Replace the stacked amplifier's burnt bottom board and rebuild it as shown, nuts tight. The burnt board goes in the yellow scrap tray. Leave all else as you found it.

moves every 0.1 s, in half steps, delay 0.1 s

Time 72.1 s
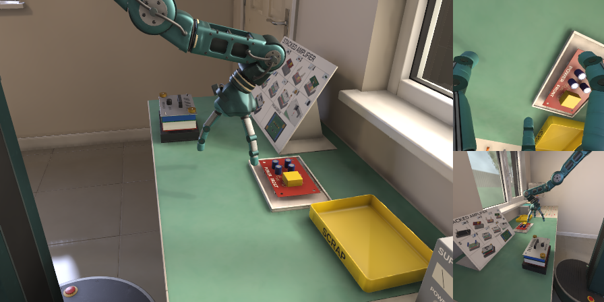C528 R508608459500600500600500504148t500416653i573542653m427542653e465525446

hold
R503500496500498498500t500506500i495497500m505497500
R508502489503496496500t500512500i490494500m510494500
R515502478505492493500t500511500i490494500m510494500
R521502469506488489500t500509500i491495500m509495500
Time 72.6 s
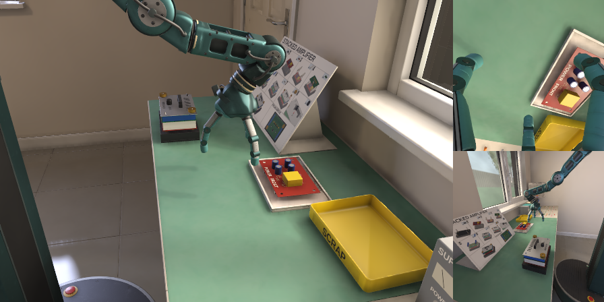C528 R510608456503600502600497508130t500426653i564537653m436537653e465526444

R521504465506486489500t500506500i491495500m509495500
R522502461504484486500t500505500i491495500m509495500
R522500457504482486500t500505500i491495500m509495500
R519500454504482488500t500507500i491495500m509495500
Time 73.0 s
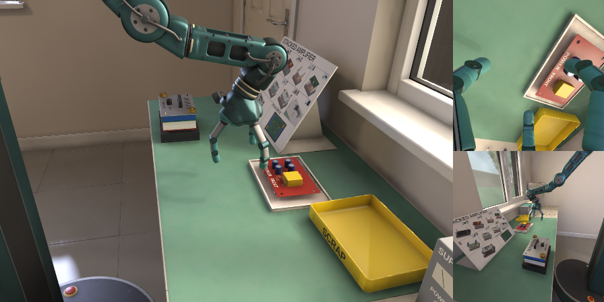C528 R515608448512599507597487519110t500434653i554531653m447531653e463529440

R517500454502482488500t500508500i491495500m509495500
R513498453502482488500t500508500i490494500m510494500
R509498451501482490500t500508500i490494500m510494500
R509496449499482490500t500508500i490494500m510494500
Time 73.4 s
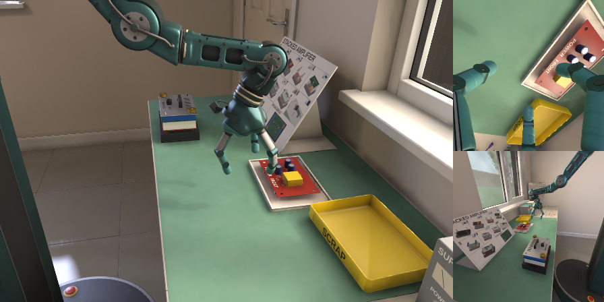C528 R518608438518598511592479532086t500443653i542524653m458524653e460531435

R505496448497480490500t500508500i490494500m510494500
R501494448497480492500t500508500i489494500m511494500
R496494445497480494500t500511500i489494500m511494500
R494492445495480495500t500512500i489493500m511493500
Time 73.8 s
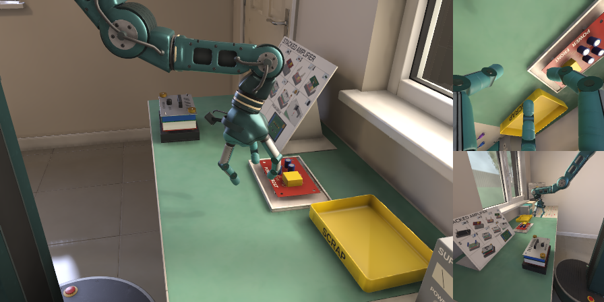C528 R519607426523596513585474546061t500454653i530517653m470517653e456534431

R490492444494480497500t500513500i495497500m505497500
R484492443494480497500t500513499i494497499m506497499
R480492441494480499500t500513499
R476490442492480501500t500505498i491495497m509495497
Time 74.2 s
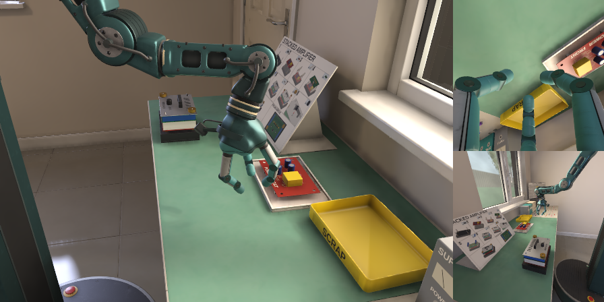C528 R515605412522597513575475561036t500472652i522513652m478513652e451536427

R474488442492480501500t500517493i475485487m525485487
R470490443492480503500t500503501i500500501m500500501
R467490445491482505500t500511497i490494495m510494495
R463488446491484507500t500495504i513508506m487508506
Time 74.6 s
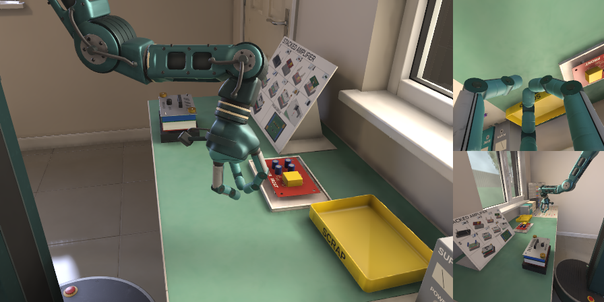C528 R509603401519598510567480571015t500480650i512507649m488507649e446539424

R461488448491484507500
R460488452491484509500
R458486454492486511500
R456484453492486511500t500499500
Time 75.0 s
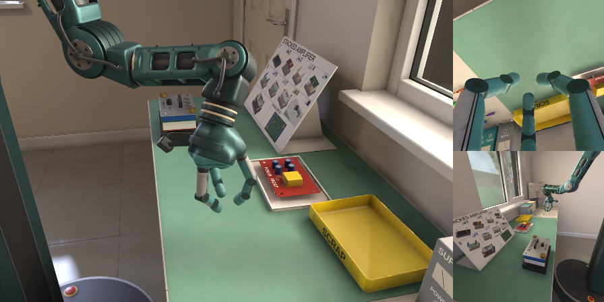C528 R501600390512599506559488580031t500476653i520512652m480512652e442541422

R453486457492488511500
R457488462492490511500
R462488468495492509500
R467490473495492507500
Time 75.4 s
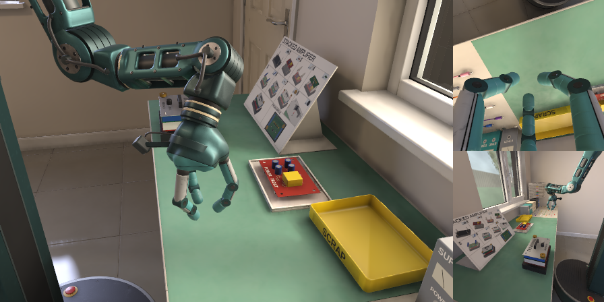C528 R491597382504600502553496584032t500476652i521512652m479512652e438542421

R476492481497494506500
R484494488497496506500
R489496492
hold
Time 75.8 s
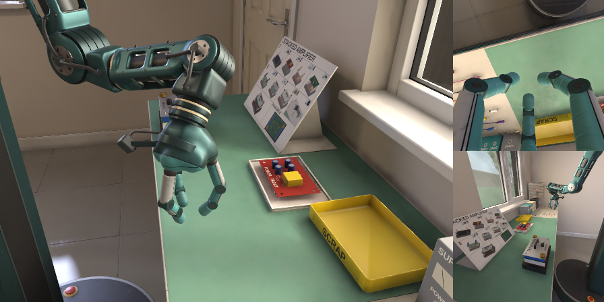C528 R487596378500600500551500586032t500476652i521512652m479512652e436543421

hold
hold
B500500503
B498500509
B496500519
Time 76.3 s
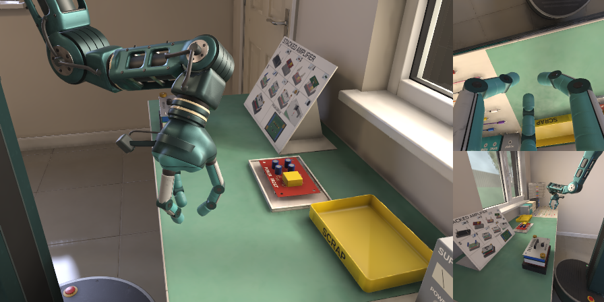C528 R487596379500600500550500587032t500476652i521512652m479512652e436543421

B494500529
R500500502 B493500539
B491500547
R500500502 B490499555
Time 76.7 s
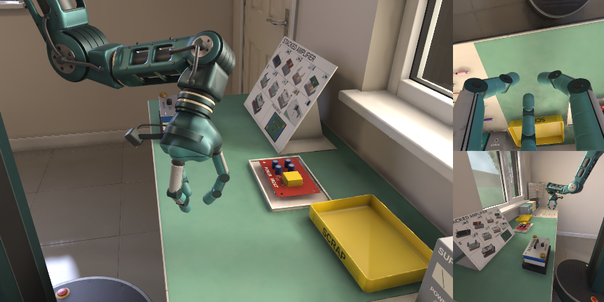C528 R489596390500600500540500592032t500476652i521512652m479512652e434543426

B488499562
R500498502 B487499567
B486499571
B486499576
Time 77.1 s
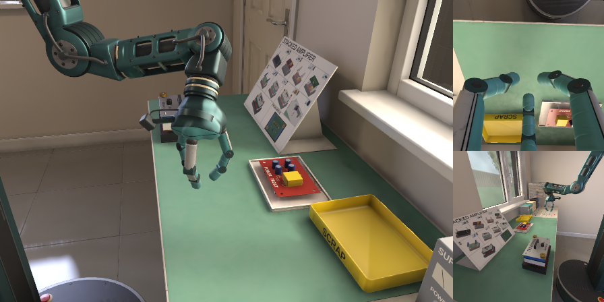C528 R490596410500600500521500598032t500476652i521512652m479512652e429543435

B485499579
B484499581
B484499582
B484499582
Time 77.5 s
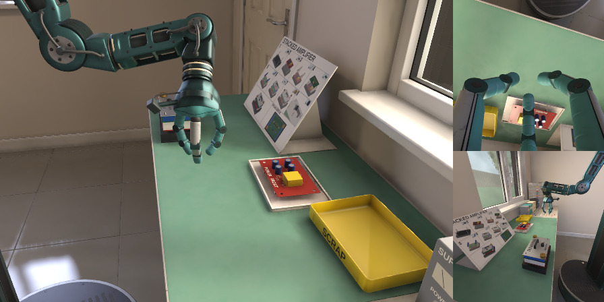C528 R486595434500600500497500600032t500476652i521512652m479512652e420543443

B485499581
B485499578
B486499573
B487499568
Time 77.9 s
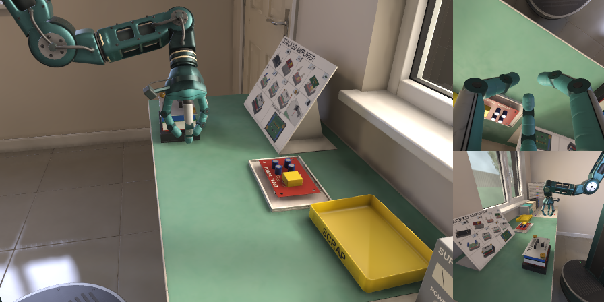C528 R475595458500600500471500596032t500476652i521512652m479512652e411543449

B488499562
B489499556
B491499547
B493499539
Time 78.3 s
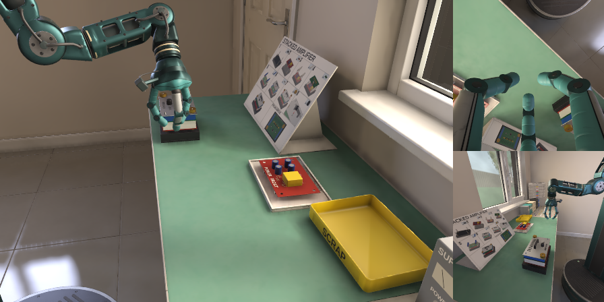C528 R467595470500600500458500591032t500476652i521512652m479512652e403543452

R502502498 B494499530
B496499521
B498499511
B502500507
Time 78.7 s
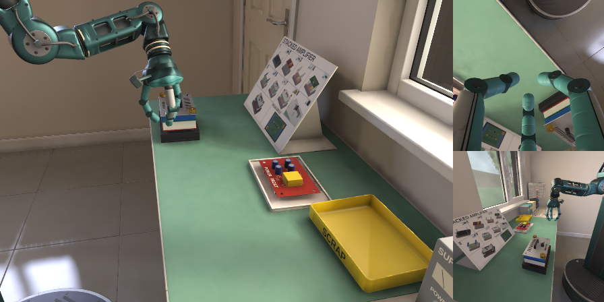C528 R462596474500600500452500588032t500476652i521512652m479512652e400543453

B513500515
B529500531
B543501548
B553503561
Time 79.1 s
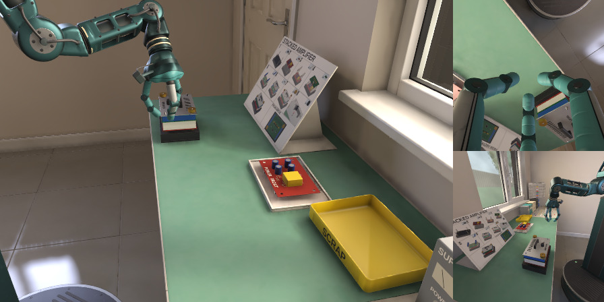C528 R462595490500600501445499584032t500476652i521512652m479512652e402543464

R502504512 B557503565
B555503561
B548503554
B537502542
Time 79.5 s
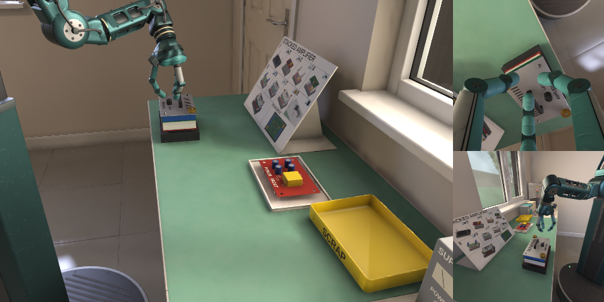C528 R458596530500600500431500573032t500476652i521512652m479512652e402543492

B523501525
hold
R501498492
hold
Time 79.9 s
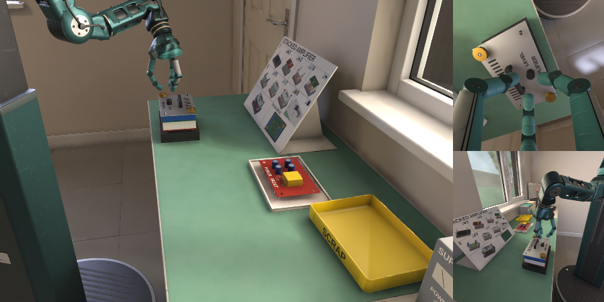C528 R455596538500600500428500569032t500476652i521512652m479512652e401543498

hold
R500500502
hold
hold
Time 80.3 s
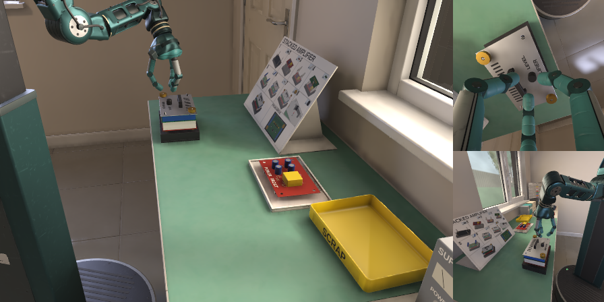C528 R455596538500600500428500570032t500476652i521512652m479512652e402543498

hold
hold
R497518508
R496538518
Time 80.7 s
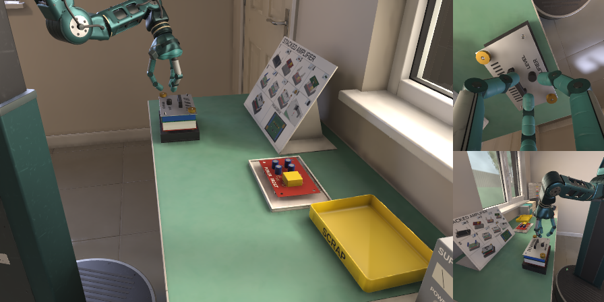C528 R455597538500600500428500570032t500476652i521512652m479512652e402542498

R495550522500498500500
R498550518
R499540510
R500526502
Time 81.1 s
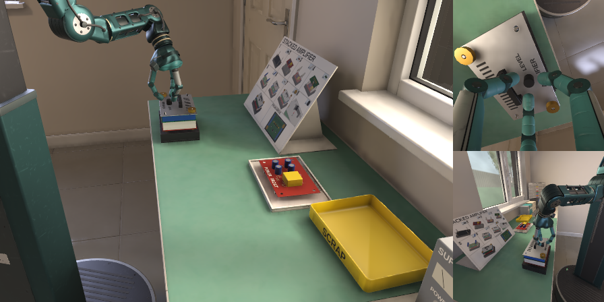C528 R454607542500600500428500569032t500476652i521512652m479512652e402542501

R498514498
hold
R500500500
hold
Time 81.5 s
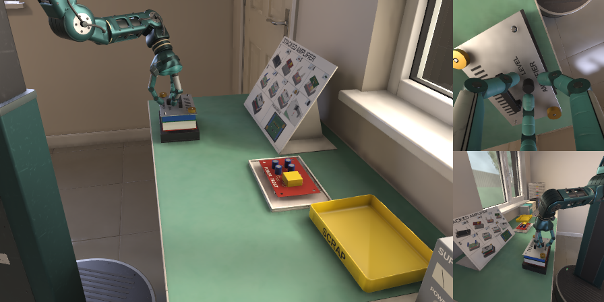C528 R454609541500600500428500569032t500476652i521512652m479512652e402542501

hold
hold
Rt500505500i496498500m504498500
hold
Rt500505500i496498500m504498500
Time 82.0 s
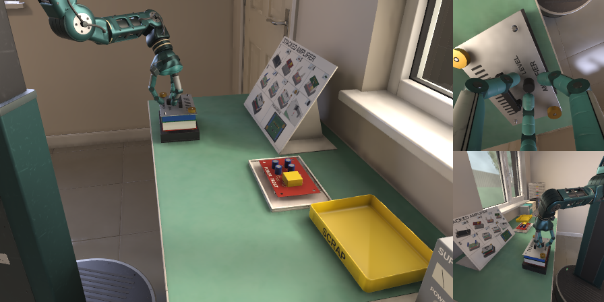C528 R454609541500600500428500569026t500479653i519511652m481511652e403542501

Rt500505500i496498500m504498500
Rt500505500i496498500m504498500
Rt500505500i496498500m504498500
Rt500505500i496498500m504497500
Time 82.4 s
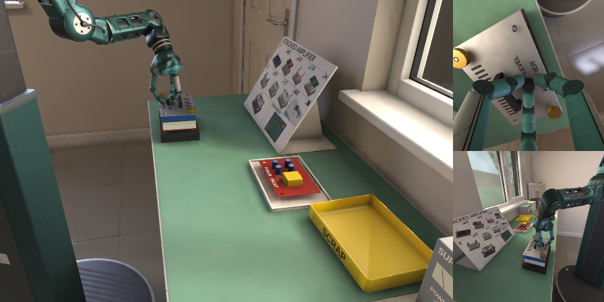C528 R454609541500600500428500569016t500485653i515508652m485509653e403542501

Rt500500499i496498500m500500499
Rt500502499i498499499m502499499
Rt500517491i480489487m521488487
Rt500529482i468481473m535480473
Rt500529481i466481471m536479470
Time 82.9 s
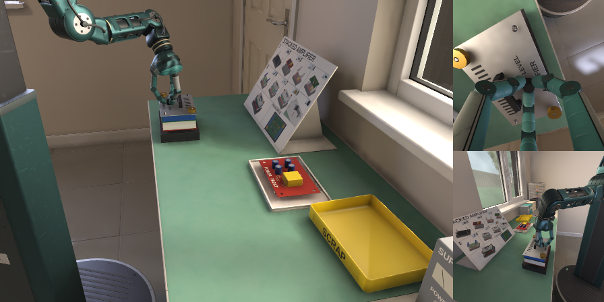C528 R454609541500600500428500569011t500487652i512507652m486508652e403542501

R498494500
R498484500
R498476500t500529480i465480469m536479468
R500476500t500527482i467481472m535480471
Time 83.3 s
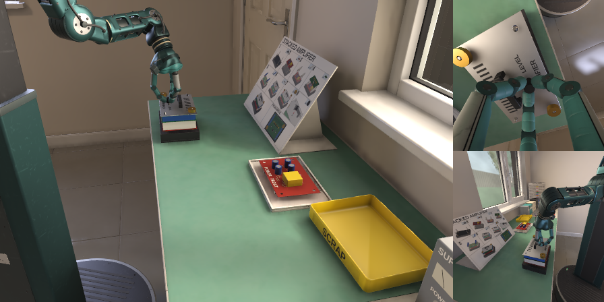C528 R454606541500600500428500569011t500488651i512507651m487508652e402542500

R500482500
R500490500
hold
hold
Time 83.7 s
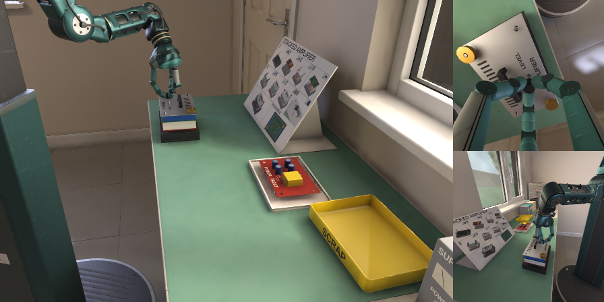C528 R454604541500600500428500569011t500488651i512507651m487508652e402542500

R507490493500498500500t500525484i469483475m532481474
R515480478500496500500t500519489i475486482m526485482
R533484452500492500500t500514493i482490489m520489488
R550496430500488500500t500510495i485492492m516491491
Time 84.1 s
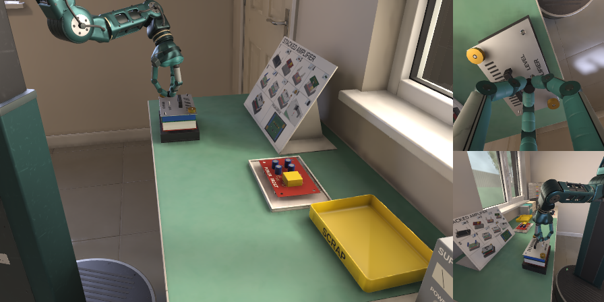C528 R458601536500600500425500566011t500488652i512507652m486508652e402543497

R560500416500484500500t500508496i488494494m513493493
R563500412500482498500t500507497i490495495m511494495
R561506412500484498500t500506497i492496495m509495495
R561514414500484498500i492496495
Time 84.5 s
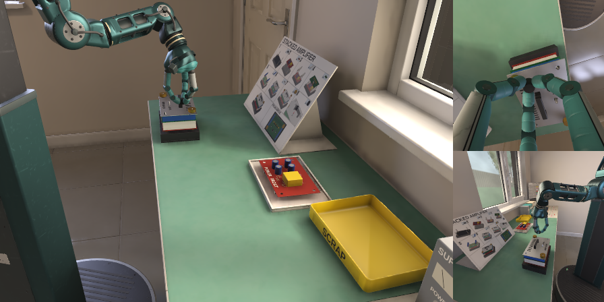C528 R471601518500600501418499557013t500487652i513507652m486508653e403544489

R556536419500484498500i491496495m510494495
R551558426500486498500i491496496
R548570432500488498500i492496496m509495495
R548570434500488498500t500506498i492496497
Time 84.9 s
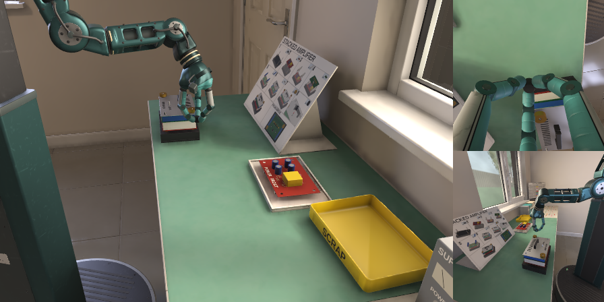C528 R483612502500600501412499548013t500487652i513507652m486508652e407544485

R545570438500488498500i492497497m509495496
R540570443500488498500t500505498i492497497m508495496
R528564461i492497496
R515552482500496498500i493497496
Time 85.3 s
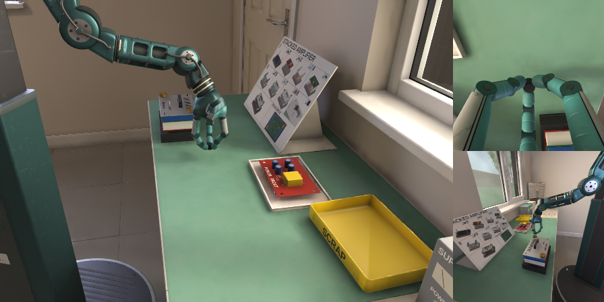C528 R492627490500600502409499541013t500487653i513507652m486508652e417540483

R505538495i493497496
R502524500
R500510502t500504498i494498498m507496497
Rt500503498i495498498m506497497
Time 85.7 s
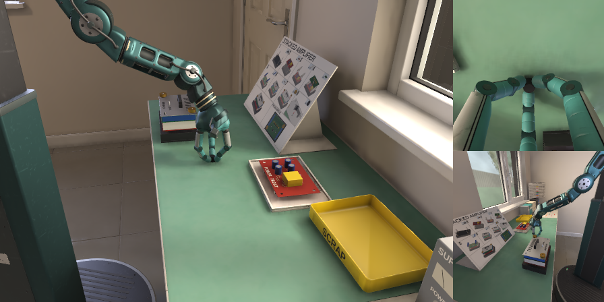C528 R492632489501600502408500540013t500487653i513508652m486508652e422538483

R498502500i495498498
Ri495498498
Ri495498498
Rt500503499i496499498m505497498
Rt500501500i499499500m502499500
Rt500499500i501500500m499500500
R500500500500498500500t500499500i501501500m499501500
Rt500498500i502501500m498501500
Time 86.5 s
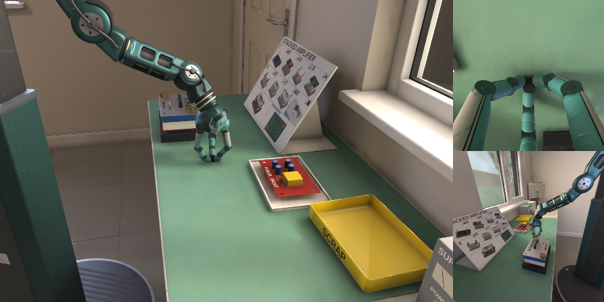C528 R492633489501600502408500539016t500485652i514508652m485509653e422538483

Rt500497500i502501500m498501500
Rt500493500i505503500m495503500
Rt500489500i508505500m492505500
Rm494504500
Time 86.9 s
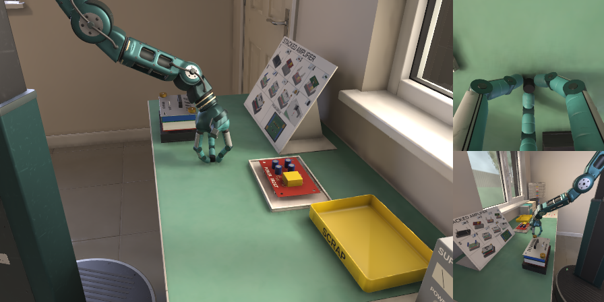C528 R492633489501600502408500539028t500478652i519511652m480511653e422538483

hold
hold
R500484500
R500466502
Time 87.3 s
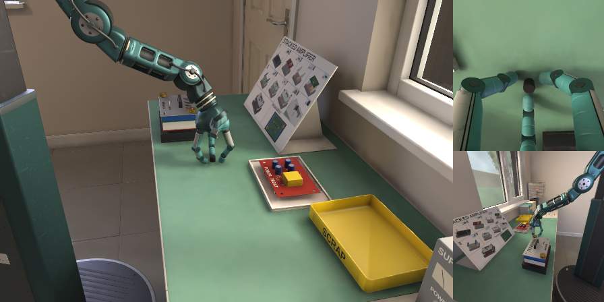C528 R492630489501600502408500539037t500473653i523513652m476514653e421539483

R494450511
R487440522
R478432541498498502500
R474430557
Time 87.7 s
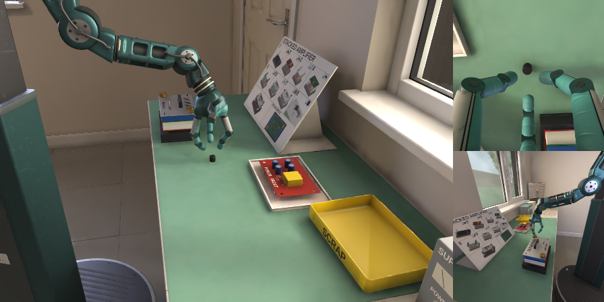C528 R490619494501600501408500539038t500473653i523513652m476514653e412542483

R470430567
R468432570
R467440574
R465450576
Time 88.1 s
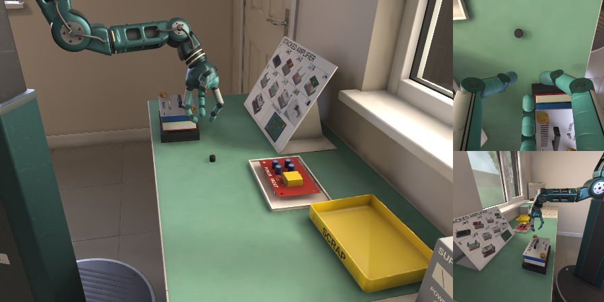C528 R483604509501600501408500538038t500473653i523513652m476514653e407544486

R465464576
R468478572
R476490557500500502500
R483496538
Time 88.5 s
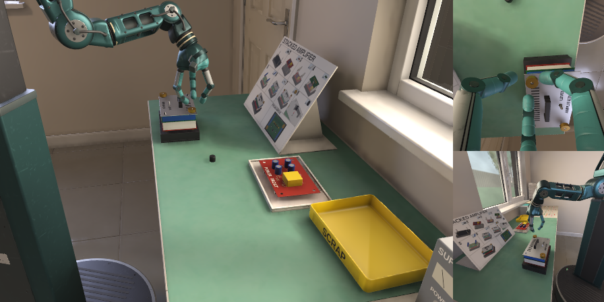C528 R476599524500600500408500539038t500473653i523513652m476514653e406543491

R491498519
R497498504500500500500
hold
hold
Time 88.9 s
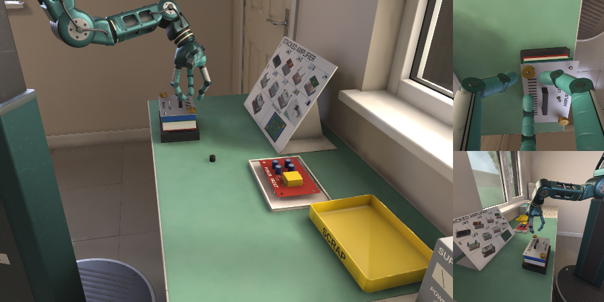C528 R474599526500600500408500539038t500473653i523513652m476514653e406543492

R500502500
R500506500
R500512500e502510500
R500512500e502514500
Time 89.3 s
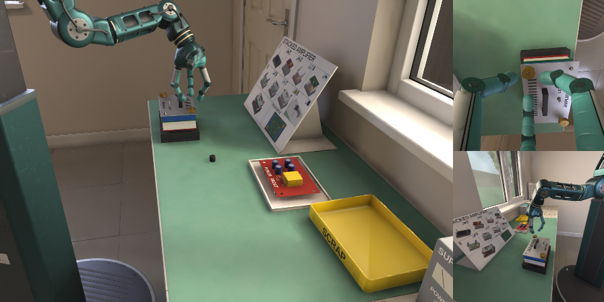C528 R474600526500600500408500539038t500473653i523513652m476514653e406544492

hold
hold
hold
hold
R500518500
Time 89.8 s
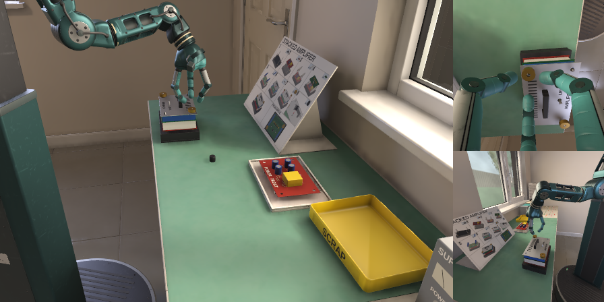C528 R474601526500600500408500539038t500473653i523513652m476514653e406545492

R500534500
R500538500
R500530500500508500500
R500518500500544500500
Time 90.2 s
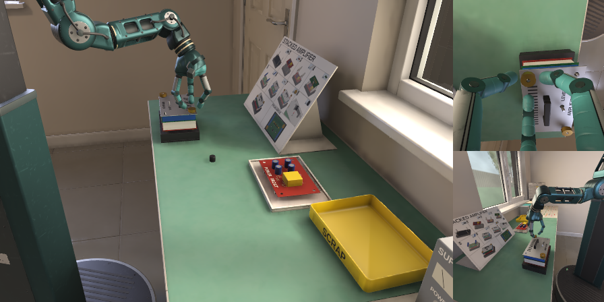C528 R474607526500600500408500539038t500473653i523513652m476514653e406545493

R500506502500582500500
R502500502500602500500
R502498500500606500500
R500498500500606500500
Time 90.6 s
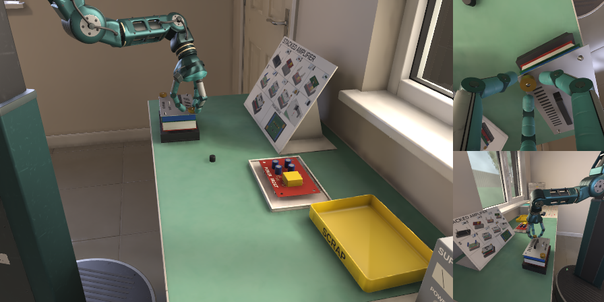C528 R474609526500600501446499584038t500473653i523513652m476514653e416539501

R500500500500606502500
R502500500500606502500
R502498498500606500500
R500498498500606500500
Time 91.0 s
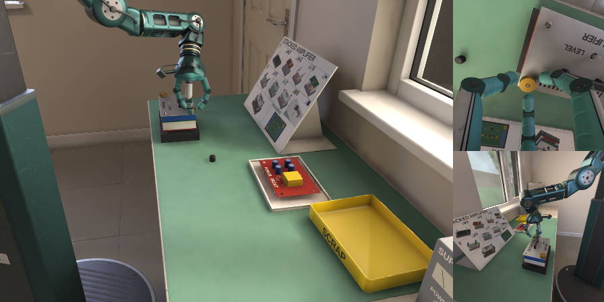C528 R474609526500600501522499598038t500473653i523513652m476514653e429529507

R500500500500606502500
R502500500500606502500
R502498498500606500500
R500498498500606500500
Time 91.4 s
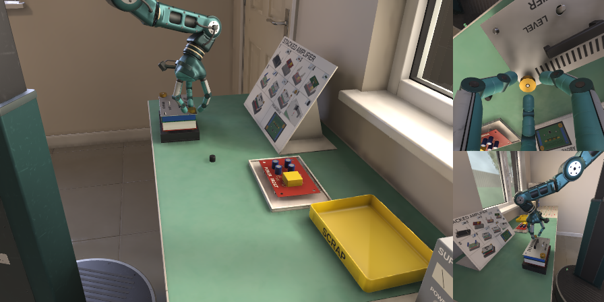C528 R475609526500600500585500553038t500473653i523513652m476514653e438523505

R498500498500604500500
R498500500500604500500
R498500500502606500500
R500500500502606500500
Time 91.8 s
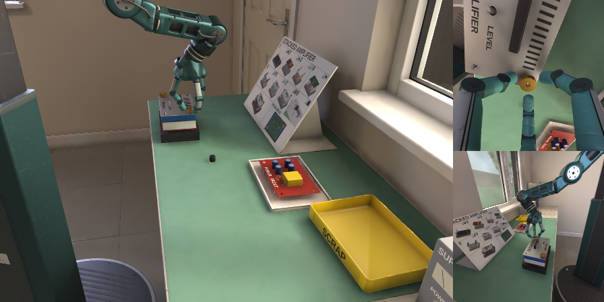C528 R475608526500600500598500478038t500473653i523513652m476514653e433530496

R500502498500606500500
R498500498500606500500
R498500500500606500500
R498500500500606500500
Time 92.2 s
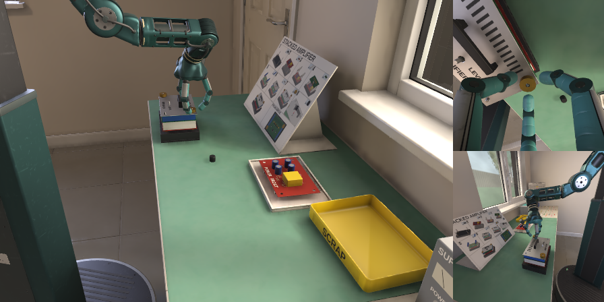C528 R475608526500600500553500415038t500473653i523513652m476514653e421540488

R498500500500606500500
R498500500500606498500
R498502500500604498500
R498502500500602500500
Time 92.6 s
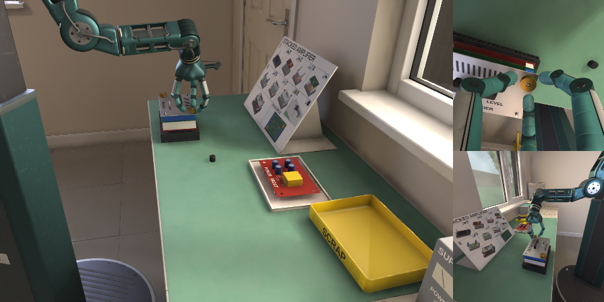C528 R475608526500600499468499405038t500473653i523513652m476514653e408545485

R500500502500598500500
R501498504502564498500
R500500502502524498500
hold
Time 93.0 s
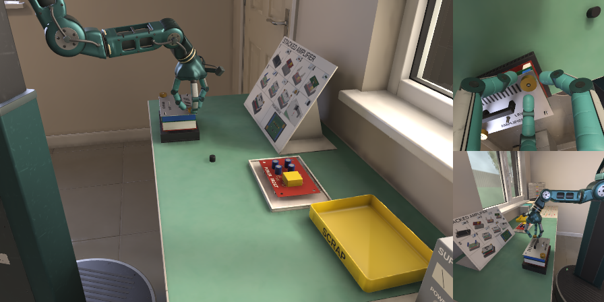C528 R475608526500600501429501430038t500473653i523513652m476514653e403547484

hold
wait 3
R498500500
hold
hold
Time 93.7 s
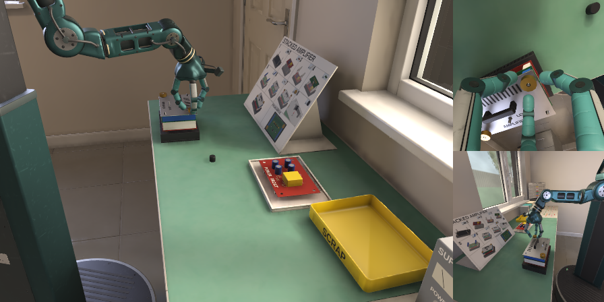C528 R474608526500600501428500430038t500473653i523513652m476514653e402547484

hold
R500504500t500505500i496498500m505497500
R500508500
Rt500505500i496498500m505497500
Rt500505500i496498500m505497499
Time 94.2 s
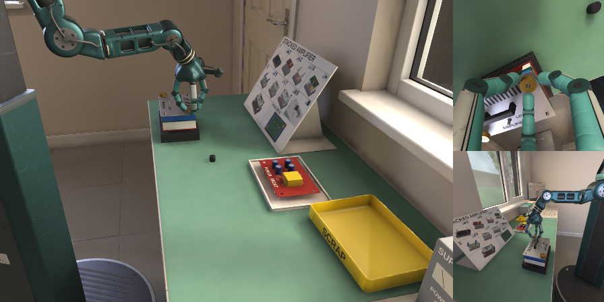C528 R474610526500600500428500430029t500477652i520512652m481511653e403547484

R500500500500498500500t500501500i499499500m502499499
R500500500498492500500t500511495i486492493m515492492
R500500500498460500500t500522488i473484482m527484482
R500500500500424500500t500530481i465480471m535480471
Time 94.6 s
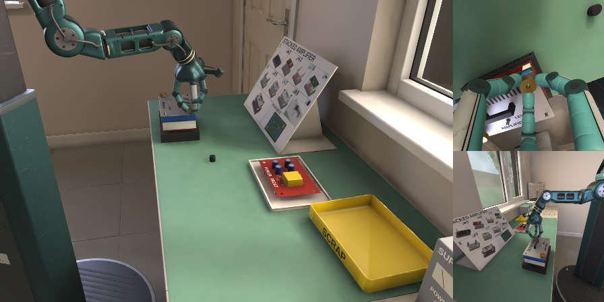C528 R474610526500600499444499417019t500482651i516509651m486508651e404547484

R500500500502402500500t500531480i464479469m536479469
R500498500500392500500
R498498500500388500500t500531480i464479469m537478467
R498498500500388500500i464479468m538478466
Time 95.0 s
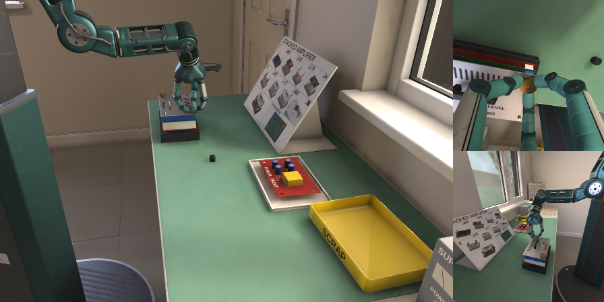C528 R475610526500600500510500400018t500483651i515509650m485508651e414543486

R498498500500388502500
R498498500500388502500
R498498500500388500500i464479469m537478467
R500498500500388500500
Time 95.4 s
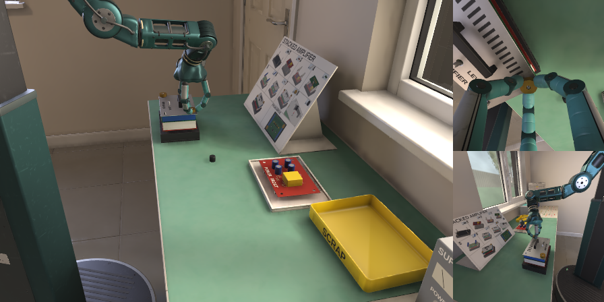C528 R475610526501600500580499440018t500483651i515509650m485508651e429534492

R500498500500388502500
R500498500500390502500t500529481i465480470m537479468
R500498500500390500500
R498498500500388500500
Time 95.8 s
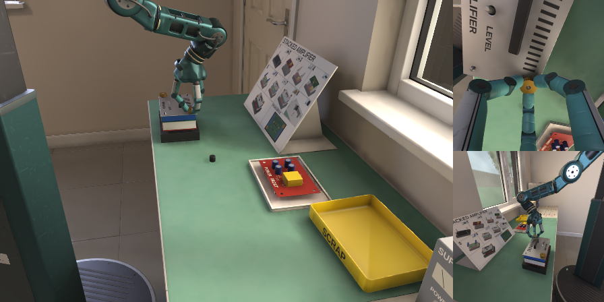C528 R474610526500600500598500518018t500483651i515509650m485508651e438524502

R500498500500388500500
R500498500500388500500
R500498500500388500500
R500498500500390500500
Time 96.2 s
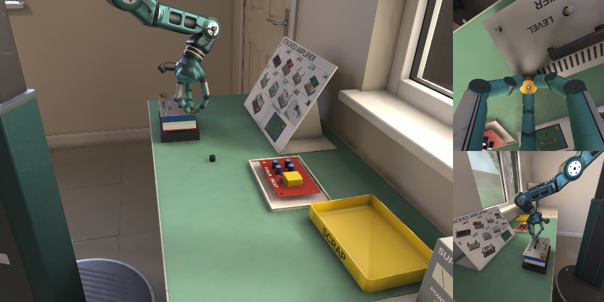C528 R474610526500600501553500585018t500483651i515509650m485509651e433526507

R500498500500390500500
R500498500500388498500
R500498502500388498500
R500498502498388500500
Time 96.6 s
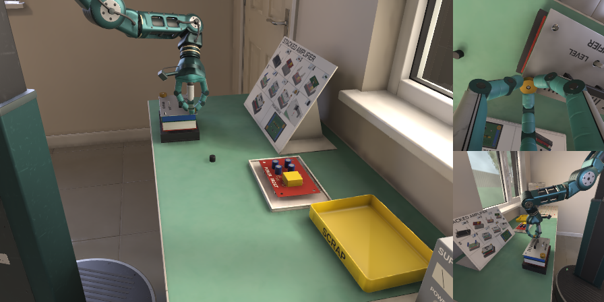C528 R474610526500600501473499596018t500483651i515509650m485508651e419537503

R500500502498388500500
R498500502500388500500m537478467
R498498500502390500500
R498500500502390500500
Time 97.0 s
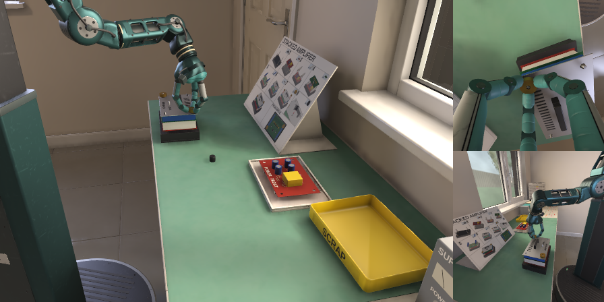C528 R474610526499600500407499536018t500483651i515509650m485508651e407544494

R498500500500392500500
R498498502500398498500
R498498502502420498500
R500498500502460500500
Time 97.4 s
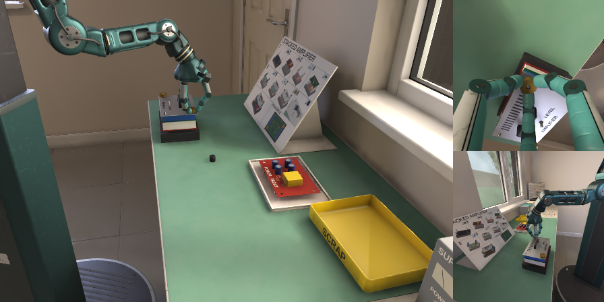C528 R475610526500600500403500475018t500483651i515509650m485508651e401547486

R500498500500488500500
hold
hold
Rt500517491i478488486m523486485
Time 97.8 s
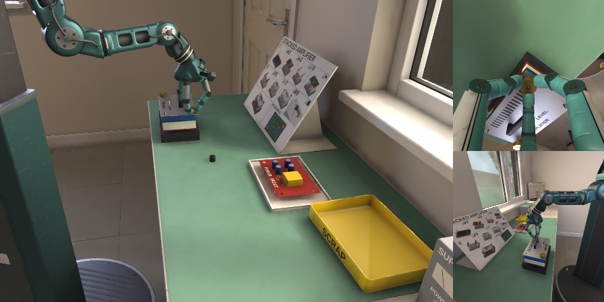C528 R475610526500600500405500470018t500483651i515509650m485508651e401547486

Rt500502499i498499499m503498499
R498500502500502500500t500499500i501500500m499500500
R498500502t500499500
R498496500t500499499i501500499m499501499
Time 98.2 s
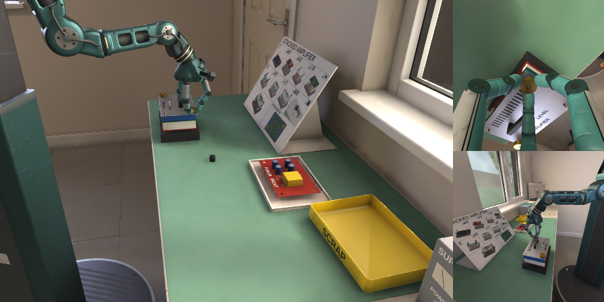C528 R474609526500600500404500471023t500480651i517510651m484509651e401547486

R500494500500508500500t500498500i501501500m498501500
R500496500500540502500t500495500i504503500m494503500
R498498500500576502500t500494501i505503501m494504501
R498500500500598500500
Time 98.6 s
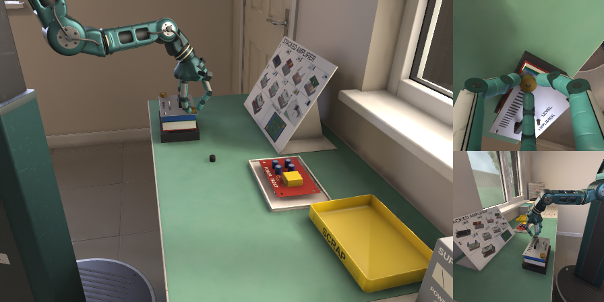C528 R474609526499600500400499499032t500475651i521512651m479512651e403546488

R502500502500608498500
R502500502500612500500
R502500502500612500500i501501501
R502500500500612500500
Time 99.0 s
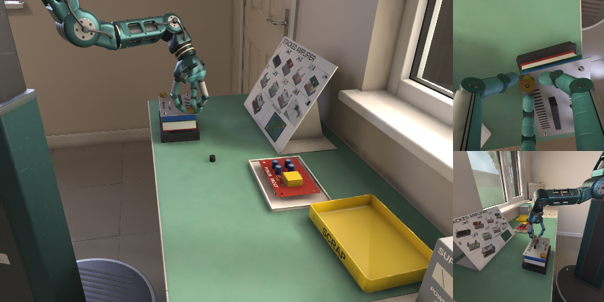C528 R474609526500600501439500579037t500473652i523513652m477513652e411542497

R500498500500612500500
R500498500500612502500
R500500500500610502500
R502500500500610502500
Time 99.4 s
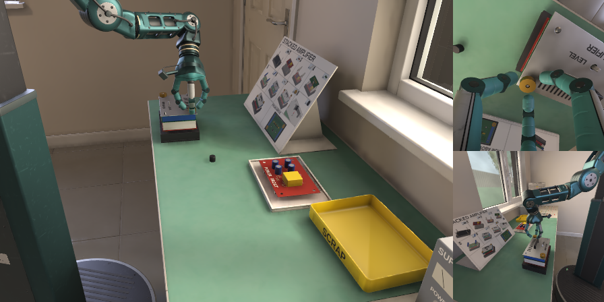C528 R474609526500600501506499600037t500473652i524514653m477513652e424533505

R502498500500612500500
R502498498500612500500
R500500498500612502500
R500498498500612502500
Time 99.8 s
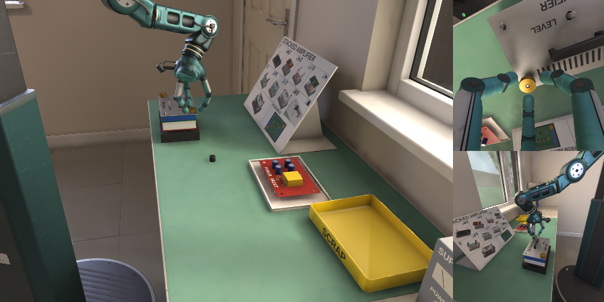C528 R474609526500600500578500562037t500473652i524514653m477513652e436523506

R500498498500610500500
R500500498500610500500
R498500500500612500500
R498500500502612500500
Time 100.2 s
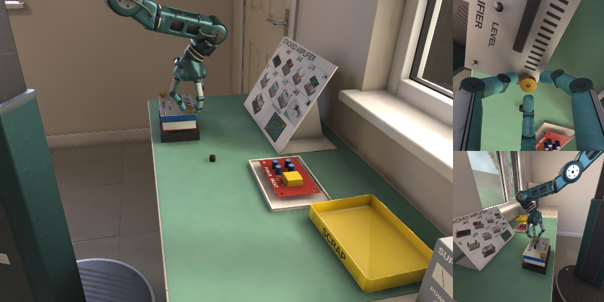C528 R474609526500600499597500475037t500473652i524514653m477513652e435528498

R498502500502610500500
R498500498500612500500
R498500498500612500500
R498500500500610500500
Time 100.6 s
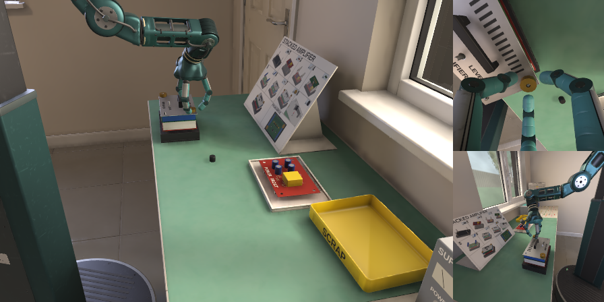C528 R475609526500600500556500417037t500473652i524514653m477513652e423538489

R498500500500612500500
R498500500500612498500
R498502500500610498500
R498502500500608498500
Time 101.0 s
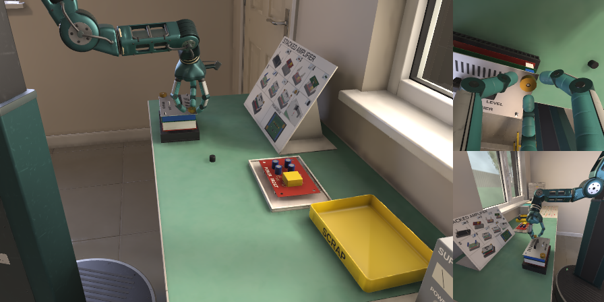C528 R474609526500600499476499403037t500473652i524514653m477513652e409545485

R500500502500604500500
R502498502502580498500
R502500502502538498500
R498500502500510500500
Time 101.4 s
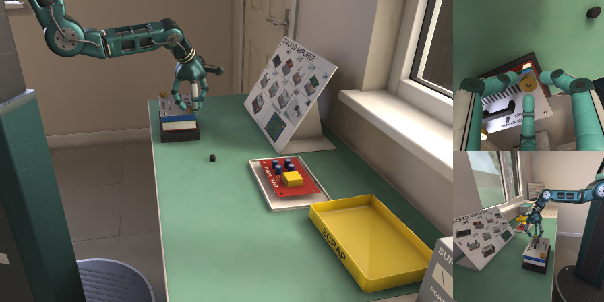C528 R475608526500600501429501430037t500473652i524514653m477513652e403547484

hold
R500500500
R500504500t500504501i495497500m503498501
R500504500
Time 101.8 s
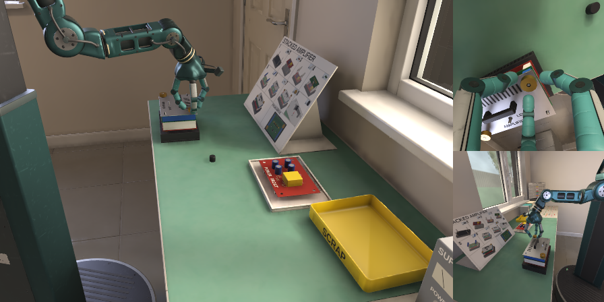C528 R474609526500600500428500430036t500474652i523513653m477513652e403547484

R498504500t500504500m504498500
Rt500506500i495497500m505497500
R500502500500498500500t500506500i495497500m505497500
R500500500t500505500i495497500m505497500
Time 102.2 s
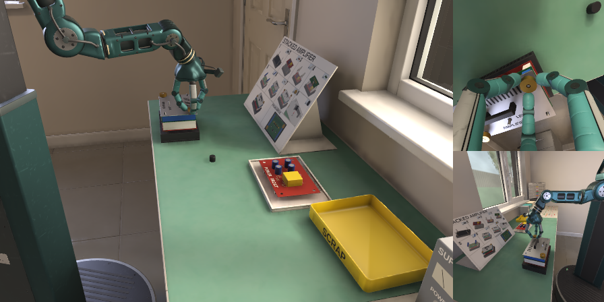C528 R474609526500600500429500430023t500481653i517510653m483510653e403547484

R500500500500476500500t500500499i499499500m505497500
R498500500500438500500t500504498i495497497m504498498
R500500500500408500500t500508497i491495495m507496496
R502500500500394500500t500512495i487492493m510494494
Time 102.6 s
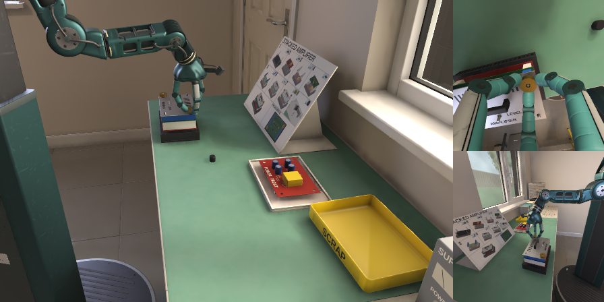C528 R474609526500600500461500408021t500481653i516510653m485509653e406546484

R502500500500388500500i487492493m510494494
R500500500500388500500i487492493
R500500502500388500500
R500500502500388502500
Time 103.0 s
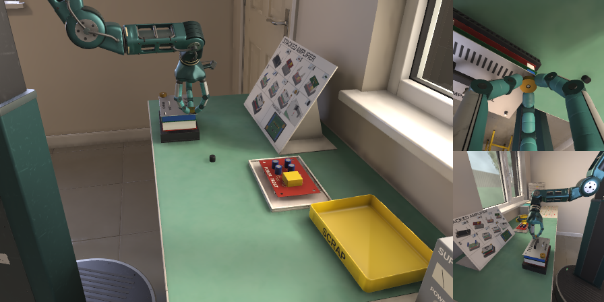C528 R474609526501600500542500409020t500482652i516509653m485509652e420540488

R500498502500388502500
R500500502500388502500
R500500502498388500500
R498498502498388500500i488492494
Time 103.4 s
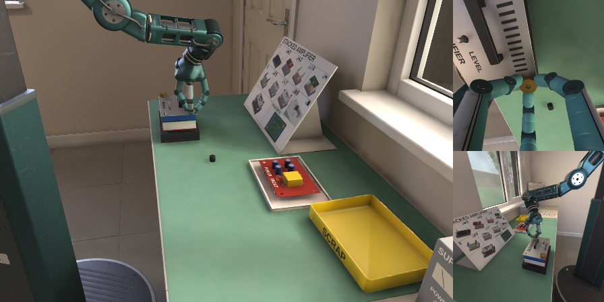C528 R475609526500600500595500469019t500482652i516509652m485509652e434530496

R498498502498388500500i488492494m510494495
R498500502498388500500i488491494
R498500502498386500500i488491494
R498500502498386500500i488491494
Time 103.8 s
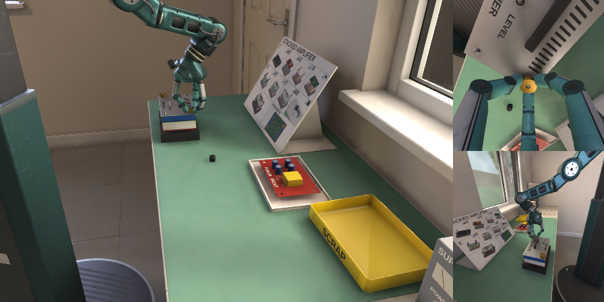C528 R475609526500600501587500549020t500482652i516509653m485509652e438522505

R498500500498388498500i489491494
R498500500498388498500i489491494m510493495
R498500500498388498500i489491494
R498500500498386498500i489491494
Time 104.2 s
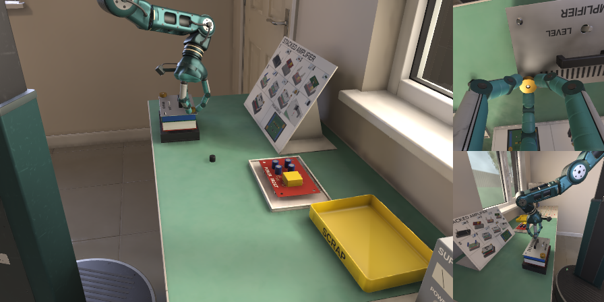C528 R475609526499600501524500597020t500482652i515509653m485509652e428530507

R498500500500386498500i489491494m510493495
R498500500500386498500i489491494m510493495
R498500500501386496500i489491494m510493495
R498500500501386496500i489491494m510493495
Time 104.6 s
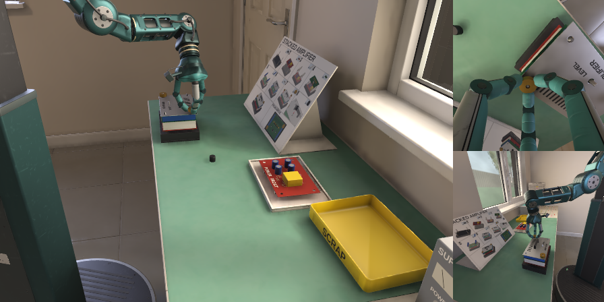C528 R474609526499600500444499583019t500481653i515509653m485509652e414540500

R498500498501386496500i490491494m509493495
R498500498500386498500i490491494m509493495
R498500498500390498500i490491494m509493495
R500500498503396496500i490491494m509493495
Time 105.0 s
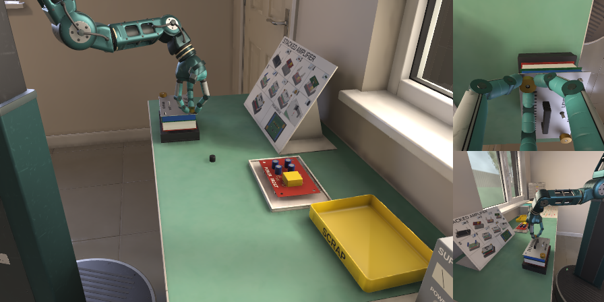C528 R474609526498600499400498506019t500481653i515509653m485509652e404546490

R500500500503406496500i490490494m509493495
R500500500503442496500i490490494m509493495
R502500500502478498500i490490494m509493495
Ri490490494m509493495
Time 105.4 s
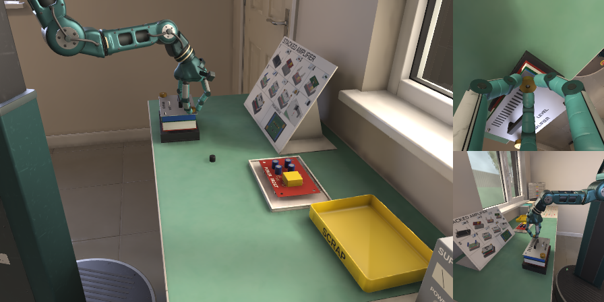C528 R474609526500600500404500471019t500481653i515509653m485509652e402547486

R502500500500500498500i490490494m509493495
Ri490490494m509493495
Ri490490494m508493495
Rt500508497i492492496m506494497
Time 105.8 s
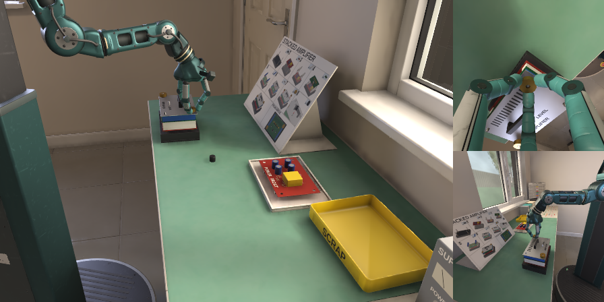C528 R474609526500600500404500471022t500480653i517510653m484509653e401547486

Rt500503499i497497499m502498499
R500500500t500499500i501500500m499500500
Rt500499500
Rt500498500i501501500m499501500
R500498500500502502500t500498500i502501500m498501500
R500496500500508500500t500494500i506503500m495503500
R500496500500540500500t500494500i507504500m494504500
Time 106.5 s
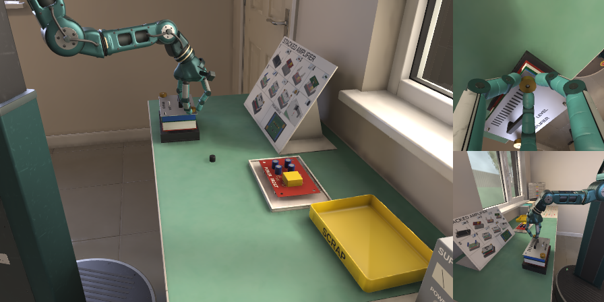C528 R474609526500600500404500473027t500477653i519511653m482511653e401547486

R498500500500576500500
R500500502500598500500i502501500
R502500502500608500500
R502500502500612500500
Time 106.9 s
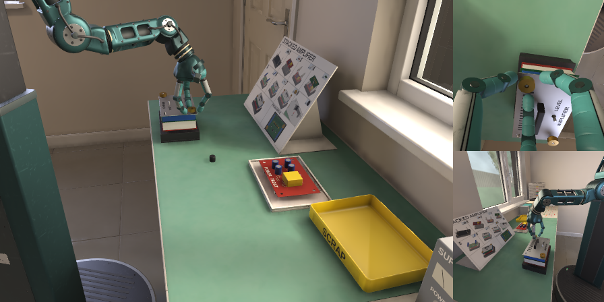C528 R474609526500600500408500538038t500473653i524514653m477513653e406545492

R502500502500612500500
R502498502500612500500
R502498500500612500500
R500500500500610502500
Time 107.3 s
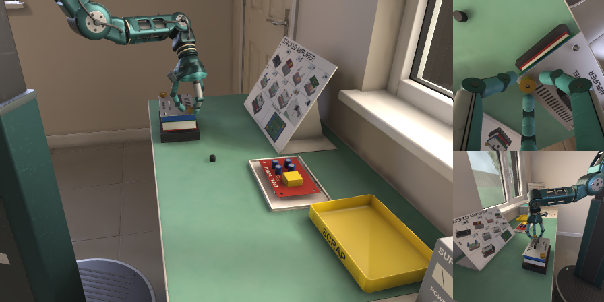C528 R474609526501600501466499594038t500473653i523514653m477513653e417538502

R500500500500610502500
R502498500500612500500
R502498500500612500500
R500500498500612502500
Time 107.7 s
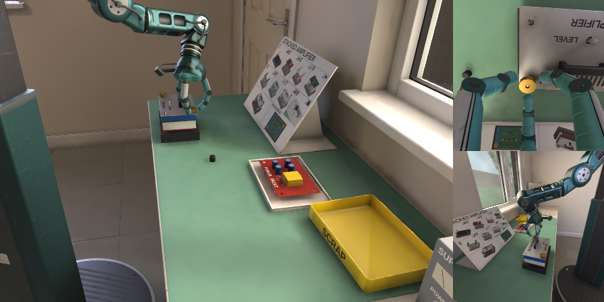C528 R474609526500600500555499583038t500473653i523514653m477513653e431528507

R500500498500612502500
R500498498500610500500
R500498498500610500500
R500500498500612500500
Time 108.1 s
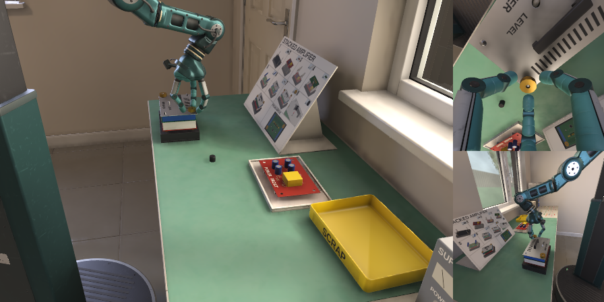C528 R475609526500600500599500516038t500473653i523514653m477513653e437524503

R500500500500612500500
R498500500502612500500
R498500500502612500500
R498502498500610500500
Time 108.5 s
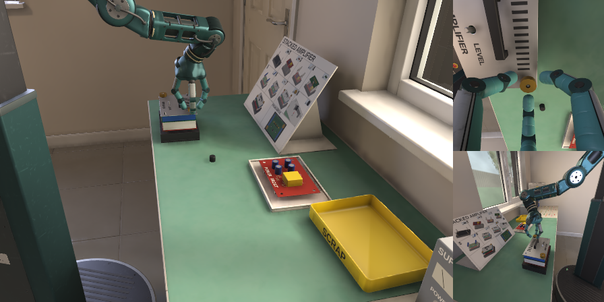C528 R475609526500600500578500438038t500473653i523514653m477513653e430533493

R498500498500610500500
R498500500500610500500
R498500500500612500500
R498500500500612498500
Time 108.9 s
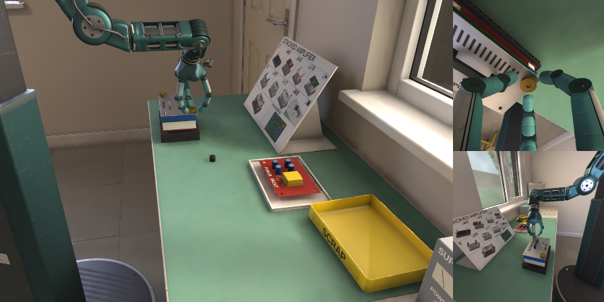C528 R475609526499600499518499402038t500473653i523514653m477513653e416542487

R498502500500612498500
R498502500500608498500
R498500502500604498500
R500498502502578498500
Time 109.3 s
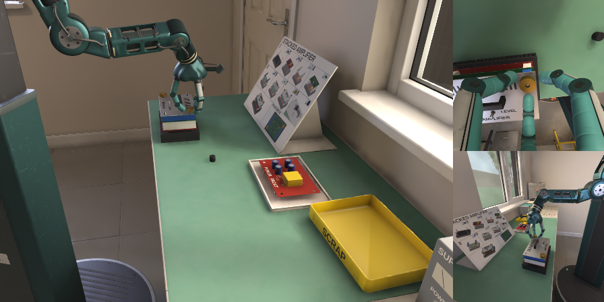C528 R474609526500600499441499419038t500473653i523514653m477513653e404547484

R502500502502538498500
hold
hold
hold
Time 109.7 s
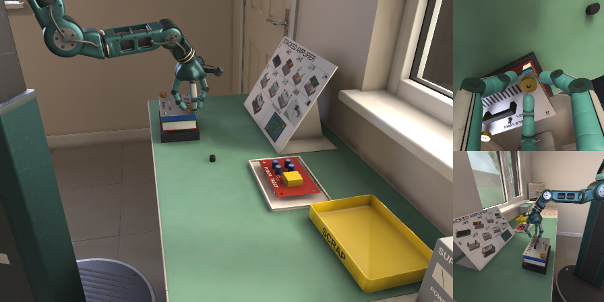C528 R475609526500600500428501430038t500473653i523514653m477513653e402547484

Rt500506500i494497500m505497500
R498502502
Rt500506500i494497500m505497500
Rt500506499i494496499m505497499
R500500500500498502500t500506499i494497499m505497499
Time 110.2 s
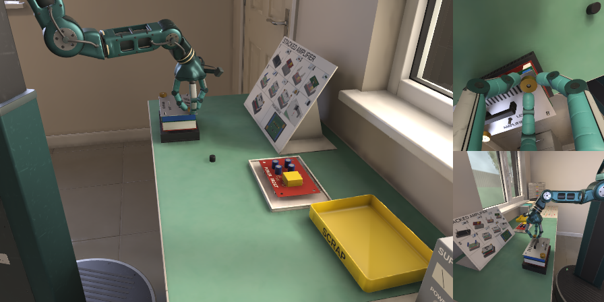C528 R474609526500600500428501430026t500479653i518510653m481511653e402547484

R500500500500492502500t500503500i498499499m505497500
R498500500500458500500t500501500i497498499m501500500
R498502498500420500500t500505497i492496496m505497497
R500502498500398500500t500509496i488493494m508495495
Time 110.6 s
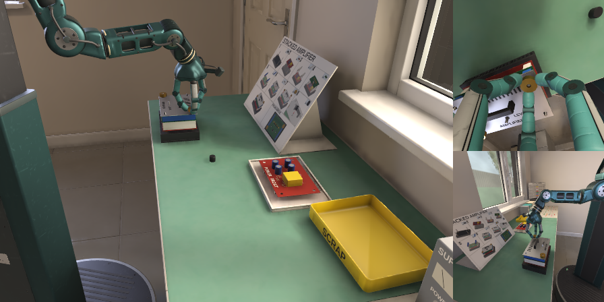C528 R474609526500600500445500417022t500480653i517510653m484509653e405546484

R502500500500390500500t500511495i486492493m510494494
R502500500500388500500
R502498502500388500500
R502498502500388500500
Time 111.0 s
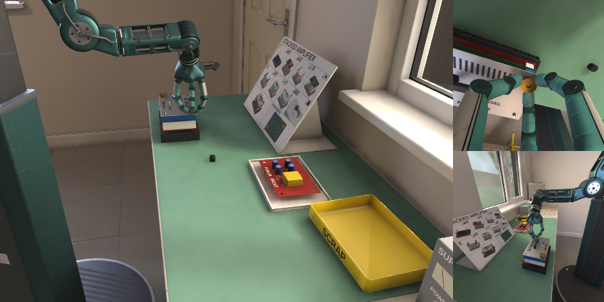C528 R474609526501600500532499405020t500481652i516509653m485509652e418541487

R502500502500388502500
R500500502500388502500
R499498504500388502500
R499498504498388500500
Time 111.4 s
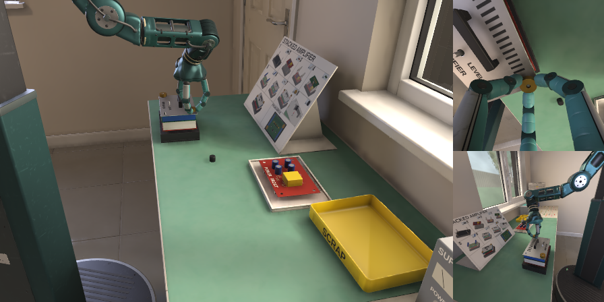C528 R475609525500600501587500450020t500481652i516509653m485509652e432532495

R497500504498388500500
R497500504498386500500
R498498502498386500500
R496500501498388500500
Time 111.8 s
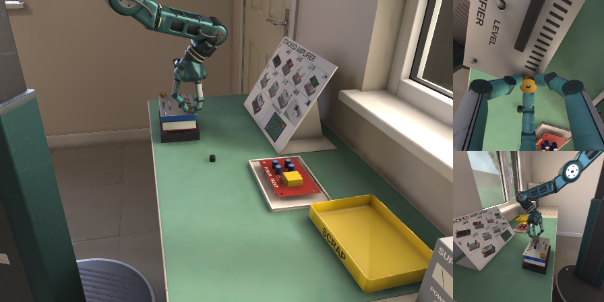C528 R475609526500600501592500539020t500481652i516509653m485509652e438523504

R496500501498386500500
R496500501498386500500
R496500501498386498500
R496500499498386498500i489492494
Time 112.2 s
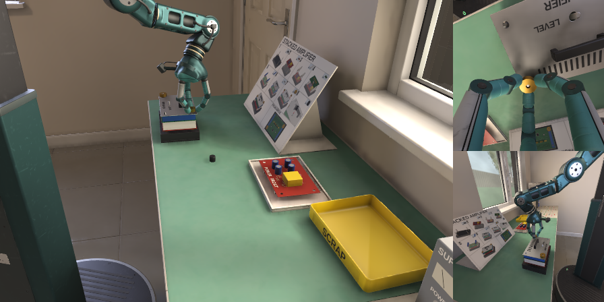C528 R475609526499600501543500590020t500481653i515509653m485509652e430528507

R496500499498388498500
R496500499500388498500
R496500499500386498500
R498500498501386496500i489492494m510494495
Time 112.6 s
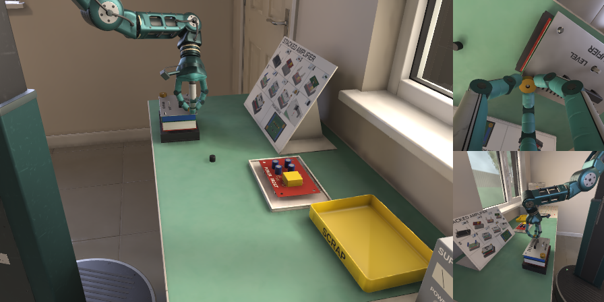C528 R474609526498600501453499588019t500481653i515509653m485509652e416539501

R498500498501386496500i490492494m509494495
R498500498501386496500i490492494m509493495
R498500498500386498500i490492494m509493495
R500500498500392498500i490492495m508494496
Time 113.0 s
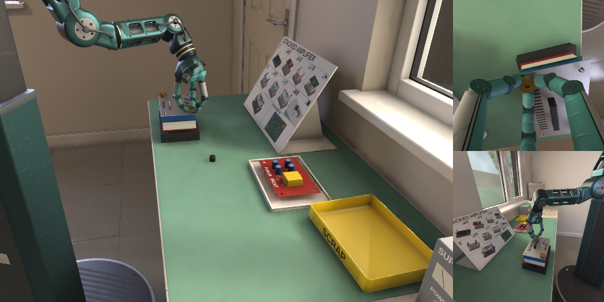C528 R474609526498600500406498534019t500480653i515509652m485509651e405545491

R500500498503398496500i490492495m508493496
R502498500503422496500t500511495i490492495m508493496
R502500500501462496500i490492494m508493496
R502500500i490492494m508493496
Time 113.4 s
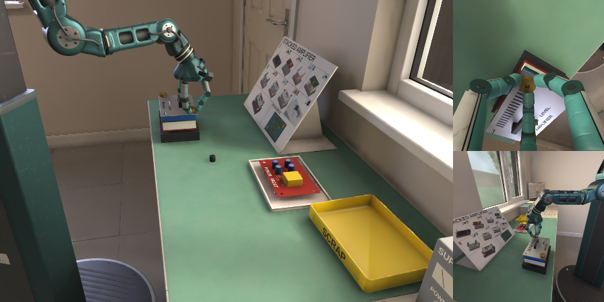C528 R474609526499600499404499472019t500481653i515509653m485509652e402547486

Ri490491494m508493495
Ri490491494m508493495
Ri490491494m508493495
Rt500508497i492493496m506495497
Rt500503499i497498499m502498499
Rt500499500i501500500m499500500
Rt500499500i501501500
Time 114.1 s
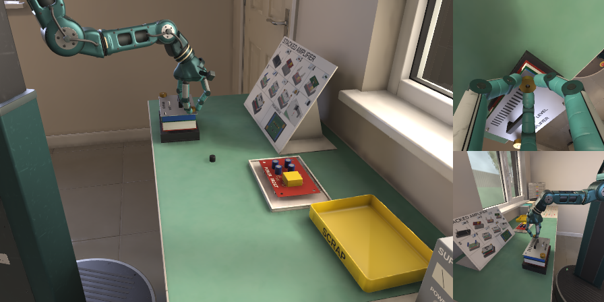C528 R474609526500600500404500471022t500479653i516509653m484509652e401547486

Rt500498500i501501500m499501500
R500498500t500498500i502501500m498501500
R500496500500508500500t500494500i506503500m495503500
R500498500500542500500i507504499m493504500
R500500500502576500500i505503499m495503500
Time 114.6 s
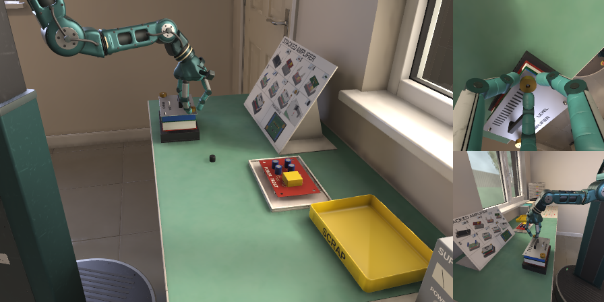C528 R474609526500600500400500491035t500474653i522513653m478513652e402547487

R500500500500598500500
R500500502500608500500
R502500502500612500500
R502500502500612500500
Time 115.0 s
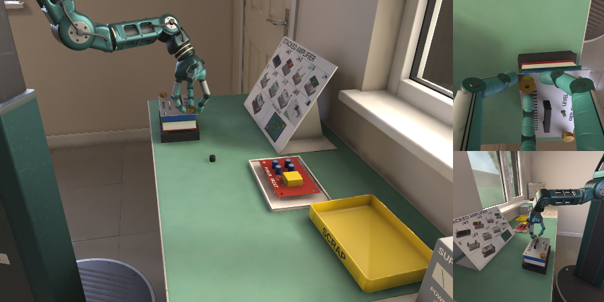C528 R474609526500600500418500557037t500473653i524514652m477513652e408543495

R502500502500610500500
R500500502500612500500
R500498500500612502500
R500498500500610502500
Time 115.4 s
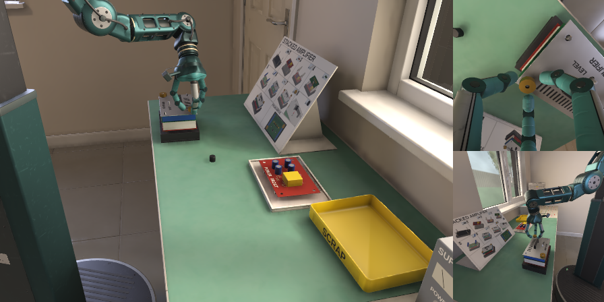C528 R474609526500600501496499600038t500473653i524514652m477513652e421535504

R502498500500610500500
R502500498498612500500
R500500498500612502500
R500498498500612502500
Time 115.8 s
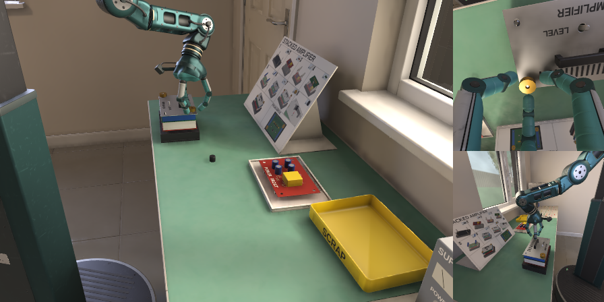C528 R474609526500600500563500577038t500473653i524514652m477513652e434525507

R500498498500612500500
R500500498500612500500
R498502498500610500500
R500500500500610500500
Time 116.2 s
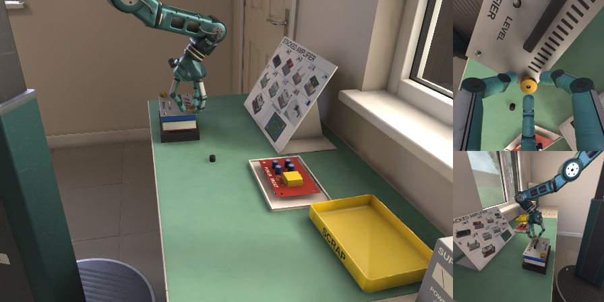C528 R474609526500600499600500496038t500473653i524514652m477513652e437525501

R498500500502612500500
R498500500502612500500
R498500498500610500500
R500500498500610500500
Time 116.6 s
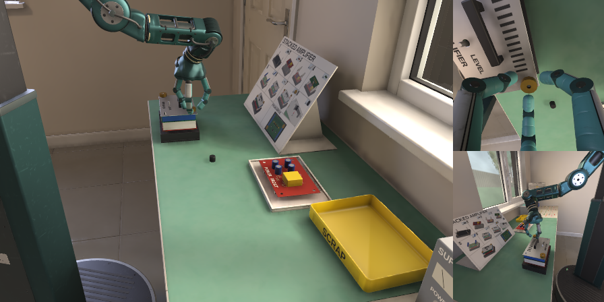C528 R474608526500600499564500423038t500473653i524514652m477513652e427536491

R498500500500612498500
R498500500500612498500
R498500500500612500500
R498502500500610500500
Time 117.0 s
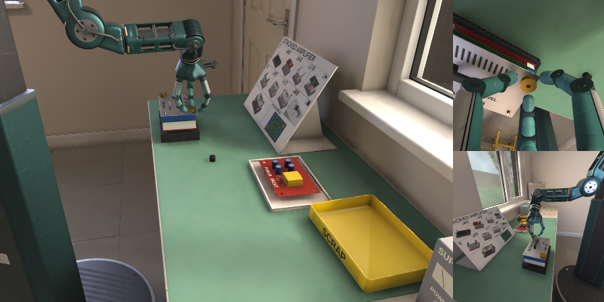C528 R474608526499600499497499400038t500473653i524514652m477513652e413544486

R498502500500608498500
R498500502500604498500
R500498502500580498500
R502500502500538498500
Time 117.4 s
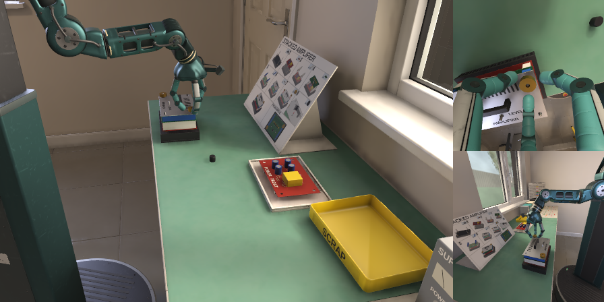C528 R474608526500600500432500427038t500473653i524514652m477513652e403547484

R500502502500510500500
hold
R500500500
Rt500506499i496498500m504498500
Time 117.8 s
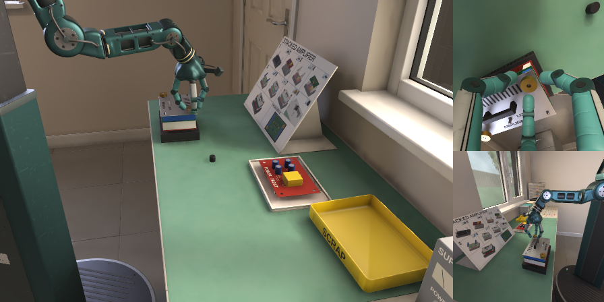C528 R474609526500600500428500430038t500473653i524514652m477513652e403547484

R498502500
Ri496498500
R500502500500498500500t500504500i496498500m504498500
Rt500504500i496498500m504498500
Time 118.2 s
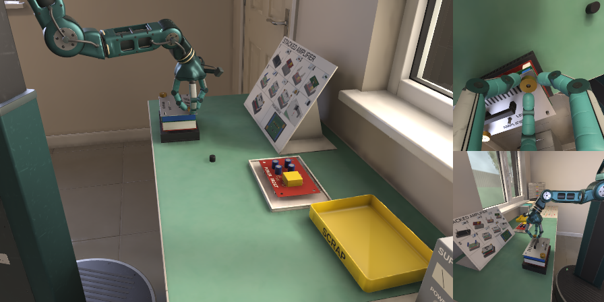C528 R474609526500600500429500430027t500479652i520511652m481511652e403547484

Rt500504500i496498500
R498500500500478500500t500498500i496498500m504498500
R498500498500438502500t500498500i499500500m504498500
R498500498500406502500t500501500m499500500
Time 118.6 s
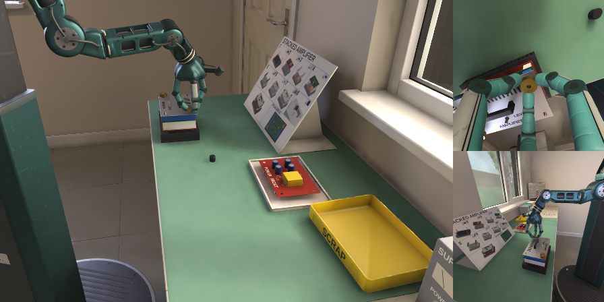C528 R474609526500600499445499417023t500479653i517510653m484509653e404546484

R502500500500394500500t500506499i495497498m504498498
R504500503502390500500t500510497i490494495m508496496
R502500500502388500500t500511495i486492493m511494494
R502498500500388500500
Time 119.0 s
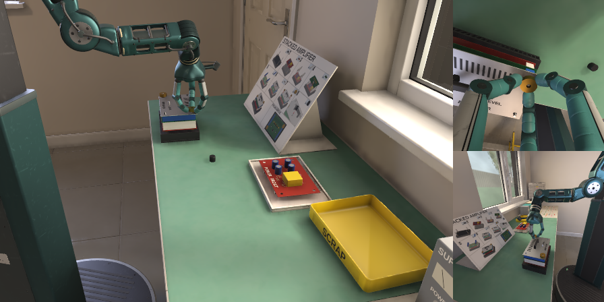C528 R474609526500600500522500402020t500481653i517510653m486508652e416542487

R502498502500388500500
R501498504500388502500m509495495
R499498504500388502500t500509496i488493494m510495495
R499498504500388500500
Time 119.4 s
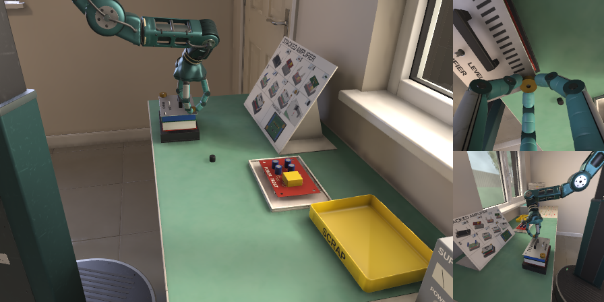C528 R475609525500600500591500459020t500481652i516510652m486508651e431533493

R499498504500388500500
R497498504498386500500
R497498504498386500500
R497498504498386500500
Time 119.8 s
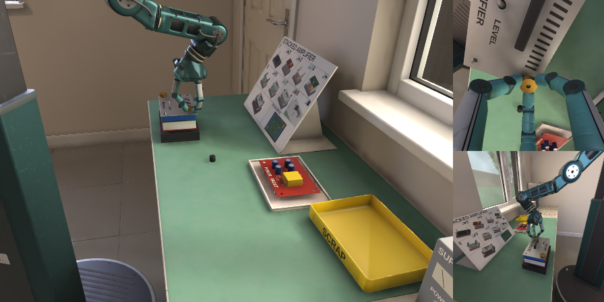C528 R475609526500600501595500530020t500481652i516509652m485508652e438523503

R496498501498386500500
R496500501498386500500i487494494m510495495
R496500501498388498500i487494494m511496495
R496500501500388498500i487494494m511496495
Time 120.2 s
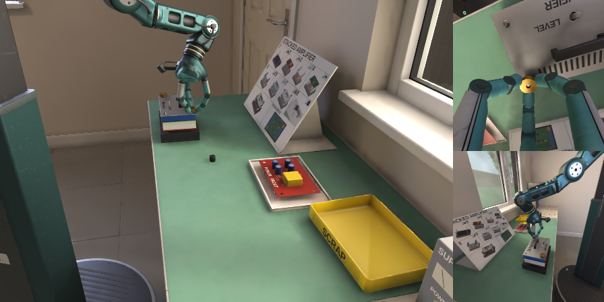C528 R475609526499600501543500591020t500481652i516509652m485508652e431527507

R496500499500386498500i488494494m511496495
R496500499498386498500i488495494m511496495
R496500499498386498500i488495494m511496495
R496500497498386498500i488495494m511496495
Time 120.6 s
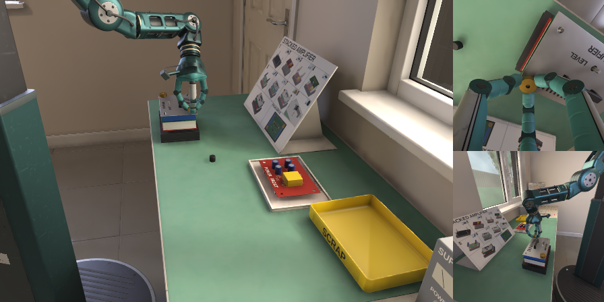C528 R474609526498600500452499588020t500481652i516509652m486508652e418537502

R496500497500386498500i488495494m510496495
R498500498500388498500i488495494m510496495
R498500498501388496500i488495494m510496495
R498500498503388496500i488495494m510496495
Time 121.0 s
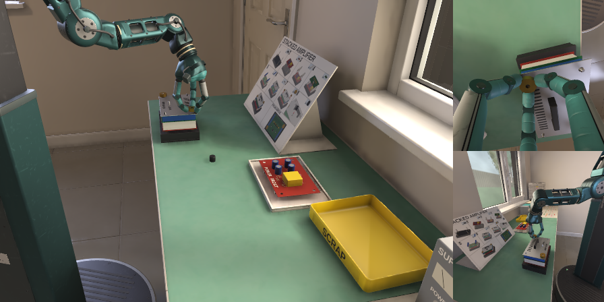C528 R474609526499600499403499525019t500480652i516509652m486508651e406545493

R498498498502394498500i488495494m510496495
R500498498502406498500i488495494m510497495
R502500498503442496500i488495494m510497495
Ri488495494m510497495
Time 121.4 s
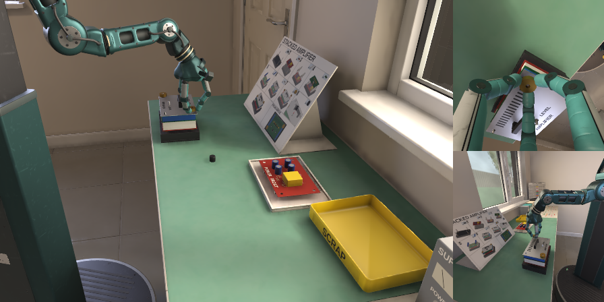C528 R474609526499600500404499471020t500481652i516509652m486508651e402547486

Rt500510496i488495495m510496496
R502498500500500498500i488495494m510497496
Rt500507497i492497496m506498497
Rt500502499i497499499m502499499
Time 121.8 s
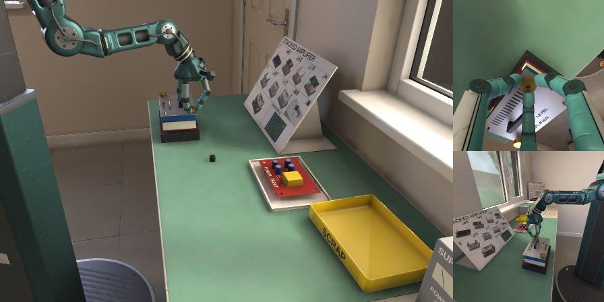C528 R474609526500600500404500471020t500481652i516509652m486508652e401547486

Rt500499500i501500500m500500499
Rt500498500m499500500
Rt500498500i501501500m499501500
R500500498500502500500t500498500i502501500m498501500
R500498500500508500500t500495500i505503500m495503500
R500498500500540502500t500495500i506503500m493504500
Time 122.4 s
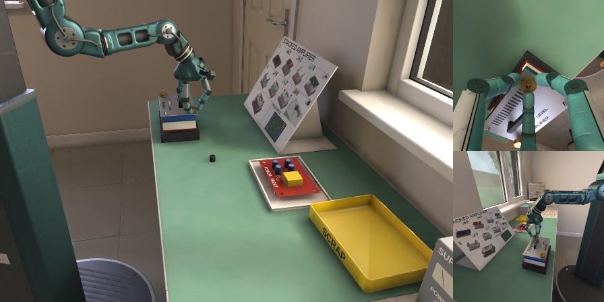C528 R474609526500600500404500472026t500478653i519511653m483510652e401547486

R500500502500576502500
R500500500500598500500
R500500502498608498500m499501501
R500500502498612500500
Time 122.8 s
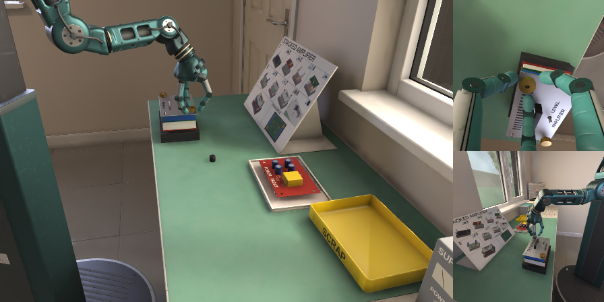C528 R474609526499600500404499528038t500473653i524514653m477514652e406545492

R502500502500612500500
R502500502500612500500
R500500500500610500500
R500498500500612500500
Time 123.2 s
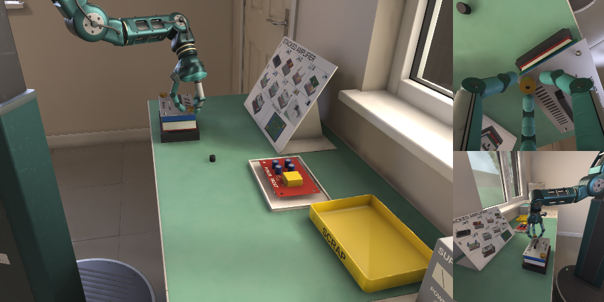C528 R474609526500600500456500590038t500473653i524514653m476514653e417538502

R500498500500612500500
R502498500500612502500
R502500500500610502500
R502500498500610500500
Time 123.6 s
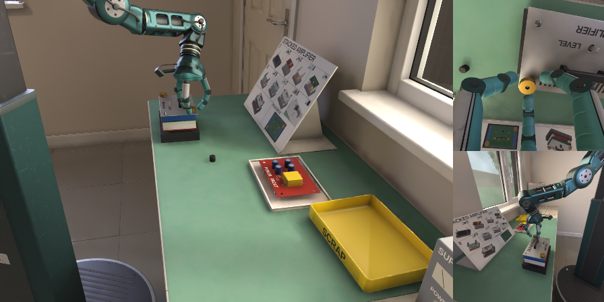C528 R474609526500600500537500593038t500473653i524514653m476514653e431527507

R500500498500612500500
R500498498500612500500
R500498498500610500500
R500500498500610500500
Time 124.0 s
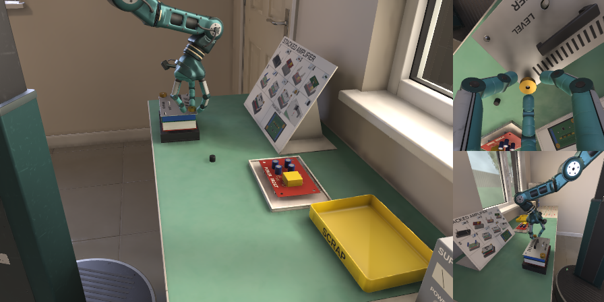C528 R475609526501600500596499526038t500473653i524514653m476514653e437524503

R498500500502612500500
R498500500502612500500
R498500498500612500500
R500500498500612500500
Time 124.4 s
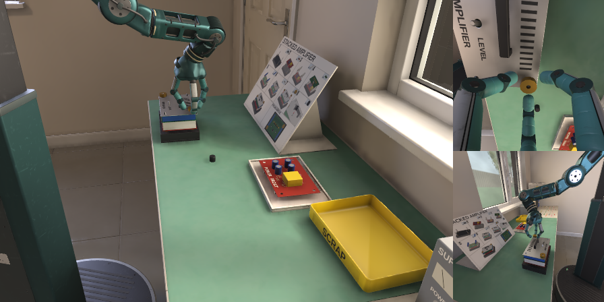C528 R474609526500600500590499455038t500473653i524514653m476514653e430533493

R498500500502612500500
R498502500502610500500
R498502500500610500500
R498500500500610500500
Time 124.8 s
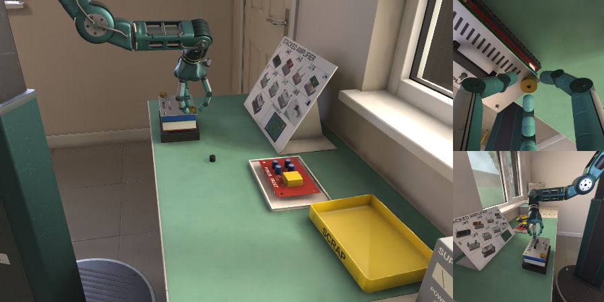C528 R475609526500600500528500404038t500473653i524514653m476514653e416542487

R498500500500612498500
R498500500500610498500
R498500502500604500500
R500500502500578498500
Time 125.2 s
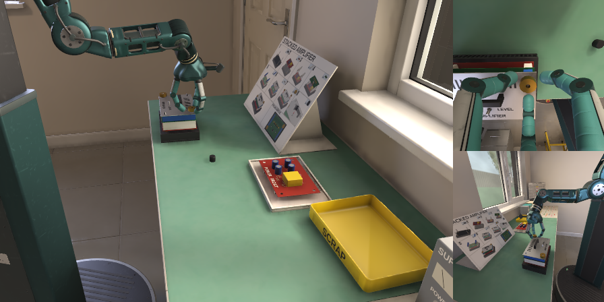C528 R474609526499600500441499419038t500473653i524514653m476514653e404547484

R502500502500538498500
hold
hold
hold
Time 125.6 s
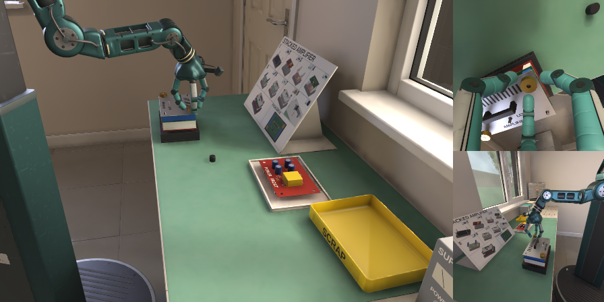C528 R474608526500600500428500430038t500473653i524514653m476514653e403547484

Rt500505500i495497500m505497500
hold
R498502500t500505500i495497500m505497500
Rt500505500i495497500m505497500
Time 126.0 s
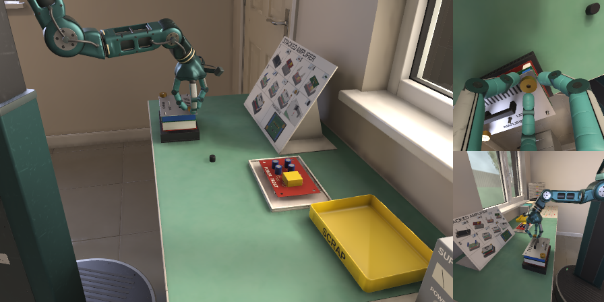C528 R474609526500600500429500430027t500478653i519511653m481511653e403547484

Rt500505500i495497500m505497500
R500498500500492500500t500505500i495497500m505497500
R500500500500456502500t500501499i498499499m502499499
R500500500500420502500t500505498i494496497m506497497
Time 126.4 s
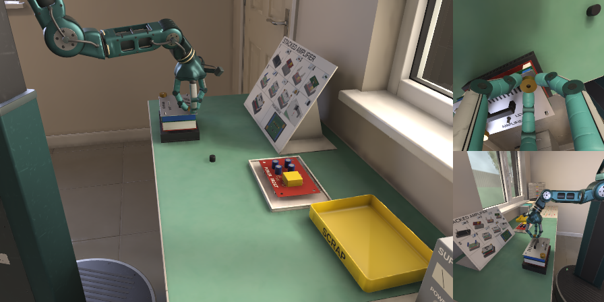C528 R474609526500600500439500421022t500480653i517510654m484509654e404547484

R500500498500400500500t500508496i489494494m510494494
R502500500500392500500t500511495i487492492m512493493
R502500500500388500500i487492493m511494494
R502498502502388500500
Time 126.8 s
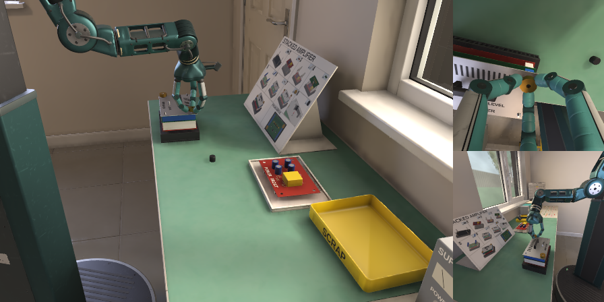C528 R474609526500600499512499401019t500481652i516509652m485508652e415543486

R502498502502388500500i488493494
R502498502500388500500
R500498502500388500500
R499498504500388502500
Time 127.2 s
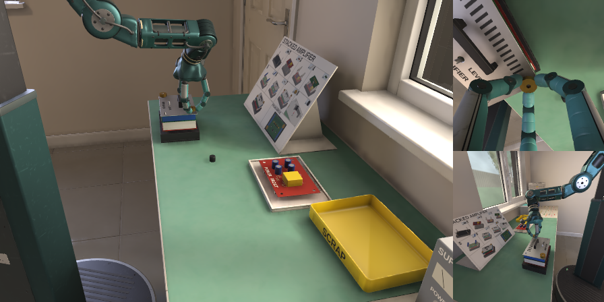C528 R474609525501600500581500441020t500481652i516509653m485509652e428535492

R499498504498386502500
R497498504498386500500
R497498504498388500500
R497498504498388500500
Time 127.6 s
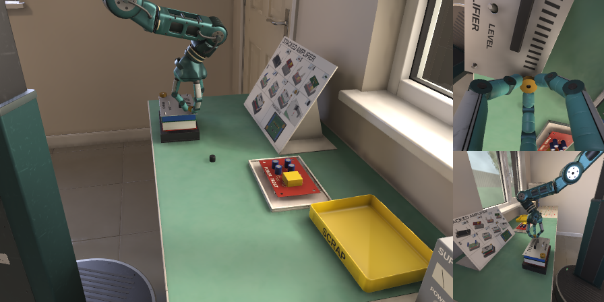C528 R475609526500600500598500520020t500482652i516509652m485509652e438524502

R498498502498386500500
R496498501500386500500
R496500501500386498500
R496502501498386498500
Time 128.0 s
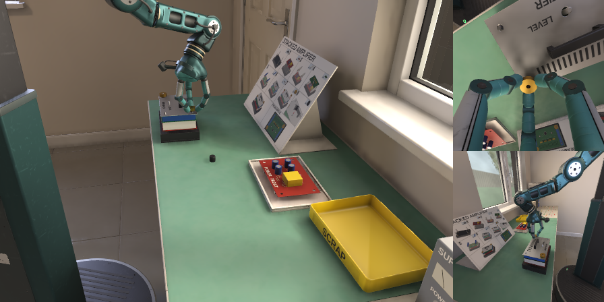C528 R475609526499600501542499591020t500481652i516509652m485509652e433526507

R496502501498386498500
R496500499498388498500
R496500499498386498500
R496500499498386498500
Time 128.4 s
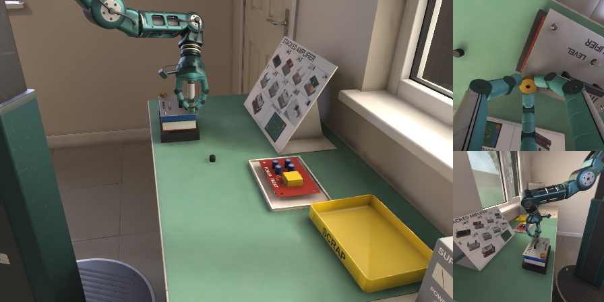C528 R474609526499600500462499592020t500481652i515509652m485509652e419536503

R498500498500386498500
R498500498500386498500
R498500498501388496500
R498500498501388496500
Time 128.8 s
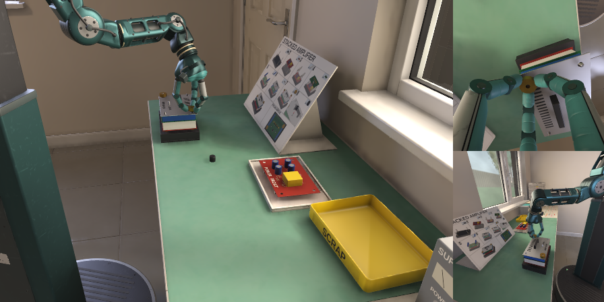C528 R474609526498600500410499544019t500481652i515509652m485509652e407544494

R498500498502392498500
R500500498502398498500
R500498498503422496500i489492494m510493495
R500496498501462496500i489492494m510493495
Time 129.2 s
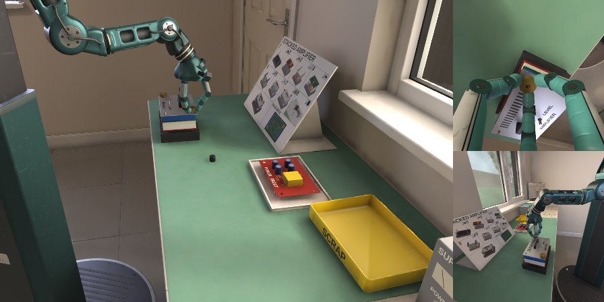C528 R474609526499600500403499475019t500481652i516509652m485509652e402547487

R500496500i489492494m510493495
R500496500i489492494m510493495
Rt500509496i491493495m508494496
Rt500507497i493494496m506495497
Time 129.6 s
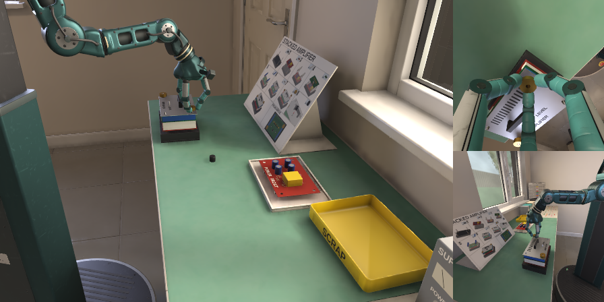C528 R474608526500600499404499471020t500481652i516509652m485509652e401547486

R502498500i493494496m506495497
Rt500508497i493493496m506495497
Ri492493496m506495497
Ri492493496m506495497
Ri492493496m506495497
R502498500i492493496m506495497
Ri492493496m506495497
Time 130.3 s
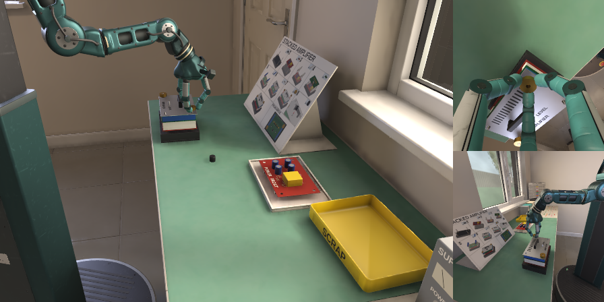C528 R474608526500600499404500471020t500481652i516509653m485509652e402547486

Ri492493496m506495497
Ri492493496m506495497
Ri492493496m506495497
R500496500t500507497i493493496m506495497
R500486500t500506497i493493496m505496497
R500478498t500506498i494494497m504496498
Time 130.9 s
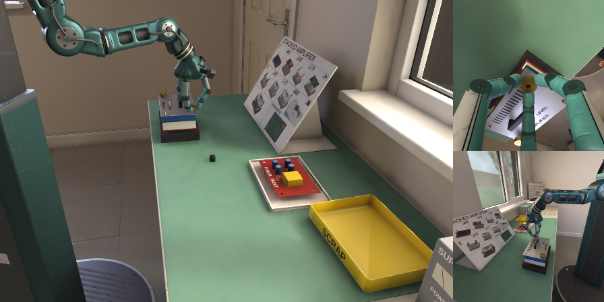C528 R474607526500600499404500471020t500481652i516509653m485509652e402547486

R500484498t500505498i494494497m504497498
R500494500i495494497m503497499
Ri495494497m503497499
Ri495494497m503497499
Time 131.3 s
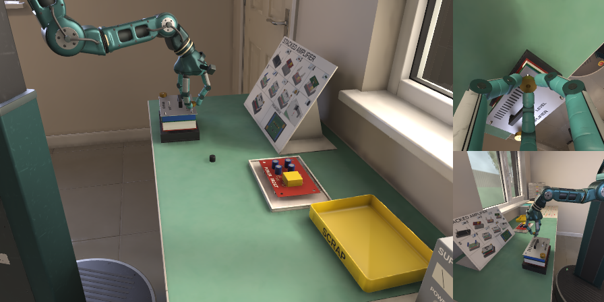C528 R475604526500600499404500471021t500481653i516509653m484509653e402547486

Ri495495497m503497498
Ri495495497m503497498
R500492498i495495497m503497498
R503476492502502500500i496495497m503497498
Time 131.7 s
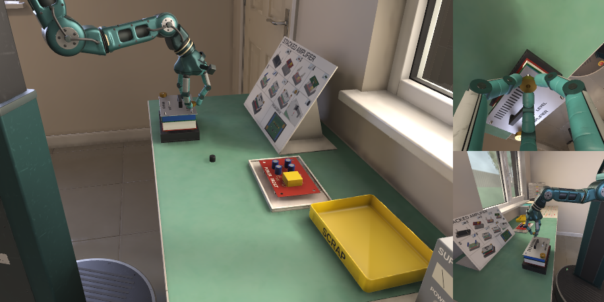C528 R475603526500600500404500471021t500481653i516509653m484509653e402547486

R514474476502512500500i496495498m503497499
R527486451500524500500i496495498m503497499
R537506437500534500500i495495498m503497499
R540526431500536500500i495495497m503497498
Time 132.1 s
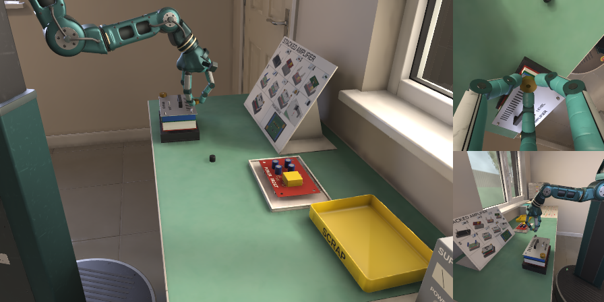C528 R480601517500600501401500486021t500481653i517510653m484509653e403547485

R537550435500534500500t500506497i495494497m503497498
R535572440500530500500i494494497m504496498
R527586449500524500500i494494496m505496497
R519592464500518498500i493493496m505495497
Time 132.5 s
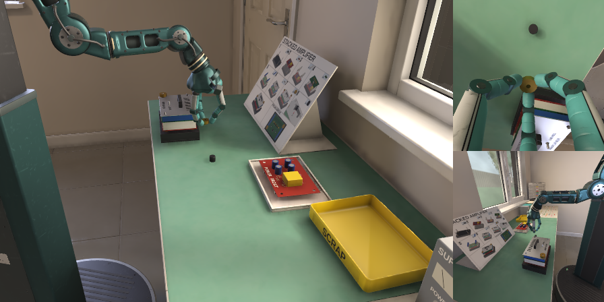C528 R487615504499600501400499509021t500481652i516509653m484509653e409545484

R511584479500512498500i493493496m505495497
R505564491i494493497m504496498
R503544496i494493497m504496498
R500530500i494493497m504496498
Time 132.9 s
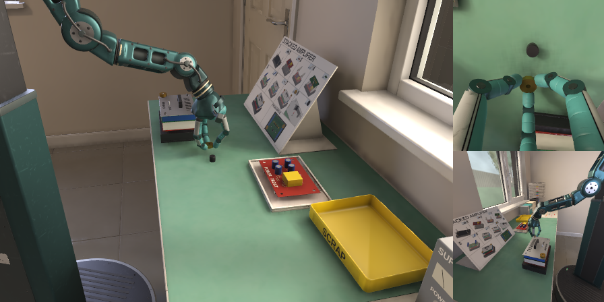C528 R489630501499600502401499514020t500481652i516509653m485509652e415543485

R500516502t500506498i495494497m503496498
R498506502t500505499i496495498m502497499
Ri496495498m502497499
Rt500506498i496495498m502497499
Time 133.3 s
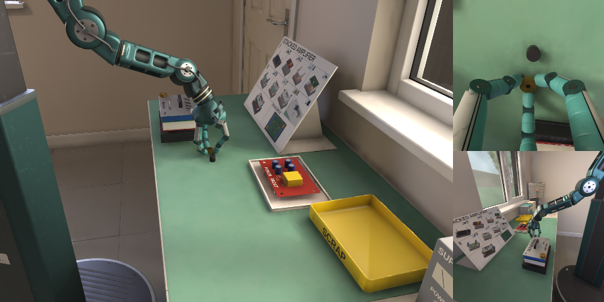C528 R489632501500600501401500514021t500481653i516509653m484509653e417542485

R500500500i495495497m502497498
Ri495495497m502497498
Ri495495497m503497498
Rt500503499i498497499m501498500
Rt500500501i500500501m500500501
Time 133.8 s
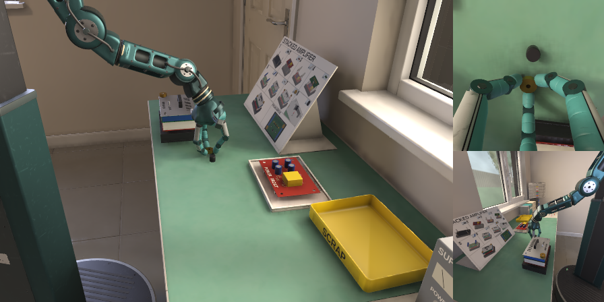C528 R489632501500600501401500514021t500481653i516509653m484509652e417542485

Rt500499500i501501500m499500500
Rt500498500i501501500m499501500
Rt500498499i502501499m498501499
Rt500497500i502501500m497502500
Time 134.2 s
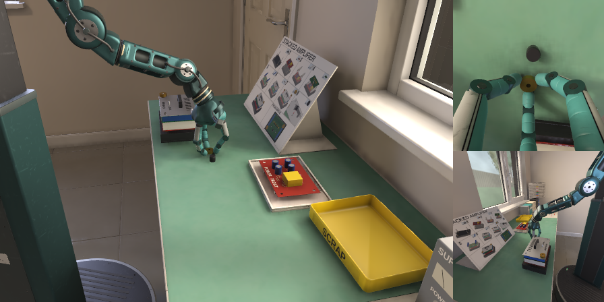C528 R489632501500600501401500514024t500479653i518510653m483510653e417542485

R500500500500498500500t500494500i506503500m493504500
Rt500495499
Ri504502499
hold
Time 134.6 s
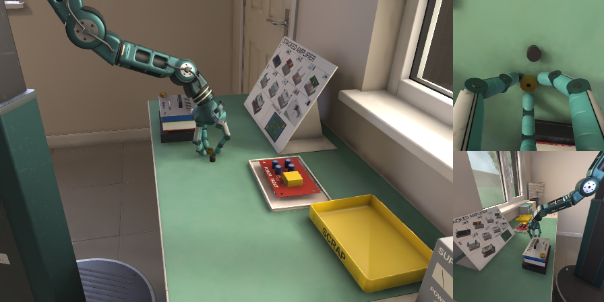C528 R489632501500600501401500513036t500473653i523513653m477513653e417542485

R500490500
R500474500
R498454502
R495434503
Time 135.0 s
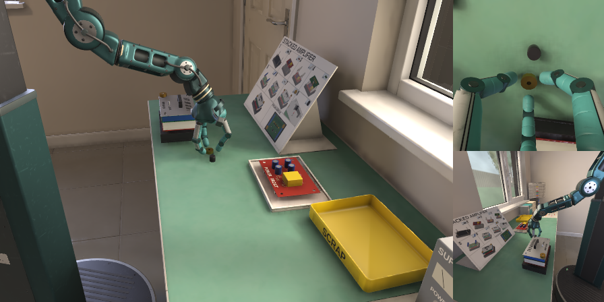C528 R489629501500600501401500513038t500473652i524514652m476514653e413544484

R490418515
R480410529
R470414542
R462422553
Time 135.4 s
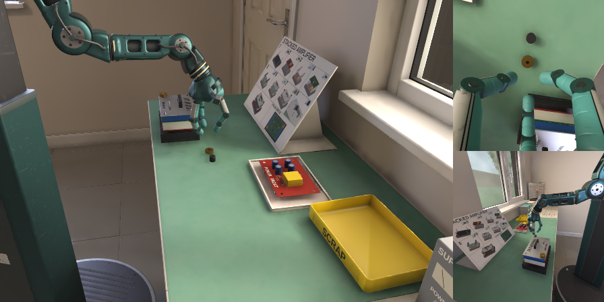C528 R486611506500600502401500513038t500473652i524514652m476514653e406546484

R455442564498502502500
R447470577
R442488585
R441496587
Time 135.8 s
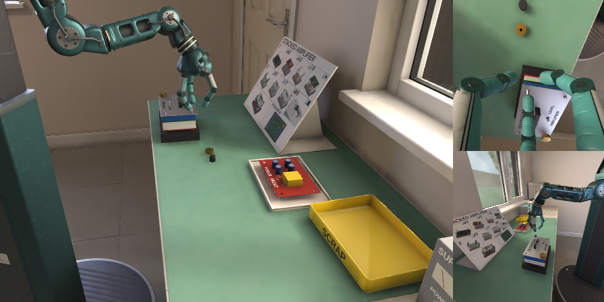C528 R475601520500600500401500514038t500473652i524514652m476514653e402547487

R439496586
R439496586
R439496586
R442496585500502500500
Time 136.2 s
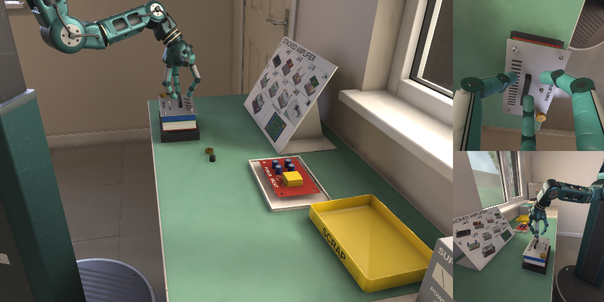C528 R462600539500600500401500514038t500473652i524514652m476514653e399546493

R442498581
R447498577
R455496562
R470496544
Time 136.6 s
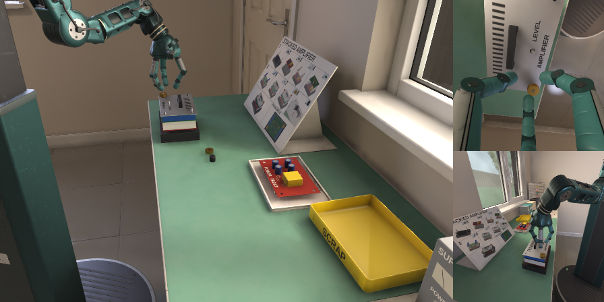C528 R450599556501600500401501515038t500473652i524514652m476514653e398544502

R482498526
hold
hold
hold
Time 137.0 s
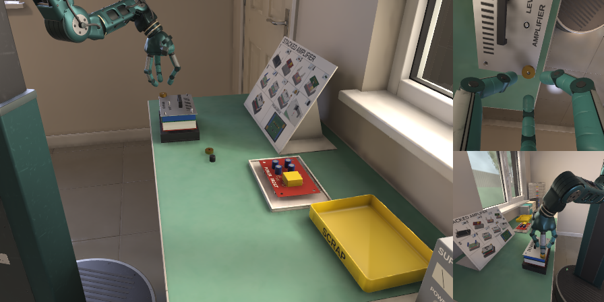C528 R446599560500600500401500515038t500473652i524514652m476514653e398543504

R500502500
R500508500e500508500
R500512500e500512500
hold
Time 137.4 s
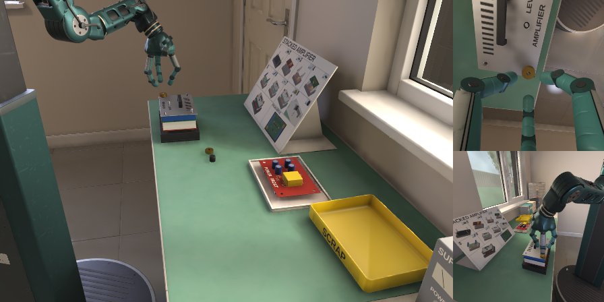C528 R446600560500600500401500515038t500473652i524514652m476514653e398545504

hold
hold
hold
R500512500
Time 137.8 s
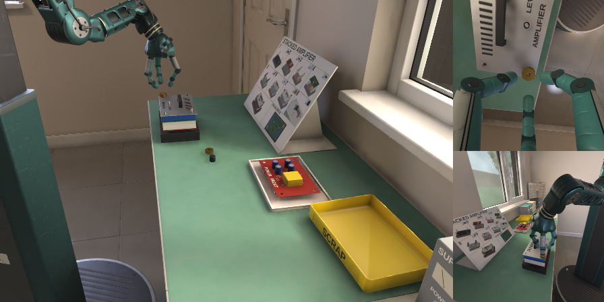C528 R446600560500600500401500515038t500473652i524514652m476514653e398545504

R498522500
R500528500
R500528500
R500524500
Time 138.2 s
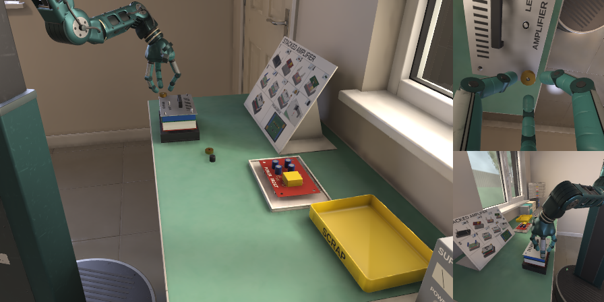C528 R446606560500600500401500515038t500473652i524514652m476514653e398545504

R500520500500508500500
R500512500500546500500
R500504500500586500500
R500500502500606500500
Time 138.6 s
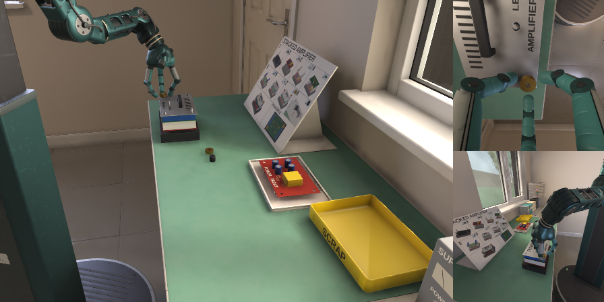C528 R446609560500600500411500546038t500473652i524514652m476514653e401542509

R500498502500610500500
R502498500498610500500
R502498500498610502500
R502498500500612500500
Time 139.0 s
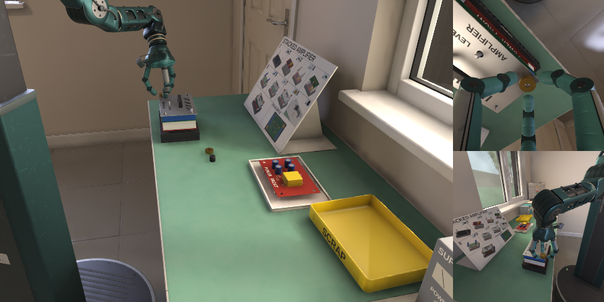C528 R446609560500600500473500596038t500473652i524514652m476514653e410532522

R502498498500612500500
R502500498500610500500
R502500500500610500500
R500500500500610500500
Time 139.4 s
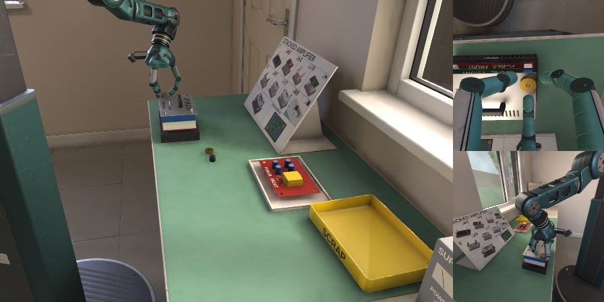C528 R446609560500600500552500585038t500473652i524514652m476514653e420523527

R500500498500610500500
R500500498500610500500
R500500498502612500500
R500500500502612500500
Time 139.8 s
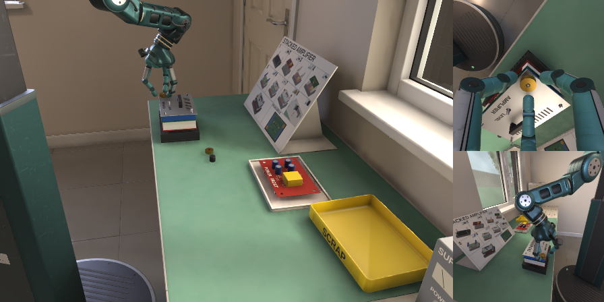C528 R446609560501600500598499520038t500473652i524514652m476514653e421529517

R498500498502610500500
R498500498500610500500
R498500498500610500500
R498500500502610500500
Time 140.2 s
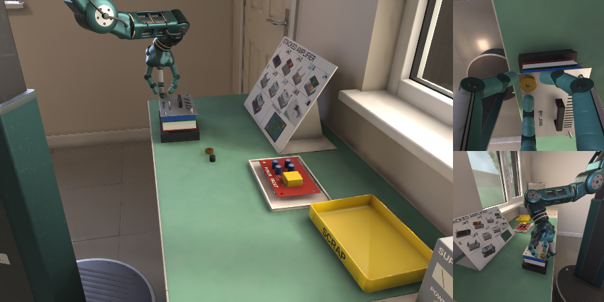C528 R446608560500600499575499434038t500473652i524514652m476514653e414540505

R498502500502610500500
R498500500500612500500
R498500500500610500500
R498500500500606498500
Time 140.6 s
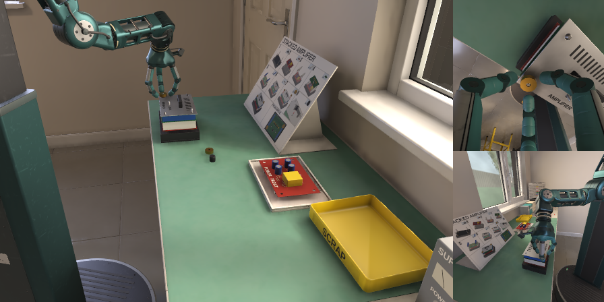C528 R446608560500600499512499401038t500473652i524514652m476514653e403546495

R500500500500600498500
R500500502502566500500
R500500502502526500500
R500500500500506500500
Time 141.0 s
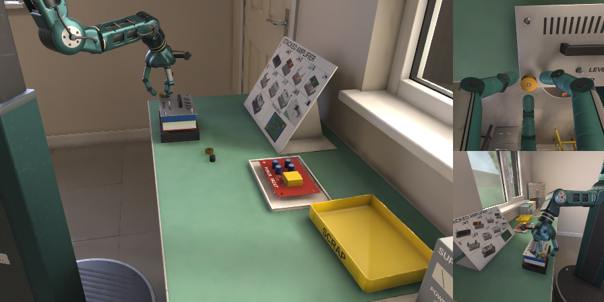C528 R446608560500600500464500407038t500473652i524514652m476514653e398548493

hold
hold
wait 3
R498502500
hold
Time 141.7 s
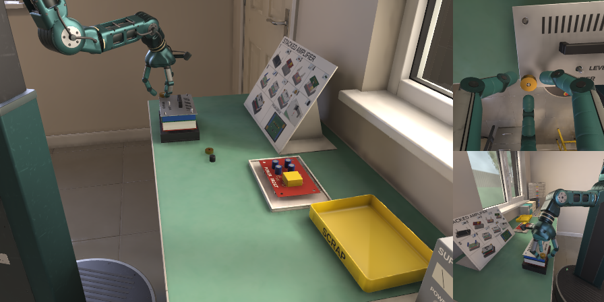C528 R446608560500600500463500407038t500473652i524514652m476514653e398548492

hold
hold
R500504500t500504500i497498500m504497499
R502506500i496498500m505497499
R502504500t500504500m505497500
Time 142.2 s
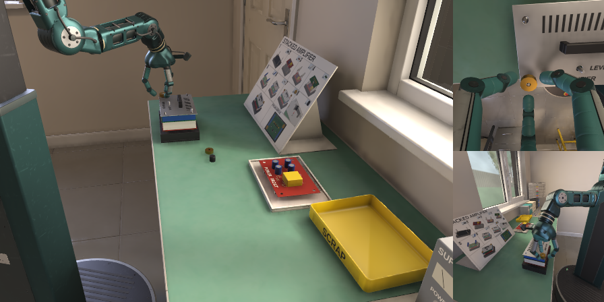C528 R446609560500600500463500407035t500475652i523513652m478513652e398548493

R502502500500498500500t500504500i496498500m504498500
R500500500t500504500i496498500m504498500
R500500500500492500500t500504500i496498500m503498500
R498500500500458500500t500504499i495497498m506497498
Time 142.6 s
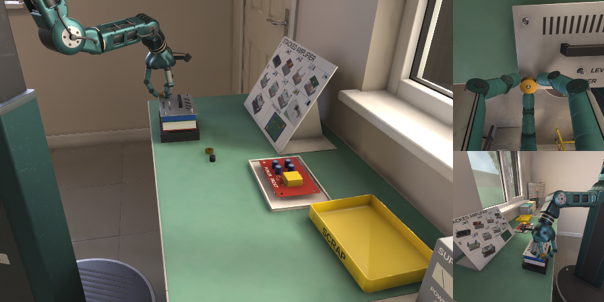C528 R446610560500600500466500406024t500480652i518510652m483510652e398548493

R500500498500420500500t500515493i481489489m520489489
R500500500500398500500t500519489i476486484m524486484
R502500500500392500500t500521489i476486484m523487484
R502498502500390500500t500522488i475485483m524486483
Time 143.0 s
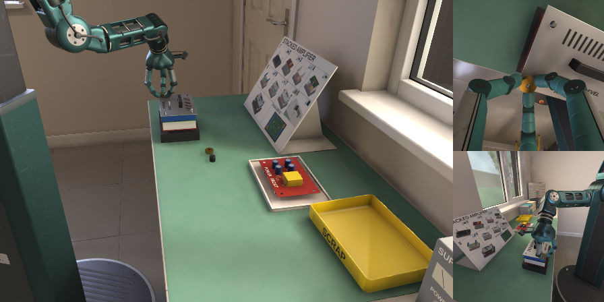C528 R446610560500600499523499403018t500481651i516509651m486508651e405545497

R500498502500388500500t500525486i471483479m527484480
R500498502500388500500t500527483i469481475m530482476
R500498502500388502500
R499498504500388502500i470482476
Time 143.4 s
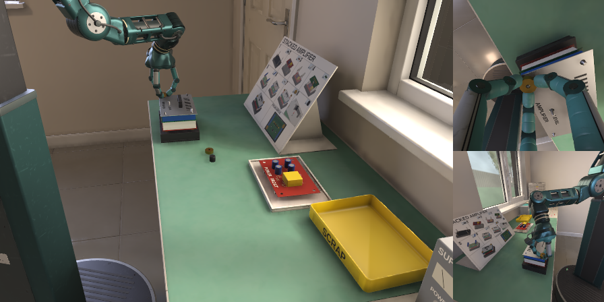C528 R446610560501600500587500451018t500482651i515509651m486508651e416538507

R498498502500388500500t500527483i469481475m530482476
R498498502498386500500t500528482i468481474m531481474
R498498502498386500500
R496498501498388500500t500529482i468480474m532481474
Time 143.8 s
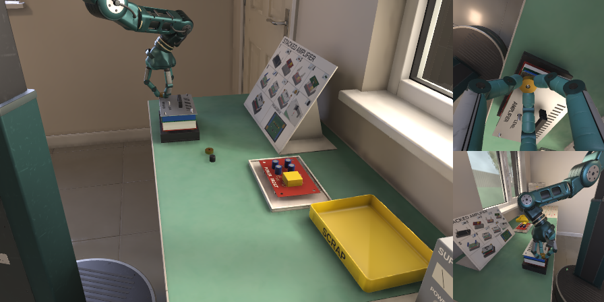C528 R447610560499600500591500541017t500482651i515509651m486508651e423525521

R496498501500388498500i468480473m532481473
R496498499500386498500i468480473m532481473
R496498499498386498500i468480474m532481474
R496498499498386498500i468480474m531481474
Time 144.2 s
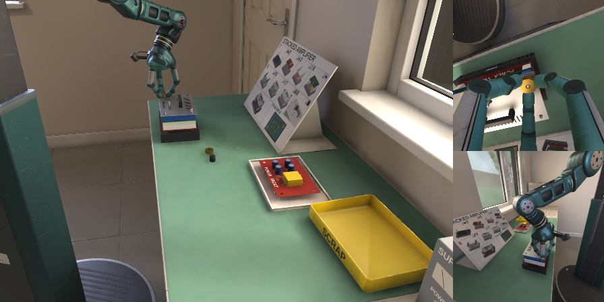C528 R447610560499600501541499591017t500482651i515509651m486508651e419523527

R496498497498386498500t500528482i469480474m531481474
R496498497500388498500i469480474m531481474
R496498497500388498500i469480474m531481474
R498498498501386496500t500529482i469480474m531480474
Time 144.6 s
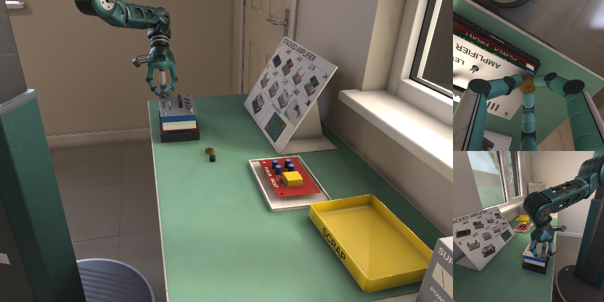C528 R446610560498600500462499592017t500482651i515508651m486508651e408534520

R498498498501386496500t500530481i468479473m532480473
R499498496500386498500i468479473m532480473
R499498496500386498500t500529482i469479474m531480474
R501498496502386498500i469479474m531480474
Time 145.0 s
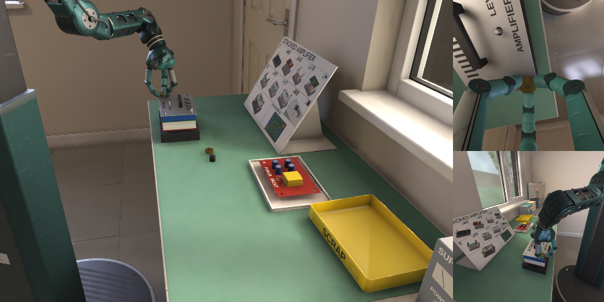C528 R446610560498600499406499533017t500482651i514508651m486508651e400543506

R500498498502388498500i469479474m531480474
R500498498502390498500i469479474m531480474
R500498498502394498500i469479474m531480474
R502498498505424497500i469479474m530480475
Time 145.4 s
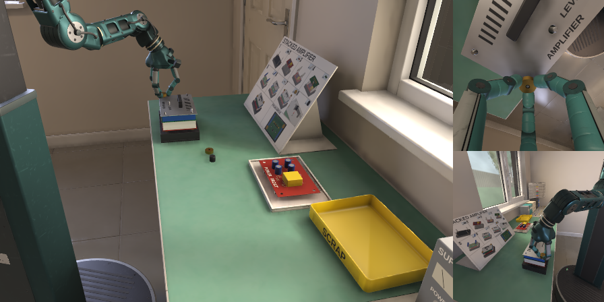C528 R446610560499600498411498454017t500481651i515508651m487508651e396548496

R502498500505464497500i470479475m530480475
Ri470479475m530480475
Ri470478475m530480475
Ri470478475m530480475
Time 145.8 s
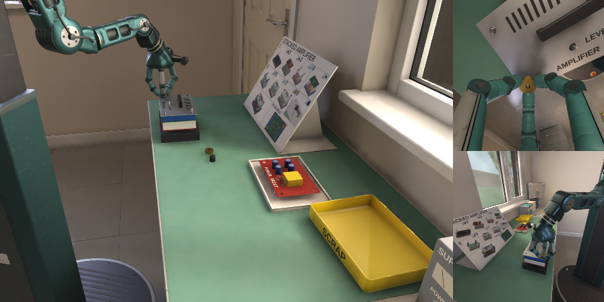C528 R446610560500600500425500434017t500482651i515508651m486508651e396548494

Ri470478475m530480475
Rt500521488i477484484m522485484
Rt500506497i493495496m507495496
R502498500t500499500i501500500m499500500
R502498500500502500500t500499500
Rt500499500i501501500m499501500
R502496500t500498500i501501500m499501500
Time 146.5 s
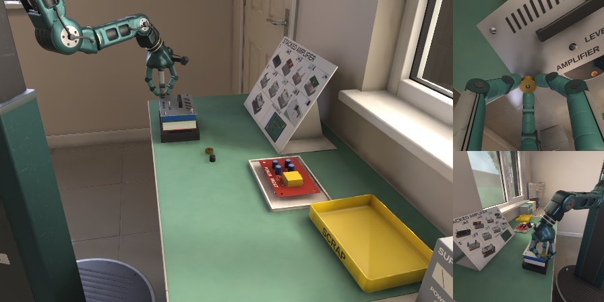C528 R446609560500600500425500434023t500479652i517510651m484509652e396548493

R502492500500510500500t500495500i505503500m494503500
R500494500500546500500t500494500i506503500m493504500
R498500500500582502500t500496501i505503501m493504501
R498502502500602500500m496502501
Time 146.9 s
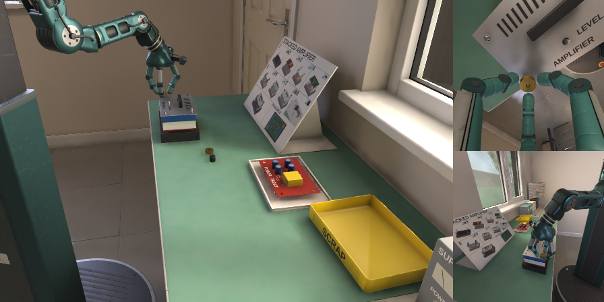C528 R446609560499600500408500461035t500474652i522513652m478513652e396547496

R500500502498610500500
R500498502498612500500
R502500502500612500500
R500500502500612500500t500499500
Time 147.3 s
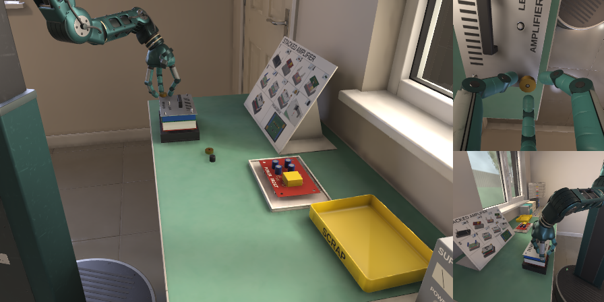C528 R446609560500600501414499550037t500473653i523513652m476514652e400542509

R500500500500612500500
R500500500498612500500
R500498500498610500500
R502498500500610500500
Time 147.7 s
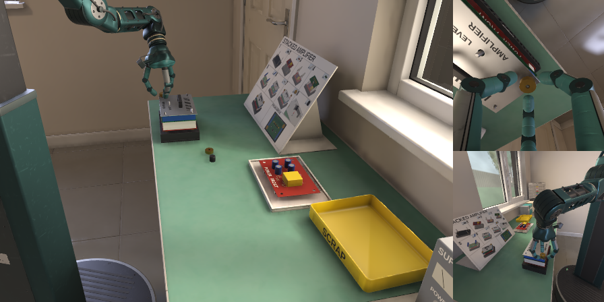C528 R446609560500600500478500598038t500472653i523513652m476514652e409533521

R502500500500612500500
R502500500500612502500
R502498498500612500500
R500498498500612500500
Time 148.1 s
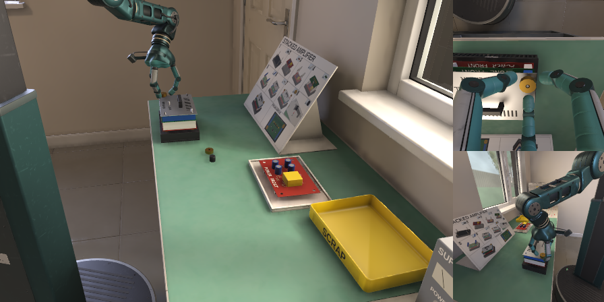C528 R446609560501600500558500582038t500472653i523513652m476514652e420523527

R500500498500610500500
R500500498502610500500
R500500498502612500500
R500500500500612500500
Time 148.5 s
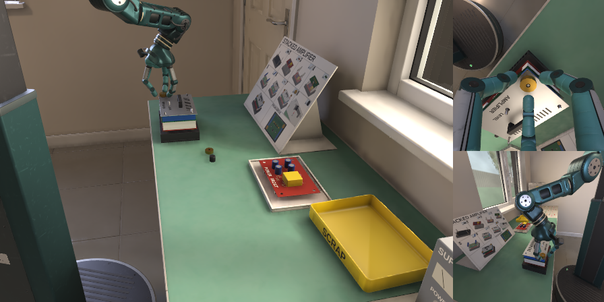C528 R446609560501600500597499523038t500472653i523513652m476514652e421529518

R500500500500612500500
R498502498502612500500
R498502498502610500500
R498500498500610500500
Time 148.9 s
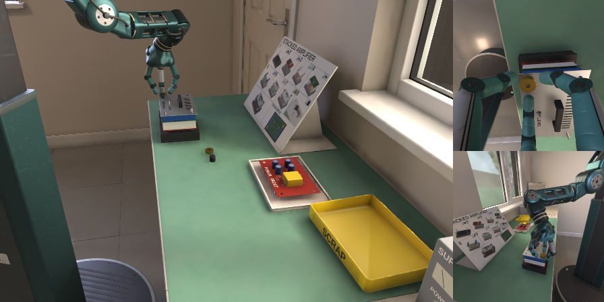C528 R446609560500600500583500444038t500472653i523513652m476514652e414540505

R498500500500612500500
R498500500502612500500
R498500500500610500500
R498500500500606500500
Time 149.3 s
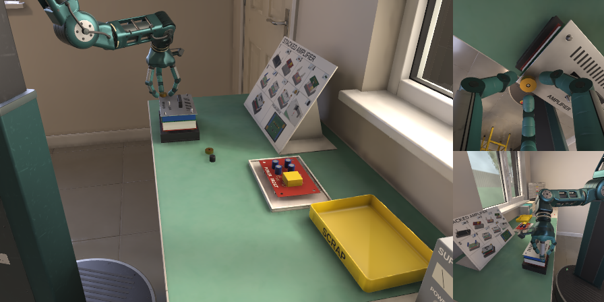C528 R446608560499600499505499400038t500472653i523513652m476514652e403546495

R498500500500602498500
R500500502502572498500
R500500502502532498500
hold
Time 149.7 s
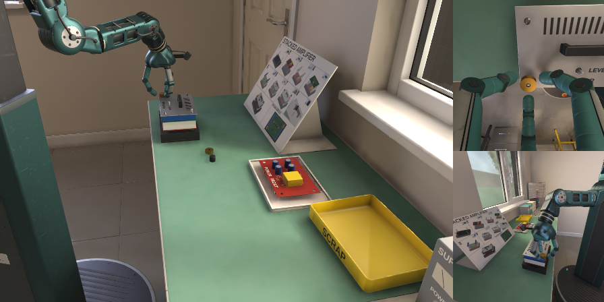C528 R446608560500600501464501407038t500472653i523513652m476514652e398548492

hold
R500504500t500501500i499500500m501499500
R498506500t500505500i496498500m504498500
hold
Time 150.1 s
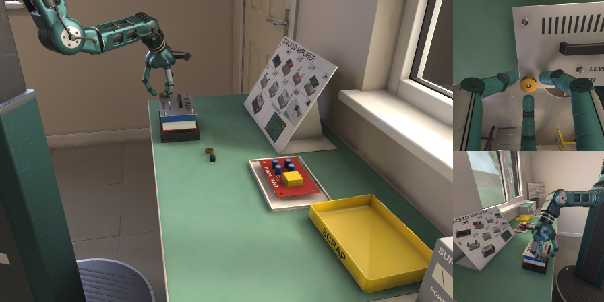C528 R446609560500600500464500407036t500474653i522513652m477513652e398548492

Rt500505500i496498500m504498500
R500500500500498500500t500505500i496498500m504497500
R500500500500492500500t500505500i496498500m504498500
R500500498498458502500t500505500i496498500m504497500
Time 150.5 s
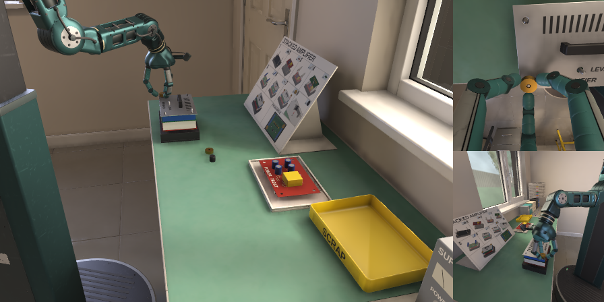C528 R446609560500600500466500406024t500480653i518510653m482510653e398548492

R500500498498420502500t500500499i498499500m504497500
R500500500500398500500t500500499i500500499m505497500
R500500500502390500500t500505498i496497498m503498498
R502500502502388500500t500510497i491494496m506497496
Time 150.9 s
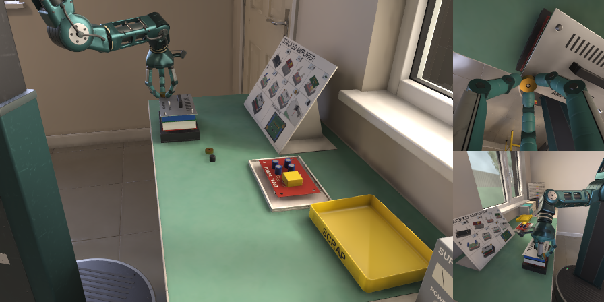C528 R446609560500600500533499406022t500480653i518510653m485508653e405545497

R502500502500388502500t500513495i486491493m509495494
R502498502500388500500
R500498502500388500500t500511496
R500498502500388500500t500510496i488492494
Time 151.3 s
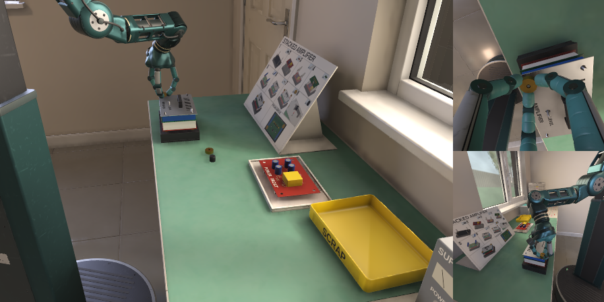C528 R446609560500600500592500461020t500482653i516510652m485509652e416538507

R500498502498388500500i488492494m510495495
R500500502498388500500
R498500502498388500500
R498498502498388500500
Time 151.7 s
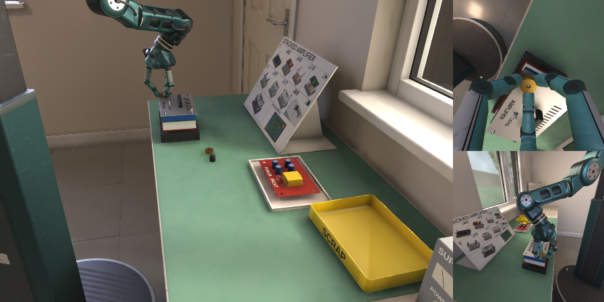C528 R446609560500600501587500550020t500482653i516509652m485509652e423526521

R498498502498388500500
R498500502498386498500
R498500500500386498500i488492494
R496500499500386498500i488492494
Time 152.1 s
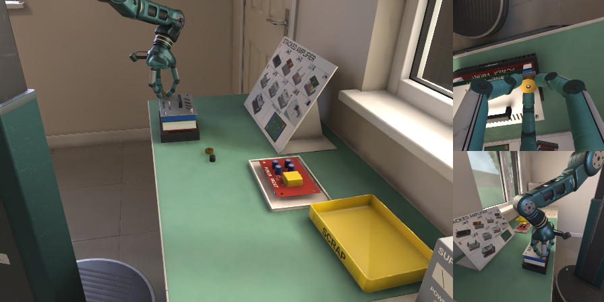C528 R446609560499600501532500595020t500482653i516509652m485509652e419523527

R496500499500386498500i488492494
R498500500500386498500i488492494
R498500500501388496500i489492494
R498500500501388496500i489492494
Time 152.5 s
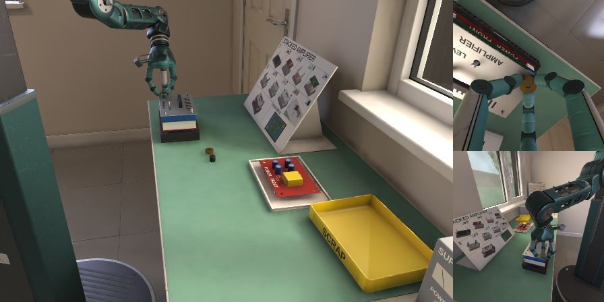C528 R446609560498600500452499588020t500481653i516509652m485509652e408534520

R498500498501386496500i488491493
R498500498500386498500i489491493
R498500498500386498500i489491493
R498500498502386498500i489492494
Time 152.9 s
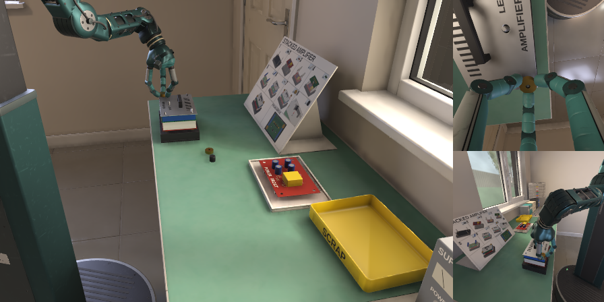C528 R446609560498600499401499513020t500481653i516509652m485509652e400543507

R500500498502386498500i489491494
R500500498502390498500i489491494
R500500498504394499500i489491494
R502500498504424499500i489491494
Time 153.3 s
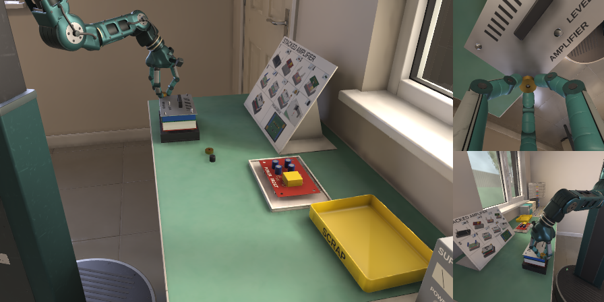C528 R446609560499600499420499440020t500481653i516509652m485508652e396548496

R502500500503466496500i489491494
R502500500502490498500i489491493
Ri489491493
Ri489491493
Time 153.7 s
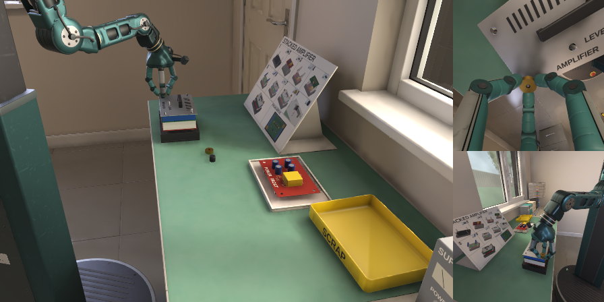C528 R446609560500600500425500433020t500481653i516509652m485508652e396548494

Ri490491494m509495495
Rt500505498i495496498m504498498
R502500500500502500500t500499500i500500501m500500501
Ri501500500m499500500
R500500500t500498500i501501500m499501500
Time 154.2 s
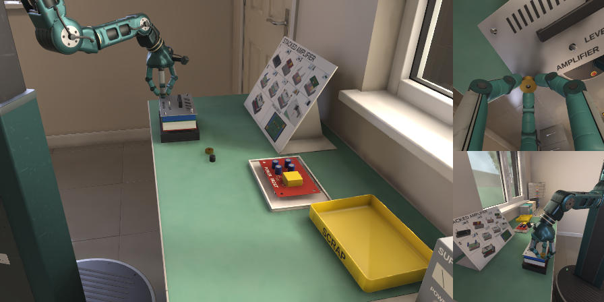C528 R446609560500600500425500434023t500480653i517510653m484509653e396548494

R500498500t500498500i502501499m499501499
R500496500500502500500t500497499i503502499m497501499
R500496500500528500500t500493500i506503500m494504500
R500498500500566500500
R500500502500594500500t500497500
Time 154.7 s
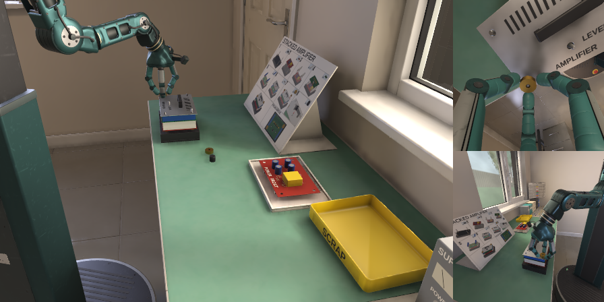C528 R446609560500600500416500446032t500474653i521512652m480512652e396548495

R500500502498606500500
R500500502498610500500
R500500502500612498500
R502500502500612498500
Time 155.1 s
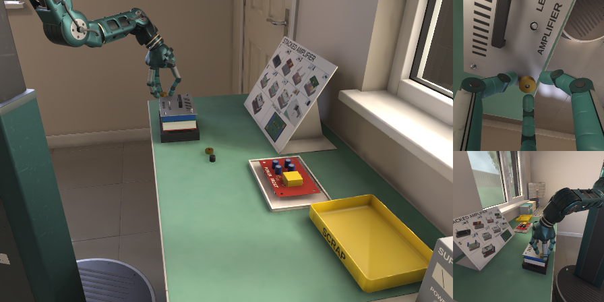C528 R446609560499600500402500521037t500473653i523514653m477513652e399543507

R502498502500612500500
R500498500500612502500
R500500500500612502500
R502500500498612500500
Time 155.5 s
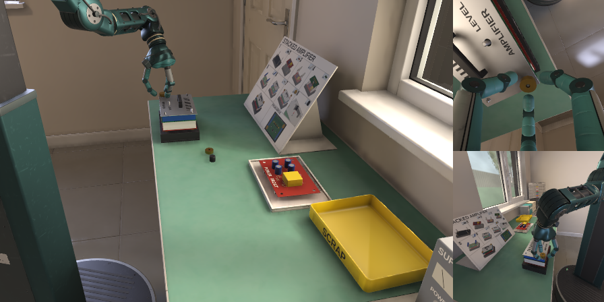C528 R446609560500600501450499586037t500473653i524514653m477513652e408534520

R502498500498612500500
R500498500500610500500
R500500498500610500500
R502500498500612500500
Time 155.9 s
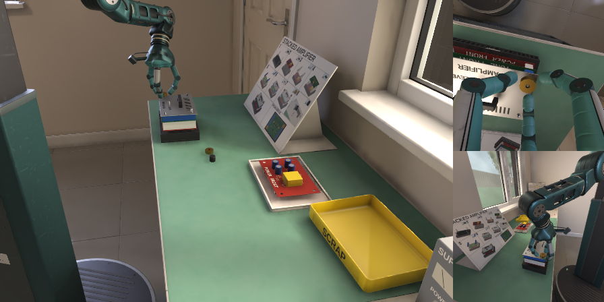C528 R446609560500600500530500596037t500473653i524514653m477513652e419524527

R502498498500612500500
R500500498500612500500
R500500498502610500500
R500500500502610500500
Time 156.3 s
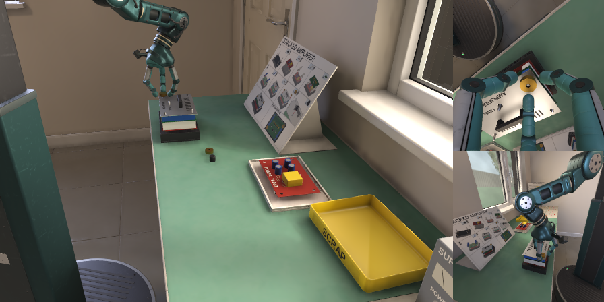C528 R446609560501600500594499533037t500473653i524514653m477513652e422528519

R498500500502612500500
R498500500500612500500
R498500498500612500500
R500500498502610500500
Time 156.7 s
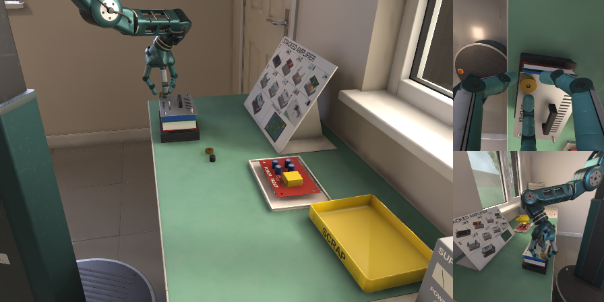C528 R446608560501600499593499462037t500473653i524514653m477513652e415538507

R498502498502610500500
R498500500500612500500
R498500500500612500500
R498500500500610500500
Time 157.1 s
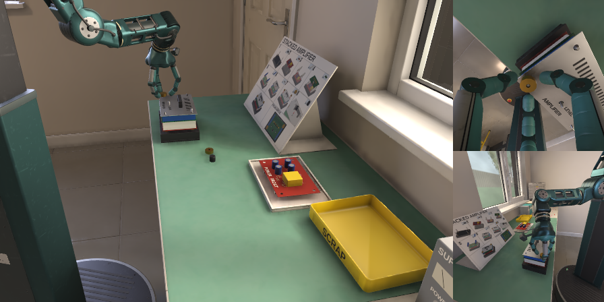C528 R446608560500600499534499406037t500473653i524514653m477513652e404546496

R498502500500606498500
R500500502500588498500
R500500502502550498500
hold
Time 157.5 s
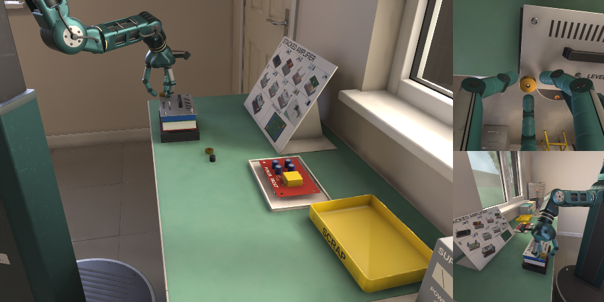C528 R446608560500600500466500406037t500473653i524514653m477513652e398548493

R500500500500502500500
hold
hold
R498502500t500504500i496498500m503498500
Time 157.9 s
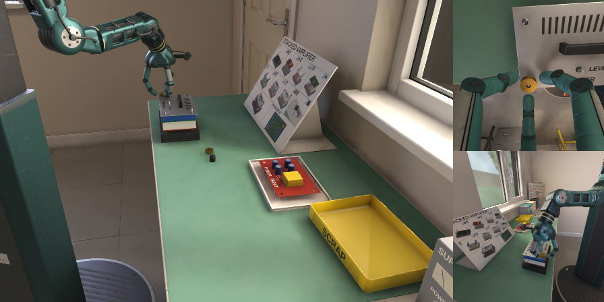C528 R446609560500600500464500407037t500473653i524514653m477513652e398548493

R498504500t500505500i495497500m504498500
Rt500505500m504498500
Rt500505500i495497500m504498500
R500500500500498500500t500505500i495497500m504498500
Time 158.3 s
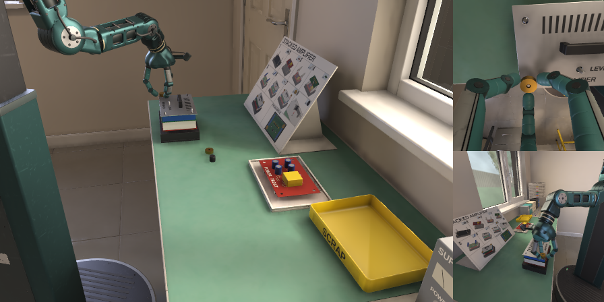C528 R446609560500600500464500407027t500479653i519511653m481511652e398548492

R500500500500492500500t500505500i495497500m504498500
R500500500500458502500t500501500i499500500m504497500
R500500500500420502500t500502499i498499499m501499500
R500500500500398500500t500506497i493496496m505497497
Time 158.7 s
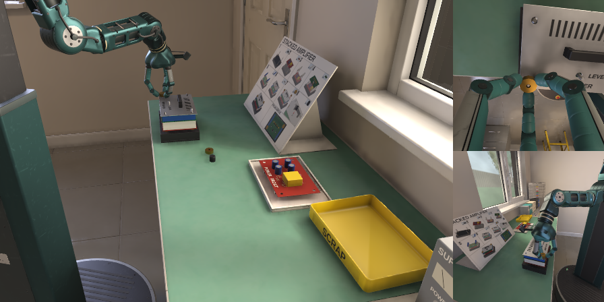C528 R446609560500600499493499400022t500480653i517510653m484509653e401547494

R502500500500390500500t500510496i488493494m508495495
R502500502500388500500t500511495i486492493m511494494
R500498502502388500500
R500498502502388502500
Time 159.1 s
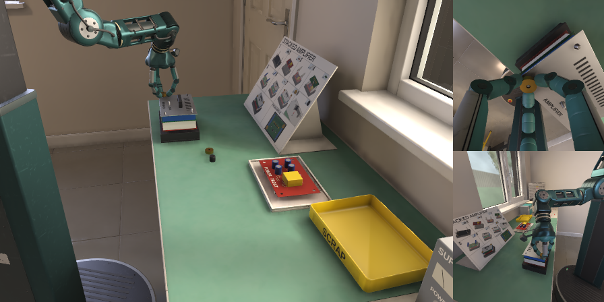C528 R446609560501600500568499427020t500482653i516509653m485509652e411542501

R500498502500388502500
R500498502498388500500
R500498502498388500500
R498498502500388500500
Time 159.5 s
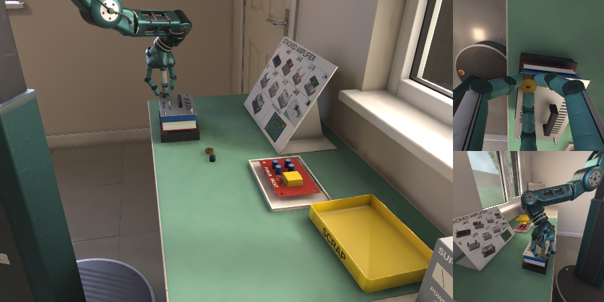C528 R446609560500600500600500501020t500482653i516509653m485509652e421532514

R498498502500388500500
R498498502498388500500
R498498502498388498500
R498498500498386498500
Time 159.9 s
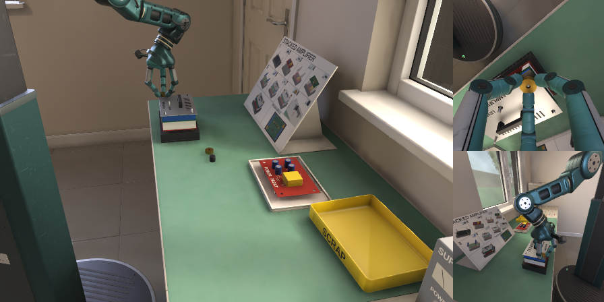C528 R446609560499600501560500580020t500482653i516509653m485509652e422522526

R498498500498386498500
R498500500500386498500
R498500500500386498500i488492494m510494495
R498500500500388498500i488492494
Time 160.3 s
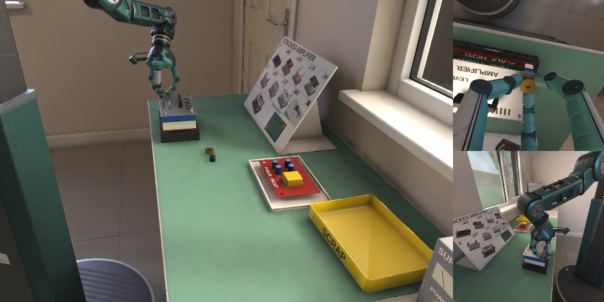C528 R446609560499600500491499600019t500481653i516509653m485509652e413529524

R498500500501386496500i488492494
R498500500501386496500i489492494
R498500498501386496500i489491493
R498500498500386498500i489492494
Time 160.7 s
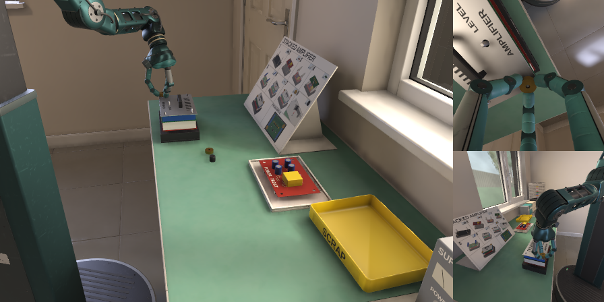C528 R446609560499600500421499561019t500481653i515509653m485509652e403540513

R500500498500386498500i489491494
R500500498502386498500i489492494m509494495
R500500498502388498500i489491494m509494495
R500500498502390498500i489491493m509494495
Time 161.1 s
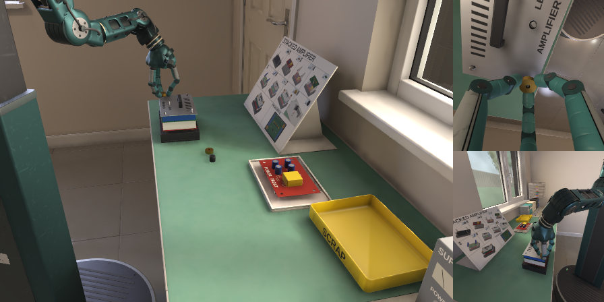C528 R446609560498600499402498482019t500481653i515509653m485509652e397546500

R500500500504394499500i489491493m509494495
R502498500505424497500i489491494
R502498500505466497500i489491494m508494496
Ri489491494m509494496
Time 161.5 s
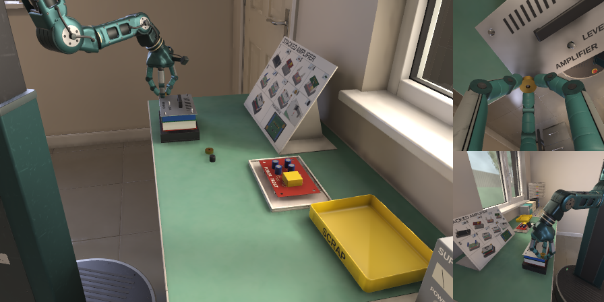C528 R446609560500600500425500434020t500481653i516509653m485509652e396548494

Ri489490494m509494496
R502498500500500500500t500511495i489490493m509494495
Ri489490493m509494495
Rt500508497i492493496m506495497
Rt500502499i498498499m502499499
R500500500t500499500i501500500m499500500
Rt500498500i501501500m499501500
R500500500t500498500i501501500m499501500
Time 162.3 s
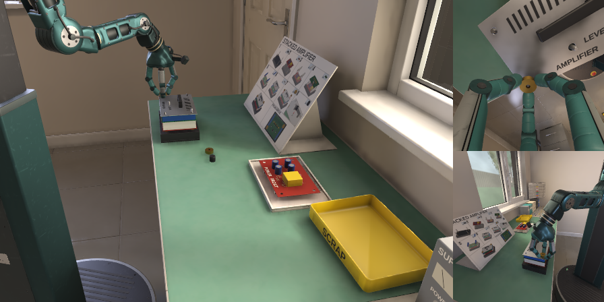C528 R446609560500600500425500434024t500479653i517510653m483510652e396548494

R500498500500502500500t500498500i502501500m498501500
R500496500500512500500t500494500i506503500m495503500
R500498500500546500500m494503500
R498500500500582500500
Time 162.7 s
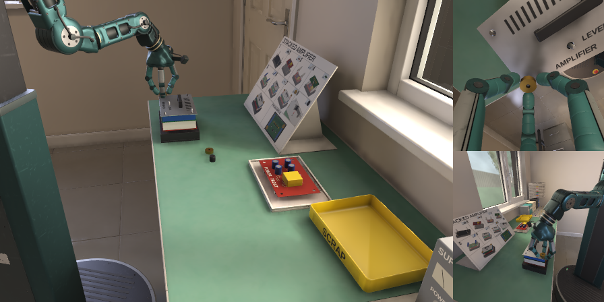C528 R446609560500600500416500446033t500474653i521512653m479512652e396548495

R500500502500602500500
R500500502500610500500
R502500502500612500500
R502500502498612500500
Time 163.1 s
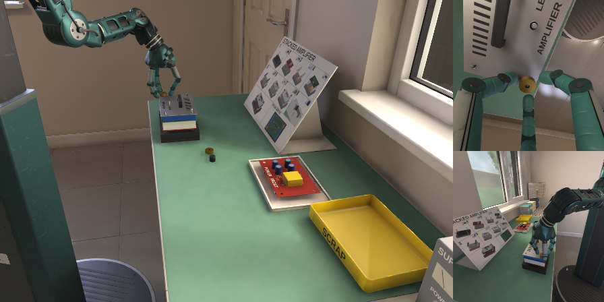C528 R446609560500600500402500522037t500473653i523513653m477513652e399544505

R500500502498610500500
R500498502500612500500
R500498500500612500500
R500498500500612500500
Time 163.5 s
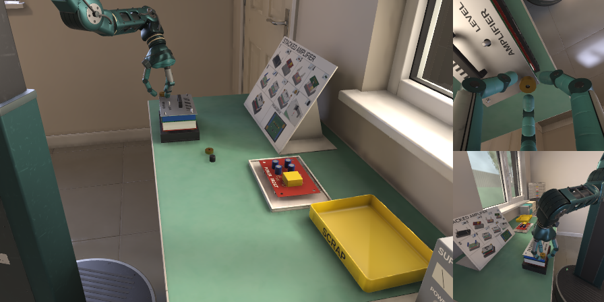C528 R446609560500600500450500586037t500473653i523513653m477513652e407535518

R502500500500612500500
R502500500500610502500
R502500498500610502500
R502500498500612500500
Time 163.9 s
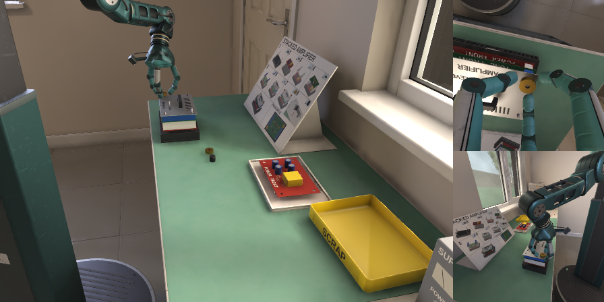C528 R446609560500600500529500596037t500473653i523513653m477513652e418525526

R500498498500612500500
R500498498500612500500
R500500500500612500500
R500502500500610502500
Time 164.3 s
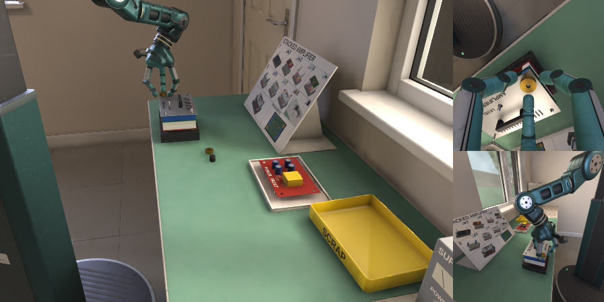C528 R446609560501600500594500533037t500473653i523513653m477513652e422526521

R498500498502610502500
R498500498500612500500
R498500498500612500500
R498500500500612500500
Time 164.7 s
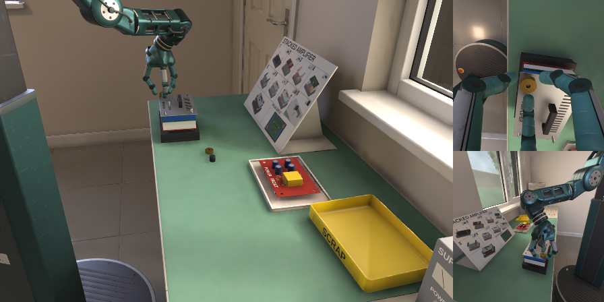C528 R446608560500600499593500462037t500473653i523513653m477513652e417537508

R498500498500612500500
R498500500500610498500
R498502500500610498500
R498502500500610500500
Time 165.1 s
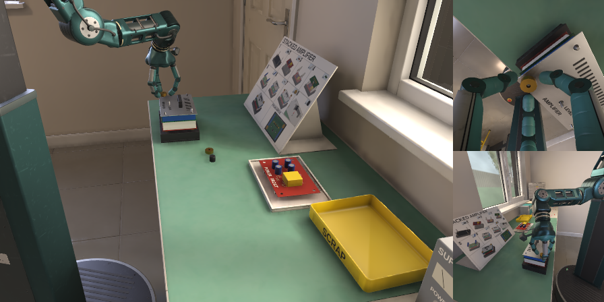C528 R446609560500600499535499406037t500473653i523513653m477513652e406545497

R500500500500608500500
R500500500500604498500
R500500502502572498500
R500500502502530498500
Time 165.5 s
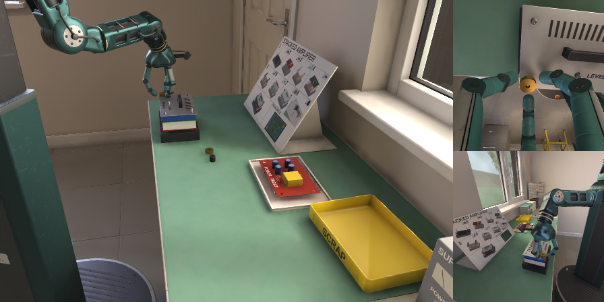C528 R446609560500600500466500406037t500473653i523513653m477513652e398548493

hold
R500500500500500500500
Rt500502500i498499499m501499500
Rt500506500i494497499m504497500
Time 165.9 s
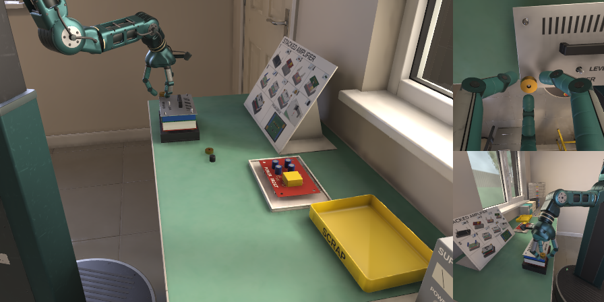C528 R446608560500600500463500407037t500473653i523513653m477513652e398548493

R498502500
Rt500506500m504497500
Rt500506500i496498500m505497500
R500500498500498500500t500506500i496498500
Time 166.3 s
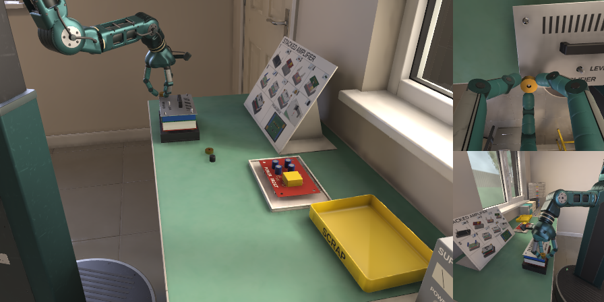C528 R446609560500600500464500407023t500481653i518510653m483510653e398548493

R500500498500496500500t500501499i501500500m505497500
R500502498498470500500t500503498i499499499m501499499
R500502498498430500500t500507497i494497497m506497497
R500500500500404502500t500511496i489494495m509495495
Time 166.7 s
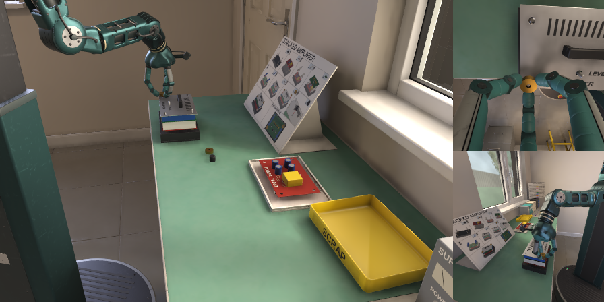C528 R446609560500600499488499401022t500481653i517510652m484509653e400547494

R500500500500392502500t500512495i488493494m512493494
R502500500502388502500
R500498500502388502500
R500498500500388500500
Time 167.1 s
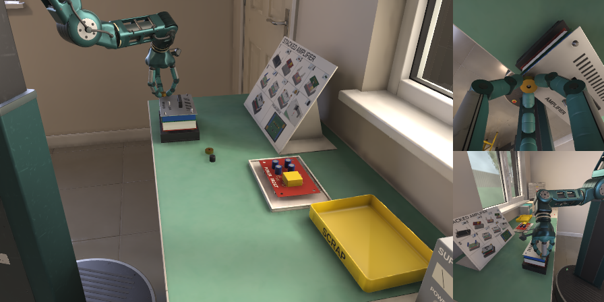C528 R446609560500600500571500430020t500482653i516509652m485509652e410543501

R502500502500388500500
R502500502500388502500
R500498502500388502500
R500498502500388500500
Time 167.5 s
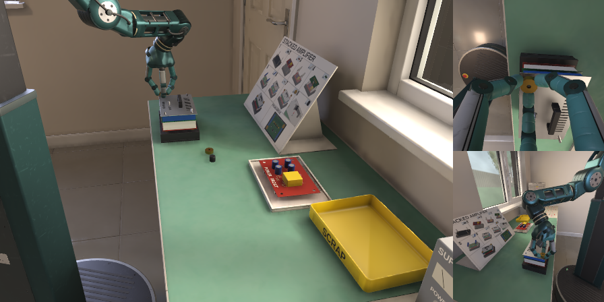C528 R446609560500600500600500495020t500482653i516509652m484509652e420533513

R500500502500388500500
R500500502500388500500
R500498502498388498500
R498498502498386498500
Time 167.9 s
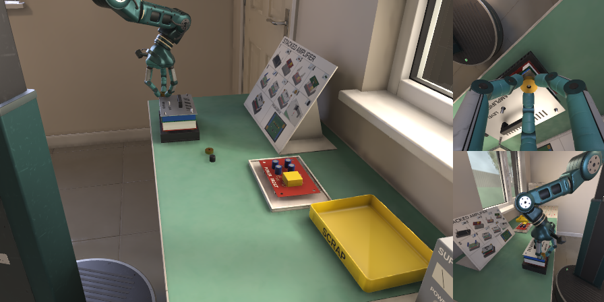C528 R446609560500600500564500577020t500482653i516509652m484509652e422523525

R498500502500386500500
R498500502500388500500
R498500502500388498500
R498500502500386498500
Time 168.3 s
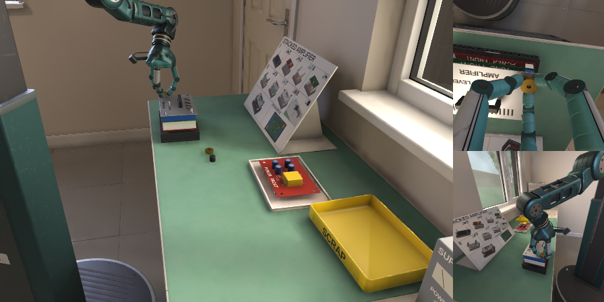C528 R446609560499600500497500600020t500482653i516509652m484509652e414528525

R498500502500386498500
R498500500502388498500
R496500499502388498500
R496500499502386498500
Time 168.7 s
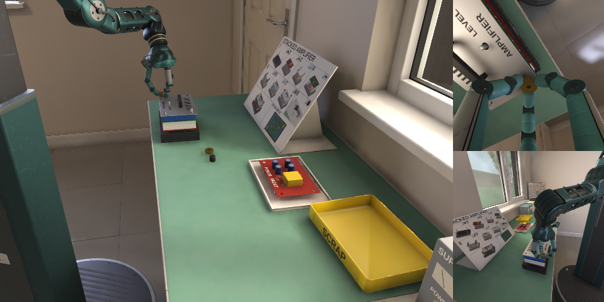C528 R446609560499600500425499566020t500482653i516509652m484509652e404539514

R498500500502386498500
R498500500502386498500
R498500498502386498500
R498500498502390498500
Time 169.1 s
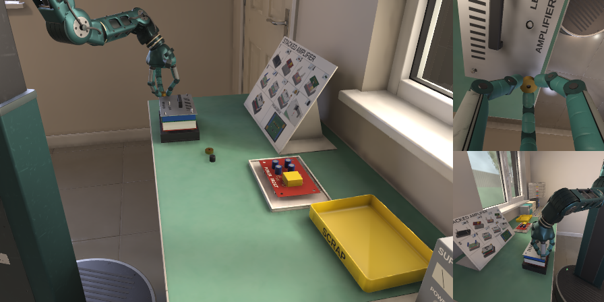C528 R446609560499600499401499488020t500482653i516509652m484509652e398546501

R498500498502394498500
R500500498502412498500
R500500500504452499500
hold
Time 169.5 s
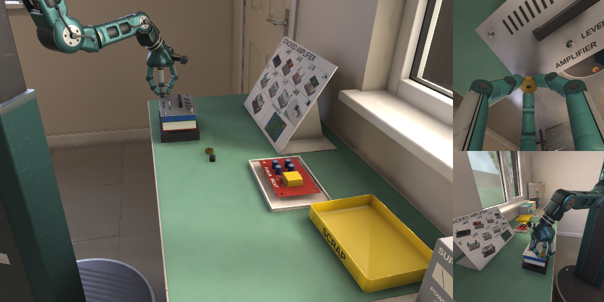C528 R446609560500600499424499434020t500482653i516509652m484509652e396548494

R500500500502498500500
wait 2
Rt500506497i494496497m507495496
Rt500501500i499499500m501499500
Rt500499500i501500500m499500500
R500500498t500499500i501501500m499501500
R500500498500502500500t500498500i502501500m498501500
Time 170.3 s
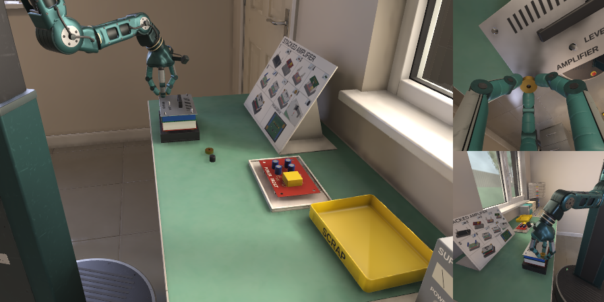C528 R446609560500600500425500434023t500480653i517510652m483510653e396548494

R500498500500508500500t500498500i502501500m498501500
R500498500500542500500t500492499i506504500m493504499
R500498500500580500500i505503500m494503500
R500500502500602500500t500495499
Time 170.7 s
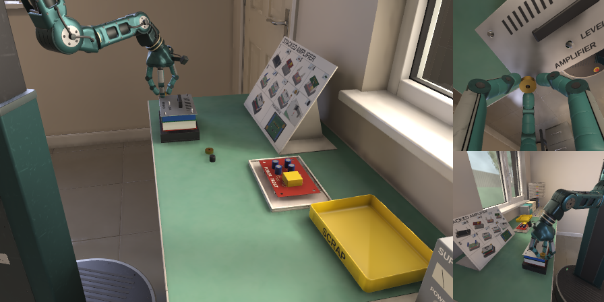C528 R446609560499600500413499451032t500475653i521512652m479512652e396547496

R499500504500608500500t500499500
R499500504500610498500
R502498502498612500500
R502498502498612500500
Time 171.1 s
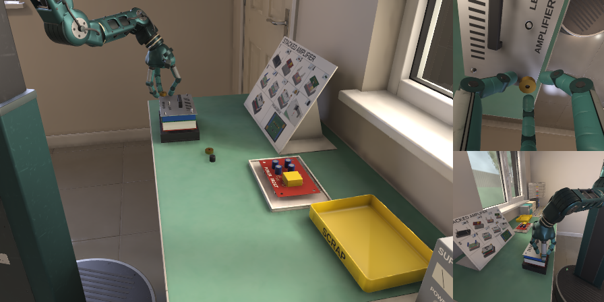C528 R446609560500600500404500529038t500473652i523513652m476514653e400543508

R500498502500612500500
R500500500500612500500
R502500500500612500500
R502500500500612500500
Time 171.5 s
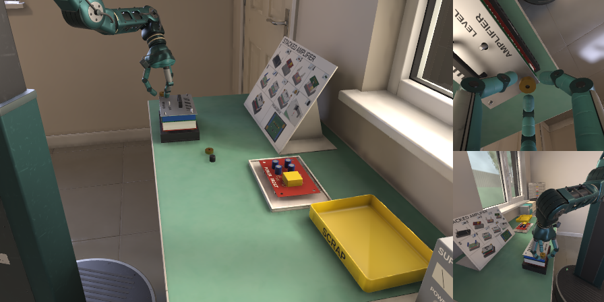C528 R446609560500600500457500590038t500473652i523513652m476514653e409533521

R500500500500612502500
R500498498500610502500
R502498498500610500500
R502500498500612500500
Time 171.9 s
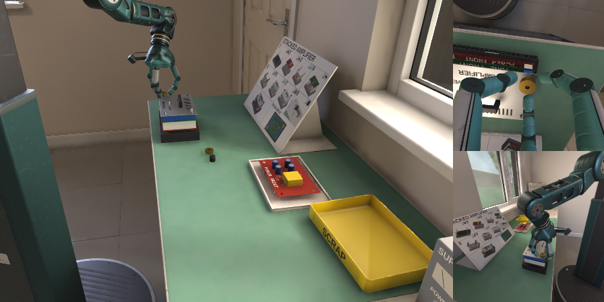C528 R446609560500600500537500593038t500473652i523513652m476514653e419524526

R500500500500612500500
R500500500500612500500
R500500498500612500500
R500500498500610500500
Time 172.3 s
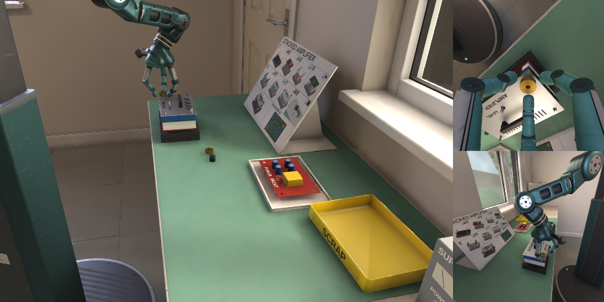C528 R446609560501600500594499535038t500473652i523514652m476514653e422529518

R498500498502610500500
R498500500502612500500
R498500498500612500500
R498500498500612500500
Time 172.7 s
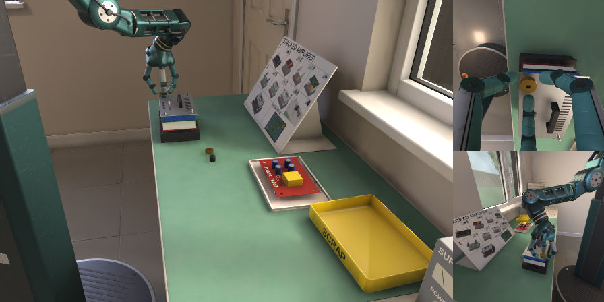C528 R446608560500600499589499454038t500473652i523514652m476514653e414539505

R498502500502610500500
R498502500502610500500
R498500500500612500500
R498500500500608500500
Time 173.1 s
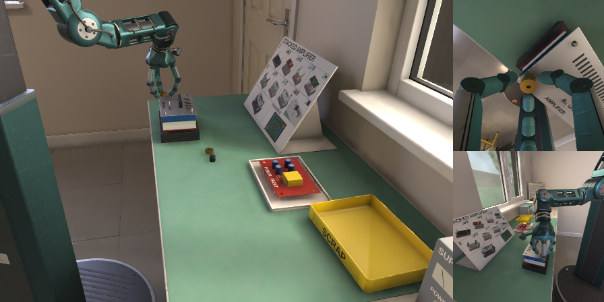C528 R446609560499600499517499401038t500473652i523514652m476514653e403546496

R500500500500604498500
R500500502500576498500
R500500502502534498500
R500500502
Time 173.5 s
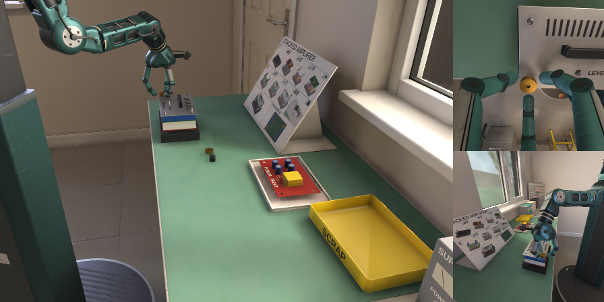C528 R446608560500600500464500407038t500473652i523514652m476514653e398548493

R500500500
Rm501499500
Rt500505500i496498500m505497500
hold
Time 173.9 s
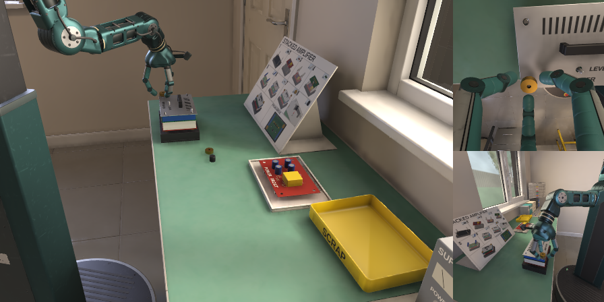C528 R446608560500600500464501407033t500475652i522513652m479512653e398548492

Rt500505500i496498500m505497500
Rt500505500i496498500m505497500
R500500500498498502500t500505500i496498500m505497500
Rt500505500i496498500m505497500
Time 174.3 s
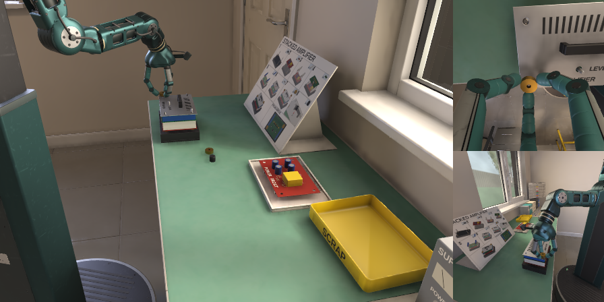C528 R446608560500600500464500407024t500480653i518510652m483510653e398548493

R500500500500474500500t500499500i496498500m501499499
R498502498500434500500t500502499i497498499m504498498
R500502498500406500500t500506497i493496496m508495495
R502500500502392500500t500511496i490494494m512493494
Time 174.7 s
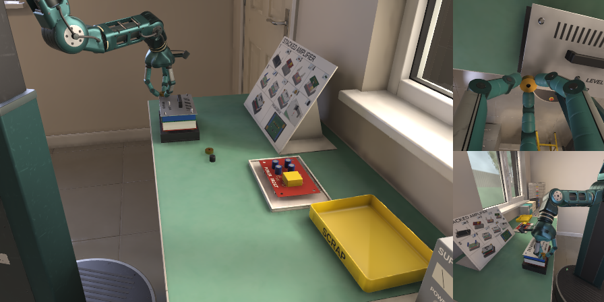C528 R446609560500600499515499401021t500480653i516509652m485509652e402547494

R502500502502388500500t500511495i489494494
R502498502500388500500
R502498502500388502500
R501498504500388502500
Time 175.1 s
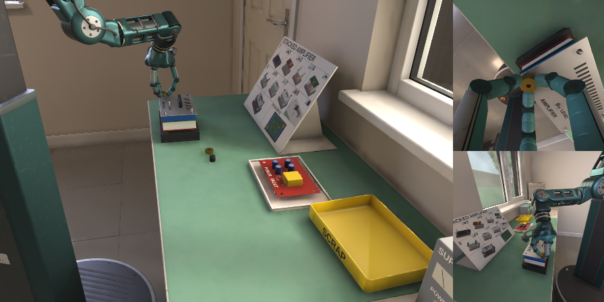C528 R446609560500600500577500436020t500482652i516509652m485508652e413541503

R501498504500388500500t500509496
R499498504500388500500
R499498504500388500500
R497500504498388500500
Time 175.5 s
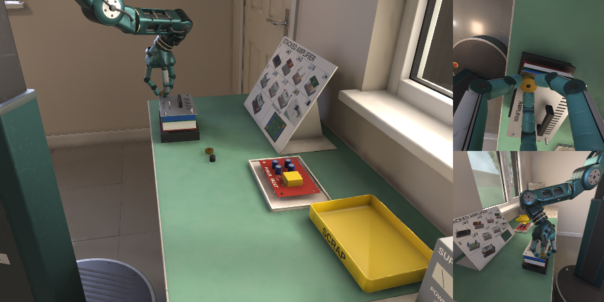C528 R446609560500600501599500513020t500481652i516509652m485509652e421531516

R497498504498388500500
R498498502498386500500
R496500501500386498500
R496500501500386498500
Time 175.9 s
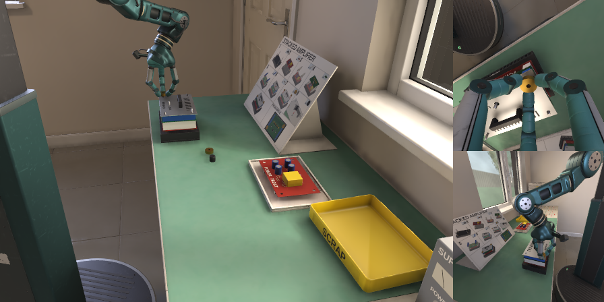C528 R447609560499600501558500582020t500481652i516509652m485509652e421523526

R496498501498386498500
R496500499498386498500
R496500499500386498500
R496500499500386498500
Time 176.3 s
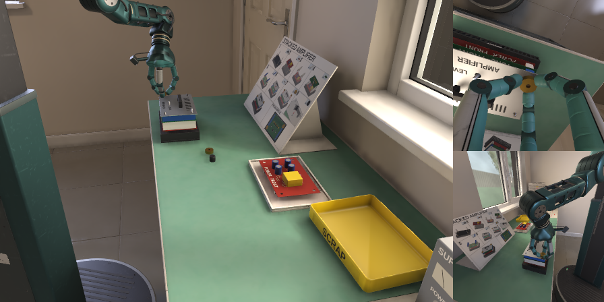C528 R446609560499600500479499598020t500481652i516509652m485509652e411531523

R498500498500386498500
R498500498500388498500
R498500498501388496500
R498500498501386496500i491493495m511492494
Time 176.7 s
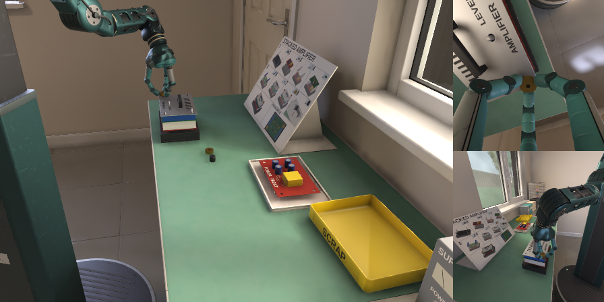C528 R446609560498600500414499551020t500481652i516509652m485509652e402541511

R498500498500386498500i491493495m510492495
R500500498502386498500i491493495m510492495
R500500498502388498500i491493495m510492495
R500500498502394498500i491493495m510492495
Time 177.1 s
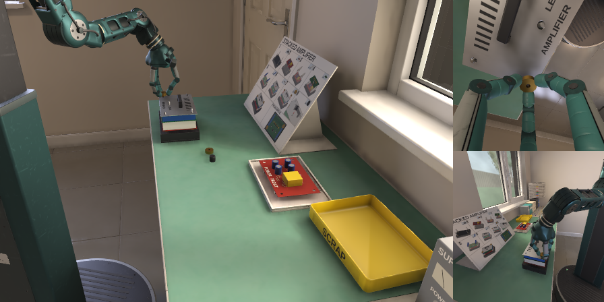C528 R446609560498600499404498470020t500481652i516509652m486508652e397547499

R502498498503410496500i491493495m510492495
R502496498503448496500i491493495m510492495
R502496500502482498500i491493495m510492494
R502496500i491493495m510492494
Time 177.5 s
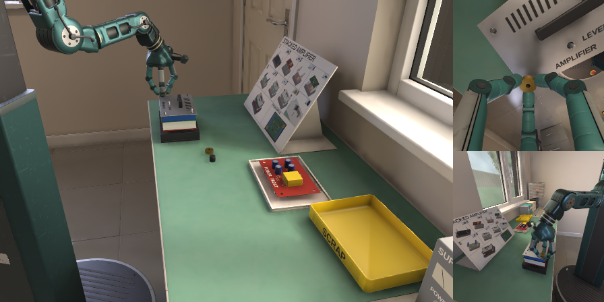C528 R446608560500600499425499434020t500481652i516509652m486508653e396548494

R502496500t500508497i494494497m507493496
Ri495495497m506494497
Ri494494497m506494497
Ri494494497m506494497
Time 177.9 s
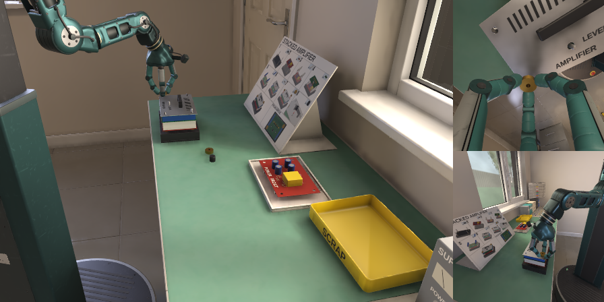C528 R446608560500600500425500434020t500481652i516509652m485508653e396548494

Ri494494496m506494496
Ri494494496m506494496
Rt500507497i495494497m506494497
R502494498t500506497i496495497m505495497
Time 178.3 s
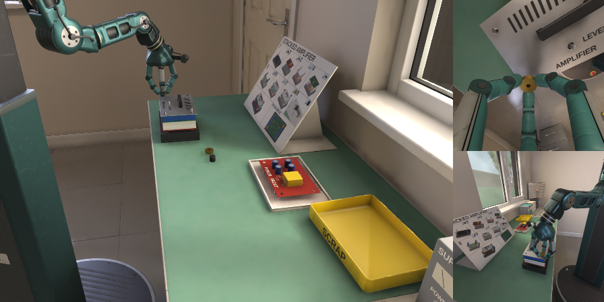C528 R446608560500600500425500434020t500481652i516509652m485509653e396548494

R500486498i496495498m504495498
R500484500i496495498m504495497
R500484500i496495498m505494497
R500490500t500505498i497496498m503496498
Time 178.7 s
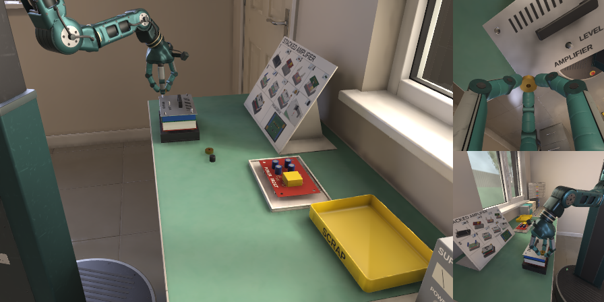C528 R446605560500600500425500434020t500481652i517510652m485509652e396548494

Ri497496498m503496498
R500498500i497496498m503496498
Ri497496498m503496498
R500500500i497496498m503496498
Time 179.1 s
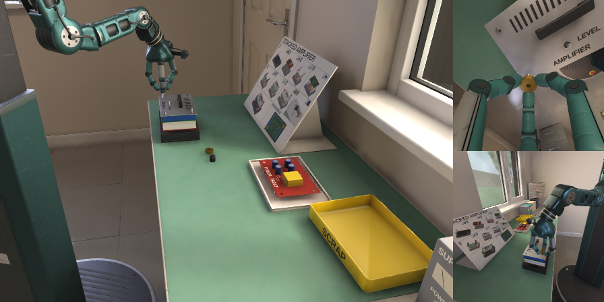C528 R446604560500600500425500434021t500481652i517510652m485509652e396548494

Ri497496498m503496498
R504496503i497496498m503496498
R513480508500502500500i497496499m503496499
R530468518500506500500i497496499m503496499
R556464534500512500500i497496499m503496499
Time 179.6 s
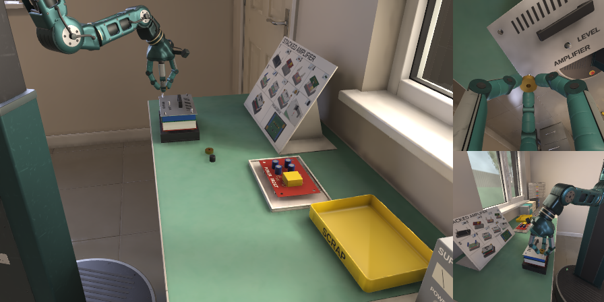C528 R448602561500600500424500435021t500481652i517510652m485509653e398547496

R578468547500518502500i497496498m503496498
R591468555500520502500t500506498i496495498m503496498
R595470556498520500500i496495497m504495497
R590470553500520500500t500507497i495494497m505495497
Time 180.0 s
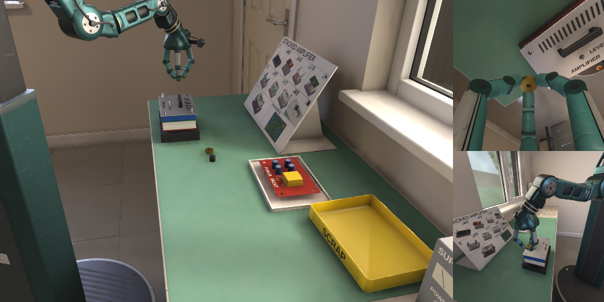C528 R465595572499600499417498445021t500481652i517510652m485509653e412537512

R578472547500518500500i495494497m505495497
R558480534500512498500t500506497i495494497m505495497
R535488521500508498500i495494497m505495497
R515496508t500505498i496495498m504496498
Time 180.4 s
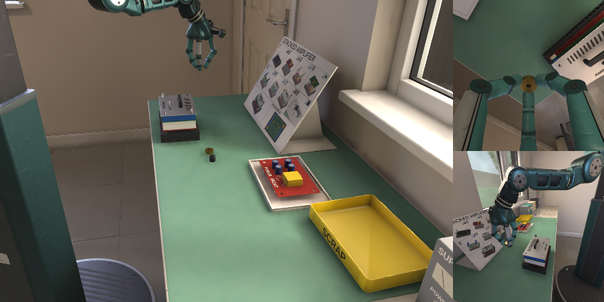C528 R480590581498600499411498455020t500481652i517510652m485509653e424523523

Rt500504498i497496498m502496498
Ri497496498m502496498
Rt500505498i497496498m503496498
Rt500506498i497496498m503496499
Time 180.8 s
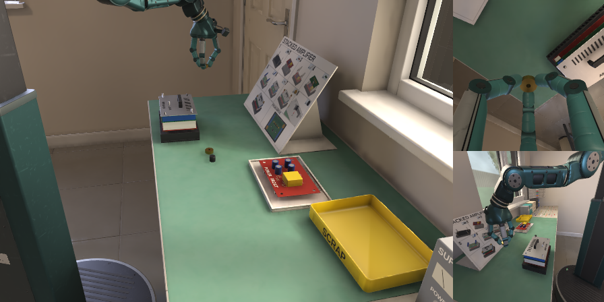C528 R481590581499600499410499456021t500481652i517510652m485509652e424523524

R500508500i497496498m503496499e500510500
R500520500i497496498m503496498e500522500
R500534500t500505498i497496498m503496498e500534500
R500544500i497496498m503496498e502538500
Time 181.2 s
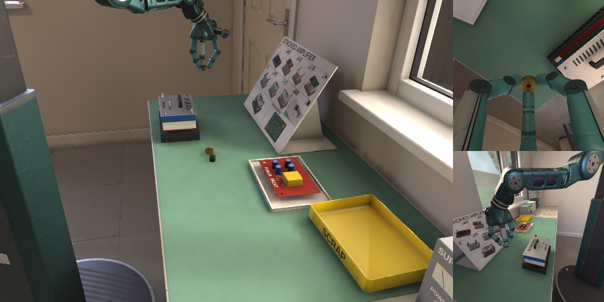C528 R481593581499600499410499456021t500481652i517510652m485509653e424527524

R500552500i497496498m503496498e502538502
R500546500i497496498m503496498e502538502
R500538500i497496498m503496498e500540500
R500536500i497496498m503496498e500540500
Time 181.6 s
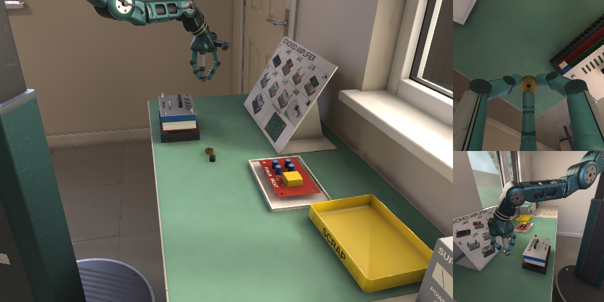C528 R481604582499600499410499456021t500481652i517510652m485509653e424535524

R500540500i497496499m503496499e500540500
R500542500i497496499m503496499e500540500
R500538500i497496499m503496499e500542500
R500536500i496496498m503496498e500542500
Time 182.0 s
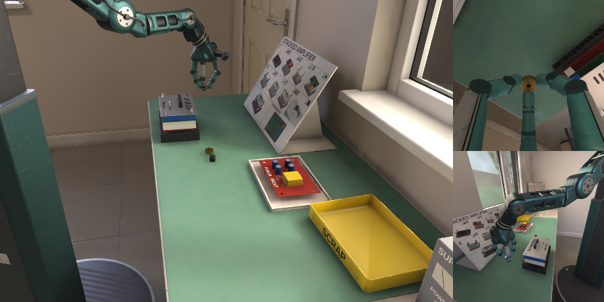C528 R481612581499600499410499456021t500481652i517510652m485509653e424544524

R500538500i496496498m503496498e500540500
R500538500i496496498m503496498e500540500
R500538500i496496498m503496498e500540500
R500540500i496496498m503496498e500540500
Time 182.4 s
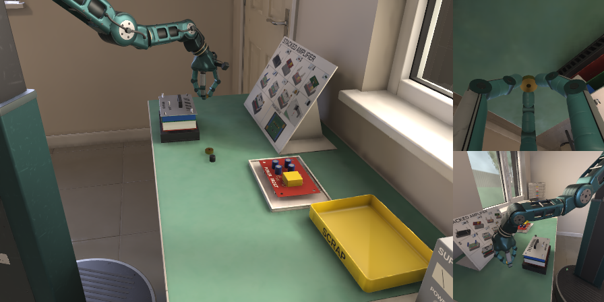C528 R481621582499600499410499456021t500481652i517510652m485509653e424553524

R498542500i496496498m503496498e500540500
R500536500i496496498m503496498e500540500
R500526500i496496498m503496498e498542498
R500514500i496496498m503496498e498530498
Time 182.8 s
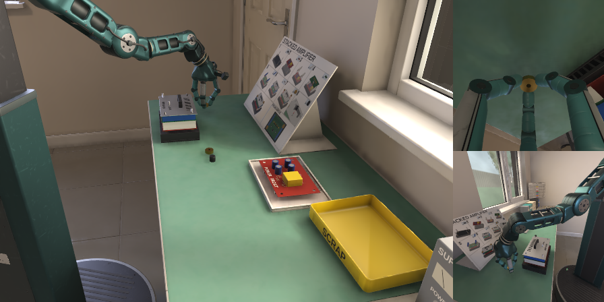C528 R481628582499600499410499456021t500481652i517510652m485509653e424562524

Ri496496498m503496498
Ri496496498m503496498
Ri496496498m503496498
Ri496496498m503496498
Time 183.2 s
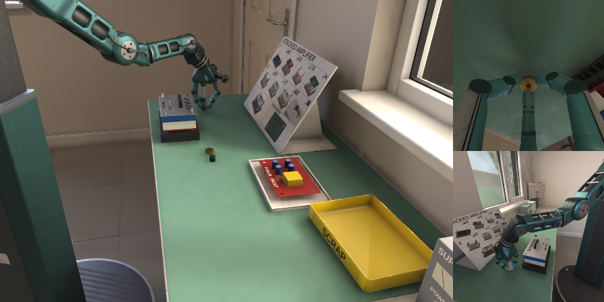C528 R481629582499600499410499456021t500481652i517510652m485509653e424563524

Ri496496498m503496498
R500504500i496496498m503496499
R500510500i496496498m502496499
R500514500i496496498m503496499
R500514500i496496498m503496498
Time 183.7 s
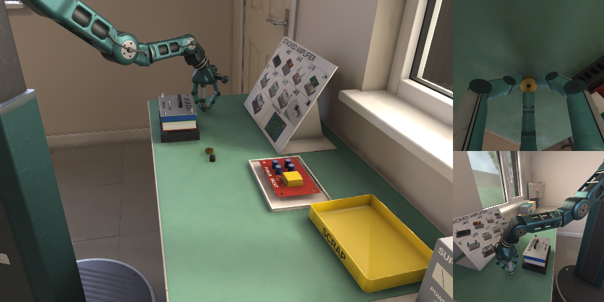C528 R481631582499600499410498456021t500481652i517510652m485509653e424563524

R500510500i496496498m503496498
R500504500i496496498m503496498
Ri496496498m503496498
Ri496496498m503496498
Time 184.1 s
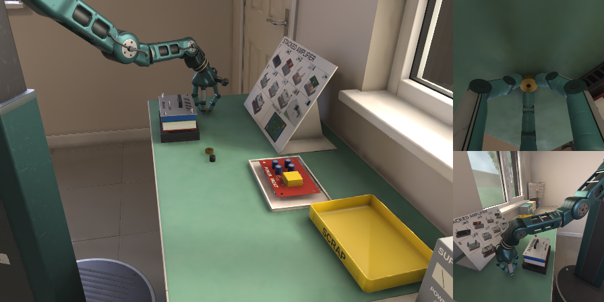C528 R481633582499600499410499456021t500481652i517510652m485509653e424562524

Ri496496498m503496498
Rt500502499i498498499m501498499
Rt500501500i499500500m500500501
Rt500499500i501501500m499500500
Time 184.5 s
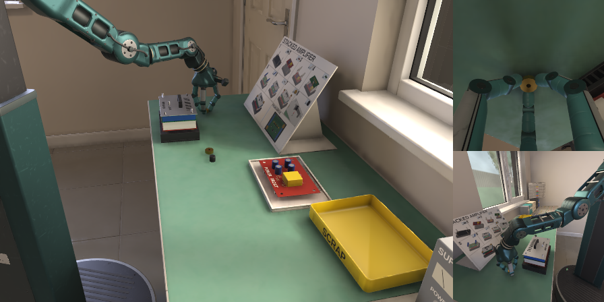C528 R481633582499600499410499456022t500480652i517510652m484509653e424562524

R500500500500498500500t500498500i502501500m499501500
Rt500498500i502501500m498501500
Rt500497500i503502500m497502500
Rt500494500i505503500m492504500
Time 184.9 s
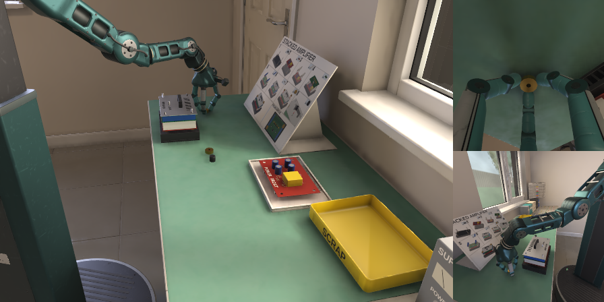C528 R481633582499600499411499455027t500478653i520511653m482510653e424562524

hold
Rm495503499
hold
R500490500
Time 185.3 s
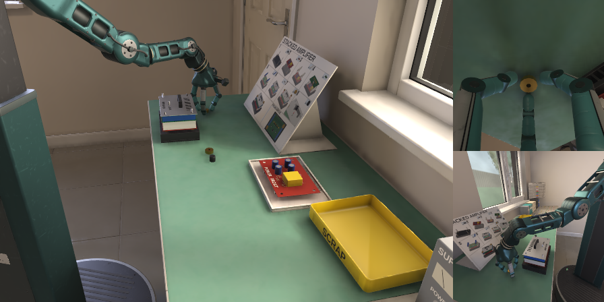C528 R481633582499600499411499455038t500473653i524514652m476514652e424562524

R500472500
R497448495
R493424489500502500500
R489408478500504500500
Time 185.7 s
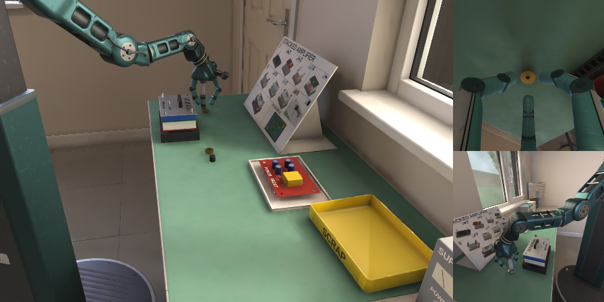C528 R480622580499600499410499455038t500473653i524514653m476514652e423565522

R486398470500506500500
R478408455500508502500
R468428437498512502500
R457458419498516500500
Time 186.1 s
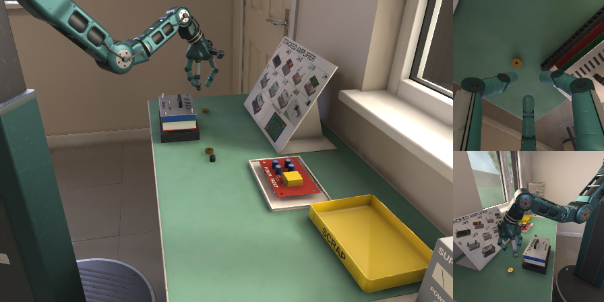C528 R475602569500600500407500462038t500473653i524514653m476514652e420570518

R451480406498520500500
R449492404498520502500
R450496408500520502500
R456498423500516500500
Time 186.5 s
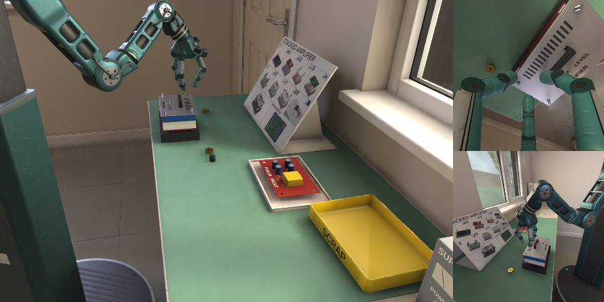C528 R465600551500600501403500474038t500473653i524514653m476514652e412580506

R469498445498512500500
R482500469
R493500489498504502500
R498502498
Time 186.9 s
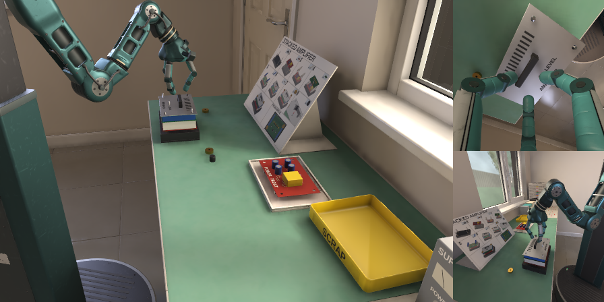C528 R461599543500600500402500480038t500473653i524514653m476514652e408583502

hold
hold
R502516498
R502530498
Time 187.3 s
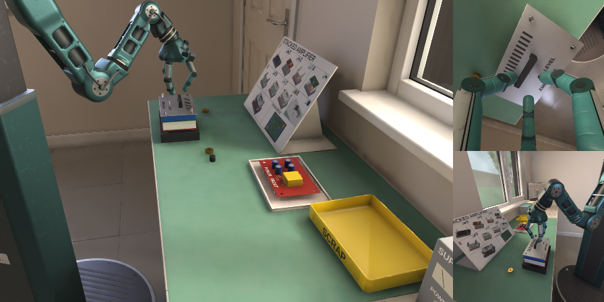C528 R461601543500600500402500480038t500473653i524514653m476514652e408583501

R500538500
R500536502
R500530500
R500520500
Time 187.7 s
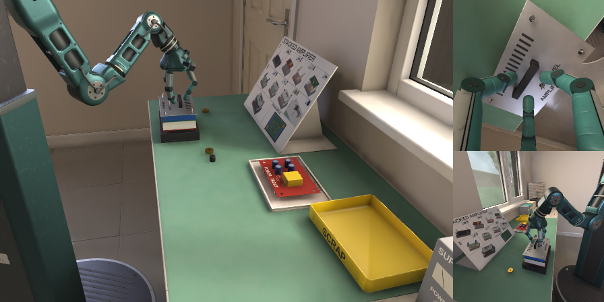C528 R461608543500600500402500481038t500473653i524514653m476514652e405585499

R500510500
hold
R500500500
hold
Rt500503500i497499500m502499500
Rt500505500i496497500m504498500
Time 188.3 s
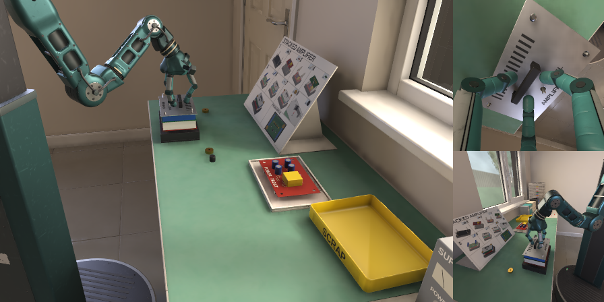C528 R461610543500600500402500481038t500473653i523514652m476514652e405585498

Rt500505500
Rt500505500i496497500m504498500
Rt500505500i495497500m504498500
Rt500505500m504498500
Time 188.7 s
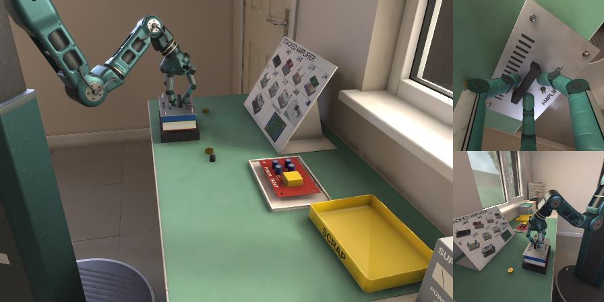C528 R461610543500600500402500481026t500480653i518511653m481511652e405585498

Rt500505500i495497500m504498500
Rt500500499i495497500m504498500
Rt500499499i495497500m504498500
Ri495497500m504498500
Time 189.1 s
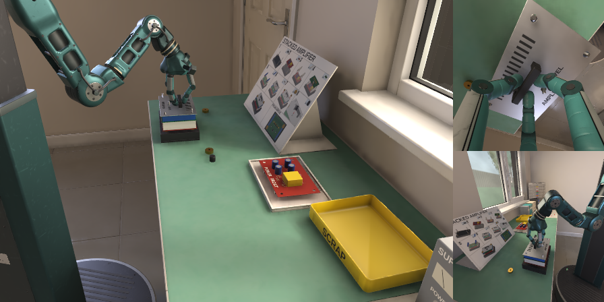C528 R461610543500600500402500481017t500481652i513507653m485509652e405585498

Ri495497500m504498500
Ri495497499m504498500
Ri494497499m504498500
Ri494497499m504497500
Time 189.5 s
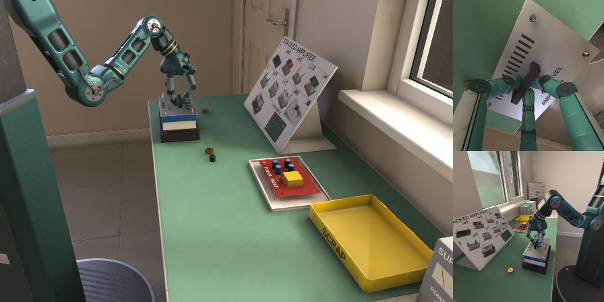C528 R461610543500600500402500481012t500480652i508505653m489506653e405585498

Rm505497500
Rm505497500
Rm505497499
Rt500505498i493496495m506497496
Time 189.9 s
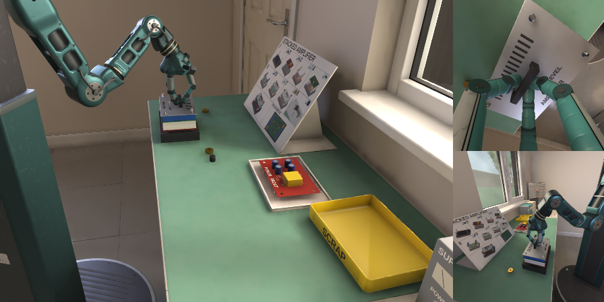C528 R461610543500600500402500481008t500480652i507504654m493504654e405585498

Rt500509496i487492491m511494492
Rt500512494i483490488m515491489
R500498500t500511495
R500488500
R500478500i484491490
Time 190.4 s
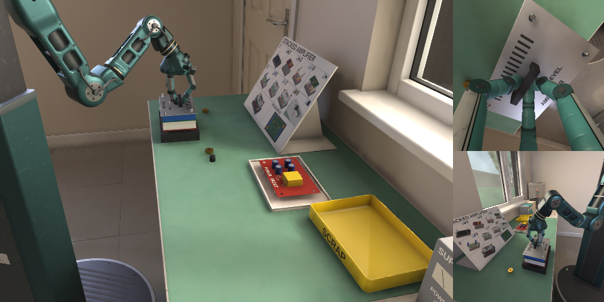C528 R461609543500600500402500481004t500482651i505503652m494504652e405585498

R502470500
R502470502
R502478502
hold
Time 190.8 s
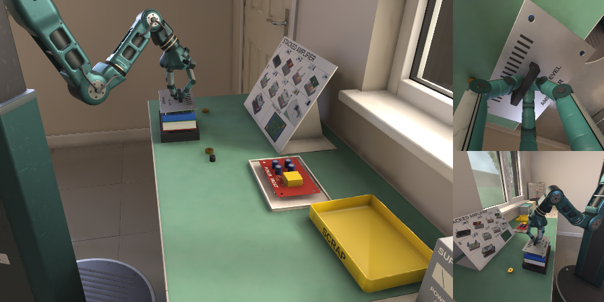C528 R461603543500600500402500481004t500482651i505503653m494504652e407584500

hold
R498498500
R500496498
R504492486500504500500
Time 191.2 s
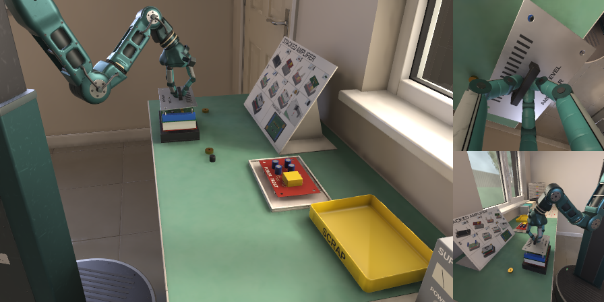C528 R461603543500600500402500481004t500482651i505503653m494504652e407584500

R508488469500512500500
R516490446500522502500
R523498424502532502500
R526502415502536502500
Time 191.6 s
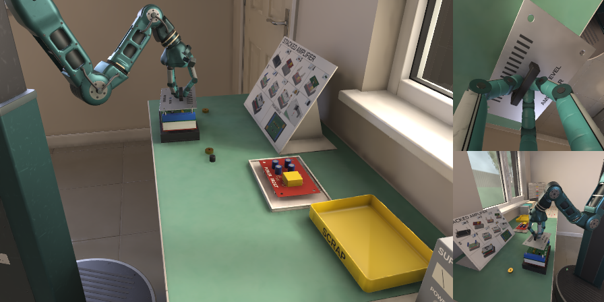C528 R465602532499600500400499496004t500482651i505503653m494504652e408584497

R526504413500536502500
R526504415498536502500
R524504415498536502500
R524504415500536502500
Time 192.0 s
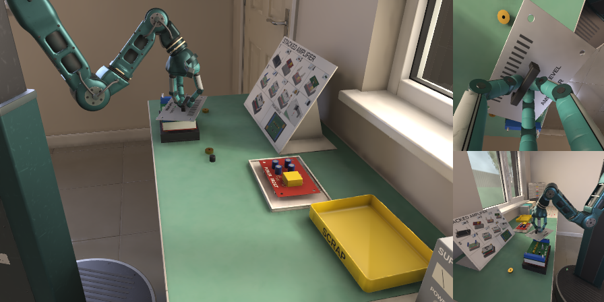C528 R470603514497600501403497523004t500482651i505503653m494504652e410585491

R526504413500536500500
R526504413498534502500
R526506415498534502500
R526516415498536502500
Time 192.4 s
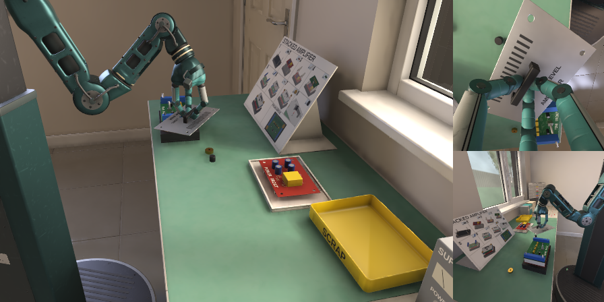C528 R476604495496600502412496547004t500482651i505503653m494504652e413585485

R524528415498536502500
R524534415498536502500
R524536415500536502500
R526538413498536502500
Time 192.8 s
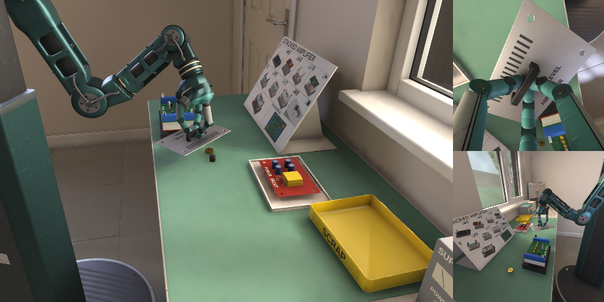C528 R482611477495600503428495569004t500482651i505503653m494504652e415585479

R526538413498534502500
R526536415498534502500
R526536415498536502500
R524542416498536502500
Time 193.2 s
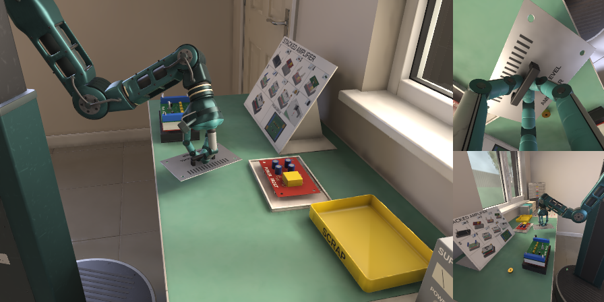C528 R489621455493600503452494588004t500482651i505503653m494504652e420583473

R523544424498532500500
R515544448498520500500
R508542473498510500500
R503532492498504500500
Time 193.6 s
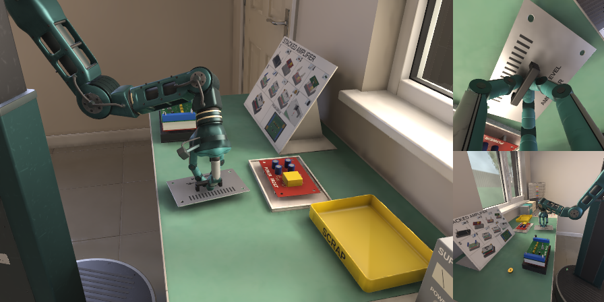C528 R492629446493600504464494593004t500482651i505503653m494504652e424581469

R500520500
R500510502
hold
hold
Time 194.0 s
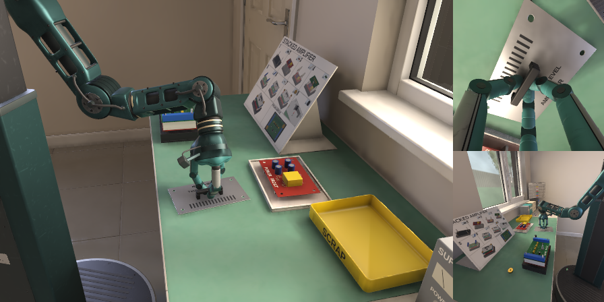C528 R492632446493600503465495593004t500482651i505503653m494504652e424581469

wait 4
R500498500
hold
hold
Rt500508496i487493491m511494492
Rt500501499i500500496m499500497
Rt500492501i514508500m487508500
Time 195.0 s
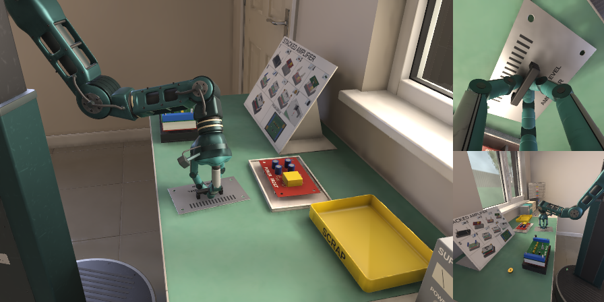C528 R492632446493600503464495593005t500482651i506503652m493504651e424581469

R500498500500498500500t500489501i519511500m482510501
Rt500489501i520511501m483510502
Rt500495501i511506501m490505501
Ri504502500
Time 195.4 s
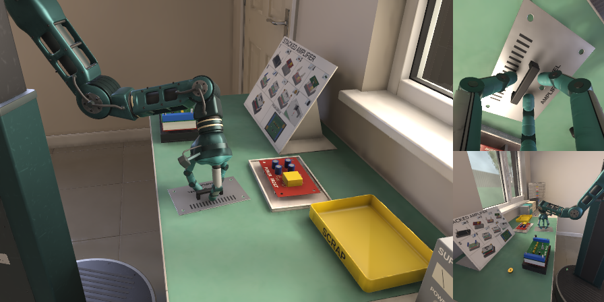C528 R492632446493600503464495593041t500471652i525514652m476514652e424581469

Rt500501500
R500498500
R500484502
R500468502
R497454510500498500500
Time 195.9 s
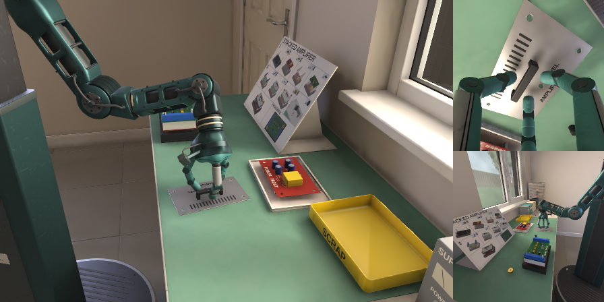C528 R492629446493600503464495593041t500472652i525514652m475514652e424581469

R491448521500494500500
R481452548500484498500
R473462575500474498500
R469468593500470498500
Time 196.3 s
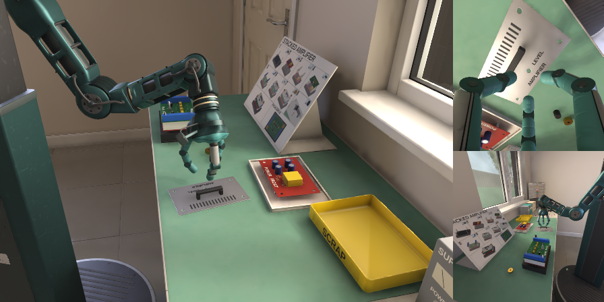C528 R488619456495600502453496588041t500472652i525514652m475514652e421583473

R468470597500468498500
R466472596502468498500
R467474594502468498500
R468474597502470498500
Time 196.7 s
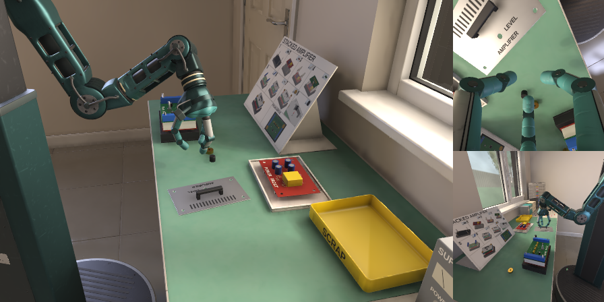C528 R481612476497600501434497575041t500472652i525514652m475514652e414585480

R468472597500470498500
R468472597500468498500
R466474596500468498500
R466476596502468498500
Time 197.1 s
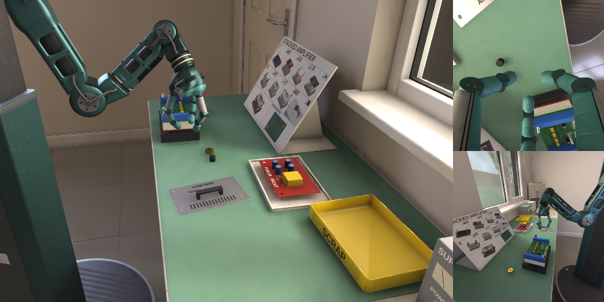C528 R474606497499600500418499557041t500472652i525514652m475514652e410586486

R469480595502468500500
R471486591500470500500
R472494583500474498500
R479498562500480498500
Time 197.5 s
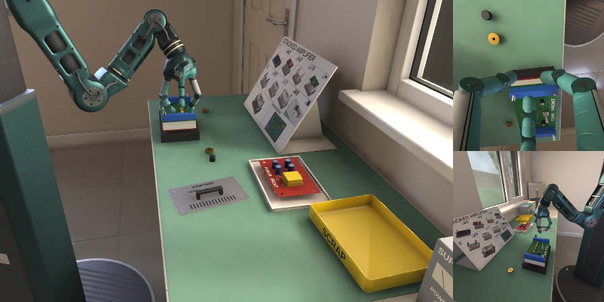C528 R467603517500600499407500538041t500472652i525514652m475514652e408586493

R486500540502488500500
R493500519502494500500
hold
hold
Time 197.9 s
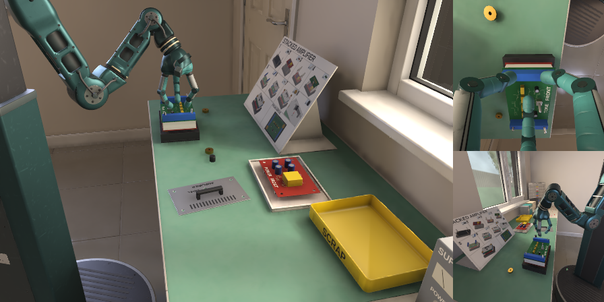C528 R465603522500600500405500532041t500472652i525514652m475514652e407585494

hold
hold
R500516500
R500534500
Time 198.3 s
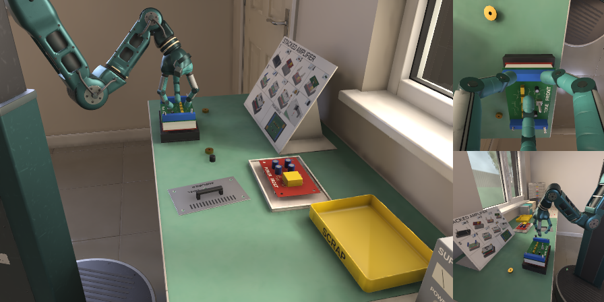C528 R465605522500600500405500532041t500472652i525514652m475514652e407586494

R498544500
R498544500
R500534500
R500522500
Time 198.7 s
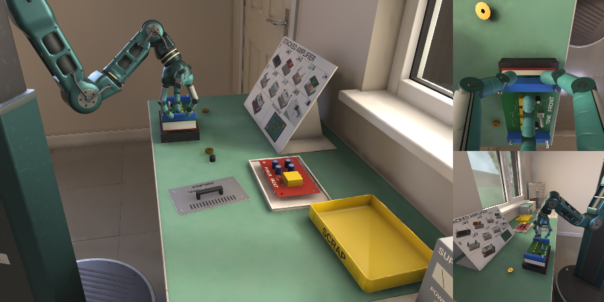C528 R465614522500600500405500532041t500472652i525514652m475514652e403587491

R500510500
hold
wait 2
Rt500504500i497498500m504498500
hold
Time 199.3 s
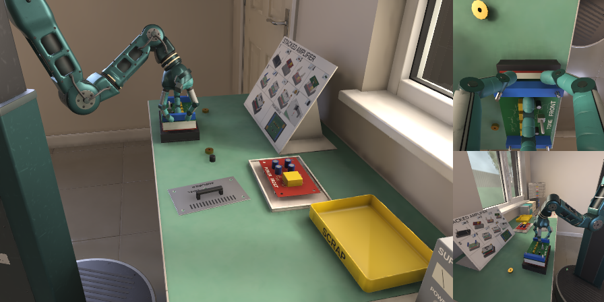C528 R465615522500600500405500532038t500474652i524514652m476514652e403588491

Rt500504500m504498500
Rt500504500i497498500m504498500
Rt500504500i497498500m504498500
Rt500504500i497498500m504498500
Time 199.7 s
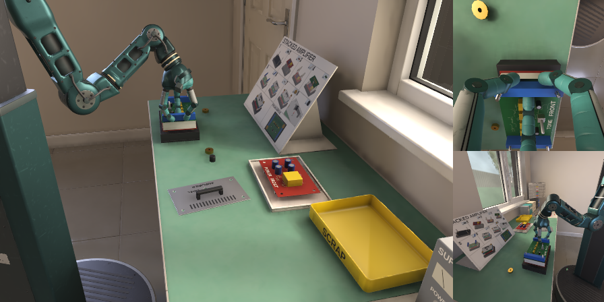C528 R465615522500600500405500532029t500478652i521512652m480511652e403588491

Rt500504500i497498500m504498500
Rt500504501i497498501m500500499
Rt500504500i497498500m500500499
Ri496498500
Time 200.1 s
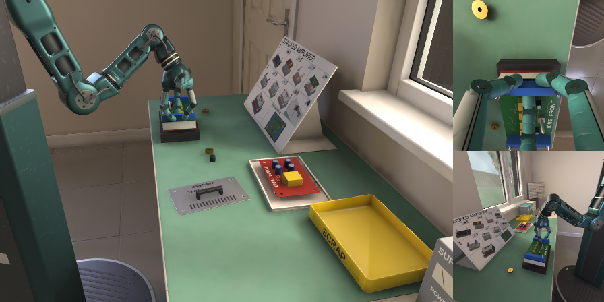C528 R465615522500600500405500532023t500482653i517510653m481511652e403588491

Rt500499500i495497500
hold
R500500500t500499500i496497500m500500501
Rt500502499i498499499m501499500
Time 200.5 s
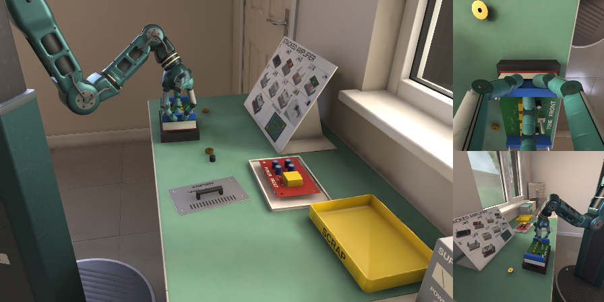C528 R465615522500600500405500532021t500482653i514508653m480512653e403588491

Rt500506497i494496496m506496497
Rt500510496i489494493m512493494
Rt500510495i487493492m514492493
hold
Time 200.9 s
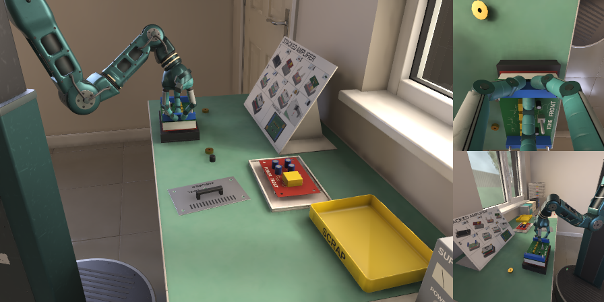C528 R465615522500600500405500532014t500488650i510506651m481511652e402588491

R500494500t500506497m514492493
R500482502i490494495
R500470502t500505498
R500462502i490495495
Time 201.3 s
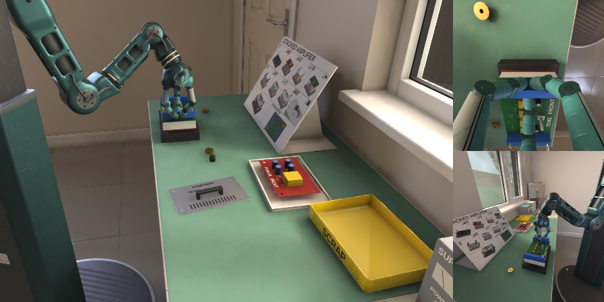C528 R465611522500600500405500532013t500489650i509505651m481511652e404587491

R500460500i490494494
R500462500
R502472500
hold
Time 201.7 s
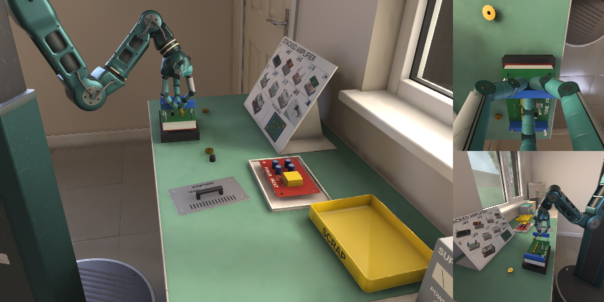C528 R465603522500600500405500532012t500489650i509505651m481511652e407586494

R500496500
hold
hold
R520500503
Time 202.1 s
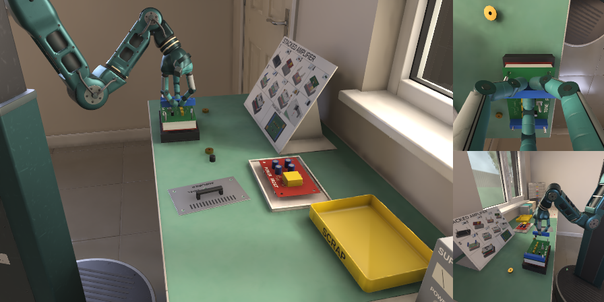C528 R465603522500600500405500532012t500489650i509505650m481511652e407585494

R544500504502500500500
R574500508504500503500
R593502511504500503500
R607502513504500501500
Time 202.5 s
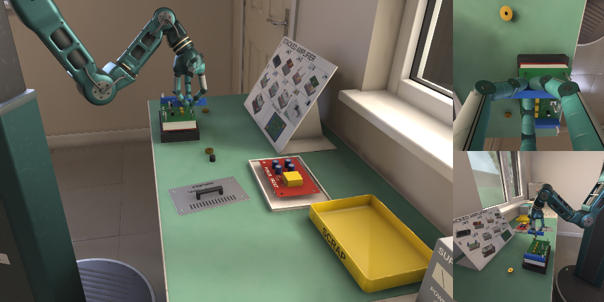C528 R479603524498600502405498532012t500489650i509505650m481511652e417581498

R607506515506500499500
R587534512
R564570507502500498500
R544592506502500498500
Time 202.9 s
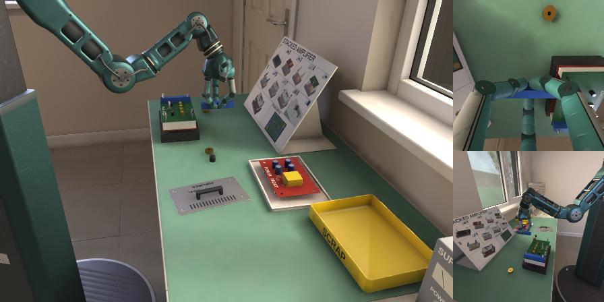C528 R498611527498600504405496532012t500489650i509505650m481511652e428574500

R534598505502500498500
R522586503
R512566502502500498500
R504544501
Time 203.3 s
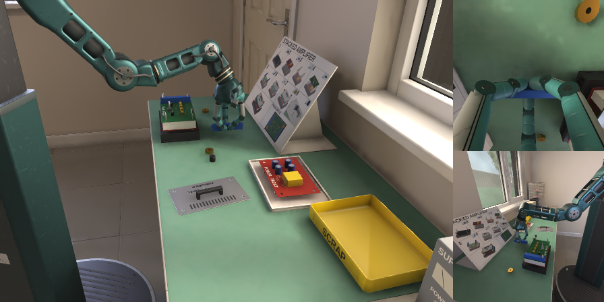C528 R503630528497600506405496532012t500489650i509505650m481511652e429573499

R498528500
R498514500
hold
hold
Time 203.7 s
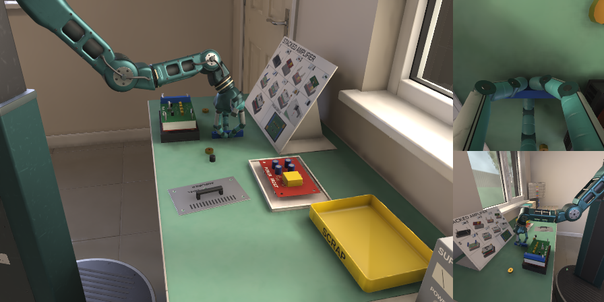C528 R503633528498600506405496532012t500489650i509505650m481511652e429574499

hold
Rt500503498i493496495m512493494
R500500500500498500500t500495501i502501499m505497497
Rt500486502i512507501m498501499
Rt500483503i515509503m495503501
Rt500485502i515509503m494503501
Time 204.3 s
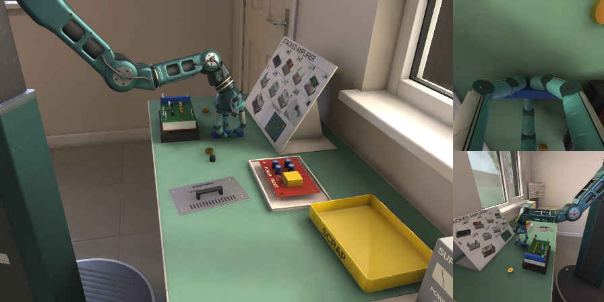C528 R503633528498600506405496531023t500481651i514508650m480512651e429574499

Rt500493501i508505501m496502501
Ri503502500
hold
Ri499500500
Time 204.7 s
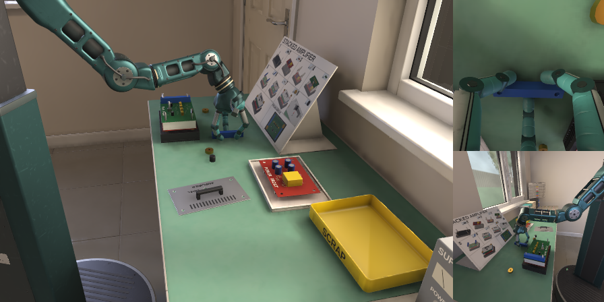C528 R503633528498600506405496531041t500471653i525515652m475514653e429574499

R500498502
R500494502t500501500
R500480502
R498464502
R493446507
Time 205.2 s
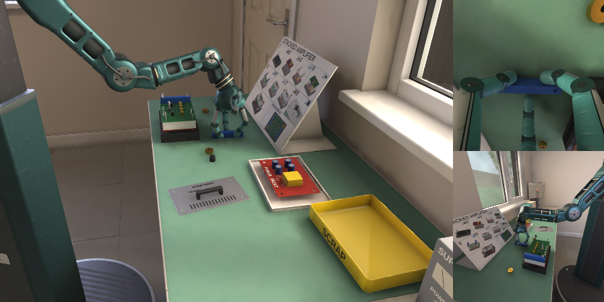C528 R503628528498600506405496531040t500472653i525514652m475514653e429574499

R482436512
R466426524498500500500
R451422535
R439424544496500499500
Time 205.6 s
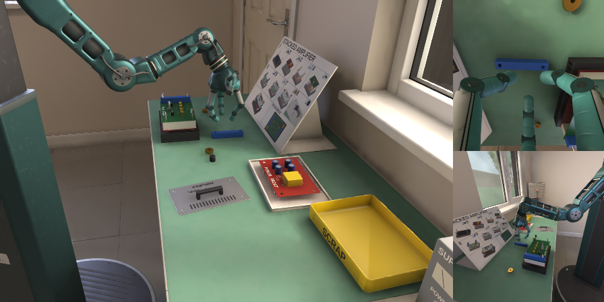C528 R496613533499600505405497531040t500472653i525514652m475514653e426574502

R433434549
R424460556496500501500
R415484561
R410498564496500501500
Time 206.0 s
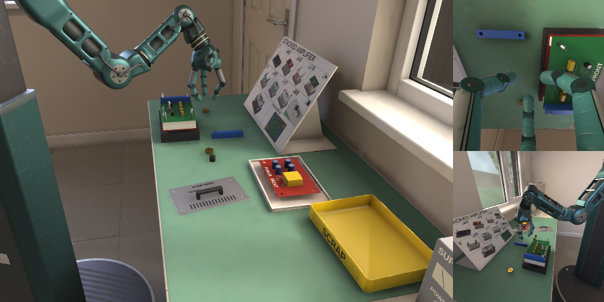C528 R480604544499600503405499531040t500472653i524514652m475514653e420575508

R412500564
R417500561498502500500
R426500554498502500500
R444500541498500500500
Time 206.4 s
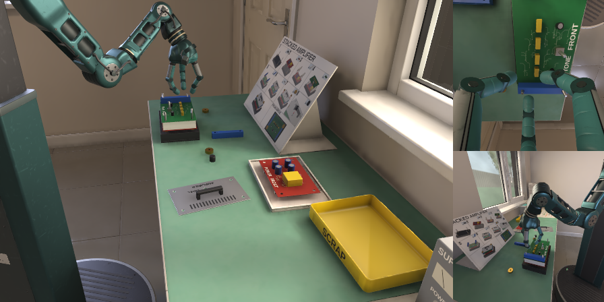C528 R460604558500600501405500532040t500472653i524514652m475514653e411576514

R464500527
R482500512
hold
R500500500
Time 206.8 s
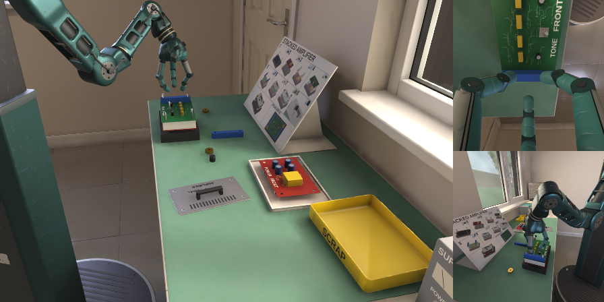C528 R457604560500600500405500532040t500472653i524514652m475514653e409576516

hold
R500504500
R500518500
R502532500
R502540500
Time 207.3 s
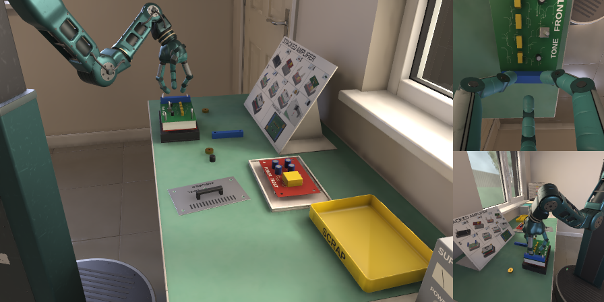C528 R457607560500600500405500532040t500472653i524514652m475514653e408577515

R500542500
R498534500
R500522500
R500510500500500500500
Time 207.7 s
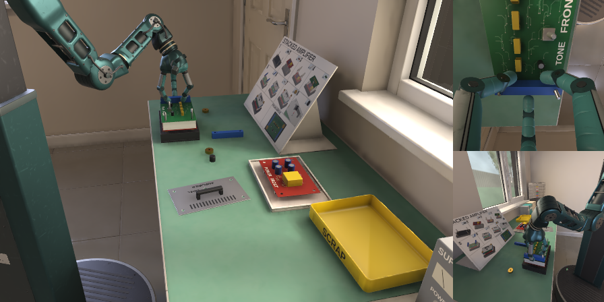C528 R457614560500600500405500532040t500472653i524514652m475514653e407578513

hold
R500500500
hold
Rt500503500i498499500m503498500
Rt500505500i496498500m505497500
Rt500505500
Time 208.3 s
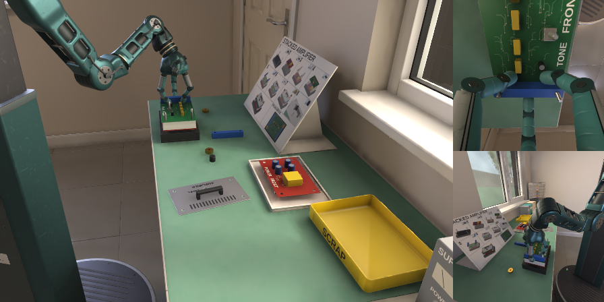C528 R457615560500600500405500532036t500474653i523513652m477513653e407579513

Rt500505500i496498500m505497500
Rt500505500i496498500m505497500
Rt500505500i496498500m505497500
Rt500505500i496498500m500500499
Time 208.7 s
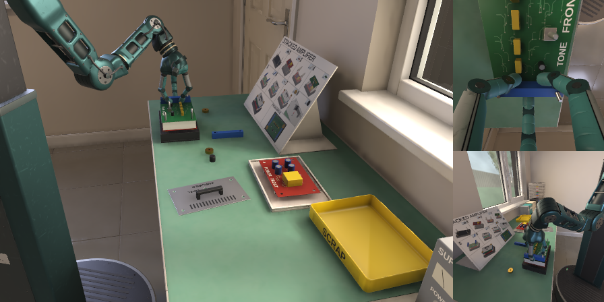C528 R457615560500600500405500532025t500481653i519511652m481511653e407578513

Rt500505500i496498500m500500499
Rt500506500i496498500
Rt500501500i496497500
Ri496497500
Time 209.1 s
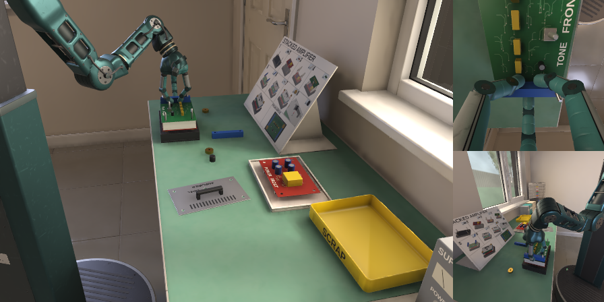C528 R457615560500600500405500532020t500485653i514508653m480511653e407579513

Ri495497500
Ri495497500
Ri494497499
Rt500504498i496498497m505497498
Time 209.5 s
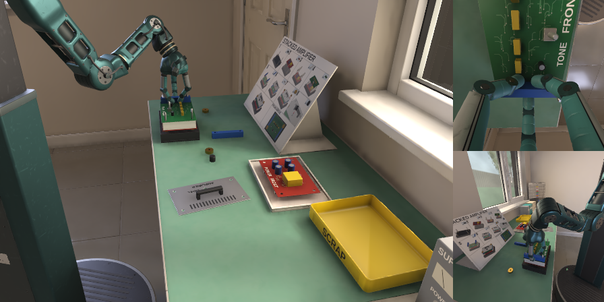C528 R457615560500600500405500532018t500484653i511506654m480512653e407579513

Rt500508496i491495494m510494495
Rt500511495i487492491m515491493
Rt500509496m515491493
R500498502
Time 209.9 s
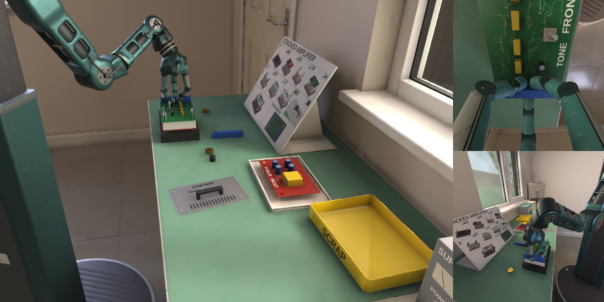C528 R457615560500600500405500532012t500490650i509505651m481511652e407579513

R500488502
R500476502
R500466502
R500458502
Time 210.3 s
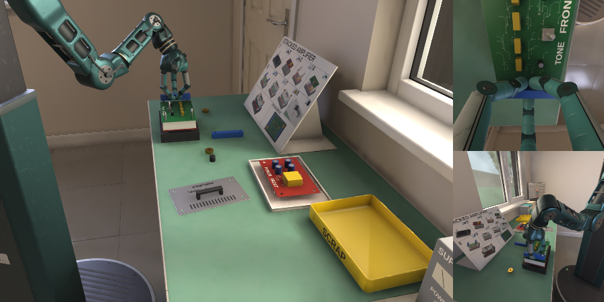C528 R457611560500600500405500532012t500490650i508505651m480511652e408578514

R500458502
R500464500
R500480500
hold
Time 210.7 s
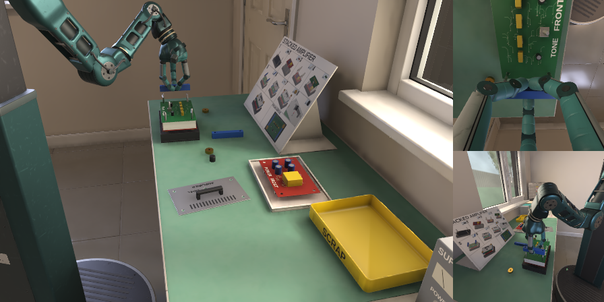C528 R457603560500600500405500532011t500491650i508505651m480512653e409576516

hold
R500500500
hold
R508500497
R525500493
R548498487502500500500
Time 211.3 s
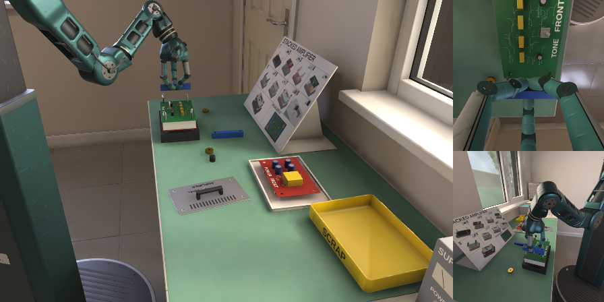C528 R460604559500600500405500532011t500491650i508505651m480512653e410576516

R570498479506500501500
R584500475506500501500
R595502473506500499500
R597506473506500499500
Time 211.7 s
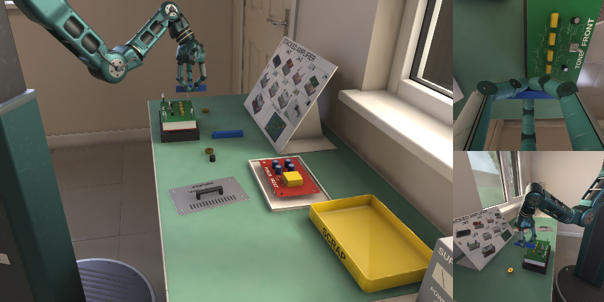C528 R477604555499600504405498532011t500491650i508504651m480512653e419572514

R593516473506502501500
R580538477506502499500
R559568484504500499500
R540586489
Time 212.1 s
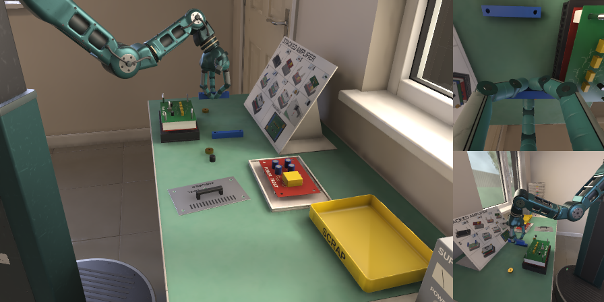C528 R494612551498600508405496532011t500491650i508504651m480512653e428569511

R529588492502500498500
R521578495
R510562497
R504542499
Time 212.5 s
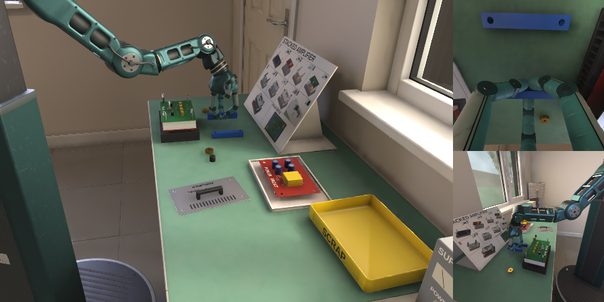C528 R499629549498600508405496532011t500491650i508504651m480512653e430568510

R500528500
R498516500
hold
hold
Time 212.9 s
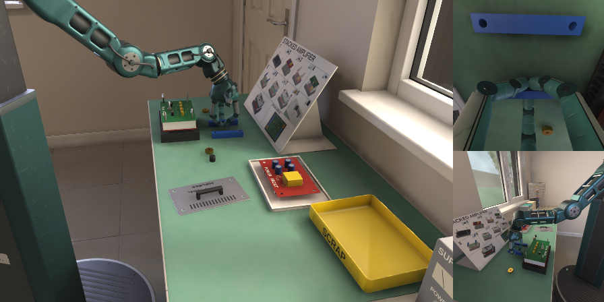C528 R499633549499600508405496532011t500491650i508504651m480512653e430568510

hold
R500500500t500503498i492495495m514492494
R500500500500498500500t500495500i501501498m507496496
Rt500486502i512507501m500500499
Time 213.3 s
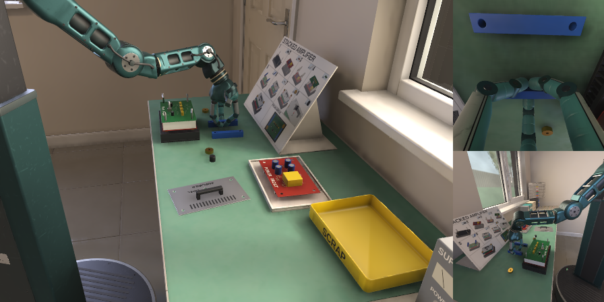C528 R499633549499600508405496532012t500490650i508505651m480512653e430568510

Rt500483503i515509502m497502500
Rt500485502i515509502m496502500
Rt500493501i509505501
Rt500496500i503502500m499501500
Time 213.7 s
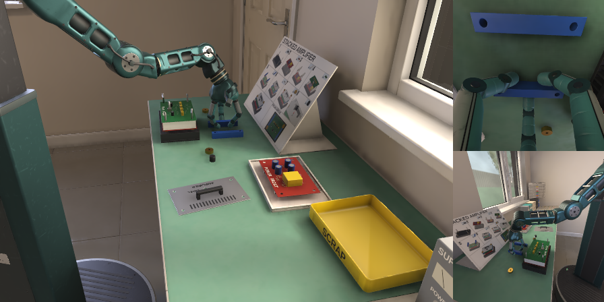C528 R499633549499600509405496531038t500472652i523513652m477513652e430568510

Rt500499500
Rt500501500i499499500m502499500
Rt500509497i490494496m510494496
R500500502t500517494i480489491m520489490
R499498504t500499501i501501501m498501501
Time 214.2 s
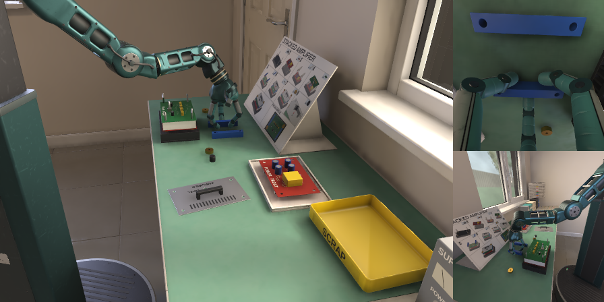C528 R499633549499600508405496532022t500479650i516509649m483510650e430568510

R499490504t500493503i507504504m493504503
R500480500t500490503i510506504m492505503
R500482498t500496501i505503502m496503501
R500492498t500499500i501501500m499501500
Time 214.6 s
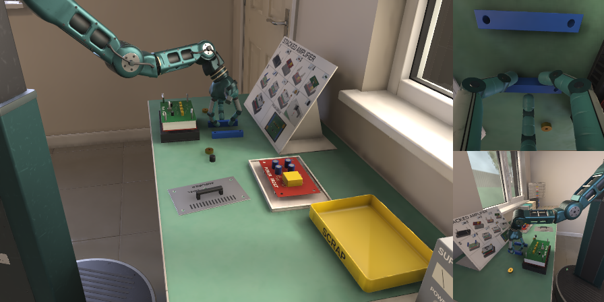C528 R499630550499600509405496532039t500472653i524514653m476514653e430568510

Rt500501500
hold
R500492500t500501500
R500482498
R500484498
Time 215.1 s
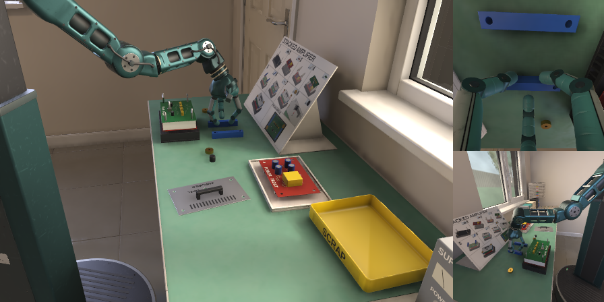C528 R499628549499600509405496531038t500473653i523514653m476514653e430568510

hold
R500500500
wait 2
Rt500490502i509505502m492505502
Rt500463503i532518503m469518503
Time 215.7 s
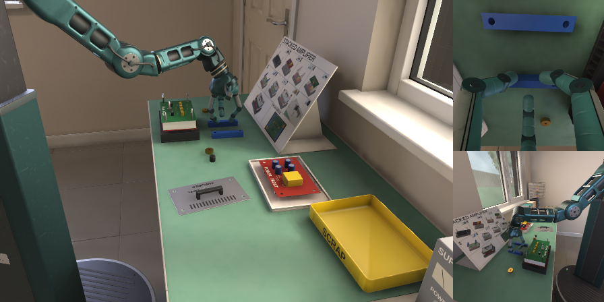C528 R499627549499600509405496531041t500471653i525514653m475514653e430568510

Rt500438494i556532494m445532494
Rt500434482i560535483m440535483
Rt500454481i544525481m456525481
Rt500477486
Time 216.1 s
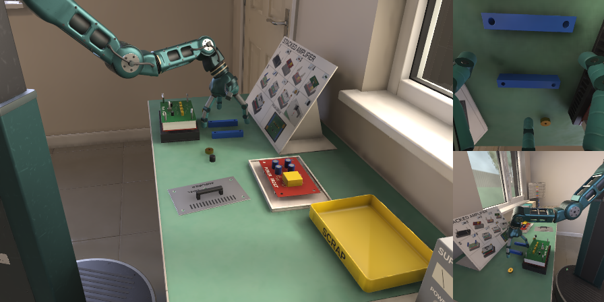C528 R499627549499600509405496531148t500399642i586550644m410552641e430568510

Rt500492494
Ri510506492
Rt500493494i511506490
Rt500498497i512507489
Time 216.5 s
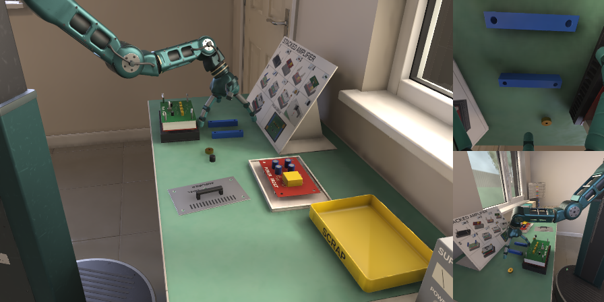C528 R499627550499600509405497531148t500392636i588551643m406554638e430568510

R494490497t500514511i494497504m506497503
R494472497i493496505m510494507
R492446499m511494508
R490420499500498500500t500504502i495497503m509495507
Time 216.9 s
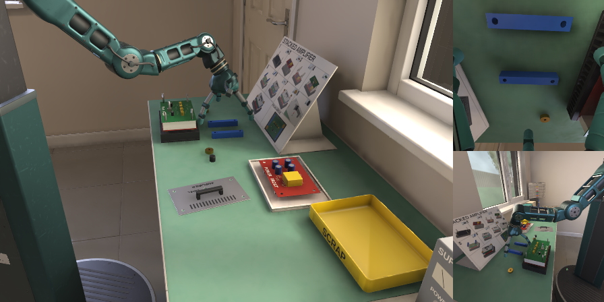C528 R499621549499600509405497531148t500405646i583548646m414550643e430568510

R476410497498492500500t500502501m505497504
R456414494498484502500t500502501i493496504m506497503
R433438491496476501500t500516506i474485509m523487508
R411470486494470501500t500499500i499499501m502499501
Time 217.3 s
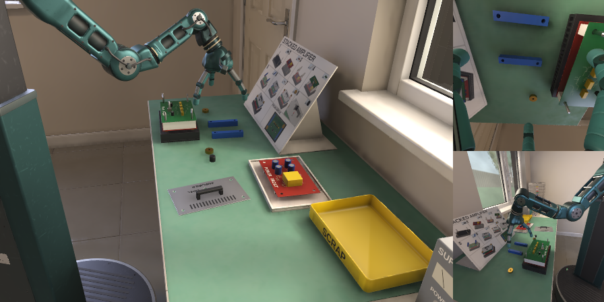C528 R490604548499600507402497521148t500410649i574543651m424544649e426572509

R397494486494466501500t500513504i486492504m516491506
R393502485494464501500t500493498i513508495m490506497
R397504484494466501500t500494498i510506495m491505496
R403504484494468503500
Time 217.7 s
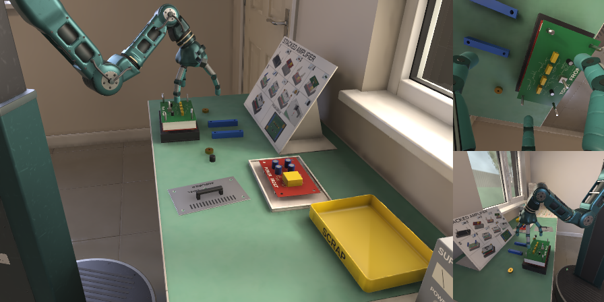C528 R468603544498600503400499496148t500411650i575543651m425543651e412581503

R421504489495472503500
R445504492497480504500t500499499
R468504496498490502500
R486504498498496502500
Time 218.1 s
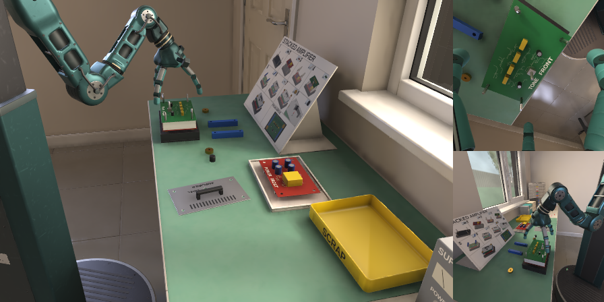C528 R455603542497600500402497481148t500407647i580546647m420546647e405585499

hold
hold
hold
R502514500
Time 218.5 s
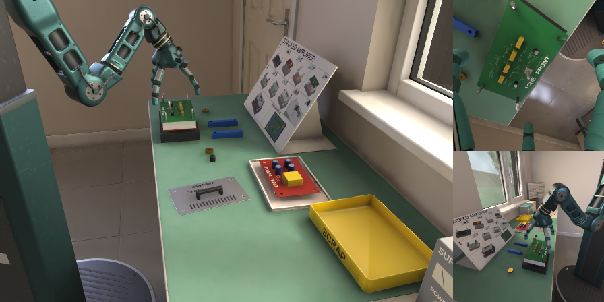C528 R454604542496600499402496480148t500407647i580546647m420546647e404585499

R502530500
R502546500
R500554500
R500548500
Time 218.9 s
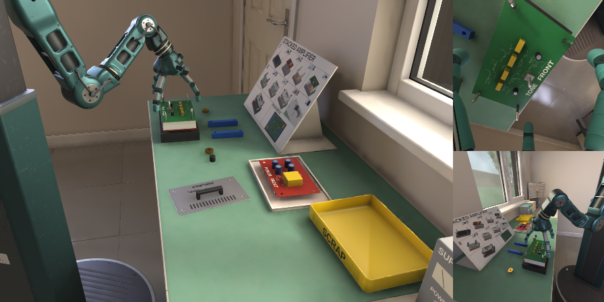C528 R455613542496600499402496481148t500407647i580546647m420546647e402587496

R500536500
R500526500
R500518500
R500510500
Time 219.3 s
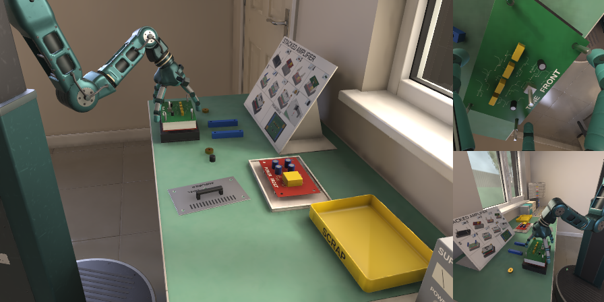C528 R455619542496600499402496481148t500407647i580546647m420546647e400587494

hold
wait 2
Rt500507504i497498503m504498503
hold
Ri497498503
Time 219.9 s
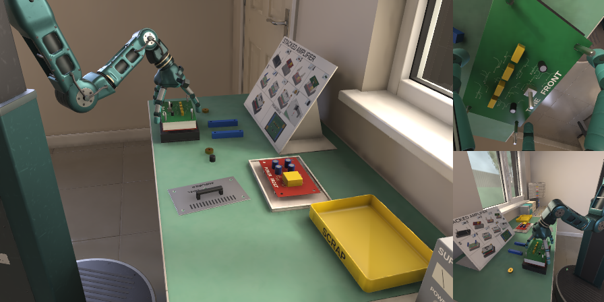C528 R455619542496600499402496480148t500412650i578545649m422545649e400588493

Ri495497503m504498503
Rt500501501i494497503m504497503
Rt500501501i494497502m505497502
Rt500503501i495497501m506497501
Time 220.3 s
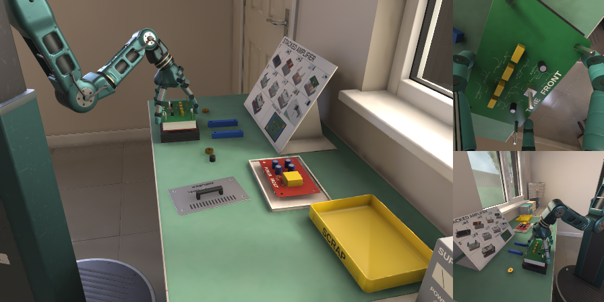C528 R455619542496600499402496480148t500414652i574543652m426543652e400588493

Rt500504501i495497500m505497500
Rt500501500i496498500m504498500
Rt500499500i501500500m504497500
Rm505497500
Rm505497500
Rt500506502i496498501m502499501
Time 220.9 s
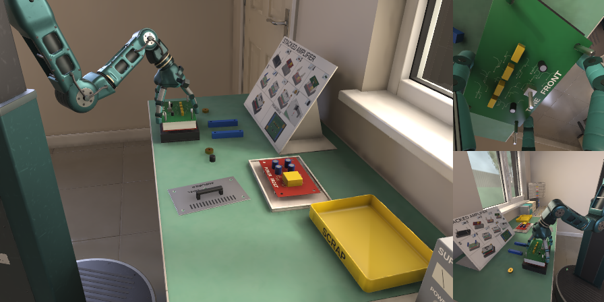C528 R455619542496600499402496480146t500414652i570540653m434538652e400588493

Rt500510503i490494502m507496502
R500500500t500514504i485492504m512493504
Rm514492503
R500494500i490494503
R500484500i490494502
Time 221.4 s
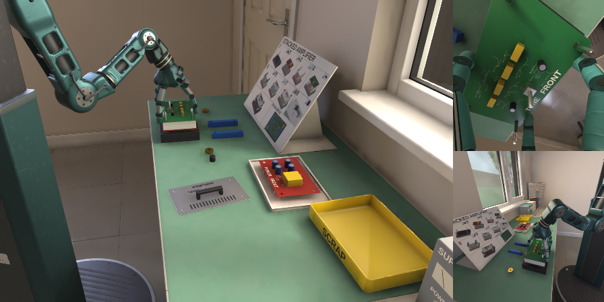C528 R455619542496600499402496480138t500414652i563537655m437536653e400588494

R502470500
R502460500
R502456500
R502458500
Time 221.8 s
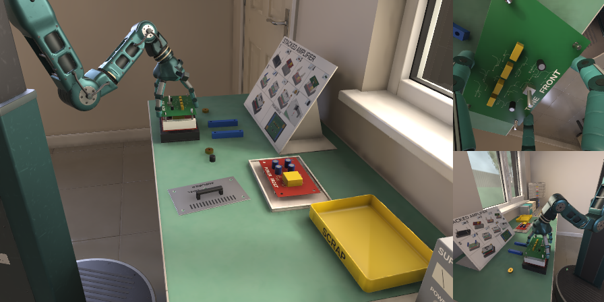C528 R454612542496600499402496480137t500413651i562536655m438536654e402587496

R502470500
hold
R500498500500500500500
hold
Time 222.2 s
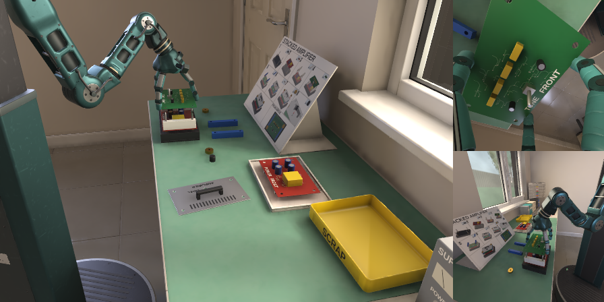C528 R455608542497600499402496480136t500413651i562536655m438536654e403586497

hold
R506482499
R518470499
R549474497
R577490495
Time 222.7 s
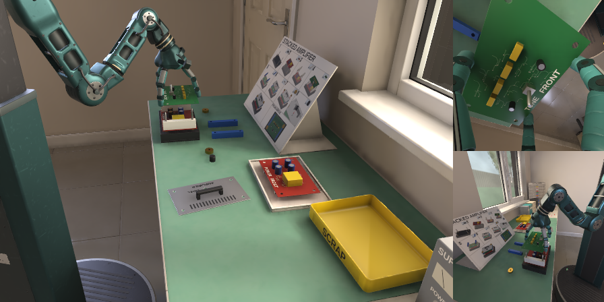C528 R460604542496600499402496480136t500413651i562536655m438536654e407584500

R598498493
R604502492
R604504490
R600510492
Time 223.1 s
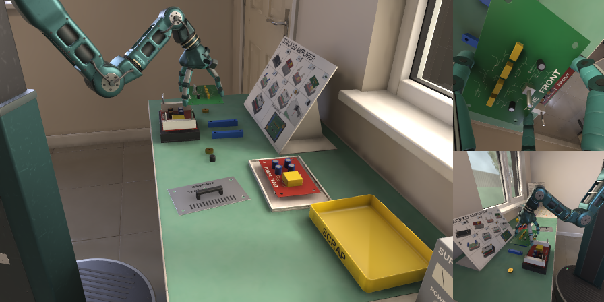C528 R484604540496600499402496480136t500413651i562536655m438536654e420578503

R579536495
R553566497
R527588498
R510592499
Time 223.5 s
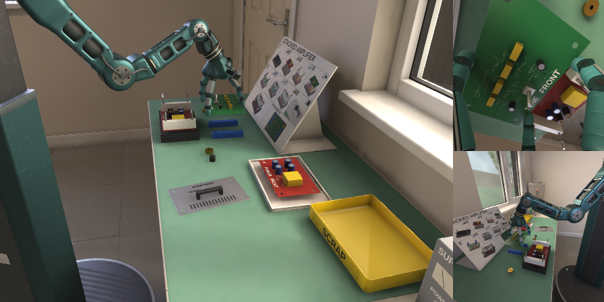C528 R494616540496600499402495480136t500413651i562536655m439535654e426575502

R502578498
R500556500
R498536500
R498524500
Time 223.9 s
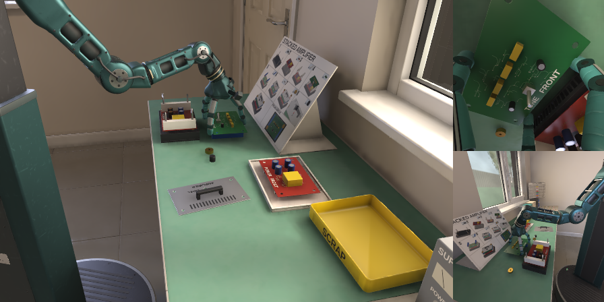C528 R495629539496600499402496480136t500413651i562536655m439535654e424576501

R498512500
Ri493494502m508494502
Ri493494502m508494502
Ri493494502m508494502
Rt500511504i495496501m506496501
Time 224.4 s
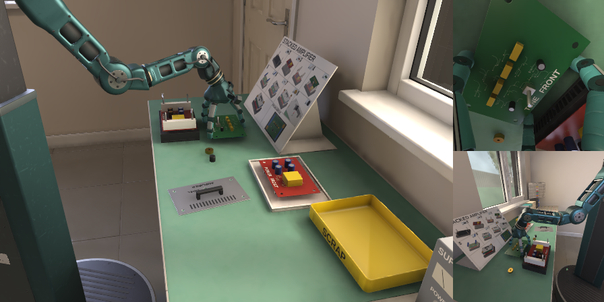C528 R495631539496600499402496480136t500413651i562536655m439535654e424577501

R500500502500498500500t500504501i498499500m502499500
Rt500499500i501500500m499500500
Rt500499500i501501500m499501500
Rt500499500i502501500m498501500
Rt500499500i502501500m498501500
Rt500497498i506504499m493504500
Rt500493495i513507495m485508495
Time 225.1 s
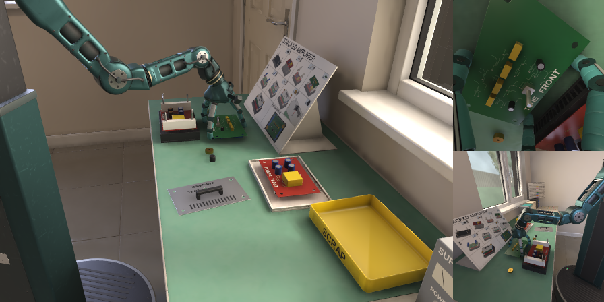C528 R495631540496600499402496480143t500409650i565538655m436537654e424576501

Rt500496496i513507494
Rt500500499m491505495
R500496498500498500500i505503497m495503497
R500484498
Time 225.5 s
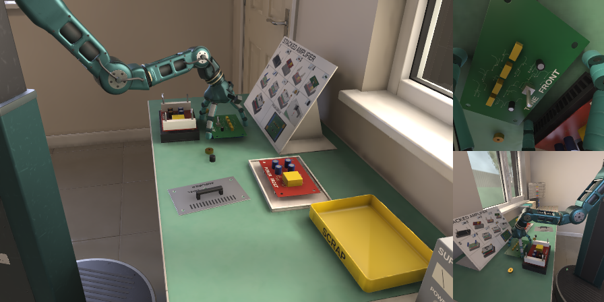C528 R495631539497600499402496479148t500406647i578545649m421545649e424577501

R500470500t500501501
R500458500
R500452500
R500458500
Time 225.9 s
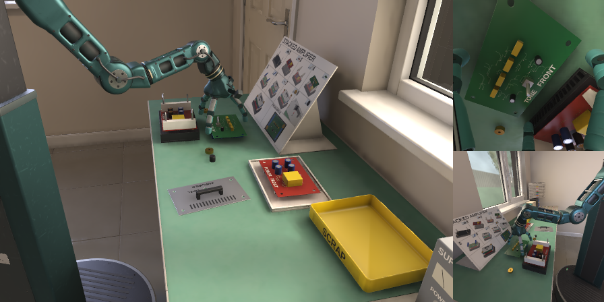C528 R495622539497600500402497479148t500407648i579546648m420546648e424576501

R500472500
R500486500
hold
hold
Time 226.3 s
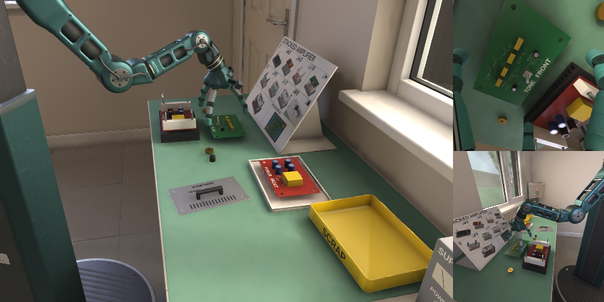C528 R495619539497600499402497479148t500407648i579546648m420546648e425575501

Rt500502501
R500496500t500508504i495497503m505497503
R500492500t500513504i490494504m510494504
R500488500m510494504
R498484500t500507501i492496502m508496502
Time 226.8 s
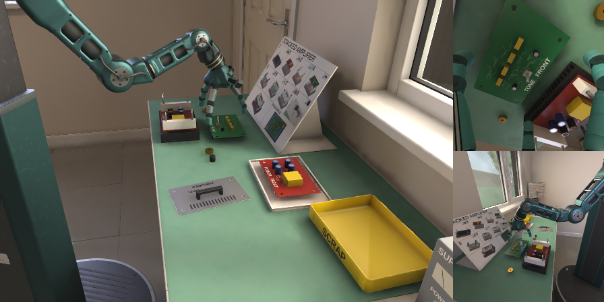C528 R495618539496600499402496479148t500417652i573542651m426542651e425575502

R498480500i491495501m508495501
R498478500500502500500i489494500m511494500
R498476500t500504500i489494500m511494500
R496472499500502500500t500509500i490494500m511494500
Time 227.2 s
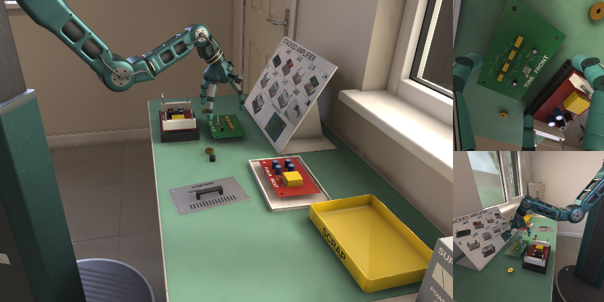C528 R494613539497600500402497480128t500422652i560534652m440535652e426575502

R494468497500502500500t500510500i489494500m511493500
R493468495500504500500t500509500i489494500m511493500
R489472492500506500500t500508500i490494500m511494500
R483476492500508500500t500508500i489494500m511494500
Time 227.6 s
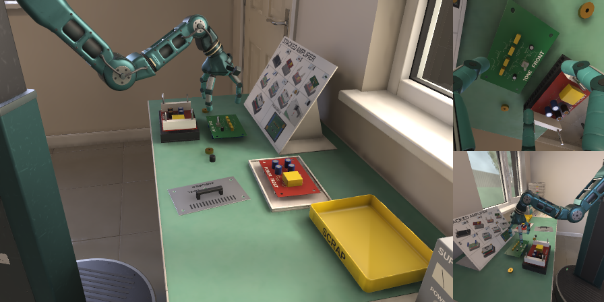C528 R493607538497600500402497482103t500433652i549528652m451528652e426574502

R477486489498510500500t500509500i489494500m511494500
R476494486498512500500t500510500i490494500m511494500
R476498486500512500500t500510500i490494500m510494500
R475500488500512500500t500510500i490494500m510494500
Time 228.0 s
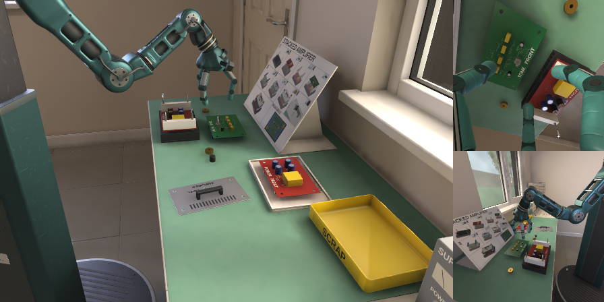C528 R488604536498600500401498490077t500445652i537521652m463521652e423577501

R478500487500512500500t500511500i490494500m510494500
R478500487500512500500t500512500i490494500m510494500
R476500486498512500500t500512500i491495500m509495500
R475500488498512500500t500512500i496497500m504498500
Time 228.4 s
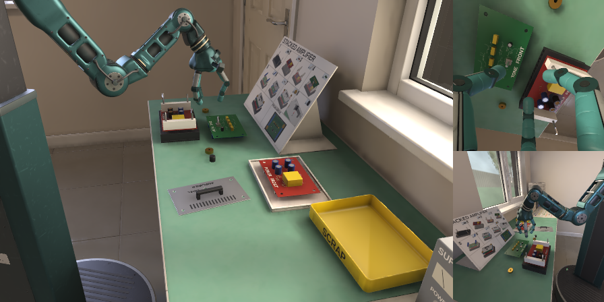C528 R483604533498600500400498499050t500458653i525515653m475514652e419579500

R476500486500514500500t500512500i497498500m503498500
R476500486500512500500t500512500
R476498486500512500500t500509497i486492495m513492495
R475500488500512500500t500501500i499500500m501500500
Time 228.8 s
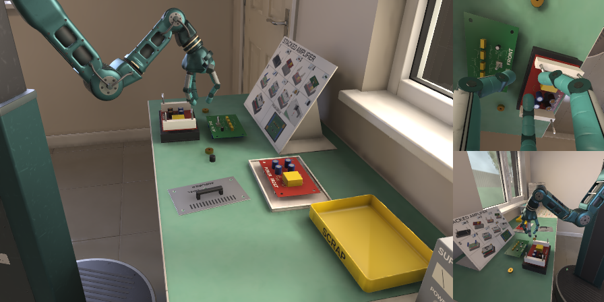C528 R477604530498600500400498509029t500475652i519511652m481511652e416581498

R477500489500512500500t500504499i495497498m504498498
R476500486498512500500t500501501i506503502m494503502
R476498486498512498500
R476500486500512500500
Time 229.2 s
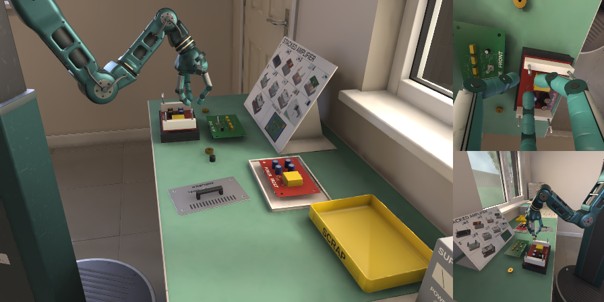C528 R472604527500600500402500518028t500477652i519511652m481511651e412583497

R478500487500512500500m498501501
R478500487500512500500
R479500489500510500500
R483500492500508500500
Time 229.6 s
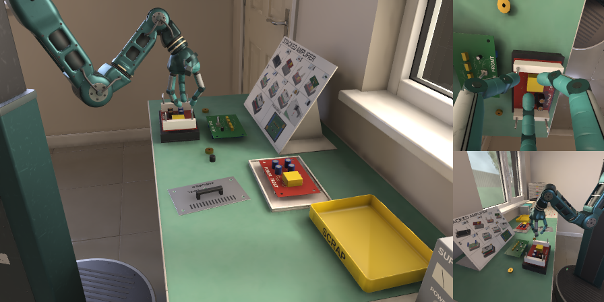C528 R468604524500600500404500527030t500477652i520512652m479512652e409585495

R485500494500508500500
R487500494500506500500
R491500495500504500500
R494500497
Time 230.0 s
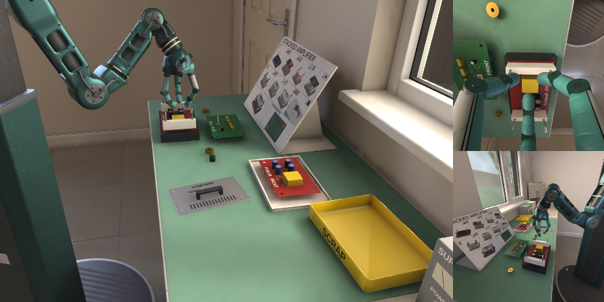C528 R465604523500600501405500531030t500477652i520512652m479512652e407585494

R498500498500502500500
R500500500
R500500500
hold
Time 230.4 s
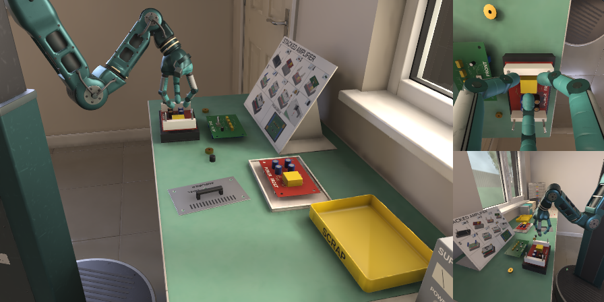C528 R465604522500600501405500532030t500477652i520512652m479512652e407586494

R500502500
R500514500
R498528500
R498544500
R500554500
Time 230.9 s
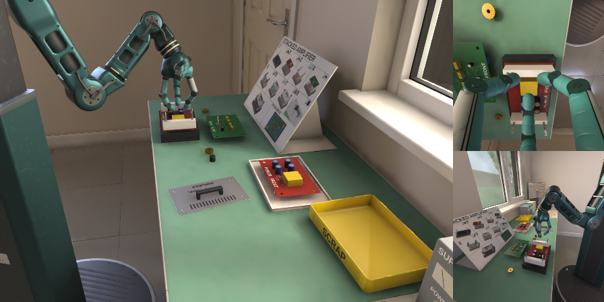C528 R465608522500600500405500532030t500477652i520512652m479512652e405587492

R500548500
R500536500
R500526500
R500518500
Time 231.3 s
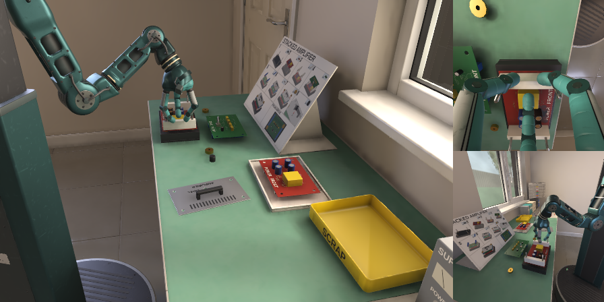C528 R465617522500600500405500532030t500477652i520512652m479512652e402588490

R500510500
hold
hold
R500500500
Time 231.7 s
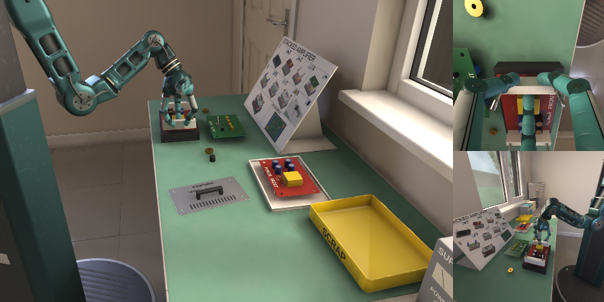C528 R465619522500600501405500532030t500477652i520512652m480511652e401588489

R500500500498500500500t500502500i498499500m501499500
Rt500504500i496498500m503498500
hold
Rt500504500i496498500m504498500
Rt500504500i496497500m499500500
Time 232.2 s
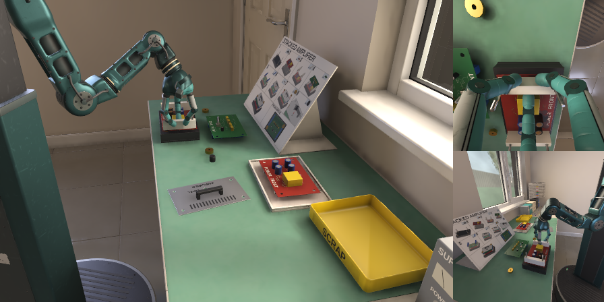C528 R465619522500600500405500532023t500481652i517510653m482510653e401588490

Rt500499500i495497500
Ri495497500
Rt500501500i498499499m501499499
Rt500506498i494496496m507496497
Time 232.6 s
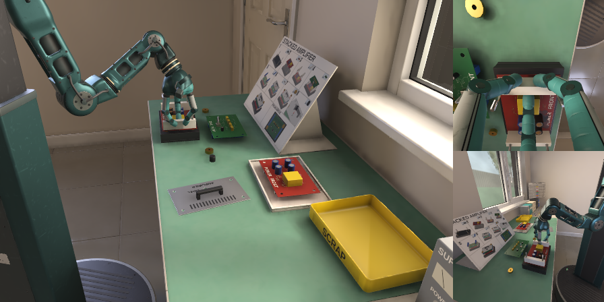C528 R465619522500600500405500532023t500480652i514508653m481511652e401588490

Rt500510496i489494493m512493494
Rt500509496i488493493m513493494
hold
R500498500t500505498m513493494
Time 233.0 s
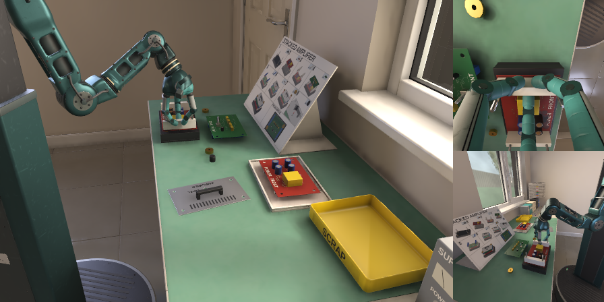C528 R465619522500600500405500532016t500486650i512507651m482510652e401588490

R500490502m514492494
R500480502t500506497m513493494
R500468502i490494494
R500462502i489494494m514492493
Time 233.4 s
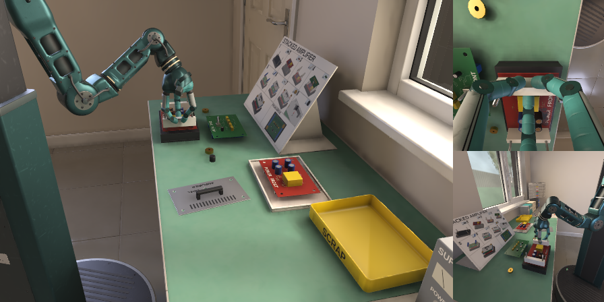C528 R465615522500600500405500532015t500486650i511507651m482510652e402588491

R500460502
R500458502
R500458502
R500460500
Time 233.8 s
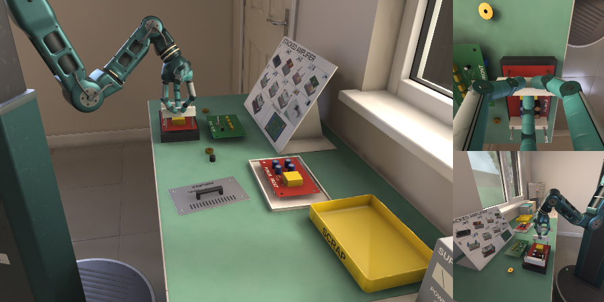C528 R464607522500600500405500532015t500487650i511506651m482511652e406586493

R500464500
R500470500
R500482500t500502500i494496497m510494496
Rt500503499i493496496m512493495
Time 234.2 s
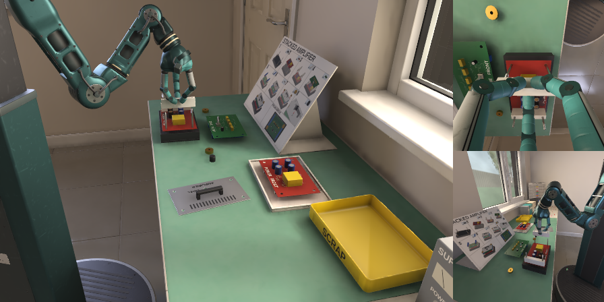C528 R465600522500600500405500532015t500487650i511506651m481511652e408585496

Rt500502499i494496496m510494495
hold
R501498496
R502498482502500500500
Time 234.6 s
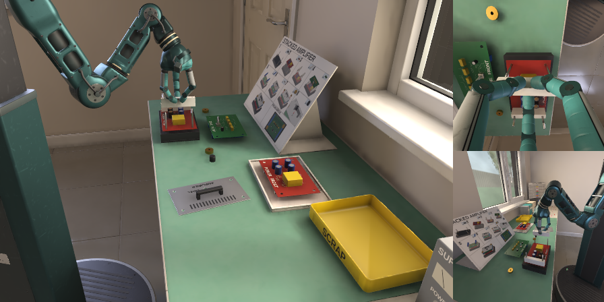C528 R465600522500600500405500532015t500487650i511506651m481511652e408585496

R503500462504500501500
R505510438504498501500
R507526424506498501500
R507552422506500499500
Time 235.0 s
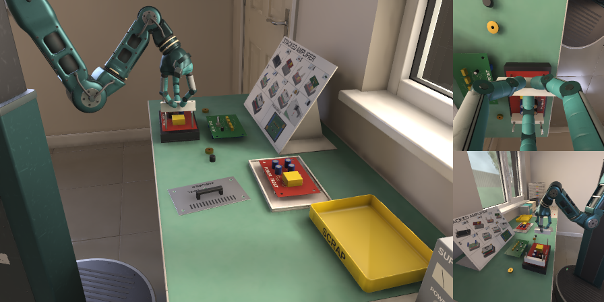C528 R466603510499600503405498531015t500487650i511506651m481511652e406587488

R506574430504500499500
R504586444504498499500t500503499m511493495
R504586456t500504498i492495496m513493494
R502572472502500500500t500505498i491495495m514492494
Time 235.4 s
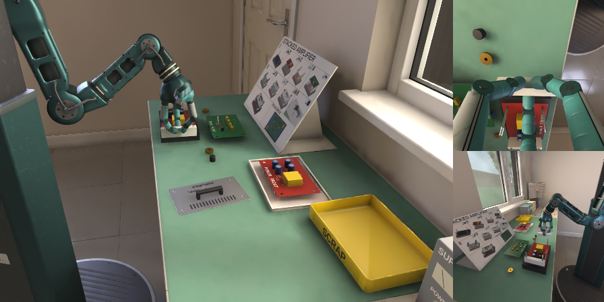C528 R467620498500600507405498530015t500487650i511506651m481511652e395590479

R502554488t500506497i490494494m515491493
R500536498
R500522500t500503499i492496496m513493494
R500512500t500501499i495497497m511494495
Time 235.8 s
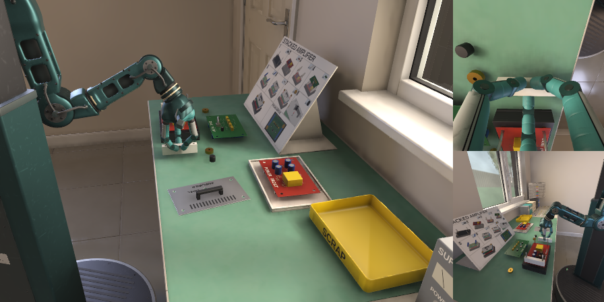C528 R467629496499600507405497531014t500488650i510506650m481511652e391591478

hold
Rt500502499
hold
hold
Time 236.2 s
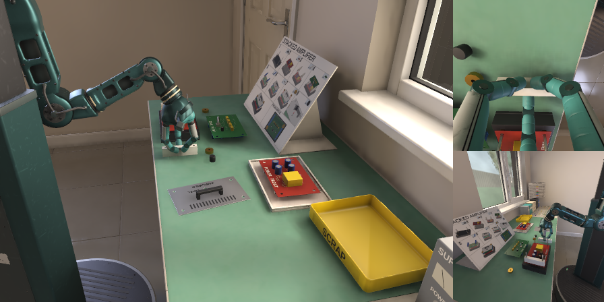C528 R468629496500600507405497531014t500487650i510506650m481511653e391591477

Rt500499501i498499499m508496497
Rt500493502i505503501m502499499
R500500500500498500500t500490502i510506502m499501500
Rt500490502i510506502m498501500
Rt500493501i509505502
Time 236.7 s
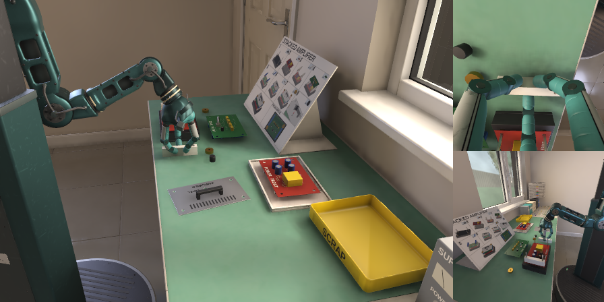C528 R468629496500600507405497530029t500477652i519511652m480512653e391591477

Rt500498501i503502501
hold
Rt500501500
R500498500
R500496502
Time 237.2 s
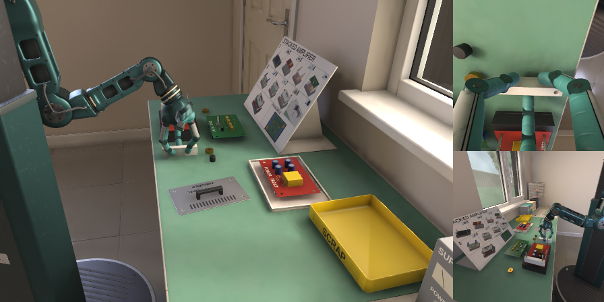C528 R467629496499600507405497530032t500476653i521512653m479512653e391591477

R499494504
R499482504
R500464502
R499446506
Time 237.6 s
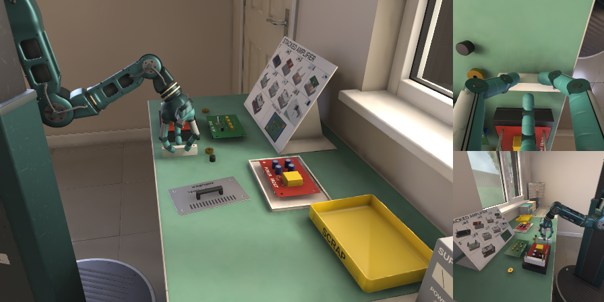C528 R467625497500600507405498530032t500476653i521512653m479512653e392591478

R498432514
R496422532498500500500
R493420551
R490436573
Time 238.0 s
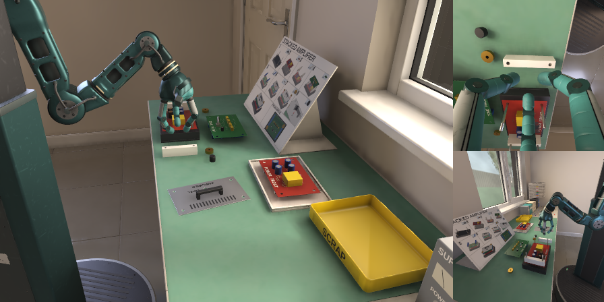C528 R466609503500600506405499530032t500476653i521512653m479512653e400589482

R488458587498500502500
R484480597496502501500
R484494601
R486500603498500500500
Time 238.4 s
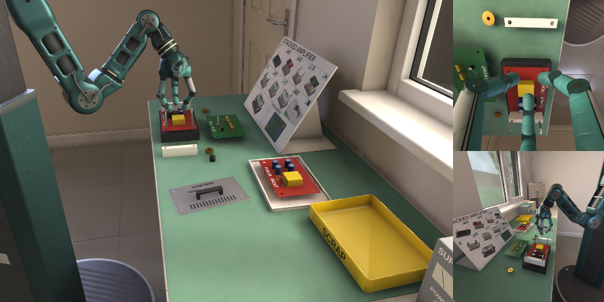C528 R463604526500600504405499531032t500476653i521512653m479512653e406586493

R486500603498500500500
R484500603498502502500
R486500603498502502500
R486498597498500500500
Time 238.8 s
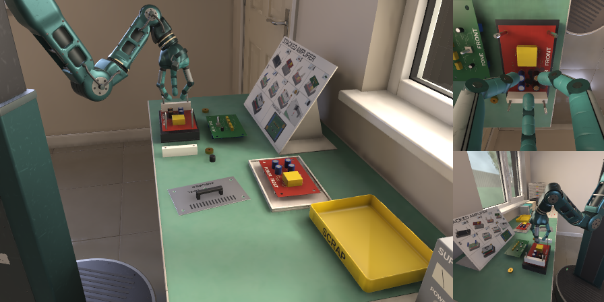C528 R459604546500600501405499532032t500476653i521512653m479512653e408581507

R486498585498500500500
R489500563
R494500542500500500500
R497500520
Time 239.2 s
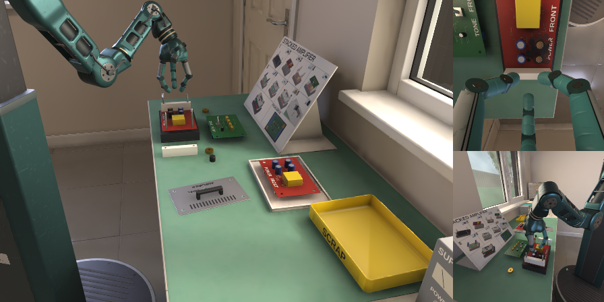C528 R457604560500600500405500532032t500476653i521512653m479512653e409576516

hold
hold
hold
hold
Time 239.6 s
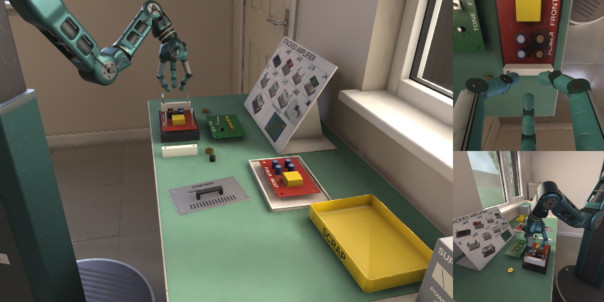C528 R457604561500600500405500532032t500476653i521512653m479512653e409576516

R500514500
R500530500
R500544500
R500552500
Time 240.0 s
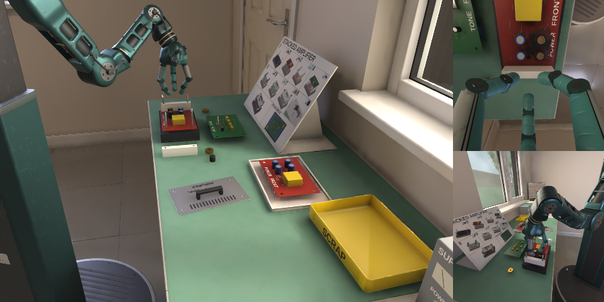C528 R457609561500600500405500532032t500476653i521512653m479512653e408577515

R500548498
R500538500
R500524500
R500518500
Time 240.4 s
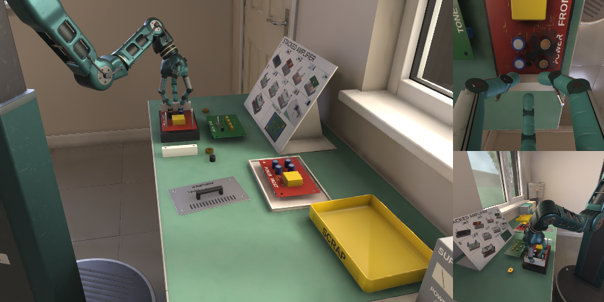C528 R457618561500600500405500532032t500476653i521512653m479512653e407579512

hold
hold
hold
Rt500506500i495497500m505497500
hold
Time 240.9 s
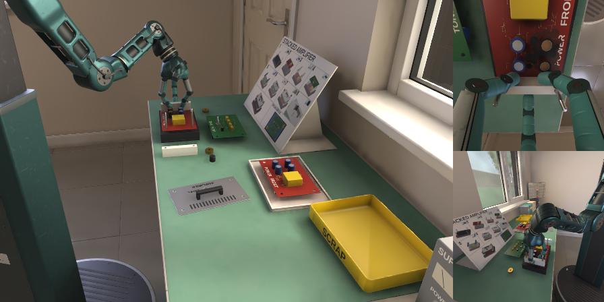C528 R457619561500600500405500532030t500477653i520512653m480512653e407579512

Rt500506500i494497500m505497500
Rt500506499i494497499m501499499
Rt500506499i498499499
Rt500503499i497498498m505497498
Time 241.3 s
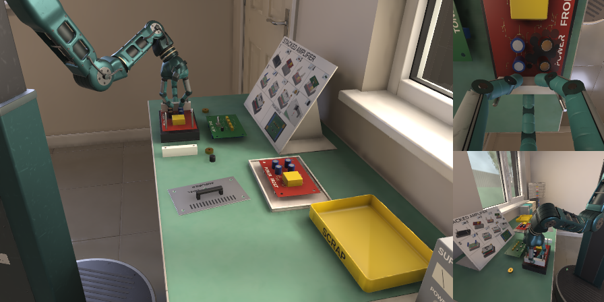C528 R457619560500600500405500532021t500483653i515509653m481511653e407579512

Rt500505497i492496496m510494496
Rt500509495i488493493m515491493
R500496500t500510495i487492493m517490492
R500486500
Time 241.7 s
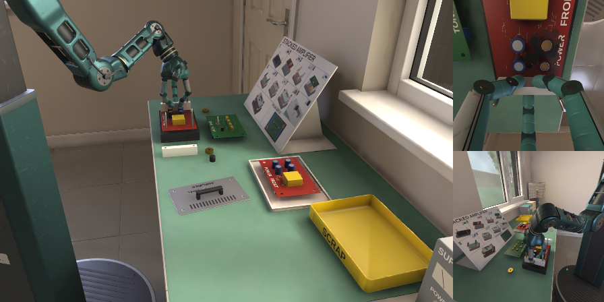C528 R457619560500600500405500532016t500486651i512507651m482510653e407579512

R500474500
R500464502
R500460502
R500458502
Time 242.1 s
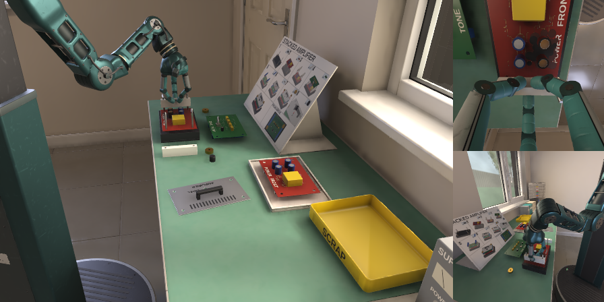C528 R457612560500600500405500532014t500487651i511506651m482511653e408578514

R500458502
R500460500
R500462500
R500466500
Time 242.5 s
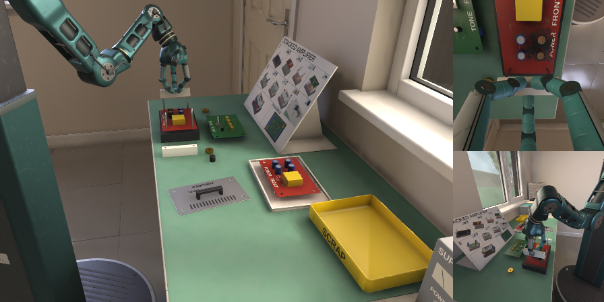C528 R457604561500600500405500532014t500488651i510506650m481511653e409576516

R500476500
hold
R500496500
hold
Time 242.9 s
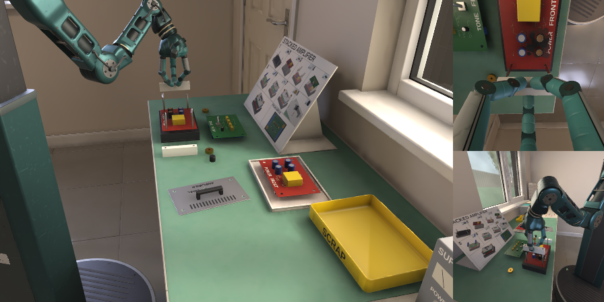C528 R457600561500600500405500532014t500488651i510506650m481511654e410575517

R500500500
R503500506500498500500
R511496522502492500500
R520496543502486502500
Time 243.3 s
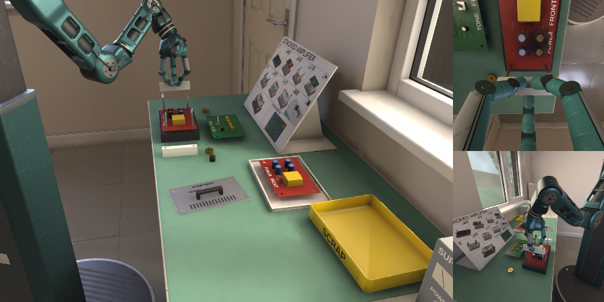C528 R457600562500600500405500530014t500488651i510506650m481511654e411574518

R530500561503478505500
R534514571503472505500
R536536574506472503500
R535556569506474503500
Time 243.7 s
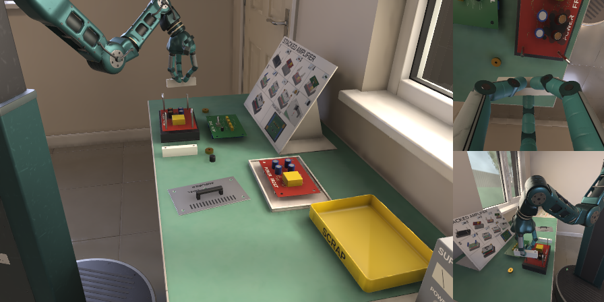C528 R464602575497600501401496514014t500488651i510506650m481511654e416567525

R531570565506476503500
R523576552506482501500
R515580534504488499500
R509572519504492499500
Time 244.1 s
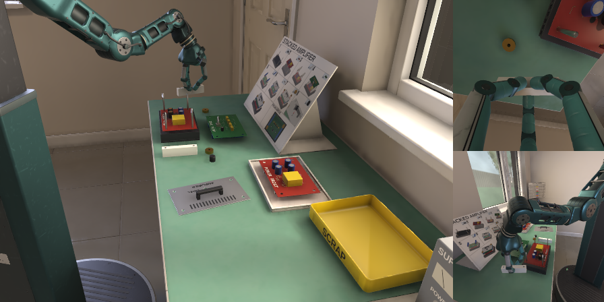C528 R469617588494600504400494498014t500488651i510506650m481511654e419560530

R503554508
R500538500
R500524500
R500514500500500500500
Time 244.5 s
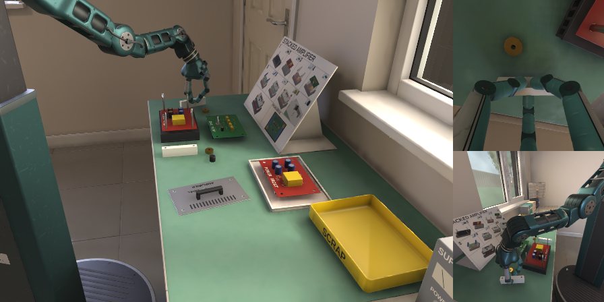C528 R470628589494600505400494496014t500488651i510506650m481511654e420558531

R500506500
hold
hold
Rm517490491
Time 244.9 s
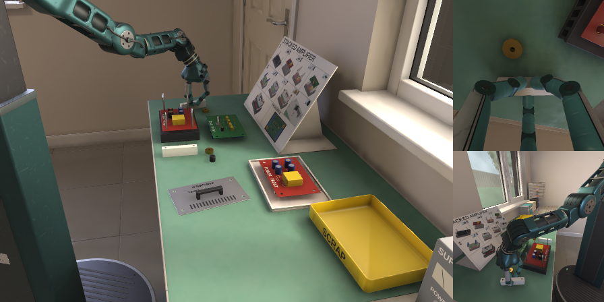C528 R470629589494600505400494496014t500488651i510506650m481511654e420558532

Rt500502498i495497497m513493493
R500500500500498500500t500494501i504502500m505497497
Rt500489502i510506502m499501499
Rt500489502i511506502m498501499
Rt500491501i510506502
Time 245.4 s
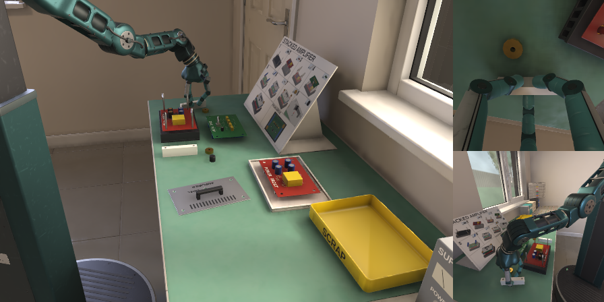C528 R470629589494600505400494495026t500479652i517510652m480511653e420558531

Rt500496501i504503501
Rt500499500i501500500
Rt500501500
R498498502
R497494504
R498488502
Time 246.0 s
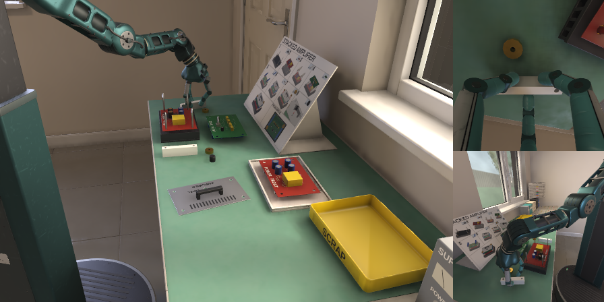C528 R470629589494600505400494495032t500476652i521512652m479512652e420558532

R500484500
R500484498
R502486498
R502492498
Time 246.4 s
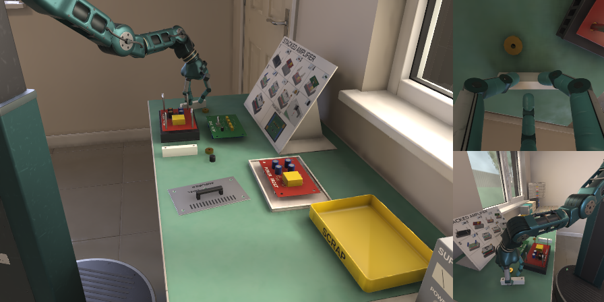C528 R470626589494600505400494495032t500476652i521512652m479512652e420559531

hold
hold
R500482500t500497500i502501500m497502500
R500460498t500491500i507504500m492504500
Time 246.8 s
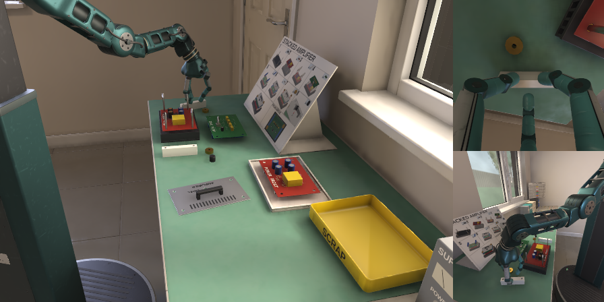C528 R470625589494600505400494495032t500476652i521512652m479512652e420559531

R499438494t500488500i510506500m490506500
R496424483498504500500t500491500
R493422463498508500500
R488432440498512500500
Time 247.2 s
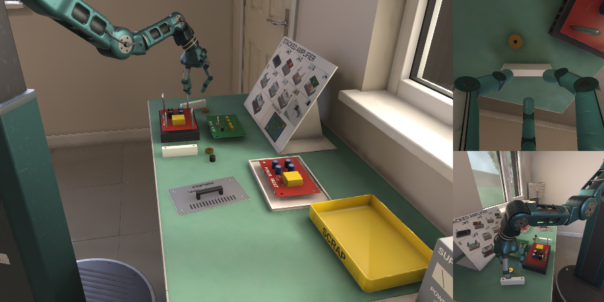C528 R470611587495600505400495497054t500464653i530517652m470517652e419562528

R485460417496516499500
R485486403496518497500
R484500397494520497500
R482502397494520499500
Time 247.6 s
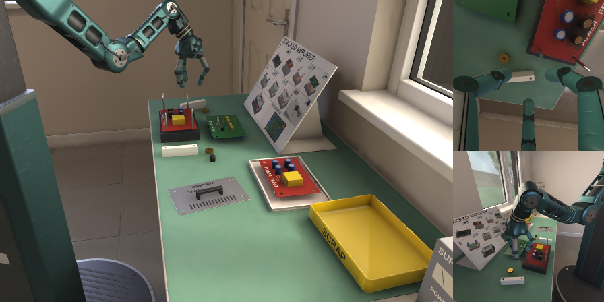C528 R467603569497600504400497509056t500464653i531518652m469518652e415573518

R484502399496520499500
R484502399496520497500
R485502405494520497500
R486502415496518499500
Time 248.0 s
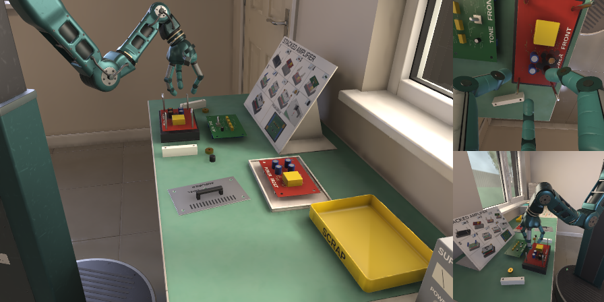C528 R464603547499600502403499523056t500464653i531518652m469518652e410581506

R489502436496512499500
R494502459496508499500
R499500482
R501500494
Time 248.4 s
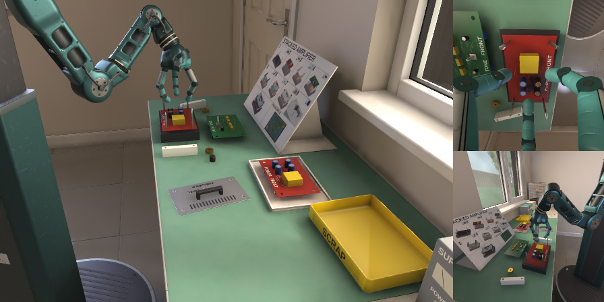C528 R462604535500600500405500532056t500464653i531518652m469518652e408583501

R500500500500500500500
hold
R500502502
R500516502
R500534500
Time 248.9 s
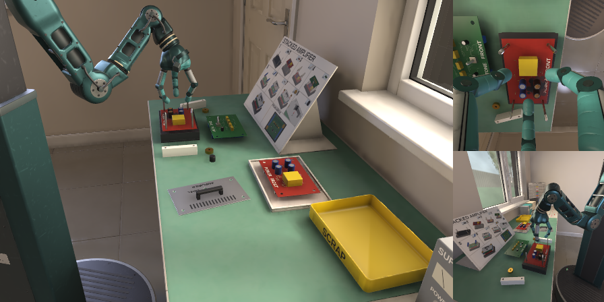C528 R462605535500600500405500532056t500464653i531518652m469518652e407584500

R500554500
R500564500
R500560500
R500548500
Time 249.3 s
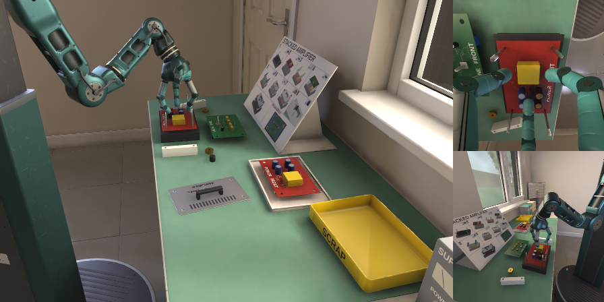C528 R462616535500600500405500532056t500464653i531518652m469518652e404586497

R500532500
R500522500
hold
R500504500
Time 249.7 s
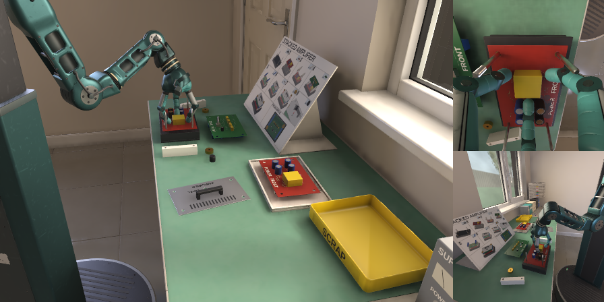C528 R462622535500600500405500531055t500464653i531518652m469518652e402587495

Rm499501501
hold
Rt500503500i498499500m501499500
Rt500505500i496498500m504498500
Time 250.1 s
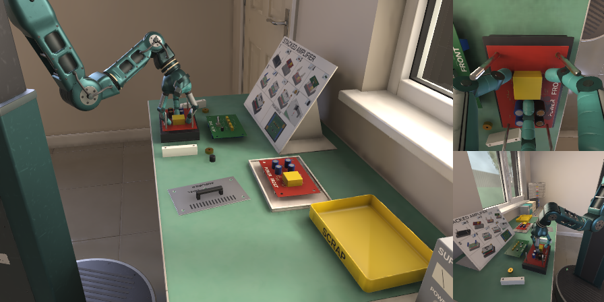C528 R462622535500600500405500531055t500464653i531518652m469518653e402587495

Rt500505500m504497500
R502500500t500505500i496498500m504498500
Rt500500499i496498500m505497500
Rt500499500i496498500
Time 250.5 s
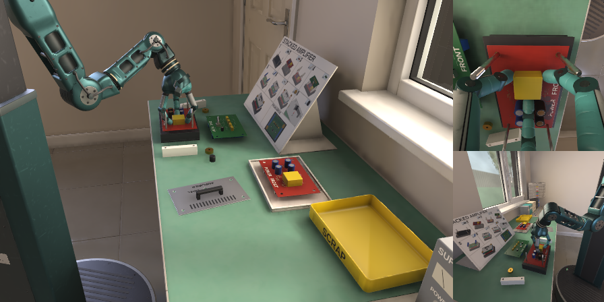C528 R462622535500600500405500531046t500468653i527516652m473516653e402587495

Ri499499500m505497500
Ri501500500m505497500
Rm505497500
Rt500505499i494497498m505497498
Rt500511497i486492495m512493494
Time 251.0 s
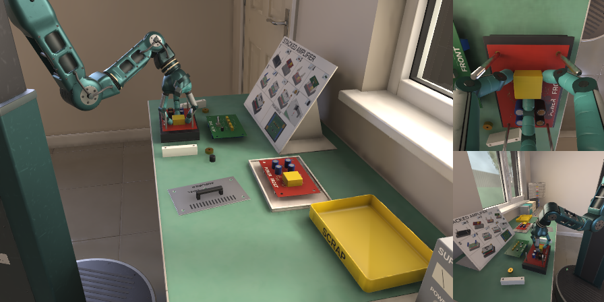C528 R462622535500600500405500532043t500467653i527515653m478513653e402587495

Rt500517494i479488491m519489490
Rt500516494i479488490m519489489
R500490498
R500480498
R500468498
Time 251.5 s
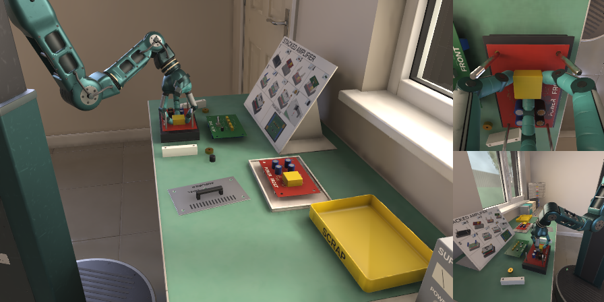C528 R462621535500600500405500532038t500470652i525514652m479512652e403586495

R500460498
R500456498
R500458498
R502456498
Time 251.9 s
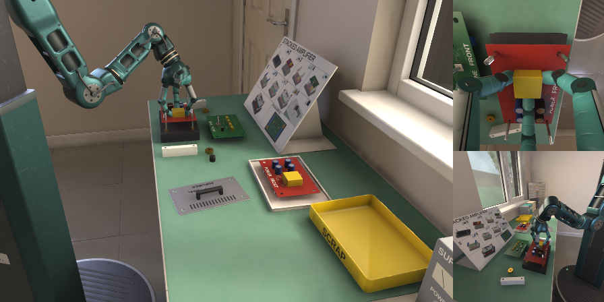C528 R462614535500600500405500532038t500470652i525514652m480512652e405585498

R500456498
R500458498
R500458498
R500462498
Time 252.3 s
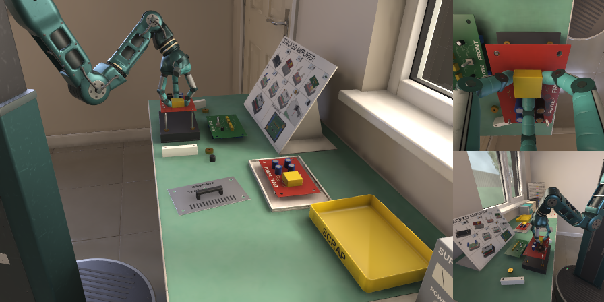C528 R462605535500600500405500532038t500470652i525514652m480512652e408583501

R500468498
R500480500
hold
hold
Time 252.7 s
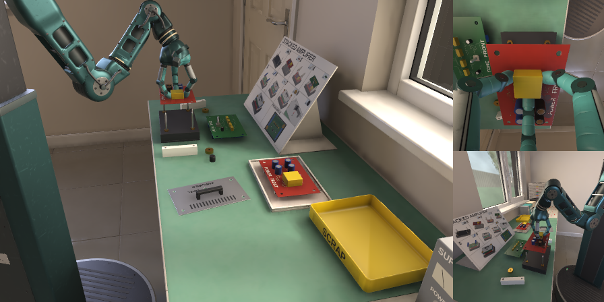C528 R462600535500600500405500532038t500470652i525514652m480512651e409582502

Ri480489491m517490491
B495500494
B486500484
R501498496 B474500475
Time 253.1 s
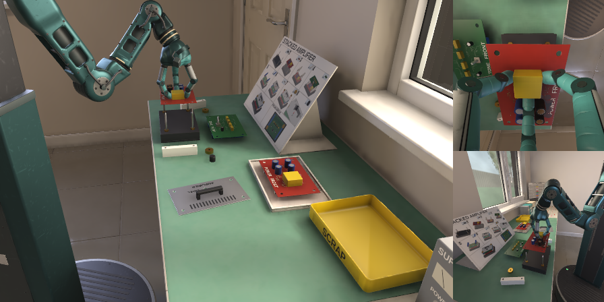C528 R464600530500600499406500535038t500470652i525514652m480512651e410582499

R501494490 B464501469
B456501460
B449501451
B442502444
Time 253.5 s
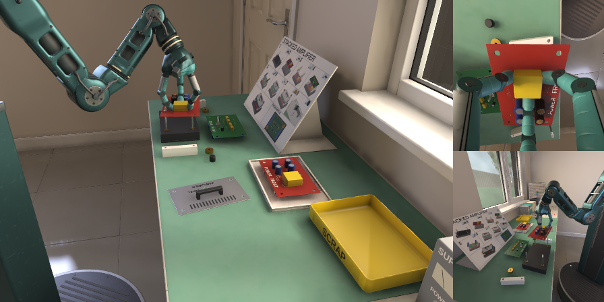C528 R469600500500600500412500547038t500470652i525514652m480512651e411582477

B437503435
R499498496 B434503430
B433503428
B433504427
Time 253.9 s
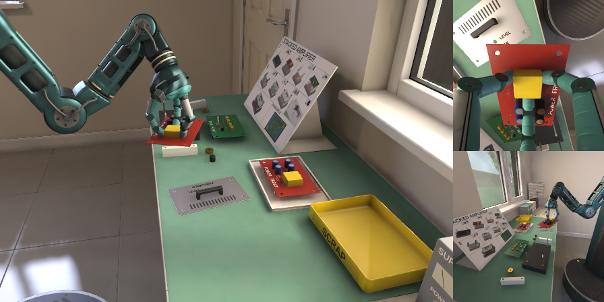C528 R467600453500600500423500564038t500470652i525514652m480512651e406582443

B435504427
B438503432
B443503438
B449502443
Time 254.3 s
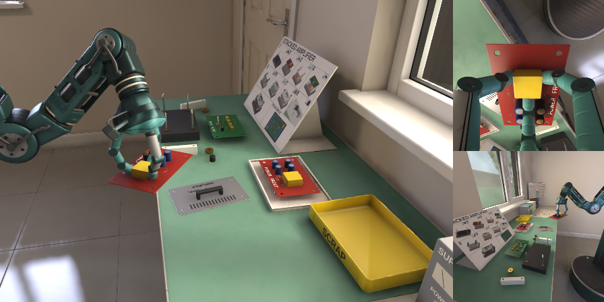C528 R457600409500600500438500579038t500470652i525514652m480512651e395582411

B457502452
B466501462
R503500506 B475501472
R503500506t500516494i479489490m516490492 B485500483
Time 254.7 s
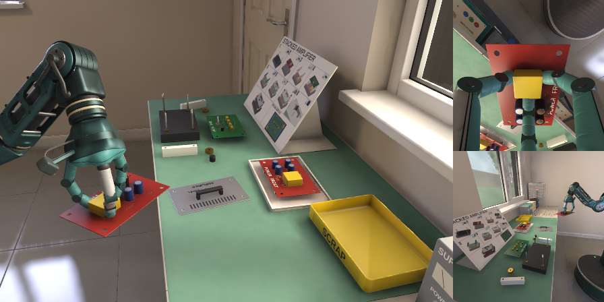C528 R447600384500600500448500586038t500470652i525514652m480512651e386582394

R503500506 B495500492
B504500491
B511500481
R502500500 B517500468
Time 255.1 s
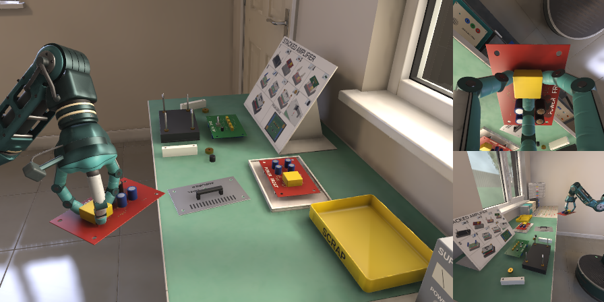C528 R447600383500600500450500587038t500470652i525514652m480512652e387582394

B523499457
B528499448
R502500498 B533498441
B537498434
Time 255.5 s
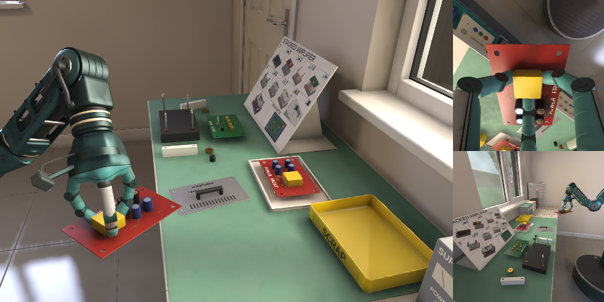C528 R456600373500600500463500593038t500470652i525514652m480512652e398582392

B541497428
Ri479489490m516490492 B544497423
R500500498i479489490m516490492 B546496419
Ri479489490m516490492 B547496417
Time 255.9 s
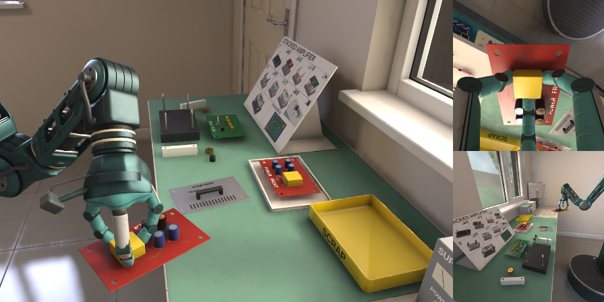C528 R469600352500600500487500599038t500470652i525514652m480512652e415582387

Ri479489490m516490492 B547496418
Ri479489490m516490492 B547496420
Ri479489490m516490492 B546496422
Ri479490490m516490492 B544496426
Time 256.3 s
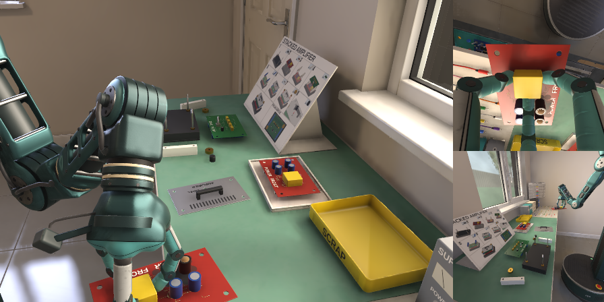C528 R477600331500600500511500599038t500470652i525514652m480512652e432582377

Ri479490490m516490492 B541496432
Ri479490490 B537497439
Ri479490490 B533497448
Ri479490490 B527498456
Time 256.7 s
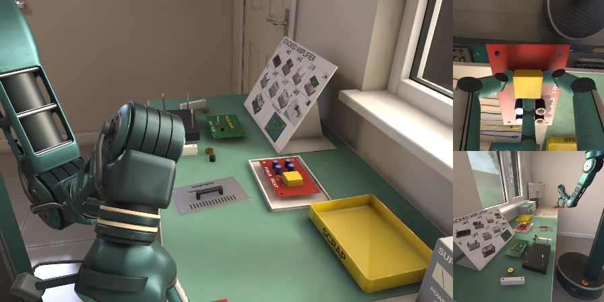C528 R479600315500600500528500596038t500470652i525514652m480512652e444582367

Ri479490490 B522498466
R500496502i479490490 B516498476
Ri479490490 B510499485
R499498504i479490490
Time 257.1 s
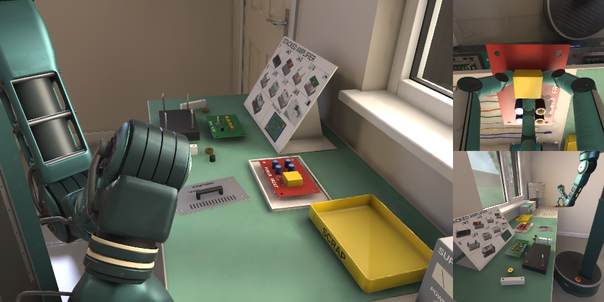C528 R480600307500600500535500594038t500470652i525514652m480512652e449582361

Ri479490490
Ri479490490m516490493
Ri478490490m516490493
Ri478490490m516490492
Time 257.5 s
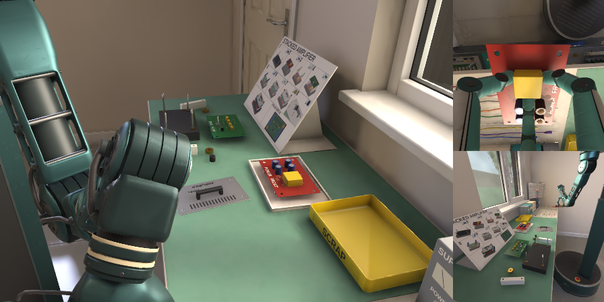C528 R479600308500600500535500594038t500470652i525514652m480512652e449582362

Ri478490490m516490492
Ri478490490m516490492
Ri478490490m516490492
Ri478490490m516490492
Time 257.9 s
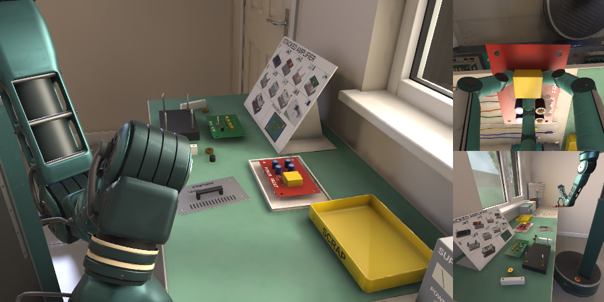C528 R479600308500600500535500594038t500470652i525514652m480512652e449582362

Ri478490490m516490492
R504500503500498500500i478490490m516490492 B500500500
R518502517500492500500i478490490m516490492
R534502533500484500500i478490490m516490492
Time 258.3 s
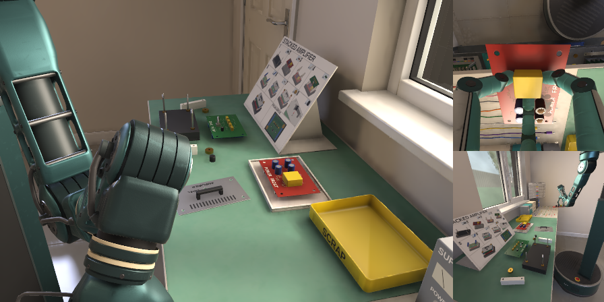C528 R481600309500600500533500594038t500470652i525514652m480512652e449583362

R554504550500474500500i478490490m516490492
R568508562502466498500i478490490m516490492
R575510569502462498500i478490490m516490492
R577508571502462498500i478490490m516490492
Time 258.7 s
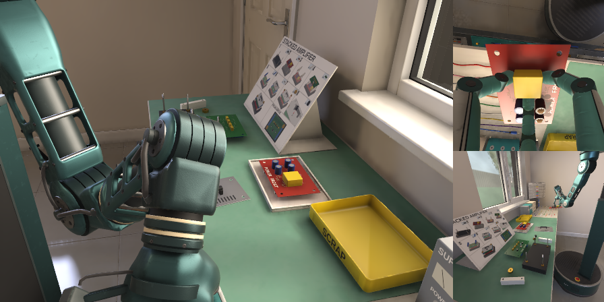C528 R494602321500600501510499599038t500470652i525514652m480512652e452583368

R577508571502462498500i478490490m516490492
R577508569502462498500i478490490m516490492
R575510569502462498500t500516493i478490490m516490492
R577510569502462498500i478490490m516490492
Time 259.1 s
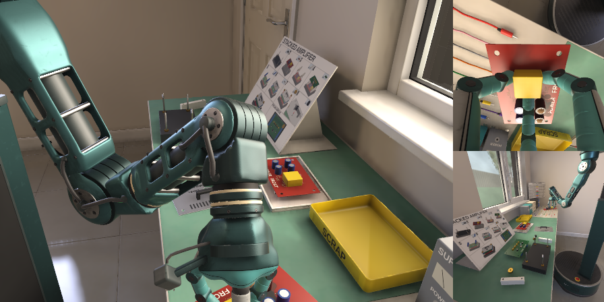C528 R511604337499600502482498598038t500470652i525514652m480512652e457583374

R575508571502462498500i478490490m516490492
R575508571502462498500i478490490m516490492
R575508569502462498500i478490490m516490492
R577508569503462496500i478490490m516490492
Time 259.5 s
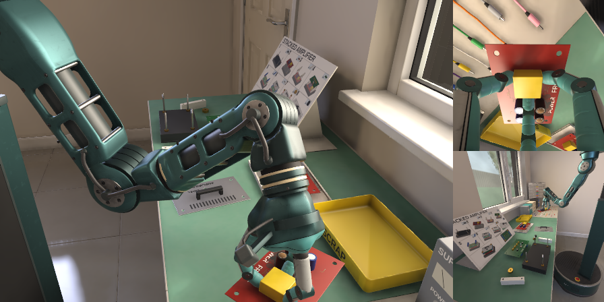C528 R527606353499600502455497589038t500470652i525514652m480512652e463580379

R577508569503462496500i478490490m516490492
R577510569502462498500i478490490m516490492
R575508569502462498500i478491490m516490492
R575508569503462496500i478491490m516490492
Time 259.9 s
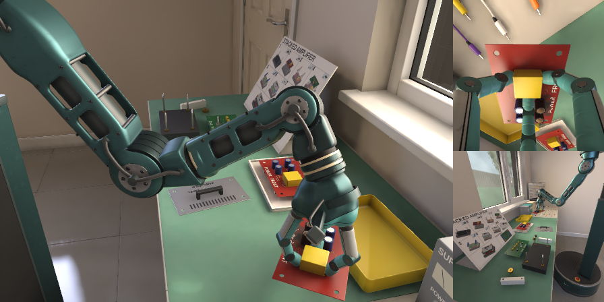C528 R545609370499600504429497570038t500470652i525514652m480512652e471576384

R577508569503464496500i478491490m516490492
R575508569503464496500i478491490m516490492
R577508569503462496500i478491490m516490492
R577508569503462496500i478491490m516490492
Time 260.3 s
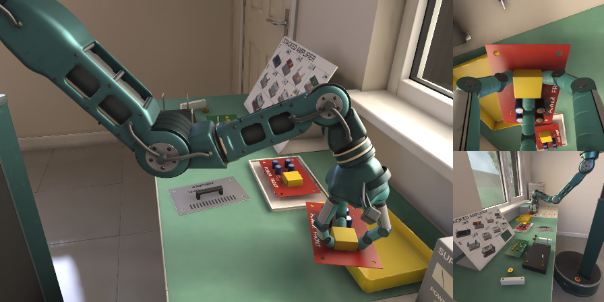C528 R560611384499600504414497550038t500470652i525514652m480512652e481568389

R575506567503464496500i478491490m516490492
R568506560503466496500i478491490m516490492
R552504546503474496500i478491490m516490492
R534502529503482496500i478491490m516490492
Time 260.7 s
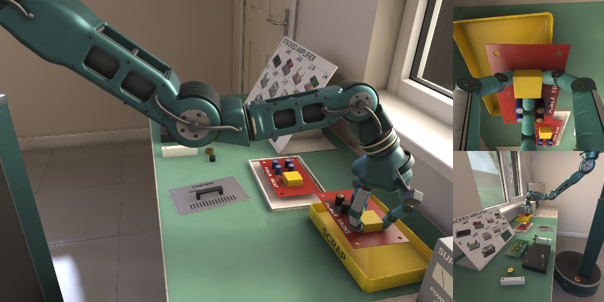C528 R574613398499600506404497527038t500470652i525514652m480512652e491556394

R516500512i478491490m516490492
R504498503i478491490m516490492
Ri478491490m516490492
Ri478491490m516490492
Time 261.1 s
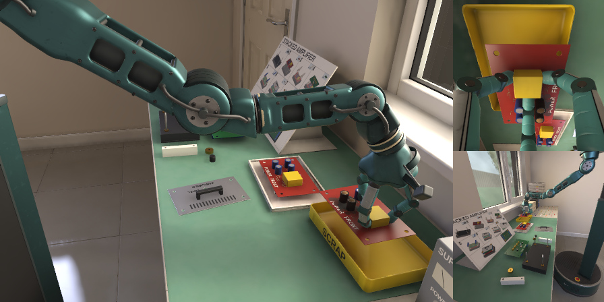C528 R576613399500600506403498524038t500470652i525514652m480512652e493554394

R500500500i478491490m516490492
R500510500i478491490m516490492e502510500
R500524498i478491490m516490492e502524500
R500534498i477491490m516490492e502536500
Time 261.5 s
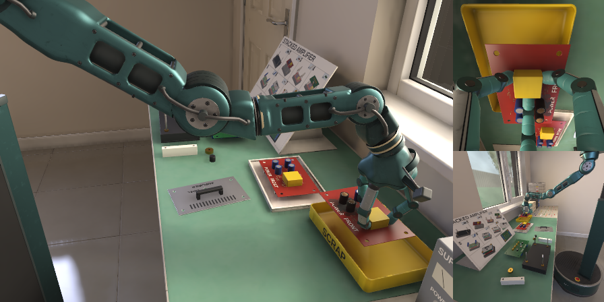C528 R576616399500600506403498525038t500470652i525514652m480512652e493557394

R500532500t499516494i477491490m516490492e502534500
R500518500i477491490m516490492e500522500
Ri478491490m516490492
Ri478491489m516490491
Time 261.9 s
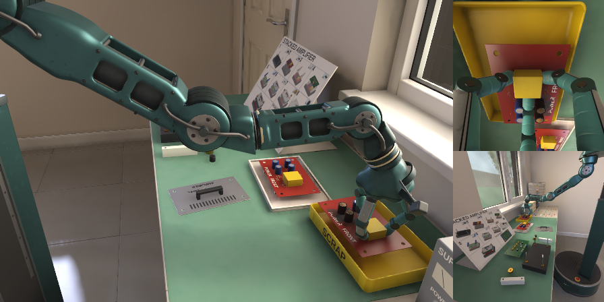C528 R576621399500600506403498525038t500470652i525514652m480512652e493562394

Ri477491489m516490491
Ri477491490m516490492
Ri478491490m516490492
R500510500i478491490m516490492
R498524500i478491490m516490492
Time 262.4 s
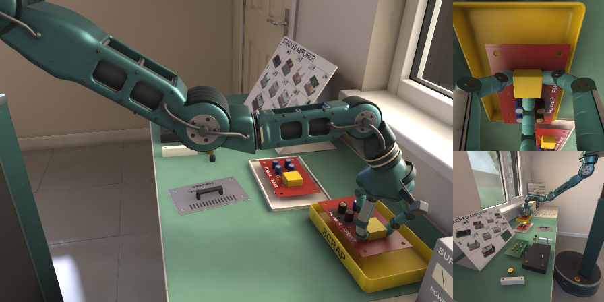C528 R576621399500600506403498525038t500470652i524514652m480512652e493561394

R498534500i478491490m516490492
R500538500i478491490m516489492
R502534500i478491490m516489492
R500524500i478491490m516489492
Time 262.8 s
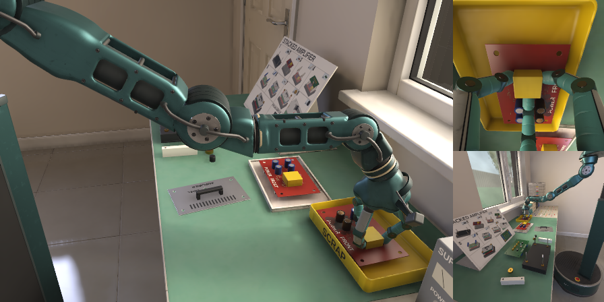C528 R576629399499600506403498525038t500470652i524514652m480512652e494560394

R500514500i478491490m516489491
Ri478491490m516489491
Ri478491490m516489491
Ri478491490m516489492
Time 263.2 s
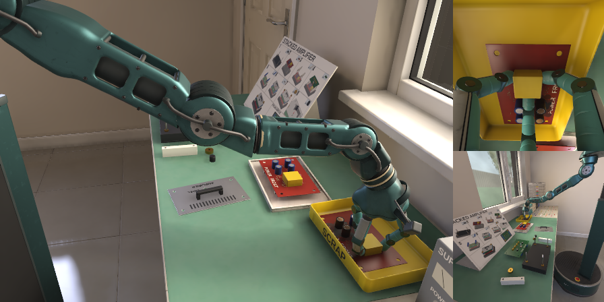C528 R576631399500600506403498525038t500470652i524514652m480512652e495559394

Ri478491490m516489492
Ri478491490m516489492
Rt500511497i484494494m511492495
Rt500503499i495498499m503498499
R500500500500498500500t500499500i501500500m499500500
Ri501501500m499501500
Rt500499500i501501500m499501500
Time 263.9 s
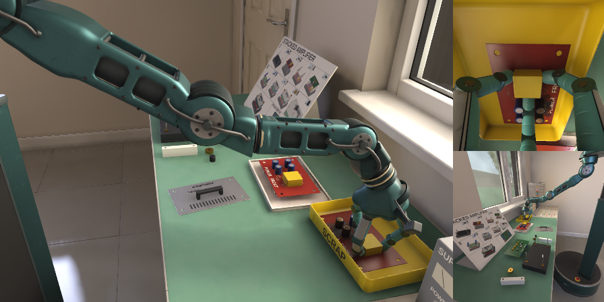C528 R576631399499600506403498524043t500467652i527515652m478513653e495559394

Rt500498500i502501500m498501500
Rt500495500i504502500m494504500
Rt500494500i505503500m491505500
Rt500497500i503502500
R500496500t500501500m495503500
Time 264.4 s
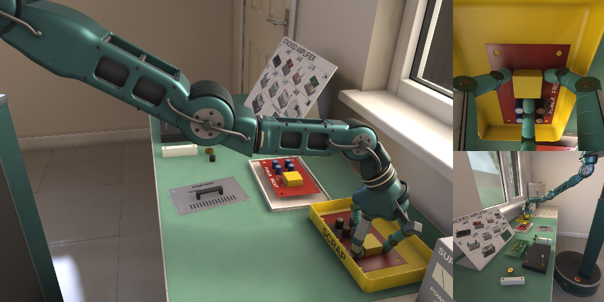C528 R576631398499600506403498524055t500462652i531518652m471517652e495559394

R500482500m496502500
R497466504
R490454517m499500500
R481454536
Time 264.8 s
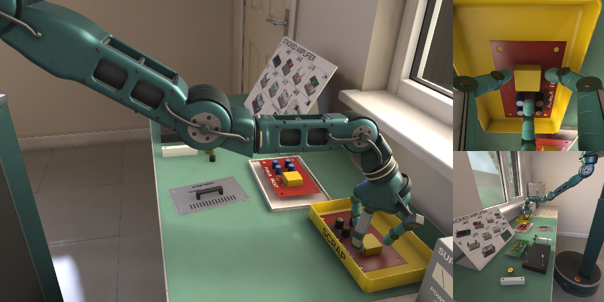C528 R574623401500600506403498524056t500464652i531518652m468519653e492562395

R467464560498502502500
R454478580496504501500
R449488592496506499500
R450490594
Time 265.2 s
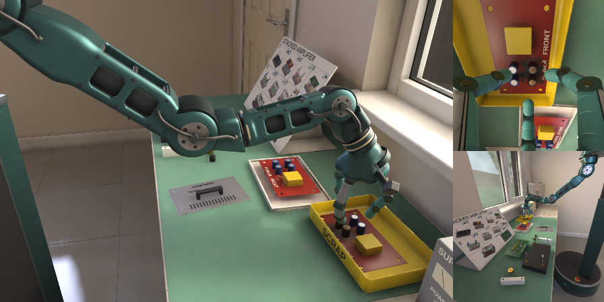C528 R566619416500600504404499526056t500464652i531518652m468519653e485570403

R450488594498504502500
R451488592498504502500
R449490592496504501500
R451490592496504501500
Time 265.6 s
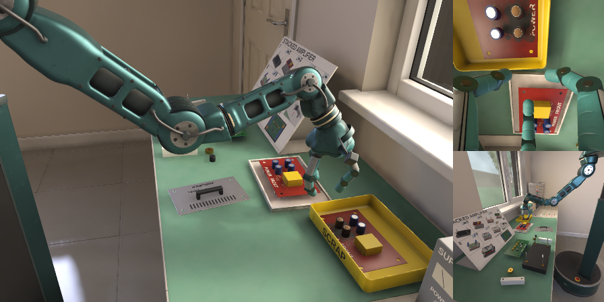C528 R553616438500600501405500530056t500464652i531518652m468519653e479573413

R454490586498504502500
R459490575498504500500
R470492554
R481494536
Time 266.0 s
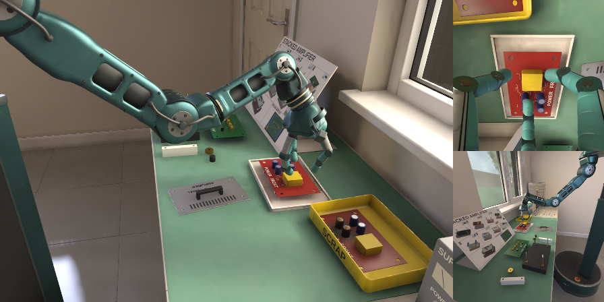C528 R546615451501600500405501532056t500464652i531518652m468519653e475572422

R492498517
hold
hold
hold
hold
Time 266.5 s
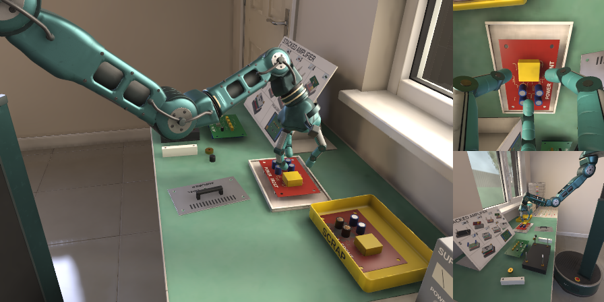C528 R545614453500600500405500532056t500464652i531518652m468519653e475572423

R498518498
R498536498
R498548498
R500546498
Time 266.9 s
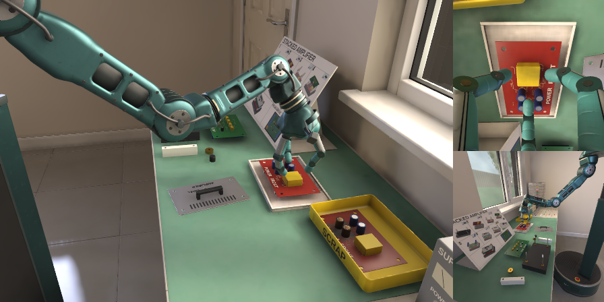C528 R545622453500600500405500532056t500464652i531518652m468519653e474573423

R500538500
R500524500
R500512500m501500500
hold
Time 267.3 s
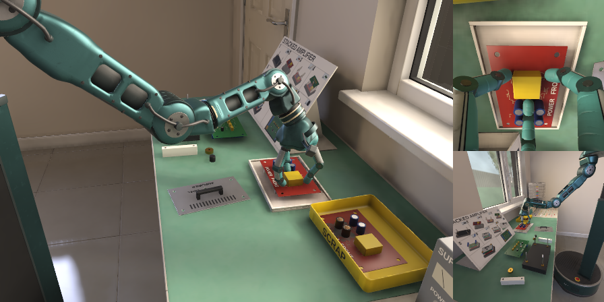C528 R545626453500600500405500532056t500464652i531518652m468518652e473573422

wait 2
Rt500504500i496498500m504498500
hold
Rt500504500i496498500m504498500
Rt500498500i496498500m504498500
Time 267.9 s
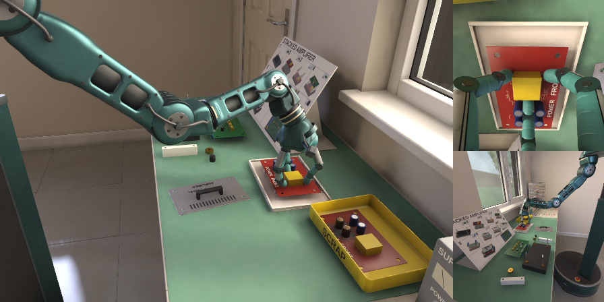C528 R545627453500600500405500532048t500467652i528516652m472516652e473574422

Ri496498500m504498500
Ri500500501m504498500
Ri501501500m504498500
Rt500503500i497498499m503498499
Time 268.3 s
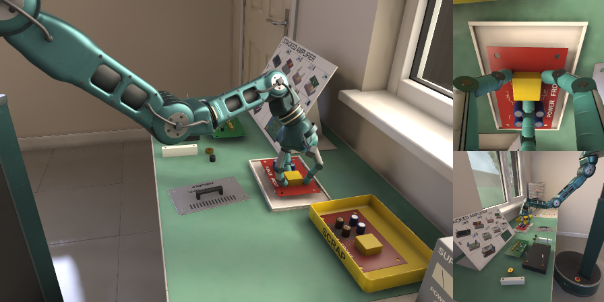C528 R545627453500600500405500532046t500465652i526515653m475514653e473574422

Rt500509497i488493495m510494495
Rt500515495i481489491m517490491
Rt500516494i480488490m519489490
Rt500515495i481489491m517490491
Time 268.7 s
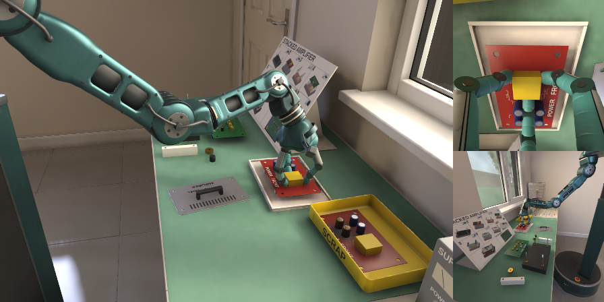C528 R545627453500600500405500532039t500468651i523513651m479512651e473574422

R500494500m517490492
R500488500
R500480500
R500472500
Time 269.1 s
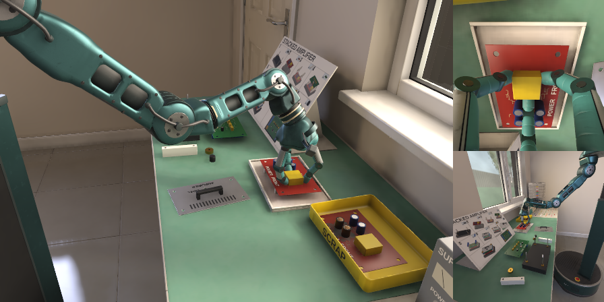C528 R545625453500600500405500532039t500468651i523513651m479512651e473573422

R500468500
R500472500
R498480500
hold
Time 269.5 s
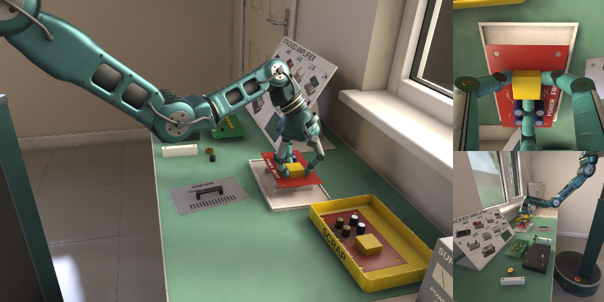C528 R545619453500600500405500532039t500468651i523513651m479512651e474573422

hold
R500500500
hold
R500494500
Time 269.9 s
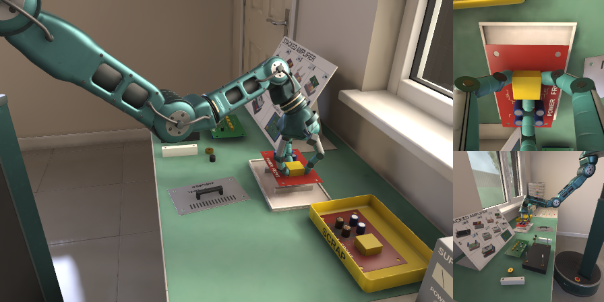C528 R545619453500600500405500532039t500468651i523513651m479512651e474573423

R500480500e502482500
R500466500e502466500
R500462500e500460500
R498472498e500470500
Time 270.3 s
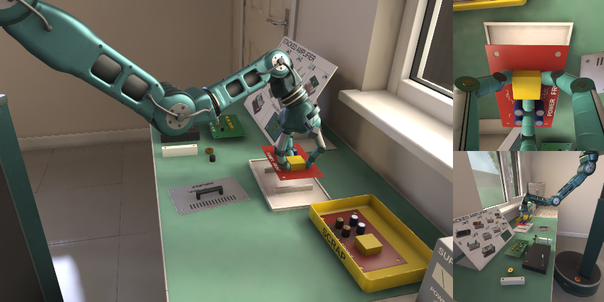C528 R545613453500600500405500532039t500468651i523513651m479512651e474567423

hold
hold
hold
hold
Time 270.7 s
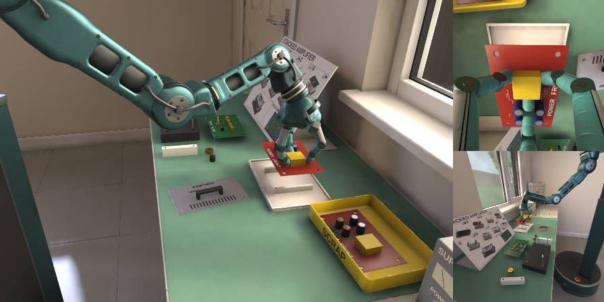C528 R545612453500600500405500532039t500468651i523513651m479512651e474565423

hold
R499496480500504500500
R496494455500510500500
R492494424500516500500
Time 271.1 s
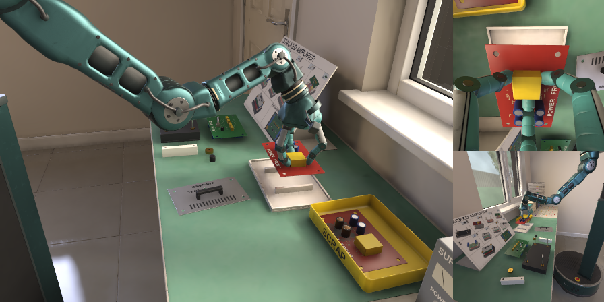C528 R544612449500600500406500535039t500468651i523513651m479512651e473567420

R491492404502520500500
R485492391502522500500
R481490388500524500500
R477490388498526500500
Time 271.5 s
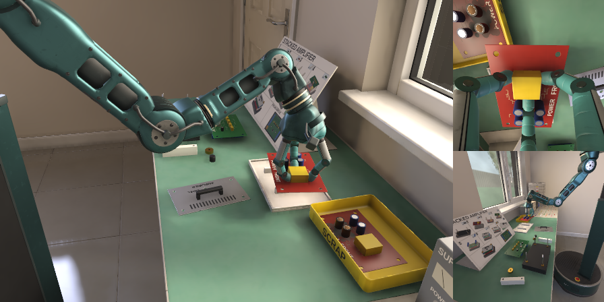C528 R541610423501600501414500552039t500468651i523513651m479512651e469574409

R475490389498528500500
R471492391500528502500
R467492390500528502500
R465492390500528500500
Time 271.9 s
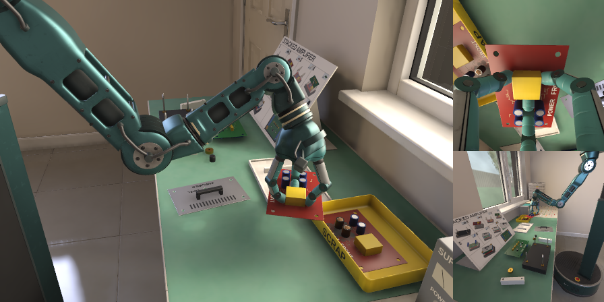C528 R536608402500600500425500567039t500468651i523513651m479512651e465579399

R460492393498528500500
R458492395498530500500
R454492395500532500500
R452492396500532500500
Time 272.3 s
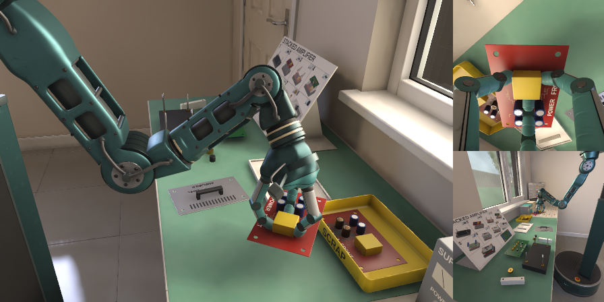C528 R527607379501600500442500582039t500468651i523513651m479512651e460583390

R450490398500532500500
R445490401500534502500
R441490403498534502500
R439492405498534500500
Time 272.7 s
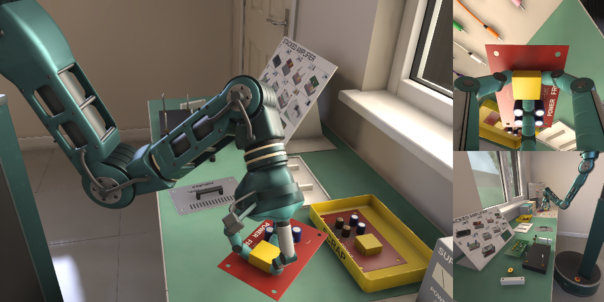C528 R516605357501600500464500593039t500468651i523513651m479512651e455585383

R439492405500536500500
R434490406500538500500i482488492m516490492
R432490410498536500500
R427492413500536502500
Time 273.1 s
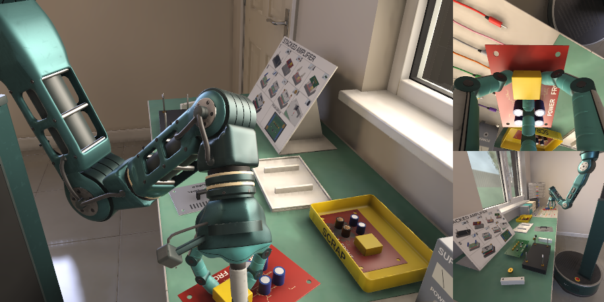C528 R502603337501600500491500600039t500468651i523513652m479512651e451585376

R425490413500538502500
R425488415498538500500
R423490418498536500500
R424490425500534500500i482488491m516490492
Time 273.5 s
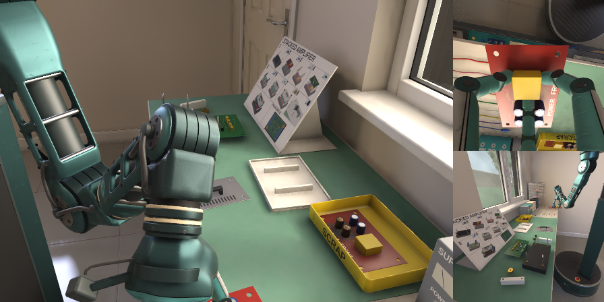C528 R486601318501600500519500598039t500468651i523513652m479512651e448585368

R429492433500532500500
R444492450498526500500
R462494468498516500500
R482496485500508502500
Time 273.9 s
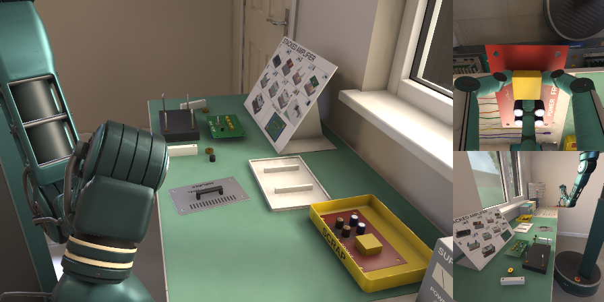C528 R474600307502600500537500593039t500468651i523513652m479512651e445584362

hold
hold
Ri482488491m515490492
Ri482488491m515490492
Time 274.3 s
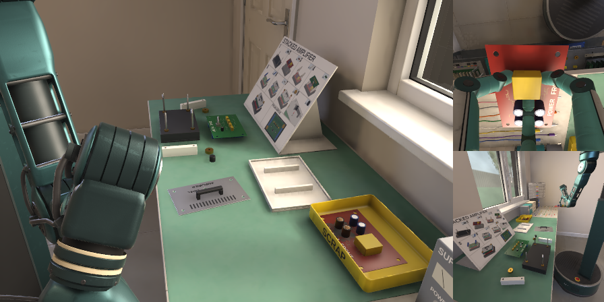C528 R473600306501600500538500592039t500468651i523513652m479512651e446584362

Ri482488491m515490492 B497500505
Ri482488491m515490492 B491500515
Ri482488491m515490492 B484500527
Ri482488491m515490492 B478499537
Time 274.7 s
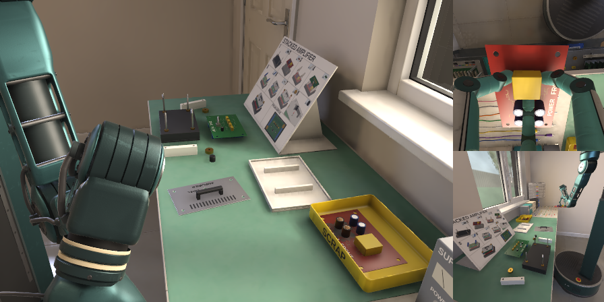C528 R474600310501600500534500594039t500468651i523513652m479512651e443584364

R496496501498500498500i482488491m515489492 B473499546
R498498502i482488491m515489492 B468498554
Ri482488491m515489492 B463498561
R500498502i482488491m515489492 B460497568
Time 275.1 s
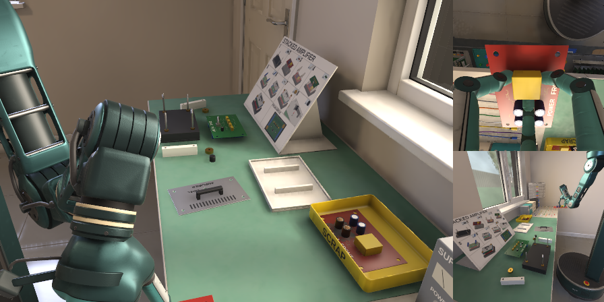C528 R472600326501600499517500599039t500468651i523513652m479512651e434584373

Ri482488491m515489492 B457497573
Ri482488491m515489492 B454497576
Ri482488491m515489492 B452497578
Ri482488491m515489492 B452496581
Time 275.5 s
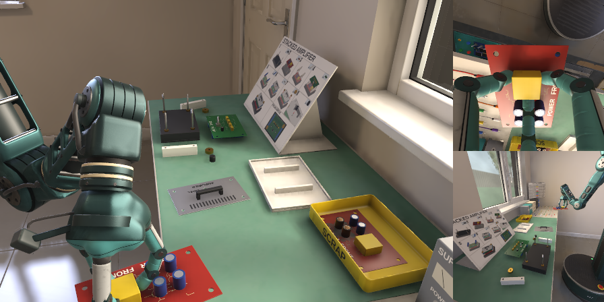C528 R467600344501600500496500600039t500468651i523513652m479512651e418584383

Ri482488491m515489492 B453496581
Ri482488491m515489492 B454496577
Ri482488491m515489492 B456497572
Ri482488491m515489492 B459497567
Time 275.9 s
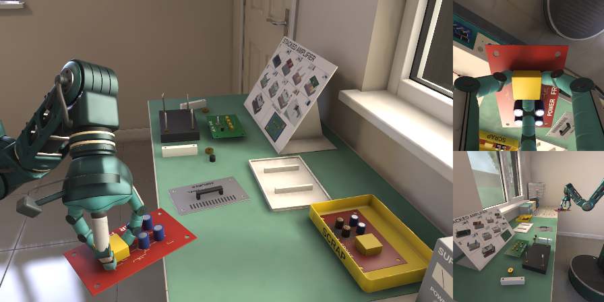C528 R456600363502600500473500596039t500468651i523513652m479512651e400584390

Ri482488491m515489492 B462497562
Ri482488491m515489492 B467498555
R502500500i482488491m515489492 B472498545
Ri482488491m515489492 B478499537
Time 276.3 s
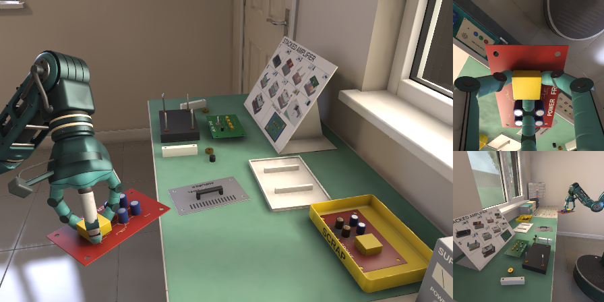C528 R446600374502600500457500590039t500468651i523513652m479512651e386584391

Ri482488490m515489492 B483499528
R502500498i482488490m515489492 B490499517
Ri482488491m515489492 B496499509
Ri482488491m515489492 B505499508
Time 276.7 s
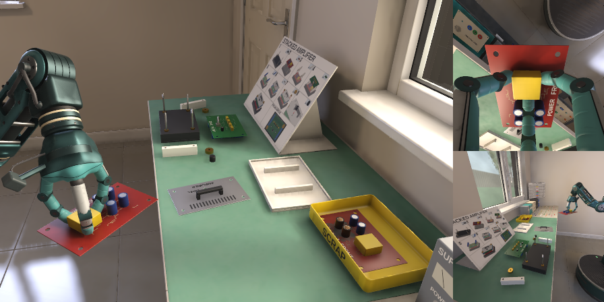C528 R442600377502600501452500588039t500468651i523513651m479512651e382584391

R502500500i482488491m515489492 B514499516
R504500503i482488491m515489492 B525500530
Ri482488491m515489492 B534501543
R503500506i482488491m515489492 B543502553
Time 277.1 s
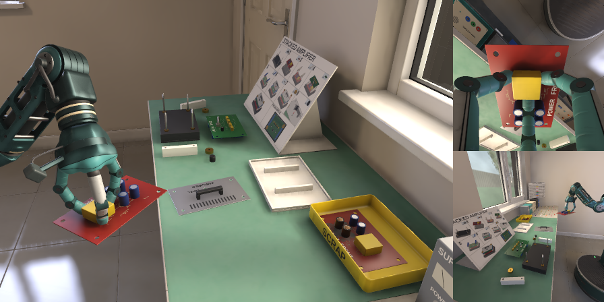C528 R449600390502600501446500584039t500468651i523513651m479512651e388584400

R501500506i482488491m515489492 B551503559
Ri482488491m515489492 B557503566
Ri482488491m515489492 B562504571
Ri482488491m515489492 B566505576
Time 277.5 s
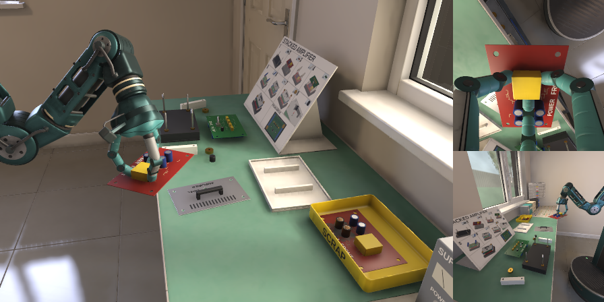C528 R463600428501600501432500573039t500468651i523513651m479512651e401584426

R499498504500498500500i482487491m515489492 B569506577
Ri482487491m515489492 B570506576
R498498502500500500500i482487491m514489492 B569506574
Ri482487491m514489492 B566505571
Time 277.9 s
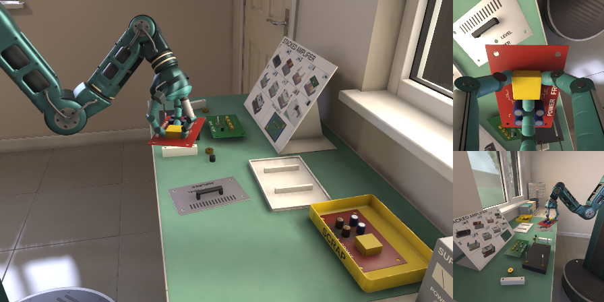C528 R470600478501600501417500555039t500468651i523513651m479512651e410584461

Ri482487491m514489492 B562505566
Ri482487491m514489492 B556504559
Ri482487491m514489493 B550504552
Ri482487491m514489493 B542503543
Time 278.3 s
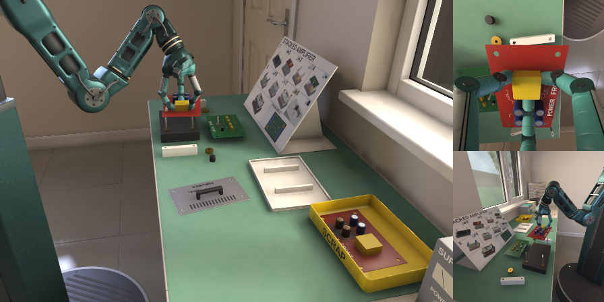C528 R467600519500600501408500539039t500468651i523513651m479512651e411584491

Ri482487491m514489493 B533502533
R501496494i482487491m515489492 B524502522
Ri482487491m515488492 B514502512
Ri482487491m514488492
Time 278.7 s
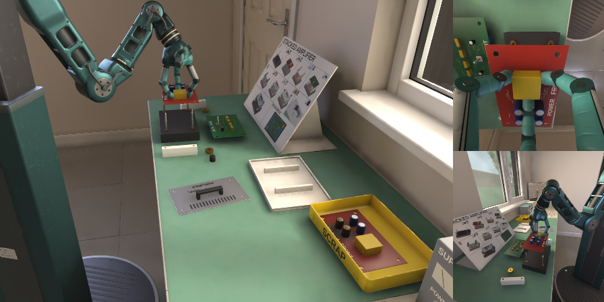C528 R464600536500600501405500532039t500468651i523513651m479512651e410584505

Ri482487491m514488492
Ri482487491m514488492
Ri482487491m514488492
R500500502i482487491m514488492
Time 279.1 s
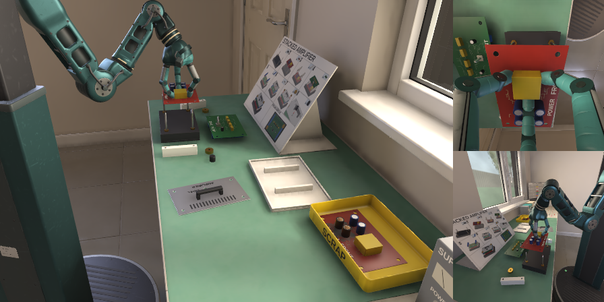C528 R464600535500600501405500532039t500468651i523513651m479512651e410584504

Ri482487491m514488492
Ri482487491m514488492
Ri482487491m514488492
Ri482487491m514488492
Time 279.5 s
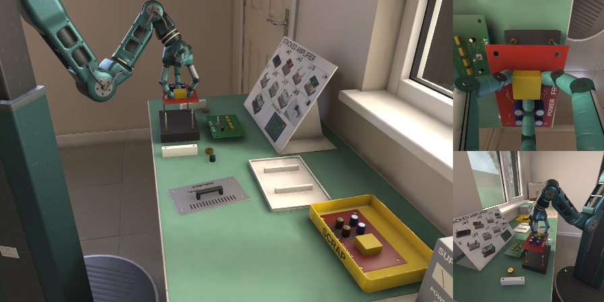C528 R464600535500600501405500532039t500468651i523513651m479512651e410584505

Ri482487491m514488492
R498502500i482487491m514488492 B500500500
R492510497i482487491m514488492
R488514496i482487491m514488492
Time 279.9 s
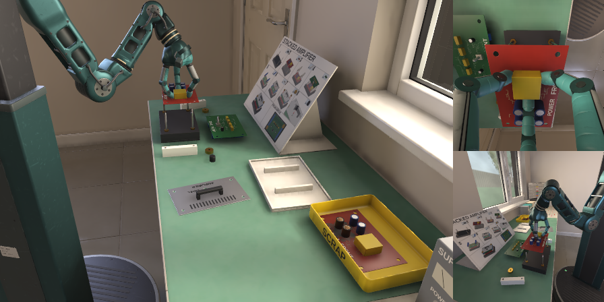C528 R463601535500600501405500532039t500468651i523513651m479512651e409584504

R488514496502498500500i482487491m514488492
R490512497i482487491m514488492
Ri482487491m514488492
Ri482487491m514488492
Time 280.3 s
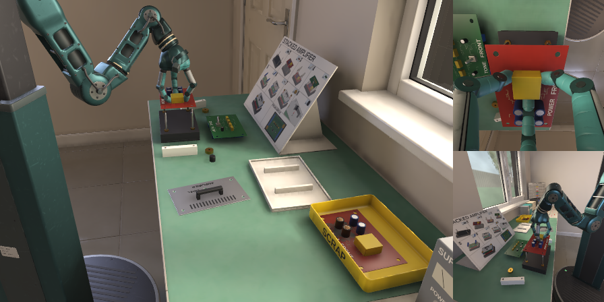C528 R461604535500600502405500531039t500468651i523513651m479512651e407586502

Ri482487491m514488492
Ri482487491m514488492
R500502500i482487491m514488492
R500508500i482487491m514488492
R500514500i482487491m514488492
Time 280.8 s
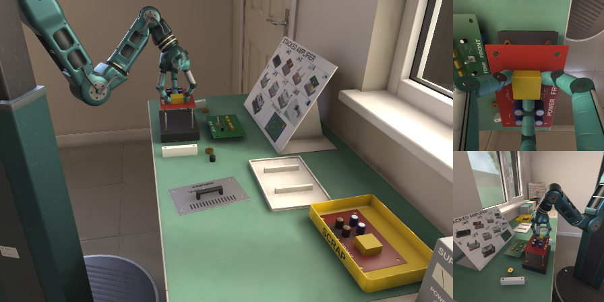C528 R461605535500600502405500531039t500468651i523513651m479512651e406586501

R500516500i483487491m514488492
R500516500i483487491m514488492
R500514500i483487491m514488492
R500510500i482487491m514488492
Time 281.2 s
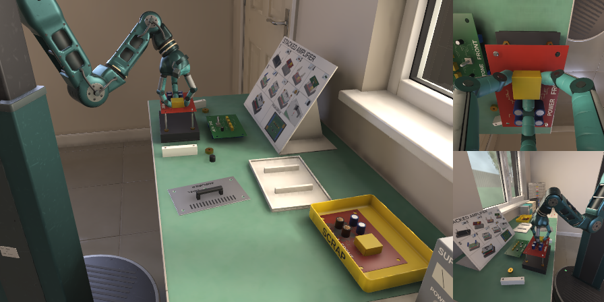C528 R461608535500600502405500531039t500468651i523513651m479512651e405586500

Ri482487491m514488492
R500500500i483487491m514488492
Ri483487491m514488492
Ri483487491m514488492
R498504500i483487491m514488492
R498516500i483487491m514488492
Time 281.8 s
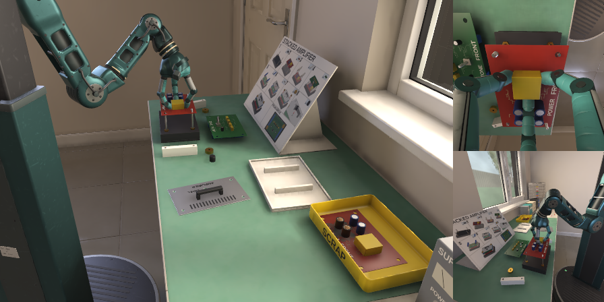C528 R461609535500600502405500531039t500468651i523513651m479512651e405587500

R500528500i483487491m514488492
R500536498i483487491m514488492
R500540498i483487491m514487492
R500538500i483487491m514487492
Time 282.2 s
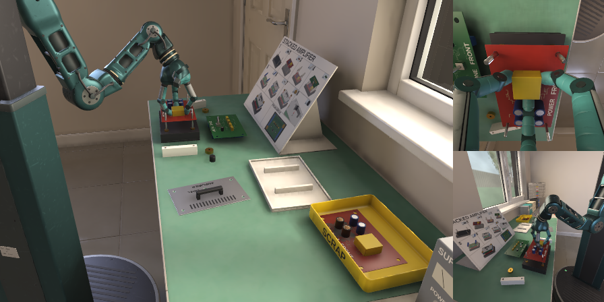C528 R461617534500600502405500531039t500468651i523513651m479512651e402588497

R498532500i483487491m514487492
R498520500i483487491m514487492
R500512500i483487491m514487492
Ri483487491m514487492
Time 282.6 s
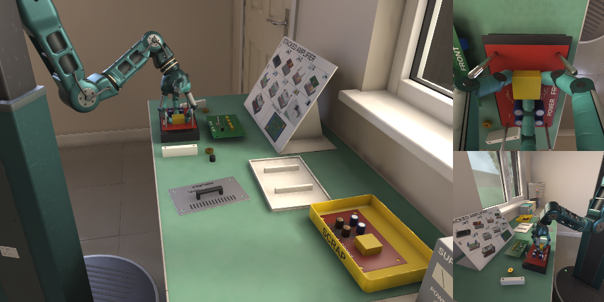C528 R461622535500600502405500531039t500468651i523513651m479512651e401588496

Ri483487491m513487492
Ri483486491m513487492
Ri483486491m513487492
R500500500t500509497i489492495m508492496
Rt500502499i498498499m502499499
Rt500499500i501500500m499500500
Rt500499500i501501500m499501500
R500500500500498500500t500498500i501501500m498501500
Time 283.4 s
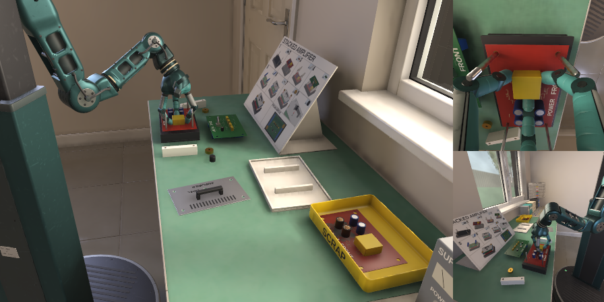C528 R461622535500600502405500531043t500466652i525514652m477513652e401588496

Rt500498500i502501500m498501500
Rt500497500i503501500m497502500
Rm498501500
Rt500499500i504502500m494503500
R500492500t500501500m494503500
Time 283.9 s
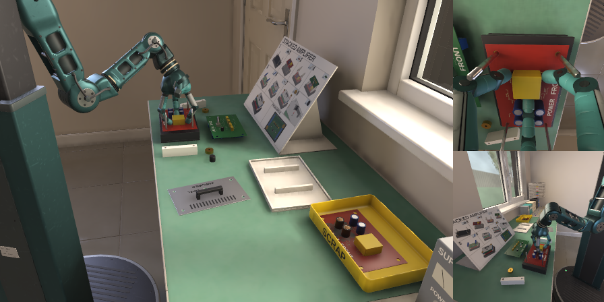C528 R461622535500600502405500530049t500463652i528516652m475515652e400588496

R500474500t500501501i503502501
R500456500m497502501
R500444500
R500440500
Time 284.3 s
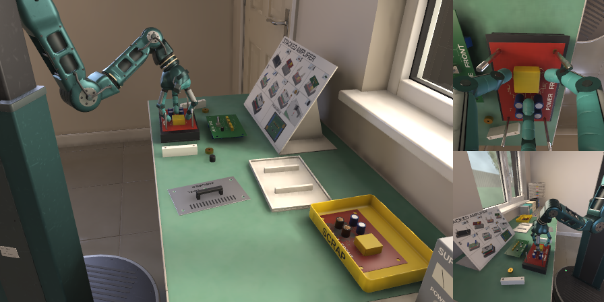C528 R461616534500600502405500530055t500464653i531518653m469518652e403587498

R500448500
R500464500
R500484500
hold
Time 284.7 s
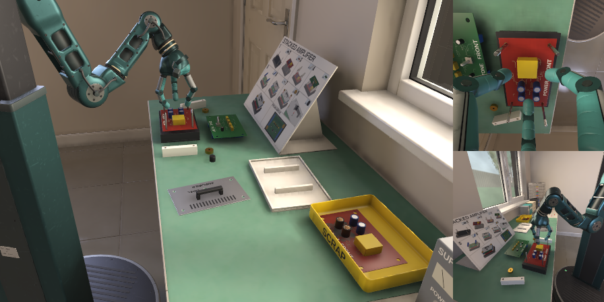C528 R461606534500600502405500530056t500464653i531518653m468518653e406586501

hold
hold
R501490510500498500500t500502500i498499500m502499500
R504480527500496500500t500508500i493496500m507496500
R510486556500490500500t500512500i490494500m511494500
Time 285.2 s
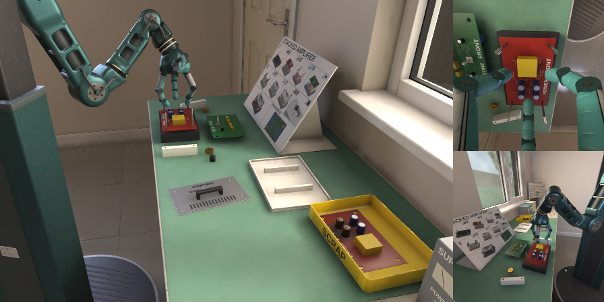C528 R462604537500600502404500529051t500466653i529517653m470517653e407585503

R515496583498486502500t500511497i486492495m514492495
R516500599498482500500t500502500i498499500m502499500
R517500607500482500500t500501500i499499500m501499500
R515500607500482500500t500515494i483490491m517490491
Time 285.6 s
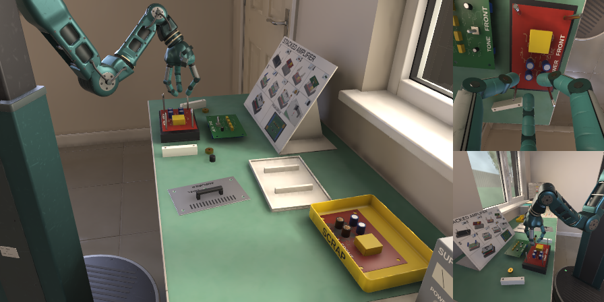C528 R464604554500600501402500519032t500475652i520512651m480512651e412579515

R516500605500482498500t500501501i500500501m500500501
R516512601500482498500t500508497i490494496m510494496
R517526595502482500500t500493504i509505505m491505505
R513546579502486500500
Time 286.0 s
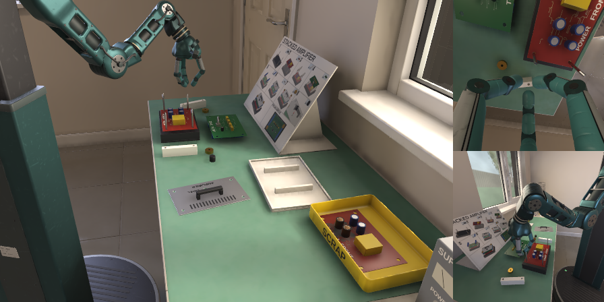C528 R468606576500600499400500505016t500482650i513508649m487508649e416570527

R510558562502490498500t500494502
R506552543502492498500
R506536527502494498500t500499500
R502518512
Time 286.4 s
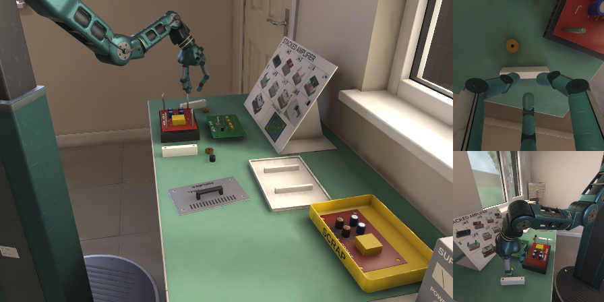C528 R469616589500600500400500498030t500476652i520511652m480512652e417565533

hold
R500500500
R502500500500500500500
hold
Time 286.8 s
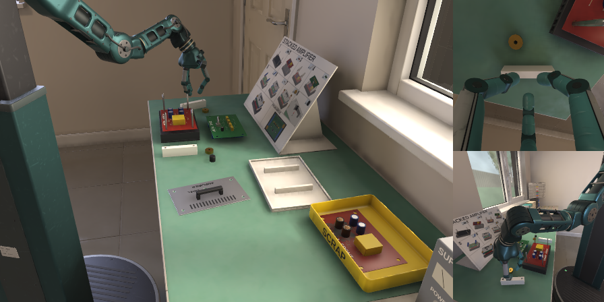C528 R469617590500600500400500497030t500476652i520512652m480512652e417565533

hold
R500514498
R500530498
R500538498
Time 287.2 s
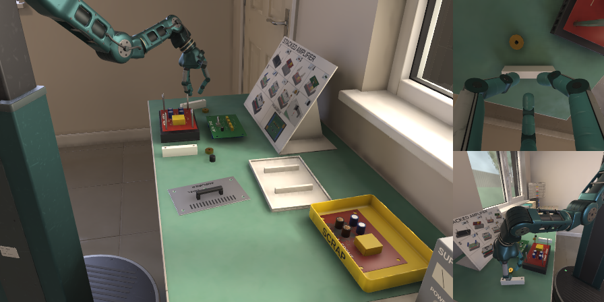C528 R470621589500600500400500497030t500476653i520512652m480512652e417565533

R500536500
R500528500
R500520500
R500516500
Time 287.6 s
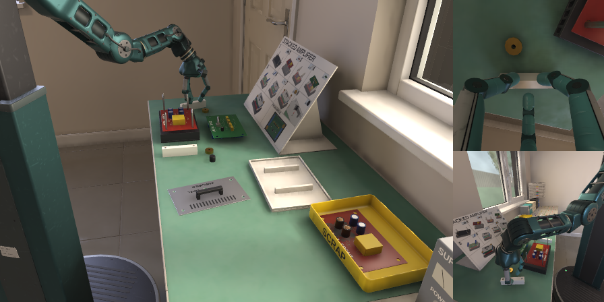C528 R470626589500600500400500497030t500476653i520512652m480512652e417565533

R500516500
R500510500
hold
hold
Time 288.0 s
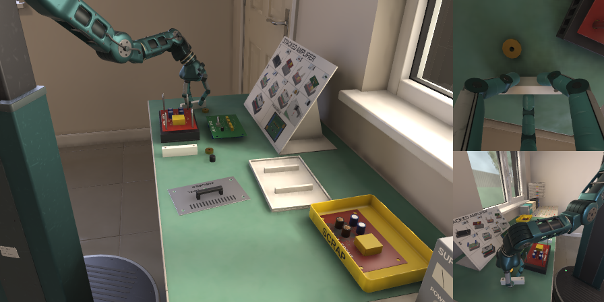C528 R470629589500600500400500497030t500476653i520512652m480512652e418564533

Rt500503500i498499500m502499500
Rt500505500i496497500m504498500
Rt500505500
Rt500505500i495497500m504498500
Rt500501500i495497500m500500499
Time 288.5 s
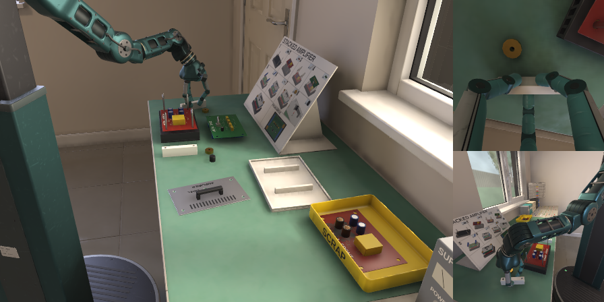C528 R470629589500600500400500497024t500480653i517510653m482510653e418564533

Rt500499500i495497500
Ri497498499m500500499
Rt500506498i494497497m507496498
Rt500510496i490494494m513493495
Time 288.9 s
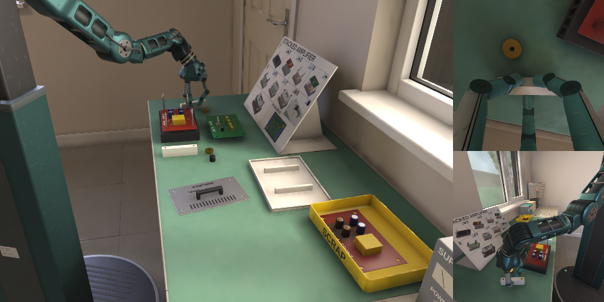C528 R470629589500600500400500497022t500480653i514508653m481511652e418564533

Rt500513495i487492492m516491493
R500498500m516491492
R500490500
R500482500t500506497
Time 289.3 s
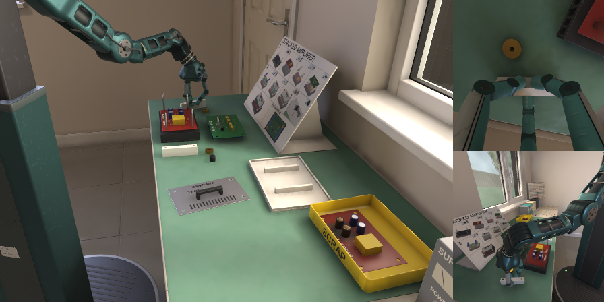C528 R470629589500600500400500497014t500488651i510506651m481511653e417565533

R500478500
R498476500
R498484500
hold
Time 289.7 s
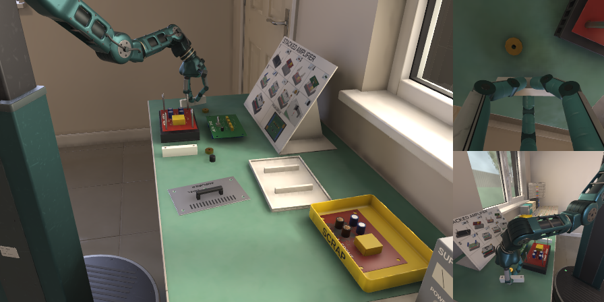C528 R470624589500600500400500497014t500488651i510506651m481511653e417565533

hold
R499484496500502500500
R497466490500504500500
R493448479502506500500
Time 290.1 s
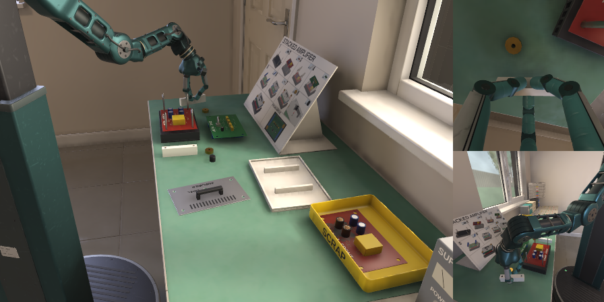C528 R469622589500600500400500498014t500488651i510506651m481511653e417566532

R486434470502510500500
R480426457502514502500
R475428446502518502500
R473442434504520503500
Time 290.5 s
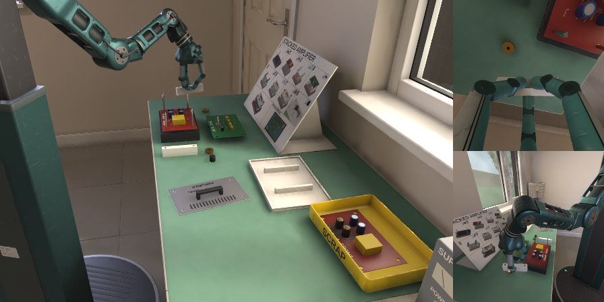C528 R466608581500600502400499506014t500488651i510506651m481511653e415570527

R468458425504524503500
R466478423503524505500
R469494431503522505500
R477504448502518502500
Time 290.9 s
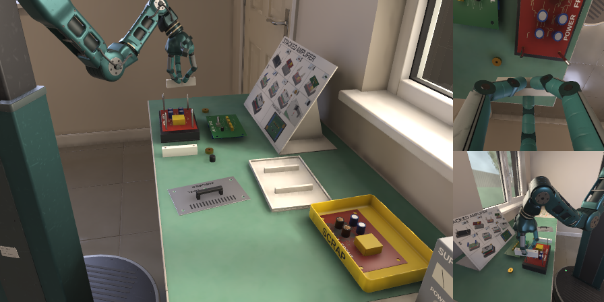C528 R460600566499600506403497523014t500488651i510506651m481511653e411577519

R487506466500512502500
R494504483
hold
hold
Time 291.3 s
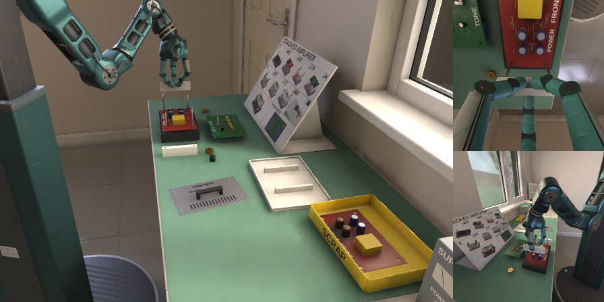C528 R457601560498600507405496530014t500488651i510506651m481511653e410579516

hold
R500508502
R498516502
R498520500
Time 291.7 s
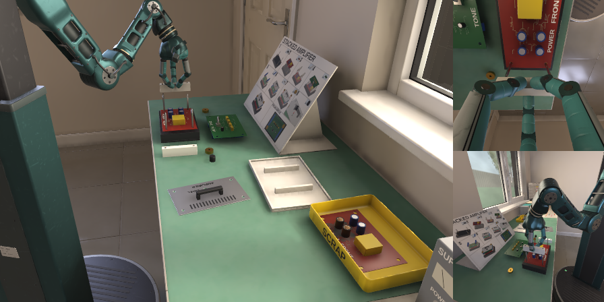C528 R457603560498600507405496529014t500488651i510506651m481511653e409580515

R500516500
R500514500
R500514500
hold
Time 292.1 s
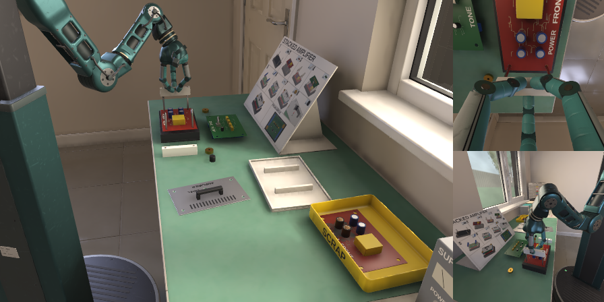C528 R457606560498600507405496529014t500488650i510506651m481511653e408581514

hold
hold
R500518498
R500538498
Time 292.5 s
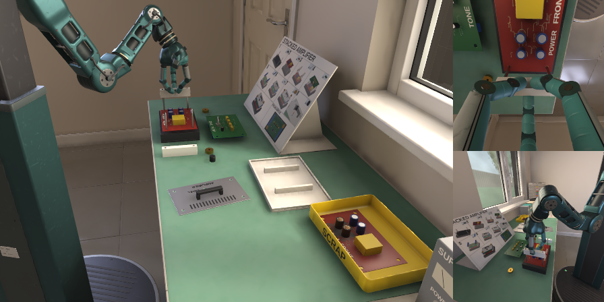C528 R457608560498600507405496529014t500488650i510506651m481511653e408581513

R500550500
R500550500
R500540500
R500524500
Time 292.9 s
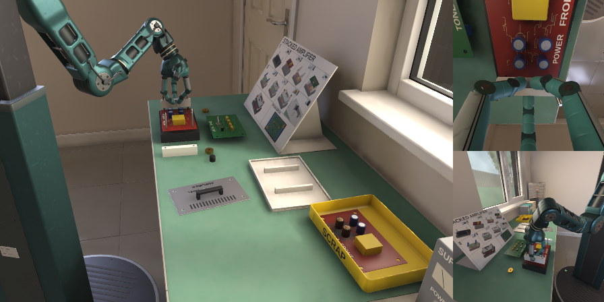C528 R457618560498600507405496529013t500488650i510506651m481511653e406583510

R500512500
hold
hold
hold
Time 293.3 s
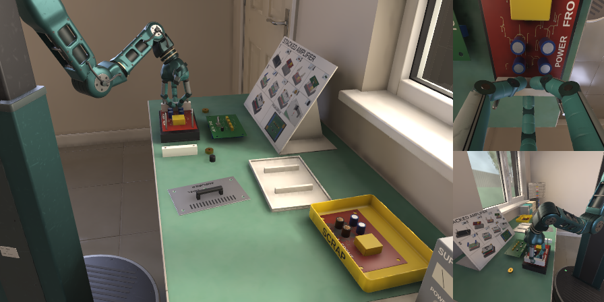C528 R457619560498600507405496529014t500488650i510506651m481511653e406583510

Rt500501499i495497497m512493495
Rt500494501i504502500m504498498
Rt500489502i510506502m499501500
Rt500489502i511506502m498501499
Rt500491502i510506502
R500500500500498500500t500497500i504503500
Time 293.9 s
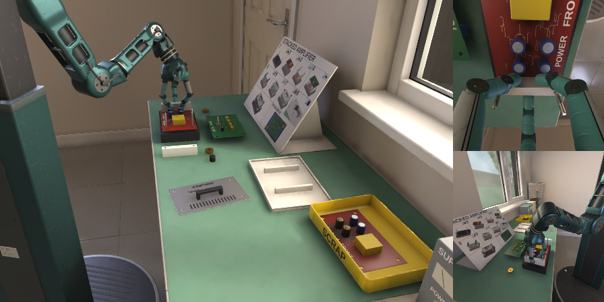C528 R457619560498600507405496529030t500476653i519511652m480512652e406583510

Ri503502501
Rt500501500
Rt500501500
R498498500
R498494502i503502501
R500480502
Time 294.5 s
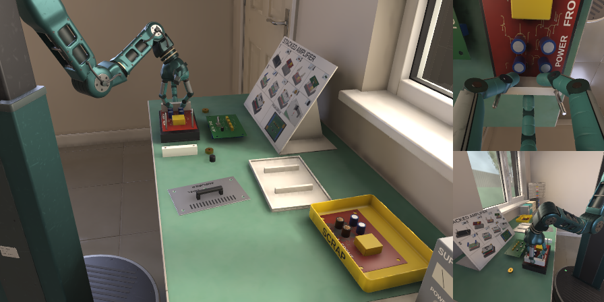C528 R457619560498600507404496529031t500476653i520512652m479512652e406583510

R502466502i501500500
R500456500i499499500
R500450500
R501448496
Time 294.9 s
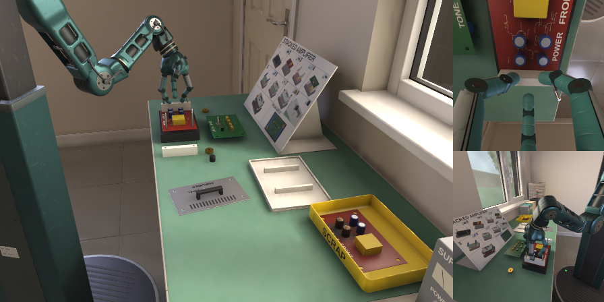C528 R457611560498600507404496529032t500476652i522512653m479512652e407581513

R502452486
R506464454498502500500
R513480423
R516494403496502501500
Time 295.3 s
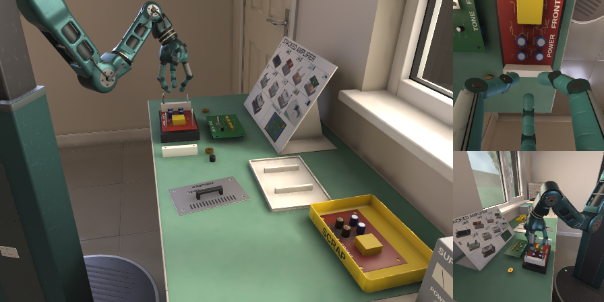C528 R458602554498600506404497529031t500476652i521512653m479512652e409582510

R514502397496502499500
R515506395496502499500
R515506395496502499500
R516506397494502499500
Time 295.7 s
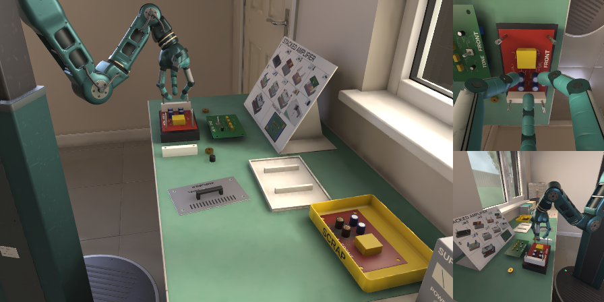C528 R462603531498600504405497531031t500476652i521512653m479512652e407586499

R516508397
R516518401496502499500
R513530407496502497500
R511546423496502497500
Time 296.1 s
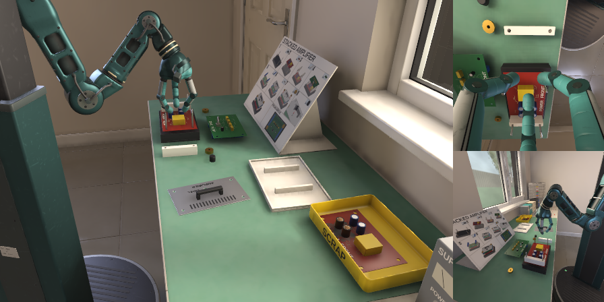C528 R465606510499600502405498532031t500476652i521512653m479512652e402589489

R508558441
R506550458
R504534474498500500500
R502516488
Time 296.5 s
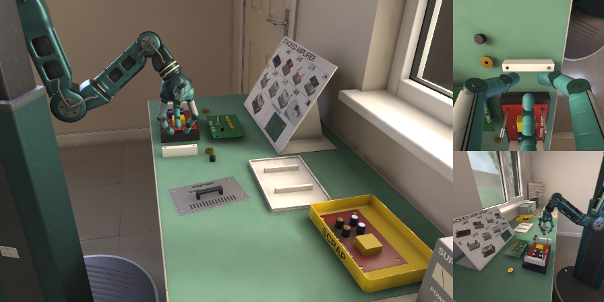C528 R467617497499600501406499533031t500476652i521512653m479512652e396590484

R501506496
hold
hold
R500514500
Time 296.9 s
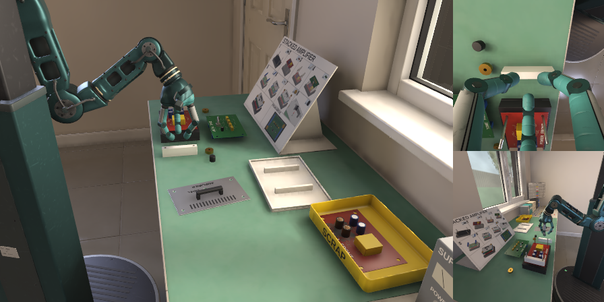C528 R467618497500600500406500533031t500476652i521512653m479512652e396590484

R500528500
R498536500
R500534502
R500528502
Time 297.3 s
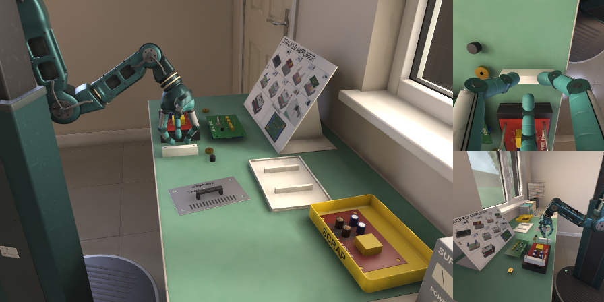C528 R467624497499600500406499533031t500476652i521512653m479512652e393591483

R500522500
R500518500
R500516500
hold
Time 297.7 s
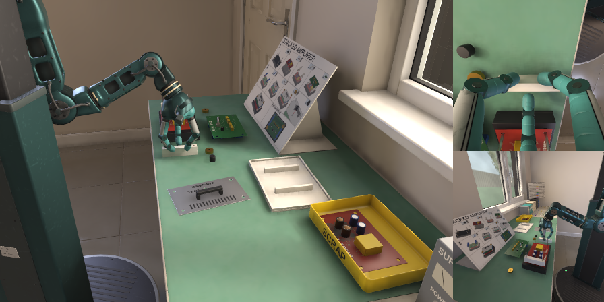C528 R467628497499600500406499533031t500476652i521512653m479512652e391591482

hold
R500500500
hold
Rt500503500i497498500m502499500
Rt500505500i495497500m504498500
Rt500505500
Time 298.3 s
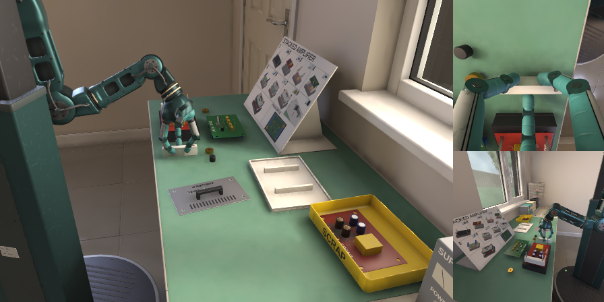C528 R467629497500600500406500533025t500479653i518510653m481511652e391591482

Rt500505500i495497500m504498501
Rt500505500i495497500m499500500
Rt500499500i494497500
Ri494496499
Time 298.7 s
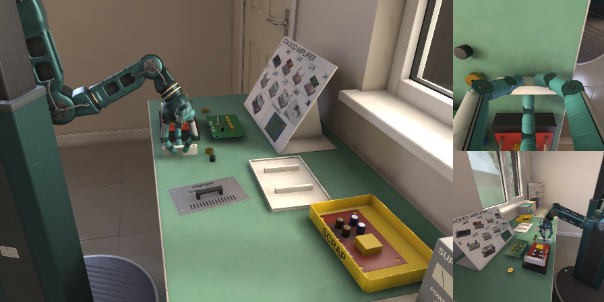C528 R467629497500600500406500533021t500483653i514508654m480511653e391591482

Rt500502499i497498498m503498499
Rt500508498i493496496m508495497
Rt500512496i489494493m514492494
Rt500511495i487492492m516491493
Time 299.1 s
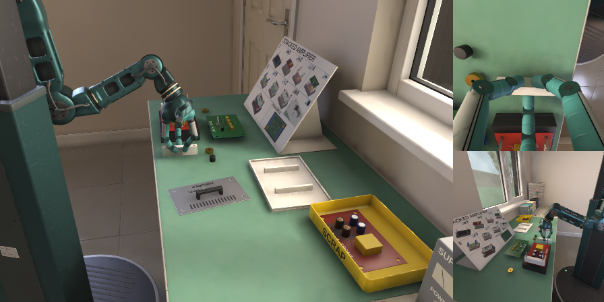C528 R467629497500600500406500533015t500487652i511506652m481511653e391591482

hold
R500498500
R500490500m516491492
R500482500
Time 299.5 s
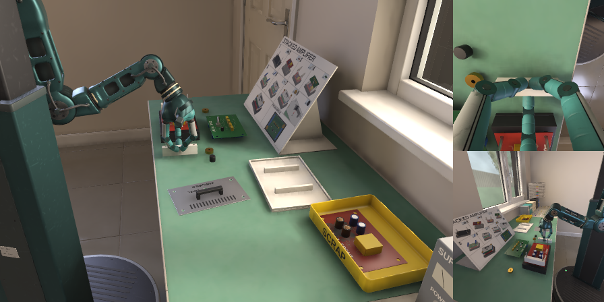C528 R467628497500600500406500533012t500490650i509505651m480511653e391591482

R500478500
R500476500
R500484500
hold
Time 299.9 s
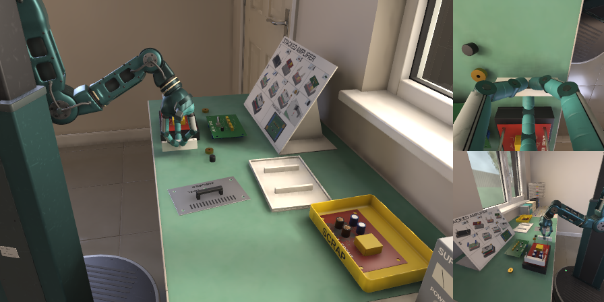C528 R467624497500600500406500533012t500490650i509505651m480511653e393591483

hold
R499482504
R499462510
R499440522502500500500
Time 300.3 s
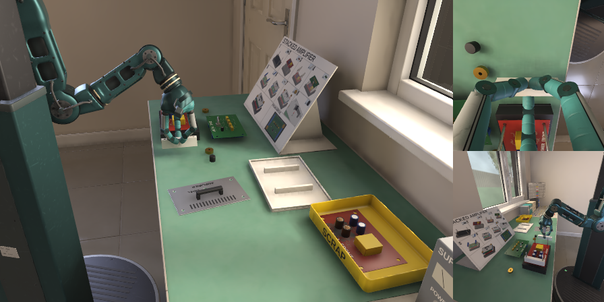C528 R467620498500600500405500533012t500490650i509505651m480511653e394591483

R497424534504500503500
R495418550506498503500
R495422562506498503500
R494448572505498505500
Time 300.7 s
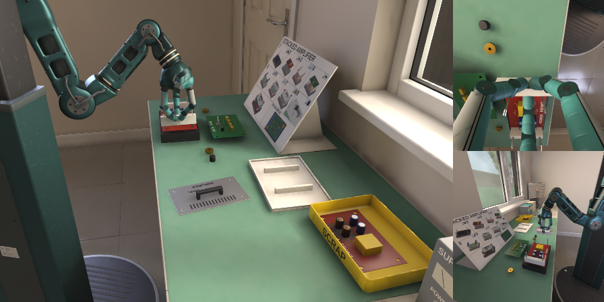C528 R466604508499600504405498532012t500490650i509505651m480511653e405588490

R494476574507498505500
R494494560508498503500
R494502540
R498504518
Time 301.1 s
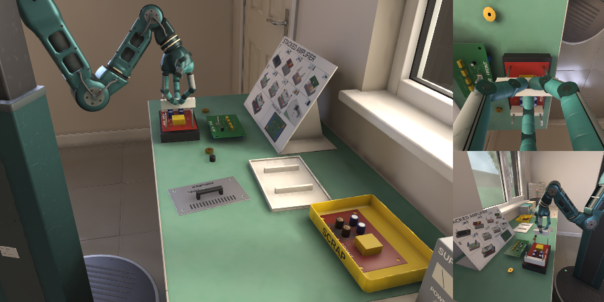C528 R464601521496600508405494530012t500490650i509505651m480511653e408587495

R501502506502500500500
hold
hold
R500506498502498502500
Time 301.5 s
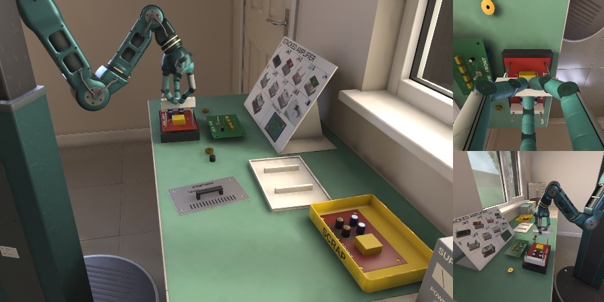C528 R465601521496600508405494530012t500490650i509505651m480511653e408586495

R498514498
R498518498
R500516500
R500516500
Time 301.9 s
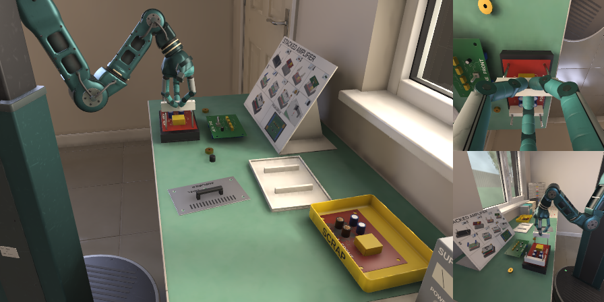C528 R465604521495599509405493530012t500490650i509505651m480511653e407587494

R500514500
R500508500
hold
hold
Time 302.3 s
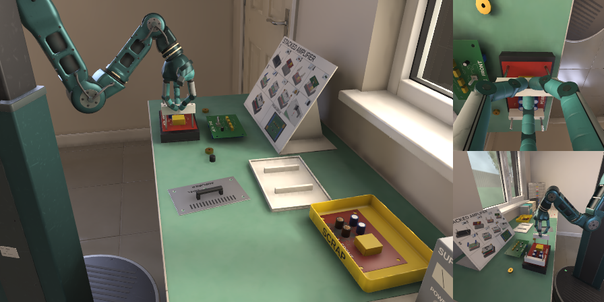C528 R465606521495599509405493530012t500490650i509505651m480511653e406588493

R500512500
R500526500
R500536500
R500538500
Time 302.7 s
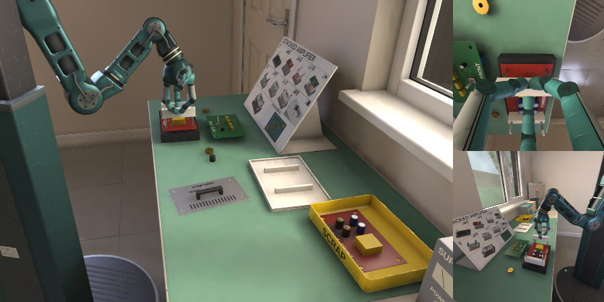C528 R465611521495599509405493530012t500490650i509505651m480511653e404588492

R500538500
R500534498
R500524500
R498516500
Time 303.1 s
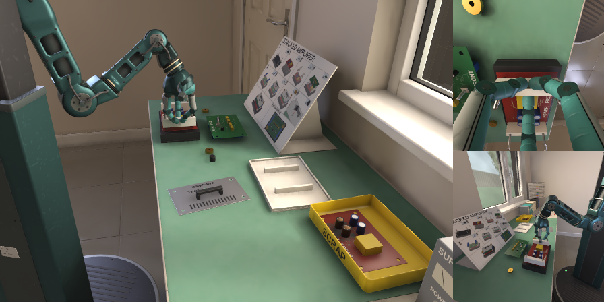C528 R465618521495599509405493530012t500490650i508505651m480511653e401589490

hold
hold
hold
Rt500503498i492495495m515492493
Rt500497500i500500498m508495496
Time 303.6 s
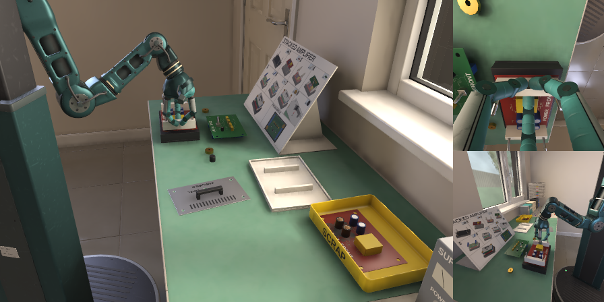C528 R464619521495599509405493530012t500490650i508505651m480511653e400589490

R500500500500498500500t500489502i509505501m502499499
Rt500487503i512507502m499500500
Rt500488503i512507503m499501500
Rt500494501
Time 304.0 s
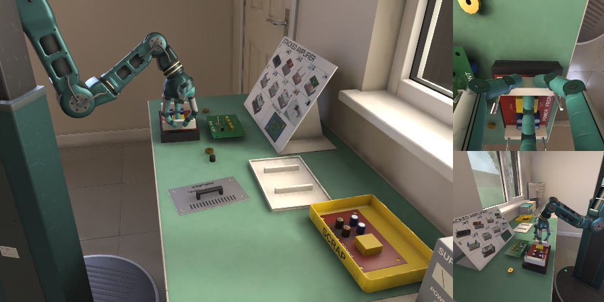C528 R464619521495599509404493529029t500477652i519511652m479512653e400589490

Rt500499500i503501500m500500499
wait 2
R500498502i499500500
R499494506
R499482504
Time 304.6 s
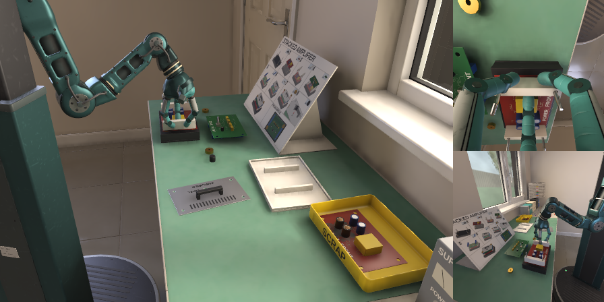C528 R464619521495599509405493529032t500476652i521512652m479512652e400589490

R500470500
R500458498
R501452496
R501456496
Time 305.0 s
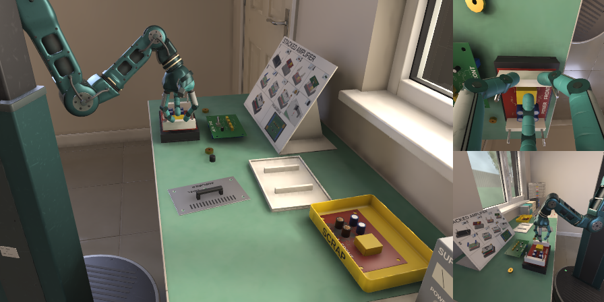C528 R464612522495599509404493529031t500476652i521512652m479512652e404588492

R500468498
R500484500
R500496500
hold
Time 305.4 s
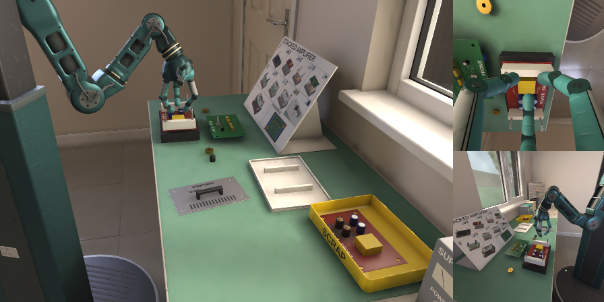C528 R465606521495599509404493529031t500476652i521512652m479512652e406588493

hold
Rt500495500i505503500m495503500
Rt500489500i510506500m490506500
Rt500484500i514508500m486508500
Rt500482500i516509500m485509500
Rt500482500i516509500m484509500
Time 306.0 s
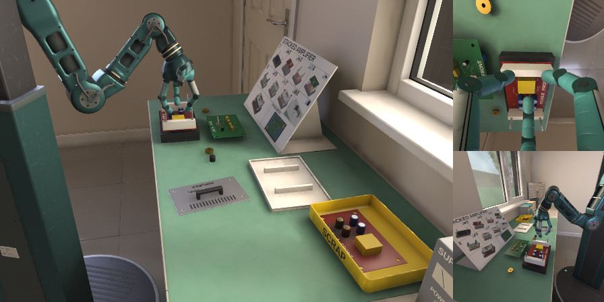C528 R465606521495599509404493529062t500460653i533519653m466519652e406588493

Rt500482500i516509500m484509500
Rt500482500i516509500m483510500
Rt500482500i517510500m483510500
Rt500483500i517510500m484509500
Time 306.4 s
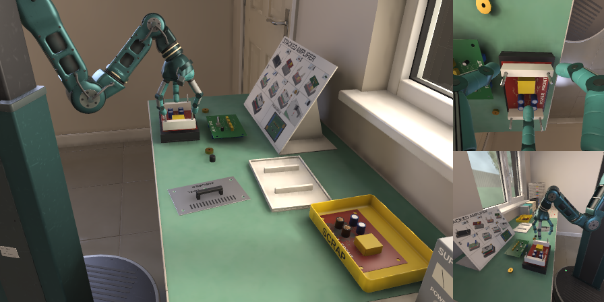C528 R465606521495599509404493529101t500440653i550529653m449529653e406588493

Rt500483500i516509500m484509500
R502496500t500501500i499500500m501500500
R504488503500498500500t500501499i499499499m501500499
R509484505500496500500t500498499i502501499m498501499
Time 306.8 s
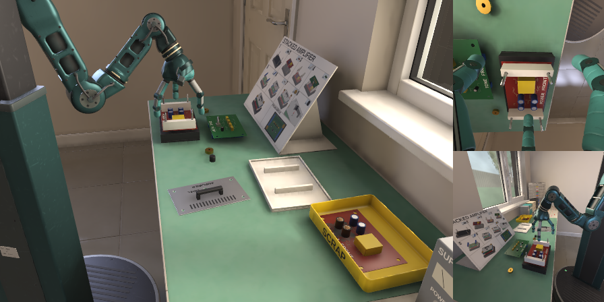C528 R465606521495599509404493529128t500428653i563536653m437536653e407587494

R522484513498490498500t500487500i511506500m489506500
R534490519496484497500t500485498i515509497m485509497
R541496524496480497500t500485495i514508495m486508495
R545500526498480498500t500489495
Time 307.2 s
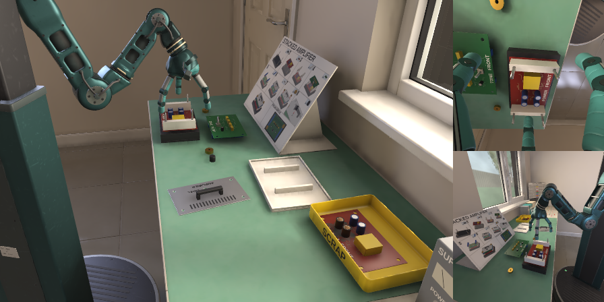C528 R470603524495600507402494520148t500415652i574543652m426543651e412585497

R547502527498480498500
R547502527496478497500t500498499
R547502527496478497500
R545506526498478498500
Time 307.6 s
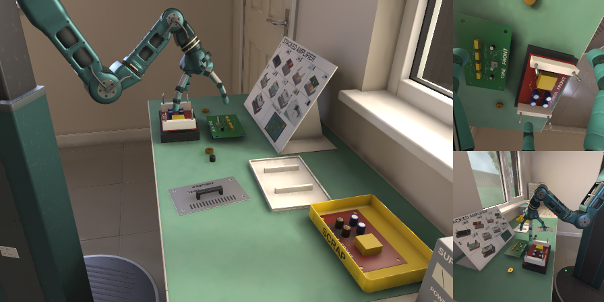C528 R480603530496600503400496504148t500406647i580546648m420546648e419581501

R543516526498480498500
R539526524498482498500
R535536521498484498500
R532540517498486498500
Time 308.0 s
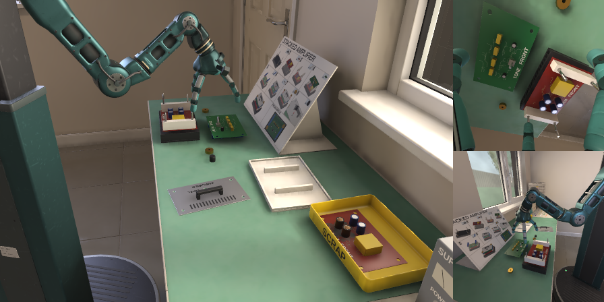C528 R489608536496600501401496490148t500407648i580546648m420546648e423579503

R526536514498488500500
R521526511498490500500
R513518508500494498500
R507512505500496498500
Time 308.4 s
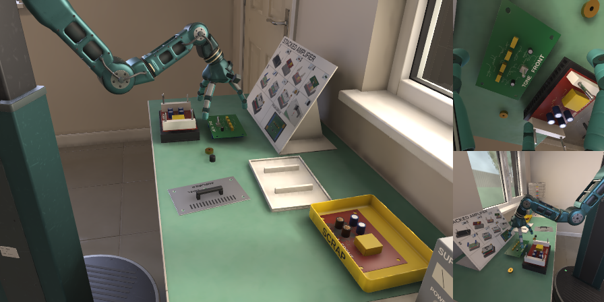C528 R494615539496600499402496481148t500407648i580546648m420546648e425577504

R504506503
hold
hold
R500512502
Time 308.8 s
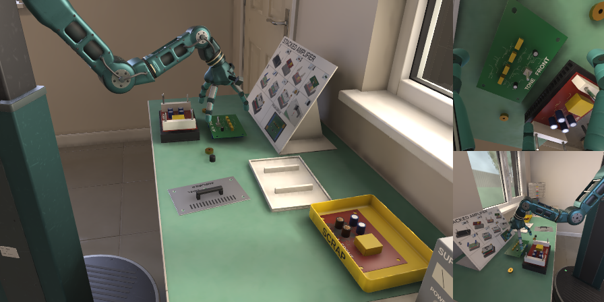C528 R495616539497600499402496480148t500407648i580546648m420546648e425577504

R500528502
R500546502
R498556502500498500500
R498550500
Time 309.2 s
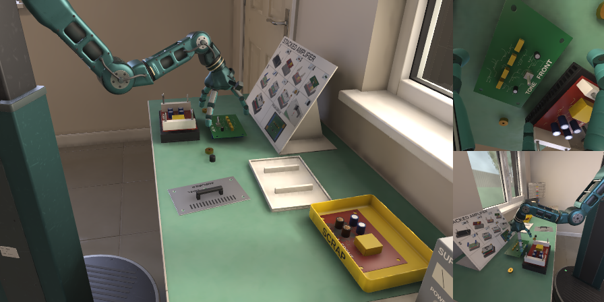C528 R495623539496600499402496480148t500407648i580546648m420546648e424578503

R500536500
R500524500
R500518500
R500510500
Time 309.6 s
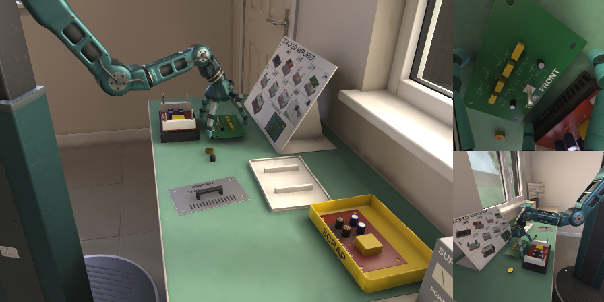C528 R495631540496600499402496479148t500407648i580546648m420546648e423579503

hold
hold
Rt500505503i497498502m502499502
Rt500507504i495497503m504498503
Ri495497503m505497503
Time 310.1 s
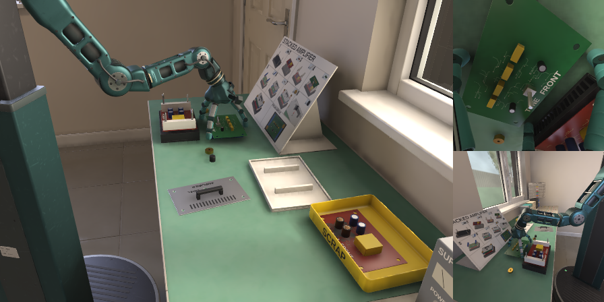C528 R495631540497600499402497479148t500409649i579546649m420546648e423579503

Rt500504502i496497503m506497504
Ri496498503m505497503
Ri496498502m505497502
Rt500502501i495497501m506497501
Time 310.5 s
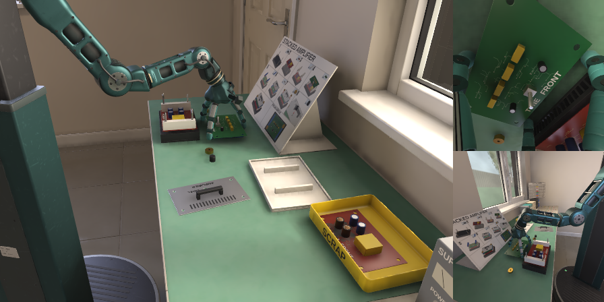C528 R495631540497600499402497479148t500415652i573542652m427542652e423579503

Rt500504501i495497500
Rt500501500m504498500
Rt500499500i496498500m499501500
Ri495497500
Ri495497500
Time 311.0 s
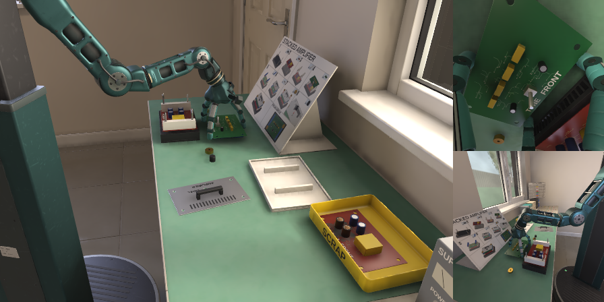C528 R495631540497600499402497479147t500414652i568539652m430540653e423579503

Rt500506502i498499501m504497501
Rt500511503i495497502m510494502
Rt500514504i489493503m514492503
Ri487492503
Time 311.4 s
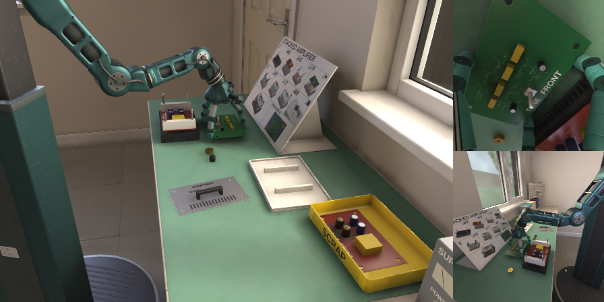C528 R495631540497600499402497479143t500415652i566538653m433539653e423579503

Ri489493503m509494503
R500492500i491494502m507495502
R500484500i494494502m506495502
R500476500i494494502m506495502
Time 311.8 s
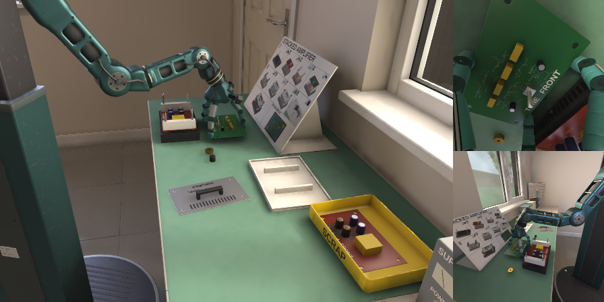C528 R495630539497600499402496479138t500414652i563536654m435537654e423579503

R500476500t500514504i495494502m505495502
R500482500i494493502m505494502
Ri495492501m505494501
Ri495492501m505493501
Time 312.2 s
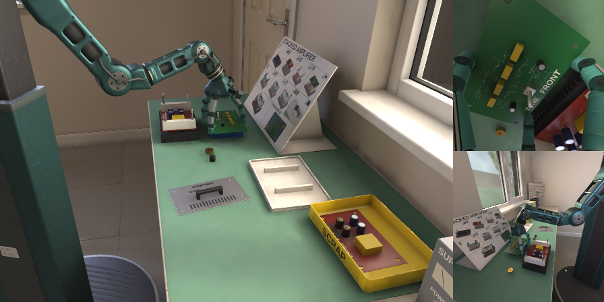C528 R495626539497600499402496479139t500414652i563536654m435537654e424578503

Ri495492501m505493501
R500496500i496491501m504493501
R498482500i496491501m504493501
R498462502i496491501m503493501
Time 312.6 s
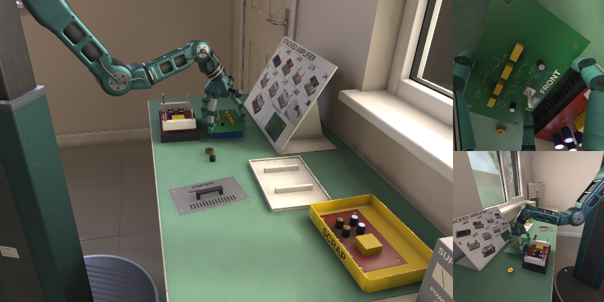C528 R495625539497600499402496479139t500414652i563536654m435537654e424578503

R496438501t500515504i497491501m503493501
R490420501i497491501m503493501
R471416502i497491501m503492502
R449426503500502500500i497491502m503492502
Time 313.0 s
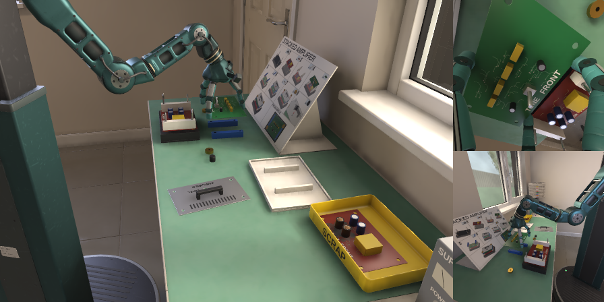C528 R492610540497600499402497479139t500415652i563536654m435538654e425577505

R423454505i497491502m503492502
R404482507i496491501m503491501
R396496506i496491501m503491501
R396500506498502502500i496491501m502491501
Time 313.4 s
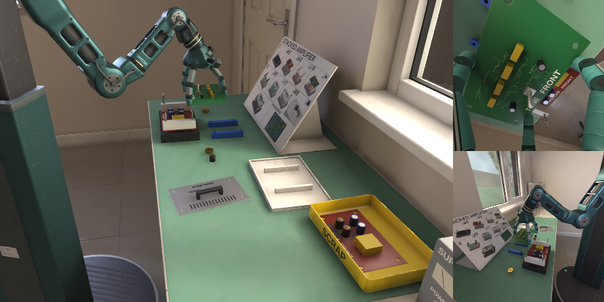C528 R473603541498600499402498480139t500415652i563536654m435537654e415582504

R404506507i497491501m502491501
R419514505i497491502m502491502
R443520504i497491502m502491502
R467522502500500500500i496491502m502491502
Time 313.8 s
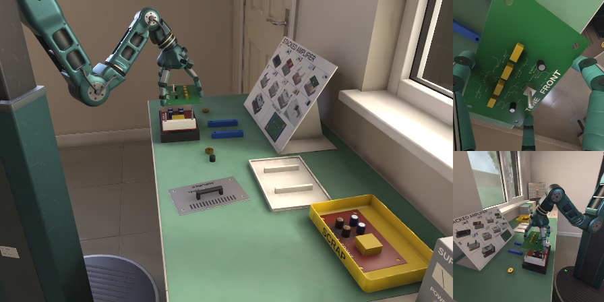C528 R456606541497600499402497481139t500415652i563537654m435538654e404587500

R488516502t501515504i496491501m502491501
Rt501515504i496491501m502491501
R500500500t501515504i496491501m502491501
Rt501515504i497491501m502491501
R500500500t501515504i497491501m502491501
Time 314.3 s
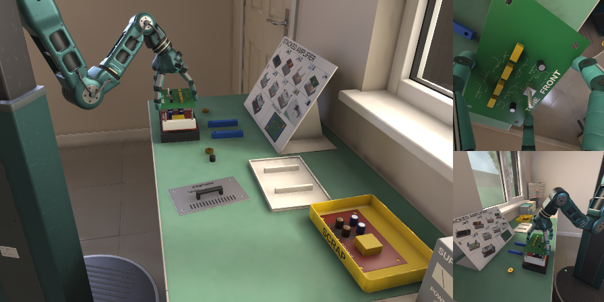C528 R454608542497600499402497481139t500415652i563536654m435538654e402587499

R500508500t501515505i496491502m502491502
R500514500t501515505i496491502m502491502
R500516498t501515505i496491502m502491502
R500516498t501515504i496491501m502491501
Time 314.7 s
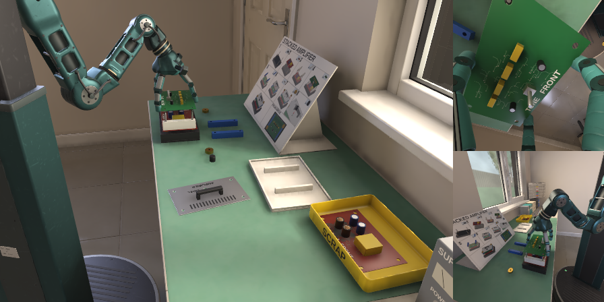C528 R455610542497600499402497481139t500415652i563537654m435538654e401588498

R500516500t501515504i496491501m502491501
R500514500t501515504i496491501m502491501
R500508500t501515504i497491501m502491501
Rt501515504i496491501m502491501
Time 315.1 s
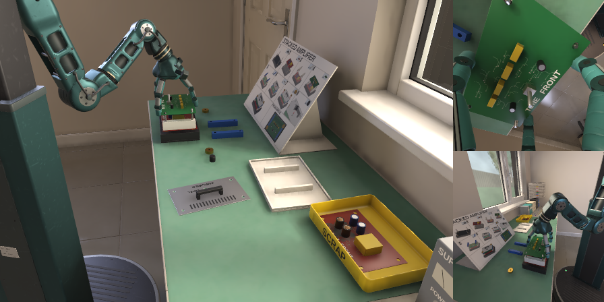C528 R455613541497600499402497481139t500415652i563536653m435538653e400588497

Rt501515504i496491501m502491501
Rt501515505i496491502m502491502
R500502500t501516505i497491502m502491502
R500514500t501516505i496491502m502491502
R500526500t501516504i496491501m502491501
R500528500t501516504i496491501m502491501
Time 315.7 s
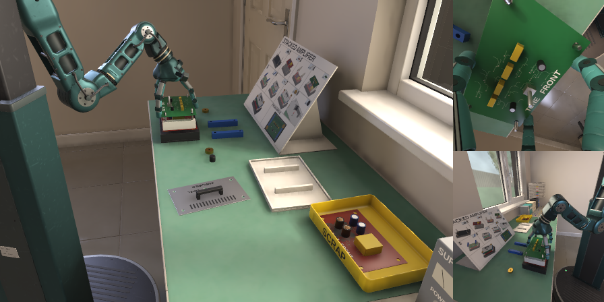C528 R455617541497600499402497481139t500415652i563536654m435538654e399589496

R498522500t501516504i496491501m502491501
Rt501515504i496491501m502491501
R500502500t501515504i496491501m502491501
Rt501516505i496491502m502491502
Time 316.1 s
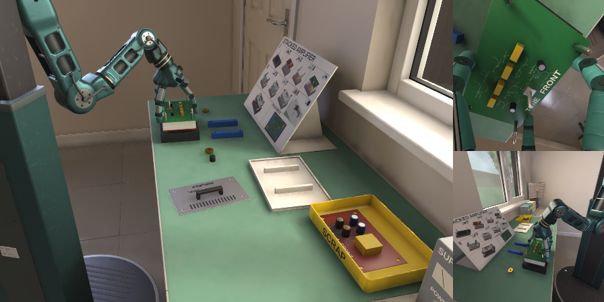C528 R455619541497600499402497481140t500414652i563537654m434538654e398589495

Rt501516505i496491502m502491502
Rt501512503i497494501m502495501
Rt500504501i499498500m501498500
Rt500499500i500500499m500500499
R500500500500498500500t500499500i501501500m499501500
Rt500499500i502501500m498501500
Rt500499500i502501500m497502500
Rt500496498i507504500m494504499
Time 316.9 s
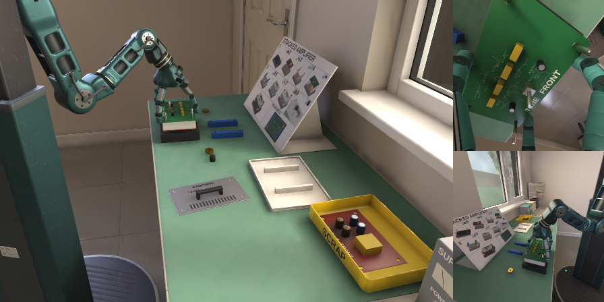C528 R455619541497600499402497480145t500411651i565538653m432539653e398589495

Rt500492495i515509495m489506496
Rt500495496i514508494m490506495
Rt500499499i508505496
R500496500t500502501
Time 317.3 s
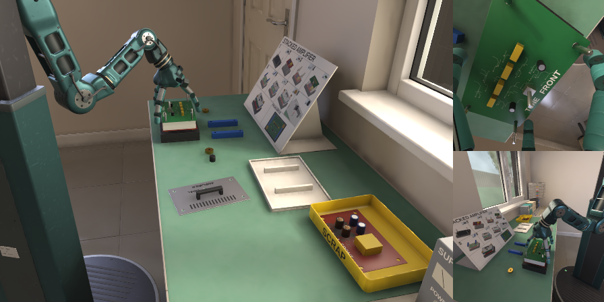C528 R455619541497600499402497480148t500406647i580546648m422545649e398589495

R500484500
R500468500
R500456500t500501500
R500452500
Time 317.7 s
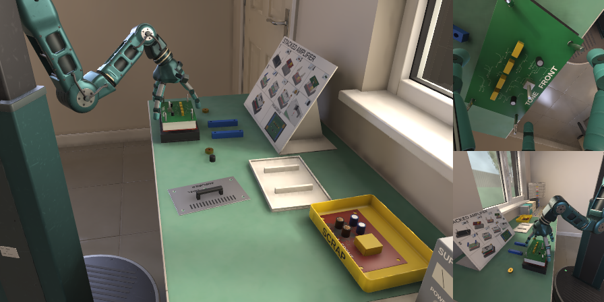C528 R455613541498600499402498480148t500407648i580546648m420546648e400588497

R500458500
R500470500
R498486500
hold
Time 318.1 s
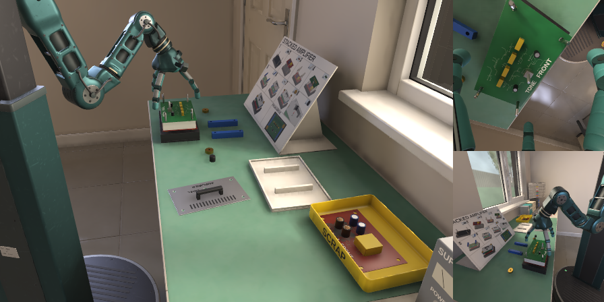C528 R455606541498600499402497480148t500408648i580546648m420546648e402587499

R500500500
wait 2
Ri497498501
R500496500t500506503i492495504m505497503
R502490500t500511505i487493504m510494505
R506488501500502500500t500511504i490494503m510494504
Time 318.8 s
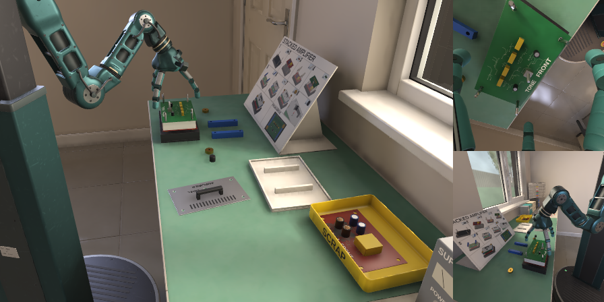C528 R455606541497600499402497480148t500411649i576544650m422545649e403587500

R510488501500504500500t500508502i492495501m508495502
R516488502500506500500i491495500m509495500
R522488503500508500500t500503500i489494500m511494500
R526492504500510500500t500505500i490494500m511494500
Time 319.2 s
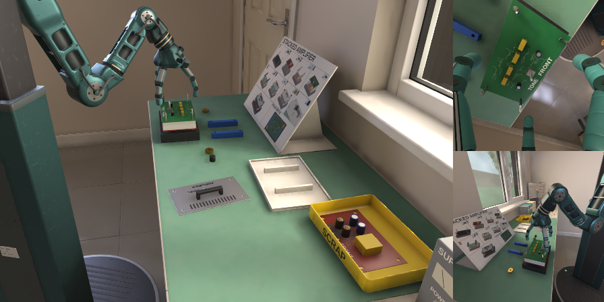C528 R458603542497600499401497484131t500422653i561535652m437536652e406585502

R529496506500510498500t500510500i489494500m511494500
R533500507500510498500t500510500i489494500m511494500
R536500505500512500500t500509500i489494500m511494500
R536500505500514500500t500508500i489494500m511494500
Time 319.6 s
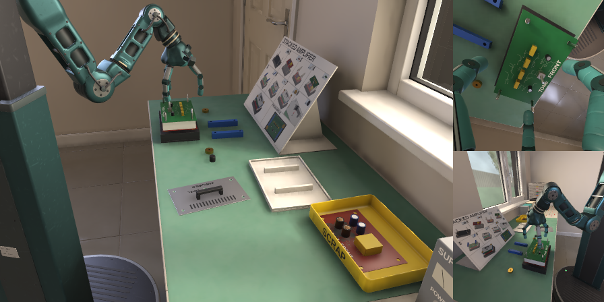C528 R464602543498600499400498491107t500432653i550529652m448530652e411583505

R538502505500514498500t500508500i489494500m511494500
R538502505500512498500t500509500i490494500m511494500
R535502507500512498500t500510500i490494500m510494500
R536502505500512498500t500510500i490494500m510494500
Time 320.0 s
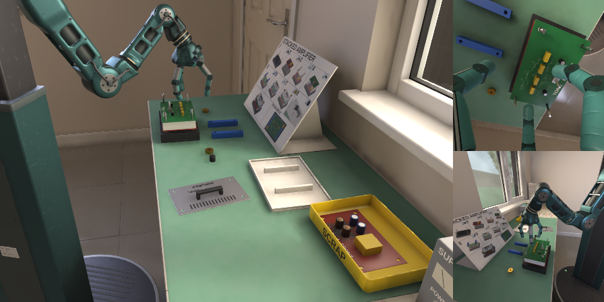C528 R473603545498600499400498502078t500444653i536521652m462522652e415581508

R538502505500514498500t500510500i490494500m510494500
R536502505500514500500t500511500i491495500m510494500
R535502507500512500500t500512500i496498500m504498500
R535502507500512498500t500512500i497498500m504498500
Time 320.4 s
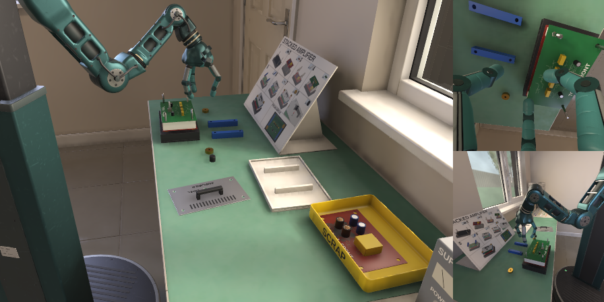C528 R481603546498600500401498512053t500457653i526515652m473516652e420577511

R536504505500512498500t500513500
R534510505500512498500t500504498i494497498m506497498
R532516504500512498500t500517494i478487490m523487490
R528522504500510498500t500504500i500500501m501500500
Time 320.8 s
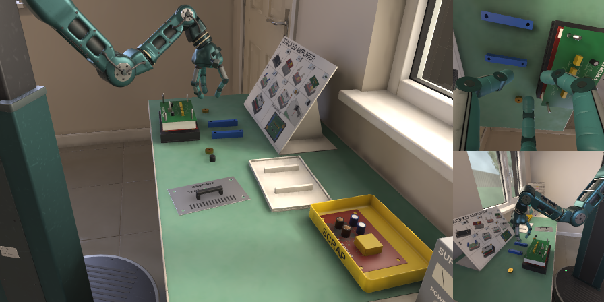C528 R487605547499600500402499520040t500468652i523513651m477513651e425574513

R526526504500510498500t500514496i487492494m513493494
R523528505500508500500t500496503i512507505m489507505
R523528505500508500500
R522526503500508498500
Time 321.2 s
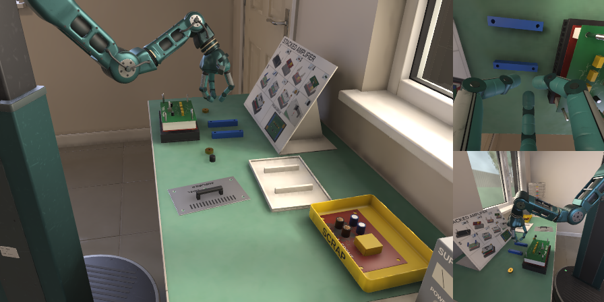C528 R493611548499600500404499527024t500477651i516509650m483510650e427572514

R518522502500506498500i505503501
R514520502500506500500
R514518502500506500500
R512514502500504498500
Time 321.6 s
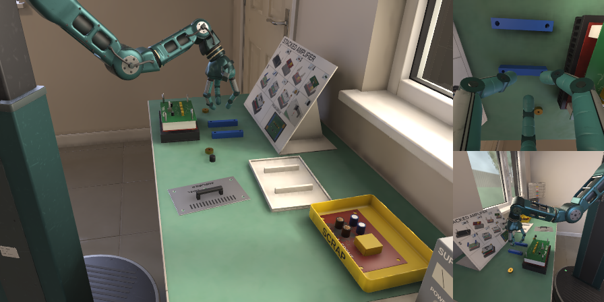C528 R497616549499600500405499532039t500472653i524514652m476514652e429570515

R510512501500502498500
R506508501500502500500
R506504501500502500500
hold
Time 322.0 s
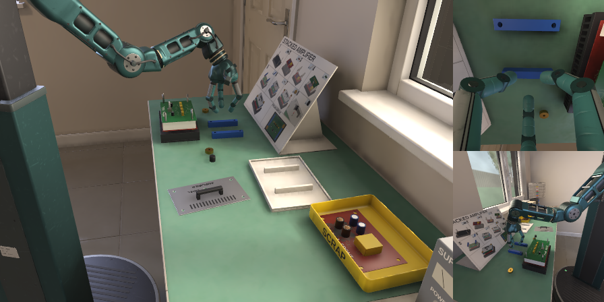C528 R499618549500600500406500533040t500472653i524514652m476514653e430569515

hold
R500500500
hold
R498504500
R498520500
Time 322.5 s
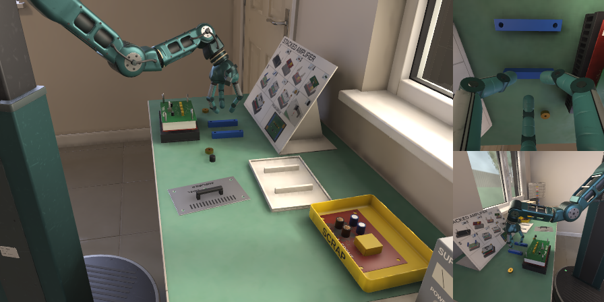C528 R499618549500600500406500534040t500472653i524514652m476514653e430569515

R498540500
R498554502
R498556502
R498542500
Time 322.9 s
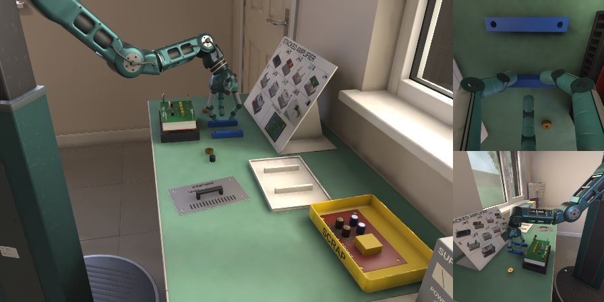C528 R498630549500600500406500534040t500472653i524514652m476514653e430569515

R500528500
hold
R500502500
hold
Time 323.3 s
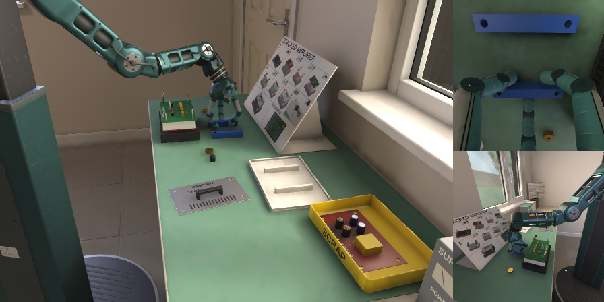C528 R499632549500600500406500534040t500472653i524514652m476514653e430569515

hold
Rt500505500i496498500m504497500
hold
Rt500505500i496498500m505497500
Rt500505500i496498500m505497500
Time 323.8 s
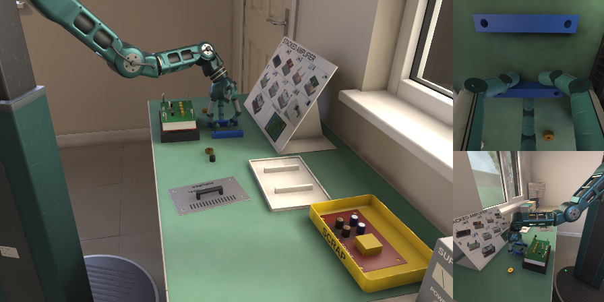C528 R499632549500600500406500534031t500477653i521512652m480512653e430569515

Rt500505500i496498500m505497500
Rt500505500i496498500m505497500
Rt500501500i496498500m501500500
Ri496497500
Ri495497500
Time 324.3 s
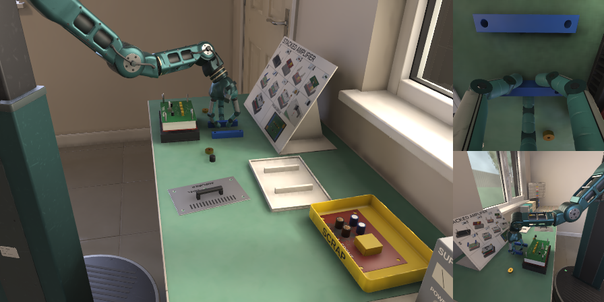C528 R499632549500600500406500534024t500480653i517510653m482510653e430569515

Ri495497499
Rt500504499i496498498m506497498
Rt500508497i492495495m511494495
Rt500511495i488493492m516491492
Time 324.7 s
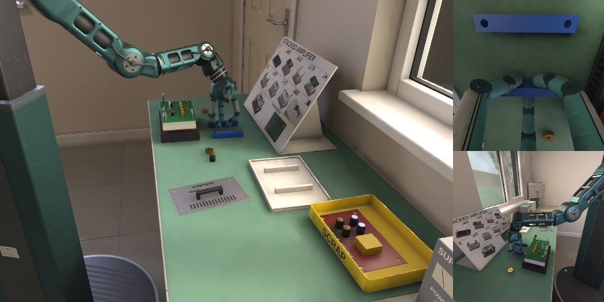C528 R499632549500600500406500534021t500482653i514508653m482510653e430569515

Rt500510495i488493493m516491492
R500496500
R500488500
R500480500
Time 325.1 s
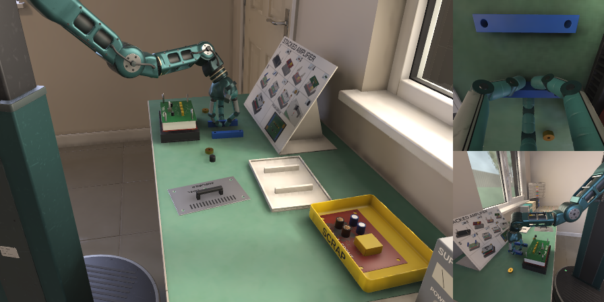C528 R499632549500600500406500534015t500486650i511507650m482510653e430570515

R500476500
R500480500
hold
R500496500
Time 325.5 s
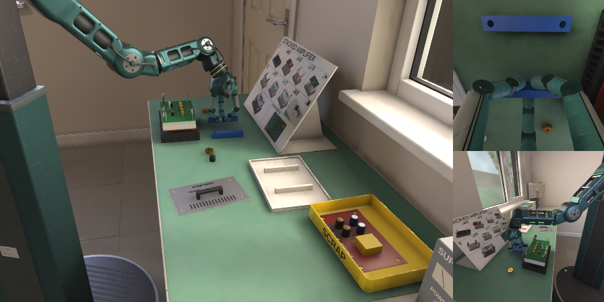C528 R499628549500600500406500534015t500486650i511507650m482510653e430570515

hold
hold
R494484501
R490464503
R481440505502500500500
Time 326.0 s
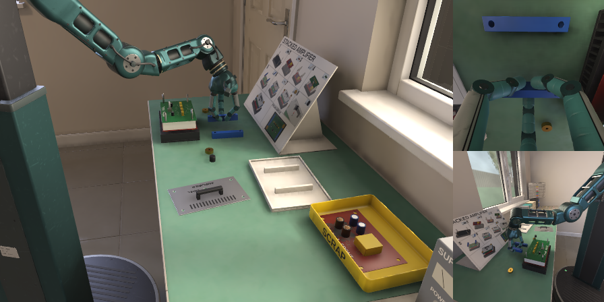C528 R498625549500600500406500534015t500486650i511507650m482510653e429570515

R475424507
R466414509502500500500
R458418512502498502500
R435444517504498503500
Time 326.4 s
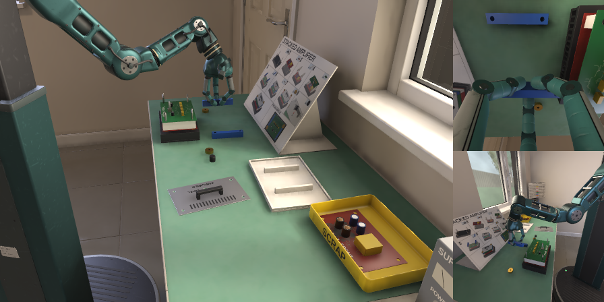C528 R492609551500600502406500534015t500486650i511506650m482510653e427571516

R414474522506498503500
R404494523506498503500
R404500525506496503500
R410504524
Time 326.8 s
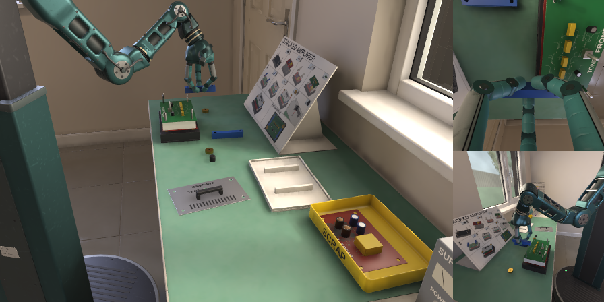C528 R474603555499600506405497532015t500486650i511506650m482510653e416577515

R420504521503498505500
R441504516503498505500
R462504511504498503500
R481502505
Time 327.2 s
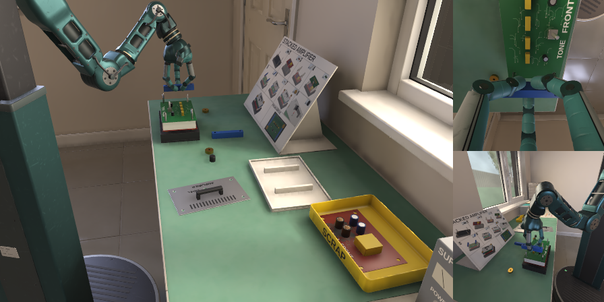C528 R458604559497600508405495530015t500486650i511506650m482510653e409580514

hold
hold
hold
hold
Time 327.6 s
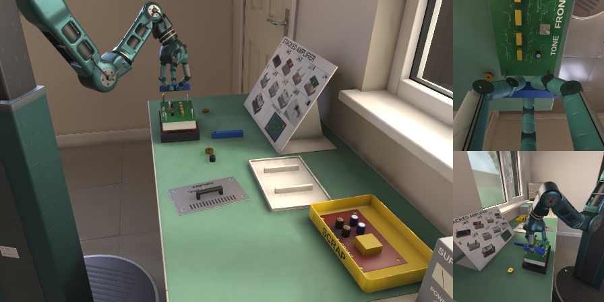C528 R457604560497600509405494530015t500486650i511506650m482510653e409580514

R500510500500502500500
R500518500502504498500
R500520500
R500516500
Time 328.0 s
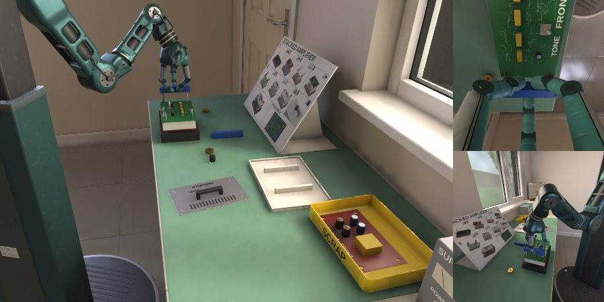C528 R457607560498599510405495531015t500486650i511506650m482510653e408581513

R500514500
R500514500
hold
hold
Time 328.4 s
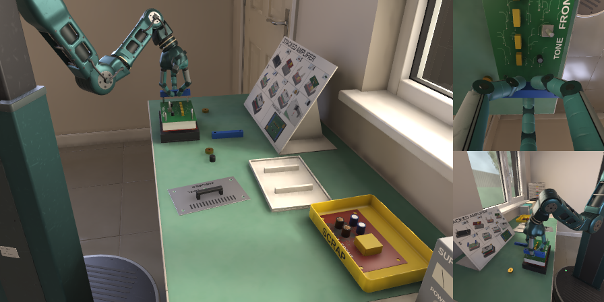C528 R457610560498599510405495531015t500486650i511506650m482510653e407582512

R500500500
hold
R500502500
R500514500
R500526500
R500528500
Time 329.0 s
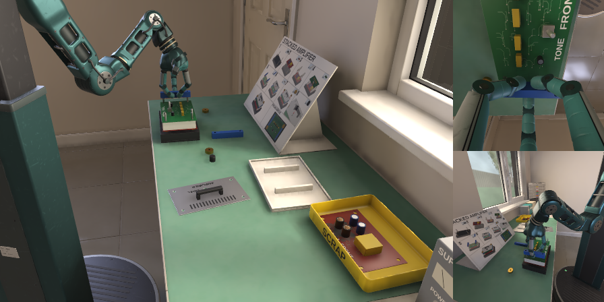C528 R457611560498599510405495531014t500487650i511506650m482511653e407582511

R498528500
R500516502
hold
hold
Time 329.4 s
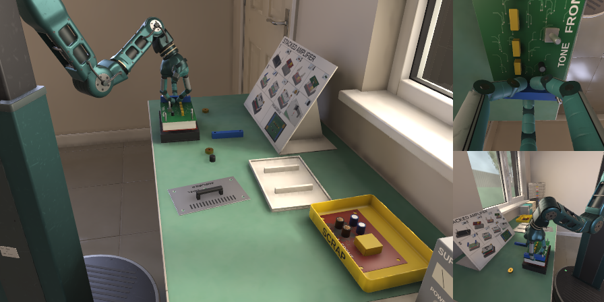C528 R457615560498599510405495531013t500489649i510506650m481511653e406583510

Rt500503499
R500502502500498500500t500499500i497498497m512493494
Rt500490502i507504500m502499497
Rt500484503i513508502m495503499
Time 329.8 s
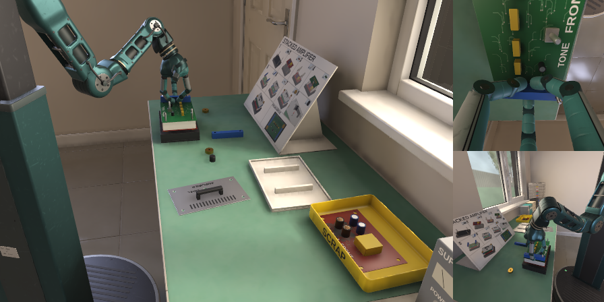C528 R457615560498599510405495530014t500488649i511506650m481511653e406583510

Rt500484503i515508503m494503499
Rt500487502i512507502m493504500
Rt500490502i507504501m497502500
Ri505503501
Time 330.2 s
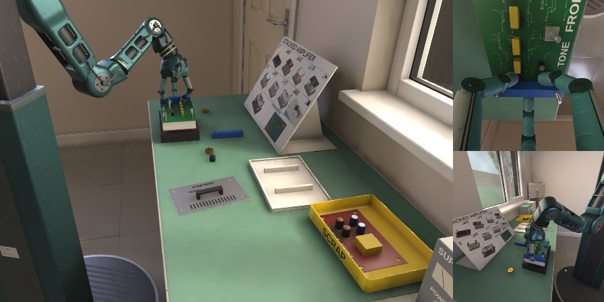C528 R457615560498599510405495530039t500472652i524514652m475514652e406583510

R500500498t500499500i498499500m504498499
R500486498t500512496i484491494m516491493
R500466500t500525490i471483484m528484484
R502450500t500529485i467481477m531482478
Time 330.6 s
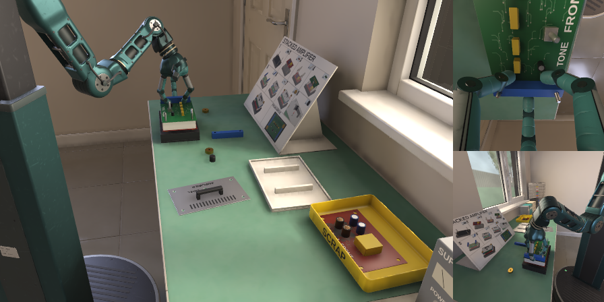C528 R457613560498599510405495530026t500476650i517510649m483510649e407582511

R507448493t500490504i512507505m489506505
R534458474498500500500t500480509i516509507m487507505
R563474456496502499500i519511509m482510508
R583488443494504499500i509505503
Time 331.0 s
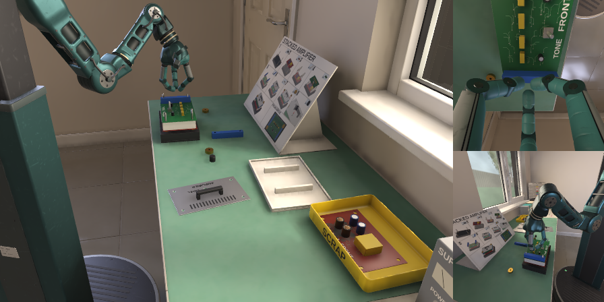C528 R462603556498600509405495530032t500475651i520512651m479512652e412580513

R590500436494502499500m499501500
R592504434494502499500
R590508436494502499500
R585522439494502497500
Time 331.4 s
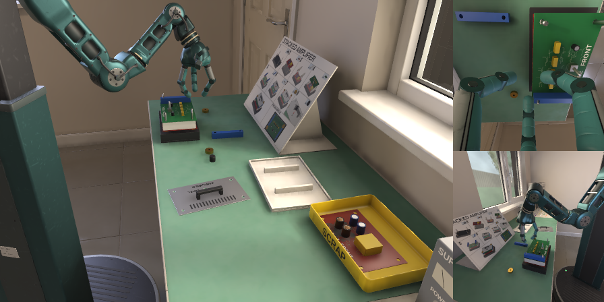C528 R481603543498600505405497532040t500472652i525514653m475514652e422577509

R581540443494504497500
R572554447494504497500
R561560456
R545548470498500498500
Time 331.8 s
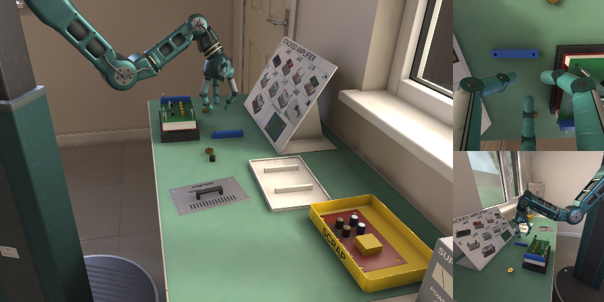C528 R498613531499600501406498535041t500472652i525514653m475514652e428575505

R529532482498500498500
R514516490
hold
hold
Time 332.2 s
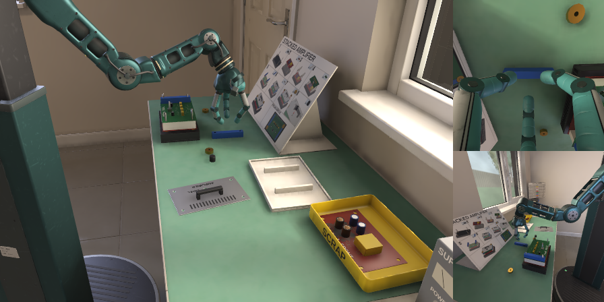C528 R504618527499600500406499535041t500472652i525514653m475514652e430574503

R498500502
hold
hold
R498520502
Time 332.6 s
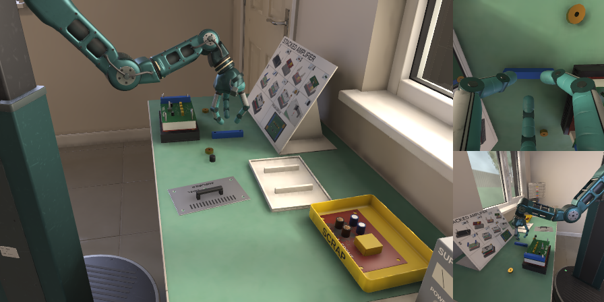C528 R503618527500600500406500535041t500472652i525514653m475514652e430575504

R498542502
R498554500
R498554500
R498542500
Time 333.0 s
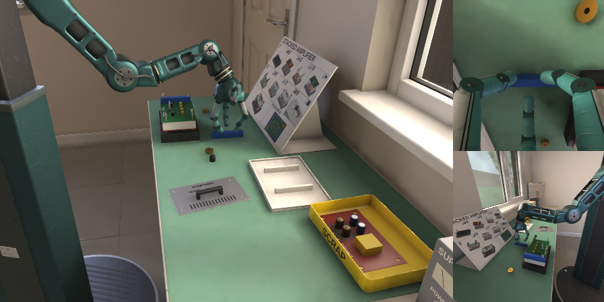C528 R503629527499600500406499535041t500472652i525514653m475514652e428576503

R500526500
R500512500
R500504500
hold
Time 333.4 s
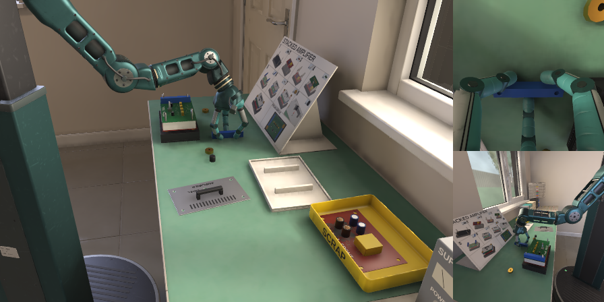C528 R503632527500600500406500535041t500472652i525514653m475514652e428576503

hold
Rt500502500i497499500m502499500
Rt500505500i496497500m504498500
hold
Rt500504500i496497500m504498500
Rt500504500i496497500m504498500
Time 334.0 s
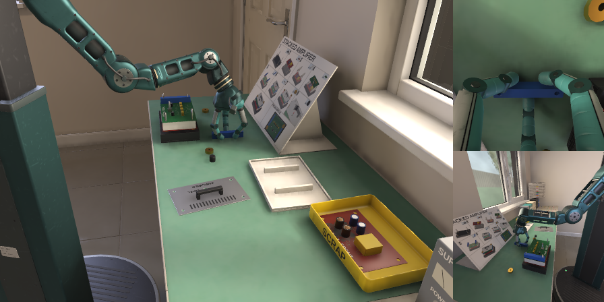C528 R503632527500600500406500535032t500476652i521512653m478512652e428576503

Rt500504500i496497500m504498500
Rt500504500i495497500m504498500
Rt500504500i495497500m504498500
Rt500505500i495497500m500500499
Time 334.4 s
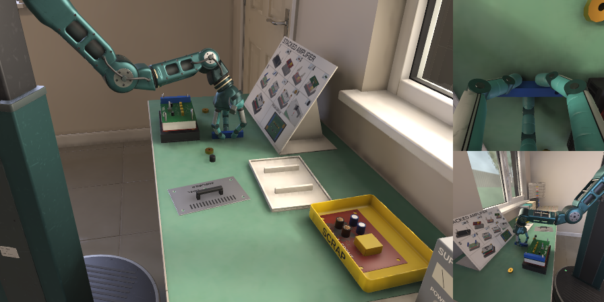C528 R503632527500600500406500535023t500481652i517510653m482511653e428576503

Rt500505500i500500499
Rt500505500m500500499
Rt500502499i495497498m505497498
Rt500504497i490494496m511494496
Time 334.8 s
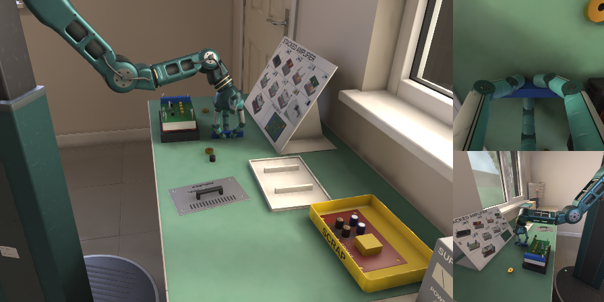C528 R503632527500600500406500535020t500485653i515509652m480511652e428576503

Rt500508495i485491493m516491493
R500498500t500509495m516491492
R500490500i488493493m515491493
R500482500
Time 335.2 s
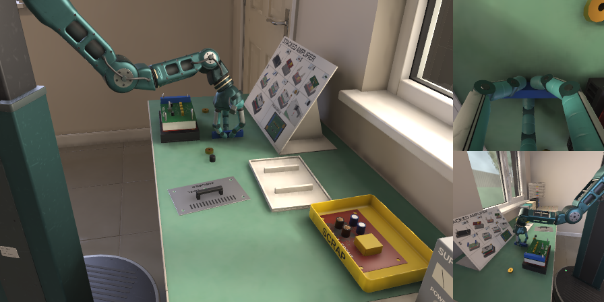C528 R503632527500600500406500535014t500488650i510506651m481511652e428576503

R500478500
R500476500
R500484500
hold
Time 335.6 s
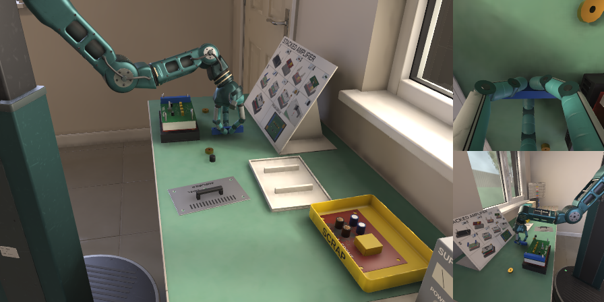C528 R503628527500600500406500535013t500489650i509505651m481511653e428576503

hold
hold
R494480499
R488456498
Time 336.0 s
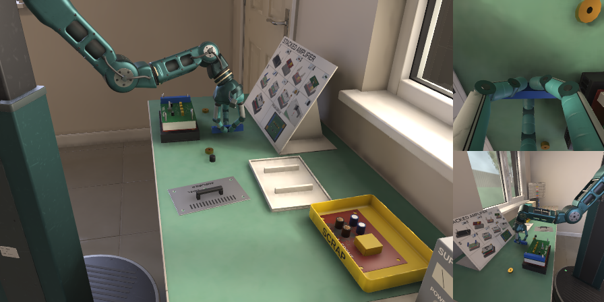C528 R503626527500600500406500535013t500489650i509505651m481511653e428576503

R480430497
R472412496502500500500
R456410494504498503500
R437424491504498503500
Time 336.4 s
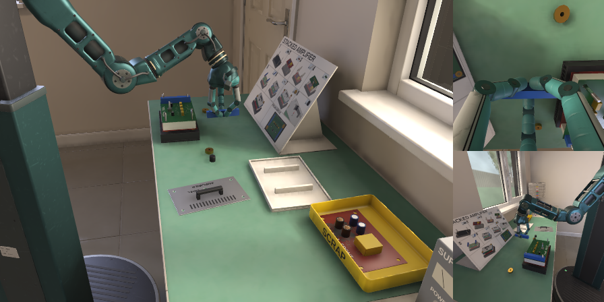C528 R495607526500600502406499534013t500489650i509505651m481511653e426577503

R415454486503498505500
R397486484505498505500
R393500483507496505500
R401504484505496505500
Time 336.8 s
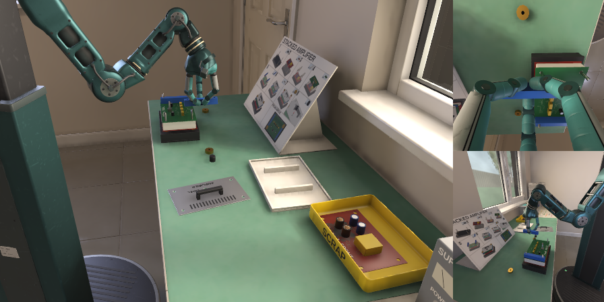C528 R476603523498600506405496532013t500489650i509505651m481511653e415584498

R427506488503498505500
R452508493503500505500
R476506497
hold
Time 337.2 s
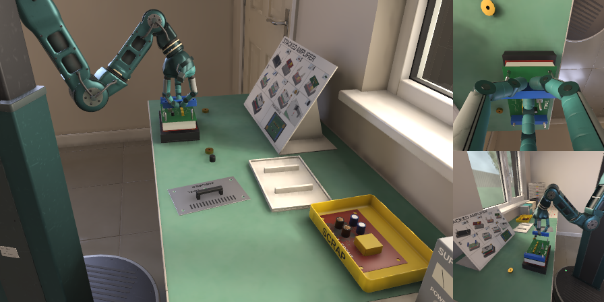C528 R465604521496600509405494531013t500489650i509505651m481511653e407587494

R500500500
hold
R500500500
R500508500
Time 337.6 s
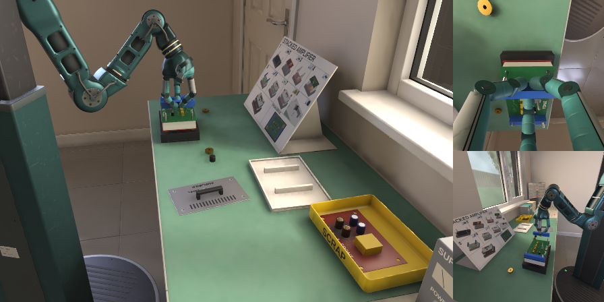C528 R465604521496600508405493531013t500489650i509505651m481511653e407587494

R500516500500498502500
R498518500
R500516500
R500514500
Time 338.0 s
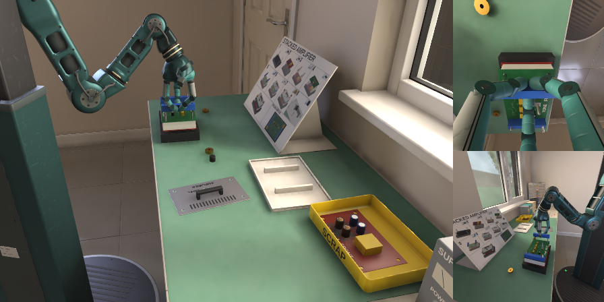C528 R465608521495600508405492530013t500489650i509505651m481511653e406588493

R500514500
hold
hold
R500500500
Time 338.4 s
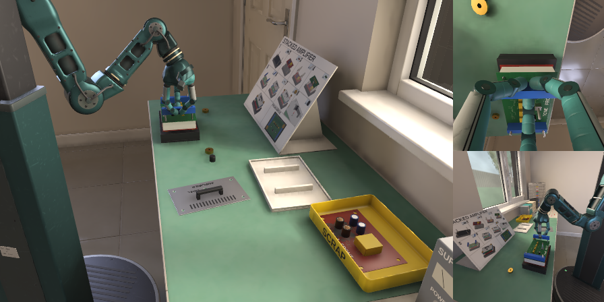C528 R465610521495600508405492530013t500489650i509505651m481511653e405588493

hold
R500502500
R500514500
R500526500
R500526500
R500520500
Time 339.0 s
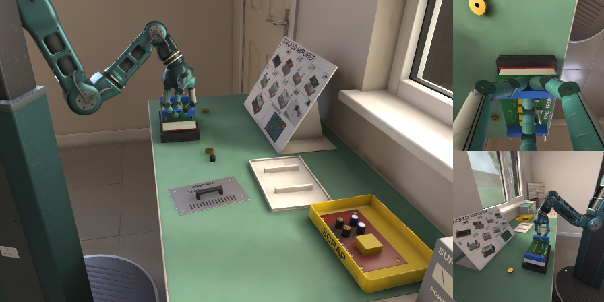C528 R465614521495600508405492530013t500489650i509505651m481511653e403589492

hold
R500502500
hold
hold
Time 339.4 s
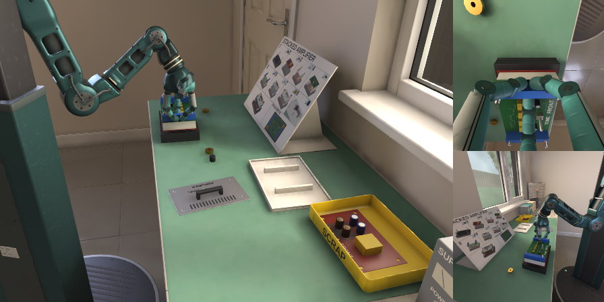C528 R465615521495600508405492530013t500489650i509505650m481511653e402589491

Rt500503498i492496495m514492493
Rt500496500i501500498m507496496
R500500500500498500500t500487502i510506501m499501499
Rt500485503i514508503m496502500
Rt500486503i514508503m496503500
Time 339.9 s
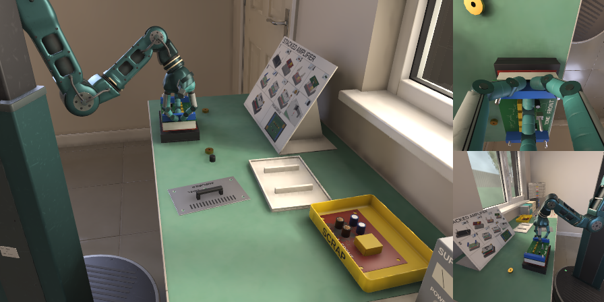C528 R465615521495600508405492530022t500481651i514508650m480512652e402589491

Rt500494501i508505501
Rt500499500i503502500
Ri499500500
R500496500
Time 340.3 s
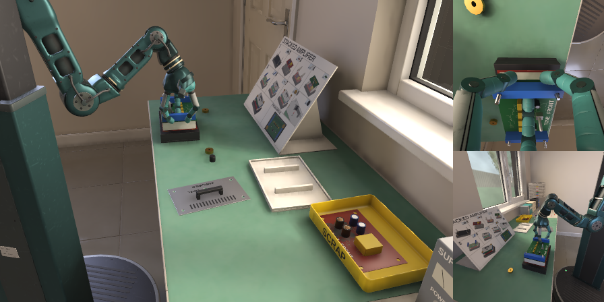C528 R465615521495600508405492530038t500473653i524514652m476514652e402589491

R500482500
R500466500
R500454500
R501452494500502500500
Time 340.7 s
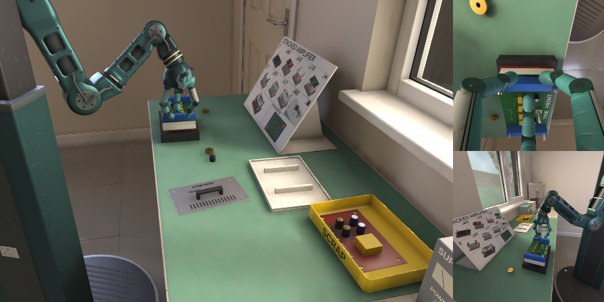C528 R465609521495600508405493530037t500473653i523513653m476514652e405588493

R511462465498512500500
R524478433496522501500
R531498411496530501500
R534516402496532501500
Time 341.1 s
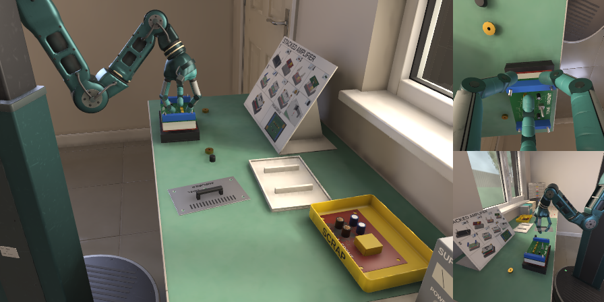C528 R469604509496600507410493543037t500473653i523513653m476514652e409587491

R534526400496534501500
R534528402494534499500
R534528402494534499500
R532530401494534499500
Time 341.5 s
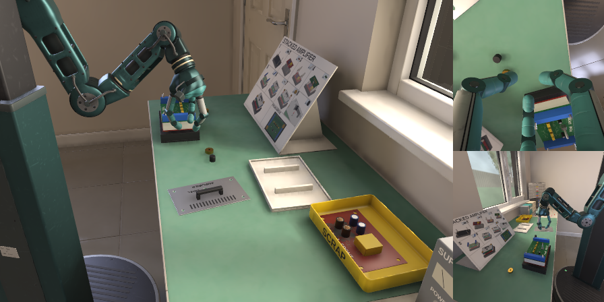C528 R477610488496600505424494565037t500473653i523513653m476514652e411587485

R534528400494532497500
R534528402494532497500
R534528402494534497500
R534528404494534497500
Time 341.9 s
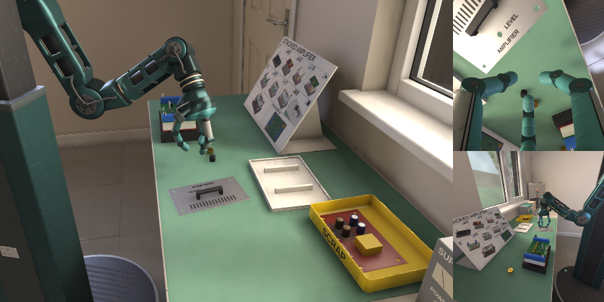C528 R484616466498600503442497582037t500473653i523513653m476514652e415586480

R531526407494532497500
R530524417496528499500
R523518437496522499500
R514512458496514497500
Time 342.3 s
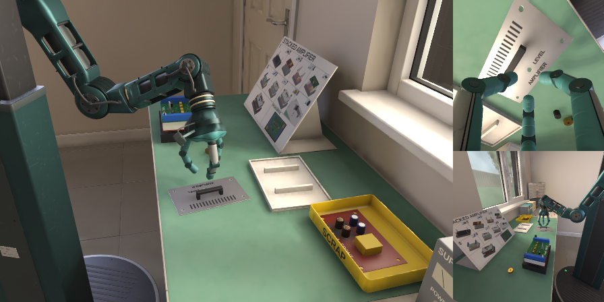C528 R491621448499600501460499592037t500473653i523513653m476514652e422583474

R507506481498506498500
hold
hold
hold
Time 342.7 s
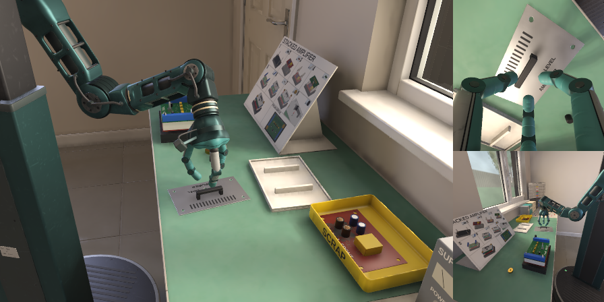C528 R492622446500600500463500593037t500473653i523513653m476514652e423582473

hold
R498514500
R498530500500498500500
R498538500
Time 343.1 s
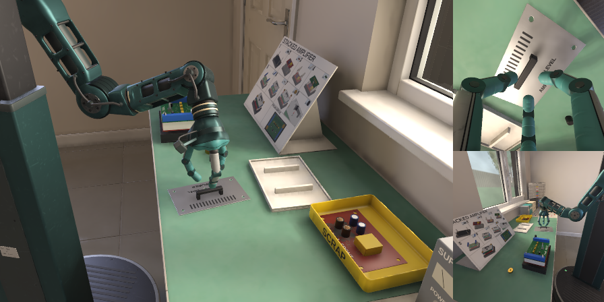C528 R492625446500600500462500593037t500473653i523513653m476514652e422583473

R500538500
R500530500
R500520500
R500510500
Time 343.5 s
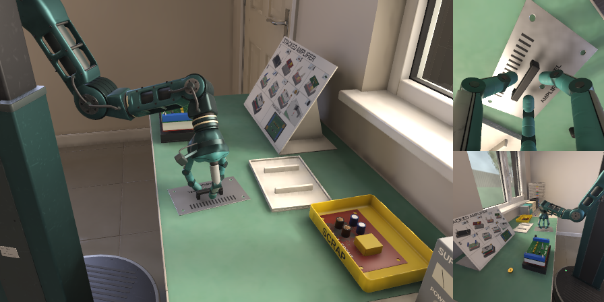C528 R492632446500600500462500593037t500473653i523513653m476514652e421583474

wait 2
Rt500503500i497499500m502499500
Rt500505500i496497500m504498500
Rt500505500
Rt500505500i495497500m504498500
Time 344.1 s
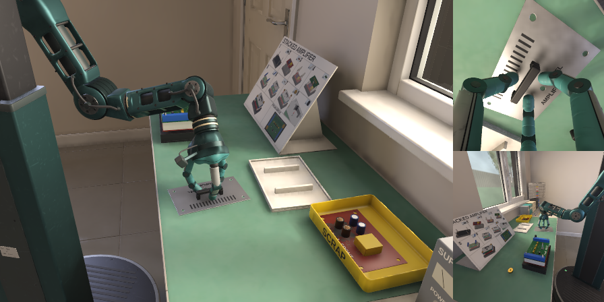C528 R492632446500600500462500593031t500477653i520512653m478512652e421583474

Rt500505500i495497500m504498500
Rt500505500m504498500
Rt500500499i495497500m504498500
Rt500498500i495497500m504498500
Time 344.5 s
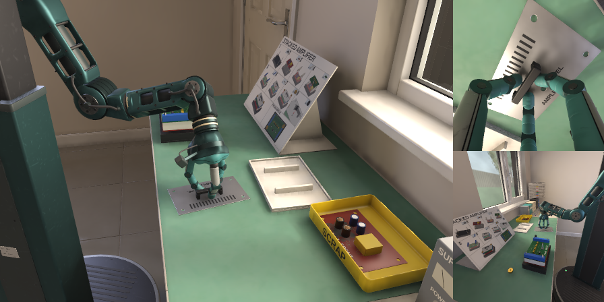C528 R492632446500600500462500593020t500482653i515509653m483510652e421583474

Ri495497500m504498500
Ri495497499m504498500
Ri495497499m504498500
Ri495497500m504497500
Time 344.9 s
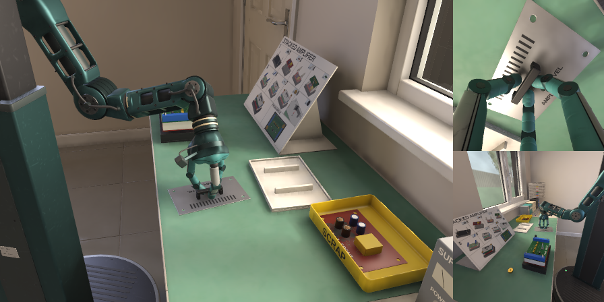C528 R492632446500600500462500593015t500480653i510506653m487508652e421583474

Ri495497500m504497500
Ri495497500m505497500
Rm505497500
Ri497498499m505497500
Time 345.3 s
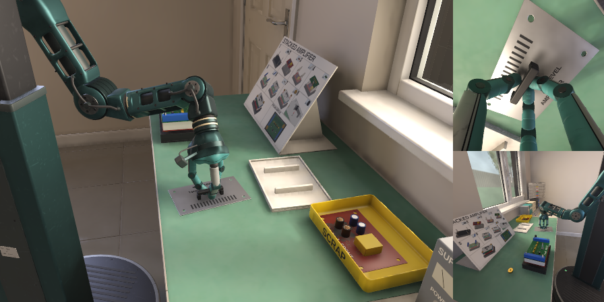C528 R492632446500600500462500593009t500479653i507504654m491505653e421583474

Rt500504498i494497496m504498497
Rt500509496i489493492m509495493
Rt500513494i483490488m514492489
Rt500512495m515491490
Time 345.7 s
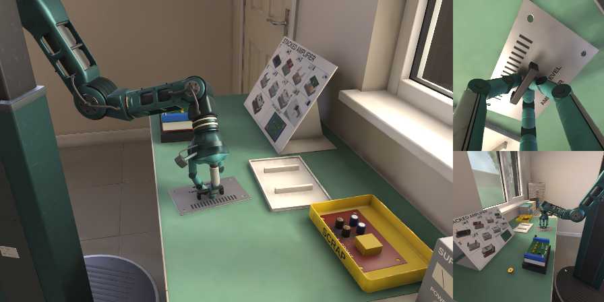C528 R492632446500600500462500593005t500482652i505503652m493504652e421583474

hold
R500492500m514492491
R500482500
R500476500
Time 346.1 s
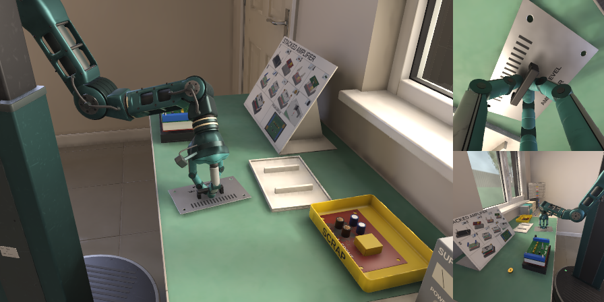C528 R492631446500600500462500593004t500482651i505503652m493504652e421583474

R498476502
R498484502
R500492500
hold
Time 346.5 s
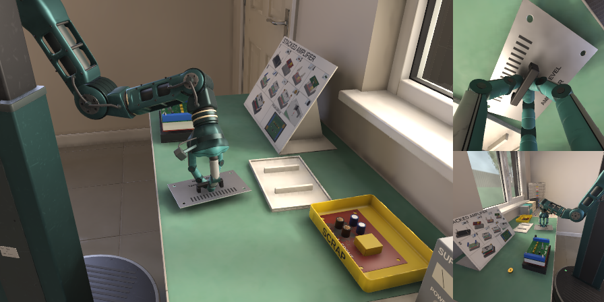C528 R492627446500600500462500593004t500482651i505503652m493504652e421583474

hold
R494490517500494500500
R489478539500486500500
R481466562500476500500
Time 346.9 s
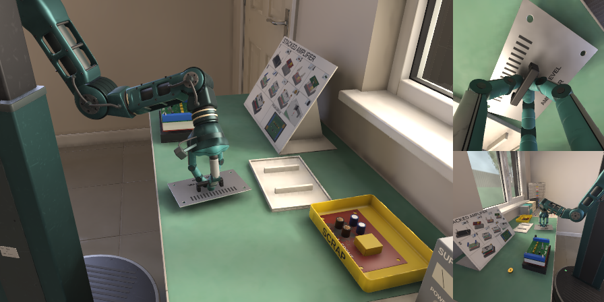C528 R491626448500600500459500591004t500482651i505503652m493504652e420584475

R477456578500468502500
R474452587500464502500
R473450591500462502500
R471448593500462502500
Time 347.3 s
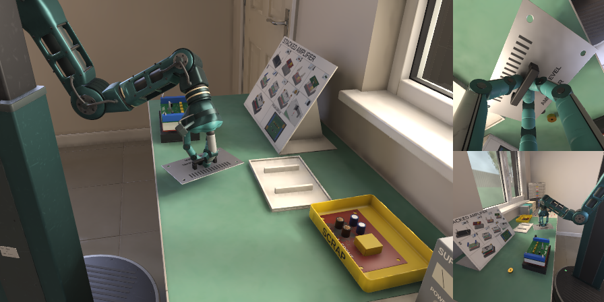C528 R486616465500600499439500579004t500482651i505503652m493504652e414586481

R471448593502464502500
R473450593502464502500
R473454593502462502500
R473470593502462502500
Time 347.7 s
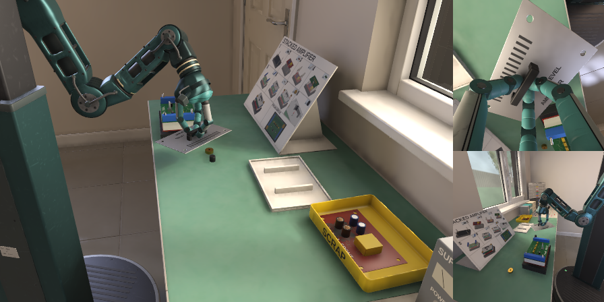C528 R479606485499600499420500560004t500482651i505503652m493504652e413586486

R473488593502462502500
R473498593502462502500
R473500593502464502500
R473500591502464502500
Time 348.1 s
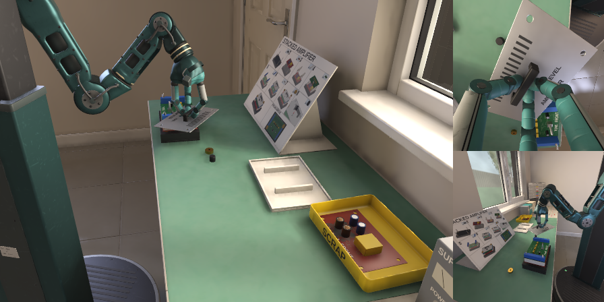C528 R473603505498600499406499535004t500482651i505503652m493504652e410587492

R473500593502462500500
R473500593502462500500
R473500591502464502500
R473500589502464502500
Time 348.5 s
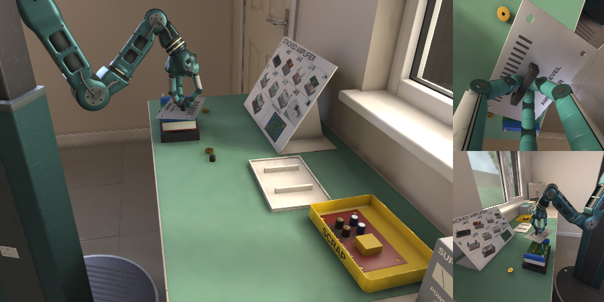C528 R466603527498600498400498504004t500482651i505503652m493504652e408586498

R474500585502466502500
R481502566502474500500
R486504544502482500500
R493504521
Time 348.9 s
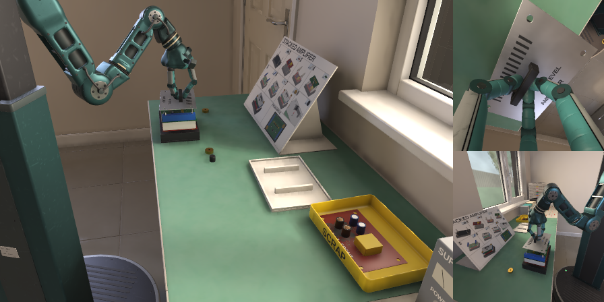C528 R461604542497600498401497484004t500482651i505503652m493504652e408585503

hold
hold
hold
hold
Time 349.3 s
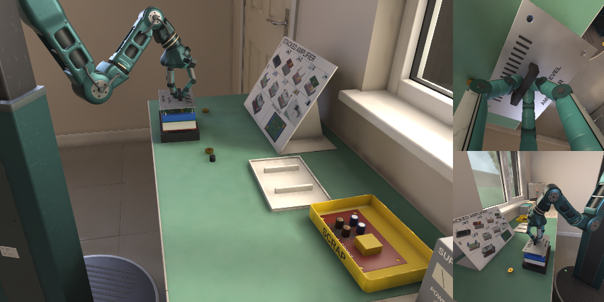C528 R461604543497600498401497483004t500482651i505503652m493504652e408585503

R498506500
R498514500500500502500
R498518498
R500516498
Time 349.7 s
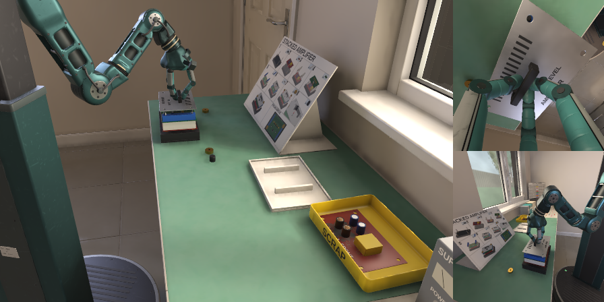C528 R461607542496600498402496483004t500482651i505503652m493504652e407585502

R500514500
R500512500
hold
R500502500
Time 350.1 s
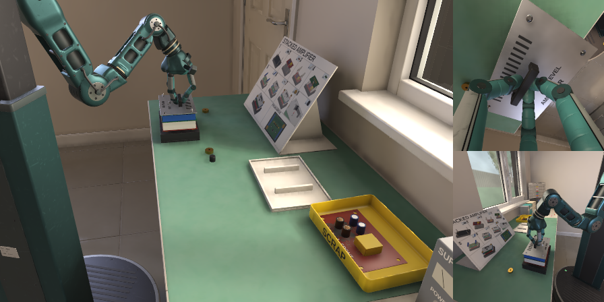C528 R461609542496600498402496483004t500482651i505503652m493504652e406586501

hold
hold
R500500500
R500502500
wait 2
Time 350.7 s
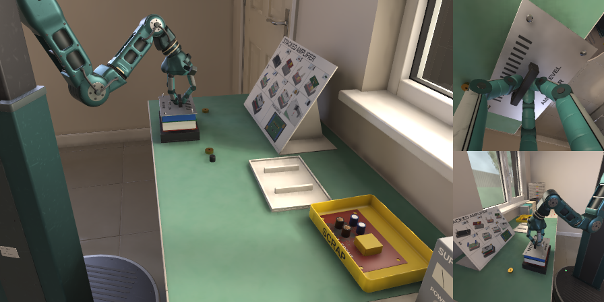C528 R461610543496600498402496483004t500482651i505503652m493504652e406586501

hold
R500500500500498500500t500508496i487493491m511493492
Rt500501498i500500496m500500497
Rt500493500i514508499m488507500
Rt500491501i518511500m483510501
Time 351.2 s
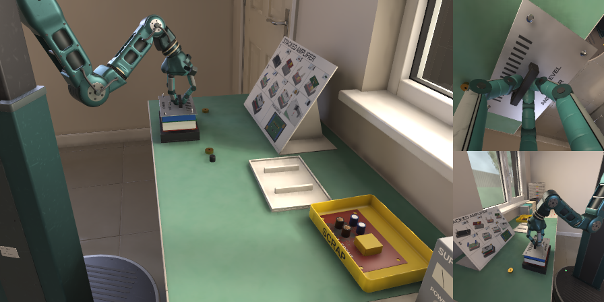C528 R461610543496600498402496482006t500482651i506503651m492504651e406586501

Rt500491502i519511502m484509502
Ri511506501m491505501
Rt500496501i504502501
hold
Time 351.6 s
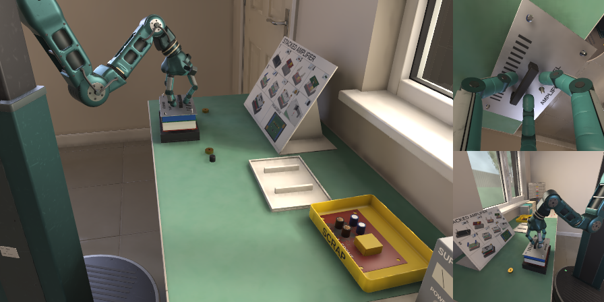C528 R461610543496600498402496482038t500473652i524514652m476514652e406586501

R500498500t500497501
R500484500
R502466502500498500500t500499500
R508454513500496500500t500502500
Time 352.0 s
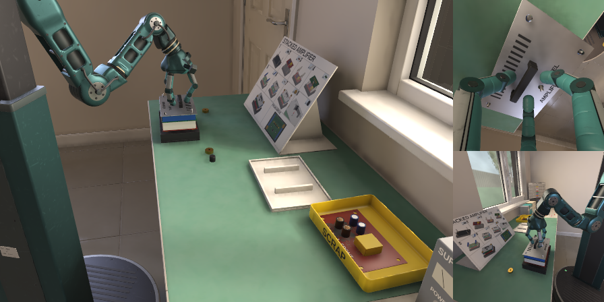C528 R461606543496600498402496482040t500470653i524514653m476514652e407585502

R516454529500492500500
R530474559500484498500t500502500
R543496583502478498500
R549512594502476498500
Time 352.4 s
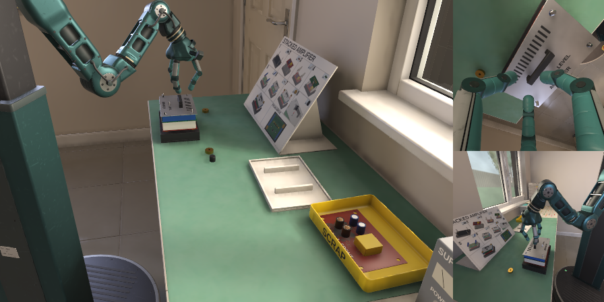C528 R467600554497600498404497471039t500473653i524514653m476514652e414580511

R550526592503478496500
R543550581503480496500
R535572567503482496500
R530580559505484497500
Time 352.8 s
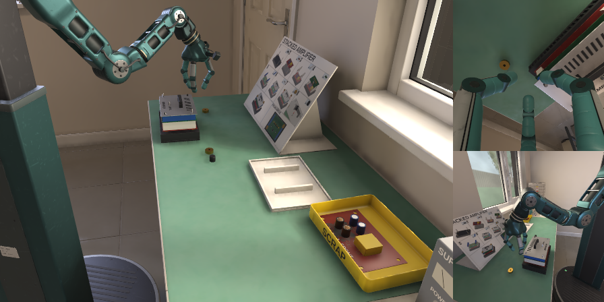C528 R477612573499600498410498456039t500473653i524514653m476514652e419574519

R529576555504486499500
R522558542502490498500
R515538526502492498500
R506520513
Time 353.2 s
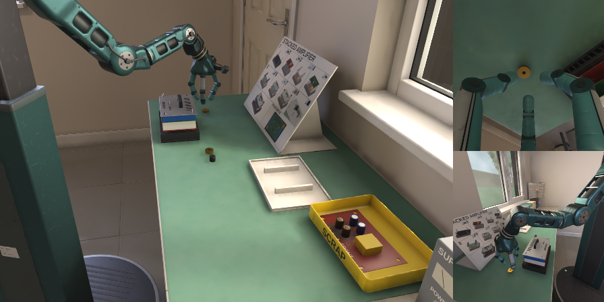C528 R481623581499600499414499450039t500473653i524514653m476514652e422570523

hold
hold
hold
R500516500
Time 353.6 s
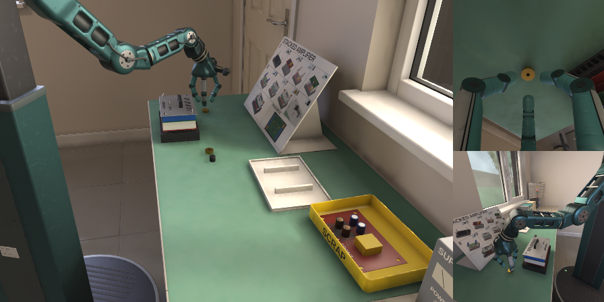C528 R481623581500600500414500449039t500473653i524514653m476514652e422570523

R500532500
R500534500
R500528500
R500522500
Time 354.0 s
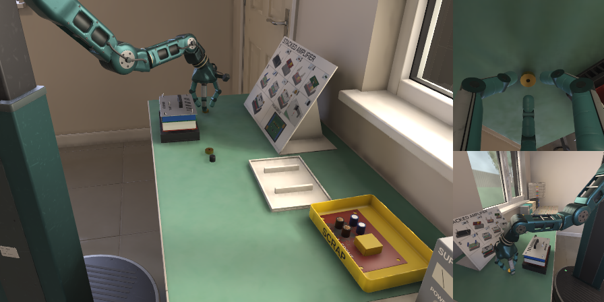C528 R481630581499600500414499449039t500473653i524514653m476514652e422569523

R500520500
hold
R500502500500500498500
R500500500
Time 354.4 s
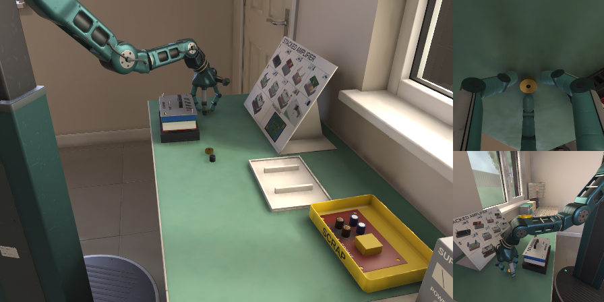C528 R481633581500600500414500449039t500473653i524514653m476514652e422569523

hold
Rt500504500i497498500m502499500
Rt500506500i495497500m504498500
Rt500506500
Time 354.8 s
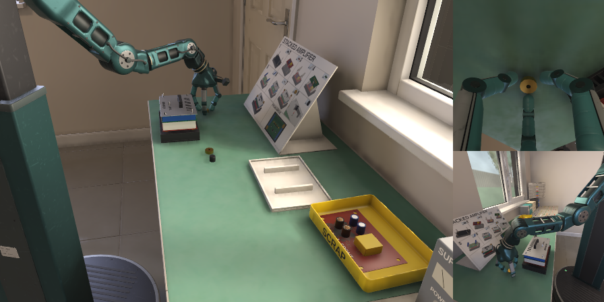C528 R481633581500600500414500449032t500477653i521512653m478513652e422570523

Rt500506500i495497500m504498501
Rt500506500i495497500m504498500
Rt500506500i495497500m504497500
Ri498499500m505497500
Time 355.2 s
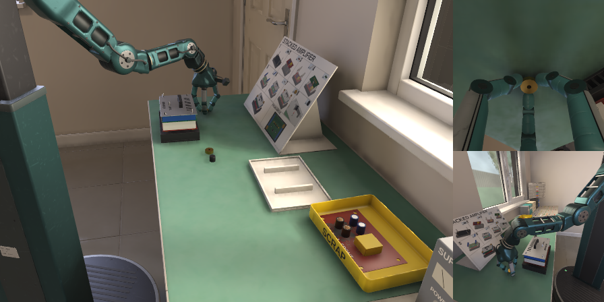C528 R481633581500600500414500449023t500482653i517510653m482511653e422570523

Rt500502499i498499499m501499500
Rt500505497i493496496m505497497
Rt500506497i491495496m506497496
R500498500i493496497m505497497
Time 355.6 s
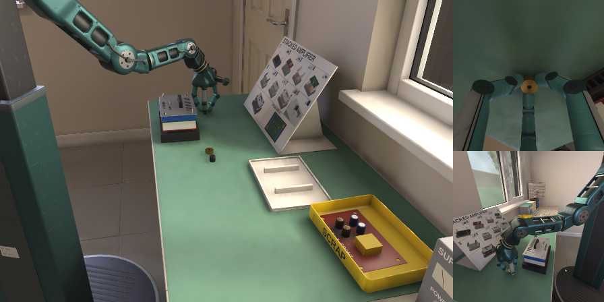C528 R481633581500600500414500449021t500483653i517510653m483510652e422570523

R500490500t500505498
R500484500
R500478500
R500476500
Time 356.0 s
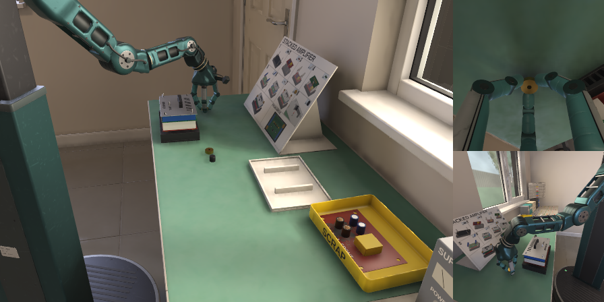C528 R481630581500600500414500449021t500483653i517510653m483510652e422570523

R500484500
R500494500
hold
hold
R500496500
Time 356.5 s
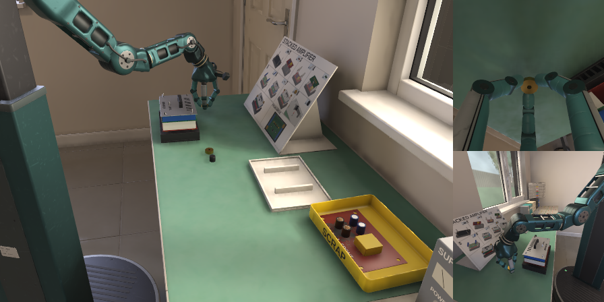C528 R481628581500600500414500449021t500483653i517510653m483510652e422570523

R500488500e500488500
R500478500e500476500
R500466500e500464500
R500456498e500460500
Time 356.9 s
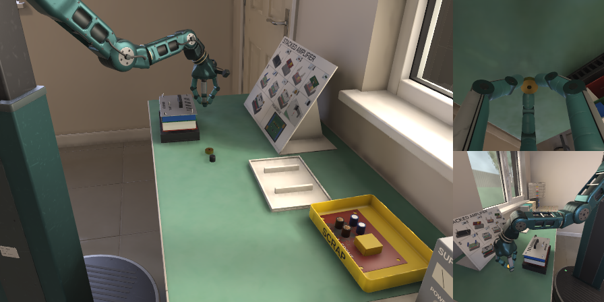C528 R481623581500600500414500449021t500483653i517510653m483510652e422565523

R500446500e500456500
R498450500e500456500
R500452500e500456500
R500456500e500458500
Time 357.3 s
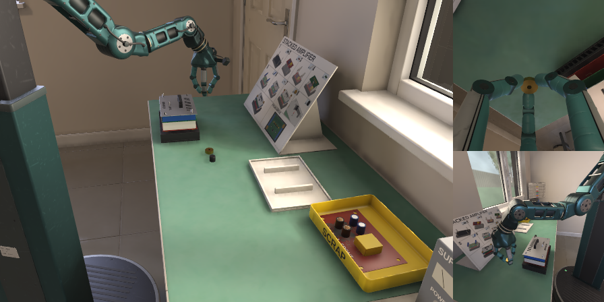C528 R481611581500600500414500449021t500483653i517510653m483510652e422556523

R500456500e502458500
R500460500e500458500
R500460500e500458500
R500458500e500458500
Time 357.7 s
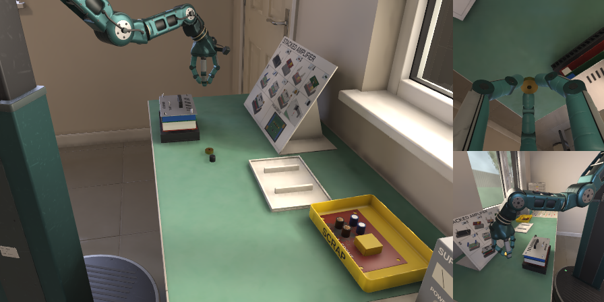C528 R481602581500600500414500449021t500483653i517510653m483510652e422547523

R500456500e500458500
R500458500e500458500
R500460500e500458500
R500460500e500458500
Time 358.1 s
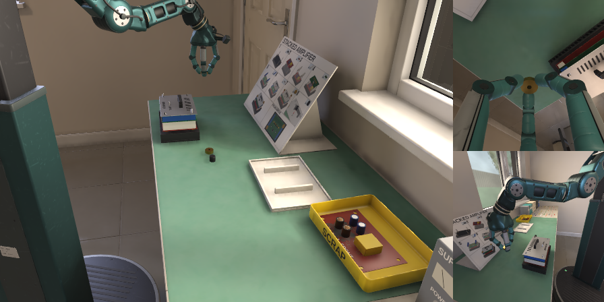C528 R481594581500600500414500449021t500483653i517510653m483510652e422538523

R500460500e500458500
R498458500e500458500
R498458500e500458500
R500464500e500458500
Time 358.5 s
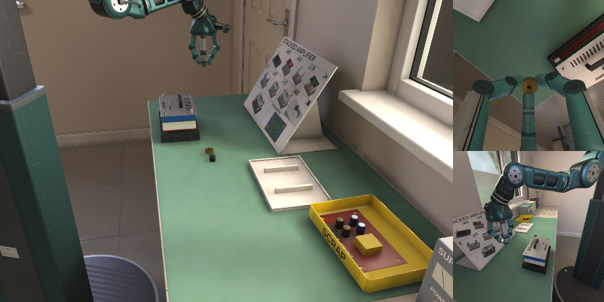C528 R481584581500600500414500449021t500483653i517510653m483510652e422529523

R500474500e500462500
R500486498e500478500
hold
R500500500
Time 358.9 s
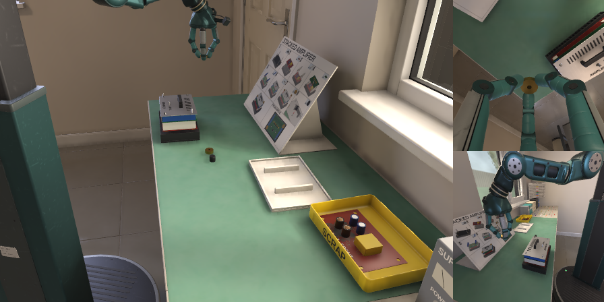C528 R481582581500600500414500449021t500483653i517510653m483510652e422524523

hold
hold
R498500500
R487506492500498500500
R472514484500496500500
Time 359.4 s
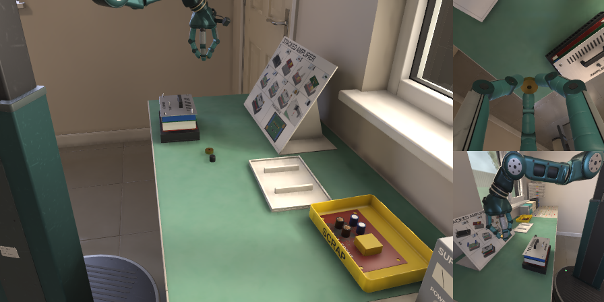C528 R480582581500600500414500449021t500483653i517510653m483510652e421525522

R455524474500494500500
R440532465500492500500i494495497m504498499
R429540458500490500500
R425542455500490498500
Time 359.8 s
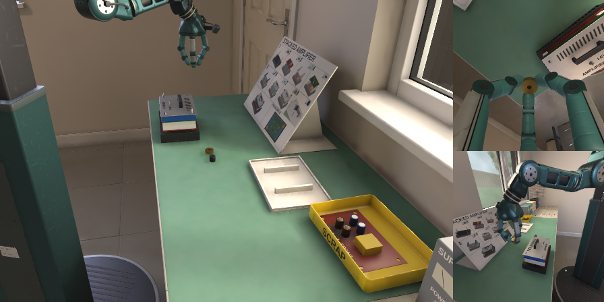C528 R468589573501600500417501444021t500483653i517510653m482510653e411534513

R425542455498490498500
R425542457498488500500
R433540460500490500500
R440536465500492500500
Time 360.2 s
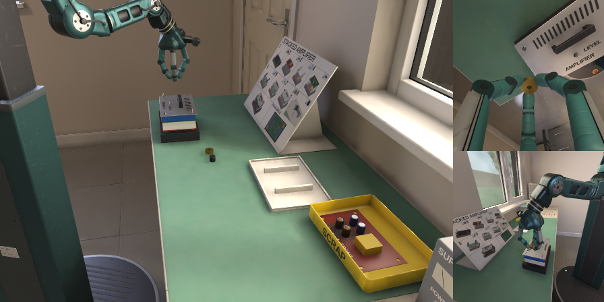C528 R451599563502600500422502437021t500483653i517510653m482510653e399542500

R459530474500494500500
R476524485
R489514494500498502500
hold
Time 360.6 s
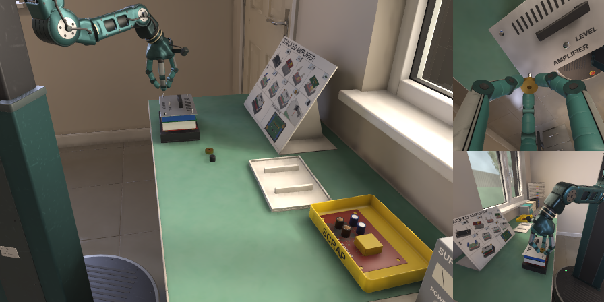C528 R447603560502600500424501435021t500483653i517510653m482510653e395543494

hold
hold
R500508500500500502500
R500516498
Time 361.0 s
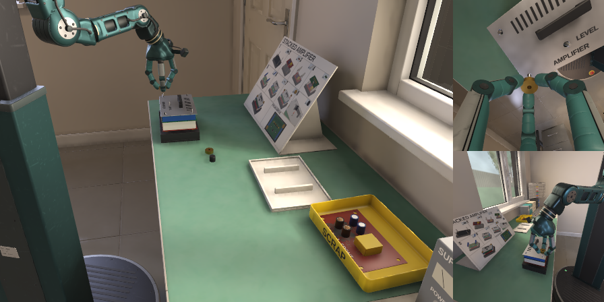C528 R446605560501600500424500435021t500483653i517510653m482510653e395543495

R502518500500500502500
R500516500
R500514500
R500512500
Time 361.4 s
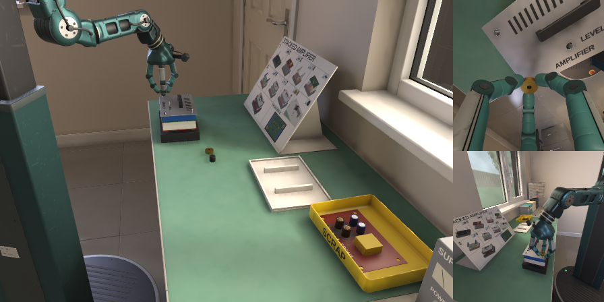C528 R447608560500600500424500435021t500483653i517510653m482510653e395543495

R500506500
hold
hold
R500500500500538500500i494495497m505498497
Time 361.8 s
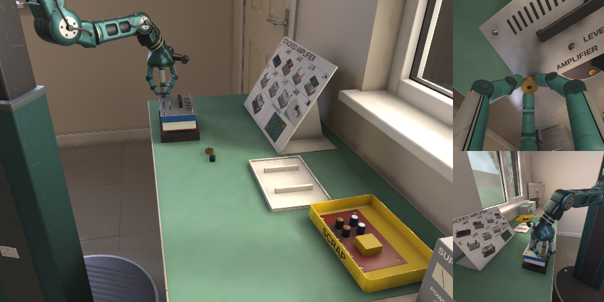C528 R447609560500600500422500437021t500483653i517510653m482510653e395543495

R500500500500576500500
R500500500500596500500
R500500500500602500500t500506498i493495497m506497498
R500498502500604498500t500506497i492494496m507497497
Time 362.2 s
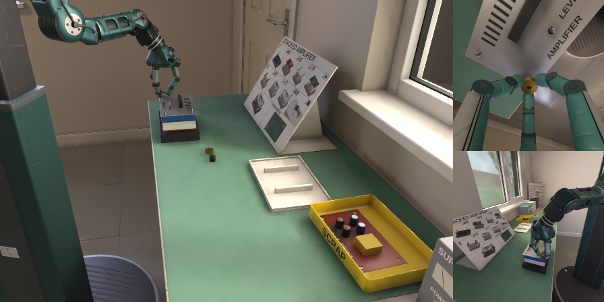C528 R447609560499600500400499494021t500483653i517510653m483510652e397541502

R500498502500606498500i492494496m507497497
R500500502500606500500i492494496m507497497
R500498502500606500500i492494496m507497497
R499498504500606500500i492494496m507497497
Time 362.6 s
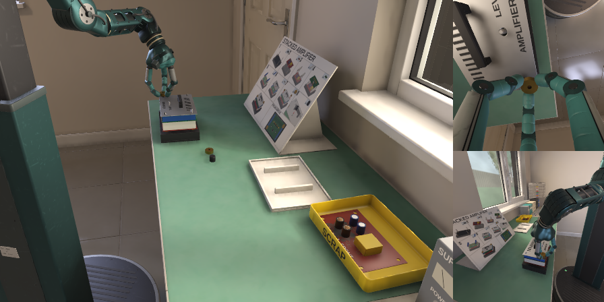C528 R447609560501600500425500566021t500483653i517510653m483510652e403536515

R501498504502606502500
R501498504502606502500
R501498504502606500500i492494496m506498497
R501498504502606500500i492494496
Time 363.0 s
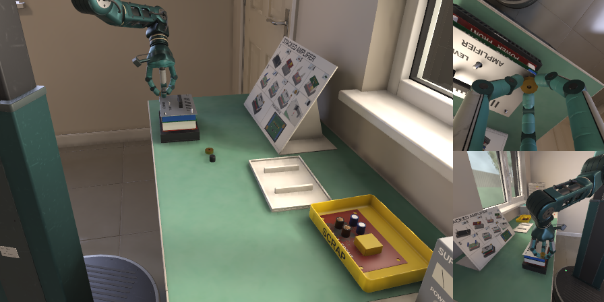C528 R446609560501600500503500600021t500483653i517510653m483510652e413527525

R501498504502606502500i492494496
R503498505502606502500i492494496m506498498
R503498505502606500500i493494496
R503498505504608501500i493494496
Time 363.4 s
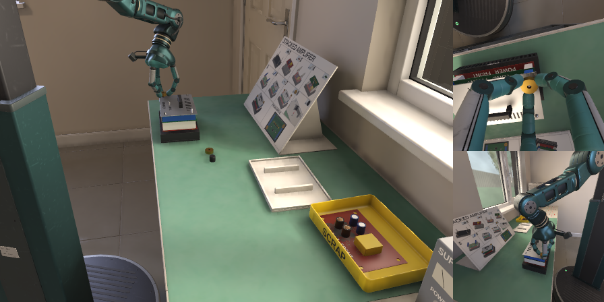C528 R446609560501600499572500569021t500483653i517510653m483510652e421521527

R503498505504608501500i493494496
R504498503504608501500i493494496
R504498503504606501500i493494496
R504498503504606499500i493494496
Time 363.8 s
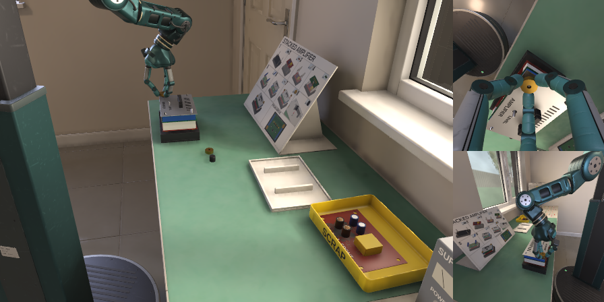C528 R446609560500600499600500508021t500483653i517510653m483510652e421528517

R504498503502608498500i493494496
R504498503504608499500i493494496
R504498503504608499500i493494497
R504498501504608499500i493494497
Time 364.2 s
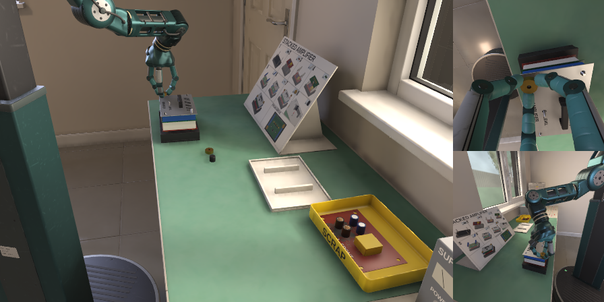C528 R446609560500600498576499436021t500482653i516509652m483510652e412536506

R504498501504608499500i493494496
R504498501502608498500i493493496
R504498501502606498500i493493496
R504498501505576497500i493494496
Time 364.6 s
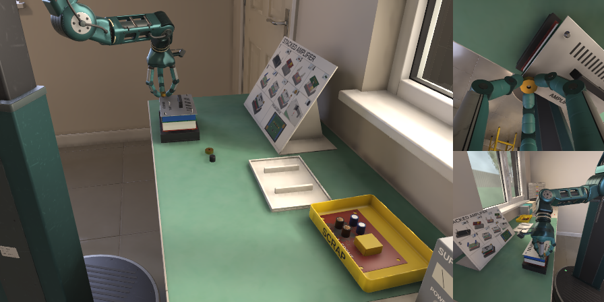C528 R446609560499600498509498400021t500482653i516509652m483510652e402542497

R502496500505534497500i493494496
Ri493494496
Ri493493496
Rt500506498i494494497m505497498
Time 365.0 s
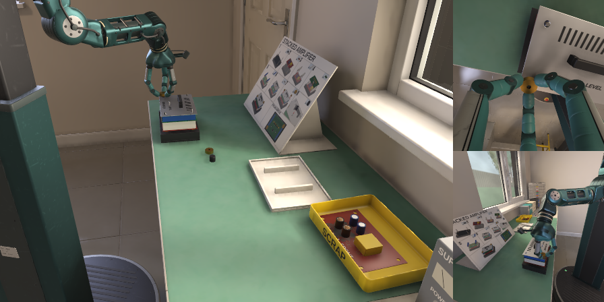C528 R446609560500600500494500400021t500483653i516509652m483510652e400542495

R502498500t500503499i497497499m502499499
Rt500499500i501500500m500500499
Rm499500500
Rt500498500i501501500m499501500
R500498500500498500500t500498500i502501500m498501500
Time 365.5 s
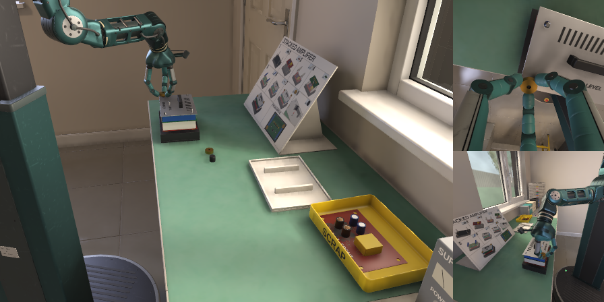C528 R447609560500600500494500400024t500481653i517510653m481511653e400542495

R498498498t500496500i504502500m497502500
R498500498500468500500t500492500i506503500m494503500
R498500498498426500500m496502500
R502500500500402500500m498501500
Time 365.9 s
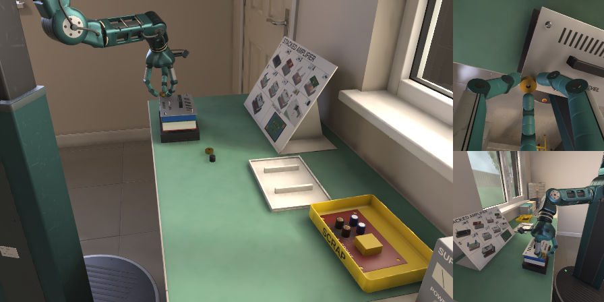C528 R446608560501600500511500401034t500475653i521512653m477513653e402541497

R502500502500396502500
R502500502500394502500
R502498502500394500500
R500498500500396500500
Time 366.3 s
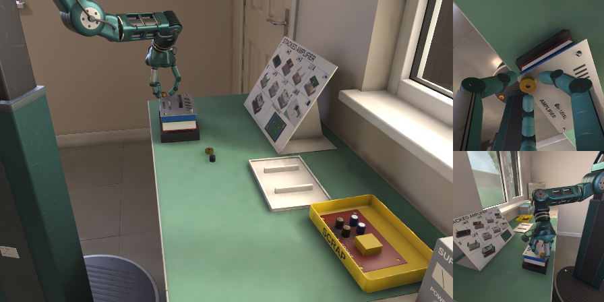C528 R447609560500600500577500437038t500472653i523514653m476514653e413536506

R498500500500396502500
R500500500498396502500
R500498502498396500500
R500498502500394500500
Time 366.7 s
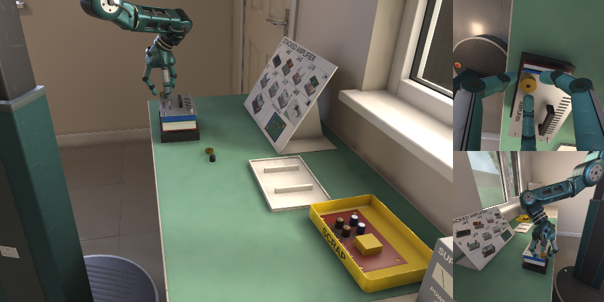C528 R447608560500600500600500509038t500472653i524514653m476514653e421527518

R500500502500394500500
R498500502500396500500
R498498500500396500500
R500498500500394500500
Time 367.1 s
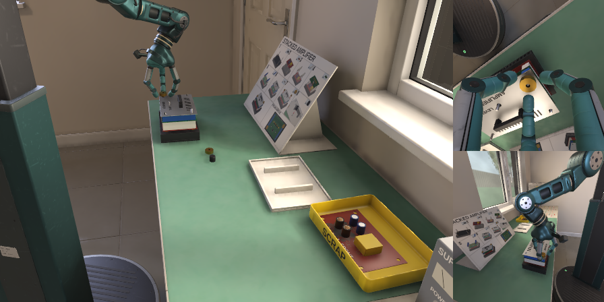C528 R446609560500600500564500577038t500472653i524514653m476514653e420522527

R500500500498396500500
R500500500498396500500
R498500500500394500500
R498500500500394498500
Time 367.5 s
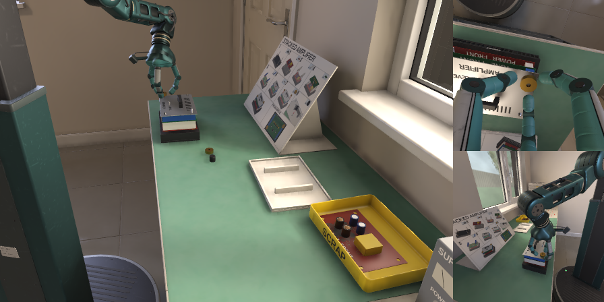C528 R447608560500600500492500600038t500472653i524514653m476514653e411528524

R498500500500396498500
R498500498500396500500
R498500498500396500500
R500502498500394500500
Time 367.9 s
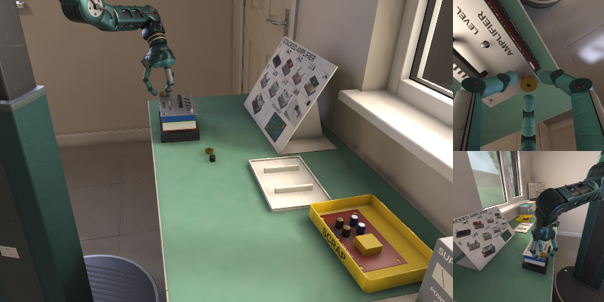C528 R446608560500600500424499565038t500472653i524514653m476514653e402537513

R500502500500394500500
R498500500500396500500
R498500498500396498500
R500500498502398498500
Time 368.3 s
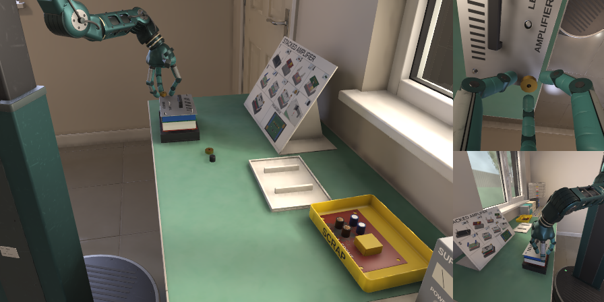C528 R446608560499600499400499492038t500472653i524514653m476514653e396542500

R500500498502402500500
R502500500500426498500
R504500501500464498500
R502500500500490500500
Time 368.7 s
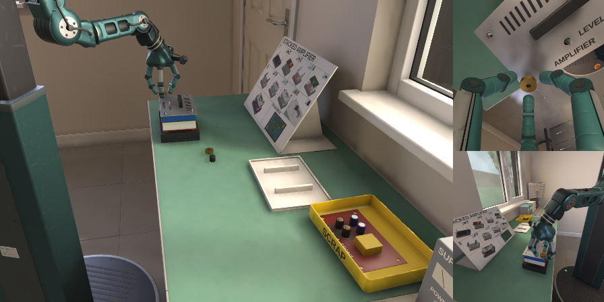C528 R446608560500600500423500437038t500472653i524514653m476514653e395543495

hold
hold
R500502498t500506500i495497500m505497500
hold
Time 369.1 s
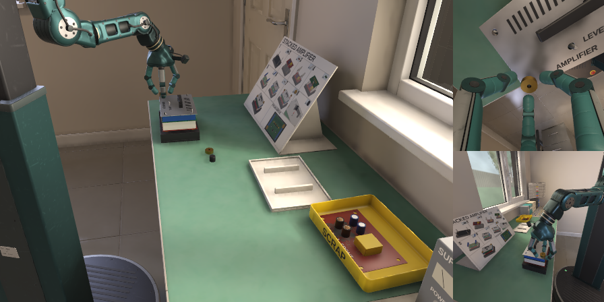C528 R446608560500600500424500435037t500473653i523513653m477513653e395543495

Rt500506500i495497500m505497500
R498502500500502500500t500506500i494497500m505497500
Rt500506500i495497500m505497500
R500500500500508500500t500506499i494497499m505497499
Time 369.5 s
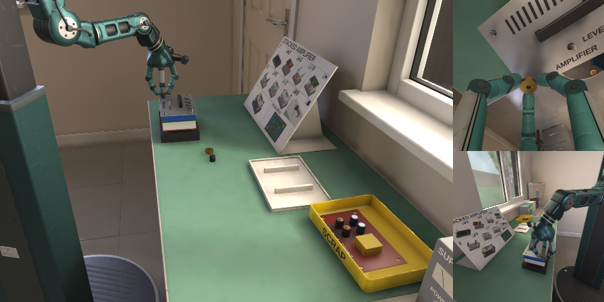C528 R446609560500600500423500436023t500481653i517510653m482510653e395543495

R500500500500538500500t500503499i497498499m503499499
R500500500500572500500t500506497i493496496m507496496
R500500500500592500500t500509495i489494494m511494494
R500500500500600500500t500511495i487493493m513492493
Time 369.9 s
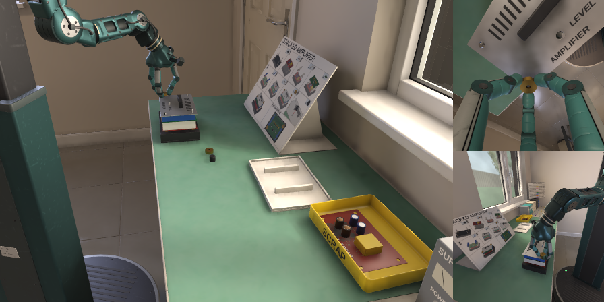C528 R446609560500600500403500476020t500482653i515509653m483510653e396542499

R500500500500604500500
R500500500500606500500
R500498500500606500500
R500498502500606500500
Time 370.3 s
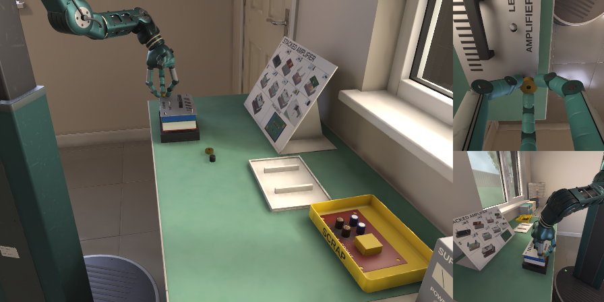C528 R446609560500600501414500551020t500482653i515509653m483510652e401538511

R500498502500606502500
R500498502500606502500
R500498500500604500500
R500498500500604500500
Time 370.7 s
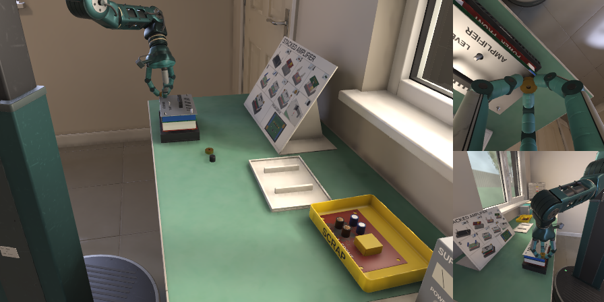C528 R446609560501600501484500599020t500482653i515509653m484509652e410529523

R502498500500606500500
R502498500500606502500
R502498500500604500500
R502498500500604500500
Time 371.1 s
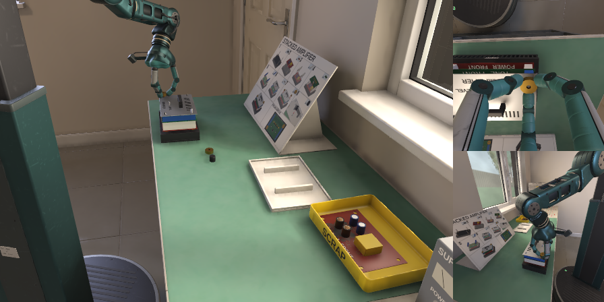C528 R446609560500600500550500587020t500482653i515509653m484509652e420521528

R502498500500606500500
R502498500502606500500
R502498500502606500500
R502498500502604498500
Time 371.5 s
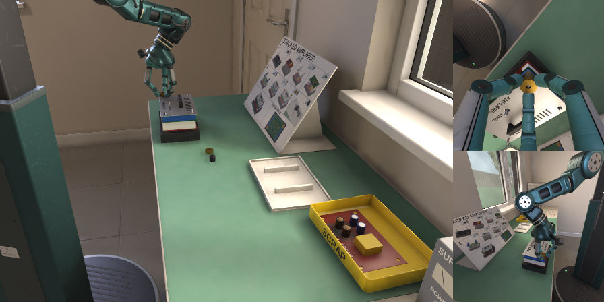C528 R446609560500600500597500526020t500482653i515509653m484509652e422526520

R502498500500604498500
R500498500500606500500
R502500500502606500500
R500498498502606498500
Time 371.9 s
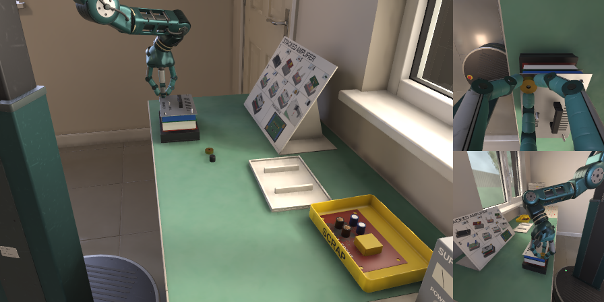C528 R446609560500600499587500450020t500482653i515509653m484509652e415535508

R500498498500606498500
R500498498500604500500
R500498498500604500500
R500498498500604498500
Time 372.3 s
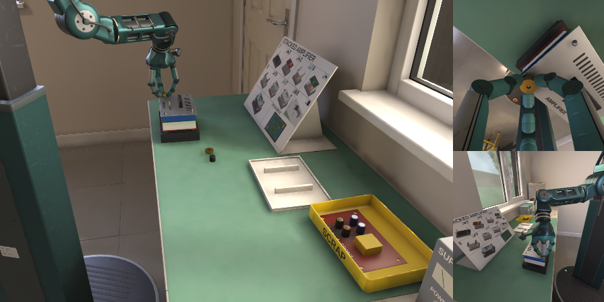C528 R446609560499600499527500404020t500482653i515509653m484509652e404541498

R500498500502574498500
R500498500502532498500
Ri488493494m511493495
Rt500507497i491494495m508495496
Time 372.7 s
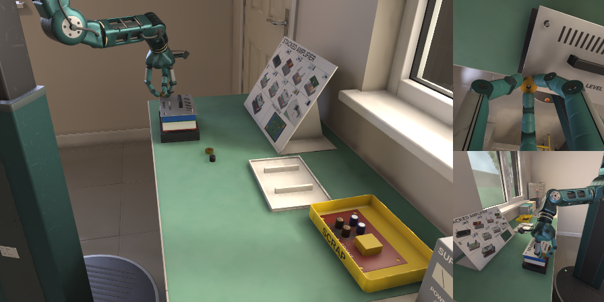C528 R446609560500600501493501400020t500482653i515509653m484509653e399542495

Ri492495496m507495497
Rt500503498i496498498m504498498
Rt500499500i499500500m501500500
Ri501500500m499500500
Rt500499500i501501500m499501500
R500498500498498500500t500498499i502501499m498501499
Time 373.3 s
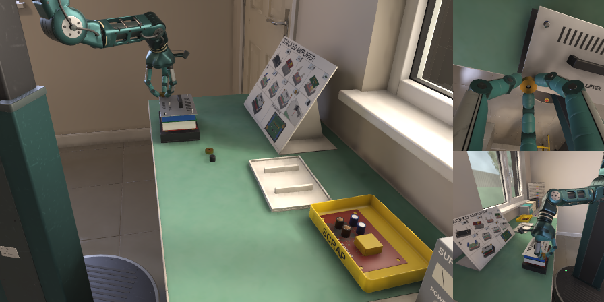C528 R446609560500600501494501400024t500480653i517510653m482511653e399542495

Rt500496499i503502499m497502499
R498498498500468500500t500492500i507504500m494504500
R498500498500426502500t500494500m495503500
R500500500500402502500i504502500m497502500
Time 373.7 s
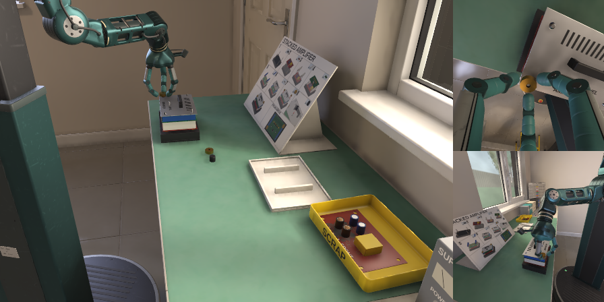C528 R446608559500600500520500402036t500473653i522513653m477513653e402541497

R502500502500396500500
R502500500500396500500
R502500500500396500500
R500500500500394502500
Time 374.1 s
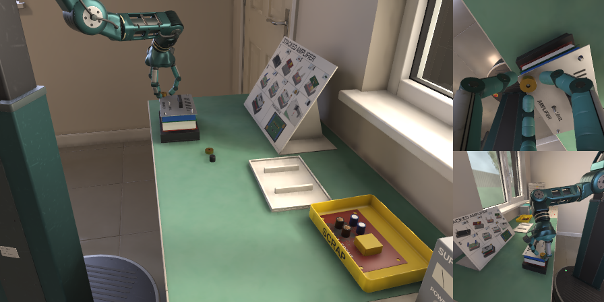C528 R447609560501600500583499444038t500473652i524514652m476514653e413536506

R500498500500394502500
R500498502500394500500
R500500502500396500500
R500500502498396500500
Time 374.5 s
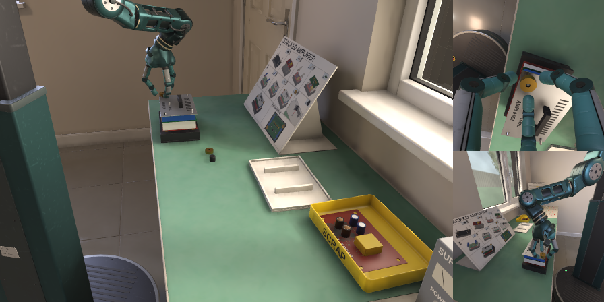C528 R447609560500600500596500528038t500473652i524514652m476514653e421527518

R500498502498394500500
R498498502500394500500
R498500500500396500500
R500500500500396500500
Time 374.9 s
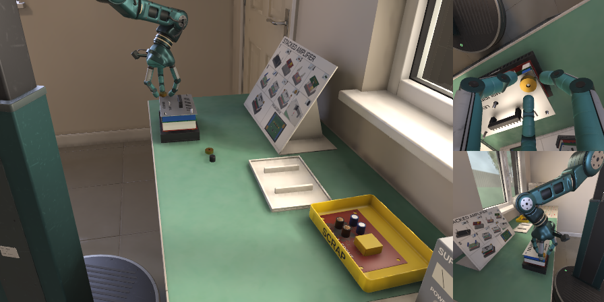C528 R446609560500600501556500583038t500473652i524514652m476514653e420522527

R500500500500396500500
R498500500498396500500
R498500500498394498500
R498500500500394498500
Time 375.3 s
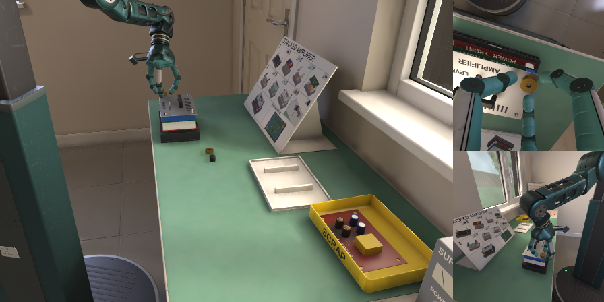C528 R446608560500600500482500598038t500473652i524514652m476514653e411528524

R498500500500396500500
R500500498500396500500
R500500498500396500500
R498500498500396500500
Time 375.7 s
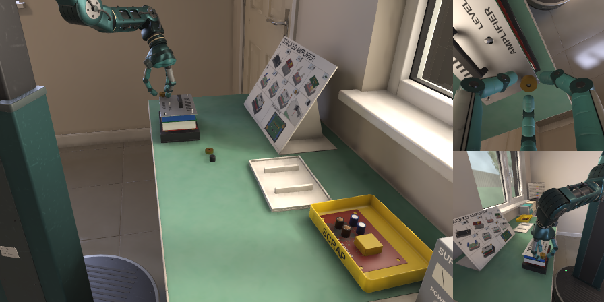C528 R446608560499600500418499557038t500473652i524514652m476514653e402537513

R498500500500394498500
R498500500500394498500
R500500498500396500500
R500500498500398500500
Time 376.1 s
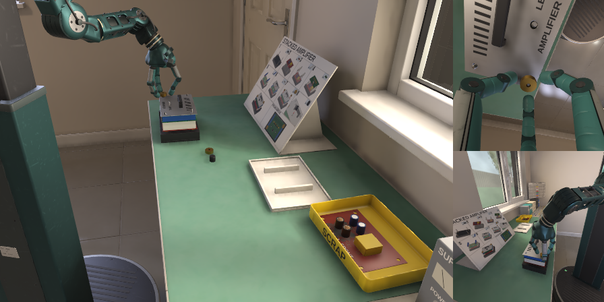C528 R446608560500600500402500483038t500473652i524514652m476514653e396542500

R500502498500402500500
R502500500502426498500
R504500501502464498500
hold
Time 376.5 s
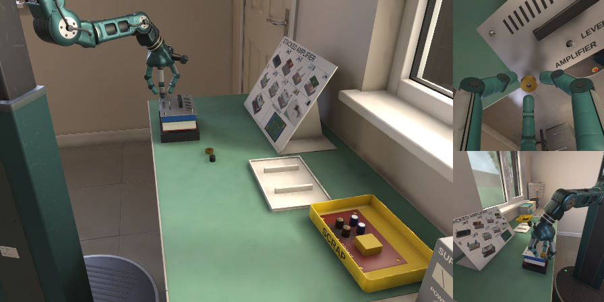C528 R446608560500600500424500435038t500473652i524514652m476514653e395543495

R500500500
hold
Rt500505500i496497500m504497500
R498504498
Ri496497500m504497500
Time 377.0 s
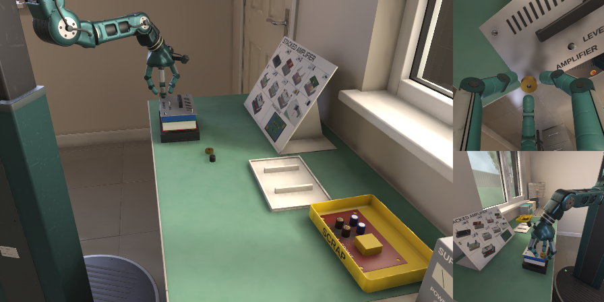C528 R446608560500600500424501436034t500475652i522513653m478513653e395543495

Rt500505500i495497500m505497500
hold
R500500502500502500500t500505500i495497500m505497500
R500500500500522500500t500499500i495497500m502499500
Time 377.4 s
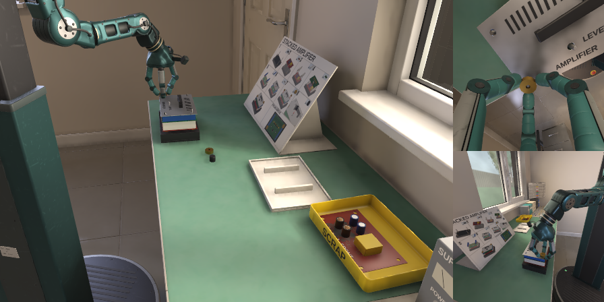C528 R446609560500600500423501436024t500480653i517510653m482510653e395543495

R500500500500556502500t500501499i498499499m502499499
R500502500500584502500t500505498i494497497m506496497
R500500502500598500500t500510496i491495494m510494494
R500500502498604500500t500510496i489493494m512493494
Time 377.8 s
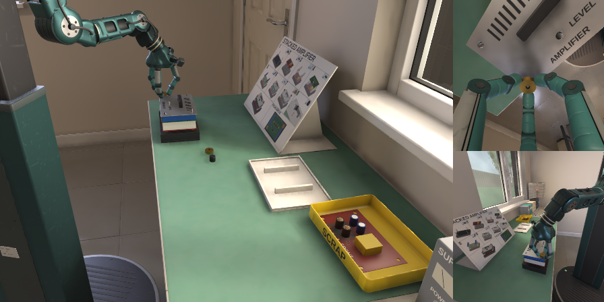C528 R446609559499600500403499476021t500481652i515509653m483510653e396542500

R500500502498606500500m512493494
R500498502500606500500
R502498502500606500500
R502498502498606500500
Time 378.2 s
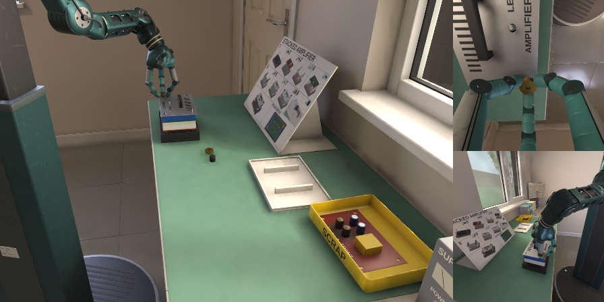C528 R446609559500600501414500551020t500482652i515509652m484509652e402537513

R502498502498606500500
R502498502500606502500
R502498500500606502500
R502498500500606502500
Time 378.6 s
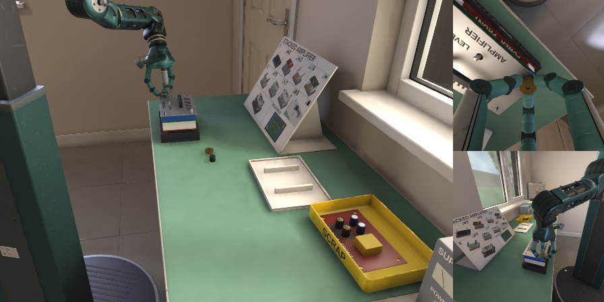C528 R446609560500600500475500597020t500482652i515509652m484509652e411528524

R502498500500606500500
R502498500502606500500
R502498498502606502500
R502498498502606502500
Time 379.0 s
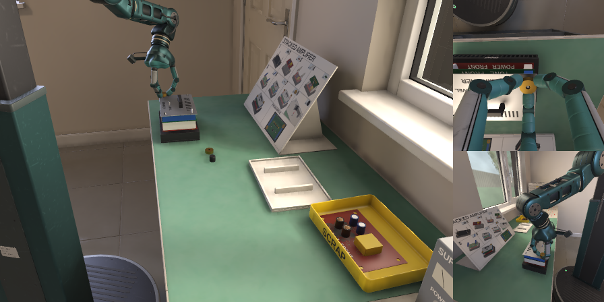C528 R446609560501600500550500587020t500482652i515509652m484509652e420521527

R502498498502606502500
R502498498502608500500
R502498498502608500500
R500498498502606500500
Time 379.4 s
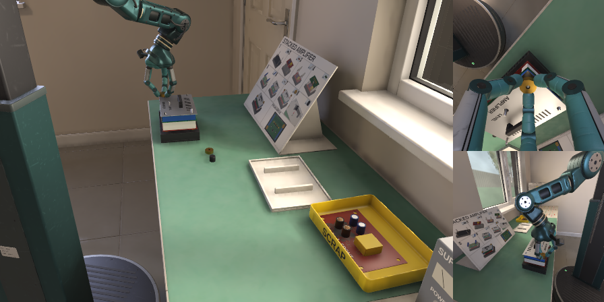C528 R446609560501600499596499526020t500482652i515509652m484509652e421527519

R500498498502606500500
R500498498504608501500
R500498498504608501500
R498498498502606500500
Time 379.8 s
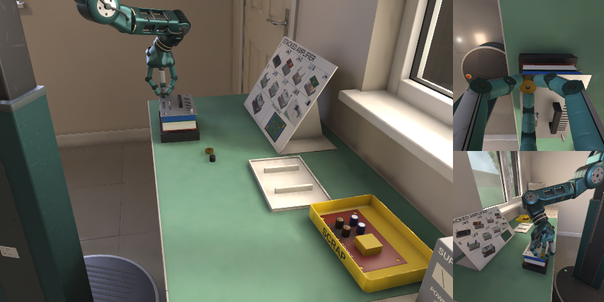C528 R446609560500600499587499451020t500482652i515509652m484509652e414536507

R498498498502606500500
R498498498502606498500
R498498498502606498500
R498498500502594498500
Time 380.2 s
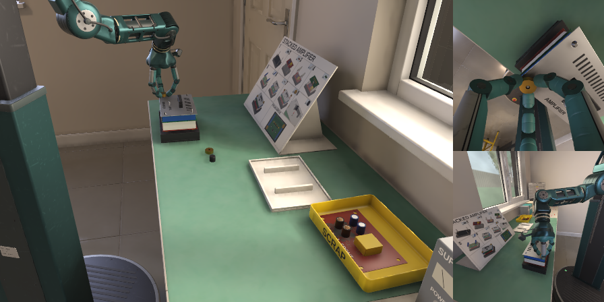C528 R447609560500600499518499402020t500481652i515509652m484509652e403541498

R498498500504556499500
hold
hold
Rt500508497i490494495m510493495
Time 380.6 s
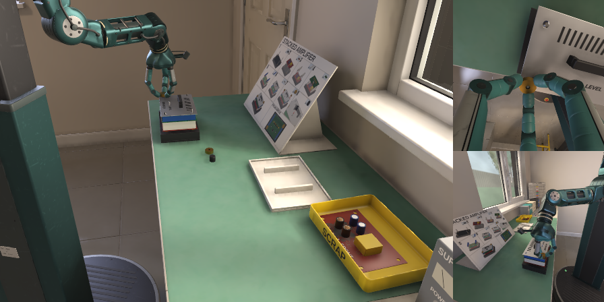C528 R447609560500600500493500400020t500482652i515509652m484509652e400542495

Rt500503499i495497498m505497498
Rt500499500i501500500m499500500
R498498500500498500500t500499500
R498496500t500498500i501501500m499501500
R500494500500492500500t500498500i501501500m498501500
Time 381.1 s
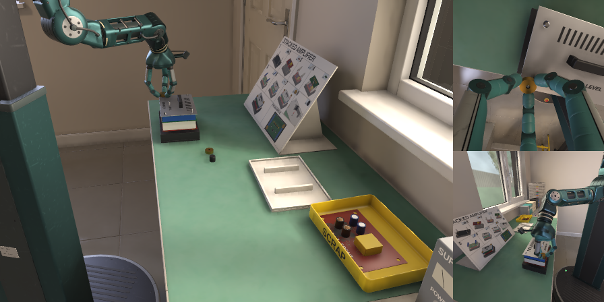C528 R446609560500600500495500400023t500480653i517510653m483510653e400542495

R500496500498458500500t500496499i503502499m496502499
R500500500498418500500t500494500i507504499m494503500
R502500500500398500500i506503500
R502500500502394500500
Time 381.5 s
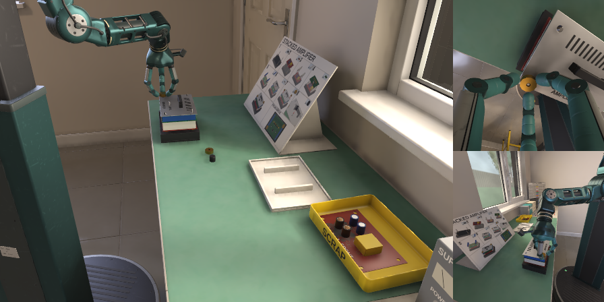C528 R446609559500600499544499410035t500474652i522513652m478513652e406540500

R502500502500394500500
R500500502500396502500
R500498502500396502500
R500498500500394500500
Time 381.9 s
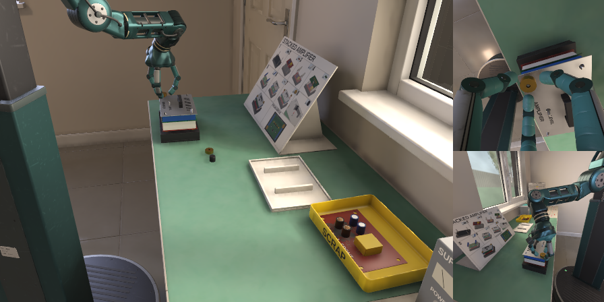C528 R446609560500600500591500458038t500473652i524514653m477513653e417533510

R500498500500396500500
R500500502498396500500
R500500502498394500500
R500498502500394500500
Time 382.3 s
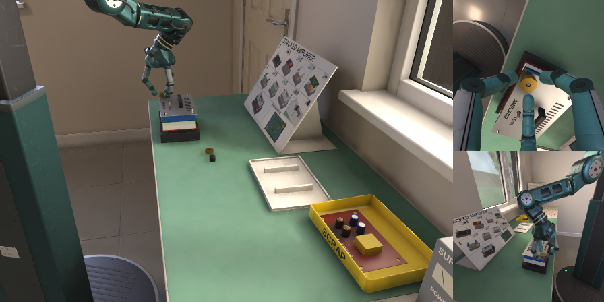C528 R446609560501600500594499534038t500473652i524514653m477513653e422524522

R498498500500396502500
R498500500498396500500
R500500502500396500500
R498500500500394500500
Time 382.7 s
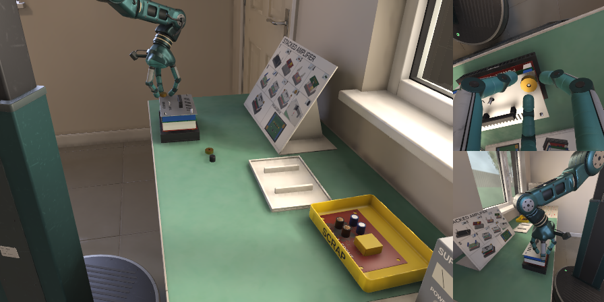C528 R446609560500600500543500590038t500473652i524514653m477513653e418522527

R500498500500394500500
R498500500500396498500
R498500500500396498500
R498500498498394500500
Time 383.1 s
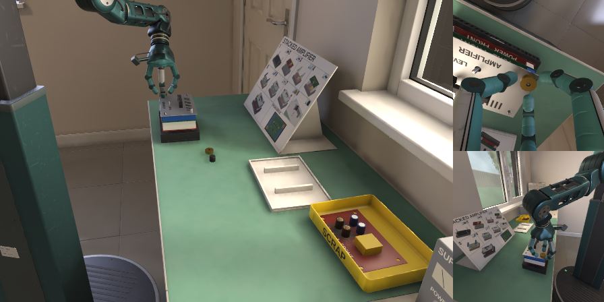C528 R446608560500600501467499594038t500473652i524514653m477513653e408531521

R500500498498394500500
R500502498500396500500
R498502500502396500500
R498500500502396500500
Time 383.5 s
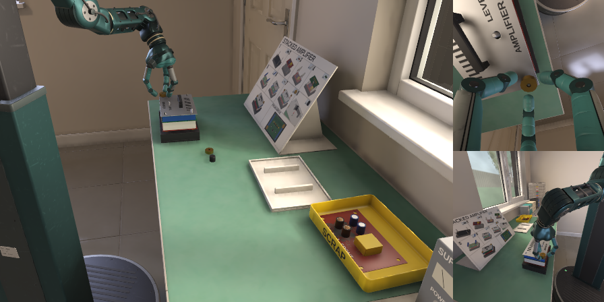C528 R446608560499600500410499544038t500473652i524514653m477513653e400539509

R498500498500396498500
R500500498500396498500
R500500498500398500500
R502500500502404500500
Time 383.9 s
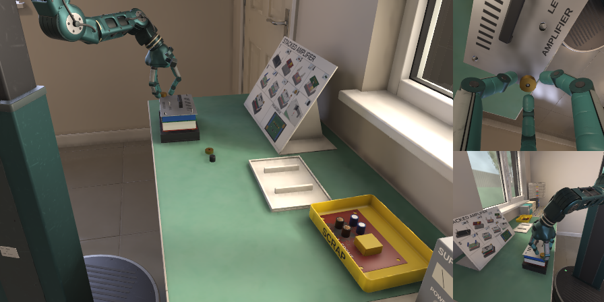C528 R446608560500600499405499468038t500473652i524514653m477513653e395543497

R502500500502436498500
hold
R500500500500496500500
R500500500
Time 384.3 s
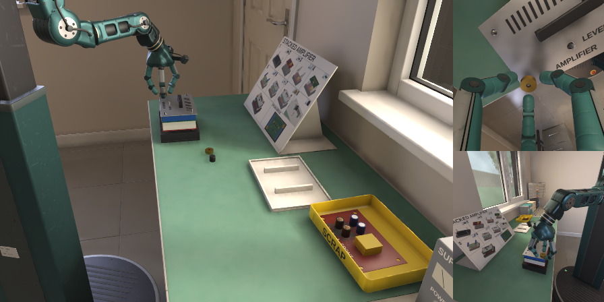C528 R446608560500600500424500436038t500473652i524514653m477513653e395543495

hold
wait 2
R500502500t500505500i496498500m504498500
R500506500i495497500
Rt500505500m505497500
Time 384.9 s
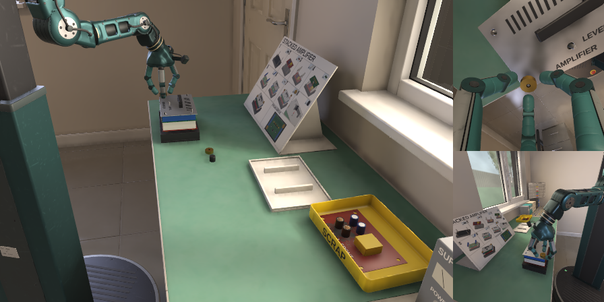C528 R446609560500600500424500436034t500475653i522513653m478513653e395543495

Rt500505500i495497500m505497500
Rt500505500i495497500m505497500
R500500500500508500500t500505500i495497500m505497500
R500500500500540500500t500501499i499499499m501499499
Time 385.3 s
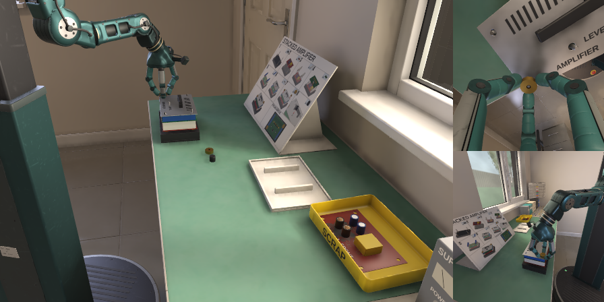C528 R446609560500600500423500436023t500481653i517510653m483510653e395543495

R498500500500572500500t500504498i494497497m506497497
R498500500500592500500t500507496i490494494m510494494
R500500502500600500500t500510496i488493494m512493494
R502500502500604500500
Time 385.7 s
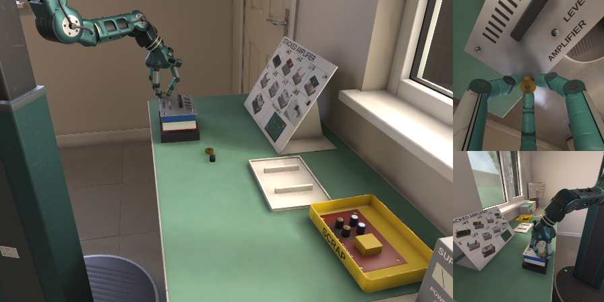C528 R446609560500600500400500494020t500481652i515509652m484509652e397542501

R502498502500606500500
R502498500500606500500
R502500500500606500500t500509496m511493494
R502498500500606502500
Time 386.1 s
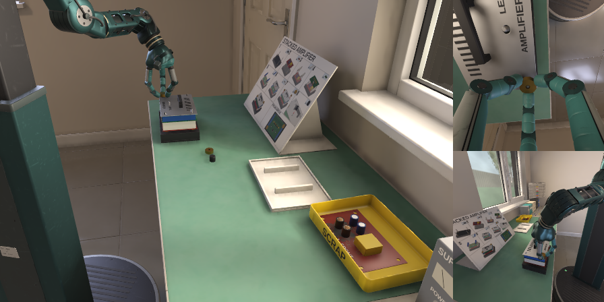C528 R446609560501600501419500559020t500482652i516509652m484509652e403536514

R502498500500606502500
R502500500500606502500
R502498500500606502500
R502498500500606502500
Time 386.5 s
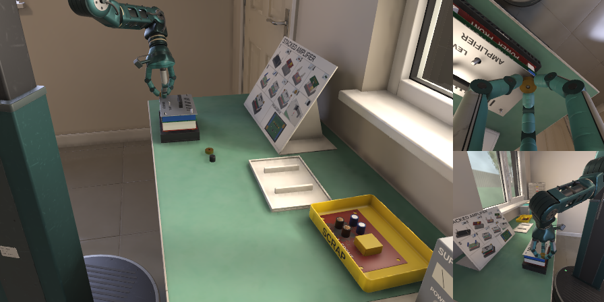C528 R446609560501600500484500599020t500482652i516509652m484509652e413527525

R502498498502606502500
R500498498502608502500
R500498498502608502500
R500498498502606500500
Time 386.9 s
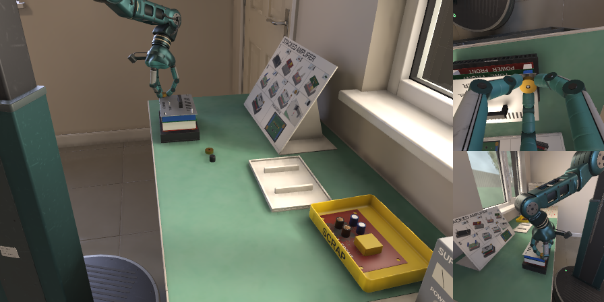C528 R446609560501600499558500581020t500482652i516509652m484509652e421521527

R500498498502606500500
R500500498502608500500
R500500498502608500500
R500498498504606501500
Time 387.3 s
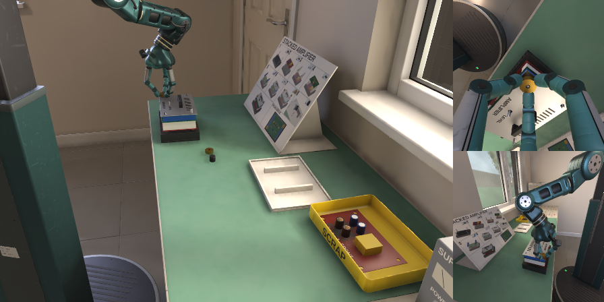C528 R446609560501600499599499517020t500481652i516509652m485509652e421528517

R500498498504606501500m510493495
R500498500504608501500
R498498500504608501500i490493495m509493495
R498498500504608499500i490493495m510493495
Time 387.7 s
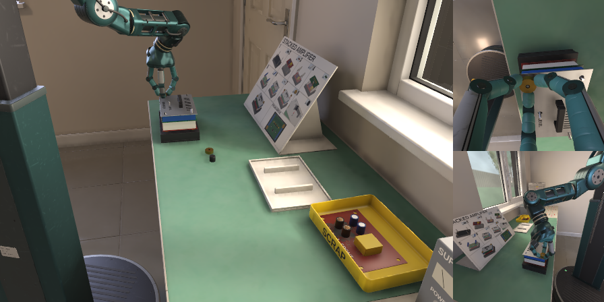C528 R447609560500600499576499435020t500481652i516509652m485509652e412536505

R498498500502606498500i490493495m510493495
R498498500502606498500i490493495m509493495
R500498500502606498500i490493495m509493495
R500498502504576499500i490493495m509493495
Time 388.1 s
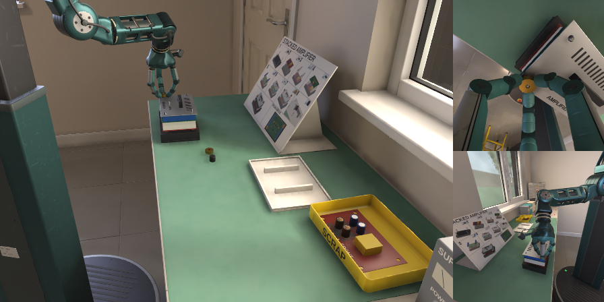C528 R446609559500600498518498402020t500481652i515509652m485509652e402542497

R500498502504534499500i491493495m509492495
Rt500510495i491493494m509492494
Rt500508496i493494496m507494496
Rt500507497i494495497m506494497
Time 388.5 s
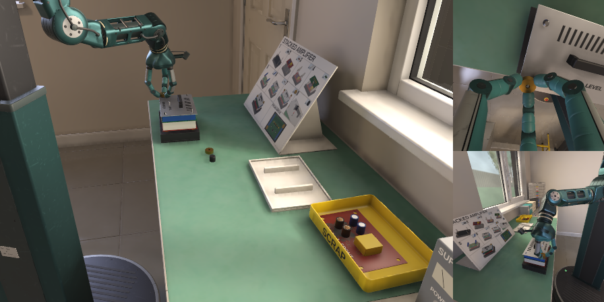C528 R446609559500600500493500400020t500481652i515509652m485509652e400542495

Ri494495497m506494496
Rt500505498i496496498m504496498
Rt500501499i499499499m501499499
Rt500499500i501500500m499500500
Rt500499500m499501500
Rt500498500i501501500m499501500
R500496500500498500500t500497500i502501500m498501500
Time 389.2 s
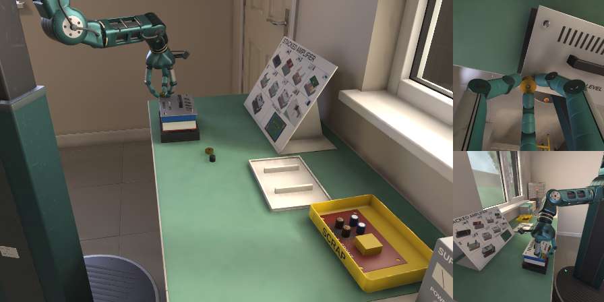C528 R446609560500600500494500400024t500480652i517510653m482510653e400542495

R500494500500486500500t500494500i506504499m494504499
R500496500500448500500m494503500
R500500498498412500500t500496500i504503500
R502502500500396500500
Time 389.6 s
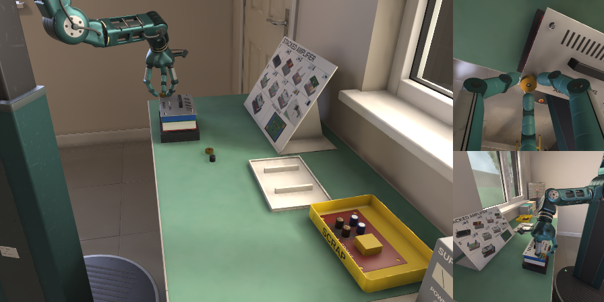C528 R446608560500600500520500402035t500474652i522513652m477513652e404541498

R502500500500394502500
R502500500500396502500
R500500502500396500500
R498498502500394500500
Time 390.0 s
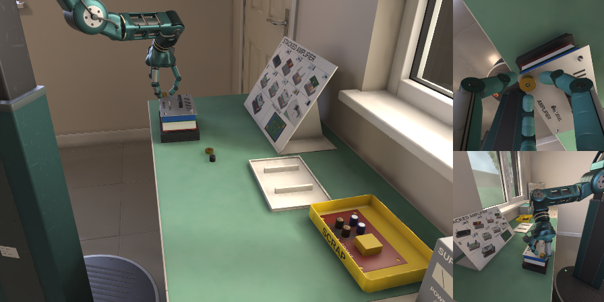C528 R447609560500600500583500444038t500473652i523514652m476514653e415535508

R500498500500394500500
R500500500500396500500
R500500502498396502500
R500498502498396500500
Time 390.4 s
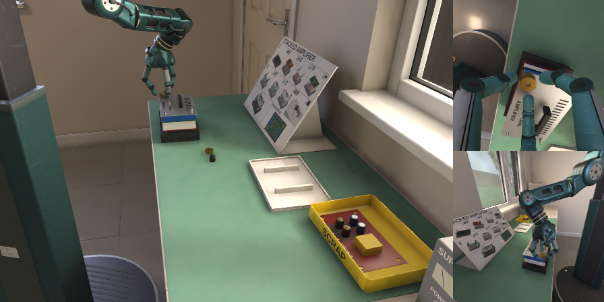C528 R446609559500600500598499519038t500473652i523514652m476514653e422526520

R500498502500396500500
R498500500500394500500
R498498500500394500500
R498500500498396500500
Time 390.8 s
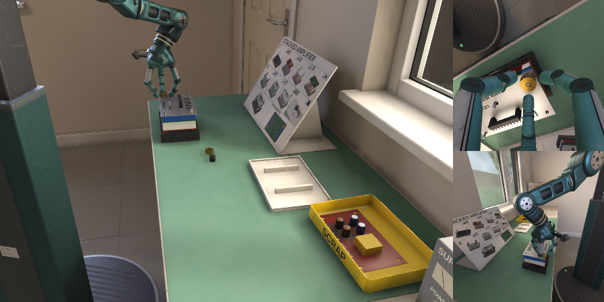C528 R447608560500600501548499588038t500473652i523514652m476514653e419522527

R498500500498396500500
R500500500500394500500
R500500500500394500500
R498500500500396498500
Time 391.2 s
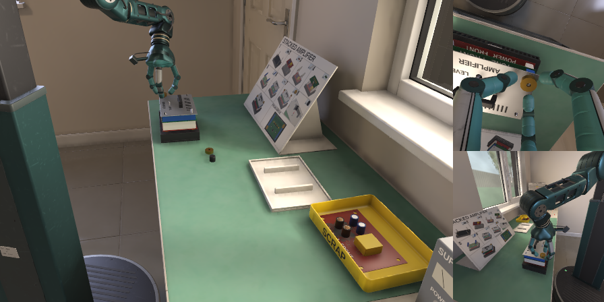C528 R447608560499600500482499598038t500473652i523514652m476514653e410529523

R498500500500396498500
R498500498500394500500
R498500498500394500500
R498502498500396500500
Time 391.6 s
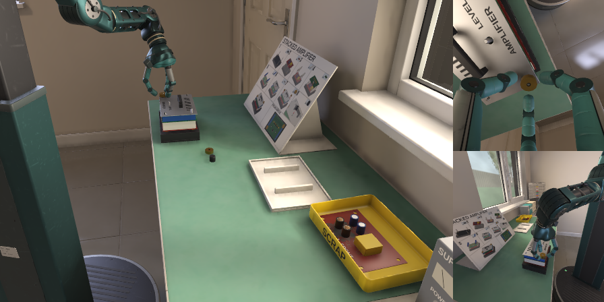C528 R446608560499600500418499557038t500473652i523514652m476514653e401538511

R500500500500396500500
R500500500500396500500
R500500498500396498500
R500500498502400498500
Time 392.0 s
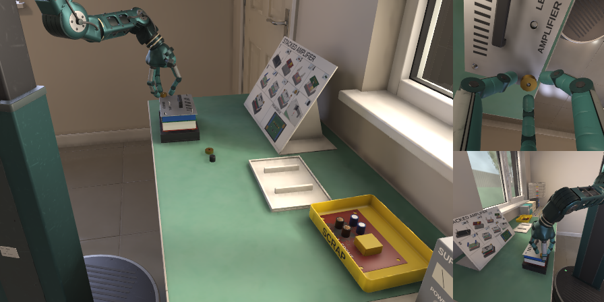C528 R446608560499600499401499483038t500473652i523514652m476514653e396542499

R500500500502410500500
R502500500500444498500
R502500498500480498500
hold
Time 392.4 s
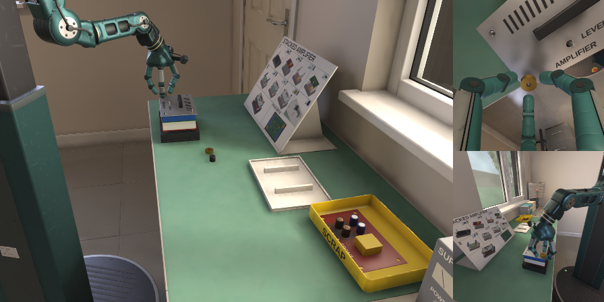C528 R446608560500600500424500435038t500473652i523514652m476514653e395543495

hold
R500500500500500500500
hold
R500502500t500505500i496498500m505497500
R500506500
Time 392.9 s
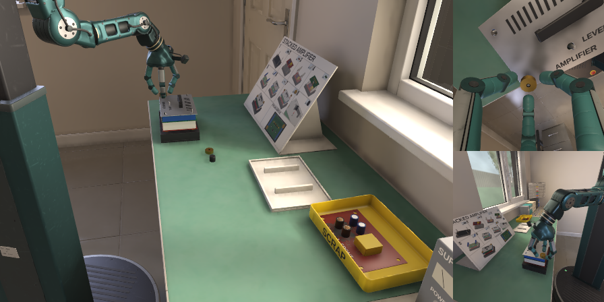C528 R446609560500600500424500435034t500475652i522513652m478513653e395543495

R500506500t500505500i496498500m505497500
R500504500t500505500i496497500m505497500
Rt500505500i496498500m505497500
R500500500500502500500t500505500i496497500m505497500
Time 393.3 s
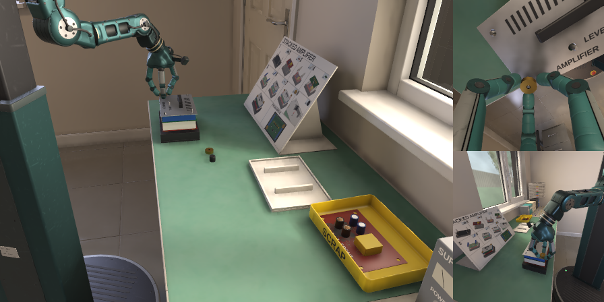C528 R446609560500600500424500435024t500480652i518510653m483510653e395543495

R500500500500522500500t500502500i495497500m501500499
R500500500500556502500t500502499i497498499m505497498
R500500500500584502500t500506497i493496496m509495495
R500500500498598500500t500508496i492495495m512493494
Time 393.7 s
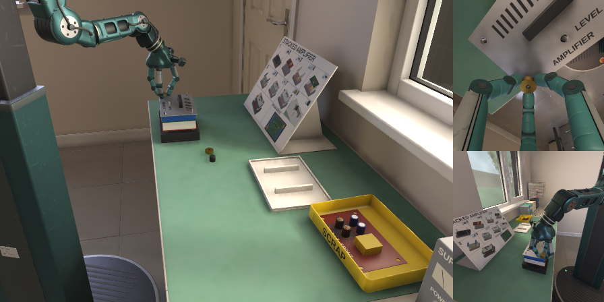C528 R446609560499600500406499467021t500481653i516509653m483510653e396542498

R500500502498604498500
R500500502500606498500t500509496i492495495m512493494
R502498500500606500500i490494495m512492494
R502498500500606500500
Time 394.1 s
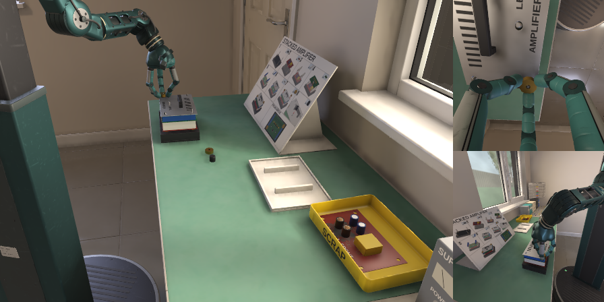C528 R446610560500600500414500551020t500482652i516509652m484509653e400538510

R502500500500606500500t500509496m512492494
R502498500500604500500m512492494
R500498500500604502500m512492494
R502498500500606502500
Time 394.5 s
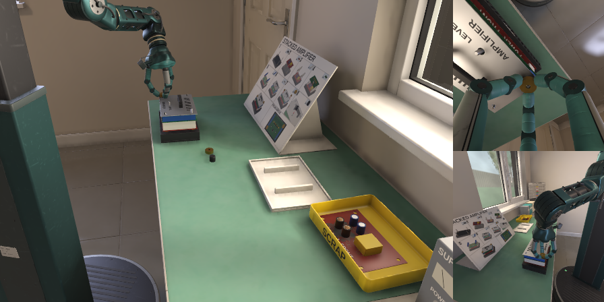C528 R446610560500600500474500597020t500482652i516509652m484509653e409530522

R502498500500606502500
R500498498500606500500
R500498498500606500500t500510496m511492494
R500498498502606500500
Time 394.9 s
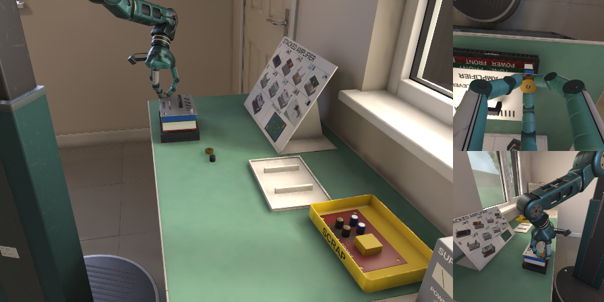C528 R446610560501600499541500591020t500482652i516509652m484509653e419521528

R500498498502606500500m511492494
R500498500502606500500m511492494
R500500500502606500500m511492494
R500500500502606500500m511492494
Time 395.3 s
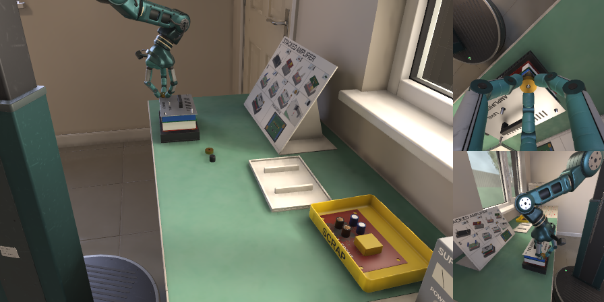C528 R446610560501600499594500535020t500482652i516509652m484509653e422524522

R500500500502606500500i490493495m511492494
R500498500502606500500m511492494
R500498500504606499500m511492494
R500500500504606499500m511491494
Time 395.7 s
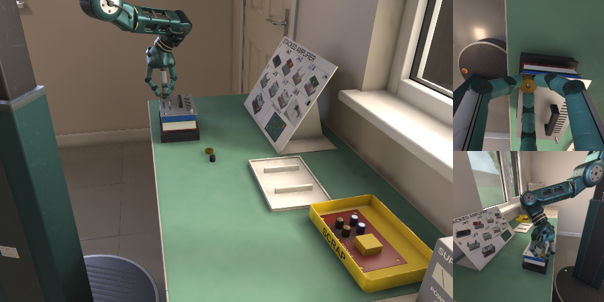C528 R446610560500600499591500460020t500482652i516509652m484509653e416533510

R500498500502606498500i490493495m511491494
R500498500502606498500i490493495m511491494
R500498500503608496500i490493494m511491494
R500498500501608496500i491493494m511491494
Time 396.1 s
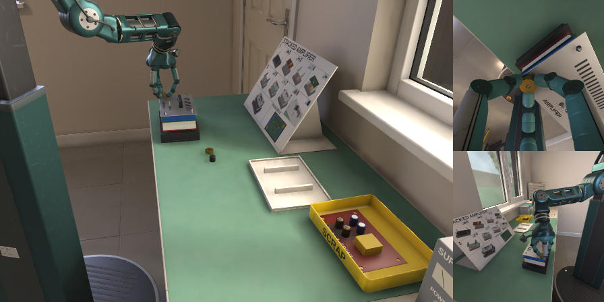C528 R446610560499600499537499407020t500482652i516509652m484509653e406540499

R500498500503594496500i491493494m511491494
R500498502505554497500i491493495m510491494
R502498502502518498500i491493495m510491494
Rt500510495i490493495m510491494
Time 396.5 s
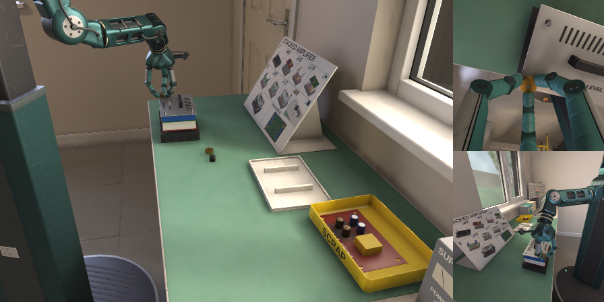C528 R446610560499600500494500400020t500482652i516509652m484509653e400542495

R502498500i490493495m510491494
Rt500506497i494495497m507494496
Rt500501499i498499499m502498499
Rt500499500i501500500m499500500
Rt500499500i501501500m499501500
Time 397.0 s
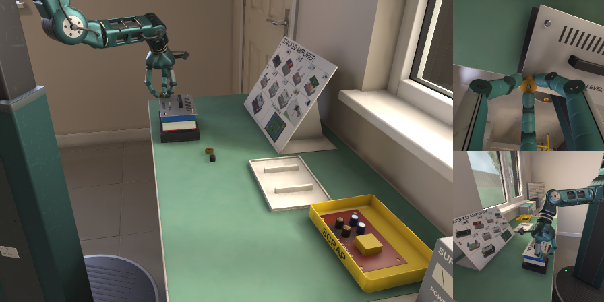C528 R446609560500600500494500400022t500481652i517510652m483510653e400542495

Rt500498500i502501500m499501500
R500496500t500498500i502501500m498501500
R500494500500486500500t500493500i506503500m494504499
R498496500500446500500m494504499
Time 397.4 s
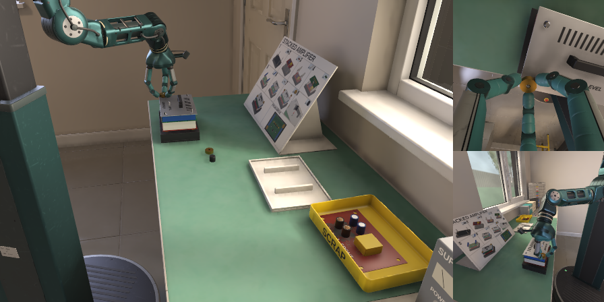C528 R446609560500600500498500400028t500477652i519511652m480511653e400542496

R500498500500412500500m496503499
R502500500500398500500
R502500500500396500500
R502500500500394500500
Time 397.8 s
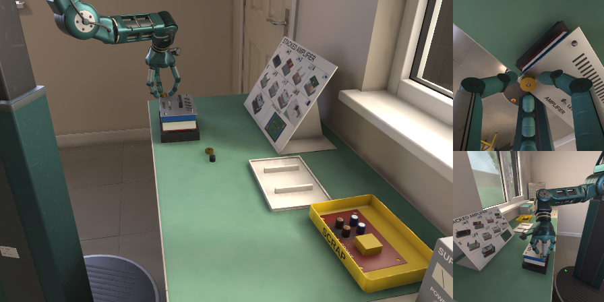C528 R446609560501600500570500429038t500473652i523513652m476514652e409538502

R500500502500394502500
R500500502498394502500
R500498500500396500500
R500498500500396500500
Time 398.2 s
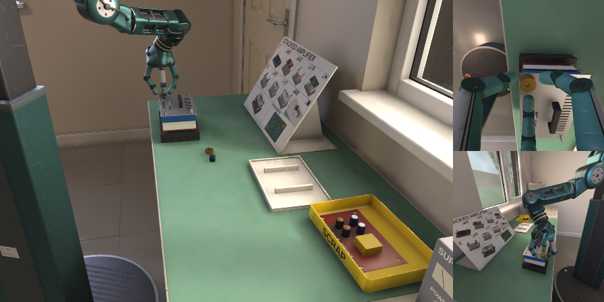C528 R447609560501600500599500490038t500473652i523513652m476514652e419530514

R500500502500394500500
R500498502498394500500
R498498502498396500500
R498500502500396502500
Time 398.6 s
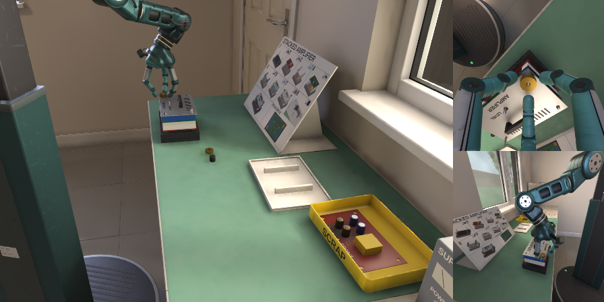C528 R447609560501600500578499563038t500473652i523513652m476514652e422522525

R498500500500396502500
R500498500500396500500
R498500500500394498500
R498500500500394498500
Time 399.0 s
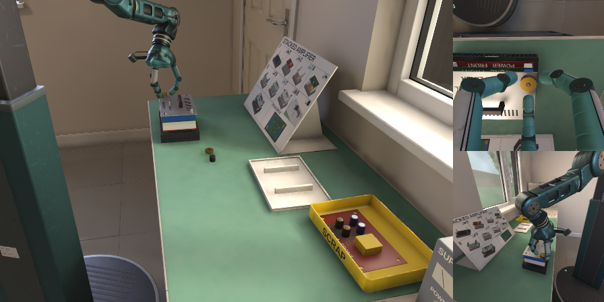C528 R446609560500600501501499600038t500473652i523513652m476514652e415525526

R498500500498396500500
R500500500498396500500
R500500500500394500500
R498500498500394500500
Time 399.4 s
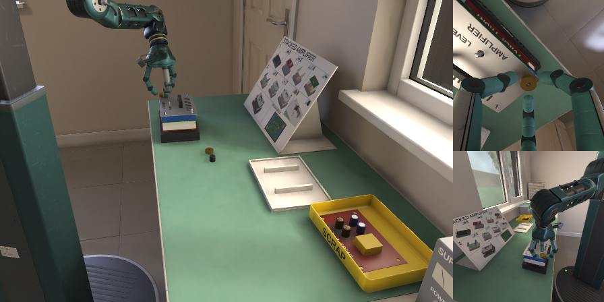C528 R446608560499600500438500578038t500473652i523513652m476514652e405533518

R498500498500396498500
R498500498500396498500
R498500498500396500500
R500502498500396500500
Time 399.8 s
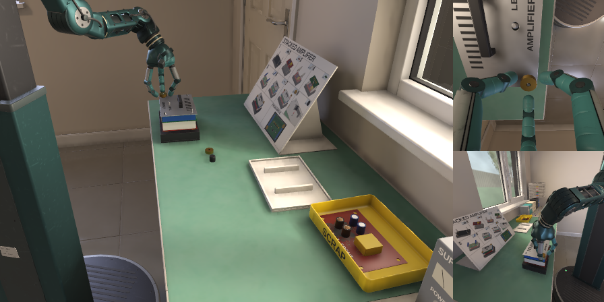C528 R446608560500600499401500512038t500473652i523513652m476514652e398540505

R500502500502396500500
R500500500502400500500
R502500500500410500500
R502500500500444498500
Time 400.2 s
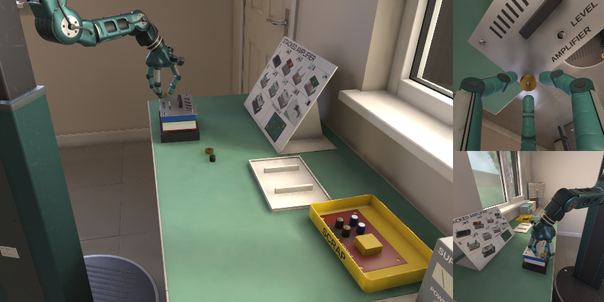C528 R446608560500600500418499443038t500473652i523513652m476514652e395543496

R502500498
R500500498500496500500
hold
R500500500
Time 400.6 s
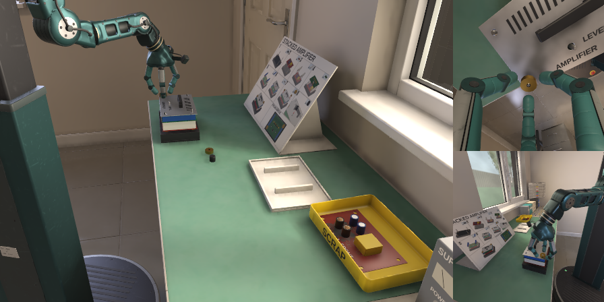C528 R446609560500600500424500435038t500473652i523513652m476514652e395543495

Rt500503500i498499500m502499500
R500504500t500505500i496498500m507496500
R500508500500502500500t500505500m504498500
Rt500505500i496498500m504498500
Rt500505500i496498500m504498500
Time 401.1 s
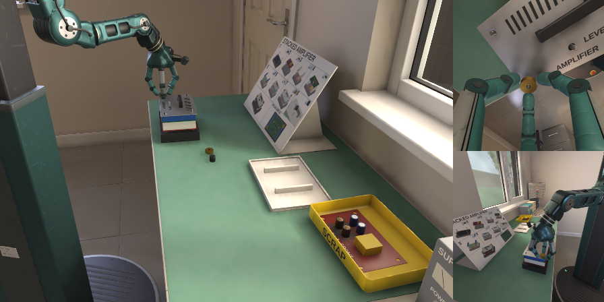C528 R446610560500600500423500436028t500478652i520511652m481511652e395543495

Rt500504498i496497498m504497498
R500500500500508500500t500516492i480488488m521488488
R500500500500540500500t500522488i474485482m527484482
R500500500500574500500t500523487i472484481m529483480
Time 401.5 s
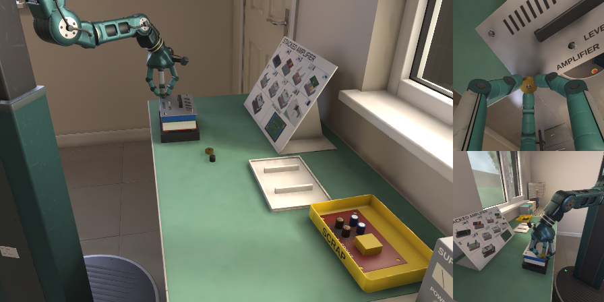C528 R446610560500600500416500445019t500483651i516509651m485509651e395543496

R500498498500596500500t500525486i470482478m530483478
R498498498500606500500t500527483i467481474m532481474
R498498498500610500500t500529481i464479470m535480471
R498498498500610500500i464479469
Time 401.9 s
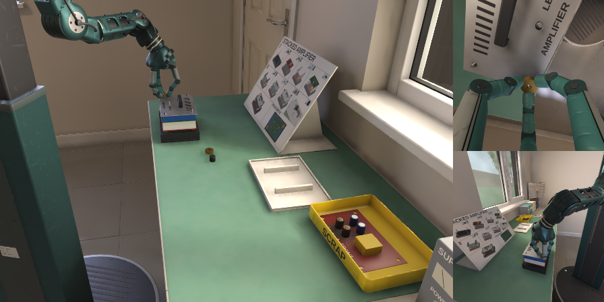C528 R447610560500600500401500516018t500484651i516509651m486508650e398540505

R498498500500612500500i464479470
R498498500500612500500t500528482i464479471m534480472
R498498502500612502500
R499498504500612500500t500526483i467480472
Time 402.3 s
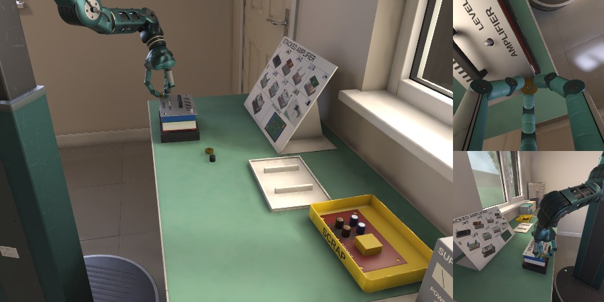C528 R446610559500600500444500583017t500485650i514508650m483510652e406533518

R503498506500612500500t500525484i469482474m536479471
R505498505500610502500t500524485i470483476m536479472
R506498503500582502500
R504498501500538502500t500526484m536479471
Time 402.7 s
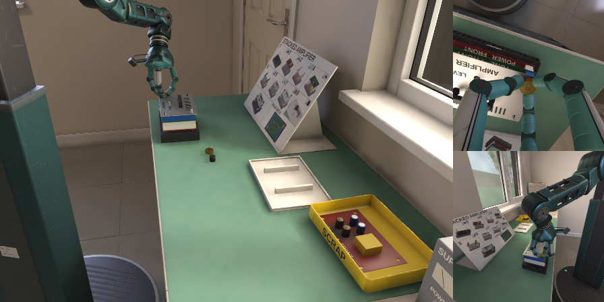C528 R446610560501600499512500599018t500481651i513508650m485509651e415524528

Rt500529482m534481472
R501498496502504500500i469482475
Rt500530482
hold
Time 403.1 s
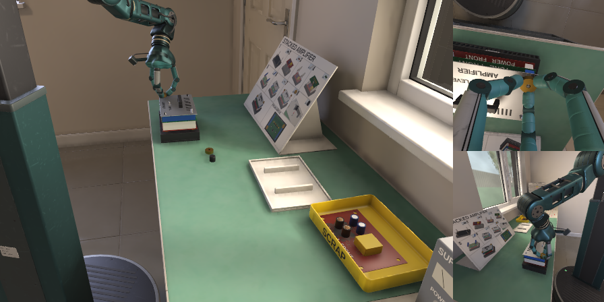C528 R446609560501600499516501599018t500483651i515509651m485508651e416523528

R500500500502504502500i466480472m534480471
R500500502502530500500t500534476i459476460m540476460
R498500502500564500500t500534475i458475459m540476459
R498500502500560500500i457475458
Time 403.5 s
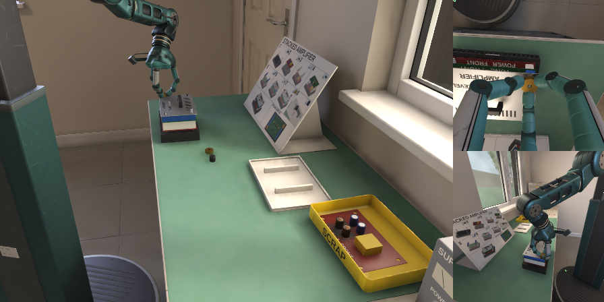C528 R446610559500600500537500593017t500485650i516509651m486508650e419521528

R499500504500530500500i457475459
Rt500531477m543475457
R504508499500504500500t500528479i462478462m540477462
Rt500525483i465480468m537479468
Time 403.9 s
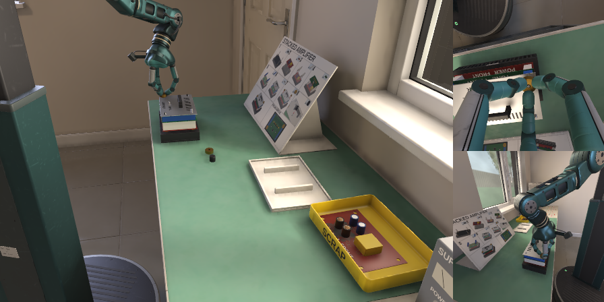C528 R446609560500600500549500587012t500488648i513507650m486508650e420520529

Rt500523485i468481472m534480472
Rt500518489i473484478m529483478
Rt500503498i489494493m513493493
R504508501500500500500t500488503i506504501m495503501
Rt500484504i511507503m490506503
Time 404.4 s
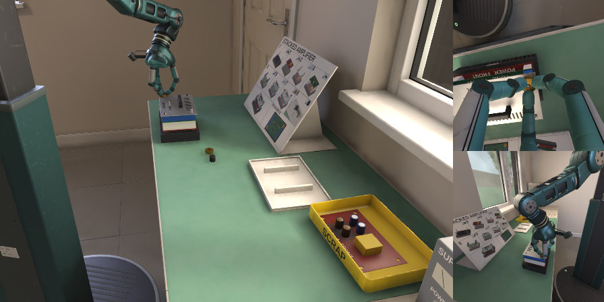C528 R446609560500600500549500587012t500487648i513507649m486508650e421520529

R502504498t500482505i513508504m488507503
R499500496500498500500t500483505
R500496500502466500500t500494502i503502501m497502501
R498496500502424500500t500501500
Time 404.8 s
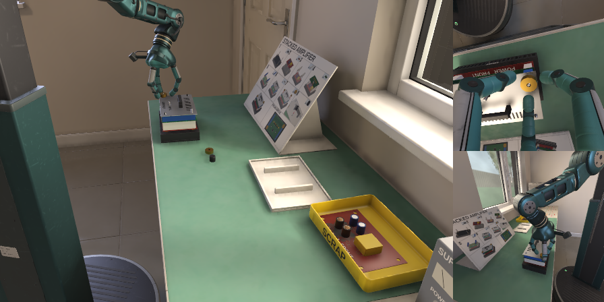C528 R447609560500600500541500591043t500469653i525514653m475514653e419522528

R496500499500400500500t500504499m501499500
R498500502500394498500
R500500502500394498500
R500502500498394500500
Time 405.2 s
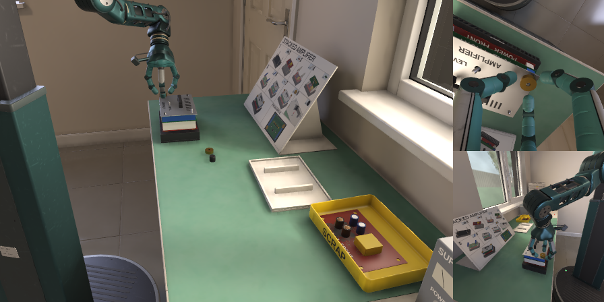C528 R446608560500600500457500590039t500472652i524514653m476514653e409530522

R500500498498394500500
R498500498500394500500
R498500498500394500500
R498500500500392500500
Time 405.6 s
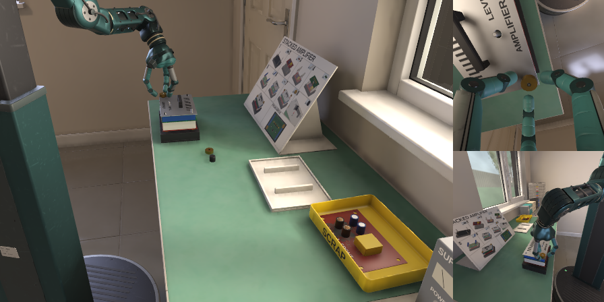C528 R446608560499600500409500542039t500472652i524514653m476514653e401538510

R498500500502392500500
R500502498502394500500
R500502498500398500500
R500500498500404498500
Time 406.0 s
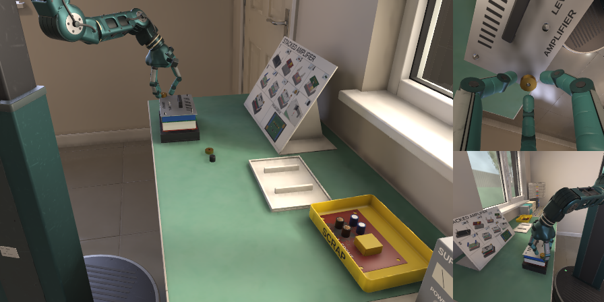C528 R446609560499600499406499465039t500472652i524514653m476514653e396542498

R502500500502424498500
R502500500502460498500
hold
hold
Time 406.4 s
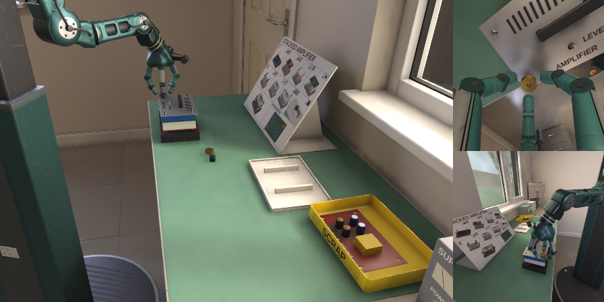C528 R446608560500600500424501435039t500472652i524514653m476514653e395543495

hold
hold
hold
R500502498
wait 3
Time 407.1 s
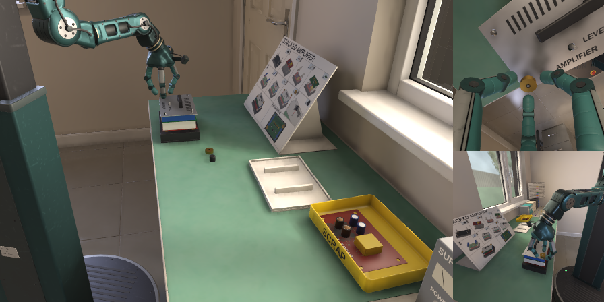C528 R446609560500600500424500435039t500472652i524514653m476514653e395543494

R500502500t500505500i495497500m505497500
R498506500
Rt500505500i495497500m505497500
R500502500500502502500t500505500i495497500m505497500
Rt500504499i494497498m505497498
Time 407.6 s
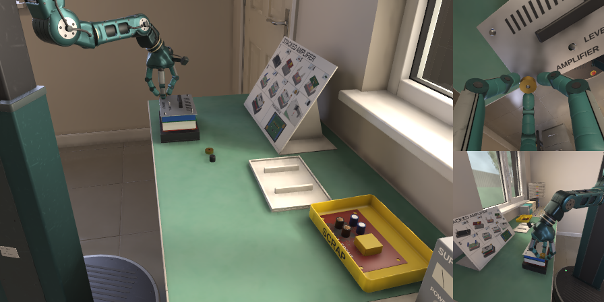C528 R446610560500600500423500436026t500478652i519511653m482511653e395543495

R500500500500506500500t500517493i478488488m521488488
R500500500500534500500t500521489i474485482m527484482
R500500500500566500500t500516492i480489488m522488487
R500498500498582500500t500517491i480488487m521488487
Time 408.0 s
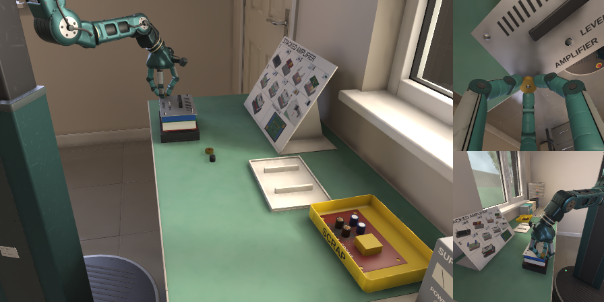C528 R446610560500600500410500456019t500482651i515509651m485509651e395543497

R498498500498578500500t500518490i477487485m523487485
R500498502500550498500t500520489i476486483m526485482
Rt500521488i475485482m528484480
Ri474485482
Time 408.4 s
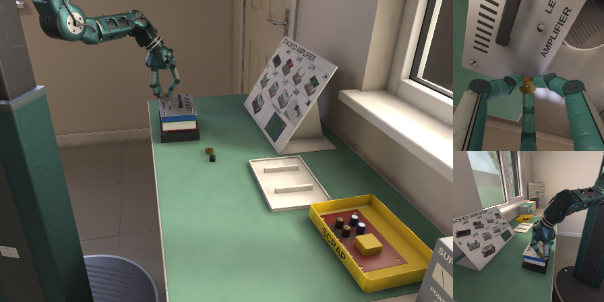C528 R446610559500600500400500492018t500482651i514508651m485509651e397542501

Rt500523487i473485481m528483480
R502498502500508500500t500528483i468481474m533480473
R502498502502540500500t500536474i461477461m541476460
R502498500502568500500t500537473i460477460m541476459
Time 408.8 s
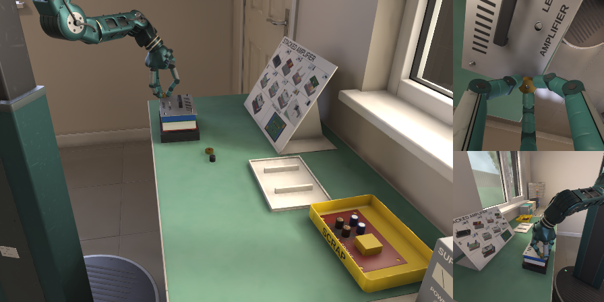C528 R446610560500600500400500503017t500481651i513508651m486508651e397541503

R504498501500554500500t500538472m541476459
Rt500538472
Rt500535474i457475458m539477461
R499498496500504500500m539477461
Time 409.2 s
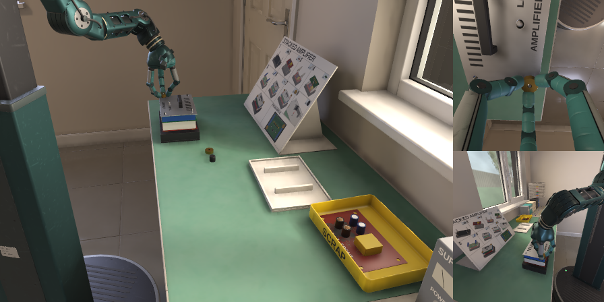C528 R447610560500600500403500526017t500484650i516509651m487508650e399539507

hold
hold
Rt500527483i464479471m532481473
Rt500510495i486492493m513493493
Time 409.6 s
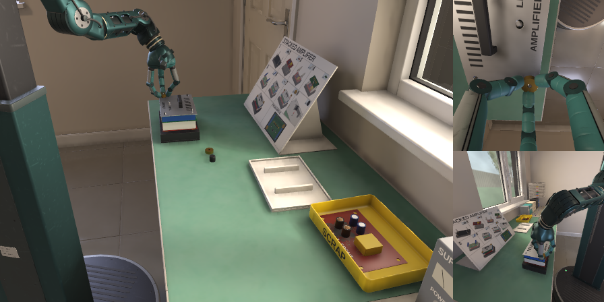C528 R447610560500600500403500526017t500484650i516509651m487508650e399539507

Rt500499500i500500501m500500501
R497498495500500500500t500499500m499500500
R497496495t500498500i501500500m499500500
R498494498500498500500t500499499i501501499m500500498
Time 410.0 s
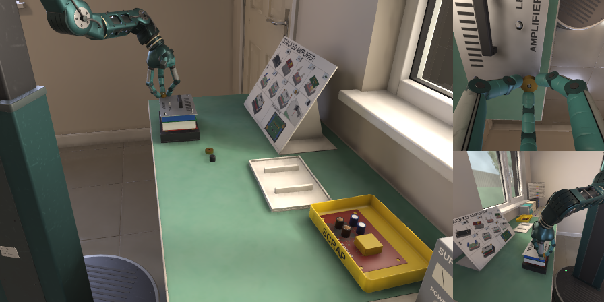C528 R446609560500600500403500526023t500481651i518510652m483510652e399539507

R498496500500486500500t500495500i505503499m495503499
R498498500500474500500t500492501i506503500m493504500
R500500498500480500500m492504501
Rt500496501i503502501
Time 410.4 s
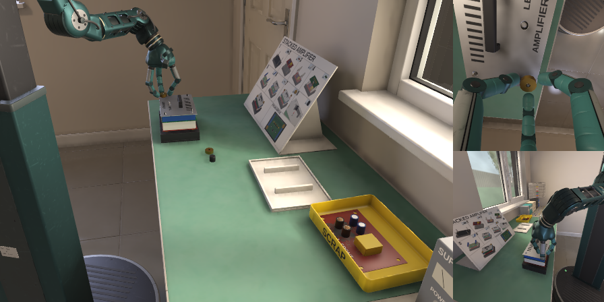C528 R446609560500600500401500514035t500474652i523513652m478513652e398540505

Rt500498501m498501501
R500500502
hold
hold
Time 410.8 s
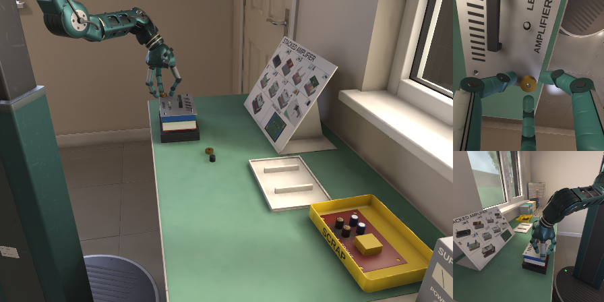C528 R446609560500600500401500513039t500472652i524514652m476514652e398540505

hold
R500498502
hold
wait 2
R500482500
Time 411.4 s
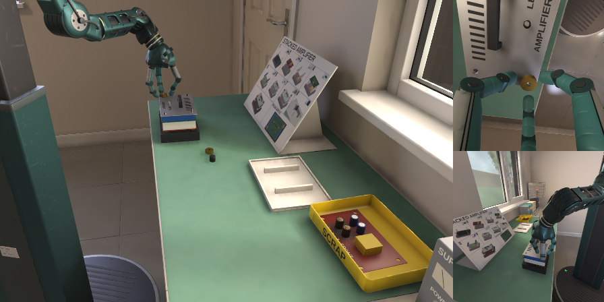C528 R446608560500600500401500513039t500472652i524514652m476514652e398540505

R503464496
R513458478500498502500
R528464457
R546478434500496500500
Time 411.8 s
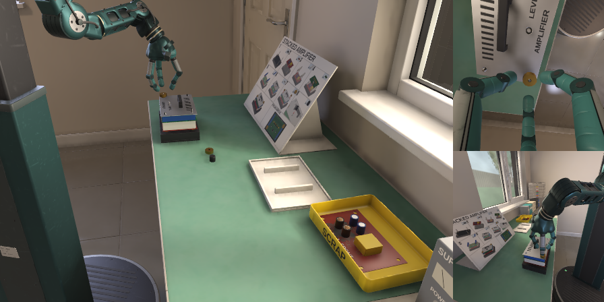C528 R451600554500600500401500512039t500472652i524514652m476514652e398541501

R560494416500496500500
R563502408500494500500
R563504410500494500500
R563504410498494498500
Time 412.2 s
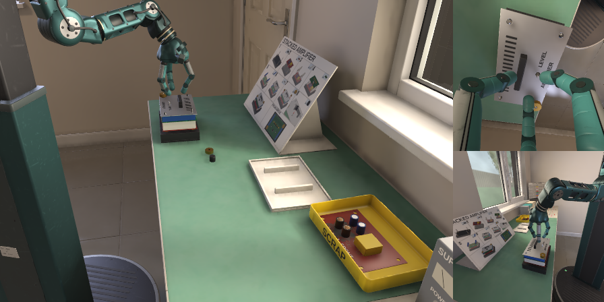C528 R464600535499600500400499508039t500472652i524514652m476514652e398543493

R563504410498496498500
R563504410500496500500
R563508412500494500500
R558530419
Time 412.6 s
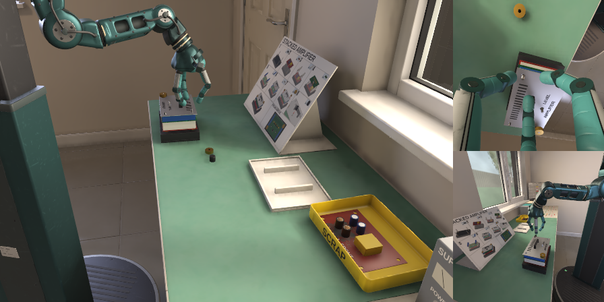C528 R477601518499600500400499505039t500472652i524514652m476514652e401543488

R550554428498496498500
R543568439498496498500
R535568450500496498500
R525554463
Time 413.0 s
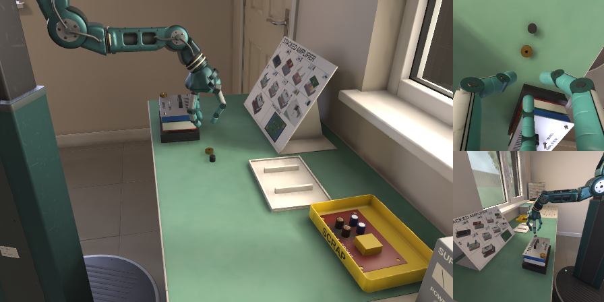C528 R487614504500600500400500502039t500472652i524514652m476514652e407542487

R515536476
R508518489
hold
hold
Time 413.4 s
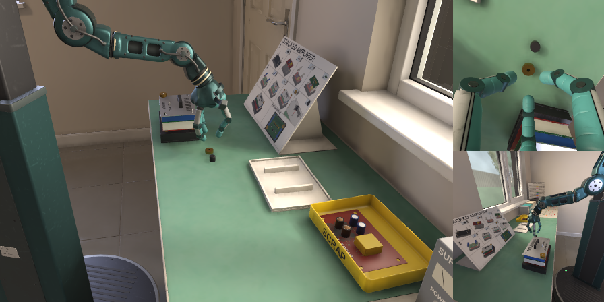C528 R489619501500600500400500502039t500472652i524514652m476514652e410541486

hold
R498504500
R500516500e500516500
R500524500e500528500
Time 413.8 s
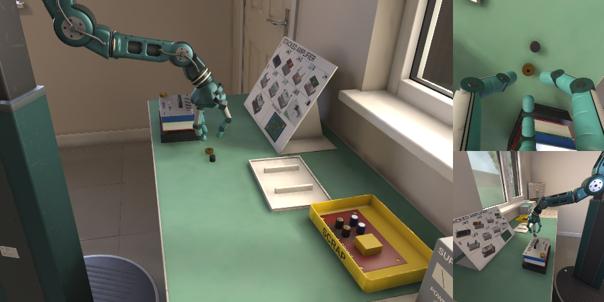C528 R489621501500600500400500501039t500472652i524514652m476514652e410542486

R500520500e500526500
R500510500e500512500
hold
hold
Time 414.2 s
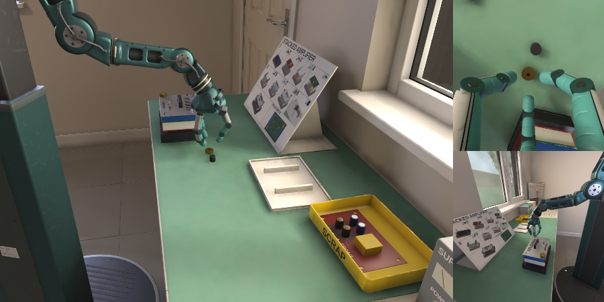C528 R489624501500600500400500502039t500472652i524514652m476514652e410545486

R500502500
R500516500
R500530500
R500532500
R500526500
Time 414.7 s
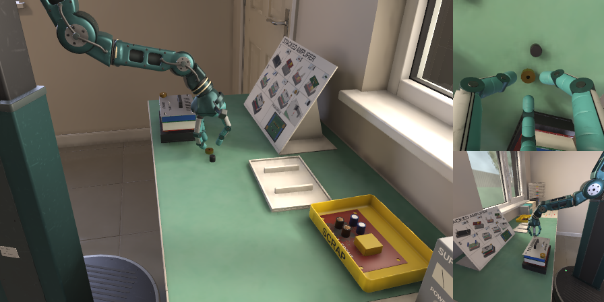C528 R489628501500600500400500502039t500472652i524514652m476514652e412545487

R500522500
R500518500
R498510500
hold
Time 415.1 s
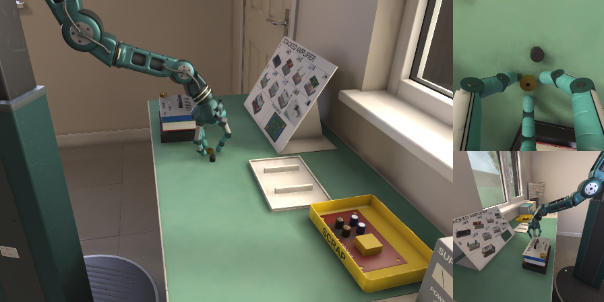C528 R489632501500600500400500502039t500472652i524514652m476514652e414544487

hold
R500500500
Rt500503500i498499500m502499500
Rt500505500i496497500m504498500
Rt500505500m504497500
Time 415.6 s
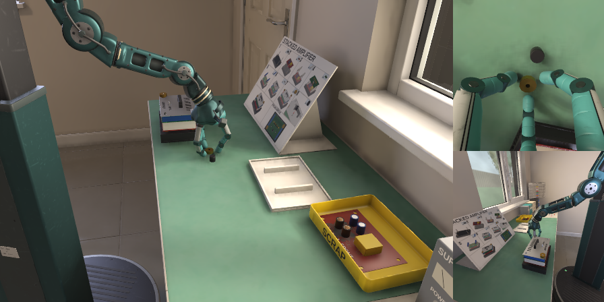C528 R489632501500600500400500502034t500475652i522513653m478513653e414544487

Rt500505500i496497500m504497500
Rt500505500i495497500m504497500
Rt500505500m504497500
Rt500505500i495497500m504497500
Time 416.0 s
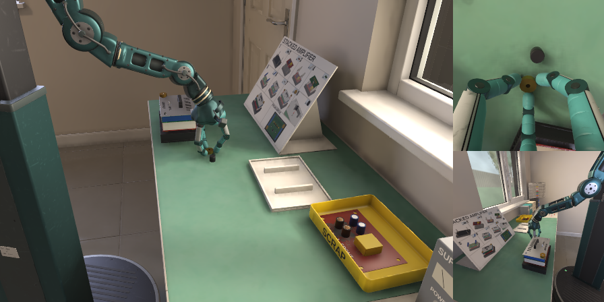C528 R489632501500600500400500502024t500480653i518510653m482510653e414544487

Rt500501500i499500500m505497500
Rt500502499i497498499m502499499
Rt500506497i493496496m506496496
hold
R500492500t500504498i494497497m504497498
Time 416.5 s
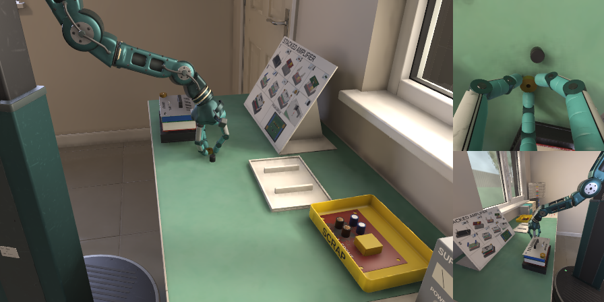C528 R489632501500600500400500502021t500481653i516510653m484509652e414544487

R500482500
R500478500i495497498
R500478500
R500484500
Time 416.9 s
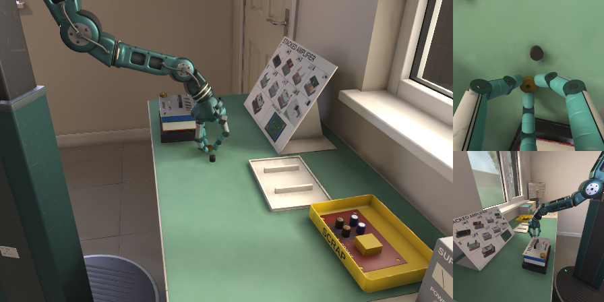C528 R489629501500600500400500502021t500481652i516509652m484509652e412545487

hold
Rt500505498
Ri495496497
hold
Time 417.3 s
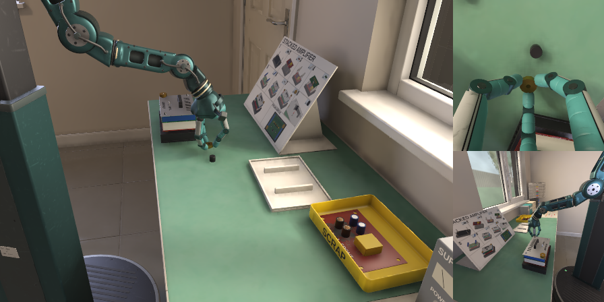C528 R489628501500600500400500502021t500481652i516509653m484509652e412545487

Ri494496497m505497497
R500494500
R500484500m505496497e502484500
R500476500e504472501
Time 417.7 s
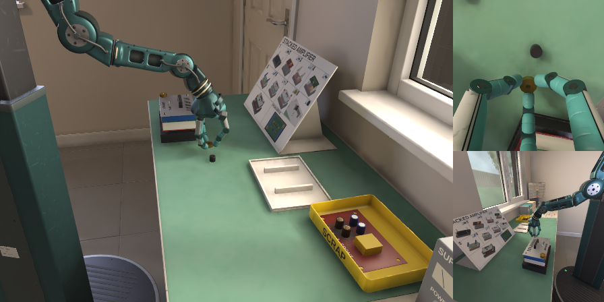C528 R489626501500600500400500502021t500481652i516509652m484509652e411544487

R502478500t500506498i494496497e504474501
Ri494496497m505496498
Ri494495497m505496498
Ri494495497m506496498
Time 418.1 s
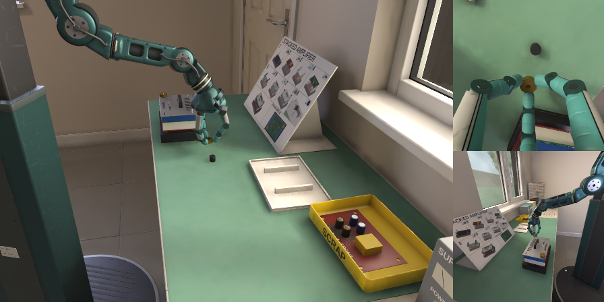C528 R489623501500600500400500502021t500482653i516509652m484509652e412541487

Ri494495497m506496497
hold
R498494502
R495478505500498500500
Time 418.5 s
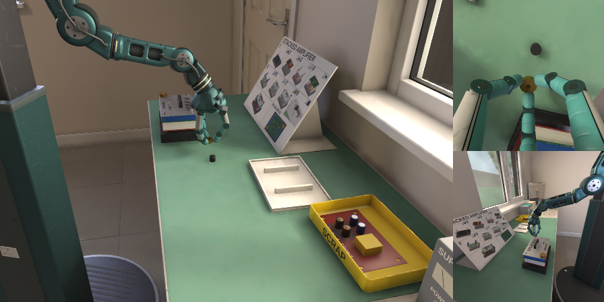C528 R489623501500600500400500502021t500481653i516509652m484509652e411541487

R492460513500494500500
R484438528500490502500
R476420541500488502500
R468418554500484500500t500506497i494495497
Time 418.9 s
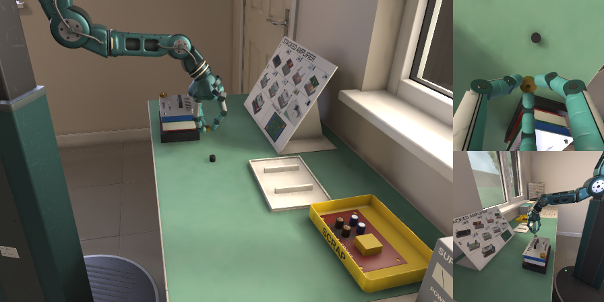C528 R486610507500600500400500495021t500481653i516509652m484509652e406542486

R463430565500480500500i494495497
R457458575500476500500i494495497
R457486575500476502500i494495497m505496498
R470508556500482502500i494495497m505496498
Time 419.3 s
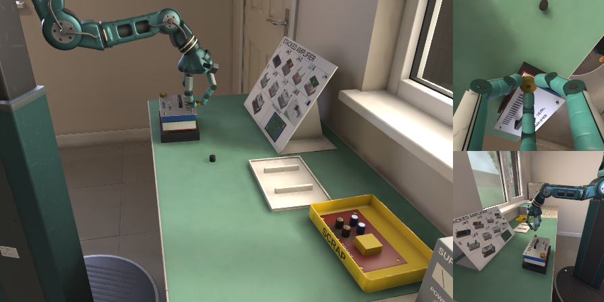C528 R477601521500600499402500479021t500482652i516509652m484509652e400543488

R483516534502490500500i494495497m505496498
R492512513i494495497m506496497
Ri494495497m506495497
R500500500i494495497m506495497
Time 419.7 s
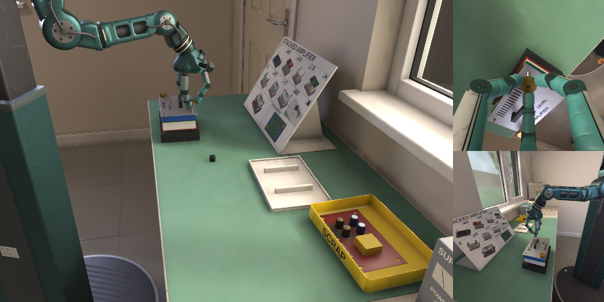C528 R474603526500600500403500474021t500482652i516509652m484509652e400544489

Ri494495497m506496497
R500502500i494495497m506496497
R500510500i494495497m506496497
R500518500i494495497m505496497
R500518500i494495497m505496497
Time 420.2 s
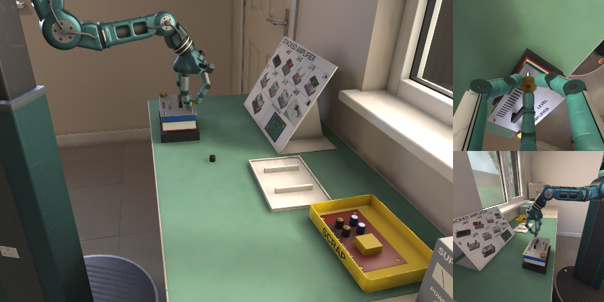C528 R474604526500600500403500475021t500482652i516509652m484509652e400544489

R500514500i494494497m505496497
R500514500i494494497m505496498
R500512500i494494497m505496498
R500506500i494494497m505496498
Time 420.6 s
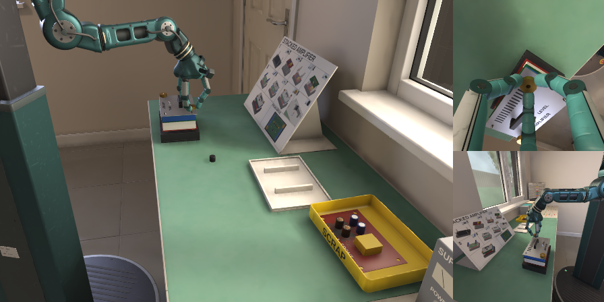C528 R474608526500600500403500474021t500481652i516509652m484509652e400543489

R500502500i494494497m505496497
Ri494494497m505496497
Ri494494497m505496498
R500500500500508500500i494494497m505496498
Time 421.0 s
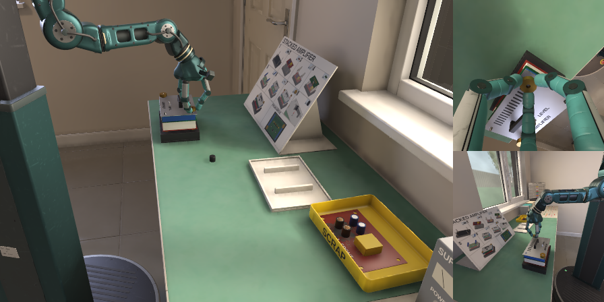C528 R474608526500600500403500475021t500481652i516509652m484509652e400543489

R500500500500540502500i494494497m505496498
R498500500500574502500i495494497m505495497
R498500500498594500500i495494497m505495497
R500500502498602500500i495495497m505495497
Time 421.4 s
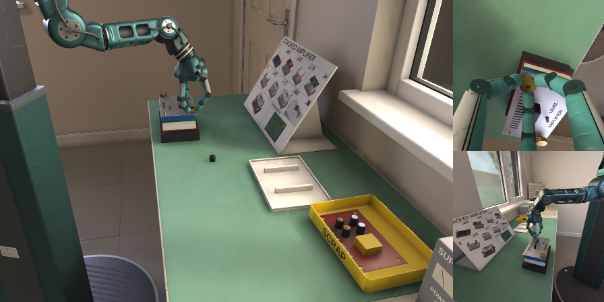C528 R474608526499600500402499520021t500481652i516509652m484509652e403542492

R500500502500606500500i495495497m505495497
R500500500500606500500i495495498m505495498
R500500500500606500500i495494498m505496498
R500498500498606500500i495494497m505495497
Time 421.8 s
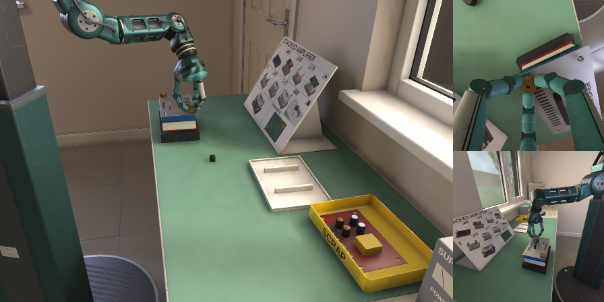C528 R474609526500600501445500584021t500481652i516509653m484509652e413538501

R500500500500604502500i495494497m505495497
R500500500500604502500i495494497m505495497
R500498500500606500500i495495497m505495498
R500498500498606500500i495495497m505495498
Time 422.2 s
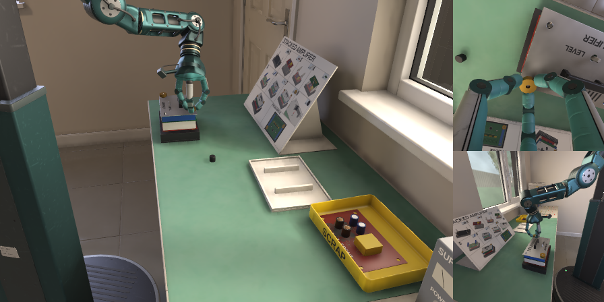C528 R475609526500600500530500595021t500481652i516509652m484509652e426529508

R500500500500604502500i495495497m505495497
R498500500500604500500i495494497m505495497
R498498500500606500500i496495497m505495497
R498498500500606502500i496495497m505495497
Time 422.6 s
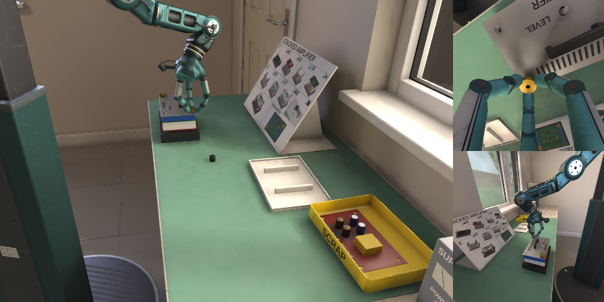C528 R475609526500600500583500555021t500481652i516509652m483510652e436522508

R498500500500606500500t500507497i495495497m505495497
R498500500500606500500i495494497m505495497
R498498500502604500500t500506498i495494498m505495498
R498498500502604500500i495494497m505495497
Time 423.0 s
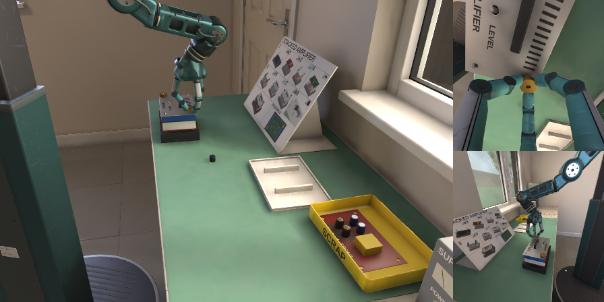C528 R475609526500600499598500481021t500482652i516509652m483510652e435526500

R498500500500606500500i495494497m505495497
R500500500500606500500t500506497i495494497m505495497
R498498500500606498500i495494497m505495497
R498498500500606498500i495494497m505495497
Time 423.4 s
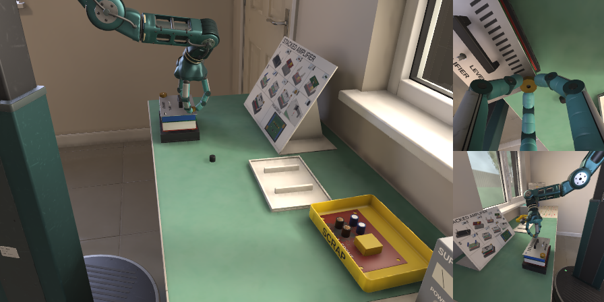C528 R474608526499600500547500412021t500482652i516509653m484509652e423535492

R498500500500606498500t500506498i495494497m505495498
R500500500500606498500i494494497m505495498
R498498500498604498500i494494497m505495498
R498498500498602498500i495494497m505495497
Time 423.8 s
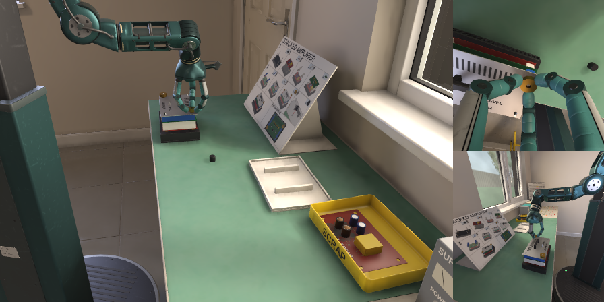C528 R474608526499600500481500402021t500481653i516510653m484509652e409541488

R500500502500570498500i494494497m504495497
R500500502500530498500i495494497m504495497
Rt500507497i494494497m504495498
Rt500506497i494493496m504495497
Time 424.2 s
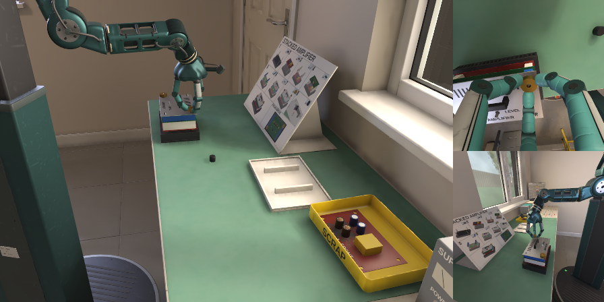C528 R474609526499600500451500413021t500482652i517510653m484509652e405543487

Rt500505498i495494497m504496498
Rt500502499i498498499m502498499
Rt500499500i501500500m499500500
Rt500499500
R500500500500498500500t500498500i501501500m498501500
Rt500498500i502501500m498501500
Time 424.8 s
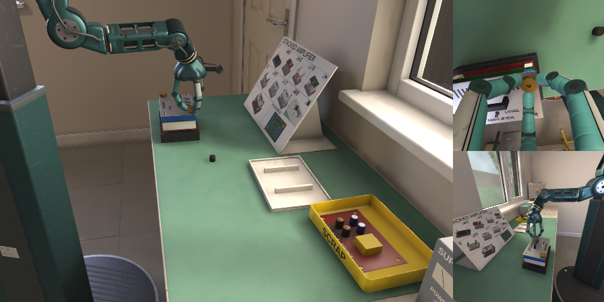C528 R474608526500600500452500412024t500480653i518511653m483510652e405543487

R502500500500496500500t500495500i504502500m496502500
R502500498498464500500t500493500i505503500m495503500
R500500498498424500500
R500500500500400500500m497502500
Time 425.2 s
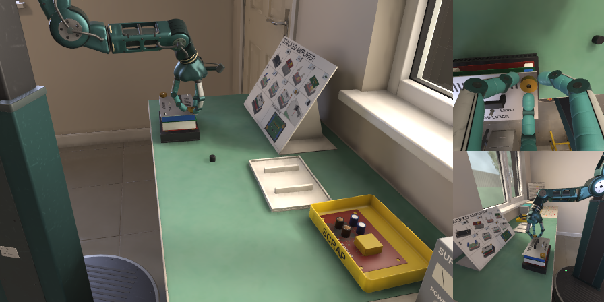C528 R474609526500600499478499403035t500473653i523513653m478513652e409542488

R502500500502394500500
R502498500502394500500
R502498500500396502500
R500500500500396502500
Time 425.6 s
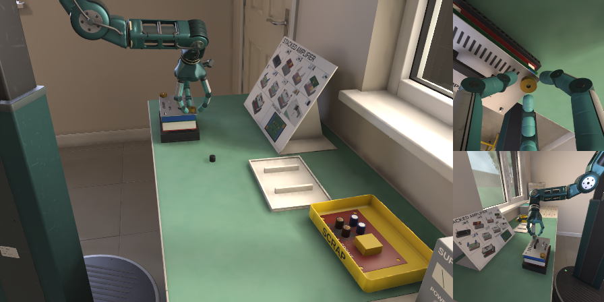C528 R475609526500600500553500415038t500472653i524514653m477513652e422536492

R500500500500396500500
R500498502500396500500
R500498502500394502500
R500498502500394502500
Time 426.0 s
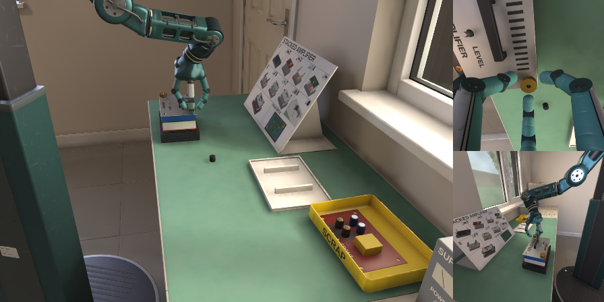C528 R475609526500600500597500477038t500472653i524514653m477514652e434527499

R500498502500396500500
R500500502500396500500
R500500500500396500500
R500498500500394500500
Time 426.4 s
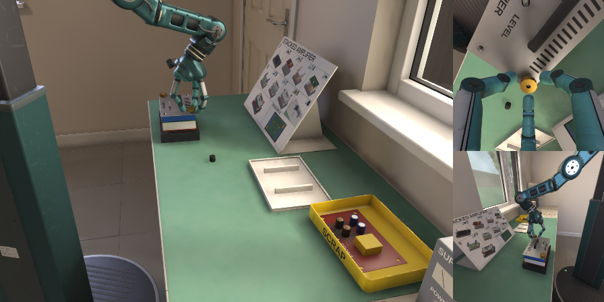C528 R475608526500600500580500560038t500472653i524514653m477514652e437522507

R498500500500394500500
R500500502500396500500
R498500500498396500500
R498500500498396500500
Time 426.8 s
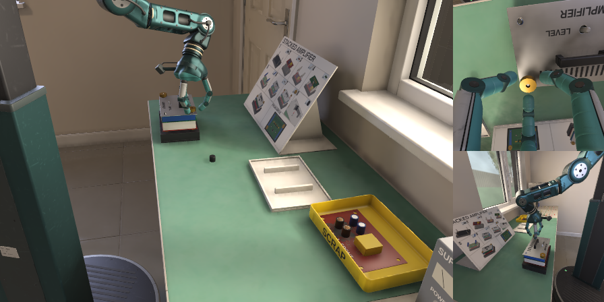C528 R475608526500600500524500597038t500472653i524514653m477514652e427528508

R498500500500394500500
R498500500500394500500
R498502500500396500500
R498502500500396500500
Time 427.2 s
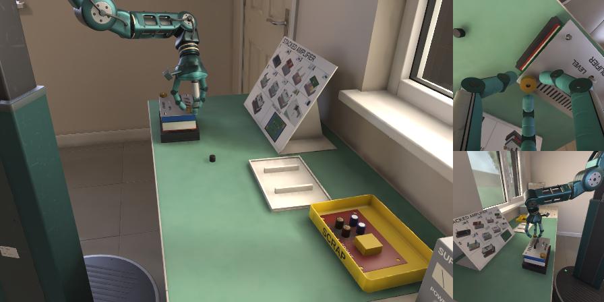C528 R475608526499600500448500586038t500472653i524514653m477514652e414537502

R498500500500396498500
R498500498500394498500
R500500498502396500500
R500500498502398500500
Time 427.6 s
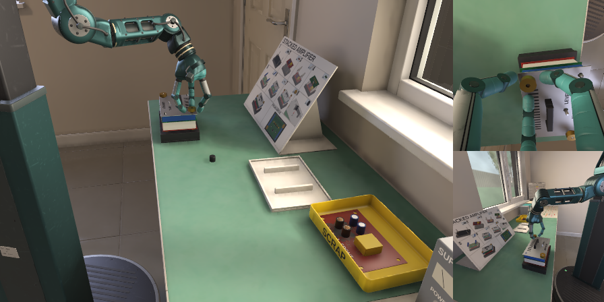C528 R474608526499600500401499515038t500472653i524514653m477514652e404542493

R500500500500402500500
R502500500500430498500
R502500498500468498500
R500500498
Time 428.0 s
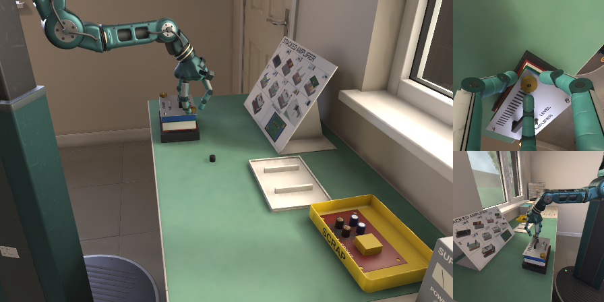C528 R475608526500600500403500474038t500472653i524514653m477514652e400543489

hold
R500500500500500500500t500501500i498499500
Rt500505500i495497500m504498500
R498502500
Rt500505500i494497499m504498500
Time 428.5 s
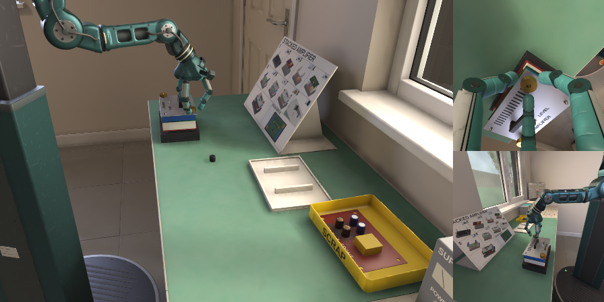C528 R475608526500600500403500474031t500476653i520512653m479512652e400543489

R500502500500502500500t500505500i494497499m504498500
Rt500505500i495497500m504498500
Rt500505500i496497500m504498500
R500500500500526500500t500501500i500500499m504498500
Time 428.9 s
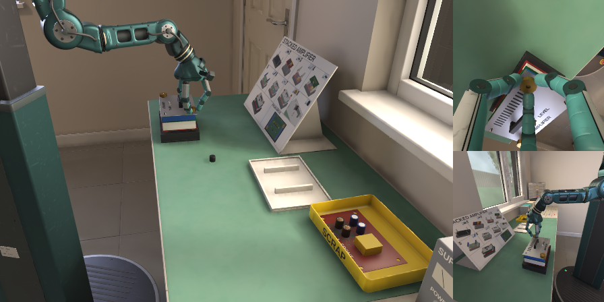C528 R475609526500600500403500475022t500481653i516509653m482510653e400543489

R498500500500564500500t500503499i496498498m503498499
R498502500500590500500t500507497i491495496m507496496
R500502500500600500500t500509496i489494495m508495495
R500500500500604500500t500510495m509495495
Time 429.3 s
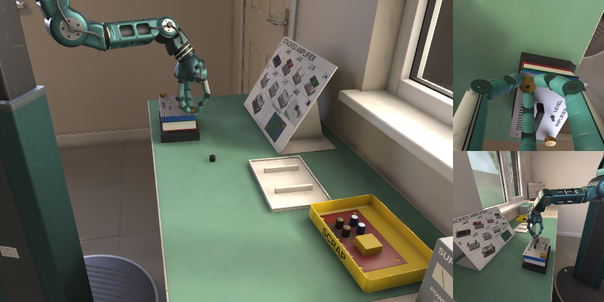C528 R474609526500600500405500532020t500481653i515509652m484509652e404542494

R500500500500606500500t500510495i489493494m510494495
R500500500500606502500t500511495
R500500500500606502500i488493494
R500500500498606500500
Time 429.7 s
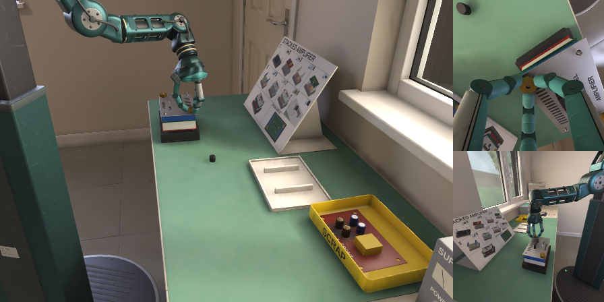C528 R474609526500600501456499590020t500482652i515509652m484509652e415536503

R500498500498604500500
R500498500500604500500
R500500500500606502500
R500498500500606502500
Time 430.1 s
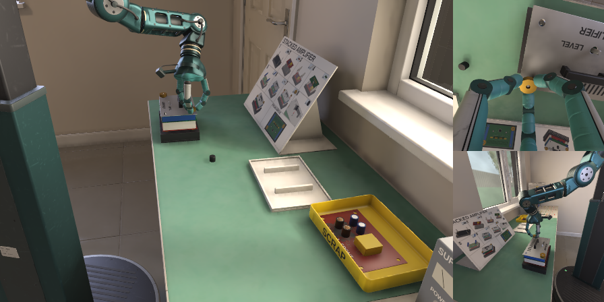C528 R475609526500600500532500595020t500482652i515509652m484509652e429527509

R500498500500604500500
R500498500500604500500
R500498500500606500500
R500498500500606500500
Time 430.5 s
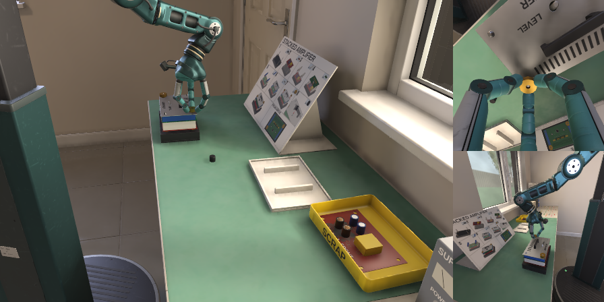C528 R475609526500600500589500545020t500482652i515509652m484509652e438521507

R500498500500604500500i489493494m511493494
R498500500500604500500
R498500500500606498500
R498498500502606498500
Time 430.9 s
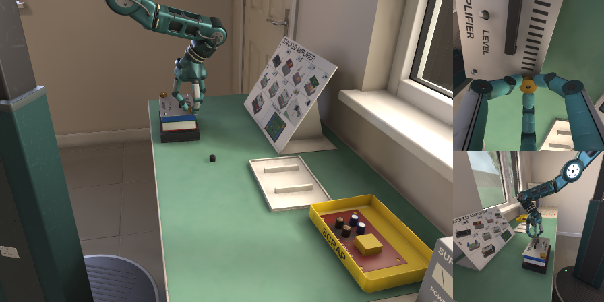C528 R475609526500600499591499460020t500482652i515509652m484509652e434527499

R498498500502604500500
R500500500500604500500
R500500500500606500500
R498498500500606498500
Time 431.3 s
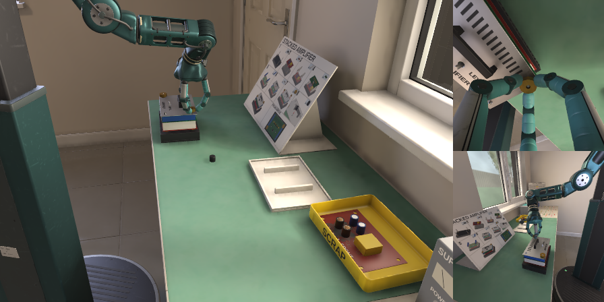C528 R475609525500600500536500407020t500482652i515509652m484509652e421536491

R498498500500604498500
R498498500500604500500
R500498500500606500500
R500498502500586498500
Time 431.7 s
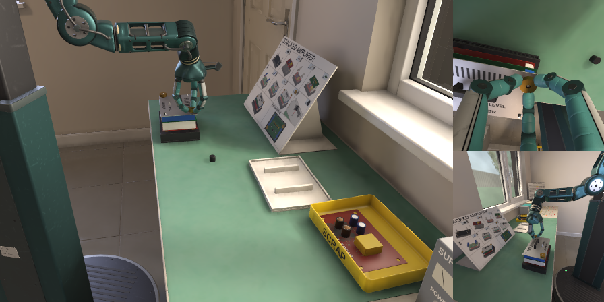C528 R475609526499600500469499405020t500482652i515509652m484509652e408542488

R500498502500544498500
Ri489492494m510493494
Rt500509496i490493495m508494496
Rt500507497i492494496m507495497
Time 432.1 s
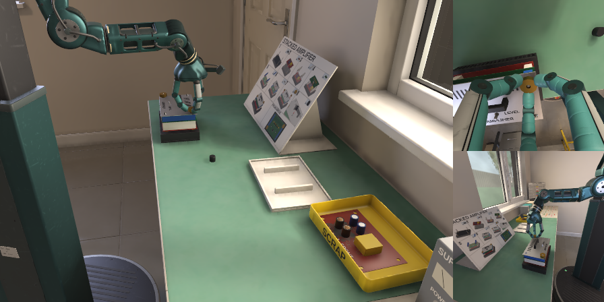C528 R475609526500600500451500413020t500482652i516509652m484509652e405543487

Rt500504498i496497498m504497498
Rt500501500i499500500m501500500
Rt500499500i501500500m499500500
Rt500499500i501501500m499501500
Rt500498499i501501499m498501499
R498498500500498500500t500497499i502501499m498501499
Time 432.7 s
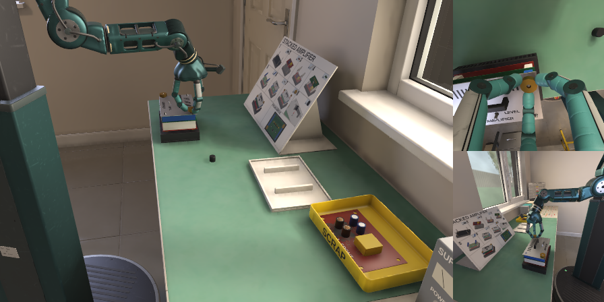C528 R475609526500600500452500412024t500480653i518510653m482510653e405543488

R498498500500478500500t500493500i506504500m494503500
R498500498500440500500
R500500498500408502500
R502500500500396502500m499501500
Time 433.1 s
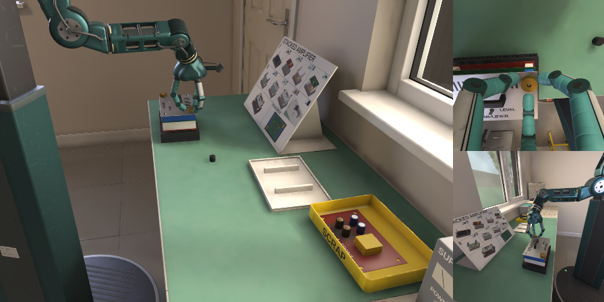C528 R474608526500600500479500402036t500474652i523513653m477513652e410541488

R502500500500394500500
R502500500500396500500
R500500500500396502500
R500498500500394502500
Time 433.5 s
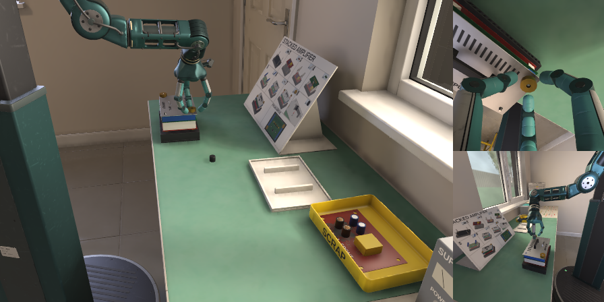C528 R475609526500600500554499416038t500473653i524514653m476514652e424535493

R500498500500394500500
R500500502500396500500
R500500502500396502500
R502498502500396502500
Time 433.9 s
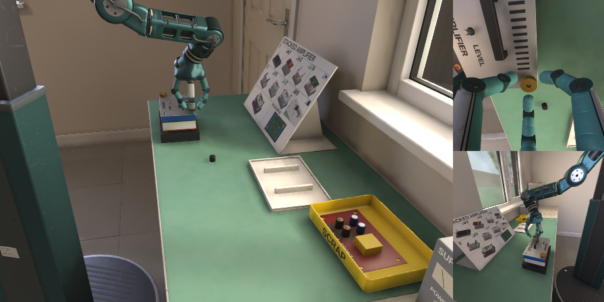C528 R474609525501600500598499479038t500473653i524514653m476514652e435526501

R500498502500396500500
R498500502500394500500
R498500500500394500500
R500498500500396500500
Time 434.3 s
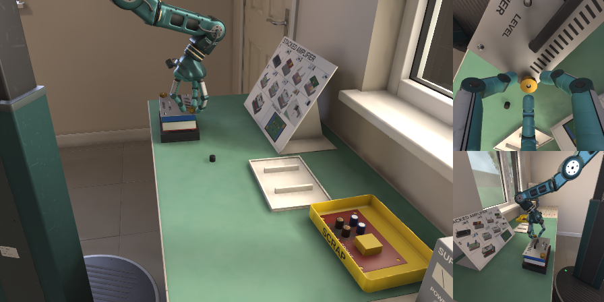C528 R475609526500600500584500554038t500473653i524514653m476514652e436523508

R500500500500396500500
R500500502500394500500
R498500502498394500500
R498500500498396500500
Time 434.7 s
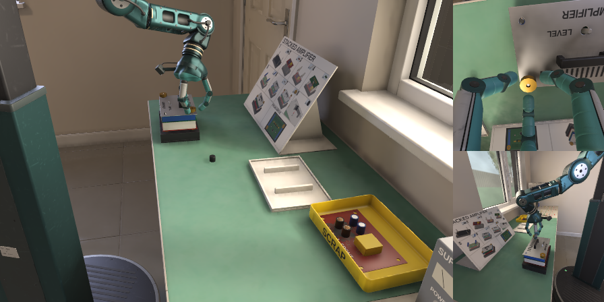C528 R475608526500600501522499598038t500473653i524514653m476514652e425530508

R498500498500396500500
R498500498500396500500
R498500500500396500500
R498500500500394500500
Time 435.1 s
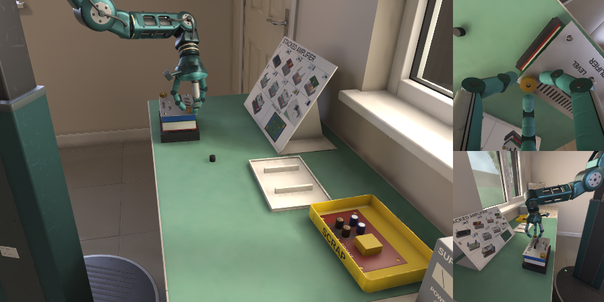C528 R475608526499600500439500579038t500473653i524514653m476514652e412538501

R498502500500394500500
R498502500502396498500
R500500500502398498500
R500500498500400500500
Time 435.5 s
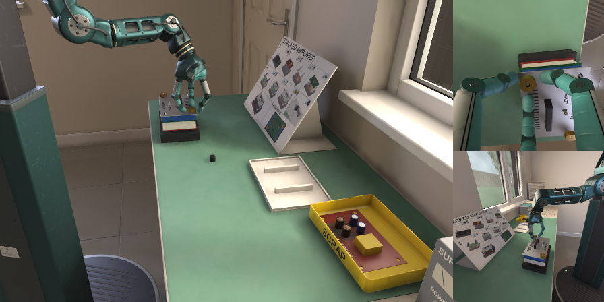C528 R474609526499600500401499513038t500473653i524514653m476514652e403543492

R502500498500416498500
R502498498500452498500
R500500498
R500500500500498500500
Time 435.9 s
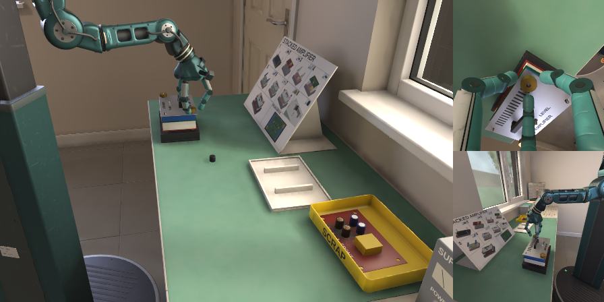C528 R475608526500600500403500474038t500473653i524514653m476514652e400543489

hold
Rt500504500i496498500m503498500
R500502500t500505500i495497500m504498500
R500504500t500505500i495497500m504498500
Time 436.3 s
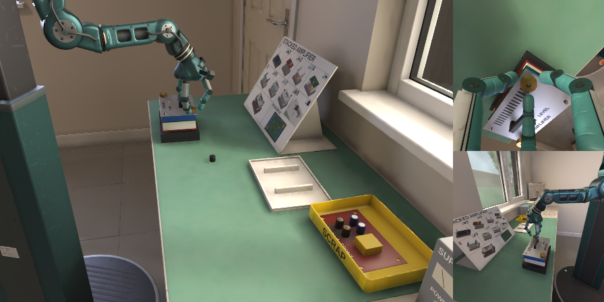C528 R474609526500600500403500474032t500476653i521512653m478512652e400543489

Rt500505500i495497499m504498500
R500502500500502500500t500505500i495497499m504498500
R500500500t500505500i495497500m504498500
R500500500500512500500t500500499m504498500
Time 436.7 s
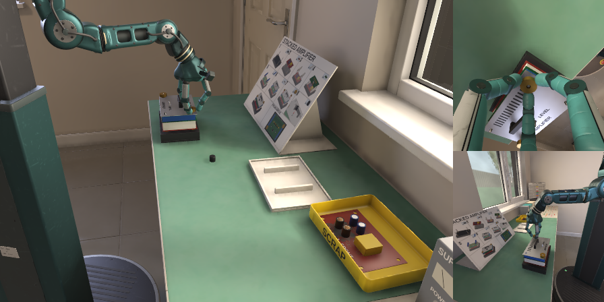C528 R475609526500600500403500476022t500481653i517510653m482510653e400543489

R498500500500546500500t500502499i499499499m501499499
R498500500500576502500t500505498i494497497m505497498
R500500500500594500500t500510496i490494494m509495495
R500500500500602500500t500512495i488493493m511494494
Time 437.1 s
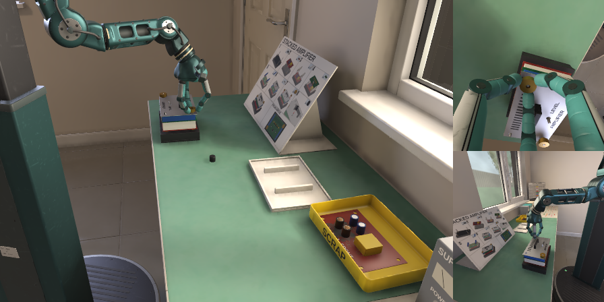C528 R474609526499600500403499523021t500481653i516509653m484509652e403542493

R500500500500606500500i489493494
R500500500500606500500i489493494m510494495
R498498500498606500500t500510496i489493494
R498498502498606500500i489493494
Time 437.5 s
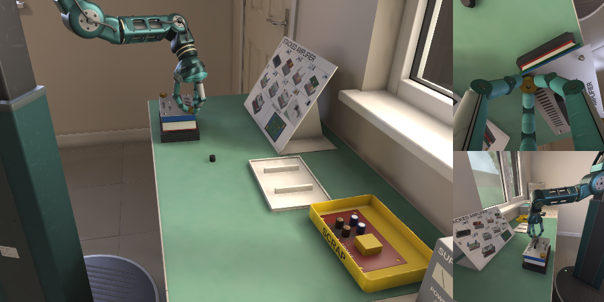C528 R475609526500600500456500590020t500481652i515509652m484509652e413537502

R500500502500606502500
R500498500500604502500
R500498500500604500500
R500500500500606500500
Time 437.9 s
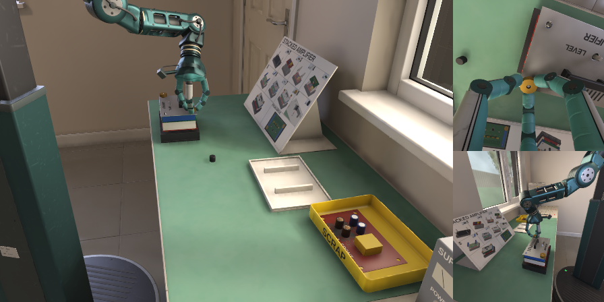C528 R475609526500600500522500598020t500482652i515509652m484509652e427529508

R500498500500606500500
R500498500500604500500
R500498500500604500500
R500498500500606500500i489492494m509494495
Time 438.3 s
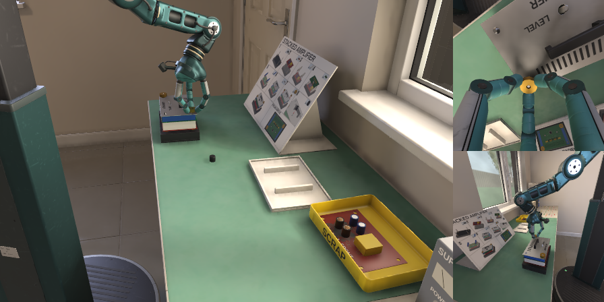C528 R475609526500600499584500554020t500482652i516509652m484509652e437521508

R500498500502606500500i489492494m509494495
R500498500502606498500i489492494m509494495
R500500500500604498500i490492494m509494495
R500500500500604500500i490492494m509493495
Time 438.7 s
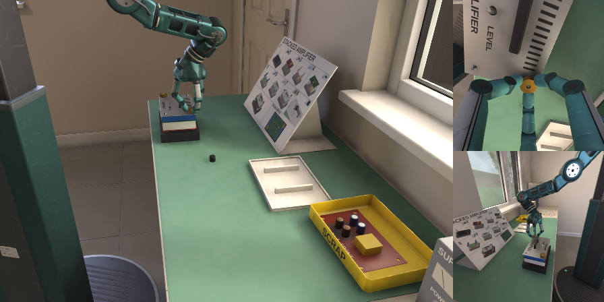C528 R475609526500600499598500478020t500482653i516509652m484509652e435526500

R500498500502606500500i490492494m509494495
R500498500500606500500i490492494m509493495
R500498500500604500500i490492494m509493495
R500498500500604498500i490492494m509493495
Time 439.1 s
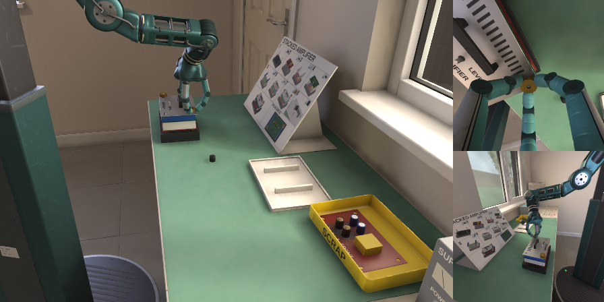C528 R475609526499600499554500416020t500482653i516509652m484509652e423535492

R500498500500606498500i490492494m509493495
R500498500500606498500i490491494m509493495
R498500500500604500500i490491494m509493495
R498498500500600500500i490491494m509493495
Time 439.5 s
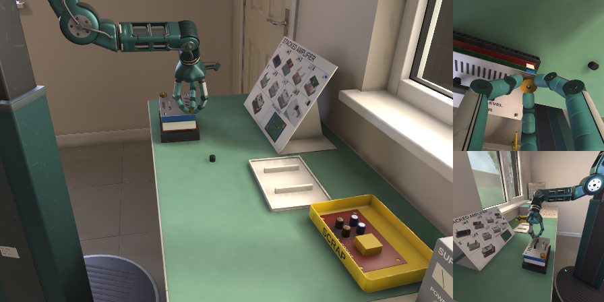C528 R475609526499600500479499402020t500482653i516509652m484509652e409541488

R500498500500566498500i490491494m509493495
R500498500500526498500i490491494m509493495
Ri490491494m509493496
Rt500509496i491492495m507494496
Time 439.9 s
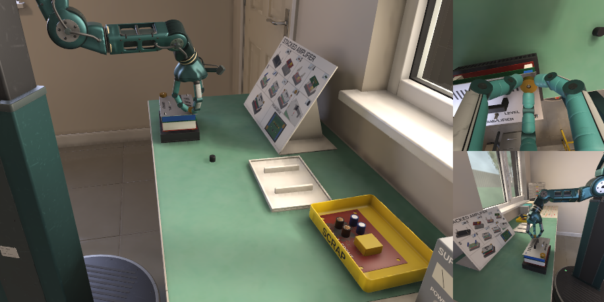C528 R475609526500600500451500413020t500482652i516509652m484509652e405543487

Rt500508497i493493496m505496497
Ri493493496m505495497
Ri493493496m505495497
R500498498i493493496m505495497
Ri493493496m505495497
Ri493493496m505495497
Ri493493496m505495497
Ri493493496m505495497
Rt500505498i496496498m503497499
Rt500501500i500499500m501500500
Rt500499500i501500500m499500500
R498498498500498500500t500498500i501501500m499501500
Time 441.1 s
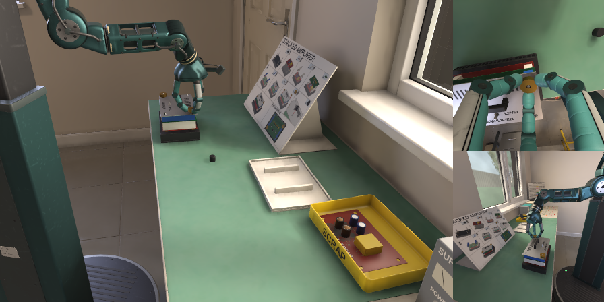C528 R475609526500600500452500413023t500480653i517510653m483510653e405543487

Rt500498499i502501499m498501499
R500498500t500498500i503502500m498501500
R500496500500480500500t500493499i506504500m494504500
R500498500500440500500m495503500
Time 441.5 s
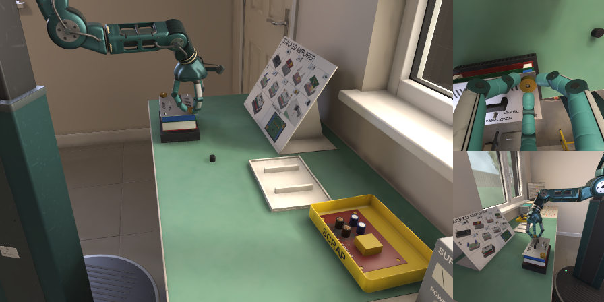C528 R475608525500600500457500410030t500477653i520511652m480511652e405542487

R500500500500408500500t500496499
R502500500500396500500t500499500
R502500500500394502500
R500498500500394502500
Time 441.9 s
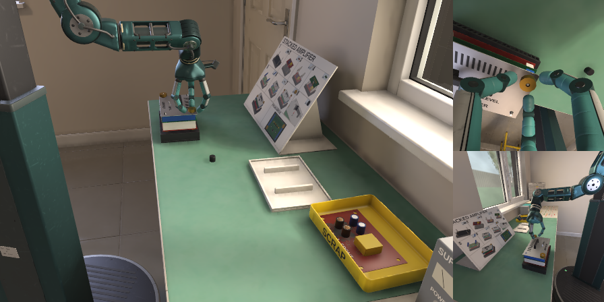C528 R475609525500600499528499404038t500472652i523513653m476514652e417538490

R500498502500396500500
R500500502500396500500
R500500500500396502500
R500498500500394502500
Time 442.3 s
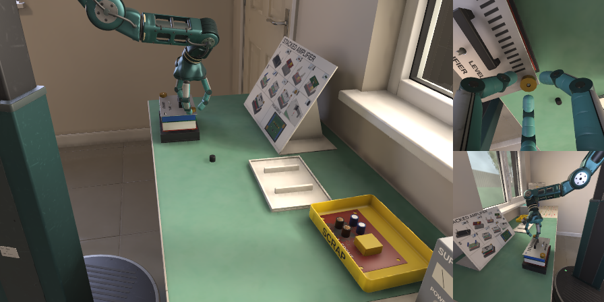C528 R475609525500600500587499451038t500472652i523514653m476514652e430530496

R500498502500394502500
R500500502500396500500
R500500502500396500500
R500498502500394500500
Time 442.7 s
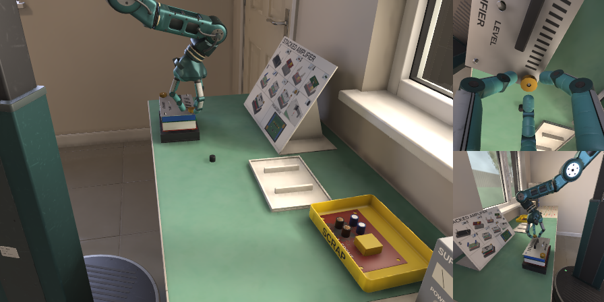C528 R475609525500600500596500527038t500472652i523514653m476514652e437523505

R500498502500394500500
R500500500500396500500
R500500500500396500500
R498500500498396500500
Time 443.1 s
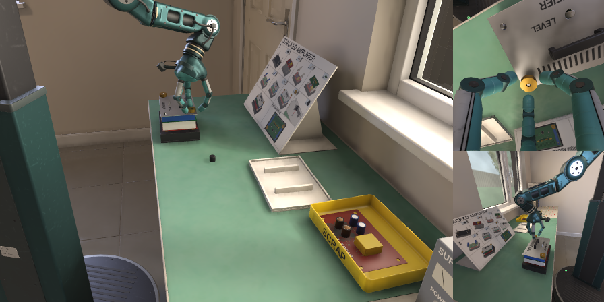C528 R475608526500600501549499587038t500472652i523514653m476514652e431526509

R498500500498394500500
R498500500500394500500
R498500500500396500500
R498500500500396500500
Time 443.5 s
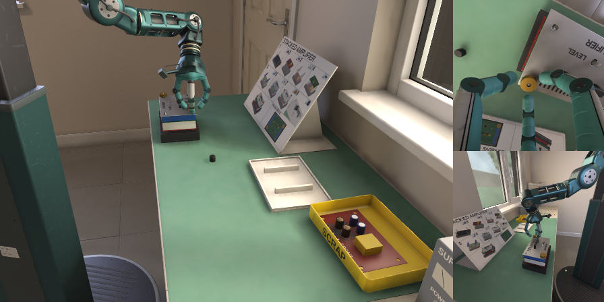C528 R475608526499600500464500593038t500472652i523514653m476514652e418534505

R498500500500396500500
R498500498500396500500
R498500500500394500500
R498500500500394498500
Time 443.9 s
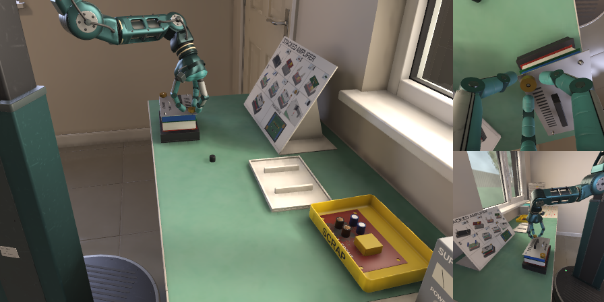C528 R474608526499600499409499541038t500472652i523514653m476514652e407541496

R500502498502398498500
R500502498502402500500
R502500498500416498500
R502498498500452498500
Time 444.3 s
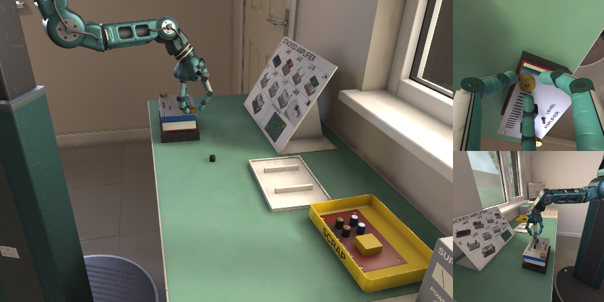C528 R474608526500600500402500481038t500472652i523514653m476514652e401543489

R500500498500484500500
R500500500
R500500500500500500500
hold
R500500500t500504500i497498500m503498500
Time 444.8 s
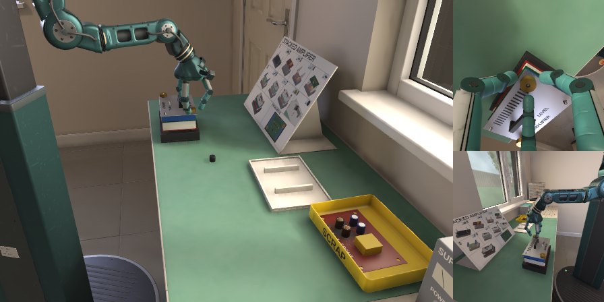C528 R475608525500600500403500474038t500472652i523514653m476514652e400543489

R500504500t500505500i496497500m504498500
R500506500t500505500
R500504502t500505500i495497500m504498500
R500500502500502500500t500505500i495497500m504498500
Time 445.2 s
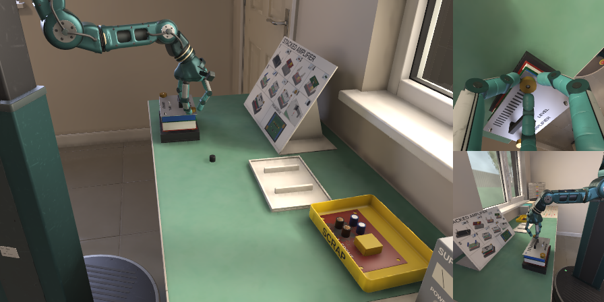C528 R475609526500600500403500474028t500478652i519511653m480511652e400543489

R500500500t500505500m504498500
R500500500500512500500t500501500i495497500m504498500
R498500500500546500500t500499499i500500499m504498500
R498500500500576500500t500504498i495497497m504498498
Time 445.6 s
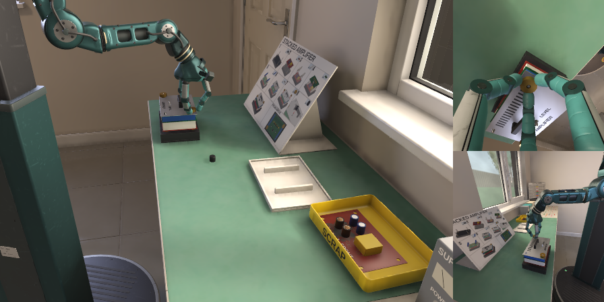C528 R474609526500600500401500489023t500479653i516509653m483510653e401543490

R500502500500594500500t500509496i491495495m507496496
R502500502500602500500t500512496i488493494m510494494
R502500502500606500500
R502500502498606500500m510494494
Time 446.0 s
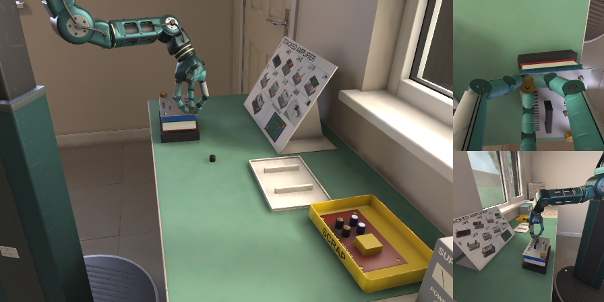C528 R474609525500600500419500558020t500482652i515509652m484509652e408540497

R502498500498606500500
R502498500500606500500m511493495
R502500500502606500500
R502498500502606502500
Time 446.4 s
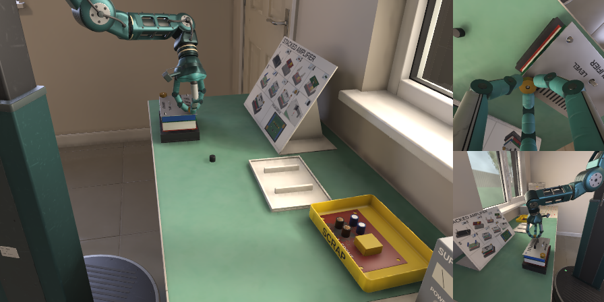C528 R474609526501600500483500599020t500482652i515509652m484509652e420534505

R502498500500606502500
R502500498500606502500
R502500498502606500500
R500498498502606500500
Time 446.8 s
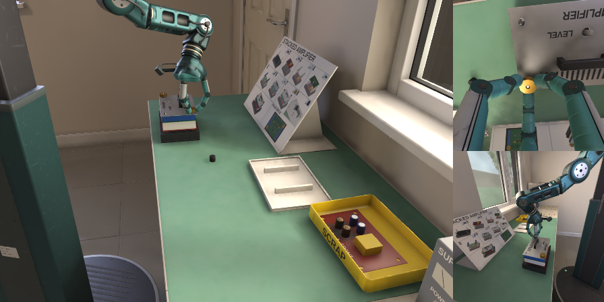C528 R474609526501600499557500582020t500482652i515509652m484509652e433524509

R500498498502608500500
R500500498502608502500
R500500498502608500500
R500500498502606500500
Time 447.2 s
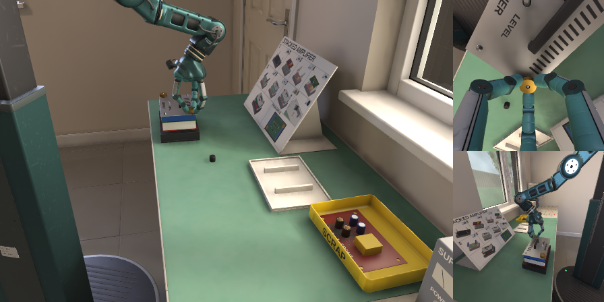C528 R475609526500600499598500518020t500482653i515509652m484509652e438522505

R498500498504606501500
R498500498504608499500
R498500498502608498500
R498500498502606500500
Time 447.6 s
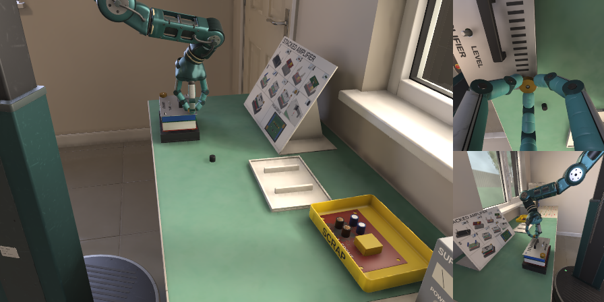C528 R475609526500600499582499443020t500481653i515509652m484509652e430531496

R498500498502606500500
R496498499502608498500
R496498499503608496500
R498500500502608498500i490493495m510493494
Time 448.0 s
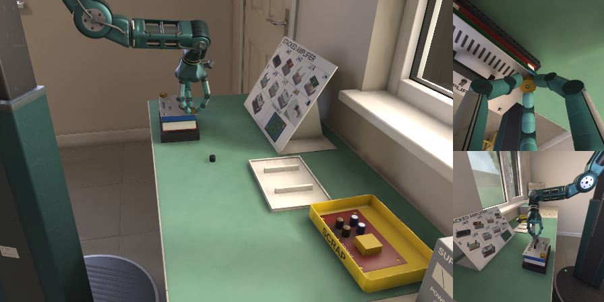C528 R475609525499600499519499402020t500481653i515509652m484509652e416539490

R498500500502606498500
R498498500500602498500
R498498502503568496500
R498498502503528496500
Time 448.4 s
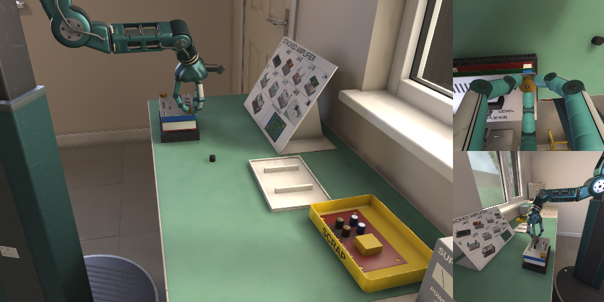C528 R475609525499600499454499411020t500481653i515509652m484509652e405542488

Ri490493495m510493494
R500498502i490493495m510493494
Rt500508496i492494496m508494495
Rt500503499i497498499m503498499
Rt500499500i501500500m499500500
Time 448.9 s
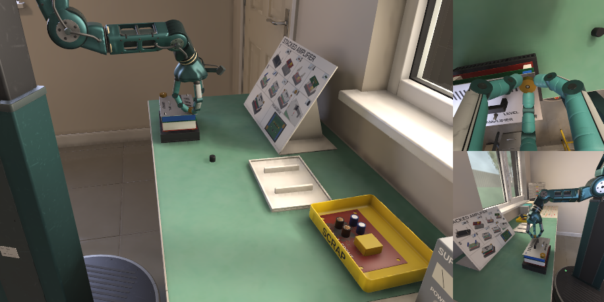C528 R475609525500600500451500413021t500481653i516509653m484509652e405543487

R500498502500498500500t500499500
Rt500498500i501501500m499501500
R500498502t500498500i502501500m498501500
R500496500500494500500t500495500i504503500m496503500
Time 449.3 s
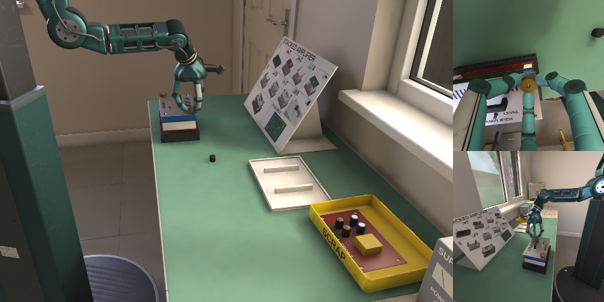C528 R475609526500600500452500412025t500479653i518510653m482510652e405543487

R500496500500460500500t500494500i507504499m494503500
R500498498500422500500i505503499
R500500498500400500500
R502500500500394502500
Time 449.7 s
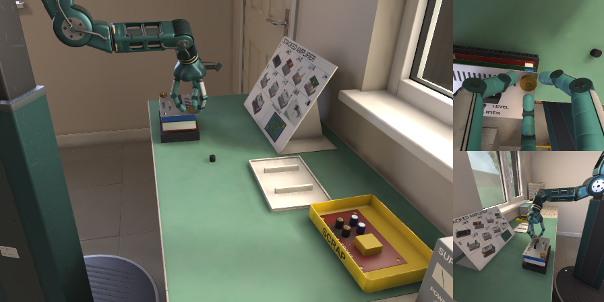C528 R474609525500600499499499400037t500473653i524514652m477513653e412541489

R502498500500394502500
R502498502502396500500
R500500502502396500500
R500500500500394502500
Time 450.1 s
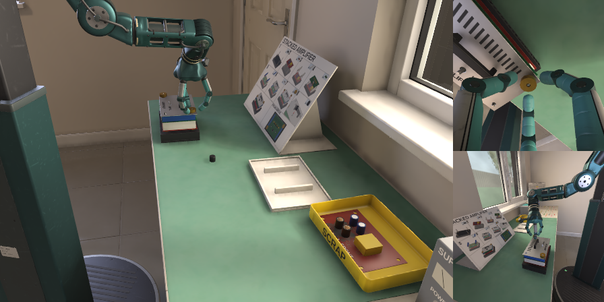C528 R475609526501600500570500428038t500473653i524514652m477513653e426534493

R500498500498394502500
R500498502500396500500
R500500502500396500500
R500500502500396500500
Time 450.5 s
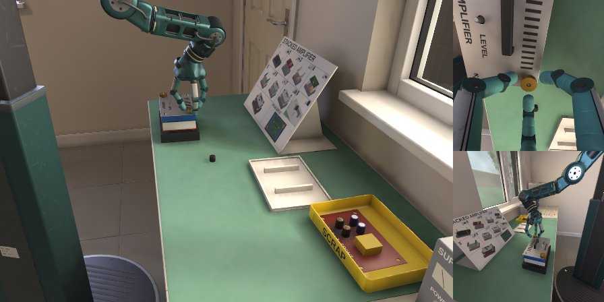C528 R475609525500600500600500498038t500473653i524514652m477514653e436525502

R500498502500394500500
R500498500500394500500
R500500500500396500500
R500500500498396500500
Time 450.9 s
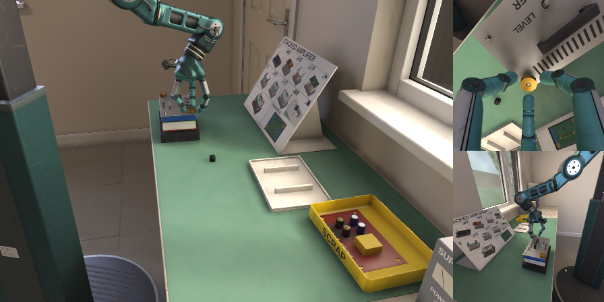C528 R475608526500600501572500569038t500473653i524514652m477514653e435523508

R500500502498396500500
R498500500500394500500
R498500500500394500500
R498500500500396500500
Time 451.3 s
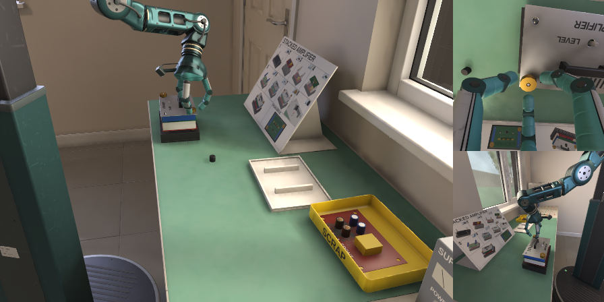C528 R475608526500600501502499600038t500473653i524514652m477514653e423531507

R498500500500396500500
R498500498500394500500
R498500500500394498500
R498500500500396498500
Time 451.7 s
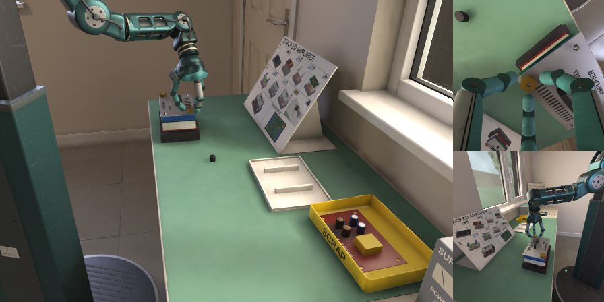C528 R475608526499600500431499572038t500473653i524514652m477514653e411539499

R498500500500396500500
R500500498500396500500
R500502498500398500500
R500502498500404498500
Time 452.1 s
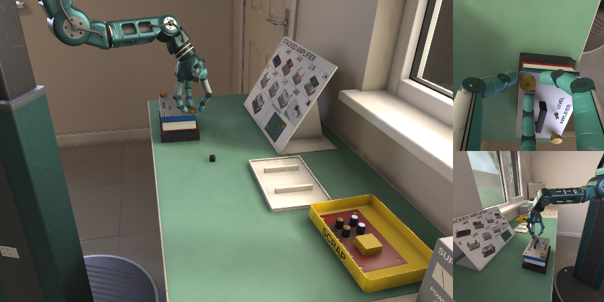C528 R474609526499600499400499495038t500473653i524514652m477514653e402543491

R502500498500432498500
R502498498500470498500
hold
hold
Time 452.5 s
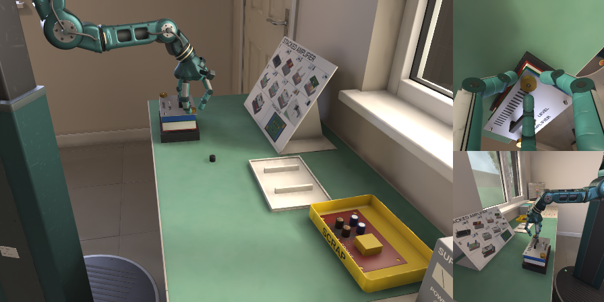C528 R475608526500600500404500474038t500473653i524514652m477514653e400543489

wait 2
R498502500
hold
R498502502
hold
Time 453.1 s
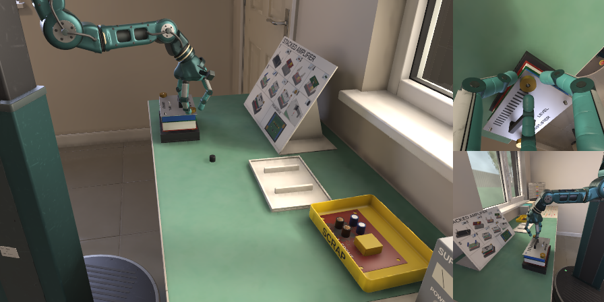C528 R474609525500600500403500474038t500473653i524514652m477514653e400543489

R500500500
hold
Rt500505500i497499501m504498500
R500504500t500506500i496498501
R500506500t500506499i496498500m505497500
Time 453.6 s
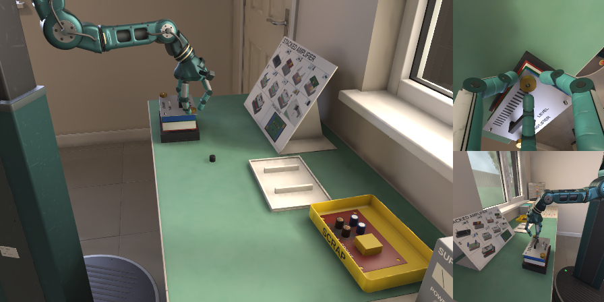C528 R474609526500600500403500474033t500476653i522513653m479512653e400543489

Rt500506500i495497500m505497500
R500500500500502500500t500506500i495497500m505497500
R500500500t500505500i495497500m505497500
R500500500500512502500t500499500i495497500m501500500
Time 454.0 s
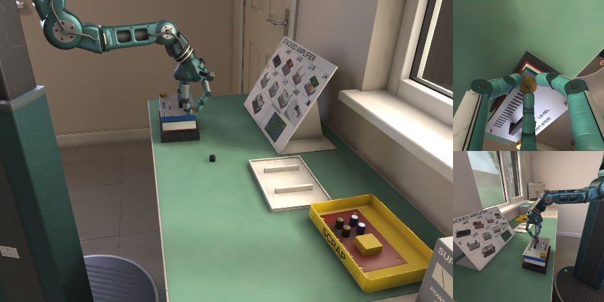C528 R475609526500600500403500475022t500481653i518510653m483510653e400543489

R498502500500546502500t500504498i497498498m503498498
R498502500500578500500t500508497i493496496m508496496
R500500500500594500500t500512495i490494494m512493494
R500500500500602500500t500513494i489494494m512492493
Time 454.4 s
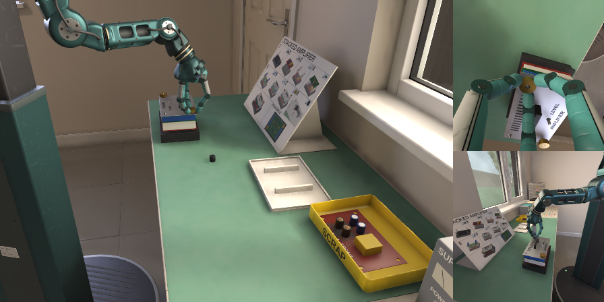C528 R474609526499600500403499523020t500481653i515509652m484509653e403542493

R500500500500606500500
R500500500498606500500t500512495i490494495
R500498500498606500500m512492494
R500498500500606500500
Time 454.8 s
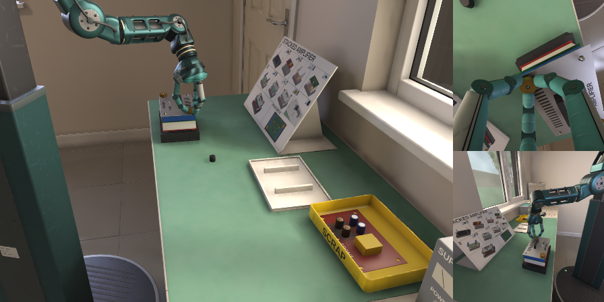C528 R474610526500600500447500585020t500482653i515509652m484509652e414537502

R500500500500604500500
R500498500500604502500m511492494
R500498498500606502500m511492494
R500500498500606500500m511492494
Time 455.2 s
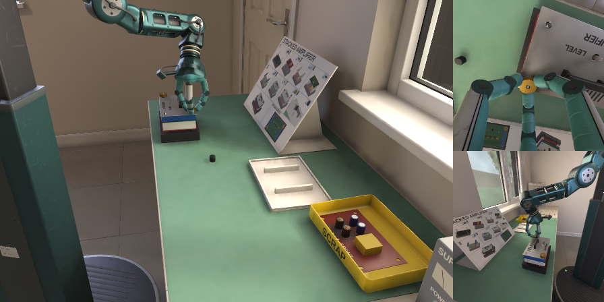C528 R474610526500600500523500597020t500482653i515509652m484509652e427528508

R500498498500604500500m511492494
R500498498500604500500m511492494
R500498498500606500500m511491494
R500498498500606500500i490493495m511491494
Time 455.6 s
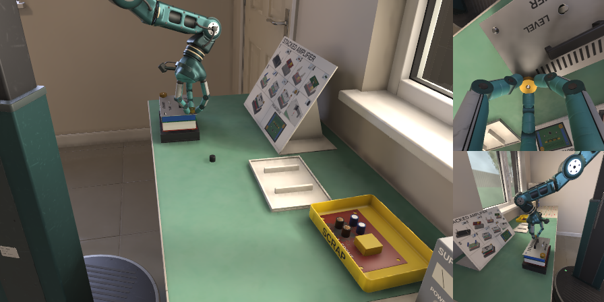C528 R475610526500600500585500553020t500482653i515509652m484509652e437521508

R498498498500604500500i490493495m511491494
R498500498500604500500i490493495m511491494
R498500498502606500500i490493495m511491494
R498498500502606498500i490493495m511491494
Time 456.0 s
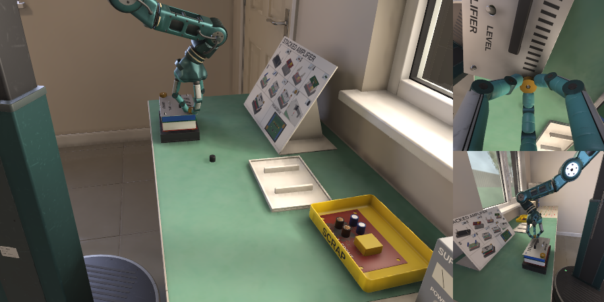C528 R475610526499600500595501469020t500482653i516509652m484509652e436526500

R498500500500606498500i490493495m511491494
R498500500500606498500i490493495m511491494
R498500500500606498500i490493495m511491494
R498498500500606498500i490493495m510491494
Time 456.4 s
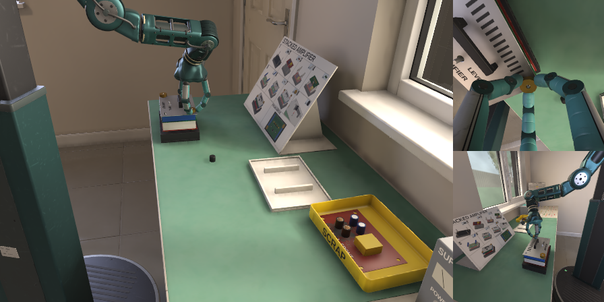C528 R475610526499600499554500416020t500482653i516509652m484509652e424535492

R498498500500606498500i490493495m510491494
R500500500500606498500i490493495m510491494
R500500500499606496500i490493495m510490494
R498498500499602496500i490493495m510490494
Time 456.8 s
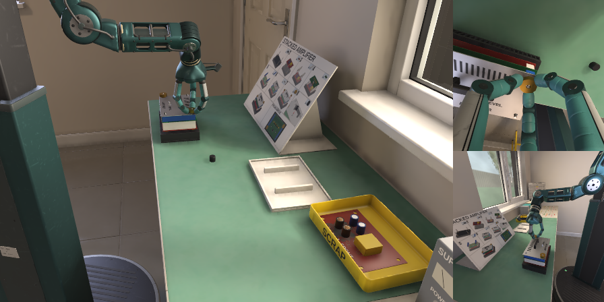C528 R474610526498600500480499402020t500482653i516509653m484509652e410541488

R500498500501568496500i490493495m510490494
Ri489492494m509491495
Ri488491493m508492495
Ri488491493m508492495
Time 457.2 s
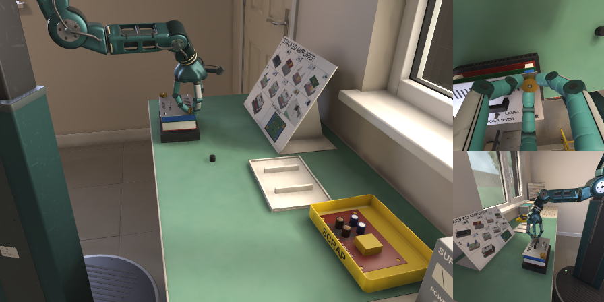C528 R474610526499600501452500412019t500483653i517510653m486508652e405543488

Rt500508496i490493495m507494496
Rt500503499i496497499m503497499
Rt500499500i501500500m499500500
Rt500499500
Rt500499500i502501500m499501500
R502496498t500498500i502501500m498501500
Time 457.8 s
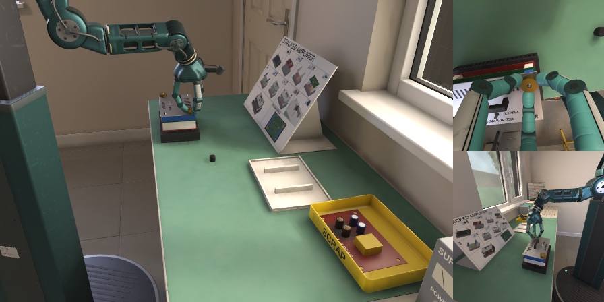C528 R474609526500600500452500412023t500481653i518511653m484509652e405543487

R502494498498494500500t500495499i504503500m496503500
R500496498498460500500t500491499i506503500m492505500
R500498500500420500500t500493499i504502500m493504500
R500498500502400500500t500497500m496502500
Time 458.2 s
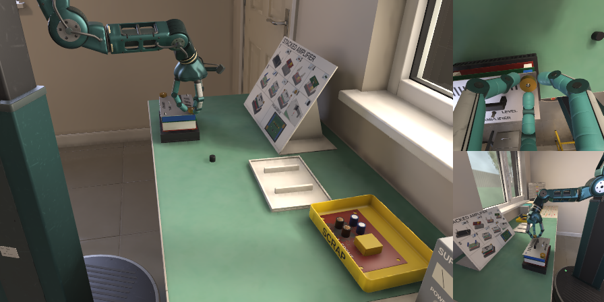C528 R474609525500600499470499404035t500474653i523513653m479512653e409541488

R502498502502396500500i500500499
R502500500500394502500
R502500500500394502500
R500500502500394500500
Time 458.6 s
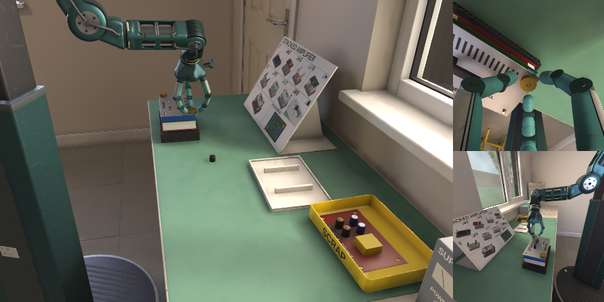C528 R475609525500600500554500416038t500472653i523514652m476514653e423535492

R500498502500394500500
R500498500500396502500
R500498500500396502500
R500500502500396500500
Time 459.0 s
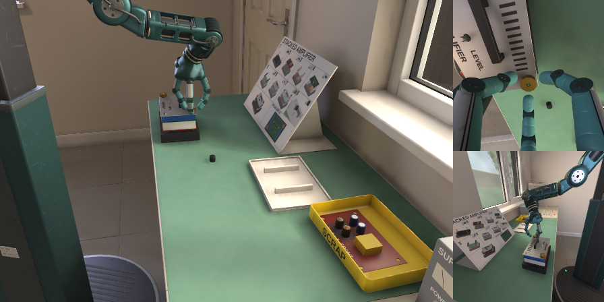C528 R475609525500600500595500469038t500473653i523514652m476514653e435527499

R500500502500394500500
R500500502500394500500
R500498502500396500500
R500498502500396500500
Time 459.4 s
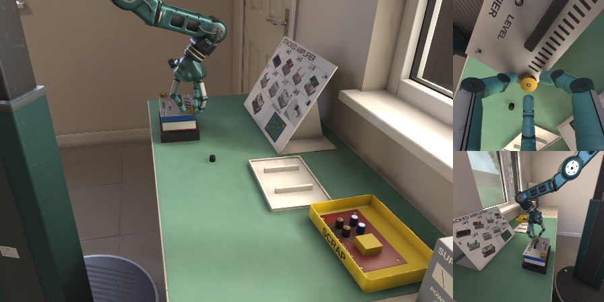C528 R475609526500600500589500545038t500473653i523514652m476514653e437522507

R498500500498394500500
R498500500498394500500
R498500500500396500500
R500500500500396500500
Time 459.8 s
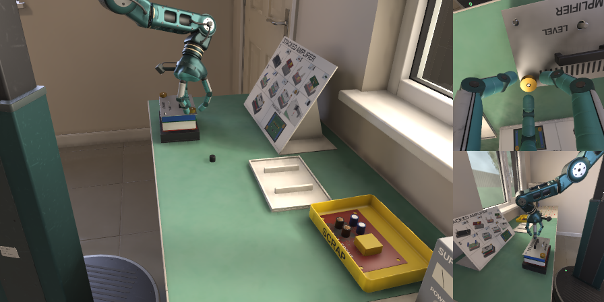C528 R475609526500600500531500595038t500473653i523514652m476514653e427529508

R498500500500396500500
R498500500500396500500
R498500500500394500500
R498500500500394500500
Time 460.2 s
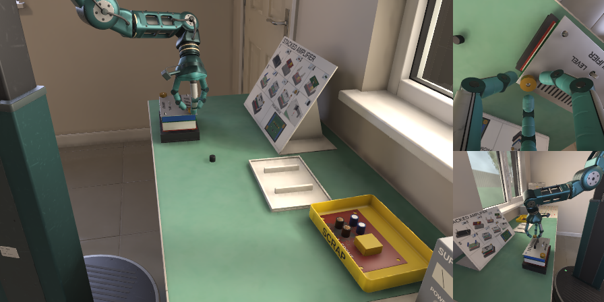C528 R475608526499600500447499585038t500473653i523514652m476514653e414537502

R498502500500396498500
R498502498500396498500
R498500498500396500500
R500500498500398500500
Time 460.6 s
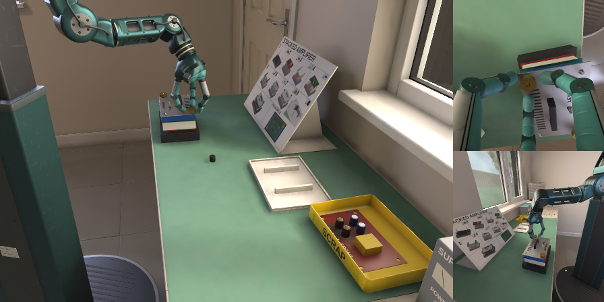C528 R474609526499600500405500532038t500473653i523514652m476514653e403542493

R502500500502404500500
R502500498502432498500
R502500498500470498500
hold
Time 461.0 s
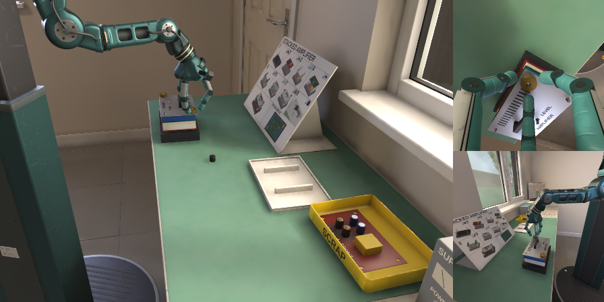C528 R475609525500600500403500475038t500473653i523514652m476514653e400543489

hold
R500504500t500502500m501499500
R498506500t500506500i496498500m504497500
R498504500500502500500
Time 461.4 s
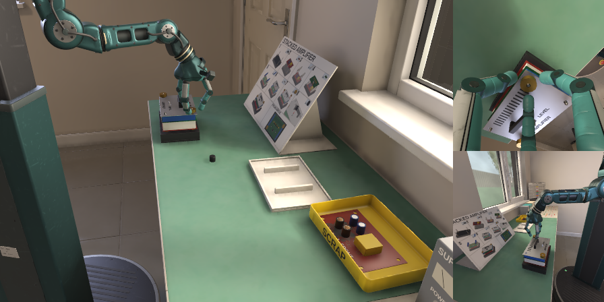C528 R475609526500600500403500474037t500474653i523514652m477513653e400543489

Rt500506500i496498500m505497500
Rt500504500i496498500m505497500
R500500500500508500500t500503500i496498500
R500502500500540500500t500504498i496498498m504497498
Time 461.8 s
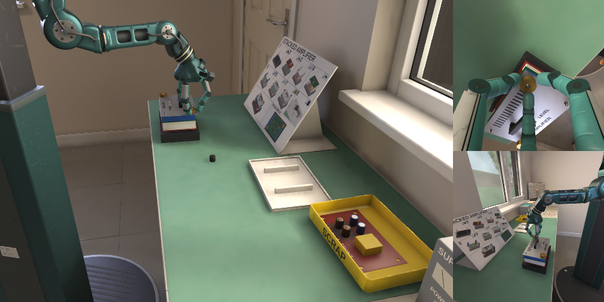C528 R474609526500600500403500475025t500479653i519511652m482510653e400543489

R498502500500574500500t500512494i487492493m514492492
R498500500500596500500t500515493i484491491m517490490
R500498502500606500500t500517492i483490490m518489489
R502498500500610500500t500519490i482490489m520488487
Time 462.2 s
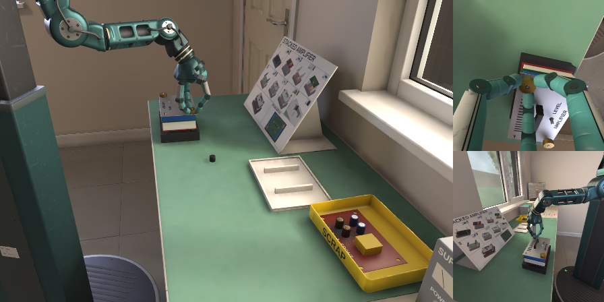C528 R474610526500600500408499540019t500481652i514508650m485509651e405542495

R502498500500610500500t500522488i480488486m523487484
R502498500498610500500t500524486i477487484m525485482
R502498498498610502500t500526485i475485482m527484480
R500498498500612502500t500527484i474485481m528483479
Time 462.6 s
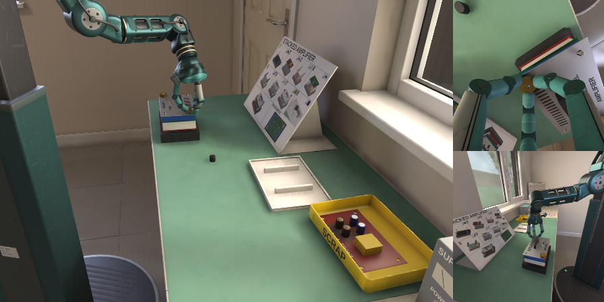C528 R474610526500600500456500590018t500481652i514508650m486508651e417535504

R500498498500612500500m528483478
R498498498502612500500i473484480m528483479
R496498501502610500500i470482478m528483478
R497498504500580502500i468481476m529483477
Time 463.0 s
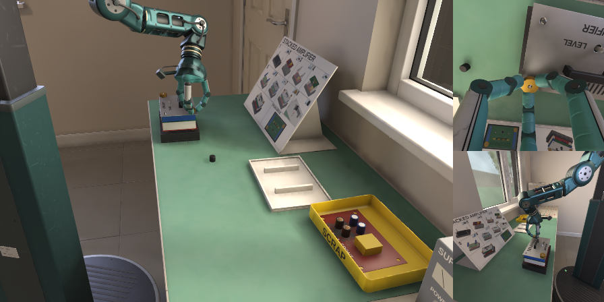C528 R474610525500600500534500594018t500485651i516509651m485509651e430526509

R502498502500538502500i469482476m533481474
hold
Ri471483477
Rt500525485i469483476m537479470
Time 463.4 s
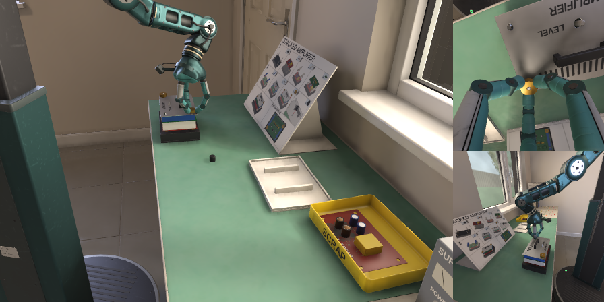C528 R474610526499600499556501583018t500485650i514508650m483510652e433524510

R504498501502530498500t500532477i462478463m544475457
R504498501502568498500t500533476i461478462m545474455
R504498501502564500500i461478462
R506498499502532500500i461479462m544475457
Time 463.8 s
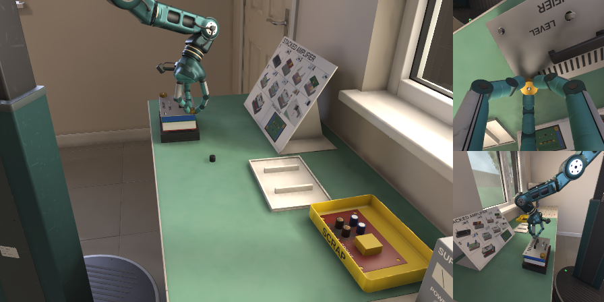C528 R474610526500600499577501564017t500486650i514508650m483510651e437521509

Ri461479462
R504498499502506498500i460479462
Ri460479462
Ri460479462
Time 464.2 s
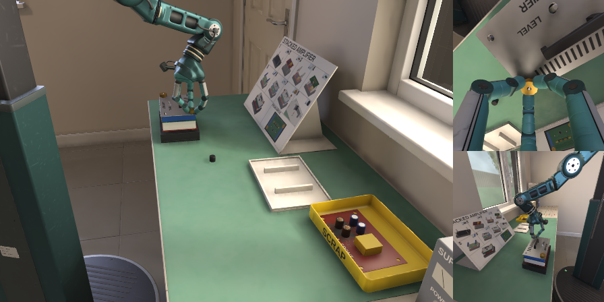C528 R474610526500600499581501559017t500486650i514508650m482510651e437521509

R506498499502506500500i460480462
R506498499502534498500i460480462
R506498499502570498500i460480462
R504498499502564500500t499532477i460480462m545475456
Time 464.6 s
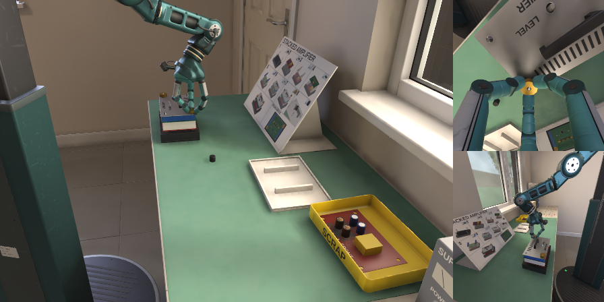C528 R474610526500600499588501547017t500486650i514508650m482510651e438521507

R505498497502534500500t499532477i460481462m545475456
Rt499533476i459480461m544475456
Rt499535474i460481462m543476455
R498500498502506500500t499536474i460481463m542476456
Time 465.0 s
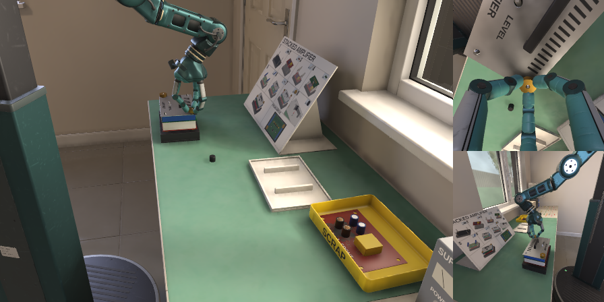C528 R475610526499600499596501528017t500483651i514508650m485509651e439521506

R498500498500532498500t499536474i460481463
R498500498500568498500t499536474i461481464
R496502499502564500500t499537473i462482466
R496508501502532500500t500532477i463478463m537478462
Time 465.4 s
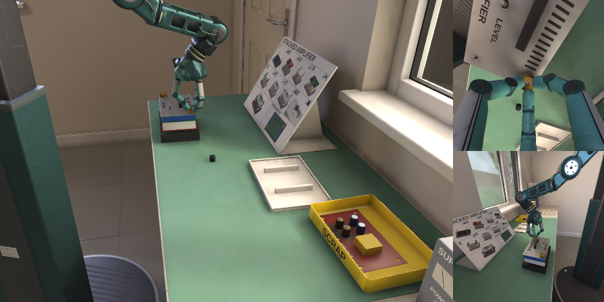C528 R475608525500600500600500496012t500487649i513508650m488507649e437523502

Rt500532476i462478461m538478461
hold
hold
Rt500526482i466481470m533481470
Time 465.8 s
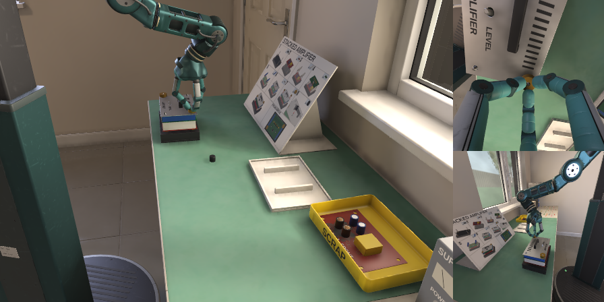C528 R475608525500600499600500493012t500487649i513508650m488507649e437524502

Rt500509494i484491489m515491489
Rt500491502i505503501m494503501
Rt500486503i511506503m488507503
R496506499502502500500t500483505i513507504m486508504
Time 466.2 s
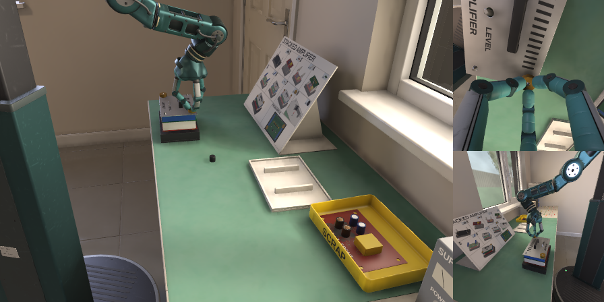C528 R475608526500600499600500493013t500486648i513508649m487507649e437524502

R496502499502500500500t500482505i513507504m488507504
R502496502502470498500t500494501i504502501m496502501
R502498502502428498500t500501500m501500500
R502500502500402500500t500504499i498499499
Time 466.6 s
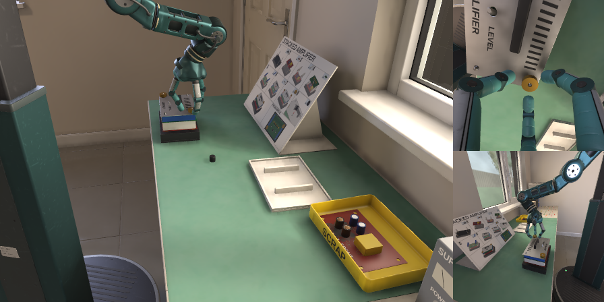C528 R474609525500600500600500508044t500469653i526515653m474515653e437523504

R500500502500396500500
R500498502500396500500
R498500500500396500500
R500500500500396500500
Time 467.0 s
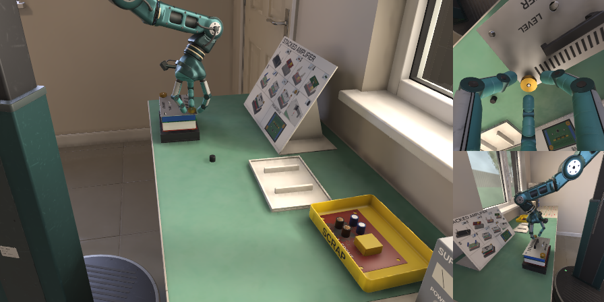C528 R475609526500600500566500575039t500472652i524514652m476514653e433524509

R498500500498396500500
R498500502500398498500
R498500502500398500500
R498500500500396500500
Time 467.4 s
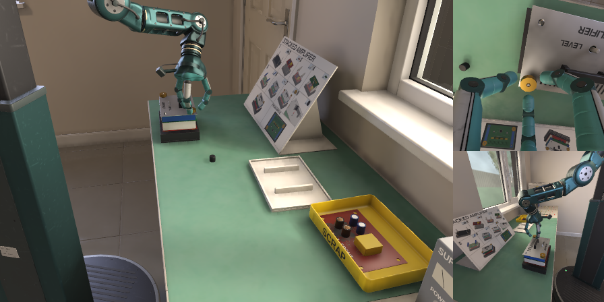C528 R474609526500600501495499600039t500472652i524514652m476514653e421533506

R498500498500396500500
R498500498500396498500
R498500500500396498500
R498502500500396500500
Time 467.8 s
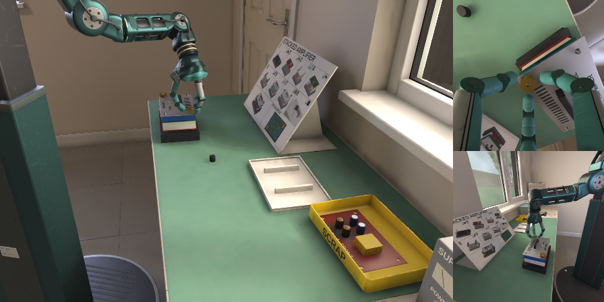C528 R474608526500600500426500568039t500472652i524514652m476514653e408540497

R500502500500396500500
R500500498500400500500
R500500498500404500500
R502500498502426498500
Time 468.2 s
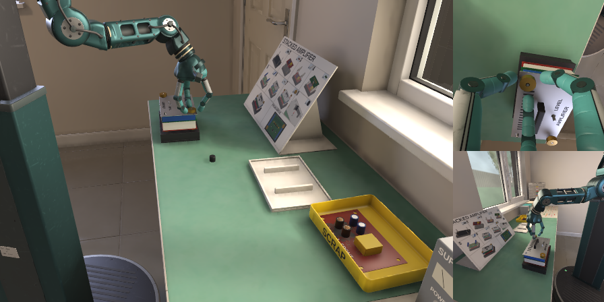C528 R474609526499600499401499490039t500472652i524514652m476514653e401543490

R502500498502464498500
R500500498500490498500
hold
hold
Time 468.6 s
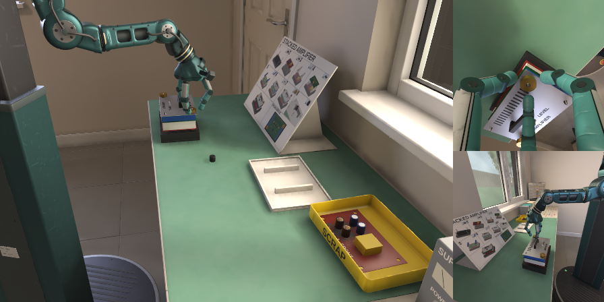C528 R475609525500600500404500474039t500472652i524514652m476514653e400544489

R500504502t500505500i496497500m505497500
R498508500500502502500t500509500i492495500
Rt500504500i496498500m505497500
R500502500t500504500i496498500m505497500
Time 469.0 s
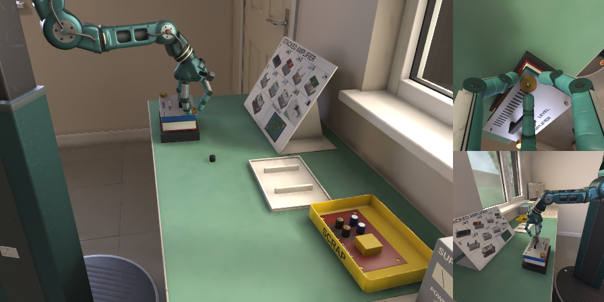C528 R474610526500600500403500475028t500478652i520511652m480512653e400543489

Rt500504499i495497498m506496498
R500500500500506500500t500517492i479488488m521488487
R500500500500536500500t500528483i467481474m533481473
R500498500500566500500t500522488i475486483m526485481
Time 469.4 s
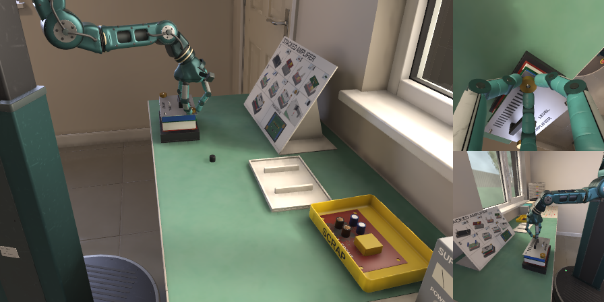C528 R474610526499600500402500479019t500481652i515509651m485509651e401543490

R500498500500580500500t500522487i474485482m526485481
R498498498498578500500t500526484i467481474m531482476
R496498499498552500500t500530480i462478467m535480470
Rt500532478i461478464m540477463
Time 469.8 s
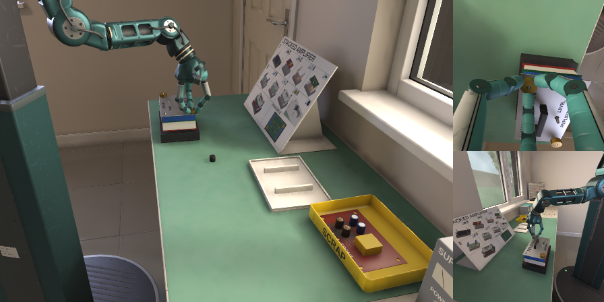C528 R474610525500600500405500532018t500483650i514508651m484509651e404542494

hold
R502498502500502500500i463479465
R500498502500508500500t500534476i461478462m541476461
R500498502500540500500t500535475i460477460m542476459
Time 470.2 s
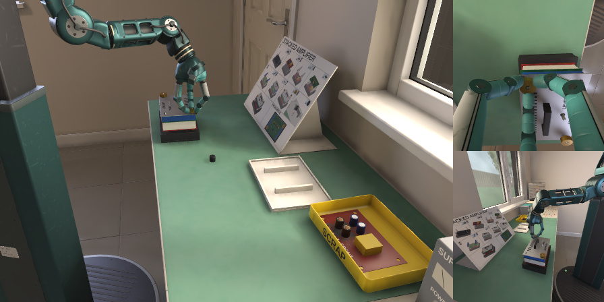C528 R474610525500600500407500537017t500483651i514508650m485509651e405542494

R500498502500570500500t500535474
R502498498500554500500t500537473i461478461m540477460
R503498496500524500500i461478462m539477462
Ri459476460m538478464
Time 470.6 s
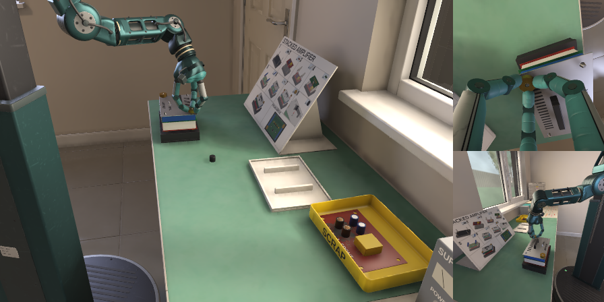C528 R475609526501600500423501564015t500484650i516509651m489506648e409540498

Rt500531477m537478461
R497508495t500530478i460477461m537479462
Rt500521486i468482474m528484475
Rt500502499i490494494m507496495
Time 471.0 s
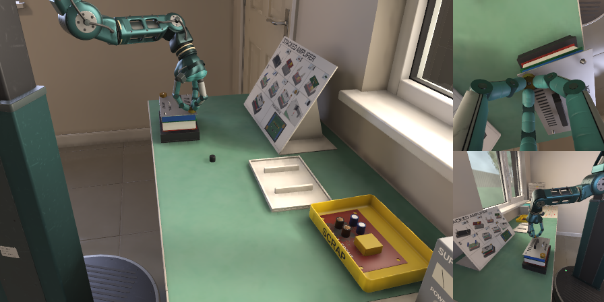C528 R475609526501600501424500565012t500487648i514508650m489506649e409540498

Rt500487504i508505502m489506503
R497508495500500502500t500484504i511506503m485508503
R497504495t500481505i513508504m483510504
R498498500500496502500
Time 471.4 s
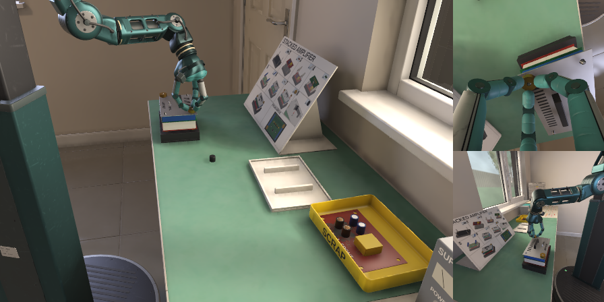C528 R474609525500600500424500565037t500472652i523513652m477513652e409540498

R500494502500484500500t500498500i502501500m497502500
R498498500500474500500t500502500m502499500
R498500498500482500500
Rt500502500
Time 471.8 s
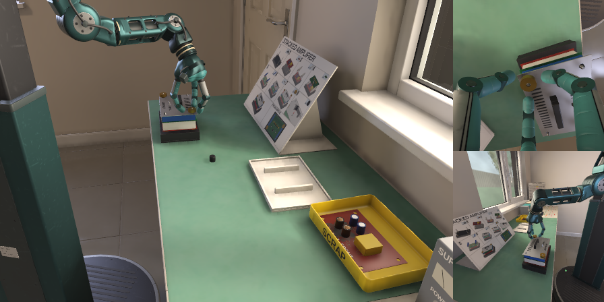C528 R474609526500600500417500555043t500470653i525515653m474515652e407541497

hold
hold
hold
hold
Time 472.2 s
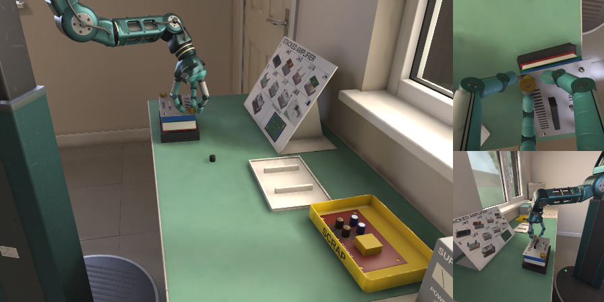C528 R474609526500600500416500555041t500471653i525515652m475514653e407541497

R500498502
hold
hold
hold
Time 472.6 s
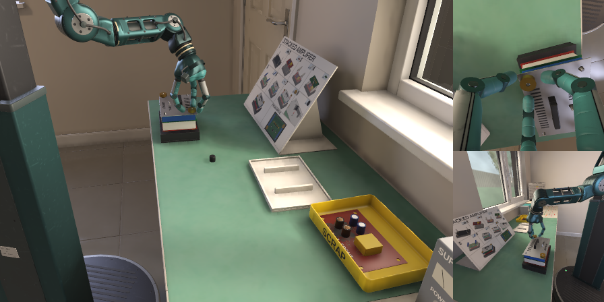C528 R474608526500600500416500555041t500471653i525515652m475514653e407541497

R500490500
R500480500
R500476500
R500480500
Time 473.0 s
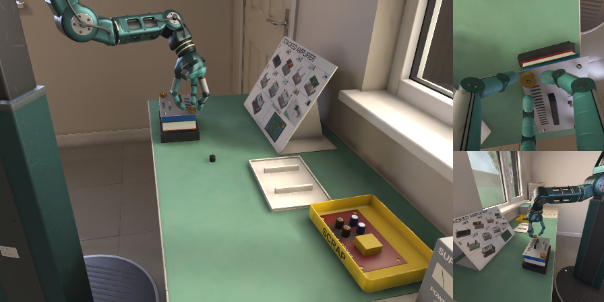C528 R475605526500600500416500555041t500471653i525515652m475514653e407541496

R498488500
hold
hold
hold
R505492491500498500500t500505500i496498500m504498500
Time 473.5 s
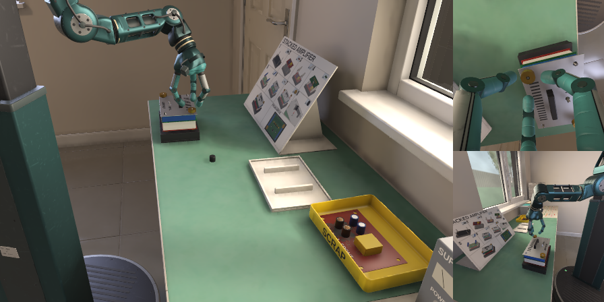C528 R474603526500600500416500555041t500471653i525515652m475514653e407541496

R512484475500496500500
R523486451500494500500i496498500m504498500
R534498430500490500500t500505498i495497498m506497498
R537518420500490500500t500501500i498499500m501499500
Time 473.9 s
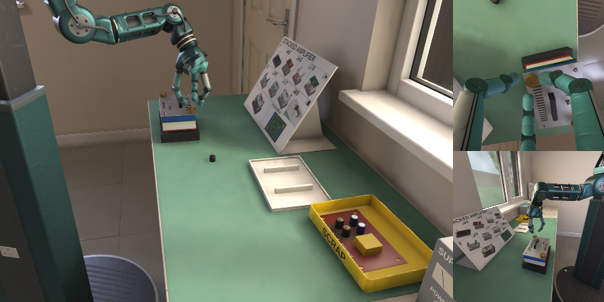C528 R478601519500600500414500552032t500476653i521512652m479512653e407541493

R538536418498490500500
R535552422498490500500
R534558428500490498500t500499500
R531558436500490498500
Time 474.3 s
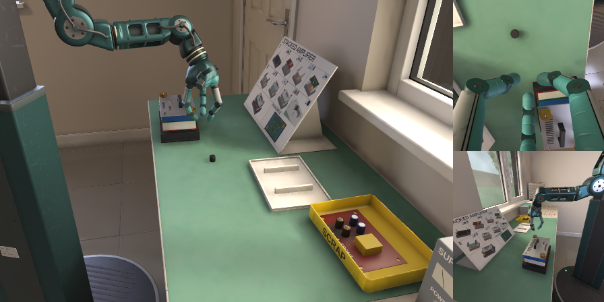C528 R487612500499600500410499544029t500477653i520512652m480511652e410541488

R528552443500492498500
R520538456500494498500
R514524472
R506512487
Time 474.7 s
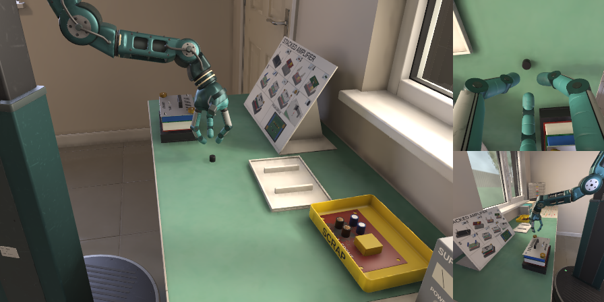C528 R492620491499600500408499540030t500477652i520512652m480511652e415540486

hold
hold
hold
hold
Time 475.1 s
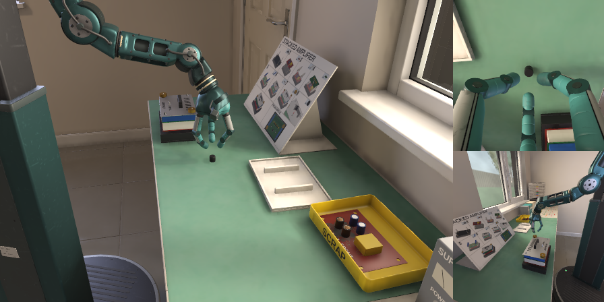C528 R492621490500600500408500540030t500477652i520512652m480511652e415539486

R500506500
R500516500e500514500
R500516500e500520500
hold
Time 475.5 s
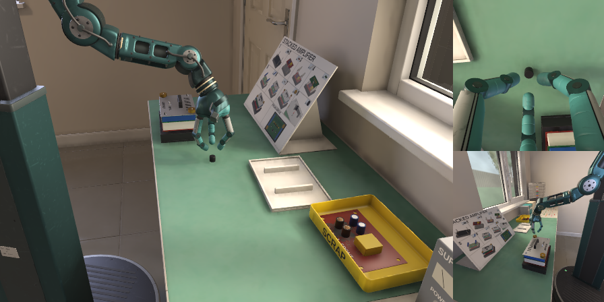C528 R492623490500600500408500540030t500477652i520512652m480511652e415542486

R500500500
hold
hold
R500502500
R500516502
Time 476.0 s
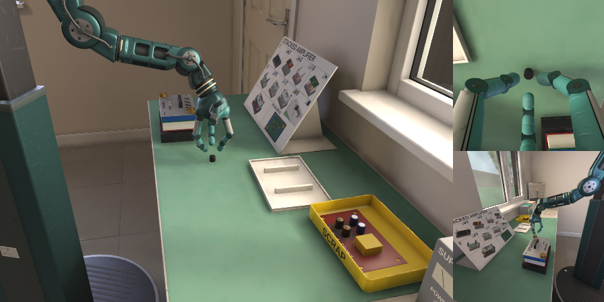C528 R492623490500600500408500540030t500477652i520512652m480511652e415542486

R500530502
R500532502
R498526500
R500522500
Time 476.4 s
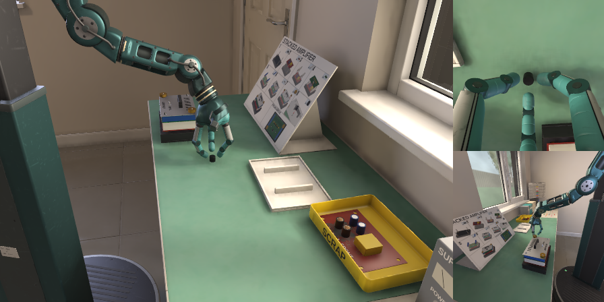C528 R492630490500600500408500540030t500477652i520512652m480511652e419540486

R500520500
R500512500
hold
hold
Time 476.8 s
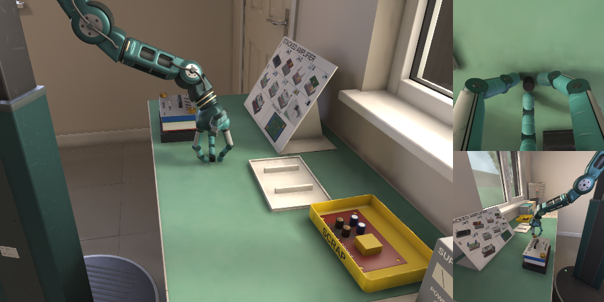C528 R492632490500600500408500540030t500477652i520512652m480511652e421539487

hold
Rt500505500i496498500m504497500
hold
Rt500505500i496498500m505497500
Rt500505500i496497500m505497500
Rt500505500i496498500m505497500
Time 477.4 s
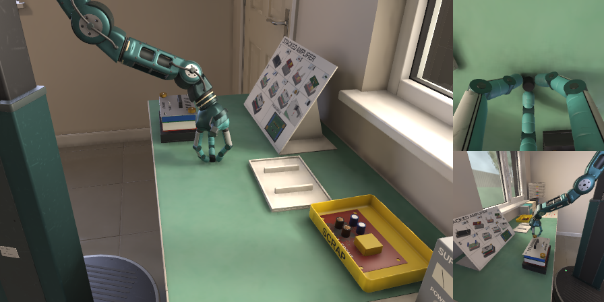C528 R492632490500600500408500540019t500483652i516509653m485509653e421539487

Rt500505500i496497500m505497500
Rt500501499i498499499m502499499
Rt500504498i494497497m506497497
Rt500505497i492496495m508496495
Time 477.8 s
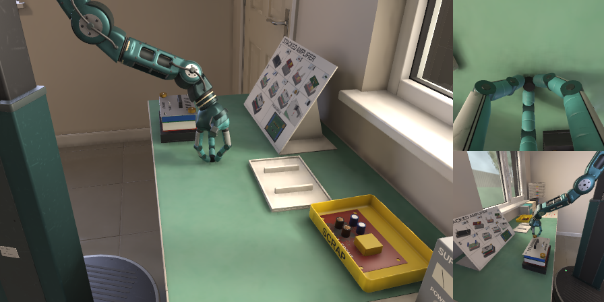C528 R492632490500600500408500540015t500484653i515508653m487508653e421539487

Ri493496496
R500494500m507496496
R500486500
R500480500
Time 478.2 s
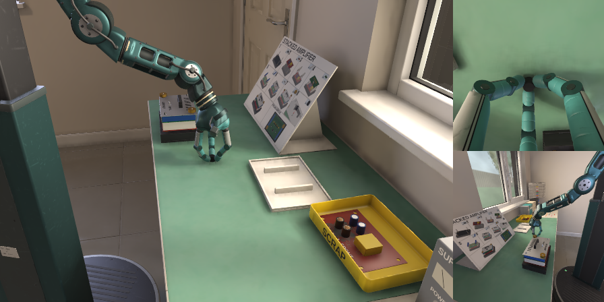C528 R492632490500600500408500540014t500485652i514508652m488507652e420540486

R500476500
R498480500
hold
hold
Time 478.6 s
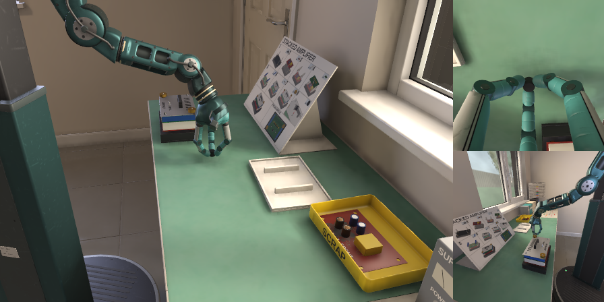C528 R492627490500600500408500540014t500485652i514508652m488507652e417541486

hold
R492486511500502500500
R483472524500504500500
R470454540500508500500
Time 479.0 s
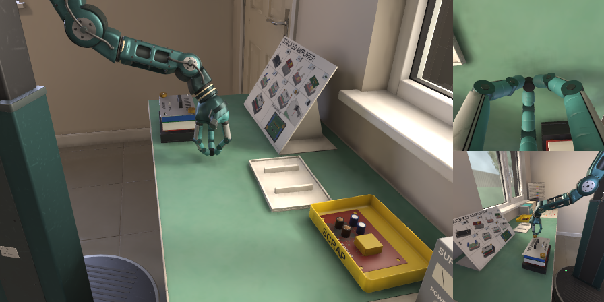C528 R490624492500600500409500541014t500485652i514508652m488507652e414542486

R462440553500510500500
R457432563500512500500
R455430564500512502500
R454430566500512502500
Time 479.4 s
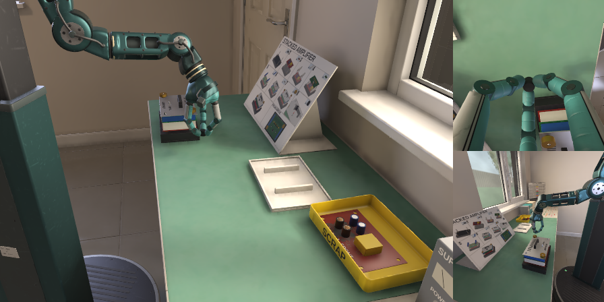C528 R482612503501600500412501548014t500485652i514508652m488507652e405545488

R454434568500514502500
R447456575500516502500
R442480583502516500500
R439494588502516500500
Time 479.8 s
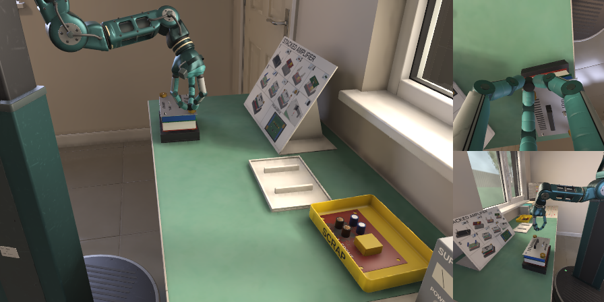C528 R471601518501600500418500557014t500485652i514508652m488507652e401545492

R439500588500516502500
R444506583500516502500
R450510572502514502500
R465518550502510500500
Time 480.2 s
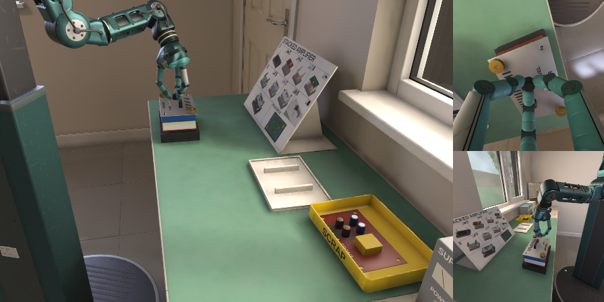C528 R458601536501600500425501566014t500485652i514508652m488507652e401544499

R480522527500506500500
R492516511
hold
hold
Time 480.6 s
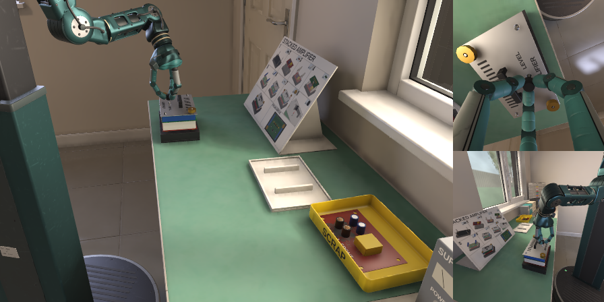C528 R454605541501600500428501569014t500485652i514508652m488507652e401543501

hold
hold
R500506500
R500514500
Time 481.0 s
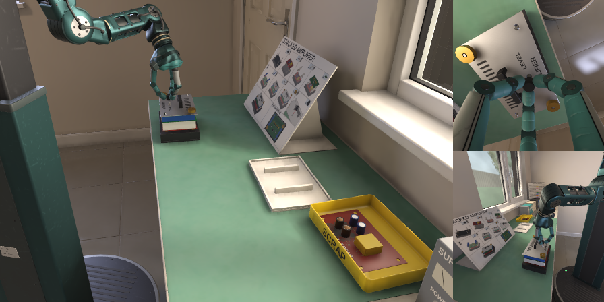C528 R454605541501600500428500569014t500485652i514508652m488507652e401543501

R500516500
R500514500
R500508500
hold
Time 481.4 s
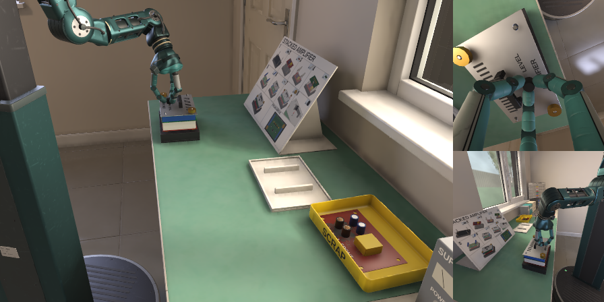C528 R455608541501600500428500569014t500485652i514508652m488507652e401543501

hold
Rt500509496i490493495m511493494
R500502500t500521488i475484482m526485481
R500506500t500533477i462477464m539478463
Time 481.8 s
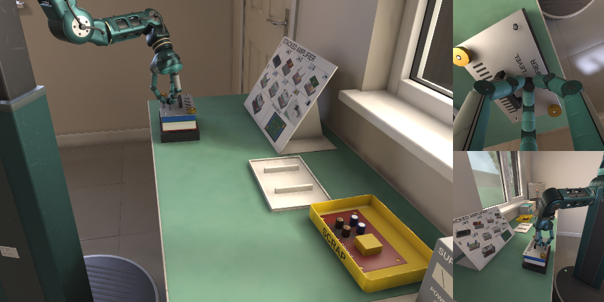C528 R455608541501600500428500569012t500486652i513508652m488507652e401543502

R500512500t500537470i457475454m543475453
R500516500t500536472
R498518500i458475456
R498522500t500534473i458475456
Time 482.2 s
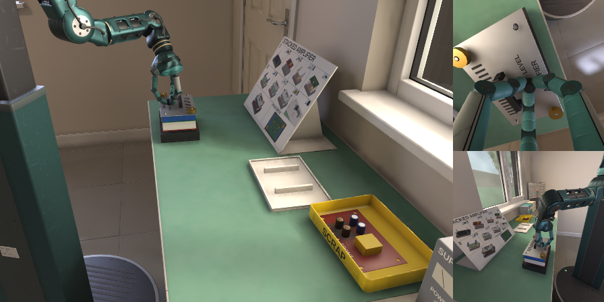C528 R455610541501600501428501569010t500488650i513507651m489507651e402543502

R498526500i458475456
hold
hold
R498512502
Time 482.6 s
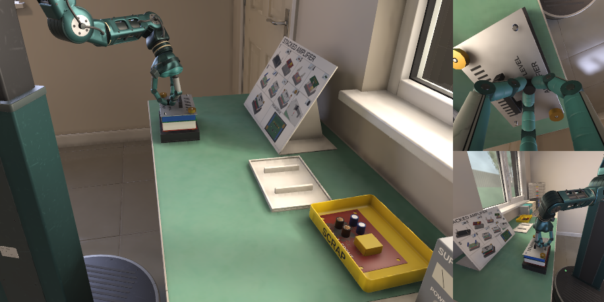C528 R455610541501600501428501569009t500488650i512507650m488507651e402543502

R498506502
R498502502
R498500502500500500500
R498496500
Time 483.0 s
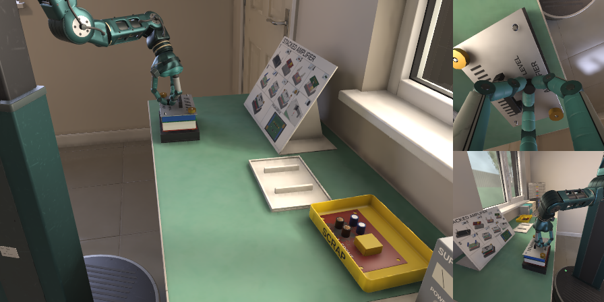C528 R455610541501600500428500569010t500488650i512507650m488507651e401543502

R498496502
R498496502
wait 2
Rt500519489i474485482m526485481
Rt500499500i499500500m501500500
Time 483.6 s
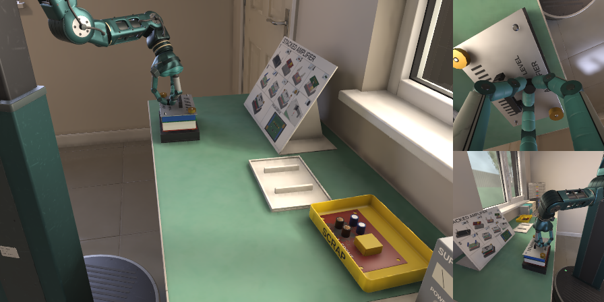C528 R455610541501600500428500569011t500488650i513508651m488507652e401543501

R498496502500498500500i501500500m499500500
Rt500499500
R498498500500498500500t500499499i501500499m499500499
Rt500499499i501501499m499501499
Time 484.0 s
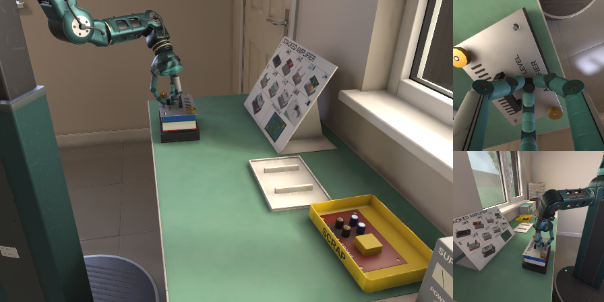C528 R455609541501600500427500568016t500484651i515508651m486508652e401543501

R500500500500498500500t500492500i507504500m492504499
R500500500t500490501i507504501m491505500
Rm493504501
Rt500497501m497502501
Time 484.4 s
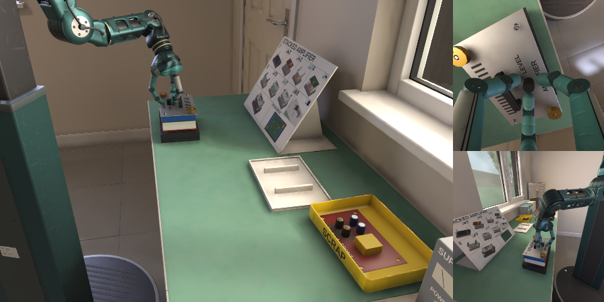C528 R455609541501600500426500568033t500475652i521512652m478513652e401543501

Rm500500501
hold
R500498500t500496501i504502501m497502500
R500482500t500492501i507504501m493504500
R498464500
R495452495t500495500
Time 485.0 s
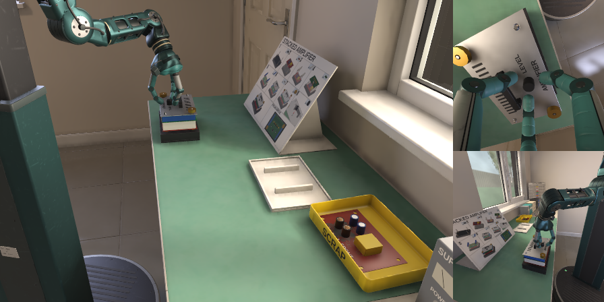C528 R455606541501600500426500568044t500470653i526515653m474515653e401544501

R486446488500498500500
R466450471500494500500
R448456454500490502500
R438462449500488502500
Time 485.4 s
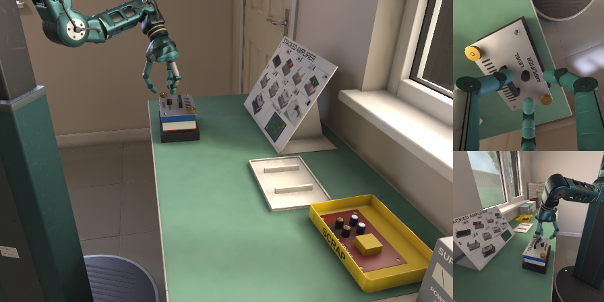C528 R450596537501600501425500566050t500467653i528516653m471517653e395546494

R442466452498490502500
R455474461498492502500
R471484476
R488494488
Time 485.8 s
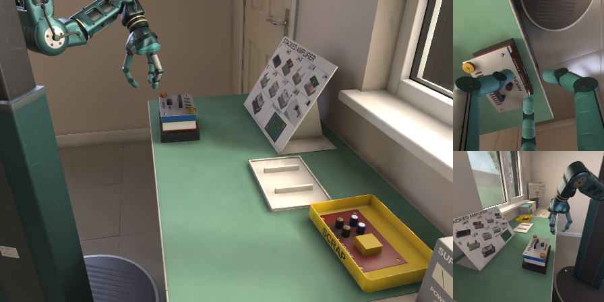C528 R438589527500600500420500560050t500467653i529516653m471517653e388548485

hold
hold
hold
R500500500500498500500
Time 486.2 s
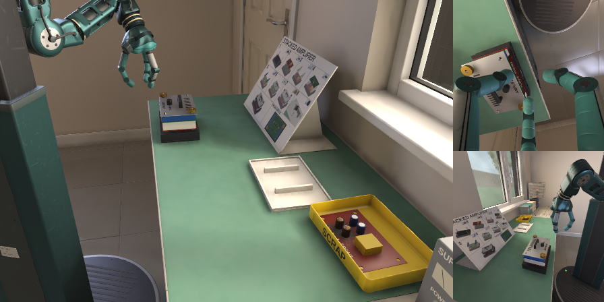C528 R438589526500600500420500560050t500467653i529516653m471517653e388548484

hold
R500500500500500500500
hold
hold
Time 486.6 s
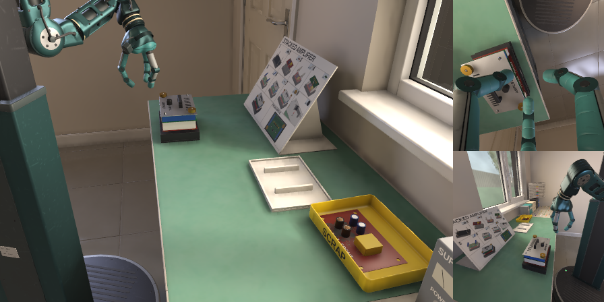C528 R438589526500600500420500560050t500467653i529516653m471517653e388548484

hold
hold
hold
hold
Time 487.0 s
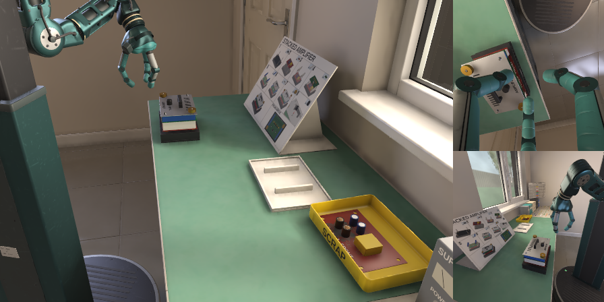C528 R438589526500600500420500560050t500467653i529516653m471517653e388548484

hold
hold
hold
hold
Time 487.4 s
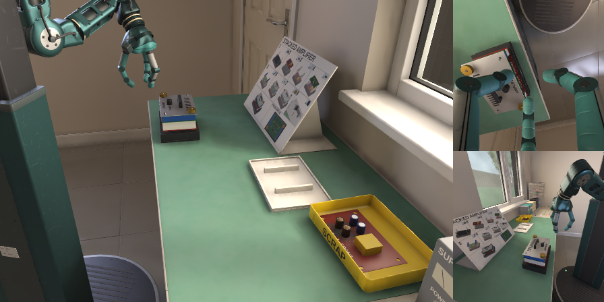C528 R438589526500600500420500560050t500467653i529516653m471517653e388548484

done
